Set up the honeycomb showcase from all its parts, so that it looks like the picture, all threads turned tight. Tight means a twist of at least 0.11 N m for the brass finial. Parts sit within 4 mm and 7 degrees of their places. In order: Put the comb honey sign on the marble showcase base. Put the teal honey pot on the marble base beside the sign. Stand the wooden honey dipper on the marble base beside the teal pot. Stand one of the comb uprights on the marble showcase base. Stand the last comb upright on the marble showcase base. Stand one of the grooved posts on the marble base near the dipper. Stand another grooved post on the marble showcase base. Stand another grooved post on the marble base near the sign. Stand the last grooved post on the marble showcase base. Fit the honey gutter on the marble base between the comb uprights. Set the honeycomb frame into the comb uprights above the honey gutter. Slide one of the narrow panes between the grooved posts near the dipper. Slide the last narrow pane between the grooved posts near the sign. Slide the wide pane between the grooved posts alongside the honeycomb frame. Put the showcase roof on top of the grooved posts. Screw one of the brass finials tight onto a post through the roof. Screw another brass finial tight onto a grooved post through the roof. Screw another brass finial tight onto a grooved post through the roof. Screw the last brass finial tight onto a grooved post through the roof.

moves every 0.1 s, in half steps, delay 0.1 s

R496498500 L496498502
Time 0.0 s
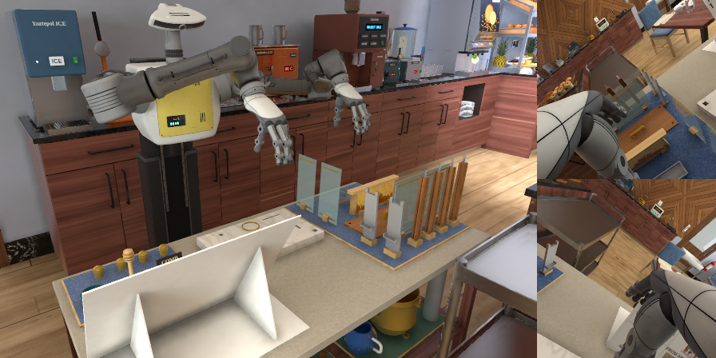C521 R503573484500600500558500418104t509490633i525612635m507613635r489613631e404538484 L568579577500600500442500582103t509510633i525388635m507387635r489387631e554560682

Li499500500m500502500
Li497500500m499521498r499511501
Li494500500m498547484r499545493
Li493500500m500558458r500563468
Lm501541454r501553444
Lm502517468r502524450
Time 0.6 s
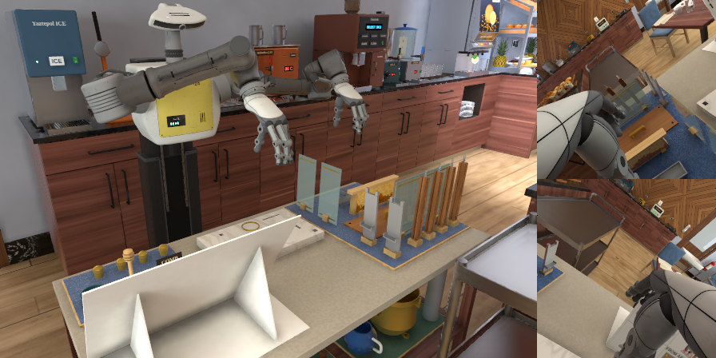C521 R503573484500600500558500418104t509490633i525612635m507613635r489613631e404538484 L567579577499600500442500582082t509510633i519388634m505436617r487433622e554560682

Lm501504487
Lm500501493r500500492
Lm500500495r500500498
Ri499500500m500498500
Ri497500500m499479498r500489501
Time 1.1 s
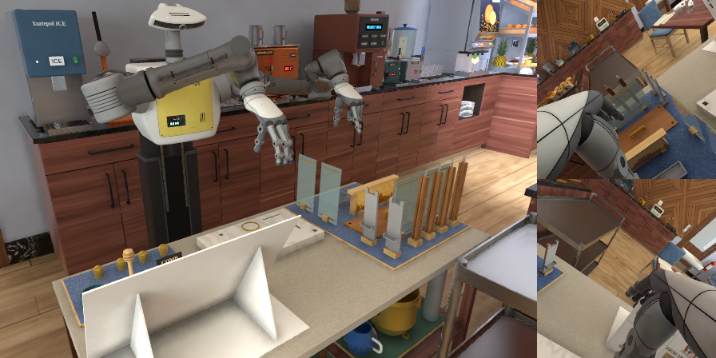C521 R503573484500600500558500418104t509490633i525612635m507613635r489613631e404538484 L567579577499600500442500582072t509510633i517389635m506453581r489457572e554560682

Ri494500500m498453484r499455493
Ri493500499m500442458r499437468
Rm501459454r500447443
Rm502483467r501476450
Rr501495477
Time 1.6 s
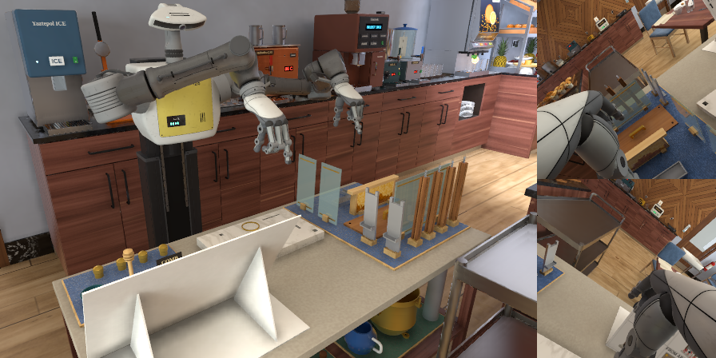C521 R503573484500600500558500418075t509490633i517612634m506551597r488548599e404538484 L567579577499600500442500582073t509510633i517389635m507453580r489457572e554560682

Rm500499493r501499493
Rr500501497
Rm500500497 B500501500
B501508501
R498498502 B503522503
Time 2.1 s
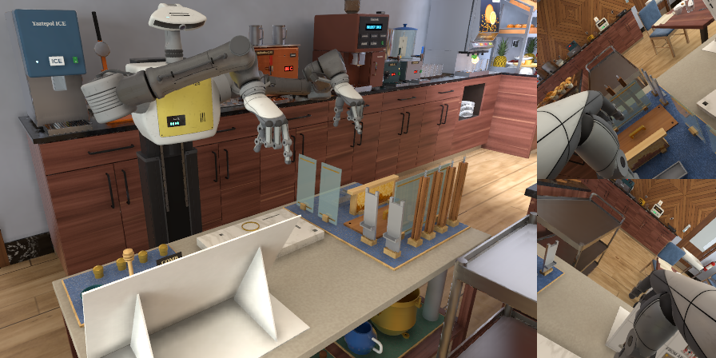C521 R503573484500600500558500418074t509490633i517612634m506547581r489544572e404538484 L567579577499600500442500582073t509510633i517389635m507453580r489457572e554560682

B505536504
B506546506
B507551507
B506550506
B505543505
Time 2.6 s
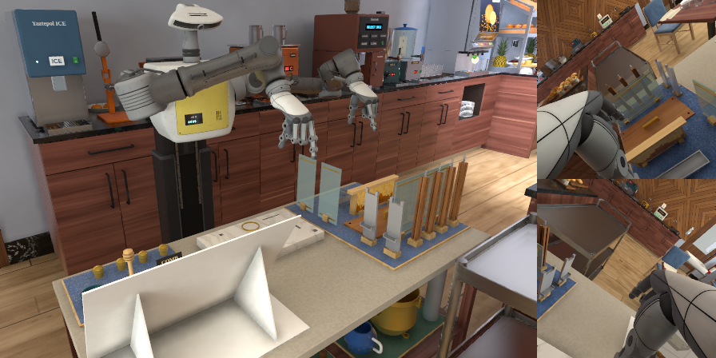C521 R522573495500600500559500419074t509490633i517612634m507547581r489544571e423538493 L585579589499600500441499581073t509510633i517389635m507453580r489457572e570560693

B504531504
L488492496 B502516502
hold
hold
hold
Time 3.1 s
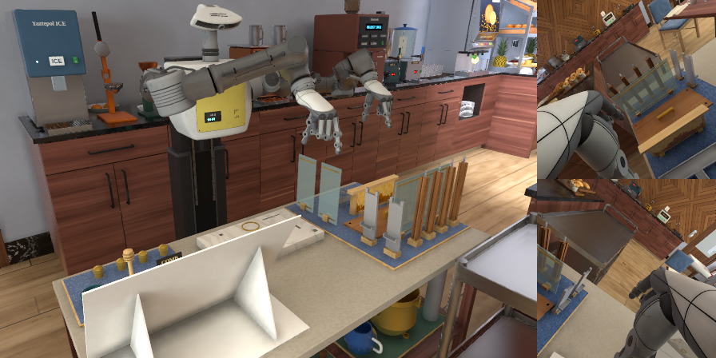C521 R535573502499600500560500420074t509490633i517612634m507547581r489544571e436538499 L598579597499600500440500580073t509510633i517389635m507453580r489457572e582560701

hold
hold
hold
hold
hold
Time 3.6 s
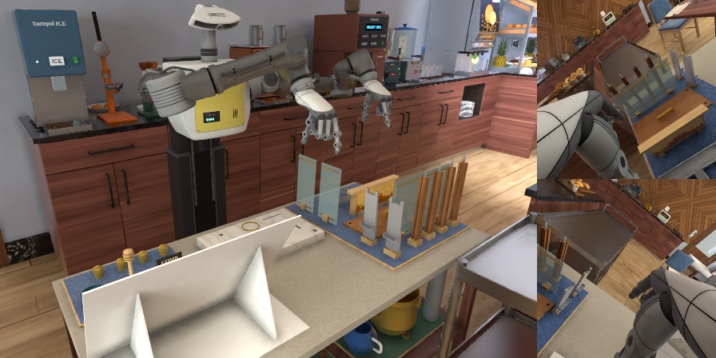C521 R536573503500600500560500420074t509490633i517612634m507547581r489544571e437538499 L598579598499600500440499580073t509510633i517389635m507453580r489457572e581560701

hold
hold
hold
hold
R496500500e502500500 L496498500e502500496
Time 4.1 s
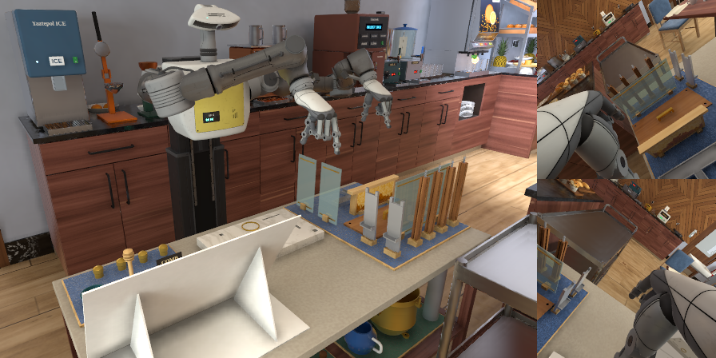C521 R535573502500600500560500420074t509490633i517612634m507547581r489544571e436538499 L597579597499600500440500580073t509510633i517389635m507453580r489457572e581560701

Re502496500 Le500498498
Re502494500 Le498494500
Re502492500 L496500502e496492500
Re502490500 Le496492500
Re500486500 Le496490500
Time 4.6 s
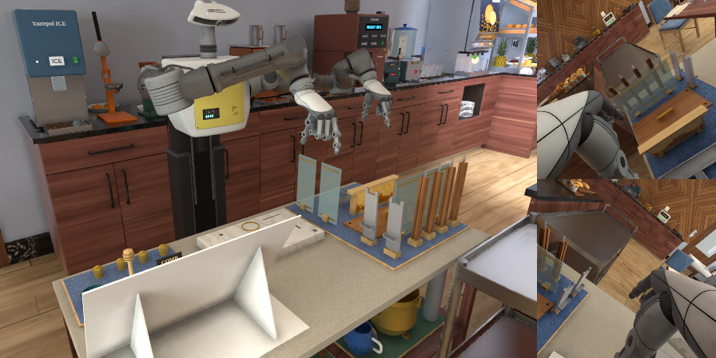C521 R535573502500600500560500420074t509490633i517612634m507547581r489544571e436536499 L597579597499600500440500580073t509510633i517389635m507453580r489457572e581558702

Re500486500 Le496488500
Re500486500 L498498500e496488500
Re500488500 Le496490500
Re502488500 Le494490500
Re502484500 Le494488500
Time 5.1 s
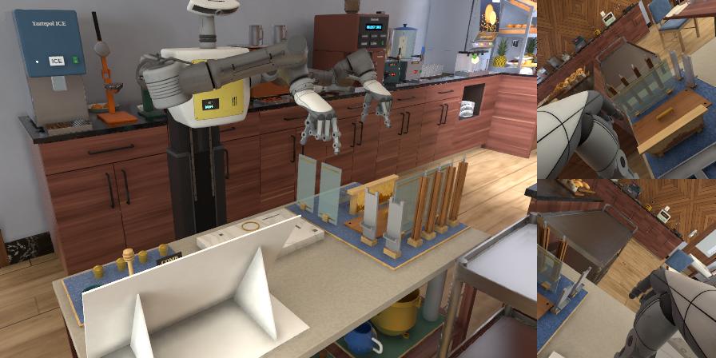C521 R535573502500600500560500420074t509490633i517612634m507547581r489544571e435532498 L597579597499600500440499580073t509510633i517389635m507453580r489457572e579555703

Re500484500 Le494488500
Re500486500 L496498502e494490498
Re502486502 Le494488498
Re502486502 Le492488498
R496498500e502484502 Le492486498
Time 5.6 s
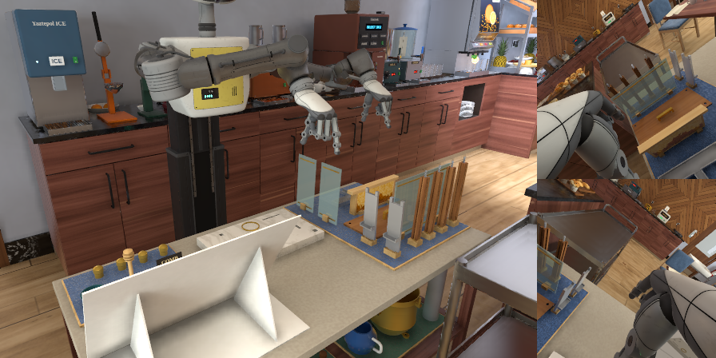C521 R535573502500600500560500420074t509490633i517612634m507547581r489544571e435527498 L597579597499600500440499580073t509510633i517389635m507453580r489457572e577551704

Re502486502 Le494490498
R496498502e502492502 L496496500e496496496
Le500498496
L498496500
hold
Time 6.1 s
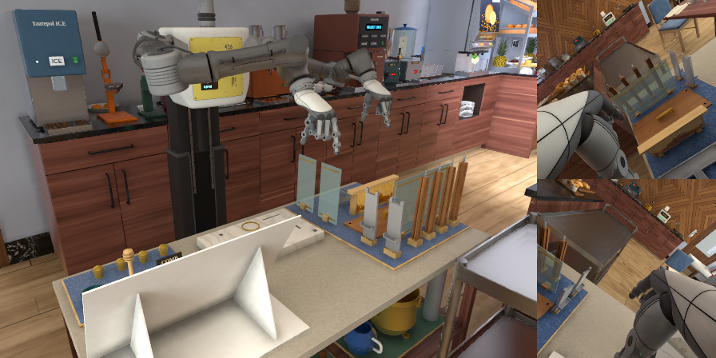C521 R535573502500600500560500420074t509490633i517612634m507547581r489544571e435524499 L597579597499600500440500580073t509510633i517389635m507453580r489457572e576548704

hold
hold
hold
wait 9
Re502490500
Re506456500
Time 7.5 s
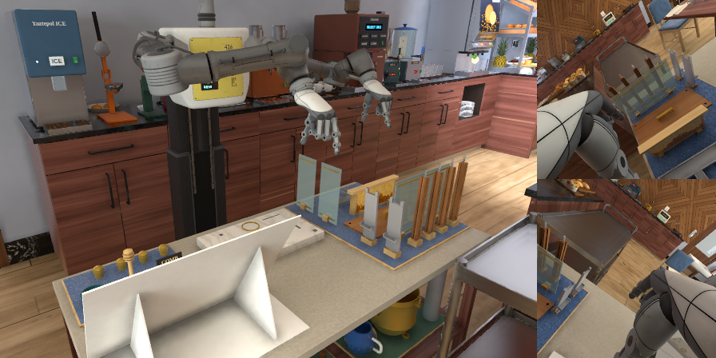C521 R535573502500600500560500420074t509490633i517612634m507547581r489544571e435524498 L597579597499600500440500580073t509510633i517389635m507453580r489457572e576548705

Re508426500 Le502502494
Re512412506
Re512414510
Re516416516
Re522416522
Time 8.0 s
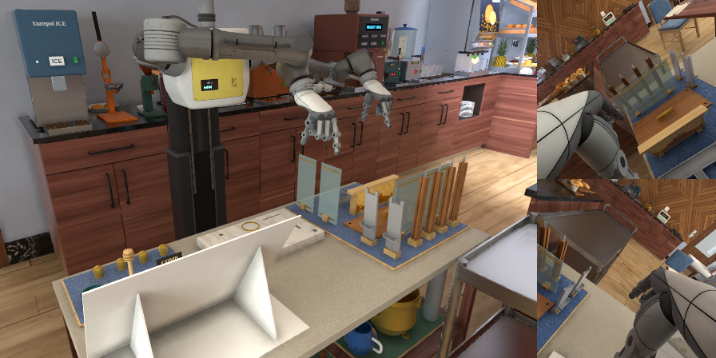C521 R535573502500600500560500420074t509490633i517612634m507547581r489544571e436507499 L597579597499600500440500580073t509510633i517389635m507453580r489457572e576549705

Re526420528
Re526424532
Re530430536
R492498500t501504501i500492502e528438536 L496498496500498500500t500496501i499503501
R478506496500504500500t501508501i499489502e512464520 L492502480498494500500t501492501i499506501
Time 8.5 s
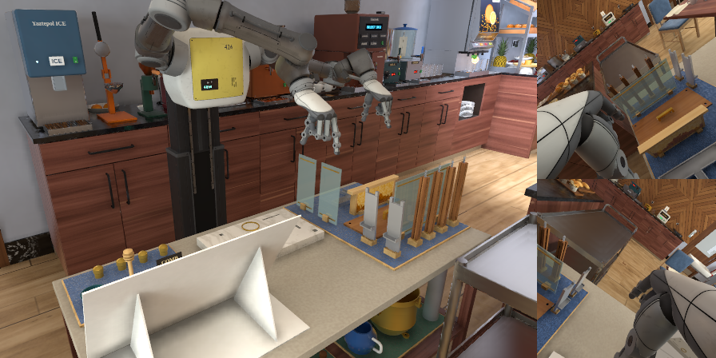C521 R535573502500600500560500420073t509490633i517612634m507547581r489544571e442485506 L597579597499600500440499580072t509510633i517389635m507453580r489457572e576548704

R460518492500508500500t502510500i500487501 L486508460498486502500t502490500i500509500
R436534488500514500500t502510500i500489500 L480514438498478502500t502489500i500508500
R420544484500520500500t502510500i500490500 L478518422496470502500t501491500i500505499
R410552484500526500500t502510500i500490500 L476520418494464502500t502490500i500505499
R406554486500530500500t502511500i500489500 L476518422494462502500t502490500i500508499
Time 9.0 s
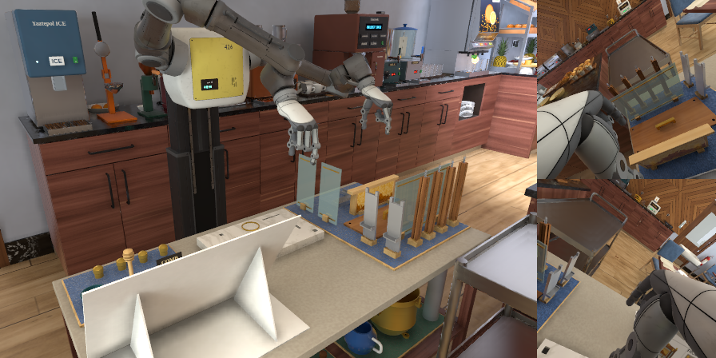C521 R521581499501600500550500413048t511505634i516593636m507547581r489544571e438480507 L594583583497600497426500567051t511495634i516402636m507453580r489457572e578557690

R404558486500532502500t502511500i500489500 L478518426494462502500t502490500i500510500
R406560486500534502500t502510500i500489500 L478516430494462500500t502490500i500510500
R406564486500534502500t502509500i500489500 L478516432494462500500t502490500i500511500
R408566486500534500500t501508500i500489500e484538482 L478514432492462500500t501492500i500511500
R408568484500534502500t501507500i500494499 L478514434492462500500t501493500i500511500
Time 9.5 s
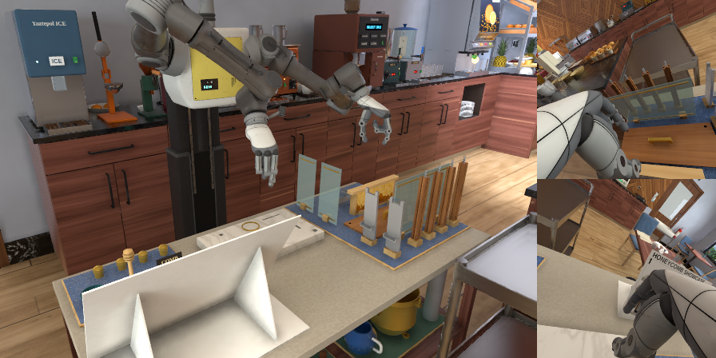C521 R497597496501600500522500403024t514521634i517576636m507547580r489544571e431486502 L589588564497600491407501538028t514479634i516417635m507453580r489457572e576571663

R410568484500534502500t502508500i500495499 L478514436494462498500t501494500i500505500
R412568486500532502500t499500500i500496499 L480514436494462498500t501494500i500505500
R416566486498530500500t500508498i501487497m500500498r500500498 L480512436494462498500t501498500i500504500
R422560488498524500500t500501500i499501500m500501500r501500500 L480512436494462498500t500501500i500502500
R434552490500518500500t500503500i499503501m500500501 L480512436494462498500t500491498i501511497m500500498r500500498
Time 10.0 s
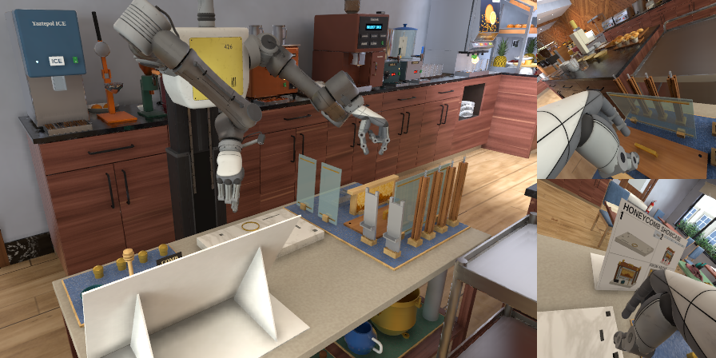C521 R475615492501600500494500400009t515530633i517563634m507547579r489544571e425498497 L584592546502599485400502504015t515472634i517427636m507453580r489457572e568577638

R454538494500512500500t500501501m500500501 L480512432494462498500t500499500i500501500m500499500r500500499e488468416
R472524496500520502500t500507499i501493499m500499499r500500499 L480512430494462496500t500495499i500505499m500500499e520422422
R488510500500556502500t500499500i500501500m500500499r499500500 L484512432494462496500t499504501i499495501m500500501r500500501e522408420
R498502502500592500500t500500501 L486512432494462496500t499502501i499498501e494428412
R502498504500610500500m500500501r500500501 L484514424494462498500e460456402
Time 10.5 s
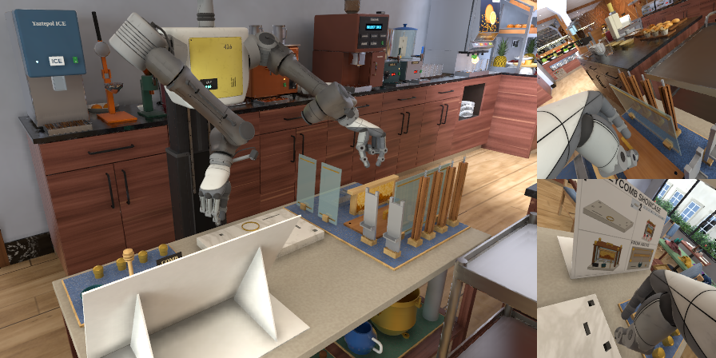C521 R466623490501600500462500408008t516533634i517566635m507547580r489544571e422506495 L579596527511598482405505469011t515469634i517430635m507453580r489457571e566566616

R502498502500612500500 L482518420494464498500i500499500e434474398
R500500502500612500500 L480528424494468496500e422484404
R500498502502612500500 L482532438494472496500
R500498504502612500500 L488532464496480496500
R502496504502612500500e490548500 L494526486496488498500
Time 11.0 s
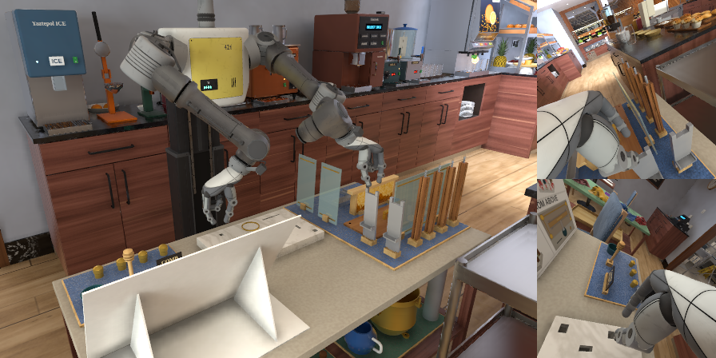C521 R466623490500600500401500483010t515532635i517569635m507547581r489544572e426519495 L575603508519597483419505442013t515471635i517429635m507453580r489457571e551559592

R502496504500612500500 L498516500
R502496504500612498500
R500496502500612498500
R500498502500612498500
R500498500500612498500
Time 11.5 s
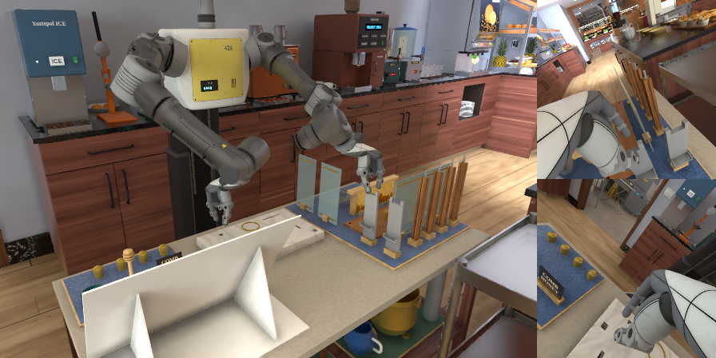C521 R466623490499600499434500575010t515532635i517569635m507547581r489544572e418529494 L575606507520596482421505439013t515471635i517429635m507453580r489457571e546560589

R500498500500612496500e422520496
R500498502500612496500
R500496502500612496500
R500496504500612496500
R500496502500612496500
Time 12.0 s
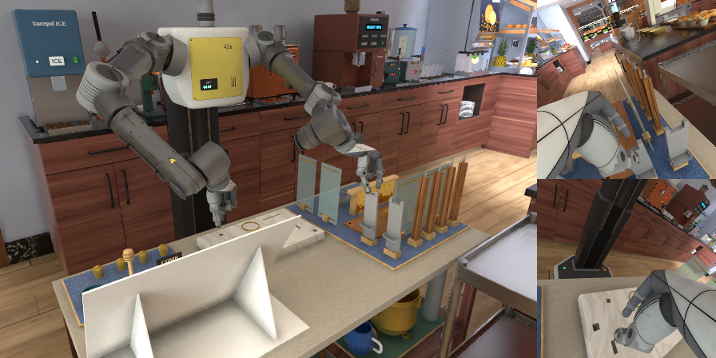C521 R466623490499600499528501596010t515532635i517569635m507547581r489544572e397533494 L575606507520596482421505439013t515471635i517429635m507453580r489457571e546559589

R500496502500614496500
R500496502500614496500e416476514
R502494502498612496500
R502494502498608496500
R504494504498592496500
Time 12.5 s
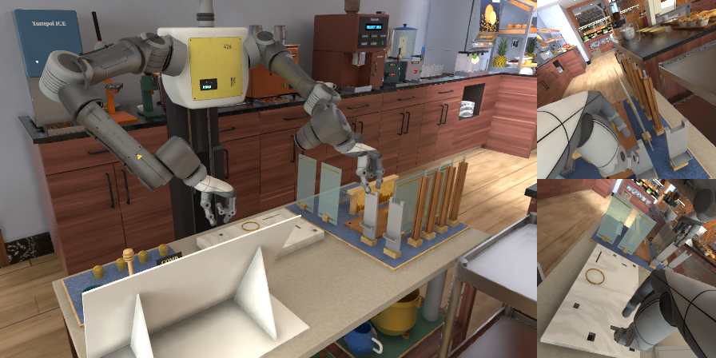C521 R466623490498600500596502528010t515532635i517569635m507547581r489544572e374527497 L575606507520596482421505439013t515471635i517429635m507453580r489457571e546559589

R506496506500576496500
R506494508500568496500e598400484
R506492504498580496500e606414490
R500492498496596500500e582452494
R492498496498608504500e550506496
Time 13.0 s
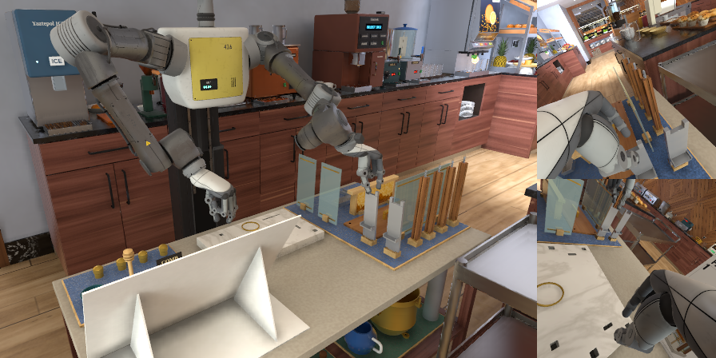C521 R468622490502600501589499455010t515532635i517569635m507547581r489544572e389505494 L575606507520596482421505439013t515471635i517429635m507453580r489457571e546559589

R490500500498608504500e524548494
R482506498496574506500e496556494
R474504488496530504500e470544500
R462508474498502502500e440534506
R450512462498492500500e422534512
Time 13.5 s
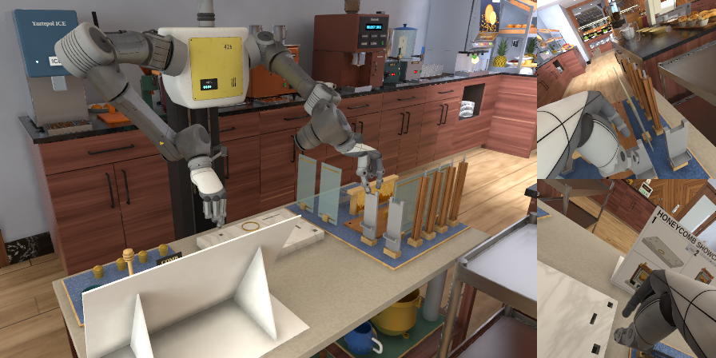C521 R463623488500600500546500411010t515532635i517569635m507547581r489544572e390511493 L575606507520596482421505439013t515471635i517429635m507453580r489457571e546559589

R438514452498490500500e414528516
R430516446498488500500e422514518
R428518442500486500500e436506520 Le496500496
R428520442500486500500e444504518
R436518448500488498500e456508516
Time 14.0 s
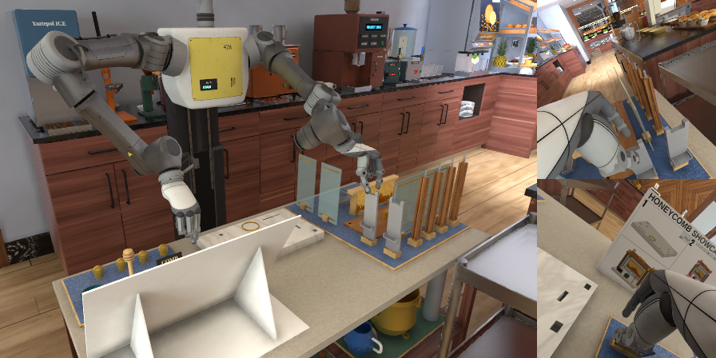C521 R446628474499600500555500417010t515532635i517569635m507547581r489544572e370516497 L575606507520596482421505439013t515471635i517429635m507453580r489457571e546560589

R446518456500490498500
R462516470500494500500
R476516484
R490508494
R496502500
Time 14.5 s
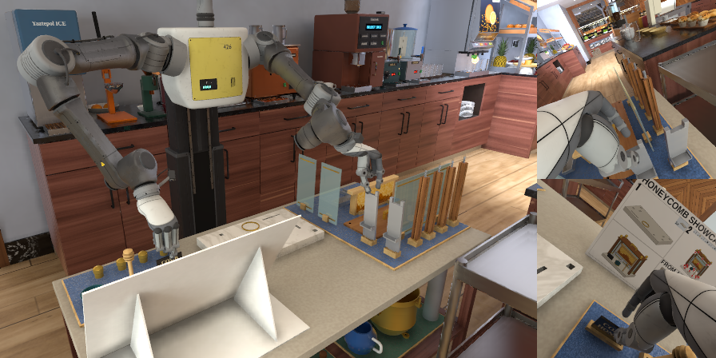C521 R435634465500600501560501420010t515532635i517569635m507547581r489544572e362518501 L575606507520596482421505439013t515471635i517429635m507453580r489457571e546559589

hold
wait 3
R502496504
L500496506
R502496504
R502496504
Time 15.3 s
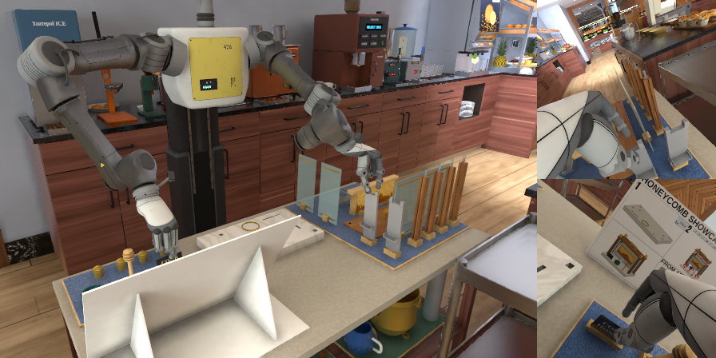C521 R435633465500600500560500420010t515532635i517569635m507547581r489544572e361519501 L575606507520596482421505439013t515471635i517429635m507453580r489457571e546559589

hold
hold
hold
Re486522508
Re472536514
Re466540518
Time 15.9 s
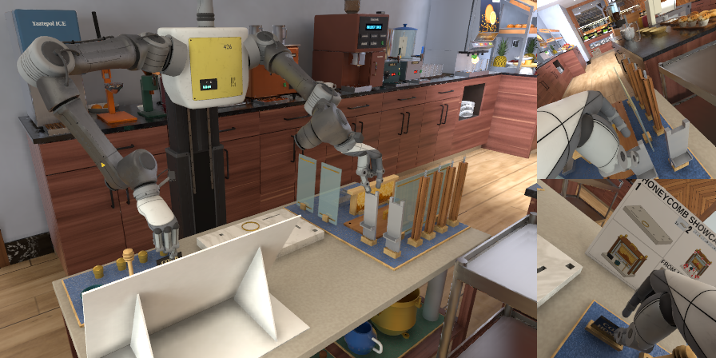C521 R436633465500600500560500420010t515532635i517569635m507547581r489544572e360520501 L575605507520596482421505439013t515471635i517429635m507453580r489457571e546559589

Re466544520
Re470546520
Re474546520
Re474548522
Re478550522
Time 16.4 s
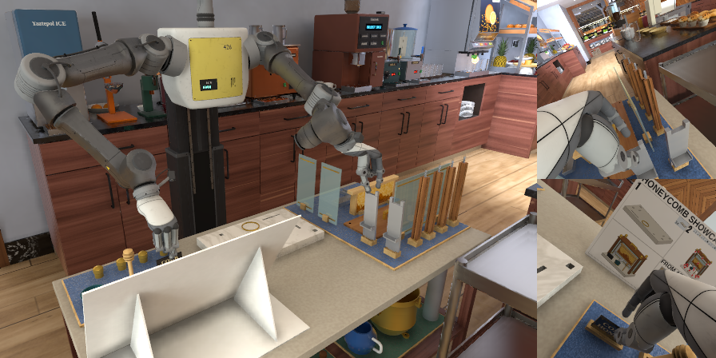C521 R435633465500600501560501420010t515532635i517569635m507547581r489544572e352530507 L575605507520596482421505439013t515471635i517429635m507453580r489457571e547560589

Re480556524
Re480556526
Re482558528
Re484564532
R500498502498500500500e488570534
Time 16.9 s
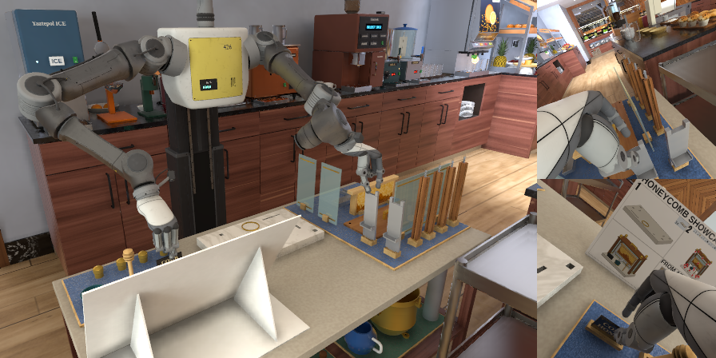C521 R435633465500600501560501420010t515532635i517569635m507547581r489544572e345543514 L575605507520596482421505439013t515471635i517429635m507453580r489457571e547560589

Re494554526
hold
hold
hold
hold
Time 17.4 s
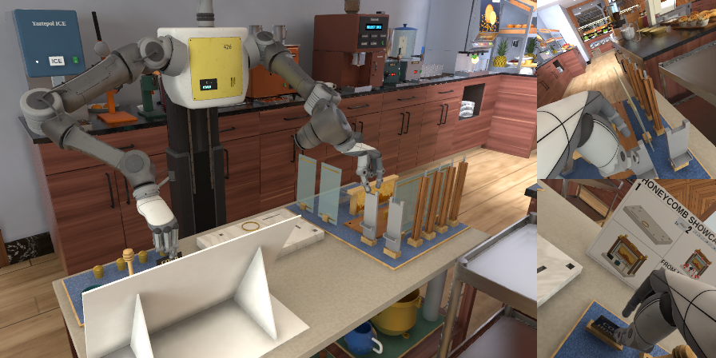C521 R435633465500600500560500420010t515532635i517569635m507547581r489544572e343553519 L575605507520596482421505439013t515471635i517429635m507453580r489457571e547559589

R498506504t501504499
R496514506500498500500t501507499i500496500
R498520506t501506500
R500520504i500496500
R500518504t500503500i500496500
R500514502t501504500i501496500
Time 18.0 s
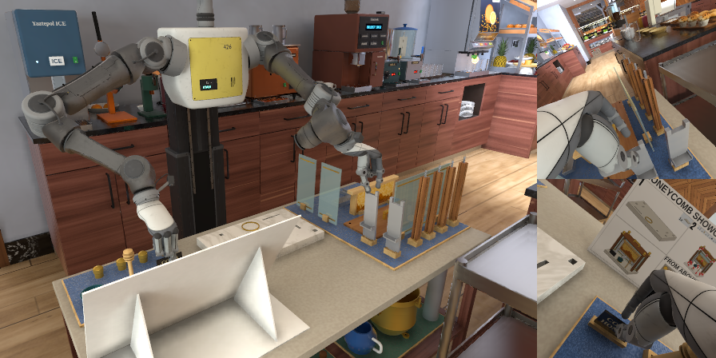C521 R435637465500600500561500421002t517538634i517565635m507547581r489544572e343556520 L575605507520596482421505439013t515471635i517429635m507453580r489457571e547560589

R500508502t501505500i501496500
Ri501496500
Rt500499500i500496500
Ri500496500
Rt501509497i501493497m500500499r500500499
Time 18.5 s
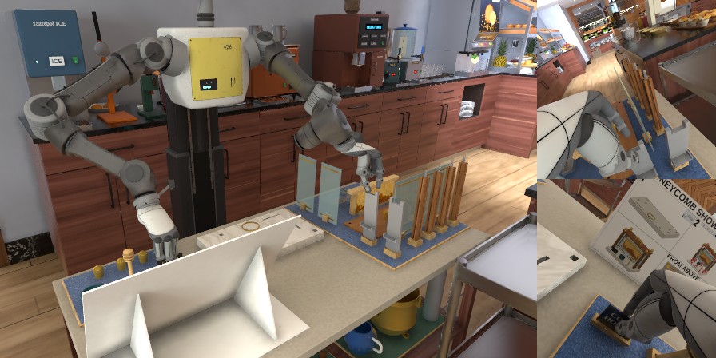C521 R435640465500600500561500421000t517542635i518560636m507547581r489544572e344557521 L575605507520596482421505439013t515471635i517429635m507453580r489457571e547560589

Rt503525490i504482491m500500497r500500497
Rt505537482i506471483m500500496
Rt505536481i505467481r500500497
Rt504535481m500500497r500500497
R502494502t505535482m500500497r500500497
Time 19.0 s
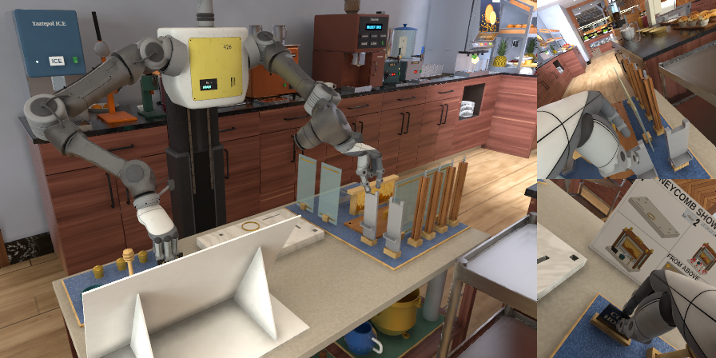C521 R435640465500600500561500421000t518545634i519558635m507547577r489544569e344557521 L575605507520596482421505439013t515471635i517429635m507453580r489457571e547560589

R500484502t504535481m500500497r500500497
R500470502t505535481m500500497r500500497
R500460504t505535481m500500497r500501497
R504460508t505534482m500500497r500501497
R520468526498500500500t505534482m500500497
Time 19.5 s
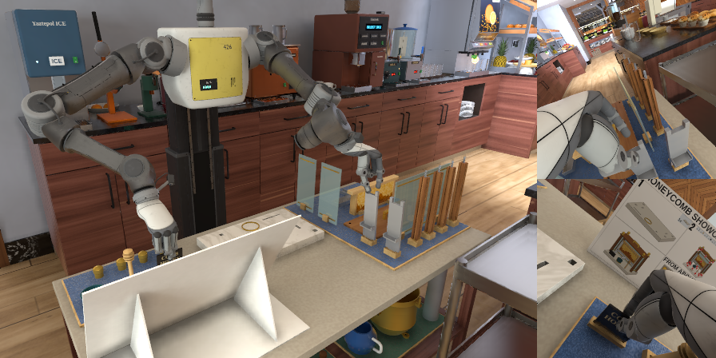C521 R435635465500600500561500421000t518545634i518559635m507547572r489544564e343554520 L575605507520596482421505439013t515471635i517429635m507453580r489457571e547560589

R536480544t505534482m500500497r500501498
R554488566498500502500t505534482m500501498
R566492580496500502500t505534482m500501498r500501499
R572494588496500502500t505534482
R572494590496502502500t504534482e554558498
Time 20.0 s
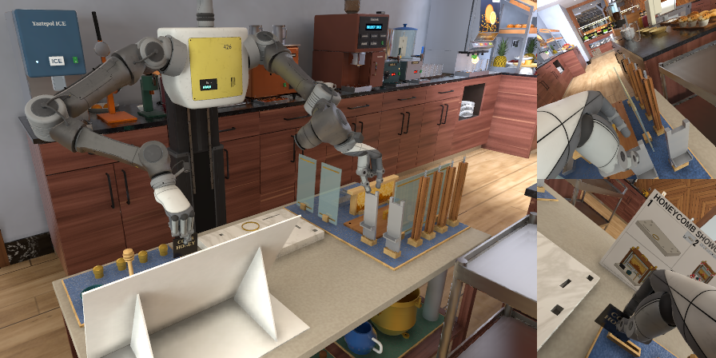C521 R445630477499600498561499421000t518545634i518558635m507548568r489546561e346559520 L575605507520596482421505439013t515471635i517429635m507453580r489457571e547560589

R574494590496502502500t504534482
R574494588494500504500t504534482
R574494588494500504500t504534482
R574496588t504534482e584562506
R576496590496500502500t504534482e590556508
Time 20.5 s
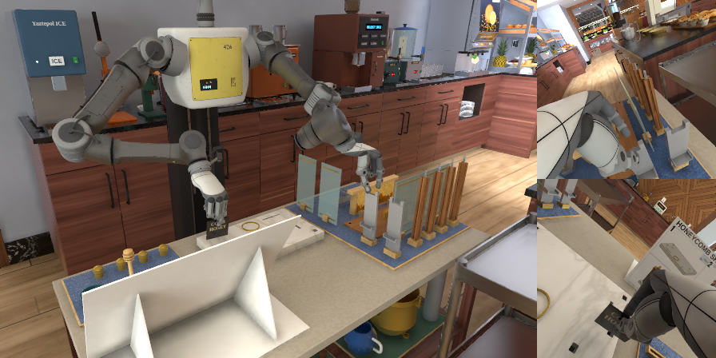C521 R464629500497600493560496420000t518545634i518558635m507548568r489546561e361576521 L575605507520596482421505439013t515471635i517429635m507453580r489457571e546560589

R574494588494500504500t504534482
R576494588494500504500t504534482
R576496588496500502500t504534482e604550524
R576496586496500502500t504534482e606542526
R574496584496500502500t504534482e606534530
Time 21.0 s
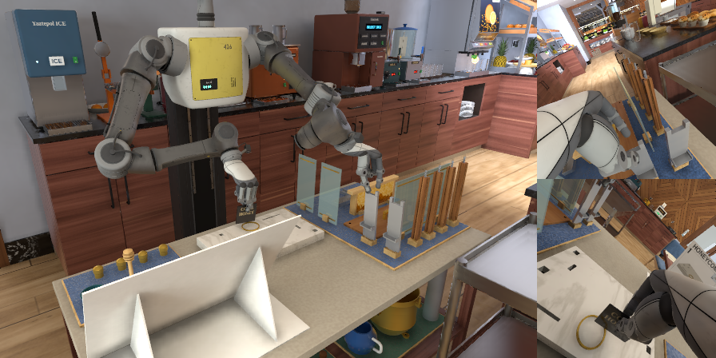C521 R484628522495599489560494420000t518545634i518558635m507548568r489546561e386591526 L575605507520596482421505439013t515471635i517429635m507453580r489457571e546559589

R570498578496500502500t504534482e598528534
R560500568t504534482i507467481e584520534
R542502548498500502500t504534482e560514526
R528504532t504534482e538508516
R514504516t504534482
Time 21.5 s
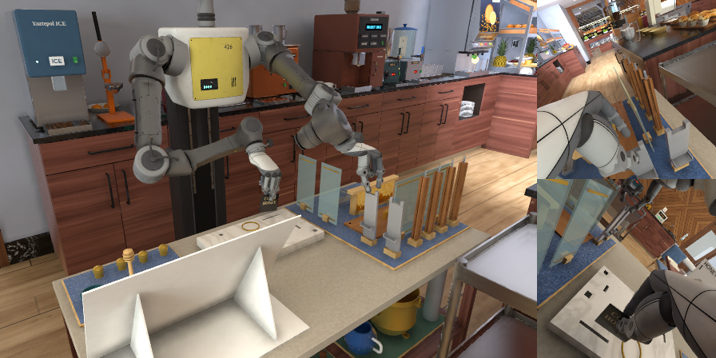C521 R501628540493599486560493420000t518545634i518558635m507548568r489546561e409598534 L575605508520596482421505439013t515471635i517429635m507453580r489457571e546559589

Rt504534482
Rt504534482
Rt504534482
Rt504534482
Rt504534482
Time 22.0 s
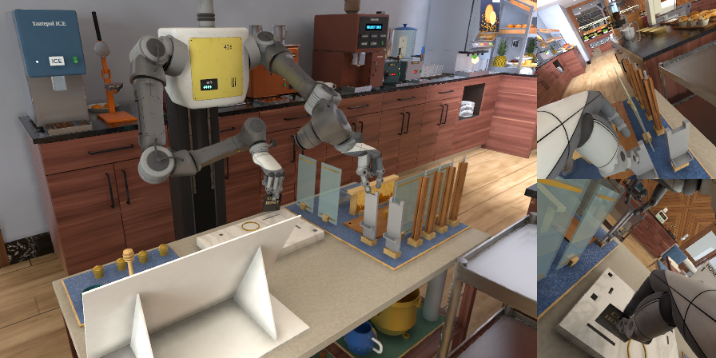C521 R503629541493599486560493420000t518545634i518558635m507548568r489546561e411599535 L575605507520596482421505439013t515471635i517429635m507453580r489457571e546560589

R498498502t504534482
R496500500t504534482
Rt504534482
R498498502t504534482
Rt504534482
Rt504534482
R500500502500498498500t504534482
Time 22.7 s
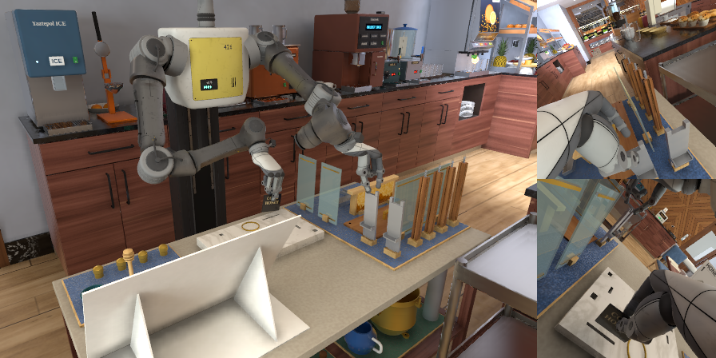C521 R502629541493599486560493420000t518545634i518558635m507548568r489546561e411599535 L575605507520596482421505439013t515471635i517429635m507453580r489457571e546560589

R498506502502494498500t504534482
R496508502504492498500t503534482
R496508502504492498500t503534482
R496504502502494498500t503534482
Rt503534482
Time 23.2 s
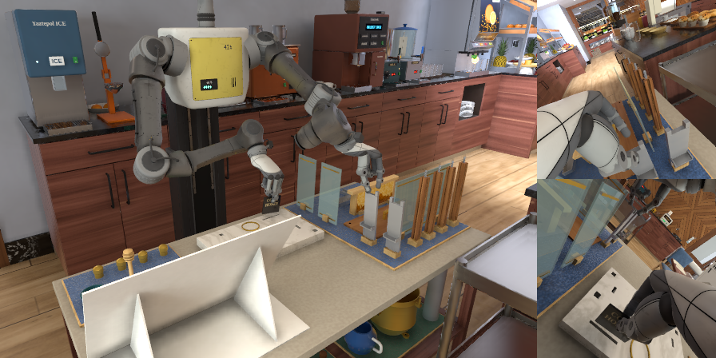C521 R502631541495599488564494423000t518545634i518558635m507548568r489546561e408598534 L575605507520596482421505439013t515471635i517429635m507453580r489457571e546560589

Rt503534482
Rt503534482i507467480
Rt503534482
R500500502t503534482
R500504504t503534482
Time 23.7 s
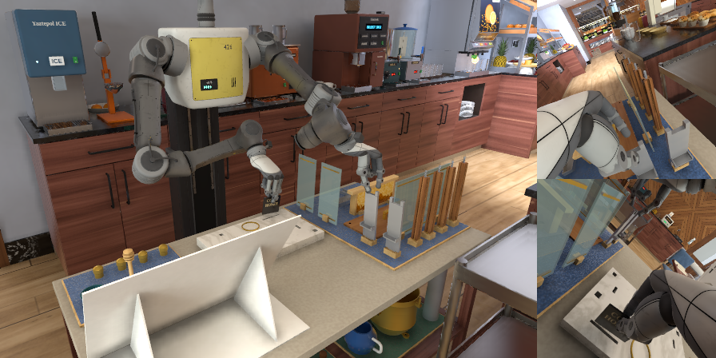C521 R502631542496599488565494424000t518545634i518558635m507548568r489546561e407598534 L575605507520596482421505439013t515471635i517429635m507453580r489457571e546560589

R498508504t503534482
R498508504t503534482
R498508504t503534482
R498508504t503534482
R500506502t503534482
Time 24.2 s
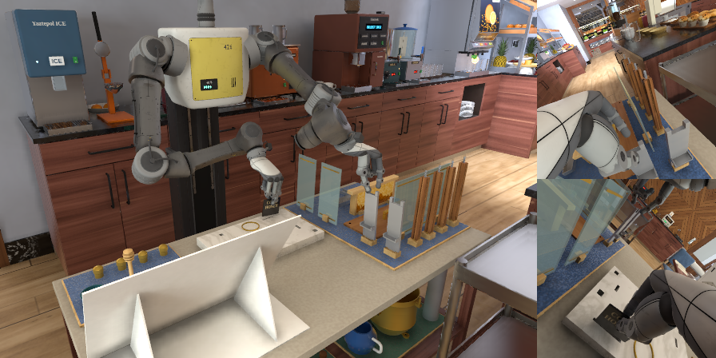C521 R502634542495599488565494424000t518545634i518558635m507548568r489546561e407599535 L575605507520596482421505439013t515471635i517429635m507453580r489457571e546560589

R500502500t503534482
R502500498t503534482
Rt503534482
R502500500t503534482
R500500500t503534482
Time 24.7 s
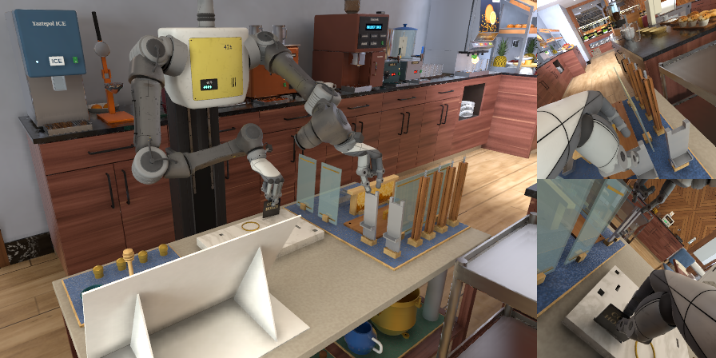C521 R502634542496599488565494424000t518545634i518558635m507548568r489546561e406599535 L575605507520596482421505439013t515471635i517429635m507453580r489457571e546560589

R500500500t503534482
R498500502t503534482
R498500504t503534482
R498500506t503534482
R498500504t503534482
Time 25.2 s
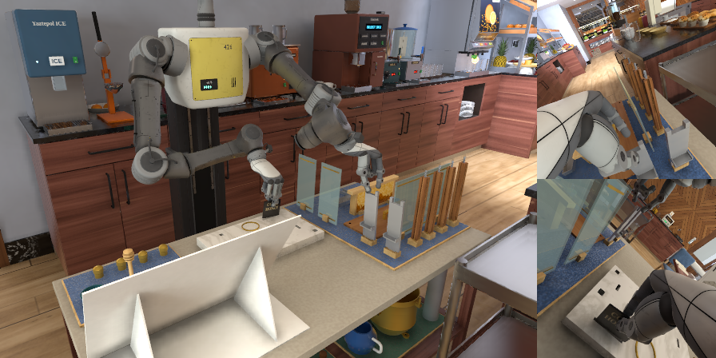C521 R502635542496599488564494424000t518545634i518558635m507548568r489546561e406599535 L575605507520596482421505439013t515471635i517429635m507453580r489457571e546560589

Rt503534482
R500500500t503534482
Rt503534482
Rt503534482
Rt503534482
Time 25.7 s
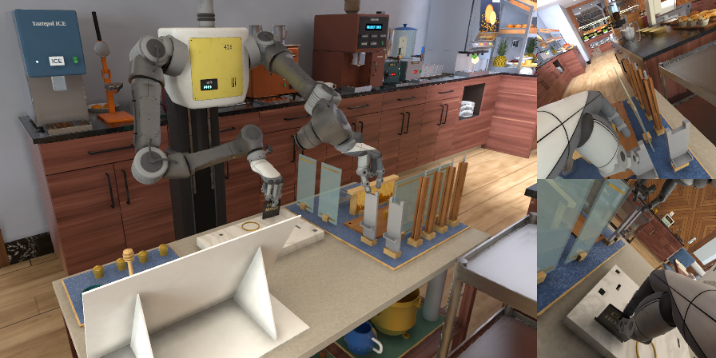C521 R502635542496599488564494424000t518545634i518558635m507548568r489546561e406599535 L575605507520596482421505439013t515471635i517429635m507453580r489457571e546560589

Rt503534482
R500498504t503534482
R504498506t503534482
R504498504502500498500t503534482
R500500500504500494500t503534482e492494492
R496502498506500492500t503534482
R494502498506498492500t503534482
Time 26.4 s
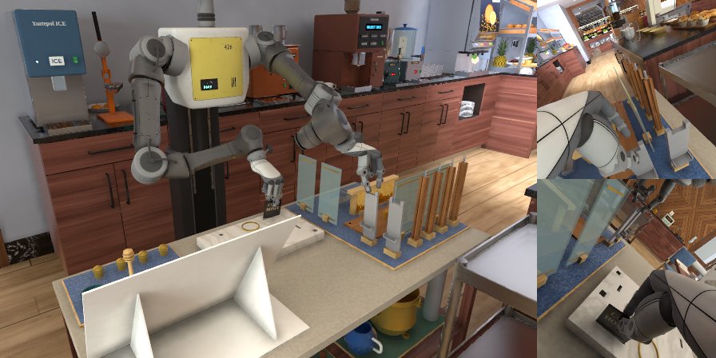C521 R503635542498599490564493424000t518545634i518558635m507548568r489546561e406599535 L575605507520596482421505439013t515471635i517429635m507453580r489457571e546559589

R494504498506498492500t503534482
R494502498506500492500t503534482
R494504498506500492500t503534482
R494506498504500492500t503534482
R496508498502500494500t503534482
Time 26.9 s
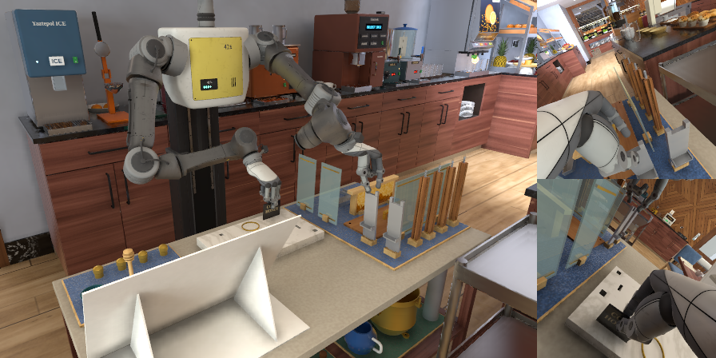C521 R502637541505600496564493424000t518545634i518558635m507548568r489546561e400599534 L575605507520596482421505439013t515471635i517429635m507453580r489457571e546559589

R498508500t503534482
R500508502t503534482
R500508502t503534482
R498508502t503534482
R498508502t503534482
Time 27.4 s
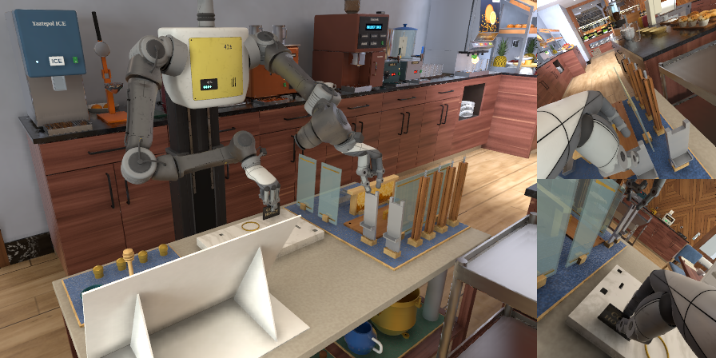C521 R501639541507600496564493424000t518545634i518558635m507548568r489546561e398599535 L575605507520596482421505439013t515471635i517429635m507453580r489457571e546559589

Rt503534482
R500502502t503534482i507466480
Rt503534482
Rt503534482
Rt503534482
Rt501518493i503482492
Rt500500501i500499500
Rt500499500i500501500
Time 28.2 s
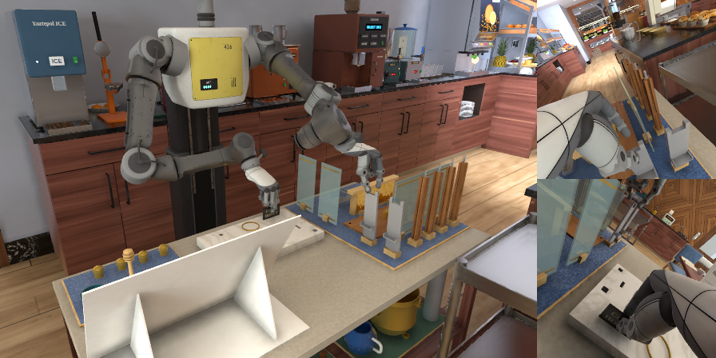C521 R501640541507600496564493424000t518545634i518558635m507548568r489546561e397600536 L575605507520596482421505439013t515471635i517429635m507453580r489457571e546559589

hold
Rt500500499i500501500
hold
R498488502t499496499i499505499m500500501r500500501
R498472502t498489500i499510500m500500502r500498505
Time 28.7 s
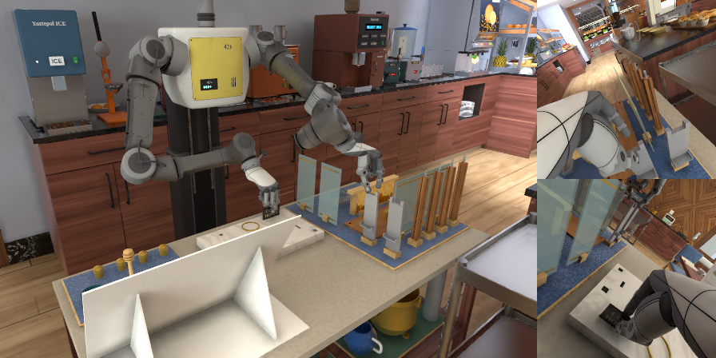C521 R501640541507600496564493424000t517542634i518561635m507548568r489546561e397600536 L575605507520596482421505439013t515471635i517429635m507453580r489457571e546559589

R494460496t498486500i499514500m500499508r500497507e504488482
R484462488t498487500i499513501m500499505r500498507
R466470472t498489500i499511500m500497505r500500505
R446480454t498490500i500510500m500498504r500500504
R428486440502502502500t498489500i500511500m500500506e422462468
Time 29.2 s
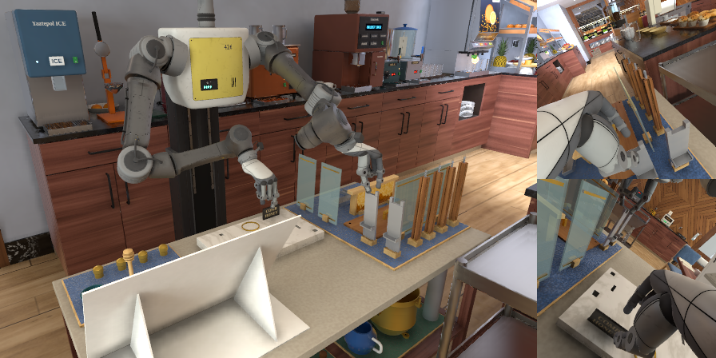C521 R498633538507600496564492424020t515526634i516578635m507547574r489543569e394597532 L575606507520596482421505439013t515471635i517429635m507453580r489457571e546560589

R420490432t498489500i500511500e412452464
R420488426t498489500i500511500e410446466
R422486424t498490500i500509500e410442472
R424482424500502502500t499494500i500505500e416436474
R424482422i500501500e420432478
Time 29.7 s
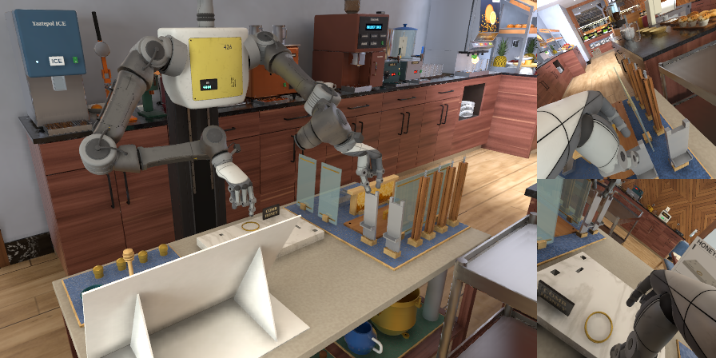C521 R478629520506600497564494423045t512509634i516595635m507547580r489543571e371585524 L575605507520596482421505439013t515471635i517429635m507453580r489457571e546560589

R424480424500502502500e424428480
R426478422
R428478420502502502500
R428480420
R428480420500502502500
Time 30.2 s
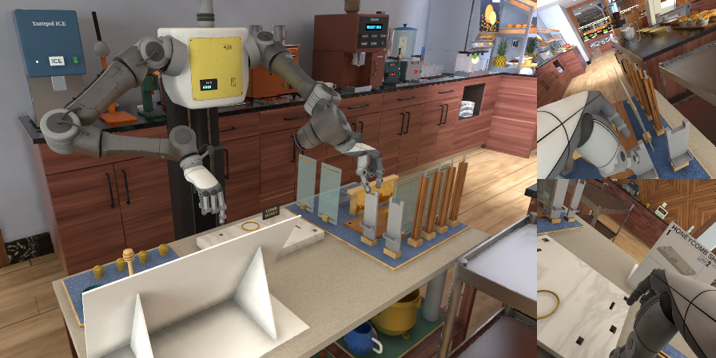C521 R458625499505600498563496422049t511506634i516596635m507547580r489543571e351566520 L575605507520596482421505439013t515471635i517429635m507453580r489457571e546560589

R428482422e452422496
R426484420500502502500
R428486420
R426492420500502502500
R426496422
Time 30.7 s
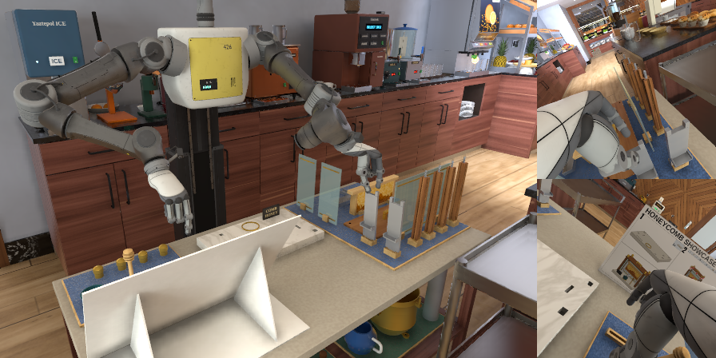C521 R439621477503600499562497421049t511506634i516596635m507547580r489543571e338546520 L575605507520596482421505439013t515471635i517429635m507453580r489457571e547560589

R426502422500502502500
R424510424
R424520426500502502500
R424528430
R426538434500502502500
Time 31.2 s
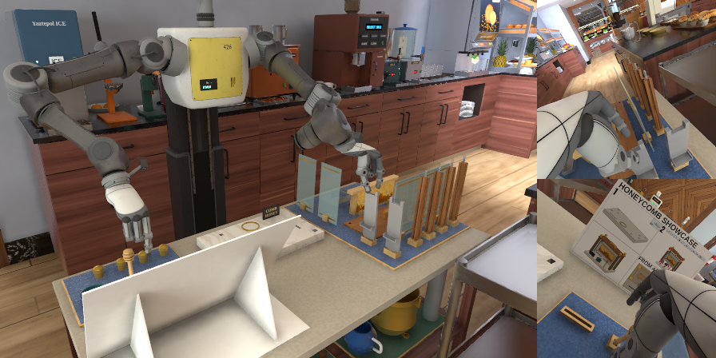C521 R418623456502600500561499421049t511506634i516596635m507547580r489543571e334535521 L575605507520596482421505439013t515471635i517429635m507453580r489457571e547560589

R426546436e516504488
R434550444
R444550454
R458546468
R472536482
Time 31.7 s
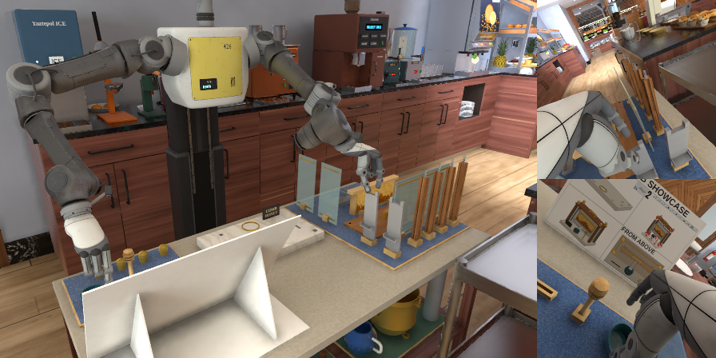C521 R400636440501600500560500420049t511506634i516596635m507547580r489543571e338537518 L575605507520596482421505439013t515471635i517429635m507453580r489457571e547559589

R488522494
R496508500
R500500502500502502500
hold
hold
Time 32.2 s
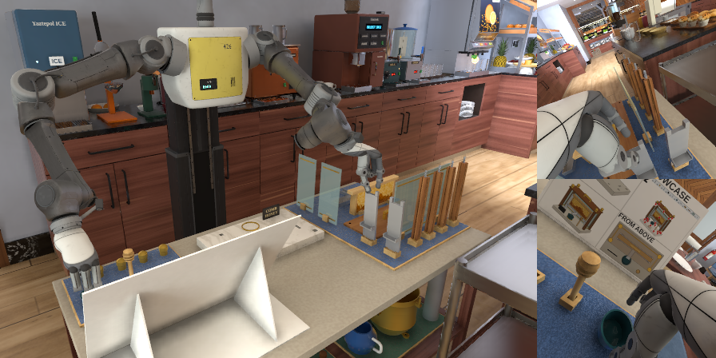C521 R396642437501600500560500420049t511506634i516596635m507547580r489543571e340540517 L575605507520596482421505439013t515471635i517429635m507453580r489457571e547559590

R500506508t500502500i500496500
R498516510500500502500t500504500i500494500
R498522510
R500520506t500503500i500494500
R500512504t500503500i500495500
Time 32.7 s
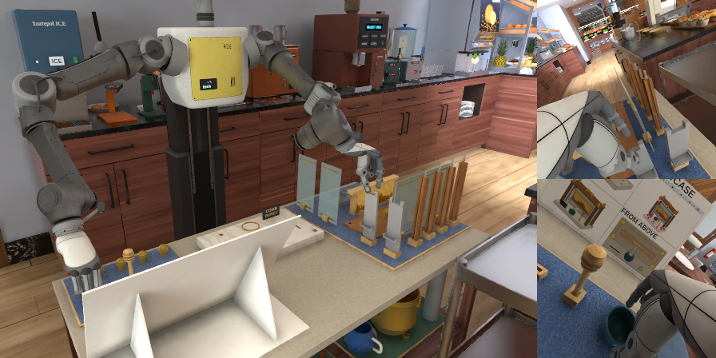C521 R396645438500600501560501420043t512509634i516591635m507547580r489543571e341542517 L575605507520596482421505439013t515471635i517429635m507453580r489457571e547559589

Ri500495500
Rt500502500i500495500
Rt500502500i500495500
Ri500495500
Rt500502500i500495500
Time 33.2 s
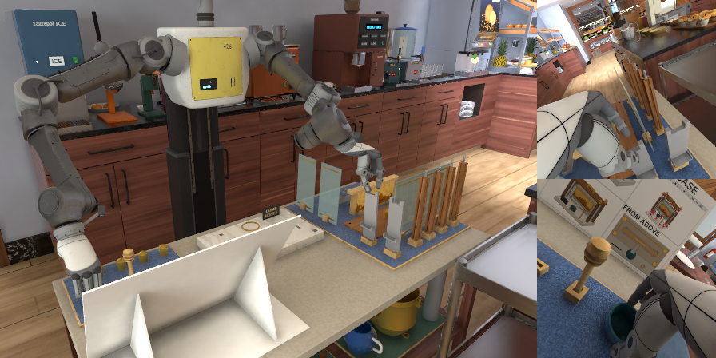C521 R396647438500600501560501420036t512512634i516583635m507547580r489543571e341544517 L575605507520596482421505439013t515471635i517429635m507453580r489457571e547559589

Rt500499500i500499500
Rt500506499i501494499m500500499r500500499
Rt501513499i502488498m500500496r500500497
Rt501518498i502484497
Rt501516498m500500496r500500497
Rt501518498i501482497m500500497r500500497
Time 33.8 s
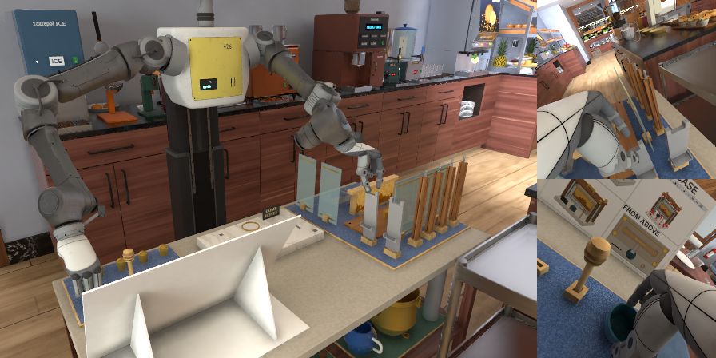C521 R396647438500600501560501420033t513514634i517580635m507547577r489543569e341544517 L575605507520596482421505439013t515471635i517429635m507453580r489457571e547559589

Rt501518498m500500497r500500497
R500494504t501518498i502482496m500500497r500500497
R500482506t501518498m500500497r500501497
R500468510t501518498m500500497r500501497
R498462532t501518497m500500497r500501497
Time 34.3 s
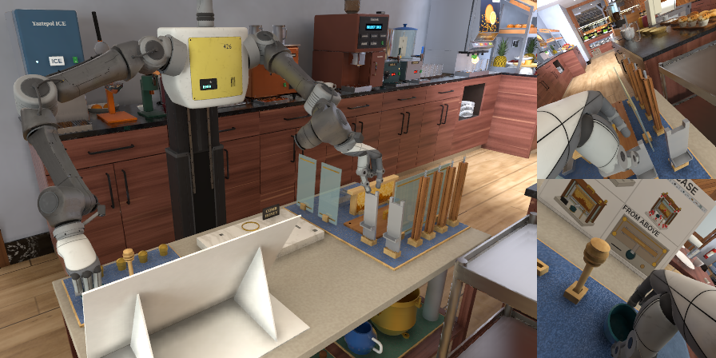C521 R396646438500600501560501420033t513514634i517579635m507547572r489544564e340543517 L575605507520596482421505439013t515471635i517429635m507453580r489457571e547559589

R498460560t501519497m500501497r500501498
R498462586t501519497
R500464604t501518498r500501499
R504470612t501518498m500501499r499501499
R512474610t501518498
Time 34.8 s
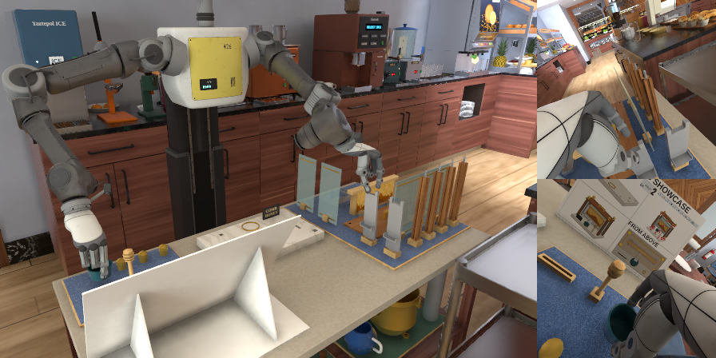C521 R396636454499600500560500420033t513514634i517579635m507548568r489545561e328537527 L575605507520596482421505439013t515471635i517429635m507453580r489457571e547559590

R528480594t501519498
R546486576t501519498r500501500
R572494562t501519498
R592498556t501519498e526552484
R602502556t501519498e536566480
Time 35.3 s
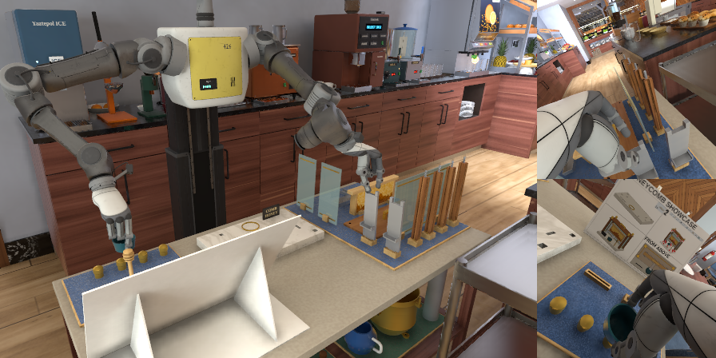C521 R405632476499600500560500420034t513514634i517579635m507549568r489547560e323539534 L575605507520596482421505439013t515471635i517429635m507453580r489457571e546559589

R602502556t501519498e542574482
R600502558t501519497e548578484
R598502560t502519497e554580486
R598502562t502519497e562582488
R598502562t501518498e568582488
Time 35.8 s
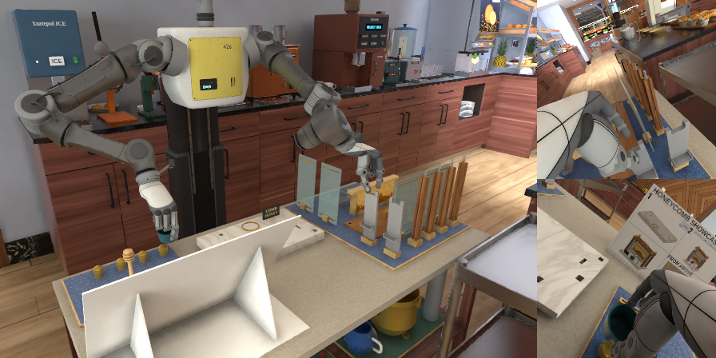C521 R432633490499600500560501420034t513514634i517579635m507549568r489547560e333558531 L575605507520596482421505439013t515471635i517429635m507453580r489457571e546559589

R598504562t501518498e576580490
R596504564t502518498e582578494
R596502564t502519498e588572498
R596504564500498498500t502519498e592568500
R596504564t502519498e596564504
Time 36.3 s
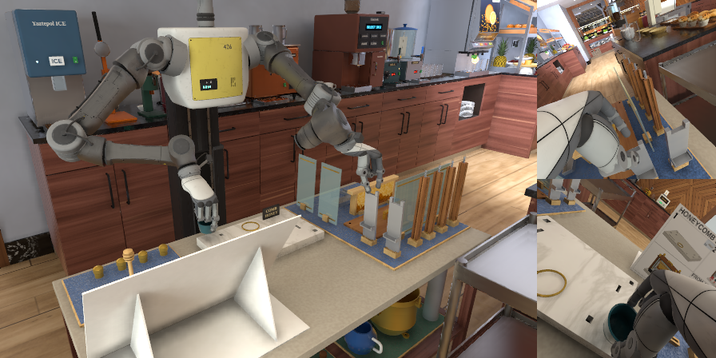C521 R457634506499600500560501420034t513514634i517579635m507549568r489547560e353579529 L575605507520596482421505439013t515471635i517429635m507453580r489457571e546559589

R594506564t502519498e600560508
R586504560t502519498e596550510
R576506552t502519498e586540512
R554506538e564526510
R534504526e542516508
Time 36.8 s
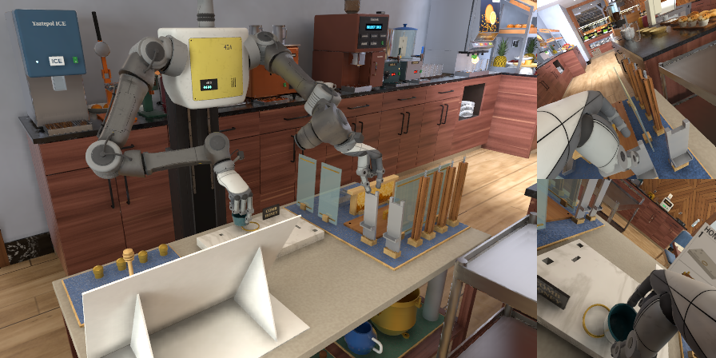C521 R481636520500600500560500420034t513514634i517579635m507549568r489547560e377593531 L575605507520596482421505439013t515471635i517429635m507453580r489457571e546560589

R516502514e522508504
R506500506e510502500
Re504498498
hold
hold
R500502500
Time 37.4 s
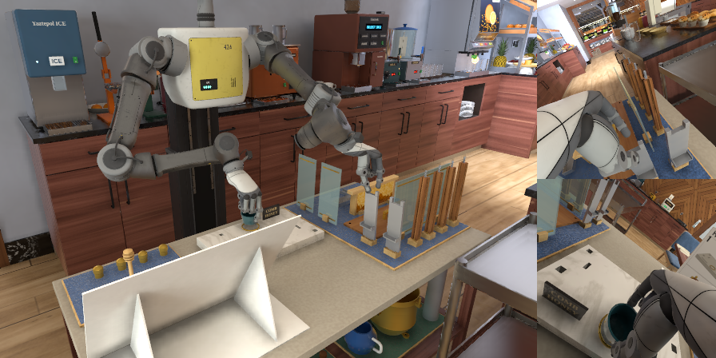C521 R486637524500600500560500420034t513514634i517579635m507549568r489547560e382596533 L575605507520596482421505439013t515471635i517429635m507453580r489457571e546560589

R500504500
R500506500
R500506500
R500506500
R500506500
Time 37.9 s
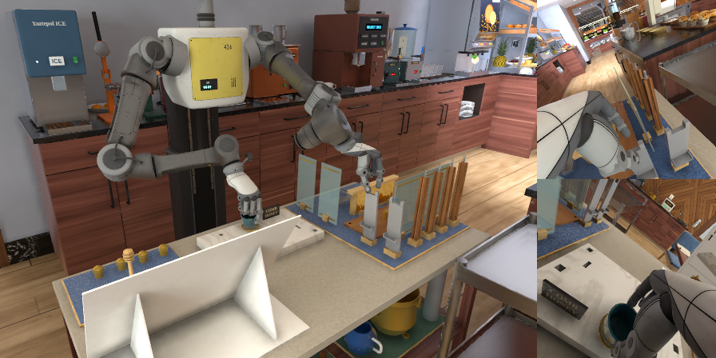C521 R486639523500600500560500420034t513514634i517579635m507549568r489547560e382596533 L575605507520596482421505439013t515471635i517429635m507453580r489457571e546560589

R500508500
R500508502
R500508502
R500506502
hold
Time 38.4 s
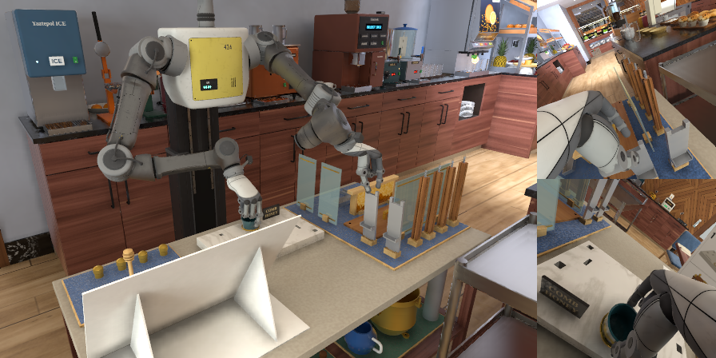C521 R486641523500600500560500420034t513514634i517579635m507549568r489547560e382596534 L575605507520596482421505439013t515471635i517429635m507453580r489457571e546560589

hold
R500502502t502514499i501487498
Rt501505500i500496500
Rt500499500i500501500
hold
Rt500499500i500501500
R500494502t500499500
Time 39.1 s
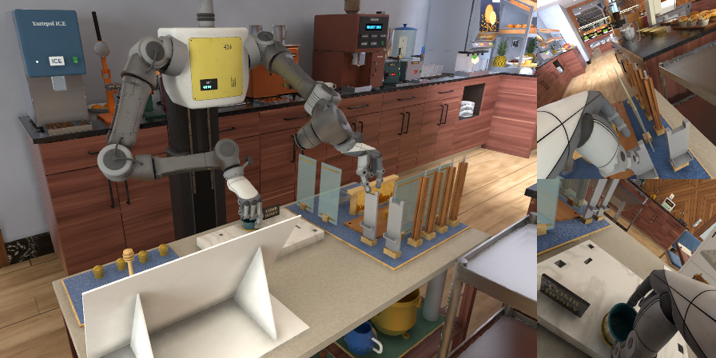C521 R486642523500600501560500420036t512512634i517580635m507549568r489547560e382596534 L575605507520596482421505439013t515471635i517429635m507453580r489457571e546560589

R500478502t499497500i500503500
R496462500t499495500i500508500m500499504r500499503
R486458490i500509500m500499506r500497506
R472464474m500500506r501497507e478474474
R452470452t500501500m500500507r501498507e454460470
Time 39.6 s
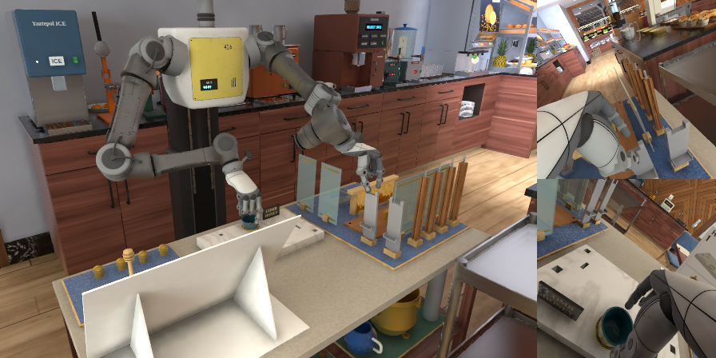C521 R484636522500600500560500420044t512508634i516588636m507548571r489545563e381595532 L575605507520596482421505439013t515471635i517429635m507453580r489457571e546560589

R436474434m500500506e434450470
R424478424t501503500m500499505r500500503e424444474
R420480422e422440478
R420478420498502500500e424434480
R420478422
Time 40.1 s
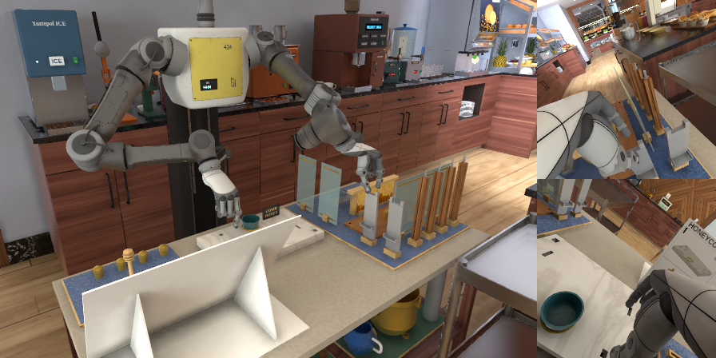C521 R468630504500600501560500420043t512510634i516591636m507547580r490543571e363582526 L575605507520596482421505439013t515471635i517429635m507453580r489457571e546560589

R420480422
R420482422
R420482420
R420482420e450424492
R420480422
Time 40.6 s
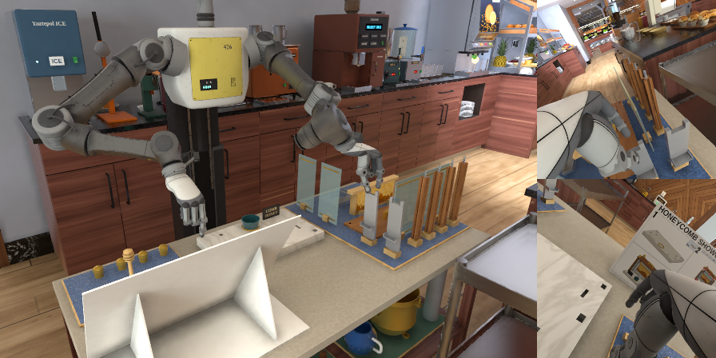C521 R447626483500600500560500420043t512510634i516591636m507547580r489544571e345564524 L575605507520596482421505439013t515471635i517429635m507453580r489457571e546560589

R420480422
R420480422
R422478422
R428482426
R436486436
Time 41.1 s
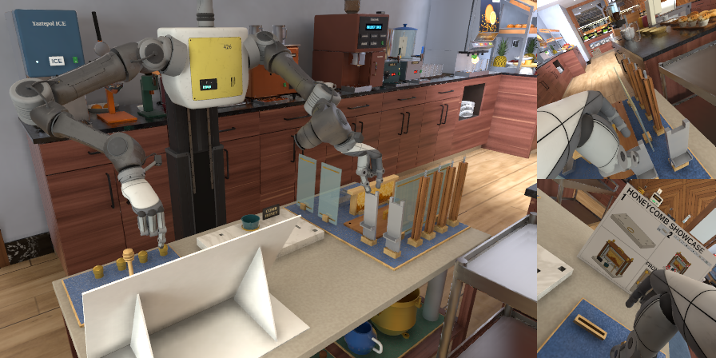C521 R426621462500600500560500420043t512510634i516591636m507547580r489544571e335545523 L575605507520596482421505439013t515471635i517429635m507453580r489457571e547559589

R452492454
R470498472
R486500488
hold
hold
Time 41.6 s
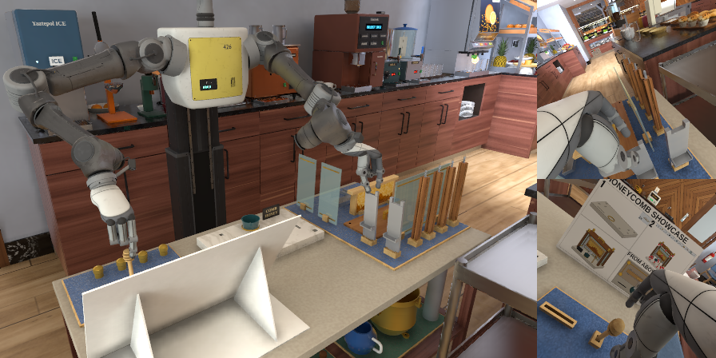C521 R415620451500600500560500420043t512510634i516591636m507547580r489544571e333538522 L575605507520596482421505439013t515471635i517429635m507453580r489457571e547560589

hold
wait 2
R502498504
R502498506 L500498504
hold
hold
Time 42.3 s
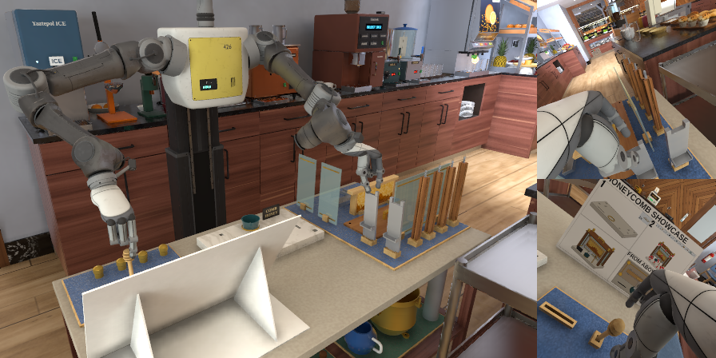C521 R415620451500600500560500420043t512510634i516591636m507547580r489544571e333539522 L575605507520596482421505439013t515471635i517429635m507453580r489457571e547560589

hold
R500508500t500501500i500497500
R500520500500498502500t501503500i500496500
R502526500i500496500
R502522502500500500500i500495500
R500514502t501502500i500495500
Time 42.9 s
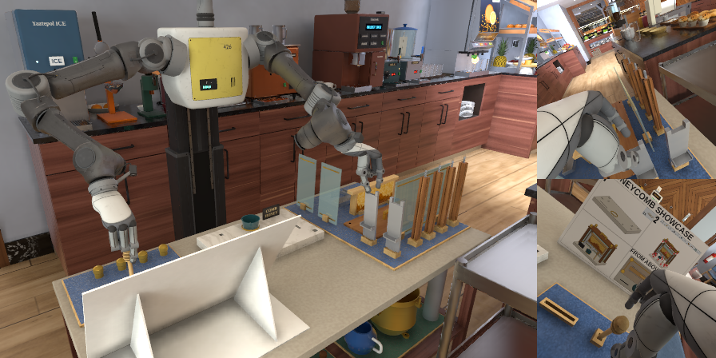C521 R415625450499600500560500420038t512512634i516587636m507547580r489544571e334541522 L575605507520596482421505439013t515471635i517429635m507453580r489457571e547560590

Ri500495500
Rt501503500i500495500
R500496504i500494500
Rt501503500i500494500
Rt501503500i500494500
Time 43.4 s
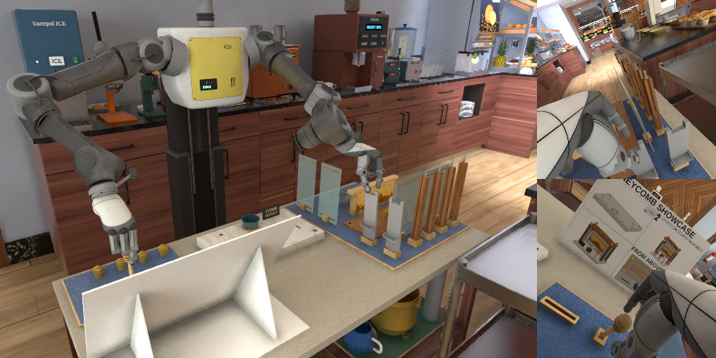C521 R415626450500600500560500420031t513516634i517578636m507547580r489544571e335543522 L575605507520596482421505439013t515471635i517429635m507453580r489457571e547560590

Rt501504500i500494500
Rt501504500i500494500
Rt501505500i500494500
Rt501505500i500494500
Rt501505500i500494499
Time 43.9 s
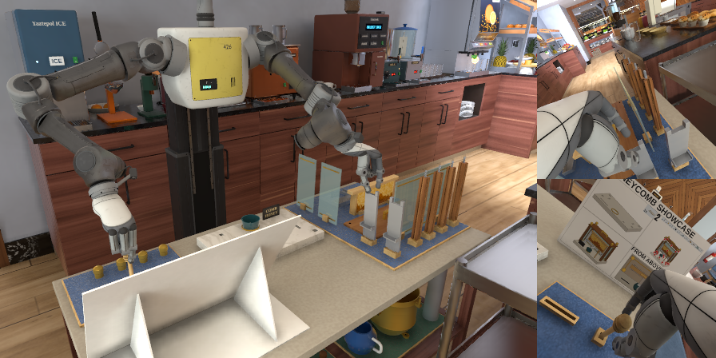C521 R415626450500600500560500420020t514522634i517569636m507547580r489544571e335543522 L575605507520596482421505439013t515471635i517429635m507453580r489457571e547560590

Rt501504500i501493499
Rt501504500i501494500
Rt501504500
Rt500503500i500499500
Rt500506499i500495498m500500498r500500498
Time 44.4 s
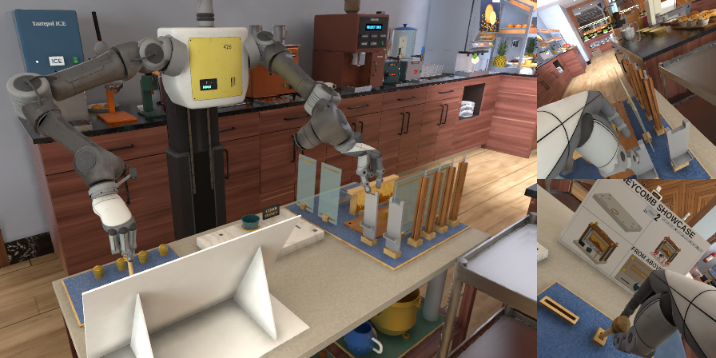C521 R415626450500600500560500420012t515526634i517562636m507547580r489544571e335543522 L575605507520596482421505439013t515471635i517429635m507453580r489457571e547560590

Rt500509498i501492496m500500496r500500497
Rt500509498r500500497
Rt501511498i502489497m500500497r500500497
R500494504t501511498m500500497r500500497
R500482504t501511498i502489497m500500497r500500497
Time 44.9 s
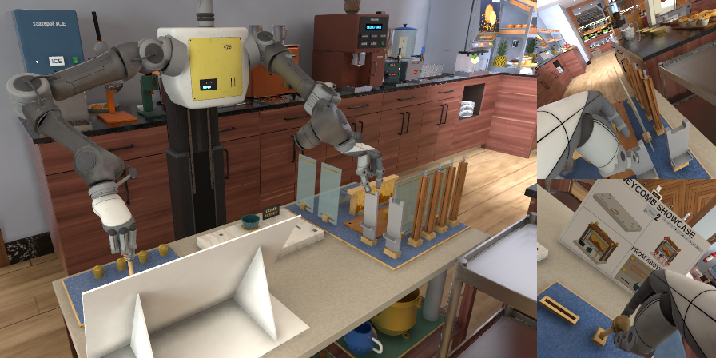C521 R415626450500600500560500420011t515528634i517562635m507547575r490544567e335543522 L575605507520596482421505439013t515471635i517429635m507453580r489457571e547560589

R500470502t501511498m500500497r500500497
R500460502t501512498i502489496m500500497r500501497
R502458506t501512498m500500497r500501497
R514464520t501512497i501488496m500500497
R528474540t501513497m500501497r500501498
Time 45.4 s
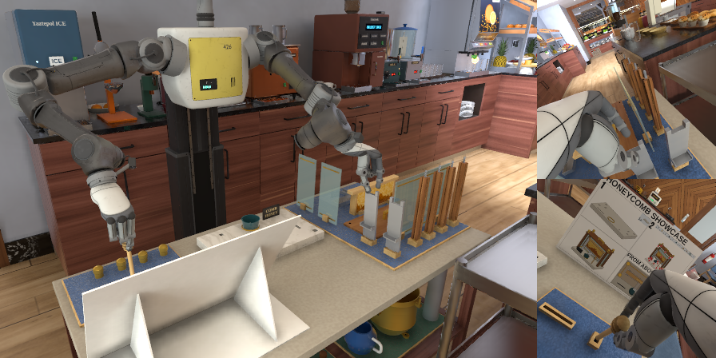C521 R415618451500600500560500420011t515528635i518561636m507547571r489545562e333538522 L575605507520596482421505439013t515471635i517429635m507453580r489457571e547560590

R546484562t501513497e504508498
R560488578t501514497i502486495r499502499
R570492588t501514497
R572496594t501514497
R572496594t501514497
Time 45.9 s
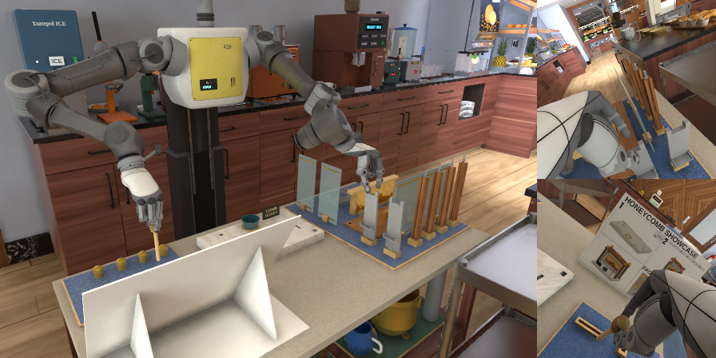C521 R429615469500600500560500420011t515528634i517561636m507548568r489547560e334541522 L575605507520596482421505439013t515471635i517429635m507453580r489457571e547560589

R572496592t501514497
R572498592t501514497
R572498592t501513497
R572498592t501513497e560568490
R570500592t501514497e566568492
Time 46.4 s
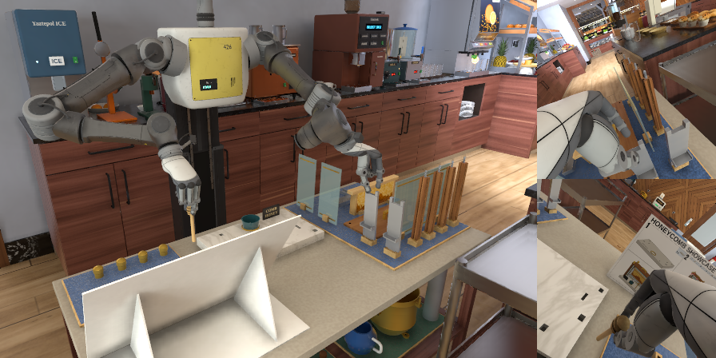C521 R448615492500600500560500420011t515528634i517561636m507548568r489547560e343558522 L575605507520596482421505439013t515471635i517429635m507453580r489457571e547560589

R566502586t501514497e570568496
R556504576t501514497e566562500
R540506556t501514497e550544502
R526508534t501514497e534528502
R512506516t501514497e518514500
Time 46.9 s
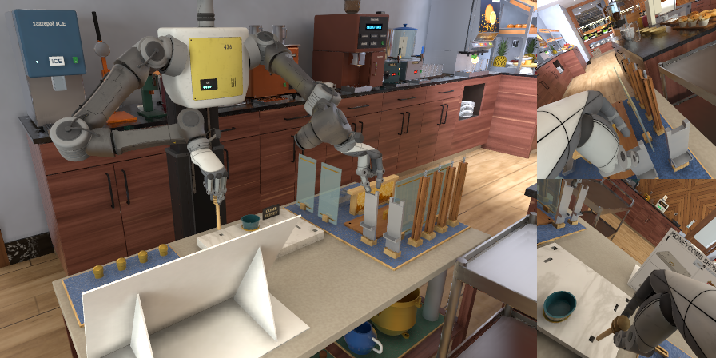C521 R462616510500600500560500420011t515528634i517561636m507548568r489547560e358574521 L575605507520596482421505439013t515471635i517429635m507453580r489457571e546559589

R504502508t500513497
R500498504t500513497
Rt500514497
R500500502t500514497
R500506502t500514497
R500512500t500514497
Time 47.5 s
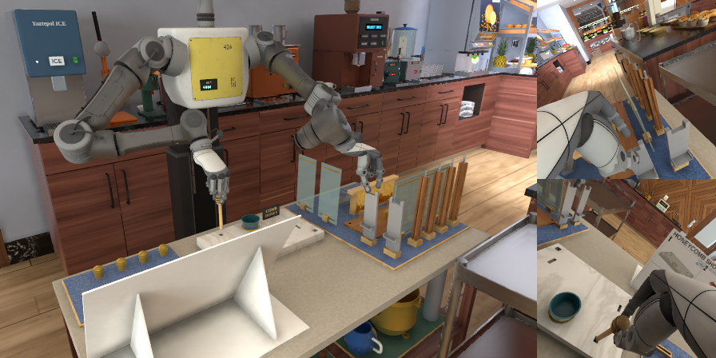C521 R463617511500600500560500420011t515528634i517561636m507548568r489547560e360576522 L575605507520596482421505439013t515471635i517429635m507453580r489457571e546560589

R500514500t500514497
R500512500t500514497
Rt500514497
Rt500514497
Rt500514497
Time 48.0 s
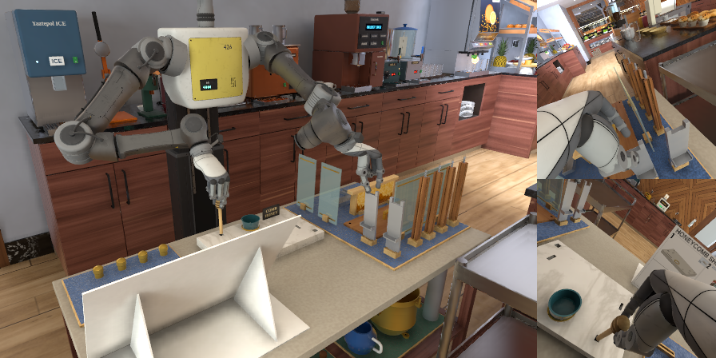C521 R463620511500600500560500420011t515528635i517561636m507548568r489547560e360577523 L575605507520596482421505439013t515471635i517429635m507453580r489457571e546560589

Rt500514497
R502498502t500514497
R504500498502500502500t500514497
R506502496506500504500t500514497
R504504498t500514497
R502506502t500514497
R500508504t500514497
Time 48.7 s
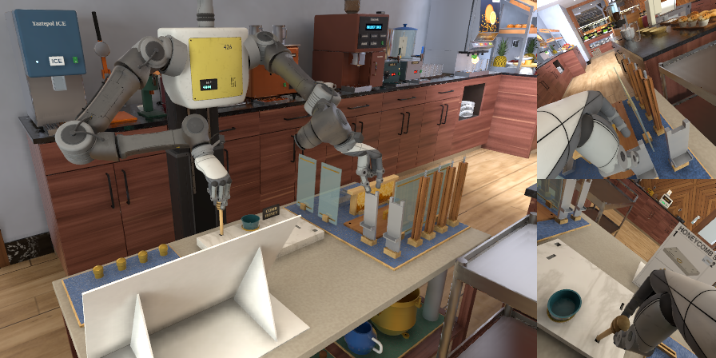C521 R464621510498600503560504420011t515528635i517561636m507548568r489547560e361576522 L575605507520596482421505439013t515471635i517429635m507453580r489457571e546560589

R500510502t500514497
R500510502t500513497
R500510502t500513497
R500510502t500514497
R500508502t500514497
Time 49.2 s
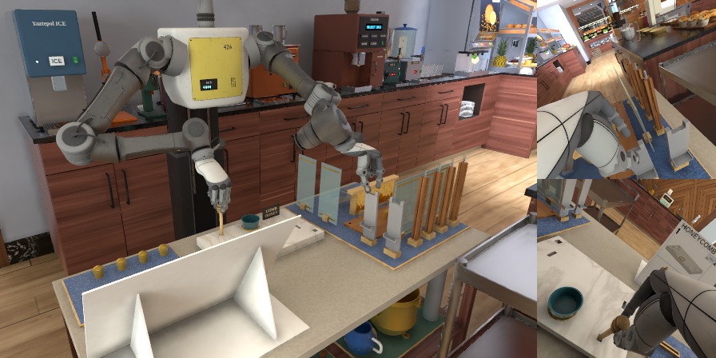C521 R464624510498600503560504420011t515528635i517561636m507548568r489547560e361578523 L575605507520596482421505439013t515471635i517429635m507453580r489457571e546560589

R500508504t500514497
R500508504t500513497
R500506502t500513497
Rt500514497
Rt500514496
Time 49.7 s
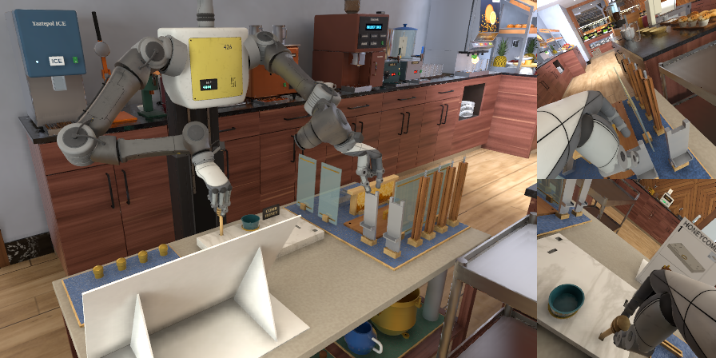C521 R464626510498600503560504420011t515528635i517561636m507548568r489547560e361579524 L575605507520596482421505439013t515471635i517429635m507453580r489457571e546560589

Rt500514496
Rt500510497i502490496 L500500502t501497500i500501500
Rt500503500i501497499 L500510502t501494500i500504500
R500502504t500500501i500501500 L500520502t501494500
L500526504502500502500t501495500i500504500
Rt500500499i499501500 L500526504t501495500i500504500
R500496502t500499499i500501500 L500524504t501495500i500504500
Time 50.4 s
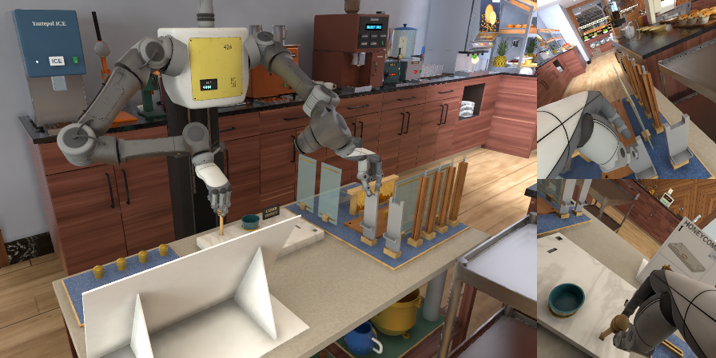C521 R464627510498600503560504420013t514526635i517562636m507548568r489547560e361579524 L575609507520597483421505439005t516464635i517432635m507453580r489457571e545561589

R500492502t499497499i499504500 L500522504t501495500i500504500
R500480502t499495500i499509500m500500502r500499503 Lt501495500i501504500
R500466502t499493500i499514500m500497505r500499506 L500506504t500500499i501505500
R496458492500498498500t499496500m499499507e494472480 Lt500500499i500505500
R488456480502496496500t500499500m499500504r500499506e478456478 Lt501491497i501506498
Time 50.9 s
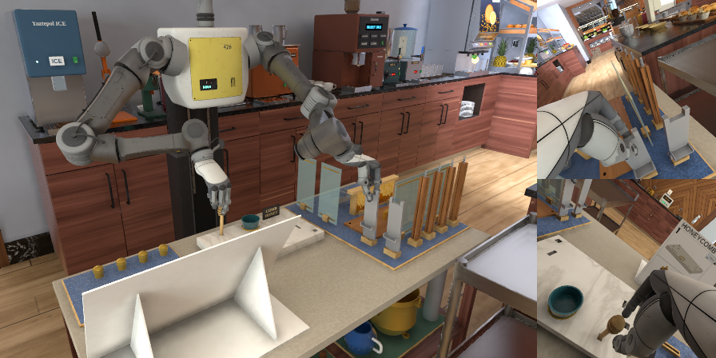C521 R464623510498600503560503420021t514522634i516571636m507547570r489546563e361578523 L575613507519597483421505439000t517460635i518438636m507453578r489457571e543562589

R470460462506490490500t500502500m500500504r501498505 Lt503476491i503518491m500500499r500500497
R456462444508484486500t500503500m500500502 L500504502498502500500t505464483i506530483m500500497
R442466432512480482500t501503500m500500502r500499502 L502504506496500502500t505462481i507532482m500500497r500500497
R438466430514478478500t500503500m500500502 L506502508496500504500t505462481m500500497r500500497
R436466430516476476500m500500502r500500501 L510502510496500504500t505463481m500500497r500500497
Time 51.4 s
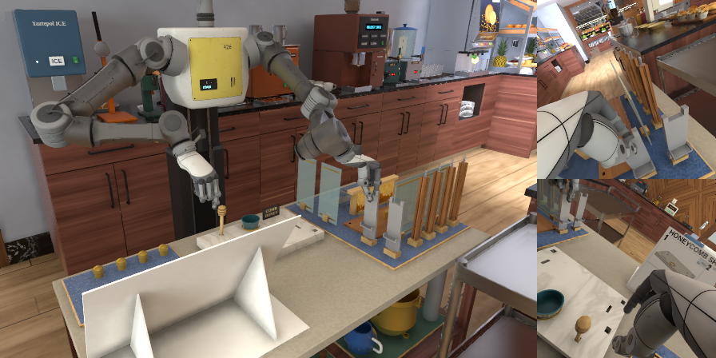C521 R455614498507599509569502427023t514522634i516577636m507546576r489544570e346559520 L575614507518597482420504440000t517458634i518440635m507453575r489457569e544562589

R440468434516476476500m500500502 L510500512496500504500t505464481m500500497r500500497
R448470442514480480500m500501502e478378488 L506494508t505464481i507533481m500500497r500499497
R456474450512484484500e498390482 L502486504t504464481m500500497r500499497
R458476452510486486500e506410484 L500478502t504467484i506530484m500500497r500499497
R454478450510488488500m500500501e504450492 L500470504t503471487i505526487m500499497r500499497
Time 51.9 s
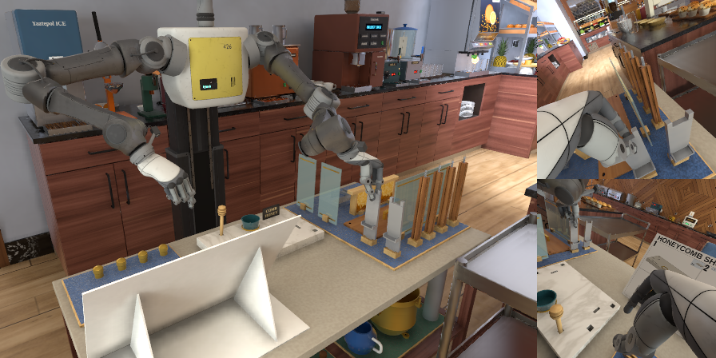C521 R442606483521595524582497442022t514524634i516578636m507547579r489544571e335528519 L577613508516597480420501439000t517457634i518440635m507452570r489456564e547563592

R452476450510488490500e502496498 L500462506t502479492i503519492
R460478460510488490500 L492462504500504500500t502479492m500499498r500499498
R472488474508490494500 L476474500500514502500t502475490i504522490m500500499r500498499e508492502
R484496484504494498500 L464486496500524500500t503472487i505526487e510496508
R494500496502498500500 L454492496500530500500t504469485i506529485
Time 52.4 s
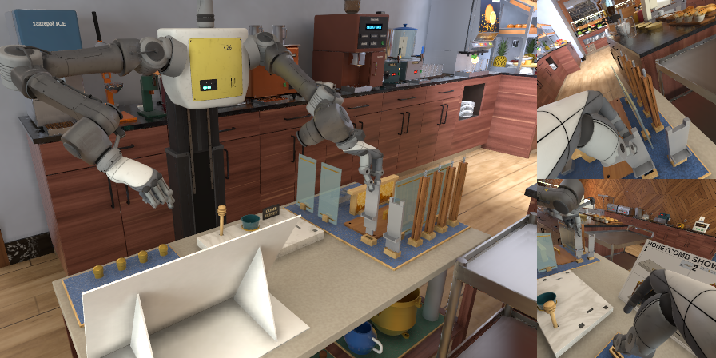C521 R432601472527590534586493450022t514524634i516578636m507547580r489544571e334524519 L574605508515597479418500443000t517458634i517439635m507451567r489454560e549561592

L448494494500536500500t504466482i505532482m500500501
R500498504 L446494494500538500500t504464481i506534480
L448496494500540500500t504465482i507534481
L452496494500540502500t504465482
L454496494500540502500t505465482
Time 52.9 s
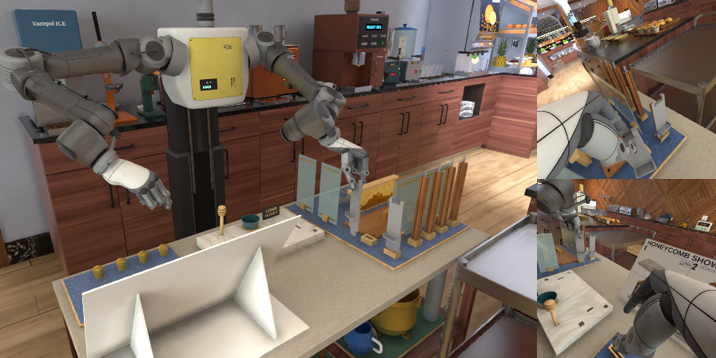C521 R431602471527590535587493451022t514524634i516578636m507547580r489544571e335525519 L561604506508597476404501472000t517457634i518440635m507451568r489453560e553563597

L456496494500538500500t504465481e516494512
L458496494498538500500t504465481
L458494494498540502500t504465482
L460496496500540502500t504465482
L460496496500540500500t504465482
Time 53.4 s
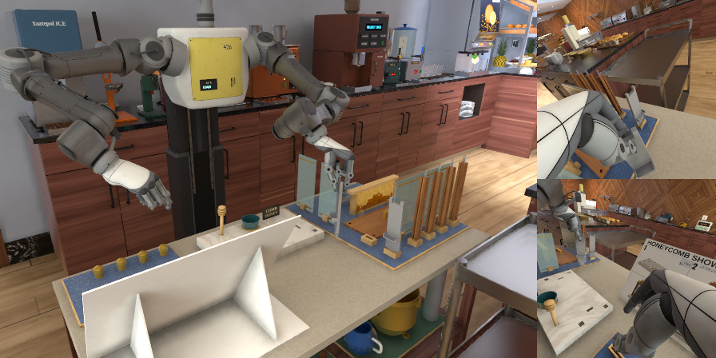C521 R431602471527590535587493451022t514524634i516578636m507547580r489544571e335525519 L549604503499597474400501507000t517457634i517440635m507451568r489453560e557563601

L462496494500540500500t504465482
L464494494498540502500t504465482e516488508
L464494494498540502500t504465482e516486508
L464494496498540500500t504465482e514488508
L464496496500540500500t504465482e510490506
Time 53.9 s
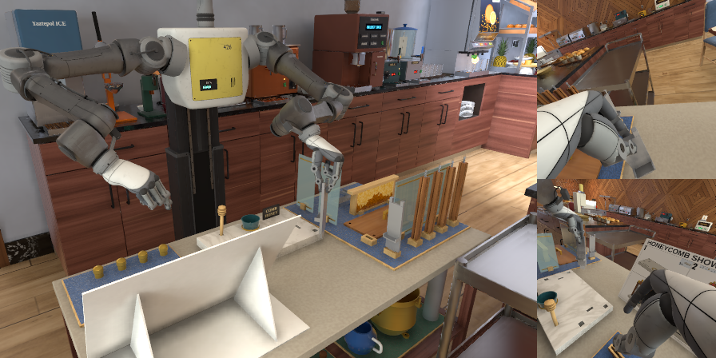C521 R431602471527590535587493451022t514524634i516578636m507547580r489544571e335525519 L538604501490597477409501542000t517457634i517440635m507451568r489453560e561561604

L462496494500540502500t504465482e510490504
L464496494500538502500t504465482e510488502
L464496494498538502500t504465482e508488502
L464496494498540502500t504465482e508486500
L464494494500540500500t504465482
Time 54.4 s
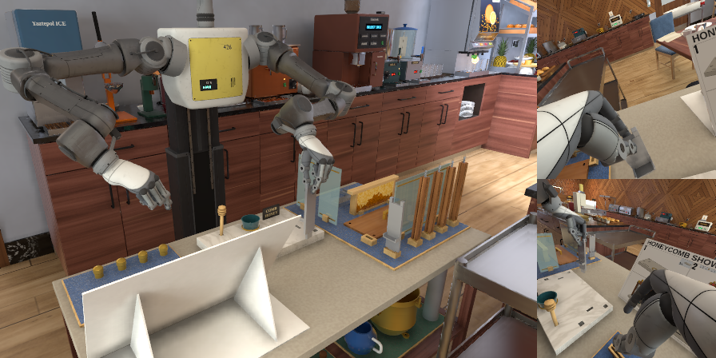C521 R431602471527590535587493451022t514524634i516578636m507547580r489544571e335525519 L528604499483597482430501571000t517457634i517440635m507451568r489453560e564558605

L466494494500540500500t504465482
L464494494498540502500t504465482
L464496494498540502500t504465482
L464494494500538502500t504465482
L464494492500538502500t504465482
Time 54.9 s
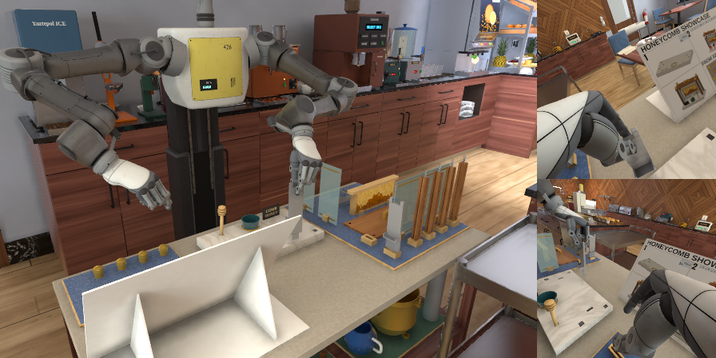C521 R431602471527590535587493451022t514524634i516578636m507547580r489544571e335525519 L518604497477597489460501592000t517457634i517440635m507451568r489453560e565555604

L464496492500540502500t504465482e496470478
L462494492498540500500t504465482e496466476
L462494492498540500500t504465482
L462494492500538502500t503465482i507534480
L460494492500538502500t503465482
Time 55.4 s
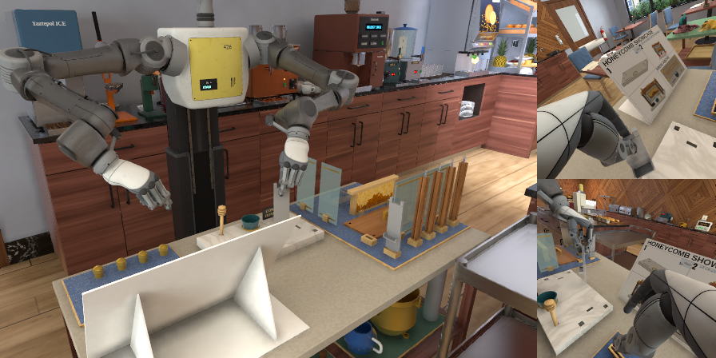C521 R431602471527590535587493451022t514524634i516578636m507547580r489544571e335525519 L508603495475597497495501600000t517457634i517440635m507451568r489453560e564548599

L458494492500540500500t503465482
L458494492500540500500t504465482
L458494492500538502500t504465482
L456494492500538502500t504465482
L454494492500540500500t504465482
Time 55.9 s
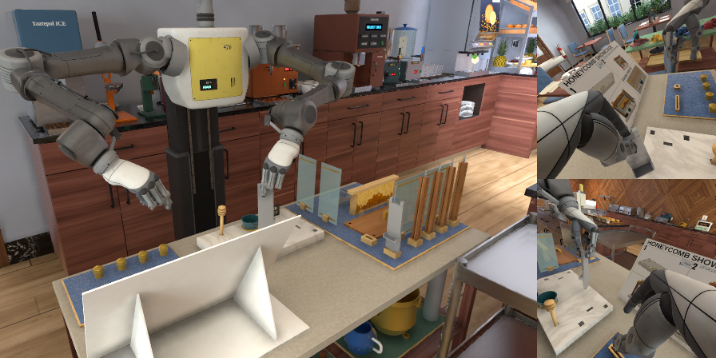C521 R431602471527590535587493451022t514524634i516578636m507547580r489544571e335525519 L497603492475597507530501595000t517457634i518440635m507451568r489453560e559539591

L452494490498540500500t504465482
L448496490498540500500t504465482
L446494490500538500500t504465482
L446496490500538500500t504465482
L448498490500534500500t504465482
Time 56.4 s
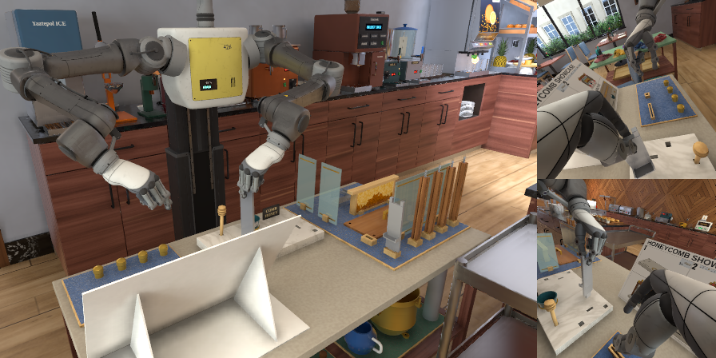C521 R431602471527590535587493451022t514524634i516578636m507547580r489544571e335525519 L484603489479597515562502579000t517457634i518440635m507451568r489453560e546538580

L456500494500528500500t504465482
L468500498500520498500t504465482
L482500500498510498500t504465482
L494498502498504500500t504465482
Lt504465482
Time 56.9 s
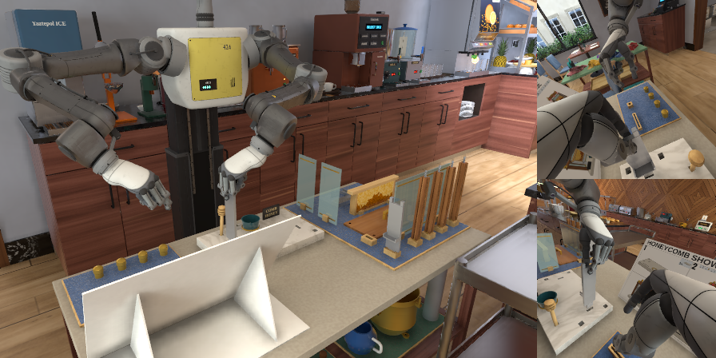C521 R431602471527590535587493451022t514524634i516578636m507547580r489544571e335525519 L474604487483597519578501563000t517457634i518440635m507451568r489453560e533540573

Lt504465482
Lt504465482
L500502504500502498500t504465482
L500510506500504498500t504465482
L502514506500506498500t504465482
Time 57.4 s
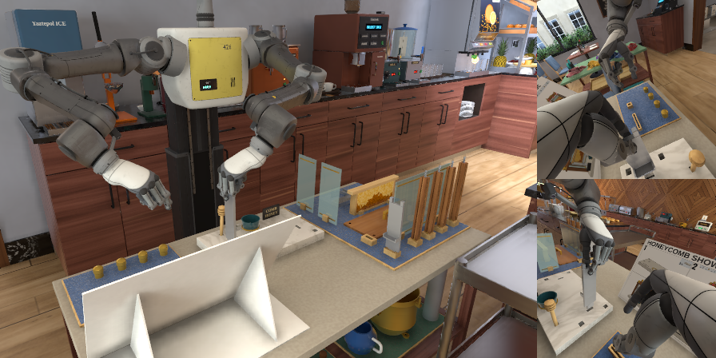C521 R431602471527590535587493451022t514524634i516578636m507547580r489544571e335525519 L474604487483597519579501562000t517457634i518440635m507451568r489453560e532541573

L502514506500506496500t504465482
L500508506500506498500t504465482
L500502504t504465482
Lt504465482
Lt504465482
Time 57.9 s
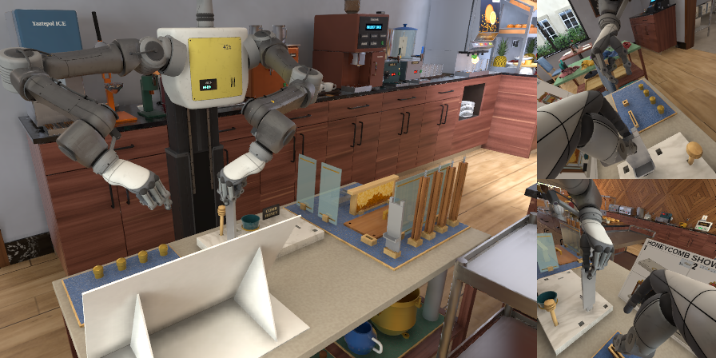C521 R431602471527590535587493451022t514524634i516578636m507547580r489544571e335525519 L474608488485597520581500558000t517457634i518440635m507451568r489453560e529542572

Lt504465482
Lt504466482
Lt504466482
L504494504t504465482
L506494504t504465482
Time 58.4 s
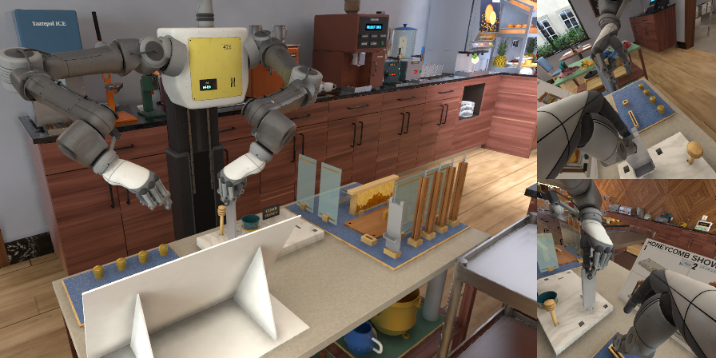C521 R431602471527590535587493451022t514524634i516578636m507547580r489544571e335525519 L474608487485597520581500558000t517457634i518440635m507451568r489453560e529542572

L504498504t504466482
L502504506t504466482
L500508506t504466482
L500508504t504466482
L500510504t504466482
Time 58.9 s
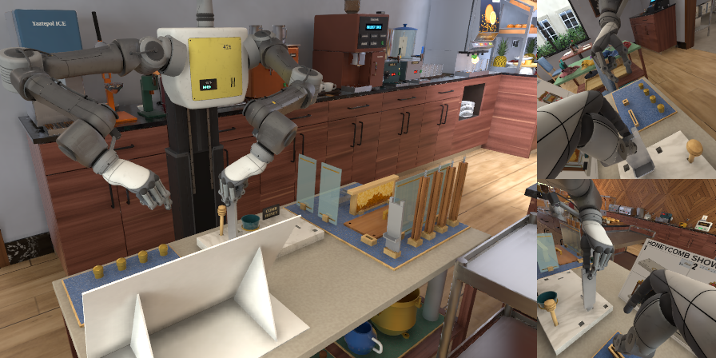C521 R431602471527590535587493451022t514524634i516578636m507547580r489544571e335525519 L475608487485597520581500558000t517457634i518440635m507451568r489453560e529543573

L500496504t504466482
Lt504466482
Lt504466482
Lt504466482
Lt504466483
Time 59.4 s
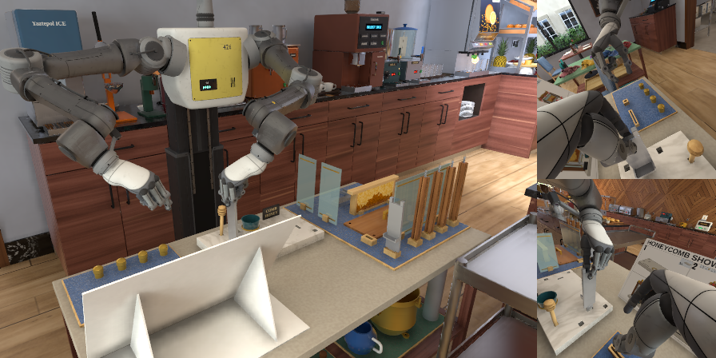C521 R431602470527590535587493451022t514524634i516578636m507547580r489544571e335525519 L475608487485597520581500558000t517457634i518440635m507451568r489453560e529543572

Lt504466483
L502500506t504466482
L502504504t504466482
L500508504t504466482
L500512504t504466483
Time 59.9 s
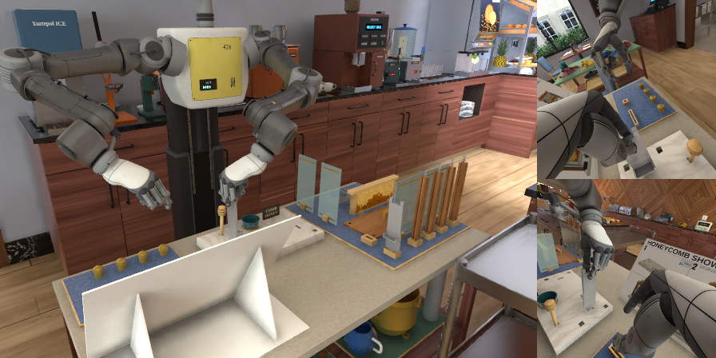C521 R431602471527590535587493451022t514524634i516578636m507547580r489544571e335525519 L475608487485597520581500558000t517457634i518440635m507451568r489453560e529543572

L502516504t504466483
L502498504t504466483
Lt504465481i506533481
Lt505464481
Lt504464481
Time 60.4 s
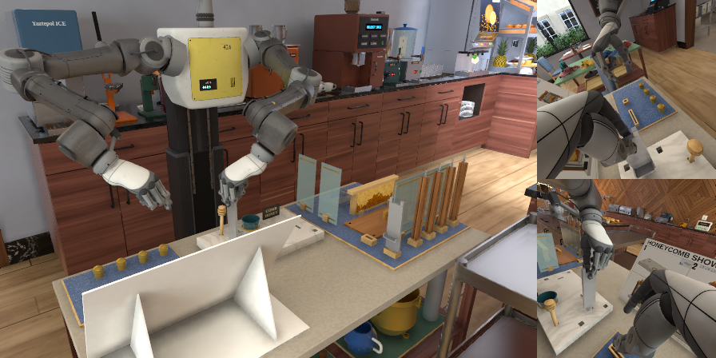C521 R431602470527590535587493451022t514524634i516578636m507547580r489544571e335525519 L475608487485597520581500558000t517457634i518440635m507451568r489453560e528543572

Lt504465481
Lt504465481
L500496506t504465481
L500494504t504465481
L500492504t504465481
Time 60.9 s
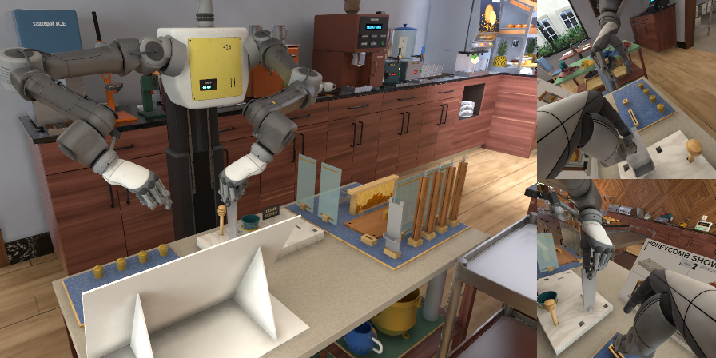C521 R431602471527590535587493451022t514524634i516578636m507547580r489544571e335525519 L475608488486597520581500558000t517457634i518439635m507451568r489453560e529543573

Lt504465481
L500492506t504465481
Lt504465481
Lt504465481
L500496502t504465481
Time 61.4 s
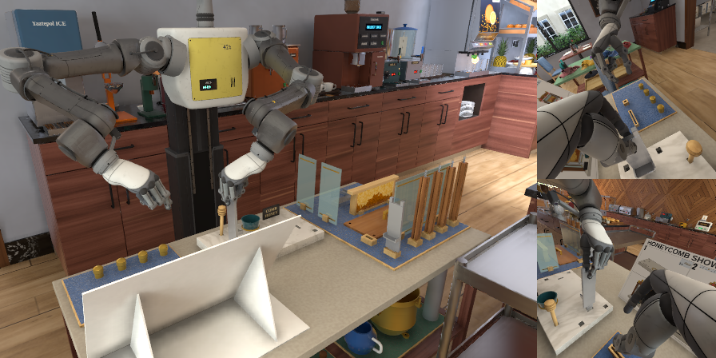C521 R431602471527590535587493451022t514524634i516578636m507547580r489544571e335525519 L475608488486597520581500558000t517457634i518439635m507451568r489453560e529543573

L496494502t504465481
L494494502t504465481
L496500502t504465481
L500506504t504465481
L500508506t504465481
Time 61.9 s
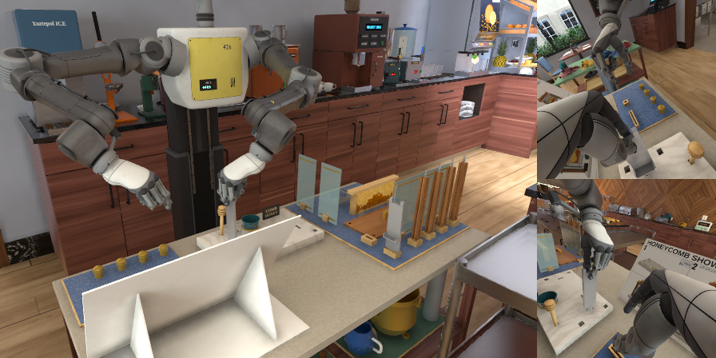C521 R431602471527590535587493451022t514524634i516578636m507547580r489544571e335525519 L474608487486597520581500558000t517457634i518439635m507451568r489453560e528543572

L500506504t504465481
L500508504t504465482
L500508504t505465482
L500508504t505465481
L500508504t505465481
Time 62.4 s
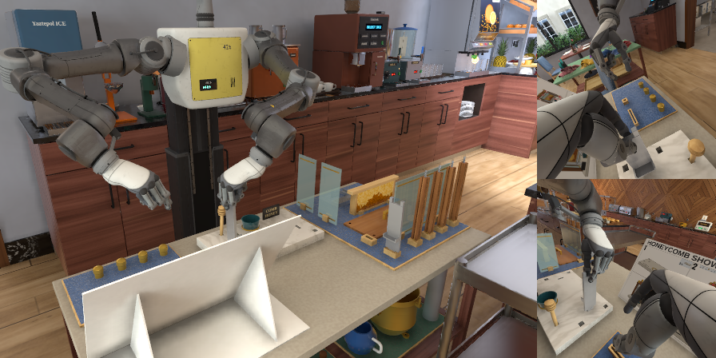C521 R431602471527590535587493451022t514524634i516578636m507547580r489544571e335525519 L474611487485597520581500558000t517457634i518439635m507451568r489453560e527544572

L500508506t505465481
L500506506t505465481
Lt505465481
Lt505465481
Lt505465481
Lt505465482
L500498504t502478491i503522491
L502500504t500496499i500504499
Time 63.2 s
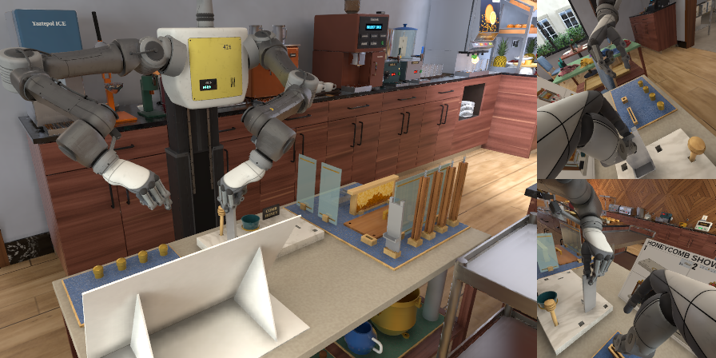C521 R431602471527590535587493451022t514524634i516578636m507547580r489544571e335525519 L474613487485597520581500558000t517457634i518439635m507451568r489453560e526546572

Lt500501500i499500500
Li497500499
L500498504t500500499i499500499
Lt500500499i500499499
L500490504t500503500i500496500
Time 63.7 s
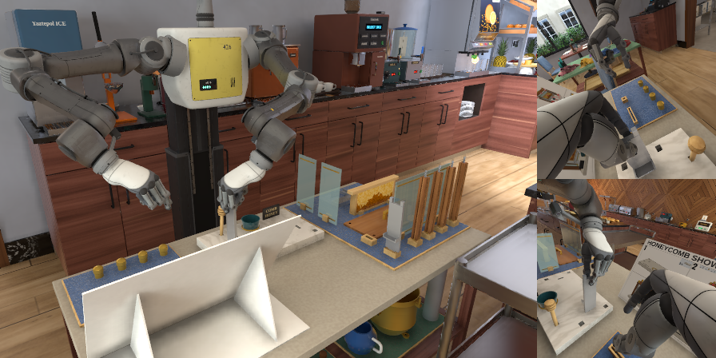C521 R431602471527590535587493451022t514524634i516578636m507547580r489544571e335525519 L474613487485597520581500558000t517459634i518437635m507451568r489453560e526546572

L500472506t498510500i499491500m500499503r500502504
L502456506t498511500i498490500m500501507r500501505
L506446506498500498500i499494500m500501505r500501506
L520446506i499499500m500502507r500501506e522466502
L548452506496500496500m499501505r500501505
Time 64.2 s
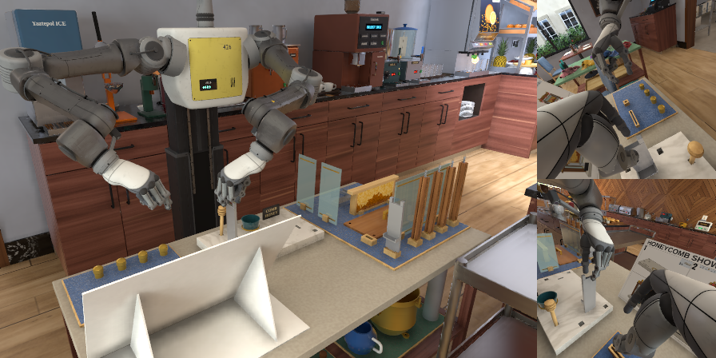C521 R431602471527590535587493451022t514524634i516578636m507547580r489544571e335525519 L474606487486597520581500558014t515470634i517427635m507452574r489454565e529542573

L574460508492500494500m499500505r500502504
L596466510490500492500
L606472510488500490500m500500502
L610478510488500490500r500500501e552482528
L610484510488500488500
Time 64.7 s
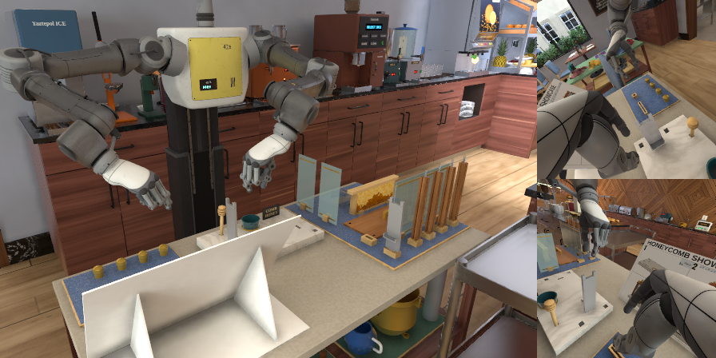C521 R431602471527590535587493451022t514524634i516578636m507547580r489544571e335525519 L494596488492599512581499558014t515471634i516427635m506453579r489457571e544536578

L610488510486500488500
L610490510486500486500
L612494512486500486500
L610496512486500486500e534494530
L610500510484500486500e532494530
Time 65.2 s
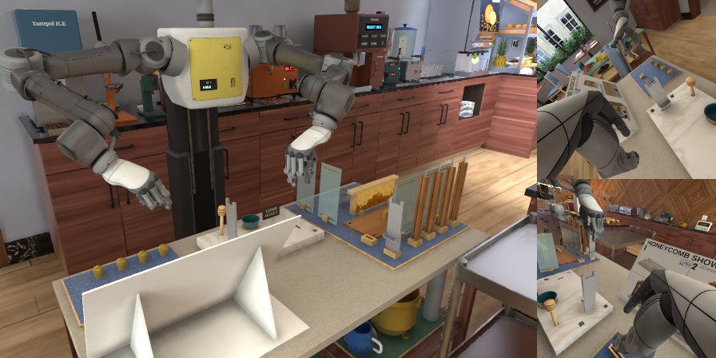C521 R431602471527590535587493451022t514524634i516578636m507547580r489544571e335525519 L524594489503600499581498559014t515471634i516427635m507454580r489457571e558534588

L610500510484500486500
L610504512484500486500
L610504510486500486500
L610508510486500488500
L610510508486498488500
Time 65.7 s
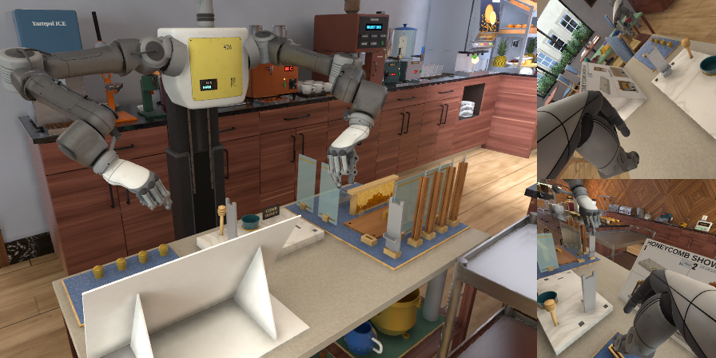C521 R431602471527590535587493451022t514524634i516578636m507547580r489544571e335525519 L553595490515598486581496559014t515471634i516427635m507454580r489457571e567534597

L610518508486498488500
L604524508488500488500e492510494
L590530508490500490500e484510482
L568532506492500492500
L540534506
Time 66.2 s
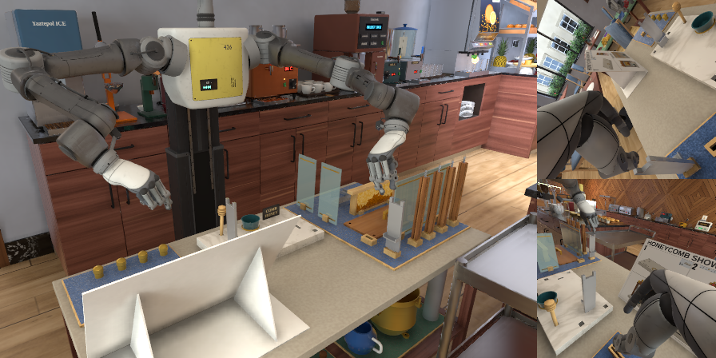C521 R431602471527590535587493451022t514524634i516578636m507547580r489544571e335525519 L581600490524594475580495560014t515471634i516427635m507454580r489457571e567537598

L518526504498500496500
L504512504
hold
hold
hold
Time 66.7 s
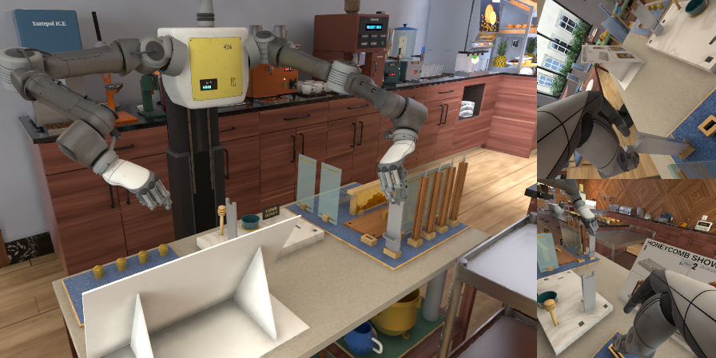C521 R431602471527590535587493451022t514524634i516578636m507547580r489544571e335525519 L587606490526593473580495559014t515471634i516427635m507454580r489457571e565539596

hold
hold
L496496504
hold
L496496506
hold
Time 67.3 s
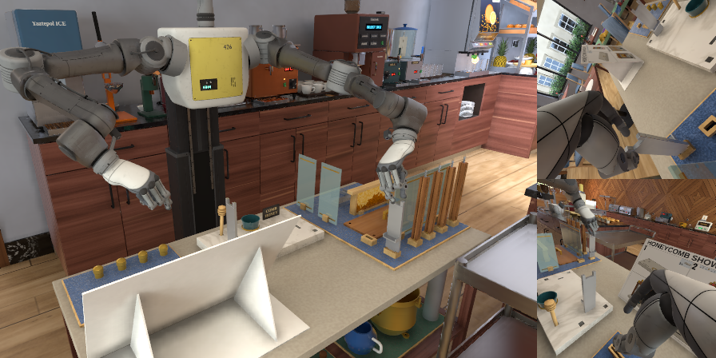C521 R431602471527590535587493451022t514524634i516578636m507547580r489544571e335525519 L587606490526593473580494559014t515471634i516427635m507454580r489457571e565539596

hold
L500508504498500500500i500500501
L502518504t500497500i500503500
L500526504i500505500
L498524504i500506500
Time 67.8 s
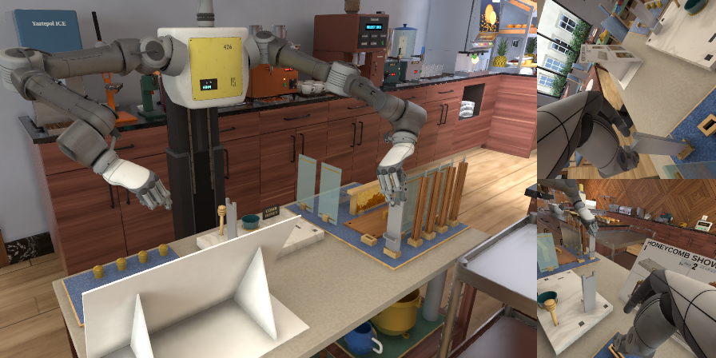C521 R431602471527590535587493451022t514524634i516578636m507547580r489544571e335525519 L587608490526592472580495559012t515470634i516429636m507453580r489457571e564541596

L498524506t500497501i500505500
L498520508i500505500
L498512508500500500500t501497501i501506500
Lt501495500i501505500
Lt501494500i501506500
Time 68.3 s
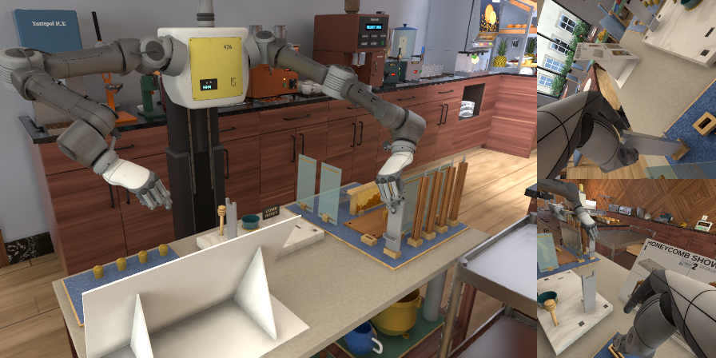C521 R431602471527590535587493451022t514524634i516578636m507547580r489544571e335525519 L587614490526593473580495559004t516466635i517437636m507453580r489457571e561543594

Lt501494500i500506500
Lt501495500i501506500
Lt501492497i502509496r500500499
L502498508498500502500t502478491i504522490m500500497r500500497
L506498510496500504500t504465483i506533481
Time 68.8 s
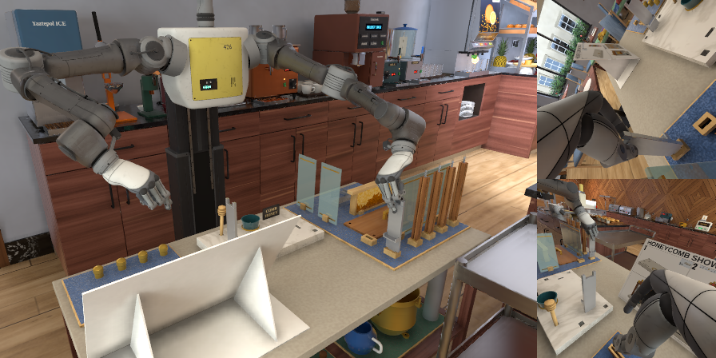C521 R431602471527590535587493451022t514524634i516578636m507547580r489544571e335525519 L587614490526593472580495559000t517461635i518442636m507453580r489457571e561543593

L506496512494500506500t505463481i507535479m500500496r500500497
L506492514496500506500t505463482i507536479m500500497r500500497
L502482512t504464481m500500497r500500497
L500468506t505464481m500500497r500500497
L498460506498500500500t505464481m500500497r500499497
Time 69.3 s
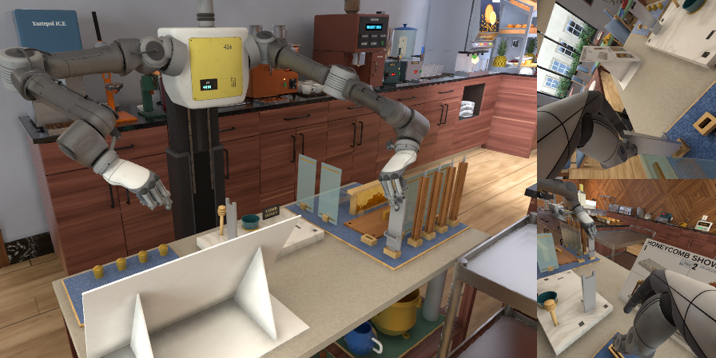C521 R431602471527590535587493451022t514524634i516578636m507547580r489544571e335525519 L589612491522593470580500559000t517459634i518442635m507453574r489457566e562544595

L494456508t505464482m500500497r500499497
L480462516t505464482m500500497r500499497e532486528
L460470522t504464482m500500497
L436482536t504464482m500499497r500499498
L416488546500500502500t504464482
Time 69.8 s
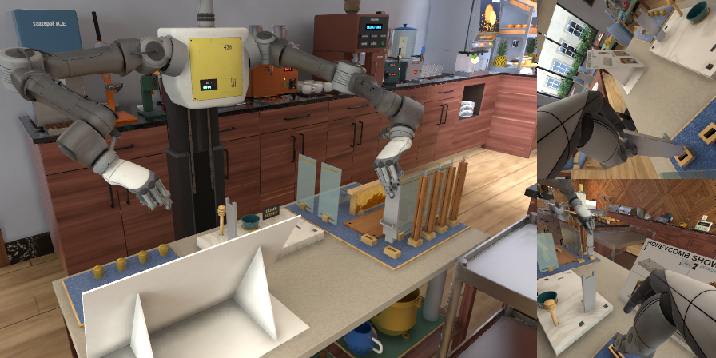C521 R431602471527590535587493451022t514524634i516578636m507547580r489544571e335525519 L584604494523592469580500560000t517459634i518442636m507453570r489455562e570540604

L404494552500498504500t504464482m500499498r500498499
L400494552t504464482
L398496552t504464482e520502542
L400496550498500502500t504464482e514504534
L400496550498498504500t504464482
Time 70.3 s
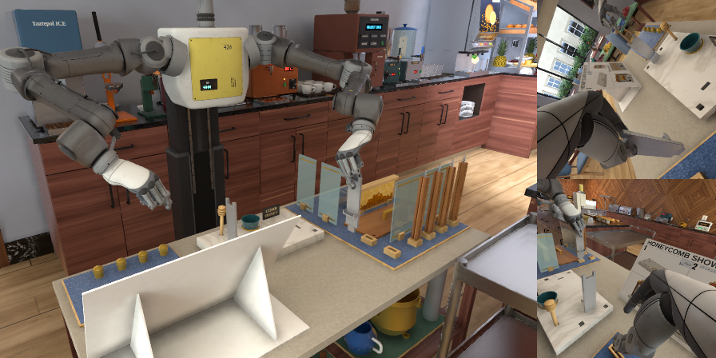C521 R431602471527590535587493451022t514524634i516578636m507547580r489544571e335525519 L558602506522593470580501561000t517459634i518442636m507452568r489453560e580540620

L400498552t504464482
L400496552t504464482
L404496550500500502500t504464482
L412498546t504464482
L424502540500500502500t504464482
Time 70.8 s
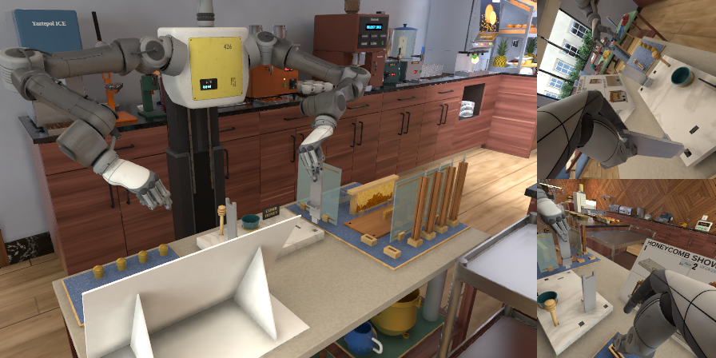C521 R431602471527590535587493451022t514524634i516578636m507547580r489544571e335525519 L533602519521593469579502562000t517459634i518442636m507452568r489453560e581547627

L444504530t504464482
L466506520500500502500t504464482
L484504510t504464482
L494502506t504464482
Lt504464482
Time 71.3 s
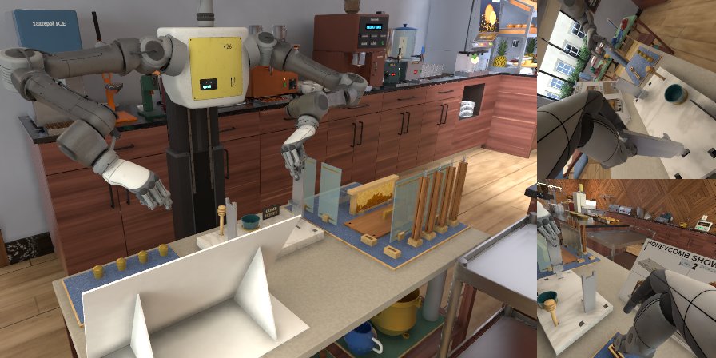C521 R431602471527590535587493451022t514524634i516578636m507547580r489544571e335525519 L522604524520593469578503562000t517459634i518442636m507452568r489453560e579554629

Lt504464482
Lt504464482
Lt504465482
L502496502t504465482
Lt504464482
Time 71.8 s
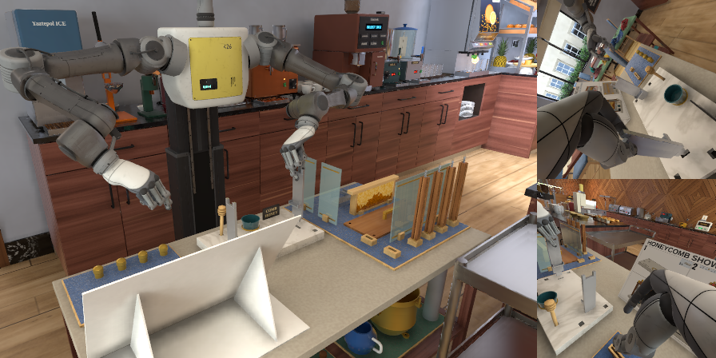C521 R431602471527590535587493451022t514524634i516578636m507547580r489544571e335525519 L522604524520593469579503562000t517459634i518442636m507452568r489453560e579554629

L502498502t504464482
Lt504465482i508536478
Lt504465482
Lt504465482
L500502504t504464482
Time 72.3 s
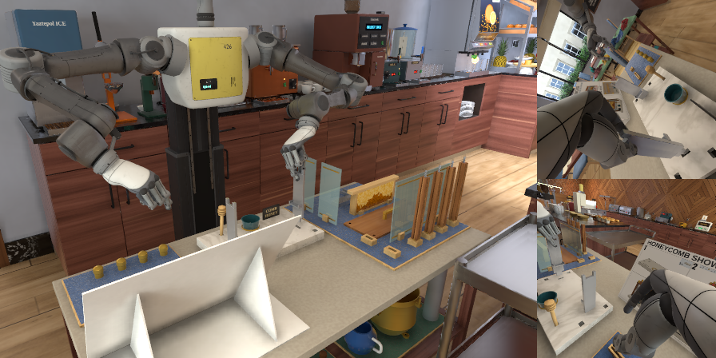C521 R431602471527590535587493451022t514524634i516578636m507547580r489544571e335525519 L523604524520593469579503562000t517459634i518442635m507452568r489453560e579554629

L500512502500502500500t504464482
L500518500t504464482
L500516500500502500500t503464482
L500510502t503465482
L500504504t503465482
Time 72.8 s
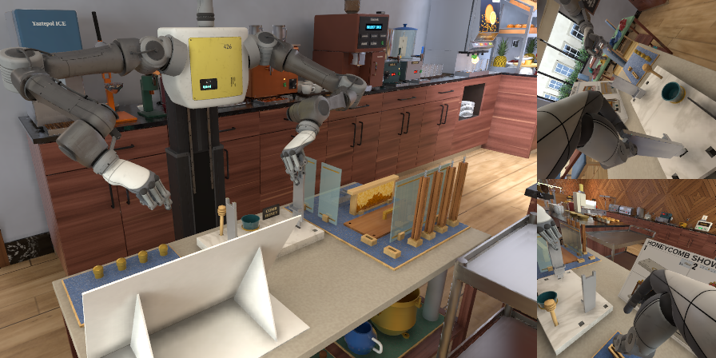C521 R431602471527590535587493451022t514524634i516578636m507547580r489544571e335525519 L523608524520593469579503561000t517459634i518442635m507452568r489453560e578556629

Lt503464482
Lt503464482
Lt503464482
Lt503465482
Lt503465482
L500500504t503465482
L500504504t503464482
L500508504t503465482
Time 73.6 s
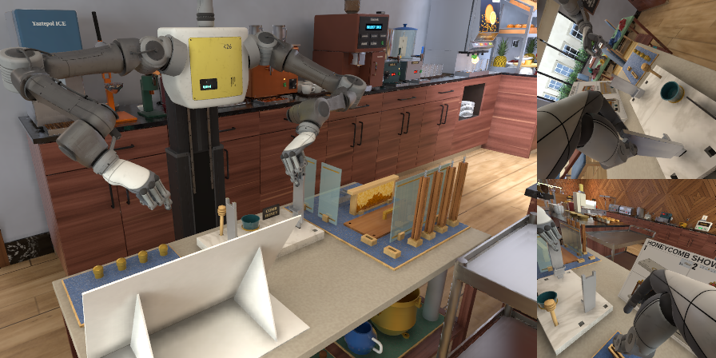C521 R431602471527590535587493451022t514524634i516578636m507547580r489544571e335525519 L523609524520593469579503561000t517459634i518442635m507452568r489453560e578556629

L500508504t503465482
L500508502t503465482
L500508502t503465482
L500508502t503465482
L500508504t503465482
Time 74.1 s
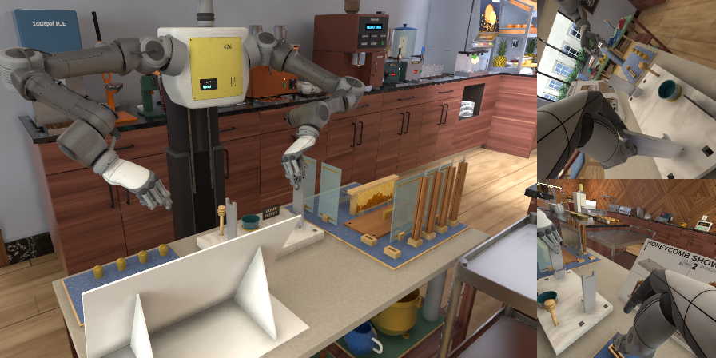C521 R431602471527590535587493451022t514524634i516578636m507547580r489544571e335525519 L523612524520593470579503561000t517459634i518442635m507452568r489453560e577558629

L500506504t503465482
L500506504t503465482
L500504502t503465482
L500502502t503465482
Lt503465482
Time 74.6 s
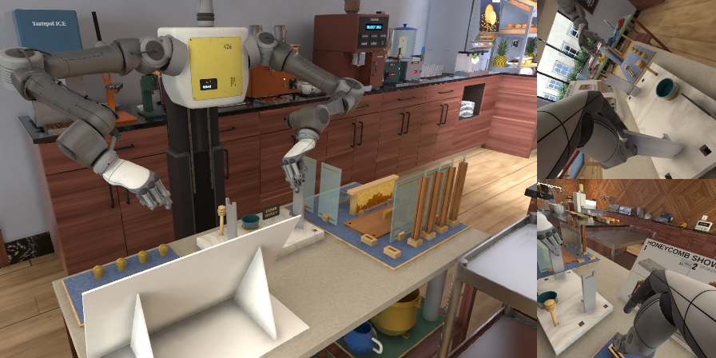C521 R431602471527590535587493451022t514524634i516578636m507547580r489544571e335525519 L523614524520593469579503561000t517459634i518442635m507452568r489453560e577559629

Lt503465482
Lt503465482
L500500504t501481493i504520491
Lt500500501i500501500
Lt500501500i500499500
hold
Lt500500499i500500499
Li500499499
L500488502t499504499i499495499m500500501
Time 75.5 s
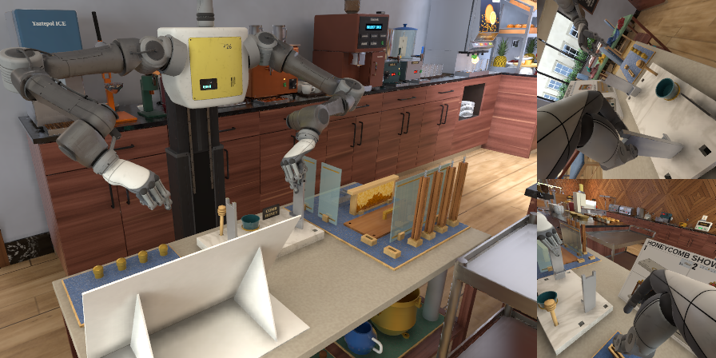C521 R431602471527590535587493451022t514524634i516578636m507547580r489544571e335525519 L523614524520593469579503561000t516462634i517440636m507452568r489453560e577559629

L500472502t499508500i499490500m500500502r500502505
L502456502t499510500i499488500m500501508
L504446502500496500500t498510500i499489500m500501505r500501506
L520446496502490502500t499507500i500491500m500501508r500501506
L542454486504482502500m500500506r500501505
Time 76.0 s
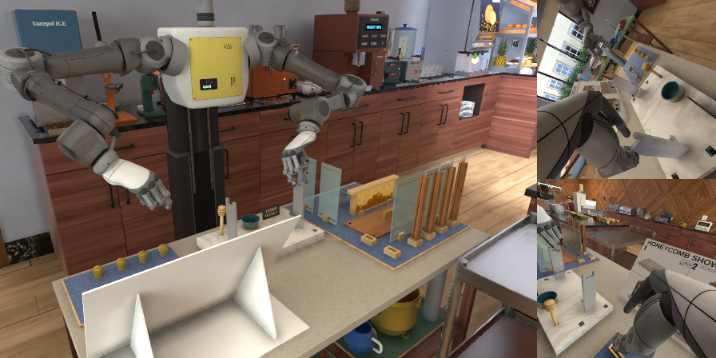C521 R431602471527590535587493451022t514524634i516578636m507547580r489544571e335525519 L523606524520593470579503562016t515472634i516428635m507453574r489455565e578555629

L562466478506474504500r500501504
L574476474506468506500
L578480472506464506500m500500501
L576484476504464506500
L572486478504464506500
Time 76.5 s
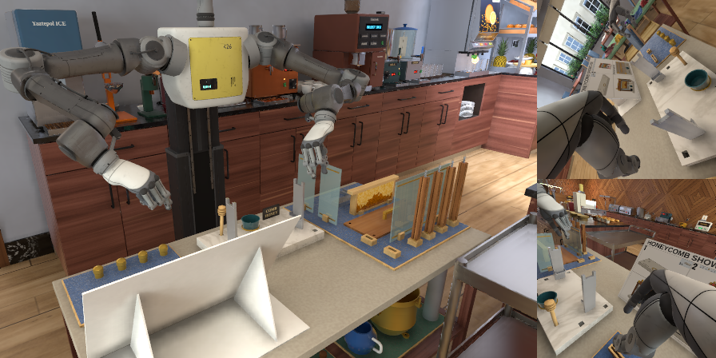C521 R431602471527590535587493451022t514524634i516578636m507547580r489544571e335525519 L539598518522595480562502579022t514476634i517422635m507453580r489456571e580550627

L570488478504462506500
L568490478504462506500
L566490480502462506500
L564490482502464506500
L564490482502464506500
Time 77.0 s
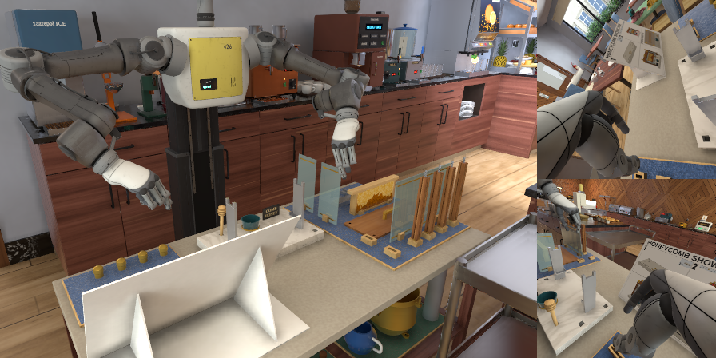C521 R431602471527590535587493451022t514524634i516578636m507547580r489544571e335525519 L557596512521597491532502595022t514476634i517422635m507453580r489456571e579549625

L566490482502464506500
L566492484500464508500e494494480
L564490486500464508500
L566490488500462508500
L568488488498462506500
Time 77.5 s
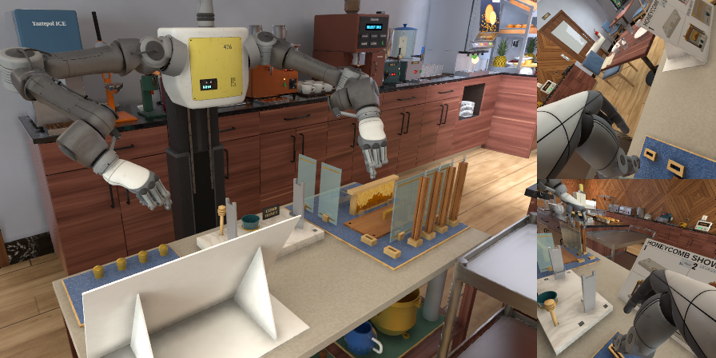C521 R431602471527590535587493451022t514524634i516578636m507547580r489544571e335525519 L574594507514599499500501600022t514476634i517422635m507453580r489456571e578548621

L570488490498464506500
L572486492498464506500
L574486496498464508500
L578484502496464506500
L582482506496464506500
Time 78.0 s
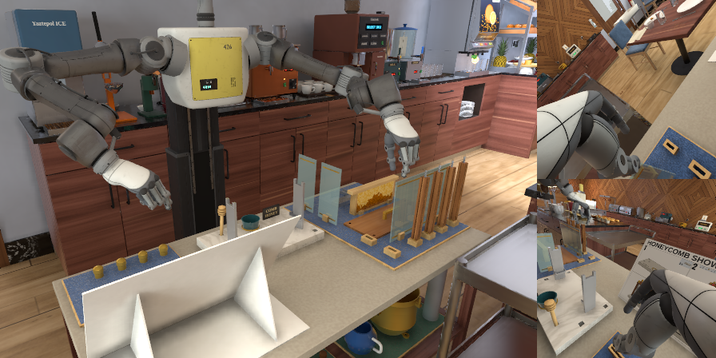C521 R431602471527590535587493451022t514524634i516578636m507547580r489544571e335525519 L592591504506600502467500594022t514476634i517422635m507453580r489456571e576546616

L578490510496468506500
L566502514496474504500
L548514514496480502500
L526522510498486500500
L510520506500492500500
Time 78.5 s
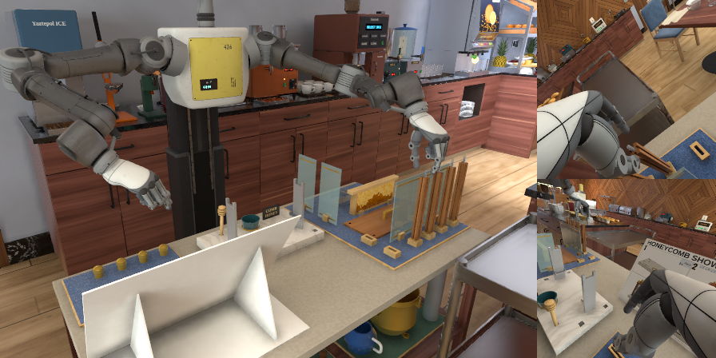C521 R431602471527590535587493451022t514524634i516578636m507547580r489544571e335525519 L610591505500600500443500582022t514476634i517422635m507453580r489456571e575545613

hold
hold
hold
hold
L498510504t500497500i499502500
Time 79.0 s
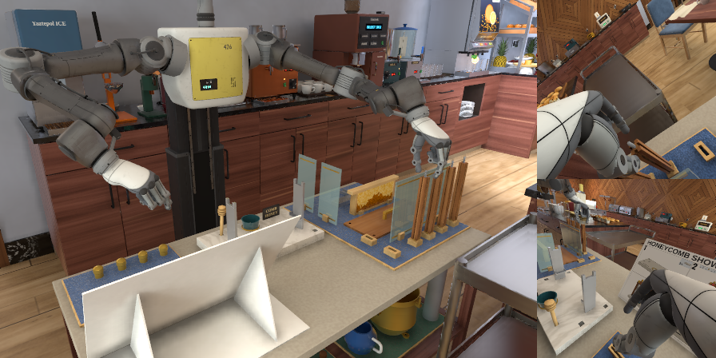C521 R431602471527590535587493451022t514524634i516578636m507547580r489544571e335525519 L611593505500600500440500580022t514476634i517422635m507453580r489456571e574546613

L498520504498498500500t501495500i500504500
L498524504i500504500e494508496
L498522502t501496500i500504500
L500520504t501497500i500504500
L500520504t501497500i500504500
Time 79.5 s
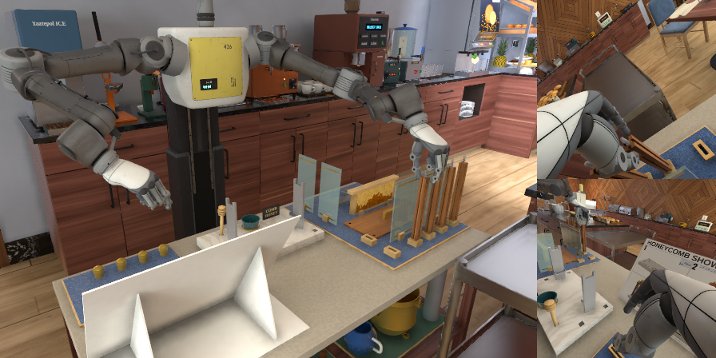C521 R431602471527590535587493451022t514524634i516578636m507547580r489544571e335525519 L611599505500600500439500580015t515471634i517426635m507453580r489456571e574548613

L500512504t501497500i500504500
Lt501497500i500504500
Lt501497500i500504500
Lt500497500i500504500
Lt500497500i500504500
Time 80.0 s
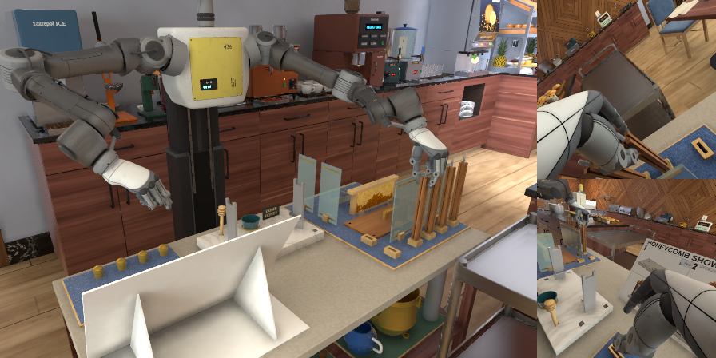C521 R431602471527590535587493451022t514524634i516578636m507547580r489544571e335525519 L611601505500600500439500580008t516466634i517432635m507453580r489456571e573550613

Lt500495499i500505499
Lt502481494i503518493m500500497r500500497
Lt504469486i506530485
Lt504465484i507533483m500500496r500500497
L500494504t504465483i507533483m500500497r500500497
L500482504t504465484m500500497r500500497
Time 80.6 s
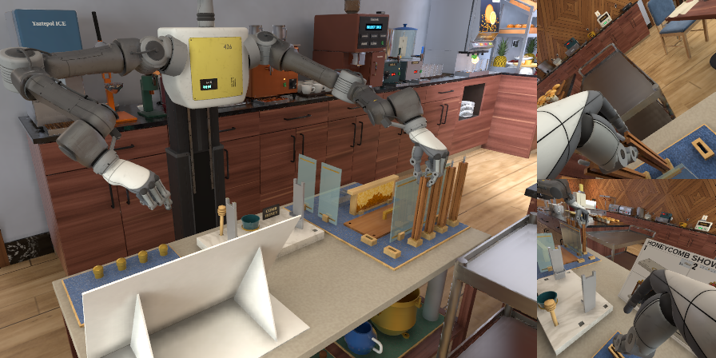C521 R431602471527590535587493451022t514524634i516578636m507547580r489544571e335525519 L611601505500600500439500580003t516464634i517435635m507453576r489456568e573550613

L500470504t504465484m500500497r500500497
L500462504t504466484m500500497r500499497
L496460502t504465483m500500497r500499497
L478464492t504465483m500500497r500499497
L458474480t504465484m500500497r500499497
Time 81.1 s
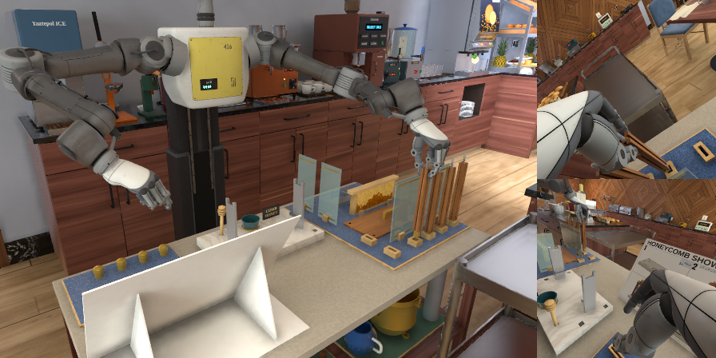C521 R431602471527590535587493451022t514524634i516578636m507547580r489544571e335525519 L610593505500600500439500580003t516464634i517435635m507452572r489455563e575547613

L432484468t504466484m500500497
L412490460t504466484m500499497r500499499e476502464
L400494460t504465484r500499499e472506462
L396494464t504465484e468510460
L392494468500500500500t504465484e466510460
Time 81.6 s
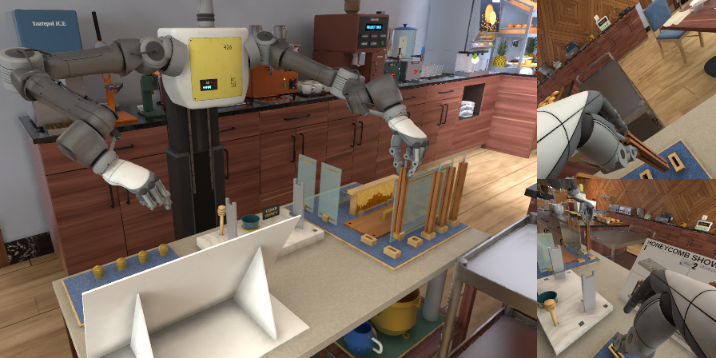C521 R431602471527590535587493451022t514524634i516578636m507547580r489544571e335525519 L590590496500600500439500580004t516464634i517435635m507451568r489454560e571547607

L392494472t504466484e466508462
L390494478t504466484e466508462
L390492484500500500500t504466484
L388490490t504465484
L388490496500498500500t504465484
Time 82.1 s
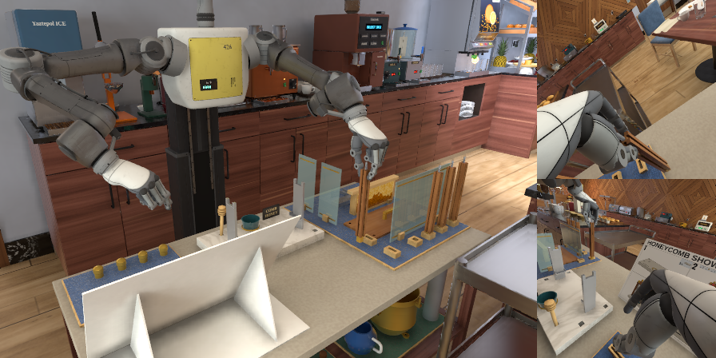C521 R431602471527590535587493451022t514524634i516578636m507547580r489544571e335525519 L561589489501600499439501579004t516464634i517435635m507451567r489454560e563550599

L388490502t504466484
L388492508t504466484
L388492512t504466484e464508472
L388492518500500500500t504465484e464508472
L392492524t504465484e462512476
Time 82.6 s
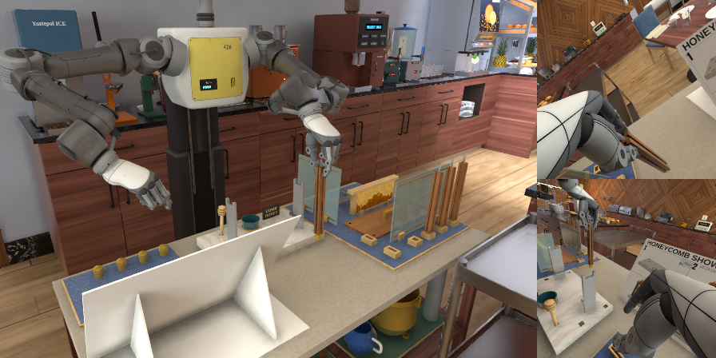C521 R431602471527590535587493451022t514524634i516578636m507547580r489544571e335525519 L532587490501600499438502579004t516464634i517435635m507451567r489454560e554554592

L392498532t504465484e460518478
L394500538t504466484e462514480
L394504542t503465484e474492476
L396504544t503465484e484464470
L396506544t503465484e484448464
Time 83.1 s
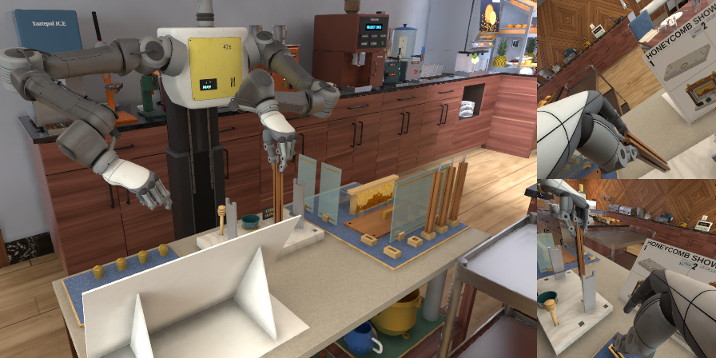C521 R431602471527590535587493451022t514524634i516578636m507547580r489544571e335525519 L503587499501600498438502579004t516464634i517435635m507451567r489454560e546557587

L394504532t503465484e470434452
L392500514t503465484e452424442
L392496490t503465484e430420436
L398492470500498500500t503465484e412442442
L412494458t503465484e410470456
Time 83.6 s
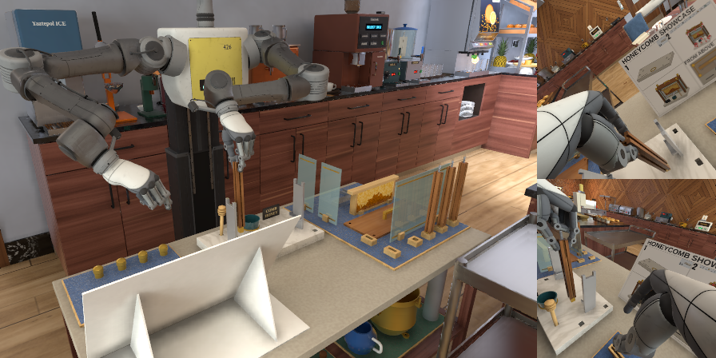C521 R431602471527590535587493451022t514524634i516578636m507547580r489544571e335525519 L476588502502600499438502578004t516464634i517435635m507451567r489454560e536540575

L426498458t503465484e418476466
L452506470t503465484e442470476
L474512482t503465484e466470486
L492508494t503465484e482484492
L500502500t503465484e494496498
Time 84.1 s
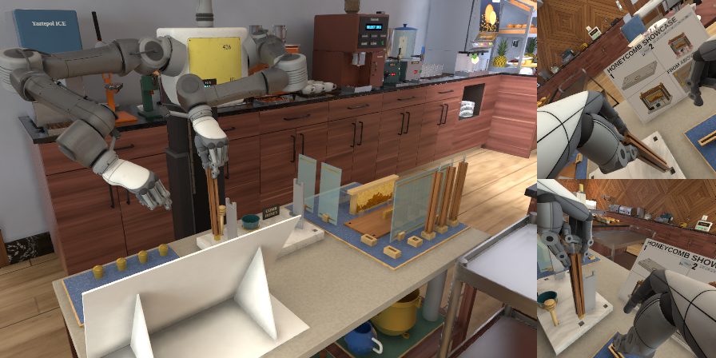C521 R431602471527590535587493451022t514524634i516578636m507547580r489544571e335525519 L461590493502600499437502578004t516464634i517435635m507451567r489454560e518532566

Lt503465484
Lt503465484
L500498504t503465484
L498508504t503465484e492498498
L496518506t503465484e488496496
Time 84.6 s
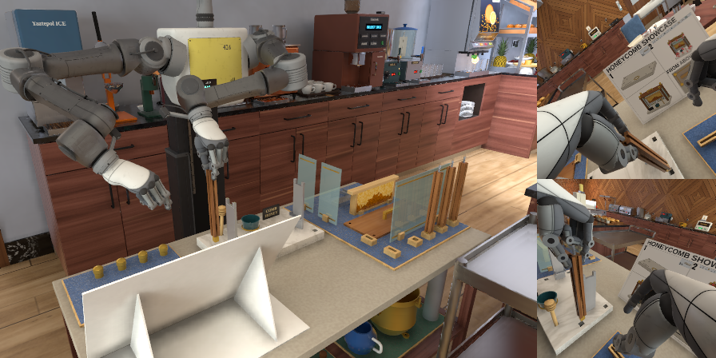C521 R431602471527590535587493451022t514524634i516578636m507547580r489544571e335525519 L461591493502600498438502578004t516464634i517435635m507451567r489454560e518531566

L496520506t503465484e488496496
L496516506t503465484e492494498
Lt503465484e494492498
Lt503465484
Lt503465484
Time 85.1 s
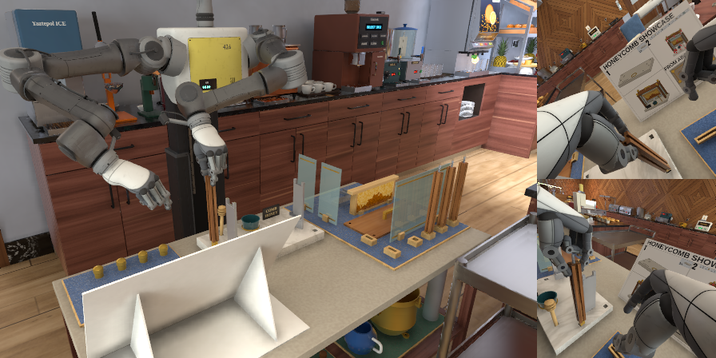C521 R431602471527590535587493451022t514524634i516578636m507547580r489544571e335525519 L460595494502600498438502578004t516464634i517435635m507451567r489454560e516529566

Lt503465484
Lt503465484
L502500504t503465484
Lt503465484e496488498
L502502506t503465483e494480496
L500504504t503465483e494484498
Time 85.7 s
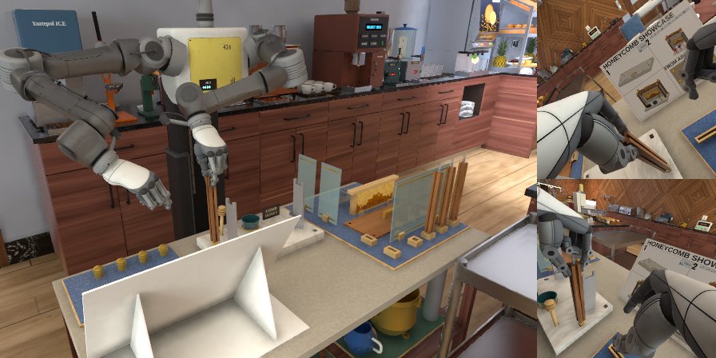C521 R431602471527590535587493451022t514524634i516578636m507547580r489544571e335525519 L460596494502600498438502578004t516464634i517435635m507451567r489454560e516528566

L500508504t503465484e492496498
L500508504t503465484
L500508504t503465484
L500508502t503465483
L500508502t503465483
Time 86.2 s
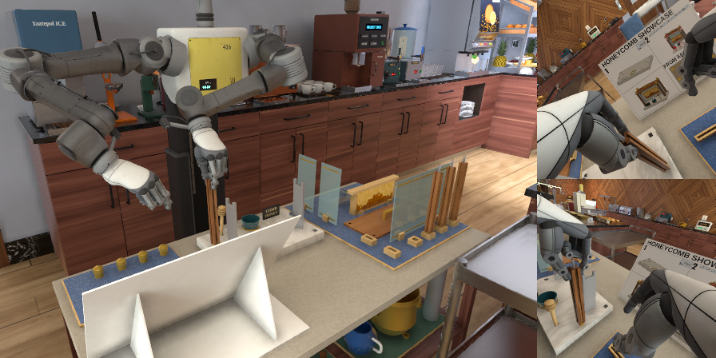C521 R431602471527590535587493451022t514524634i516578636m507547580r489544571e335525519 L460598494502600498438502578004t516464634i517435635m507451567r489454560e516527565

L500508504t503465484
L502508504t503465484
L502508504t503465484
Lt503465483
L500500504t503465483
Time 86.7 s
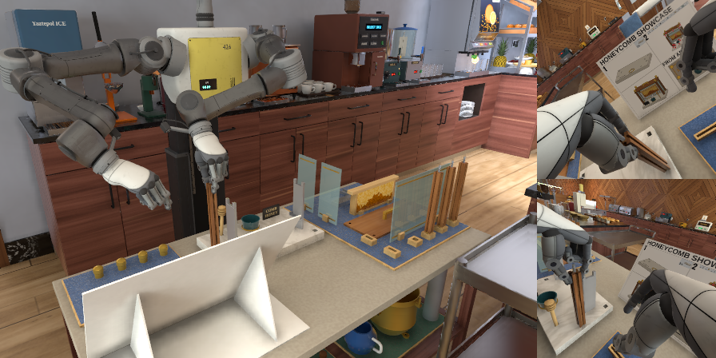C521 R431602471527590535587493451022t514524634i516578636m507547580r489544571e335525519 L460601494502600498438502578004t516464634i517435635m507451567r489454560e515529565

Lt503465484
Lt503465484
Lt502473489i505526489
Lt500491497i501509497
L500502502t500501500i500499500
hold
L500500504
Lt500500499i500500499
L502492504t500502500i500498500
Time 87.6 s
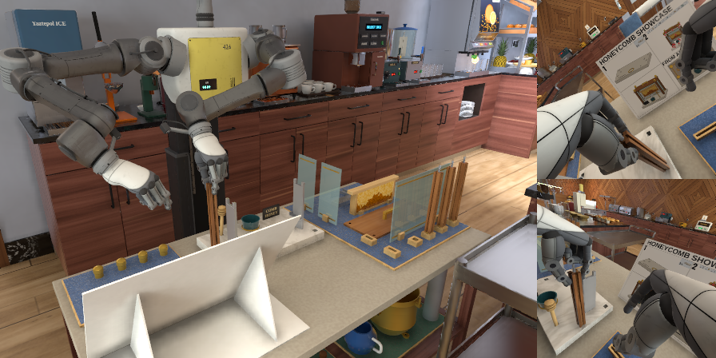C521 R431602471527590535587493451022t514524634i516578636m507547580r489544571e335525519 L460601494502600498438502578008t516466634i517433635m507451567r489454560e515529565

L502478504t499508500i500493500m500501503r500501503
L502462504t498511500i500488500m500501505r500501506e502474498
L510456506t499508500i500492500m500502508r500501506e508458498
L526458508m499501508r500501506e522462502
L556472512m499500507r500501505e548474512
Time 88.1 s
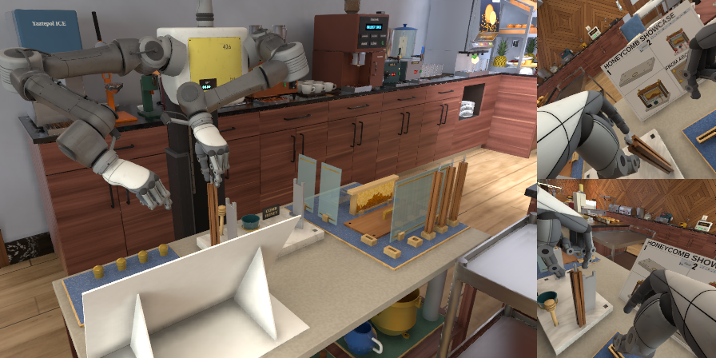C521 R431602471527590535587493451022t514524634i516578636m507547580r489544571e335525519 L462594494502600498438503578022t514476634i517422635m507453574r489455566e517524565

L582484516r500501504e566482520
L602492520
L610496522r500501501
L610500522502502502500m500500501
L610498518e580492542
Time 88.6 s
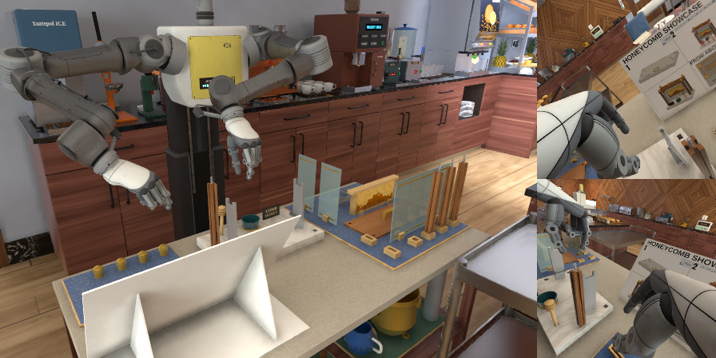C521 R431602471527590535587493451022t514524634i516578636m507547580r489544571e335524518 L485591498501600498438502578023t514477634i517422635m506453579r489456571e536519572

L612498518e574486544
L612498516
L612496516
L612502516
L612498514e556492550
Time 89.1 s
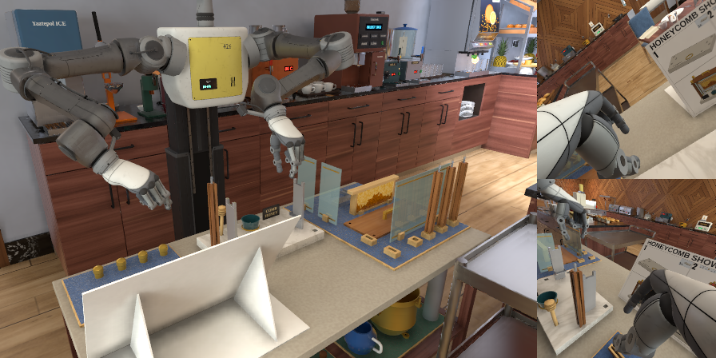C521 R431602471527590535587493451022t514524634i516578636m507547580r489544571e335525519 L514591502501600499438501579023t514477634i517422635m506453580r489457571e556517585

L614498512500500500500e550488550
L612496512e546492550
L612496514e542498550
L612498514500502500500e540496550
L614498514e534496546
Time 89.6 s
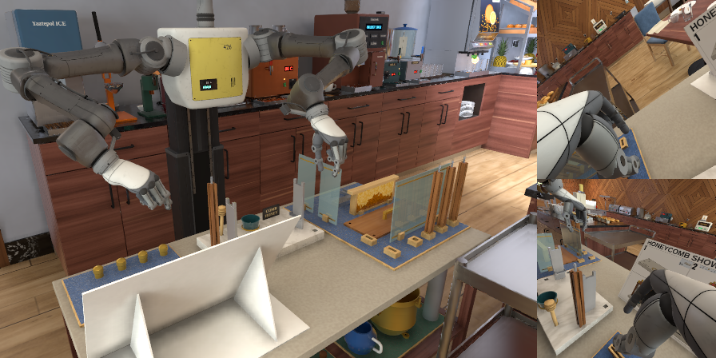C521 R431602471527590535587493451022t514524634i516578636m507547580r489544571e335525519 L544591504501600499439501579023t514477634i517422635m506453580r489457571e570515599

L612498514e526498540
L612496514e524496538
L612496516500500500500
L612494516
L612496518
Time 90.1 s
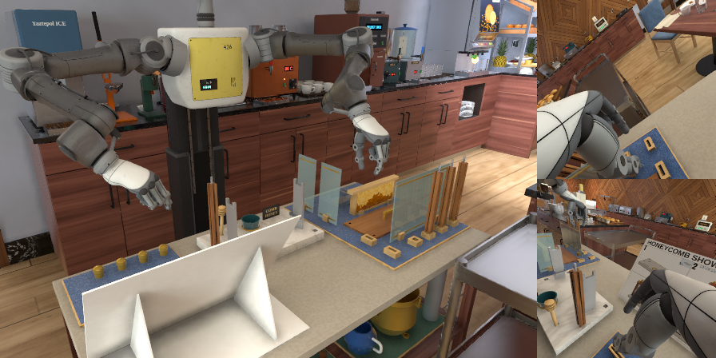C521 R431602471527590535587493451022t514524634i516578636m507547580r489544571e335525519 L573591507500600500440500580023t514477634i517422635m506453580r489457571e578513610

L612498520
L612496520500500500500e508496518
L610496522
L610496524
L608500526
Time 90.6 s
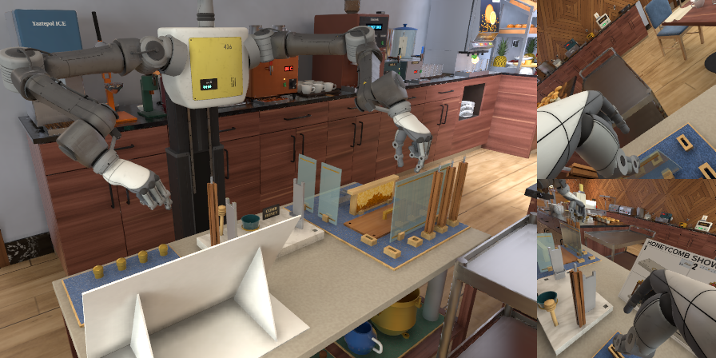C521 R431602471527590535587493451022t514524634i516578636m507547580r489544571e335525519 L603591511500600501440499580023t514477634i517422635m506453580r489457571e582513617

L600502526
L584506526
L560510520e496512490
L536512512
L514508506
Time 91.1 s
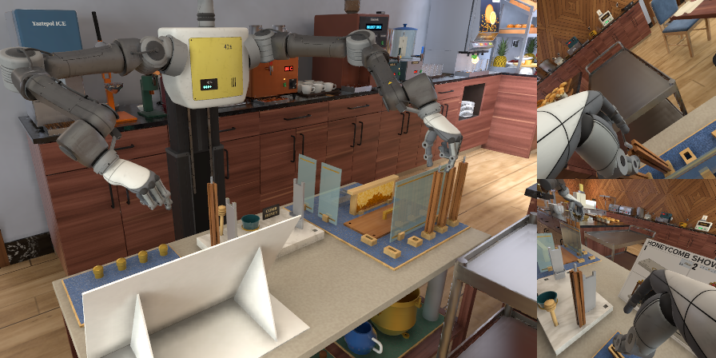C521 R431602471527590535587493451022t514524634i516578636m507547580r489544571e335525519 L624593516499600500440499580023t514477634i517422635m506453580r489457571e582516618

L502502504
hold
hold
hold
L498508504i499500501
L496516502t500496501i499503501
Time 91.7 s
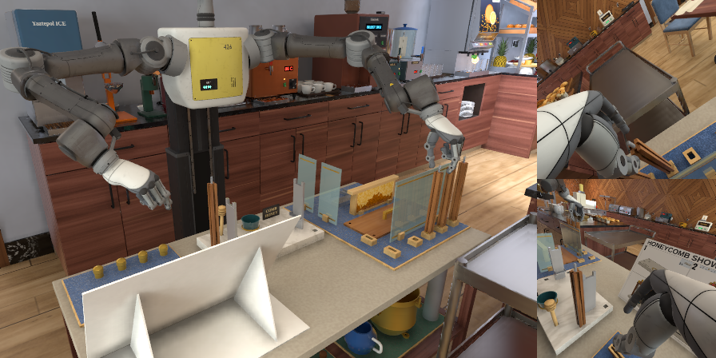C521 R431602471527590535587493451022t514524634i516578636m507547580r489544571e335525519 L626594516500600500440500580023t514477634i517422635m506453580r489457571e582516618

L496522502
L498522504t501496500i500506499
L500522506t501495500i500507500
L500518504t501495500i500506500
L498512504i500505500
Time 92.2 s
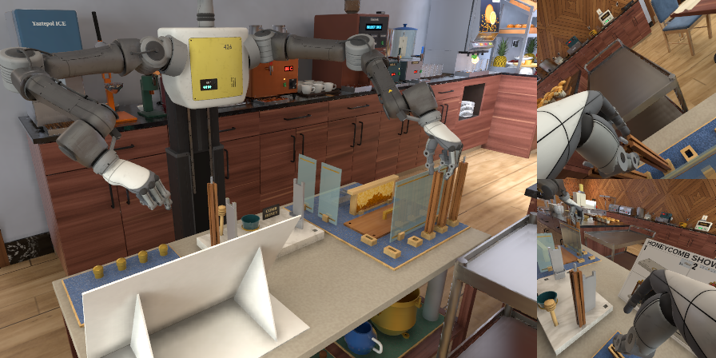C521 R431602471527590535587493451022t514524634i516578636m507547580r489544571e335525519 L625599516500600500440500580015t515472634i516427635m506453580r489457571e582520617

L498504504t501496500i501506500
Lt501496500i501506500
Lt501495500i501506500
Lt501494499i501507498
Lt502480493i503520492m500500497r500499498
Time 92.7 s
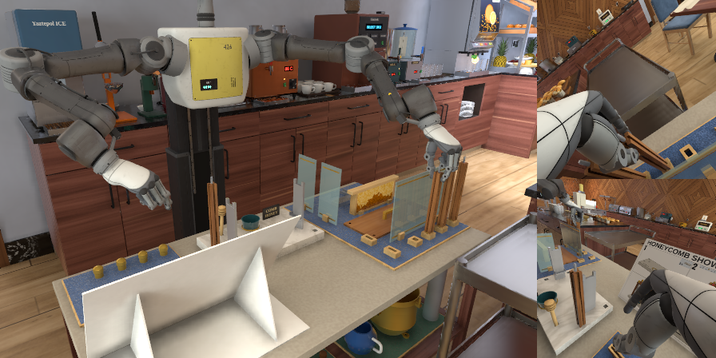C521 R431602471527590535587493451022t514524634i516578636m507547580r489544571e335525519 L625601516500600500440500580007t516467635i517434636m506453580r489457571e581521617

Lt504467485i506532484r500500497
Lt504463482i506535481m500500496r500500497
Lt504463483i507536482m500500497r500500497
L500494504t504464483m500500497r500500497
L500484504t504464483i507536481m500500497r500500497
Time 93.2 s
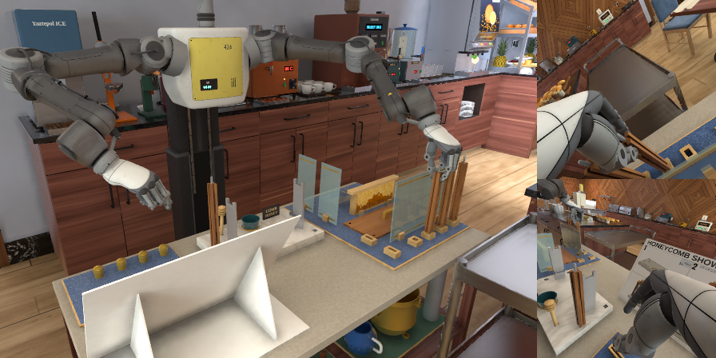C521 R431602471527590535587493451022t514524634i516578636m507547580r489544571e335525519 L625601516500600500440500580004t516464634i517436635m507453576r489456567e581521617

L500470504t504464483m500500497r500499497
L498462504t504464483m500500497r500499497
L496462502t504464483m500500497r500499497
L480470492t504464483m500500497
L456482480500502502500t504464483m500500497r500499498e492488482
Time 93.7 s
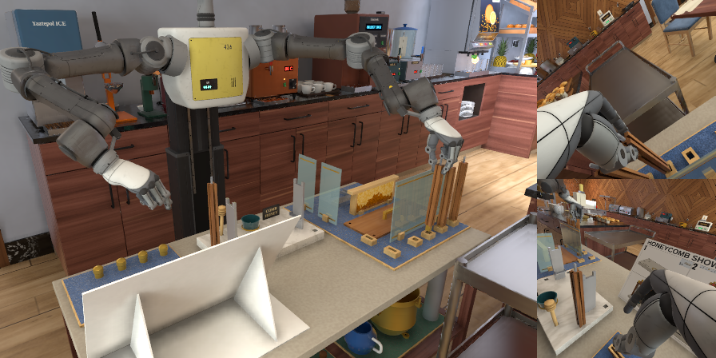C521 R431602471527590535587493451022t514524634i516578636m507547580r489544571e335525519 L625594516500600500440500580004t516464634i517436636m507453572r489455562e582517618

L430490464t504464483m500499497e486490472
L414492454500500500500t504464483r500498499e482498464
L406496450t504464483e478502458
L402496450t504464483e474500454
L400496452t504464483e472502452
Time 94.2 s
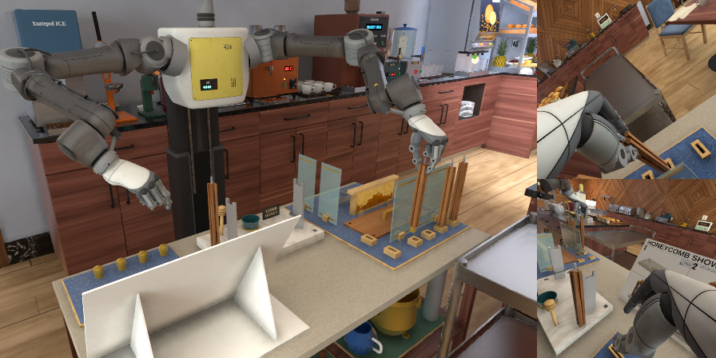C521 R431602471527590535587493451022t514524634i516578636m507547580r489544571e335525519 L607592506500600500440500580004t516464634i517436636m507451568r489453560e579515612

L402496454t504464483e470506452
L402496456t504464483e468506450
L400496456498500500500t504464483e466506450
L398496458498498500500t504464483e462504448
L398498462t504464483e456504446
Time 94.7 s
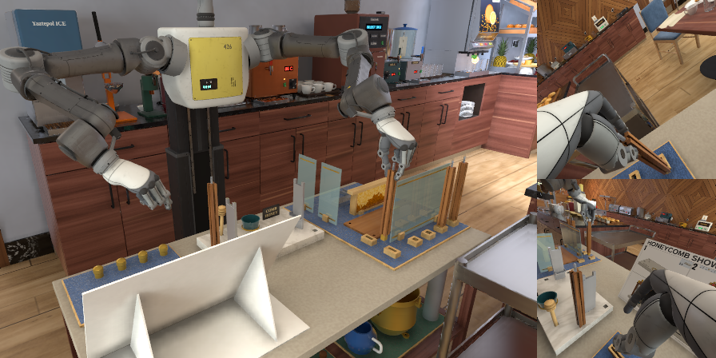C521 R431602471527590535587493451022t514524634i516578636m507547580r489544571e335525519 L581591493500600500440500580004t516464634i517436636m507451568r489453560e572515601

L396496462t504464483
L396494464t503464483
L396494468t503464483
L394496470t503464483e446506446
L392496472t503464483e440502448
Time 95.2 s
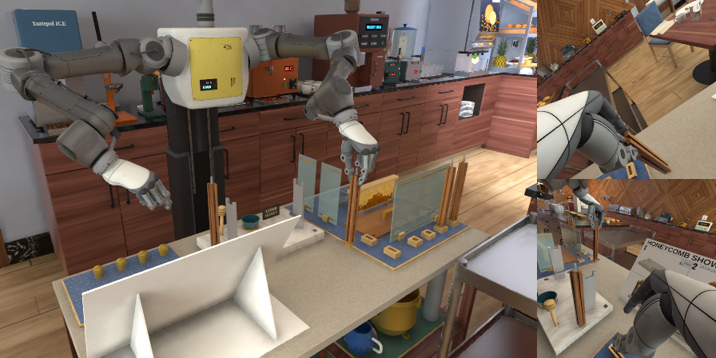C521 R431602471527590535587493451022t514524634i516578636m507547580r489544571e335525519 L554591483500600499439500579004t516464634i517436636m507451568r489453560e561516588

L392494476500498498500t503464483e436504450
L394494478t503464483e434508452
L392496480t503464483e432510456
L392496484498500500500t503464483e432506456
L392496488t503464483e432508462
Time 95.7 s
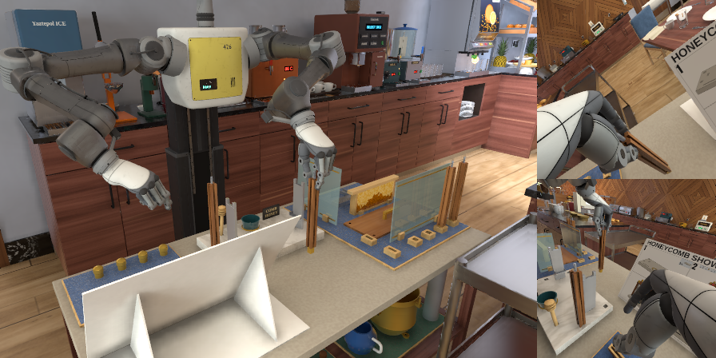C521 R431602471527590535587493451022t514524634i516578636m507547580r489544571e335525519 L526590475501600500438501579004t516464634i517436636m507451568r489453560e545516577

L392498492t503464483e428508462
L390496494t503464483
L388496498t503464483
L392498502t503464483
L402498504t503464483
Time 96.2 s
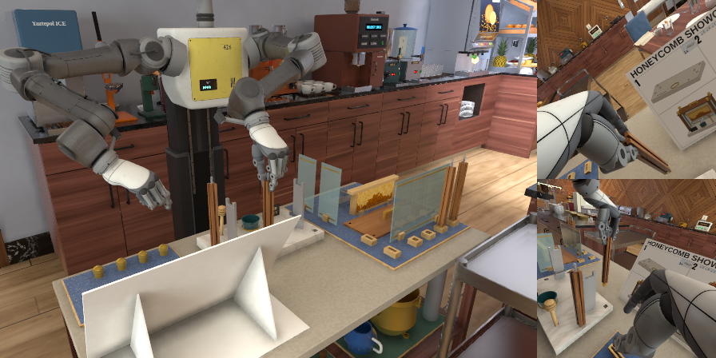C521 R431602471527590535587493451022t514524634i516578636m507547580r489544571e335525519 L497590473501600499438501579004t516464634i517436636m507451568r489453560e528517568

L414498504t503464483e430508478
L438498506t503464483e446500486
L460498506t503464483
L482498506498498500500t503464483
Lt503464483
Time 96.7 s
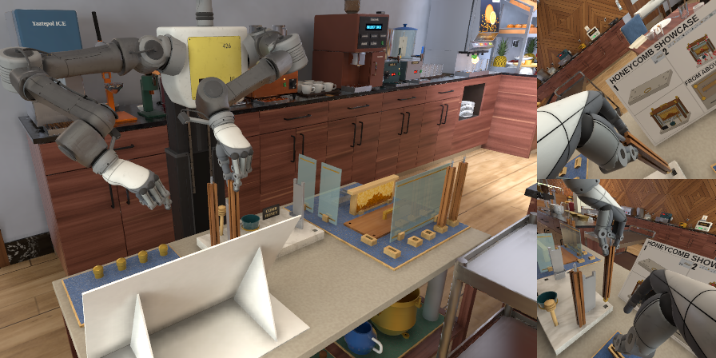C521 R431602471527590535587493451022t514524634i516578636m507547580r489544571e335524519 L477590473501600499438502579004t516464634i517436636m507451568r489453560e515518564

L500498504500500500500t503464483
Lt503464483
Lt503464483
L500498504t503464483
L500508504t503464483
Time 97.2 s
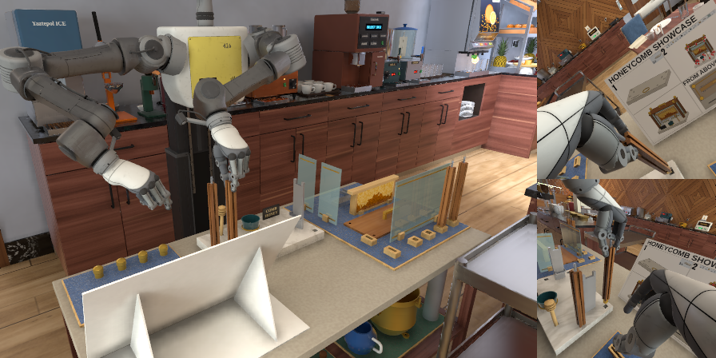C521 R431602471527590535587493451022t514524634i516578636m507547580r489544571e335524519 L476590473501600499438502578004t516464634i517436636m507451568r489453560e514518564

L502518502t503464483
L502520502t503464483
L500516502t503464483
Lt502464483
L500500504t502464483
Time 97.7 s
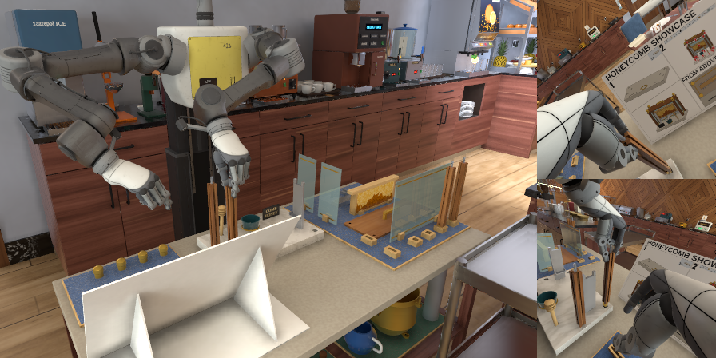C521 R431602471527590535587493451022t514524634i516578636m507547580r489544571e335524519 L476595473501600499438502578004t516464634i517436636m507451568r489453560e513521564

Lt502464483
Lt502464483
Lt502464483
L502498504t502464483
L502500504t502464483
L502504504t502464483
L502506504t502464483
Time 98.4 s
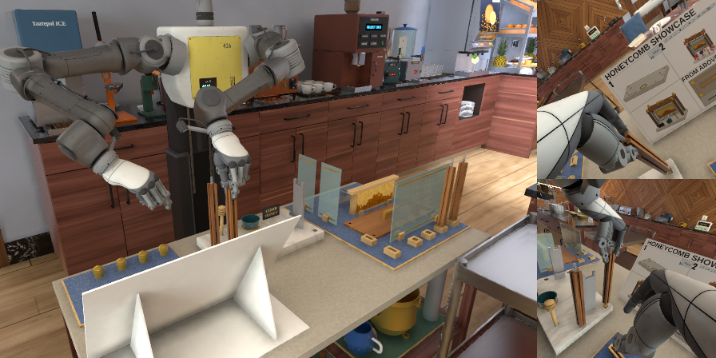C521 R431602471527590535587493451022t514524634i516578636m507547580r489544571e335524519 L476595473501600499438502578004t516464634i517436636m507451568r489453560e513522564

L500508504t502464483
L500508504t502464483
L500508504t502464483
L500508504t502464483
L500508504t502464483
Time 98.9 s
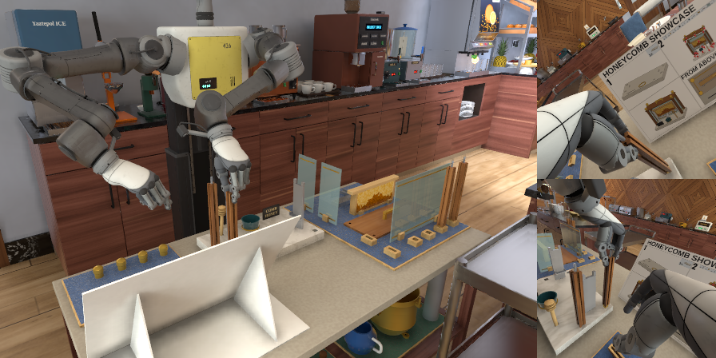C521 R431602471527590535587493451022t514524634i516578636m507547580r489544571e335524519 L476598473501600499438502578004t516464634i517436636m507451568r489453560e512524564

L500508504t502464483
L500508504t502464483
L500506504t502464483i507536480
L502502504t502464483
Lt502464483
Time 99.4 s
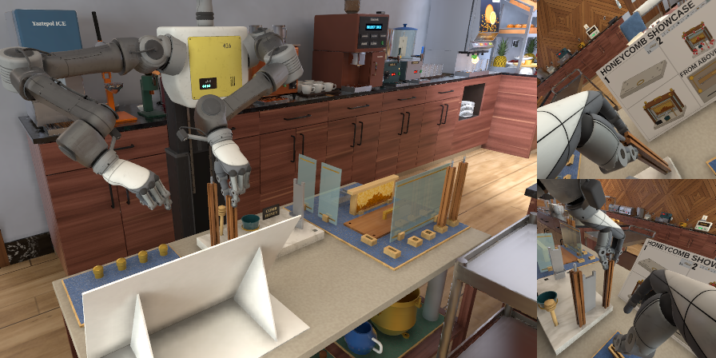C521 R431602471527590535587493451022t514524634i516578636m507547580r489544571e335524519 L476601473501600499438502578004t516464634i517436636m507451568r489453560e512526564

Lt502464483
Lt502464483
L500500504t501472489i504528487
Lt500490497i501510497
L500502504t500501500i499500500
Li499500500
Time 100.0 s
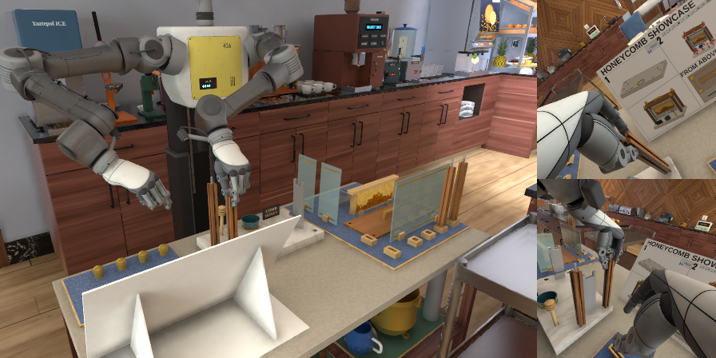C521 R431602471527590535587493451022t514524634i516578636m507547580r489544571e335524519 L476601473501600499438502578005t516465634i518435636m507452568r489453560e512526564

L500500504i500499500
Lt500500499
L500492504t500502499i500498499
L500476504t499506500i499494499m500501503r500501503
L502460506t498509500i499489499m500500505r500503507e500472496
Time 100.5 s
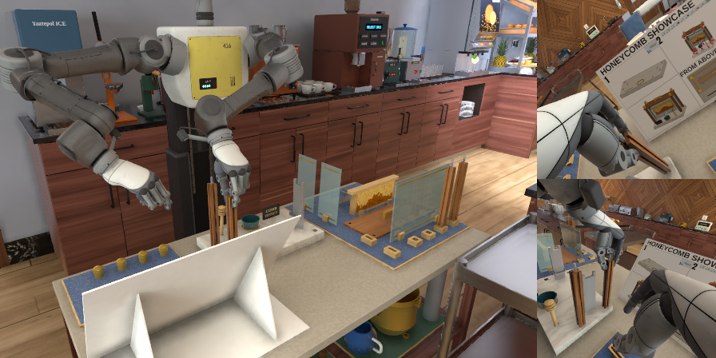C521 R431602471527590535587493451022t514524634i516578636m507547580r489544571e335524519 L476600473501600499438502578010t516468634i517433635m507452568r489453560e512526564

L512456512m500503505r500503507e514466500
L526458518m500501507r500502507
L554468532m500500506
L578480546m500499506r500500503
L596488554m500500502e596484532
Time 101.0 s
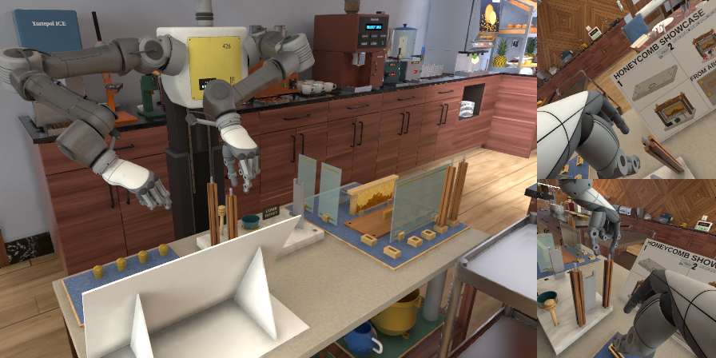C521 R431602471527590535587493451022t514524634i516578636m507547580r489544571e335525519 L484591477502600498438502578022t514477634i516422635m507453578r489457570e521518566

L602492554m500500502e594482540
L606494552e592486546
L606494550e586488550
L608498546e582490554
L610498542e576492556
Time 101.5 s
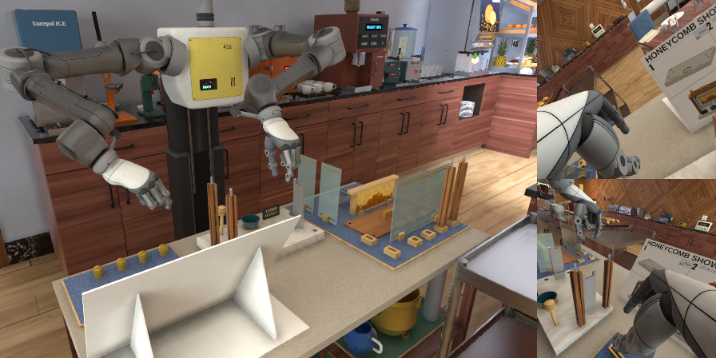C521 R431602471527590535587493451022t514524634i516578636m507547580r489544571e335525519 L511590490501600498438502578023t514477634i517422635m507453580r489456571e547513577

L610498540502500502500e570492558
L610500540e562492558
L612498538502500500500
L612496536
L612496534e546496554
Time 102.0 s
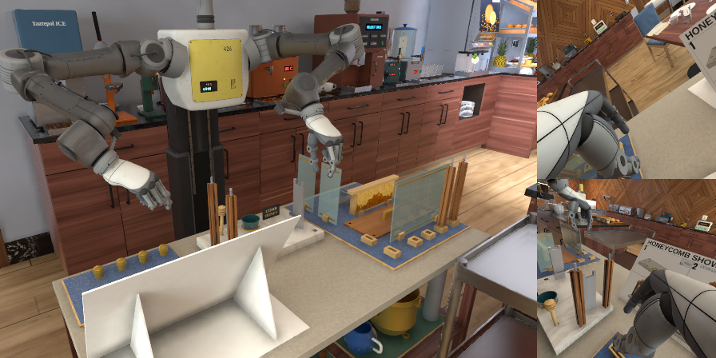C521 R431602471527590535587493451022t514524634i516578636m507547580r489544571e335525519 L540590499501600499438501578023t514477634i517422635m507453580r489456571e565511593

L610500534e542498554
L612500534500502500500e538498554
L614504534e532500550
L614500532
L612498532
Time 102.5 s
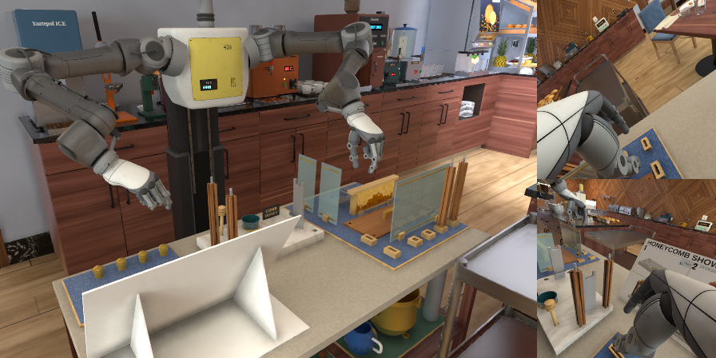C521 R431602471527590535587493451022t514524634i516578636m507547580r489544571e335525519 L569590507500600500439501579023t514477634i517422635m507453580r489456571e577510608

L610498532
L612498532500500500500e516498534
L612500534e512496526
L612500534
L610500536500500500500
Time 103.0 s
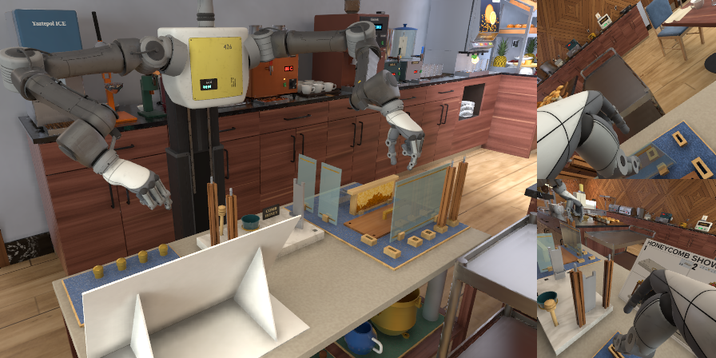C521 R431602471527590535587493451022t514524634i516578636m507547580r489544571e335525519 L599590514500600500439500579023t514477634i517422635m507453580r489456571e582509619

L610498536
L610498538
L608502538e500512496
L602504536e496514490
L588506532
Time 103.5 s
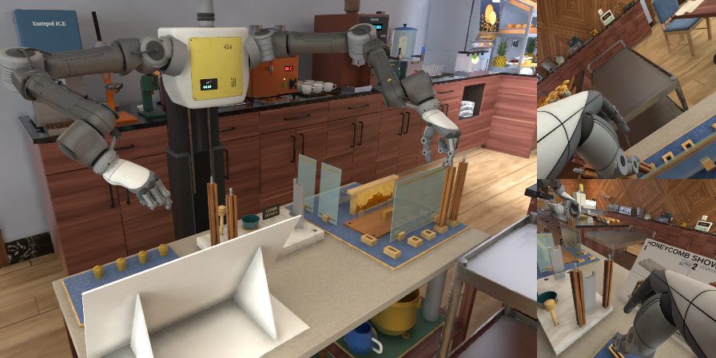C521 R431602471527590535587493451022t514524634i516578636m507547580r489544571e335525519 L628591523499600500439499579023t514477634i517422635m507453580r489456571e584511624

L560512524
L534512516
L516508510
hold
L498498502
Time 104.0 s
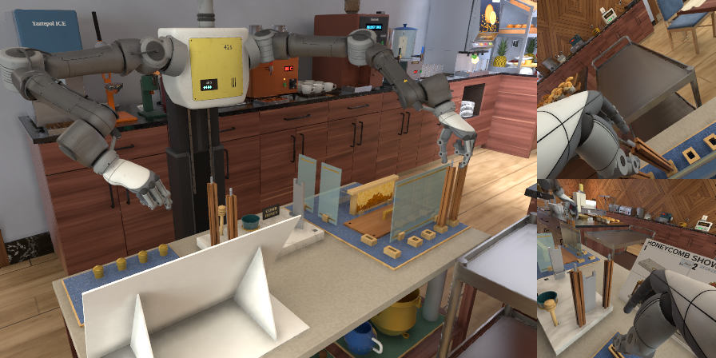C521 R431602471527590535587493451022t514524634i516578636m507547580r489544571e335525519 L640594527500600500439500579023t514477634i517422635m507453580r489456571e584515622

L496498502500500500500
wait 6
L498498504
hold
hold
L498508504t501498501i500501501
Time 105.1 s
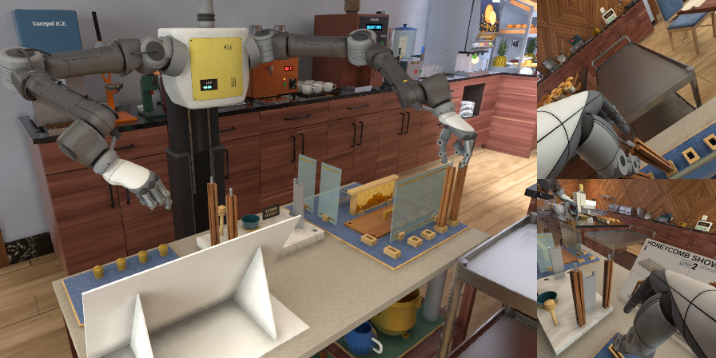C521 R431602471527590535587493451022t514524634i516578636m507547580r489544571e335525519 L639594527500600500439500579023t514477634i517422635m507453580r489456571e584515622

L496518504t501496501i500503501
L496522502i500504500
L496522502500502498500t501495500i500506500
L498522502t501494500i500506500
L498520504500500500500i500505500
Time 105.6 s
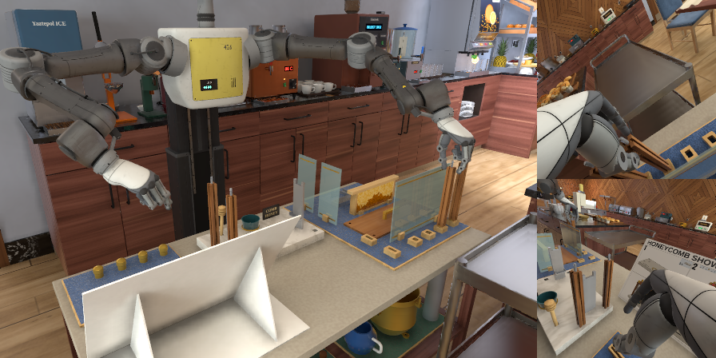C521 R431602471527590535587493451022t514524634i516578636m507547580r489544571e335525519 L639599526500600500440500580015t515472635i517427636m507453580r489456571e584518621

Lt501495500i500506500
Lt501495500i500506500
Lt501495500i500506500
Lt500499499i500503499
Lt501486495i502515495m500500498r500500499
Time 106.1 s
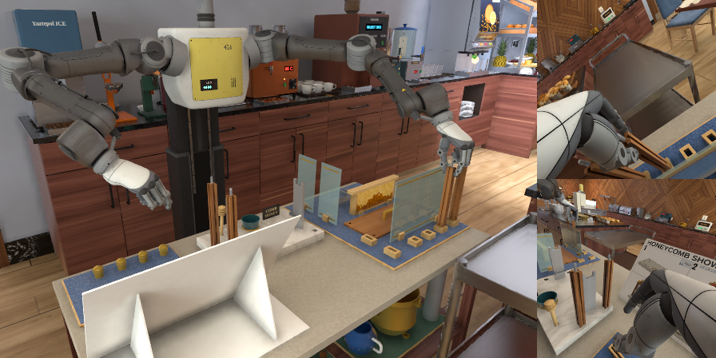C521 R431602471527590535587493451022t514524634i516578636m507547580r489544571e335525519 L639601526500600500440500580007t516466635i517433636m507453580r489456571e583520621

Lt503472489i505528488m500500496r500500497
Lt504462483i507535482
Lt505463483m500500497r500500497
Lt504463483i506535482m500500497r500500497
L500496504t504464483m500500497r500500497
L500484504t505464483m500500497r500499497
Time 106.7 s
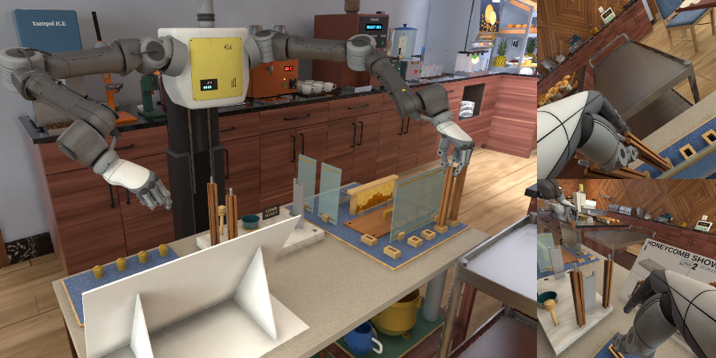C521 R431602471527590535587493451022t514524634i516578636m507547580r489544571e335525519 L639601526500600500440500580003t516464634i517436635m507453575r489456567e583520621

L498470504t504464483m500500497r500499497
L498460504t504464483m500500497r500499497
L494458502t504464483m500500497r500499497e498478498
L476468488t504464483m500500497e494478488
L456482472t504464483m500499497r500499498e490484476
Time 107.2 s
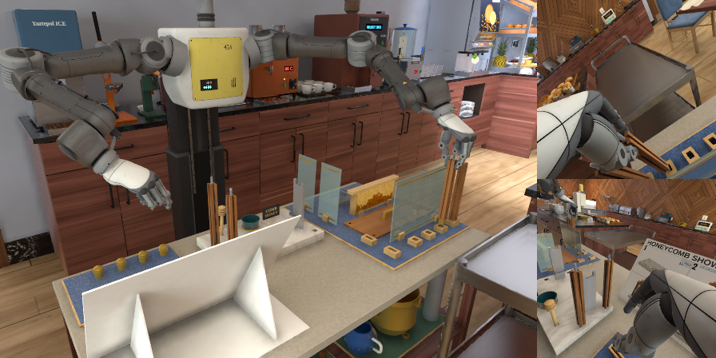C521 R431602471527590535587493451022t514524634i516578636m507547580r489544571e335525519 L639594526500600500440500580003t516464634i517435635m507453571r489455562e584516622

L434490454t504464483i507535481r500499499
L418490442t504464483
L406494438t504464483
L404496440498500500500t504464483
L404496442t504464483e476502452
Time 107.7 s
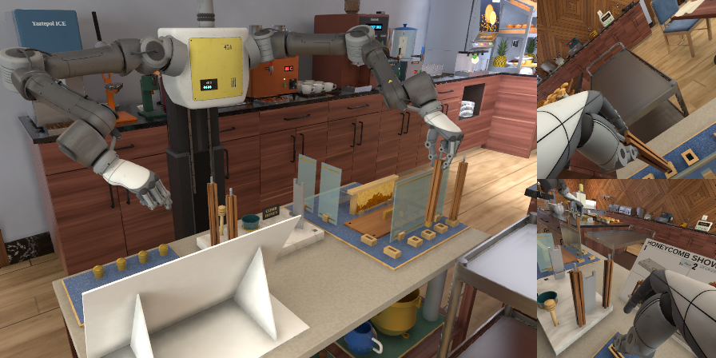C521 R431602471527590535587493451022t514524634i516578636m507547580r489544571e335525519 L622591514500600500440500580004t516464634i517435635m507452568r489454560e581512616

L402494444t504464483e472498450
L400494450t504464483e472498452
L396498460500498500500t504464483e474502460
L394492480t504464483e482490474
L394494506t504464483
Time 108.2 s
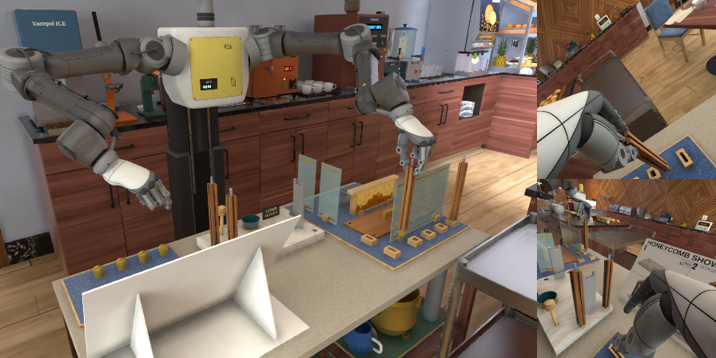C521 R431602470527590535587493451022t514524634i516578636m507547580r489544571e335525519 L596590499501600500439501579004t516464634i517435635m507452568r489454560e575511606

L400492538t504464483
L406496562t504464483
L410496574500500502500t504464483e518488532
L412496576500500502500t504464483e514484528
L410496574t504464483e508488518
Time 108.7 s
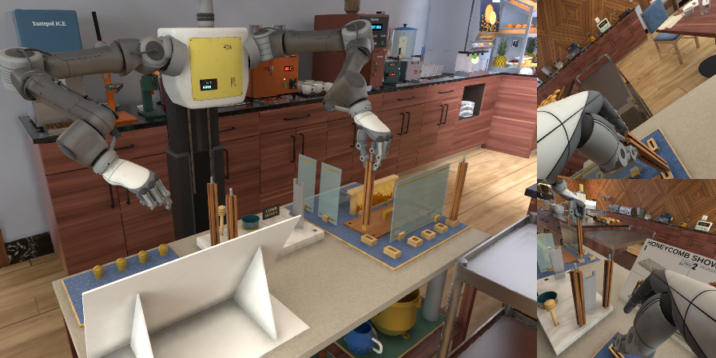C521 R431602471527590535587493451022t514524634i516578636m507547580r489544571e335525519 L570589509501600499439502579004t516464634i517435635m507452568r489454560e578507611

L410498574t504464483e506494514
L410500572502500500500t504464483e504498508
L408500572t504464483e498502496
L406500570t504464483e494504488
L404502564502498502500t504464483e490508478
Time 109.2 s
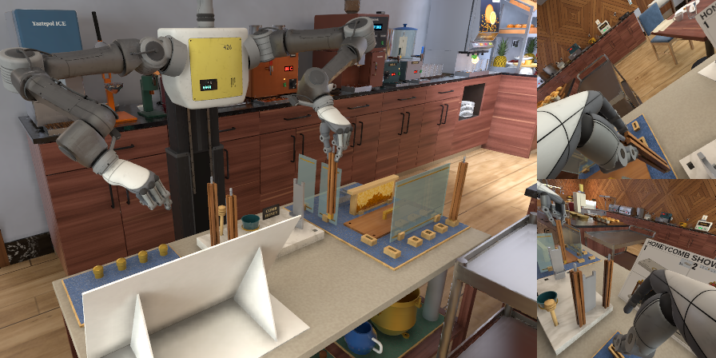C521 R431602471527590535587493451022t514524634i516578636m507547580r489544571e335525519 L546589527502600498438503579004t516464634i517435635m507452568r489454560e580506615

L408504552t504464483e482514466
L416504538t504464483e480510460
L436506522t504464483
L458506510t504464483
L480502504t504464483
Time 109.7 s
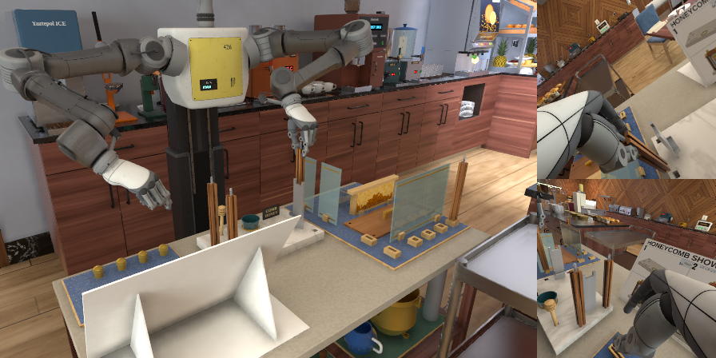C521 R431602471527590535587493451022t514524634i516578636m507547580r489544571e335525519 L524590538501600498437502578004t516464634i517435635m507452568r489454560e576508608

Lt504464483
L500498504t504464483
Lt504464483
Lt504464483
Lt504464483
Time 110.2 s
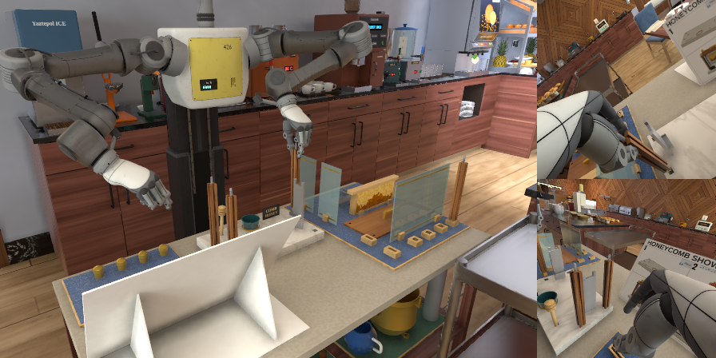C521 R431602471527590535587493451022t514524634i516578636m507547580r489544571e335525519 L521590538501600499437502578004t516464634i517435635m507452568r489454560e575509606

L502498502t504464483
Lt504464483
Lt504464483
Lt504464483
Lt504464483
Lt504464483
L500506504t504464483
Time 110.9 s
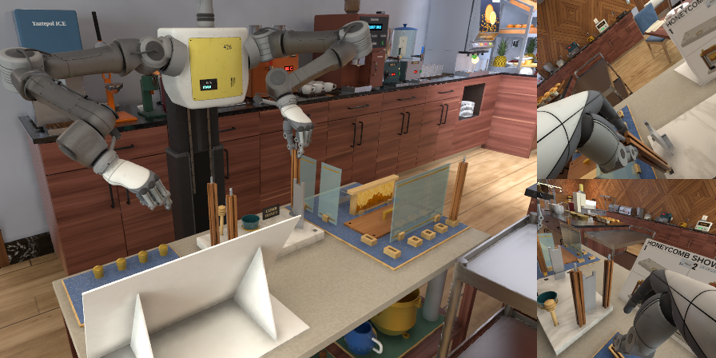C521 R431602471527590535587493451022t514524634i516578636m507547580r489544571e335525519 L521590538501600499437502578004t516464634i517435635m507452568r489454560e575509606

L500516504t504464483
L500522504t504464483
L498522504t504464483
L498514504t504464483
Lt504464483
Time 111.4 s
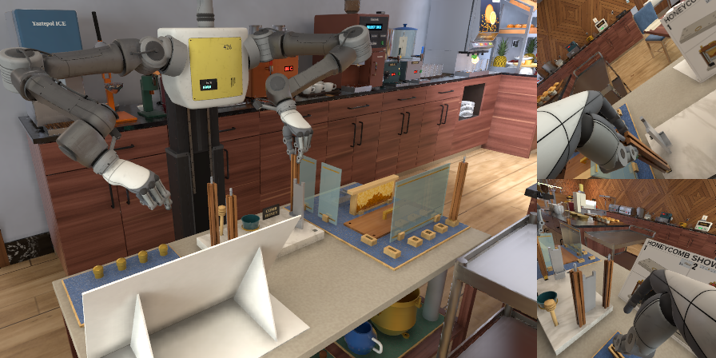C521 R431602471527590535587493451022t514524634i516578636m507547580r489544571e335525519 L521595538501600499438501578004t516464634i517435635m507452568r489454560e575513605

Lt504464483
Lt504464483
Lt504464483
Lt504464483
L502500502t504464483
L502502502t504464483
L502504504t504464483
L500508504t504464483
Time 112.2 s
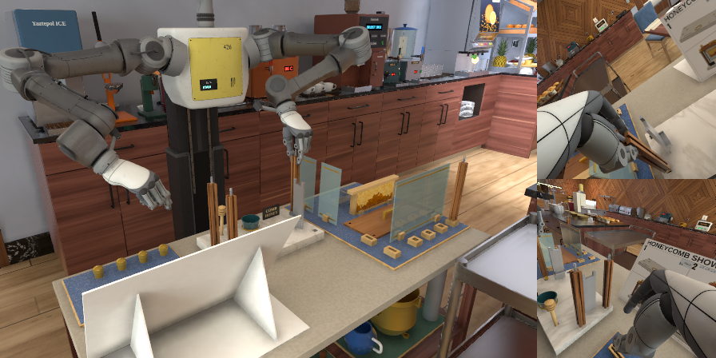C521 R431602471527590535587493451022t514524634i516578636m507547580r489544571e335525519 L521596538501600499437502578004t516464634i517435635m507452568r489454560e575514605

L500508504t504464483
L500508502t504464483e496500494
L500508502t504464483e494502494
L500510504t504464483
L500510504t504464483
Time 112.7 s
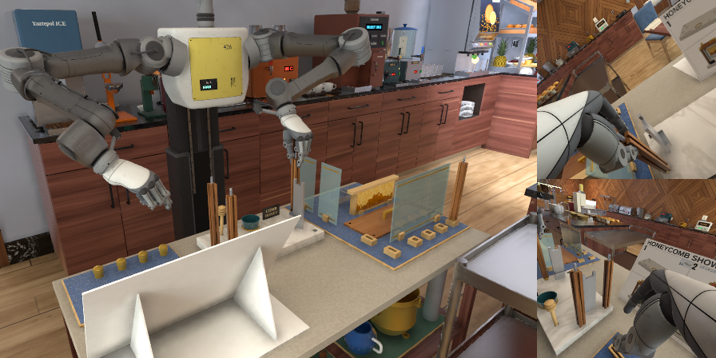C521 R431602471527590535587493451022t514524634i516578636m507547580r489544571e335525519 L521598538501600499437502578004t516464634i517435635m507452568r489454560e574515604

L500508504t504464483
L500508504t504464483
L500506502t504464483
L500502502t504464483
Lt504464483
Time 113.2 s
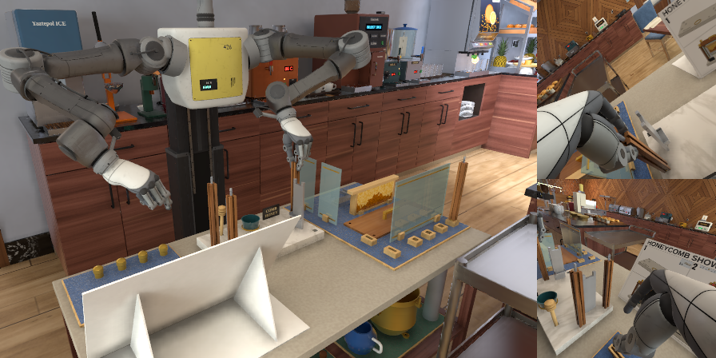C521 R431602471527590535587493451022t514524634i516578636m507547580r489544571e335525519 L521601538501600499438502578004t516464634i517435635m507452568r489454560e574517604

Lt504464483
Lt504464483
Lt501481494i503519493
L500502502t500501500i500501500
Li500499500
L500500504
Lt500500499i500500499
Li500500499
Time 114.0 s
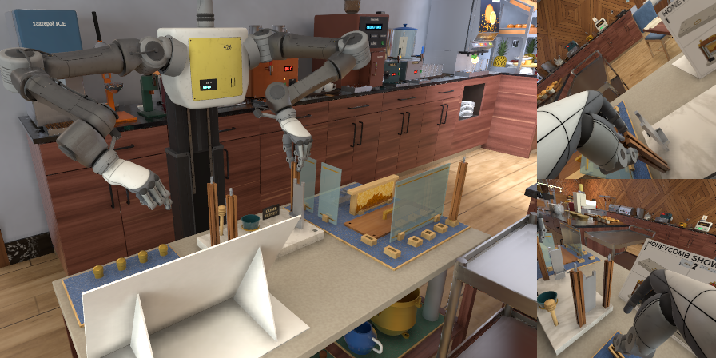C521 R431602471527590535587493451022t514524634i516578636m507547580r489544571e335525519 L521601538501600499438502578008t516466634i517433636m507452568r489454560e574517604

L500488504t499504500i499496500m500500501
L500470504t499508500i500491500m500500502r500502505
L506456506t498510500i499489500m500501508r500503507
L516454510t499507500i500493500m500501505r500503507e508460516
L540460518t500503500m500500507r500501506e518462536
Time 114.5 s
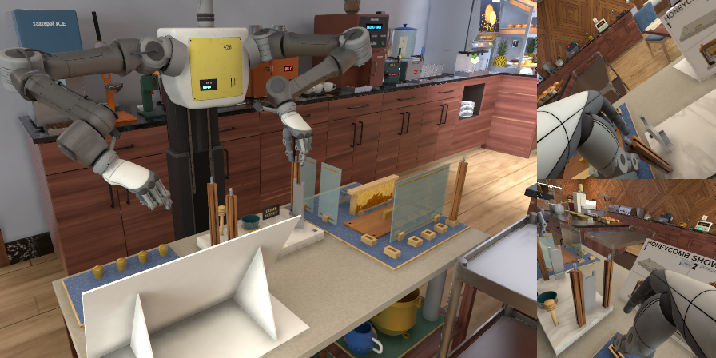C521 R431602471527590535587493451022t514524634i516578636m507547580r489544571e335525519 L522595539501600499438502578021t514475634i516423635m507453573r489456566e575514605

L568472526m500500506e532466562
L594482528
L608486522r500500501
L614490512
L616492500500502500500r500500501e520480568
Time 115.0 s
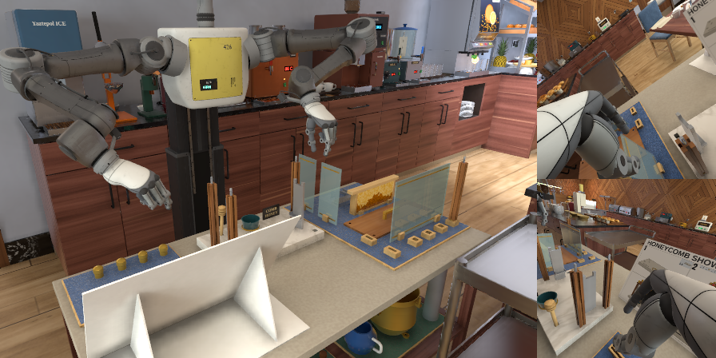C521 R431602471527590535587493451022t514524634i516578636m507547580r489544571e335525519 L543589544501600499438501578023t514477634i516422635m507453580r489457571e584506623

L614494492
L614494486
L614496484500500500500
L614494482e502490516
L614496480
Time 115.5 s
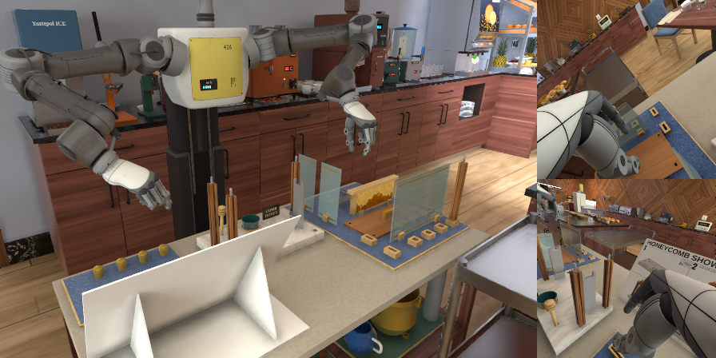C521 R431602471527590535587493451022t514524634i516578636m507547580r489544571e335525519 L573588540500600500439500579023t514477634i516422635m507453580r489457571e588502637

L612496480
L612500480
L612500480500500498500
L612500482e494502474
L614500486
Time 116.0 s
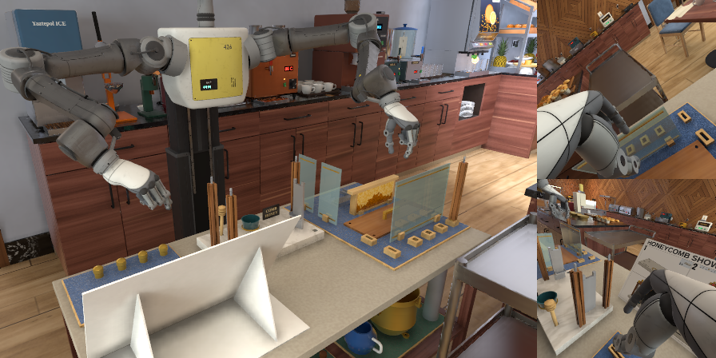C521 R431602471527590535587493451022t514524634i516578636m507547580r489544571e335525519 L603588534500600500439500579023t514477634i516422635m507453580r489457571e588502637

L614502490
L614504496500500500500
L614506504
L614508510
L606512518
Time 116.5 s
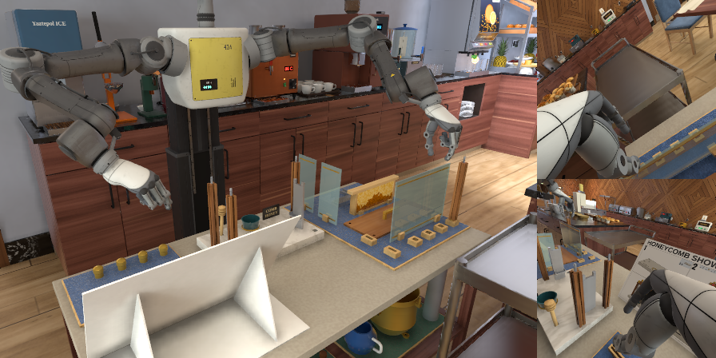C521 R431602471527590535587493451022t514524634i516578636m507547580r489544571e335525519 L633589532499600501439499579023t514477634i516422635m507453580r489457571e586504629

L594512526
L574516528500500498500
L548516522
L524514516
hold
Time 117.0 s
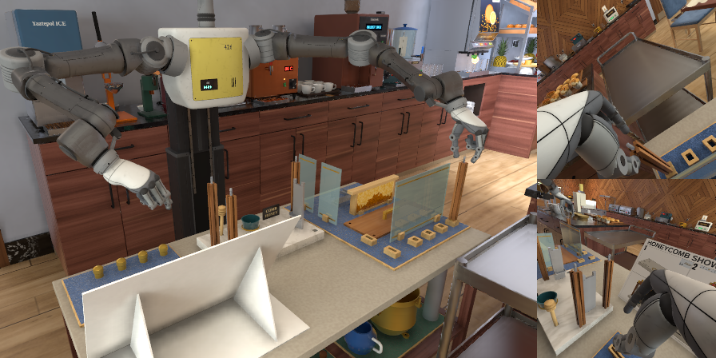C521 R431602471527590535587493451022t514524634i516578636m507547580r489544571e335525519 L653593537499600500439500580023t514477634i516422635m507453580r489457571e584516623

hold
hold
hold
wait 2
L496496504
hold
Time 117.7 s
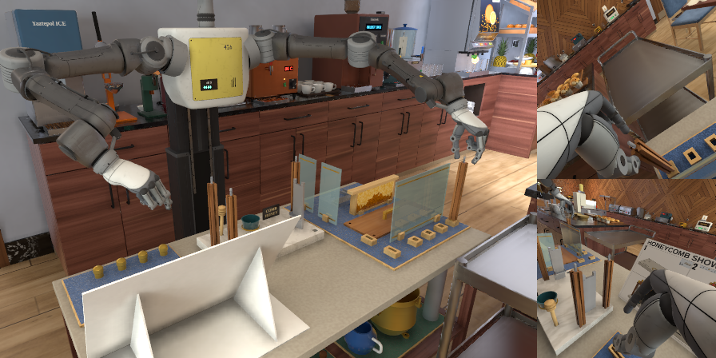C521 R431602471527590535587493451022t514524634i516578636m507547580r489544571e335525519 L654594537500600500439500579023t514477634i516422635m507453580r489457571e584517623

hold
L496498504
hold
L498500504t500499500i500501500
L498508504t501496500i500504500e494510486
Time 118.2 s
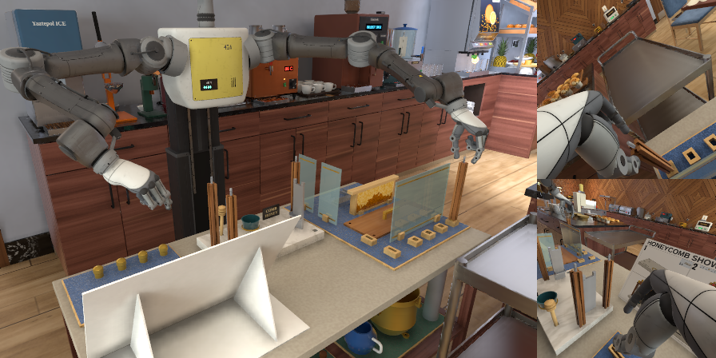C521 R431602471527590535587493451022t514524634i516578636m507547580r489544571e335525519 L653593537500600500439500579023t514477634i516422635m507453580r489457571e584517623

L496518502500502500500e490514484
L494522502i500504500
L496524504t501497500i500505500
L498522504
L496520504t501497500i500505500
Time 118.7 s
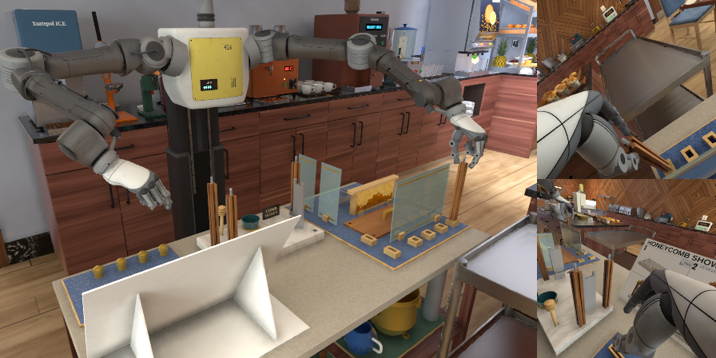C521 R431602471527590535587493451022t514524634i516578636m507547580r489544571e335525519 L653598537500600501440500580016t515473634i517427635m507453580r489457571e584519621

L496512504t500497501i500505500
Li500505500
Lt500497500i500505500
Lt501495500i500505500
Lt501494500i500503500
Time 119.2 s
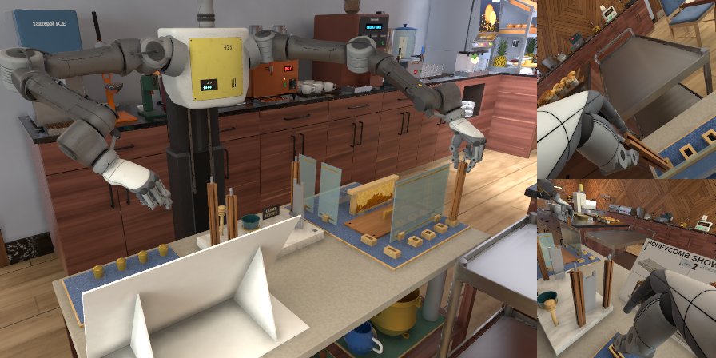C521 R431602471527590535587493451022t514524634i516578636m507547580r489544571e335525519 L653601537500600500440500580009t515469635i517434636m507453580r489457571e583522621

Lt501486496i502513495m500500499r500500499
Lt503473490i505526488m500500496r500500497
Lt504463482i507536480
Lt504464483i507535481m500500497r500500497
L498494504t504464483i507536481m500500497r500500497
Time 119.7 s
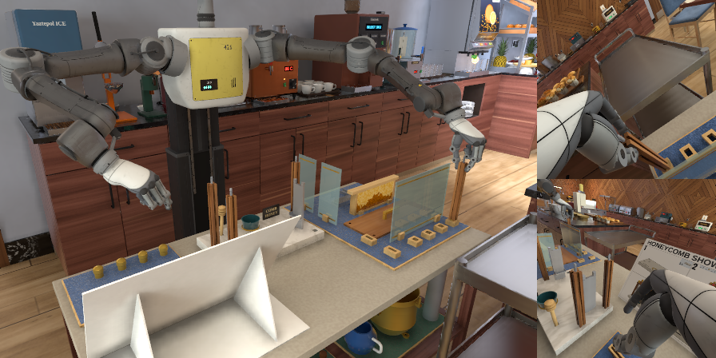C521 R431602471527590535587493451022t514524634i516578636m507547580r489544571e335525519 L653601537500600501440500580004t516465634i517437635m507453577r489457569e583522621

L498484506t504464483m500500497r500500497
L496470506t504464483m500500497r500500497
L496462504t504464484m500500497r500499497
L494460502t504465484m500500497r500499497
L478470488t504465484m500500497r500499497
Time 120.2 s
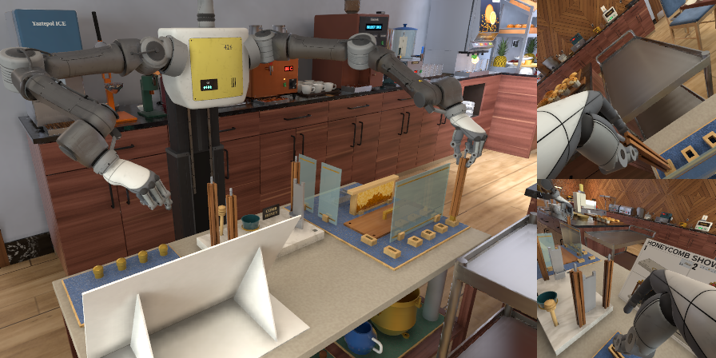C521 R431602471527590535587493451022t514524634i516578636m507547580r489544571e335525519 L653597537500600500440500580004t516465634i518436635m507452572r489456564e584518622

L458480474t504464484m500500497
L436490456t504464484m500499497r500499498e488472480
L420490444498500500500t504464484r500498499e486466468
L412492438t504464484e482474468
L410492440t504464484r500499499e482482464
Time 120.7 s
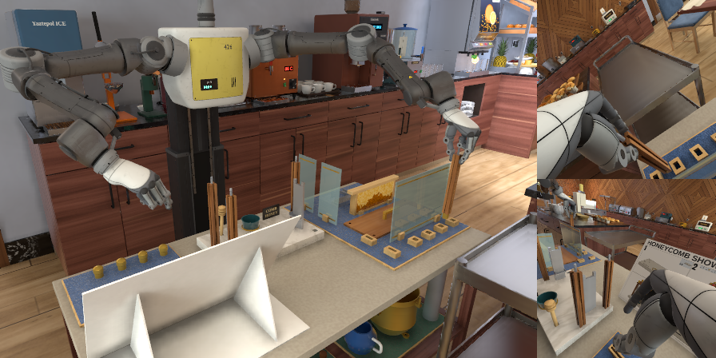C521 R431602471527590535587493451022t514524634i516578636m507547580r489544571e335525519 L642592528500600500440500580004t516465634i518436635m507451568r489455561e583510620

L408494440t504464484
L410494440t504464484
L408494440498498500500t504464484
L408494442t504464484
L406496446t504464484e472498452
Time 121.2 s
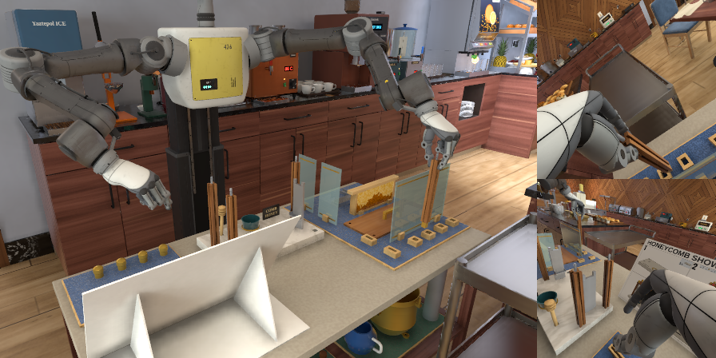C521 R431602471527590535587493451022t514524634i516578636m507547580r489544571e335525519 L618591511501600500439501579005t516465634i518436635m507451568r489454560e578506612

L404496450t504464484e468494448
L400494458t504464484
L398496472t504464484
L396496492t504465484
L394498512500498500500t504465484
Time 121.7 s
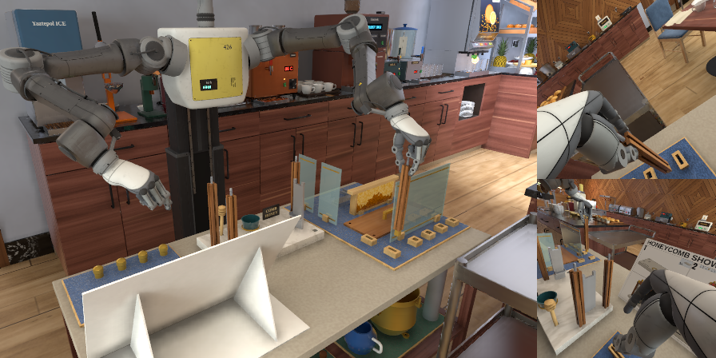C521 R431602471527590535587493451022t514524634i516578636m507547580r489544571e335525519 L592590498501600499439501579005t516465634i518436635m507451568r489454560e572504603

L396500530t504464484e496484498
L398500540t504464484e500482506
L400498546t504464484e500486504
L400498548500500502500t504464484e498490500
L398500548t504465484e494492494
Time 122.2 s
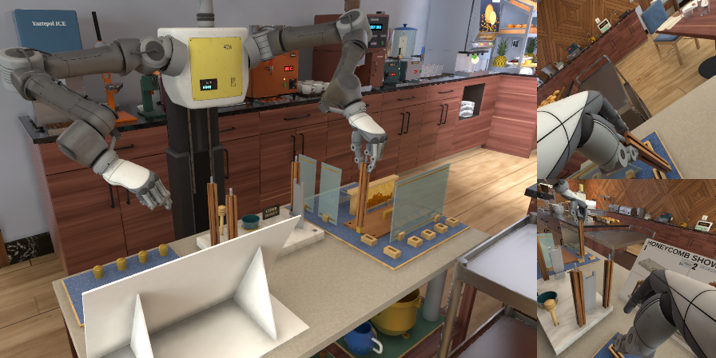C521 R431602471527590535587493451022t514524634i516578636m507547580r489544571e335525519 L565590505502600498438502578005t516465634i518436635m507451568r489454560e573500604

L400500546t504465484e490492488
L410500544t504464484
L422500538502500500500t504464484
L444502530t504464484
L464504520t504465484
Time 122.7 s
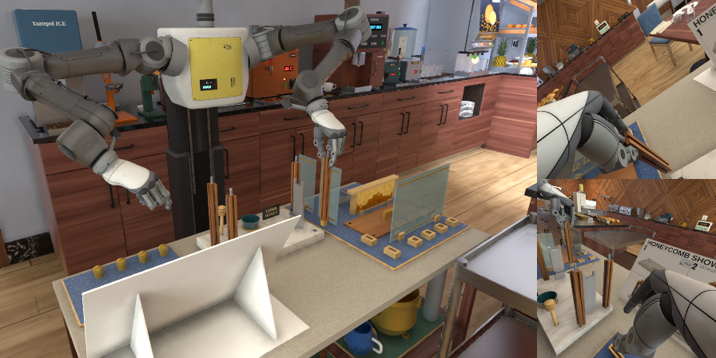C521 R431602471527590535587493451022t514524634i516578636m507547580r489544571e335525519 L541590516502600498438503578005t516465634i518437635m507451568r489454560e571498602

L484502512t505465484
Lt505465484
L500498504t505464484
Lt505464484
Lt505465484
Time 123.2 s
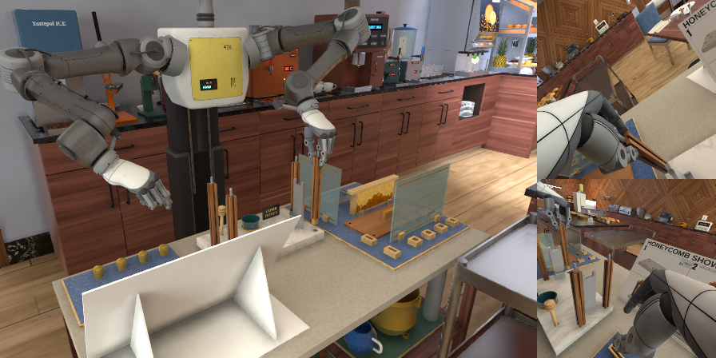C521 R431602471527590535587493451022t514524634i516578636m507547580r489544571e335525519 L536590518501600498438502578005t516465634i518437635m507451568r489454560e570499601

Lt505465484
Lt505465484
L502498504t505465484
Lt505465484
Lt505465484
Lt505465484
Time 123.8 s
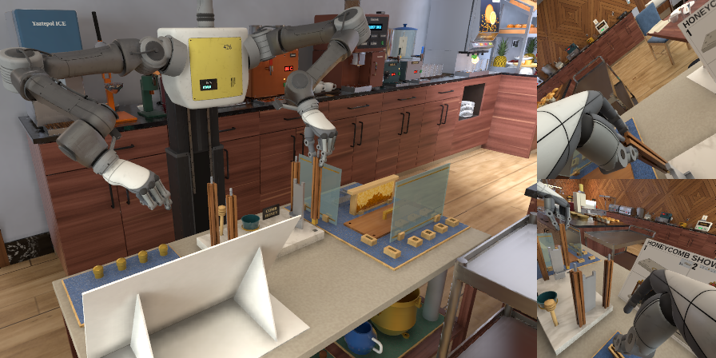C521 R431602471527590535587493451022t514524634i516578636m507547580r489544571e335525519 L536590518501600499438502578005t516465634i518437635m507451568r489454560e570499601

Lt505465484
L502504502t505465484
L502514502t505465484
L502522504t505465484
L502522504t505465484e496516490
L502514504t505465484
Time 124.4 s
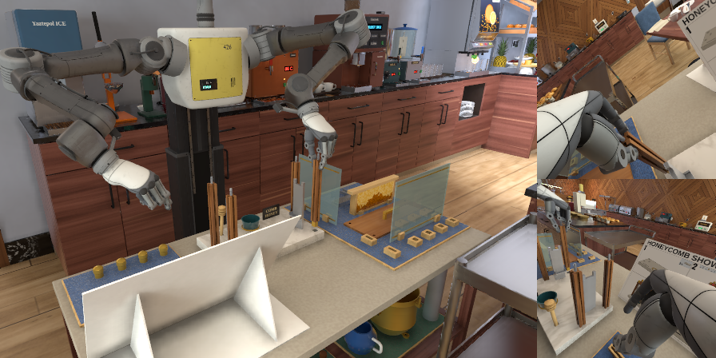C521 R431602471527590535587493451022t514524634i516578636m507547580r489544571e335525519 L536593518501600499438502578005t516465634i518437635m507451568r489454560e571501601

Lt505465484
L500500504t505465484
Lt505465484
Lt505465484
Lt505465484
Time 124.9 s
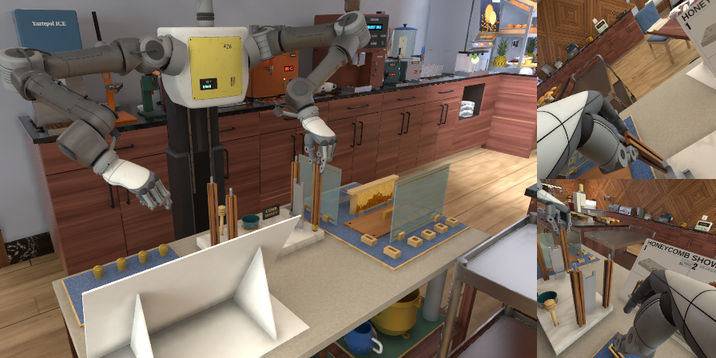C521 R431602471527590535587493451022t514524634i516578636m507547580r489544571e335525519 L537595518501600499438502578005t516465634i518437635m507451568r489454560e570502600

L500498502t505465484
L500500502t505465484
L500504502t505465484
L500508502t505465484
L500508504t505465484
L500508504t505465484
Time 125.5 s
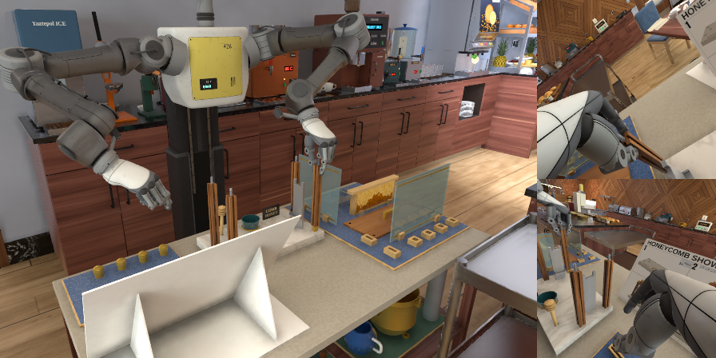C521 R431602471527590535587493451022t514524634i516578636m507547580r489544571e335525519 L537597518501600499438502578005t516465634i518437635m507451568r489454560e570503600

L500510504t505465484
L500510504t505465484
L500508502t505465484
L500508502t505465484
L500508502t505465484
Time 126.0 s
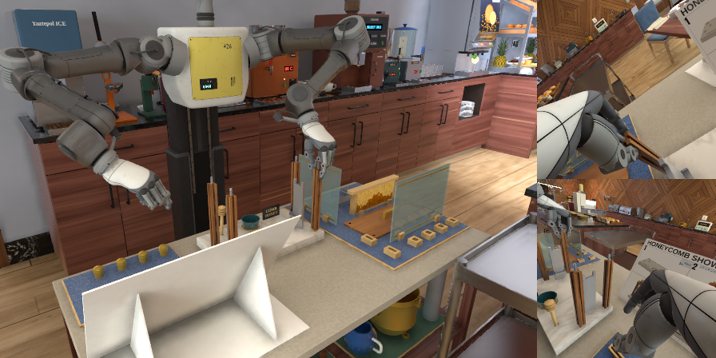C521 R431602471527590535587493451022t514524634i516578636m507547580r489544571e335525519 L537600518501600499438502578005t516465634i518437635m507451568r489454560e570505600

L500506504t505465484
Lt505465484
Lt505465484
Lt505465484
Lt505465484
Lt502481494i503520493
L500500502t500499500i500501500
Lt500501500i500499500
hold
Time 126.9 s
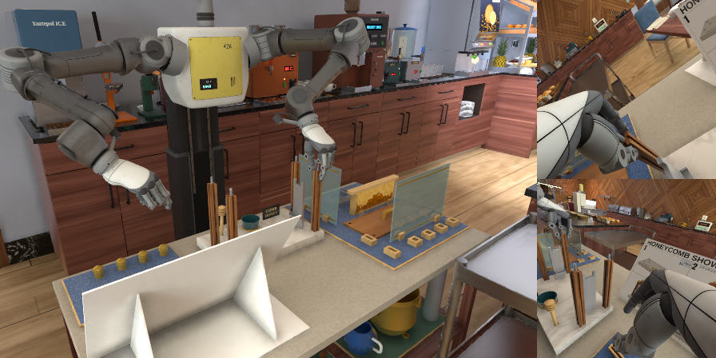C521 R431602471527590535587493451022t514524634i516578636m507547580r489544571e335525519 L537601518501600499438502578006t516466634i518436636m507451568r489454560e570507599

L502500504t500500499i500500499
Lt500500499i500500499
L500488504t499504499i499496499m500500501r500500501
L500470504t499507500i499491500m500500502r500502505e496474500
L504458506t498510500i499488500m500501508r500503507
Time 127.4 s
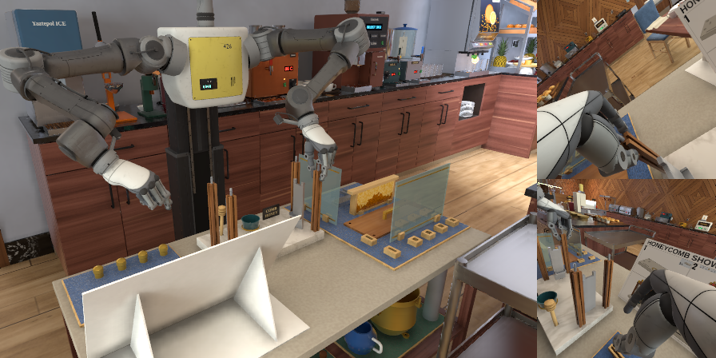C521 R431602471527590535587493451022t514524634i516578636m507547580r489544571e335525519 L537601518501600499438502578010t515468634i517433635m507451568r489454560e570506600

L514456512t498509500i499489500m499501505r500503507
L530468528t499509500i500490500m499500507r500501506
L548484548t499507500i500492500m499500506r500500504
L560500570m500501505e540490568
L562508584r500500501
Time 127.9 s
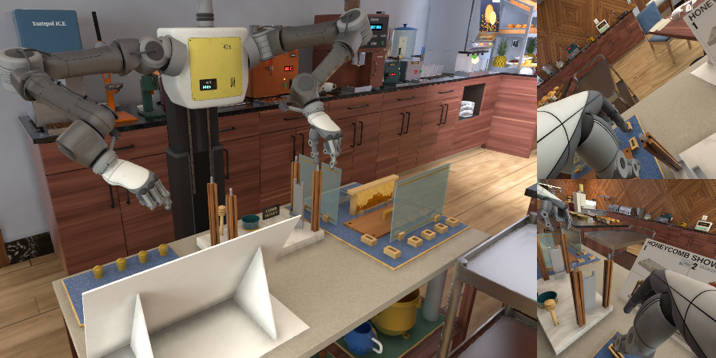C521 R431602471527590535587493451022t514524634i516578636m507547580r489544571e335525519 L542592523502600498438502578031t513482634i516416635m506452577r489457570e575500607

L560514592m500500501r500500501
L556522596e540512588
L552526598502502500500e532512586
L550528596e530514592
L548532596e526518594
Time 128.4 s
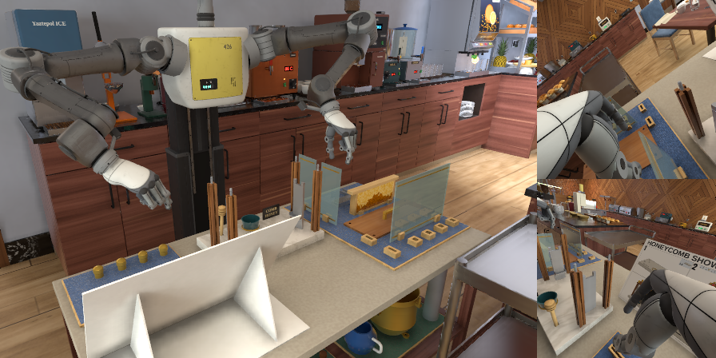C521 R431602471527590535587493451022t514524634i516578636m507547580r489544571e335525519 L558597546502600498439502579034t513484634i516414635m506453580r489457571e586501630

L548534596e520520594
L546536596e514518592
L546540596e508518588
L544544594500502502500
L542550590
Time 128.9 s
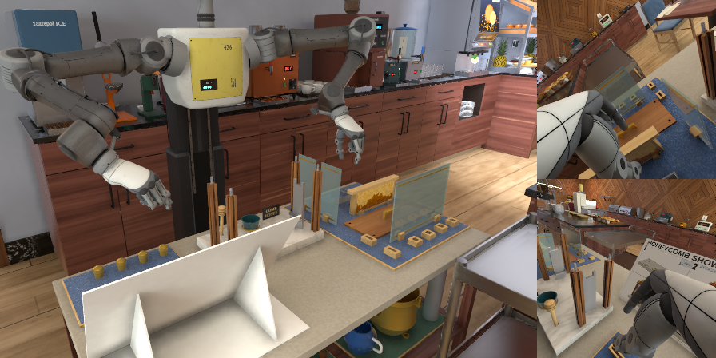C521 R431602471527590535587493451022t514524634i516578636m507547580r489544571e335525519 L570606570502600499439502579034t513484634i516414635m506453580r489457571e590505655

L540560584502502500500
L536570576e498534550
L528582556e500544522
L518592532e502560496
L506594506e502572478
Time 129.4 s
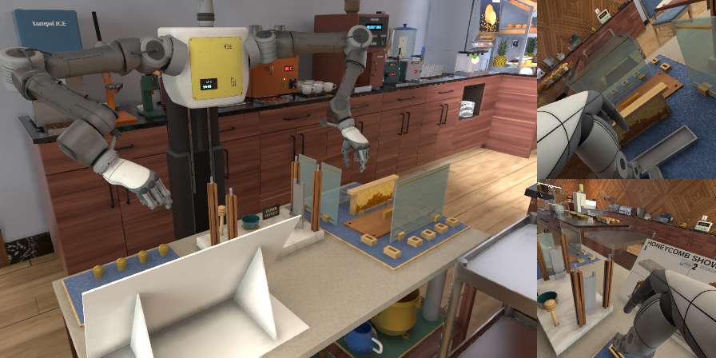C521 R431602471527590535587493451022t514524634i516578636m507547580r489544571e335525519 L580623590502600500440501580034t513484634i516414635m506453580r489457571e590514671

L496584484e502568460
L492566476e500558458
L490546480500502500500e498544464
L494520488e498524480
L494508496e500508490
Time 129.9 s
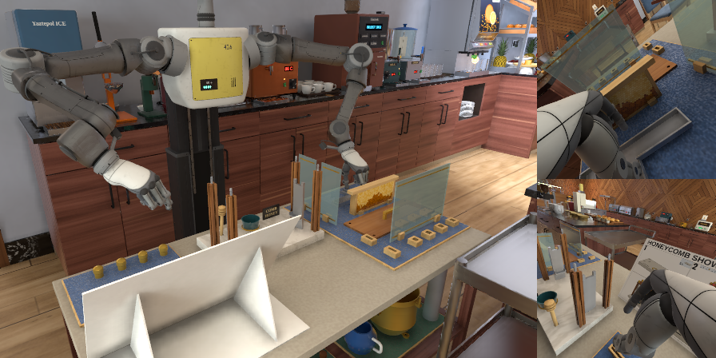C521 R431602471527590535587493451022t514524634i516578636m507547580r489544571e335525519 L580643587501600500440501580034t513484634i516414635m506453580r489457571e590529664

Le500504494
hold
hold
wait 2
L500498500
hold
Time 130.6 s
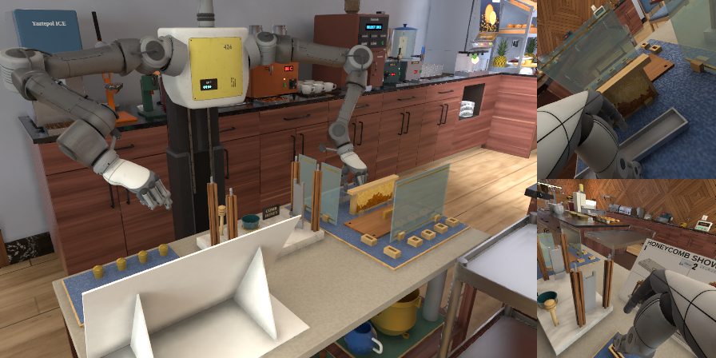C521 R431602471527590535587493451022t514524634i516578636m507547580r489544571e335525519 L579644587501600500441501581034t513484634i516414635m506453580r489457571e590531663

hold
hold
L500508502498498500500t500497500i500503500
L500516502498498502500t501496500i500505500
L498520502
L498518500t500497500i500504500
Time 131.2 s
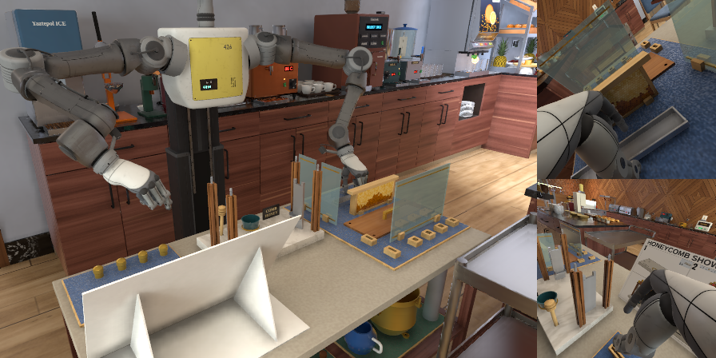C521 R431602471527590535587493451022t514524634i516578636m507547580r489544571e335525519 L580646586500600499440501580030t513481634i516418635m506453580r489457571e590532663

L500512502i500504500
L500502502t500498500i500504500
Lt501497500i500504500
Li500504500
Lt501497500i500504500
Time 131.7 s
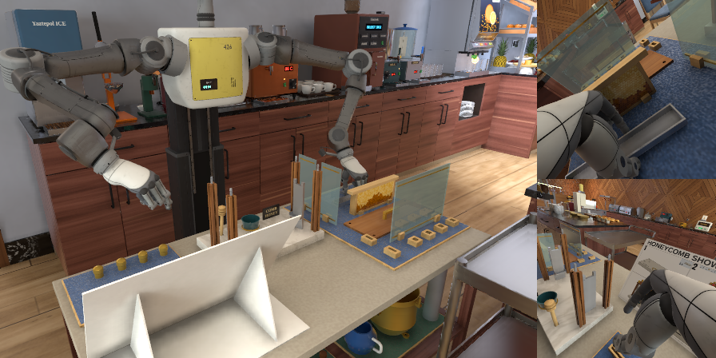C521 R431602471527590535587493451022t514524634i516578636m507547580r489544571e335525519 L579648586500600499440501580024t514478634i517423635m506453580r489457571e590534662

Lt501497500i500504500
Li499504500
Lt500501500i500504500
Lt500494499i501507498
L500500502t502479495i503520494m500500497r500500497
Lt504465489i505531488
L500496502t504463487i505533486m500500496r500500497
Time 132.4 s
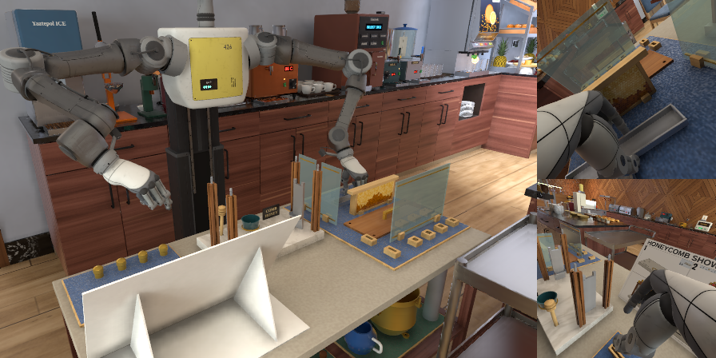C521 R431602471527590535587493451022t514524634i516578636m507547580r489544571e335525519 L579649586500600499440501580018t514475634i517428635m506453578r489457570e590534662

L500484502t504464487i503534485m500500497r500500497
L500468502t504464487m500500497r500500497e504472496
L498444500t504464486m500500497r500500497
L496422496t504463486m500500497r500499497
L494406492502500500500t504463486m500500497r500499497
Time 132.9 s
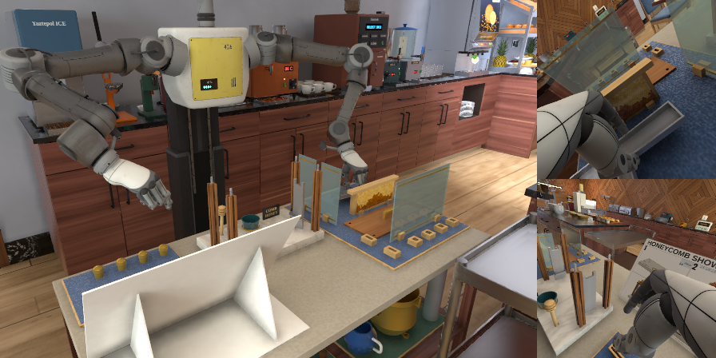C521 R431602471527590535587493451022t514524634i516578636m507547580r489544571e335525519 L579640586500600499440501580017t515474634i516428635m507453573r489457565e591529663

Re504504496 L492394486t504464486m500500497r500499497e502422500
L486392476502500498500t504464486m500500497e500422490
L482394468t504464486m500499497r500499498e498428486
L476400458502500498500t504464486e496436472
L470406450502500498500t504464486r500498499e494440456
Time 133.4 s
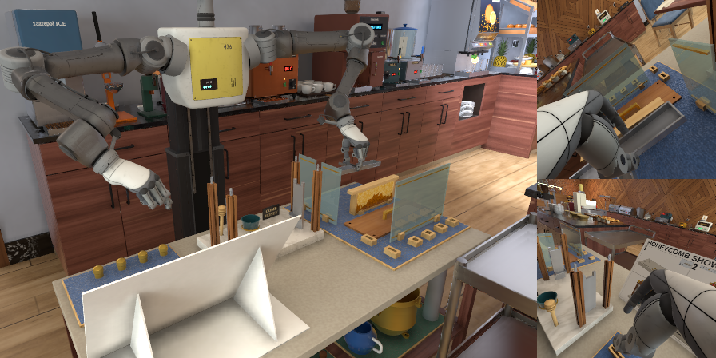C521 R431602471527590535587493451022t514524634i516578636m507547580r489544571e335525519 L576614580501600500440501580017t515474634i516428635m507452568r489455561e591511664

L460414440t504464486
L454422432502500498500t504464486
L448434428t504464486
L442442424502500496500t503464486e484462404
L436450424t503464486e476464394
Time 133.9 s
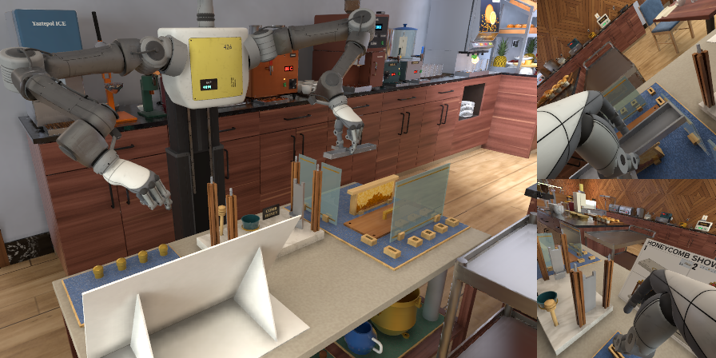C521 R431602471527590535587493451022t514524634i516578636m507547580r489544571e335525519 L565594563503600501440501580017t515474634i516428635m507452568r489453560e589498650

L430456426502500496500t503464486e470468392
L424464430t503464486e464474394
L418470432502498498500t503464486
L414478434502498498500t503464486
L412482436502500498500t503464486e446490396
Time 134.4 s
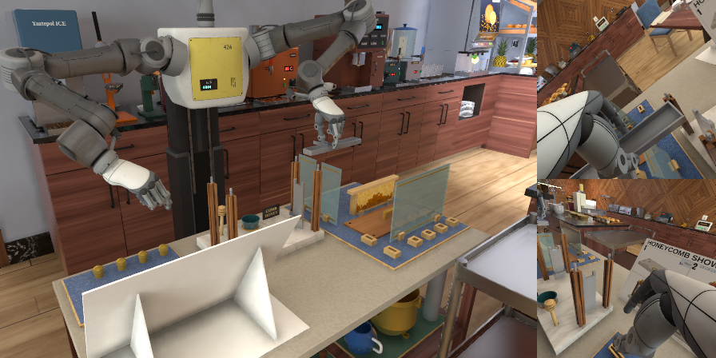C521 R431602471527590535587493451022t514524634i516578636m507547580r489544571e335525519 L545585544505600503439500579017t515474634i516428635m507452568r489453560e581490624

L410488440t503464486e440492400
L408494440500500498500t503464486e436502402
L410500440500500496500t503464486e430508404
L412506438t503464486e426514410
L414512436500500498500t503464486e424520416
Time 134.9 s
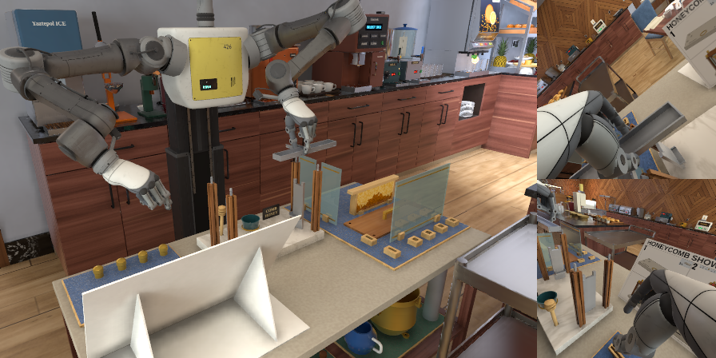C521 R431602471527590535587493451022t514524634i516578636m507547580r489544571e335525519 L522584527507600505439501579017t515474634i516428635m507452568r489453560e565489598

L416516434t503464486e422526422
L420522432500500498500t502464486e420536426
L426528432t502464486e420540434
L438534438t502464486e426544444
L450536448t502464486e436542456
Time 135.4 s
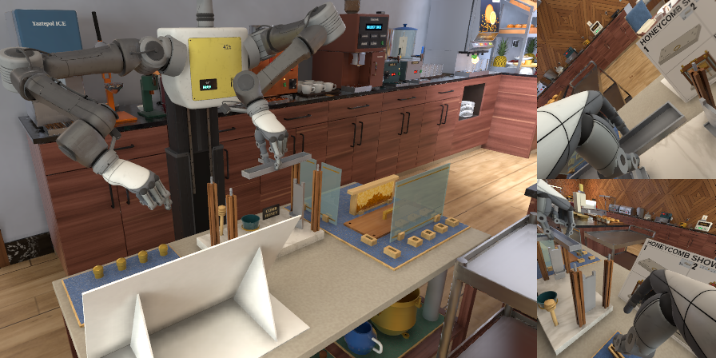C521 R431602471527590535587493451022t514524634i516578636m507547580r489544571e335525519 L500591509509599506438500579017t515474634i516428635m507452568r489453560e544496578

L468532466t502464486e456540470
L484526484t502464486
L496512496498500500500t502464486
Lt502464486
Lt502464486
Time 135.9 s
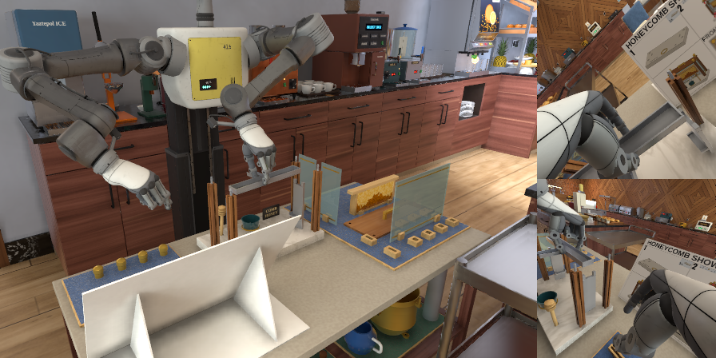C521 R431602471527590535587493451022t514524634i516578636m507547580r489544571e335524519 L494597502509599506438501579017t515474634i516428635m507452568r489453560e534504571

L502498504t502464486
Lt502464486
Lt502464486
Lt502464486
L502496506t502464486
Lt501464486
Lt501464486
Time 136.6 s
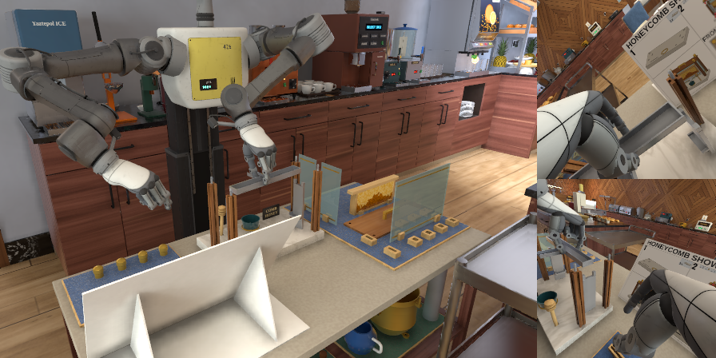C521 R431602471527590535587493451022t514524634i516578636m507547580r489544571e335525519 L494597502509599505438501579017t515474634i516428635m507452568r489453560e535504572

Lt501464486
Lt501464486
L502504502502502500500t501464486
L502516502502504502500t501464486
L502522502500504506500t501464486
L500522502498504506500t501464486
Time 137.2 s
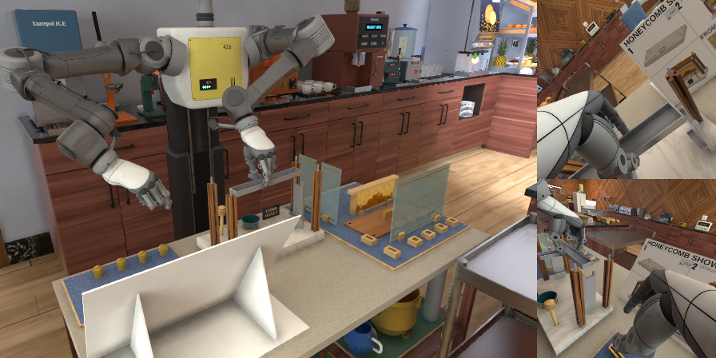C521 R431602471527590535587493451022t514524634i516578636m507547580r489544571e335525519 L494600502508600506440500580017t515474634i516428635m507452568r489453560e535505572

L502514502t501464486
L500506504t501464486
Lt501464486
Lt501464486
Lt501464486
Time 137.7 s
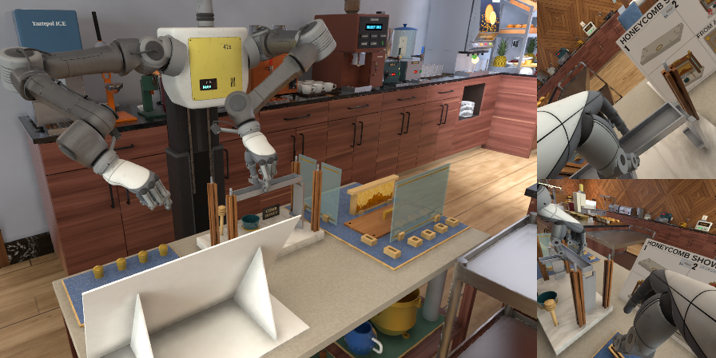C521 R431602471527590535587493451022t514524634i516578636m507547580r489544571e335525519 L494603502506600505441499581017t515474634i516428635m507452568r489453560e537509572

Lt501464486
Lt501464486
Lt500464486
Lt500464486
L500500504t500464486
L500504504t500463486
L500508504t500463486
L500508502t500463486
L500508502t500463486
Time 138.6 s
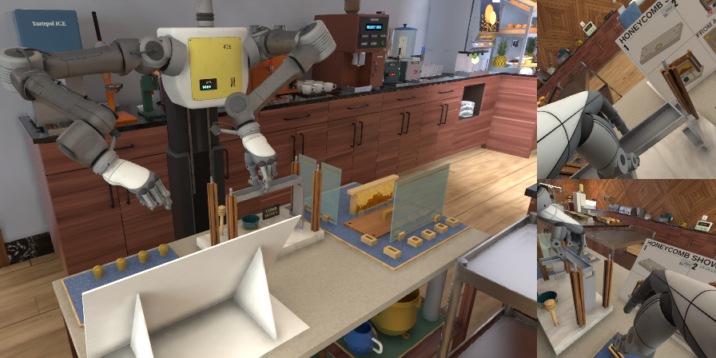C521 R431602471527590535587493451022t514524634i516578636m507547580r489544571e335525519 L494604502506600505441499581017t515474634i516428635m507452568r489453560e536509572

L500506504t500463486
Lt500463486
L500500504t500463486
Lt500463486
Lt500463486
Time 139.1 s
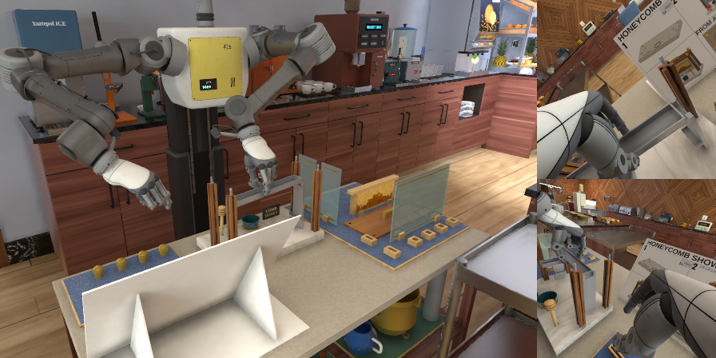C521 R431602471527590535587493451022t514524634i516578636m507547580r489544571e335525519 L494606502506600505441499581017t515474634i516428635m507452568r489453560e536511572

Lt500463486
Lt500463486
Lt499463486
Lt499463486
L500496502t499463486
Lt499463486
Lt499463486
Lt499463486
L500492504t499463486
L500482504t499463486
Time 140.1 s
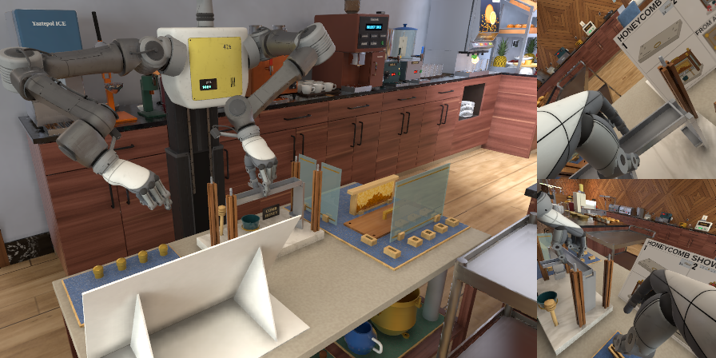C521 R431602471527590535587493451022t514524634i516578636m507547580r489544571e335525519 L494606502506600505441499581017t515474634i516428635m507452568r489453560e536511572

L500476504t499463486e498484500
L500476504t499463486e496480500
L500482504t499463486
Lt499463486
L500494502t499463486
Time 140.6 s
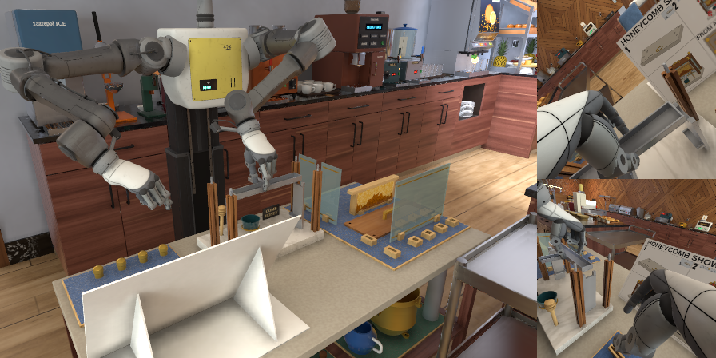C521 R431602471527590535587493451022t514524634i516578636m507547580r489544571e335525519 L494602502506600505441499581017t515474634i516428635m507452568r489453560e536507572

Lt499463486
Lt498463486
L500500504t498463486
L500502504t498463486
L502502504t498463486
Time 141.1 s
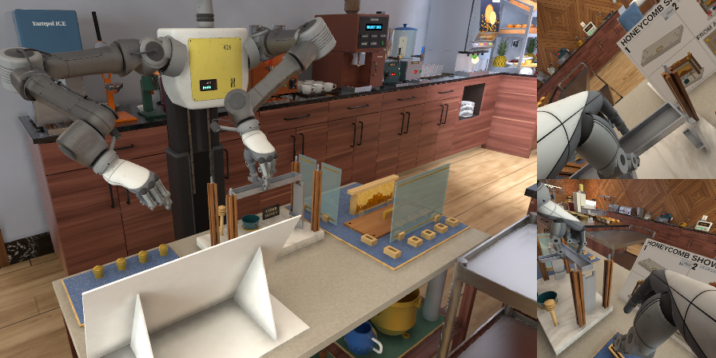C521 R431602471527590535587493451022t514524634i516578636m507547580r489544571e335525519 L494602502506600505441499581017t515474634i516428635m507452568r489453560e536507572

L502502504t498463486
L502504504t498463486
L500506504t498463486
L500508504t498463486
L500508502t498463486
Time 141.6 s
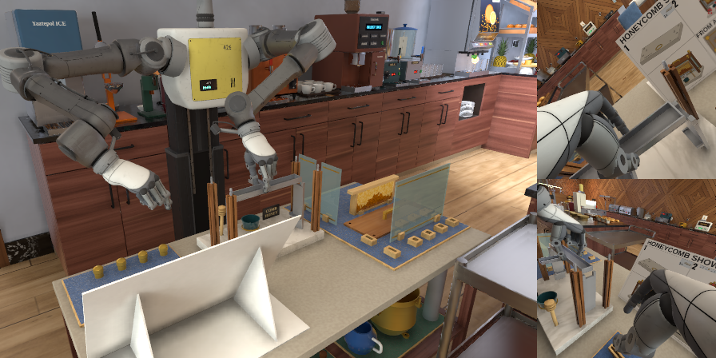C521 R431602471527590535587493451022t514524634i516578636m507547580r489544571e335525519 L494604502506600505441499581017t515474634i516428635m507452568r489453560e536508572

L500508502t498463486
L500506504t498463486
L500504504t498463485
Lt498463485
Lt498463486
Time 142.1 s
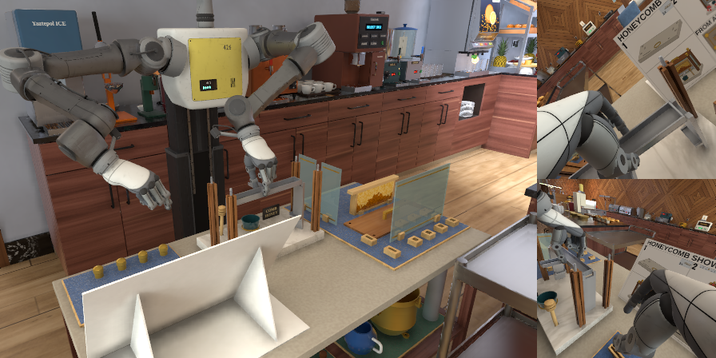C521 R431602471527590535587493451022t514524634i516578636m507547580r489544571e335525519 L494606502506600505441499581017t515474634i516428635m507452568r489453560e536511572

Lt497463486
L502498504t497463486
Lt497463486
Lt497463485
Lt497463485
L502498504t497463485
Lt497463486
Lt497463486
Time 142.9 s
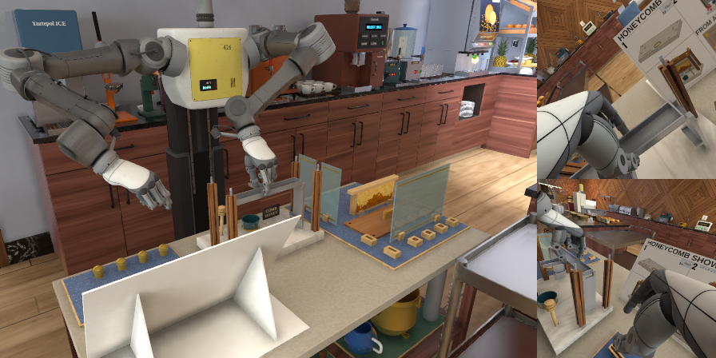C521 R431602471527590535587493451022t514524634i516578636m507547580r489544571e335525519 L494606502506600505441499581017t515474634i516428635m507452568r489453560e536511572

Lt497463486
L500498502t497463486
L500508502t497463486
L500522504t497463485
L498538504500500502500t497463485
L498550504t497463485e488540494
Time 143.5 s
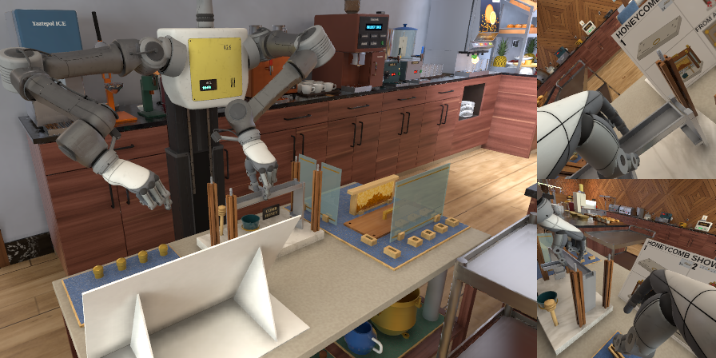C521 R431602471527590535587493451022t514524634i516578636m507547580r489544571e335525519 L494610502505600505441499581017t515474634i516428635m507452568r489453560e536513572

L500560504t497463486e486550494
L500564502498502500500t496463486e488552498
L498560504t496463486e488554498
L500546504498500500500t496463485e484540496
L500534504t496463485
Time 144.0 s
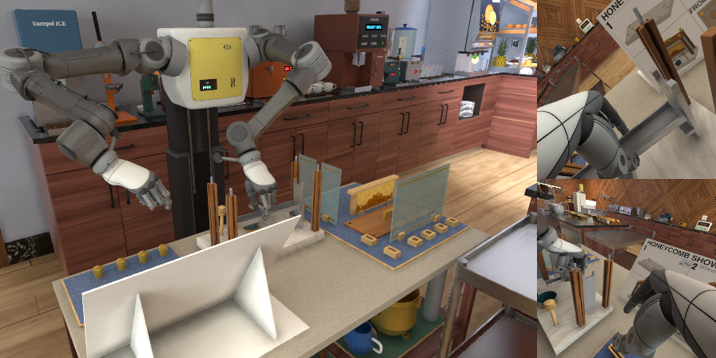C521 R431602471527590535587493451022t514524634i516578636m507547580r489544571e335525519 L494626502505600505441498581017t515474634i516428635m507452568r489453560e534525571

L500522504t496463485
Lt496463485
L500500502t496463485
Lt496463485
Lt496463486
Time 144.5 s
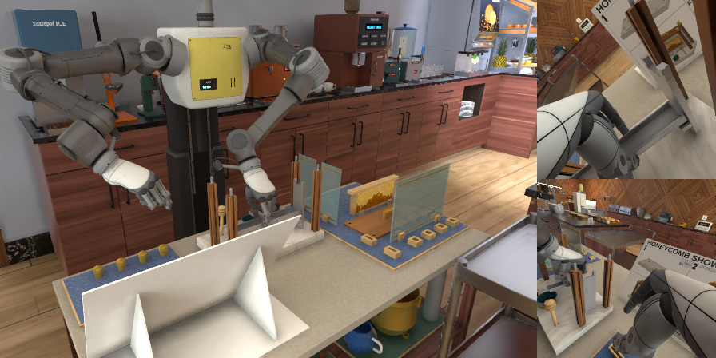C521 R431602471527590535587493451022t514524634i516578636m507547580r489544571e335525519 L494630502505600505441499581017t515474633i516428635m507452568r489453560e532529571

Lt496463486
Lt496463485
Lt496463485
L500496502t496463485
Lt496463485
Lt495463485
Lt495463485
Lt495463485
Lt495463485
L500498504500498500500t495463485
L500500504t495463485
L500504504t495463485
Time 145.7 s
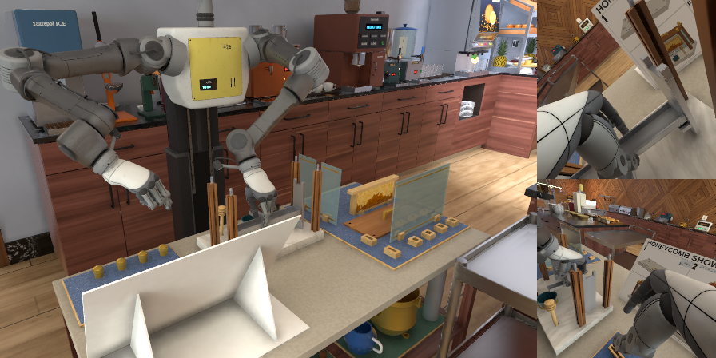C521 R431602471527590535587493451022t514524634i516578636m507547580r489544571e335525519 L494630502505600505441499581017t515474633i516428635m507452568r489453560e532529571

L500506504t495463485
L500506504t495463485
L500506504t495463485
L500508502t495463485
L500504502t495463485
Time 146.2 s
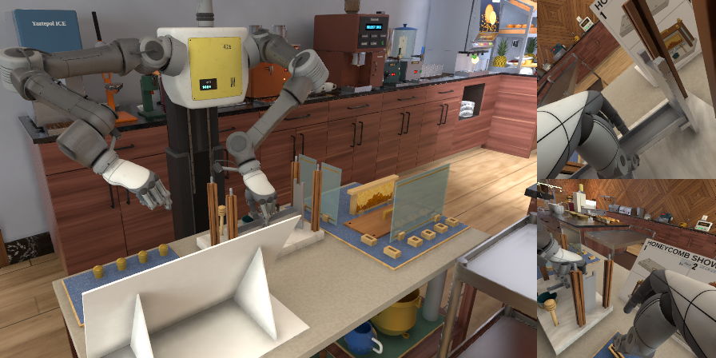C521 R431602471527590535587493451022t514524634i516578636m507547580r489544571e335525519 L494632502505600505441499580017t515474633i516428635m507452568r489453560e532531571

Lt495463485
Lt495463485
Lt494463485
Lt494463486
L502498504t494463486
L502492504t494463485
L502486502t494463485i506534485
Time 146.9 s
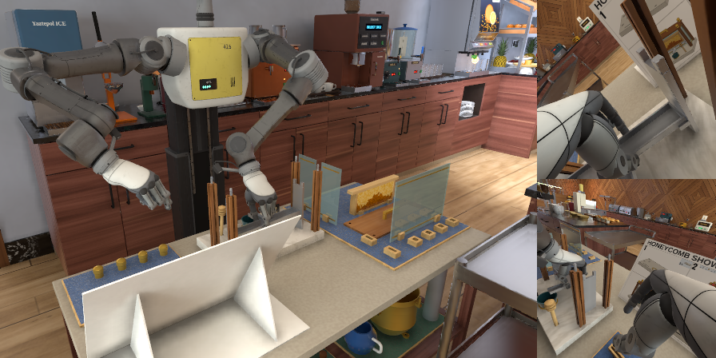C521 R431602471527590535587493451022t514524634i516578636m507547580r489544571e335525519 L494632502505600505441499580017t515474633i516428635m507452568r489453560e532531571

L500482502t494463485
L500484504t494463485
Lt494463486i504534486
Lt494464486
Lt494464486
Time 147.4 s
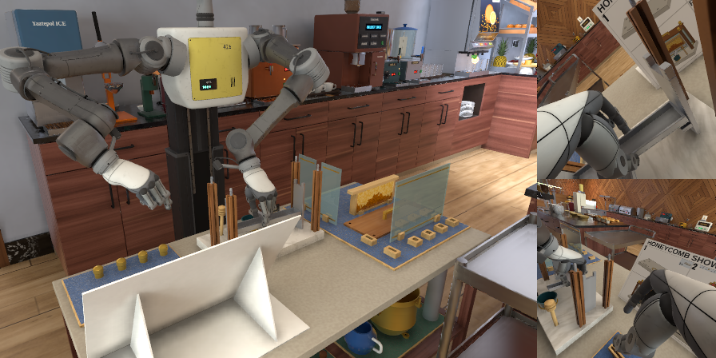C521 R431602471527590535587493451022t514524634i516578636m507547580r489544571e335525519 L494630502505600505440499580017t515474633i519428635m507452568r489453560e533530571

Lt494464486i504534485
Lt494464486
L500500502502500496500t494464486
L500502502506498492500t494464486
L500504502t494464486e474504488
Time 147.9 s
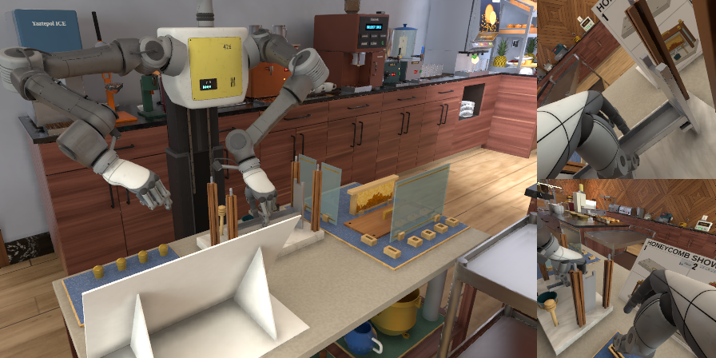C521 R431602471527590535587493451022t514524634i516578636m507547580r489544571e335525519 L494630502506600506440499580017t515474633i518428635m507452568r489453560e532530571

L502506502t494464486e486506494
L502506502t494464486e490508496
L500508504t495464486
L500510504t495464486
L500498502t495464486
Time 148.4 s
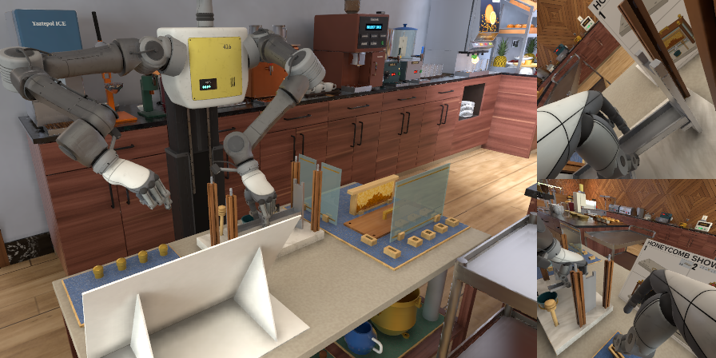C521 R431602471527590535587493451022t514524634i516578636m507547580r489544571e335525519 L494631502508599507440499580017t515473633i518428635m507452568r489453560e529530570

Lt495464486
Lt495464486
L500498504t495464486
Lt495464486
Lt495464486
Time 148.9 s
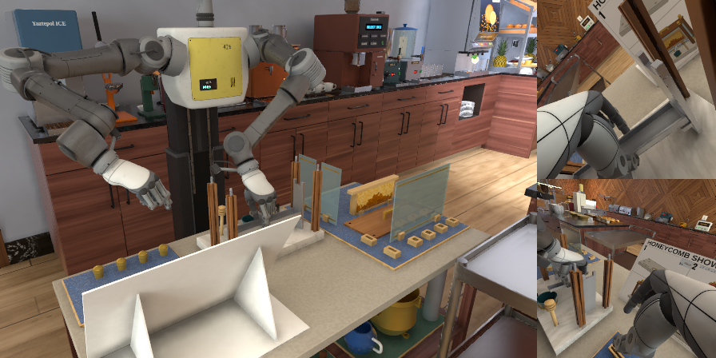C521 R431602471527590535587493451022t514524634i516578636m507547580r489544571e335525519 L494631502508599508440499580017t515473633i518428635m507452568r489453560e529530570

L500498504t495464486
L500494506t495464486
L500488504t495464486
Lt495464486
R500496504 Lt495464486
Lt495464486
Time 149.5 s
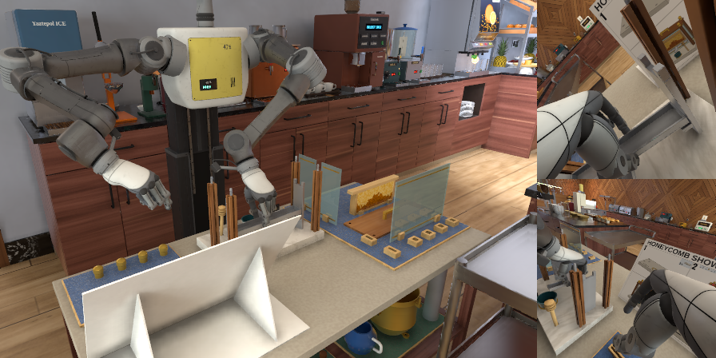C521 R431602471527590535587493451022t514524634i516578636m507547580r489544571e335525519 L494630502508599508440499580017t515473633i518428635m507452568r489453560e530529570

Lt495464486
Lt495464486
L500498506496496498500t496464486
L500500506494494498500t496464486
L500502506t496464486
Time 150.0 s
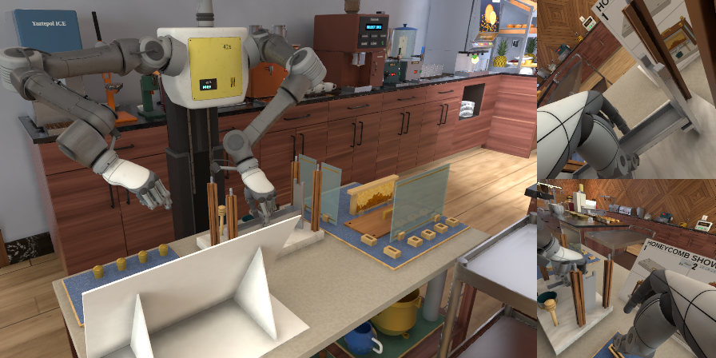C521 R431602471527590535587493451022t514524634i516578636m507547580r489544571e335524519 L494630502508599506438500579017t515473633i518428635m507452568r489453560e530529570

L502504504498498498500t496464486
L500506504t496464486
L500508502500500500500t496464486
L500506502t496464486
L500506504t496464486
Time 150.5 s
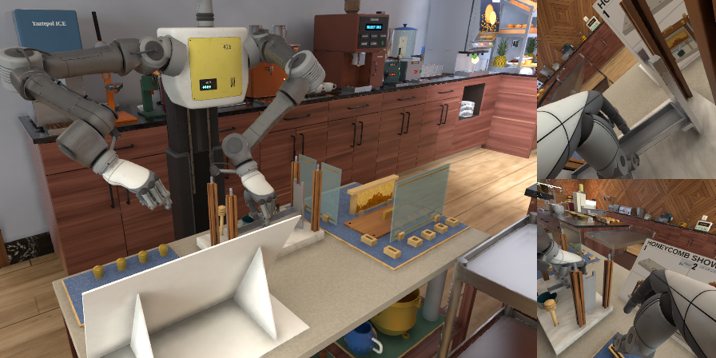C521 R431602471527590535587493451022t514524634i516578636m507547580r489544571e335524519 L494632502509599505437502578017t515474633i518428635m507452568r489453560e529531570

Lt496464486
Lt496464486
Lt496464486
Lt496464486
L500500502t498473491i503526490
Lt498490498i501509498
Lt500501500i499500500
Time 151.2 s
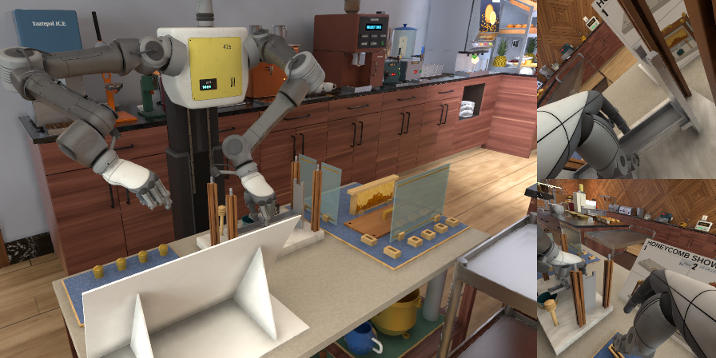C521 R431602471527590535587493451022t514524634i516578636m507547580r489544571e335525519 L494633502509599505437502578017t515474633i519428635m507452568r489453560e529532570

Li499499500
hold
Lt500500499i501500500
L502494504t500502500i501498500
L502478504t499506500i500493500m500501504r500501503
L500458504t499507501i499490500m500501507r500501506e506470498
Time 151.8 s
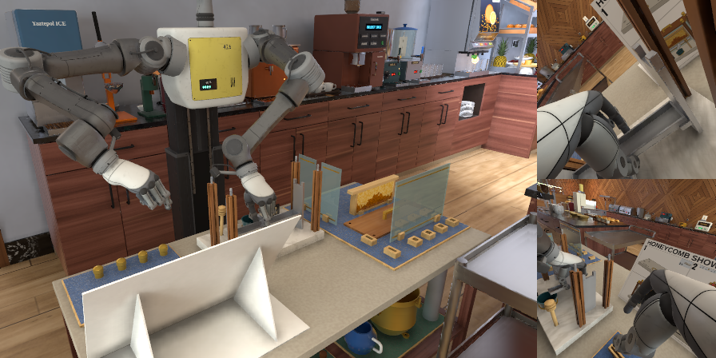C521 R431602471527590535587493451022t514524634i516578636m507547580r489544571e335525519 L494633502509599505437501578022t514476633i518425636m507452568r489453560e529532570

L502432506t499504501i498494500m500502508e512448498
L508412510m500500507r500501506e520430502
L520400518498500502500i499500500m500500505r500502505e536422510
Re504510498 L532398528r500502504e548420522
L546402538m500500502e560422534
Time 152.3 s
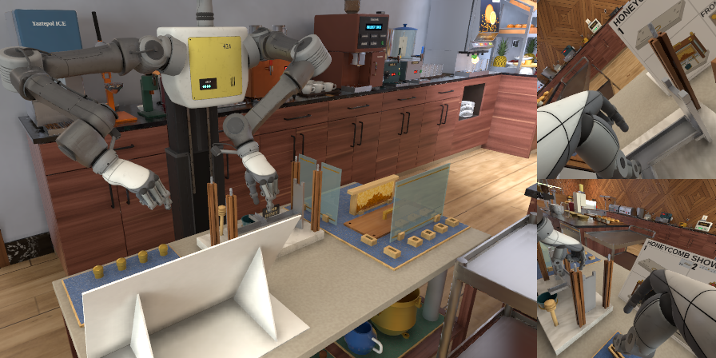C521 R431602471527590535587493451022t514524634i516578636m507547580r489544571e335524519 L496615504508600504437502578031t513482634i517417636m507453578r489455569e535518571

L554408546e562422542
L564422556502500502500r500500501e568432552
L572432562500502502500e570440560
L580446566e574450570
L584454568500500502500e572458576
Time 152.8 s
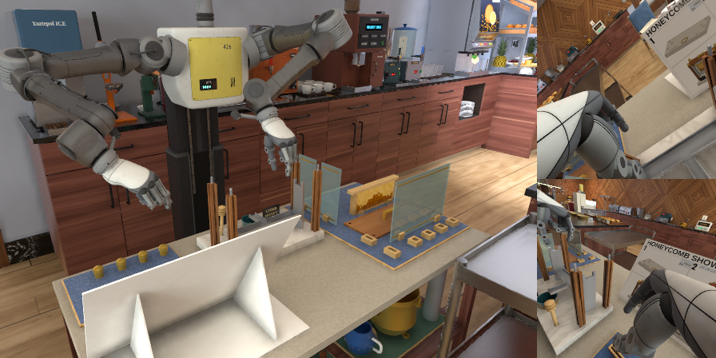C521 R431602471527590535587493451022t514524634i516578636m507547580r489544571e335525519 L510594516507600503438502578031t513482634i516417636m507453580r489457571e552499583

L588462568e570466582
L590470568500500502500e568474588
L592480568e564482592
L592488568500500502500e560488596
L594498568e556494600
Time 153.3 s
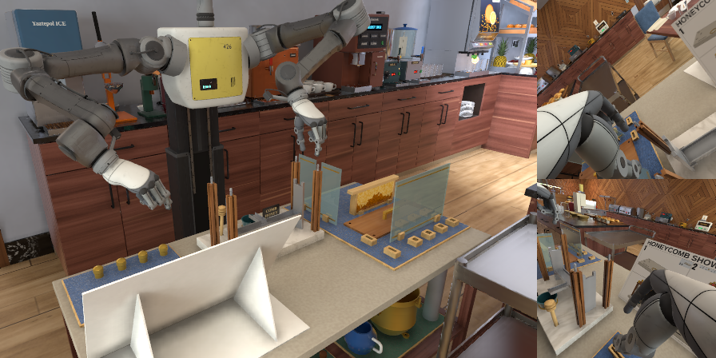C521 R431602471527590535587493451022t514524634i516578636m507547580r489544571e335525519 L533585532506600502438502579031t513482634i516417636m507453580r489457572e571490606

L594504566500500502500e550502600
L594512566500502502500e544510600
L594518564e538514598
L592526564498500502500e530520594
L590532562498500502500e524522588
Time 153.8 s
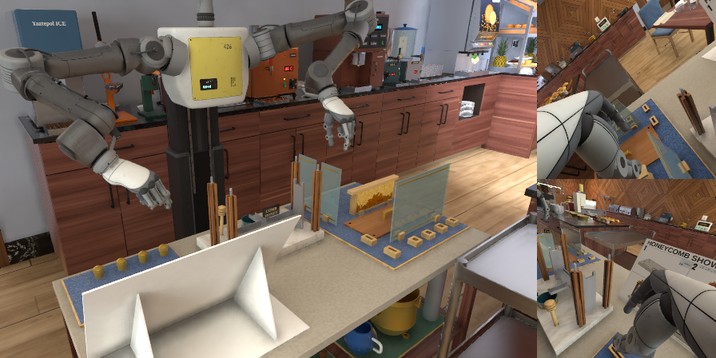C521 R431602471527590535587493451022t514524634i516578636m507547580r489544571e335525519 L558587548504600501439501579031t513482634i516417636m507453580r489457572e584491633

L590540560e520526582
L588546558498500502500e516530574
L582554556e512536562
L576562554498500502500e510540554
L568576548e508552536
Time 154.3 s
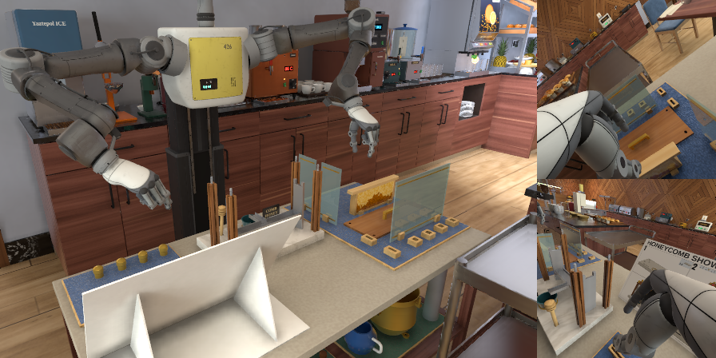C521 R431602471527590535587493451022t514524634i516578636m507547580r489544571e335525519 L581598563502600500439501579031t513482634i516417636m507453580r489457572e589498654

L558584540e508556522
L542586528
L526580518498500502500
L512562510
L504540506
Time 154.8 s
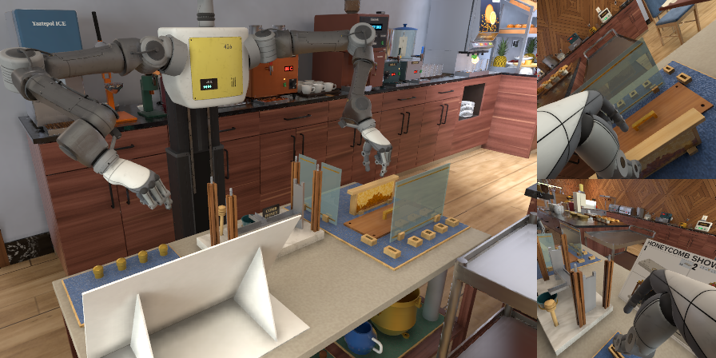C521 R431602471527590535587493451022t514524634i516578636m507547580r489544571e335525519 L594619572501600500440500580031t513482634i516417636m507453580r489457572e591512660

L498518502
hold
hold
hold
hold
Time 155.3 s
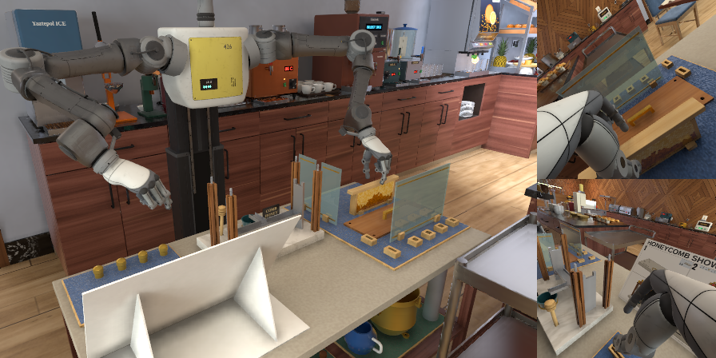C521 R431602471527590535587493451022t514524634i516578636m507547580r489544571e335525519 L595625572501600499439501580031t513482634i516417636m507453580r489457572e591517659

L502508500500502500500t500498500i500502500
L502518498t501495500i500505500
L500524498i500505500
L500520500t501496500i500505500
L498512502500500500500t501496500i500505500e500508486
Li500505500
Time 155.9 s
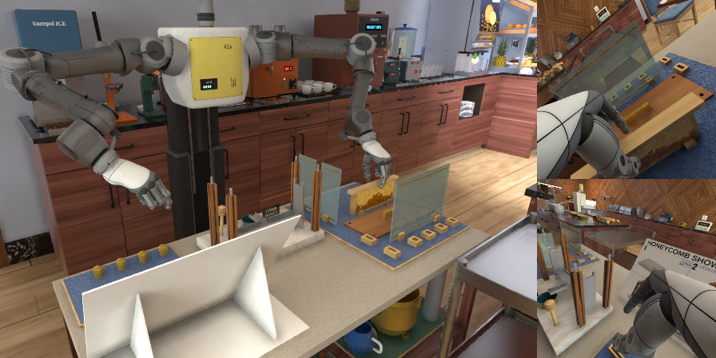C521 R431602471527590535587493451022t514524634i516578636m507547580r489544571e335525519 L595629571500600500440500580023t514477634i517422636m507453580r489457572e591520658

Lt501496500i500506500
Lt501496500i500506500
Lt501496500i500506500
Lt501496500i500506500
Lt500496500i500506500
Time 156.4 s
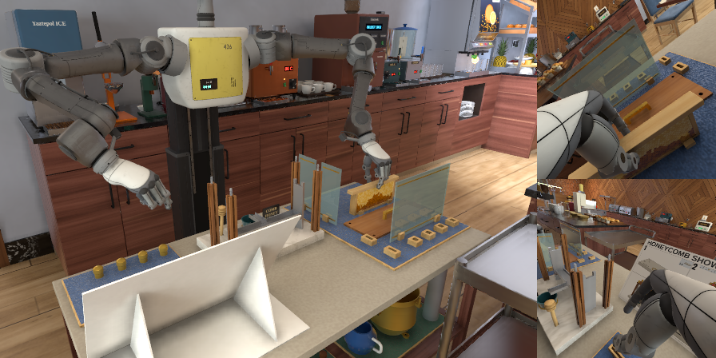C521 R431602471527590535587493451022t514524634i516578636m507547580r489544571e335525519 L595630571501600500440501580013t515472634i517430636m507453580r489457572e591520657

Lt501496500i500501499
Lt500493498i501510497r500500499
Lt502479493i504523491m500500497r500500497
Lt504467487i507535484
L500498502t504464485i507537482m500500496r500500497
L500498502t504464485m500500497r500500497
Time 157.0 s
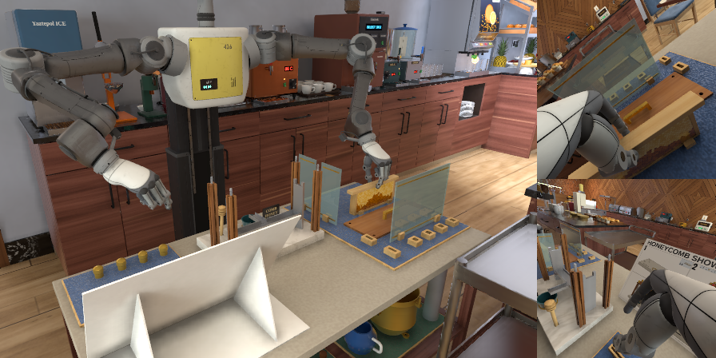C521 R431602471527590535587493451022t514524634i516578636m507547580r489544571e335525519 L595630571501600500440501580009t515469634i517434635m507453578r489456569e591520657

L500496502t504464485m500500497r500500497
L500484502t504464484m500500497r500500497
L500470502t504464484i507536481m500500497r500499497
L500458502t504464484m500500497r500499497
L498446502t504464484m500500497r500499497
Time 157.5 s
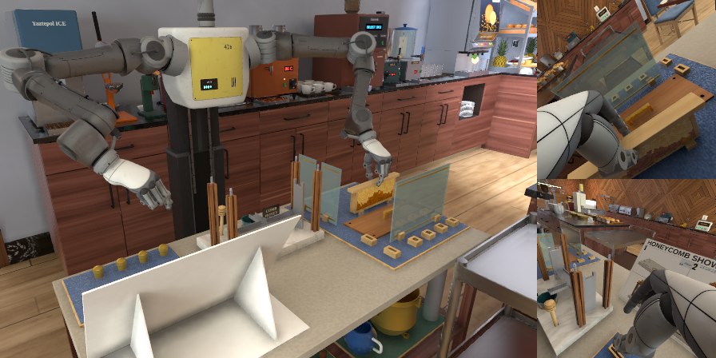C521 R431602471527590535587493451022t514524634i516578636m507547580r489544571e335525519 L595626571500600500440500580008t515468634i517434636m507453573r489456564e591518658

L496430500500500502500t504464484m500500497
L494414498t504464484m500500497r500499498e496432506
L490400494t504464484m500499497e492424504
L484392490t504464484r500498499e488424502
L476390486t504464484m500499499e488436508
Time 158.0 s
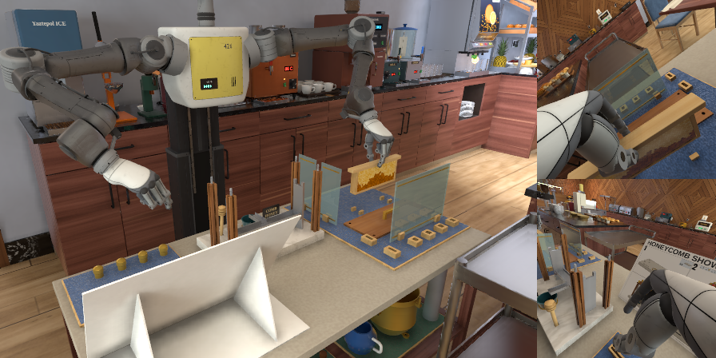C521 R431602471527590535587493451022t514524634i516578636m507547580r489544571e335525519 L594607570500600499440500580009t515468634i517434636m507452568r489454561e590504661

L466390480t504464484e488446504
L454398474t504464484e488450490
L444404466500500498500t504464484e488450474
L434416456t504464484e488454454
L424430450t504464484e486458436
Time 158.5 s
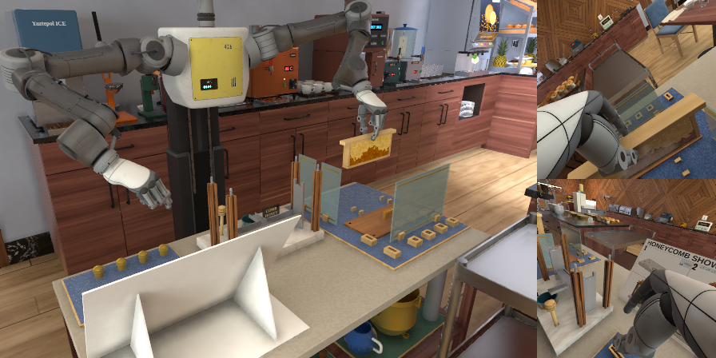C521 R431602471527590535587493451022t514524634i516578636m507547580r489544571e335525519 L583581563500600499440501580009t515468634i517434636m507451568r489453560e587490662

L416446444t504464484e486466424
L412458442500498500500t504464484e484472412
L410470442t504464484e482480406
L408480440t504464484e476484398
L408488440t504464484e470490394
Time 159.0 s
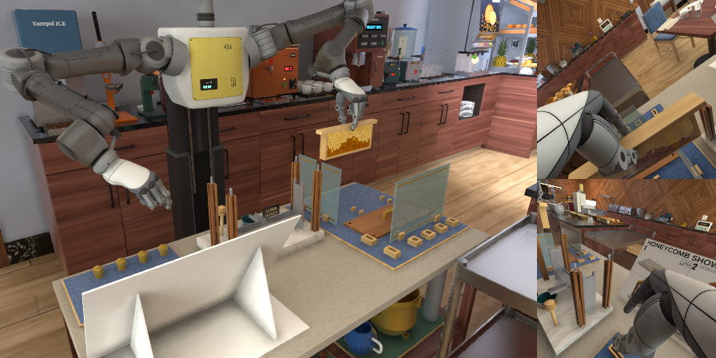C521 R431602471527590535587493451022t514524634i516578636m507547580r489544571e335525519 L561571548501600499439501579009t515468634i517434636m507451568r489453560e584482644

L408494440t504464484e464494392
L408500440t504464484e462502394
L410504440498500500500t504464484e454506394
L410508440t504464484e450510398
L410508440t504464484e444512402
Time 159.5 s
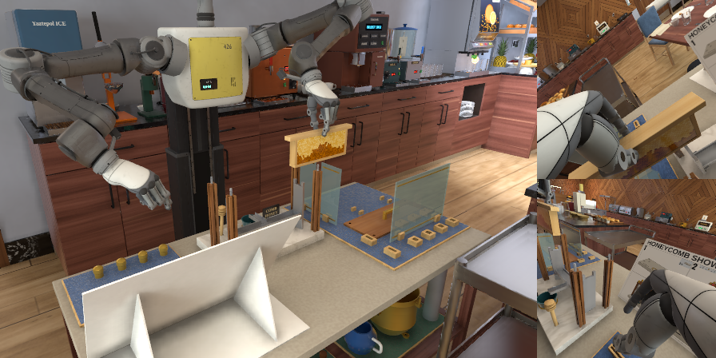C521 R431602471527590535587493451022t514524634i516578636m507547580r489544571e335525519 L537572532501600499439501579009t515468634i517434636m507451568r489453560e574480617

L410510442t504464484e438516404
L410510442t504464484e434518410
L410510442498500500500t504464484e430520414
L412510442t504464484e426522420
L420510448t504464484e428522430
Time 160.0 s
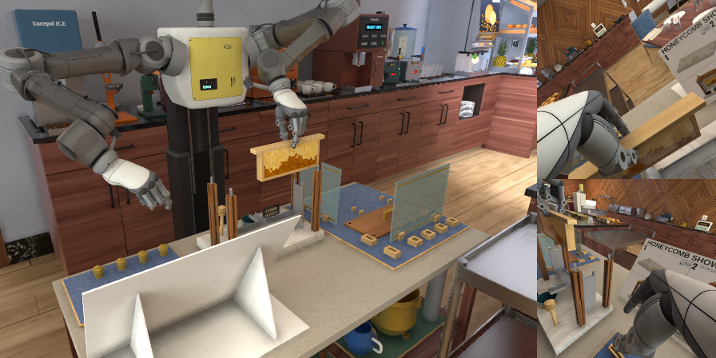C521 R431602471527590535587493451022t514524634i516578636m507547580r489544571e335525519 L513576515501600499439501579009t515468634i517434636m507451568r489453560e558484593

L432512456498500500500t504464484e436524442
L452510470t504464484
L472510484t504464484
L490506496t504464484
Lt504464484
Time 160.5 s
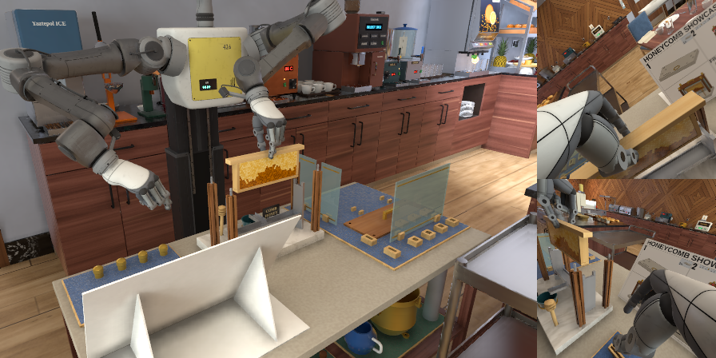C521 R431602471527590535587493451022t514524634i516578636m507547580r489544571e335525519 L499580506501600499439502579009t515468634i517434636m507451568r489453560e544489580

Lt504464484
Lt504464484
L500496504t504464484
L500508502t504464484
L500520502500500502500t504464484
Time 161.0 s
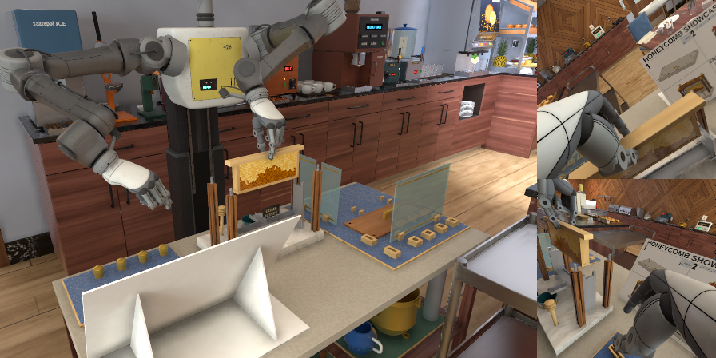C521 R431602471527590535587493451022t514524634i516578636m507547580r489544571e335525519 L499580506501600499439502579009t515468634i517434636m507451568r489453560e544490580

L500536504t504464484
L502548504t504464484e494540486
L500560504t504464484e492546484
L500562502t504464484e494552486
L500558504t504464484e494550488
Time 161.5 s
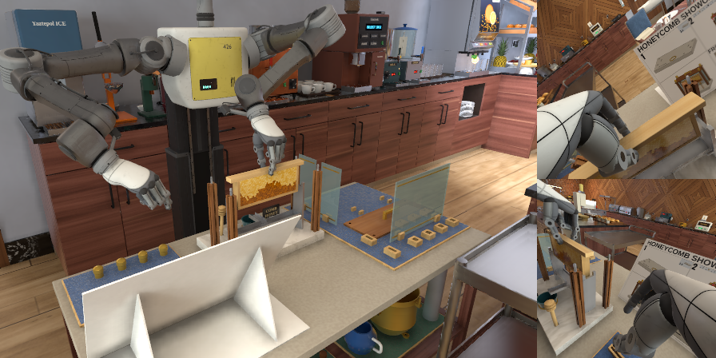C521 R431602471527590535587493451022t514524634i516578636m507547580r489544571e335525519 L499594506500600499439501579009t515468634i517434636m507451568r489453560e544498577

L502546504t504464484e496540492
L500530504t503464484e496530494
L500518504t503464484e494522494
L500506504t503464484e498510498
L500498504t503464484e494504496
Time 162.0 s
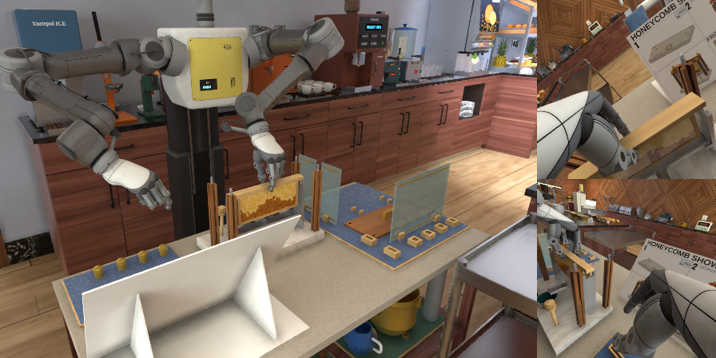C521 R431602471527590535587493451022t514524634i516578636m507547580r489544571e335525519 L499604505500600499439501579009t515468634i517434636m507451568r489453560e543507576

Lt503464484
Lt503464484
Lt503464484
Lt503464484
L500496504500502500500t503464484
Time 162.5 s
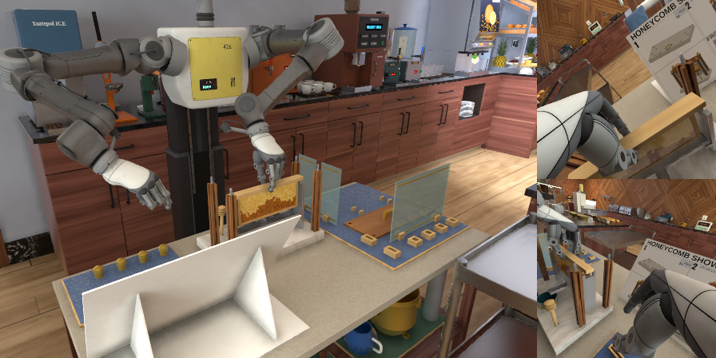C521 R431602471527590535587493451022t514524634i516578636m507547580r489544571e335525519 L499604505500600499439501579009t515468634i517434636m507451568r489453560e543508576

L500500504t503464484
L500502504t503464484
L500504504t503464484
L500506504t503464484
L500506504t503464484
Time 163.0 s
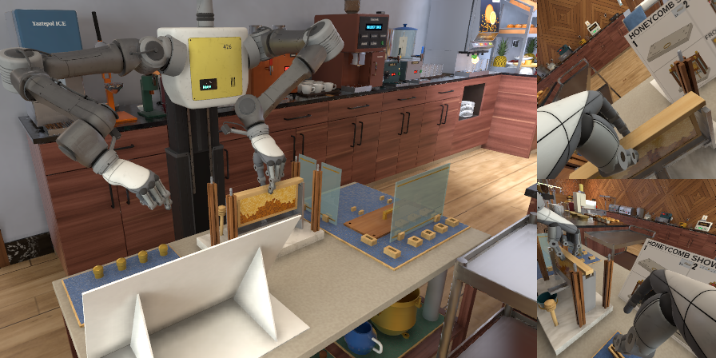C521 R431602471527590535587493451022t514524634i516578636m507547580r489544571e335525519 L499606506500600499439501579009t515468634i517434636m507451568r489453560e543509575

L500504502t503464484
L500504502t503464484
L502508504t503464484
Lt503464484
L500496504t503464484
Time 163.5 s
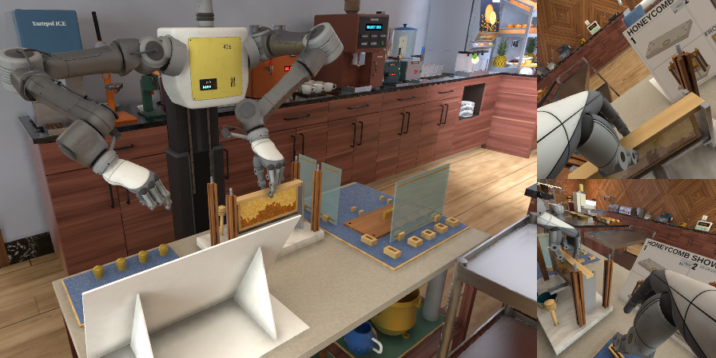C521 R431602471527590535587493451022t514524634i516578636m507547580r489544571e335525519 L499609506500600499439501579009t515468634i517434636m507451568r489453560e543511575

Lt503464484
Lt503464484
L500498504t502472490i505528488
Lt500490498i501510497
L500500504t500501500i501500500
Li500499500
L500498502
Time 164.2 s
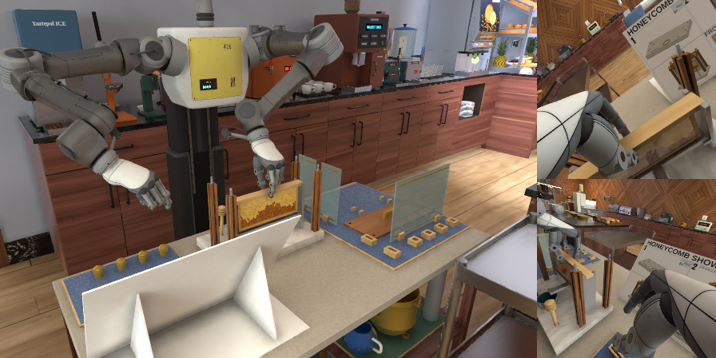C521 R431602471527590535587493451022t514524634i516578636m507547580r489544571e335525519 L499609506500600499439501579011t515470634i517433636m507451568r489453560e543511575

Lt500500499i500500499
L502494504t500502500i500498500
L502480504t499505500i500493500m500501503r500501503
L502464506t499508500i500490500m500501505r500503507e500472502
L504460516500508500500t499505500i499493499m500501508r500503507e512468510
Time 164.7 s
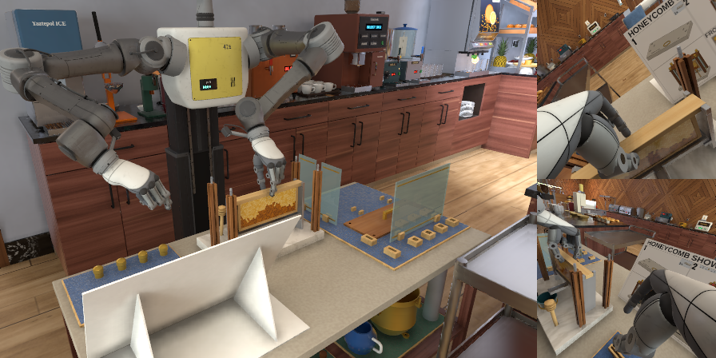C521 R431602471527590535587493451022t514524634i516578636m507547580r489544571e335525519 L499606506500600499439501579018t515474634i517427636m507452569r489454562e543510576

L508464532500516500500t500501500m500501508r500502507e526468520
L516472548500524500500m500500506e542470532
L522478560500532500500m500500504r500500503e552472542
L524482566500536500500e556478548
L522486564500536500500e558482552
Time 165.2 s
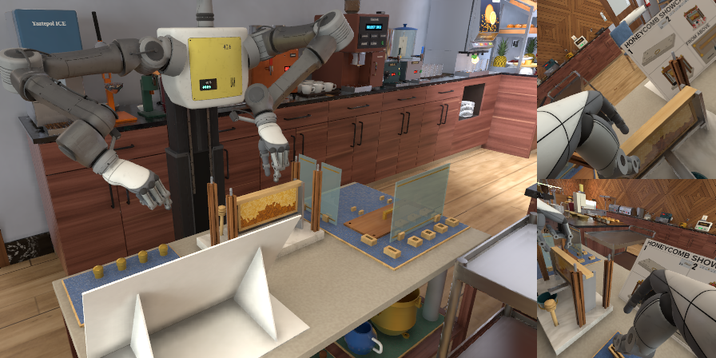C521 R431602471527590535587493451022t514524634i516578636m507547580r489544571e335525519 L503599516501600498456502590023t514477634i516422635m507453579r489457571e552502582

L520488562500538500500e558486556
L520490558502538502500e552488556
L520490556502538502500e550486558
L520488554500538500500e542486556
L520486554500538500500
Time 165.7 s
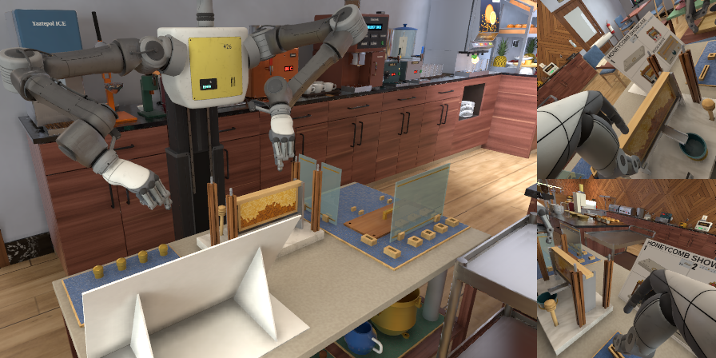C521 R431602471527590535587493451022t514524634i516578636m507547580r489544571e335525519 L508596530500600498489502599023t514477634i516422635m507453580r489456571e566497597

L520484552500538502500
L522484550500538502500
L524484550502538500500
L528486548502538500500
L530490548500538502500
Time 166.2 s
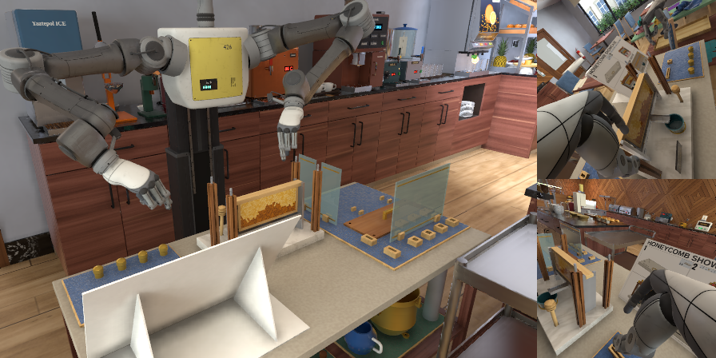C521 R431602471527590535587493451022t514524634i516578636m507547580r489544571e335525519 L513592543500600498523502597023t514477634i516422635m507453580r489456571e576493613

L534494548500540502500
L536498548502538500500
L538502548502538500500
L538506548500538502500
L540512550500538502500
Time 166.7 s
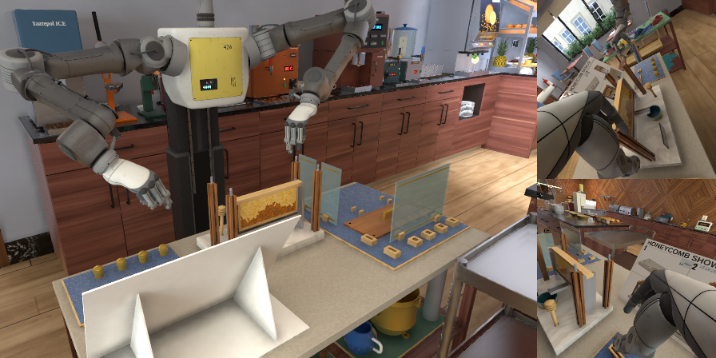C521 R431602471527590535587493451022t514524634i516578636m507547580r489544571e335525519 L522591555499600497555503584023t514477634i516422635m507453580r489456571e582488628

L542516554502538500500
L542522550502534500500
L536526544502530500500
L526528532502522500500
L516524520502514500500
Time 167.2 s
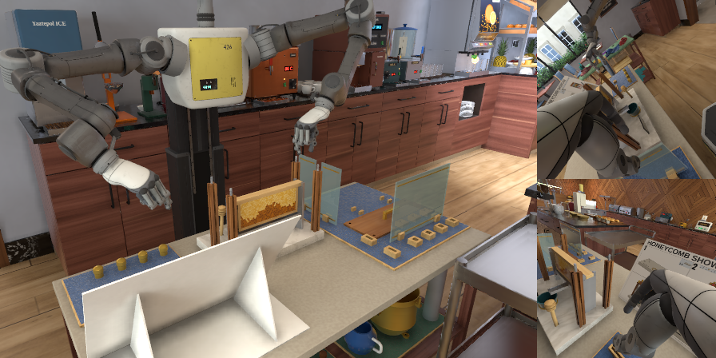C521 R431602471527590535587493451022t514524634i516578636m507547580r489544571e335525519 L532596567498600498577503563023t514477634i516422635m507453580r489456571e584488637

L506516510
L502504504500502500500
hold
hold
L502510502t500499500
L502522500t500496500i500503500
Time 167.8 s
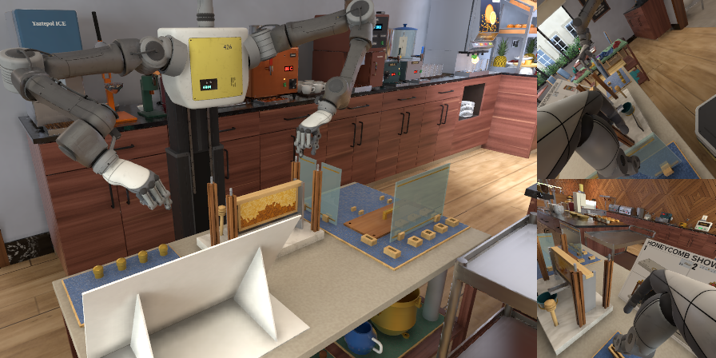C521 R431602471527590535587493451022t514524634i516578636m507547580r489544571e335525519 L533599568498600498580503560023t514477634i516422635m507453580r489456571e585490637

L502528500
L502526502t500496500i500503500
L500524504t500497500i500503500
L498520504t500497500i500503500
L500514504t500497500i500503500
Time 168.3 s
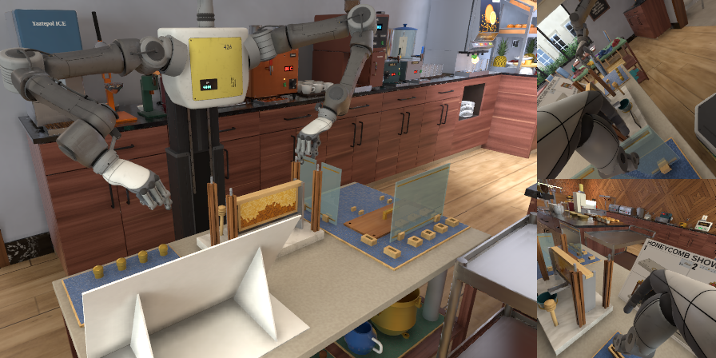C521 R431602471527590535587493451022t514524634i516578636m507547580r489544571e335525519 L533606568498600499580503560016t515472634i516425635m507453580r489456571e586496636

Lt500497500i500503500
Lt500497500i500503500
L500498502t500497500i500503500
Lt500497500i500503500
Lt500497500i500503500
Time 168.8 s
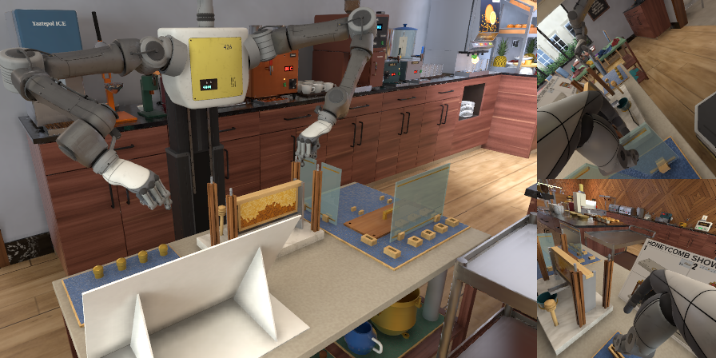C521 R431602471527590535587493451022t514524634i516578636m507547580r489544571e335525519 L533608568498600498580503560010t516467634i516429635m507453580r489456571e586497636

Lt500497500i500504500
Lt500497500
Lt500497500i500504500
Lt500497500i500504500
Lt500497500i500504500
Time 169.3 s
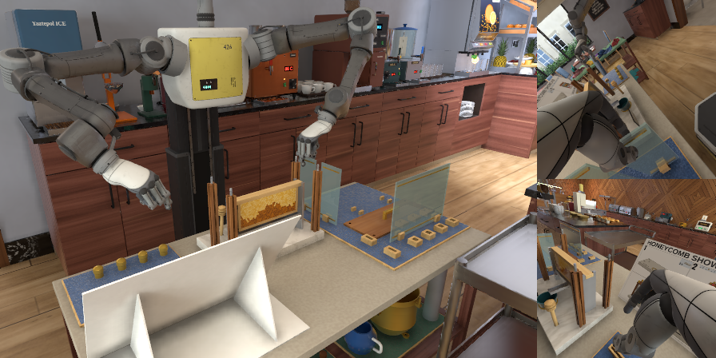C521 R431602471527590535587493451022t514524634i516578636m507547580r489544571e335525519 L533608568498600498580503560003t516463634i517434635m507453580r489456571e586497636

Lt501497500i501504500
L498498502500500498500t501497500i501504500
L496498500502500498500t500497500i500504500
L496498500502500498500t500497500i500504500
L496496500502500496500t500498500
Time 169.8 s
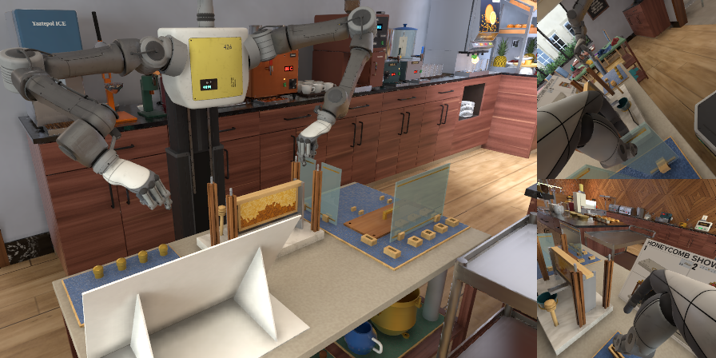C521 R431602471527590535587493451022t514524634i516578636m507547580r489544571e335525519 L533607567499600499580502560000t517459634i518440636m507453580r489456571e586497634

L498484500t501488496i502513495m500500499r500500499
L498472502t503474488i505525487m500500497r500500497
L500462504t504464481i507534480m500500496
L498458504t504465481r500500497
L488458498t504466482m500500497r500500497
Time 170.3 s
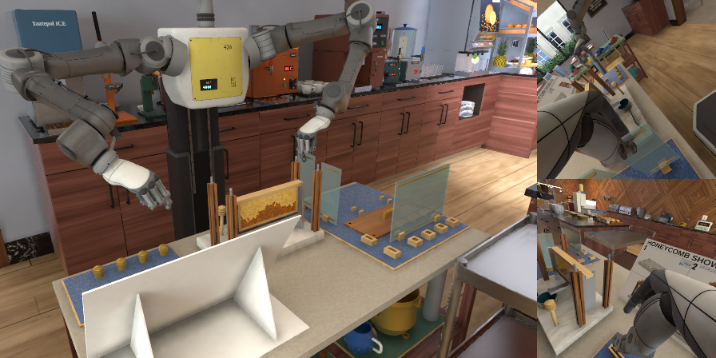C521 R431602471527590535587493451022t514524634i516578636m507547580r489544571e335525519 L532603567500600500580500560000t517456634i518443635m507453577r489456569e584491634

L474458490t504466482m500500497r500500497
L452452478502498502500t504466482m500500497r500499497
L434446468t504466482m500500497r500499497
L422440460500500502500t504466482m500500497r500499497
L418438454500500502500t504466482m500500497r500499497
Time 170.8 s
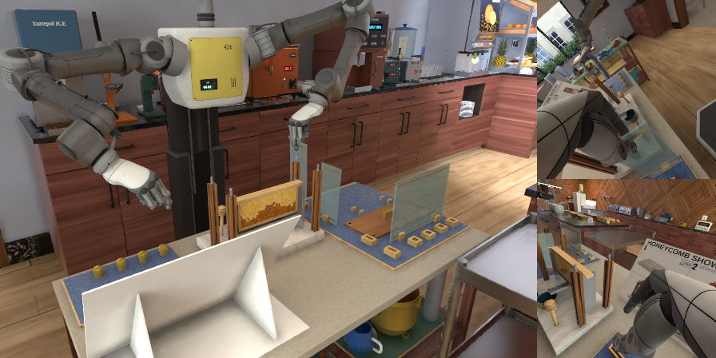C521 R431602471527590535587493451022t514524634i516578636m507547580r489544571e335525519 L523591563500600501580500561000t518456634i518443635m507453572r489455564e579481628

L418438448500500504500t504466482m500500497
L422438444t504466482m500499498r500499498
L430440436500498504500t504466482m500499498r500499499
L436442430t504466482m500499499
L444444422500498504500t504466482
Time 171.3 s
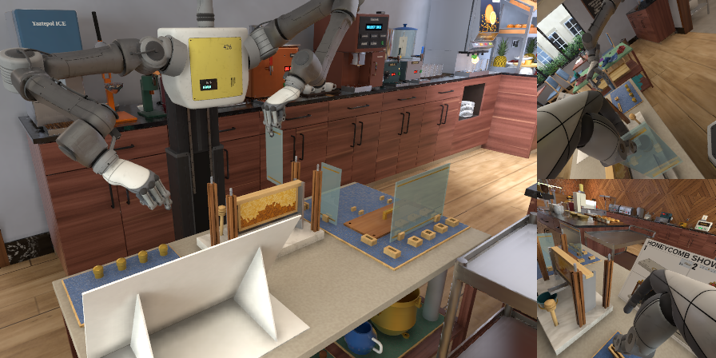C521 R431602471527590535587493451022t514524634i516578636m507547580r489544571e335525519 L502575548497600502579501561000t518456634i518443635m507452568r489454560e566468613

L450446416t504466482e438476444
L456448410500500504500t504466482
L462452408t504466482
L468454404498498504500t504466482
L470456404t504466482
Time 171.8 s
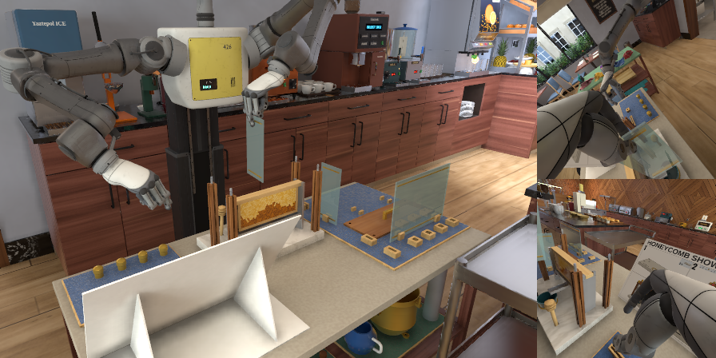C521 R431602471527590535587493451022t514524634i516578636m507547580r489544571e335525519 L489562525495600503579502561000t518456634i518443635m507452568r489454560e548461598

L468456404500498502500t504466482
L466454404500498502500t504466482
L462454404498498504500t504466482
L460456408t504466482
L460460418498498502500t504466482e436540448
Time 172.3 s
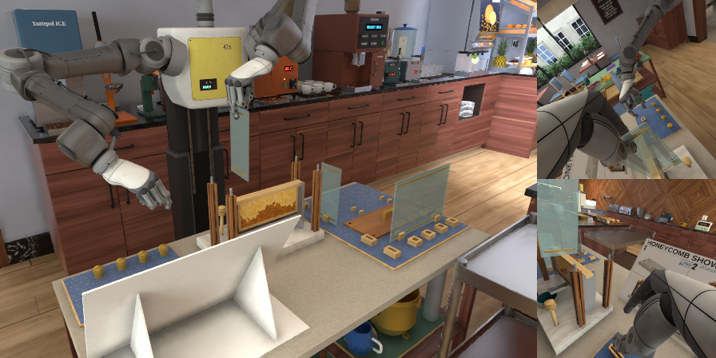C521 R431602471527590535587493451022t514524634i516578636m507547580r489544571e335525519 L480551498492600504578504562000t518456634i518443635m507452568r489454560e528462585

L460466430t504466482e454554450
L470478450t504466482e474556460
L482490468t504466482e486550470
L492496486t504466482e492532482
Lt504466482
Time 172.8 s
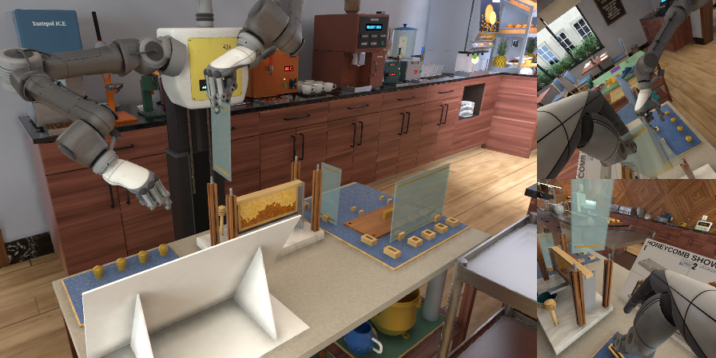C521 R431602471527590535587493451022t514524634i516578636m507547580r489544571e335525519 L470544481492600504578504563000t518456634i518443635m507452568r489454560e517472575

Lt504466482
Lt504466482
Lt504466482
Lt504466482
L502502502t504466482
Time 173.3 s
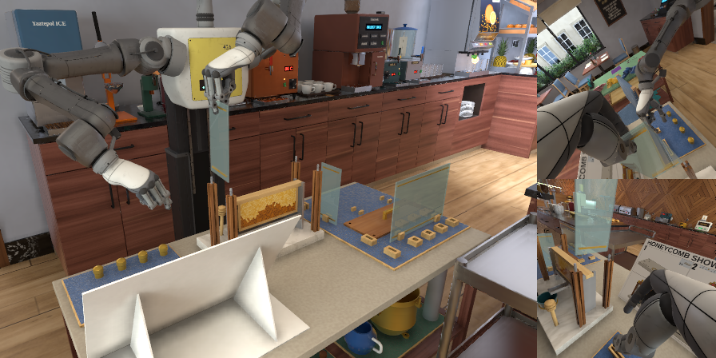C521 R431602471527590535587493451022t514524634i516578636m507547580r489544571e335525519 L470544480491600503578505563000t518456634i518443635m507452568r489454560e517473575

L504508502t504466482
L504510502t504466482
L502506502t504466482
Lt504466482
Lt504466482
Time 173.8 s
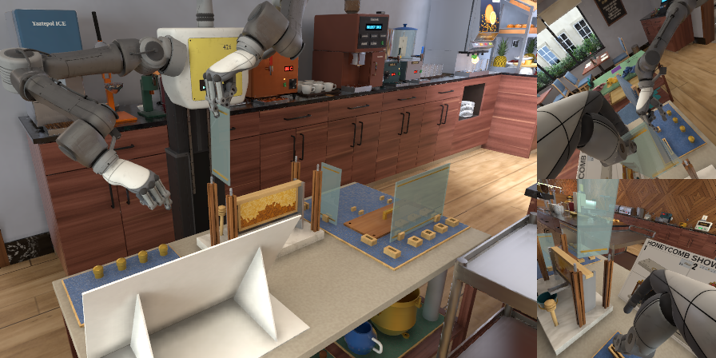C521 R431602471527590535587493451022t514524634i516578636m507547580r489544571e335525519 L471546480491600503578505563000t518456634i518443635m507452568r489454560e518474574

Lt504466482
Lt504466482
Lt504466482
L502496506t504466482
Lt504466482
Lt504466482
Lt504466482
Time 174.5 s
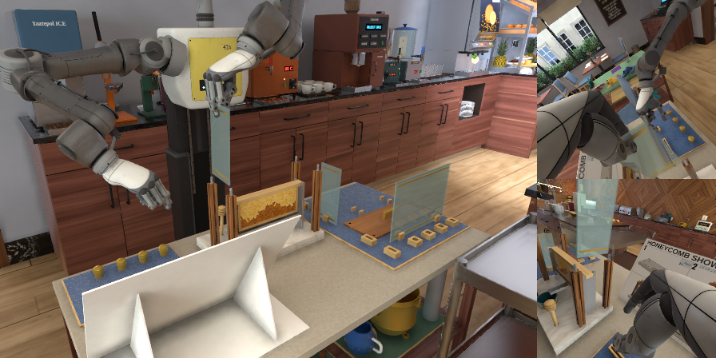C521 R431602471527590535587493451022t514524634i516578636m507547580r489544571e335525519 L471546480491600503578505563000t518456634i518443635m507452568r489454560e518474574

Lt504466482
Lt504466482e502516492
L498502504t504466482
L498506504t504466482
L498508506t504466482e506524490
L500508506t504466482
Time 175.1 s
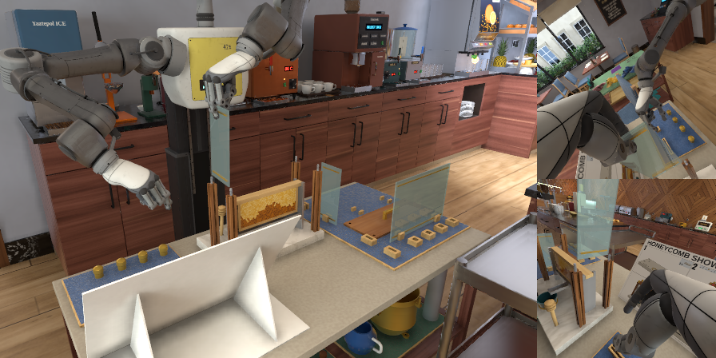C521 R431602471527590535587493451022t514524634i516578636m507547580r489544571e335525519 L470547480491600503578505563000t518456634i518443635m507452568r489454560e519475574

L502508504500500502500t504466482
L502508504t504466482
L500508504t504466482
L500508504t504466482
L500508506t504466482
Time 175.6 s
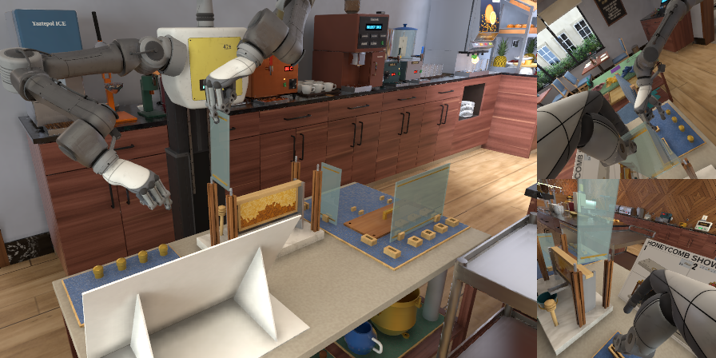C521 R431602471527590535587493451022t514524634i516578636m507547580r489544571e335525519 L470550480491599503578505563000t518456634i518443635m507452568r489454560e521478573

L500508506t504466482
L500508504t504466482
L500508504t504466482
L502506502t504466482
L504502500t504466482
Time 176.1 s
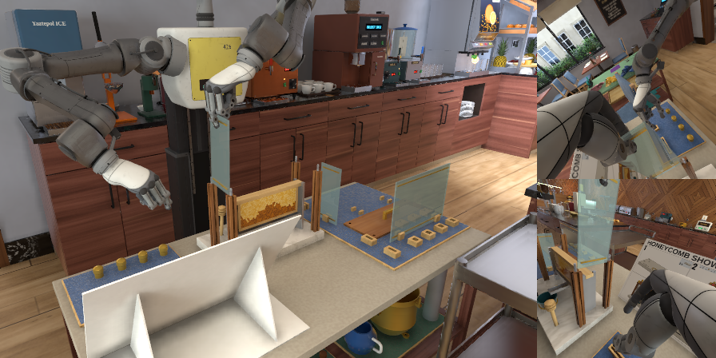C521 R431602471527590535587493451022t514524634i516578636m507547580r489544571e335525519 L470553480491599503578505563000t518456634i518443635m507452568r489454560e521480572

Lt504466482
L502498504t504466482
Lt504466482
Lt504466482
Lt504466482
L502498504t504466482
Lt504466482
L502500504t504466482
L502504504t504466482
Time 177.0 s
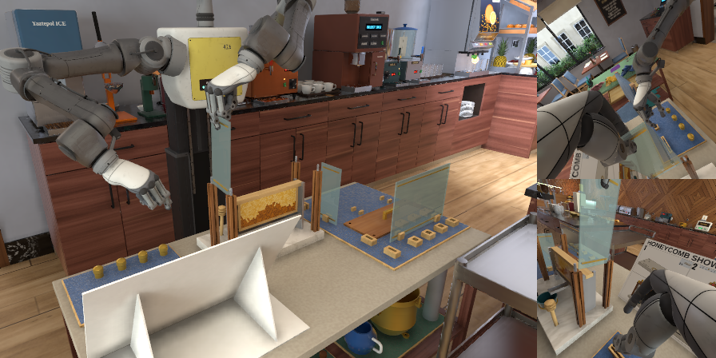C521 R431602471527590535587493451022t514524634i516578636m507547580r489544571e335525519 L471553479491599503578505563000t518456634i518443635m507452568r489454560e521481572

L500506504t504466482
L500508504t504466482
L500508504t504466482
L500506504t504466482
Lt504466482
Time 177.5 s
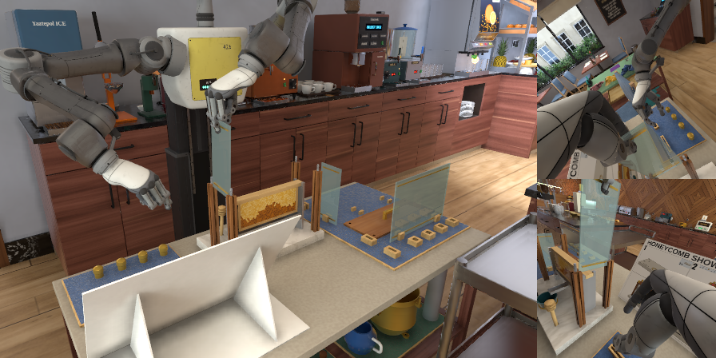C521 R431602471527590535587493451022t514524634i516578636m507547580r489544571e335525519 L471556479491599504578505563000t518456634i518443635m507452568r489454560e521482572

Lt504466482
L502498506t504466482
Lt504466482
L500500506t504466482
L496510510496500498500t504466482
L494524518492500496500t504466482
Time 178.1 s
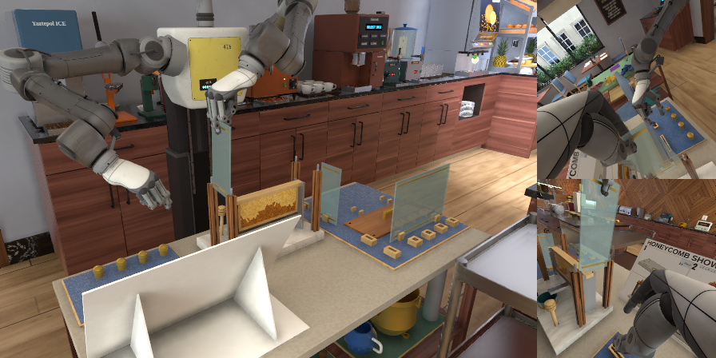C521 R431602471527590535587493451022t514524634i516578636m507547580r489544571e335525519 L471556479491599503578505563000t518456634i518443635m507452568r489454560e522483572

L492540524490500494500t504466482
L492554524490500494500t504466482
L494572520492500496500t504466482
L496584514494500498500t504466482
L498588508t504466482
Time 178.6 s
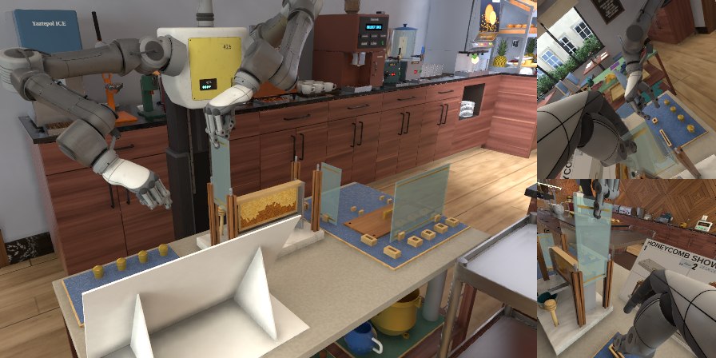C521 R431602471527590535587493451022t514524634i516578636m507547580r489544571e335525519 L469568483495600496578506563000t518456634i518443635m507452568r489454560e526485572

L500586504t504466482
L500584504t504466482
L500582506t504466482
L500572506t504466482
L500558504t504466482
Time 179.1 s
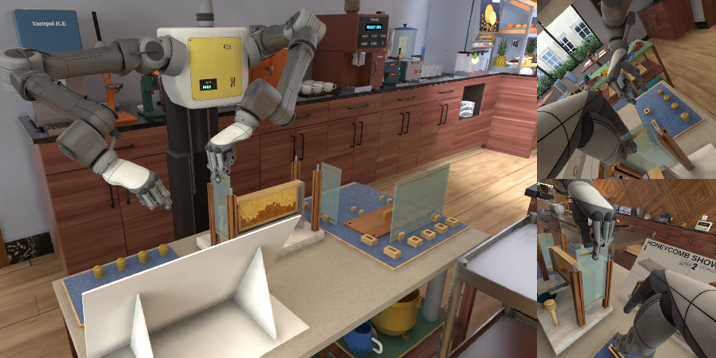C521 R431602471527590535587493451022t514524634i516578636m507547580r489544571e335525519 L469592484495600495578507562000t518456634i518443635m507452568r489454560e528502569

L500542504t504466482
L502526504t504466482
L500512504t504466482
Lt504466482
Lt504466482
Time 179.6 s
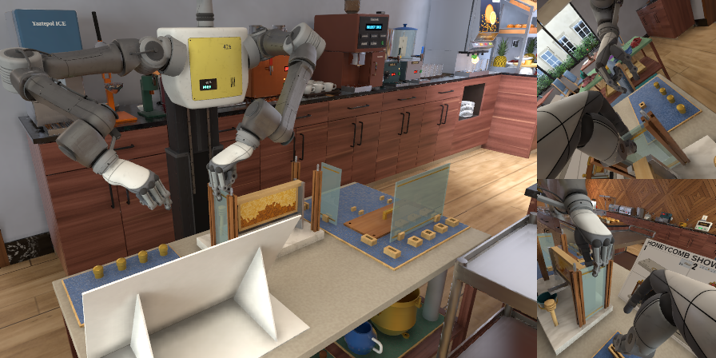C521 R431602471527590535587493451022t514524634i516578636m507547580r489544571e335525519 L469603484495600495578507562000t518456634i518443635m507452568r489454560e527511568

Lt504466482
Lt504466482
Lt504466482
Lt504466482
L502498502t504466482
Lt504466482
Lt504466482
Lt504466482
Lt504466482
L500500504t502482493i503518492
Lt500501500i500501500
Li500499500
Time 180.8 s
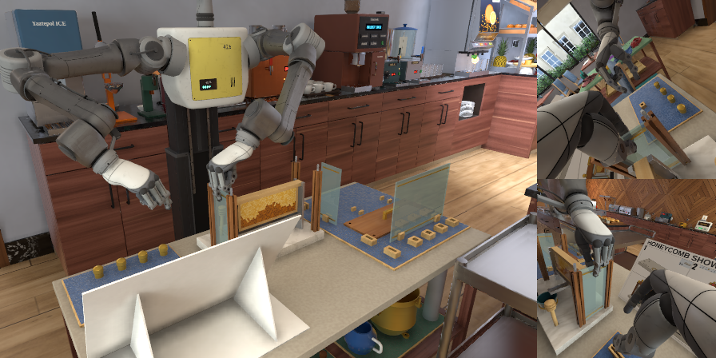C521 R431602471527590535587493451022t514524634i516578636m507547580r489544571e335525519 L469602483495600495578507562000t517456634i518442635m507452568r489454560e527511568

hold
Lt500500499i500500499
Lt500501500i500500499
L500488504t499505500i499496500m500500501
L500470504t498510500i498490500m500500502r500502505
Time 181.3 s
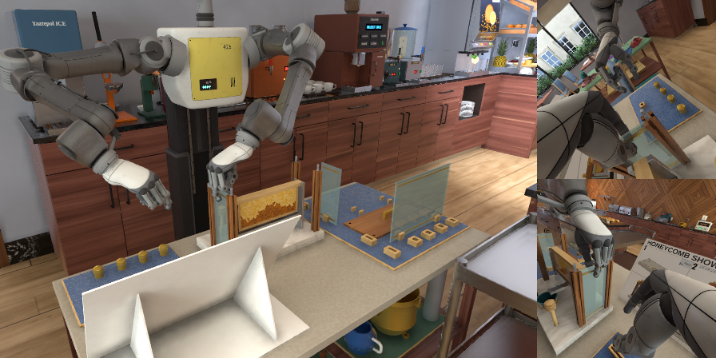C521 R431602471527590535587493451022t514524634i516578636m507547580r489544571e335525519 L469603483495600495578507562000t517459634i518440635m507452568r489454560e527512568

L502452504t498510500i498490500m500501507r500501506
L504444508t499506500i499494500m500501505r500501506
L518450518m499501507r500501506
L538462534500502500500m499500506
L562476550r500501503
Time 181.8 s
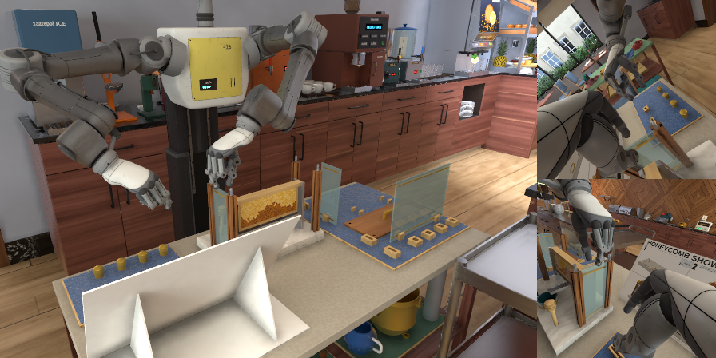C521 R431602471527590535587493451022t514524634i516578636m507547580r489544571e335525519 L470592485495600495578507562011t515469634i516430635m507453575r489456568e529502570

L580488562
L590498570502500500500m500500501r500500501
L592504572504502498500m500500501
L590508572
L588510572
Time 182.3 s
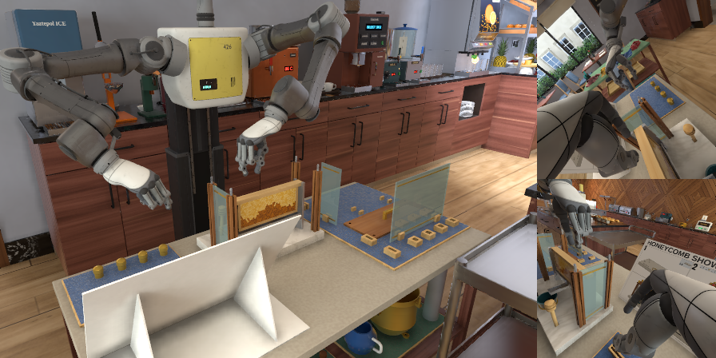C521 R431602471527590535587493451022t514524634i516578636m507547580r489544571e335525519 L490590500496600495578507562011t515469634i516430635m507453580r489456571e549496581

L590510572
L592510574504502500500
L592510574504502498500
L592508572504502498500
L592504570
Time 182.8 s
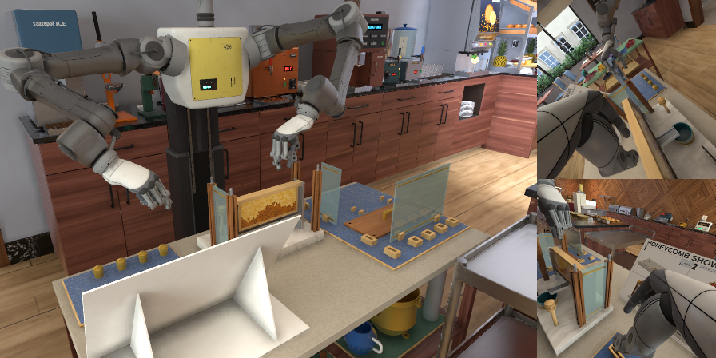C521 R431602471527590535587493451022t514524634i516578636m507547580r489544571e335525519 L514592517497600496579505561011t515469634i516430635m507453580r489456571e567495598

L592504572
L592506572502502498500
L590508572504502498500
L584512568
L576518562
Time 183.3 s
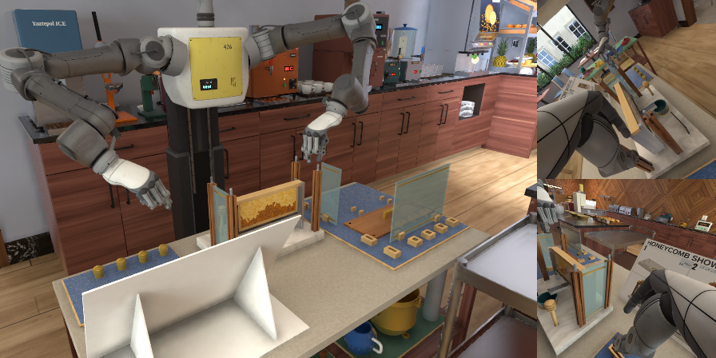C521 R431602471527590535587493451022t514524634i516578636m507547580r489544571e335525519 L537593535498600497580503560011t515469634i516430635m507453580r489456571e579494618

L560524548
L538524528
L518520514
hold
L500502504
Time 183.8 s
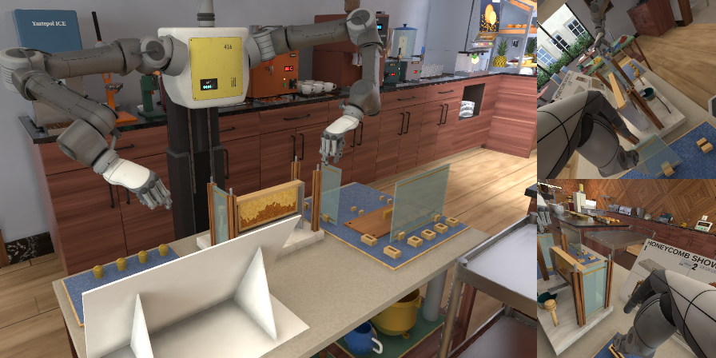C521 R431602471527590535587493451022t514524634i516578636m507547580r489544571e335525519 L550599545498600498580503560011t515469634i516430635m507453580r489456571e584498627

hold
hold
L500508504500502500500t500498500i500502500
L498520502t500497500i500504500
L498526502
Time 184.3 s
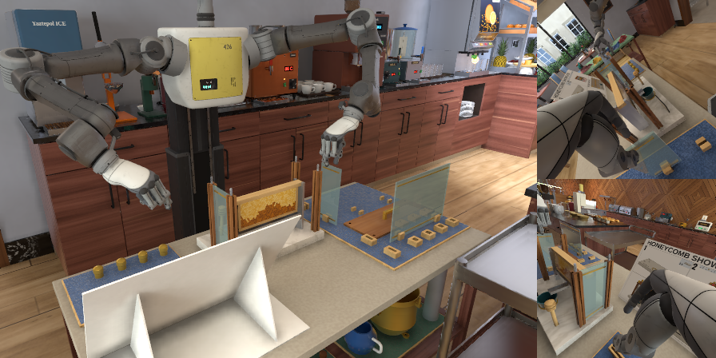C521 R431602471527590535587493451022t514524634i516578636m507547580r489544571e335525519 L550600545498600498580503560011t515469634i516430635m507453580r489456571e584499627

L500526502t500497500i500504500
L500524504i500504500
L500522504t500497500i500504500
Li500504500
L500504502t500497500i500504500
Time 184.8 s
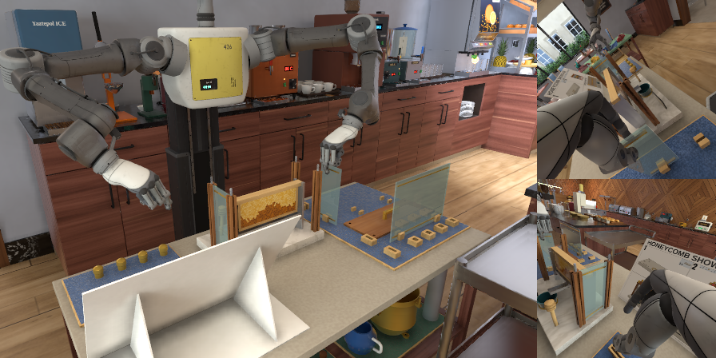C521 R431602471527590535587493451022t514524634i516578636m507547580r489544571e335525519 L550607545498600499581503559003t516464634i517436635m507453580r489456571e585504626

Lt500497500i500504500
Li500505500
Lt501497500i501505500
Lt500497501
L500498502502500498500t500501500i500502499
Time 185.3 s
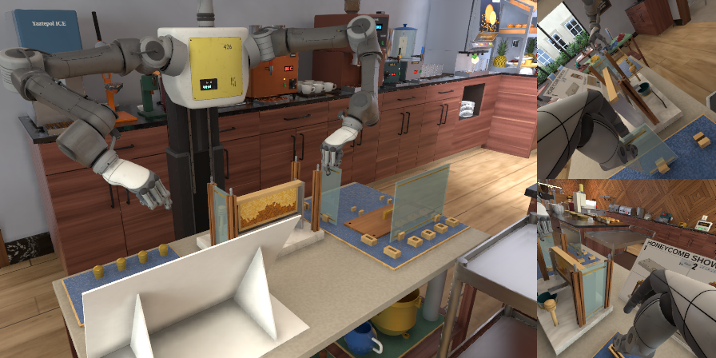C521 R431602471527590535587493451022t514524634i516578636m507547580r489544571e335525519 L550608545498600498580503559000t517461634i518442636m507453580r489456571e585505625

L498498502t501487495i502514494m500500498r500500499
L496500500502500498500t503473488i505527486m500500496r500500497
L494496500502500498500t504464482i507534480
L496484500t504465482m500500497r500500497
L498470502500500498500t504466482m500500497r500500497
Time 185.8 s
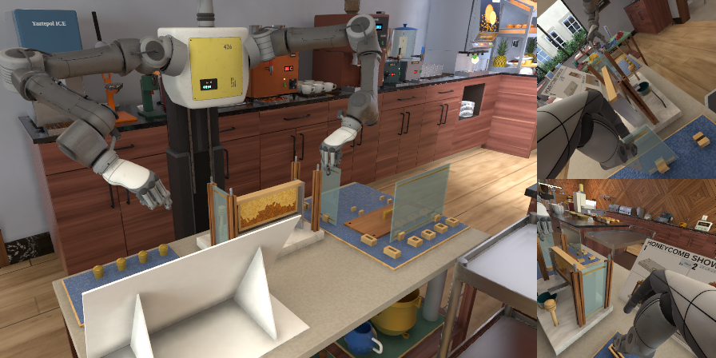C521 R431602471527590535587493451022t514524634i516578636m507547580r489544571e335525519 L549607544500600500580500559000t517459634i518445635m507453577r489456569e584503623

L500460504t504466482m500500497r500500497
L500456504t504466483i507534480m500500497r500499497
L498452500t504467483m500500497r500499497
L494446494500500502500t504467483m500500497r500499497
L484430484502500502500t504466483m500500497r500499497
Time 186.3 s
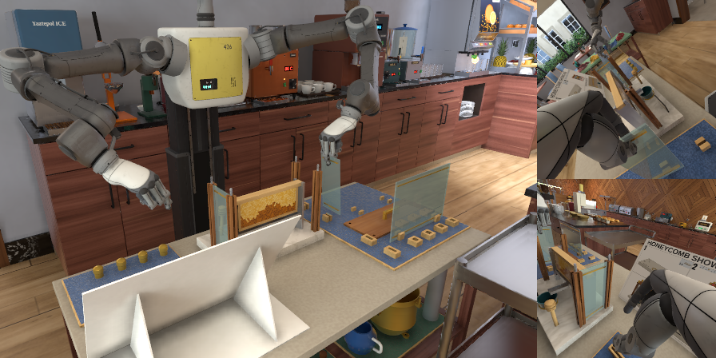C521 R431602471527590535587493451022t514524634i516578636m507547580r489544571e335525519 L549598544500600500580500559000t517458633i518445635m507453572r489455564e583496625

L476414474502498504500t504466483m500499497
L470402466502498504500t504466483r500499498
L468398466502498506500t504466483r500499499
L470394466502498506500t504466483
L472394468502498506500t504466483
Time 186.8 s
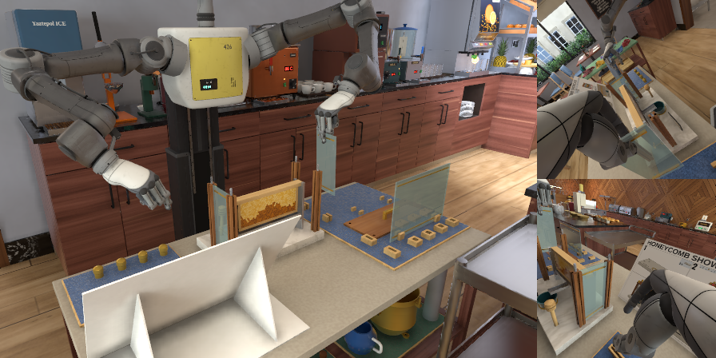C521 R431602471527590535587493451022t514524634i516578636m507547580r489544571e335525519 L543576537497600502580501561000t517458633i518445635m507452568r489454560e577482622

L472394470502498506500t504466483
L474396474502498504500t504466483
L474410478502500504500t504466483
L474428482502500504500t504466483
L474456486t504466483
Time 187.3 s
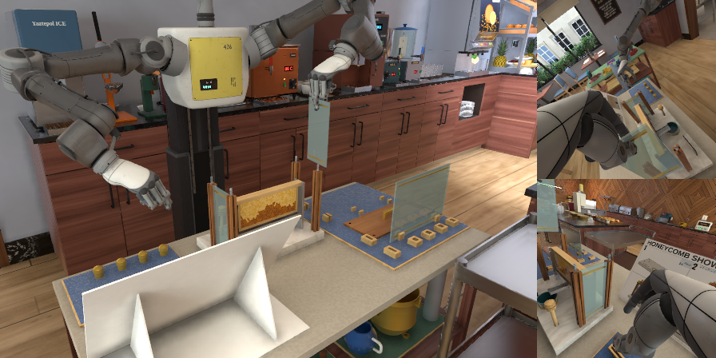C521 R431602471527590535587493451022t514524634i516578636m507547580r489544571e335525519 L535550529493600503579503562000t517458633i518445635m507452568r489454560e570468620

L478480488t504466483
L486494496t504466483
Lt504466483
L500498504t504466483
Lt504466483
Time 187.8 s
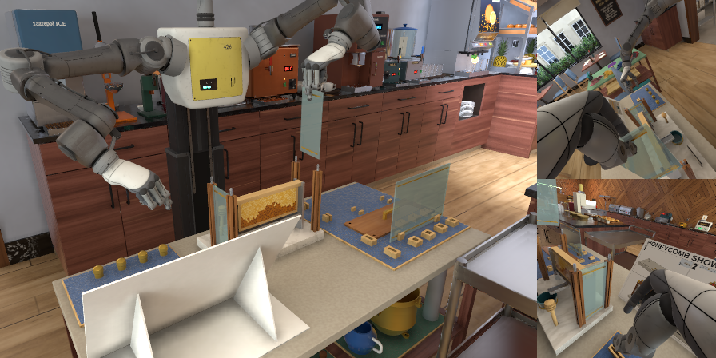C521 R431602471527590535587493451022t514524634i516578636m507547580r489544571e335525519 L530544526492600504579504562000t517458633i518445635m507452568r489454560e567465618

Lt504466483
L500502504498496504500t504466483
L500506504496494506500t504466483
L500508506496494504500t504466483
L500508506496496504500t504466483
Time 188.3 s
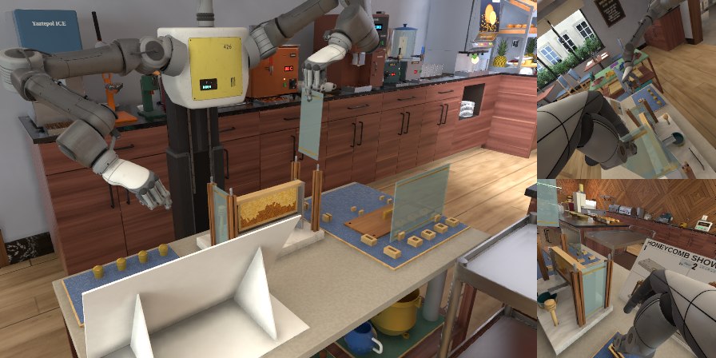C521 R431602471527590535587493451022t514524634i516578636m507547580r489544571e335525519 L530545526490599503577506563000t517458633i518445635m507452568r489454560e568467619

Lt504466483
Lt504466483
Lt504466483
Lt504466483
Lt504466483
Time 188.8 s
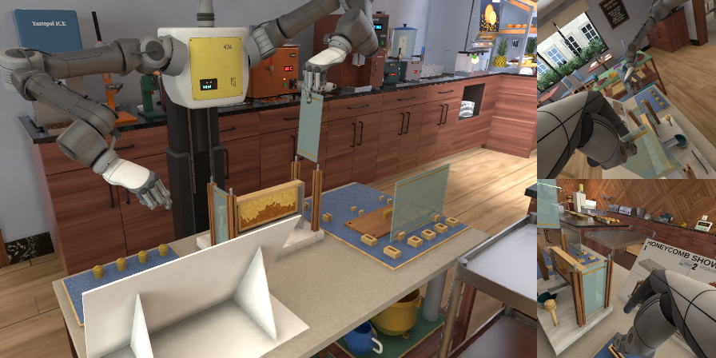C521 R431602471527590535587493451022t514524634i516578636m507547580r489544571e335525519 L530546526488599501576509565000t517458633i518445635m507452568r489454560e569468620

L500500504t504466483
L500504502t504466483
L500508502t504466483
L500510502t504466483
L500510504t504466483
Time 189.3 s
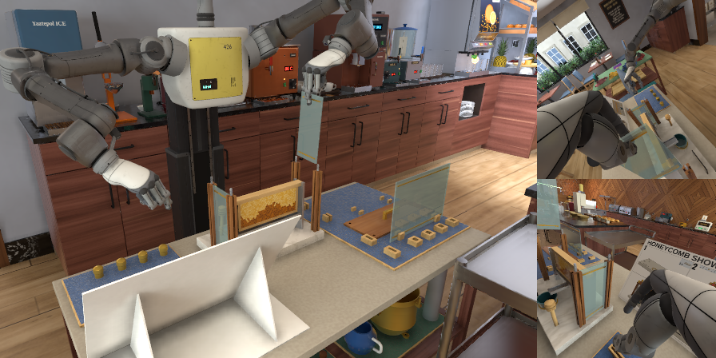C521 R431602471527590535587493451022t514524634i516578636m507547580r489544571e335525519 L530547525488599501576509565000t517458633i518445635m507452568r489454560e569469619

L500508504t504466483
L500508504t504466483
L500508504t504466483
L500510504t504466483
L500510504t504466483
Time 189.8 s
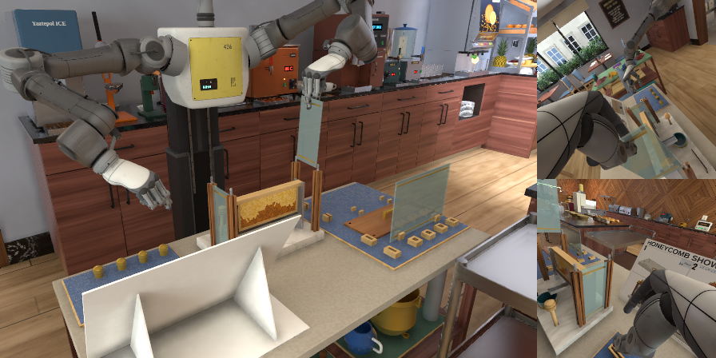C521 R431602471527590535587493451022t514524634i516578636m507547580r489544571e335525519 L530550525488599501576509565000t517458633i518445635m507452568r489454560e570470618

L500508504t504466483
L500508504t504466483
L502506502t504466483
L504502500t505466482
L504500500t505466482
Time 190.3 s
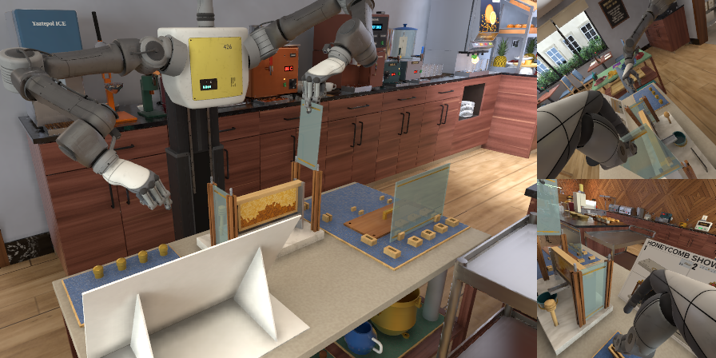C521 R431602471527590535587493451022t514524634i516578636m507547580r489544571e335525519 L530553525488599501576509565000t517458633i518445635m507452568r489454560e571472618

Lt505466483
Lt505466483
Lt505466483
Lt505466482
Lt505466482
Lt505466482
L502500502t505466483
L502506502t505466483
L500510504t505466483
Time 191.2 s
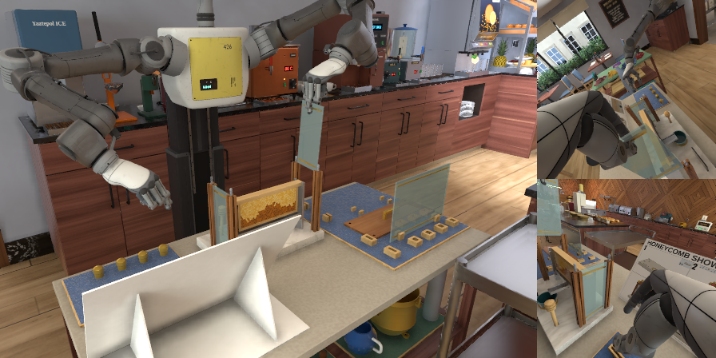C521 R431602471527590535587493451022t514524634i516578636m507547580r489544571e335525519 L531553525488599501576509565000t517458633i518445635m507452568r489454560e571472617

L500508504t505466482
L500504504t505466482
Lt505466483
Lt505466483
Lt505466482
L500500504t505466482
L496510508498500498500t505466482
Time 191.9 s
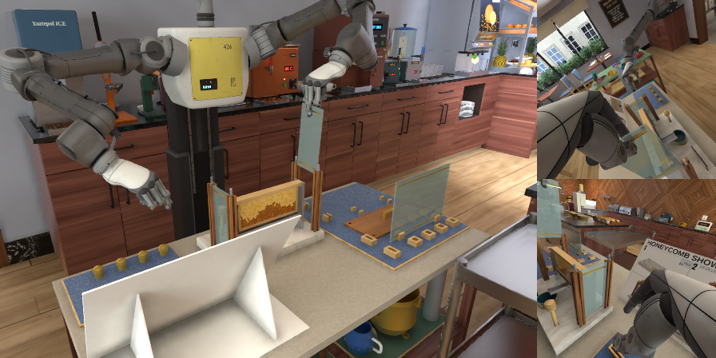C521 R431602471527590535587493451022t514524634i516578636m507547580r489544571e335525519 L531555525488599501576509565000t517458633i518445635m507452568r489454560e571474617

L492526514494500496500t505466482
L492544518492500496500t505466483
L492558518492500496500t505466483
L494572514494500496500t505466483
L496584510496500496500t505466482
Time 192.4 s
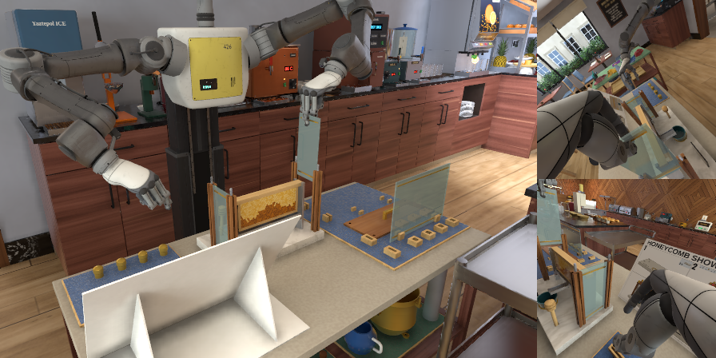C521 R431602471527590535587493451022t514524634i516578636m507547580r489544571e335525519 L529564527491600497576509564000t517458633i518445635m507452568r489454560e574478618

L496588506t505466482
L498588504t505466482
L500586504498500500500t505466482
L500582506t505466482
L500572504t505466482
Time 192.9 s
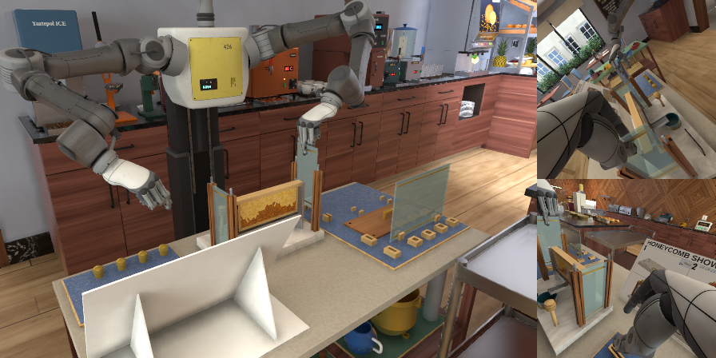C521 R431602471527590535587493451022t514524634i516578636m507547580r489544571e335525519 L528587528492600495576509564000t517458633i518445635m507452568r489454560e577494614

L500558504t505466483
L500542502t505466483
L500528502t505466482
L500512504t505466482
Lt505466482
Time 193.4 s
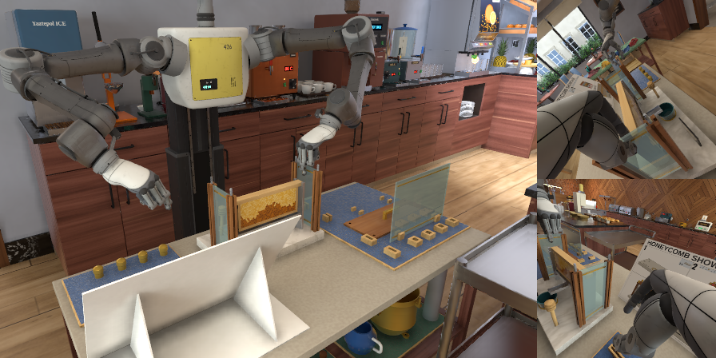C521 R431602471527590535587493451022t514524634i516578636m507547580r489544571e335525519 L528602528492600495576509564000t517458633i518445635m507452568r489454560e578506612

Lt505466482
Lt505466482
Lt503474489i505526487
L500500502t501491497i501509496
Lt500501500i500500499
L500500504i500499500
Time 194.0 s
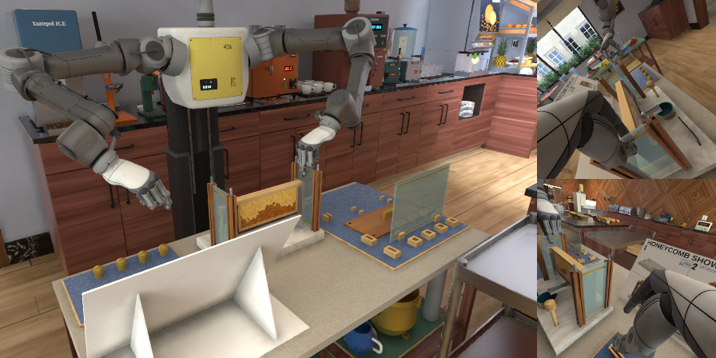C521 R431602471527590535587493451022t514524634i516578636m507547580r489544571e335525519 L528603528492600495576509564000t517459633i518445635m507452568r489454560e579506612

hold
L500498504t500500499i500499500
L500494504t500502500i500498500
L500480504t499507500i499491499m500500502r500501503
L502462502t498510501i498488500m500503505r500502506
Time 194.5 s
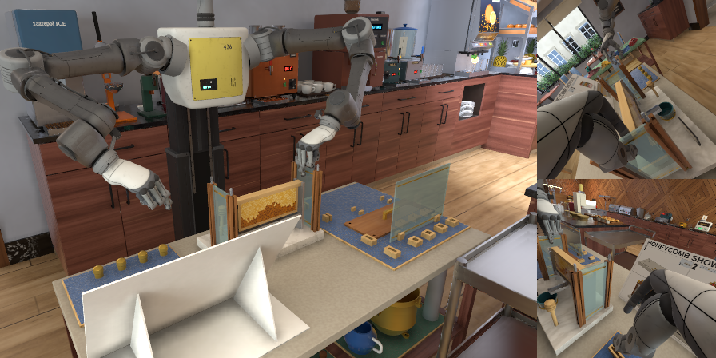C521 R431602471527590535587493451022t514524634i516578636m507547580r489544571e335525519 L528602528492600495576509564000t517462633i518441635m507452568r489454560e579506612

L506450504500496500500t499507501m500501507r500503507
L516450506500494500500t499502501m500500504r500502507
L540458510500486500500t500499500i500499500m500500502
L566468512500476500500m500500502r500500503
L582476514502468500500
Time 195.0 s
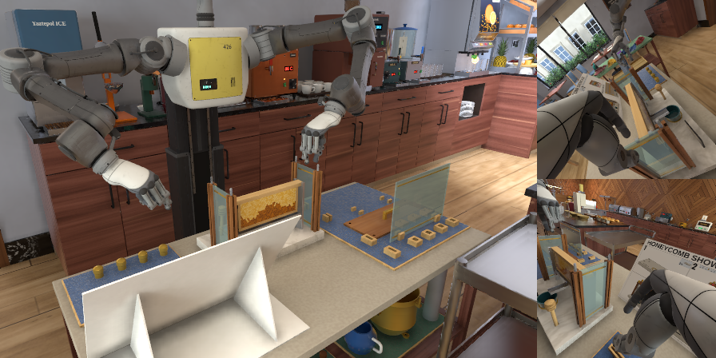C521 R431602471527590535587493451022t514524634i516578636m507547580r489544571e335525519 L534591529493600494571509570011t515469634i516430635m507453575r489457570e579497616

L588482512502464498500m500500502
L584486510500462498500m500500502
L580490508500462498500m500500502
L576494506502462498500m500500502
L574496506502462498500m500500502
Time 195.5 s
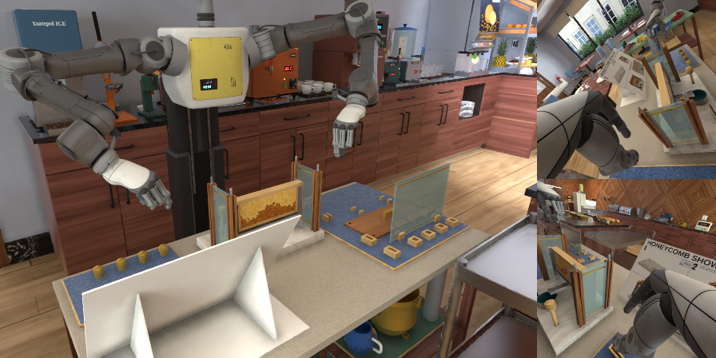C521 R431602471527590535587493451022t514524634i516578636m507547580r489544571e335525519 L556587531495600493544508589010t515468634i517430635m507454578r489457571e583492627

L574498504502462498500m500499502
L572498504500462498500
L570500504500462498500
L570502504502462498500
L572504502502462498500
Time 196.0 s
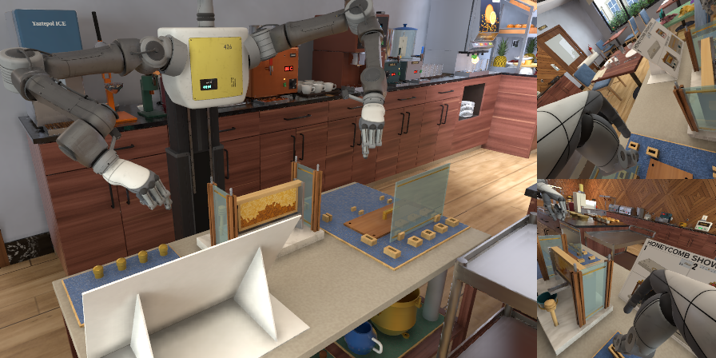C521 R431602471527590535587493451022t514524634i516578636m507547580r489544571e335525519 L575588531498600494511506599010t515468634i516430635m507453580r489457571e583489630

L570504502502462498500
L570506502502462498500
L572508500502462498500
L574510502502462498500
L578512502502462498500
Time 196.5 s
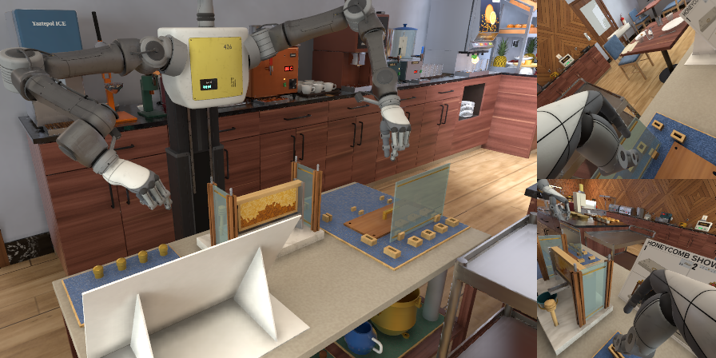C521 R431602471527590535587493451022t514524634i516578636m507547580r489544571e335525519 L594590531500600496477504597010t515468634i516430635m507453580r489457571e581487627

L582518502502462498500
L584522502500462498500
L580526504500466498500
L572528504502470500500
L554526504502478500500
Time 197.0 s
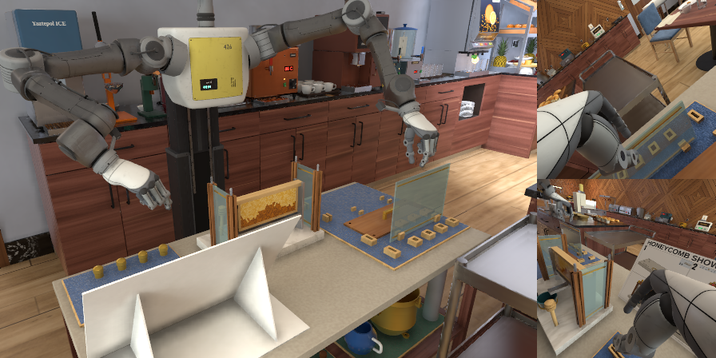C521 R431602471527590535587493451022t514524634i516578636m507547580r489544571e335525519 L616595531501600498447503585010t515468634i516430635m507453580r489457571e579489620

L532520502500488498500
L514512504
L504504504500498498500
hold
L498498502
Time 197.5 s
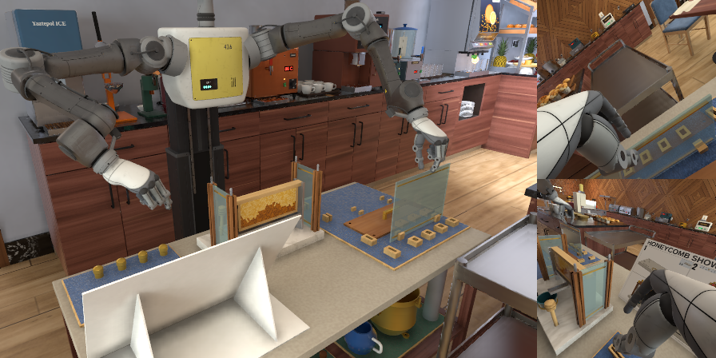C521 R431602471527590535587493451022t514524634i516578636m507547580r489544571e335525519 L622599531501600498440502580010t515468634i516430635m507453580r489457571e579494616

hold
hold
L498510502t500499500i500501500
L496520502498500500500t500496500i500504500
L498528502i500504500e512540508
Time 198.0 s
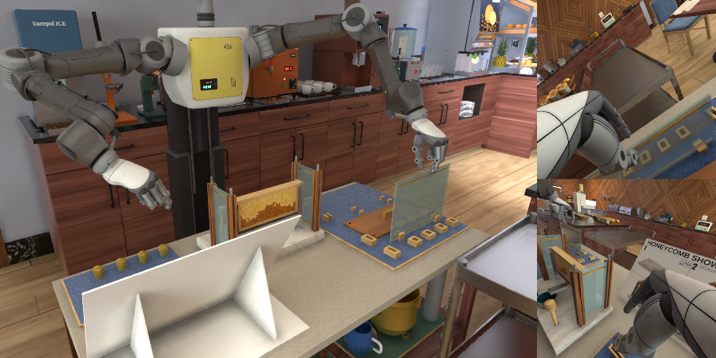C521 R431602471527590535587493451022t514524634i516578636m507547580r489544571e335525519 L622600530501600498440502580010t516468634i517430635m507453580r489457571e579494616

L500526502t500496500i500505500
L498526504t501496500i501505500
L498522504i501505500
L500514504t501496500i501505500
L500504504i500505500
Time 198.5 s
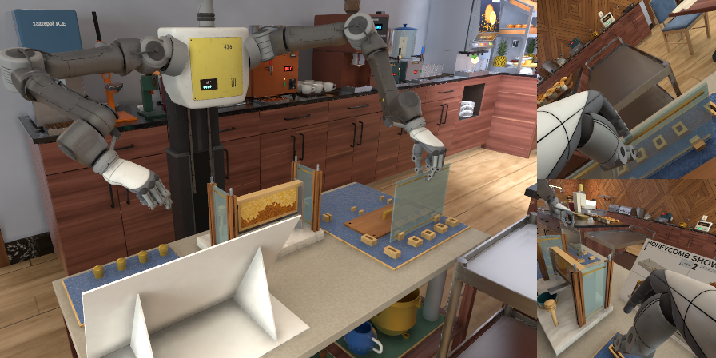C521 R431602471527590535587493451022t514524634i516578636m507547580r489544571e335525519 L621607530501600498440502580000t517462634i518438636m507453580r489457571e581502618

Lt500497500i500505500
Lt500496501i500505500
Lt500499500i500502499
Lt501487495i502514494m500500499r500500499
L502500500t503473487i505527486m500500496r500500497
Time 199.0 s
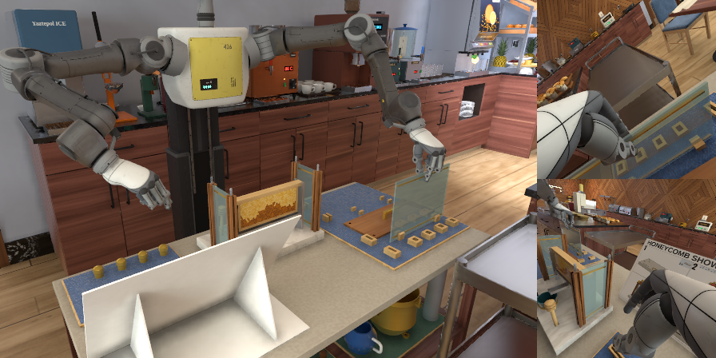C521 R431602471527590535587493451022t514524634i516578636m507547580r489544571e335525519 L621607530501600498440503580000t517459635i518442636m507453580r489457571e581503618

L502498498502500502500t505464481i508535479e492504480
L502498498t504465482m500500497r500500497
L500494498502500502500t504466482i507535480m500500497r500500497
L500482500502500500500t504466482m500500497r500500497e490488484
L500468502t504466482m500500497r500499497e494482492
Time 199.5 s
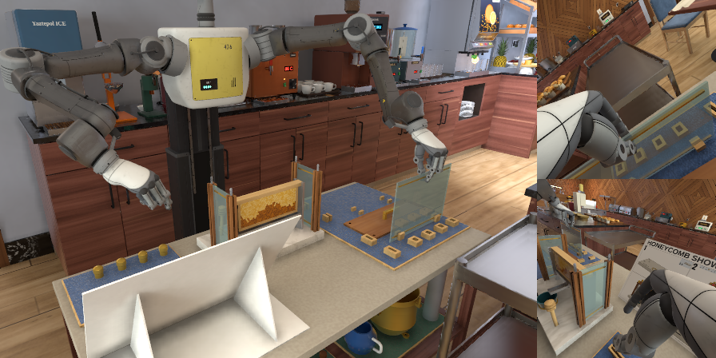C521 R431602471527590535587493451022t514524634i516578636m507547580r489544571e335525519 L622607529500600499440501580000t517457634i518444635m507453575r489457566e580503616

L500462506t504466482m500500497r500499497e492472496
L498456504t504466482m500500497r500499497e492470496
L490456502t504466482m500500497r500499497e494472500
L478458498t504466482m500500497e498478504
L454460492t504466482m500499498r500499499e502484514
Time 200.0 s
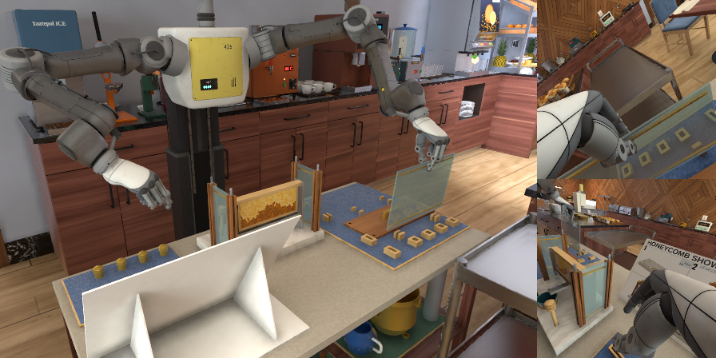C521 R431602471527590535587493451022t514524634i516578636m507547580r489544571e335525519 L621597529500600499440501580000t517457634i518444635m507453570r489455561e580496618

L430456484t504466482i507535479m500499498r500498499e508496518
L412450478t504466482e508500520
L404446474500500498500t504466482e502496508
L400446472t504466482e492484490
L402446472t504466482e482470476
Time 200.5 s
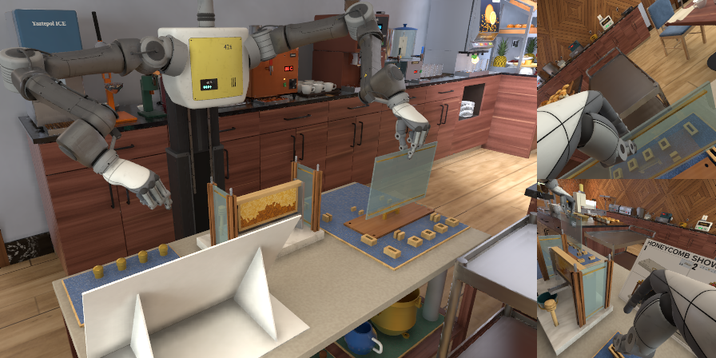C521 R431602471527590535587493451022t514524634i516578636m507547580r489544571e335525519 L601585523502600499440502580000t517457634i518444635m507452568r489453560e582493624

L402446472498500500500t504466482e476464468
L400446470498500498500t504466482e472464462
L400446472t504466482e470466460
L402448472500498500500t504466482e466466456
L402448472500498500500t504466482e460466452
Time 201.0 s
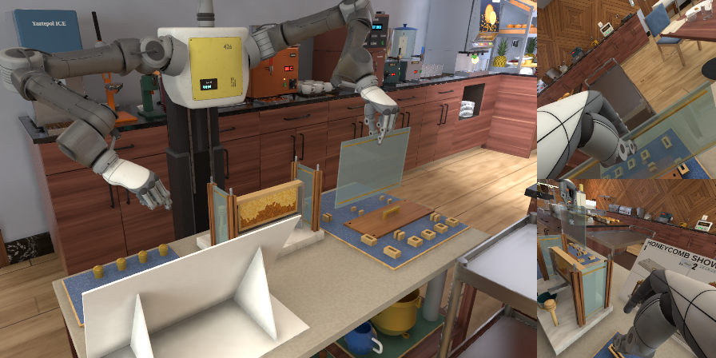C521 R431602471527590535587493451022t514524634i516578636m507547580r489544571e335525519 L575572515503600498440504580000t517457634i518444635m507452568r489453560e576485618

L400448472500500498500t504466482e456466450
L400448472500500498500t504466482e454466452
L402448472498498498500t504466482e450466450
L402448472t504466482e446468450
L402450472500500498500t504466482e442470450
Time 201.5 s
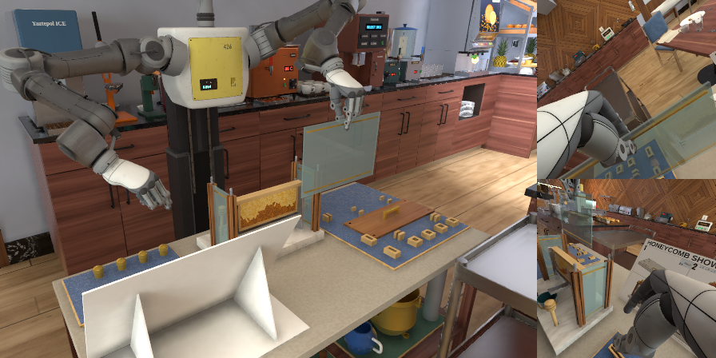C521 R431602471527590535587493451022t514524634i516578636m507547580r489544571e335525519 L549559507505600497438505578000t517457634i518444635m507452568r489453560e565475607

L400450474500500498500t504466482e438470452
L400450476t504466482e434470452
L398450476t504466482e432474454
L400452478498500498500t504466482e430478456
L406458480t504466482e432482460
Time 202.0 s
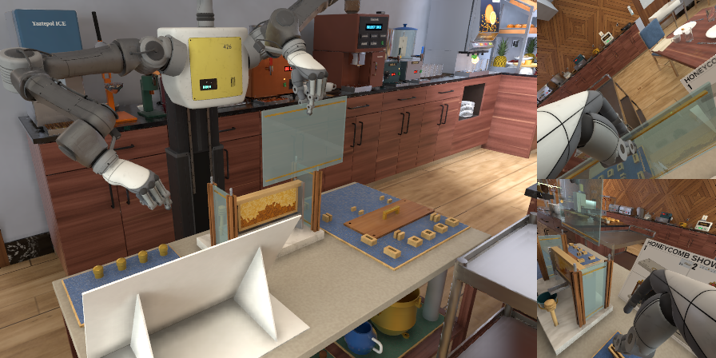C521 R431602471527590535587493451022t514524634i516578636m507547580r489544571e335525519 L523547499506600497438506578000t517457634i518444635m507452568r489453560e550466596

L418468484t504466482e438488462
L440482490t504466482
L462492494t504466482
L484496500t504466482
Lt504466482
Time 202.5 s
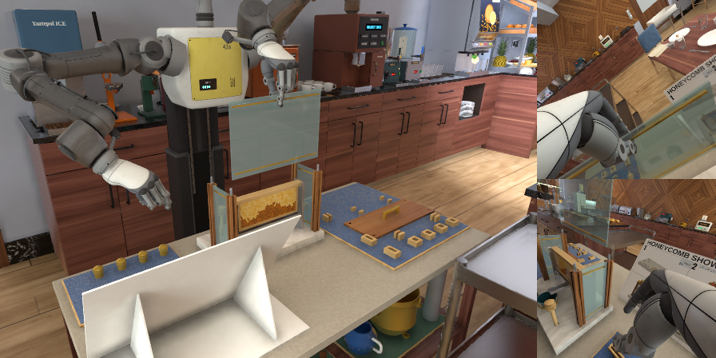C521 R431602471527590535587493451022t514524634i516578636m507547580r489544571e335525519 L506542495507600496438507578000t517457634i518444635m507452568r489453560e537463588

Lt504466482
Lt504466482
L498498504t504466482
L500504502500498500500t504466482
L504512500t504466482
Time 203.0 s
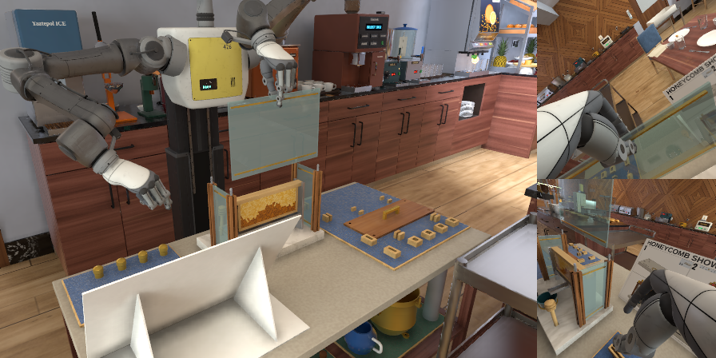C521 R431602471527590535587493451022t514524634i516578636m507547580r489544571e335525519 L506542495507600496438507578000t517457634i518444635m507452568r489453560e536463588

L504514500500498500500t504466482
L504510500498498500500t504466482
Lt504466482
Lt504466482
Lt504466482
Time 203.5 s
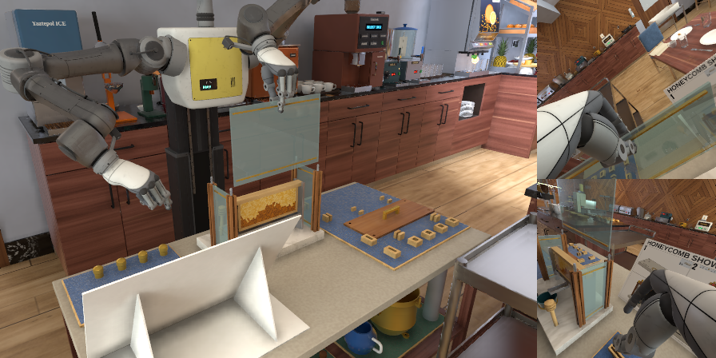C521 R431602471527590535587493451022t514524634i516578636m507547580r489544571e335525519 L507546495507600496437508577000t517457634i518444635m507452568r489453560e536465587

Lt505466482
Lt505466482
L502500504t505466482
L502502504t505466482
L502502504t505466482
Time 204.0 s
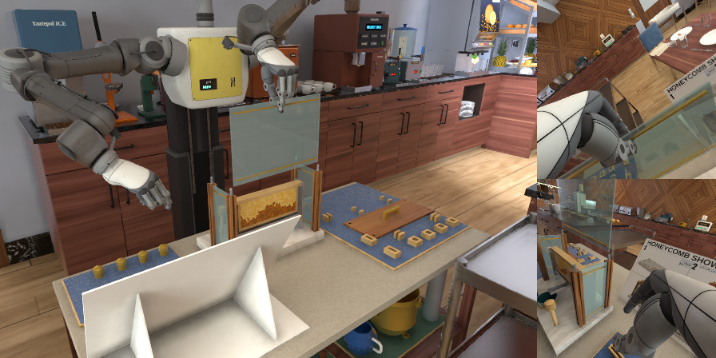C521 R431602471527590535587493451022t514524634i516578636m507547580r489544571e335525519 L507546495507600496437508577000t517457634i518444635m507452568r489453560e536465587

L502502506t505466482
L502504506t505466482
L500506504t505466482
L500508504t505466482
L500508504t505466482
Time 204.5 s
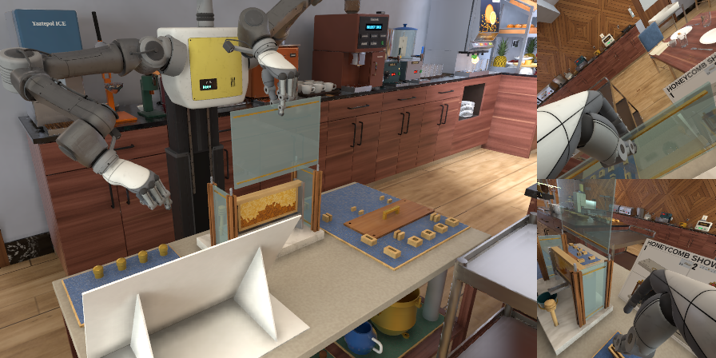C521 R431602471527590535587493451022t514524634i516578636m507547580r489544571e335525519 L507548495507600496437508577000t517457634i518444635m507452568r489453560e537466586

L500506504t505466482
L500506504t505466482
L502506504t505466482
L502508504t505466482
L500508504t505466482
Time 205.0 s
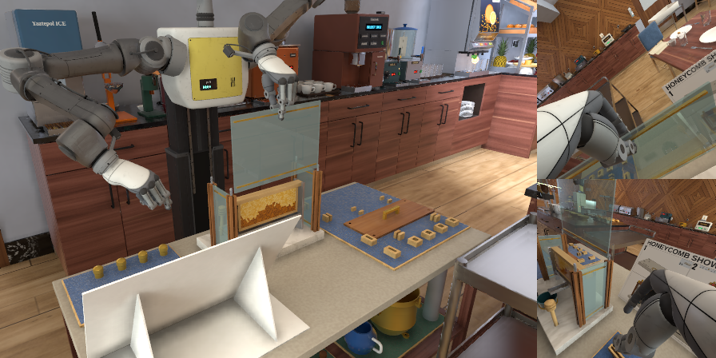C521 R431602471527590535587493451022t514524634i516578636m507547580r489544571e335525519 L507551495507600496437508577000t517457634i518444635m507452568r489453560e537468585

L500506504t505466482
L498504502t505466482
L496502500t505466482
Lt505466482
Lt505466482
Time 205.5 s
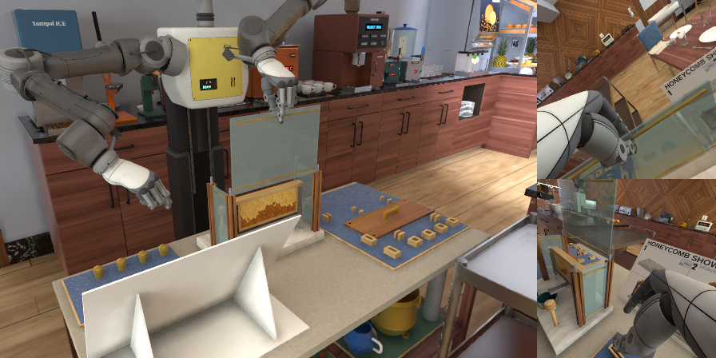C521 R431602471527590535587493451022t514524634i516578636m507547580r489544571e335525519 L507553494507600496437508577000t517457634i518444635m507452568r489453560e537469585

L500500504t505466482
Lt505466482e490500494
Lt505466482
Lt505466482
Lt505466482
L500494502t505466482
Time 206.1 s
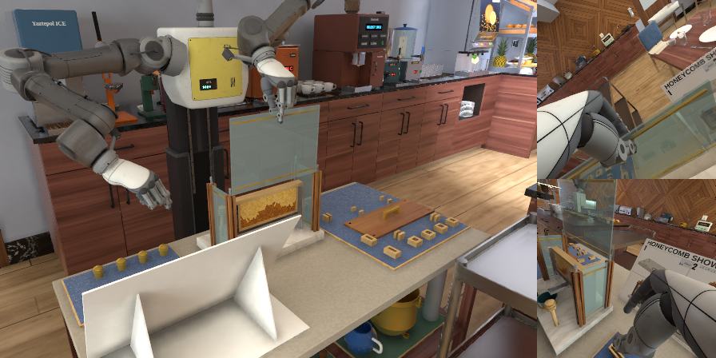C521 R431602471527590535587493451022t514524634i516578636m507547580r489544571e335525519 L506553494507600496437508577000t517457634i518444635m507452568r489453560e536469584

L500488502t505466482
L500484504t505466482
L500482504t505466482
Lt505466482
Lt505466482
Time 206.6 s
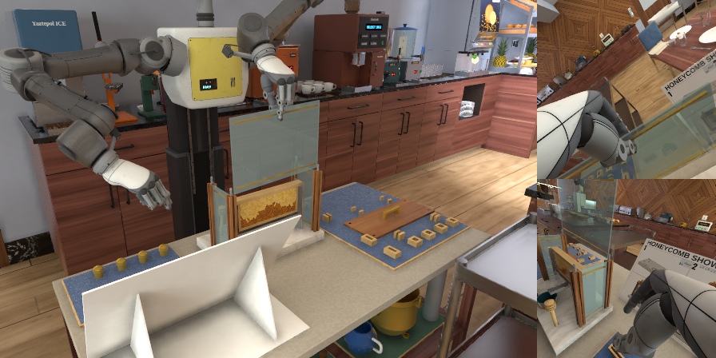C521 R431602471527590535587493451022t514524634i516578636m507547580r489544571e335525519 L506550494507600496437508577000t517457634i518444635m507452568r489453560e536468585

Lt505466482
Lt505466482
L500494504t505466482
L502486508t505466482
L504478510t505466482
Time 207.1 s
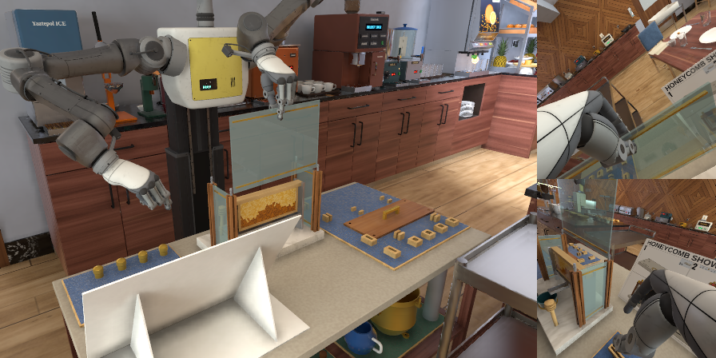C521 R431602471527590535587493451022t514524634i516578636m507547580r489544571e335525519 L506550494507600496437508577000t517457634i518444635m507452568r489453560e536468585

L504476510t505466482
L502478508500502500500t505466482
L502486506t505466482
Lt505466482
Lt505466482
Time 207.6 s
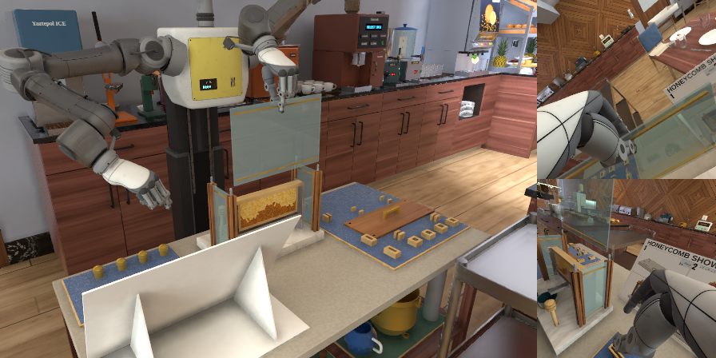C521 R431602471527590535587493451022t514524634i516578636m507547580r489544571e335525519 L507546495507600496437508578000t517457634i518444635m507452568r489453560e537465587

Lt505466482
Lt505466482
L498500504t505466482
L498504504t505466482
L498506504t505466482
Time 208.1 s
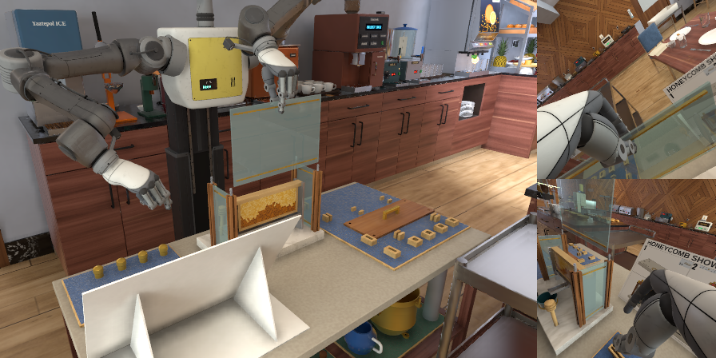C521 R431602471527590535587493451022t514524634i516578636m507547580r489544571e335525519 L507547495507600496437508578000t517457634i518444635m507452568r489453560e537465587

L500506504t505466482
L500508504t505466482
L500508504t505466482
L500508504t505466482
L500506504t505466482
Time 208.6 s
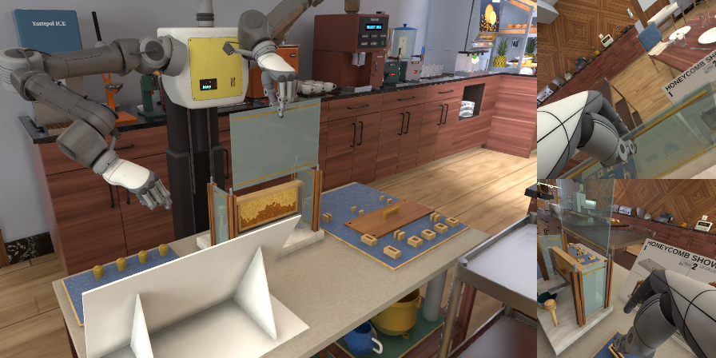C521 R431602471527590535587493451022t514524634i516578636m507547580r489544571e335525519 L507549495507600496437508578000t517457634i518444635m507452568r489453560e537467586

L500506504t505466482
L500506504t505466482
L502508504t505466482
L502508504t505466482e492506492
L498504502t505466482
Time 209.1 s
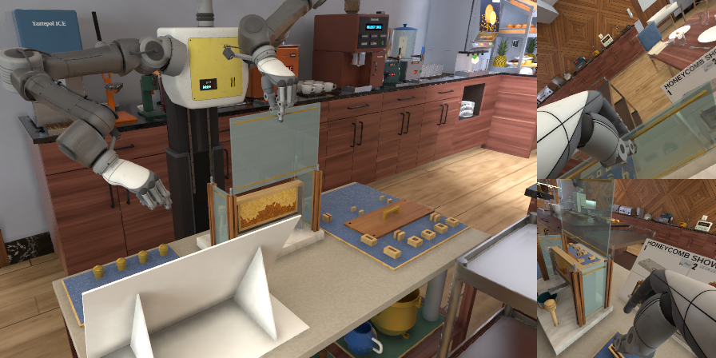C521 R431602471527590535587493451022t514524634i516578636m507547580r489544571e335525519 L507552495507600496438508578000t517457634i518444635m507452568r489453560e537469585

L494500502t505466482
L494498502t505466482
Lt505466482
Lt505466482
Lt505466482
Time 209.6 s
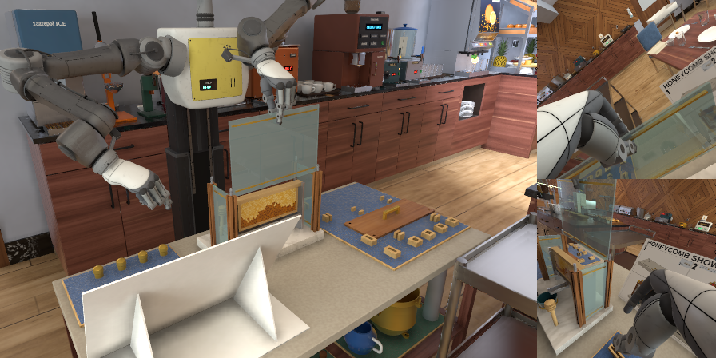C521 R431602471527590535587493451022t514524634i516578636m507547580r489544571e335525519 L506553495507600496437508578000t517457634i518444635m507452568r489453560e536469585

Lt505466482
Lt505466482
L498494502500498500500t505466482
Lt505466482
L498498502t505466482
L500502504t505466482
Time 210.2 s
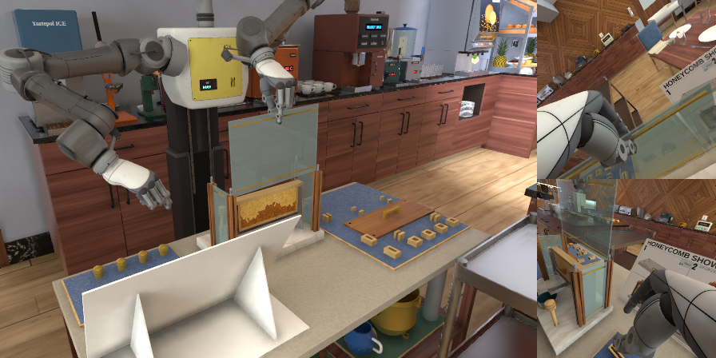C521 R431602471527590535587493451022t514524634i516578636m507547580r489544571e335525519 L506553494507600496437508577000t517457634i518444635m507452568r489453560e536469584

L502506504t505466482
L502506504t505466482
L502506504t505466482
L500504504t505466482
Lt505466482
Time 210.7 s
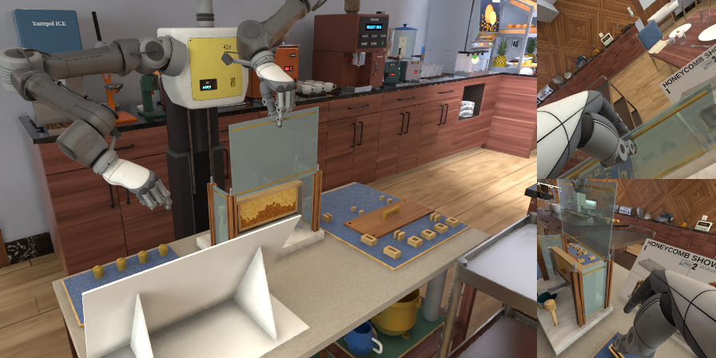C521 R431602471527590535587493451022t514524634i516578636m507547580r489544571e335525519 L506555494507600496437508577000t517457634i518444635m507452568r489453560e536470584

Lt505466482
Lt506466482
Lt506466482
L502502506t506466482
L502514510498500500500t506466482
L504530512496500502500t506466482
L504548512494500502500t506466482
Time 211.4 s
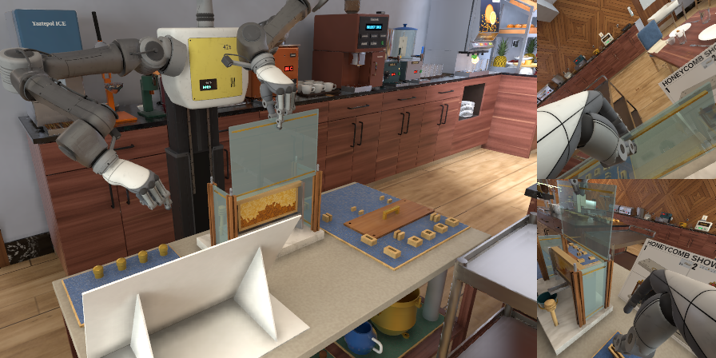C521 R431602471527590535587493451022t514524634i516578636m507547580r489544571e335525519 L506557495507600496437508577000t517457634i518444635m507452568r489453560e537471583

L506564510t506466482e510542484
L504576510t506466482e504550478
L502582508498500502500t506466482e502558476
L498586506t506466482e502566476
L500586504498500500500t506466482e500568476
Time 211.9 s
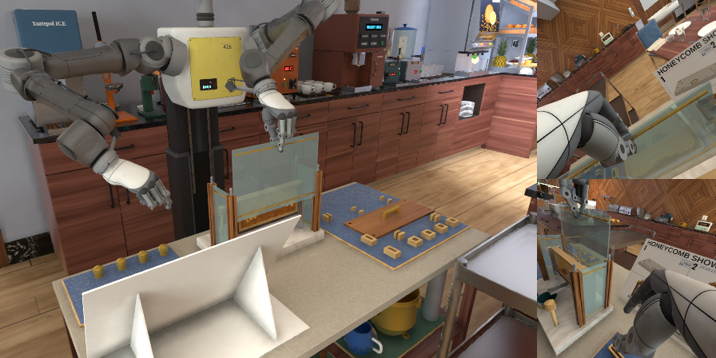C521 R431602471527590535587493451022t514524634i516578636m507547580r489544571e335525519 L507575496506600493437509577000t517457634i518444635m507452568r489453560e539482580

L500584504t506466482e498568478
L502578506t506466482e494564480
L502566504e496556486
L502550504e498546490
L500536504e494536490
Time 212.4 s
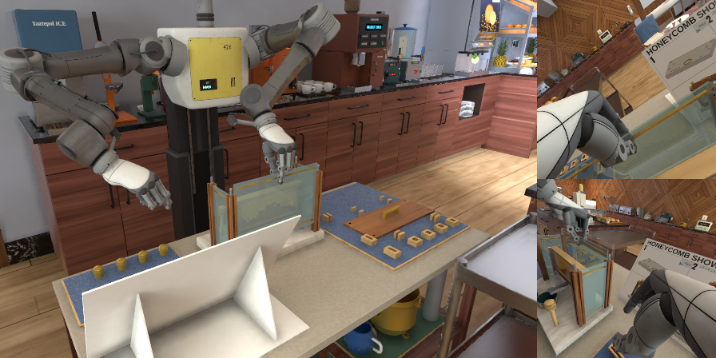C521 R431602471527590535587493451022t514524634i516578636m507547580r489544571e335525519 L507597496506600493437510577000t517457634i518444635m507452568r489453560e539498575

L500520504
L500506504
L500498504
hold
hold
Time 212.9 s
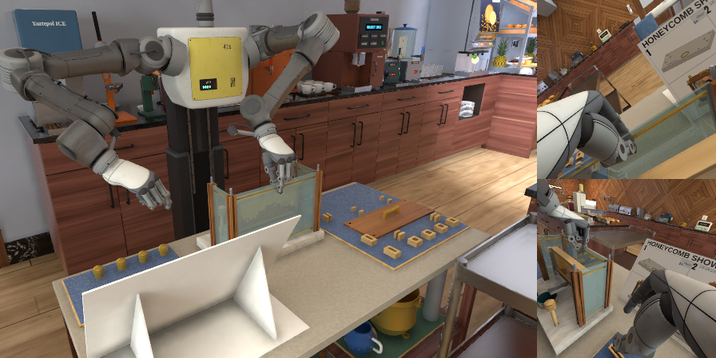C521 R431602471527590535587493451022t514524634i516578636m507547580r489544571e335525519 L507602496506600492437510577000t517457634i518444635m507452568r489453560e539503574

L500500504t504479491i504522490
Lt501496499i501504499
Lt500501500i500499500
hold
L502498502t500501499i500500499
L502494502t500501500
L500480504t500503500i500497500
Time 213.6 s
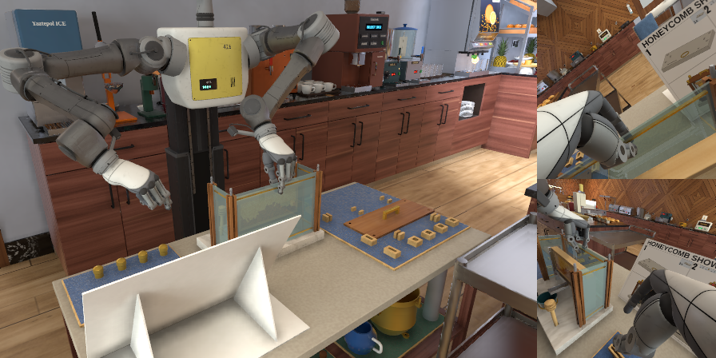C521 R431602471527590535587493451022t514524634i516578636m507547580r489544571e335525519 L507602496506600492437510577000t517460634i518441636m507452568r489453560e539503574

L500462504t499507500i499491500m500500502r500502504
L506450506t498511500i498488500m500501508r500501505
L516448512i498489500m500501505r500501506e510460514
L536454524m500501508r500501506e526460524
L560462534m499500506r500501505e546464538
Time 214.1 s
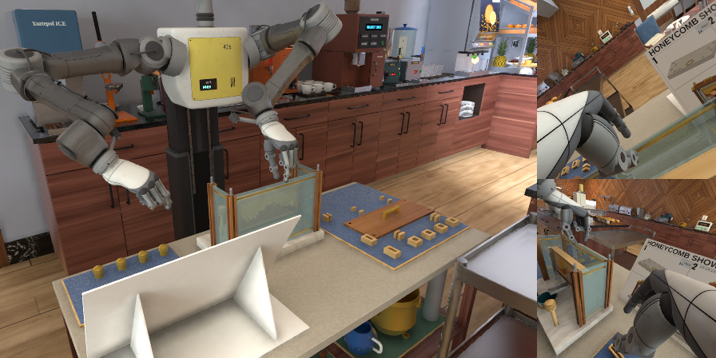C521 R431602471527590535587493451022t514524634i516578636m507547580r489544571e335525519 L509592498506599492437510577013t515471634i516429635m507453574r489455566e541496576

L580468546502502502500r500502504e560468550
L592472552e566470560
L598476554m500500501e564472564
L596482556504500502500
L596488556
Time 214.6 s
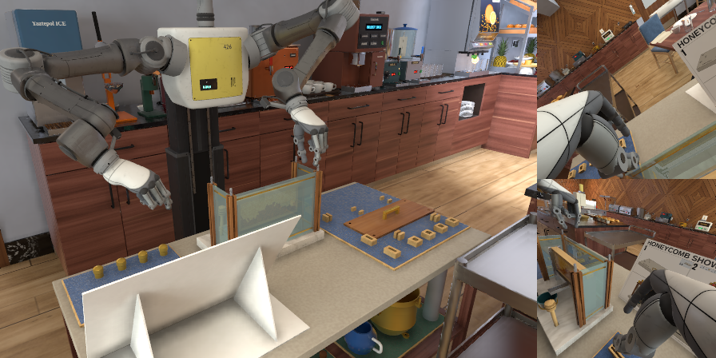C521 R431602471527590535587493451022t514524634i516578636m507547580r489544571e335525519 L531585509505600493437509577015t515472634i516427636m507453579r489457571e556487590

L598496556e558496570
L598506556502502502500e554502570
L598512554502502502500e550506568
L596520554504502502500e546514566
L594526552e542524562
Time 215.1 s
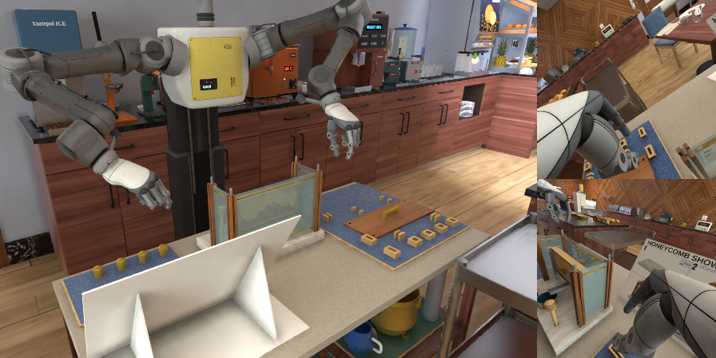C521 R431602471527590535587493451022t514524634i516578636m507547580r489544571e335525519 L557586523504600495438506578015t515472634i516427636m507453580r489457571e572485609

L592534552502500502500e546542568
L592540552502500502500e544550566
L590546550e534546556
L588550548502502500500e526540548
L582558546502502502500e520544536
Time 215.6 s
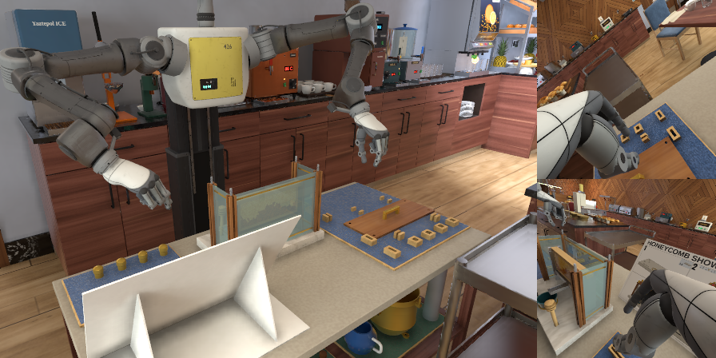C521 R431602471527590535587493451022t514524634i516578636m507547580r489544571e335525519 L581597535502600498439503579015t515472634i516427636m507453580r489457571e583495627

L578564544e518548532
L572572542
L566580538500500500500
L554590532502500502500
L544596524
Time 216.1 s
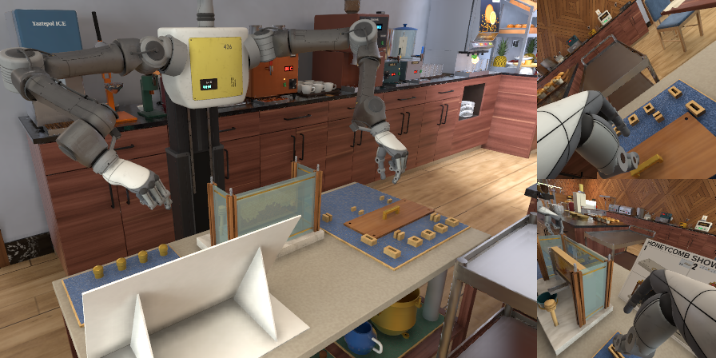C521 R431602471527590535587493451022t514524634i516578636m507547580r489544571e335525519 L600616545501600500439501580015t515472634i516427636m507453580r489457571e588508635

L528592518500502500500e500582494
L516582512e496574490
L508560506
L502538502
L500518502
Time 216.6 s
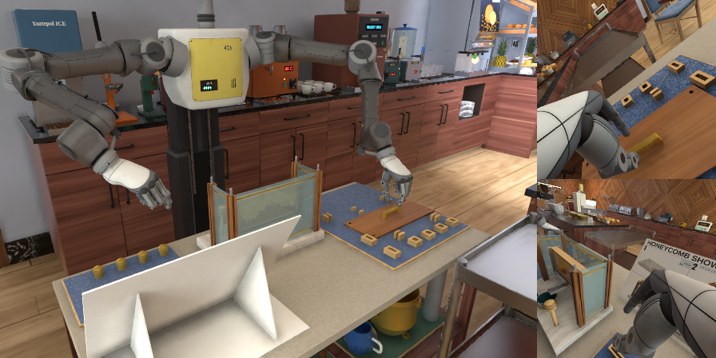C521 R431602471527590535587493451022t514524634i516578636m507547580r489544571e335525519 L606637548500600501440500580015t515472634i516427636m507453580r489457571e588526635

hold
hold
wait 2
L498500502
hold
hold
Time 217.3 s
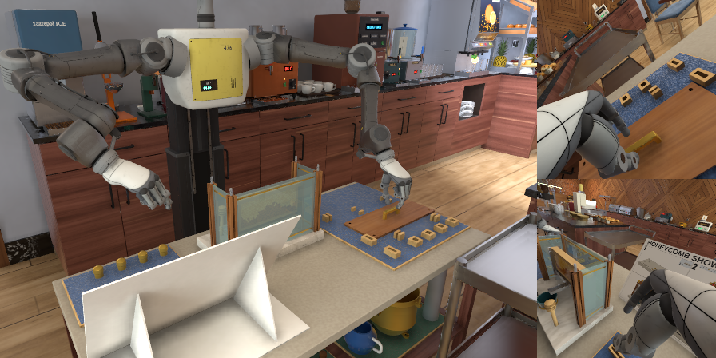C521 R431602471527590535587493451022t514524634i516578636m507547580r489544571e335525519 L606638548500600500440500580015t515472634i516427636m507453580r489457571e588529635

hold
L498506500t500498500i500504500
L496516498t500496500i500506500
L496520500500500502500
L498516500t501497501i501506500
L498508502500500500500t501497500i501506500
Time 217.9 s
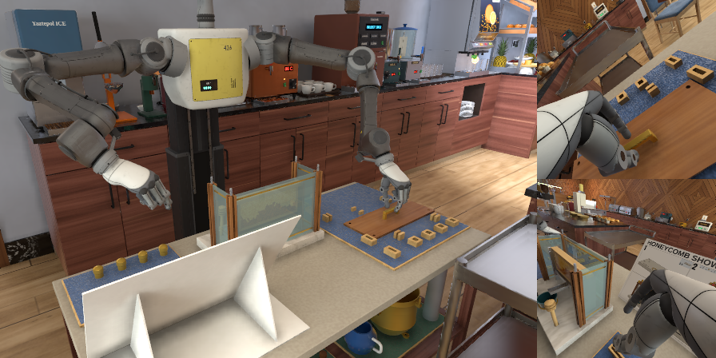C521 R431602471527590535587493451022t514524634i516578636m507547580r489544571e335525519 L605642548499600500440499580009t515468634i516432636m507453580r489457571e587531634

Lt501496500i501506500
Lt501495500i501506500
Li500501499
L500500502t501496500i500501499
Lt500494498i501509497
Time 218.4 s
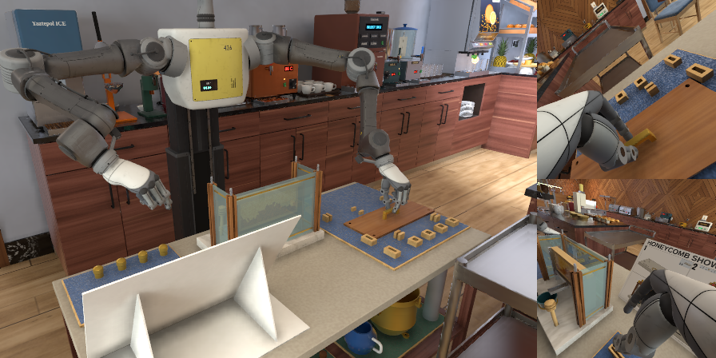C521 R431602471527590535587493451022t514524634i516578636m507547580r489544571e335525519 L605642548500600500440499580002t516463635i517437636m507453580r489457571e587532634

Lt502481493i504523492m500500497r500499498
Lt504468485i507535483r500500497
Lt504464482i505537479m500500496r500500497
Lt505464482i503537479m500500497r500500497
Lt505464482m500500497r500500497
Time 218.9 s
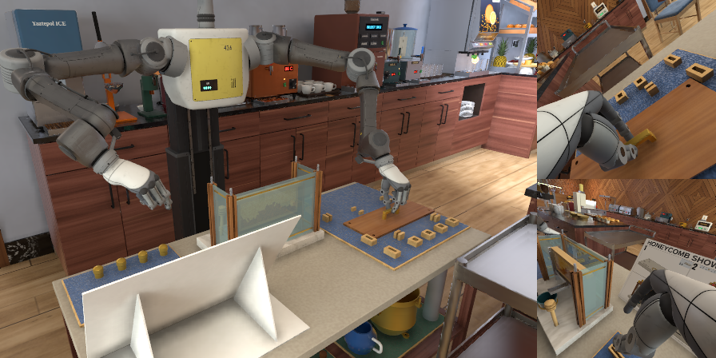C521 R431602471527590535587493451022t514524634i516578636m507547580r489544571e335525519 L605643548500600500440500580000t517462634i518440636m507453576r489457568e587533634

L500496504t505464482m500500497r500500497
L500484504t505464482i507536479m500500497r500499497
L500466502t505464482m500500497r500499497
L498442502t505464482m500500497r500499497
L498420502t505464482m500500497r500499497e506434498
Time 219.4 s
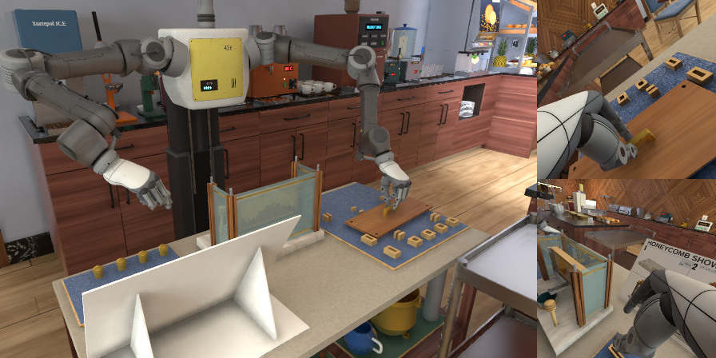C521 R431602471527590535587493451022t514524634i516578636m507547580r489544571e335525519 L605639548500600500440499580000t517462634i518440636m507453571r489455563e587530635

L494402500t505464482m500499497e504412498
L490392498500500500500t505464482r500499499e500406498
L482390496t505464482r500499499
L478388494t505464482e496422510
L470392492t505464482e492426506
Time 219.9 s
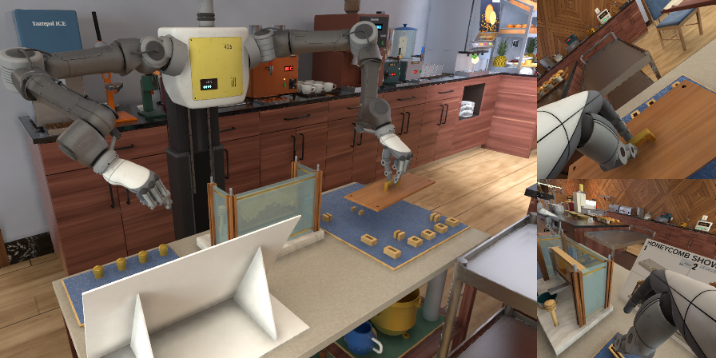C521 R431602471527590535587493451022t514524634i516578636m507547580r489544571e335525519 L602613547500600500440500580000t517462634i518440636m507452568r489454560e589509637

L462392488500500500500t505464482
L452398484t505464482e488440498
L442404480t505464482e488450496
L432414476t505464482e484450482
L422422472t505464482e478448466
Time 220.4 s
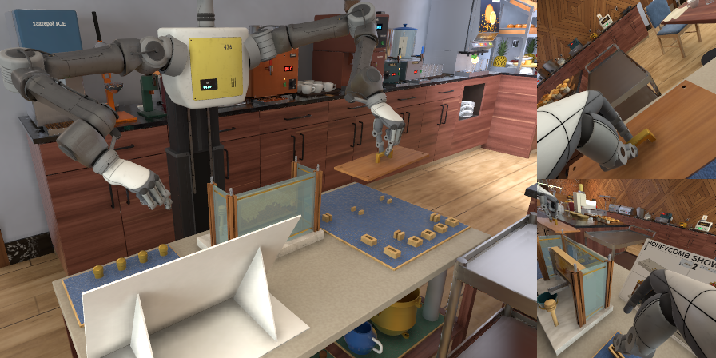C521 R431602471527590535587493451022t514524634i516578636m507547580r489544571e335525519 L590588543500600499440501580000t517462634i518440636m507452568r489454560e587493641

L414436468t505464482e476456454
L408444464t505464482e474462448
L404454462500498500500t505464482i507536480e472468440
L402462464t505464482e468474434
L400470462t505464482e466478432
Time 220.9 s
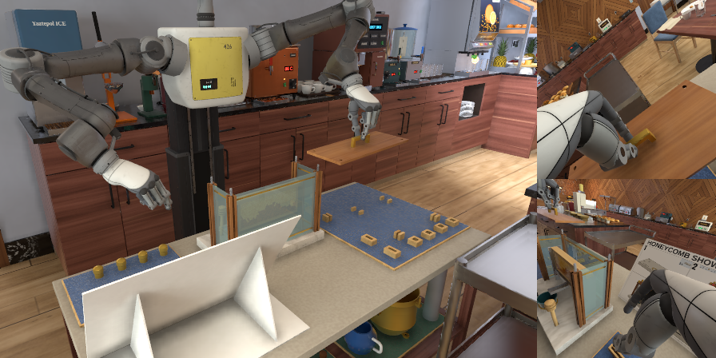C521 R431602471527590535587493451022t514524634i516578636m507547580r489544571e335525519 L567574533501600499439501579000t517462634i518440636m507452568r489454560e581482631

L400478462t504464482i507536479e462484426
L398484462t504464482e458488422
L398488462t504464482e452490420
L400494462t504464482e450498420
L400500462t505464482e446502420
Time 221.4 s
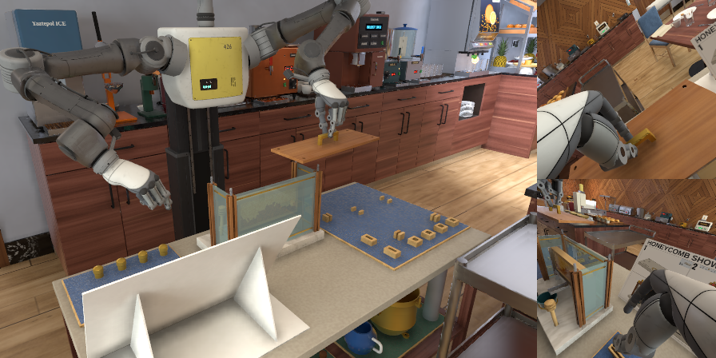C521 R431602471527590535587493451022t514524634i516578636m507547580r489544571e335525519 L541570523501600500439501579000t517461634i518440636m507452568r489454560e571477612

L400502460t505464482e440506420
L400506462498500498500t505464482e436510420
L400510462t505464482e434514424
L402514462t505464482e432522426
L410516466t505464482e434522436
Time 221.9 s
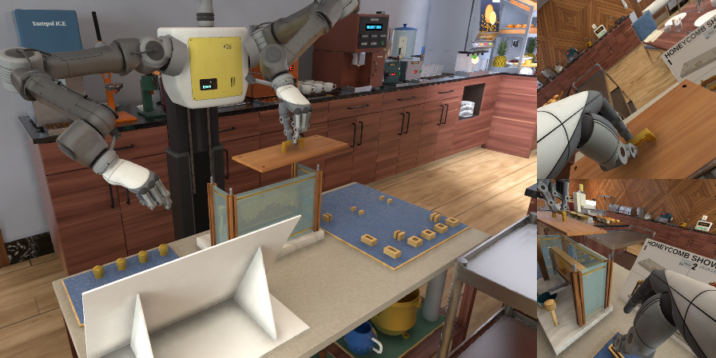C521 R431602471527590535587493451022t514524634i516578636m507547580r489544571e335525519 L514572512501600499439502579000t517461634i518440636m507452568r489454560e555479592

L424514472t505464482e442520448
L446510482t505464482e456518462
L466508490t505464482e472518474
L484504498t505464482e484510486
Lt505464482
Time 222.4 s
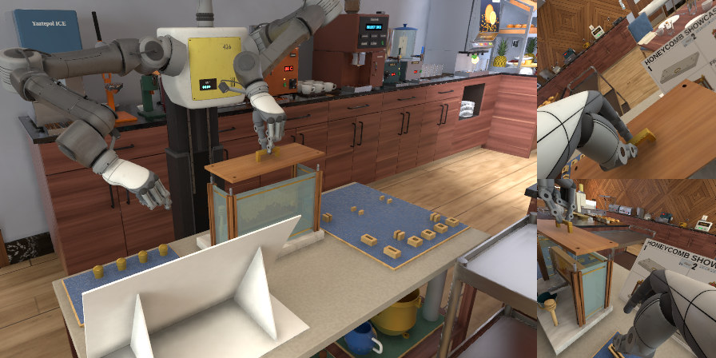C521 R431602471527590535587493451022t514524634i516578636m507547580r489544571e335525519 L499577505502600499439502579000t517461634i518440636m507452568r489454560e542483581

Lt505464482
Lt505464482
Lt505464482
Lt505464482
L500502504498502500500t505464482
L500512504498506500500t505464482
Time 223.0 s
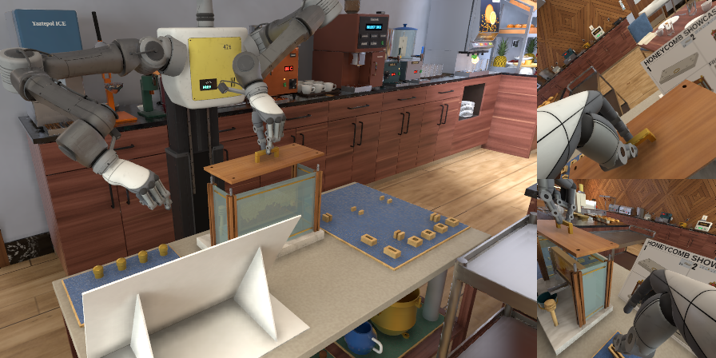C521 R431602471527590535587493451022t514524634i516578636m507547580r489544571e335525519 L499577505501600499439502579000t517461634i518440636m507452568r489454560e541483580

L500520504498508500500t505464482
L500520504496508500500t505464482
L500512504496506502500t505464482
L500504504t505464482
Lt505464482
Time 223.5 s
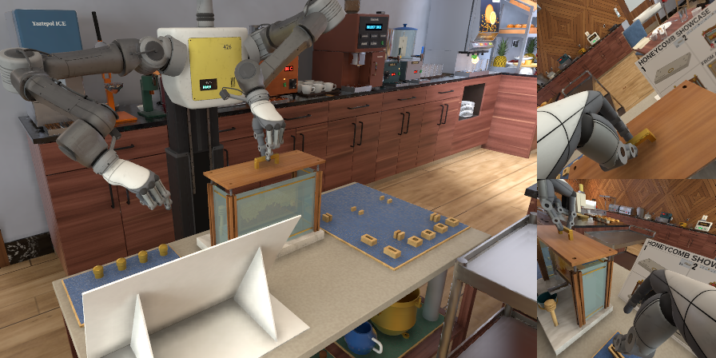C521 R431602471527590535587493451022t514524634i516578636m507547580r489544571e335525519 L499581505501600496444503583000t517461634i518440636m507452568r489454560e543487580

Lt505464482
Lt505464482
Lt505464482
Lt505464482
L502494504t505464482
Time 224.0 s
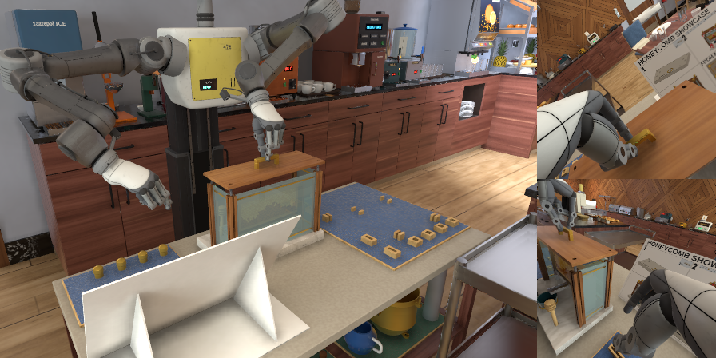C521 R431602471527590535587493451022t514524634i516578636m507547580r489544571e335525519 L498582505501600496444503583000t517461634i518440636m507452568r489454560e544488580

Lt505464482
Lt505464482
Lt505464482
Lt505464482
Lt505464482
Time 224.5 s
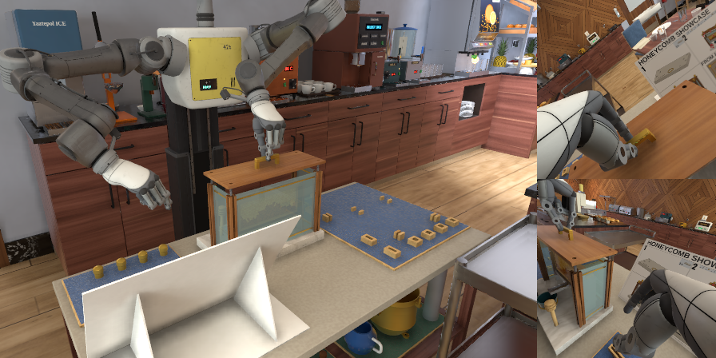C521 R431602471527590535587493451022t514524634i516578636m507547580r489544571e335525519 L499581505501600496444503583000t517461634i518440636m507452568r489454560e544488580

L500498504t505464482
L500500502500502498500t505464482
L500504502t505464482
L500506504500500500500t505464482
L500508504t505464482
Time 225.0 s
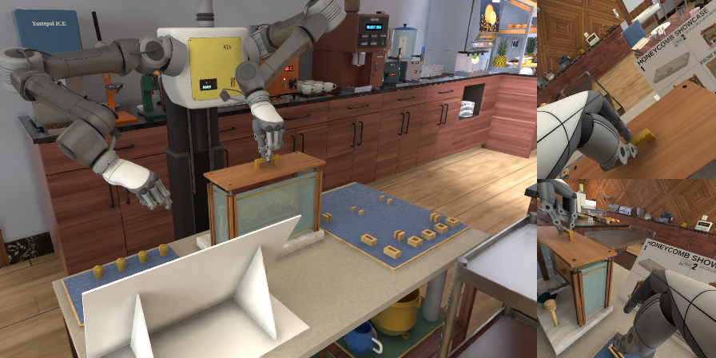C521 R431602471527590535587493451022t514524634i516578636m507547580r489544571e335525519 L499582505501600497444504583000t517461634i518440636m507452568r489454560e544488580

L500506504t505464482
L500506504t505464482
L500508504t505464482
L500508504t505464482
L502508504t505464482
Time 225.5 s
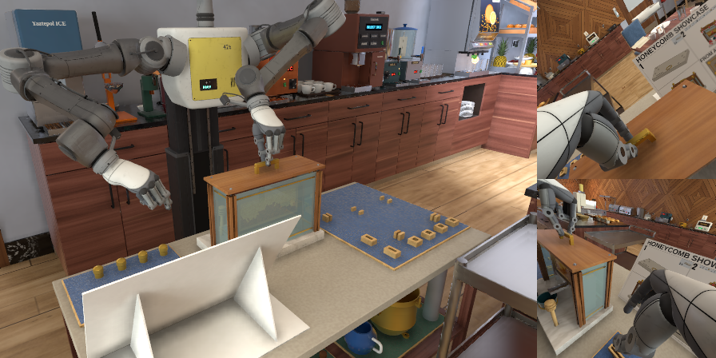C521 R431602471527590535587493451022t514524634i516578636m507547580r489544571e335525519 L498585505501600497444503583000t517461634i518440636m507452568r489454560e544491579

L502508504t505464482e494506494
L500506504t505464482
Lt505464482
L500498504t505464482
Lt505464482
Lt505464482
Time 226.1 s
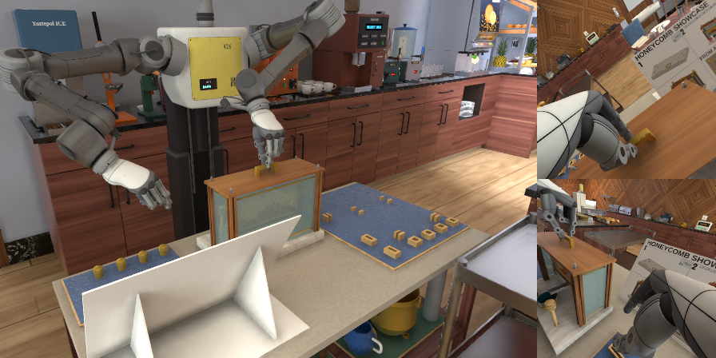C521 R431602471527590535587493451022t514524634i516578636m507547580r489544571e335525519 L499588505501600496444503583000t517461634i518440636m507452568r489454560e543492579

Lt505464482
Rt499496501i501505501m499500505 Lt505464482
Rt498486502i502515502m499506524 Lt505464482
Rt496475501i505525501m497530547 Lt505464482
Rt496472498i506524499m498557547 Lt505464482
Rt497480497i507519497m499553529 Lt505464482
Rm503533507 Lt505464482
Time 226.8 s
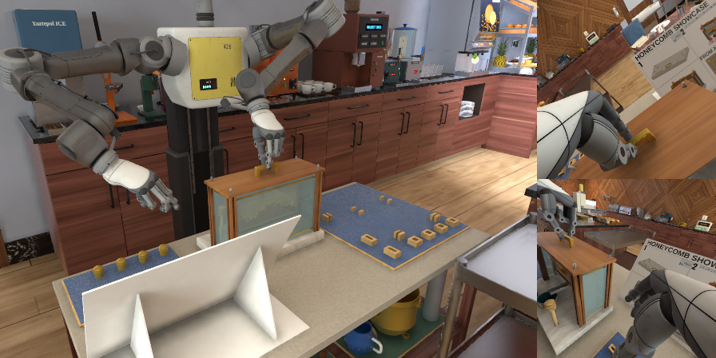C521 R431602471527590535587493451084t510496635i522605637m503588633r489544571e335525519 L499588505501600496444503583000t517461634i518440636m507452568r489454560e543492579

Rm503516500 Lt505464482
Lt505464482
R498498504t500502501i500496501m501498500 L500500504t503472488i505528486
R490506502498494502500t501506501i500493501m500491500 Lt501490497i501510497
R480516500496488502500t501509501i500490501m500489500 L500502504t500501500i500499500
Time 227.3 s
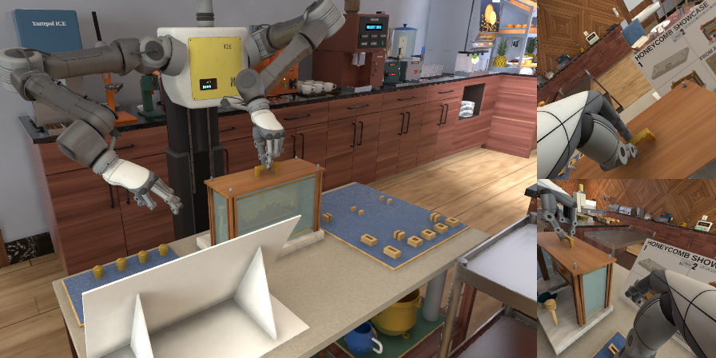C521 R430602471527590535587493451102t509491633i525610635m507609636r489544571e335525519 L499588505501600496444504583000t517462634i518440636m507452568r489454560e543492579

R470528500494482504500t501509500i500490500m500490500
R462536498492476506500i500490500m500490500 L500500502t500501500
R458538498490470506500i500491500m500489500 Li500500499
R458536498488468506500t501502499i500490500m500489500 L500494504t500502500i500498500
R460534500486466506500t501506500i500490500m500489500 L500480504t499506499i499492499m500501503r500501503
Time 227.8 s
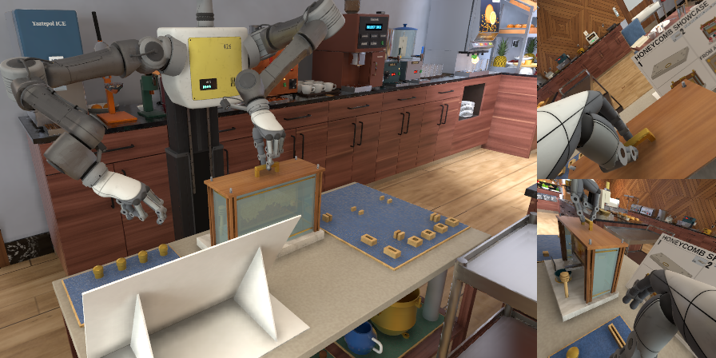C521 R421611470516593533595494471075t511502634i525593636m507591636r489544571e335531519 L499588505501600497444503583003t516464634i518438636m507452568r489454560e543492579

R462532498486466506500t502509500i500490500m500489500e516522490 L504464506t499509500i499488499m500502505r500501506
R462530500488466504500t502510500i500494500m500495500e516526492 L520464520500504502500t499507500i499491499m500501508r500501507
R462528500486466504500t502510500i500495500m500496500e512526496 L542474536502510502500t499502500i499496500m500500505r500501506
R464530502486466504500t502510500i500496500e514526494 L564480554502516504500m500500503r500501505
R464530500486466502500t500501500i500498500 L580482566502522506500m500500502r500501504
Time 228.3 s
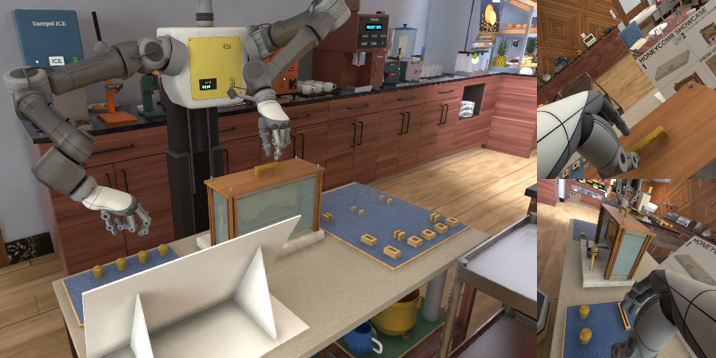C521 R410620468504597524600496502049t513515634i525581636m507580636r489544571e337537518 L504581510500600497448503585016t515472634i516426635m507453576r489455568e549487584

R464528500486466502500t500508499i500493499m500495499r500500499 L588484572504526508500i500501500m500500502e590484598
R462530500486468502500t500501500i500499500m500500499r500499500 L588486572506528508500m500500502e582482604
R458532500486468500500t501504500m500501500r500499500 L588486572506530508500m500500502e572482608
R458534500488466498500t500502500r500500501 L588488572506532508500m500500502e562482610
R456536500488466498500 L588492572506534510500m500499502e546476608
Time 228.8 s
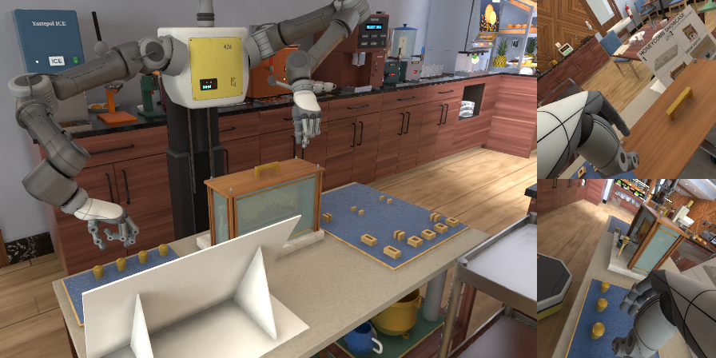C521 R399629467498599512595498532041t514521634i525578636m507578635r489543571e339542518 L527577528494600501471497596015t515471634i516427635m507454578r489456571e571482609

R456536498486468498500 L590492572508534510500
R456536498488470498500 L590492572510534508500e514460584
R460534498490474498500 L588490570508534506500e504456570
R470528500494482498500 L582492564508530506500e492454546
R482520502496490500500 L576492556508526504500e486458528
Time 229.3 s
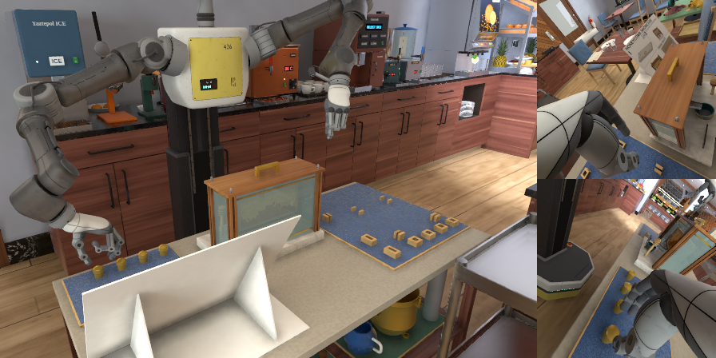C521 R389639466500600502583499556040t514522634i525578636m507579635r489543572e341548519 L549576546488599510502490599015t515471634i516427635m507453580r489456571e579475635

R490512500496494500500 L574492556506524502500e504492540
L580492562508524502500e526532564
L580494570508526504500e534554570
L574496566508524504500
L560498552506518502500
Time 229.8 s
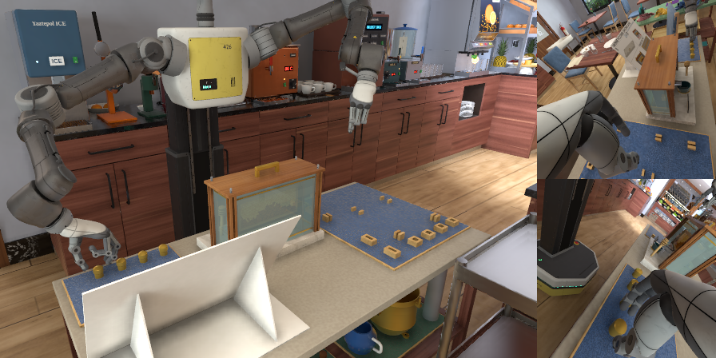C521 R387641466500600500580500560040t514522634i525578636m507579635r489543572e341550519 L569574561488598518524485596015t515471634i516427635m507453580r489456571e582476651

L542504536506510502500
L524504520504506500500
L510502510
hold
hold
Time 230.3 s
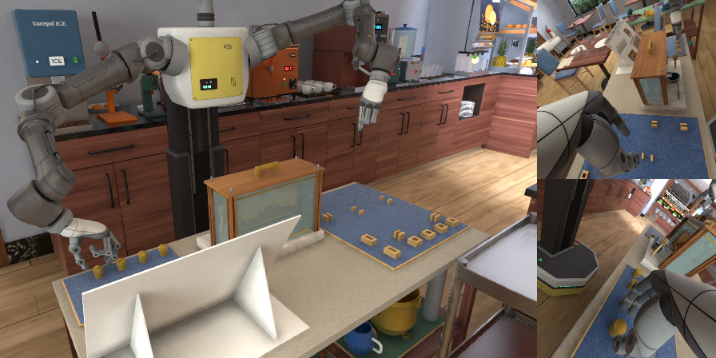C521 R387641466500600500580500559040t514522634i525578636m507579635r489543572e341550519 L577575568489597521531483594015t515471634i516427635m507453580r489456571e585482658

hold
hold
L498500502
hold
R500496502
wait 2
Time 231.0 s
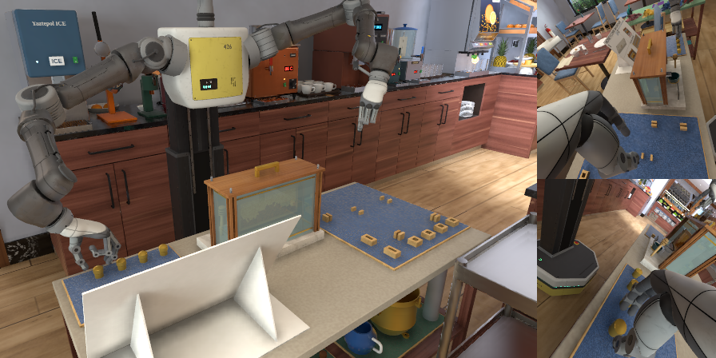C521 R387641466500600500580500559040t514522634i525578636m507579635r489543572e341550519 L577575568489597522531483594015t515471634i516427635m507453580r489456571e585482658

R500498502
R502502500t500502501i500495500m500497500
R506512500t501504501i500493500m500495500
R506518500500498500500t501505500i500493499m500495500
R504520500t501506500i500493500m500495500
R502514500t501506500i500494500m500495500
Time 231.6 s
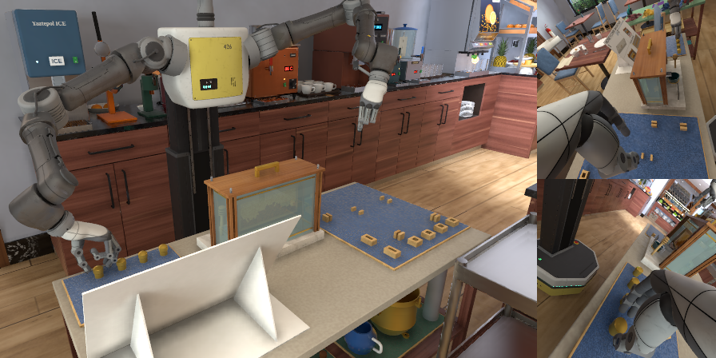C521 R388644465500600500580500560031t514526635i525572636m507574635r489543572e343552518 L577575568489597522531483594015t515471634i516427635m507453580r489456571e585482658

Ri500495500m500495500
Rt500500499i500493500m500495500
R500498504i500499500m500495500
Ri500499499m500495500
Rt500501500m500495500
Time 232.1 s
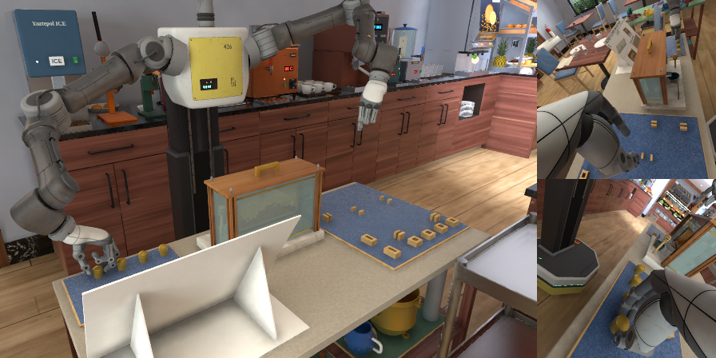C521 R388646465500600500580500560022t515528634i526565636m507567636r489543572e345554518 L577575568489597522531483594015t515471634i516427635m507453580r489456571e585482658

Rt500500501m500495500
Rm500499500
Rt500506499i500497500m500498499r500500499
Rt501509498i499496499m500498498r500500497
Rt501508498
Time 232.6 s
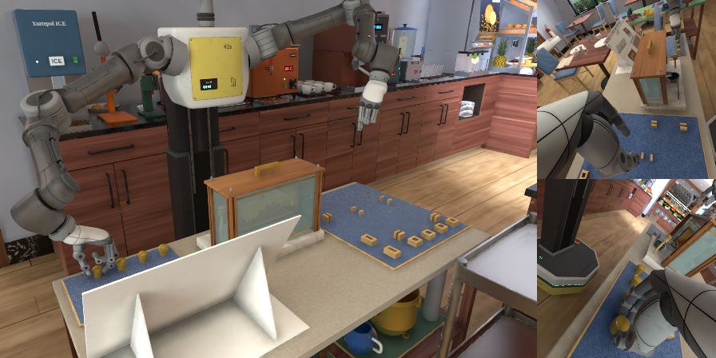C521 R388646465500600500580500560020t515528635i526566635m507563636r489543572e345554518 L577575568489597522531483594015t515471634i516427635m507453580r489456571e585482658

Rt501508498m500497498r500500497
R500490502t501509498i499495499m500496499r500500497
R502476502500498500500t501509497m500496498r500500497
R508464506500492500500t500509498i499495498r500500497
R520456512500484500500t500509498r500500497
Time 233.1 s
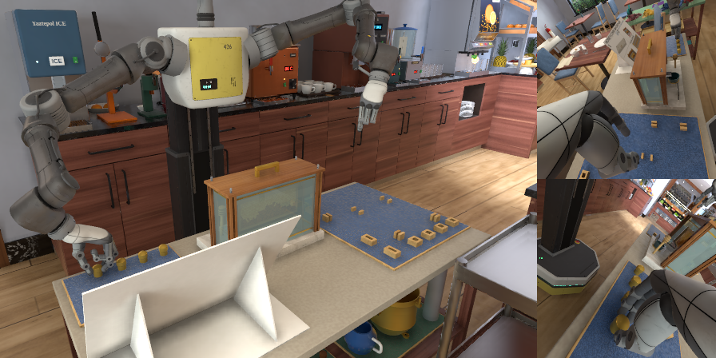C521 R388644465500600500580500561018t515530634i525565636m507563635r489543567e344553518 L577575568489597522531483593015t515471634i516427635m507453580r489456571e585482658

R534452516500474500500t500511498i499494498m499495498r500501497
R546448520500466500500t501512497r500501497
R552450522500462500500t501514497i499493498m500494498
R550454522500460500500t501513497m500495498r500501498
R546458520500460500500t501514496i499491497m500493497
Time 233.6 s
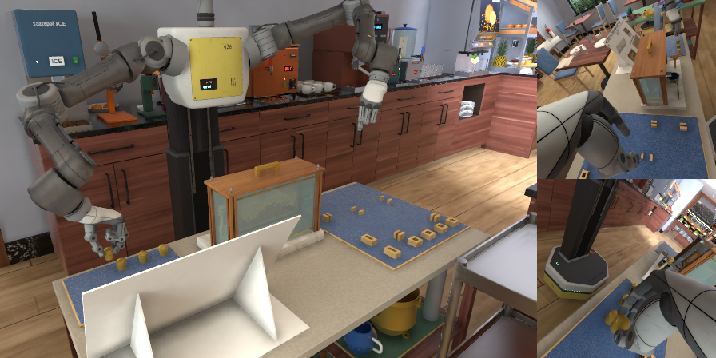C521 R397632468500600499563500578017t515530634i525565635m506562635r489544562e345548516 L577575568489597522531483593015t515471634i516427635m507453580r489456571e585482658

R544460520502460500500t501514496r500501499e534494476
R542462520502462500500t500514496r500502499e536492474
R542464520500462502500t500514496
R540464520500460502500t500514496
R540464518500460500500t500514497m500494498
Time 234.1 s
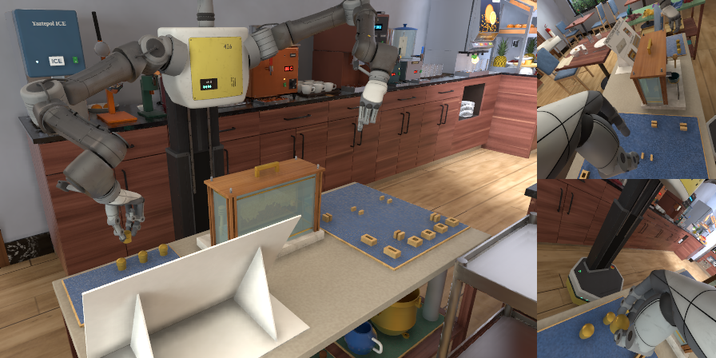C521 R409623473500600499531501595017t515531634i526565635m507562635r489547560e351545510 L577575568489597522531483593015t515471634i516427635m507453580r489456571e585482658

R540464516502460500500t500514497
R538466518502462500500t500514496
R538466518500462500500t500515496e540494478
R536466518500460500500t500515496e540474474
R536466516500460500500t500514496e544462470
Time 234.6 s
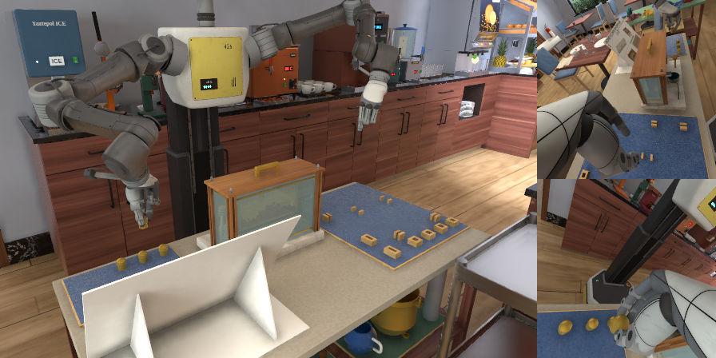C521 R419614477500600500495500600017t515531634i526565635m507562636r489547560e359544506 L577575568489597522531483593015t515471634i516427635m507453580r489456571e585482658

R536464516500460500500t500514496e546454470
R536464516500460500500t500514496e548454472
R536464516500462500500t500514496e546454476
R536464516500462500500t500514496e548456478
R534462516500460502500t500514496e550456480
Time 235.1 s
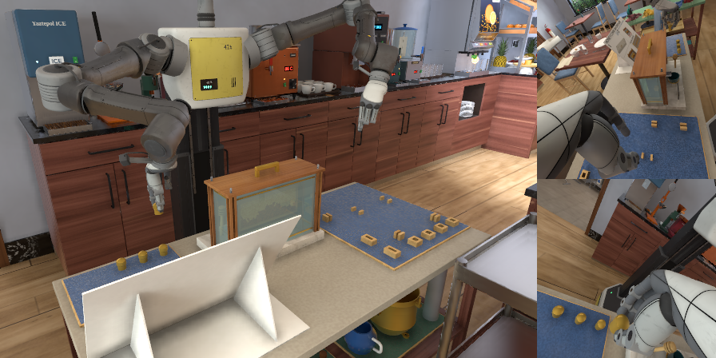C521 R429606481500600499460501592017t515530634i526565635m507562636r489547560e369532499 L577575568489597522531483593015t515471634i516427635m507453580r489456571e585482658

R534462516500460502500t500514496e550454482
R536462516500462500500t500514496e550450484
R538460516500462500500t500514496e552448484
R538458518502460500500t500514496e554458488
R538458518502460500500t500514496e552458492
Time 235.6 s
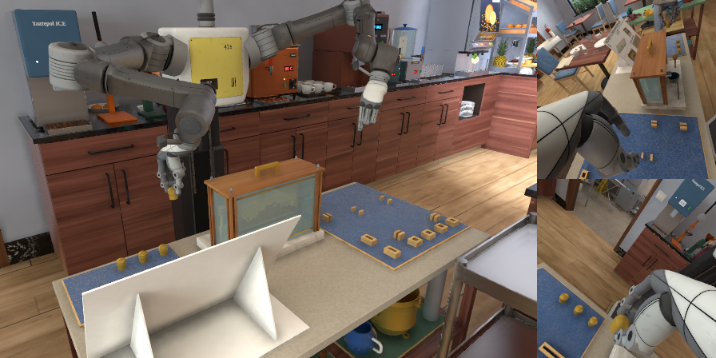C521 R438596484500600499430501571017t515530634i526565635m507562636r489547560e381519494 L577575568489597522531483593015t515471634i516427635m507453580r489456571e585482658

R538456518500460500500t500514496e554448494
R542456520500462500500t500514496e558450496
R548458522500462500500t500514496e562456498
R552466524500462502500t500514496e566464500
R554474526500466500500t500515496e566470502
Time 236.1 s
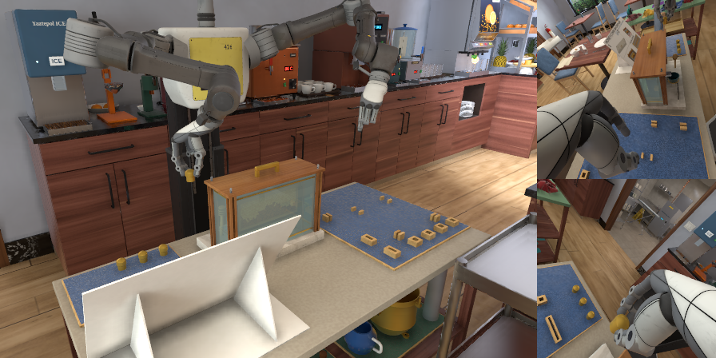C521 R449585489500600500409500542017t515530634i526565635m507562636r489547560e394506493 L577575568489597522531483594015t515471634i516427635m507453580r489456571e585482658

R550486524500472500500t500515496e562476504
R536498520500480500500t500514496e550484504
R520502514500488500500t500514496e534494502
R506502506t500514496
R500500502500498498500t500515496
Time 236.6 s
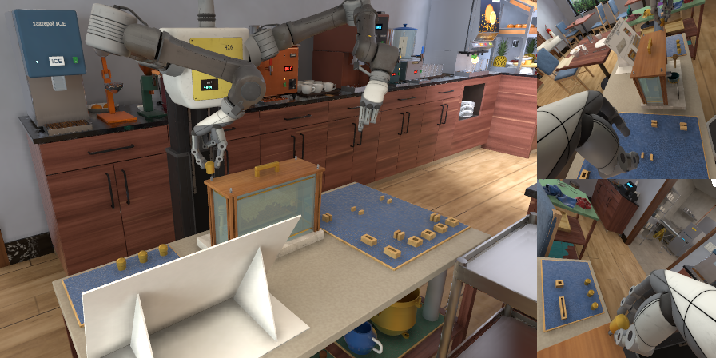C521 R461583494499600500402499521017t515530634i526565635m507562636r489547560e407500494 L578575568489597522531483594015t515471634i516427635m507453580r489456571e585482658

Rt500515496
Rt500515496
Rt500514496
Rt500514496
R496498500t500515496
R494498500t500515496
Rt500515496
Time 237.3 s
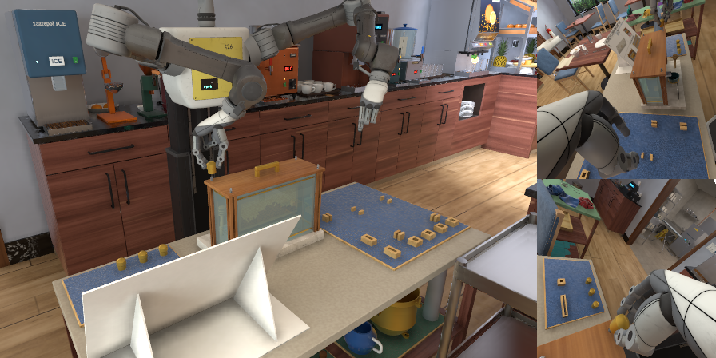C521 R461583494500600500402500520017t515530634i526565635m507562636r489547560e407500494 L578575568489597522531483594015t515471634i516427635m507453580r489456571e585482658

Rt500515496
Rt500515496
Rt500515496
R498502502t501515496
R496506504t501515496
R496510504t501515496
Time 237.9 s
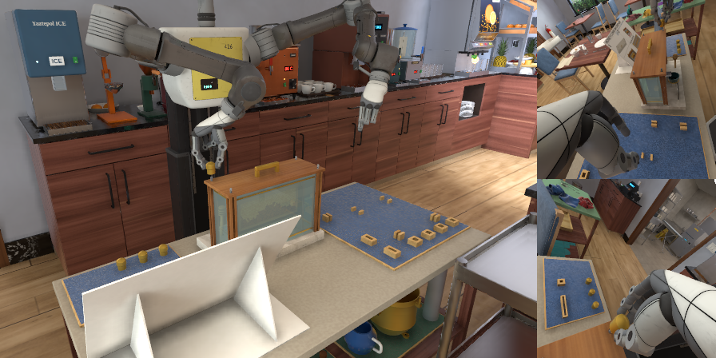C521 R461583494500600500402500520017t515531634i526565635m507562636r489547560e407500494 L578575568489597522531483594015t515471634i516427635m507453580r489456571e585482658

R496508504t501515496
R496508502t501515496
R496508502t501515496
R498510502t501515496
R498510502t501515496
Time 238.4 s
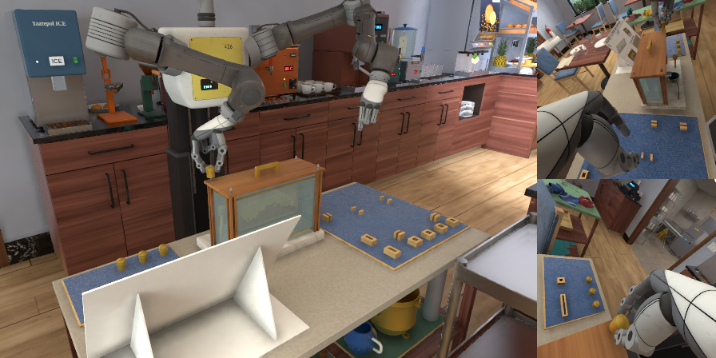C521 R460586494500600500402500520017t515531634i526565635m507562636r489547560e407502493 L578575568489597522531483594015t515471634i516427635m507453580r489456571e585482658

R498510502t501515496
R498508502t501515496
Rt501515496
Rt501515496
Rt501515496
Rt501515496
R496500500500504500500t501515496
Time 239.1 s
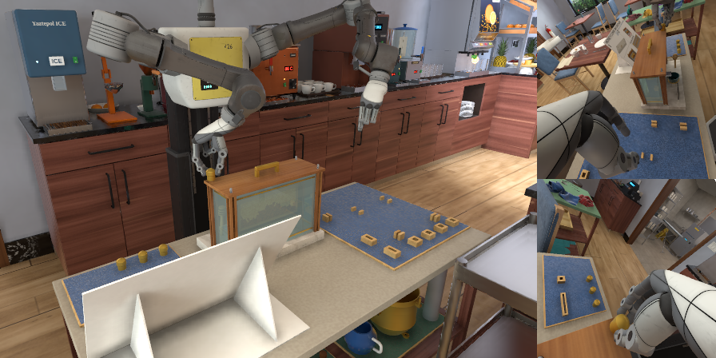C521 R460588494500600500402500520017t515530634i526565635m507562635r489547560e407504493 L578575568489597521531483594015t515471634i516427635m507453580r489456571e585482658

R498500502500540500500t501515496
R500502502500584500500t501515496m499495498e492502500
R500502502500608500500t501515496
R500500502500612500500t501515496
R500500500500612498500t501515496e450500500
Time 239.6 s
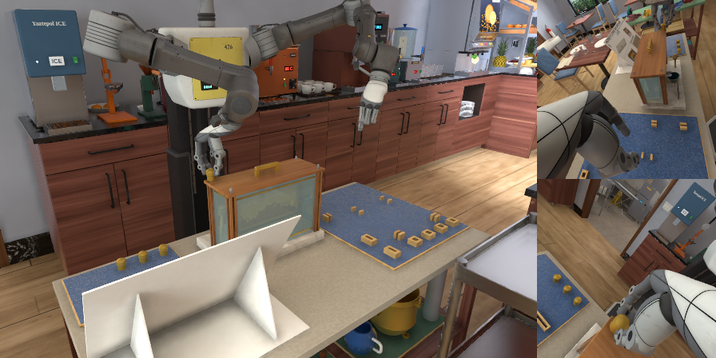C521 R461588495499600499430500571017t515531634i526565635m506562635r489547560e405504493 L578575568489597521531483594015t515471634i516427635m507453580r489456571e585482658

R500500500500612498500t500515496
R500500500500614498500t500515496e432494504
R500500498502614498500t500515496
R500500498500614496500t500515496e416486514
R498502498500614496500t500515496
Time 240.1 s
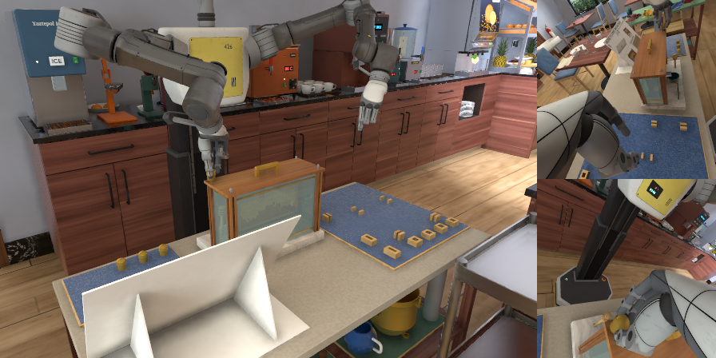C521 R462588494499600499523501597017t515530634i526565635m506561635r489547560e388502494 L577575568489597521531483594015t515471634i516427635m507453580r489456571e585482658

R498500498500612496500t500515496e420466526
R496502498500610498500t500515496
R498500500500586498500t500515496
R498500502500560496500t500515496
R498502500500544496500t500515496e492468512
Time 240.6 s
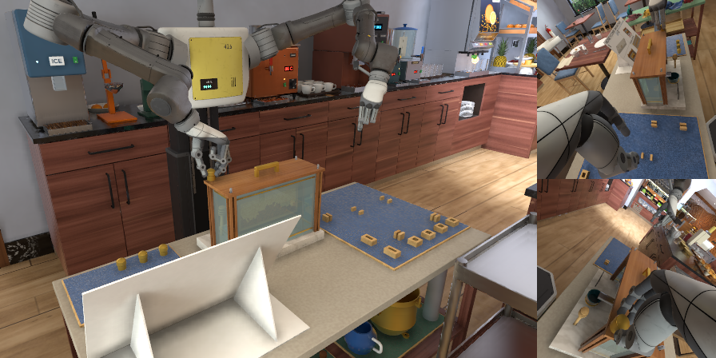C521 R462588493499600500590501544017t515530634i526565635m506561635r489547560e370493501 L577575568489597521531483594015t515471634i516427635m507453580r489456571e585482658

R498502500498542498500t500515496
R498502500498540500500t500515496e508464508
R498500504500540500500t500515496e490490506
R496502506500540498500t500515496
R496502506500540498500t500515496
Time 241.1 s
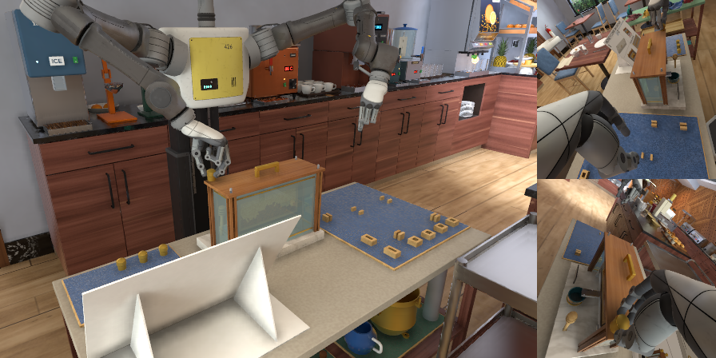C521 R462588493499600500600501508017t515530634i526565635m506561635r489547560e368486504 L578575568489597522531483594015t515471634i516427635m507453580r489456571e585482658

R496502502500542498500t500515496
R496502500500542498500t500515496
R498500502498544498500t500515496
R496502500498568500500t500515496
R496502500500594498500t500515496
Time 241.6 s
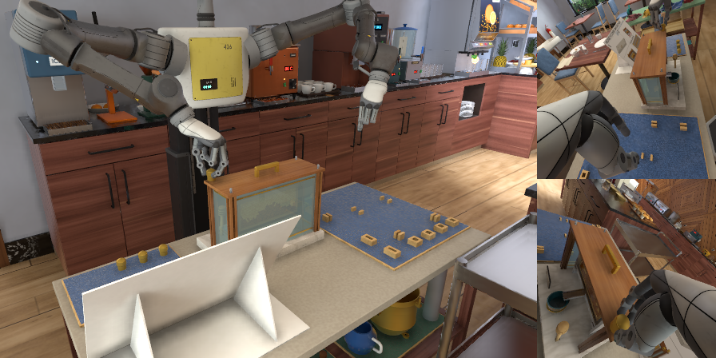C521 R461588493499600500595501469017t515530634i526565635m506561635r489547560e358498505 L577575568489597522531483594015t515471634i516427635m507453580r489456571e585482658

R496502500498610498500t500515496
R496502502498614498500t500515496e568542466
R496500502498614500500t500515496m500496499
R496500502498612500500t499515496e606526462
R496502504498612502500t499515496
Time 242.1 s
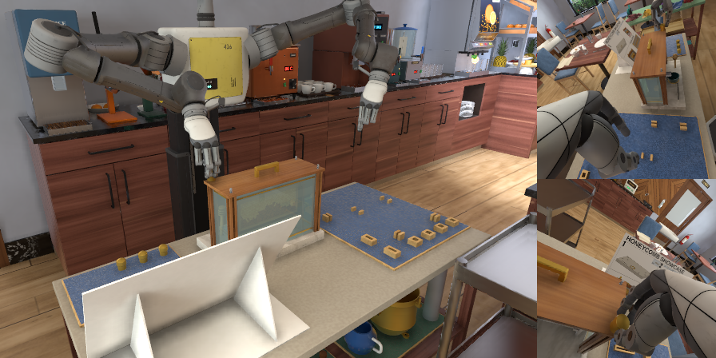C521 R460588492501600501527500404017t515530634i526565635m506561636r489547560e367509499 L577575568489597522531483594015t515471634i516427635m507453580r489456571e585482658

R496502506500612504500t499515496
R496502506500612504500t499515496e612520482
R498502506500608504500t499515496e604492488
R498500506498572504500t499515496
R498500504500530504500t499515496
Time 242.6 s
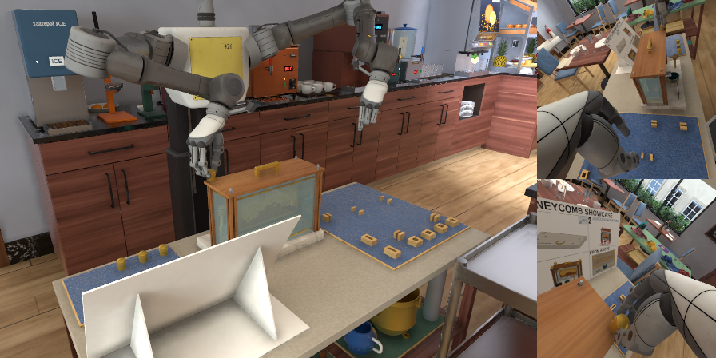C521 R460589493501600500436501423017t515530634i526565635m506561636r489547560e393513493 L578575568489597522531483594015t515471634i516427635m507453580r489456571e585482658

R496500502500506502500t499515496
Rt499515496
Rt499515496
Rt499512496i498493498m500497498
R500502500t500505499i499497499m500499499
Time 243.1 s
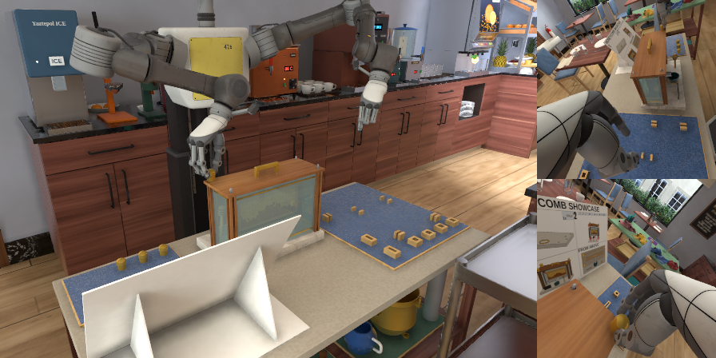C521 R460588493500600499431500427017t515530634i526565635m506561636r489547560e396512493 L577575568489597521531483594015t515471634i516427635m507453580r489456571e585482658

Rt500499500i500501500m500501500
R498502502e508490500
R500502502t500499500i500501500m500501500e512482500
R502500502i500501500m500501500e512482500
R504498504500496500500t500498500i500502500m500503500e510484500
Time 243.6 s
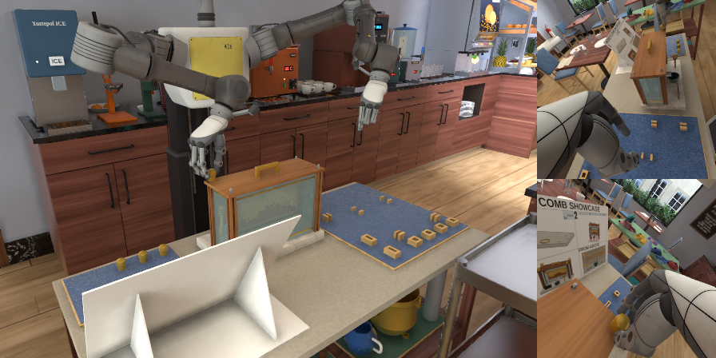C521 R460589493500600500432499427020t515528634i526567635m506563636r489547560e397510493 L577575568489597522531483594015t515471634i516427635m507453580r489456571e585482658

R502498502500460500500t499494500i500507500m500508500r500499503e486486502
R500498500500418500500t499496500i500508500m500512500r500499505
R496498502500394500500t500499500i500505500m500510500r500499506
R496498504500390498500t500502500i500501500m500505500r500499506
R496498502500388498500t500503500m501500500r500498505
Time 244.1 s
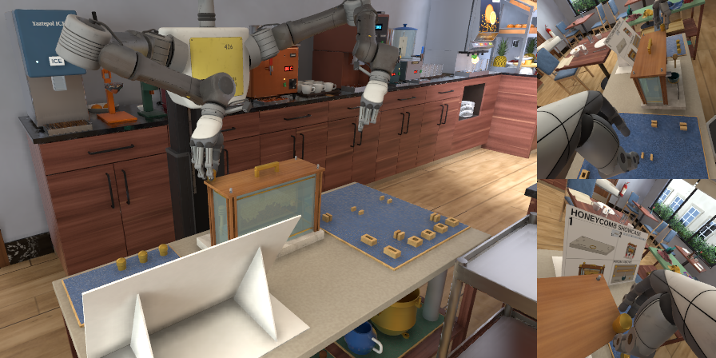C521 R461589493499600500483500402034t514525634i526575636m506575636r489546566e389507494 L578575568489597521531483594015t515471634i516427635m507453580r489456571e585482658

R496498502500388498500r500498504
R496498500500388498500m500498500
R496498502502388496500t500501500
R496498502502388496500r500500501e432468536
R496498502502390498500
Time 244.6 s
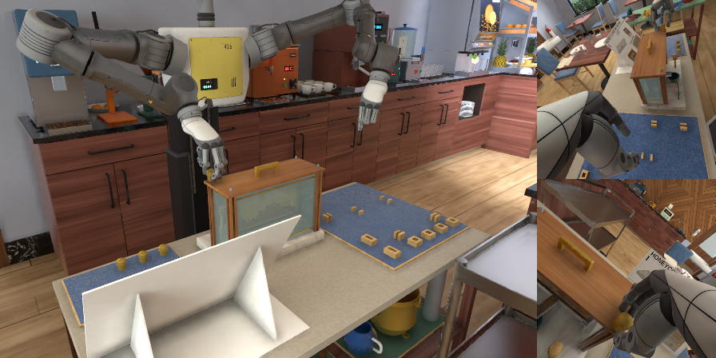C521 R461589494498600500574501433031t515527634i526574635m507574636r489544571e363504501 L577575568489597522531483594015t515471634i516427635m507453580r489456571e585482658

R498494500502412496500
R502492498502436496500
R500496500500450498500e536446496
R500498502500454498500
R498498500502458500500e580420494
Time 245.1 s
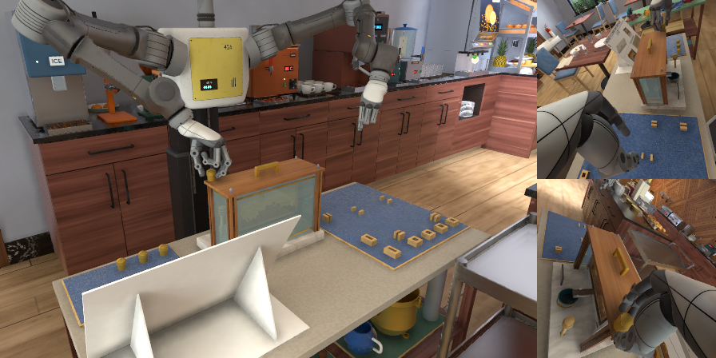C521 R461589494500600500600500493030t515528634i526574635m507574636r489544571e361492505 L577575568489597522531483594015t515471634i516427635m507453580r489456571e585482658

R498498498500468500500
R502496502498476500500e562450498
R502498506498480502500
R500498508500480502500
R494498504502482502500
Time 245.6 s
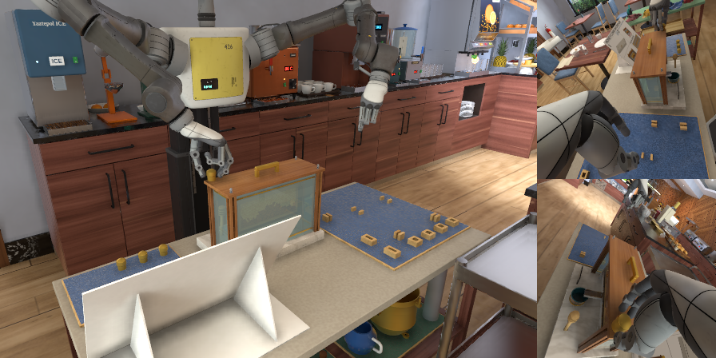C521 R461589493501600499598499519030t515528634i526574635m507574636r489544571e373479504 L578575568489597522531483594015t515471634i516427635m507453580r489456571e585482658

R496498502502482502500
R498498502500480502500
R500498502500480500500
R500498504500480500500
R500498504500482500500
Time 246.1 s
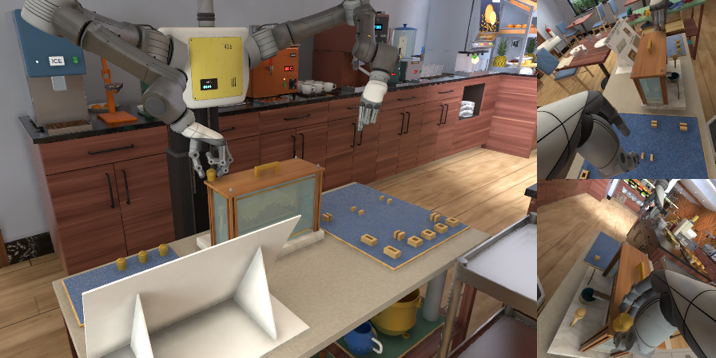C521 R461589493500600500593500536030t515528634i526574635m507574636r489544571e369488502 L577575568489597522531483594015t515471634i516427635m507453580r489456571e585482658

R500498502500480500500
R498500500500454500500
R498500502500420502500e546544474
R500498502502396502500
R502498502502388500500e590538470
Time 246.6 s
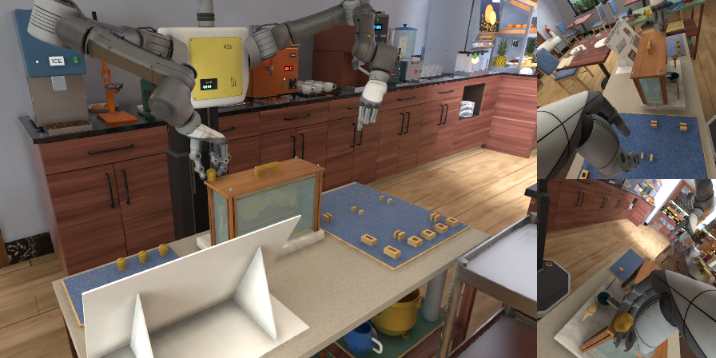C521 R461589493500600499568501573030t515528634i526574635m507574636r489544571e372495499 L577575568489597521531483594015t515471634i516427635m507453580r489456571e585482658

R502500502502388500500
R500498504500390502500e602522480 L498498504
R498498504498390504500
R500496502498390504500e594514492
R500498502498388502500e588502498
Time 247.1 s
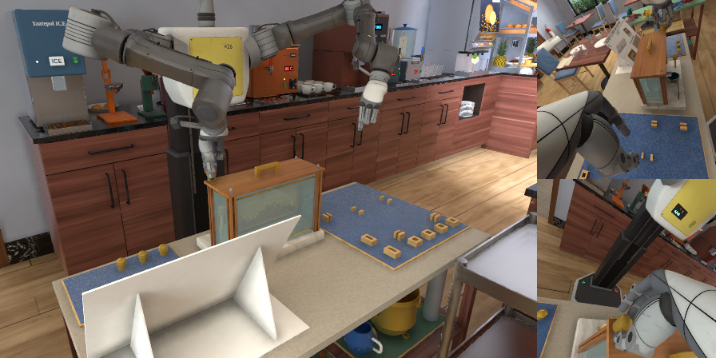C521 R461589494501600501475500597030t515528634i526574635m507574636r489544571e393502494 L577575568489597522531483594015t515471634i516427635m507453580r489456571e585481658

R500498500498388502500e576494502
R498498500496388502500
R498498502496390502500e544494504
R498500502496422502500
R498498500496464502500
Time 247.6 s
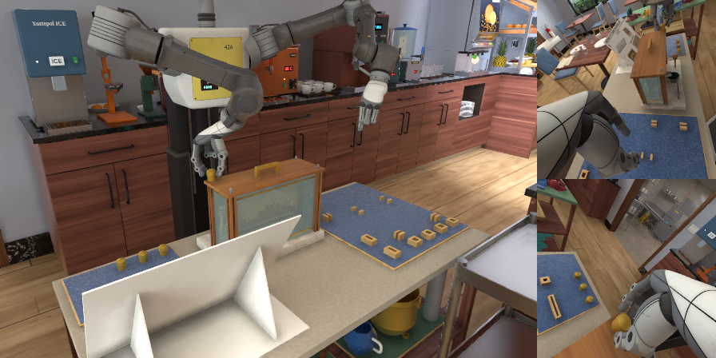C521 R461589494501600501405500533030t515528634i526574635m507574636r489544571e408502494 L578575568489597522531483594015t515471634i516427635m507453580r489456571e585482658

hold
hold
hold
R498498502500500500500
Rt500502500i499497500m500497500
Rt501504500i499495500m500494500
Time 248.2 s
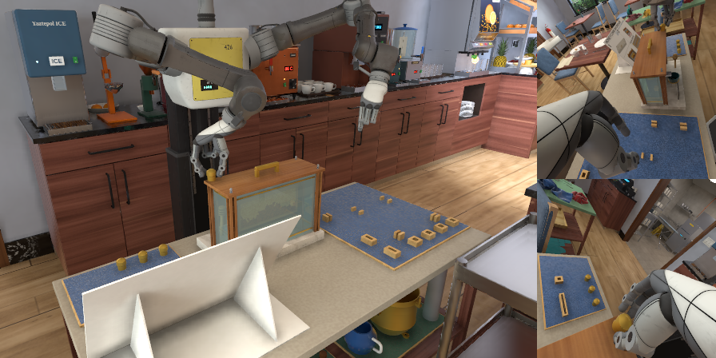C521 R461589493500600500403500525030t515528634i526574635m507574636r489544571e410501494 L578575568489597522531483594015t515471634i516427635m507453580r489456571e585482658

R496500502t501504500i500495500
Rt501504500i500495500m500494500
Rt500499500i500495500m500494500
R498498500i500494500m500494500
R498498502500508500500t501506498i500498499m500498498
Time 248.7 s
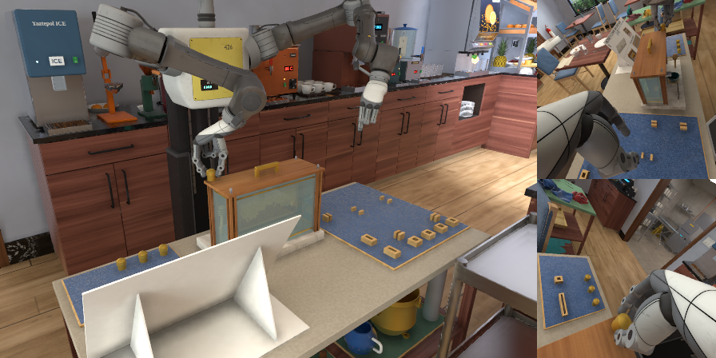C521 R461589494500600500403500525021t515530634i526568636m507566636r489544571e410501494 L578575568489597522531483594015t515471634i516427635m507453580r489456571e585482658

R498498502500528500500t502515496i499497498m500497497r500500497
R498498500500552500500t502521494i499495497m500495496
R498498500500580498500t502518495i498493497m500493497r500500497e488502498
R498498500500598498500t501516496i499492498r500500497
R496498500500606500500t501515496r500500497
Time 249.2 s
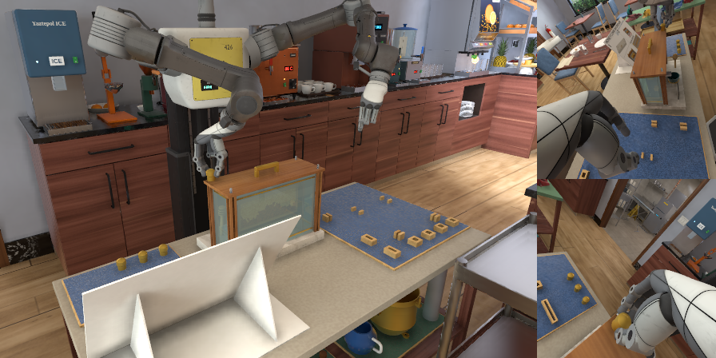C521 R461589494500600500418500557018t516533633i526567635m507566635r489544568e408501494 L578575568489597522531483594015t515471634i516427635m507453580r489456571e585482658

R496498500500606500500t501515496r500500497e448500500
R496498500500606498500t501516495r500501497
R496498500500608498500t501516495i498492497r500501497e426490506
R496498502502608498500t501516495r500501497
R496498502500606498500t501516495r500501497e420486514
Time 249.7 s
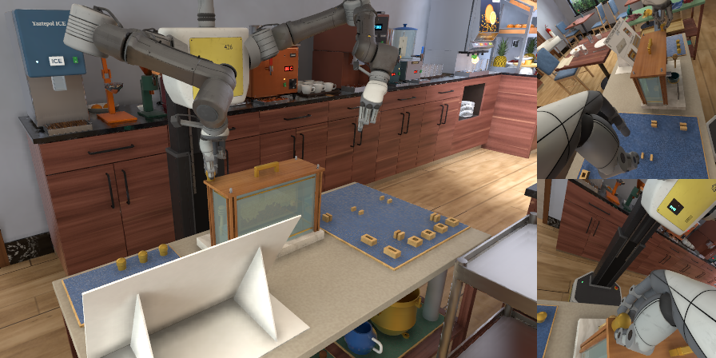C521 R461589494499600499499501600018t516533634i526567635m507566635r489545564e392500494 L577575568489597522531483594015t515471634i516427635m507453580r489456571e585482658

R496498502500606498500t501516495e420476520
R496498500500608496500t501516495r500501499
R496498500498608498500t501516495e438456528
R498498502498596498500t501516495
R500498506500562496500t501516495
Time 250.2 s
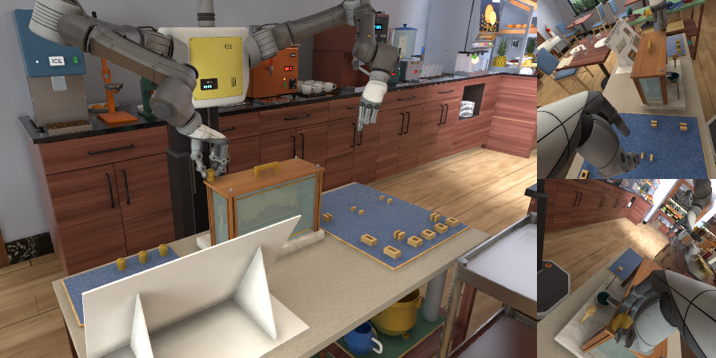C521 R461589493498600500582502558018t516533634i526567635m507566635r489546561e373492500 L577575568489597522531483594015t515471634i516427635m507453580r489456571e585482658

R500498506500532496500t501516495e502476508
R498498502500518498500t501516495
R498498502498516498500t501516495
R498498502498516500500t501516495
R498498504500516500500t501516495
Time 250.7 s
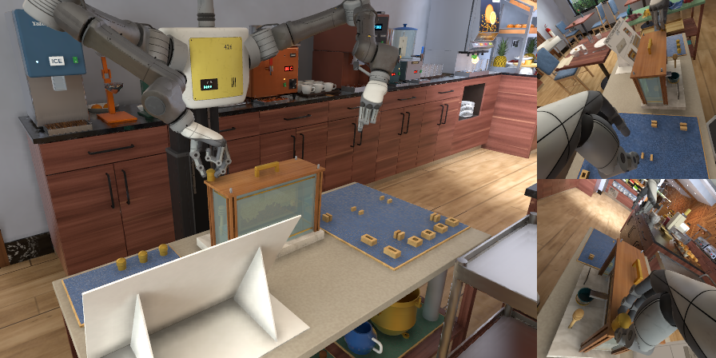C521 R461589493500600500597500526018t516533634i526567635m507566635r489546561e371484503 L577575568489597522531483593015t515471634i516427635m507453580r489456571e585482658

R500500502498516500500t501516495e526474502
R500500500498516500500t501516495
R500498502500514500500t501516495e532468504
R500498504502514500500t501516495e498500500
R498498508500516500500t501516495e466534496
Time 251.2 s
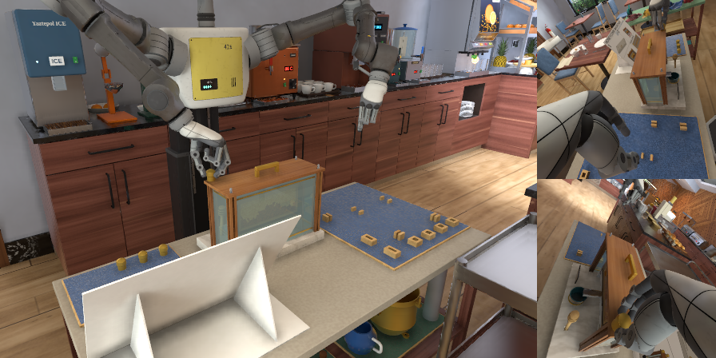C521 R461589493500600500599500512018t516533634i526567635m507566635r489546561e377476505 L577575568489597522531483594015t515471634i516427635m507453580r489456571e585482658

R496498508500516498500t501516496e458544496
R496498506500518498500t501516495e458548496
R498500504500538498500t501516495e442570498
R498500502500562500500t501516495
R498498500498578498500t501516495
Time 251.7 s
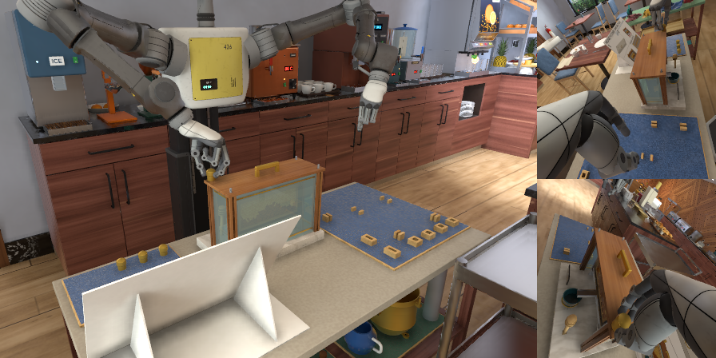C521 R461589494499600501600501492018t516533634i526567635m507566635r489546561e365487504 L577575568489597521531483594015t515471634i516427635m507453580r489456571e585482658

R498498500498590498500t501516495e488560490
R498498500498600498500t501516495
R502498500498606498500t501516495
R502498502498608500500t501516495e584526462
R502498504500608502500t501516495
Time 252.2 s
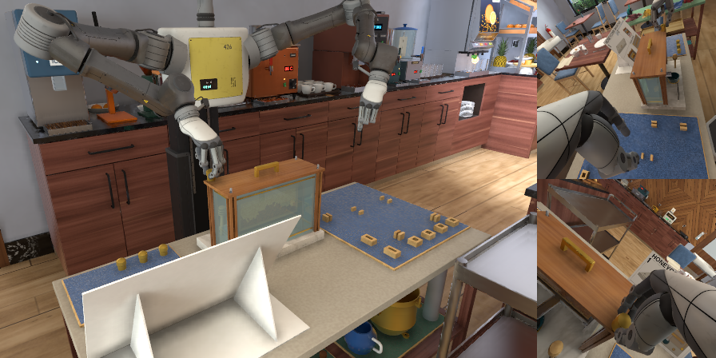C521 R461589493501600501562500422018t516533634i526567635m507566635r489546561e363502501 L577575568489597522531483594015t515471634i516427635m507453580r489456571e585482658

R500498504500606502500t501516495e612510466
R500498504498606502500t501516495
R500498502498606504500t501516495
R500498502500606504500t501516495e606508488
R498498504500598504500t501516495
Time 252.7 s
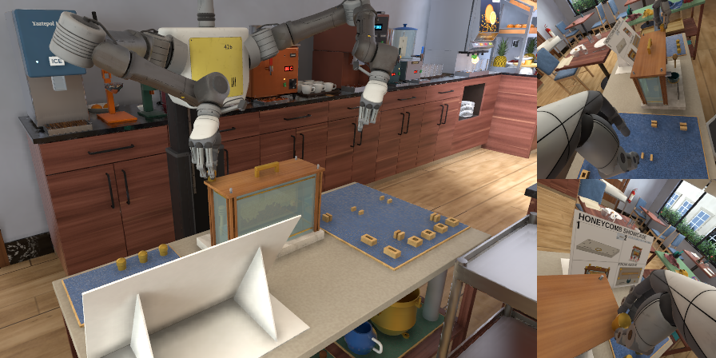C521 R461589493502600500471501404018t516533634i526567635m507566635r489546561e388506494 L577575568489597522531483593015t515471634i516427635m507453580r489456571e585482658

R498498504500560504500t501516495
R498498504502522504500t501516495
Rt501516495
Rt501516495
Rt501516495
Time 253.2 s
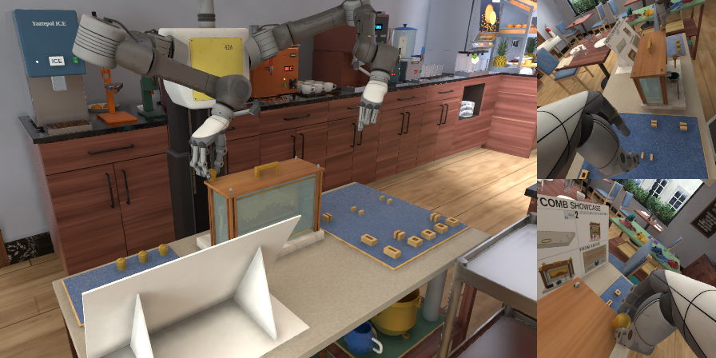C521 R461589494500600500431500427018t516533634i526567635m507566635r489546561e399506493 L577575568489597522531483594015t515471634i516427635m507453580r489456571e585482658

Rt501516495e498524498
Rt501516495e486550496
Rt501516495e486562498
Rt501514496i499492498m499493497e486562500
Rt500506498i499497499m500497499
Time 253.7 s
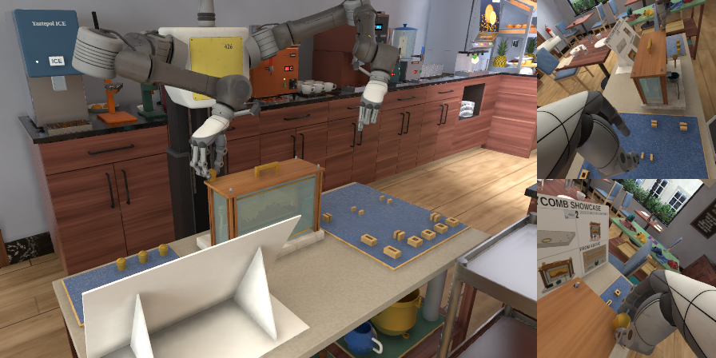C521 R461589494500600500431500427018t516533634i526567635m507566635r489546561e397514492 L578575568489597522531483594015t515471634i516427635m507453580r489456571e585482658

R498500502t500499500i499500500m501500500
Ri500501500m500501500
R498498502500498500500i500501500m500501500
R498498500500468500500t500499500i500501500m500501500
R498498500500426500500t500498500i500502500m500502500e452484502
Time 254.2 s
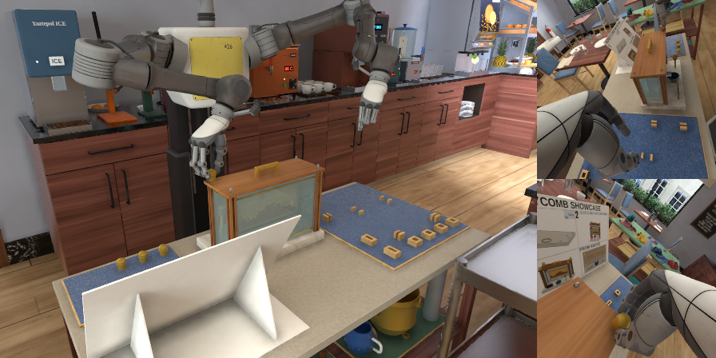C521 R461589494500600500432500427021t515531634i526569635m507567635r489546561e395519492 L577575568489597521531483594015t515471634i516427635m507453580r489456571e585482658

R496498502500398500500t499496500i500504500m500504500
R496496504500390498500i500503500m500504500e406478516
R496498502500388498500t500499500r500499502
R496498500500388498500m500503500r500498505e392472532
R496498500500388496500i500501500r500498507
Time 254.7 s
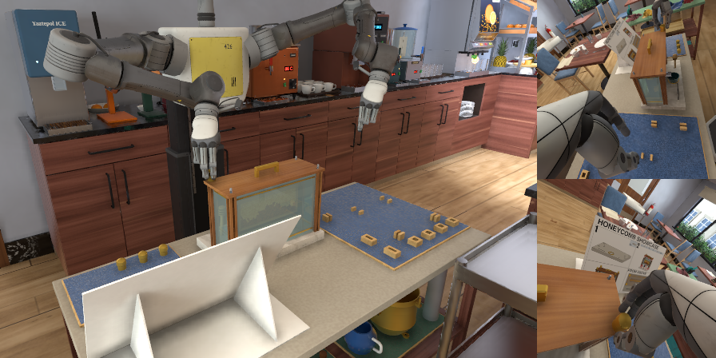C521 R461589494499600500508501400029t515527634i526573635m507572635r489546561e377514496 L577575568489597521531483594015t515471634i516427635m507453580r489456571e585482658

R498498502500388496500r500499506
R496498502500388496500r500500505e430460536
R496498502502388498500
R498494500502404496500r500500502
R500494500502428496500
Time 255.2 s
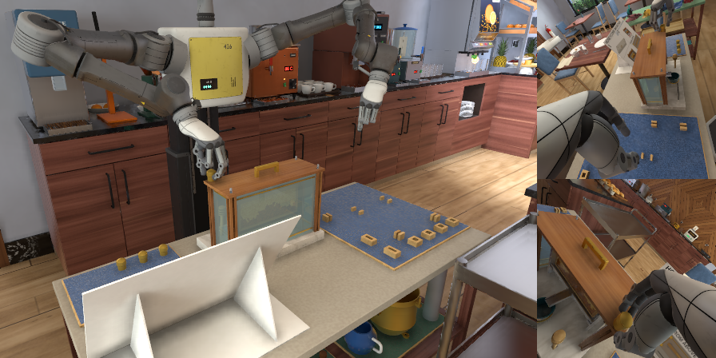C521 R460590494498600499589502454030t515528634i526574635m507574635r489544570e357504504 L577575568489597522531483594015t515471634i516427635m507453580r489456571e585482658

R500496500502444498500
R500496500502448498500r500500501
R500496500500450498500
R500496498500454500500e548462490
R500496502500456502500
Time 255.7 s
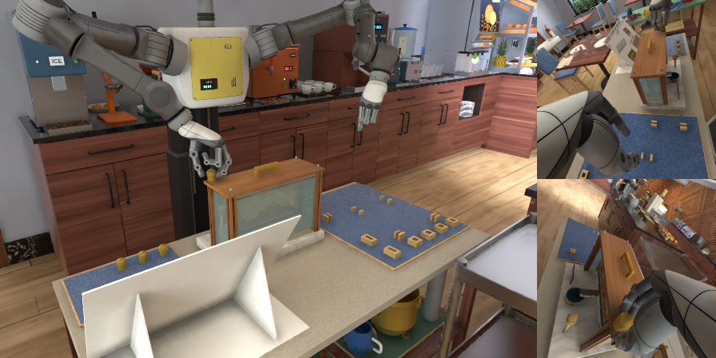C521 R461589493501600500600500508030t515528634i526574635m507574635r489544571e363491504 L577575568489597522531483593015t515471634i516427635m507453580r489456571e585482658

R500496506500456502500e512534486
R500498506500456502500
R498500502502440502500
R498498502502414502500
R500498504502396502500e576546466
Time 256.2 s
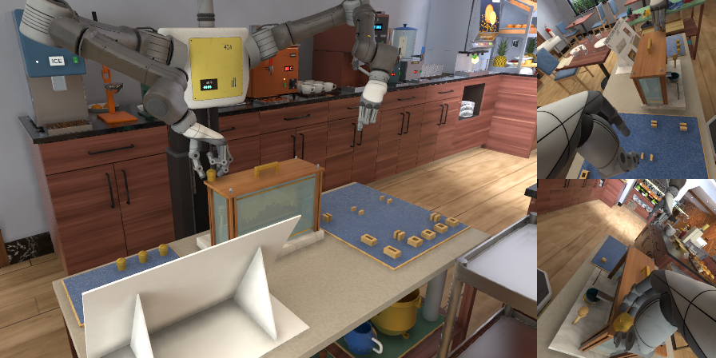C521 R461589493500600499587501550030t515528634i526574635m507574635r489544572e367496501 L577575568489597522531483594015t515471634i516427635m507453580r489456571e585482658

R502498504502390502500
R502498504502388502500e600530472
R500498502500390502500
R500496502500390502500e600520484
R498498502498388504500
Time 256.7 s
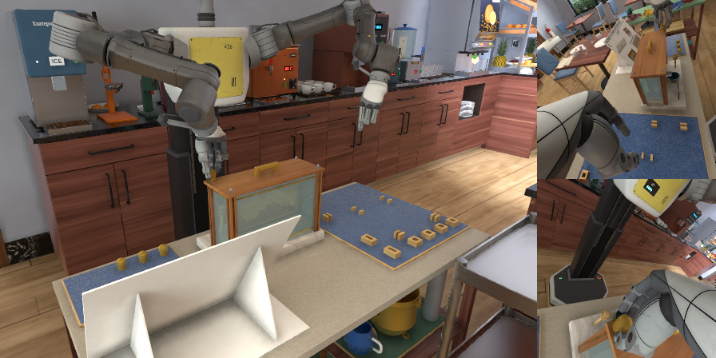C521 R461589493502600500508500600030t515528634i526574635m507574635r489544572e387505494 L577575568489597522531483593015t515471634i516427635m507453580r489456571e585482658

R498498502498388504500e590500496
R498500502498388504500
R498498500496388504500e564496502
R498498500496390502500
R498498502498414502500
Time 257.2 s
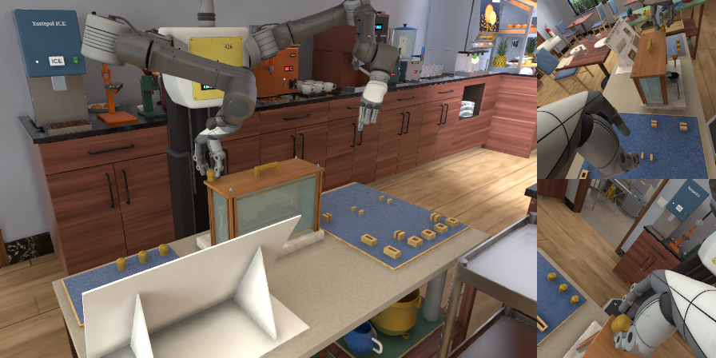C521 R461589494501600501420500560030t515528634i526574635m507574635r489544572e405505493 L578575568489597522531483594015t515471634i516427635m507453580r489456571e585482658

R498498502498456502500
hold
hold
R498500500498500500500
hold
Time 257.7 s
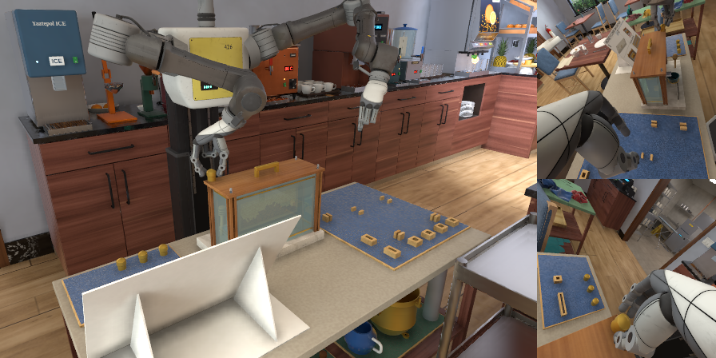C521 R461589494500600501403500525030t515528634i526574635m507574635r489544572e408505493 L577575568489597522531483594015t515471634i516427635m507453580r489456571e585482658

hold
Rt500502500i500496500m500496500
R496500500t501504500i500495500m500495500
Ri500495500m500495500
R496498502t501503500i500495500m500495500
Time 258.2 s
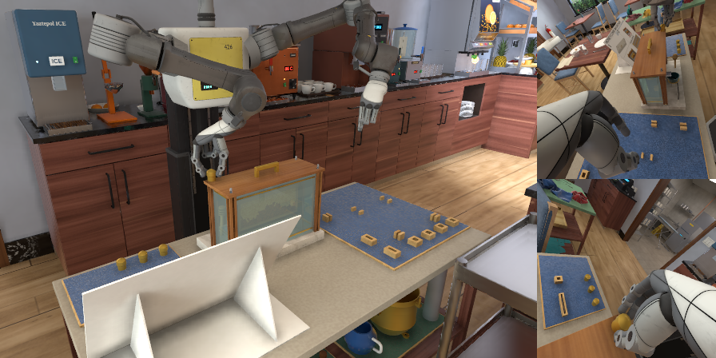C521 R461589494500600500403500525024t515530634i526570635m507570635r489544572e408505493 L577575568489597521531483594015t515471634i516427635m507453580r489456571e585482658

Rt500498500i500495500m500495500
R498496502500504500500i500494500m500495500
R498498500500522500500t500503499i499498499m500499499e508500500
R498498500500548500500t501512497i499497498m500498498r500500498
R498498500500576500500t502519496i499495498m499495497r500500497
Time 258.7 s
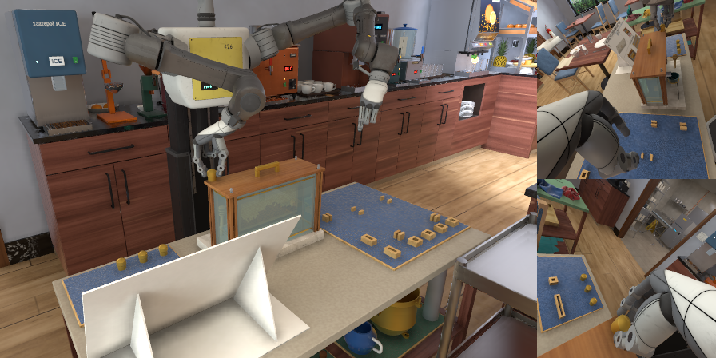C521 R461589494500600500406500535021t515529634i526565636m507566635r489544571e407505493 L577575568489597521531483594015t515471634i516427635m507453580r489456571e585482658

R498498502500594500500t502519496i499492498m499493497r500500497e476500500
R496498500500604498500t501516496m499492497r500500497
R496498500500606498500t501515496i498490497m500492497r500500497
R496498500500608498500t501515495r500500497e436498502
R496498500502606498500t501516495r500500497
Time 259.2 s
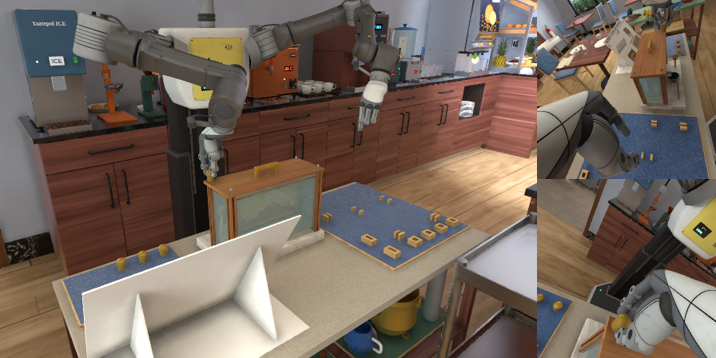C521 R461589494499600499467500594017t516533634i526566636m506565635r489544566e399505493 L578575568489597521531483594015t515471634i516427635m507453580r489456571e585482658

R496498500502606498500t501516495r500501497e424486510
R496498502500606498500t501516495r500501497
R496498502500608498500t501516495r500501497e420476520
R496498502500608498500t501516495m500493497
R496498500498606498500t501516495r500501498
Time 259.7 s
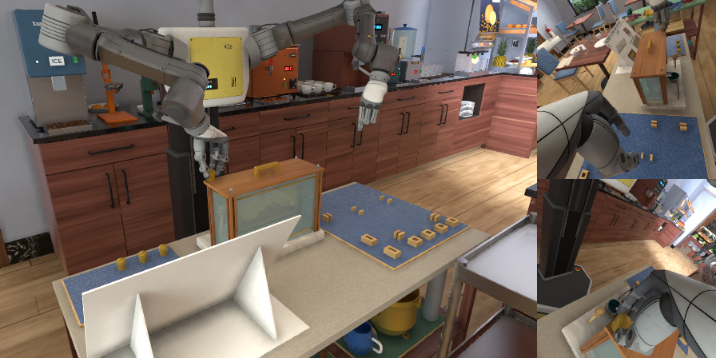C521 R461589493499600500559501581017t516532634i526566636m507565635r489545562e379500497 L577575568489597522531483594015t515471634i516427635m507453580r489456571e585482658

R496500500498600498500t501516495e448454528
R496498502500580496500t501516496r499501499
R498498504500560496500t501516495m500494498
R498498504498548498500t501516495
R498498506498544498500t501516495e478504508
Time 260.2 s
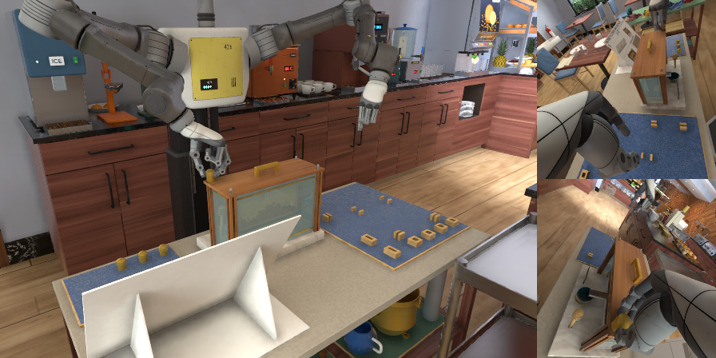C521 R461589493499600501598501520017t516532634i526566636m507565635r488546560e367490503 L577575568489597522531483594015t515471634i516427635m507453580r489456571e585482658

R498498508500546498500t501516495
R496500506500556498500t501516495
R496500504498564498500t501516495
R498498504498572498500t501516495
R500498504498586498500t501516495
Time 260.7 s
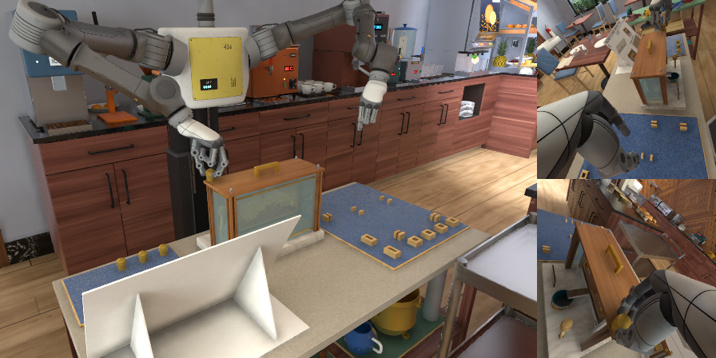C521 R460589494499600501596501471017t516532634i526566636m507565635r488546560e357498505 L577575568489597522531483594015t515471634i516427635m507453580r489456571e585482658

R502498502498598498500t501516495
R502498502498604500500t501516495e554540468
R502498504498606500500t501516495
R502498504498608500500t500516495
R500498504498606502500t500516495e610530464
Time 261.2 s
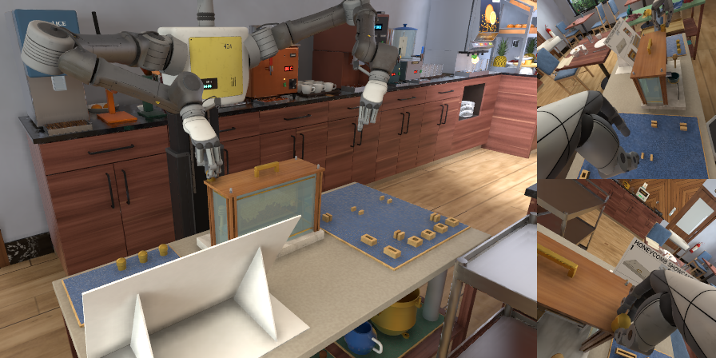C521 R461589493501600501537501407017t516532634i526566636m507565635r488546560e365510500 L577575568489597522531483594015t515471634i516427635m507453580r489456571e585481658

R500498504498606504500t500516495
R500498504498606504500t500516495e612520476
R500498504500606504500t500516495e606508484 Le502504494
R500496502500598504500t500516495e598478492
R500496504498560504500t500516495
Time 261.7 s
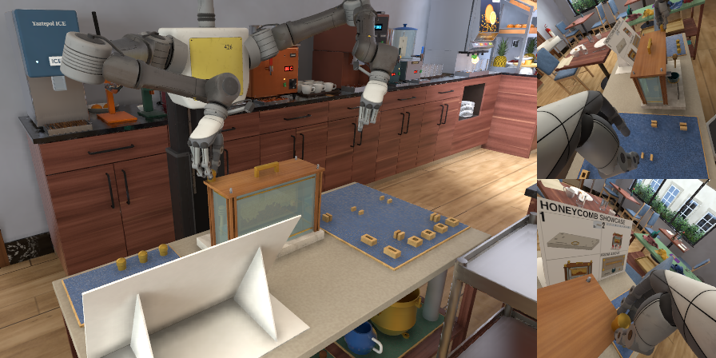C521 R461589494501600501446501416017t516532634i526566636m507565635r488546560e390516493 L577575568489597522531483593015t515471634i516427635m507453580r489456571e585482658

Rt500516495
Rt500516495
R496496500500500500500t500516495
R498498500t500511497i498493498m500495498e506492500
Rt500503499i500498499m500499499e508484500
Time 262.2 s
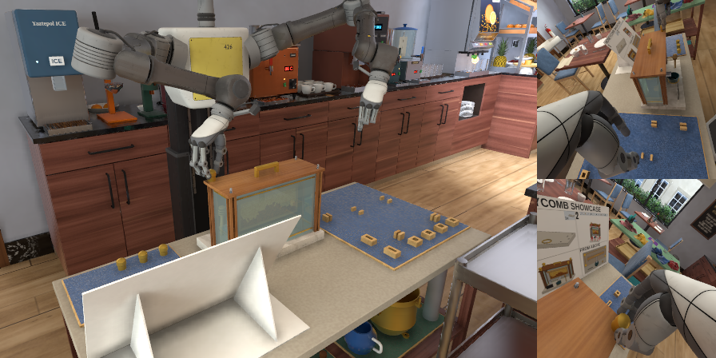C521 R461589494500600499432500427017t516532634i526566636m507565635r488546560e397513492 L577575568489597522531483594015t515471634i516427635m507453580r489456571e585482658

Rt500499500i500501500m500501500
Re506486500
R498498502502490500500i500501500m500501500
R498498500502452500500t500499500i500501500m500501500e472486502
R496498500500412500500t499497500i500503500m500504500 Le500500488
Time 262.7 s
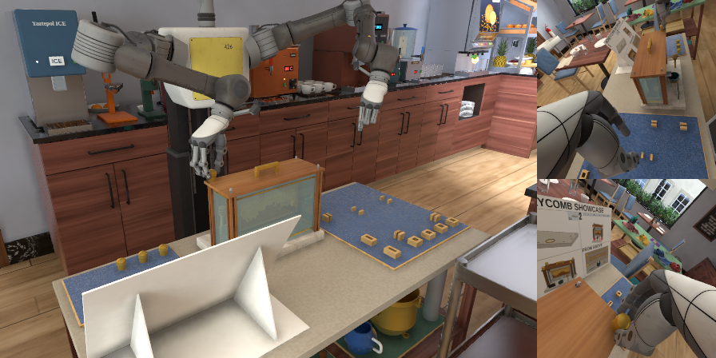C521 R461589494500600500437500423021t515531634i527568636m507567635r488546560e398509493 L578575568489597522531483594015t515471634i516427635m507453580r489456571e585482658

R496498502500392500500t499495500i499506500m500508500r500499504
R496498504500388498500r501497507
R496498502500388498500t500499500i499503500m500503500r501498508
R496498502500388498500t500501500r500499506
R496498502500388496500t500502500r500500504
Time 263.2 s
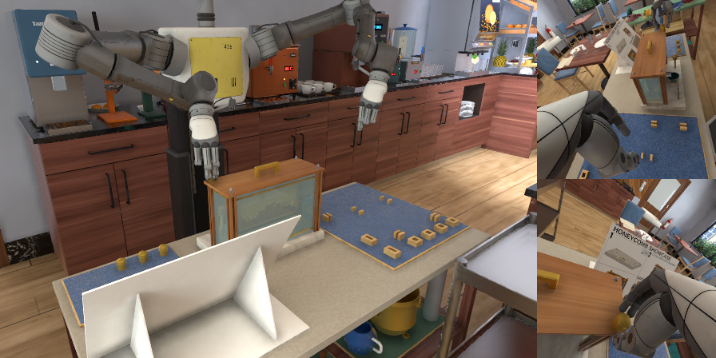C521 R461589493498600500527501404032t515526634i525574636m507575635r489544568e376507496 L577575568489597521531483594015t515471634i516427635m507453580r489456571e585481658

R496498502500388496500e412470538
R496498502502388496500r500500502
R498498502502394498500
R500496500502418496500
R500494500502440496500
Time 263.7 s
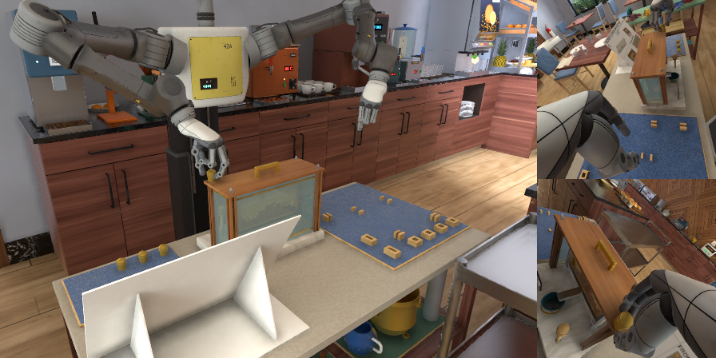C521 R461589494498600499595501468030t515528634i525574636m507574635r489544571e358499504 L577575568489597522531483594015t515471634i516427635m507453580r489456571e585481658

R500496500502452498500
R500498504502454498500
R500498498500460500500e580418496
R500496494496466500500e550460496
R500496500498470502500e514508492
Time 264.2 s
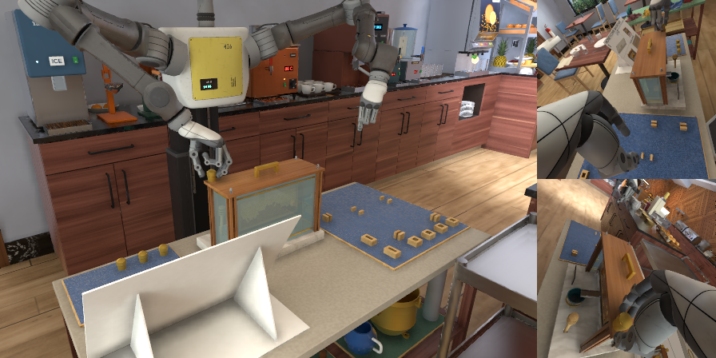C521 R461589493501600500600499509030t515528634i525574636m507574635r489544571e368484504 L577575568489597522531483593015t515471634i516427635m507453580r489456571e585481658

R496498508502472502500
R496498508502472502500
R498500504500472502500
R500498504500472502500
R500498504500472500500
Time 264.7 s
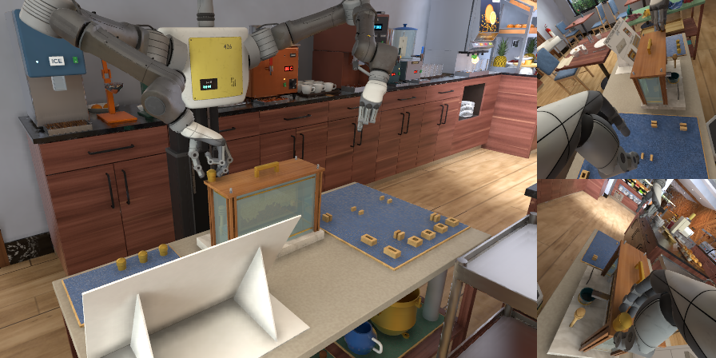C521 R461589493500600500594500534030t515528634i525574636m507574635r489544571e368489503 L577575568489597522531483594015t515471634i516427635m507453580r489456571e585481658

R500498502500462500500
R498500502500432500500
R500500502500404502500
R500498502502392502500e584542468
R502498502502390502500
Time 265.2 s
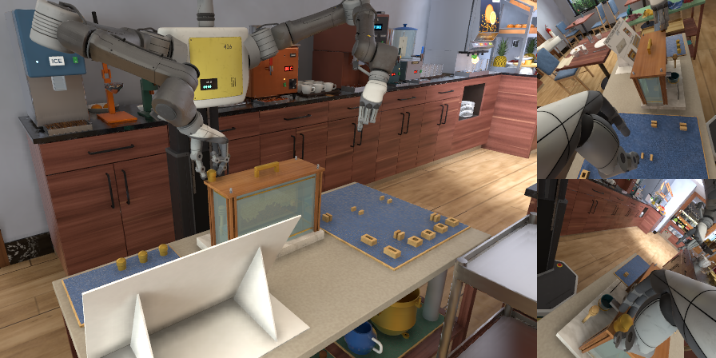C521 R461589494501600499559500581030t515528634i525574636m507574635r489544571e373498498 L577575568489597522531483594015t515471634i516427635m507453580r489456571e585481658

R502498502500388502500e598528478
R500500502498388502500
R498498502498388502500e594512490
R498498500498388504500e590500496
R498498500498388504500e582494500
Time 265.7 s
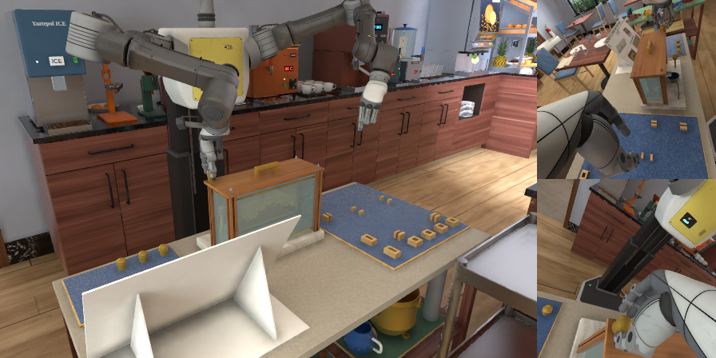C521 R461589494502600501464500593030t515528634i525574636m507574635r489544571e395504493 L577575568489597522531483594015t515471634i516427635m507453580r489456571e585482658

R500498500496390502500
R498500500496390502500e550500502
R498498500496402502500
R498498500496442502500
hold
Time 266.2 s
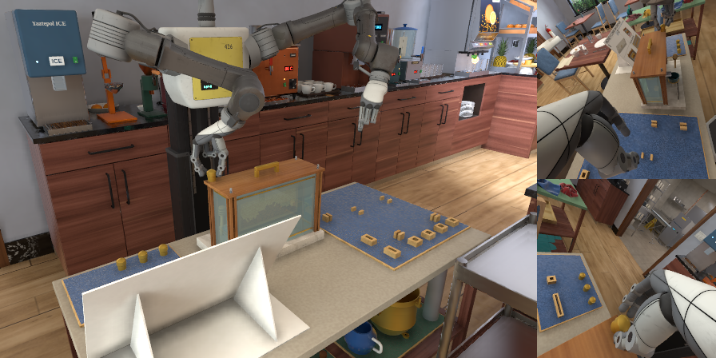C521 R461589494500600501404500527030t515528634i525574636m507574635r489544571e408503493 L578575568489597522531483594015t515471634i516427635m507453580r489456571e585481658

R498500500498496500500
hold
hold
Rt500502500i500496499m500497500
R498500502t501504500i500493499m500495500
Ri500494500m500495500
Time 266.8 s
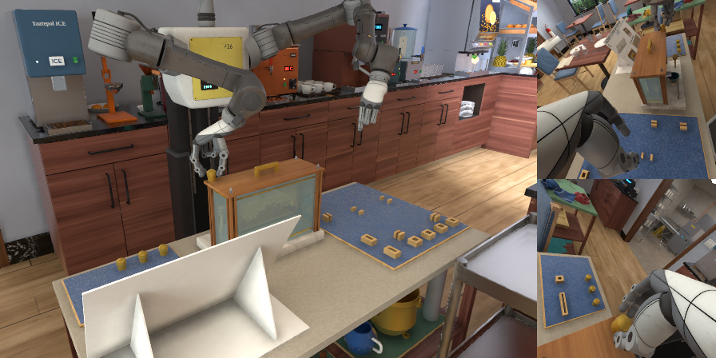C521 R461589494500600500403500523029t515528634i525573636m507573635r489544571e408503493 L578575568489597522531483594015t515471634i516427635m507453580r489456571e585481658

Rt500501500i500496500m500495500
R498498500t500498500i500496500m500495500
R498498500500504500500i500499500m500495500
R498498502500524500500m500494500
R498498502500548500500t501506499i500497499m500497499e500502500
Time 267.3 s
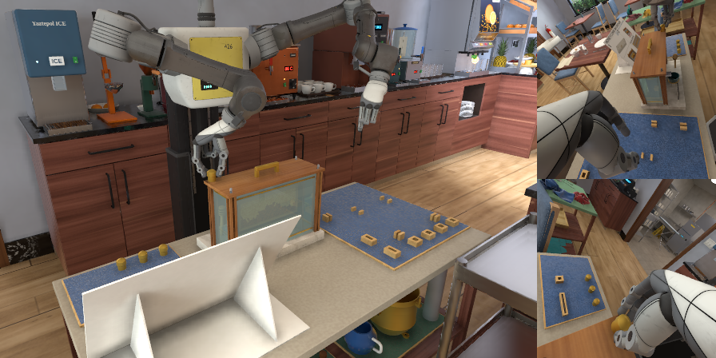C521 R461589494500600500403500524022t515528634i525566636m507566636r489544571e408503493 L577575568489597522531483594015t515471634i516427635m507453580r489456571e585481658

R498498500500576500500t502517496i499492497m499494496r500500497
R498498500500596500500t503527492i498487496m499490494e480504498
R496498500500604500500t503529490i497485495m499488494r500500497
R494498500500606500500t503528490i497484495r500500497e450498500
R494498500500608498500t502528490i497483494m499488495r500500497
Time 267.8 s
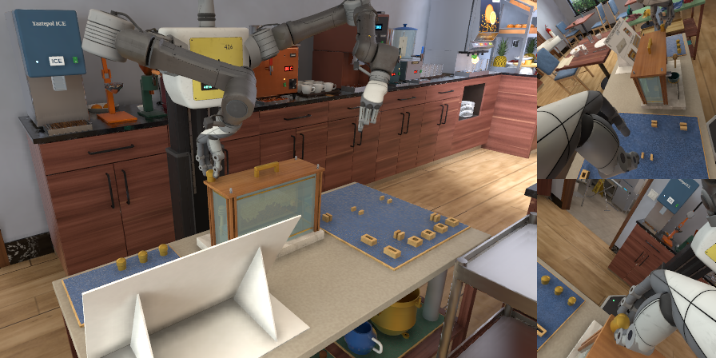C521 R461589494499600500440500580016t516532634i526566635m507562634r489544569e403503493 L578575568489597522531483594015t515471634i516427635m507453580r489456571e585481658

R496498500500608498500t502528490r500500497e426492506
R496498500500608498500t502528489m500489495r500501497
R496498500500608498500t502529489r500501497e420482514
R496498500500608496500t502529489m500490495r500501497
R496498502500608496500t502529489r500501497e422472524
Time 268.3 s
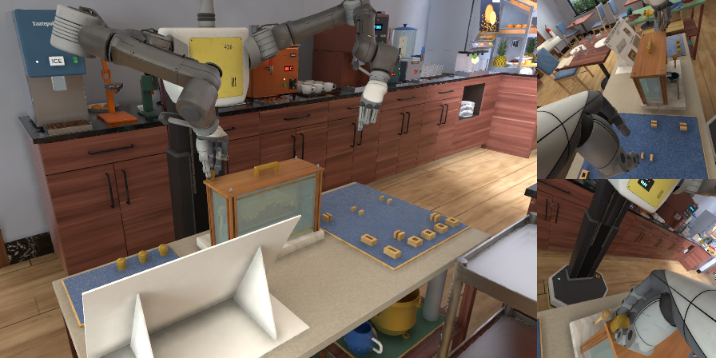C521 R461589494499600499532501595016t516532634i525566636m507562634r489545564e384500495 L577575568489597522531483594015t515471634i516427635m507453580r489456571e585481658

R494500502500608498500t502529489
R494500502500604498500t502529489r500501498e452450528
R496498504500578496500t502528489r500501499
R498498504498550496500t502528489
R498498502498534498500t501528489
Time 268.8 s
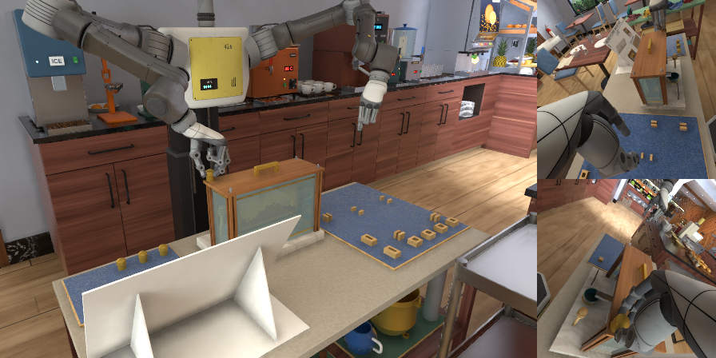C521 R461589493499600500594501534016t516532634i525566636m506562634r489546560e369489502 L577575568489597522531483594015t515471634i516427635m507453580r489456571e585481658

R498498502498532500500t501528489i497483493
R498498504500532500500t501528489e504484504
R498498510500530500500t501528489
R496500508500536500500t501528490m500490496
R494500506498552498500t501529490m500491496
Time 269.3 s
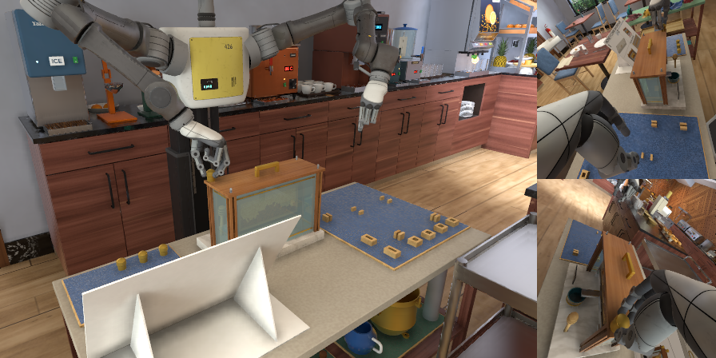C521 R461589493499600501600501505016t516532634i525566635m506562634r489546560e367485504 L578575568489597522531483594015t515471634i516427635m507453580r489456571e585481658

R494498502498566498500t501529489
R498498502498578498500t501529489
R502498502498590498500t501529489e506550488
R502498504498602498500t501529489
R500498504498608498500t500529489
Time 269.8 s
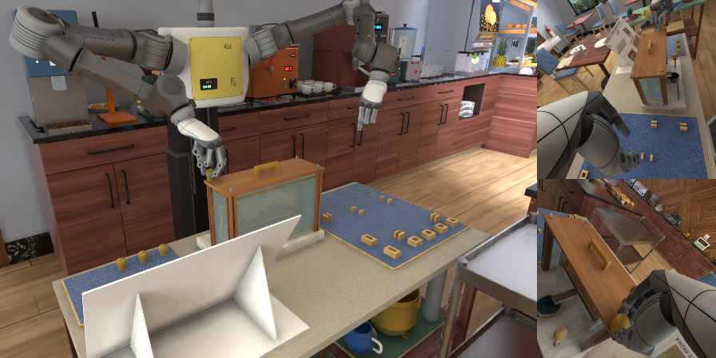C521 R461589493499600501585501447016t516532634i525566635m507562635r489546560e358502504 L577575568489597522531483594015t515471634i516427635m507453580r489456571e585481658

R500498504498608500500t500529489e584530460
R502498504498606500500t500529489
R502498504498606502500t500529489e614520464
R502498506500608502500t500529489e620508472
R502498506500608504500t500529489e614502478
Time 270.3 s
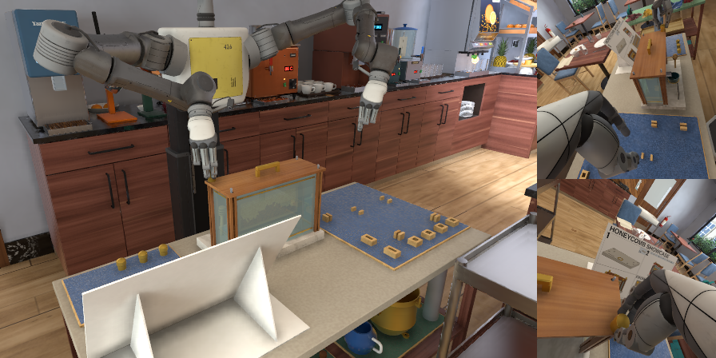C521 R460589493502600501504501400016t516532634i525566635m507562635r489546560e377510496 L577575568489597522531483593015t515471634i516427635m507453580r489456571e585481658

R502498504500608504500t500529489
R502498504498592504500t500529489e588500494
R502498504498552504500t500529489
R500496502500518502500t500528489
Rt500528489
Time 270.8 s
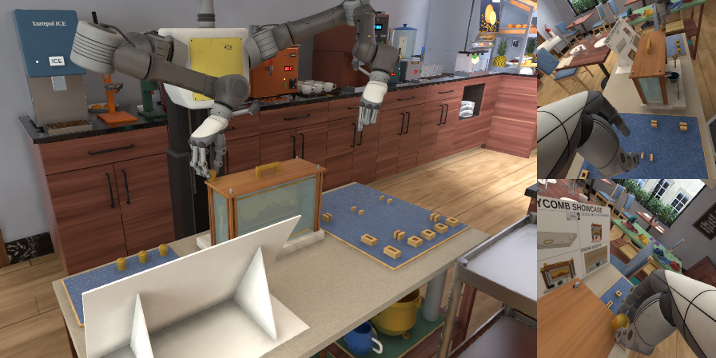C521 R461589494500600499432500427016t516532634i526565635m507563635r489546560e398510493 L578575568489597522531483594015t515471634i516427635m507453580r489456571e585482658

R500498502t500528489
Rt499518495i498490497m499493498
R500498502t500503500i500498500m500499500
R500500502t500499500i500501500m500500499
Rm500500499
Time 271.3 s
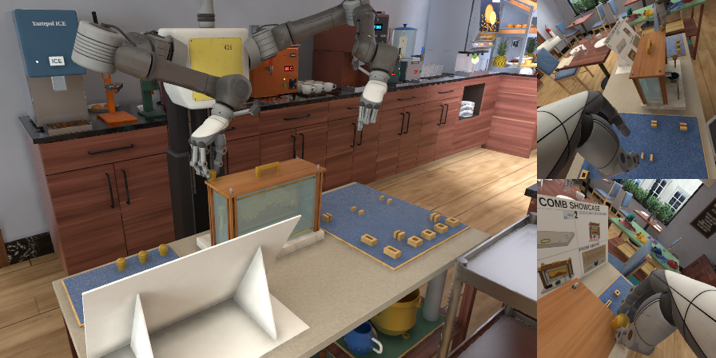C521 R461589494500600500431500428017t515532634i526566636m507564636r489546560e398510493 L577575568489597522531483594015t515471634i516427635m507453580r489456571e585482658

R500498502t500499499i499501499m500500499
Rm500501500
Rt499496500i500503500m500503500
Rt499494500i500507500m500510500r500498504
Rt499496501i500507500m500511500r500497507
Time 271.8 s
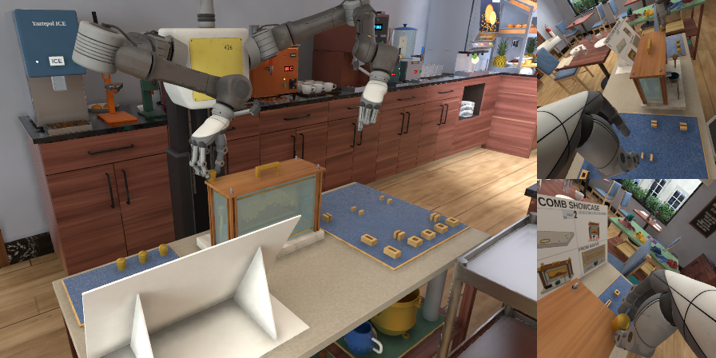C521 R461589494500600500431500428025t515528634i526570635m507568635r489546560e398510493 L577575568489597522531483594015t515471634i516427635m507453580r489456571e585482658

Rt500499500i500504500m500507500r500497507
Rm500501500r500499506
R496498500500472500500t500497500i500503500m500502500r500500504
R496498500500434500500r500500503e458490502
R496498502500410500500r500500502
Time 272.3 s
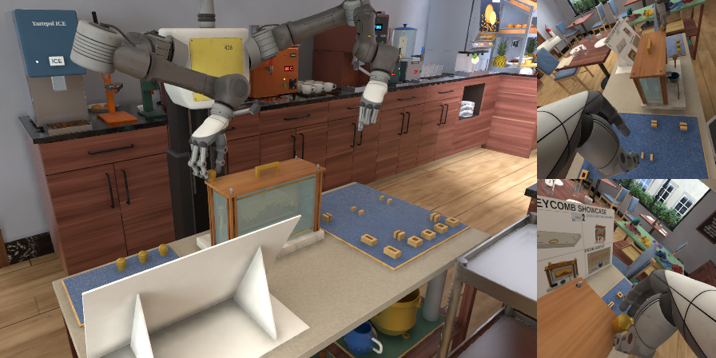C521 R461589493500600500441500419037t514524634i526577635m507577635r489543570e397509493 L578575568489597522531483594015t515471634i516427635m507453580r489456571e585482658

R496498502500404498500t500499500
R494500502500404498500e408490516
R496498502500402498500
R498496502500402498500
R498496502500404498500e410484532
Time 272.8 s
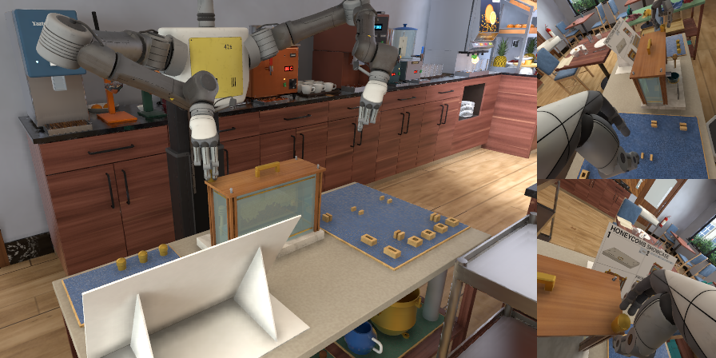C521 R461589493499600500523501403040t514523634i526578635m507579635r489543571e377506496 L577575568489597522531483594015t515471634i516427635m507453580r489456571e585482658

R496484502500430498500
R496466502500466496500
R488462490500486496500
R476468474500486498500
R464488468500482500500
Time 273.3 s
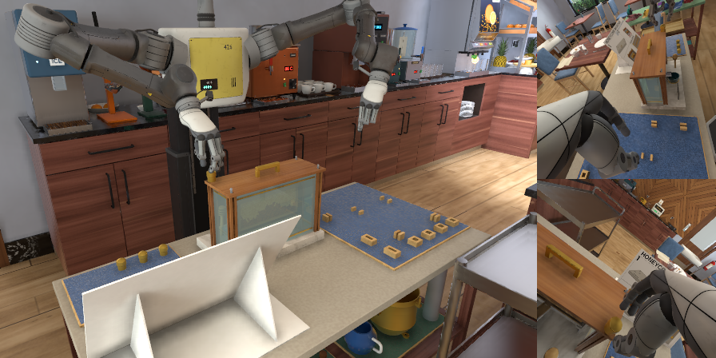C521 R460583492500600500561500421040t514523634i526578635m507579635r489543571e361501503 L577575568489597522531483594015t515471634i516427635m507453580r489456571e585482658

R456510468500478500500
R450534476500472500500
R450550482500466500500
R452558490500462498500e472506516
R452558492502462498500
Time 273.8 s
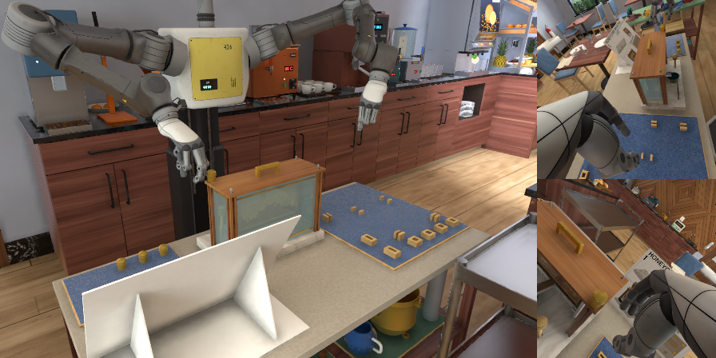C521 R448590485499600500579500439040t514523634i526578635m507579635r489543571e349500510 L577575568489597522531483594015t515471634i516427635m507453580r489456571e585482658

R452554494500462500500
R452552494500462500500
R454548494500462500500
R454546494502462500500
R454544494502462500500
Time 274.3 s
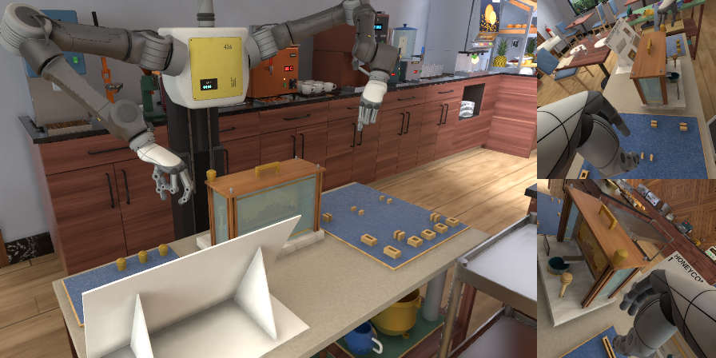C521 R436604483500600500595500470040t514523634i526578635m507579635r489543571e345500512 L577575568489597522531483594015t515471634i516427635m507453580r489456571e585482658

R452542492500462500500
R450540488498462500500e548480474
R450538488500462500500e540496476
R448540490500462502500e532514478
R444544492502462502500e524528480
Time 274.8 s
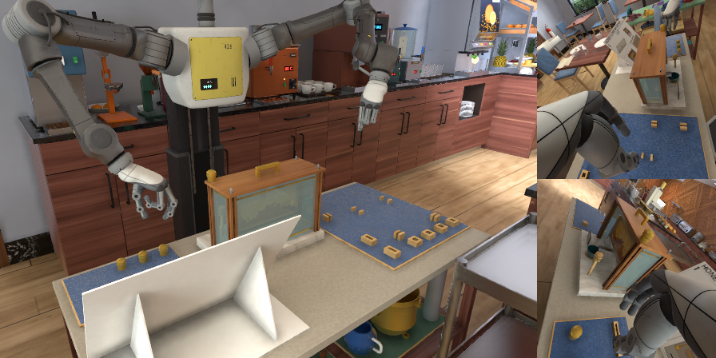C521 R423615480501600499600499505040t514523634i526578635m507579635r489543571e353496508 L577575568489597522531483594015t515471634i516427635m507453580r489456571e585481658

R446544490502462502500e518538482
R444546490500462502500e514544484
R444548488500460500500e510554486
R442552488500462500500e510564486
R446558488500464500500e512566488
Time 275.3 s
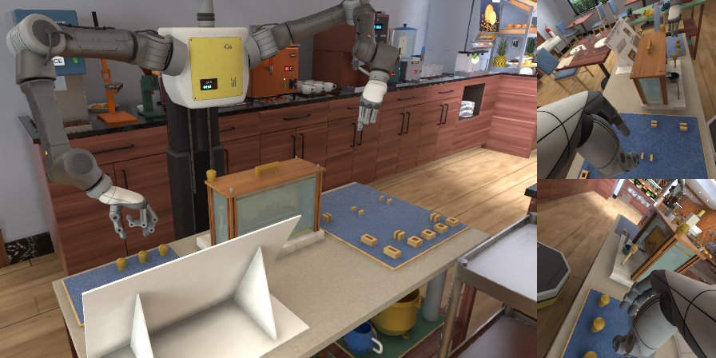C521 R408627477500600500592500540040t514523634i526578635m507579635r489543571e356506505 L577575568489597522531483594015t515471634i516427635m507453580r489456571e585481658

R452560488500468502500e512570488
R466550492500476502500e512566492
R480538498500484502500e508552496
R492522502500492500500e504532500
hold
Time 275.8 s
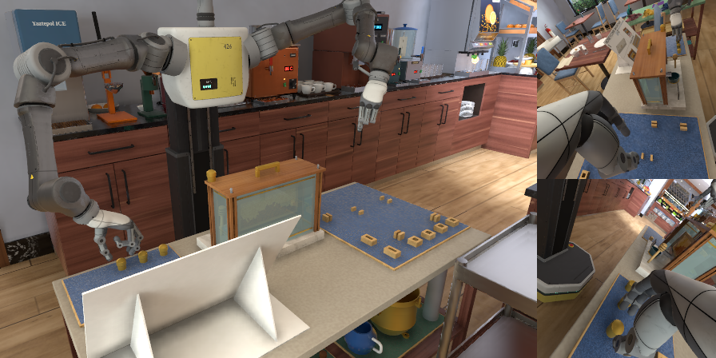C521 R399641474500600500580500560040t514523634i526578635m507579635r489543571e357522503 L577575568489597522531483594015t515471634i516427635m507453580r489456571e585481658

R500498502
hold
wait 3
R502496502
hold
hold
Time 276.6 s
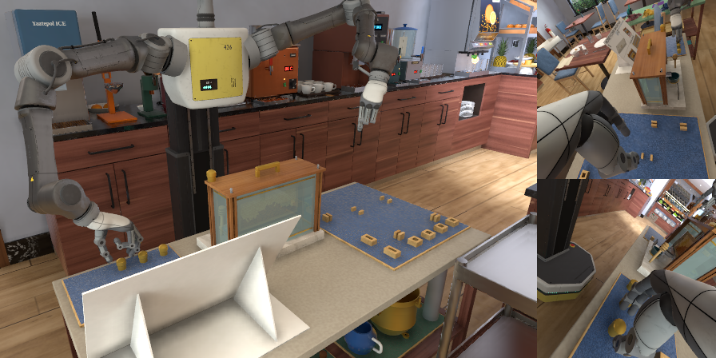C521 R399641474500600500580500560040t514523634i526578635m507579635r489543571e357523503 L577575568489597522531483594015t515471634i516427635m507453580r489456571e585482658

R502508502t500501500m500499500
R504518502498500500500t501504500i500496500m500496500
R504522502t501505500i500495500m500495500
R502518500t501505500i500495500m500495500
R500512502t501504500i500495500m500495500
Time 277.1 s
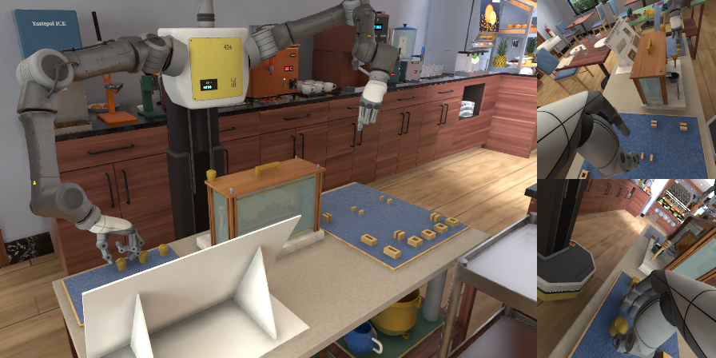C521 R400644474500600500580500560033t515526634i526575635m507575635r489543571e358526503 L577575568489597522531483594015t515471634i516427635m507453580r489456571e585482658

Rt501503500i500495500m500495500
Rt501504500i500495500m500495500
Rt500499500i500495500m500495500
Ri500495500m500495500
Ri500499500m500495500
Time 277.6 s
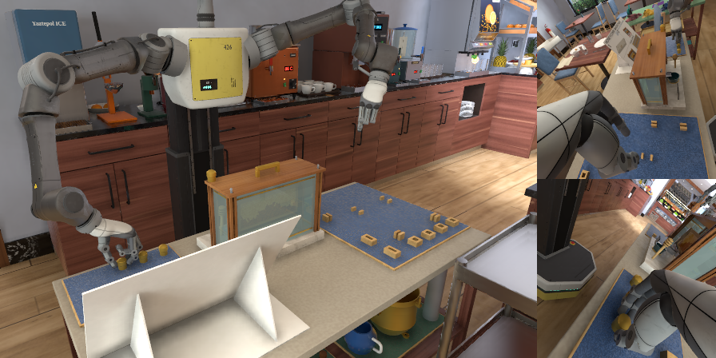C521 R400646474500600500580500560022t515530634i526568636m507568635r489543571e359527503 L577575568489597522531483594015t515471634i516427635m507453580r489456571e585482658

Rt500499500m500494500
Rt500502500i499499500m500499500
Rt501507499i499496499m500498498r500500499
Rt501509498i499495499r500500497
Rt501508498m500497498
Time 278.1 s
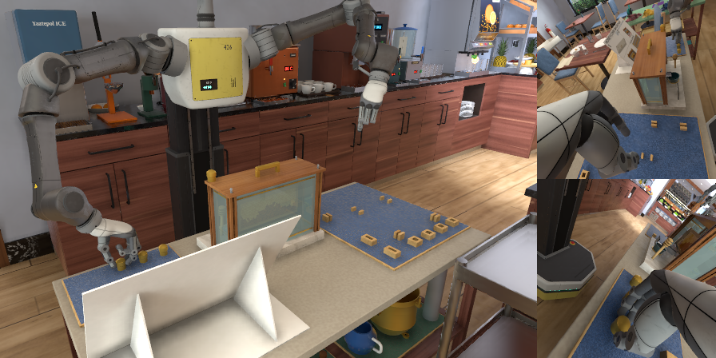C521 R400646474500600500580500560020t515528634i525565635m507564636r489543571e359527503 L577575568489597522531483594015t515471634i516427635m507453580r489456571e585482658

R500494502500498500500t500508499r500500497
R500482502t500509498i499495498m499495498r500500497
R502466502500496500500t500510498r500500497
R508450504500486500500t501511497i499493498m500494498r500501497
R518440504500474500500t501511497r500501497e508472494
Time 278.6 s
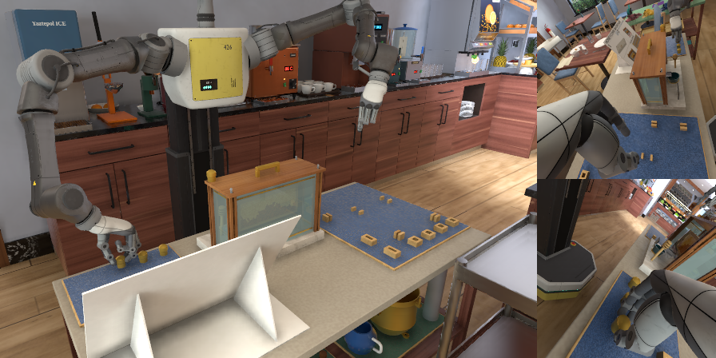C521 R400643474500600500579500561019t515530634i525565635m506564635r489543566e358525503 L577575568489597522531483593015t515471634i516427635m507453580r489456571e585482658

R528438504500466502500t501513497m500494498r500501497e518474490
R536440504500462502500t501514497i499492498m499493498r500501497
R544444504502460500500t501515496m499493497
R546450504502460500500t501515496r500501498
R546456504502460500500t501515496r500502499
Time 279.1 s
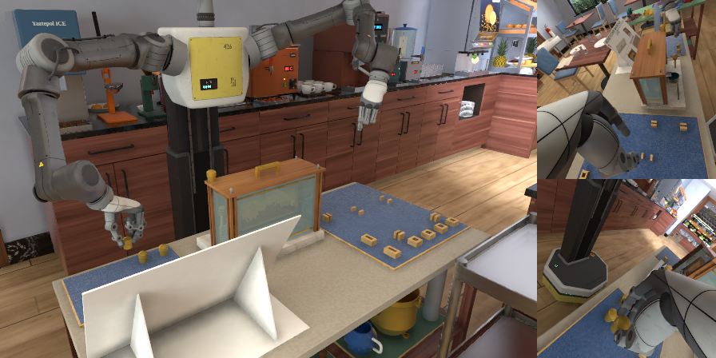C521 R407628474500600499558501581018t515530634i526564636m506563636r489545561e362517501 L577575568489597522531483593015t515471634i516427635m507453580r489456571e585481658

R544460504500460502500t501515496e542496484
R544462506500460502500t501515496i498492497
R544464504500460500500t501515496
R546466504502460500500t501515496
R544466504502462502500t501515496
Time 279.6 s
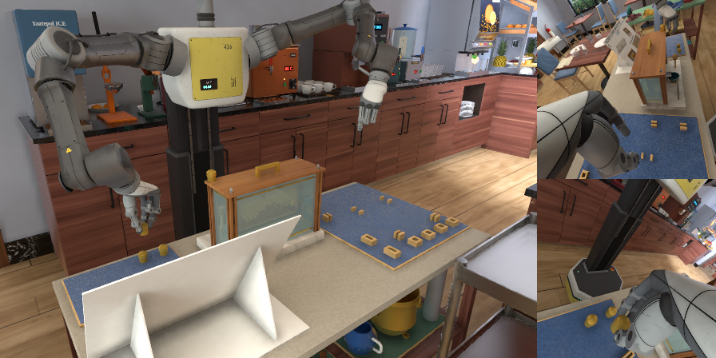C521 R419618475501600499525501597017t515530634i526564636m506563635r489547560e371513497 L577575568489597522531483593015t515471634i516427635m507453580r489456571e585481658

R544468504500462502500t500515496
R542470504500460500500t500515496m500494498
R542470506500460500500t500515496
R542468504500460502500t500515496
R542470504500460502500t500515496
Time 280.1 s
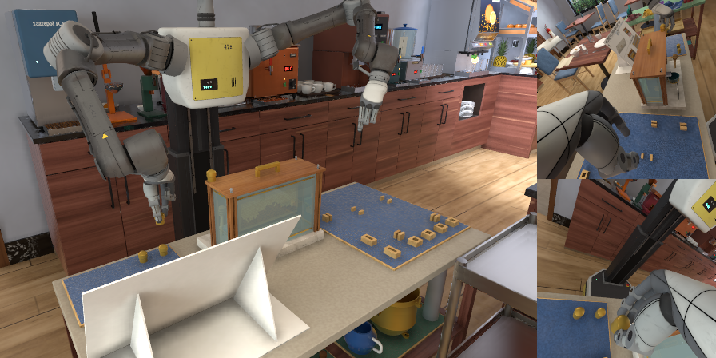C521 R430610475501600500490501599017t515530634i525564636m506563635r489547560e384510494 L577575568489597522531483593015t515471634i516427635m507453580r489456571e585481658

R542470504500462502500t500515496
R542470504500462500500t500515496
R542470504500460500500t500515496
R540468504500460500500t500515496e562482500
R540466502500460500500t500515496
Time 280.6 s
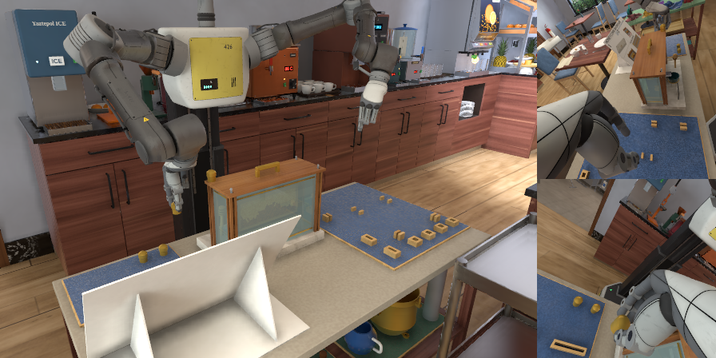C521 R441603475500600500455500589017t515530634i525564636m507563636r489547560e397507493 L577575568489597522531483593015t515471634i516427635m507453580r489456571e585481658

R540464502500462502500t500515496
R540464502500462502500t500515496
R540462500500460500500t500515496
R540460498498460500500t500515496
R540458498498462500500t500515496
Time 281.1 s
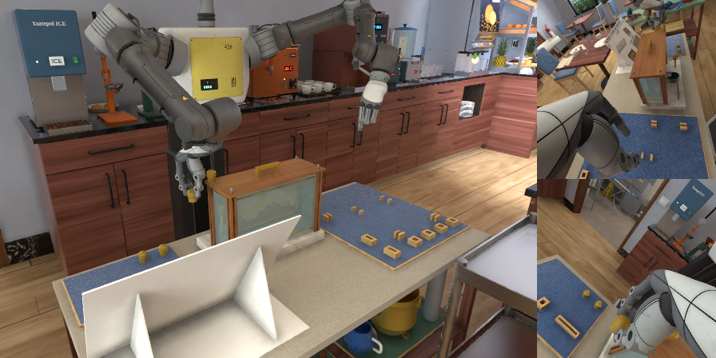C521 R452594475500600500427500568017t515530634i525564636m507563636r489547560e410501494 L577575568489597522531483594015t515471634i516427635m507453580r489456571e585481658

R544458498500460500500t500515496
R550462498500460500500t499515496
R556466500500462502500t499515496
R560472500498464500500t499515496
R558480502498468500500t499515496
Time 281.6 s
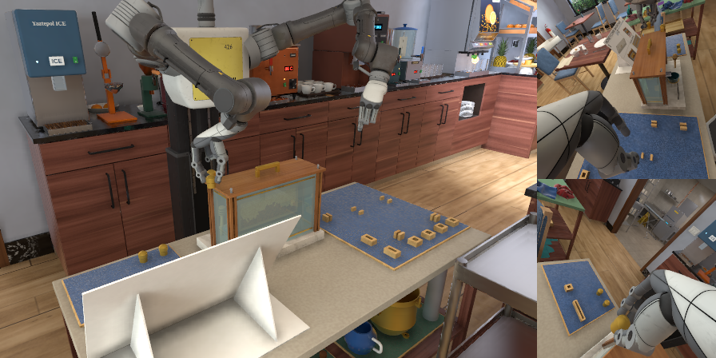C521 R465584474500600500407500538017t515530634i525564636m507563636r489547560e422495497 L577575568489597522531483594015t515471634i516427635m507453580r489456571e585481658

R544490502498478500500t499515496
R526500502500486500500t499515496
R510504502500492500500t499515496
Rt499515496
Rt499515496
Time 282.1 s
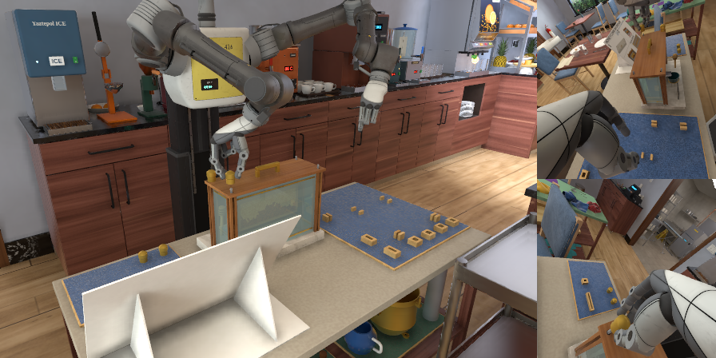C521 R476583474500600500402499520017t515530634i525564636m507563636r489547560e432495499 L578575568489597522531483594015t515471634i516427635m507453580r489456571e585481658

Rt499515496
Rt499515496
Rt499515496
R496498500t499515496
R494498500t499515496m500495497
Rt499515496
Rt499515496
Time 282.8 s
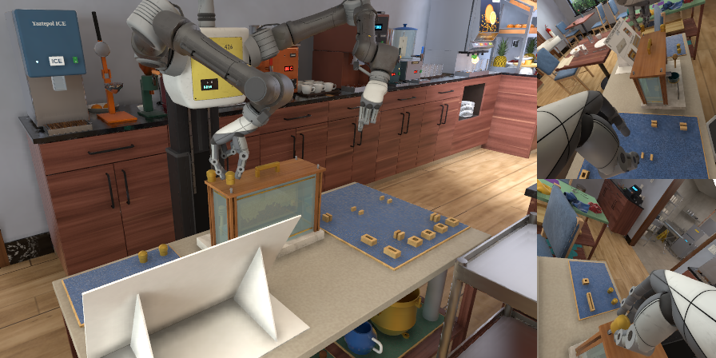C521 R475583474500600500402500520017t515530634i525564636m507563635r489547560e431495499 L578575568489597522531483594015t515471634i516427635m507453580r489456571e585481658

Rt499515496
Rt498515496
R498500502t498515496
R496506502t498515496i499491497m500495498
R496510502t498515496
R496510504t498515496
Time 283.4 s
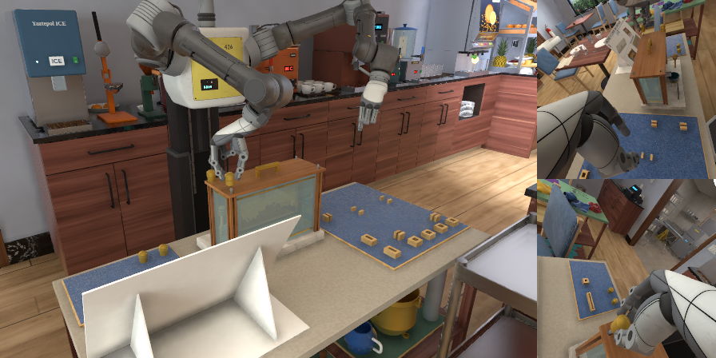C521 R475584474500600500402500520017t515530634i526564636m507563635r489547560e431496499 L578575568489597522531483594015t515471634i516427635m507453580r489456571e585481658

R496508504t498515496
R496508502t498515496
R496508500t498515496
R498508502t498515496
R498512502t498515496
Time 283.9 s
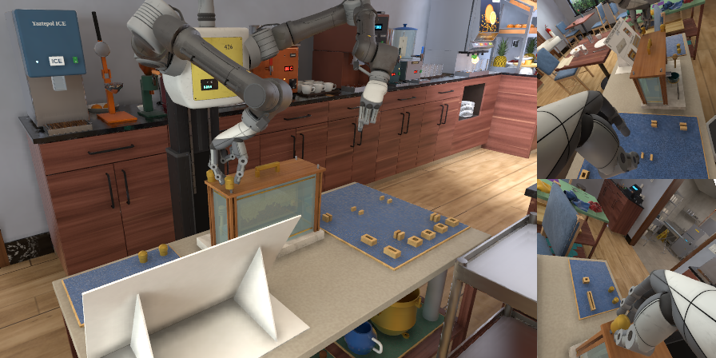C521 R475586474500600500402500520017t515530634i526564636m507563635r489547560e431497499 L578575568489597521531483594015t515471634i516427635m507453580r489456571e585481658

R498514500t498515496
R498498500t498514496
Rt498514496
Rt498514496
Rt498514496
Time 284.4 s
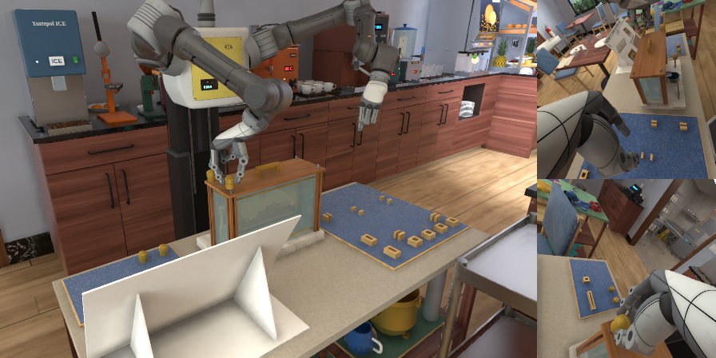C521 R475586474500600500402500520017t515530634i526564636m507563635r489547560e432497499 L578575568489597522531483594015t515471634i516427635m507453580r489456571e585482658

R496500502t498514496
Rt498514496
Rt498515496
R496496500t498515496
R496494500t498515496
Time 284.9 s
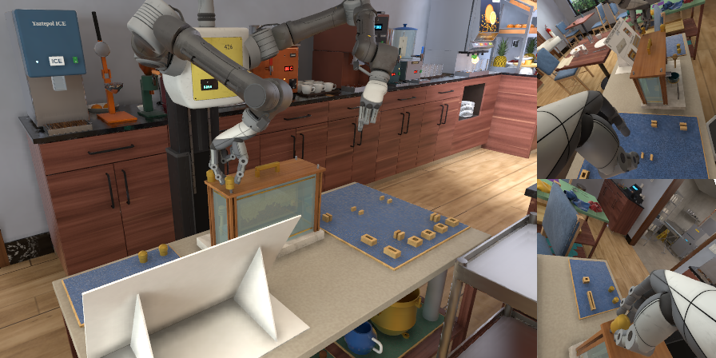C521 R475586474500600500402500520017t515530634i526564636m507563635r489547560e432497499 L578575568489597521531483594015t515471634i516427635m507453580r489456571e585481658

R496494502t498515496
Rt498515496m500495499
Rt498515496
Rt498515496
Rt498515496
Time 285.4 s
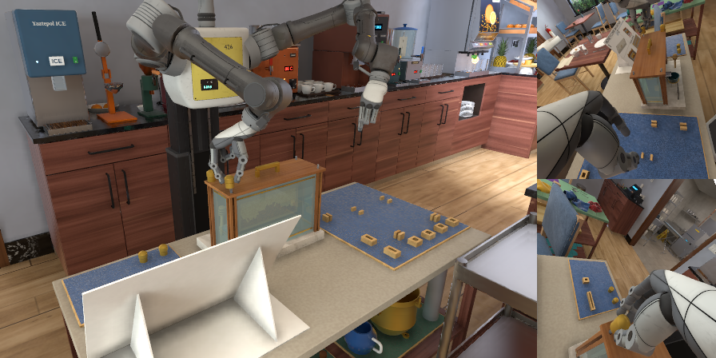C521 R475586474500600500402500520017t515530634i526564636m507564636r489547560e431497499 L577575568489597522531483594015t515471634i516427635m507453580r489456571e585481658

Rt498515496
R498496502t499515496
R498500502t499515496
R498504502t499515496
R498508502t499515496
R498508502t499515496
R498512500t499514496
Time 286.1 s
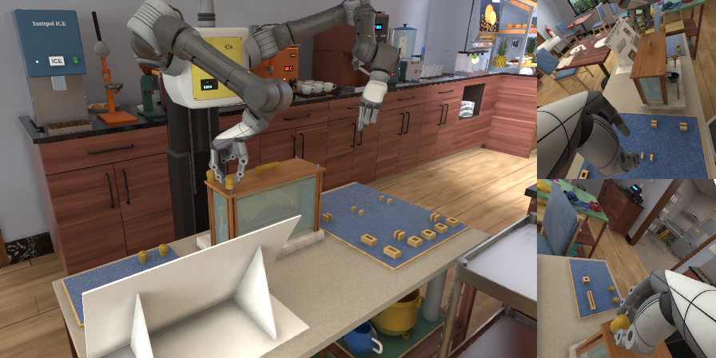C521 R475586474500600500402500520017t515530634i526564636m507564636r489547560e432497499 L577575568489597521531483594015t515471634i516427635m507453580r489456571e585481658

R496514500t499514496m499495497
R498498500t499514496
Rt499514497i497490497
Rt499514496m500495498
R496500502t499514496
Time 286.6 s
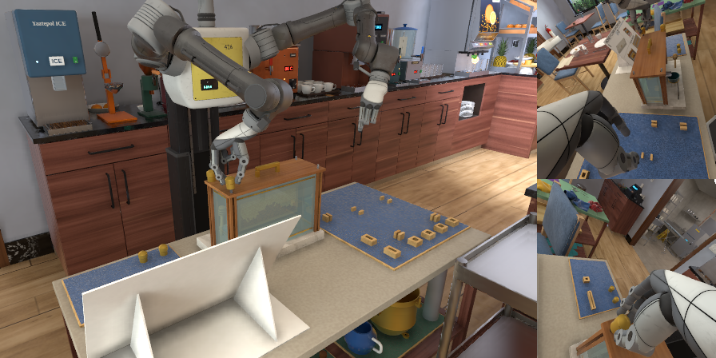C521 R475587474500600500402500520018t515530634i526564636m506563635r489547560e432498499 L578575568489597522531483594015t515471634i516427635m507453580r489456571e585482658

Rt499515496
Rt499515496
Rt499515496
Rt499515496
R496504500t499515496
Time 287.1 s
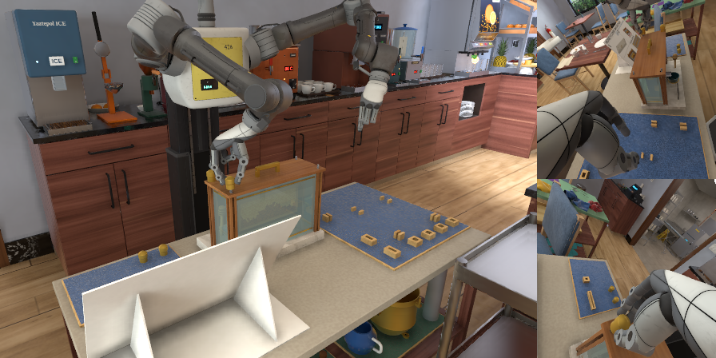C521 R475587474500600500402500520018t515530634i525564636m507563635r489547560e432498499 L578575568489597521531483594015t515471634i516427635m507453580r489456571e585481658

R496506502t498515496
R496508502t498515496
R496506502t498515496
Rt498515496
Rt498515496m500496499
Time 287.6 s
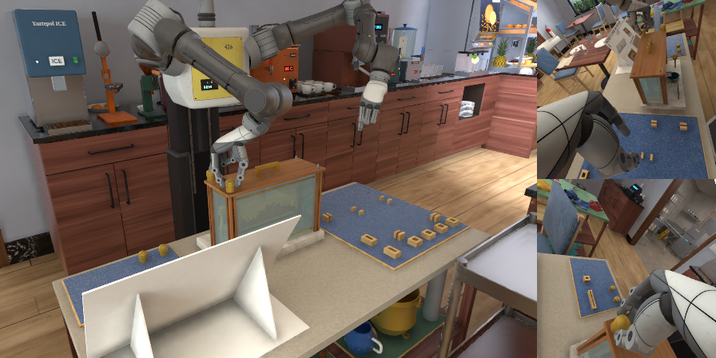C521 R475588474500600500402500520018t515530634i525564636m507563635r489547560e432499499 L578575568489597522531483594015t515471634i516427635m507453580r489456571e585481658

Rt498516496i499491497
Rt498516496
Rt498516496
Rt498516496e514496506
Rt498516496e520486510
R498498502500510498500t498516496m500497499
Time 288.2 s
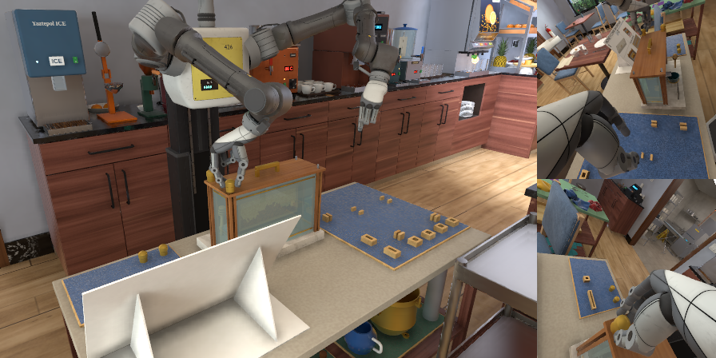C521 R475588474499600500402499520018t515529634i526563636m507563635r489547560e432498499 L578575568489597522531483594015t515471634i516427635m507453580r489456571e585481658

R498498504500546498500t498516496
R496500502500584500500t498516496
R498500502500604500500t498516496
R498500502500608498500t498516496
R496500502500608498500t498516496e454534482
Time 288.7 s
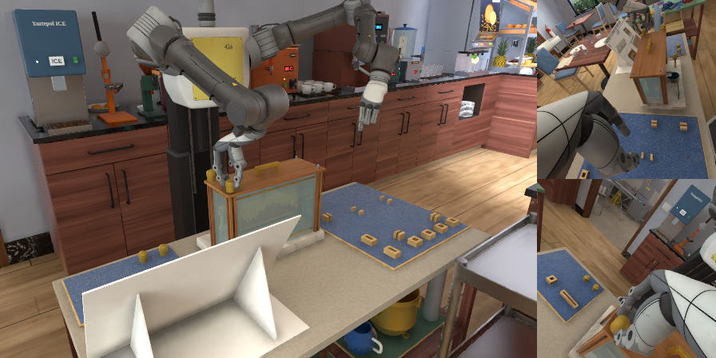C521 R476588475499600500430500572018t515529635i526563636m507563636r489547560e431503498 L578575568489597522531483594015t515471634i516427635m507453580r489456571e585481658

R496500502502606498500t498516496
R496500502502606498500t498516496
R498500502500608498500t499516496
R498500502500608498500t499516496e406492490
R498500502500608496500t499516496
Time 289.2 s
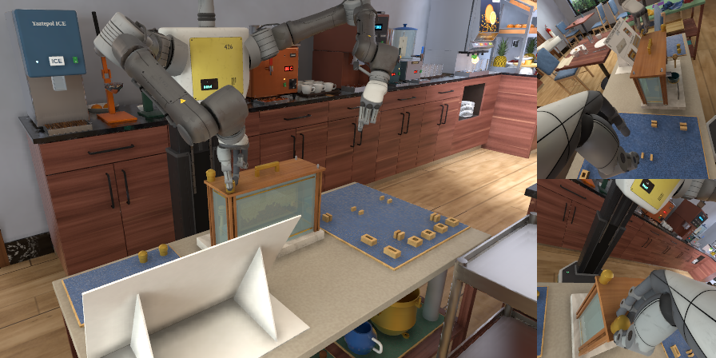C521 R476588475499600500519500598018t515529635i526563636m507563635r489547560e413506493 L578575568489597521531483594015t515471634i516427635m507453580r489456571e585481658

R496500502502608496500t499516496
R496500502502608496500t499516495
R496500500500606498500t499516495e422470512
R498500502500606498500t499516496
R498500502500608498500t499516496
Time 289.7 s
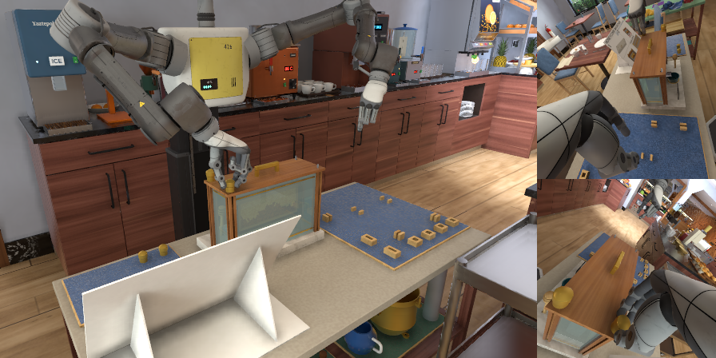C521 R476588474500600500592500540017t515530634i526563636m507563635r489547560e388499495 L577575568489597522531483594015t515471634i516427635m507453580r489456571e585481658

R498500502500604498500t499516496
R498500504500586498500t499516496
R500498504498570498500t499516496
R502498504498562498500t499516496e548444512
R500498502500572500500t499516496e542464508
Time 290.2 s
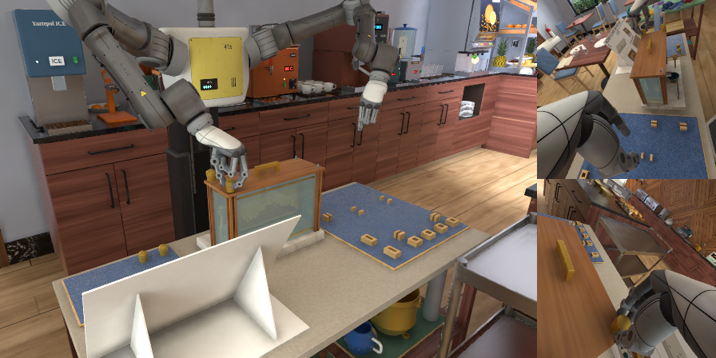C521 R477588474502600500593498463018t515530634i526563636m507563636r489547560e387483499 L577575568489597522531483594015t515471634i516427635m507453580r489456571e585481658

R494498502500590502500t499516495e536486502
R492500504500604504500t499516495e534514492
R494500506498606504500t499516495e534542482
R496500506498606504500t499516495i497491496e540560476
R494500504500606502500t499515496m500496498e560556480
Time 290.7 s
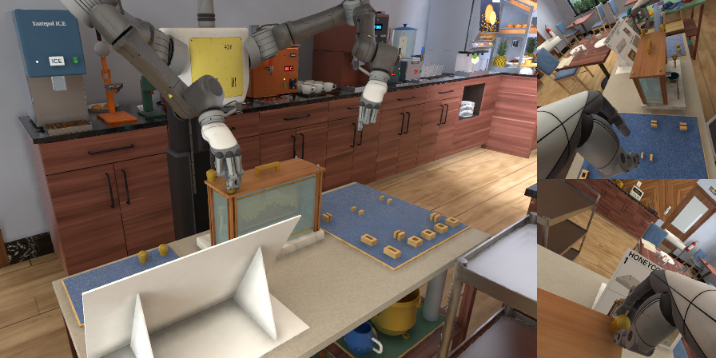C521 R476588473502600500533499406017t515530634i526564636m507563636r489547560e394482499 L577575568489597521531483594015t515471634i516427635m507453580r489456571e585482658

R494500504500608502500t499515496
R496500506500606504500t499515496
R498498508500606504500t499515496e600514504
R498498508500606502500t499515496e592514508
R498500506500580502500t498515496e570514508
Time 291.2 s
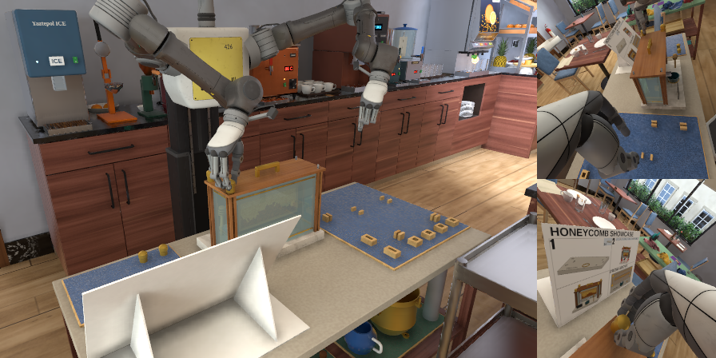C521 R475589473501600499441500419018t515530634i525564635m507563635r489547560e412490496 L578575568489597522531483594015t515471634i516427635m507453580r489456571e585481658

R498498504500538502500t498515496m500496499
R498498504500510502500t498516496
Rt498516496
Rt498516496
R498500502t499512497i499493498m500497499
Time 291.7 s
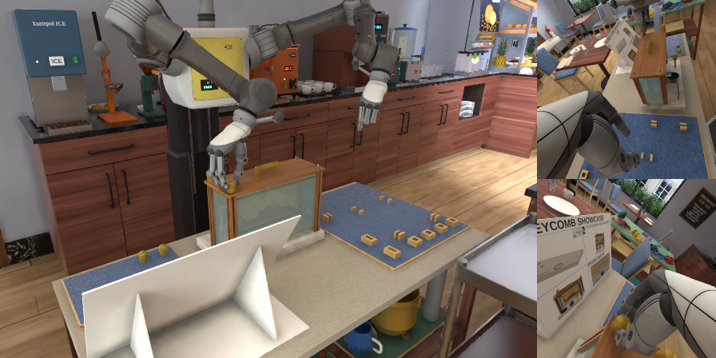C521 R475589474500600499422499437018t515530634i525564635m507563636r489547560e420491497 L577575568489597521531483594015t515471634i516427635m507453580r489456571e585481658

Rt499504499i500497499m500499499
R496502502t500499500i500501500m500501500
R498502502
R498500502502500500500t500499500i499501500m500501500
R500498502t500499500m500501500
R500498504502492500500t500497500i500502500m500503500
R500498502500456500500t499496500i500507500m500507500r500499503
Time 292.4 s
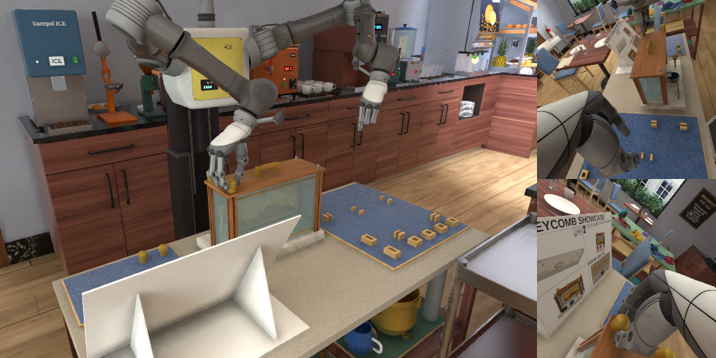C521 R476589474500600500422500437022t515528634i525567636m507565635r489547560e420492497 L578575568489597522531483594015t515471634i516427635m507453580r489456571e585482658

R498498502500414498500t500498500i500508500m500510500r500497506
R496498502500392498500t500501500m500507500r500497507e420490492
R494498502500388498500i500501500m500503500r500498507
R496498502500388498500t500502500m500499500e404496498
R496500500500388498500r500500503
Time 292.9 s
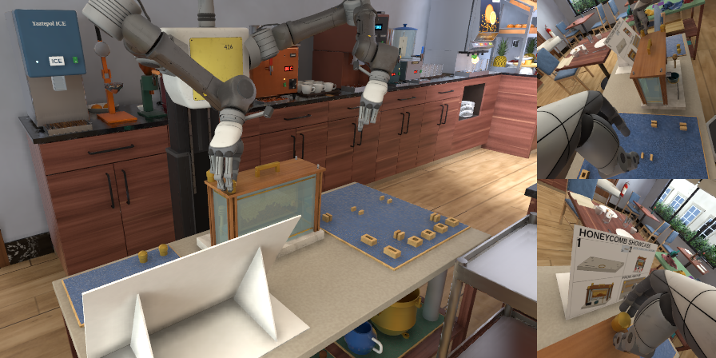C521 R476589474499600500482500402033t515526634i525575636m507575635r489544568e405489496 L577575568489597521531483594015t515471634i516427635m507453580r489456571e585481658

R496498500500386496500
R496498502500386496500
R496496502500386496500
R496498500500388498500
R498498500502388496500
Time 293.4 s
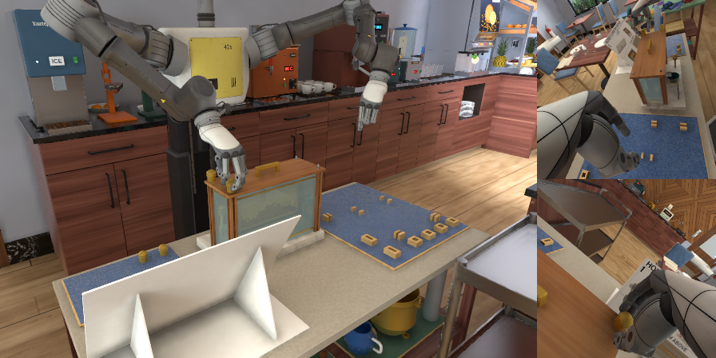C521 R476589475499600500574501433030t515527634i525574636m507574635r489544571e382490498 L577575568489597522531483594015t515471634i516427635m507453580r489456571e585482658

R504494498500392494500e576438508
R502492498500412496500m499500500e574462502
R496494500500432500500e554494496
R492500502502442502500e540512492
R494498500502442500500e534526488
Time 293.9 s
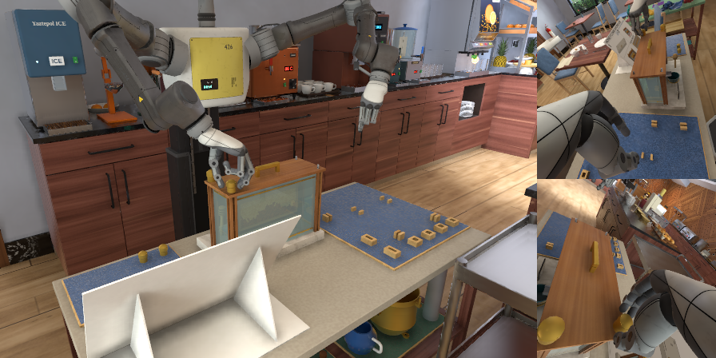C521 R476589474501600499599499511031t515527634i525574636m507574636r489544571e392481499 L578575568489597522531483594015t515471634i516427635m507453580r489456571e585481658

R498498500502424500500e536554480
R498498502500404502500e546578474
R498500500500392502500e554592476
R498500498500388502500e570598480
R496502500500388502500
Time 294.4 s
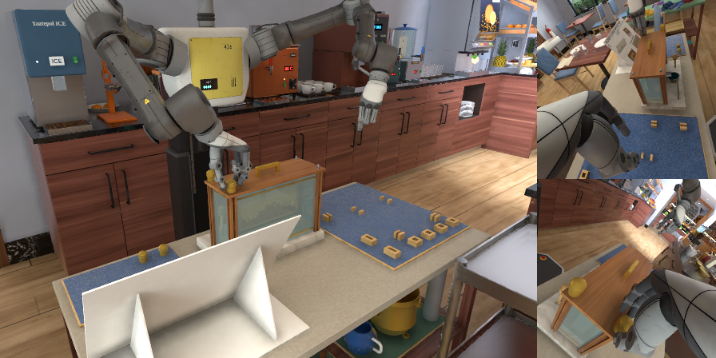C521 R476589474502600499565500576031t515527634i525574636m506574636r489544571e401494495 L577575568489597522531483594015t515471634i516427635m507453580r489456571e585481658

R496500502500388504500
R500496504500388504500
R502496504500388502500
R500496504498388502500
R498498502498388504500
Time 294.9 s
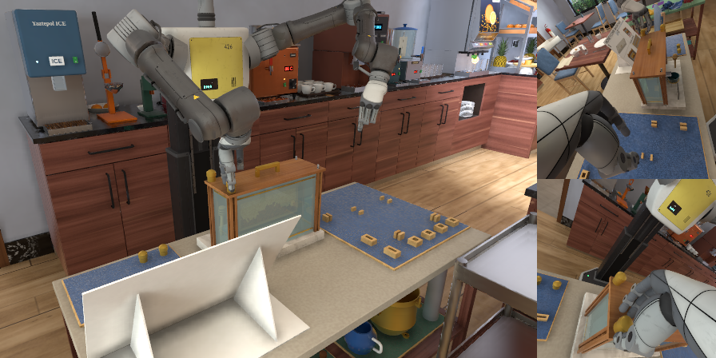C521 R476589474502600501470500595031t515527634i525574636m506574636r489544571e423505495 L577575568489597522531483593015t515471634i516427635m507453580r489456571e585481658

R498496502498388504500e568474526
R500496502498388502500t500501500
R498496502498388502500e530462518
R498496502498386502500
R498496500498388500500
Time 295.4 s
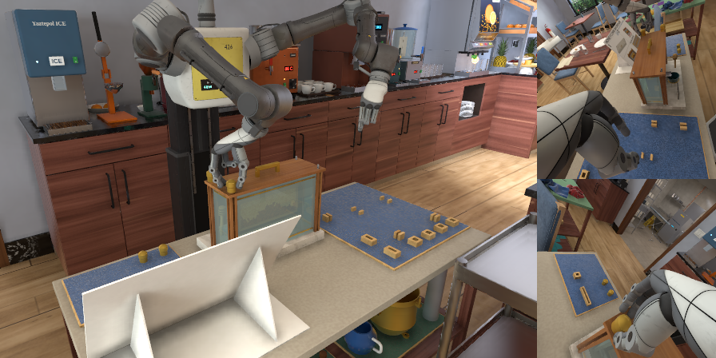C521 R476589474501600501403501526031t515527634i525574636m506574636r489544571e434496500 L578575568489597522531483594015t515471634i516427635m507453580r489456571e585481658

R498496500498388500500
R498496500498388500500
R498496500498388500500
R498498500498388500500e442472492
R498498502498388500500
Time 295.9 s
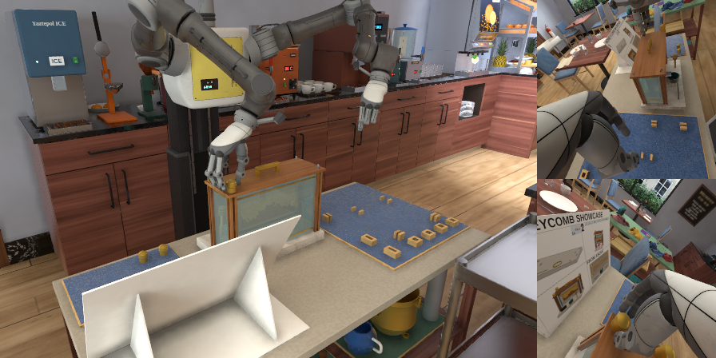C521 R476589474500600501427501432030t515528634i525574636m506574636r489544571e429483502 L578575568489597522531483594015t515471634i516427635m507453580r489456571e585481658

R496496500498388498500
R498496500498388498500
R498498502500386498500e398502488
R498498502500392498500e394514488
R496496500500428496500
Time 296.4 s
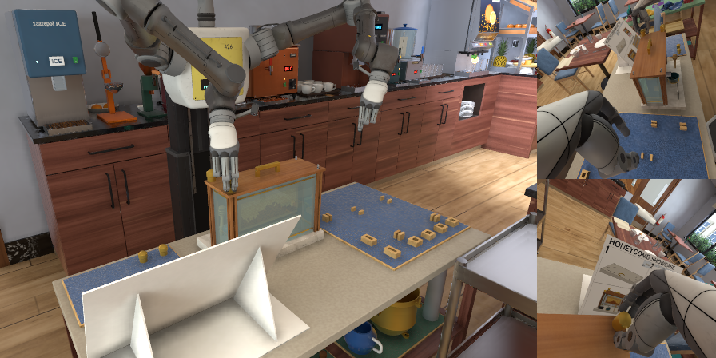C521 R476589474499600500520500402030t515528634i525574636m506574636r489544571e408478500 L578575568489597521531483594015t515471634i516427635m507453580r489456571e585481658

R496496500
R498498502500494498500
hold
hold
hold
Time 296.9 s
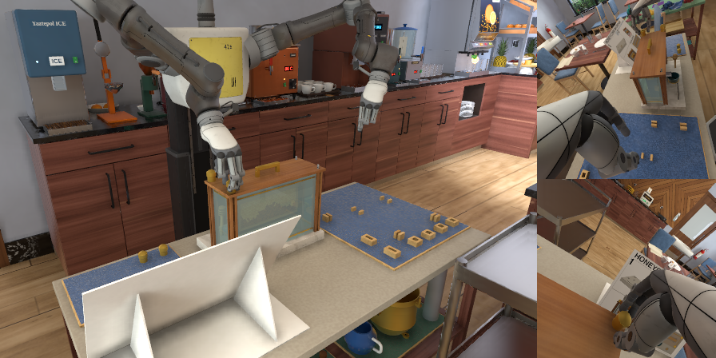C521 R476589474500600500550500413030t515528634i525574636m506574636r489544571e398479500 L578575568489597522531483594015t515471634i516427635m507453580r489456571e585481658

R498498502e516494502
Re528482506
Rt500502500i501499500m501498500e536476510
Rt501505500i501495500m501495500
Rt501505500m500494500
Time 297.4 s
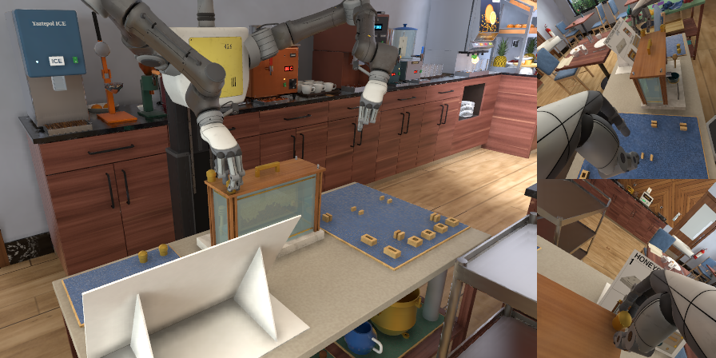C521 R476589474501600500550500413029t515528634i525574636m507574636r489544571e402476501 L577575568489597522531483594015t515471634i516427635m507453580r489456571e585481658

Rt501505500i500494500m500494500
Rt501505500i499499500m500499500
R498498502t500502499i499498499m500498499
R498498502500502500500t501508497i499495498m500495497r500500499
R498498502500520500500t501513495i499491497m499491496r500500497
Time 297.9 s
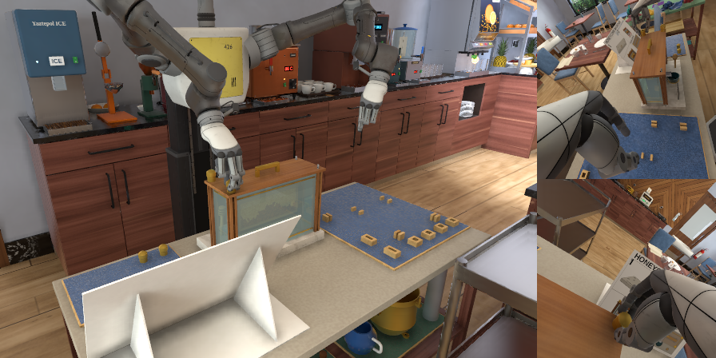C521 R476589474500600500550500413021t516533635i526570636m507570636r489544571e403475501 L577575568489597522531483594015t515471634i516427635m507453580r489456571e585481658

R498498502500542500500t501517495i499490497m499490496e538504500
R498498502500570500500t501516495r500500497
R500496502500594500500t501516495m500492497r500500497
R500498504500606502500t501516495r500500497e588520504
R500498504500610502500t501516495r500501497
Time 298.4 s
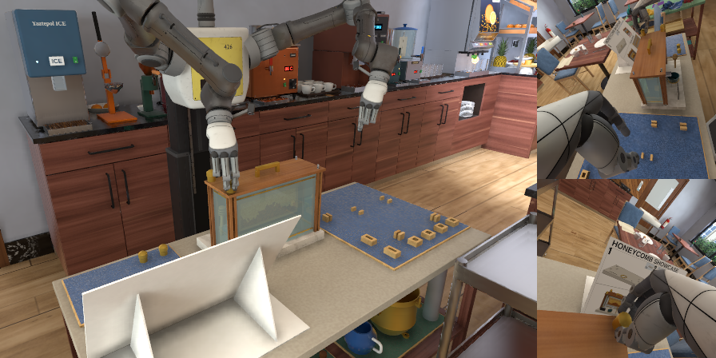C521 R476589474501600500505500400018t516534634i526569635m506567635r489544567e412477501 L577575568489597522531483594015t515471634i516427635m507453580r489456571e585481658

R498496502500610502500t501516495r500501497
R498498502500610502500t501516495r500501497
R498498502500610500500t501516495r500501497
R498498502502610500500t501516495e548554498
R496498502502608500500t501516495r500501498
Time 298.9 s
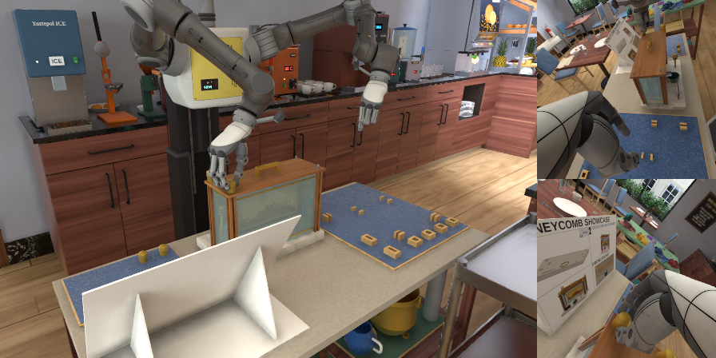C521 R476589474501600500419500441018t516534634i526569635m507567635r489545562e429486501 L578575568489597522531483594015t515471634i516427635m507453580r489456571e585481658

R496498502500608500500t501516495r500501499
R496498502500608500500t501516495
R496498502502606500500t501516495
R496498502502606498500t501516495
R494498502500608498500t501516495
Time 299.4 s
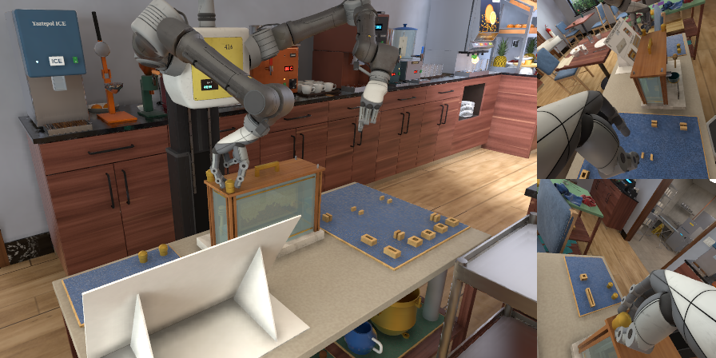C521 R476589474500600500406500535018t516534634i526568635m507567635r489546560e433500499 L578575568489597521531483594015t515471634i516427635m507453580r489456571e585481658

R494498500500608500500t500516495e466540486
R494498500502608498500t500516495
R496498502502608498500t500516495
R494498502500608498500t500516495m500493498
R494498502500610498500t500516495
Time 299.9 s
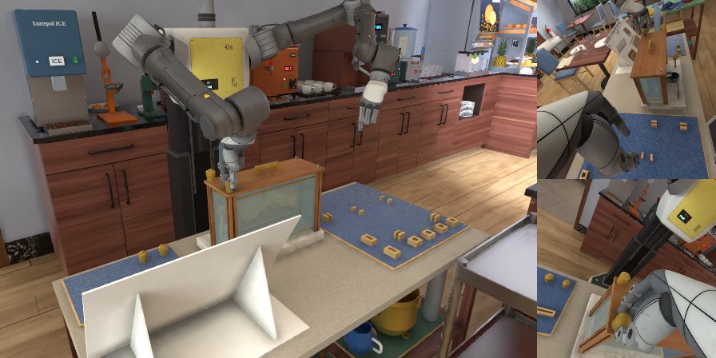C521 R476589474500600500477500597018t516534634i526568635m507567635r489546560e421508495 L578575568489597521531483594015t515471634i516427635m507453580r489456571e585481658

R494498502500610498500t500516495e400486492
R496498502500608498500t500516495
R496498504500608496500t500516495
R496498504500608496500t500516495i498492498
R496498504500610496500t500516495
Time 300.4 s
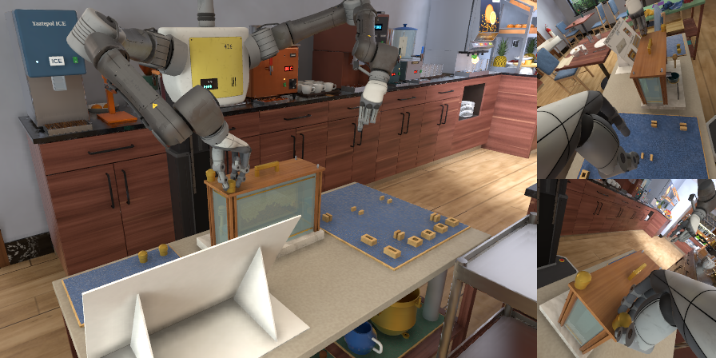C521 R476589474499600500568501573018t516534634i526568635m507567635r489546560e395503493 L577575568489597522531483594015t515471634i516427635m507453580r489456571e585481658

R498498504498610498500t500516495
R498498504498606498500t500516495
R498498506498582498500t500516495
R498498506498550498500t500516495
R498498504498532498500t500516495
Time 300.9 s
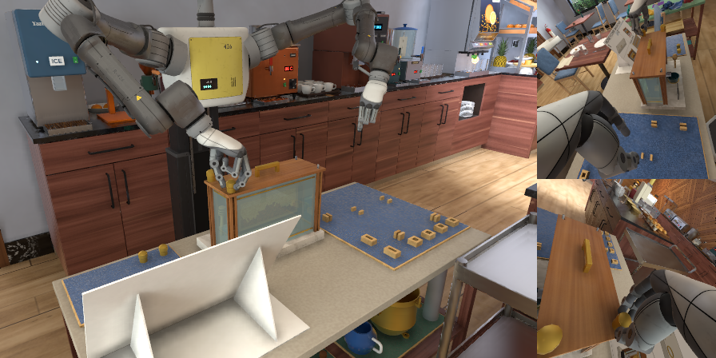C521 R476589474500600501599500490018t516534634i526569635m507567635r489546560e383490498 L577575568489597522531483594015t515471634i516427635m507453580r489456571e585481658

R498498504498526500500t500516495
R498498506498526500500t500516495
R498498506498526500500t500516495
R502496506500526498500t500516495
R504496504500532498500t500516495e522484504
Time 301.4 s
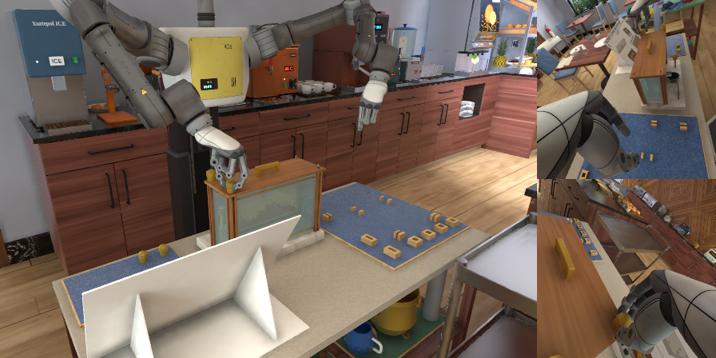C521 R476589474501600500593499463018t516534634i526569635m507567635r489546560e389481500 L577575568489597522531483593015t515471634i516427635m507453580r489456571e585481658

R502496502498560500500t500516495e520490502
R496500504498590504500t500517495e526504496
R496498508498604504500t500517495e530524488
R496498506500608504500t500517495e534550480
R498500504500608504500t500517495e544564476
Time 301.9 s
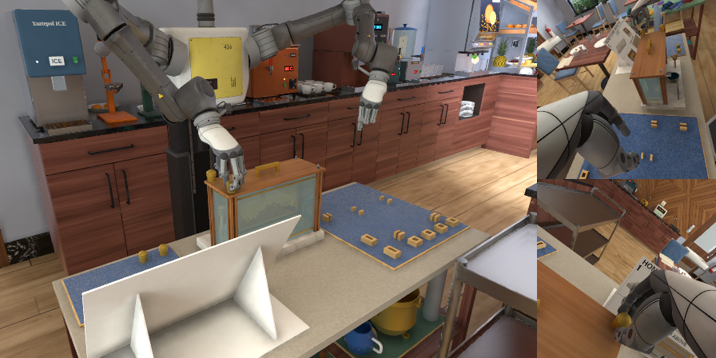C521 R476589474502600501554500416018t516534634i526568635m507567636r489546560e393481499 L577575568489597522531483594015t515471634i516427635m507453580r489456571e585481658

R496500504500608504500t500517495
R496500506498608504500t500517494
R500498506498608504500t500517495
R500498504500608504500t500517495e598516506
R498500504500602502500t499517495
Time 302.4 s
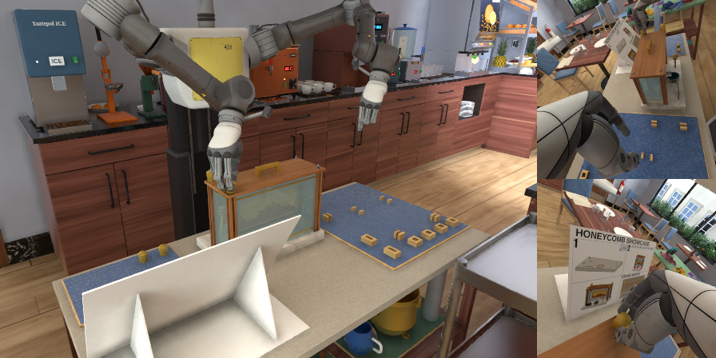C521 R476589474502600500460501408018t516534634i526568635m507567635r489546560e410490496 L577575568489597522531483594015t515471634i516427635m507453580r489456571e585482658

R498498504500566502500t499517495
Rt499517494
Rt499517494
Rt499517494
Rt499517495
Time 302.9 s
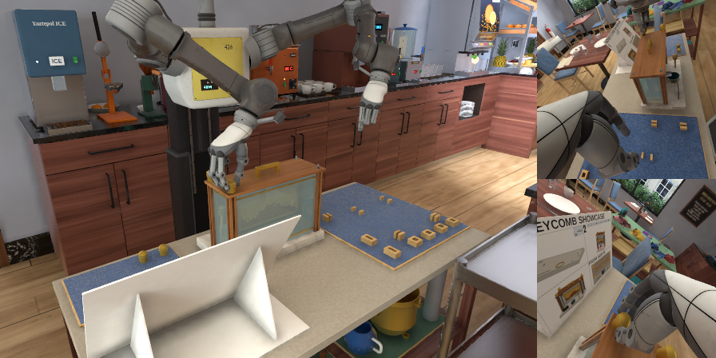C521 R476589474501600500422501438018t516534634i526568635m507567635r489546560e420492497 L578575568489597522531483594015t515471634i516427635m507453580r489456571e585481658

R498500502t499509498i499496499m500497499
Rt500501500i500499500m500499500
Rt500499500i500501500m500501500
R496500502
R496498502500480502500t500500499i500501500m500501500
R496498500500438502500t500499500i500501500m500501500e468490496
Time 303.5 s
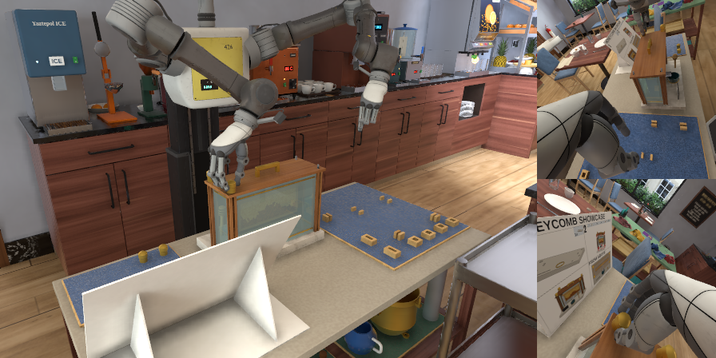C521 R476589474501600500422500438021t515532634i526570636m507568636r489546560e420492497 L578575568489597521531483594015t515471634i516427635m507453580r489456571e585481658

R496498500500404500500t499496500i500504500m500505500
R496498502500390498500t499495500m500506500r500498505e414492492
R494498502500388498500t499497500m500504500r500497507
R496498502500388498500r500498508e396500498
R496498502500386496500r500499506
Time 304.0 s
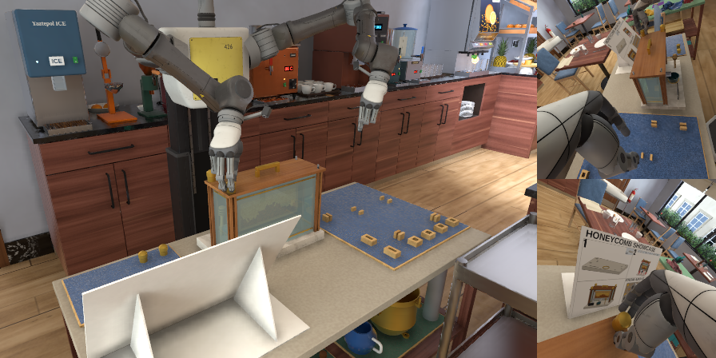C521 R476589474499600500489500401030t515527634i526574636m507574636r489544565e404490496 L577575568489597521531483594015t515471634i516427635m507453580r489456571e585481658

R498498502502386496500
R496498502500388498500r500500502
R496498500500388496500
R498498500502388496500r500500501
R500496500502388496500
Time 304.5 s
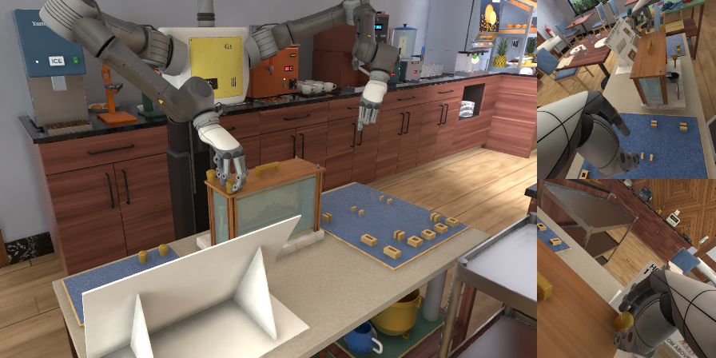C521 R476590475499600500578501438031t515527634i526574636m507574636r489543571e382490498 L577575568489597522531483594015t515471634i516427635m507453580r489456571e585481658

R504492498500396496500e580444506
R502490498500414496500e572474500
R494498502502428502500e552508492
R494498502502430500500e540530486
R494498500502416500500e540554480
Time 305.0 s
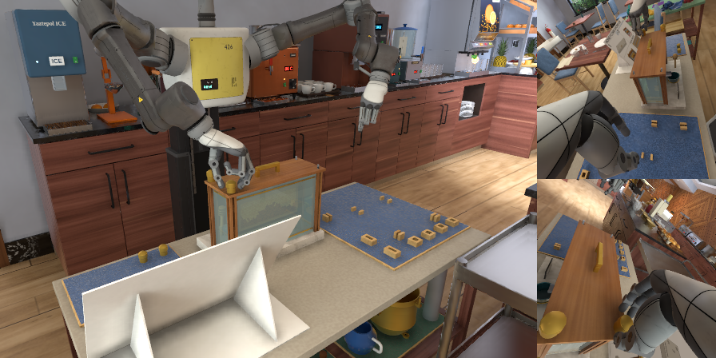C521 R476589474501600499598499518031t515527634i526574636m507574636r489543571e393482499 L578575568489597522531483594015t515471634i516427635m507453580r489456571e585481658

R498498500500398500500e548576476
R498500500500390502500e558592476
R498500500500388504500e572598480
R498500500500390504500
R498500502500390504500
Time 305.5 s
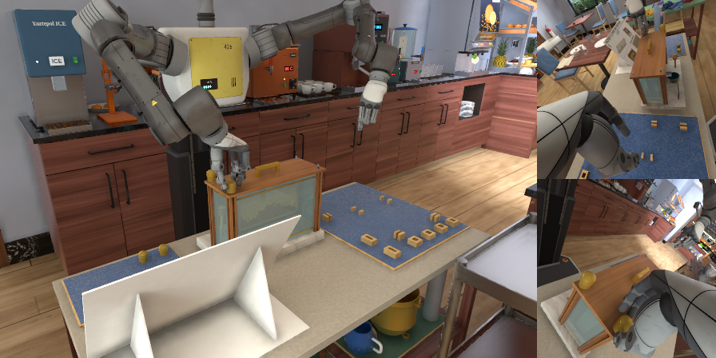C521 R476589474502600499547500588031t515527634i526574636m507574636r489543571e404499494 L577575568489597522531483594015t515471634i516427635m507453580r489456571e585481658

R500498504500388502500
R500496504500388502500
R500496504500388504500
R500496502498388504500
R500498502498388502500e568472526
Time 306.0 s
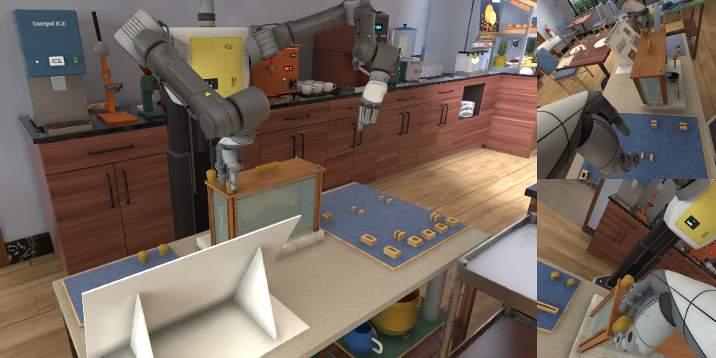C521 R475589474502600501451500587031t515527634i526574636m507574636r489543571e426504496 L577575568489597522531483594015t515471634i516427635m507453580r489456571e585481658

R500496502498388502500t500501500
R498496504498388502500e530466516
R498496502498388502500
R498496500498388500500
R498496500498386500500
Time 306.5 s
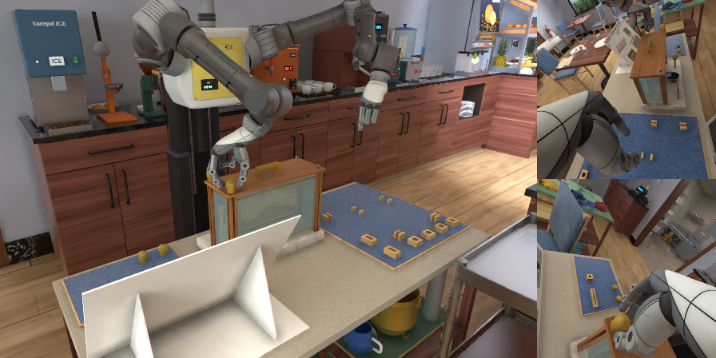C521 R476590474501600501400501505030t515528634i526574636m507574636r489543571e434494501 L578575568489597522531483594015t515471634i516427635m507453580r489456571e585481658

R498496500498388500500
R498496502498388500500
R498496502498388500500e444474492
R498498502498388500500
R498498500498388498500
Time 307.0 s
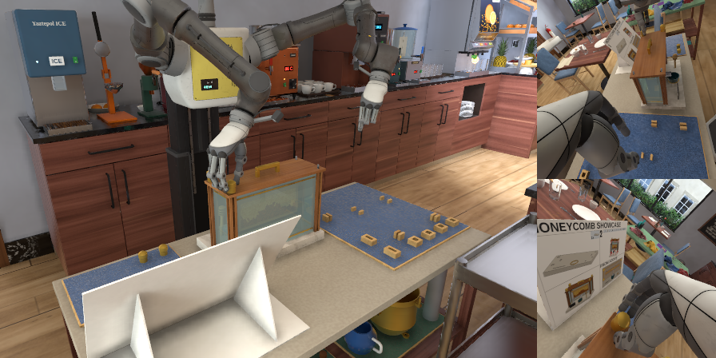C521 R476589474500600500443500418030t515528634i526574636m507574636r489543571e425482502 L578575568489597521531483594015t515471634i516427635m507453580r489456571e585481658

R498498500500388498500
R498496502500388498500e398504488
R498496504500396498500
R496496502498432498500
hold
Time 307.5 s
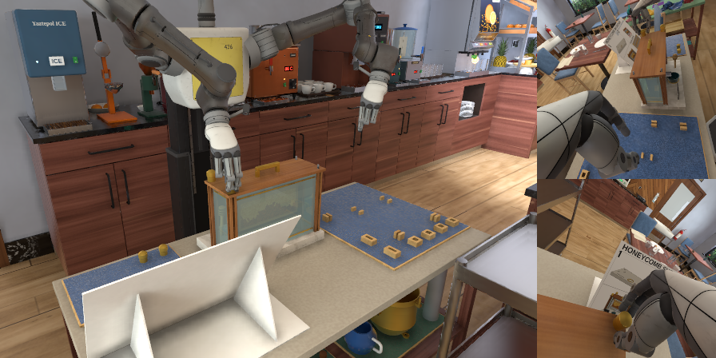C521 R476589474499600500537501407030t515528634i526574636m507574636r489543571e402479500 L577575568489597521531483594015t515471634i516427635m507453580r489456571e585481658

hold
R502498502
hold
hold
Re510498500
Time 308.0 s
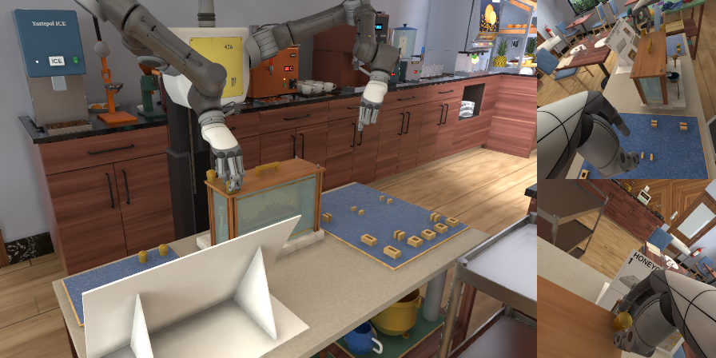C521 R476589474500600499548500412030t515528634i526574636m507574636r489543571e399479500 L578575568489597522531483594015t515471634i516427635m507453580r489456571e585481658

Re528482508
Re544468514
Re552464518
R500498502t500502500i500497500m500497500e548470516
R498500502502500500500t501505500i500494500m500494500e526488508
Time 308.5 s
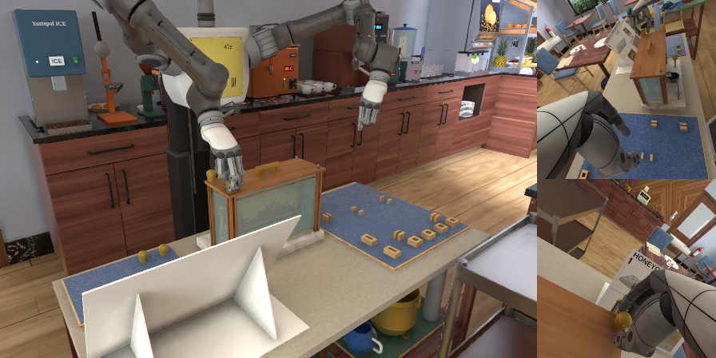C521 R476589474500600499548499412030t515528634i526574636m507574636r489543571e406473502 L577575568489597522531483594015t515471634i516427635m507453580r489456571e585481658

Rm500494500e506504498
Rt501504500i500494500m500499499
Rt501504500i499499500
Rt500502499i499498499m500496499
R498498504500506500500t501513496i498492497m499490497r500500498
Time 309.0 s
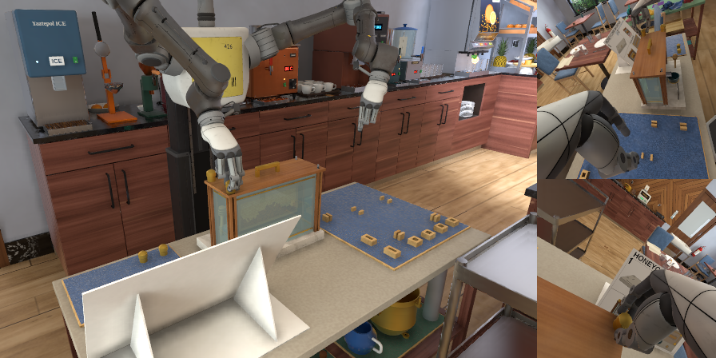C521 R476589474500600500548500412021t516533634i526569636m507570635r489543571e408472503 L577575568489597522531483594015t515471634i516427635m507453580r489456571e585481658

R498498502500526500500t502519493i498487496m499487496r500500497
R498498502500554500500t502520493r500500497
R498498502500584500500t502522492i498488496m500488495r500500497e568514504
R498498502500604502500t502524491i498487496m500487495r500500497
R500498502500614502500t502527490i498486495m499486494r500500497
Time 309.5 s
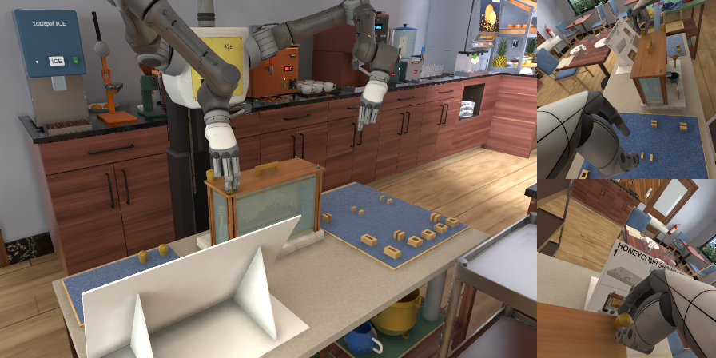C521 R476589474501600501514500401017t516534634i526567635m507568635r489543568e414473503 L577575568489597522531483594015t515471634i516427635m507453580r489456571e585481658

R498498502500616502500t502527490r500501497
R496498502500614500500t502527490r500501497e570544502
R496498502500614500500t502527489m500486494r500501497
R498498502502616500500t502527489i497486495r500501497
R498498502502614500500t502527489
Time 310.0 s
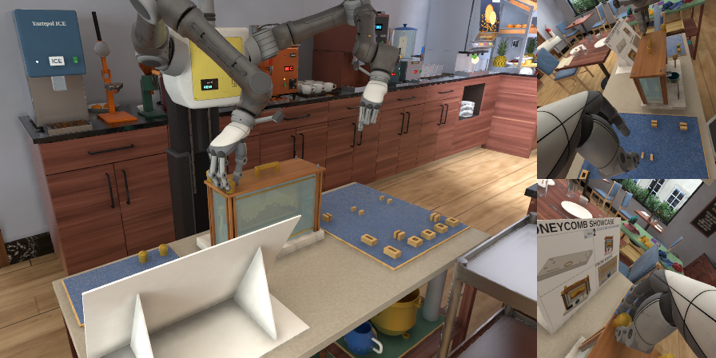C521 R476589474501600500422500437016t516535634i526567635m506567635r489544563e432482504 L578575568489597522531483594015t515471634i516427635m507453580r489456571e585481658

R498498502502614500500t502526489m500487494r500501498
R496500502502614500500t501526489r500502499
R496500502500612500500t501527490
R496498502500612500500t501527490e490558486
R494498502500612498500t501527490
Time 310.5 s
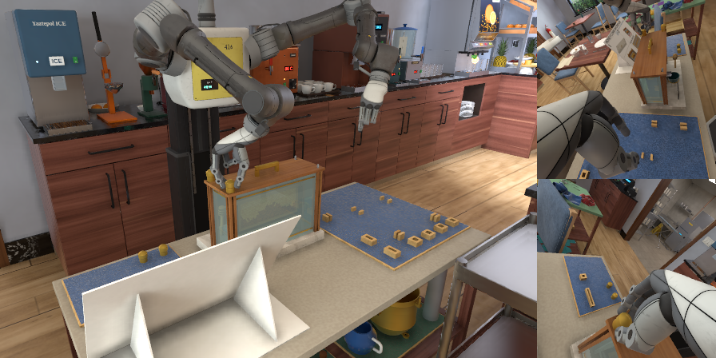C521 R476589474500600500407500536017t516534633i526567635m506567635r489547560e435498500 L578575568489597521531483594015t515471634i516427635m507453580r489456571e585481658

R494500502500614498500t501527489
R494500502502614498500t501527489
R494500502502614498500t501527489
R494498502500614498500t501527490e414500482
R494498502500614498500t501527490
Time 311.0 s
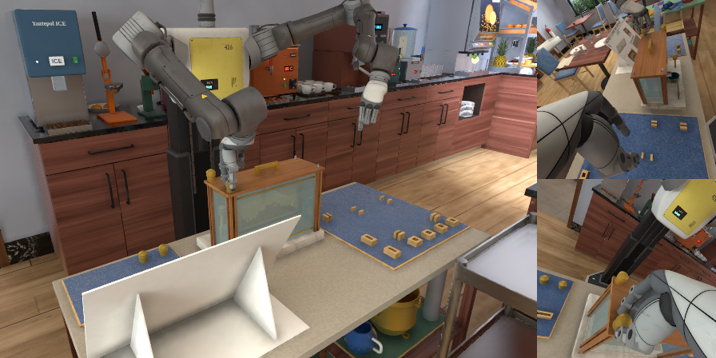C521 R476589474500600500483500598017t516534634i526567635m506567635r489547560e421506495 L577575568489597521531483594015t515471634i516427635m507453580r489456571e585481658

R496498502500614498500t501527490
R496498504500614496500t501527490
R496498504500616496500t501527490e398466508
R496498504500616498500t501527489
R496498504498614498500t501527489
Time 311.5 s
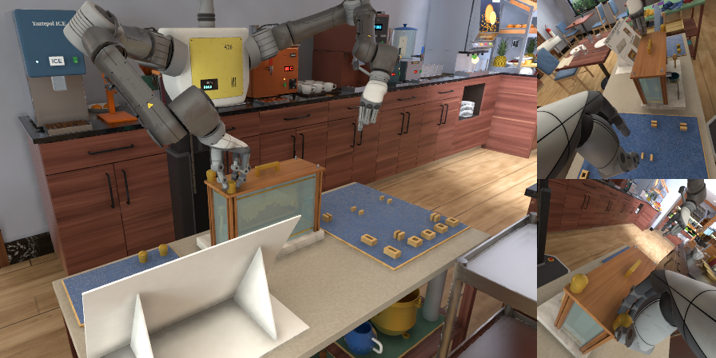C521 R476589474499600500576500565017t516534634i526567635m506567635r489547560e394499494 L577575568489597522531483594015t515471634i516427635m507453580r489456571e585481658

R498496504498614498500t500527490
R498498506498614498500t500527490
R500496506498608498500t500527490
R502494504498590498500t500527489m500488495e544440514
R498496504496572500500t500527489
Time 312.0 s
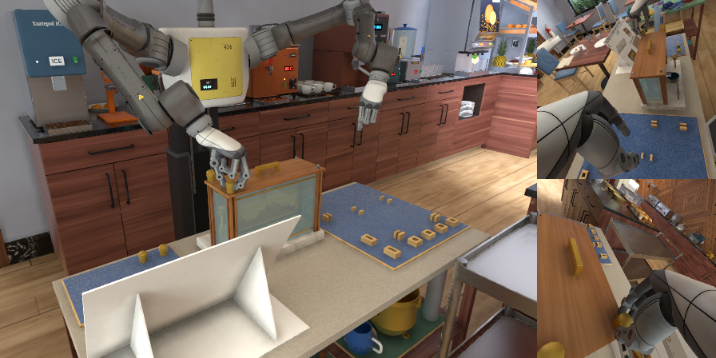C521 R476589474500600502595500469017t516534634i526567635m506567635r489547560e388483499 L577575568489597522531483594015t515471634i516427635m507453580r489456571e585482658

R494498504496564502500t500527489e528486502
R498496504496576502500t500527489e528504496
R498496504498596502500t500527489e530530486
R498496504498608502500t500527489e536554478
R496496504498612504500t500527489e554558478
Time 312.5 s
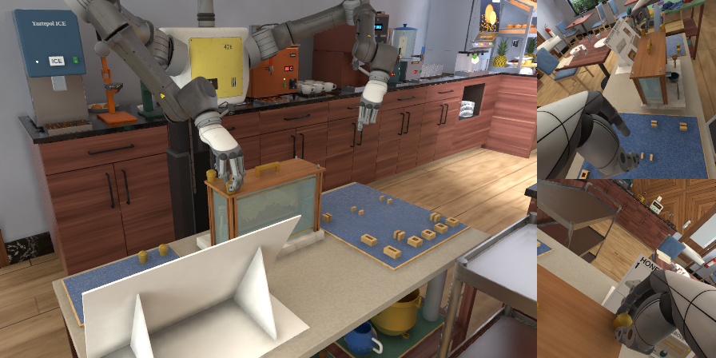C521 R476589474502600501550500413017t516534634i526567635m507567635r489547560e394481499 L577575568489597522531483594015t515471634i516427635m507453580r489456571e585481658

R496496504500614504500t500527489
R498496506500614504500t500527489
R498496506498614504500t500527489e608512506
R496496504498614504500t500527489
R496496506500586504500t499527489e576512510
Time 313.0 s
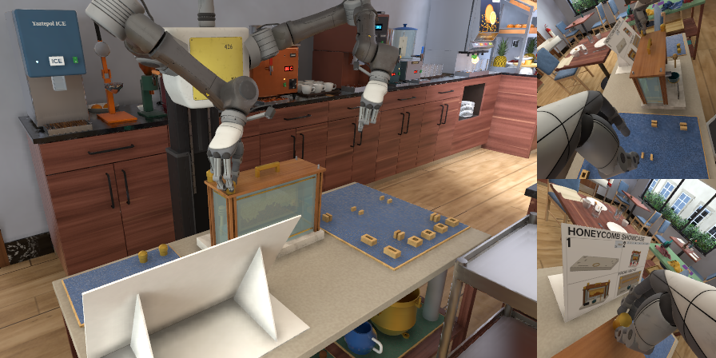C521 R476589474502600501452502412017t516534633i526566635m507567635r489547560e412489497 L578575568489597522531483594015t515471634i516427635m507453580r489456571e585481658

R496496506502542504500t499527489m499486494
Rt499526490i497488496m499484494
Rt499525490
R492498506t499524491i498490496
Rt499512496i499495498m499492497
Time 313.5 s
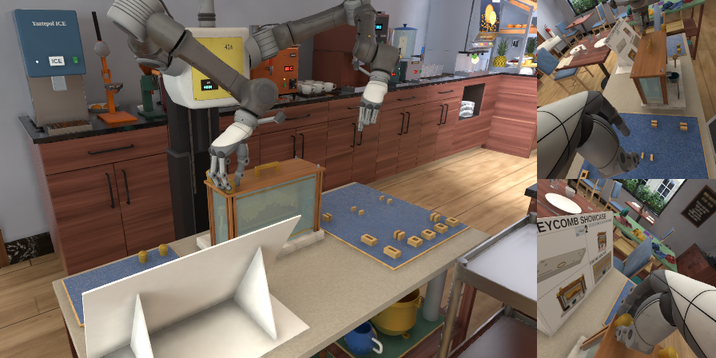C521 R477589474501600501422501437016t516535633i526565635m508570636r489547560e421490498 L578575568489597522531483593015t515471634i516427635m507453580r489456571e585481658

R494500504t500501500i499500500m499500500
Rt500499500i499501500
Rm500501500
Rt500499500i500500499
Ri500500499m501501500
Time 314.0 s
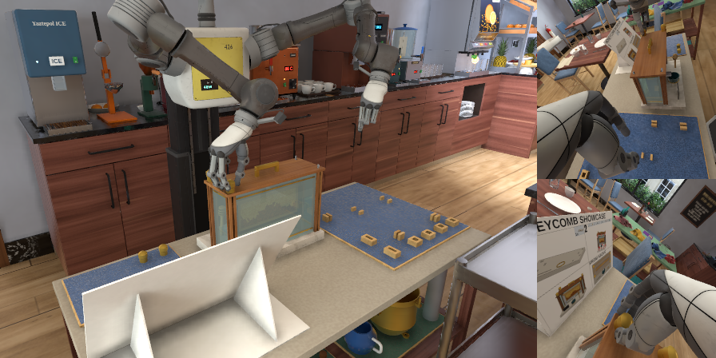C521 R476589474501600501422501438020t516533633i527567635m507571636r489547560e421490498 L578575568489597522531483594015t515471634i516427635m507453580r489456571e585481658

Rt499495500i500505500m500505500r500499501
R496496502t499494500i499507500m500504499r500498505
Ri499507500m499502499r500497507
Ri499504500r500497507
Ri499500500r500499506
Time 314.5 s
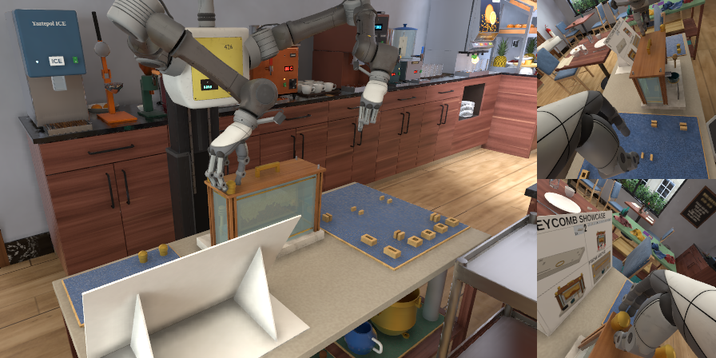C521 R476589474501600501422501437032t515527634i526575635m508576635r489545565e421490498 L578575568489597522531483594015t515471634i516427635m507453580r489456571e585481658

hold
hold
R498496500498458500500t499496500i500503500m500503500r500500501
R498496500498416500500
R494496502500396500500m500503500e426490492
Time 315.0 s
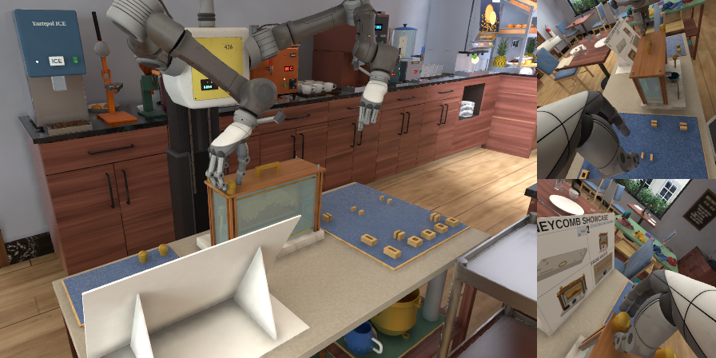C521 R476589474500600500429500430034t515526634i525575635m507576635r489544571e419490498 L578575568489597522531483594015t515471634i516427635m507453580r489456571e585481658

R494498502500394500500
R496498502500394498500e408498496
R496498502500394498500
R498498504502394498500e392522500
R496494502500400498500
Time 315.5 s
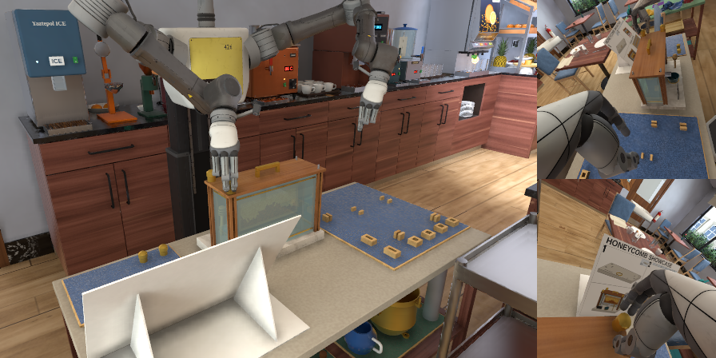C521 R476589474499600500515500401040t514523634i525578635m507579635r489543571e398488497 L577575568489597521531483594015t515471634i516427635m507453580r489456571e585482658

R494480500500436496500
R492464500500474496500
R484460490500486498500
R468466476500484498500
R452484472502480500500e446500514
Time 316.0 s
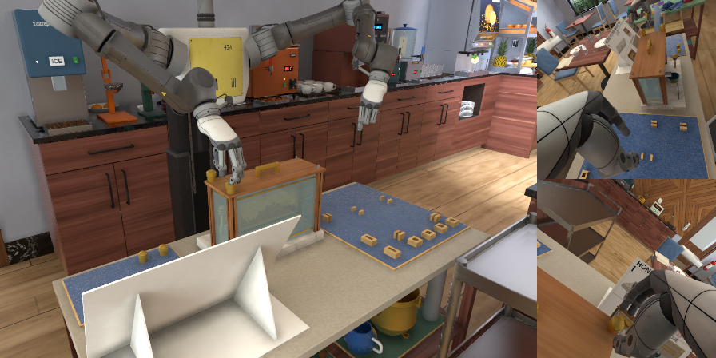C521 R474583473500600500561500421040t514523634i525578635m507579635r489543571e381488499 L577575568489597522531483594015t515471634i516427635m507453580r489456571e585482658

R444502476502476500500e442512512
R440524488500470500500e446518512
R438540502500466498500e452520512
R440550512500464498500
R444550514500462500500
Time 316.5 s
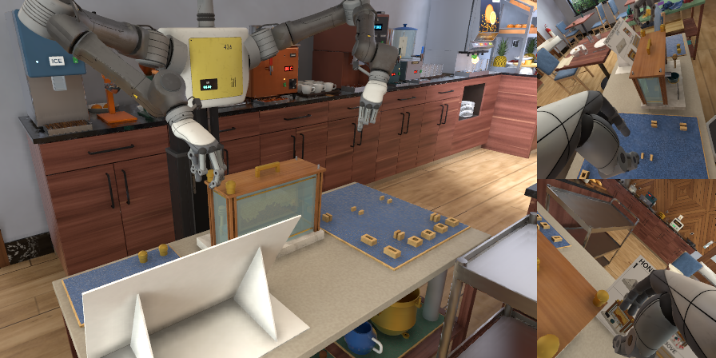C521 R461586469500600500578500438040t514523634i525578635m507579635r489543571e366490503 L577575568489597522531483594015t515471634i516427635m507453580r489456571e585482658

R448550516500462500500
R450550516500462500500
R452550516500460500500
R452548514502462500500
R454546516502462500500
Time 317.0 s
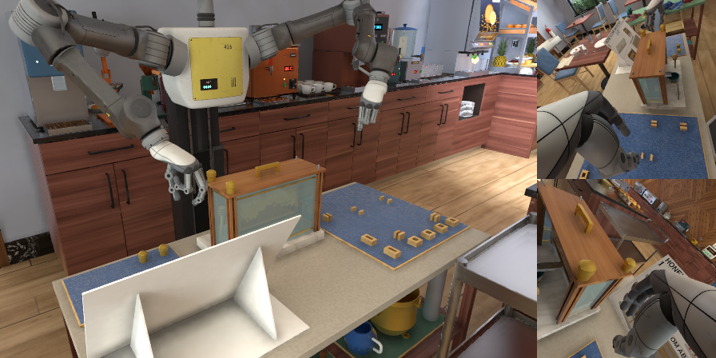C521 R447599472500600499595500469040t514523634i525578635m507579635r489543571e359494505 L577575568489597522531483594015t515471634i516427635m507453580r489456571e585482658

R454548516500462500500
R454548516500460500500e516518488
R454548516502460500500e512526488
R452550516502462500500e504536490
R452550516500462500500e498546492
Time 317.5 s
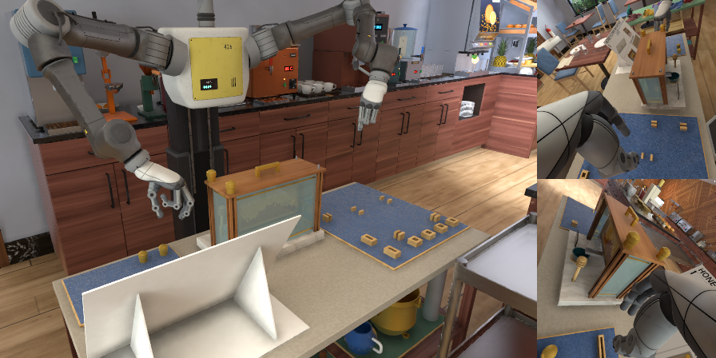C521 R435612476500600499600500504040t514523634i525578635m507579635r489543571e361497504 L577575568489597522531483594015t515471634i516427635m507453580r489456571e585481658

R450552516500462500500e496548494
R448554516502462500500e498550494
R448558518502462502500e500554494
R446562518500462502500e498558496
R446562518500464500500e500556496
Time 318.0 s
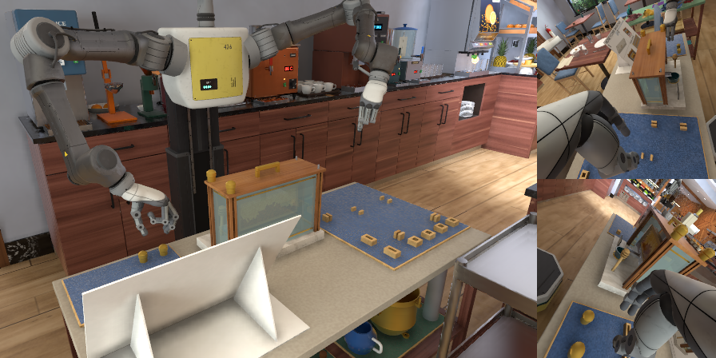C521 R422626480500600500592500538040t514523634i525578635m507579635r489543571e359510503 L577575568489597522531483594015t515471634i516427635m507453580r489456571e585482658

R450558516500470500500
R464546512500478500500
R478532508500486500500
R492516506
R498504504
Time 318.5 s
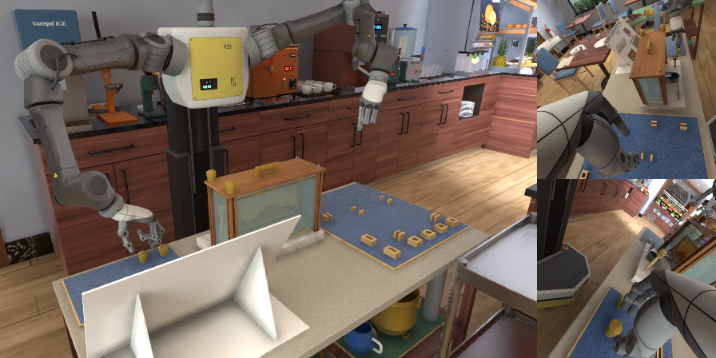C521 R411640483501600500580499559040t514523634i525578635m507579635r489543571e359521502 L577575568489597522531483594015t515471634i516427635m507453580r489456571e585481658

hold
hold
hold
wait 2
R502498504
hold
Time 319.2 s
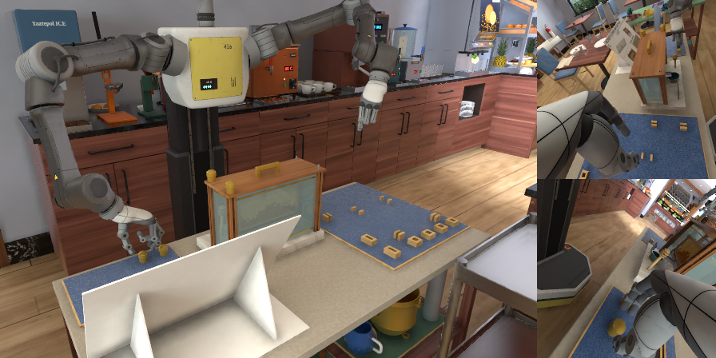C521 R411641483501600500580499560040t514523634i525578635m507579635r489543571e359521502 L577575568489597522531483594015t515471634i516427635m507453580r489456571e585481658

hold
hold
R502508500t500502500i500498500m500497500
R502518500500498502500t501504500i500497500m500495500
R502522500
R502520502t500503500i500497500m500495500
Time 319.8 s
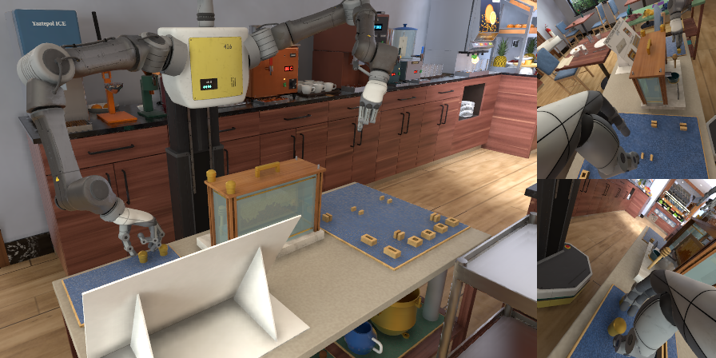C521 R412643483500600500580500560036t514524634i525576635m507576635r489543571e360523502 L577575568489597522531483594015t515471634i516427635m507453580r489456571e585481658

R500510502t500502501i500497501m500495500
R500502504t500502501i500497501m500495500
Rt500503500i500496500m500495500
Rt501505500i500494500m500495500
Rt501505500i500494500m500495500
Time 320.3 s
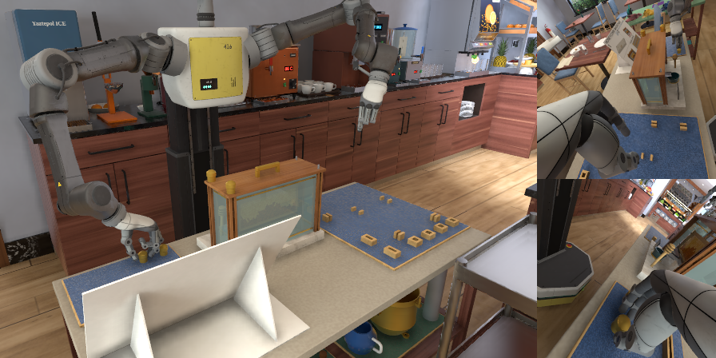C521 R412646483500600500580500560026t515528634i525572636m507569635r489543571e361525501 L577575568489597522531483594015t515471634i516427635m507453580r489456571e585481658

Rt500502500i500495500m500495500
Rt500499500i500496500m500500499
Rt501507499i500497499m500497499
Rt501514497i499496498m499496498r500500497
Rt502516496i499495498m499494498
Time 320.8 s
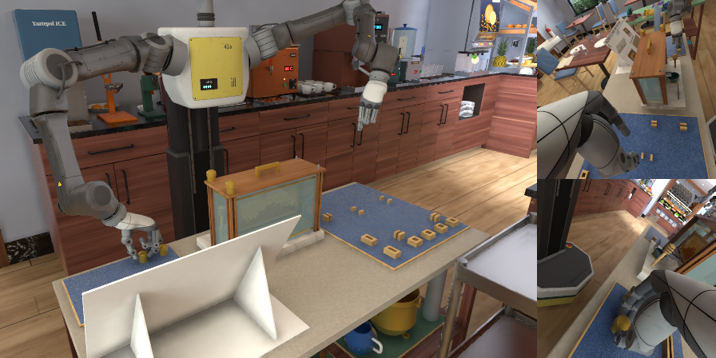C521 R412646483500600500580500560020t515529635i526566636m507565635r489543571e361525501 L577575568489597522531483594015t515471634i516427635m507453580r489456571e585481658

Rt501511497i499495498m500495498r500500497
R500496502t501510497r500500497
R500482502t501510497r500500497
R504464506500496500500t501511497r500500497
R518448516500486500500t501511497r500501497
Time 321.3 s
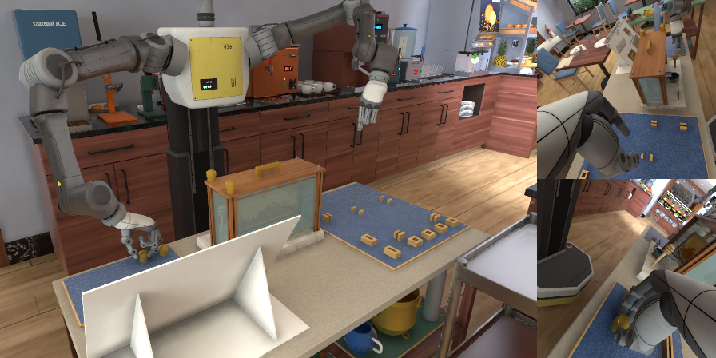C521 R412645483500600500580500560018t515532634i525567635m507565635r489544566e361524501 L577575568489597522531483594015t515471634i516427635m507453580r489456571e585481658

R536436530500476500500t501511497r500501497e506464494
R552432540500468500500t501513496i499494498m499494497r500501497e514468494
R560434546500464500500t501514496i499493498m499493497e524470490
R562440548502460500500t501514496r500501498e542470484
R562444546502460500500t501514496e550472482
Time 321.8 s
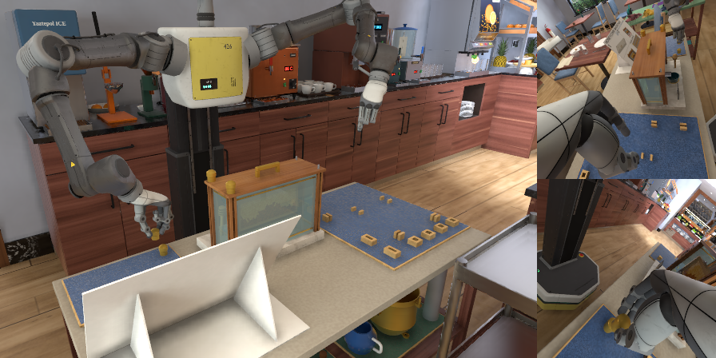C521 R422630490500600499565501576018t516532634i526567635m507565635r489545562e362515501 L577575568489597522531483594015t515471634i516427635m507453580r489456571e585481658

R558448544502460502500t501514496r500502499e554478482
R558450544502460502500t501514496
R556456544500460500500t501514496
R556456542500458500500t501514496
R554458540502458500500t501514496i499492498
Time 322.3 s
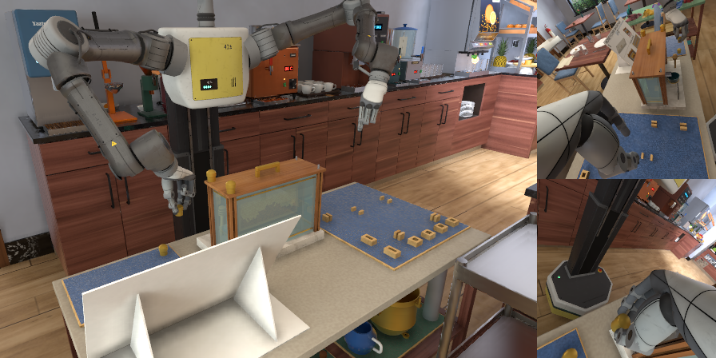C521 R437617501500600499533501594018t516532634i526567635m506565635r489547560e374508497 L577575568489597522531483593015t515471634i516427635m507453580r489456571e585481658

R554460538502460502500t501514496
R552462536500460502500t501514496
R552462536500460500500t501514496
R552462536500460500500t501514496
R552462536500460500500t501514496e580482498
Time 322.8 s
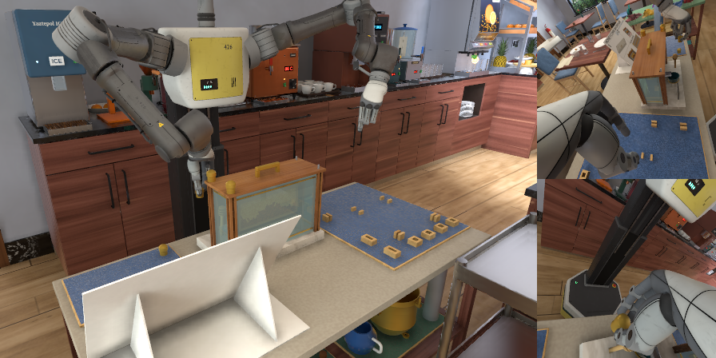C521 R451607511500600499497501600017t516532634i526566636m506564635r489547560e391503494 L577575568489597522531483593015t515471634i516427635m507453580r489456571e585481658

R552462536502462500500t501514496e582482502
R552464534502462500500t500514496
R554466532500460500500t500514496
R556466532500460500500t500514496
R556468532500460500500t500514496
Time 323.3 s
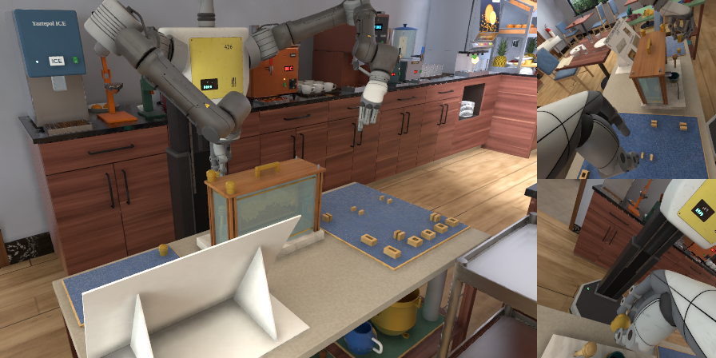C521 R466598519500600500462500592017t516532634i526566636m506564635r489547560e411497495 L577575568489597522531483594015t515471634i516427635m507453580r489456571e585481658

R558468532500460500500t500514496
R560468530500460500500t500514496i498492497
R562470528500462500500t500514496
R566472526498462500500t500514496e592490536
R570472526498460500500t500514497m500495498
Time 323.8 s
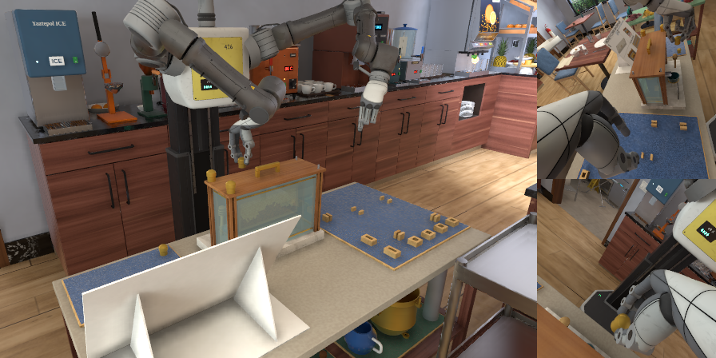C521 R482590527500600500431500573017t516532634i526566635m506564635r489547560e432495500 L578575568489597522531483594015t515471634i516427635m507453580r489456571e585481658

R574474526500460500500t500514496
R576478528500460500500t500514496
R582480528498460498500t500514496
R586482526498462498500t500514496
R586486526500464498500t500514496e590508570
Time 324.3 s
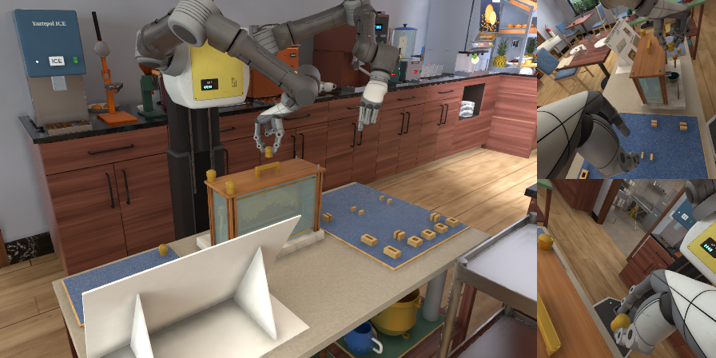C521 R502584533500600500410500543017t516532634i526566635m506564635r489547560e455494511 L578575568489597522531483594015t515471634i516427635m507453580r489456571e585481658

R580490524500468500500t500514496e582510572
R560496518498478498500t500514496
R538502512498486498500t500514496
R514502504t500514496
R500500500t500514496
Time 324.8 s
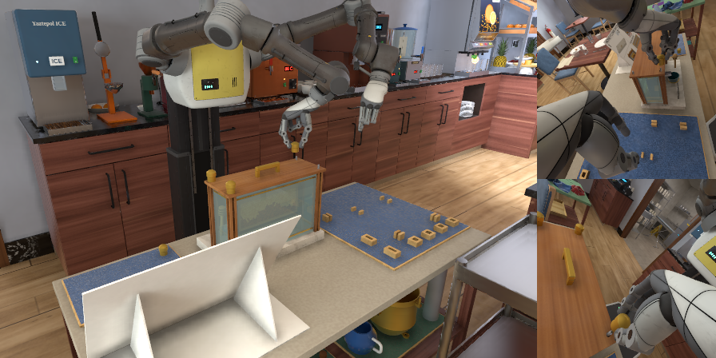C521 R521582538499600501402499520017t516532634i526566635m506564635r489547560e472496526 L578575568489597521531483594015t515471634i516427635m507453580r489456571e585481658

Rt500514496
Rt500514496
Rt500514496
Rt500514496
Rt500514496
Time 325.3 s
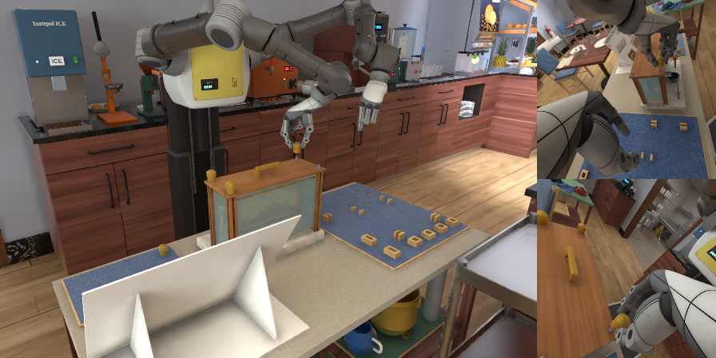C521 R522583538500600500402500520017t516532634i526566635m506564635r489547560e473497526 L578575568489597522531483594015t515471634i516427635m507453580r489456571e585481658

R494498500t500514496
Rt500514496
Rt500514496
Rt499514496
Rt499514496
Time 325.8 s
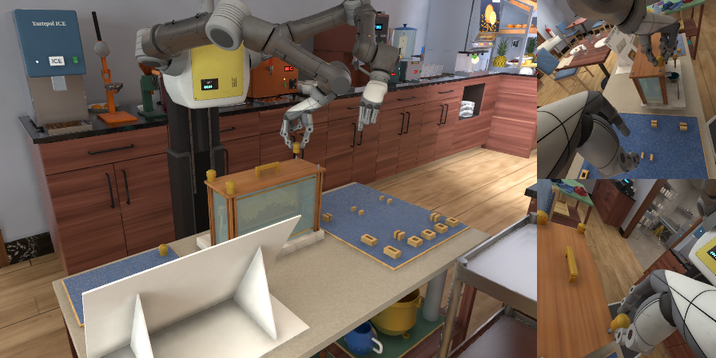C521 R521583538500600500402500520017t516532634i526566635m506564635r489547560e472497526 L578575568489597522531483594015t515471634i516427635m507453580r489456571e585481658

R496502500t499514496
R498506500t499514496
R498508500t499514496
R498508500t499514496
R498508502t499514496
R496508502t499514496
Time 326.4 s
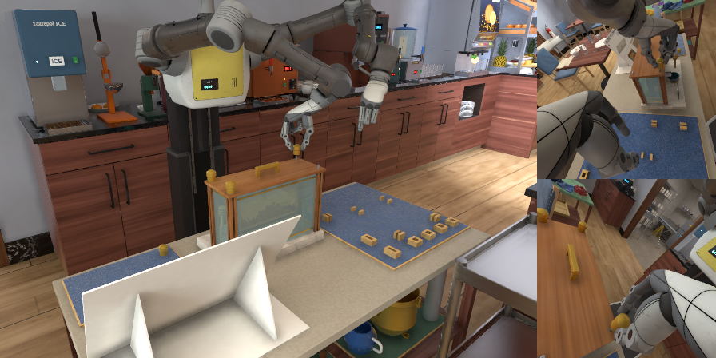C521 R522585538500600500402500520017t516532634i526566635m506564635r489547560e473498526 L578575568489597521531483594015t515471634i516427635m507453580r489456571e585481658

R496510500t499514496
R496510500t499514496
R496508500t499514496
R496508502t499514496
R496506502t499514496
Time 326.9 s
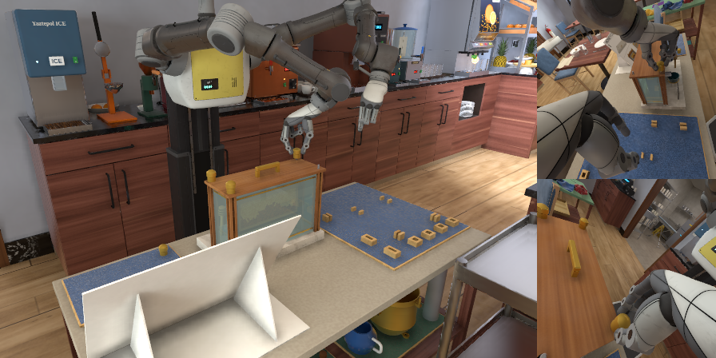C521 R522587538500600500402500520017t516532634i526566635m506564635r489547560e473500526 L578575568489597521531483594015t515471634i516427635m507453580r489456571e585481658

Rt499514496
Rt499514496
Rt499514496
Rt499514496
R498500500500522498500t499514496
R498500500500564498500t499514496
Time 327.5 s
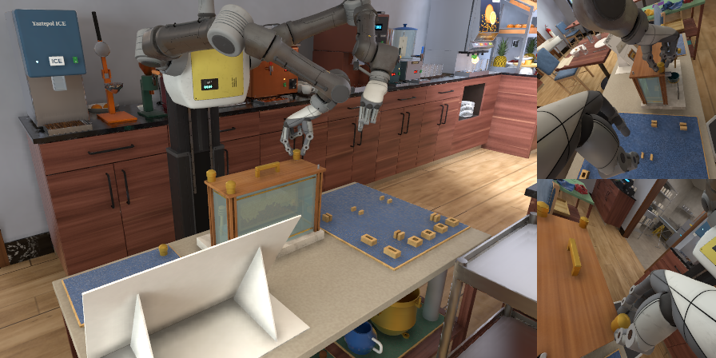C521 R522588538500600500402500521017t516532634i526566635m506564635r489547560e474501526 L578575568489597521531483594015t515471634i516427635m507453580r489456571e585481658

R498500500500598500500t499514496
R498500498500610500500t499514496e450518448
R496500498502610498500t499514496
R496500500502610498500t499514496
R496500500502612498500t498514496
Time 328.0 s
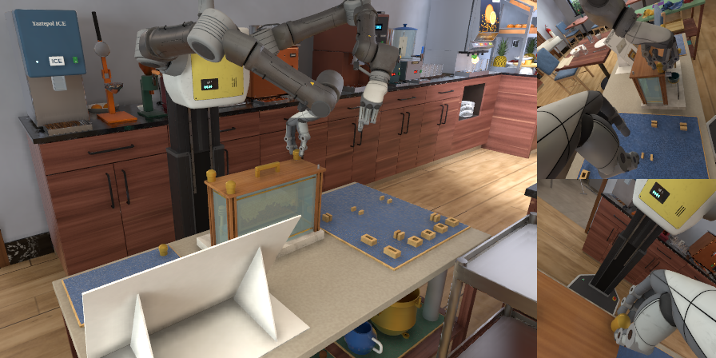C521 R522588538500600499453501588017t515532634i526566635m506564635r489547560e463503515 L578575568489597521531483594015t515471634i516427635m507453580r489456571e585481658

R498500498502612498500t498514496
R498500498502610498500t498515496e418480456
R496500498502610498500t498514496
R496500498502610498500t498514496
R496500498502610498500t498514496
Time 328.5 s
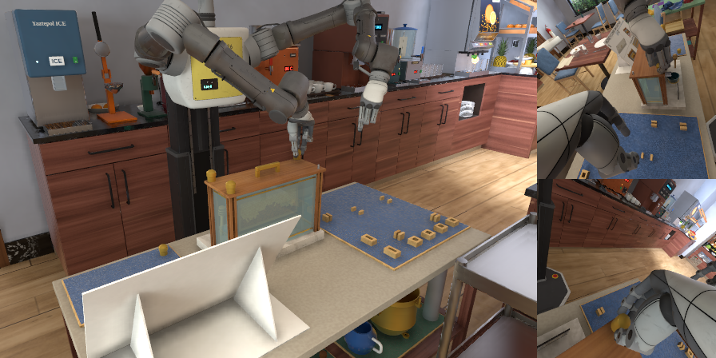C521 R523588538499600499548501588017t515532634i526566635m506564635r489547560e441498503 L578575568489597521531483594015t515471634i516427635m507453580r489456571e585481658

R496500500500610498500t498515496
R496500502500610498500t498515496
R496500502500610498500t498515496
R498498502500610498500t498515496e568418574
R498498500498610498500t498515496e568448566
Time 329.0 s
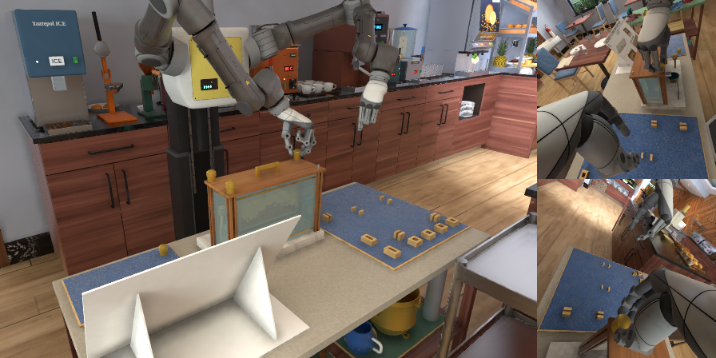C521 R523588538500600501600500508017t515532634i526566635m506564635r489547560e440477509 L577575568489597522531483594015t515471634i516427635m507453580r489456571e585481658

R496498500496610498500t498515496e558486544
R494500500496610500500t498516495e548524518
R492500500498610502500t498516495e548544510
R492500502498610502500t498516495e562536528
R494502502498610502500t498515496e574520550
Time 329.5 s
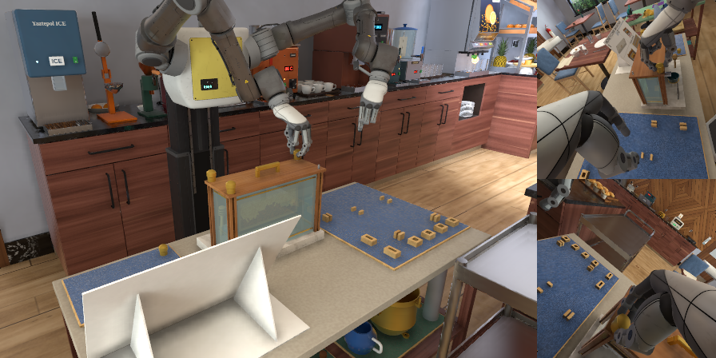C521 R522588537501600501561501421017t515532634i526566635m506564635r489547560e453475518 L578575568489597522531483594015t515471634i516427635m507453580r489456571e585481658

R494500504498610502500t498515496
R494500504498610502500t498515496e568520556
R494500504498608502500t498515496
R496502504498604504500t498515496e560510566
R496502504500586504500t498515496e562476600
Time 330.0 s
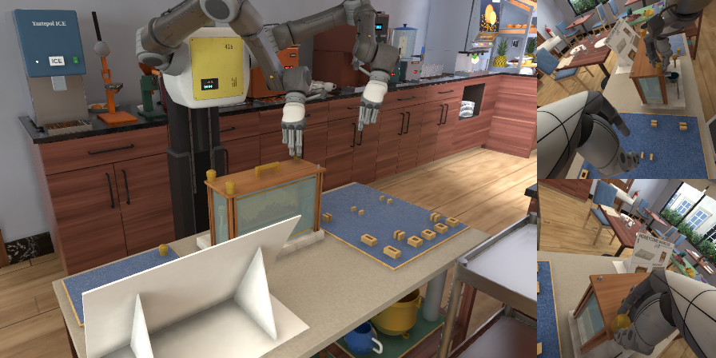C521 R522589538501600500469501405017t515531634i526566635m506564635r489547560e469479529 L578575568489597521531483594015t515471634i516427635m507453580r489456571e585481658

R498500504500548502500t498515496e544472582
R498500504498516500500t498515496
R496500500t498515496
Rt498515496
Rt498514496i498493498m500496499
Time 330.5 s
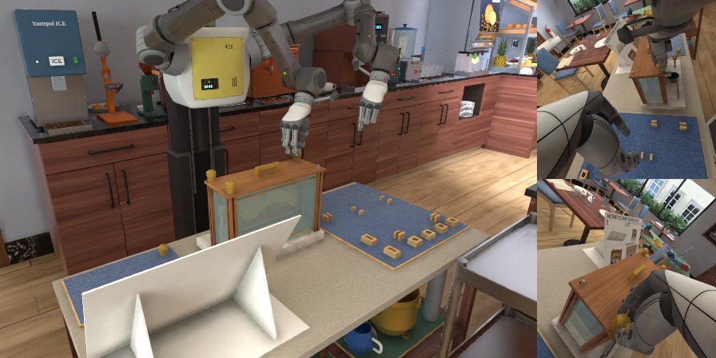C521 R522589538500600500441500419017t515532634i526566635m506564635r489547560e477475543 L578575568489597521531483594015t515471634i516427635m507453580r489456571e585481658

Rt499506498i499497499m500498499
R498502502t500499500i501500500m500500499
Ri501500500m500501500
Ri500501500
R500500498t500499500i499501500m500501500
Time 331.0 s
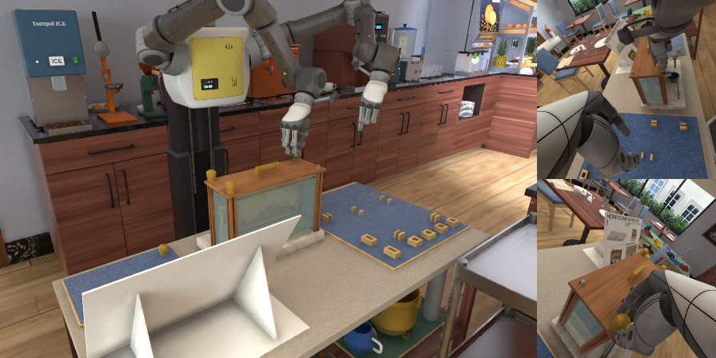C521 R521589538500600500441500419020t515530634i526567635m506565635r489547560e477475543 L578575568489597521531483594015t515471634i516427635m507453580r489456571e585481658

R500498498t500498500i499502500m500502500
R500498500500468500500t499495500i500505500m500507500r500499502
R498498500500424500500t499496500i500505500m500509500r500498505e472490466
R496496498500394500500t500499500r500499506
R494498500502386498500t500502500m500502500r500499506e446490436
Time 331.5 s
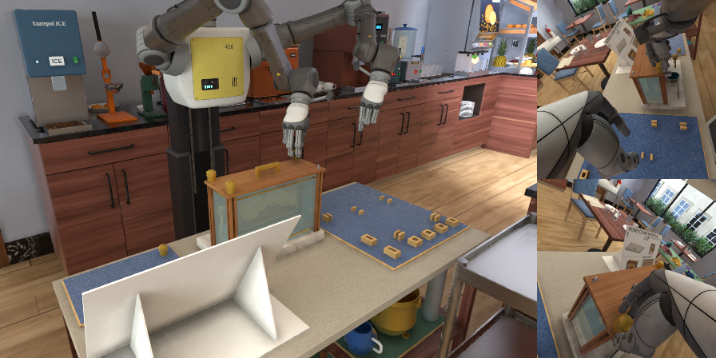C521 R522589538499600500472499404032t514525634i526572635m506574635r489545564e475474541 L578575568489597521531483594015t515471634i516427635m507453580r489456571e585481658

R494498504502384498500r500499505e424522396
R494500504502386498500r500498504e408542380
R496500498502386498500r500499503
R496500498502386498500e406522418
R496498502502386496500
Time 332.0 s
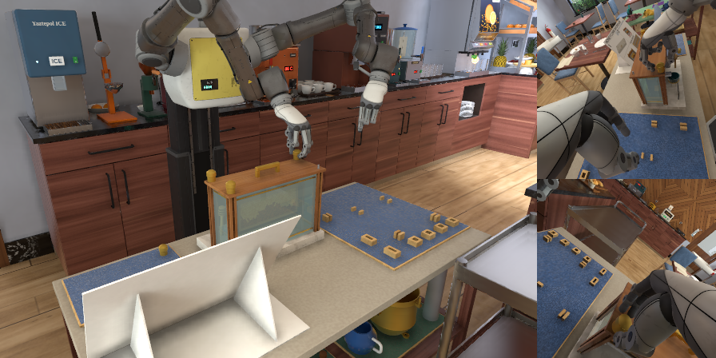C521 R522589537499600500569501427030t515528634i525573635m506574635r489543571e456477519 L578575568489597522531483594015t515471634i516427635m507453580r489456571e585482658

R494498504502386498500e416524440
R494498500502384498500
R494498498502384498500
R496498496504386498500
R496498496504386500500e500532488
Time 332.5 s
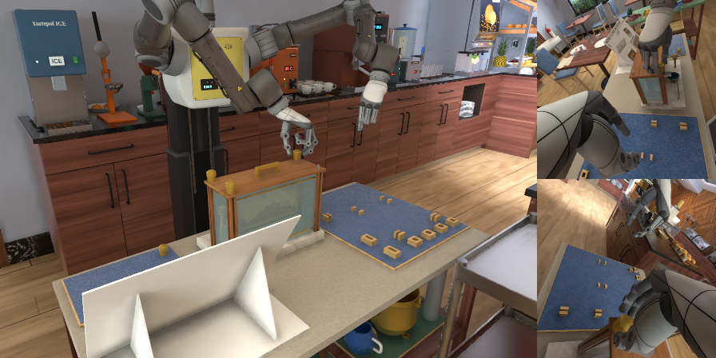C521 R522589538500600499598500522030t515528634i525573635m506574635r489544571e437481506 L578575568489597521531483594015t515471634i516427635m507453580r489456571e585481658

R496498498502386500500
R494500498500386502500
R496498500502386502500
R496498500502386502500
R498498500502386502500
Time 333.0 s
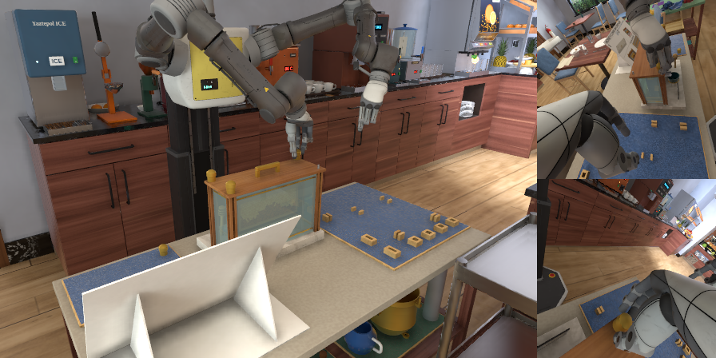C521 R522589538501600499532500595030t515528634i525573635m506574635r489544571e444489506 L578575568489597521531483594015t515471634i516427635m507453580r489456571e585481658

R498498502500386502500e596538554
R498498502500386502500
R498498502498386502500
R498498502498384502500
R498498502498384502500e564524560
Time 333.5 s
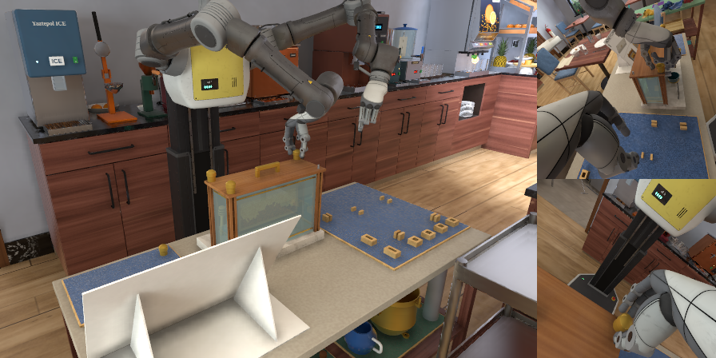C521 R522589538501600501435500576030t515528634i525573635m506574635r489544571e465497518 L578575568489597522531483594015t515471634i516427635m507453580r489456571e585481658

R496498502498386502500e548520548
R496498500496386502500
R496498502496386500500
R498496502498386500500
R498496502498386502500
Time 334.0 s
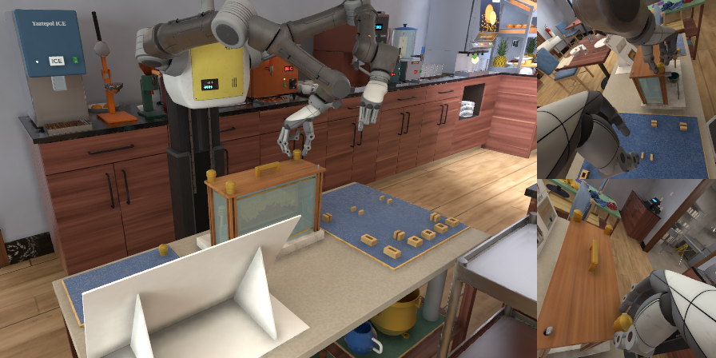C521 R522589538501600501401501484030t515528634i525573635m506574635r489544571e476495530 L578575568489597522531483594015t515471634i516427635m507453580r489456571e585481658

R498496502498384502500
R496498502498384500500e496442522
R496496500498386498500
R496496500498386498500
R496496502498386500500
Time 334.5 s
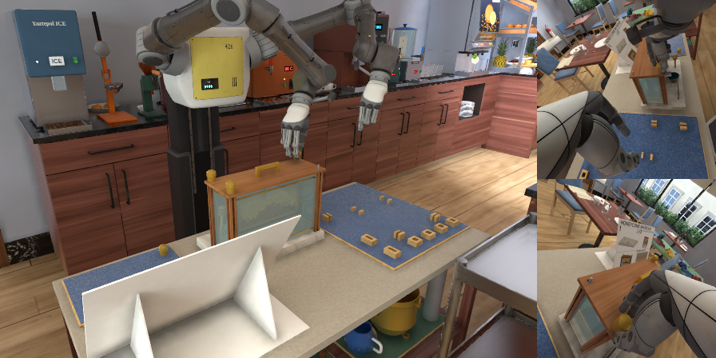C521 R522589537500600500463500407030t515528634i525573635m506574635r489544571e475481536 L578575568489597522531483594015t515471634i516427635m507453580r489456571e585481658

R496498502498386500500
R498496502500386500500e456460476
R498496502500384500500
R496496502500386498500
R494498502500418498500e458486468
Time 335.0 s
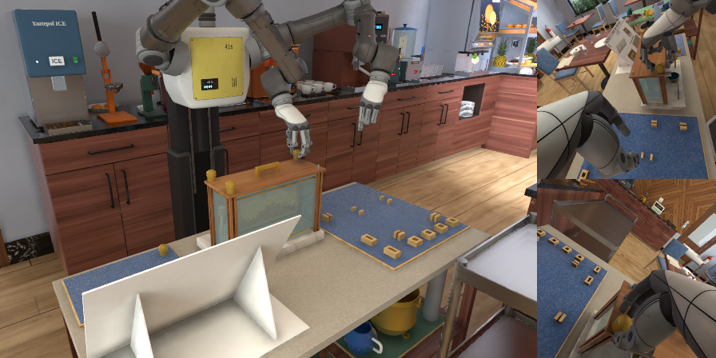C521 R522589538499600499561500421030t515528634i525573635m506574635r489544571e465469531 L578575568489597521531483594015t515471634i516427635m507453580r489456571e585481658

hold
R496498502502492498500
hold
R498498502500500500500
R496498500
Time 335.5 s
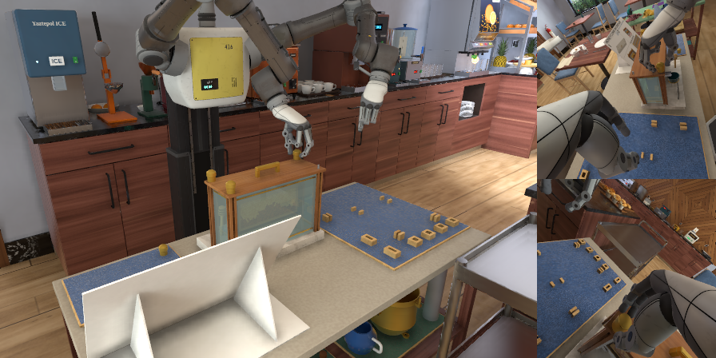C521 R522589538500600500580500439030t515528634i525573635m506574635r489544571e459467527 L578575568489597521531483594015t515471634i516427635m507453580r489456571e585481658

hold
hold
hold
R498500502t500503500i500498500m500499500
Rt501505500i500495500m500496500
Rt501505500
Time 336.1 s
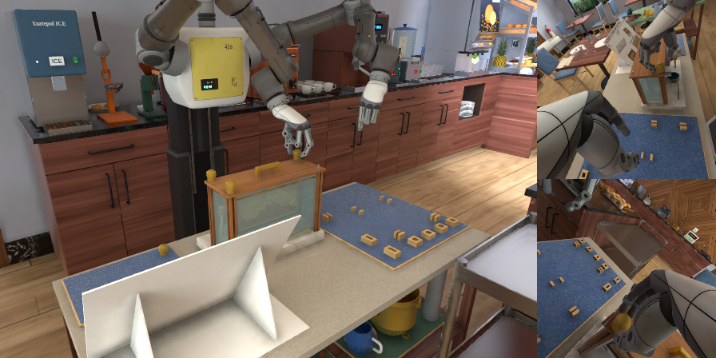C521 R522589538500600500579500439029t515528634i525573635m506574635r489544571e459467527 L578575568489597521531483594015t515471634i516427635m507453580r489456571e585481658

Rt501505500i500495500m500496500
R496496500t500499500i500495500m500496501
R496496500500504500500i500499500m500496501
R498498500500524500500m500495500
R498498502500548500500i500501500m500494500
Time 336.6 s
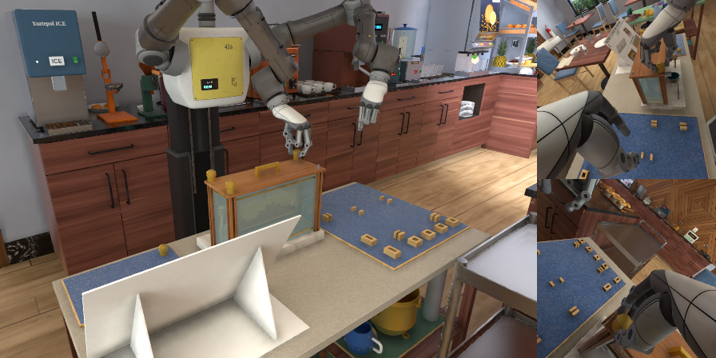C521 R522589538500600500579500438022t515530635i526567636m506568636r489544571e459467527 L578575568489597521531483594015t515471634i516427635m507453580r489456571e585481658

R498498502500576500500t501507498i500496499m500498498
R496500502500598500500t502514496i499493498m500496497r500500498e550528534
R496500502500608500500t502520494i499491497m500493496r500500497
R498500502500610500500t502519495r500500497
R498500500500612502500t501518495i498491497r500500497
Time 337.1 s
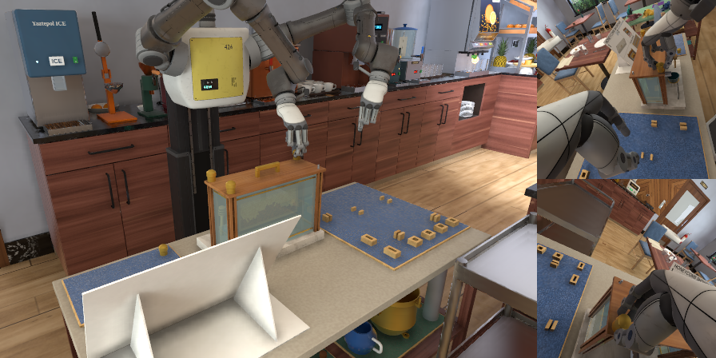C521 R522589538501600500520500402018t515532634i526566635m507566635r489544569e469472534 L578575568489597521531483594015t515471634i516427635m507453580r489456571e585481658

R498500500500610502500t501517496r500500497e538556512
R498500502500610500500t501517495r500500497
R498500502500610500500t501517495r500501497
R496500500502612500500t501517495r500501497
R496500500502612500500t501517495r500501497
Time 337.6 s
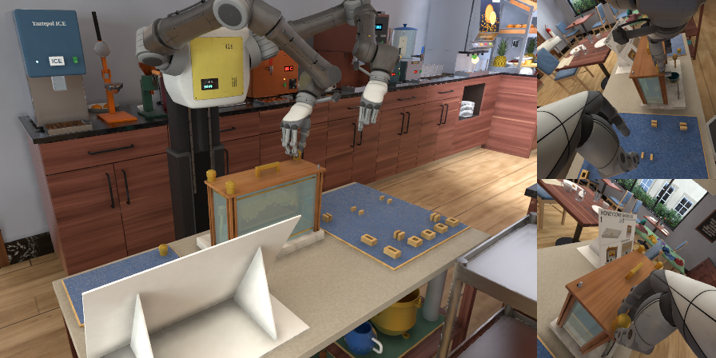C521 R522589538500600500428500430018t516532634i525566635m507566635r489544565e477485536 L578575568489597522531483594015t515471634i516427635m507453580r489456571e585481658

R498500500500610500500t501517495r500501497
R498500500500610498500t501517495e490554468
R496500500500612498500t501516495r500501499
R496500500502612498500t501516495r500501499
R496500498502610498500t501517495
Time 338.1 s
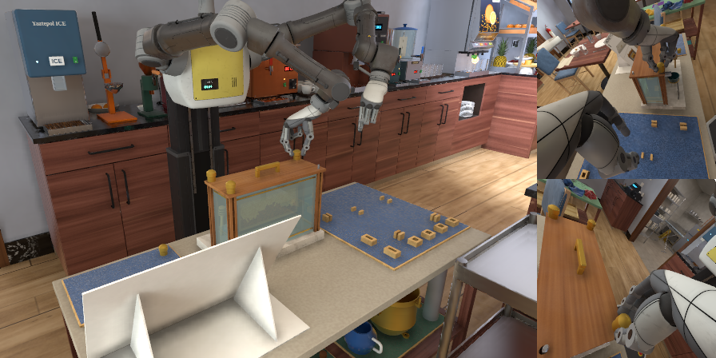C521 R522589538500600499403500523018t516532634i525566635m507566635r489546561e474498528 L578575568489597521531483594015t515471634i516427635m507453580r489456571e585481658

R496500498502610498500t501517495e444518440
R496500500502612498500t501517495
R496500500502612498500t501517495
R496500500502612498500t501517495e418488442
R496500498502612498500t501517495
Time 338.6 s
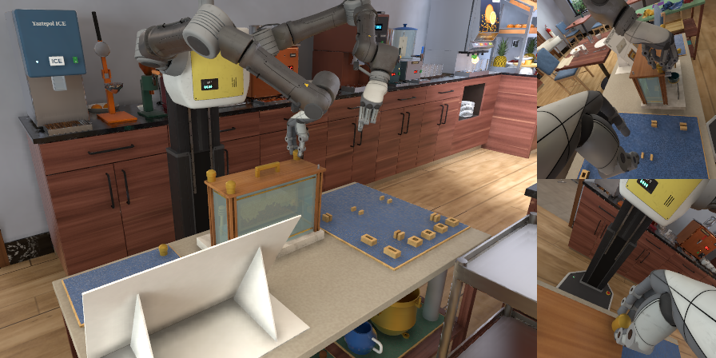C521 R522589538500600499466501594018t516532634i525566635m507566635r489546560e458501512 L578575568489597521531483594015t515471634i516427635m507453580r489456571e585481658

R496500498500612498500t501517495
R496500500500612498500t501517495
R496500500500612498500t500517495
R496500500502612496500t500517495
R496500502500610496500t500517495
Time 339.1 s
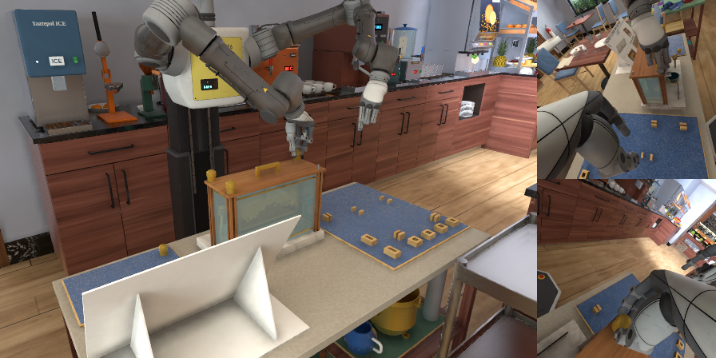C521 R522589538499600499562501579018t516532634i525566635m507566635r489546560e439491503 L577575568489597521531483594015t515471634i516427635m507453580r489456571e585481658

R498500502500610498500t500517495
R498500502500610498500t500517495
R498500502498612498500t500517495
R498500502498612498500t500517495e562470548
R498500500496612500500t500517495e548514520
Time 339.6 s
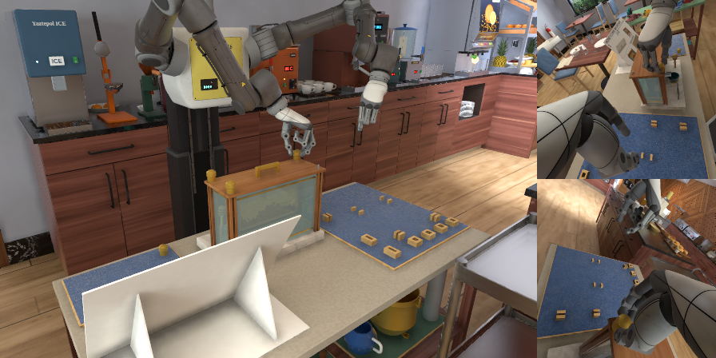C521 R522589538500600502600500491018t515532634i525566635m507565635r489546560e444474512 L577575568489597522531483594015t515471634i516427635m507453580r489456571e585481658

R494500500498612502500t500518495i499492498e550536514
R492500500498610502500t500518495
R494500502496610502500t500518495
R496500502496610502500t500518494e582506568
R496500502498612502500t500518494
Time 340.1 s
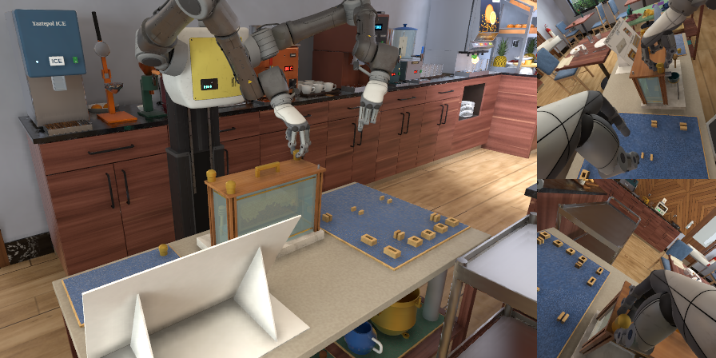C521 R522589537501600502546501411018t515532634i526565635m507565635r489546560e458477520 L578575568489597522531483594015t515471634i516427635m507453580r489456571e585481658

R496500502498610502500t500518495
R496500502498602504500t500517495e554528542
R496502502498594504500t500517495e556504564
R496502502500570502500t500517495e554474590
R498500504500536502500t500517495
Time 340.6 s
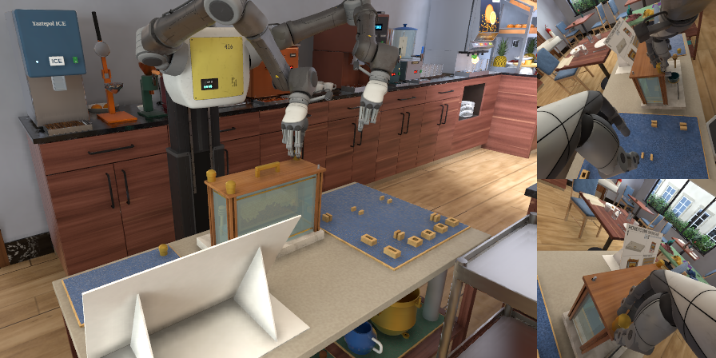C521 R522589537501600501455501411018t515532634i526565635m507565635r489546560e473480533 L578575568489597522531483594015t515471634i516427635m507453580r489456571e585481658

Rt500517495
Rt500517495
Rt500517495
Rt500509498i499496499m500497499
R496502500t500501500i500501500m500500501
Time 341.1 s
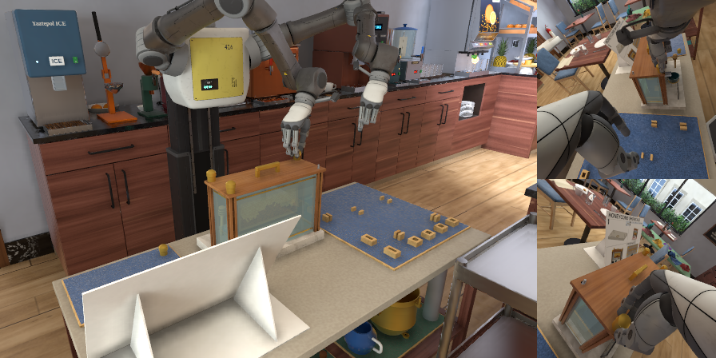C521 R522589538500600501442501419018t516532634i526566636m507566635r489546560e476476541 L578575568489597522531483594015t515471634i516427635m507453580r489456571e585481658

R496502500498500500500t500499500m500501500
Ri500501500
R496500498500474500500t500499500i500501500m500501500e498492502
R498498496500432500500i500501500m500501500
R498496498500400498500t499496500i500505500m500506500r500500501
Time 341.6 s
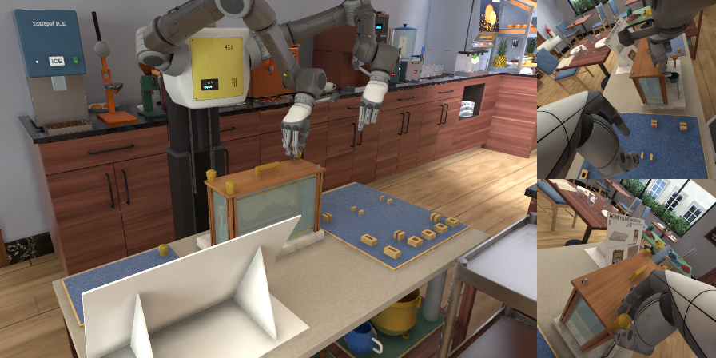C521 R522589538500600500447500415022t515530634i526568636m507567635r489546560e476476542 L578575568489597521531483594015t515471634i516427635m507453580r489456571e585481658

R494498502500386498500t499496500i500506500m500506500r500498505e450486442
R492498504500384500500t499496500m500505500r500497507e422530386
R494500500500386498500t500500499r500497507e403552366
R496500496502386496500t500502500r500499506
R496500500502384498500r500500504
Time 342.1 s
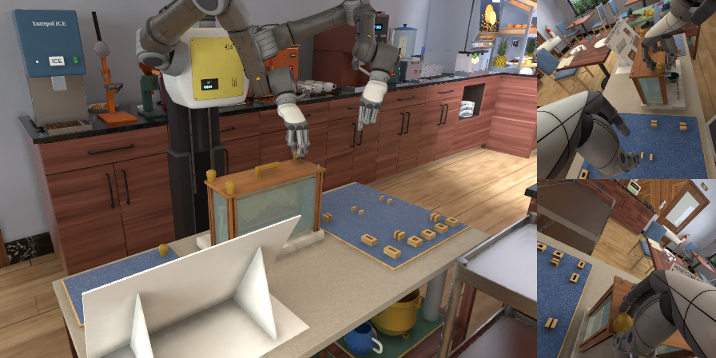C521 R522589538499600499540500408033t514525634i526574636m507574636r489543567e461476524 L577575568489597521531483594015t515471634i516427635m507453580r489456571e585481658

R496498504502386498500e408518430
R494498502502386498500r500500501
R494498500502386498500e426520452
R494498496502384498500
R496498496502384498500
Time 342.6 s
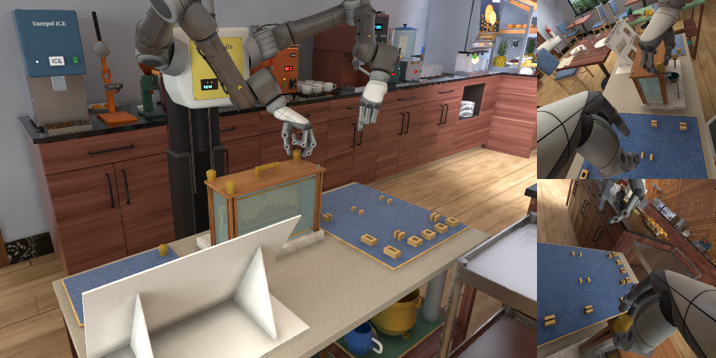C521 R522589538499600499599501487031t515527635i526574636m507574636r489543571e440480508 L578575568489597521531483594015t515471634i516427635m507453580r489456571e585481658

R496500496502386498500
R496498498502386500500e522538496
R496498500502386502500
R496500498502386502500
R498500500502386502500
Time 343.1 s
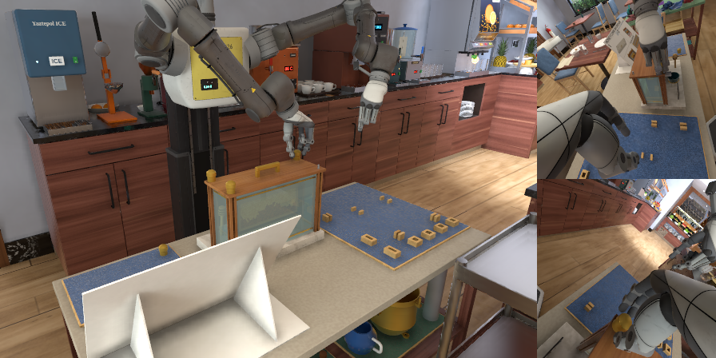C521 R522589538501600499562501578031t515528635i526574636m507574636r489543571e441486505 L578575568489597521531483594015t515471634i516427635m507453580r489456571e585481658

R498498498500384502500
R498498500500386502500
R498498502500386502500e594534562
R498498502498386502500
R498498502498384502500e576534562
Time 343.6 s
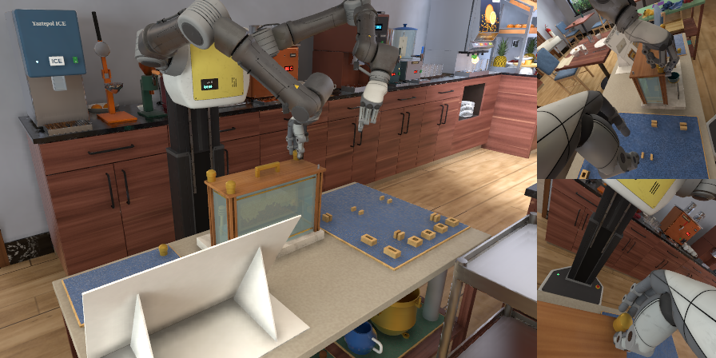C521 R522589537501600501465500594031t515528635i526574636m507574636r489543571e460495515 L578575568489597522531483594015t515471634i516427635m507453580r489456571e585481658

R498498502498386502500
R496500500498386502500e552518552
R498498500498386502500
R498498502496386500500
R498496502496384500500
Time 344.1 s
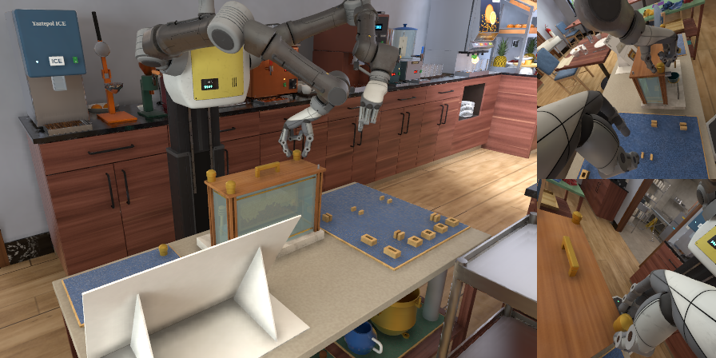C521 R522589537501600501402500518031t515528635i526574636m507574636r489543571e474498528 L578575568489597522531483594015t515471634i516427635m507453580r489456571e585481658

R496498502498384500500
R496498502498386500500
R498496500498386500500
R498496500498386500500e490444518
R498498502498386500500
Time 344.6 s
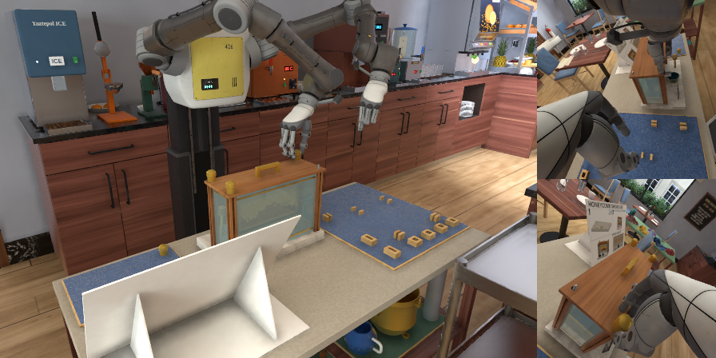C521 R522589538500600501434501425031t515528635i526574636m507574636r489543571e476485535 L578575568489597521531483594015t515471634i516427635m507453580r489456571e585481658

R496496502498384500500
R498496502500386500500
R496496500500386498500e458460476
R496498500500386498500
R496498502500386498500
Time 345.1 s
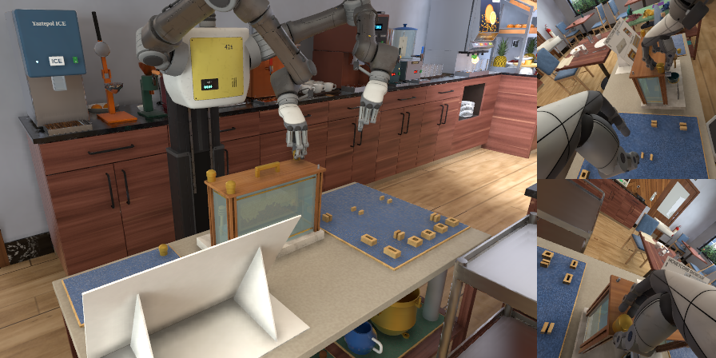C521 R522589537500600500531500405031t515528635i526574636m507574636r489543571e468471534 L578575568489597521531483594015t515471634i516427635m507453580r489456571e585481658

R496498502500410498500
R494498502500454498500
R496498502
hold
hold
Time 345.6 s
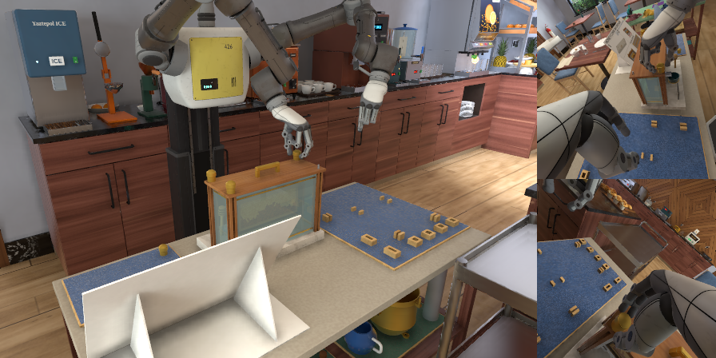C521 R522589537500600500580499440031t515528635i526574636m507574636r489543571e459468527 L577575568489597522531483594015t515471634i516427635m507453580r489456571e585481658

R498498502500500500500t501504500i500495500m500496500
Rt501506500i500494500m500495500
Ri500493500m500494500
Rt500500499i500493500m500494500
R498498500i500493500m500494500
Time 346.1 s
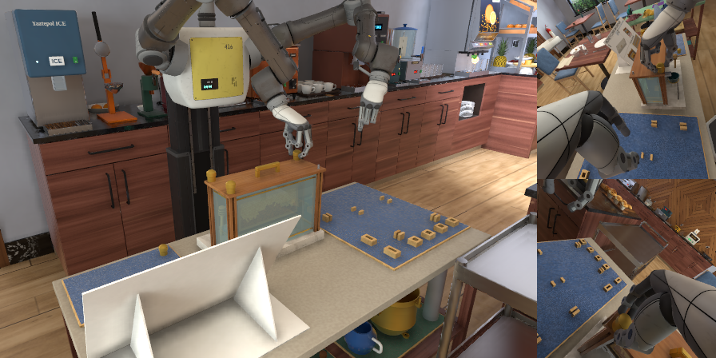C521 R522589538500600500580500440022t515531635i526568636m507569636r489543571e459468527 L578575568489597522531483594015t515471634i516427635m507453580r489456571e585481658

R498498500500504500500t500502499i499497499m500499499
R496498502502524500500t502515497i498494498m500496498r500500499e516502514
R496498502502548500500t503526493i498490496m499492496r500500497
R498498500500576500500t504532488i497485494m499487494
R498498500500596500500t503530489i497484494r500500497
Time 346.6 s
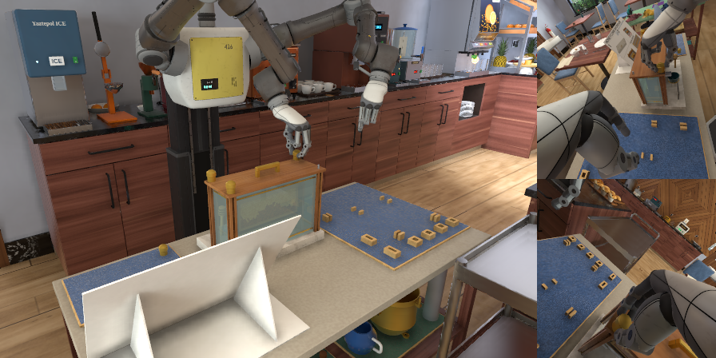C521 R522589538500600501569500428018t515532634i526566636m507566635r489543570e462468529 L578575568489597522531483594015t515471634i516427635m507453580r489456571e585481658

R498498500500608502500t503531489i497483494m500486494r500500497e552534536
R498498502500610502500t503530489m500487494r500500497
R498498502500610500500t503531488r500501497
R498498502500610500500t503530488r500501497
R498498500500608500500t503530488r500501497
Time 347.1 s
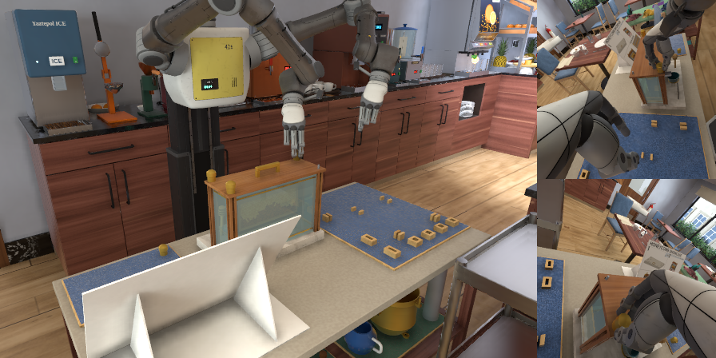C521 R522589538500600500483500402017t516533634i527565636m507566635r489543565e473476537 L578575568489597521531483594015t515471634i516427635m507453580r489456571e585481658

R498498500500608500500t503530488r500501497
R498498500500610500500t503530488
R498498500502610500500t503530488r500501499
R498498500502610500500t503530488i496483493r500502499e500558476
R496498500502608498500t503530488
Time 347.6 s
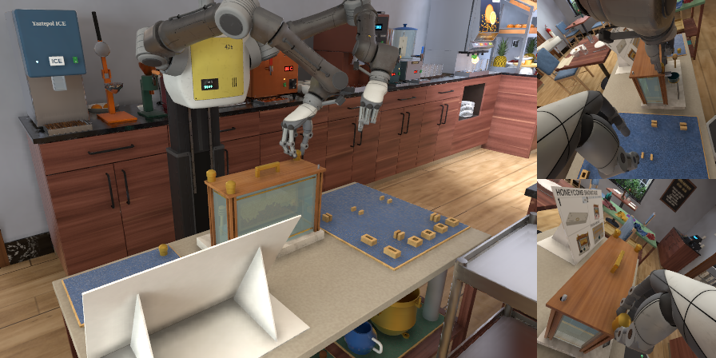C521 R522589538500600500408500460016t516533634i527566636m507566635r489545561e477491534 L578575568489597521531483594015t515471634i516427635m507453580r489456571e585481658

R496498500500610498500t503530488
R496498500500610498500t503530489
R496498500502610500500t503530488
R496498500502610498500t503530488e448518442
R498498500502610498500t503530488
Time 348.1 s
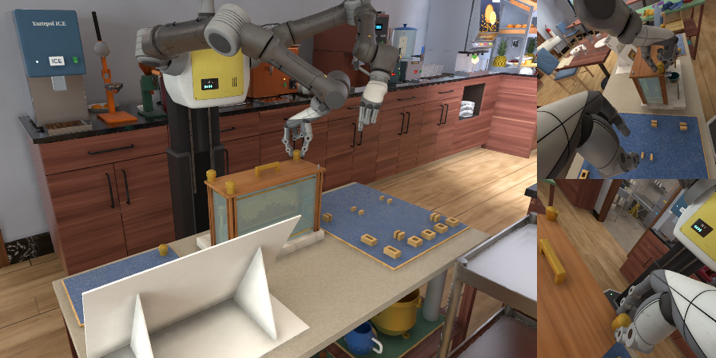C521 R522589538500600499416500554017t516533634i527565636m507566635r489547560e471501523 L578575568489597521531483594015t515471634i516427635m507453580r489456571e585481658

R496498500502610498500t503530488
R496496498502610498500t503530488
R496496498500610498500t503530488
R496498500500610498500t503530488e416476454
R496496500502610496500t503530488
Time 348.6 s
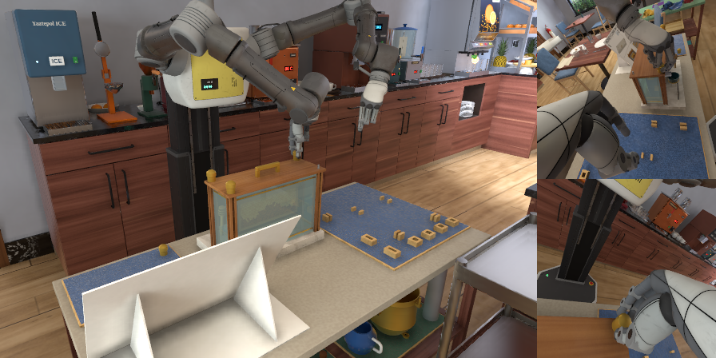C521 R522589538499600499499501600017t516533634i527565636m507566635r489547560e451498508 L578575568489597521531483594015t515471634i516427635m507453580r489456571e585481658

R496496500502610496500t503530488
R496496500500610498500t503530488
R498496500500610498500t503530488
R498496502500610498500t503530488
R498496502500610498500t503530488
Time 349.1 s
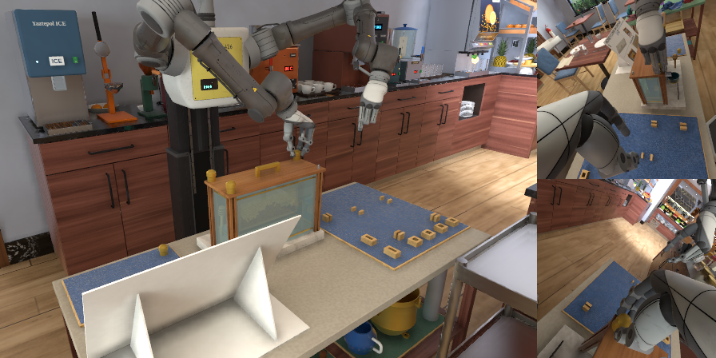C521 R522589538499600500583501556017t516533634i527565636m507566635r489547560e437486504 L577575568489597522531483594015t515471634i516427635m507453580r489456571e585481658

R498496502498610498500t503530488
R500496500498610498500t503531488e560454554
R500494500496610498500t503531488e552492534
R498496500496610500500t503531488e548522518
R496498500496610502500t503531488i497485494e556534520
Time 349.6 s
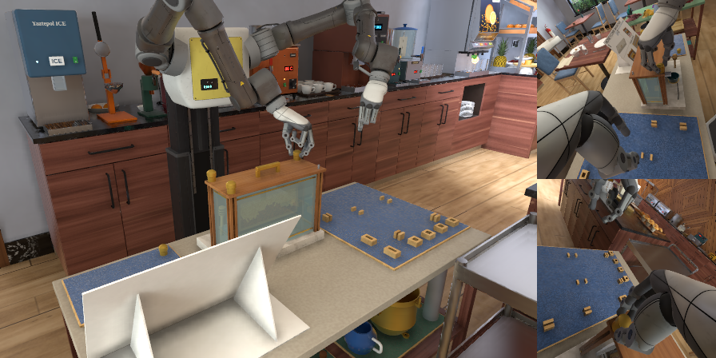C521 R522589538500600502592500462017t516532634i526564636m507565635r489547560e447474514 L577575568489597522531483594015t515471634i516427635m507453580r489456571e585481658

R496498502496610502500t503531488
R496498502496610502500t503531488i496485494e578512556
R498496502496610500500t503531488m499488495
R498496500498610500500t503531488e568518556
R498498500498610502500t503531488
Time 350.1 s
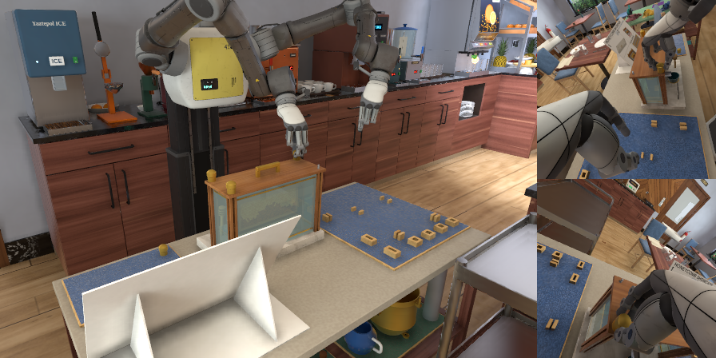C521 R522589538500600501519501402016t516533634i527565636m507565635r489547560e463479523 L578575568489597521531483594015t515471634i516427635m507453580r489456571e585481658

R498498500498604502500t503531488e554516552
R498498502498568502500t503531488
Rt503531488
R496496500t503530488m499485493
R496496500500502500500t503530488
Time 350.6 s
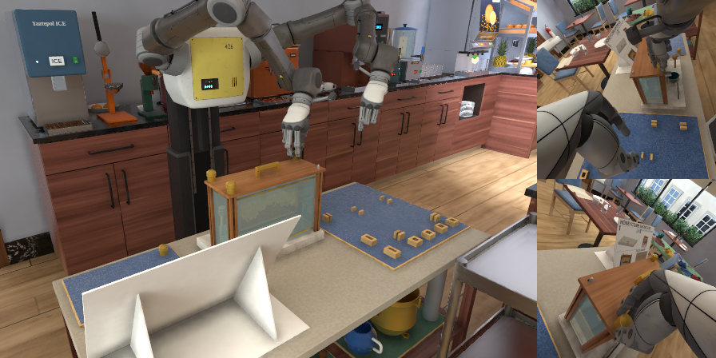C521 R522589538500600500453500412016t516533634i526564635m507567636r489547560e473482532 L578575568489597522531483594015t515471634i516427635m507453580r489456571e585481658

Rt503530488
Rt502523492i498489496m500489495
R496498500t500508498i499496499m500496499
Rt500499500i500501500m501500500
Rm500501500
Ri500501500
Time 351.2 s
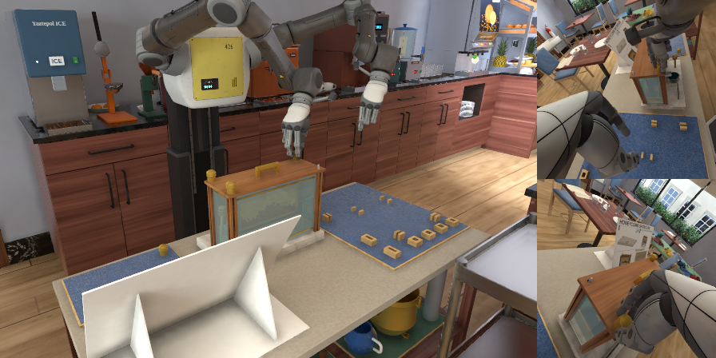C521 R522589538500600500452500412018t515532634i527564636m506568636r489547560e473482532 L578575568489597521531483594015t515471634i516427635m507453580r489456571e585481658

Rt500500499i500501500m499501500
Rt500498500i500503500m500503500
Rt499495500i500509500m500507500r500499503
Rt499494500i499509500r500497506
Rt500497500i499506500m500503500r500497507
Rr500498507
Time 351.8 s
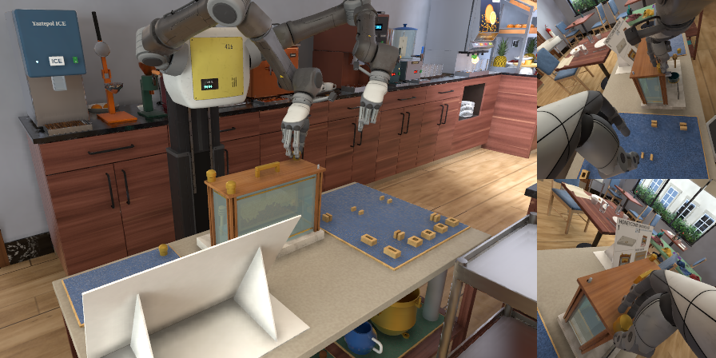C521 R522589538500600500452500412031t515526634i526573636m506575636r489545563e473482532 L578575568489597521531483594015t515471634i516427635m507453580r489456571e585481658

R498498500500482500500t500499500i500502500m500501500
R498496500500448500500t500497500i500504500m501504500r500500503
R496496500500418498500i500503500e472478480
R494496500500406498500r500500501
R492490502500422500500
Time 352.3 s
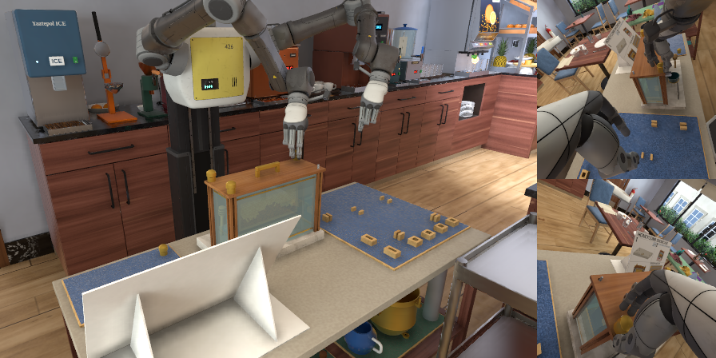C521 R523589538500600500483500401039t514523634i526578636m507578636r489543570e470479530 L578575568489597521531483594015t515471634i516427635m507453580r489456571e585481658

R494474502500458500500
R492462494500486498500
R482460482502492498500
R464464464502486500500e444468470
R446466442500480500500e420468456
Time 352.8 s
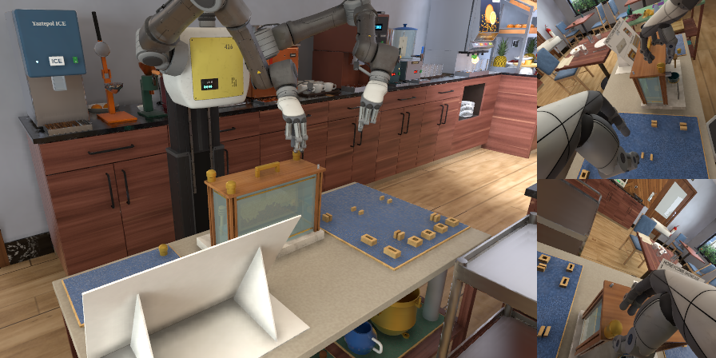C521 R521583536500600500521500402040t514523634i526578636m507579636r489543571e460472525 L578575568489597521531483594015t515471634i516427635m507453580r489456571e585481658

R432466428500474498500e398474446
R424468422500470500500e378484438
R424468424500466500500e356508429
R422472426500464500500
R422474428500462500500e340522449
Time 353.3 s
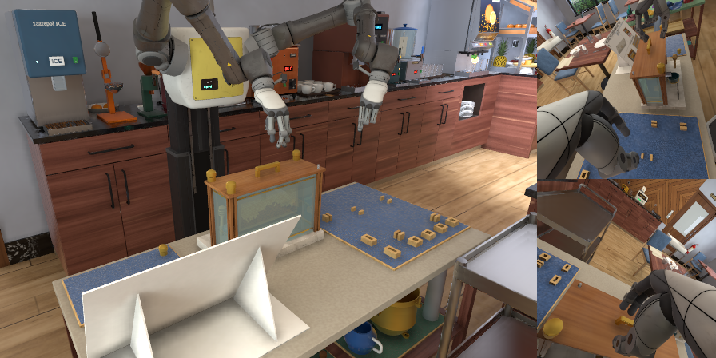C521 R504574519500600500544500410040t514523634i526578636m507579636r489543571e431467511 L577575568489597521531483594015t515471634i516427635m507453580r489456571e585481658

R422476432500462500500e340528463
R422480440502462500500e344536477
R418486444502462500500e350536493
R416492450500462498500e360534507
R416500458500462498500e370538515
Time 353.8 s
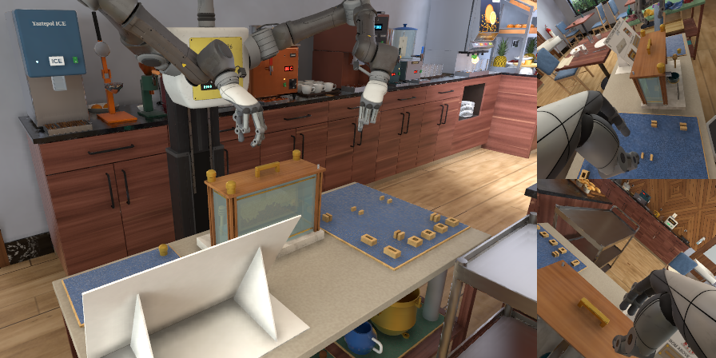C521 R484569502499600500572500431040t514523634i526578636m507579636r489543571e389474503 L577575568489597521531483594015t515471634i516427635m507453580r489456571e585481658

R416508466500462500500e382544518
R414514472500462500500e398534526
R414524480500462500500e412528530
R416530488500462500500e424530530
R418538492500464500500e436528528
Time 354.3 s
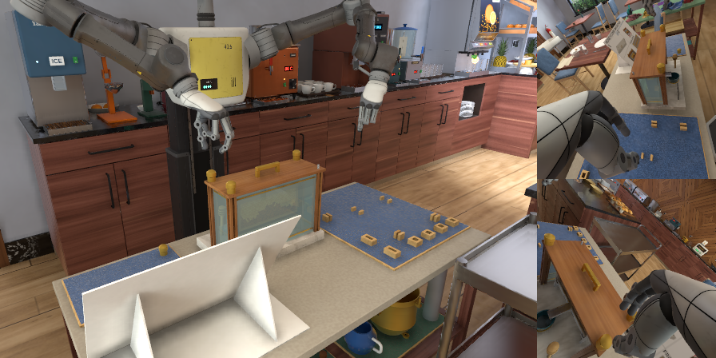C521 R462572493500600500591500460040t514523634i526578636m507579636r489543571e358483509 L577575568489597522531483594015t515471634i516427635m507453580r489456571e585482658

R422542494500462500500e452520524
R426550496500462502500e470516516
R430558500500462502500e482512508
R436566502500462502500e498510498
R442572502500460502500
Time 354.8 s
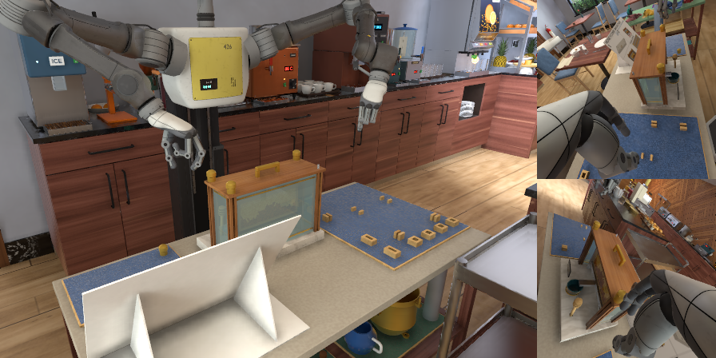C521 R442584491501600500600499492040t514523634i526578636m507579636r489543571e345488516 L577575568489597522531483594015t515471634i516427635m507453580r489456571e585481658

R446580504500460502500
R454584506500460502500
R460592506500460502500
R466598506500462502500
R472604504500464500500e536570462
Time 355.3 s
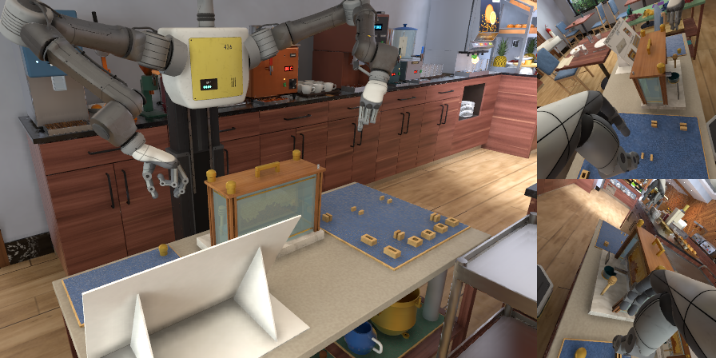C521 R429606492500600500596500527040t514523634i526578636m507579636r489543571e348496511 L577575568489597522531483594015t515471634i516427635m507453580r489456571e585482658

R478606504500464500500e546574460
R484602504500468500500
R490592504498474500500
R494576504498480500500
R498552502498486502500
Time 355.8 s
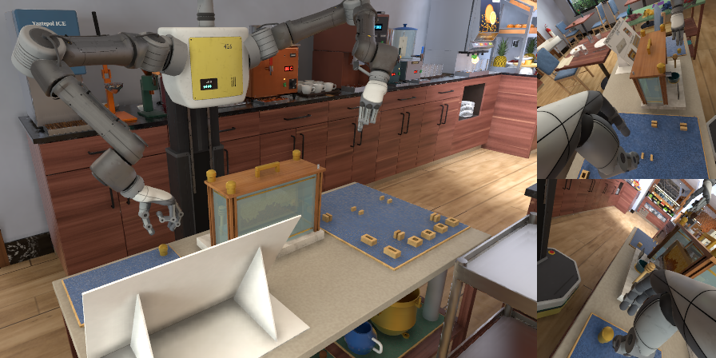C521 R424633492501600501584499554040t514523634i526578636m507579636r489543571e357515503 L577575568489597522531483594015t515471634i516427635m507453580r489456571e585481658

R498530502498492502500
R500510502
hold
hold
hold
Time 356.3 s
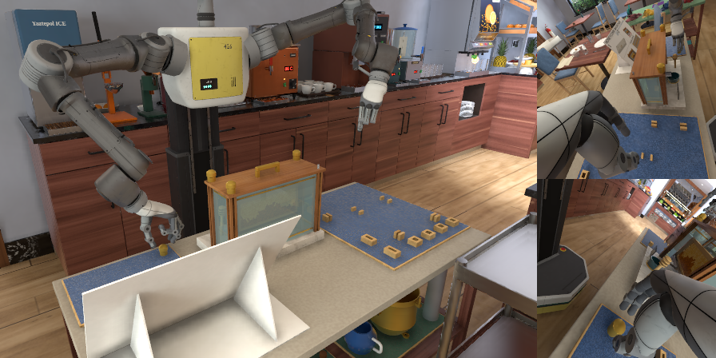C521 R423641492500600500580500560040t514523634i526578636m507579636r489543571e360521502 L577575568489597522531483594015t515471634i516427635m507453580r489456571e585481658

hold
hold
R500498502
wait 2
R502508502t501504500i500496500m500496500
R504518502t501506500i500494500m500494500e520518492
R502522502i500494500m500494500
R502520500500498498500t501504500i500494500m500494500
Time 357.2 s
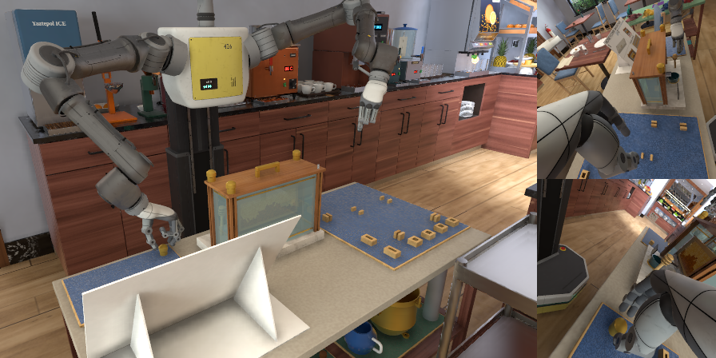C521 R424644492500600500580500560031t515527634i526574636m507575636r489543571e361523501 L577575568489597522531483594015t515471634i516427635m507453580r489456571e585481658

R500512502t501504500i500494500m500494500
R500502502500500500500i500494500m500494500
Rt500499500i500494500m500494500
Ri500498500m500494500
Rm500494499
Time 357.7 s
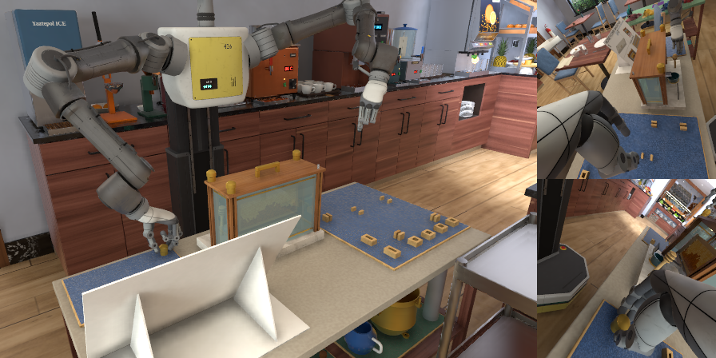C521 R424646492500600500580500560021t515529634i526566636m507566636r489543571e362525501 L577575568489597522531483594015t515471634i516427635m507453580r489456571e585481658

Rt500502500i500498499m500498499
Rt501508499i499495499m499498499
Rt501511497i499494498m499497498r500500497
Rt501509498i499495499
Rt501510498i499495498m500496498r500500497
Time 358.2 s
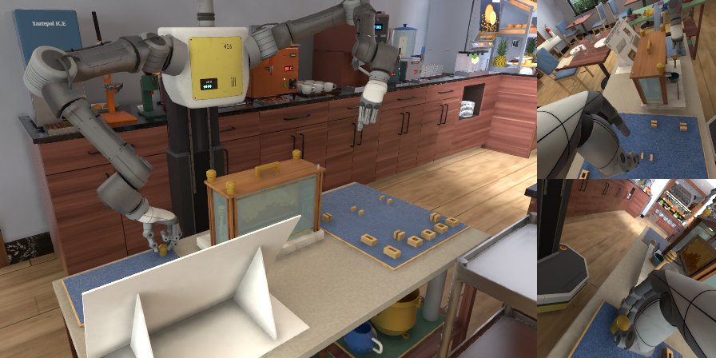C521 R424646492500600500580500560018t515530634i526564636m507563635r489543569e362525501 L577575568489597522531483594015t515471634i516427635m507453580r489456571e585481658

Rt501511498i499494498r500500497
R500496504t501511497r500500497
R500482504t501511497r500500497
R500464502500498500500t500510497r500501497
R500442502500490500500t500510497r500501497
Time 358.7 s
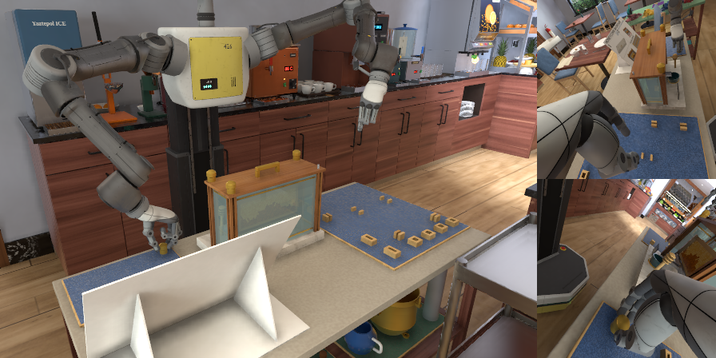C521 R424644492500600500580500560018t515530634i526564636m507563635r489544565e362524501 L577575568489597522531483594015t515471634i516427635m507453580r489456571e585481658

R502422502500484500500t500511497i499493498m500496498r500501497e492452502 Le500502494
R506402502500476500500t500513497m500495498r500501498e494440504
R512390502500472500500t501514497i498492498e494440506
R516386502500468500500t501515497m499494498r500502499e500448504
R522386504502464502500t500514497i498491497
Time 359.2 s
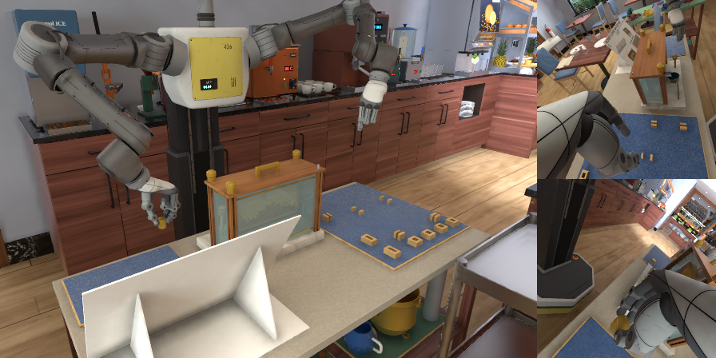C521 R426621492501600499567500574017t515530634i526565636m507563635r489545561e358511503 L577575568489597522531483593015t515471634i516427635m507453580r489456571e585481658

R530390504502462502500t500514496
R538394504502460500500t500514496
R546400504502460500500t500514496m500495498e542468486
R554408506500460502500t500514496
R564416506500460502500t500514496
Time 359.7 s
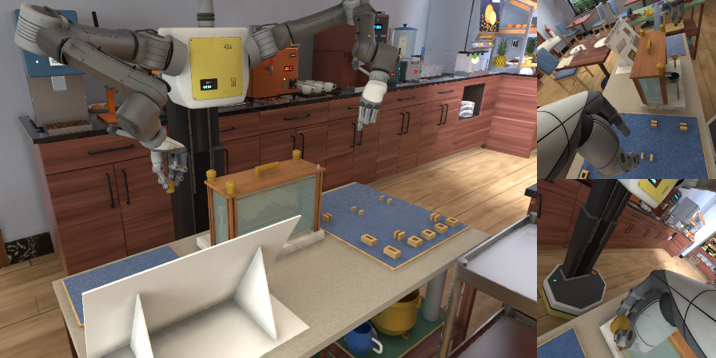C521 R435594493501600500538500592017t515530634i526564636m506562635r489547560e361500503 L577575568489597522531483594015t515471634i516427635m507453580r489456571e585481658

R570424508500460502500t500514496
R578434508500462500500t500514496
R584444508502462500500t500514496
R590454510502460500500t500514496e610492478
R596462510500460500500t500514496
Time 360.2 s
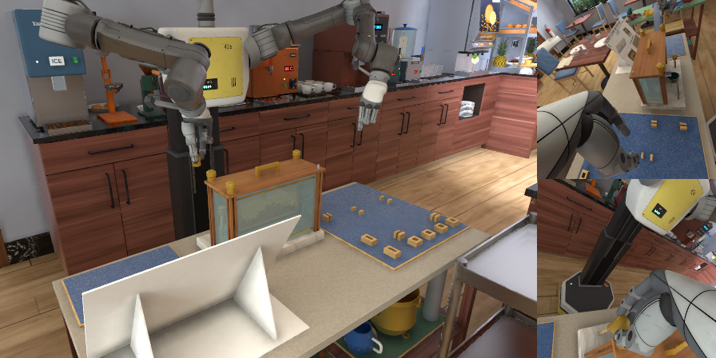C521 R455576494501600501503499600017t515530634i526564636m506562635r489547560e379496497 L577575568489597522531483593015t515471634i516427635m507453580r489456571e585481658

R600474512498462500500t500514496m500496498
R604486512498462500500t500514496i498491497
R608500512498462500500t500514496e638522501
R608512512500464500500t499514496e644526511
R608522514498466500500t499514496e642532521
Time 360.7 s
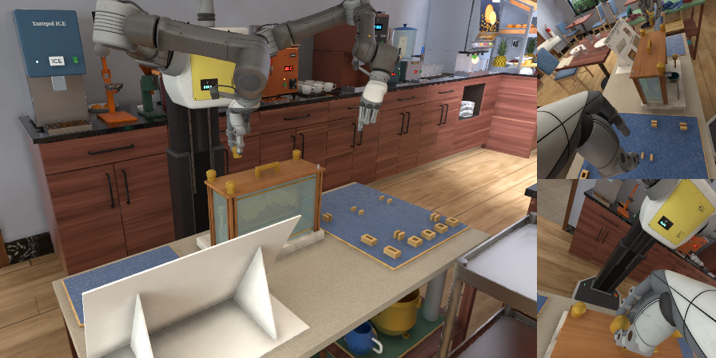C521 R482573496500600501468499595017t515530634i526564636m506563635r489547560e410498494 L577575568489597522531483594015t515471634i516427635m507453580r489456571e585481658

R604528514498468500500t499514496e634540531
R594530512498472498500t499514496e624546536
R580530510498476498500t499514496e608546540
R556526506498484498500t499514496e578536536
R532522504498492498500t499514496i498490496e556524526
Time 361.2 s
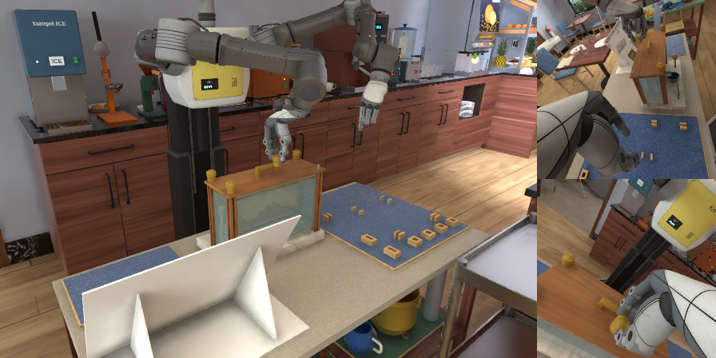C521 R508580499500600501445499584017t515530634i526564636m506563635r489547560e443507502 L578575568489597522531483594015t515471634i516427635m507453580r489456571e585481658

R510512500t499514496
R500502500498498498500t499514496
Rt499514496
Rt499514496
Rt499514496
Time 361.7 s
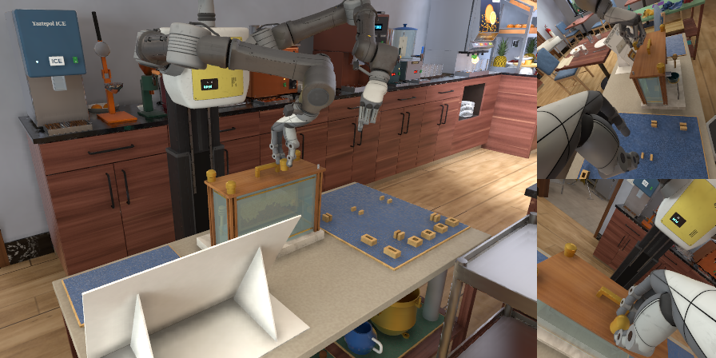C521 R511582499500600500443500582017t515530634i526564635m506562635r489547560e449509505 L577575568489597522531483594015t515471634i516427635m507453580r489456571e585481658

Rt499514496
R494498500t499514496m500497499
Rt499514496
Rt498514496
Rt498514497
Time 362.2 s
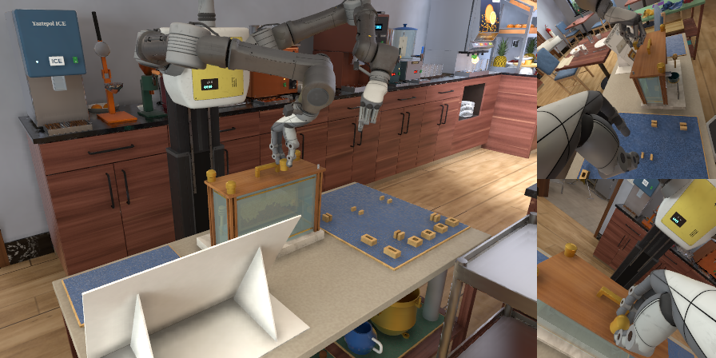C521 R510582499500600500443500582017t515530634i526564635m506563635r489547560e449509505 L578575568489597522531483594015t515471634i516427635m507453580r489456571e585481658

R496498502t498514497
Rt498514496
Rt498514496 B500504500
Rt498514496 B500514500
Rt498514496 B500528500
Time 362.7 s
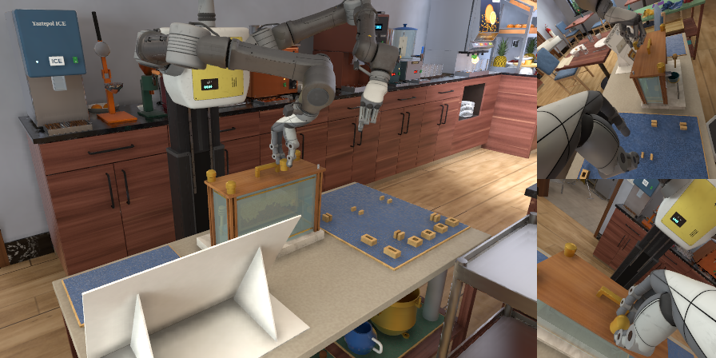C521 R511583499501600500443500582017t515530634i526564635m506563635r489547560e449509505 L578575568489597522531483593015t515471634i516427635m507453580r489456571e585481658

Rt498514496 B500541500
Rt498514496 B500549500
Rt498514496 B501552500
Rt498514496 B501548500
Rt498514496 B500540500
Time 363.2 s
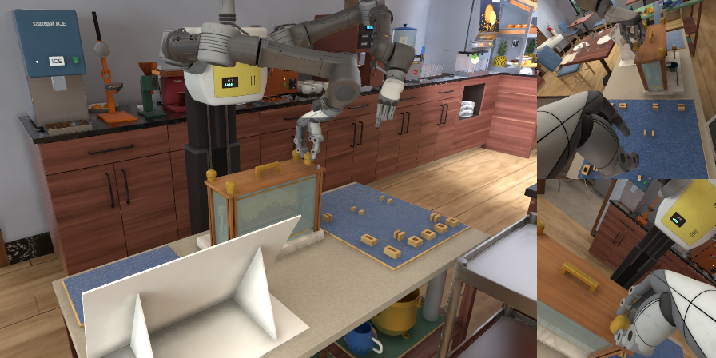C521 R530582513500600500443500582017t515530634i526564635m506563635r489547560e466509517 L598575583489597521531483594015t515471634i516427635m507453580r489456571e602481671

Rt498514496 B500527500
Rt498514496 B500512500
Rt498514496
Rt498514496
Rt497514496
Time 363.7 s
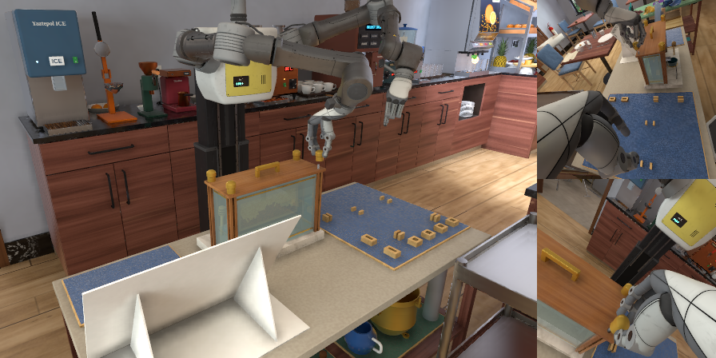C521 R537583518500600500443500582017t515530634i526564635m506563635r489547560e475509524 L604575588489597522531483593015t515471634i516427635m507453580r489456571e611481677

Rt497514496
Rt497514496
Rt497514496
R494498500t497514496
Rt497514496
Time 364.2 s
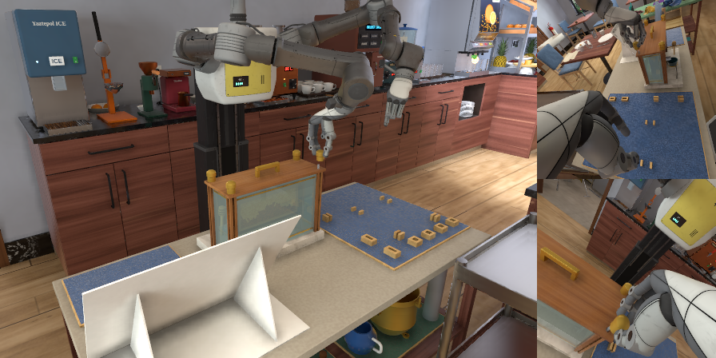C521 R538582519500600500443500582017t515530634i526564635m506563635r489547560e476509525 L605575588489597521531483594015t515471634i516427635m507453580r489456571e611481678

Rt497514496
Rt497514496
R498500504t497514496
R496502502t497514496
R494506502t497514496
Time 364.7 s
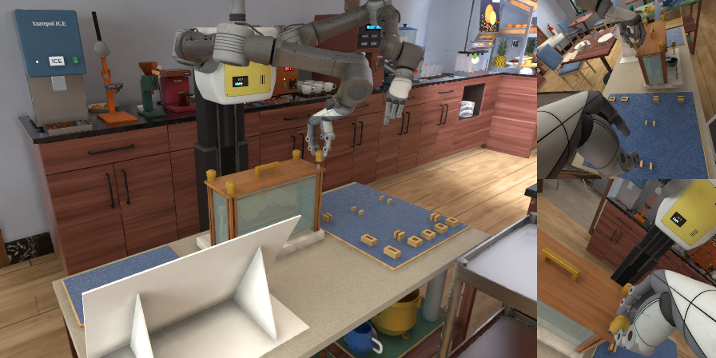C521 R537583518500600500443500582017t515530634i526564635m506563635r489547560e475509524 L604575588489597521531483594015t515471634i516427635m507453580r489456571e611481678

R492506500t497514496
R492508500t497514496
R494508502t497514496i497489497
R496508502t497514496
R496506502t497514496i497489496
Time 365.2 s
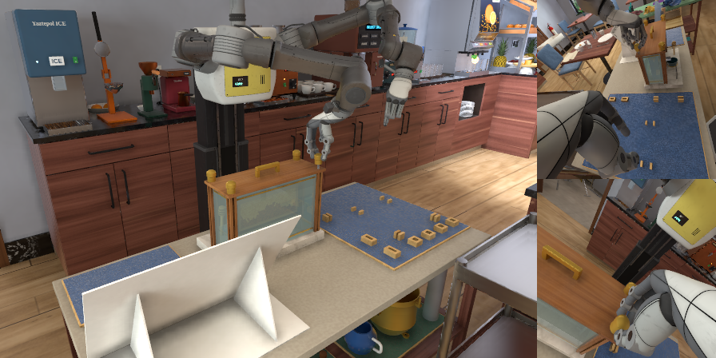C521 R536585518500600500443500582017t515530634i526564636m506563635r489547560e475511524 L604575588489597522531483594015t515471634i516427635m507453580r489456571e611481678

R496508502t497514496
R496508502t496514496
R496508500t496515496
R496508500t496515496
R496506500t496515496
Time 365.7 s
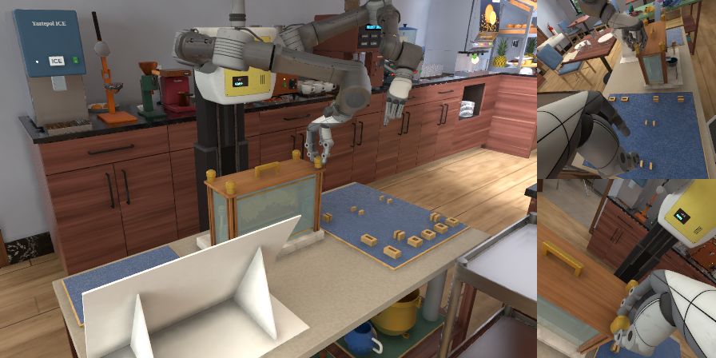C521 R536588518500600500443500582017t515530634i525564636m506562635r489547560e475513524 L604575588489597521531483594015t515471634i516427635m507453580r489456571e611481678

Rt496515496
Rt496515496
Rt496515496
Rt496515496
Rt496515496
Rt495515496e500528498
Rt495515496e496546498 Le502506494
R496502500t495515496e492556498
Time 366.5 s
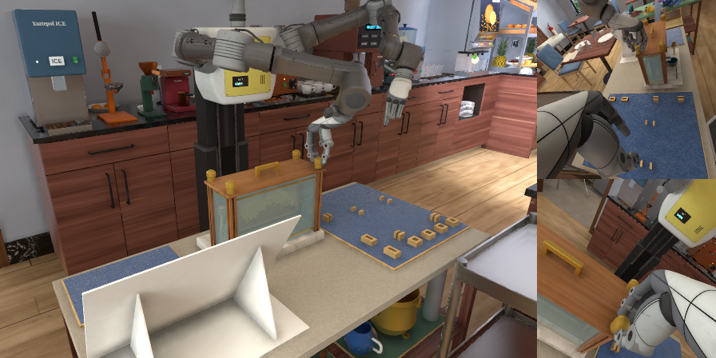C521 R536588519500600500443500582017t515530634i525564635m506562635r489547560e475515524 L604575588489597521531483594015t515471634i516427635m507453580r489456571e611481678

R496502500500512500500t495515496e490542498
R498502500500552500500t495515496
R498502500500588500500t495515496e444502474
R498502500500606498500t495515496
R498502498500608498500t495515496
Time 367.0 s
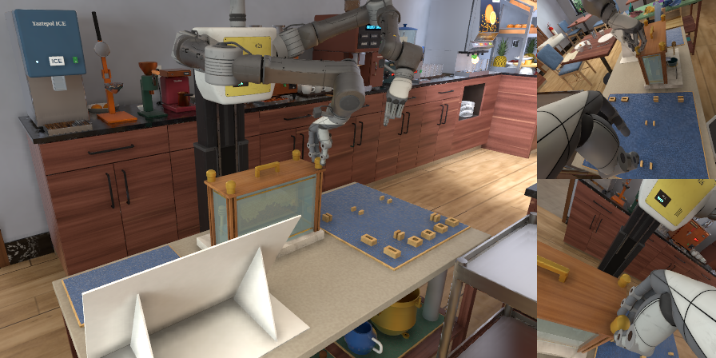C521 R537588519500600500472500596017t515530634i525564635m506562635r489547560e466522520 L604575588489597521531483594015t515471634i516427635m507453580r489456571e611481678

R498502498502608498500t495515495
R498502496502608498500t495515495
R498502496500608498500t495515495
R496502496500606496500t495515496e416462486
R496502496500594496500t495515496
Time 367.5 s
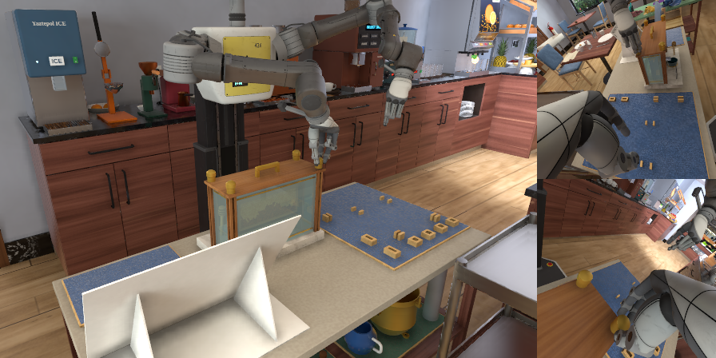C521 R537588518499600499563502577017t515530634i525564635m506562635r489547560e441519513 L604575588489597521531483594015t515471634i516427635m507453580r489456571e611481678

R496502496500582496500t495515496
R496502498500576498500t495515496
R494502500500574498500t495515496e464520498
R494502502500574498500t495515496e464574498 Le500504494
R494502500500582498500t495515496
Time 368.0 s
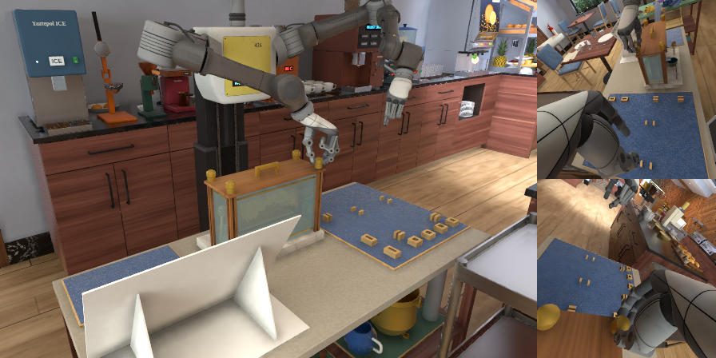C521 R537588517499600499599501513017t515530634i525564635m506562635r489547560e429511512 L604575588489597521531483594015t515471634i516427635m507453580r489456571e611481677

R494502498500596498500t495515496i499490497
R496502498498604498500t495515496
R496502500498608498500t495515496
R496502500498608500500t495515496
R496502500498608500500t495515496e590528512
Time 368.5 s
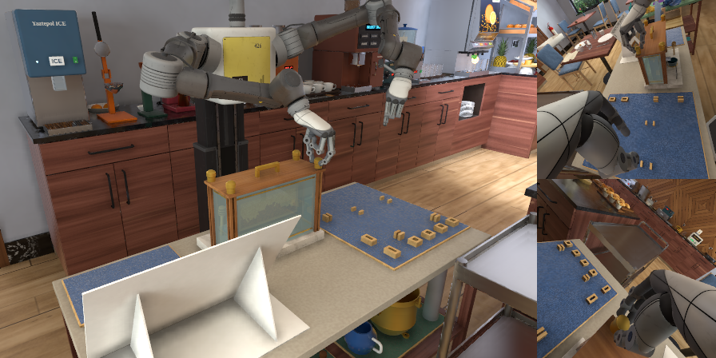C521 R537588517500600501575500434017t515530634i526563635m506562635r489547560e430529513 L604575588489597521531483594015t515471634i516427635m507453580r489456571e611481678

R496502500498608502500t495515496e600514516
R496502502498608502500t495515496e604504520
R496502504500608504500t495515496e608474522
R496502504500608504500t495515496e608438524
R494502502500608504500t495515495e602416528
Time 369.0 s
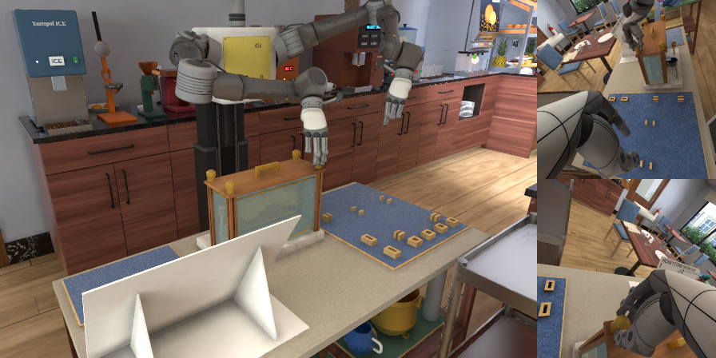C521 R536588517501600501489501401017t515529634i526563635m506562635r489547560e453530516 L604575588489597522531483594015t515471634i516427635m507453580r489456571e611481677

R494502502498608504500t495515496e596410534
R494500502498586502500t495515496e576430534 Le502506494
R496500502500546502500t495515496
Rt495515496
Rt495515496i497490496
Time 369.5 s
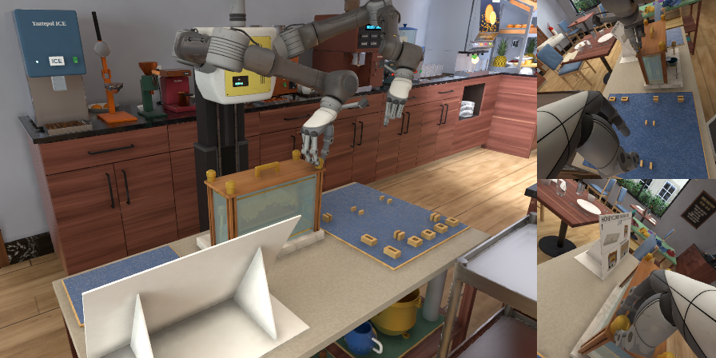C521 R536589517500600500422500437017t515529634i526563635m506562635r489547560e472513522 L604575588489597521531483594015t515471634i516427635m507453580r489456571e611481677

Rt495515496
R496502500t497508498i499495498m500499499e508498504
Rt500501500i501500500m500501500e512490506
Rt500499500i501500500e510486506
R498502500i500501500m500501500e514486508
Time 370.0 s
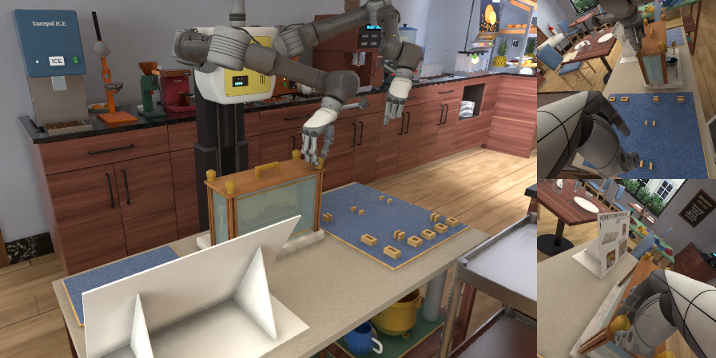C521 R536589517500600500422500437018t515529634i526564635m506562635r489547560e473511523 L604575588489597521531483594015t515471634i516427635m507453580r489456571e611481678

R500502502t500499500m500501500e512486508
R502498502t500499500i500501500m500502500e516484510
R502498502498476500500t499496500i500505500m500505500e504472506
R500498502498432498500i500510500m500511500r500498505
R496498500500400498500t500499500i499509500m500511500r500497507
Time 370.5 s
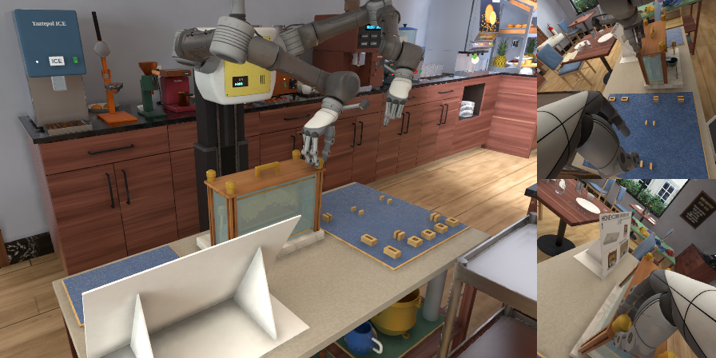C521 R536589517500600500426500433024t515526634i527567636m506566635r489547560e474506524 L604575588489597522531483594015t515471634i516427635m507453580r489456571e611482678

R494498500500390500500t500501500i499504500r500497507
R494498500500388500500t500503500m500501500r500499506
R496498500500388498500t500503500m500498500
R496498502502388498500i500499500e402490472
R496498502502388498500r500500501
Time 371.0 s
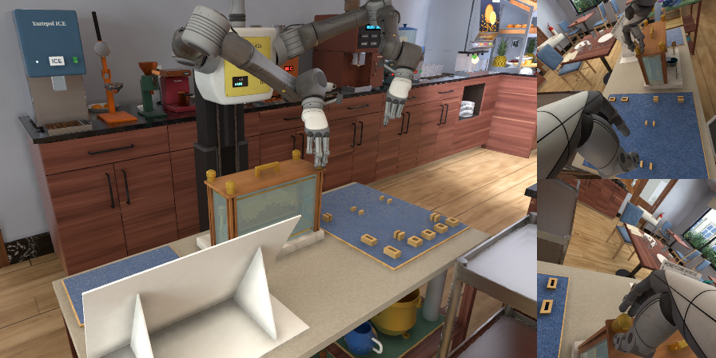C521 R537589517499600500512500401032t515526634i525574635m506575635r489543570e456501517 L604575588489597521531483594015t515471634i516427635m507453580r489456571e611482678

R496498500502388498500e410494484
R494500500502388498500
R494498500502388496500e444476498
R496498500502388496500e492444512
R500498500504390498500
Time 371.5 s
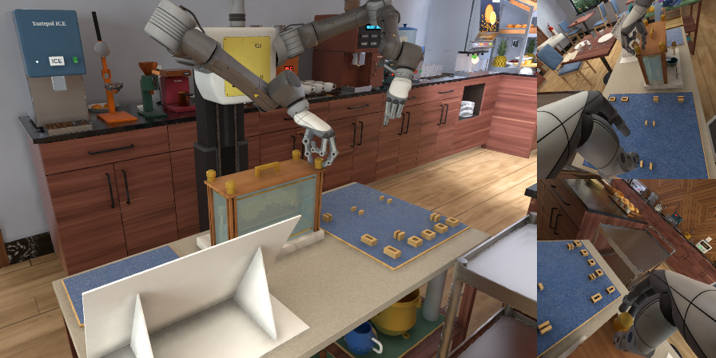C521 R536590518498600499591501458030t515527634i526574635m506574635r489543571e436497514 L604575588489597521531483594015t515471634i516427635m507453580r489456571e611482678

R502496500502396496500e618384558
R506486494500400494500e622426554
R502488496500400498500e592494528
R490500500502396504500e566546504
R490502498502394504500e552578490
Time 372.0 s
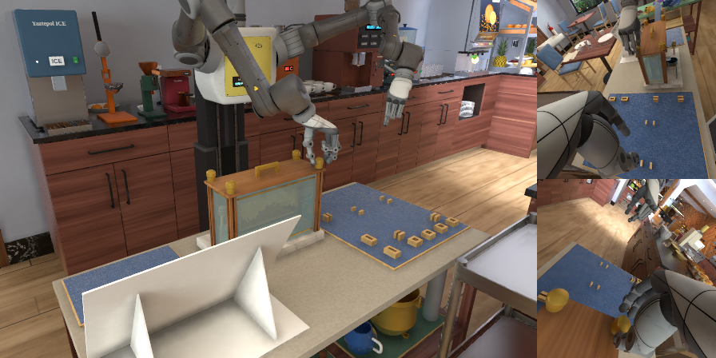C521 R538588518502600499587499549031t515527634i525574635m506574635r489543571e455479524 L605575588489597521531483594015t515471634i516427635m507453580r489456571e611482678

R492502498500390504500e548598488
R494502498500390504500e558612494
R498500500500390502500e564614504
R498498500500390502500e578600520
R496500500500390504500
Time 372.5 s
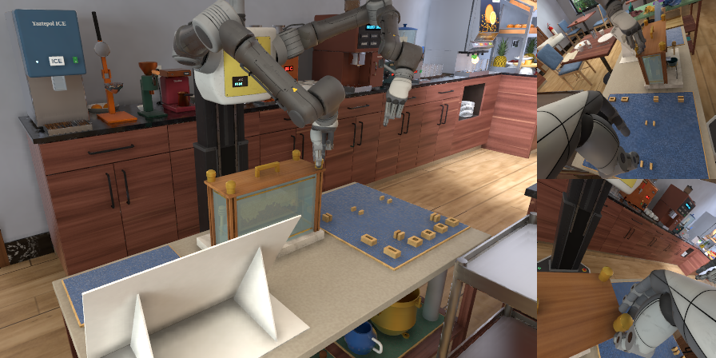C521 R537589518502600500506500600031t515527634i526574635m506574635r489543571e467500522 L604575588489597522531483594015t515471634i516427635m507453580r489456571e611481678

R498500502500388504500
R500498504498388502500
R498498504498388502500
R496498502498388502500
R496498502498390502500
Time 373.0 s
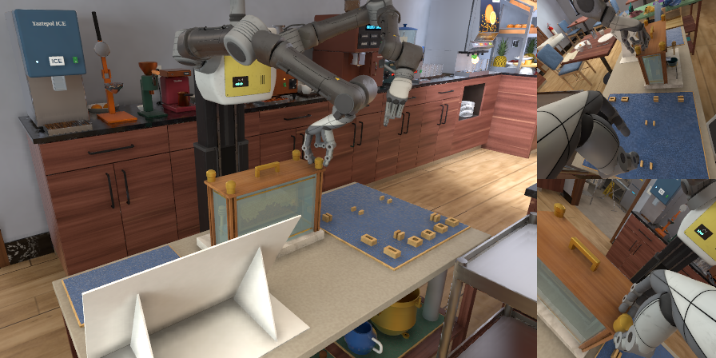C521 R536589517501600501419501559031t515527634i526574635m506574635r489543571e485506531 L604575588489597521531483594015t515471634i516427635m507453580r489456571e611482678

R498496502498388502500
R498498502498388502500
R498498502498388500500e496450510
R498496500498388500500
R500496500498388500500
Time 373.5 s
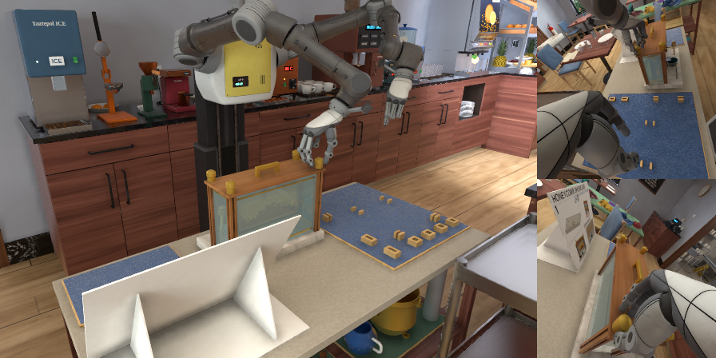C521 R536589517500600500407500463031t515527634i526574635m506574635r489543571e489492537 L604575588489597521531483594015t515471634i516427635m507453580r489456571e611482678

R500496502500388500500
R498498502500388498500
R498498502500388498500e454452488
R498498502500388498500
R500496504500388500500
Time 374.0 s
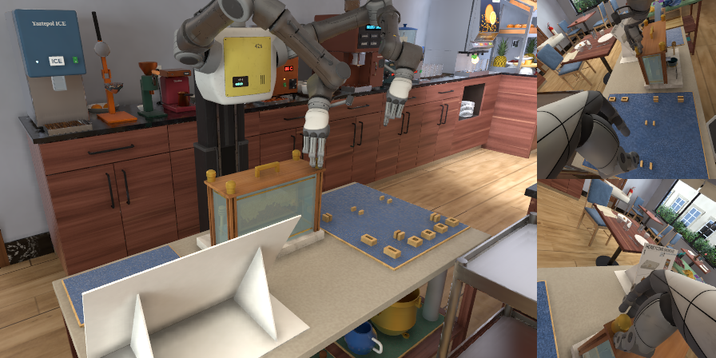C521 R536589517500600500482500402031t515527634i526574635m506574635r489543571e479478536 L604575588489597522531483594015t515471634i516427635m507453580r489456571e611482678

R498498504502388500500e420492458
R498498502502388498500
R496498500502398496500
R496498502500436496500
R498496502
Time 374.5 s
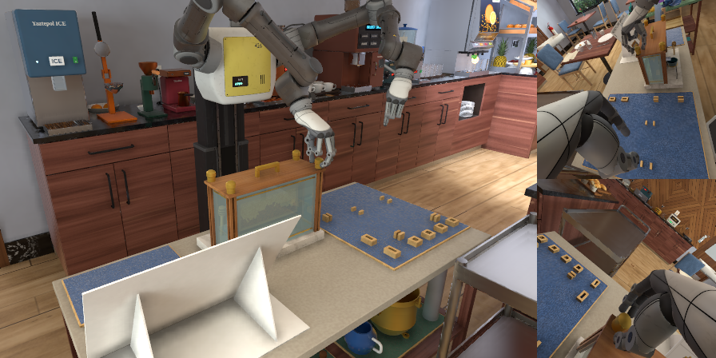C521 R536589517499600500572501430031t515527634i526574635m506574635r489543571e461473528 L604575588489597522531483594015t515471634i516427635m507453580r489456571e611481678

hold
hold
hold
hold
R496500502t501503500i500496500m500497500
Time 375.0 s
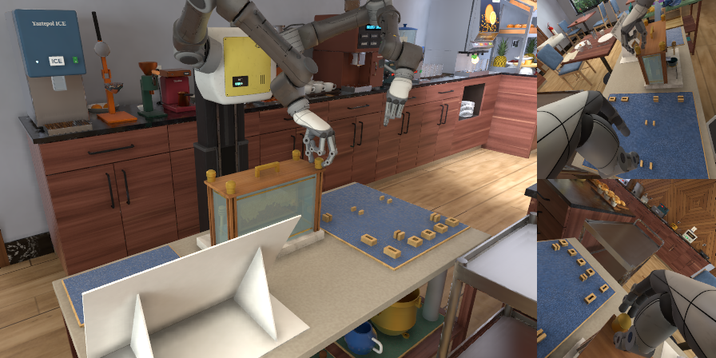C521 R537589517500600499578500438031t515527634i525574635m506574635r489543571e459473527 L604575588489597521531483594015t515471634i516427635m507453580r489456571e611481678

Rt501504500i500495500m500496500
Rt501504500i500495500m500496500
Rt501504500i500495500m500496500
Ri500499500m500496500
R496498500502504500500t500499500m500495500
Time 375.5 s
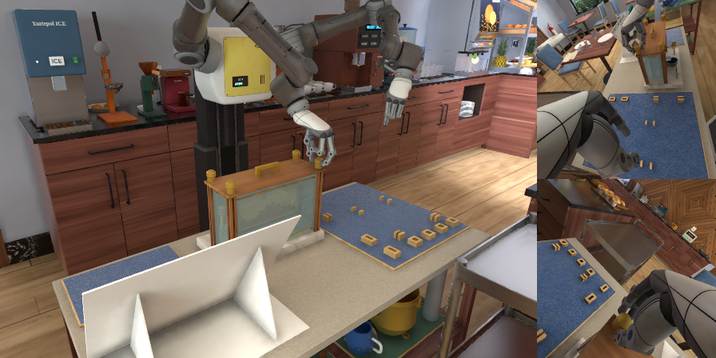C521 R536589518500600500578500438022t515531634i526569636m506570635r489543571e459473527 L604575588489597521531483594015t515471634i516427635m507453580r489456571e611481678

R496498500502522500500m500495500
R498498502500548500500t500504499i499496499m500499499
R498500502500578500500t501512497i499493498m500497498r500500498
R498500502500602502500t502519495i499491497m500496497r500500497
R498498502498612502500t502519495i499491498m500495498r500500497e582524530
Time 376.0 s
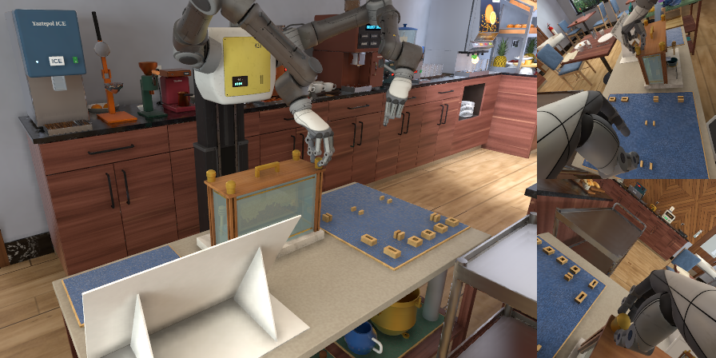C521 R536589517501600501555500416019t515531634i525567635m506566635r489543571e463475528 L604575588489597522531483594015t515471634i516427635m507453580r489456571e611481678

R498498502498614502500t501518495i499491497r500500497
R500498500498616502500t501517495r500500497
R498500498500616500500t501517495r500500497
R498500498500614500500t501517495r500501497e556560516
R498500498500614500500t501517495r500501497
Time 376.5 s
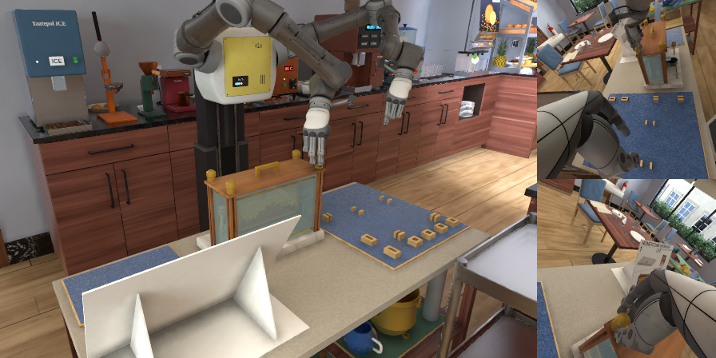C521 R536589518500600500457501410017t516532634i526567635m506564634r489544566e480484534 L604575588489597521531483594015t515471634i516427635m507453580r489456571e611481678

R498500498500616502500t501517495r500501497
R498500496500616500500t501517495r500501497
R496500496500614500500t501517495
R496500496500614500500t501517495r500501499
R494500496500616500500t501517495r500501499
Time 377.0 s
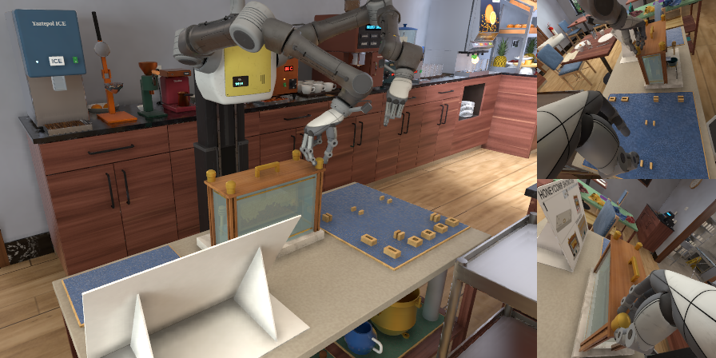C521 R537589518500600500400500491017t516532634i526567635m506564634r489545561e488500534 L604575588489597521531483594015t515471634i516427635m507453580r489456571e611481678

R494500496500616500500t501517495
R494500496500614498500t501517495i498490497e466546472 Le502506494
R494500498500614498500t501517495
R492500498500616498500t501516495
R492500498502616498500t501516495
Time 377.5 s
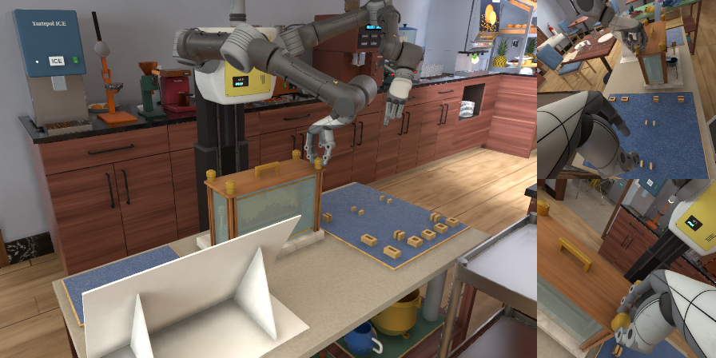C521 R537589518500600499441501581017t516533634i526567635m506564634r489546560e480512527 L604575588489597521531483594015t515471634i516427635m507453580r489456571e611482678

R492500498502616498500t501516495
R492500498502616498500t501516495e396482458
R494500500502616498500t501516495e392474466 Le500500490
R494500500500616498500t501516495
R494500500500616498500t501516495
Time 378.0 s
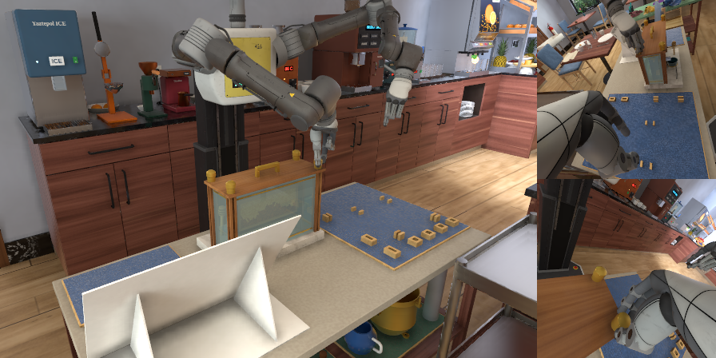C521 R537589518499600499539501592017t516533634i526567635m506564634r489546560e454508516 L604575588489597522531483594015t515471634i516427635m507453580r489456571e611482678

R494500500500616496500t501516495
R496500502500616496500t501516495
R496500504500610498500t501516495
R496500504500588498500t501516495
R498500502500566498500t501516495
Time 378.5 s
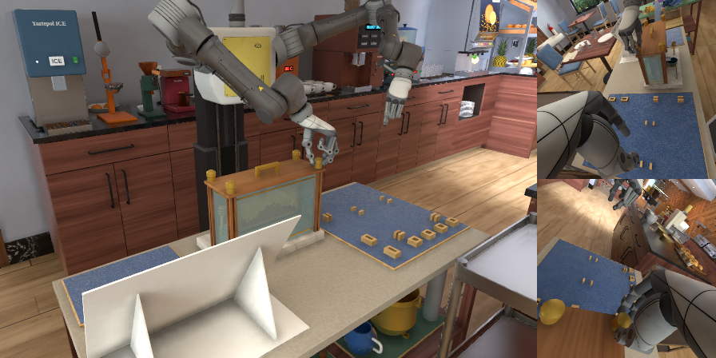C521 R536589518499600500599501514017t516533634i526567635m506565634r489546560e441490516 L604575588489597522531483594015t515471634i516427635m507453580r489456571e611481678

R498498502500554498500t501516495
R498498502498550498500t501516495e562446538
R500498502498560500500t501517495e556460534
R500498500498580502500t501517495m500497499e562468536
R498498500498598502500t501518494e568482534
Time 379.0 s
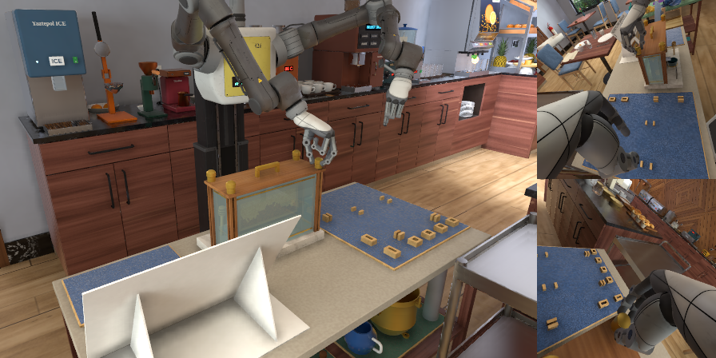C521 R537589518501600501592499461017t515532634i526566635m506564634r489546560e454474525 L604575588489597522531483593015t515471634i516427635m507453580r489456571e611481677

R498498500496610502500t501518494e564506524
R500498500496614502500t501518494m500498499e554536506
R498500500498616502500t502519495i498493498e546566490
R498500498498616502500t502519495e554568496
R498500498498616504500t502519495
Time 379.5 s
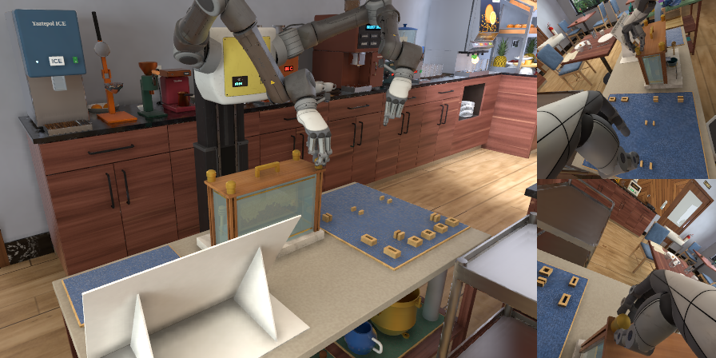C521 R536589518501600501520501402017t515531634i526565635m506563634r489546560e466478528 L604575588489597521531483594015t515471634i516427635m507453580r489456571e611481677

R500500500498616504500t502519495m500499500
R500500500500616502500t502519495
R500500500500600502500t502519494e558536526
R498500498500560502500t501518494i499491497
Rt501518495m500497499
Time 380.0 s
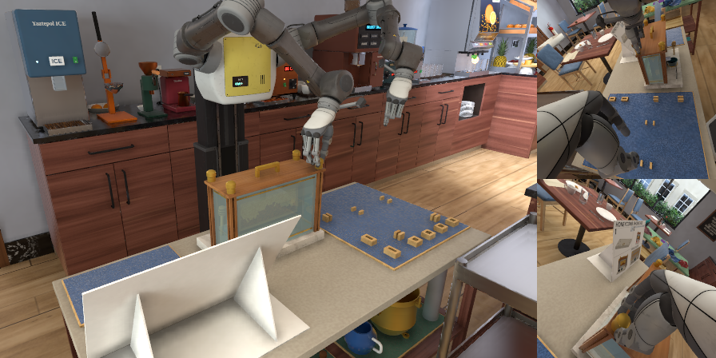C521 R536589518501600501429501430017t516532634i525567636m506564634r489546560e482488533 L604575588489597521531483594015t515471634i516427635m507453580r489456571e611481677

Rt501517495
Rt501517495
Rt501512497i499494498m500498499
Rt500503500i500499500m500499500
Rt500499500i500501500m500501500
R498500496498500500500
R498500496498488500500i500501500m500502500
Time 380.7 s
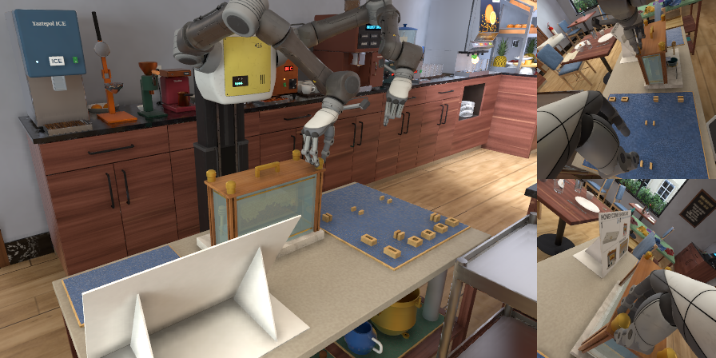C521 R536589518500600501422500437019t515531635i526568636m506565634r489546560e483488534 L604575588489597521531483594015t515471634i516427635m507453580r489456571e611481677

R498498496498446500500t500500499i500501500
R496498498500408500500t500497500i500504500m500504500
R494496500500392498500t499496500i500505500m500507500r500498504e442472474
R494498502500388498500r500497507
R494498502500388498500t500499500r500498508
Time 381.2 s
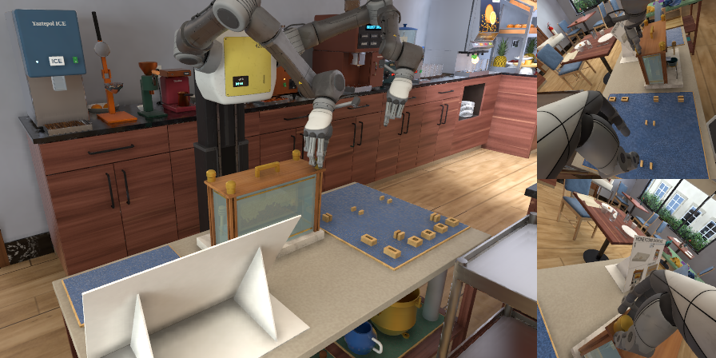C521 R537589517500600500466500406028t515527634i526571636m506570634r489546561e476484531 L604575588489597522531483594015t515471634i516427635m507453580r489456571e611481677

R496498504502388498500t500501500i499501500m501501501r500499506e398514448
R496498502502388498500t500502500r500500504
R494500500500388498500
R494500498500386498500r500500502
R494498500502386498500e430508482
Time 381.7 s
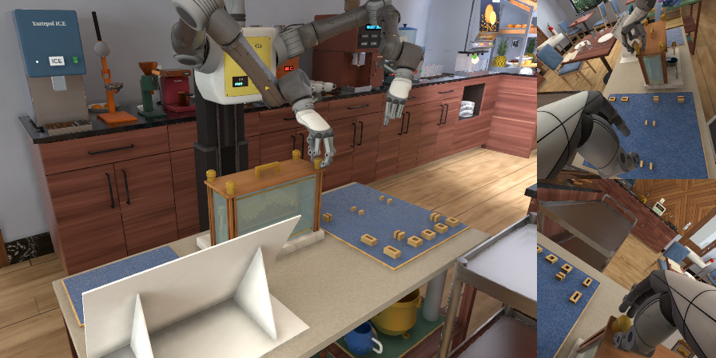C521 R537589517499600499562500421031t515527634i525574636m507574636r489543570e452485520 L604575588489597521531483594015t515471634i516427635m507453580r489456571e611481678

R494498500504388498500
R498496500502388498500
R498498498502388498500
R500496498502388498500e548506508
R500496500502388498500e550540498
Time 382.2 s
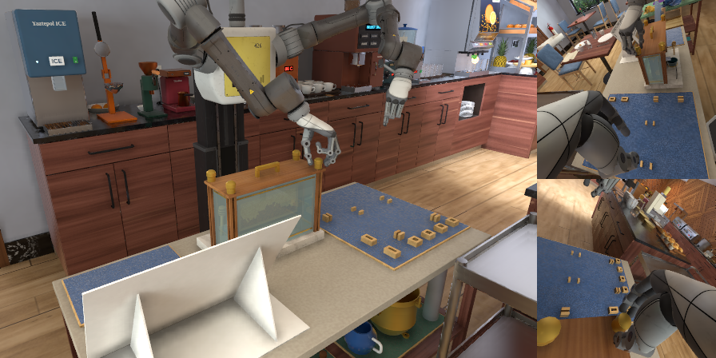C521 R537589518500600499599501511030t515528634i525574636m507574636r489543571e445482519 L604575588489597522531483594015t515471634i516427635m507453580r489456571e611481678

R494500500502388502500e548572490
R494500500502388502500e552592490
R492500498502388502500e566598498
R494500498502390504500e588584516
R498500500500390504500
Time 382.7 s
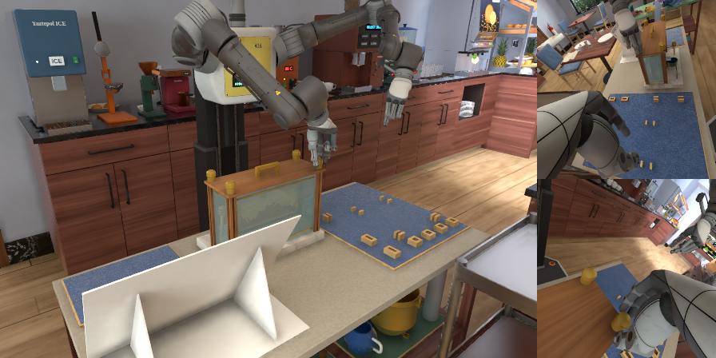C521 R537589517502600499543500590030t515528634i525574636m507574636r489543571e457498518 L604575588489597522531483594015t515471634i516427635m507453580r489456571e611481678

R500498502500388502500
R498498504500388502500
R498496504498388502500
R498496502498388502500
R498496502498388504500
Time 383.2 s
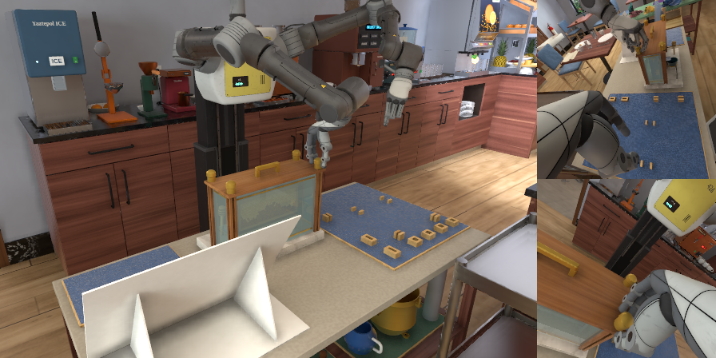C521 R536589517502600501447500585030t515528634i525574636m507574636r489543571e480508527 L604575588489597522531483594015t515471634i516427635m507453580r489456571e611481678

R498498502498388504500e556470552
R496498502498388502500e534460536
R496496502498388502500
R496496500498388500500
R496496500498386500500
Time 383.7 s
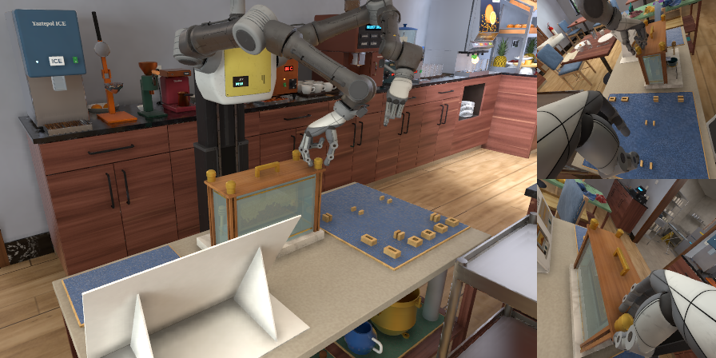C521 R537590517500600501400500501030t515528634i525574636m507574636r489543571e490498536 L604575588489597521531483594015t515471634i516427635m507453580r489456571e611481678

R498496500498386500500
R498496502498388500500
R498496502498388500500
R498496502500388500500
R496496502500388500500
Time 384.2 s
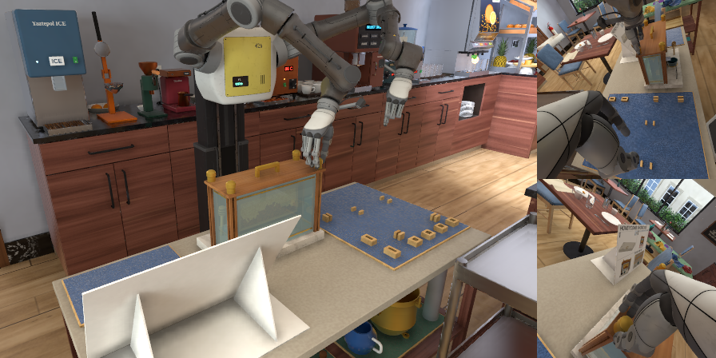C521 R537590517500600500447500415030t515527634i525574636m507574636r489543571e485482538 L604575588489597522531483594015t515471634i516427635m507453580r489456571e611481678

R496496502500388498500e432476464
R496498502500388498500
R496498500500388498500
R496498502500388498500e416500460
R496496502500400498500e420512460
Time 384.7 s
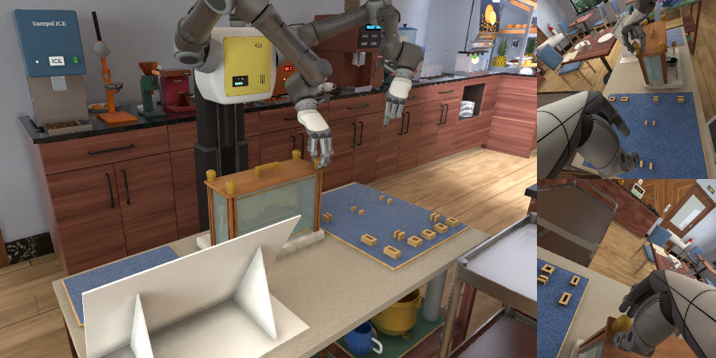C521 R537589517499600500543500410031t515527634i525574636m507574636r489543571e468474531 L604575588489597522531483594015t515471634i516427635m507453580r489456571e611481677

R496496500500442498500
R498496498500480498500
hold
hold
hold
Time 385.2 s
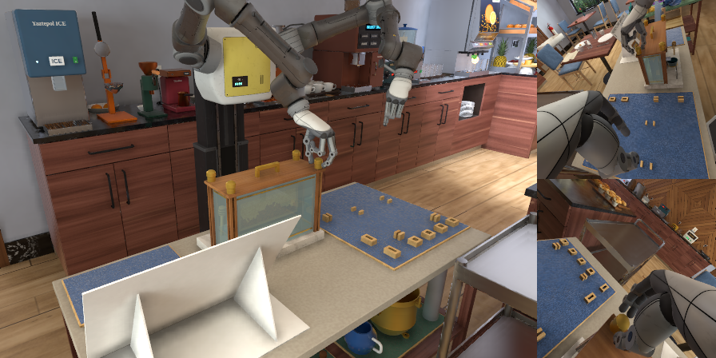C521 R536589517500600499579500439030t515527634i525574636m507574636r489543571e458475526 L604575588489597522531483594015t515471634i516427635m507453580r489456571e611481678

hold
R496500502t500501500i500497500m500497500
R496502504i500494500m500494500
R496500504
Ri500494500m500494500
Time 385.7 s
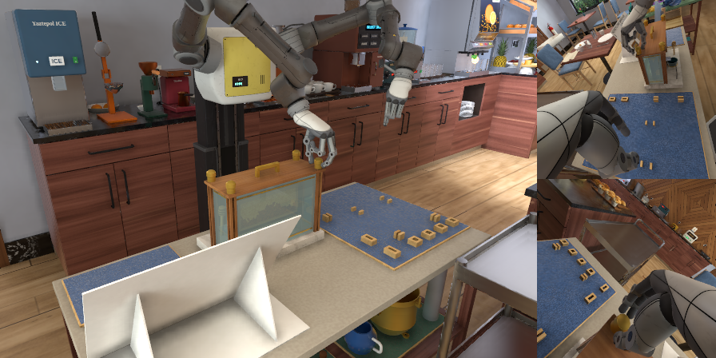C521 R536589517500600500579500438027t515528634i525571636m507571636r489543571e458475526 L604575588489597522531483594015t515471634i516427635m507453580r489456571e611481678

Ri500494500m500494500
R496498500502504500500i500494500m500494500
R496498500502522500500i500499500m500494500
R496498502500548500500t501512497i499494497m499495497r500500499
R496498504500578500500t502524493i498489496m499491495r500500497
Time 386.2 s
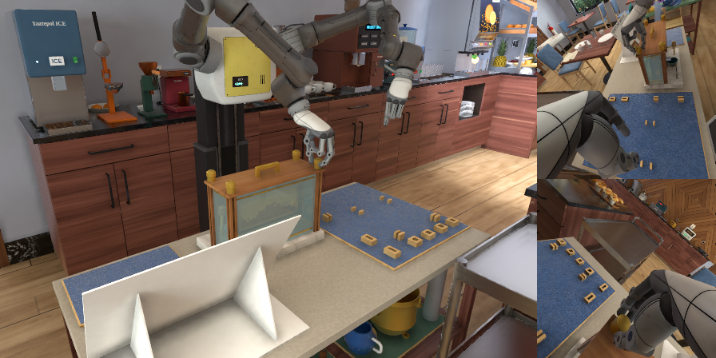C521 R537589517500600500575500434021t515527635i526565636m507563636r489543571e458475526 L604575588489597522531483594015t515471634i516427635m507453580r489456571e611481678

R498498504500602500500t504532489i497484494m499488493
R500498502498612500500t503530489r500500497e584524530
R502498502498616502500t503531489i497484494m499488494r500500497
R502498502500616502500t503531489r500500497
R502498502500616500500t503531489r500500497
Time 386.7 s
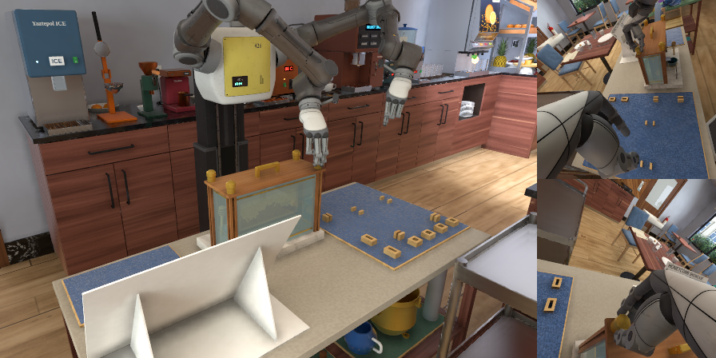C521 R536589517500600500497500400017t515530634i525564636m507562635r489543567e474480531 L604575588489597521531483594015t515471634i516427635m507453580r489456571e611481677

R502498500500614500500t503530489r500501497
R502498498500614500500t503530489r500501497
R502498498500616500500t502530489r500501497
R502498498500616500500t502530489
R502498496500616500500t502530489r500501498e522572502
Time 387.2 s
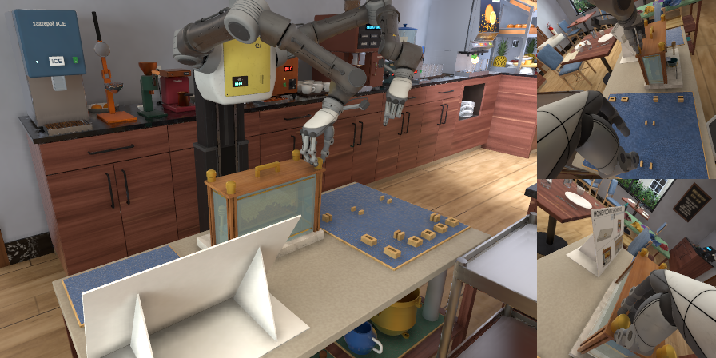C521 R536589518500600500413500451017t515531634i525565636m506562635r489544562e485494534 L604575588489597521531483594015t515471634i516427635m507453580r489456571e611481677

R502498496500614498500t502529489i498483493
R502498496498614498500t502529489r500502499
R498498494500616498500t501528490i497482493m500486493
R498498492500616498500t501527490i496481493
R496498492500616498500t501527490
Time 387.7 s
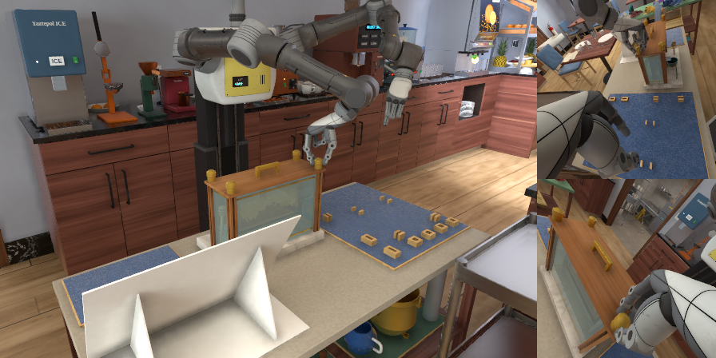C521 R537589519500600500413500550016t516532634i527566636m507563635r489546560e485510531 L604575588489597521531483594015t515471634i516427635m507453580r489456571e611481677

R494498494500616498500t501527490
R494498494500616498500t501527490e412504452
R492498496500616498500t501528490m498487494
R492498496500616498500t501528490
R492498498502616498500t501528490
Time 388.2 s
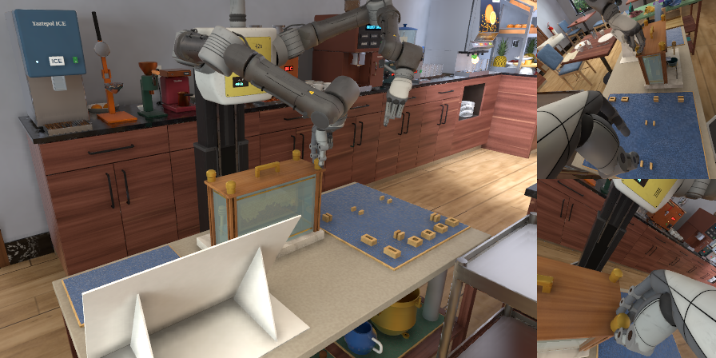C521 R537589518499600499499501600016t516532634i527565636m507562635r489547560e465513519 L604575588489597521531483594015t515471634i516427635m507453580r489456571e611481678

R492498498502616496500t501528489e396468474
R492498500500616496500t501528490e408456484
R494498500500616498500t501528490m500489495e426446494
R494498500500616498500t501528490
R496498502500610498500t501528490
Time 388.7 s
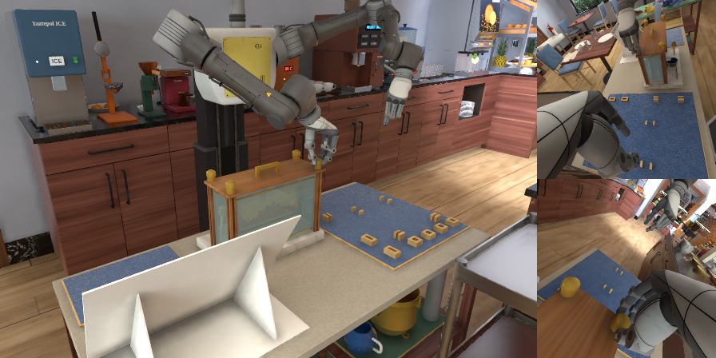C521 R537589517499600500586501552015t515532634i527565636m506561635r489547560e440502514 L604575588489597521531483594015t515471634i516427635m507453580r489456571e611481678

R496498504500584498500t501529490m500490495
R496496504500556498500t501529490
R496498504498540500500t501529490
R496498504498536500500t501529489i495481492
R498496504500536500500t501528489
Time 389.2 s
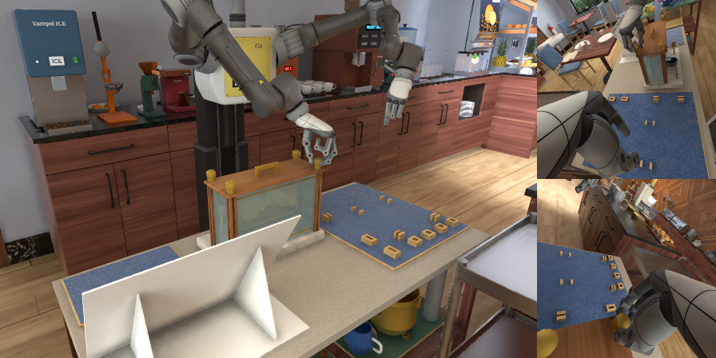C521 R537589517500600501599500486015t515532634i527565636m506561635r489547560e447480521 L604575588489597522531483594015t515471634i516427635m507453580r489456571e611481678

R500494504500538498500t501528489e536472522
R502496504500560500500t501528489e540476524
R498496500498590502500t501529489e562476534
R496496500496608502500t501530489i496482493m500491496e570488532
R498496502496616502500t501530489e560516516
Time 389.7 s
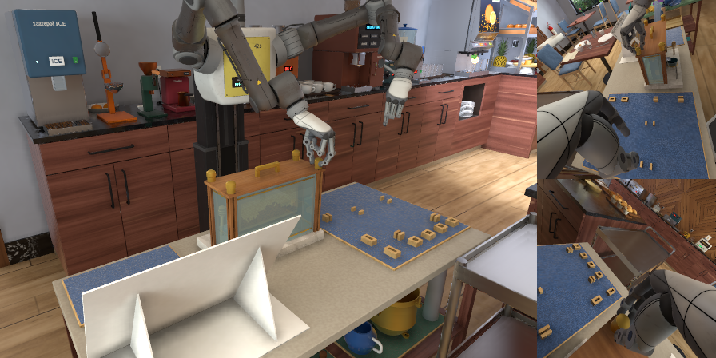C521 R537589517501600502580500440016t515531634i526564636m506560635r489547560e458472528 L604575587489597522531483593015t515471634i516427635m507453580r489456571e611481678

R498496502498616502500t501530489e548548498
R498498502498616502500t501530489e542574486
R498498502498616502500t501530489e556572498
R498496504500616502500t501530489
R500496504500616502500t501530489
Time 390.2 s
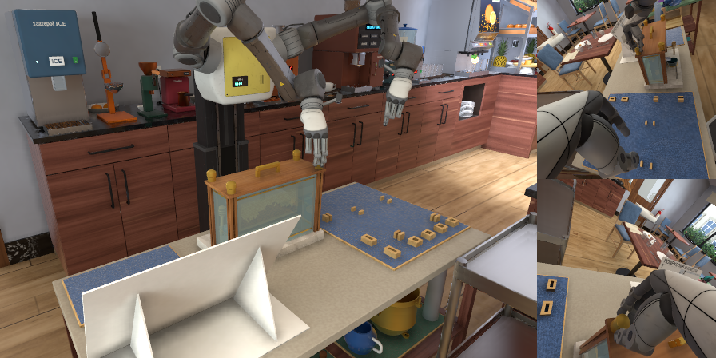C521 R536589517501600501490501401016t515531634i526564636m507561635r489547560e470483528 L604575588489597522531483594015t515471634i516427635m507453580r489456571e611481677

R500498502500614502500t501530489e574534534
R502498502500584502500t500530489e558520532
R500498502500540502500t500530489
R500498500t500530489
Rt500530489
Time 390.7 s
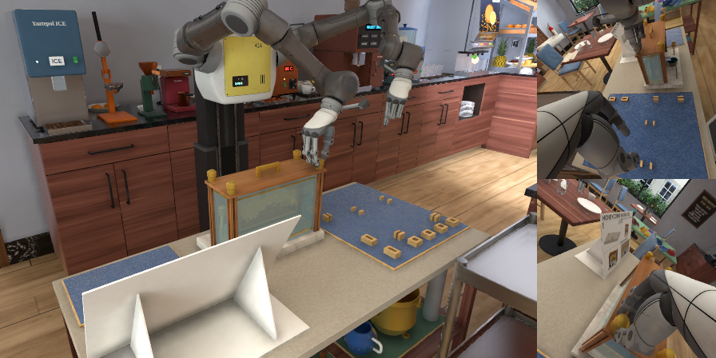C521 R536589518500600501423501436016t515531634i526564636m507562635r489547560e483488534 L604575588489597522531483594015t515471634i516427635m507453580r489456571e611481677

Rt500527491i497484494m499491496
Rt500512497i499493498m500496498
R498500500t500499500i499500500m501500500
Ri499501500m500501500
R498498500t500499500
Ri500500499m500501500
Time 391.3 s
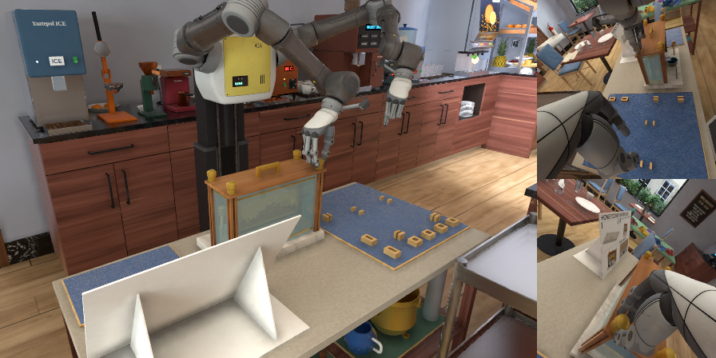C521 R536589518500600501422500437020t515529634i526567636m507563636r489547560e483488534 L604575588489597521531483594015t515471634i516427635m507453580r489456571e611481677

Rt500499500i500501500m500502500
Rt499495499i500506499m500506499r500499502
Rt499493499i500510499m500512499r500498505
Rt499496500i500507499m500512499r500497507
Rt500500501i500503500m500506500r500498507
R496494500t500500501i500503500m500503500r500499505
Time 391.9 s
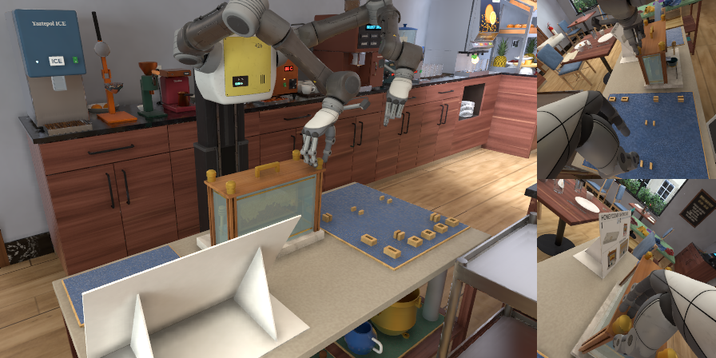C521 R537589518500600501422500437036t514523634i526575635m507575635r489544565e483488534 L604575588489597522531483594015t515471634i516427635m507453580r489456571e611481677

R496482500t499497500i500505500m500504500r500500503
R496466500r500500502
R494450500500496500500
R488444502500490500500
R480452500500482500500m500500501
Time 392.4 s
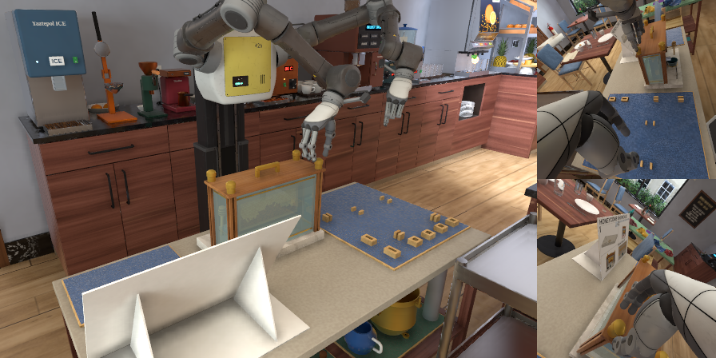C521 R536583517500600501423500436044t514521634i526580635m507581635r489543571e481484534 L604575588489597522531483594015t515471634i516427635m507453580r489456571e611481677

R472464500500472500500t500501500
R466472498500468500500e460466492
R466474498500466500500
R466474498500466500500
R466474498500468500500
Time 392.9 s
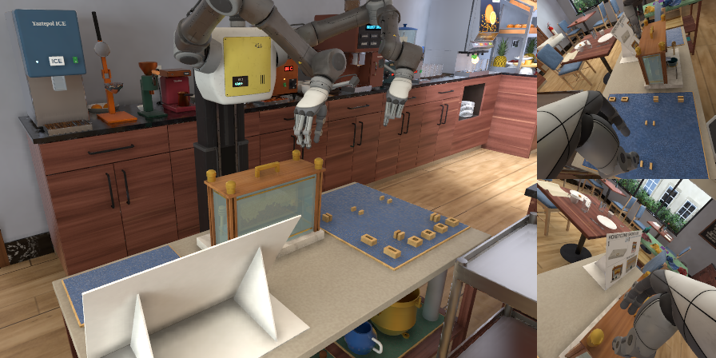C521 R530574517500600500441500420044t514521634i526580635m507581636r489543571e471474532 L604575588489597522531483594015t515471634i516427635m507453580r489456571e611481677

R470476500500470500500
R474480500500476500500
R480486500500482500500
R488490500500490500500
R492494500500496500500
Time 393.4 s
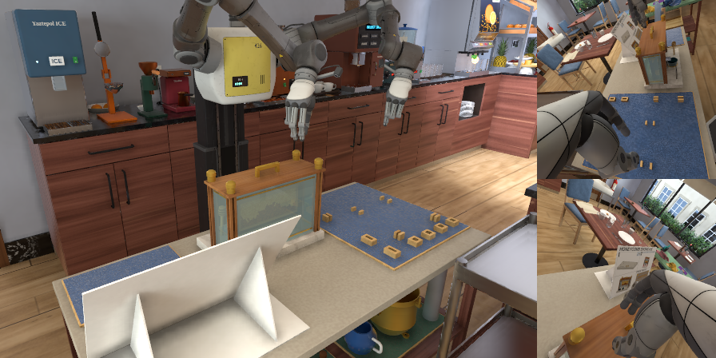C521 R523568517500600500462500407043t514521634i526580635m507581636r489543571e459469530 L604575588489597521531483594015t515471634i516427635m507453580r489456571e611481678

hold
hold
hold
hold
hold
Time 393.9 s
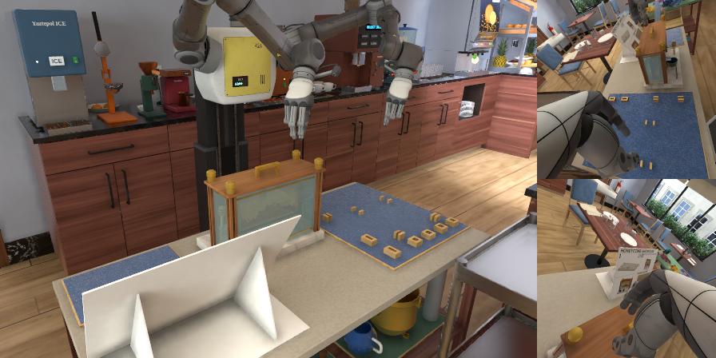C521 R523568517500600500464500407043t514521634i526580635m507581636r489543571e458468530 L604575588489597522531483594015t515471634i516427635m507453580r489456571e611481677

hold
hold
hold
hold
hold
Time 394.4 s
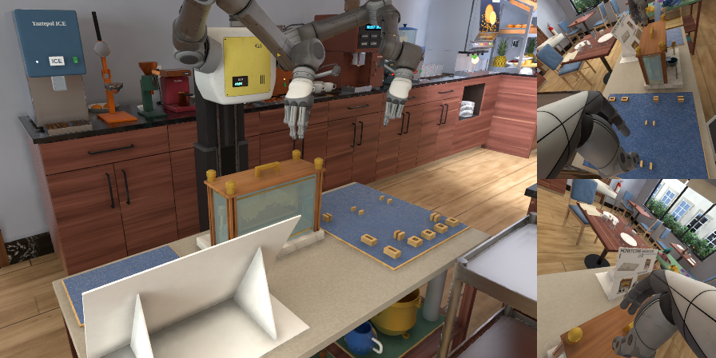C521 R523568517500600500464500407043t514521634i526580635m507581636r489543571e458468530 L604575588489597521531483594015t515471634i516427635m507453580r489456571e611481677

done
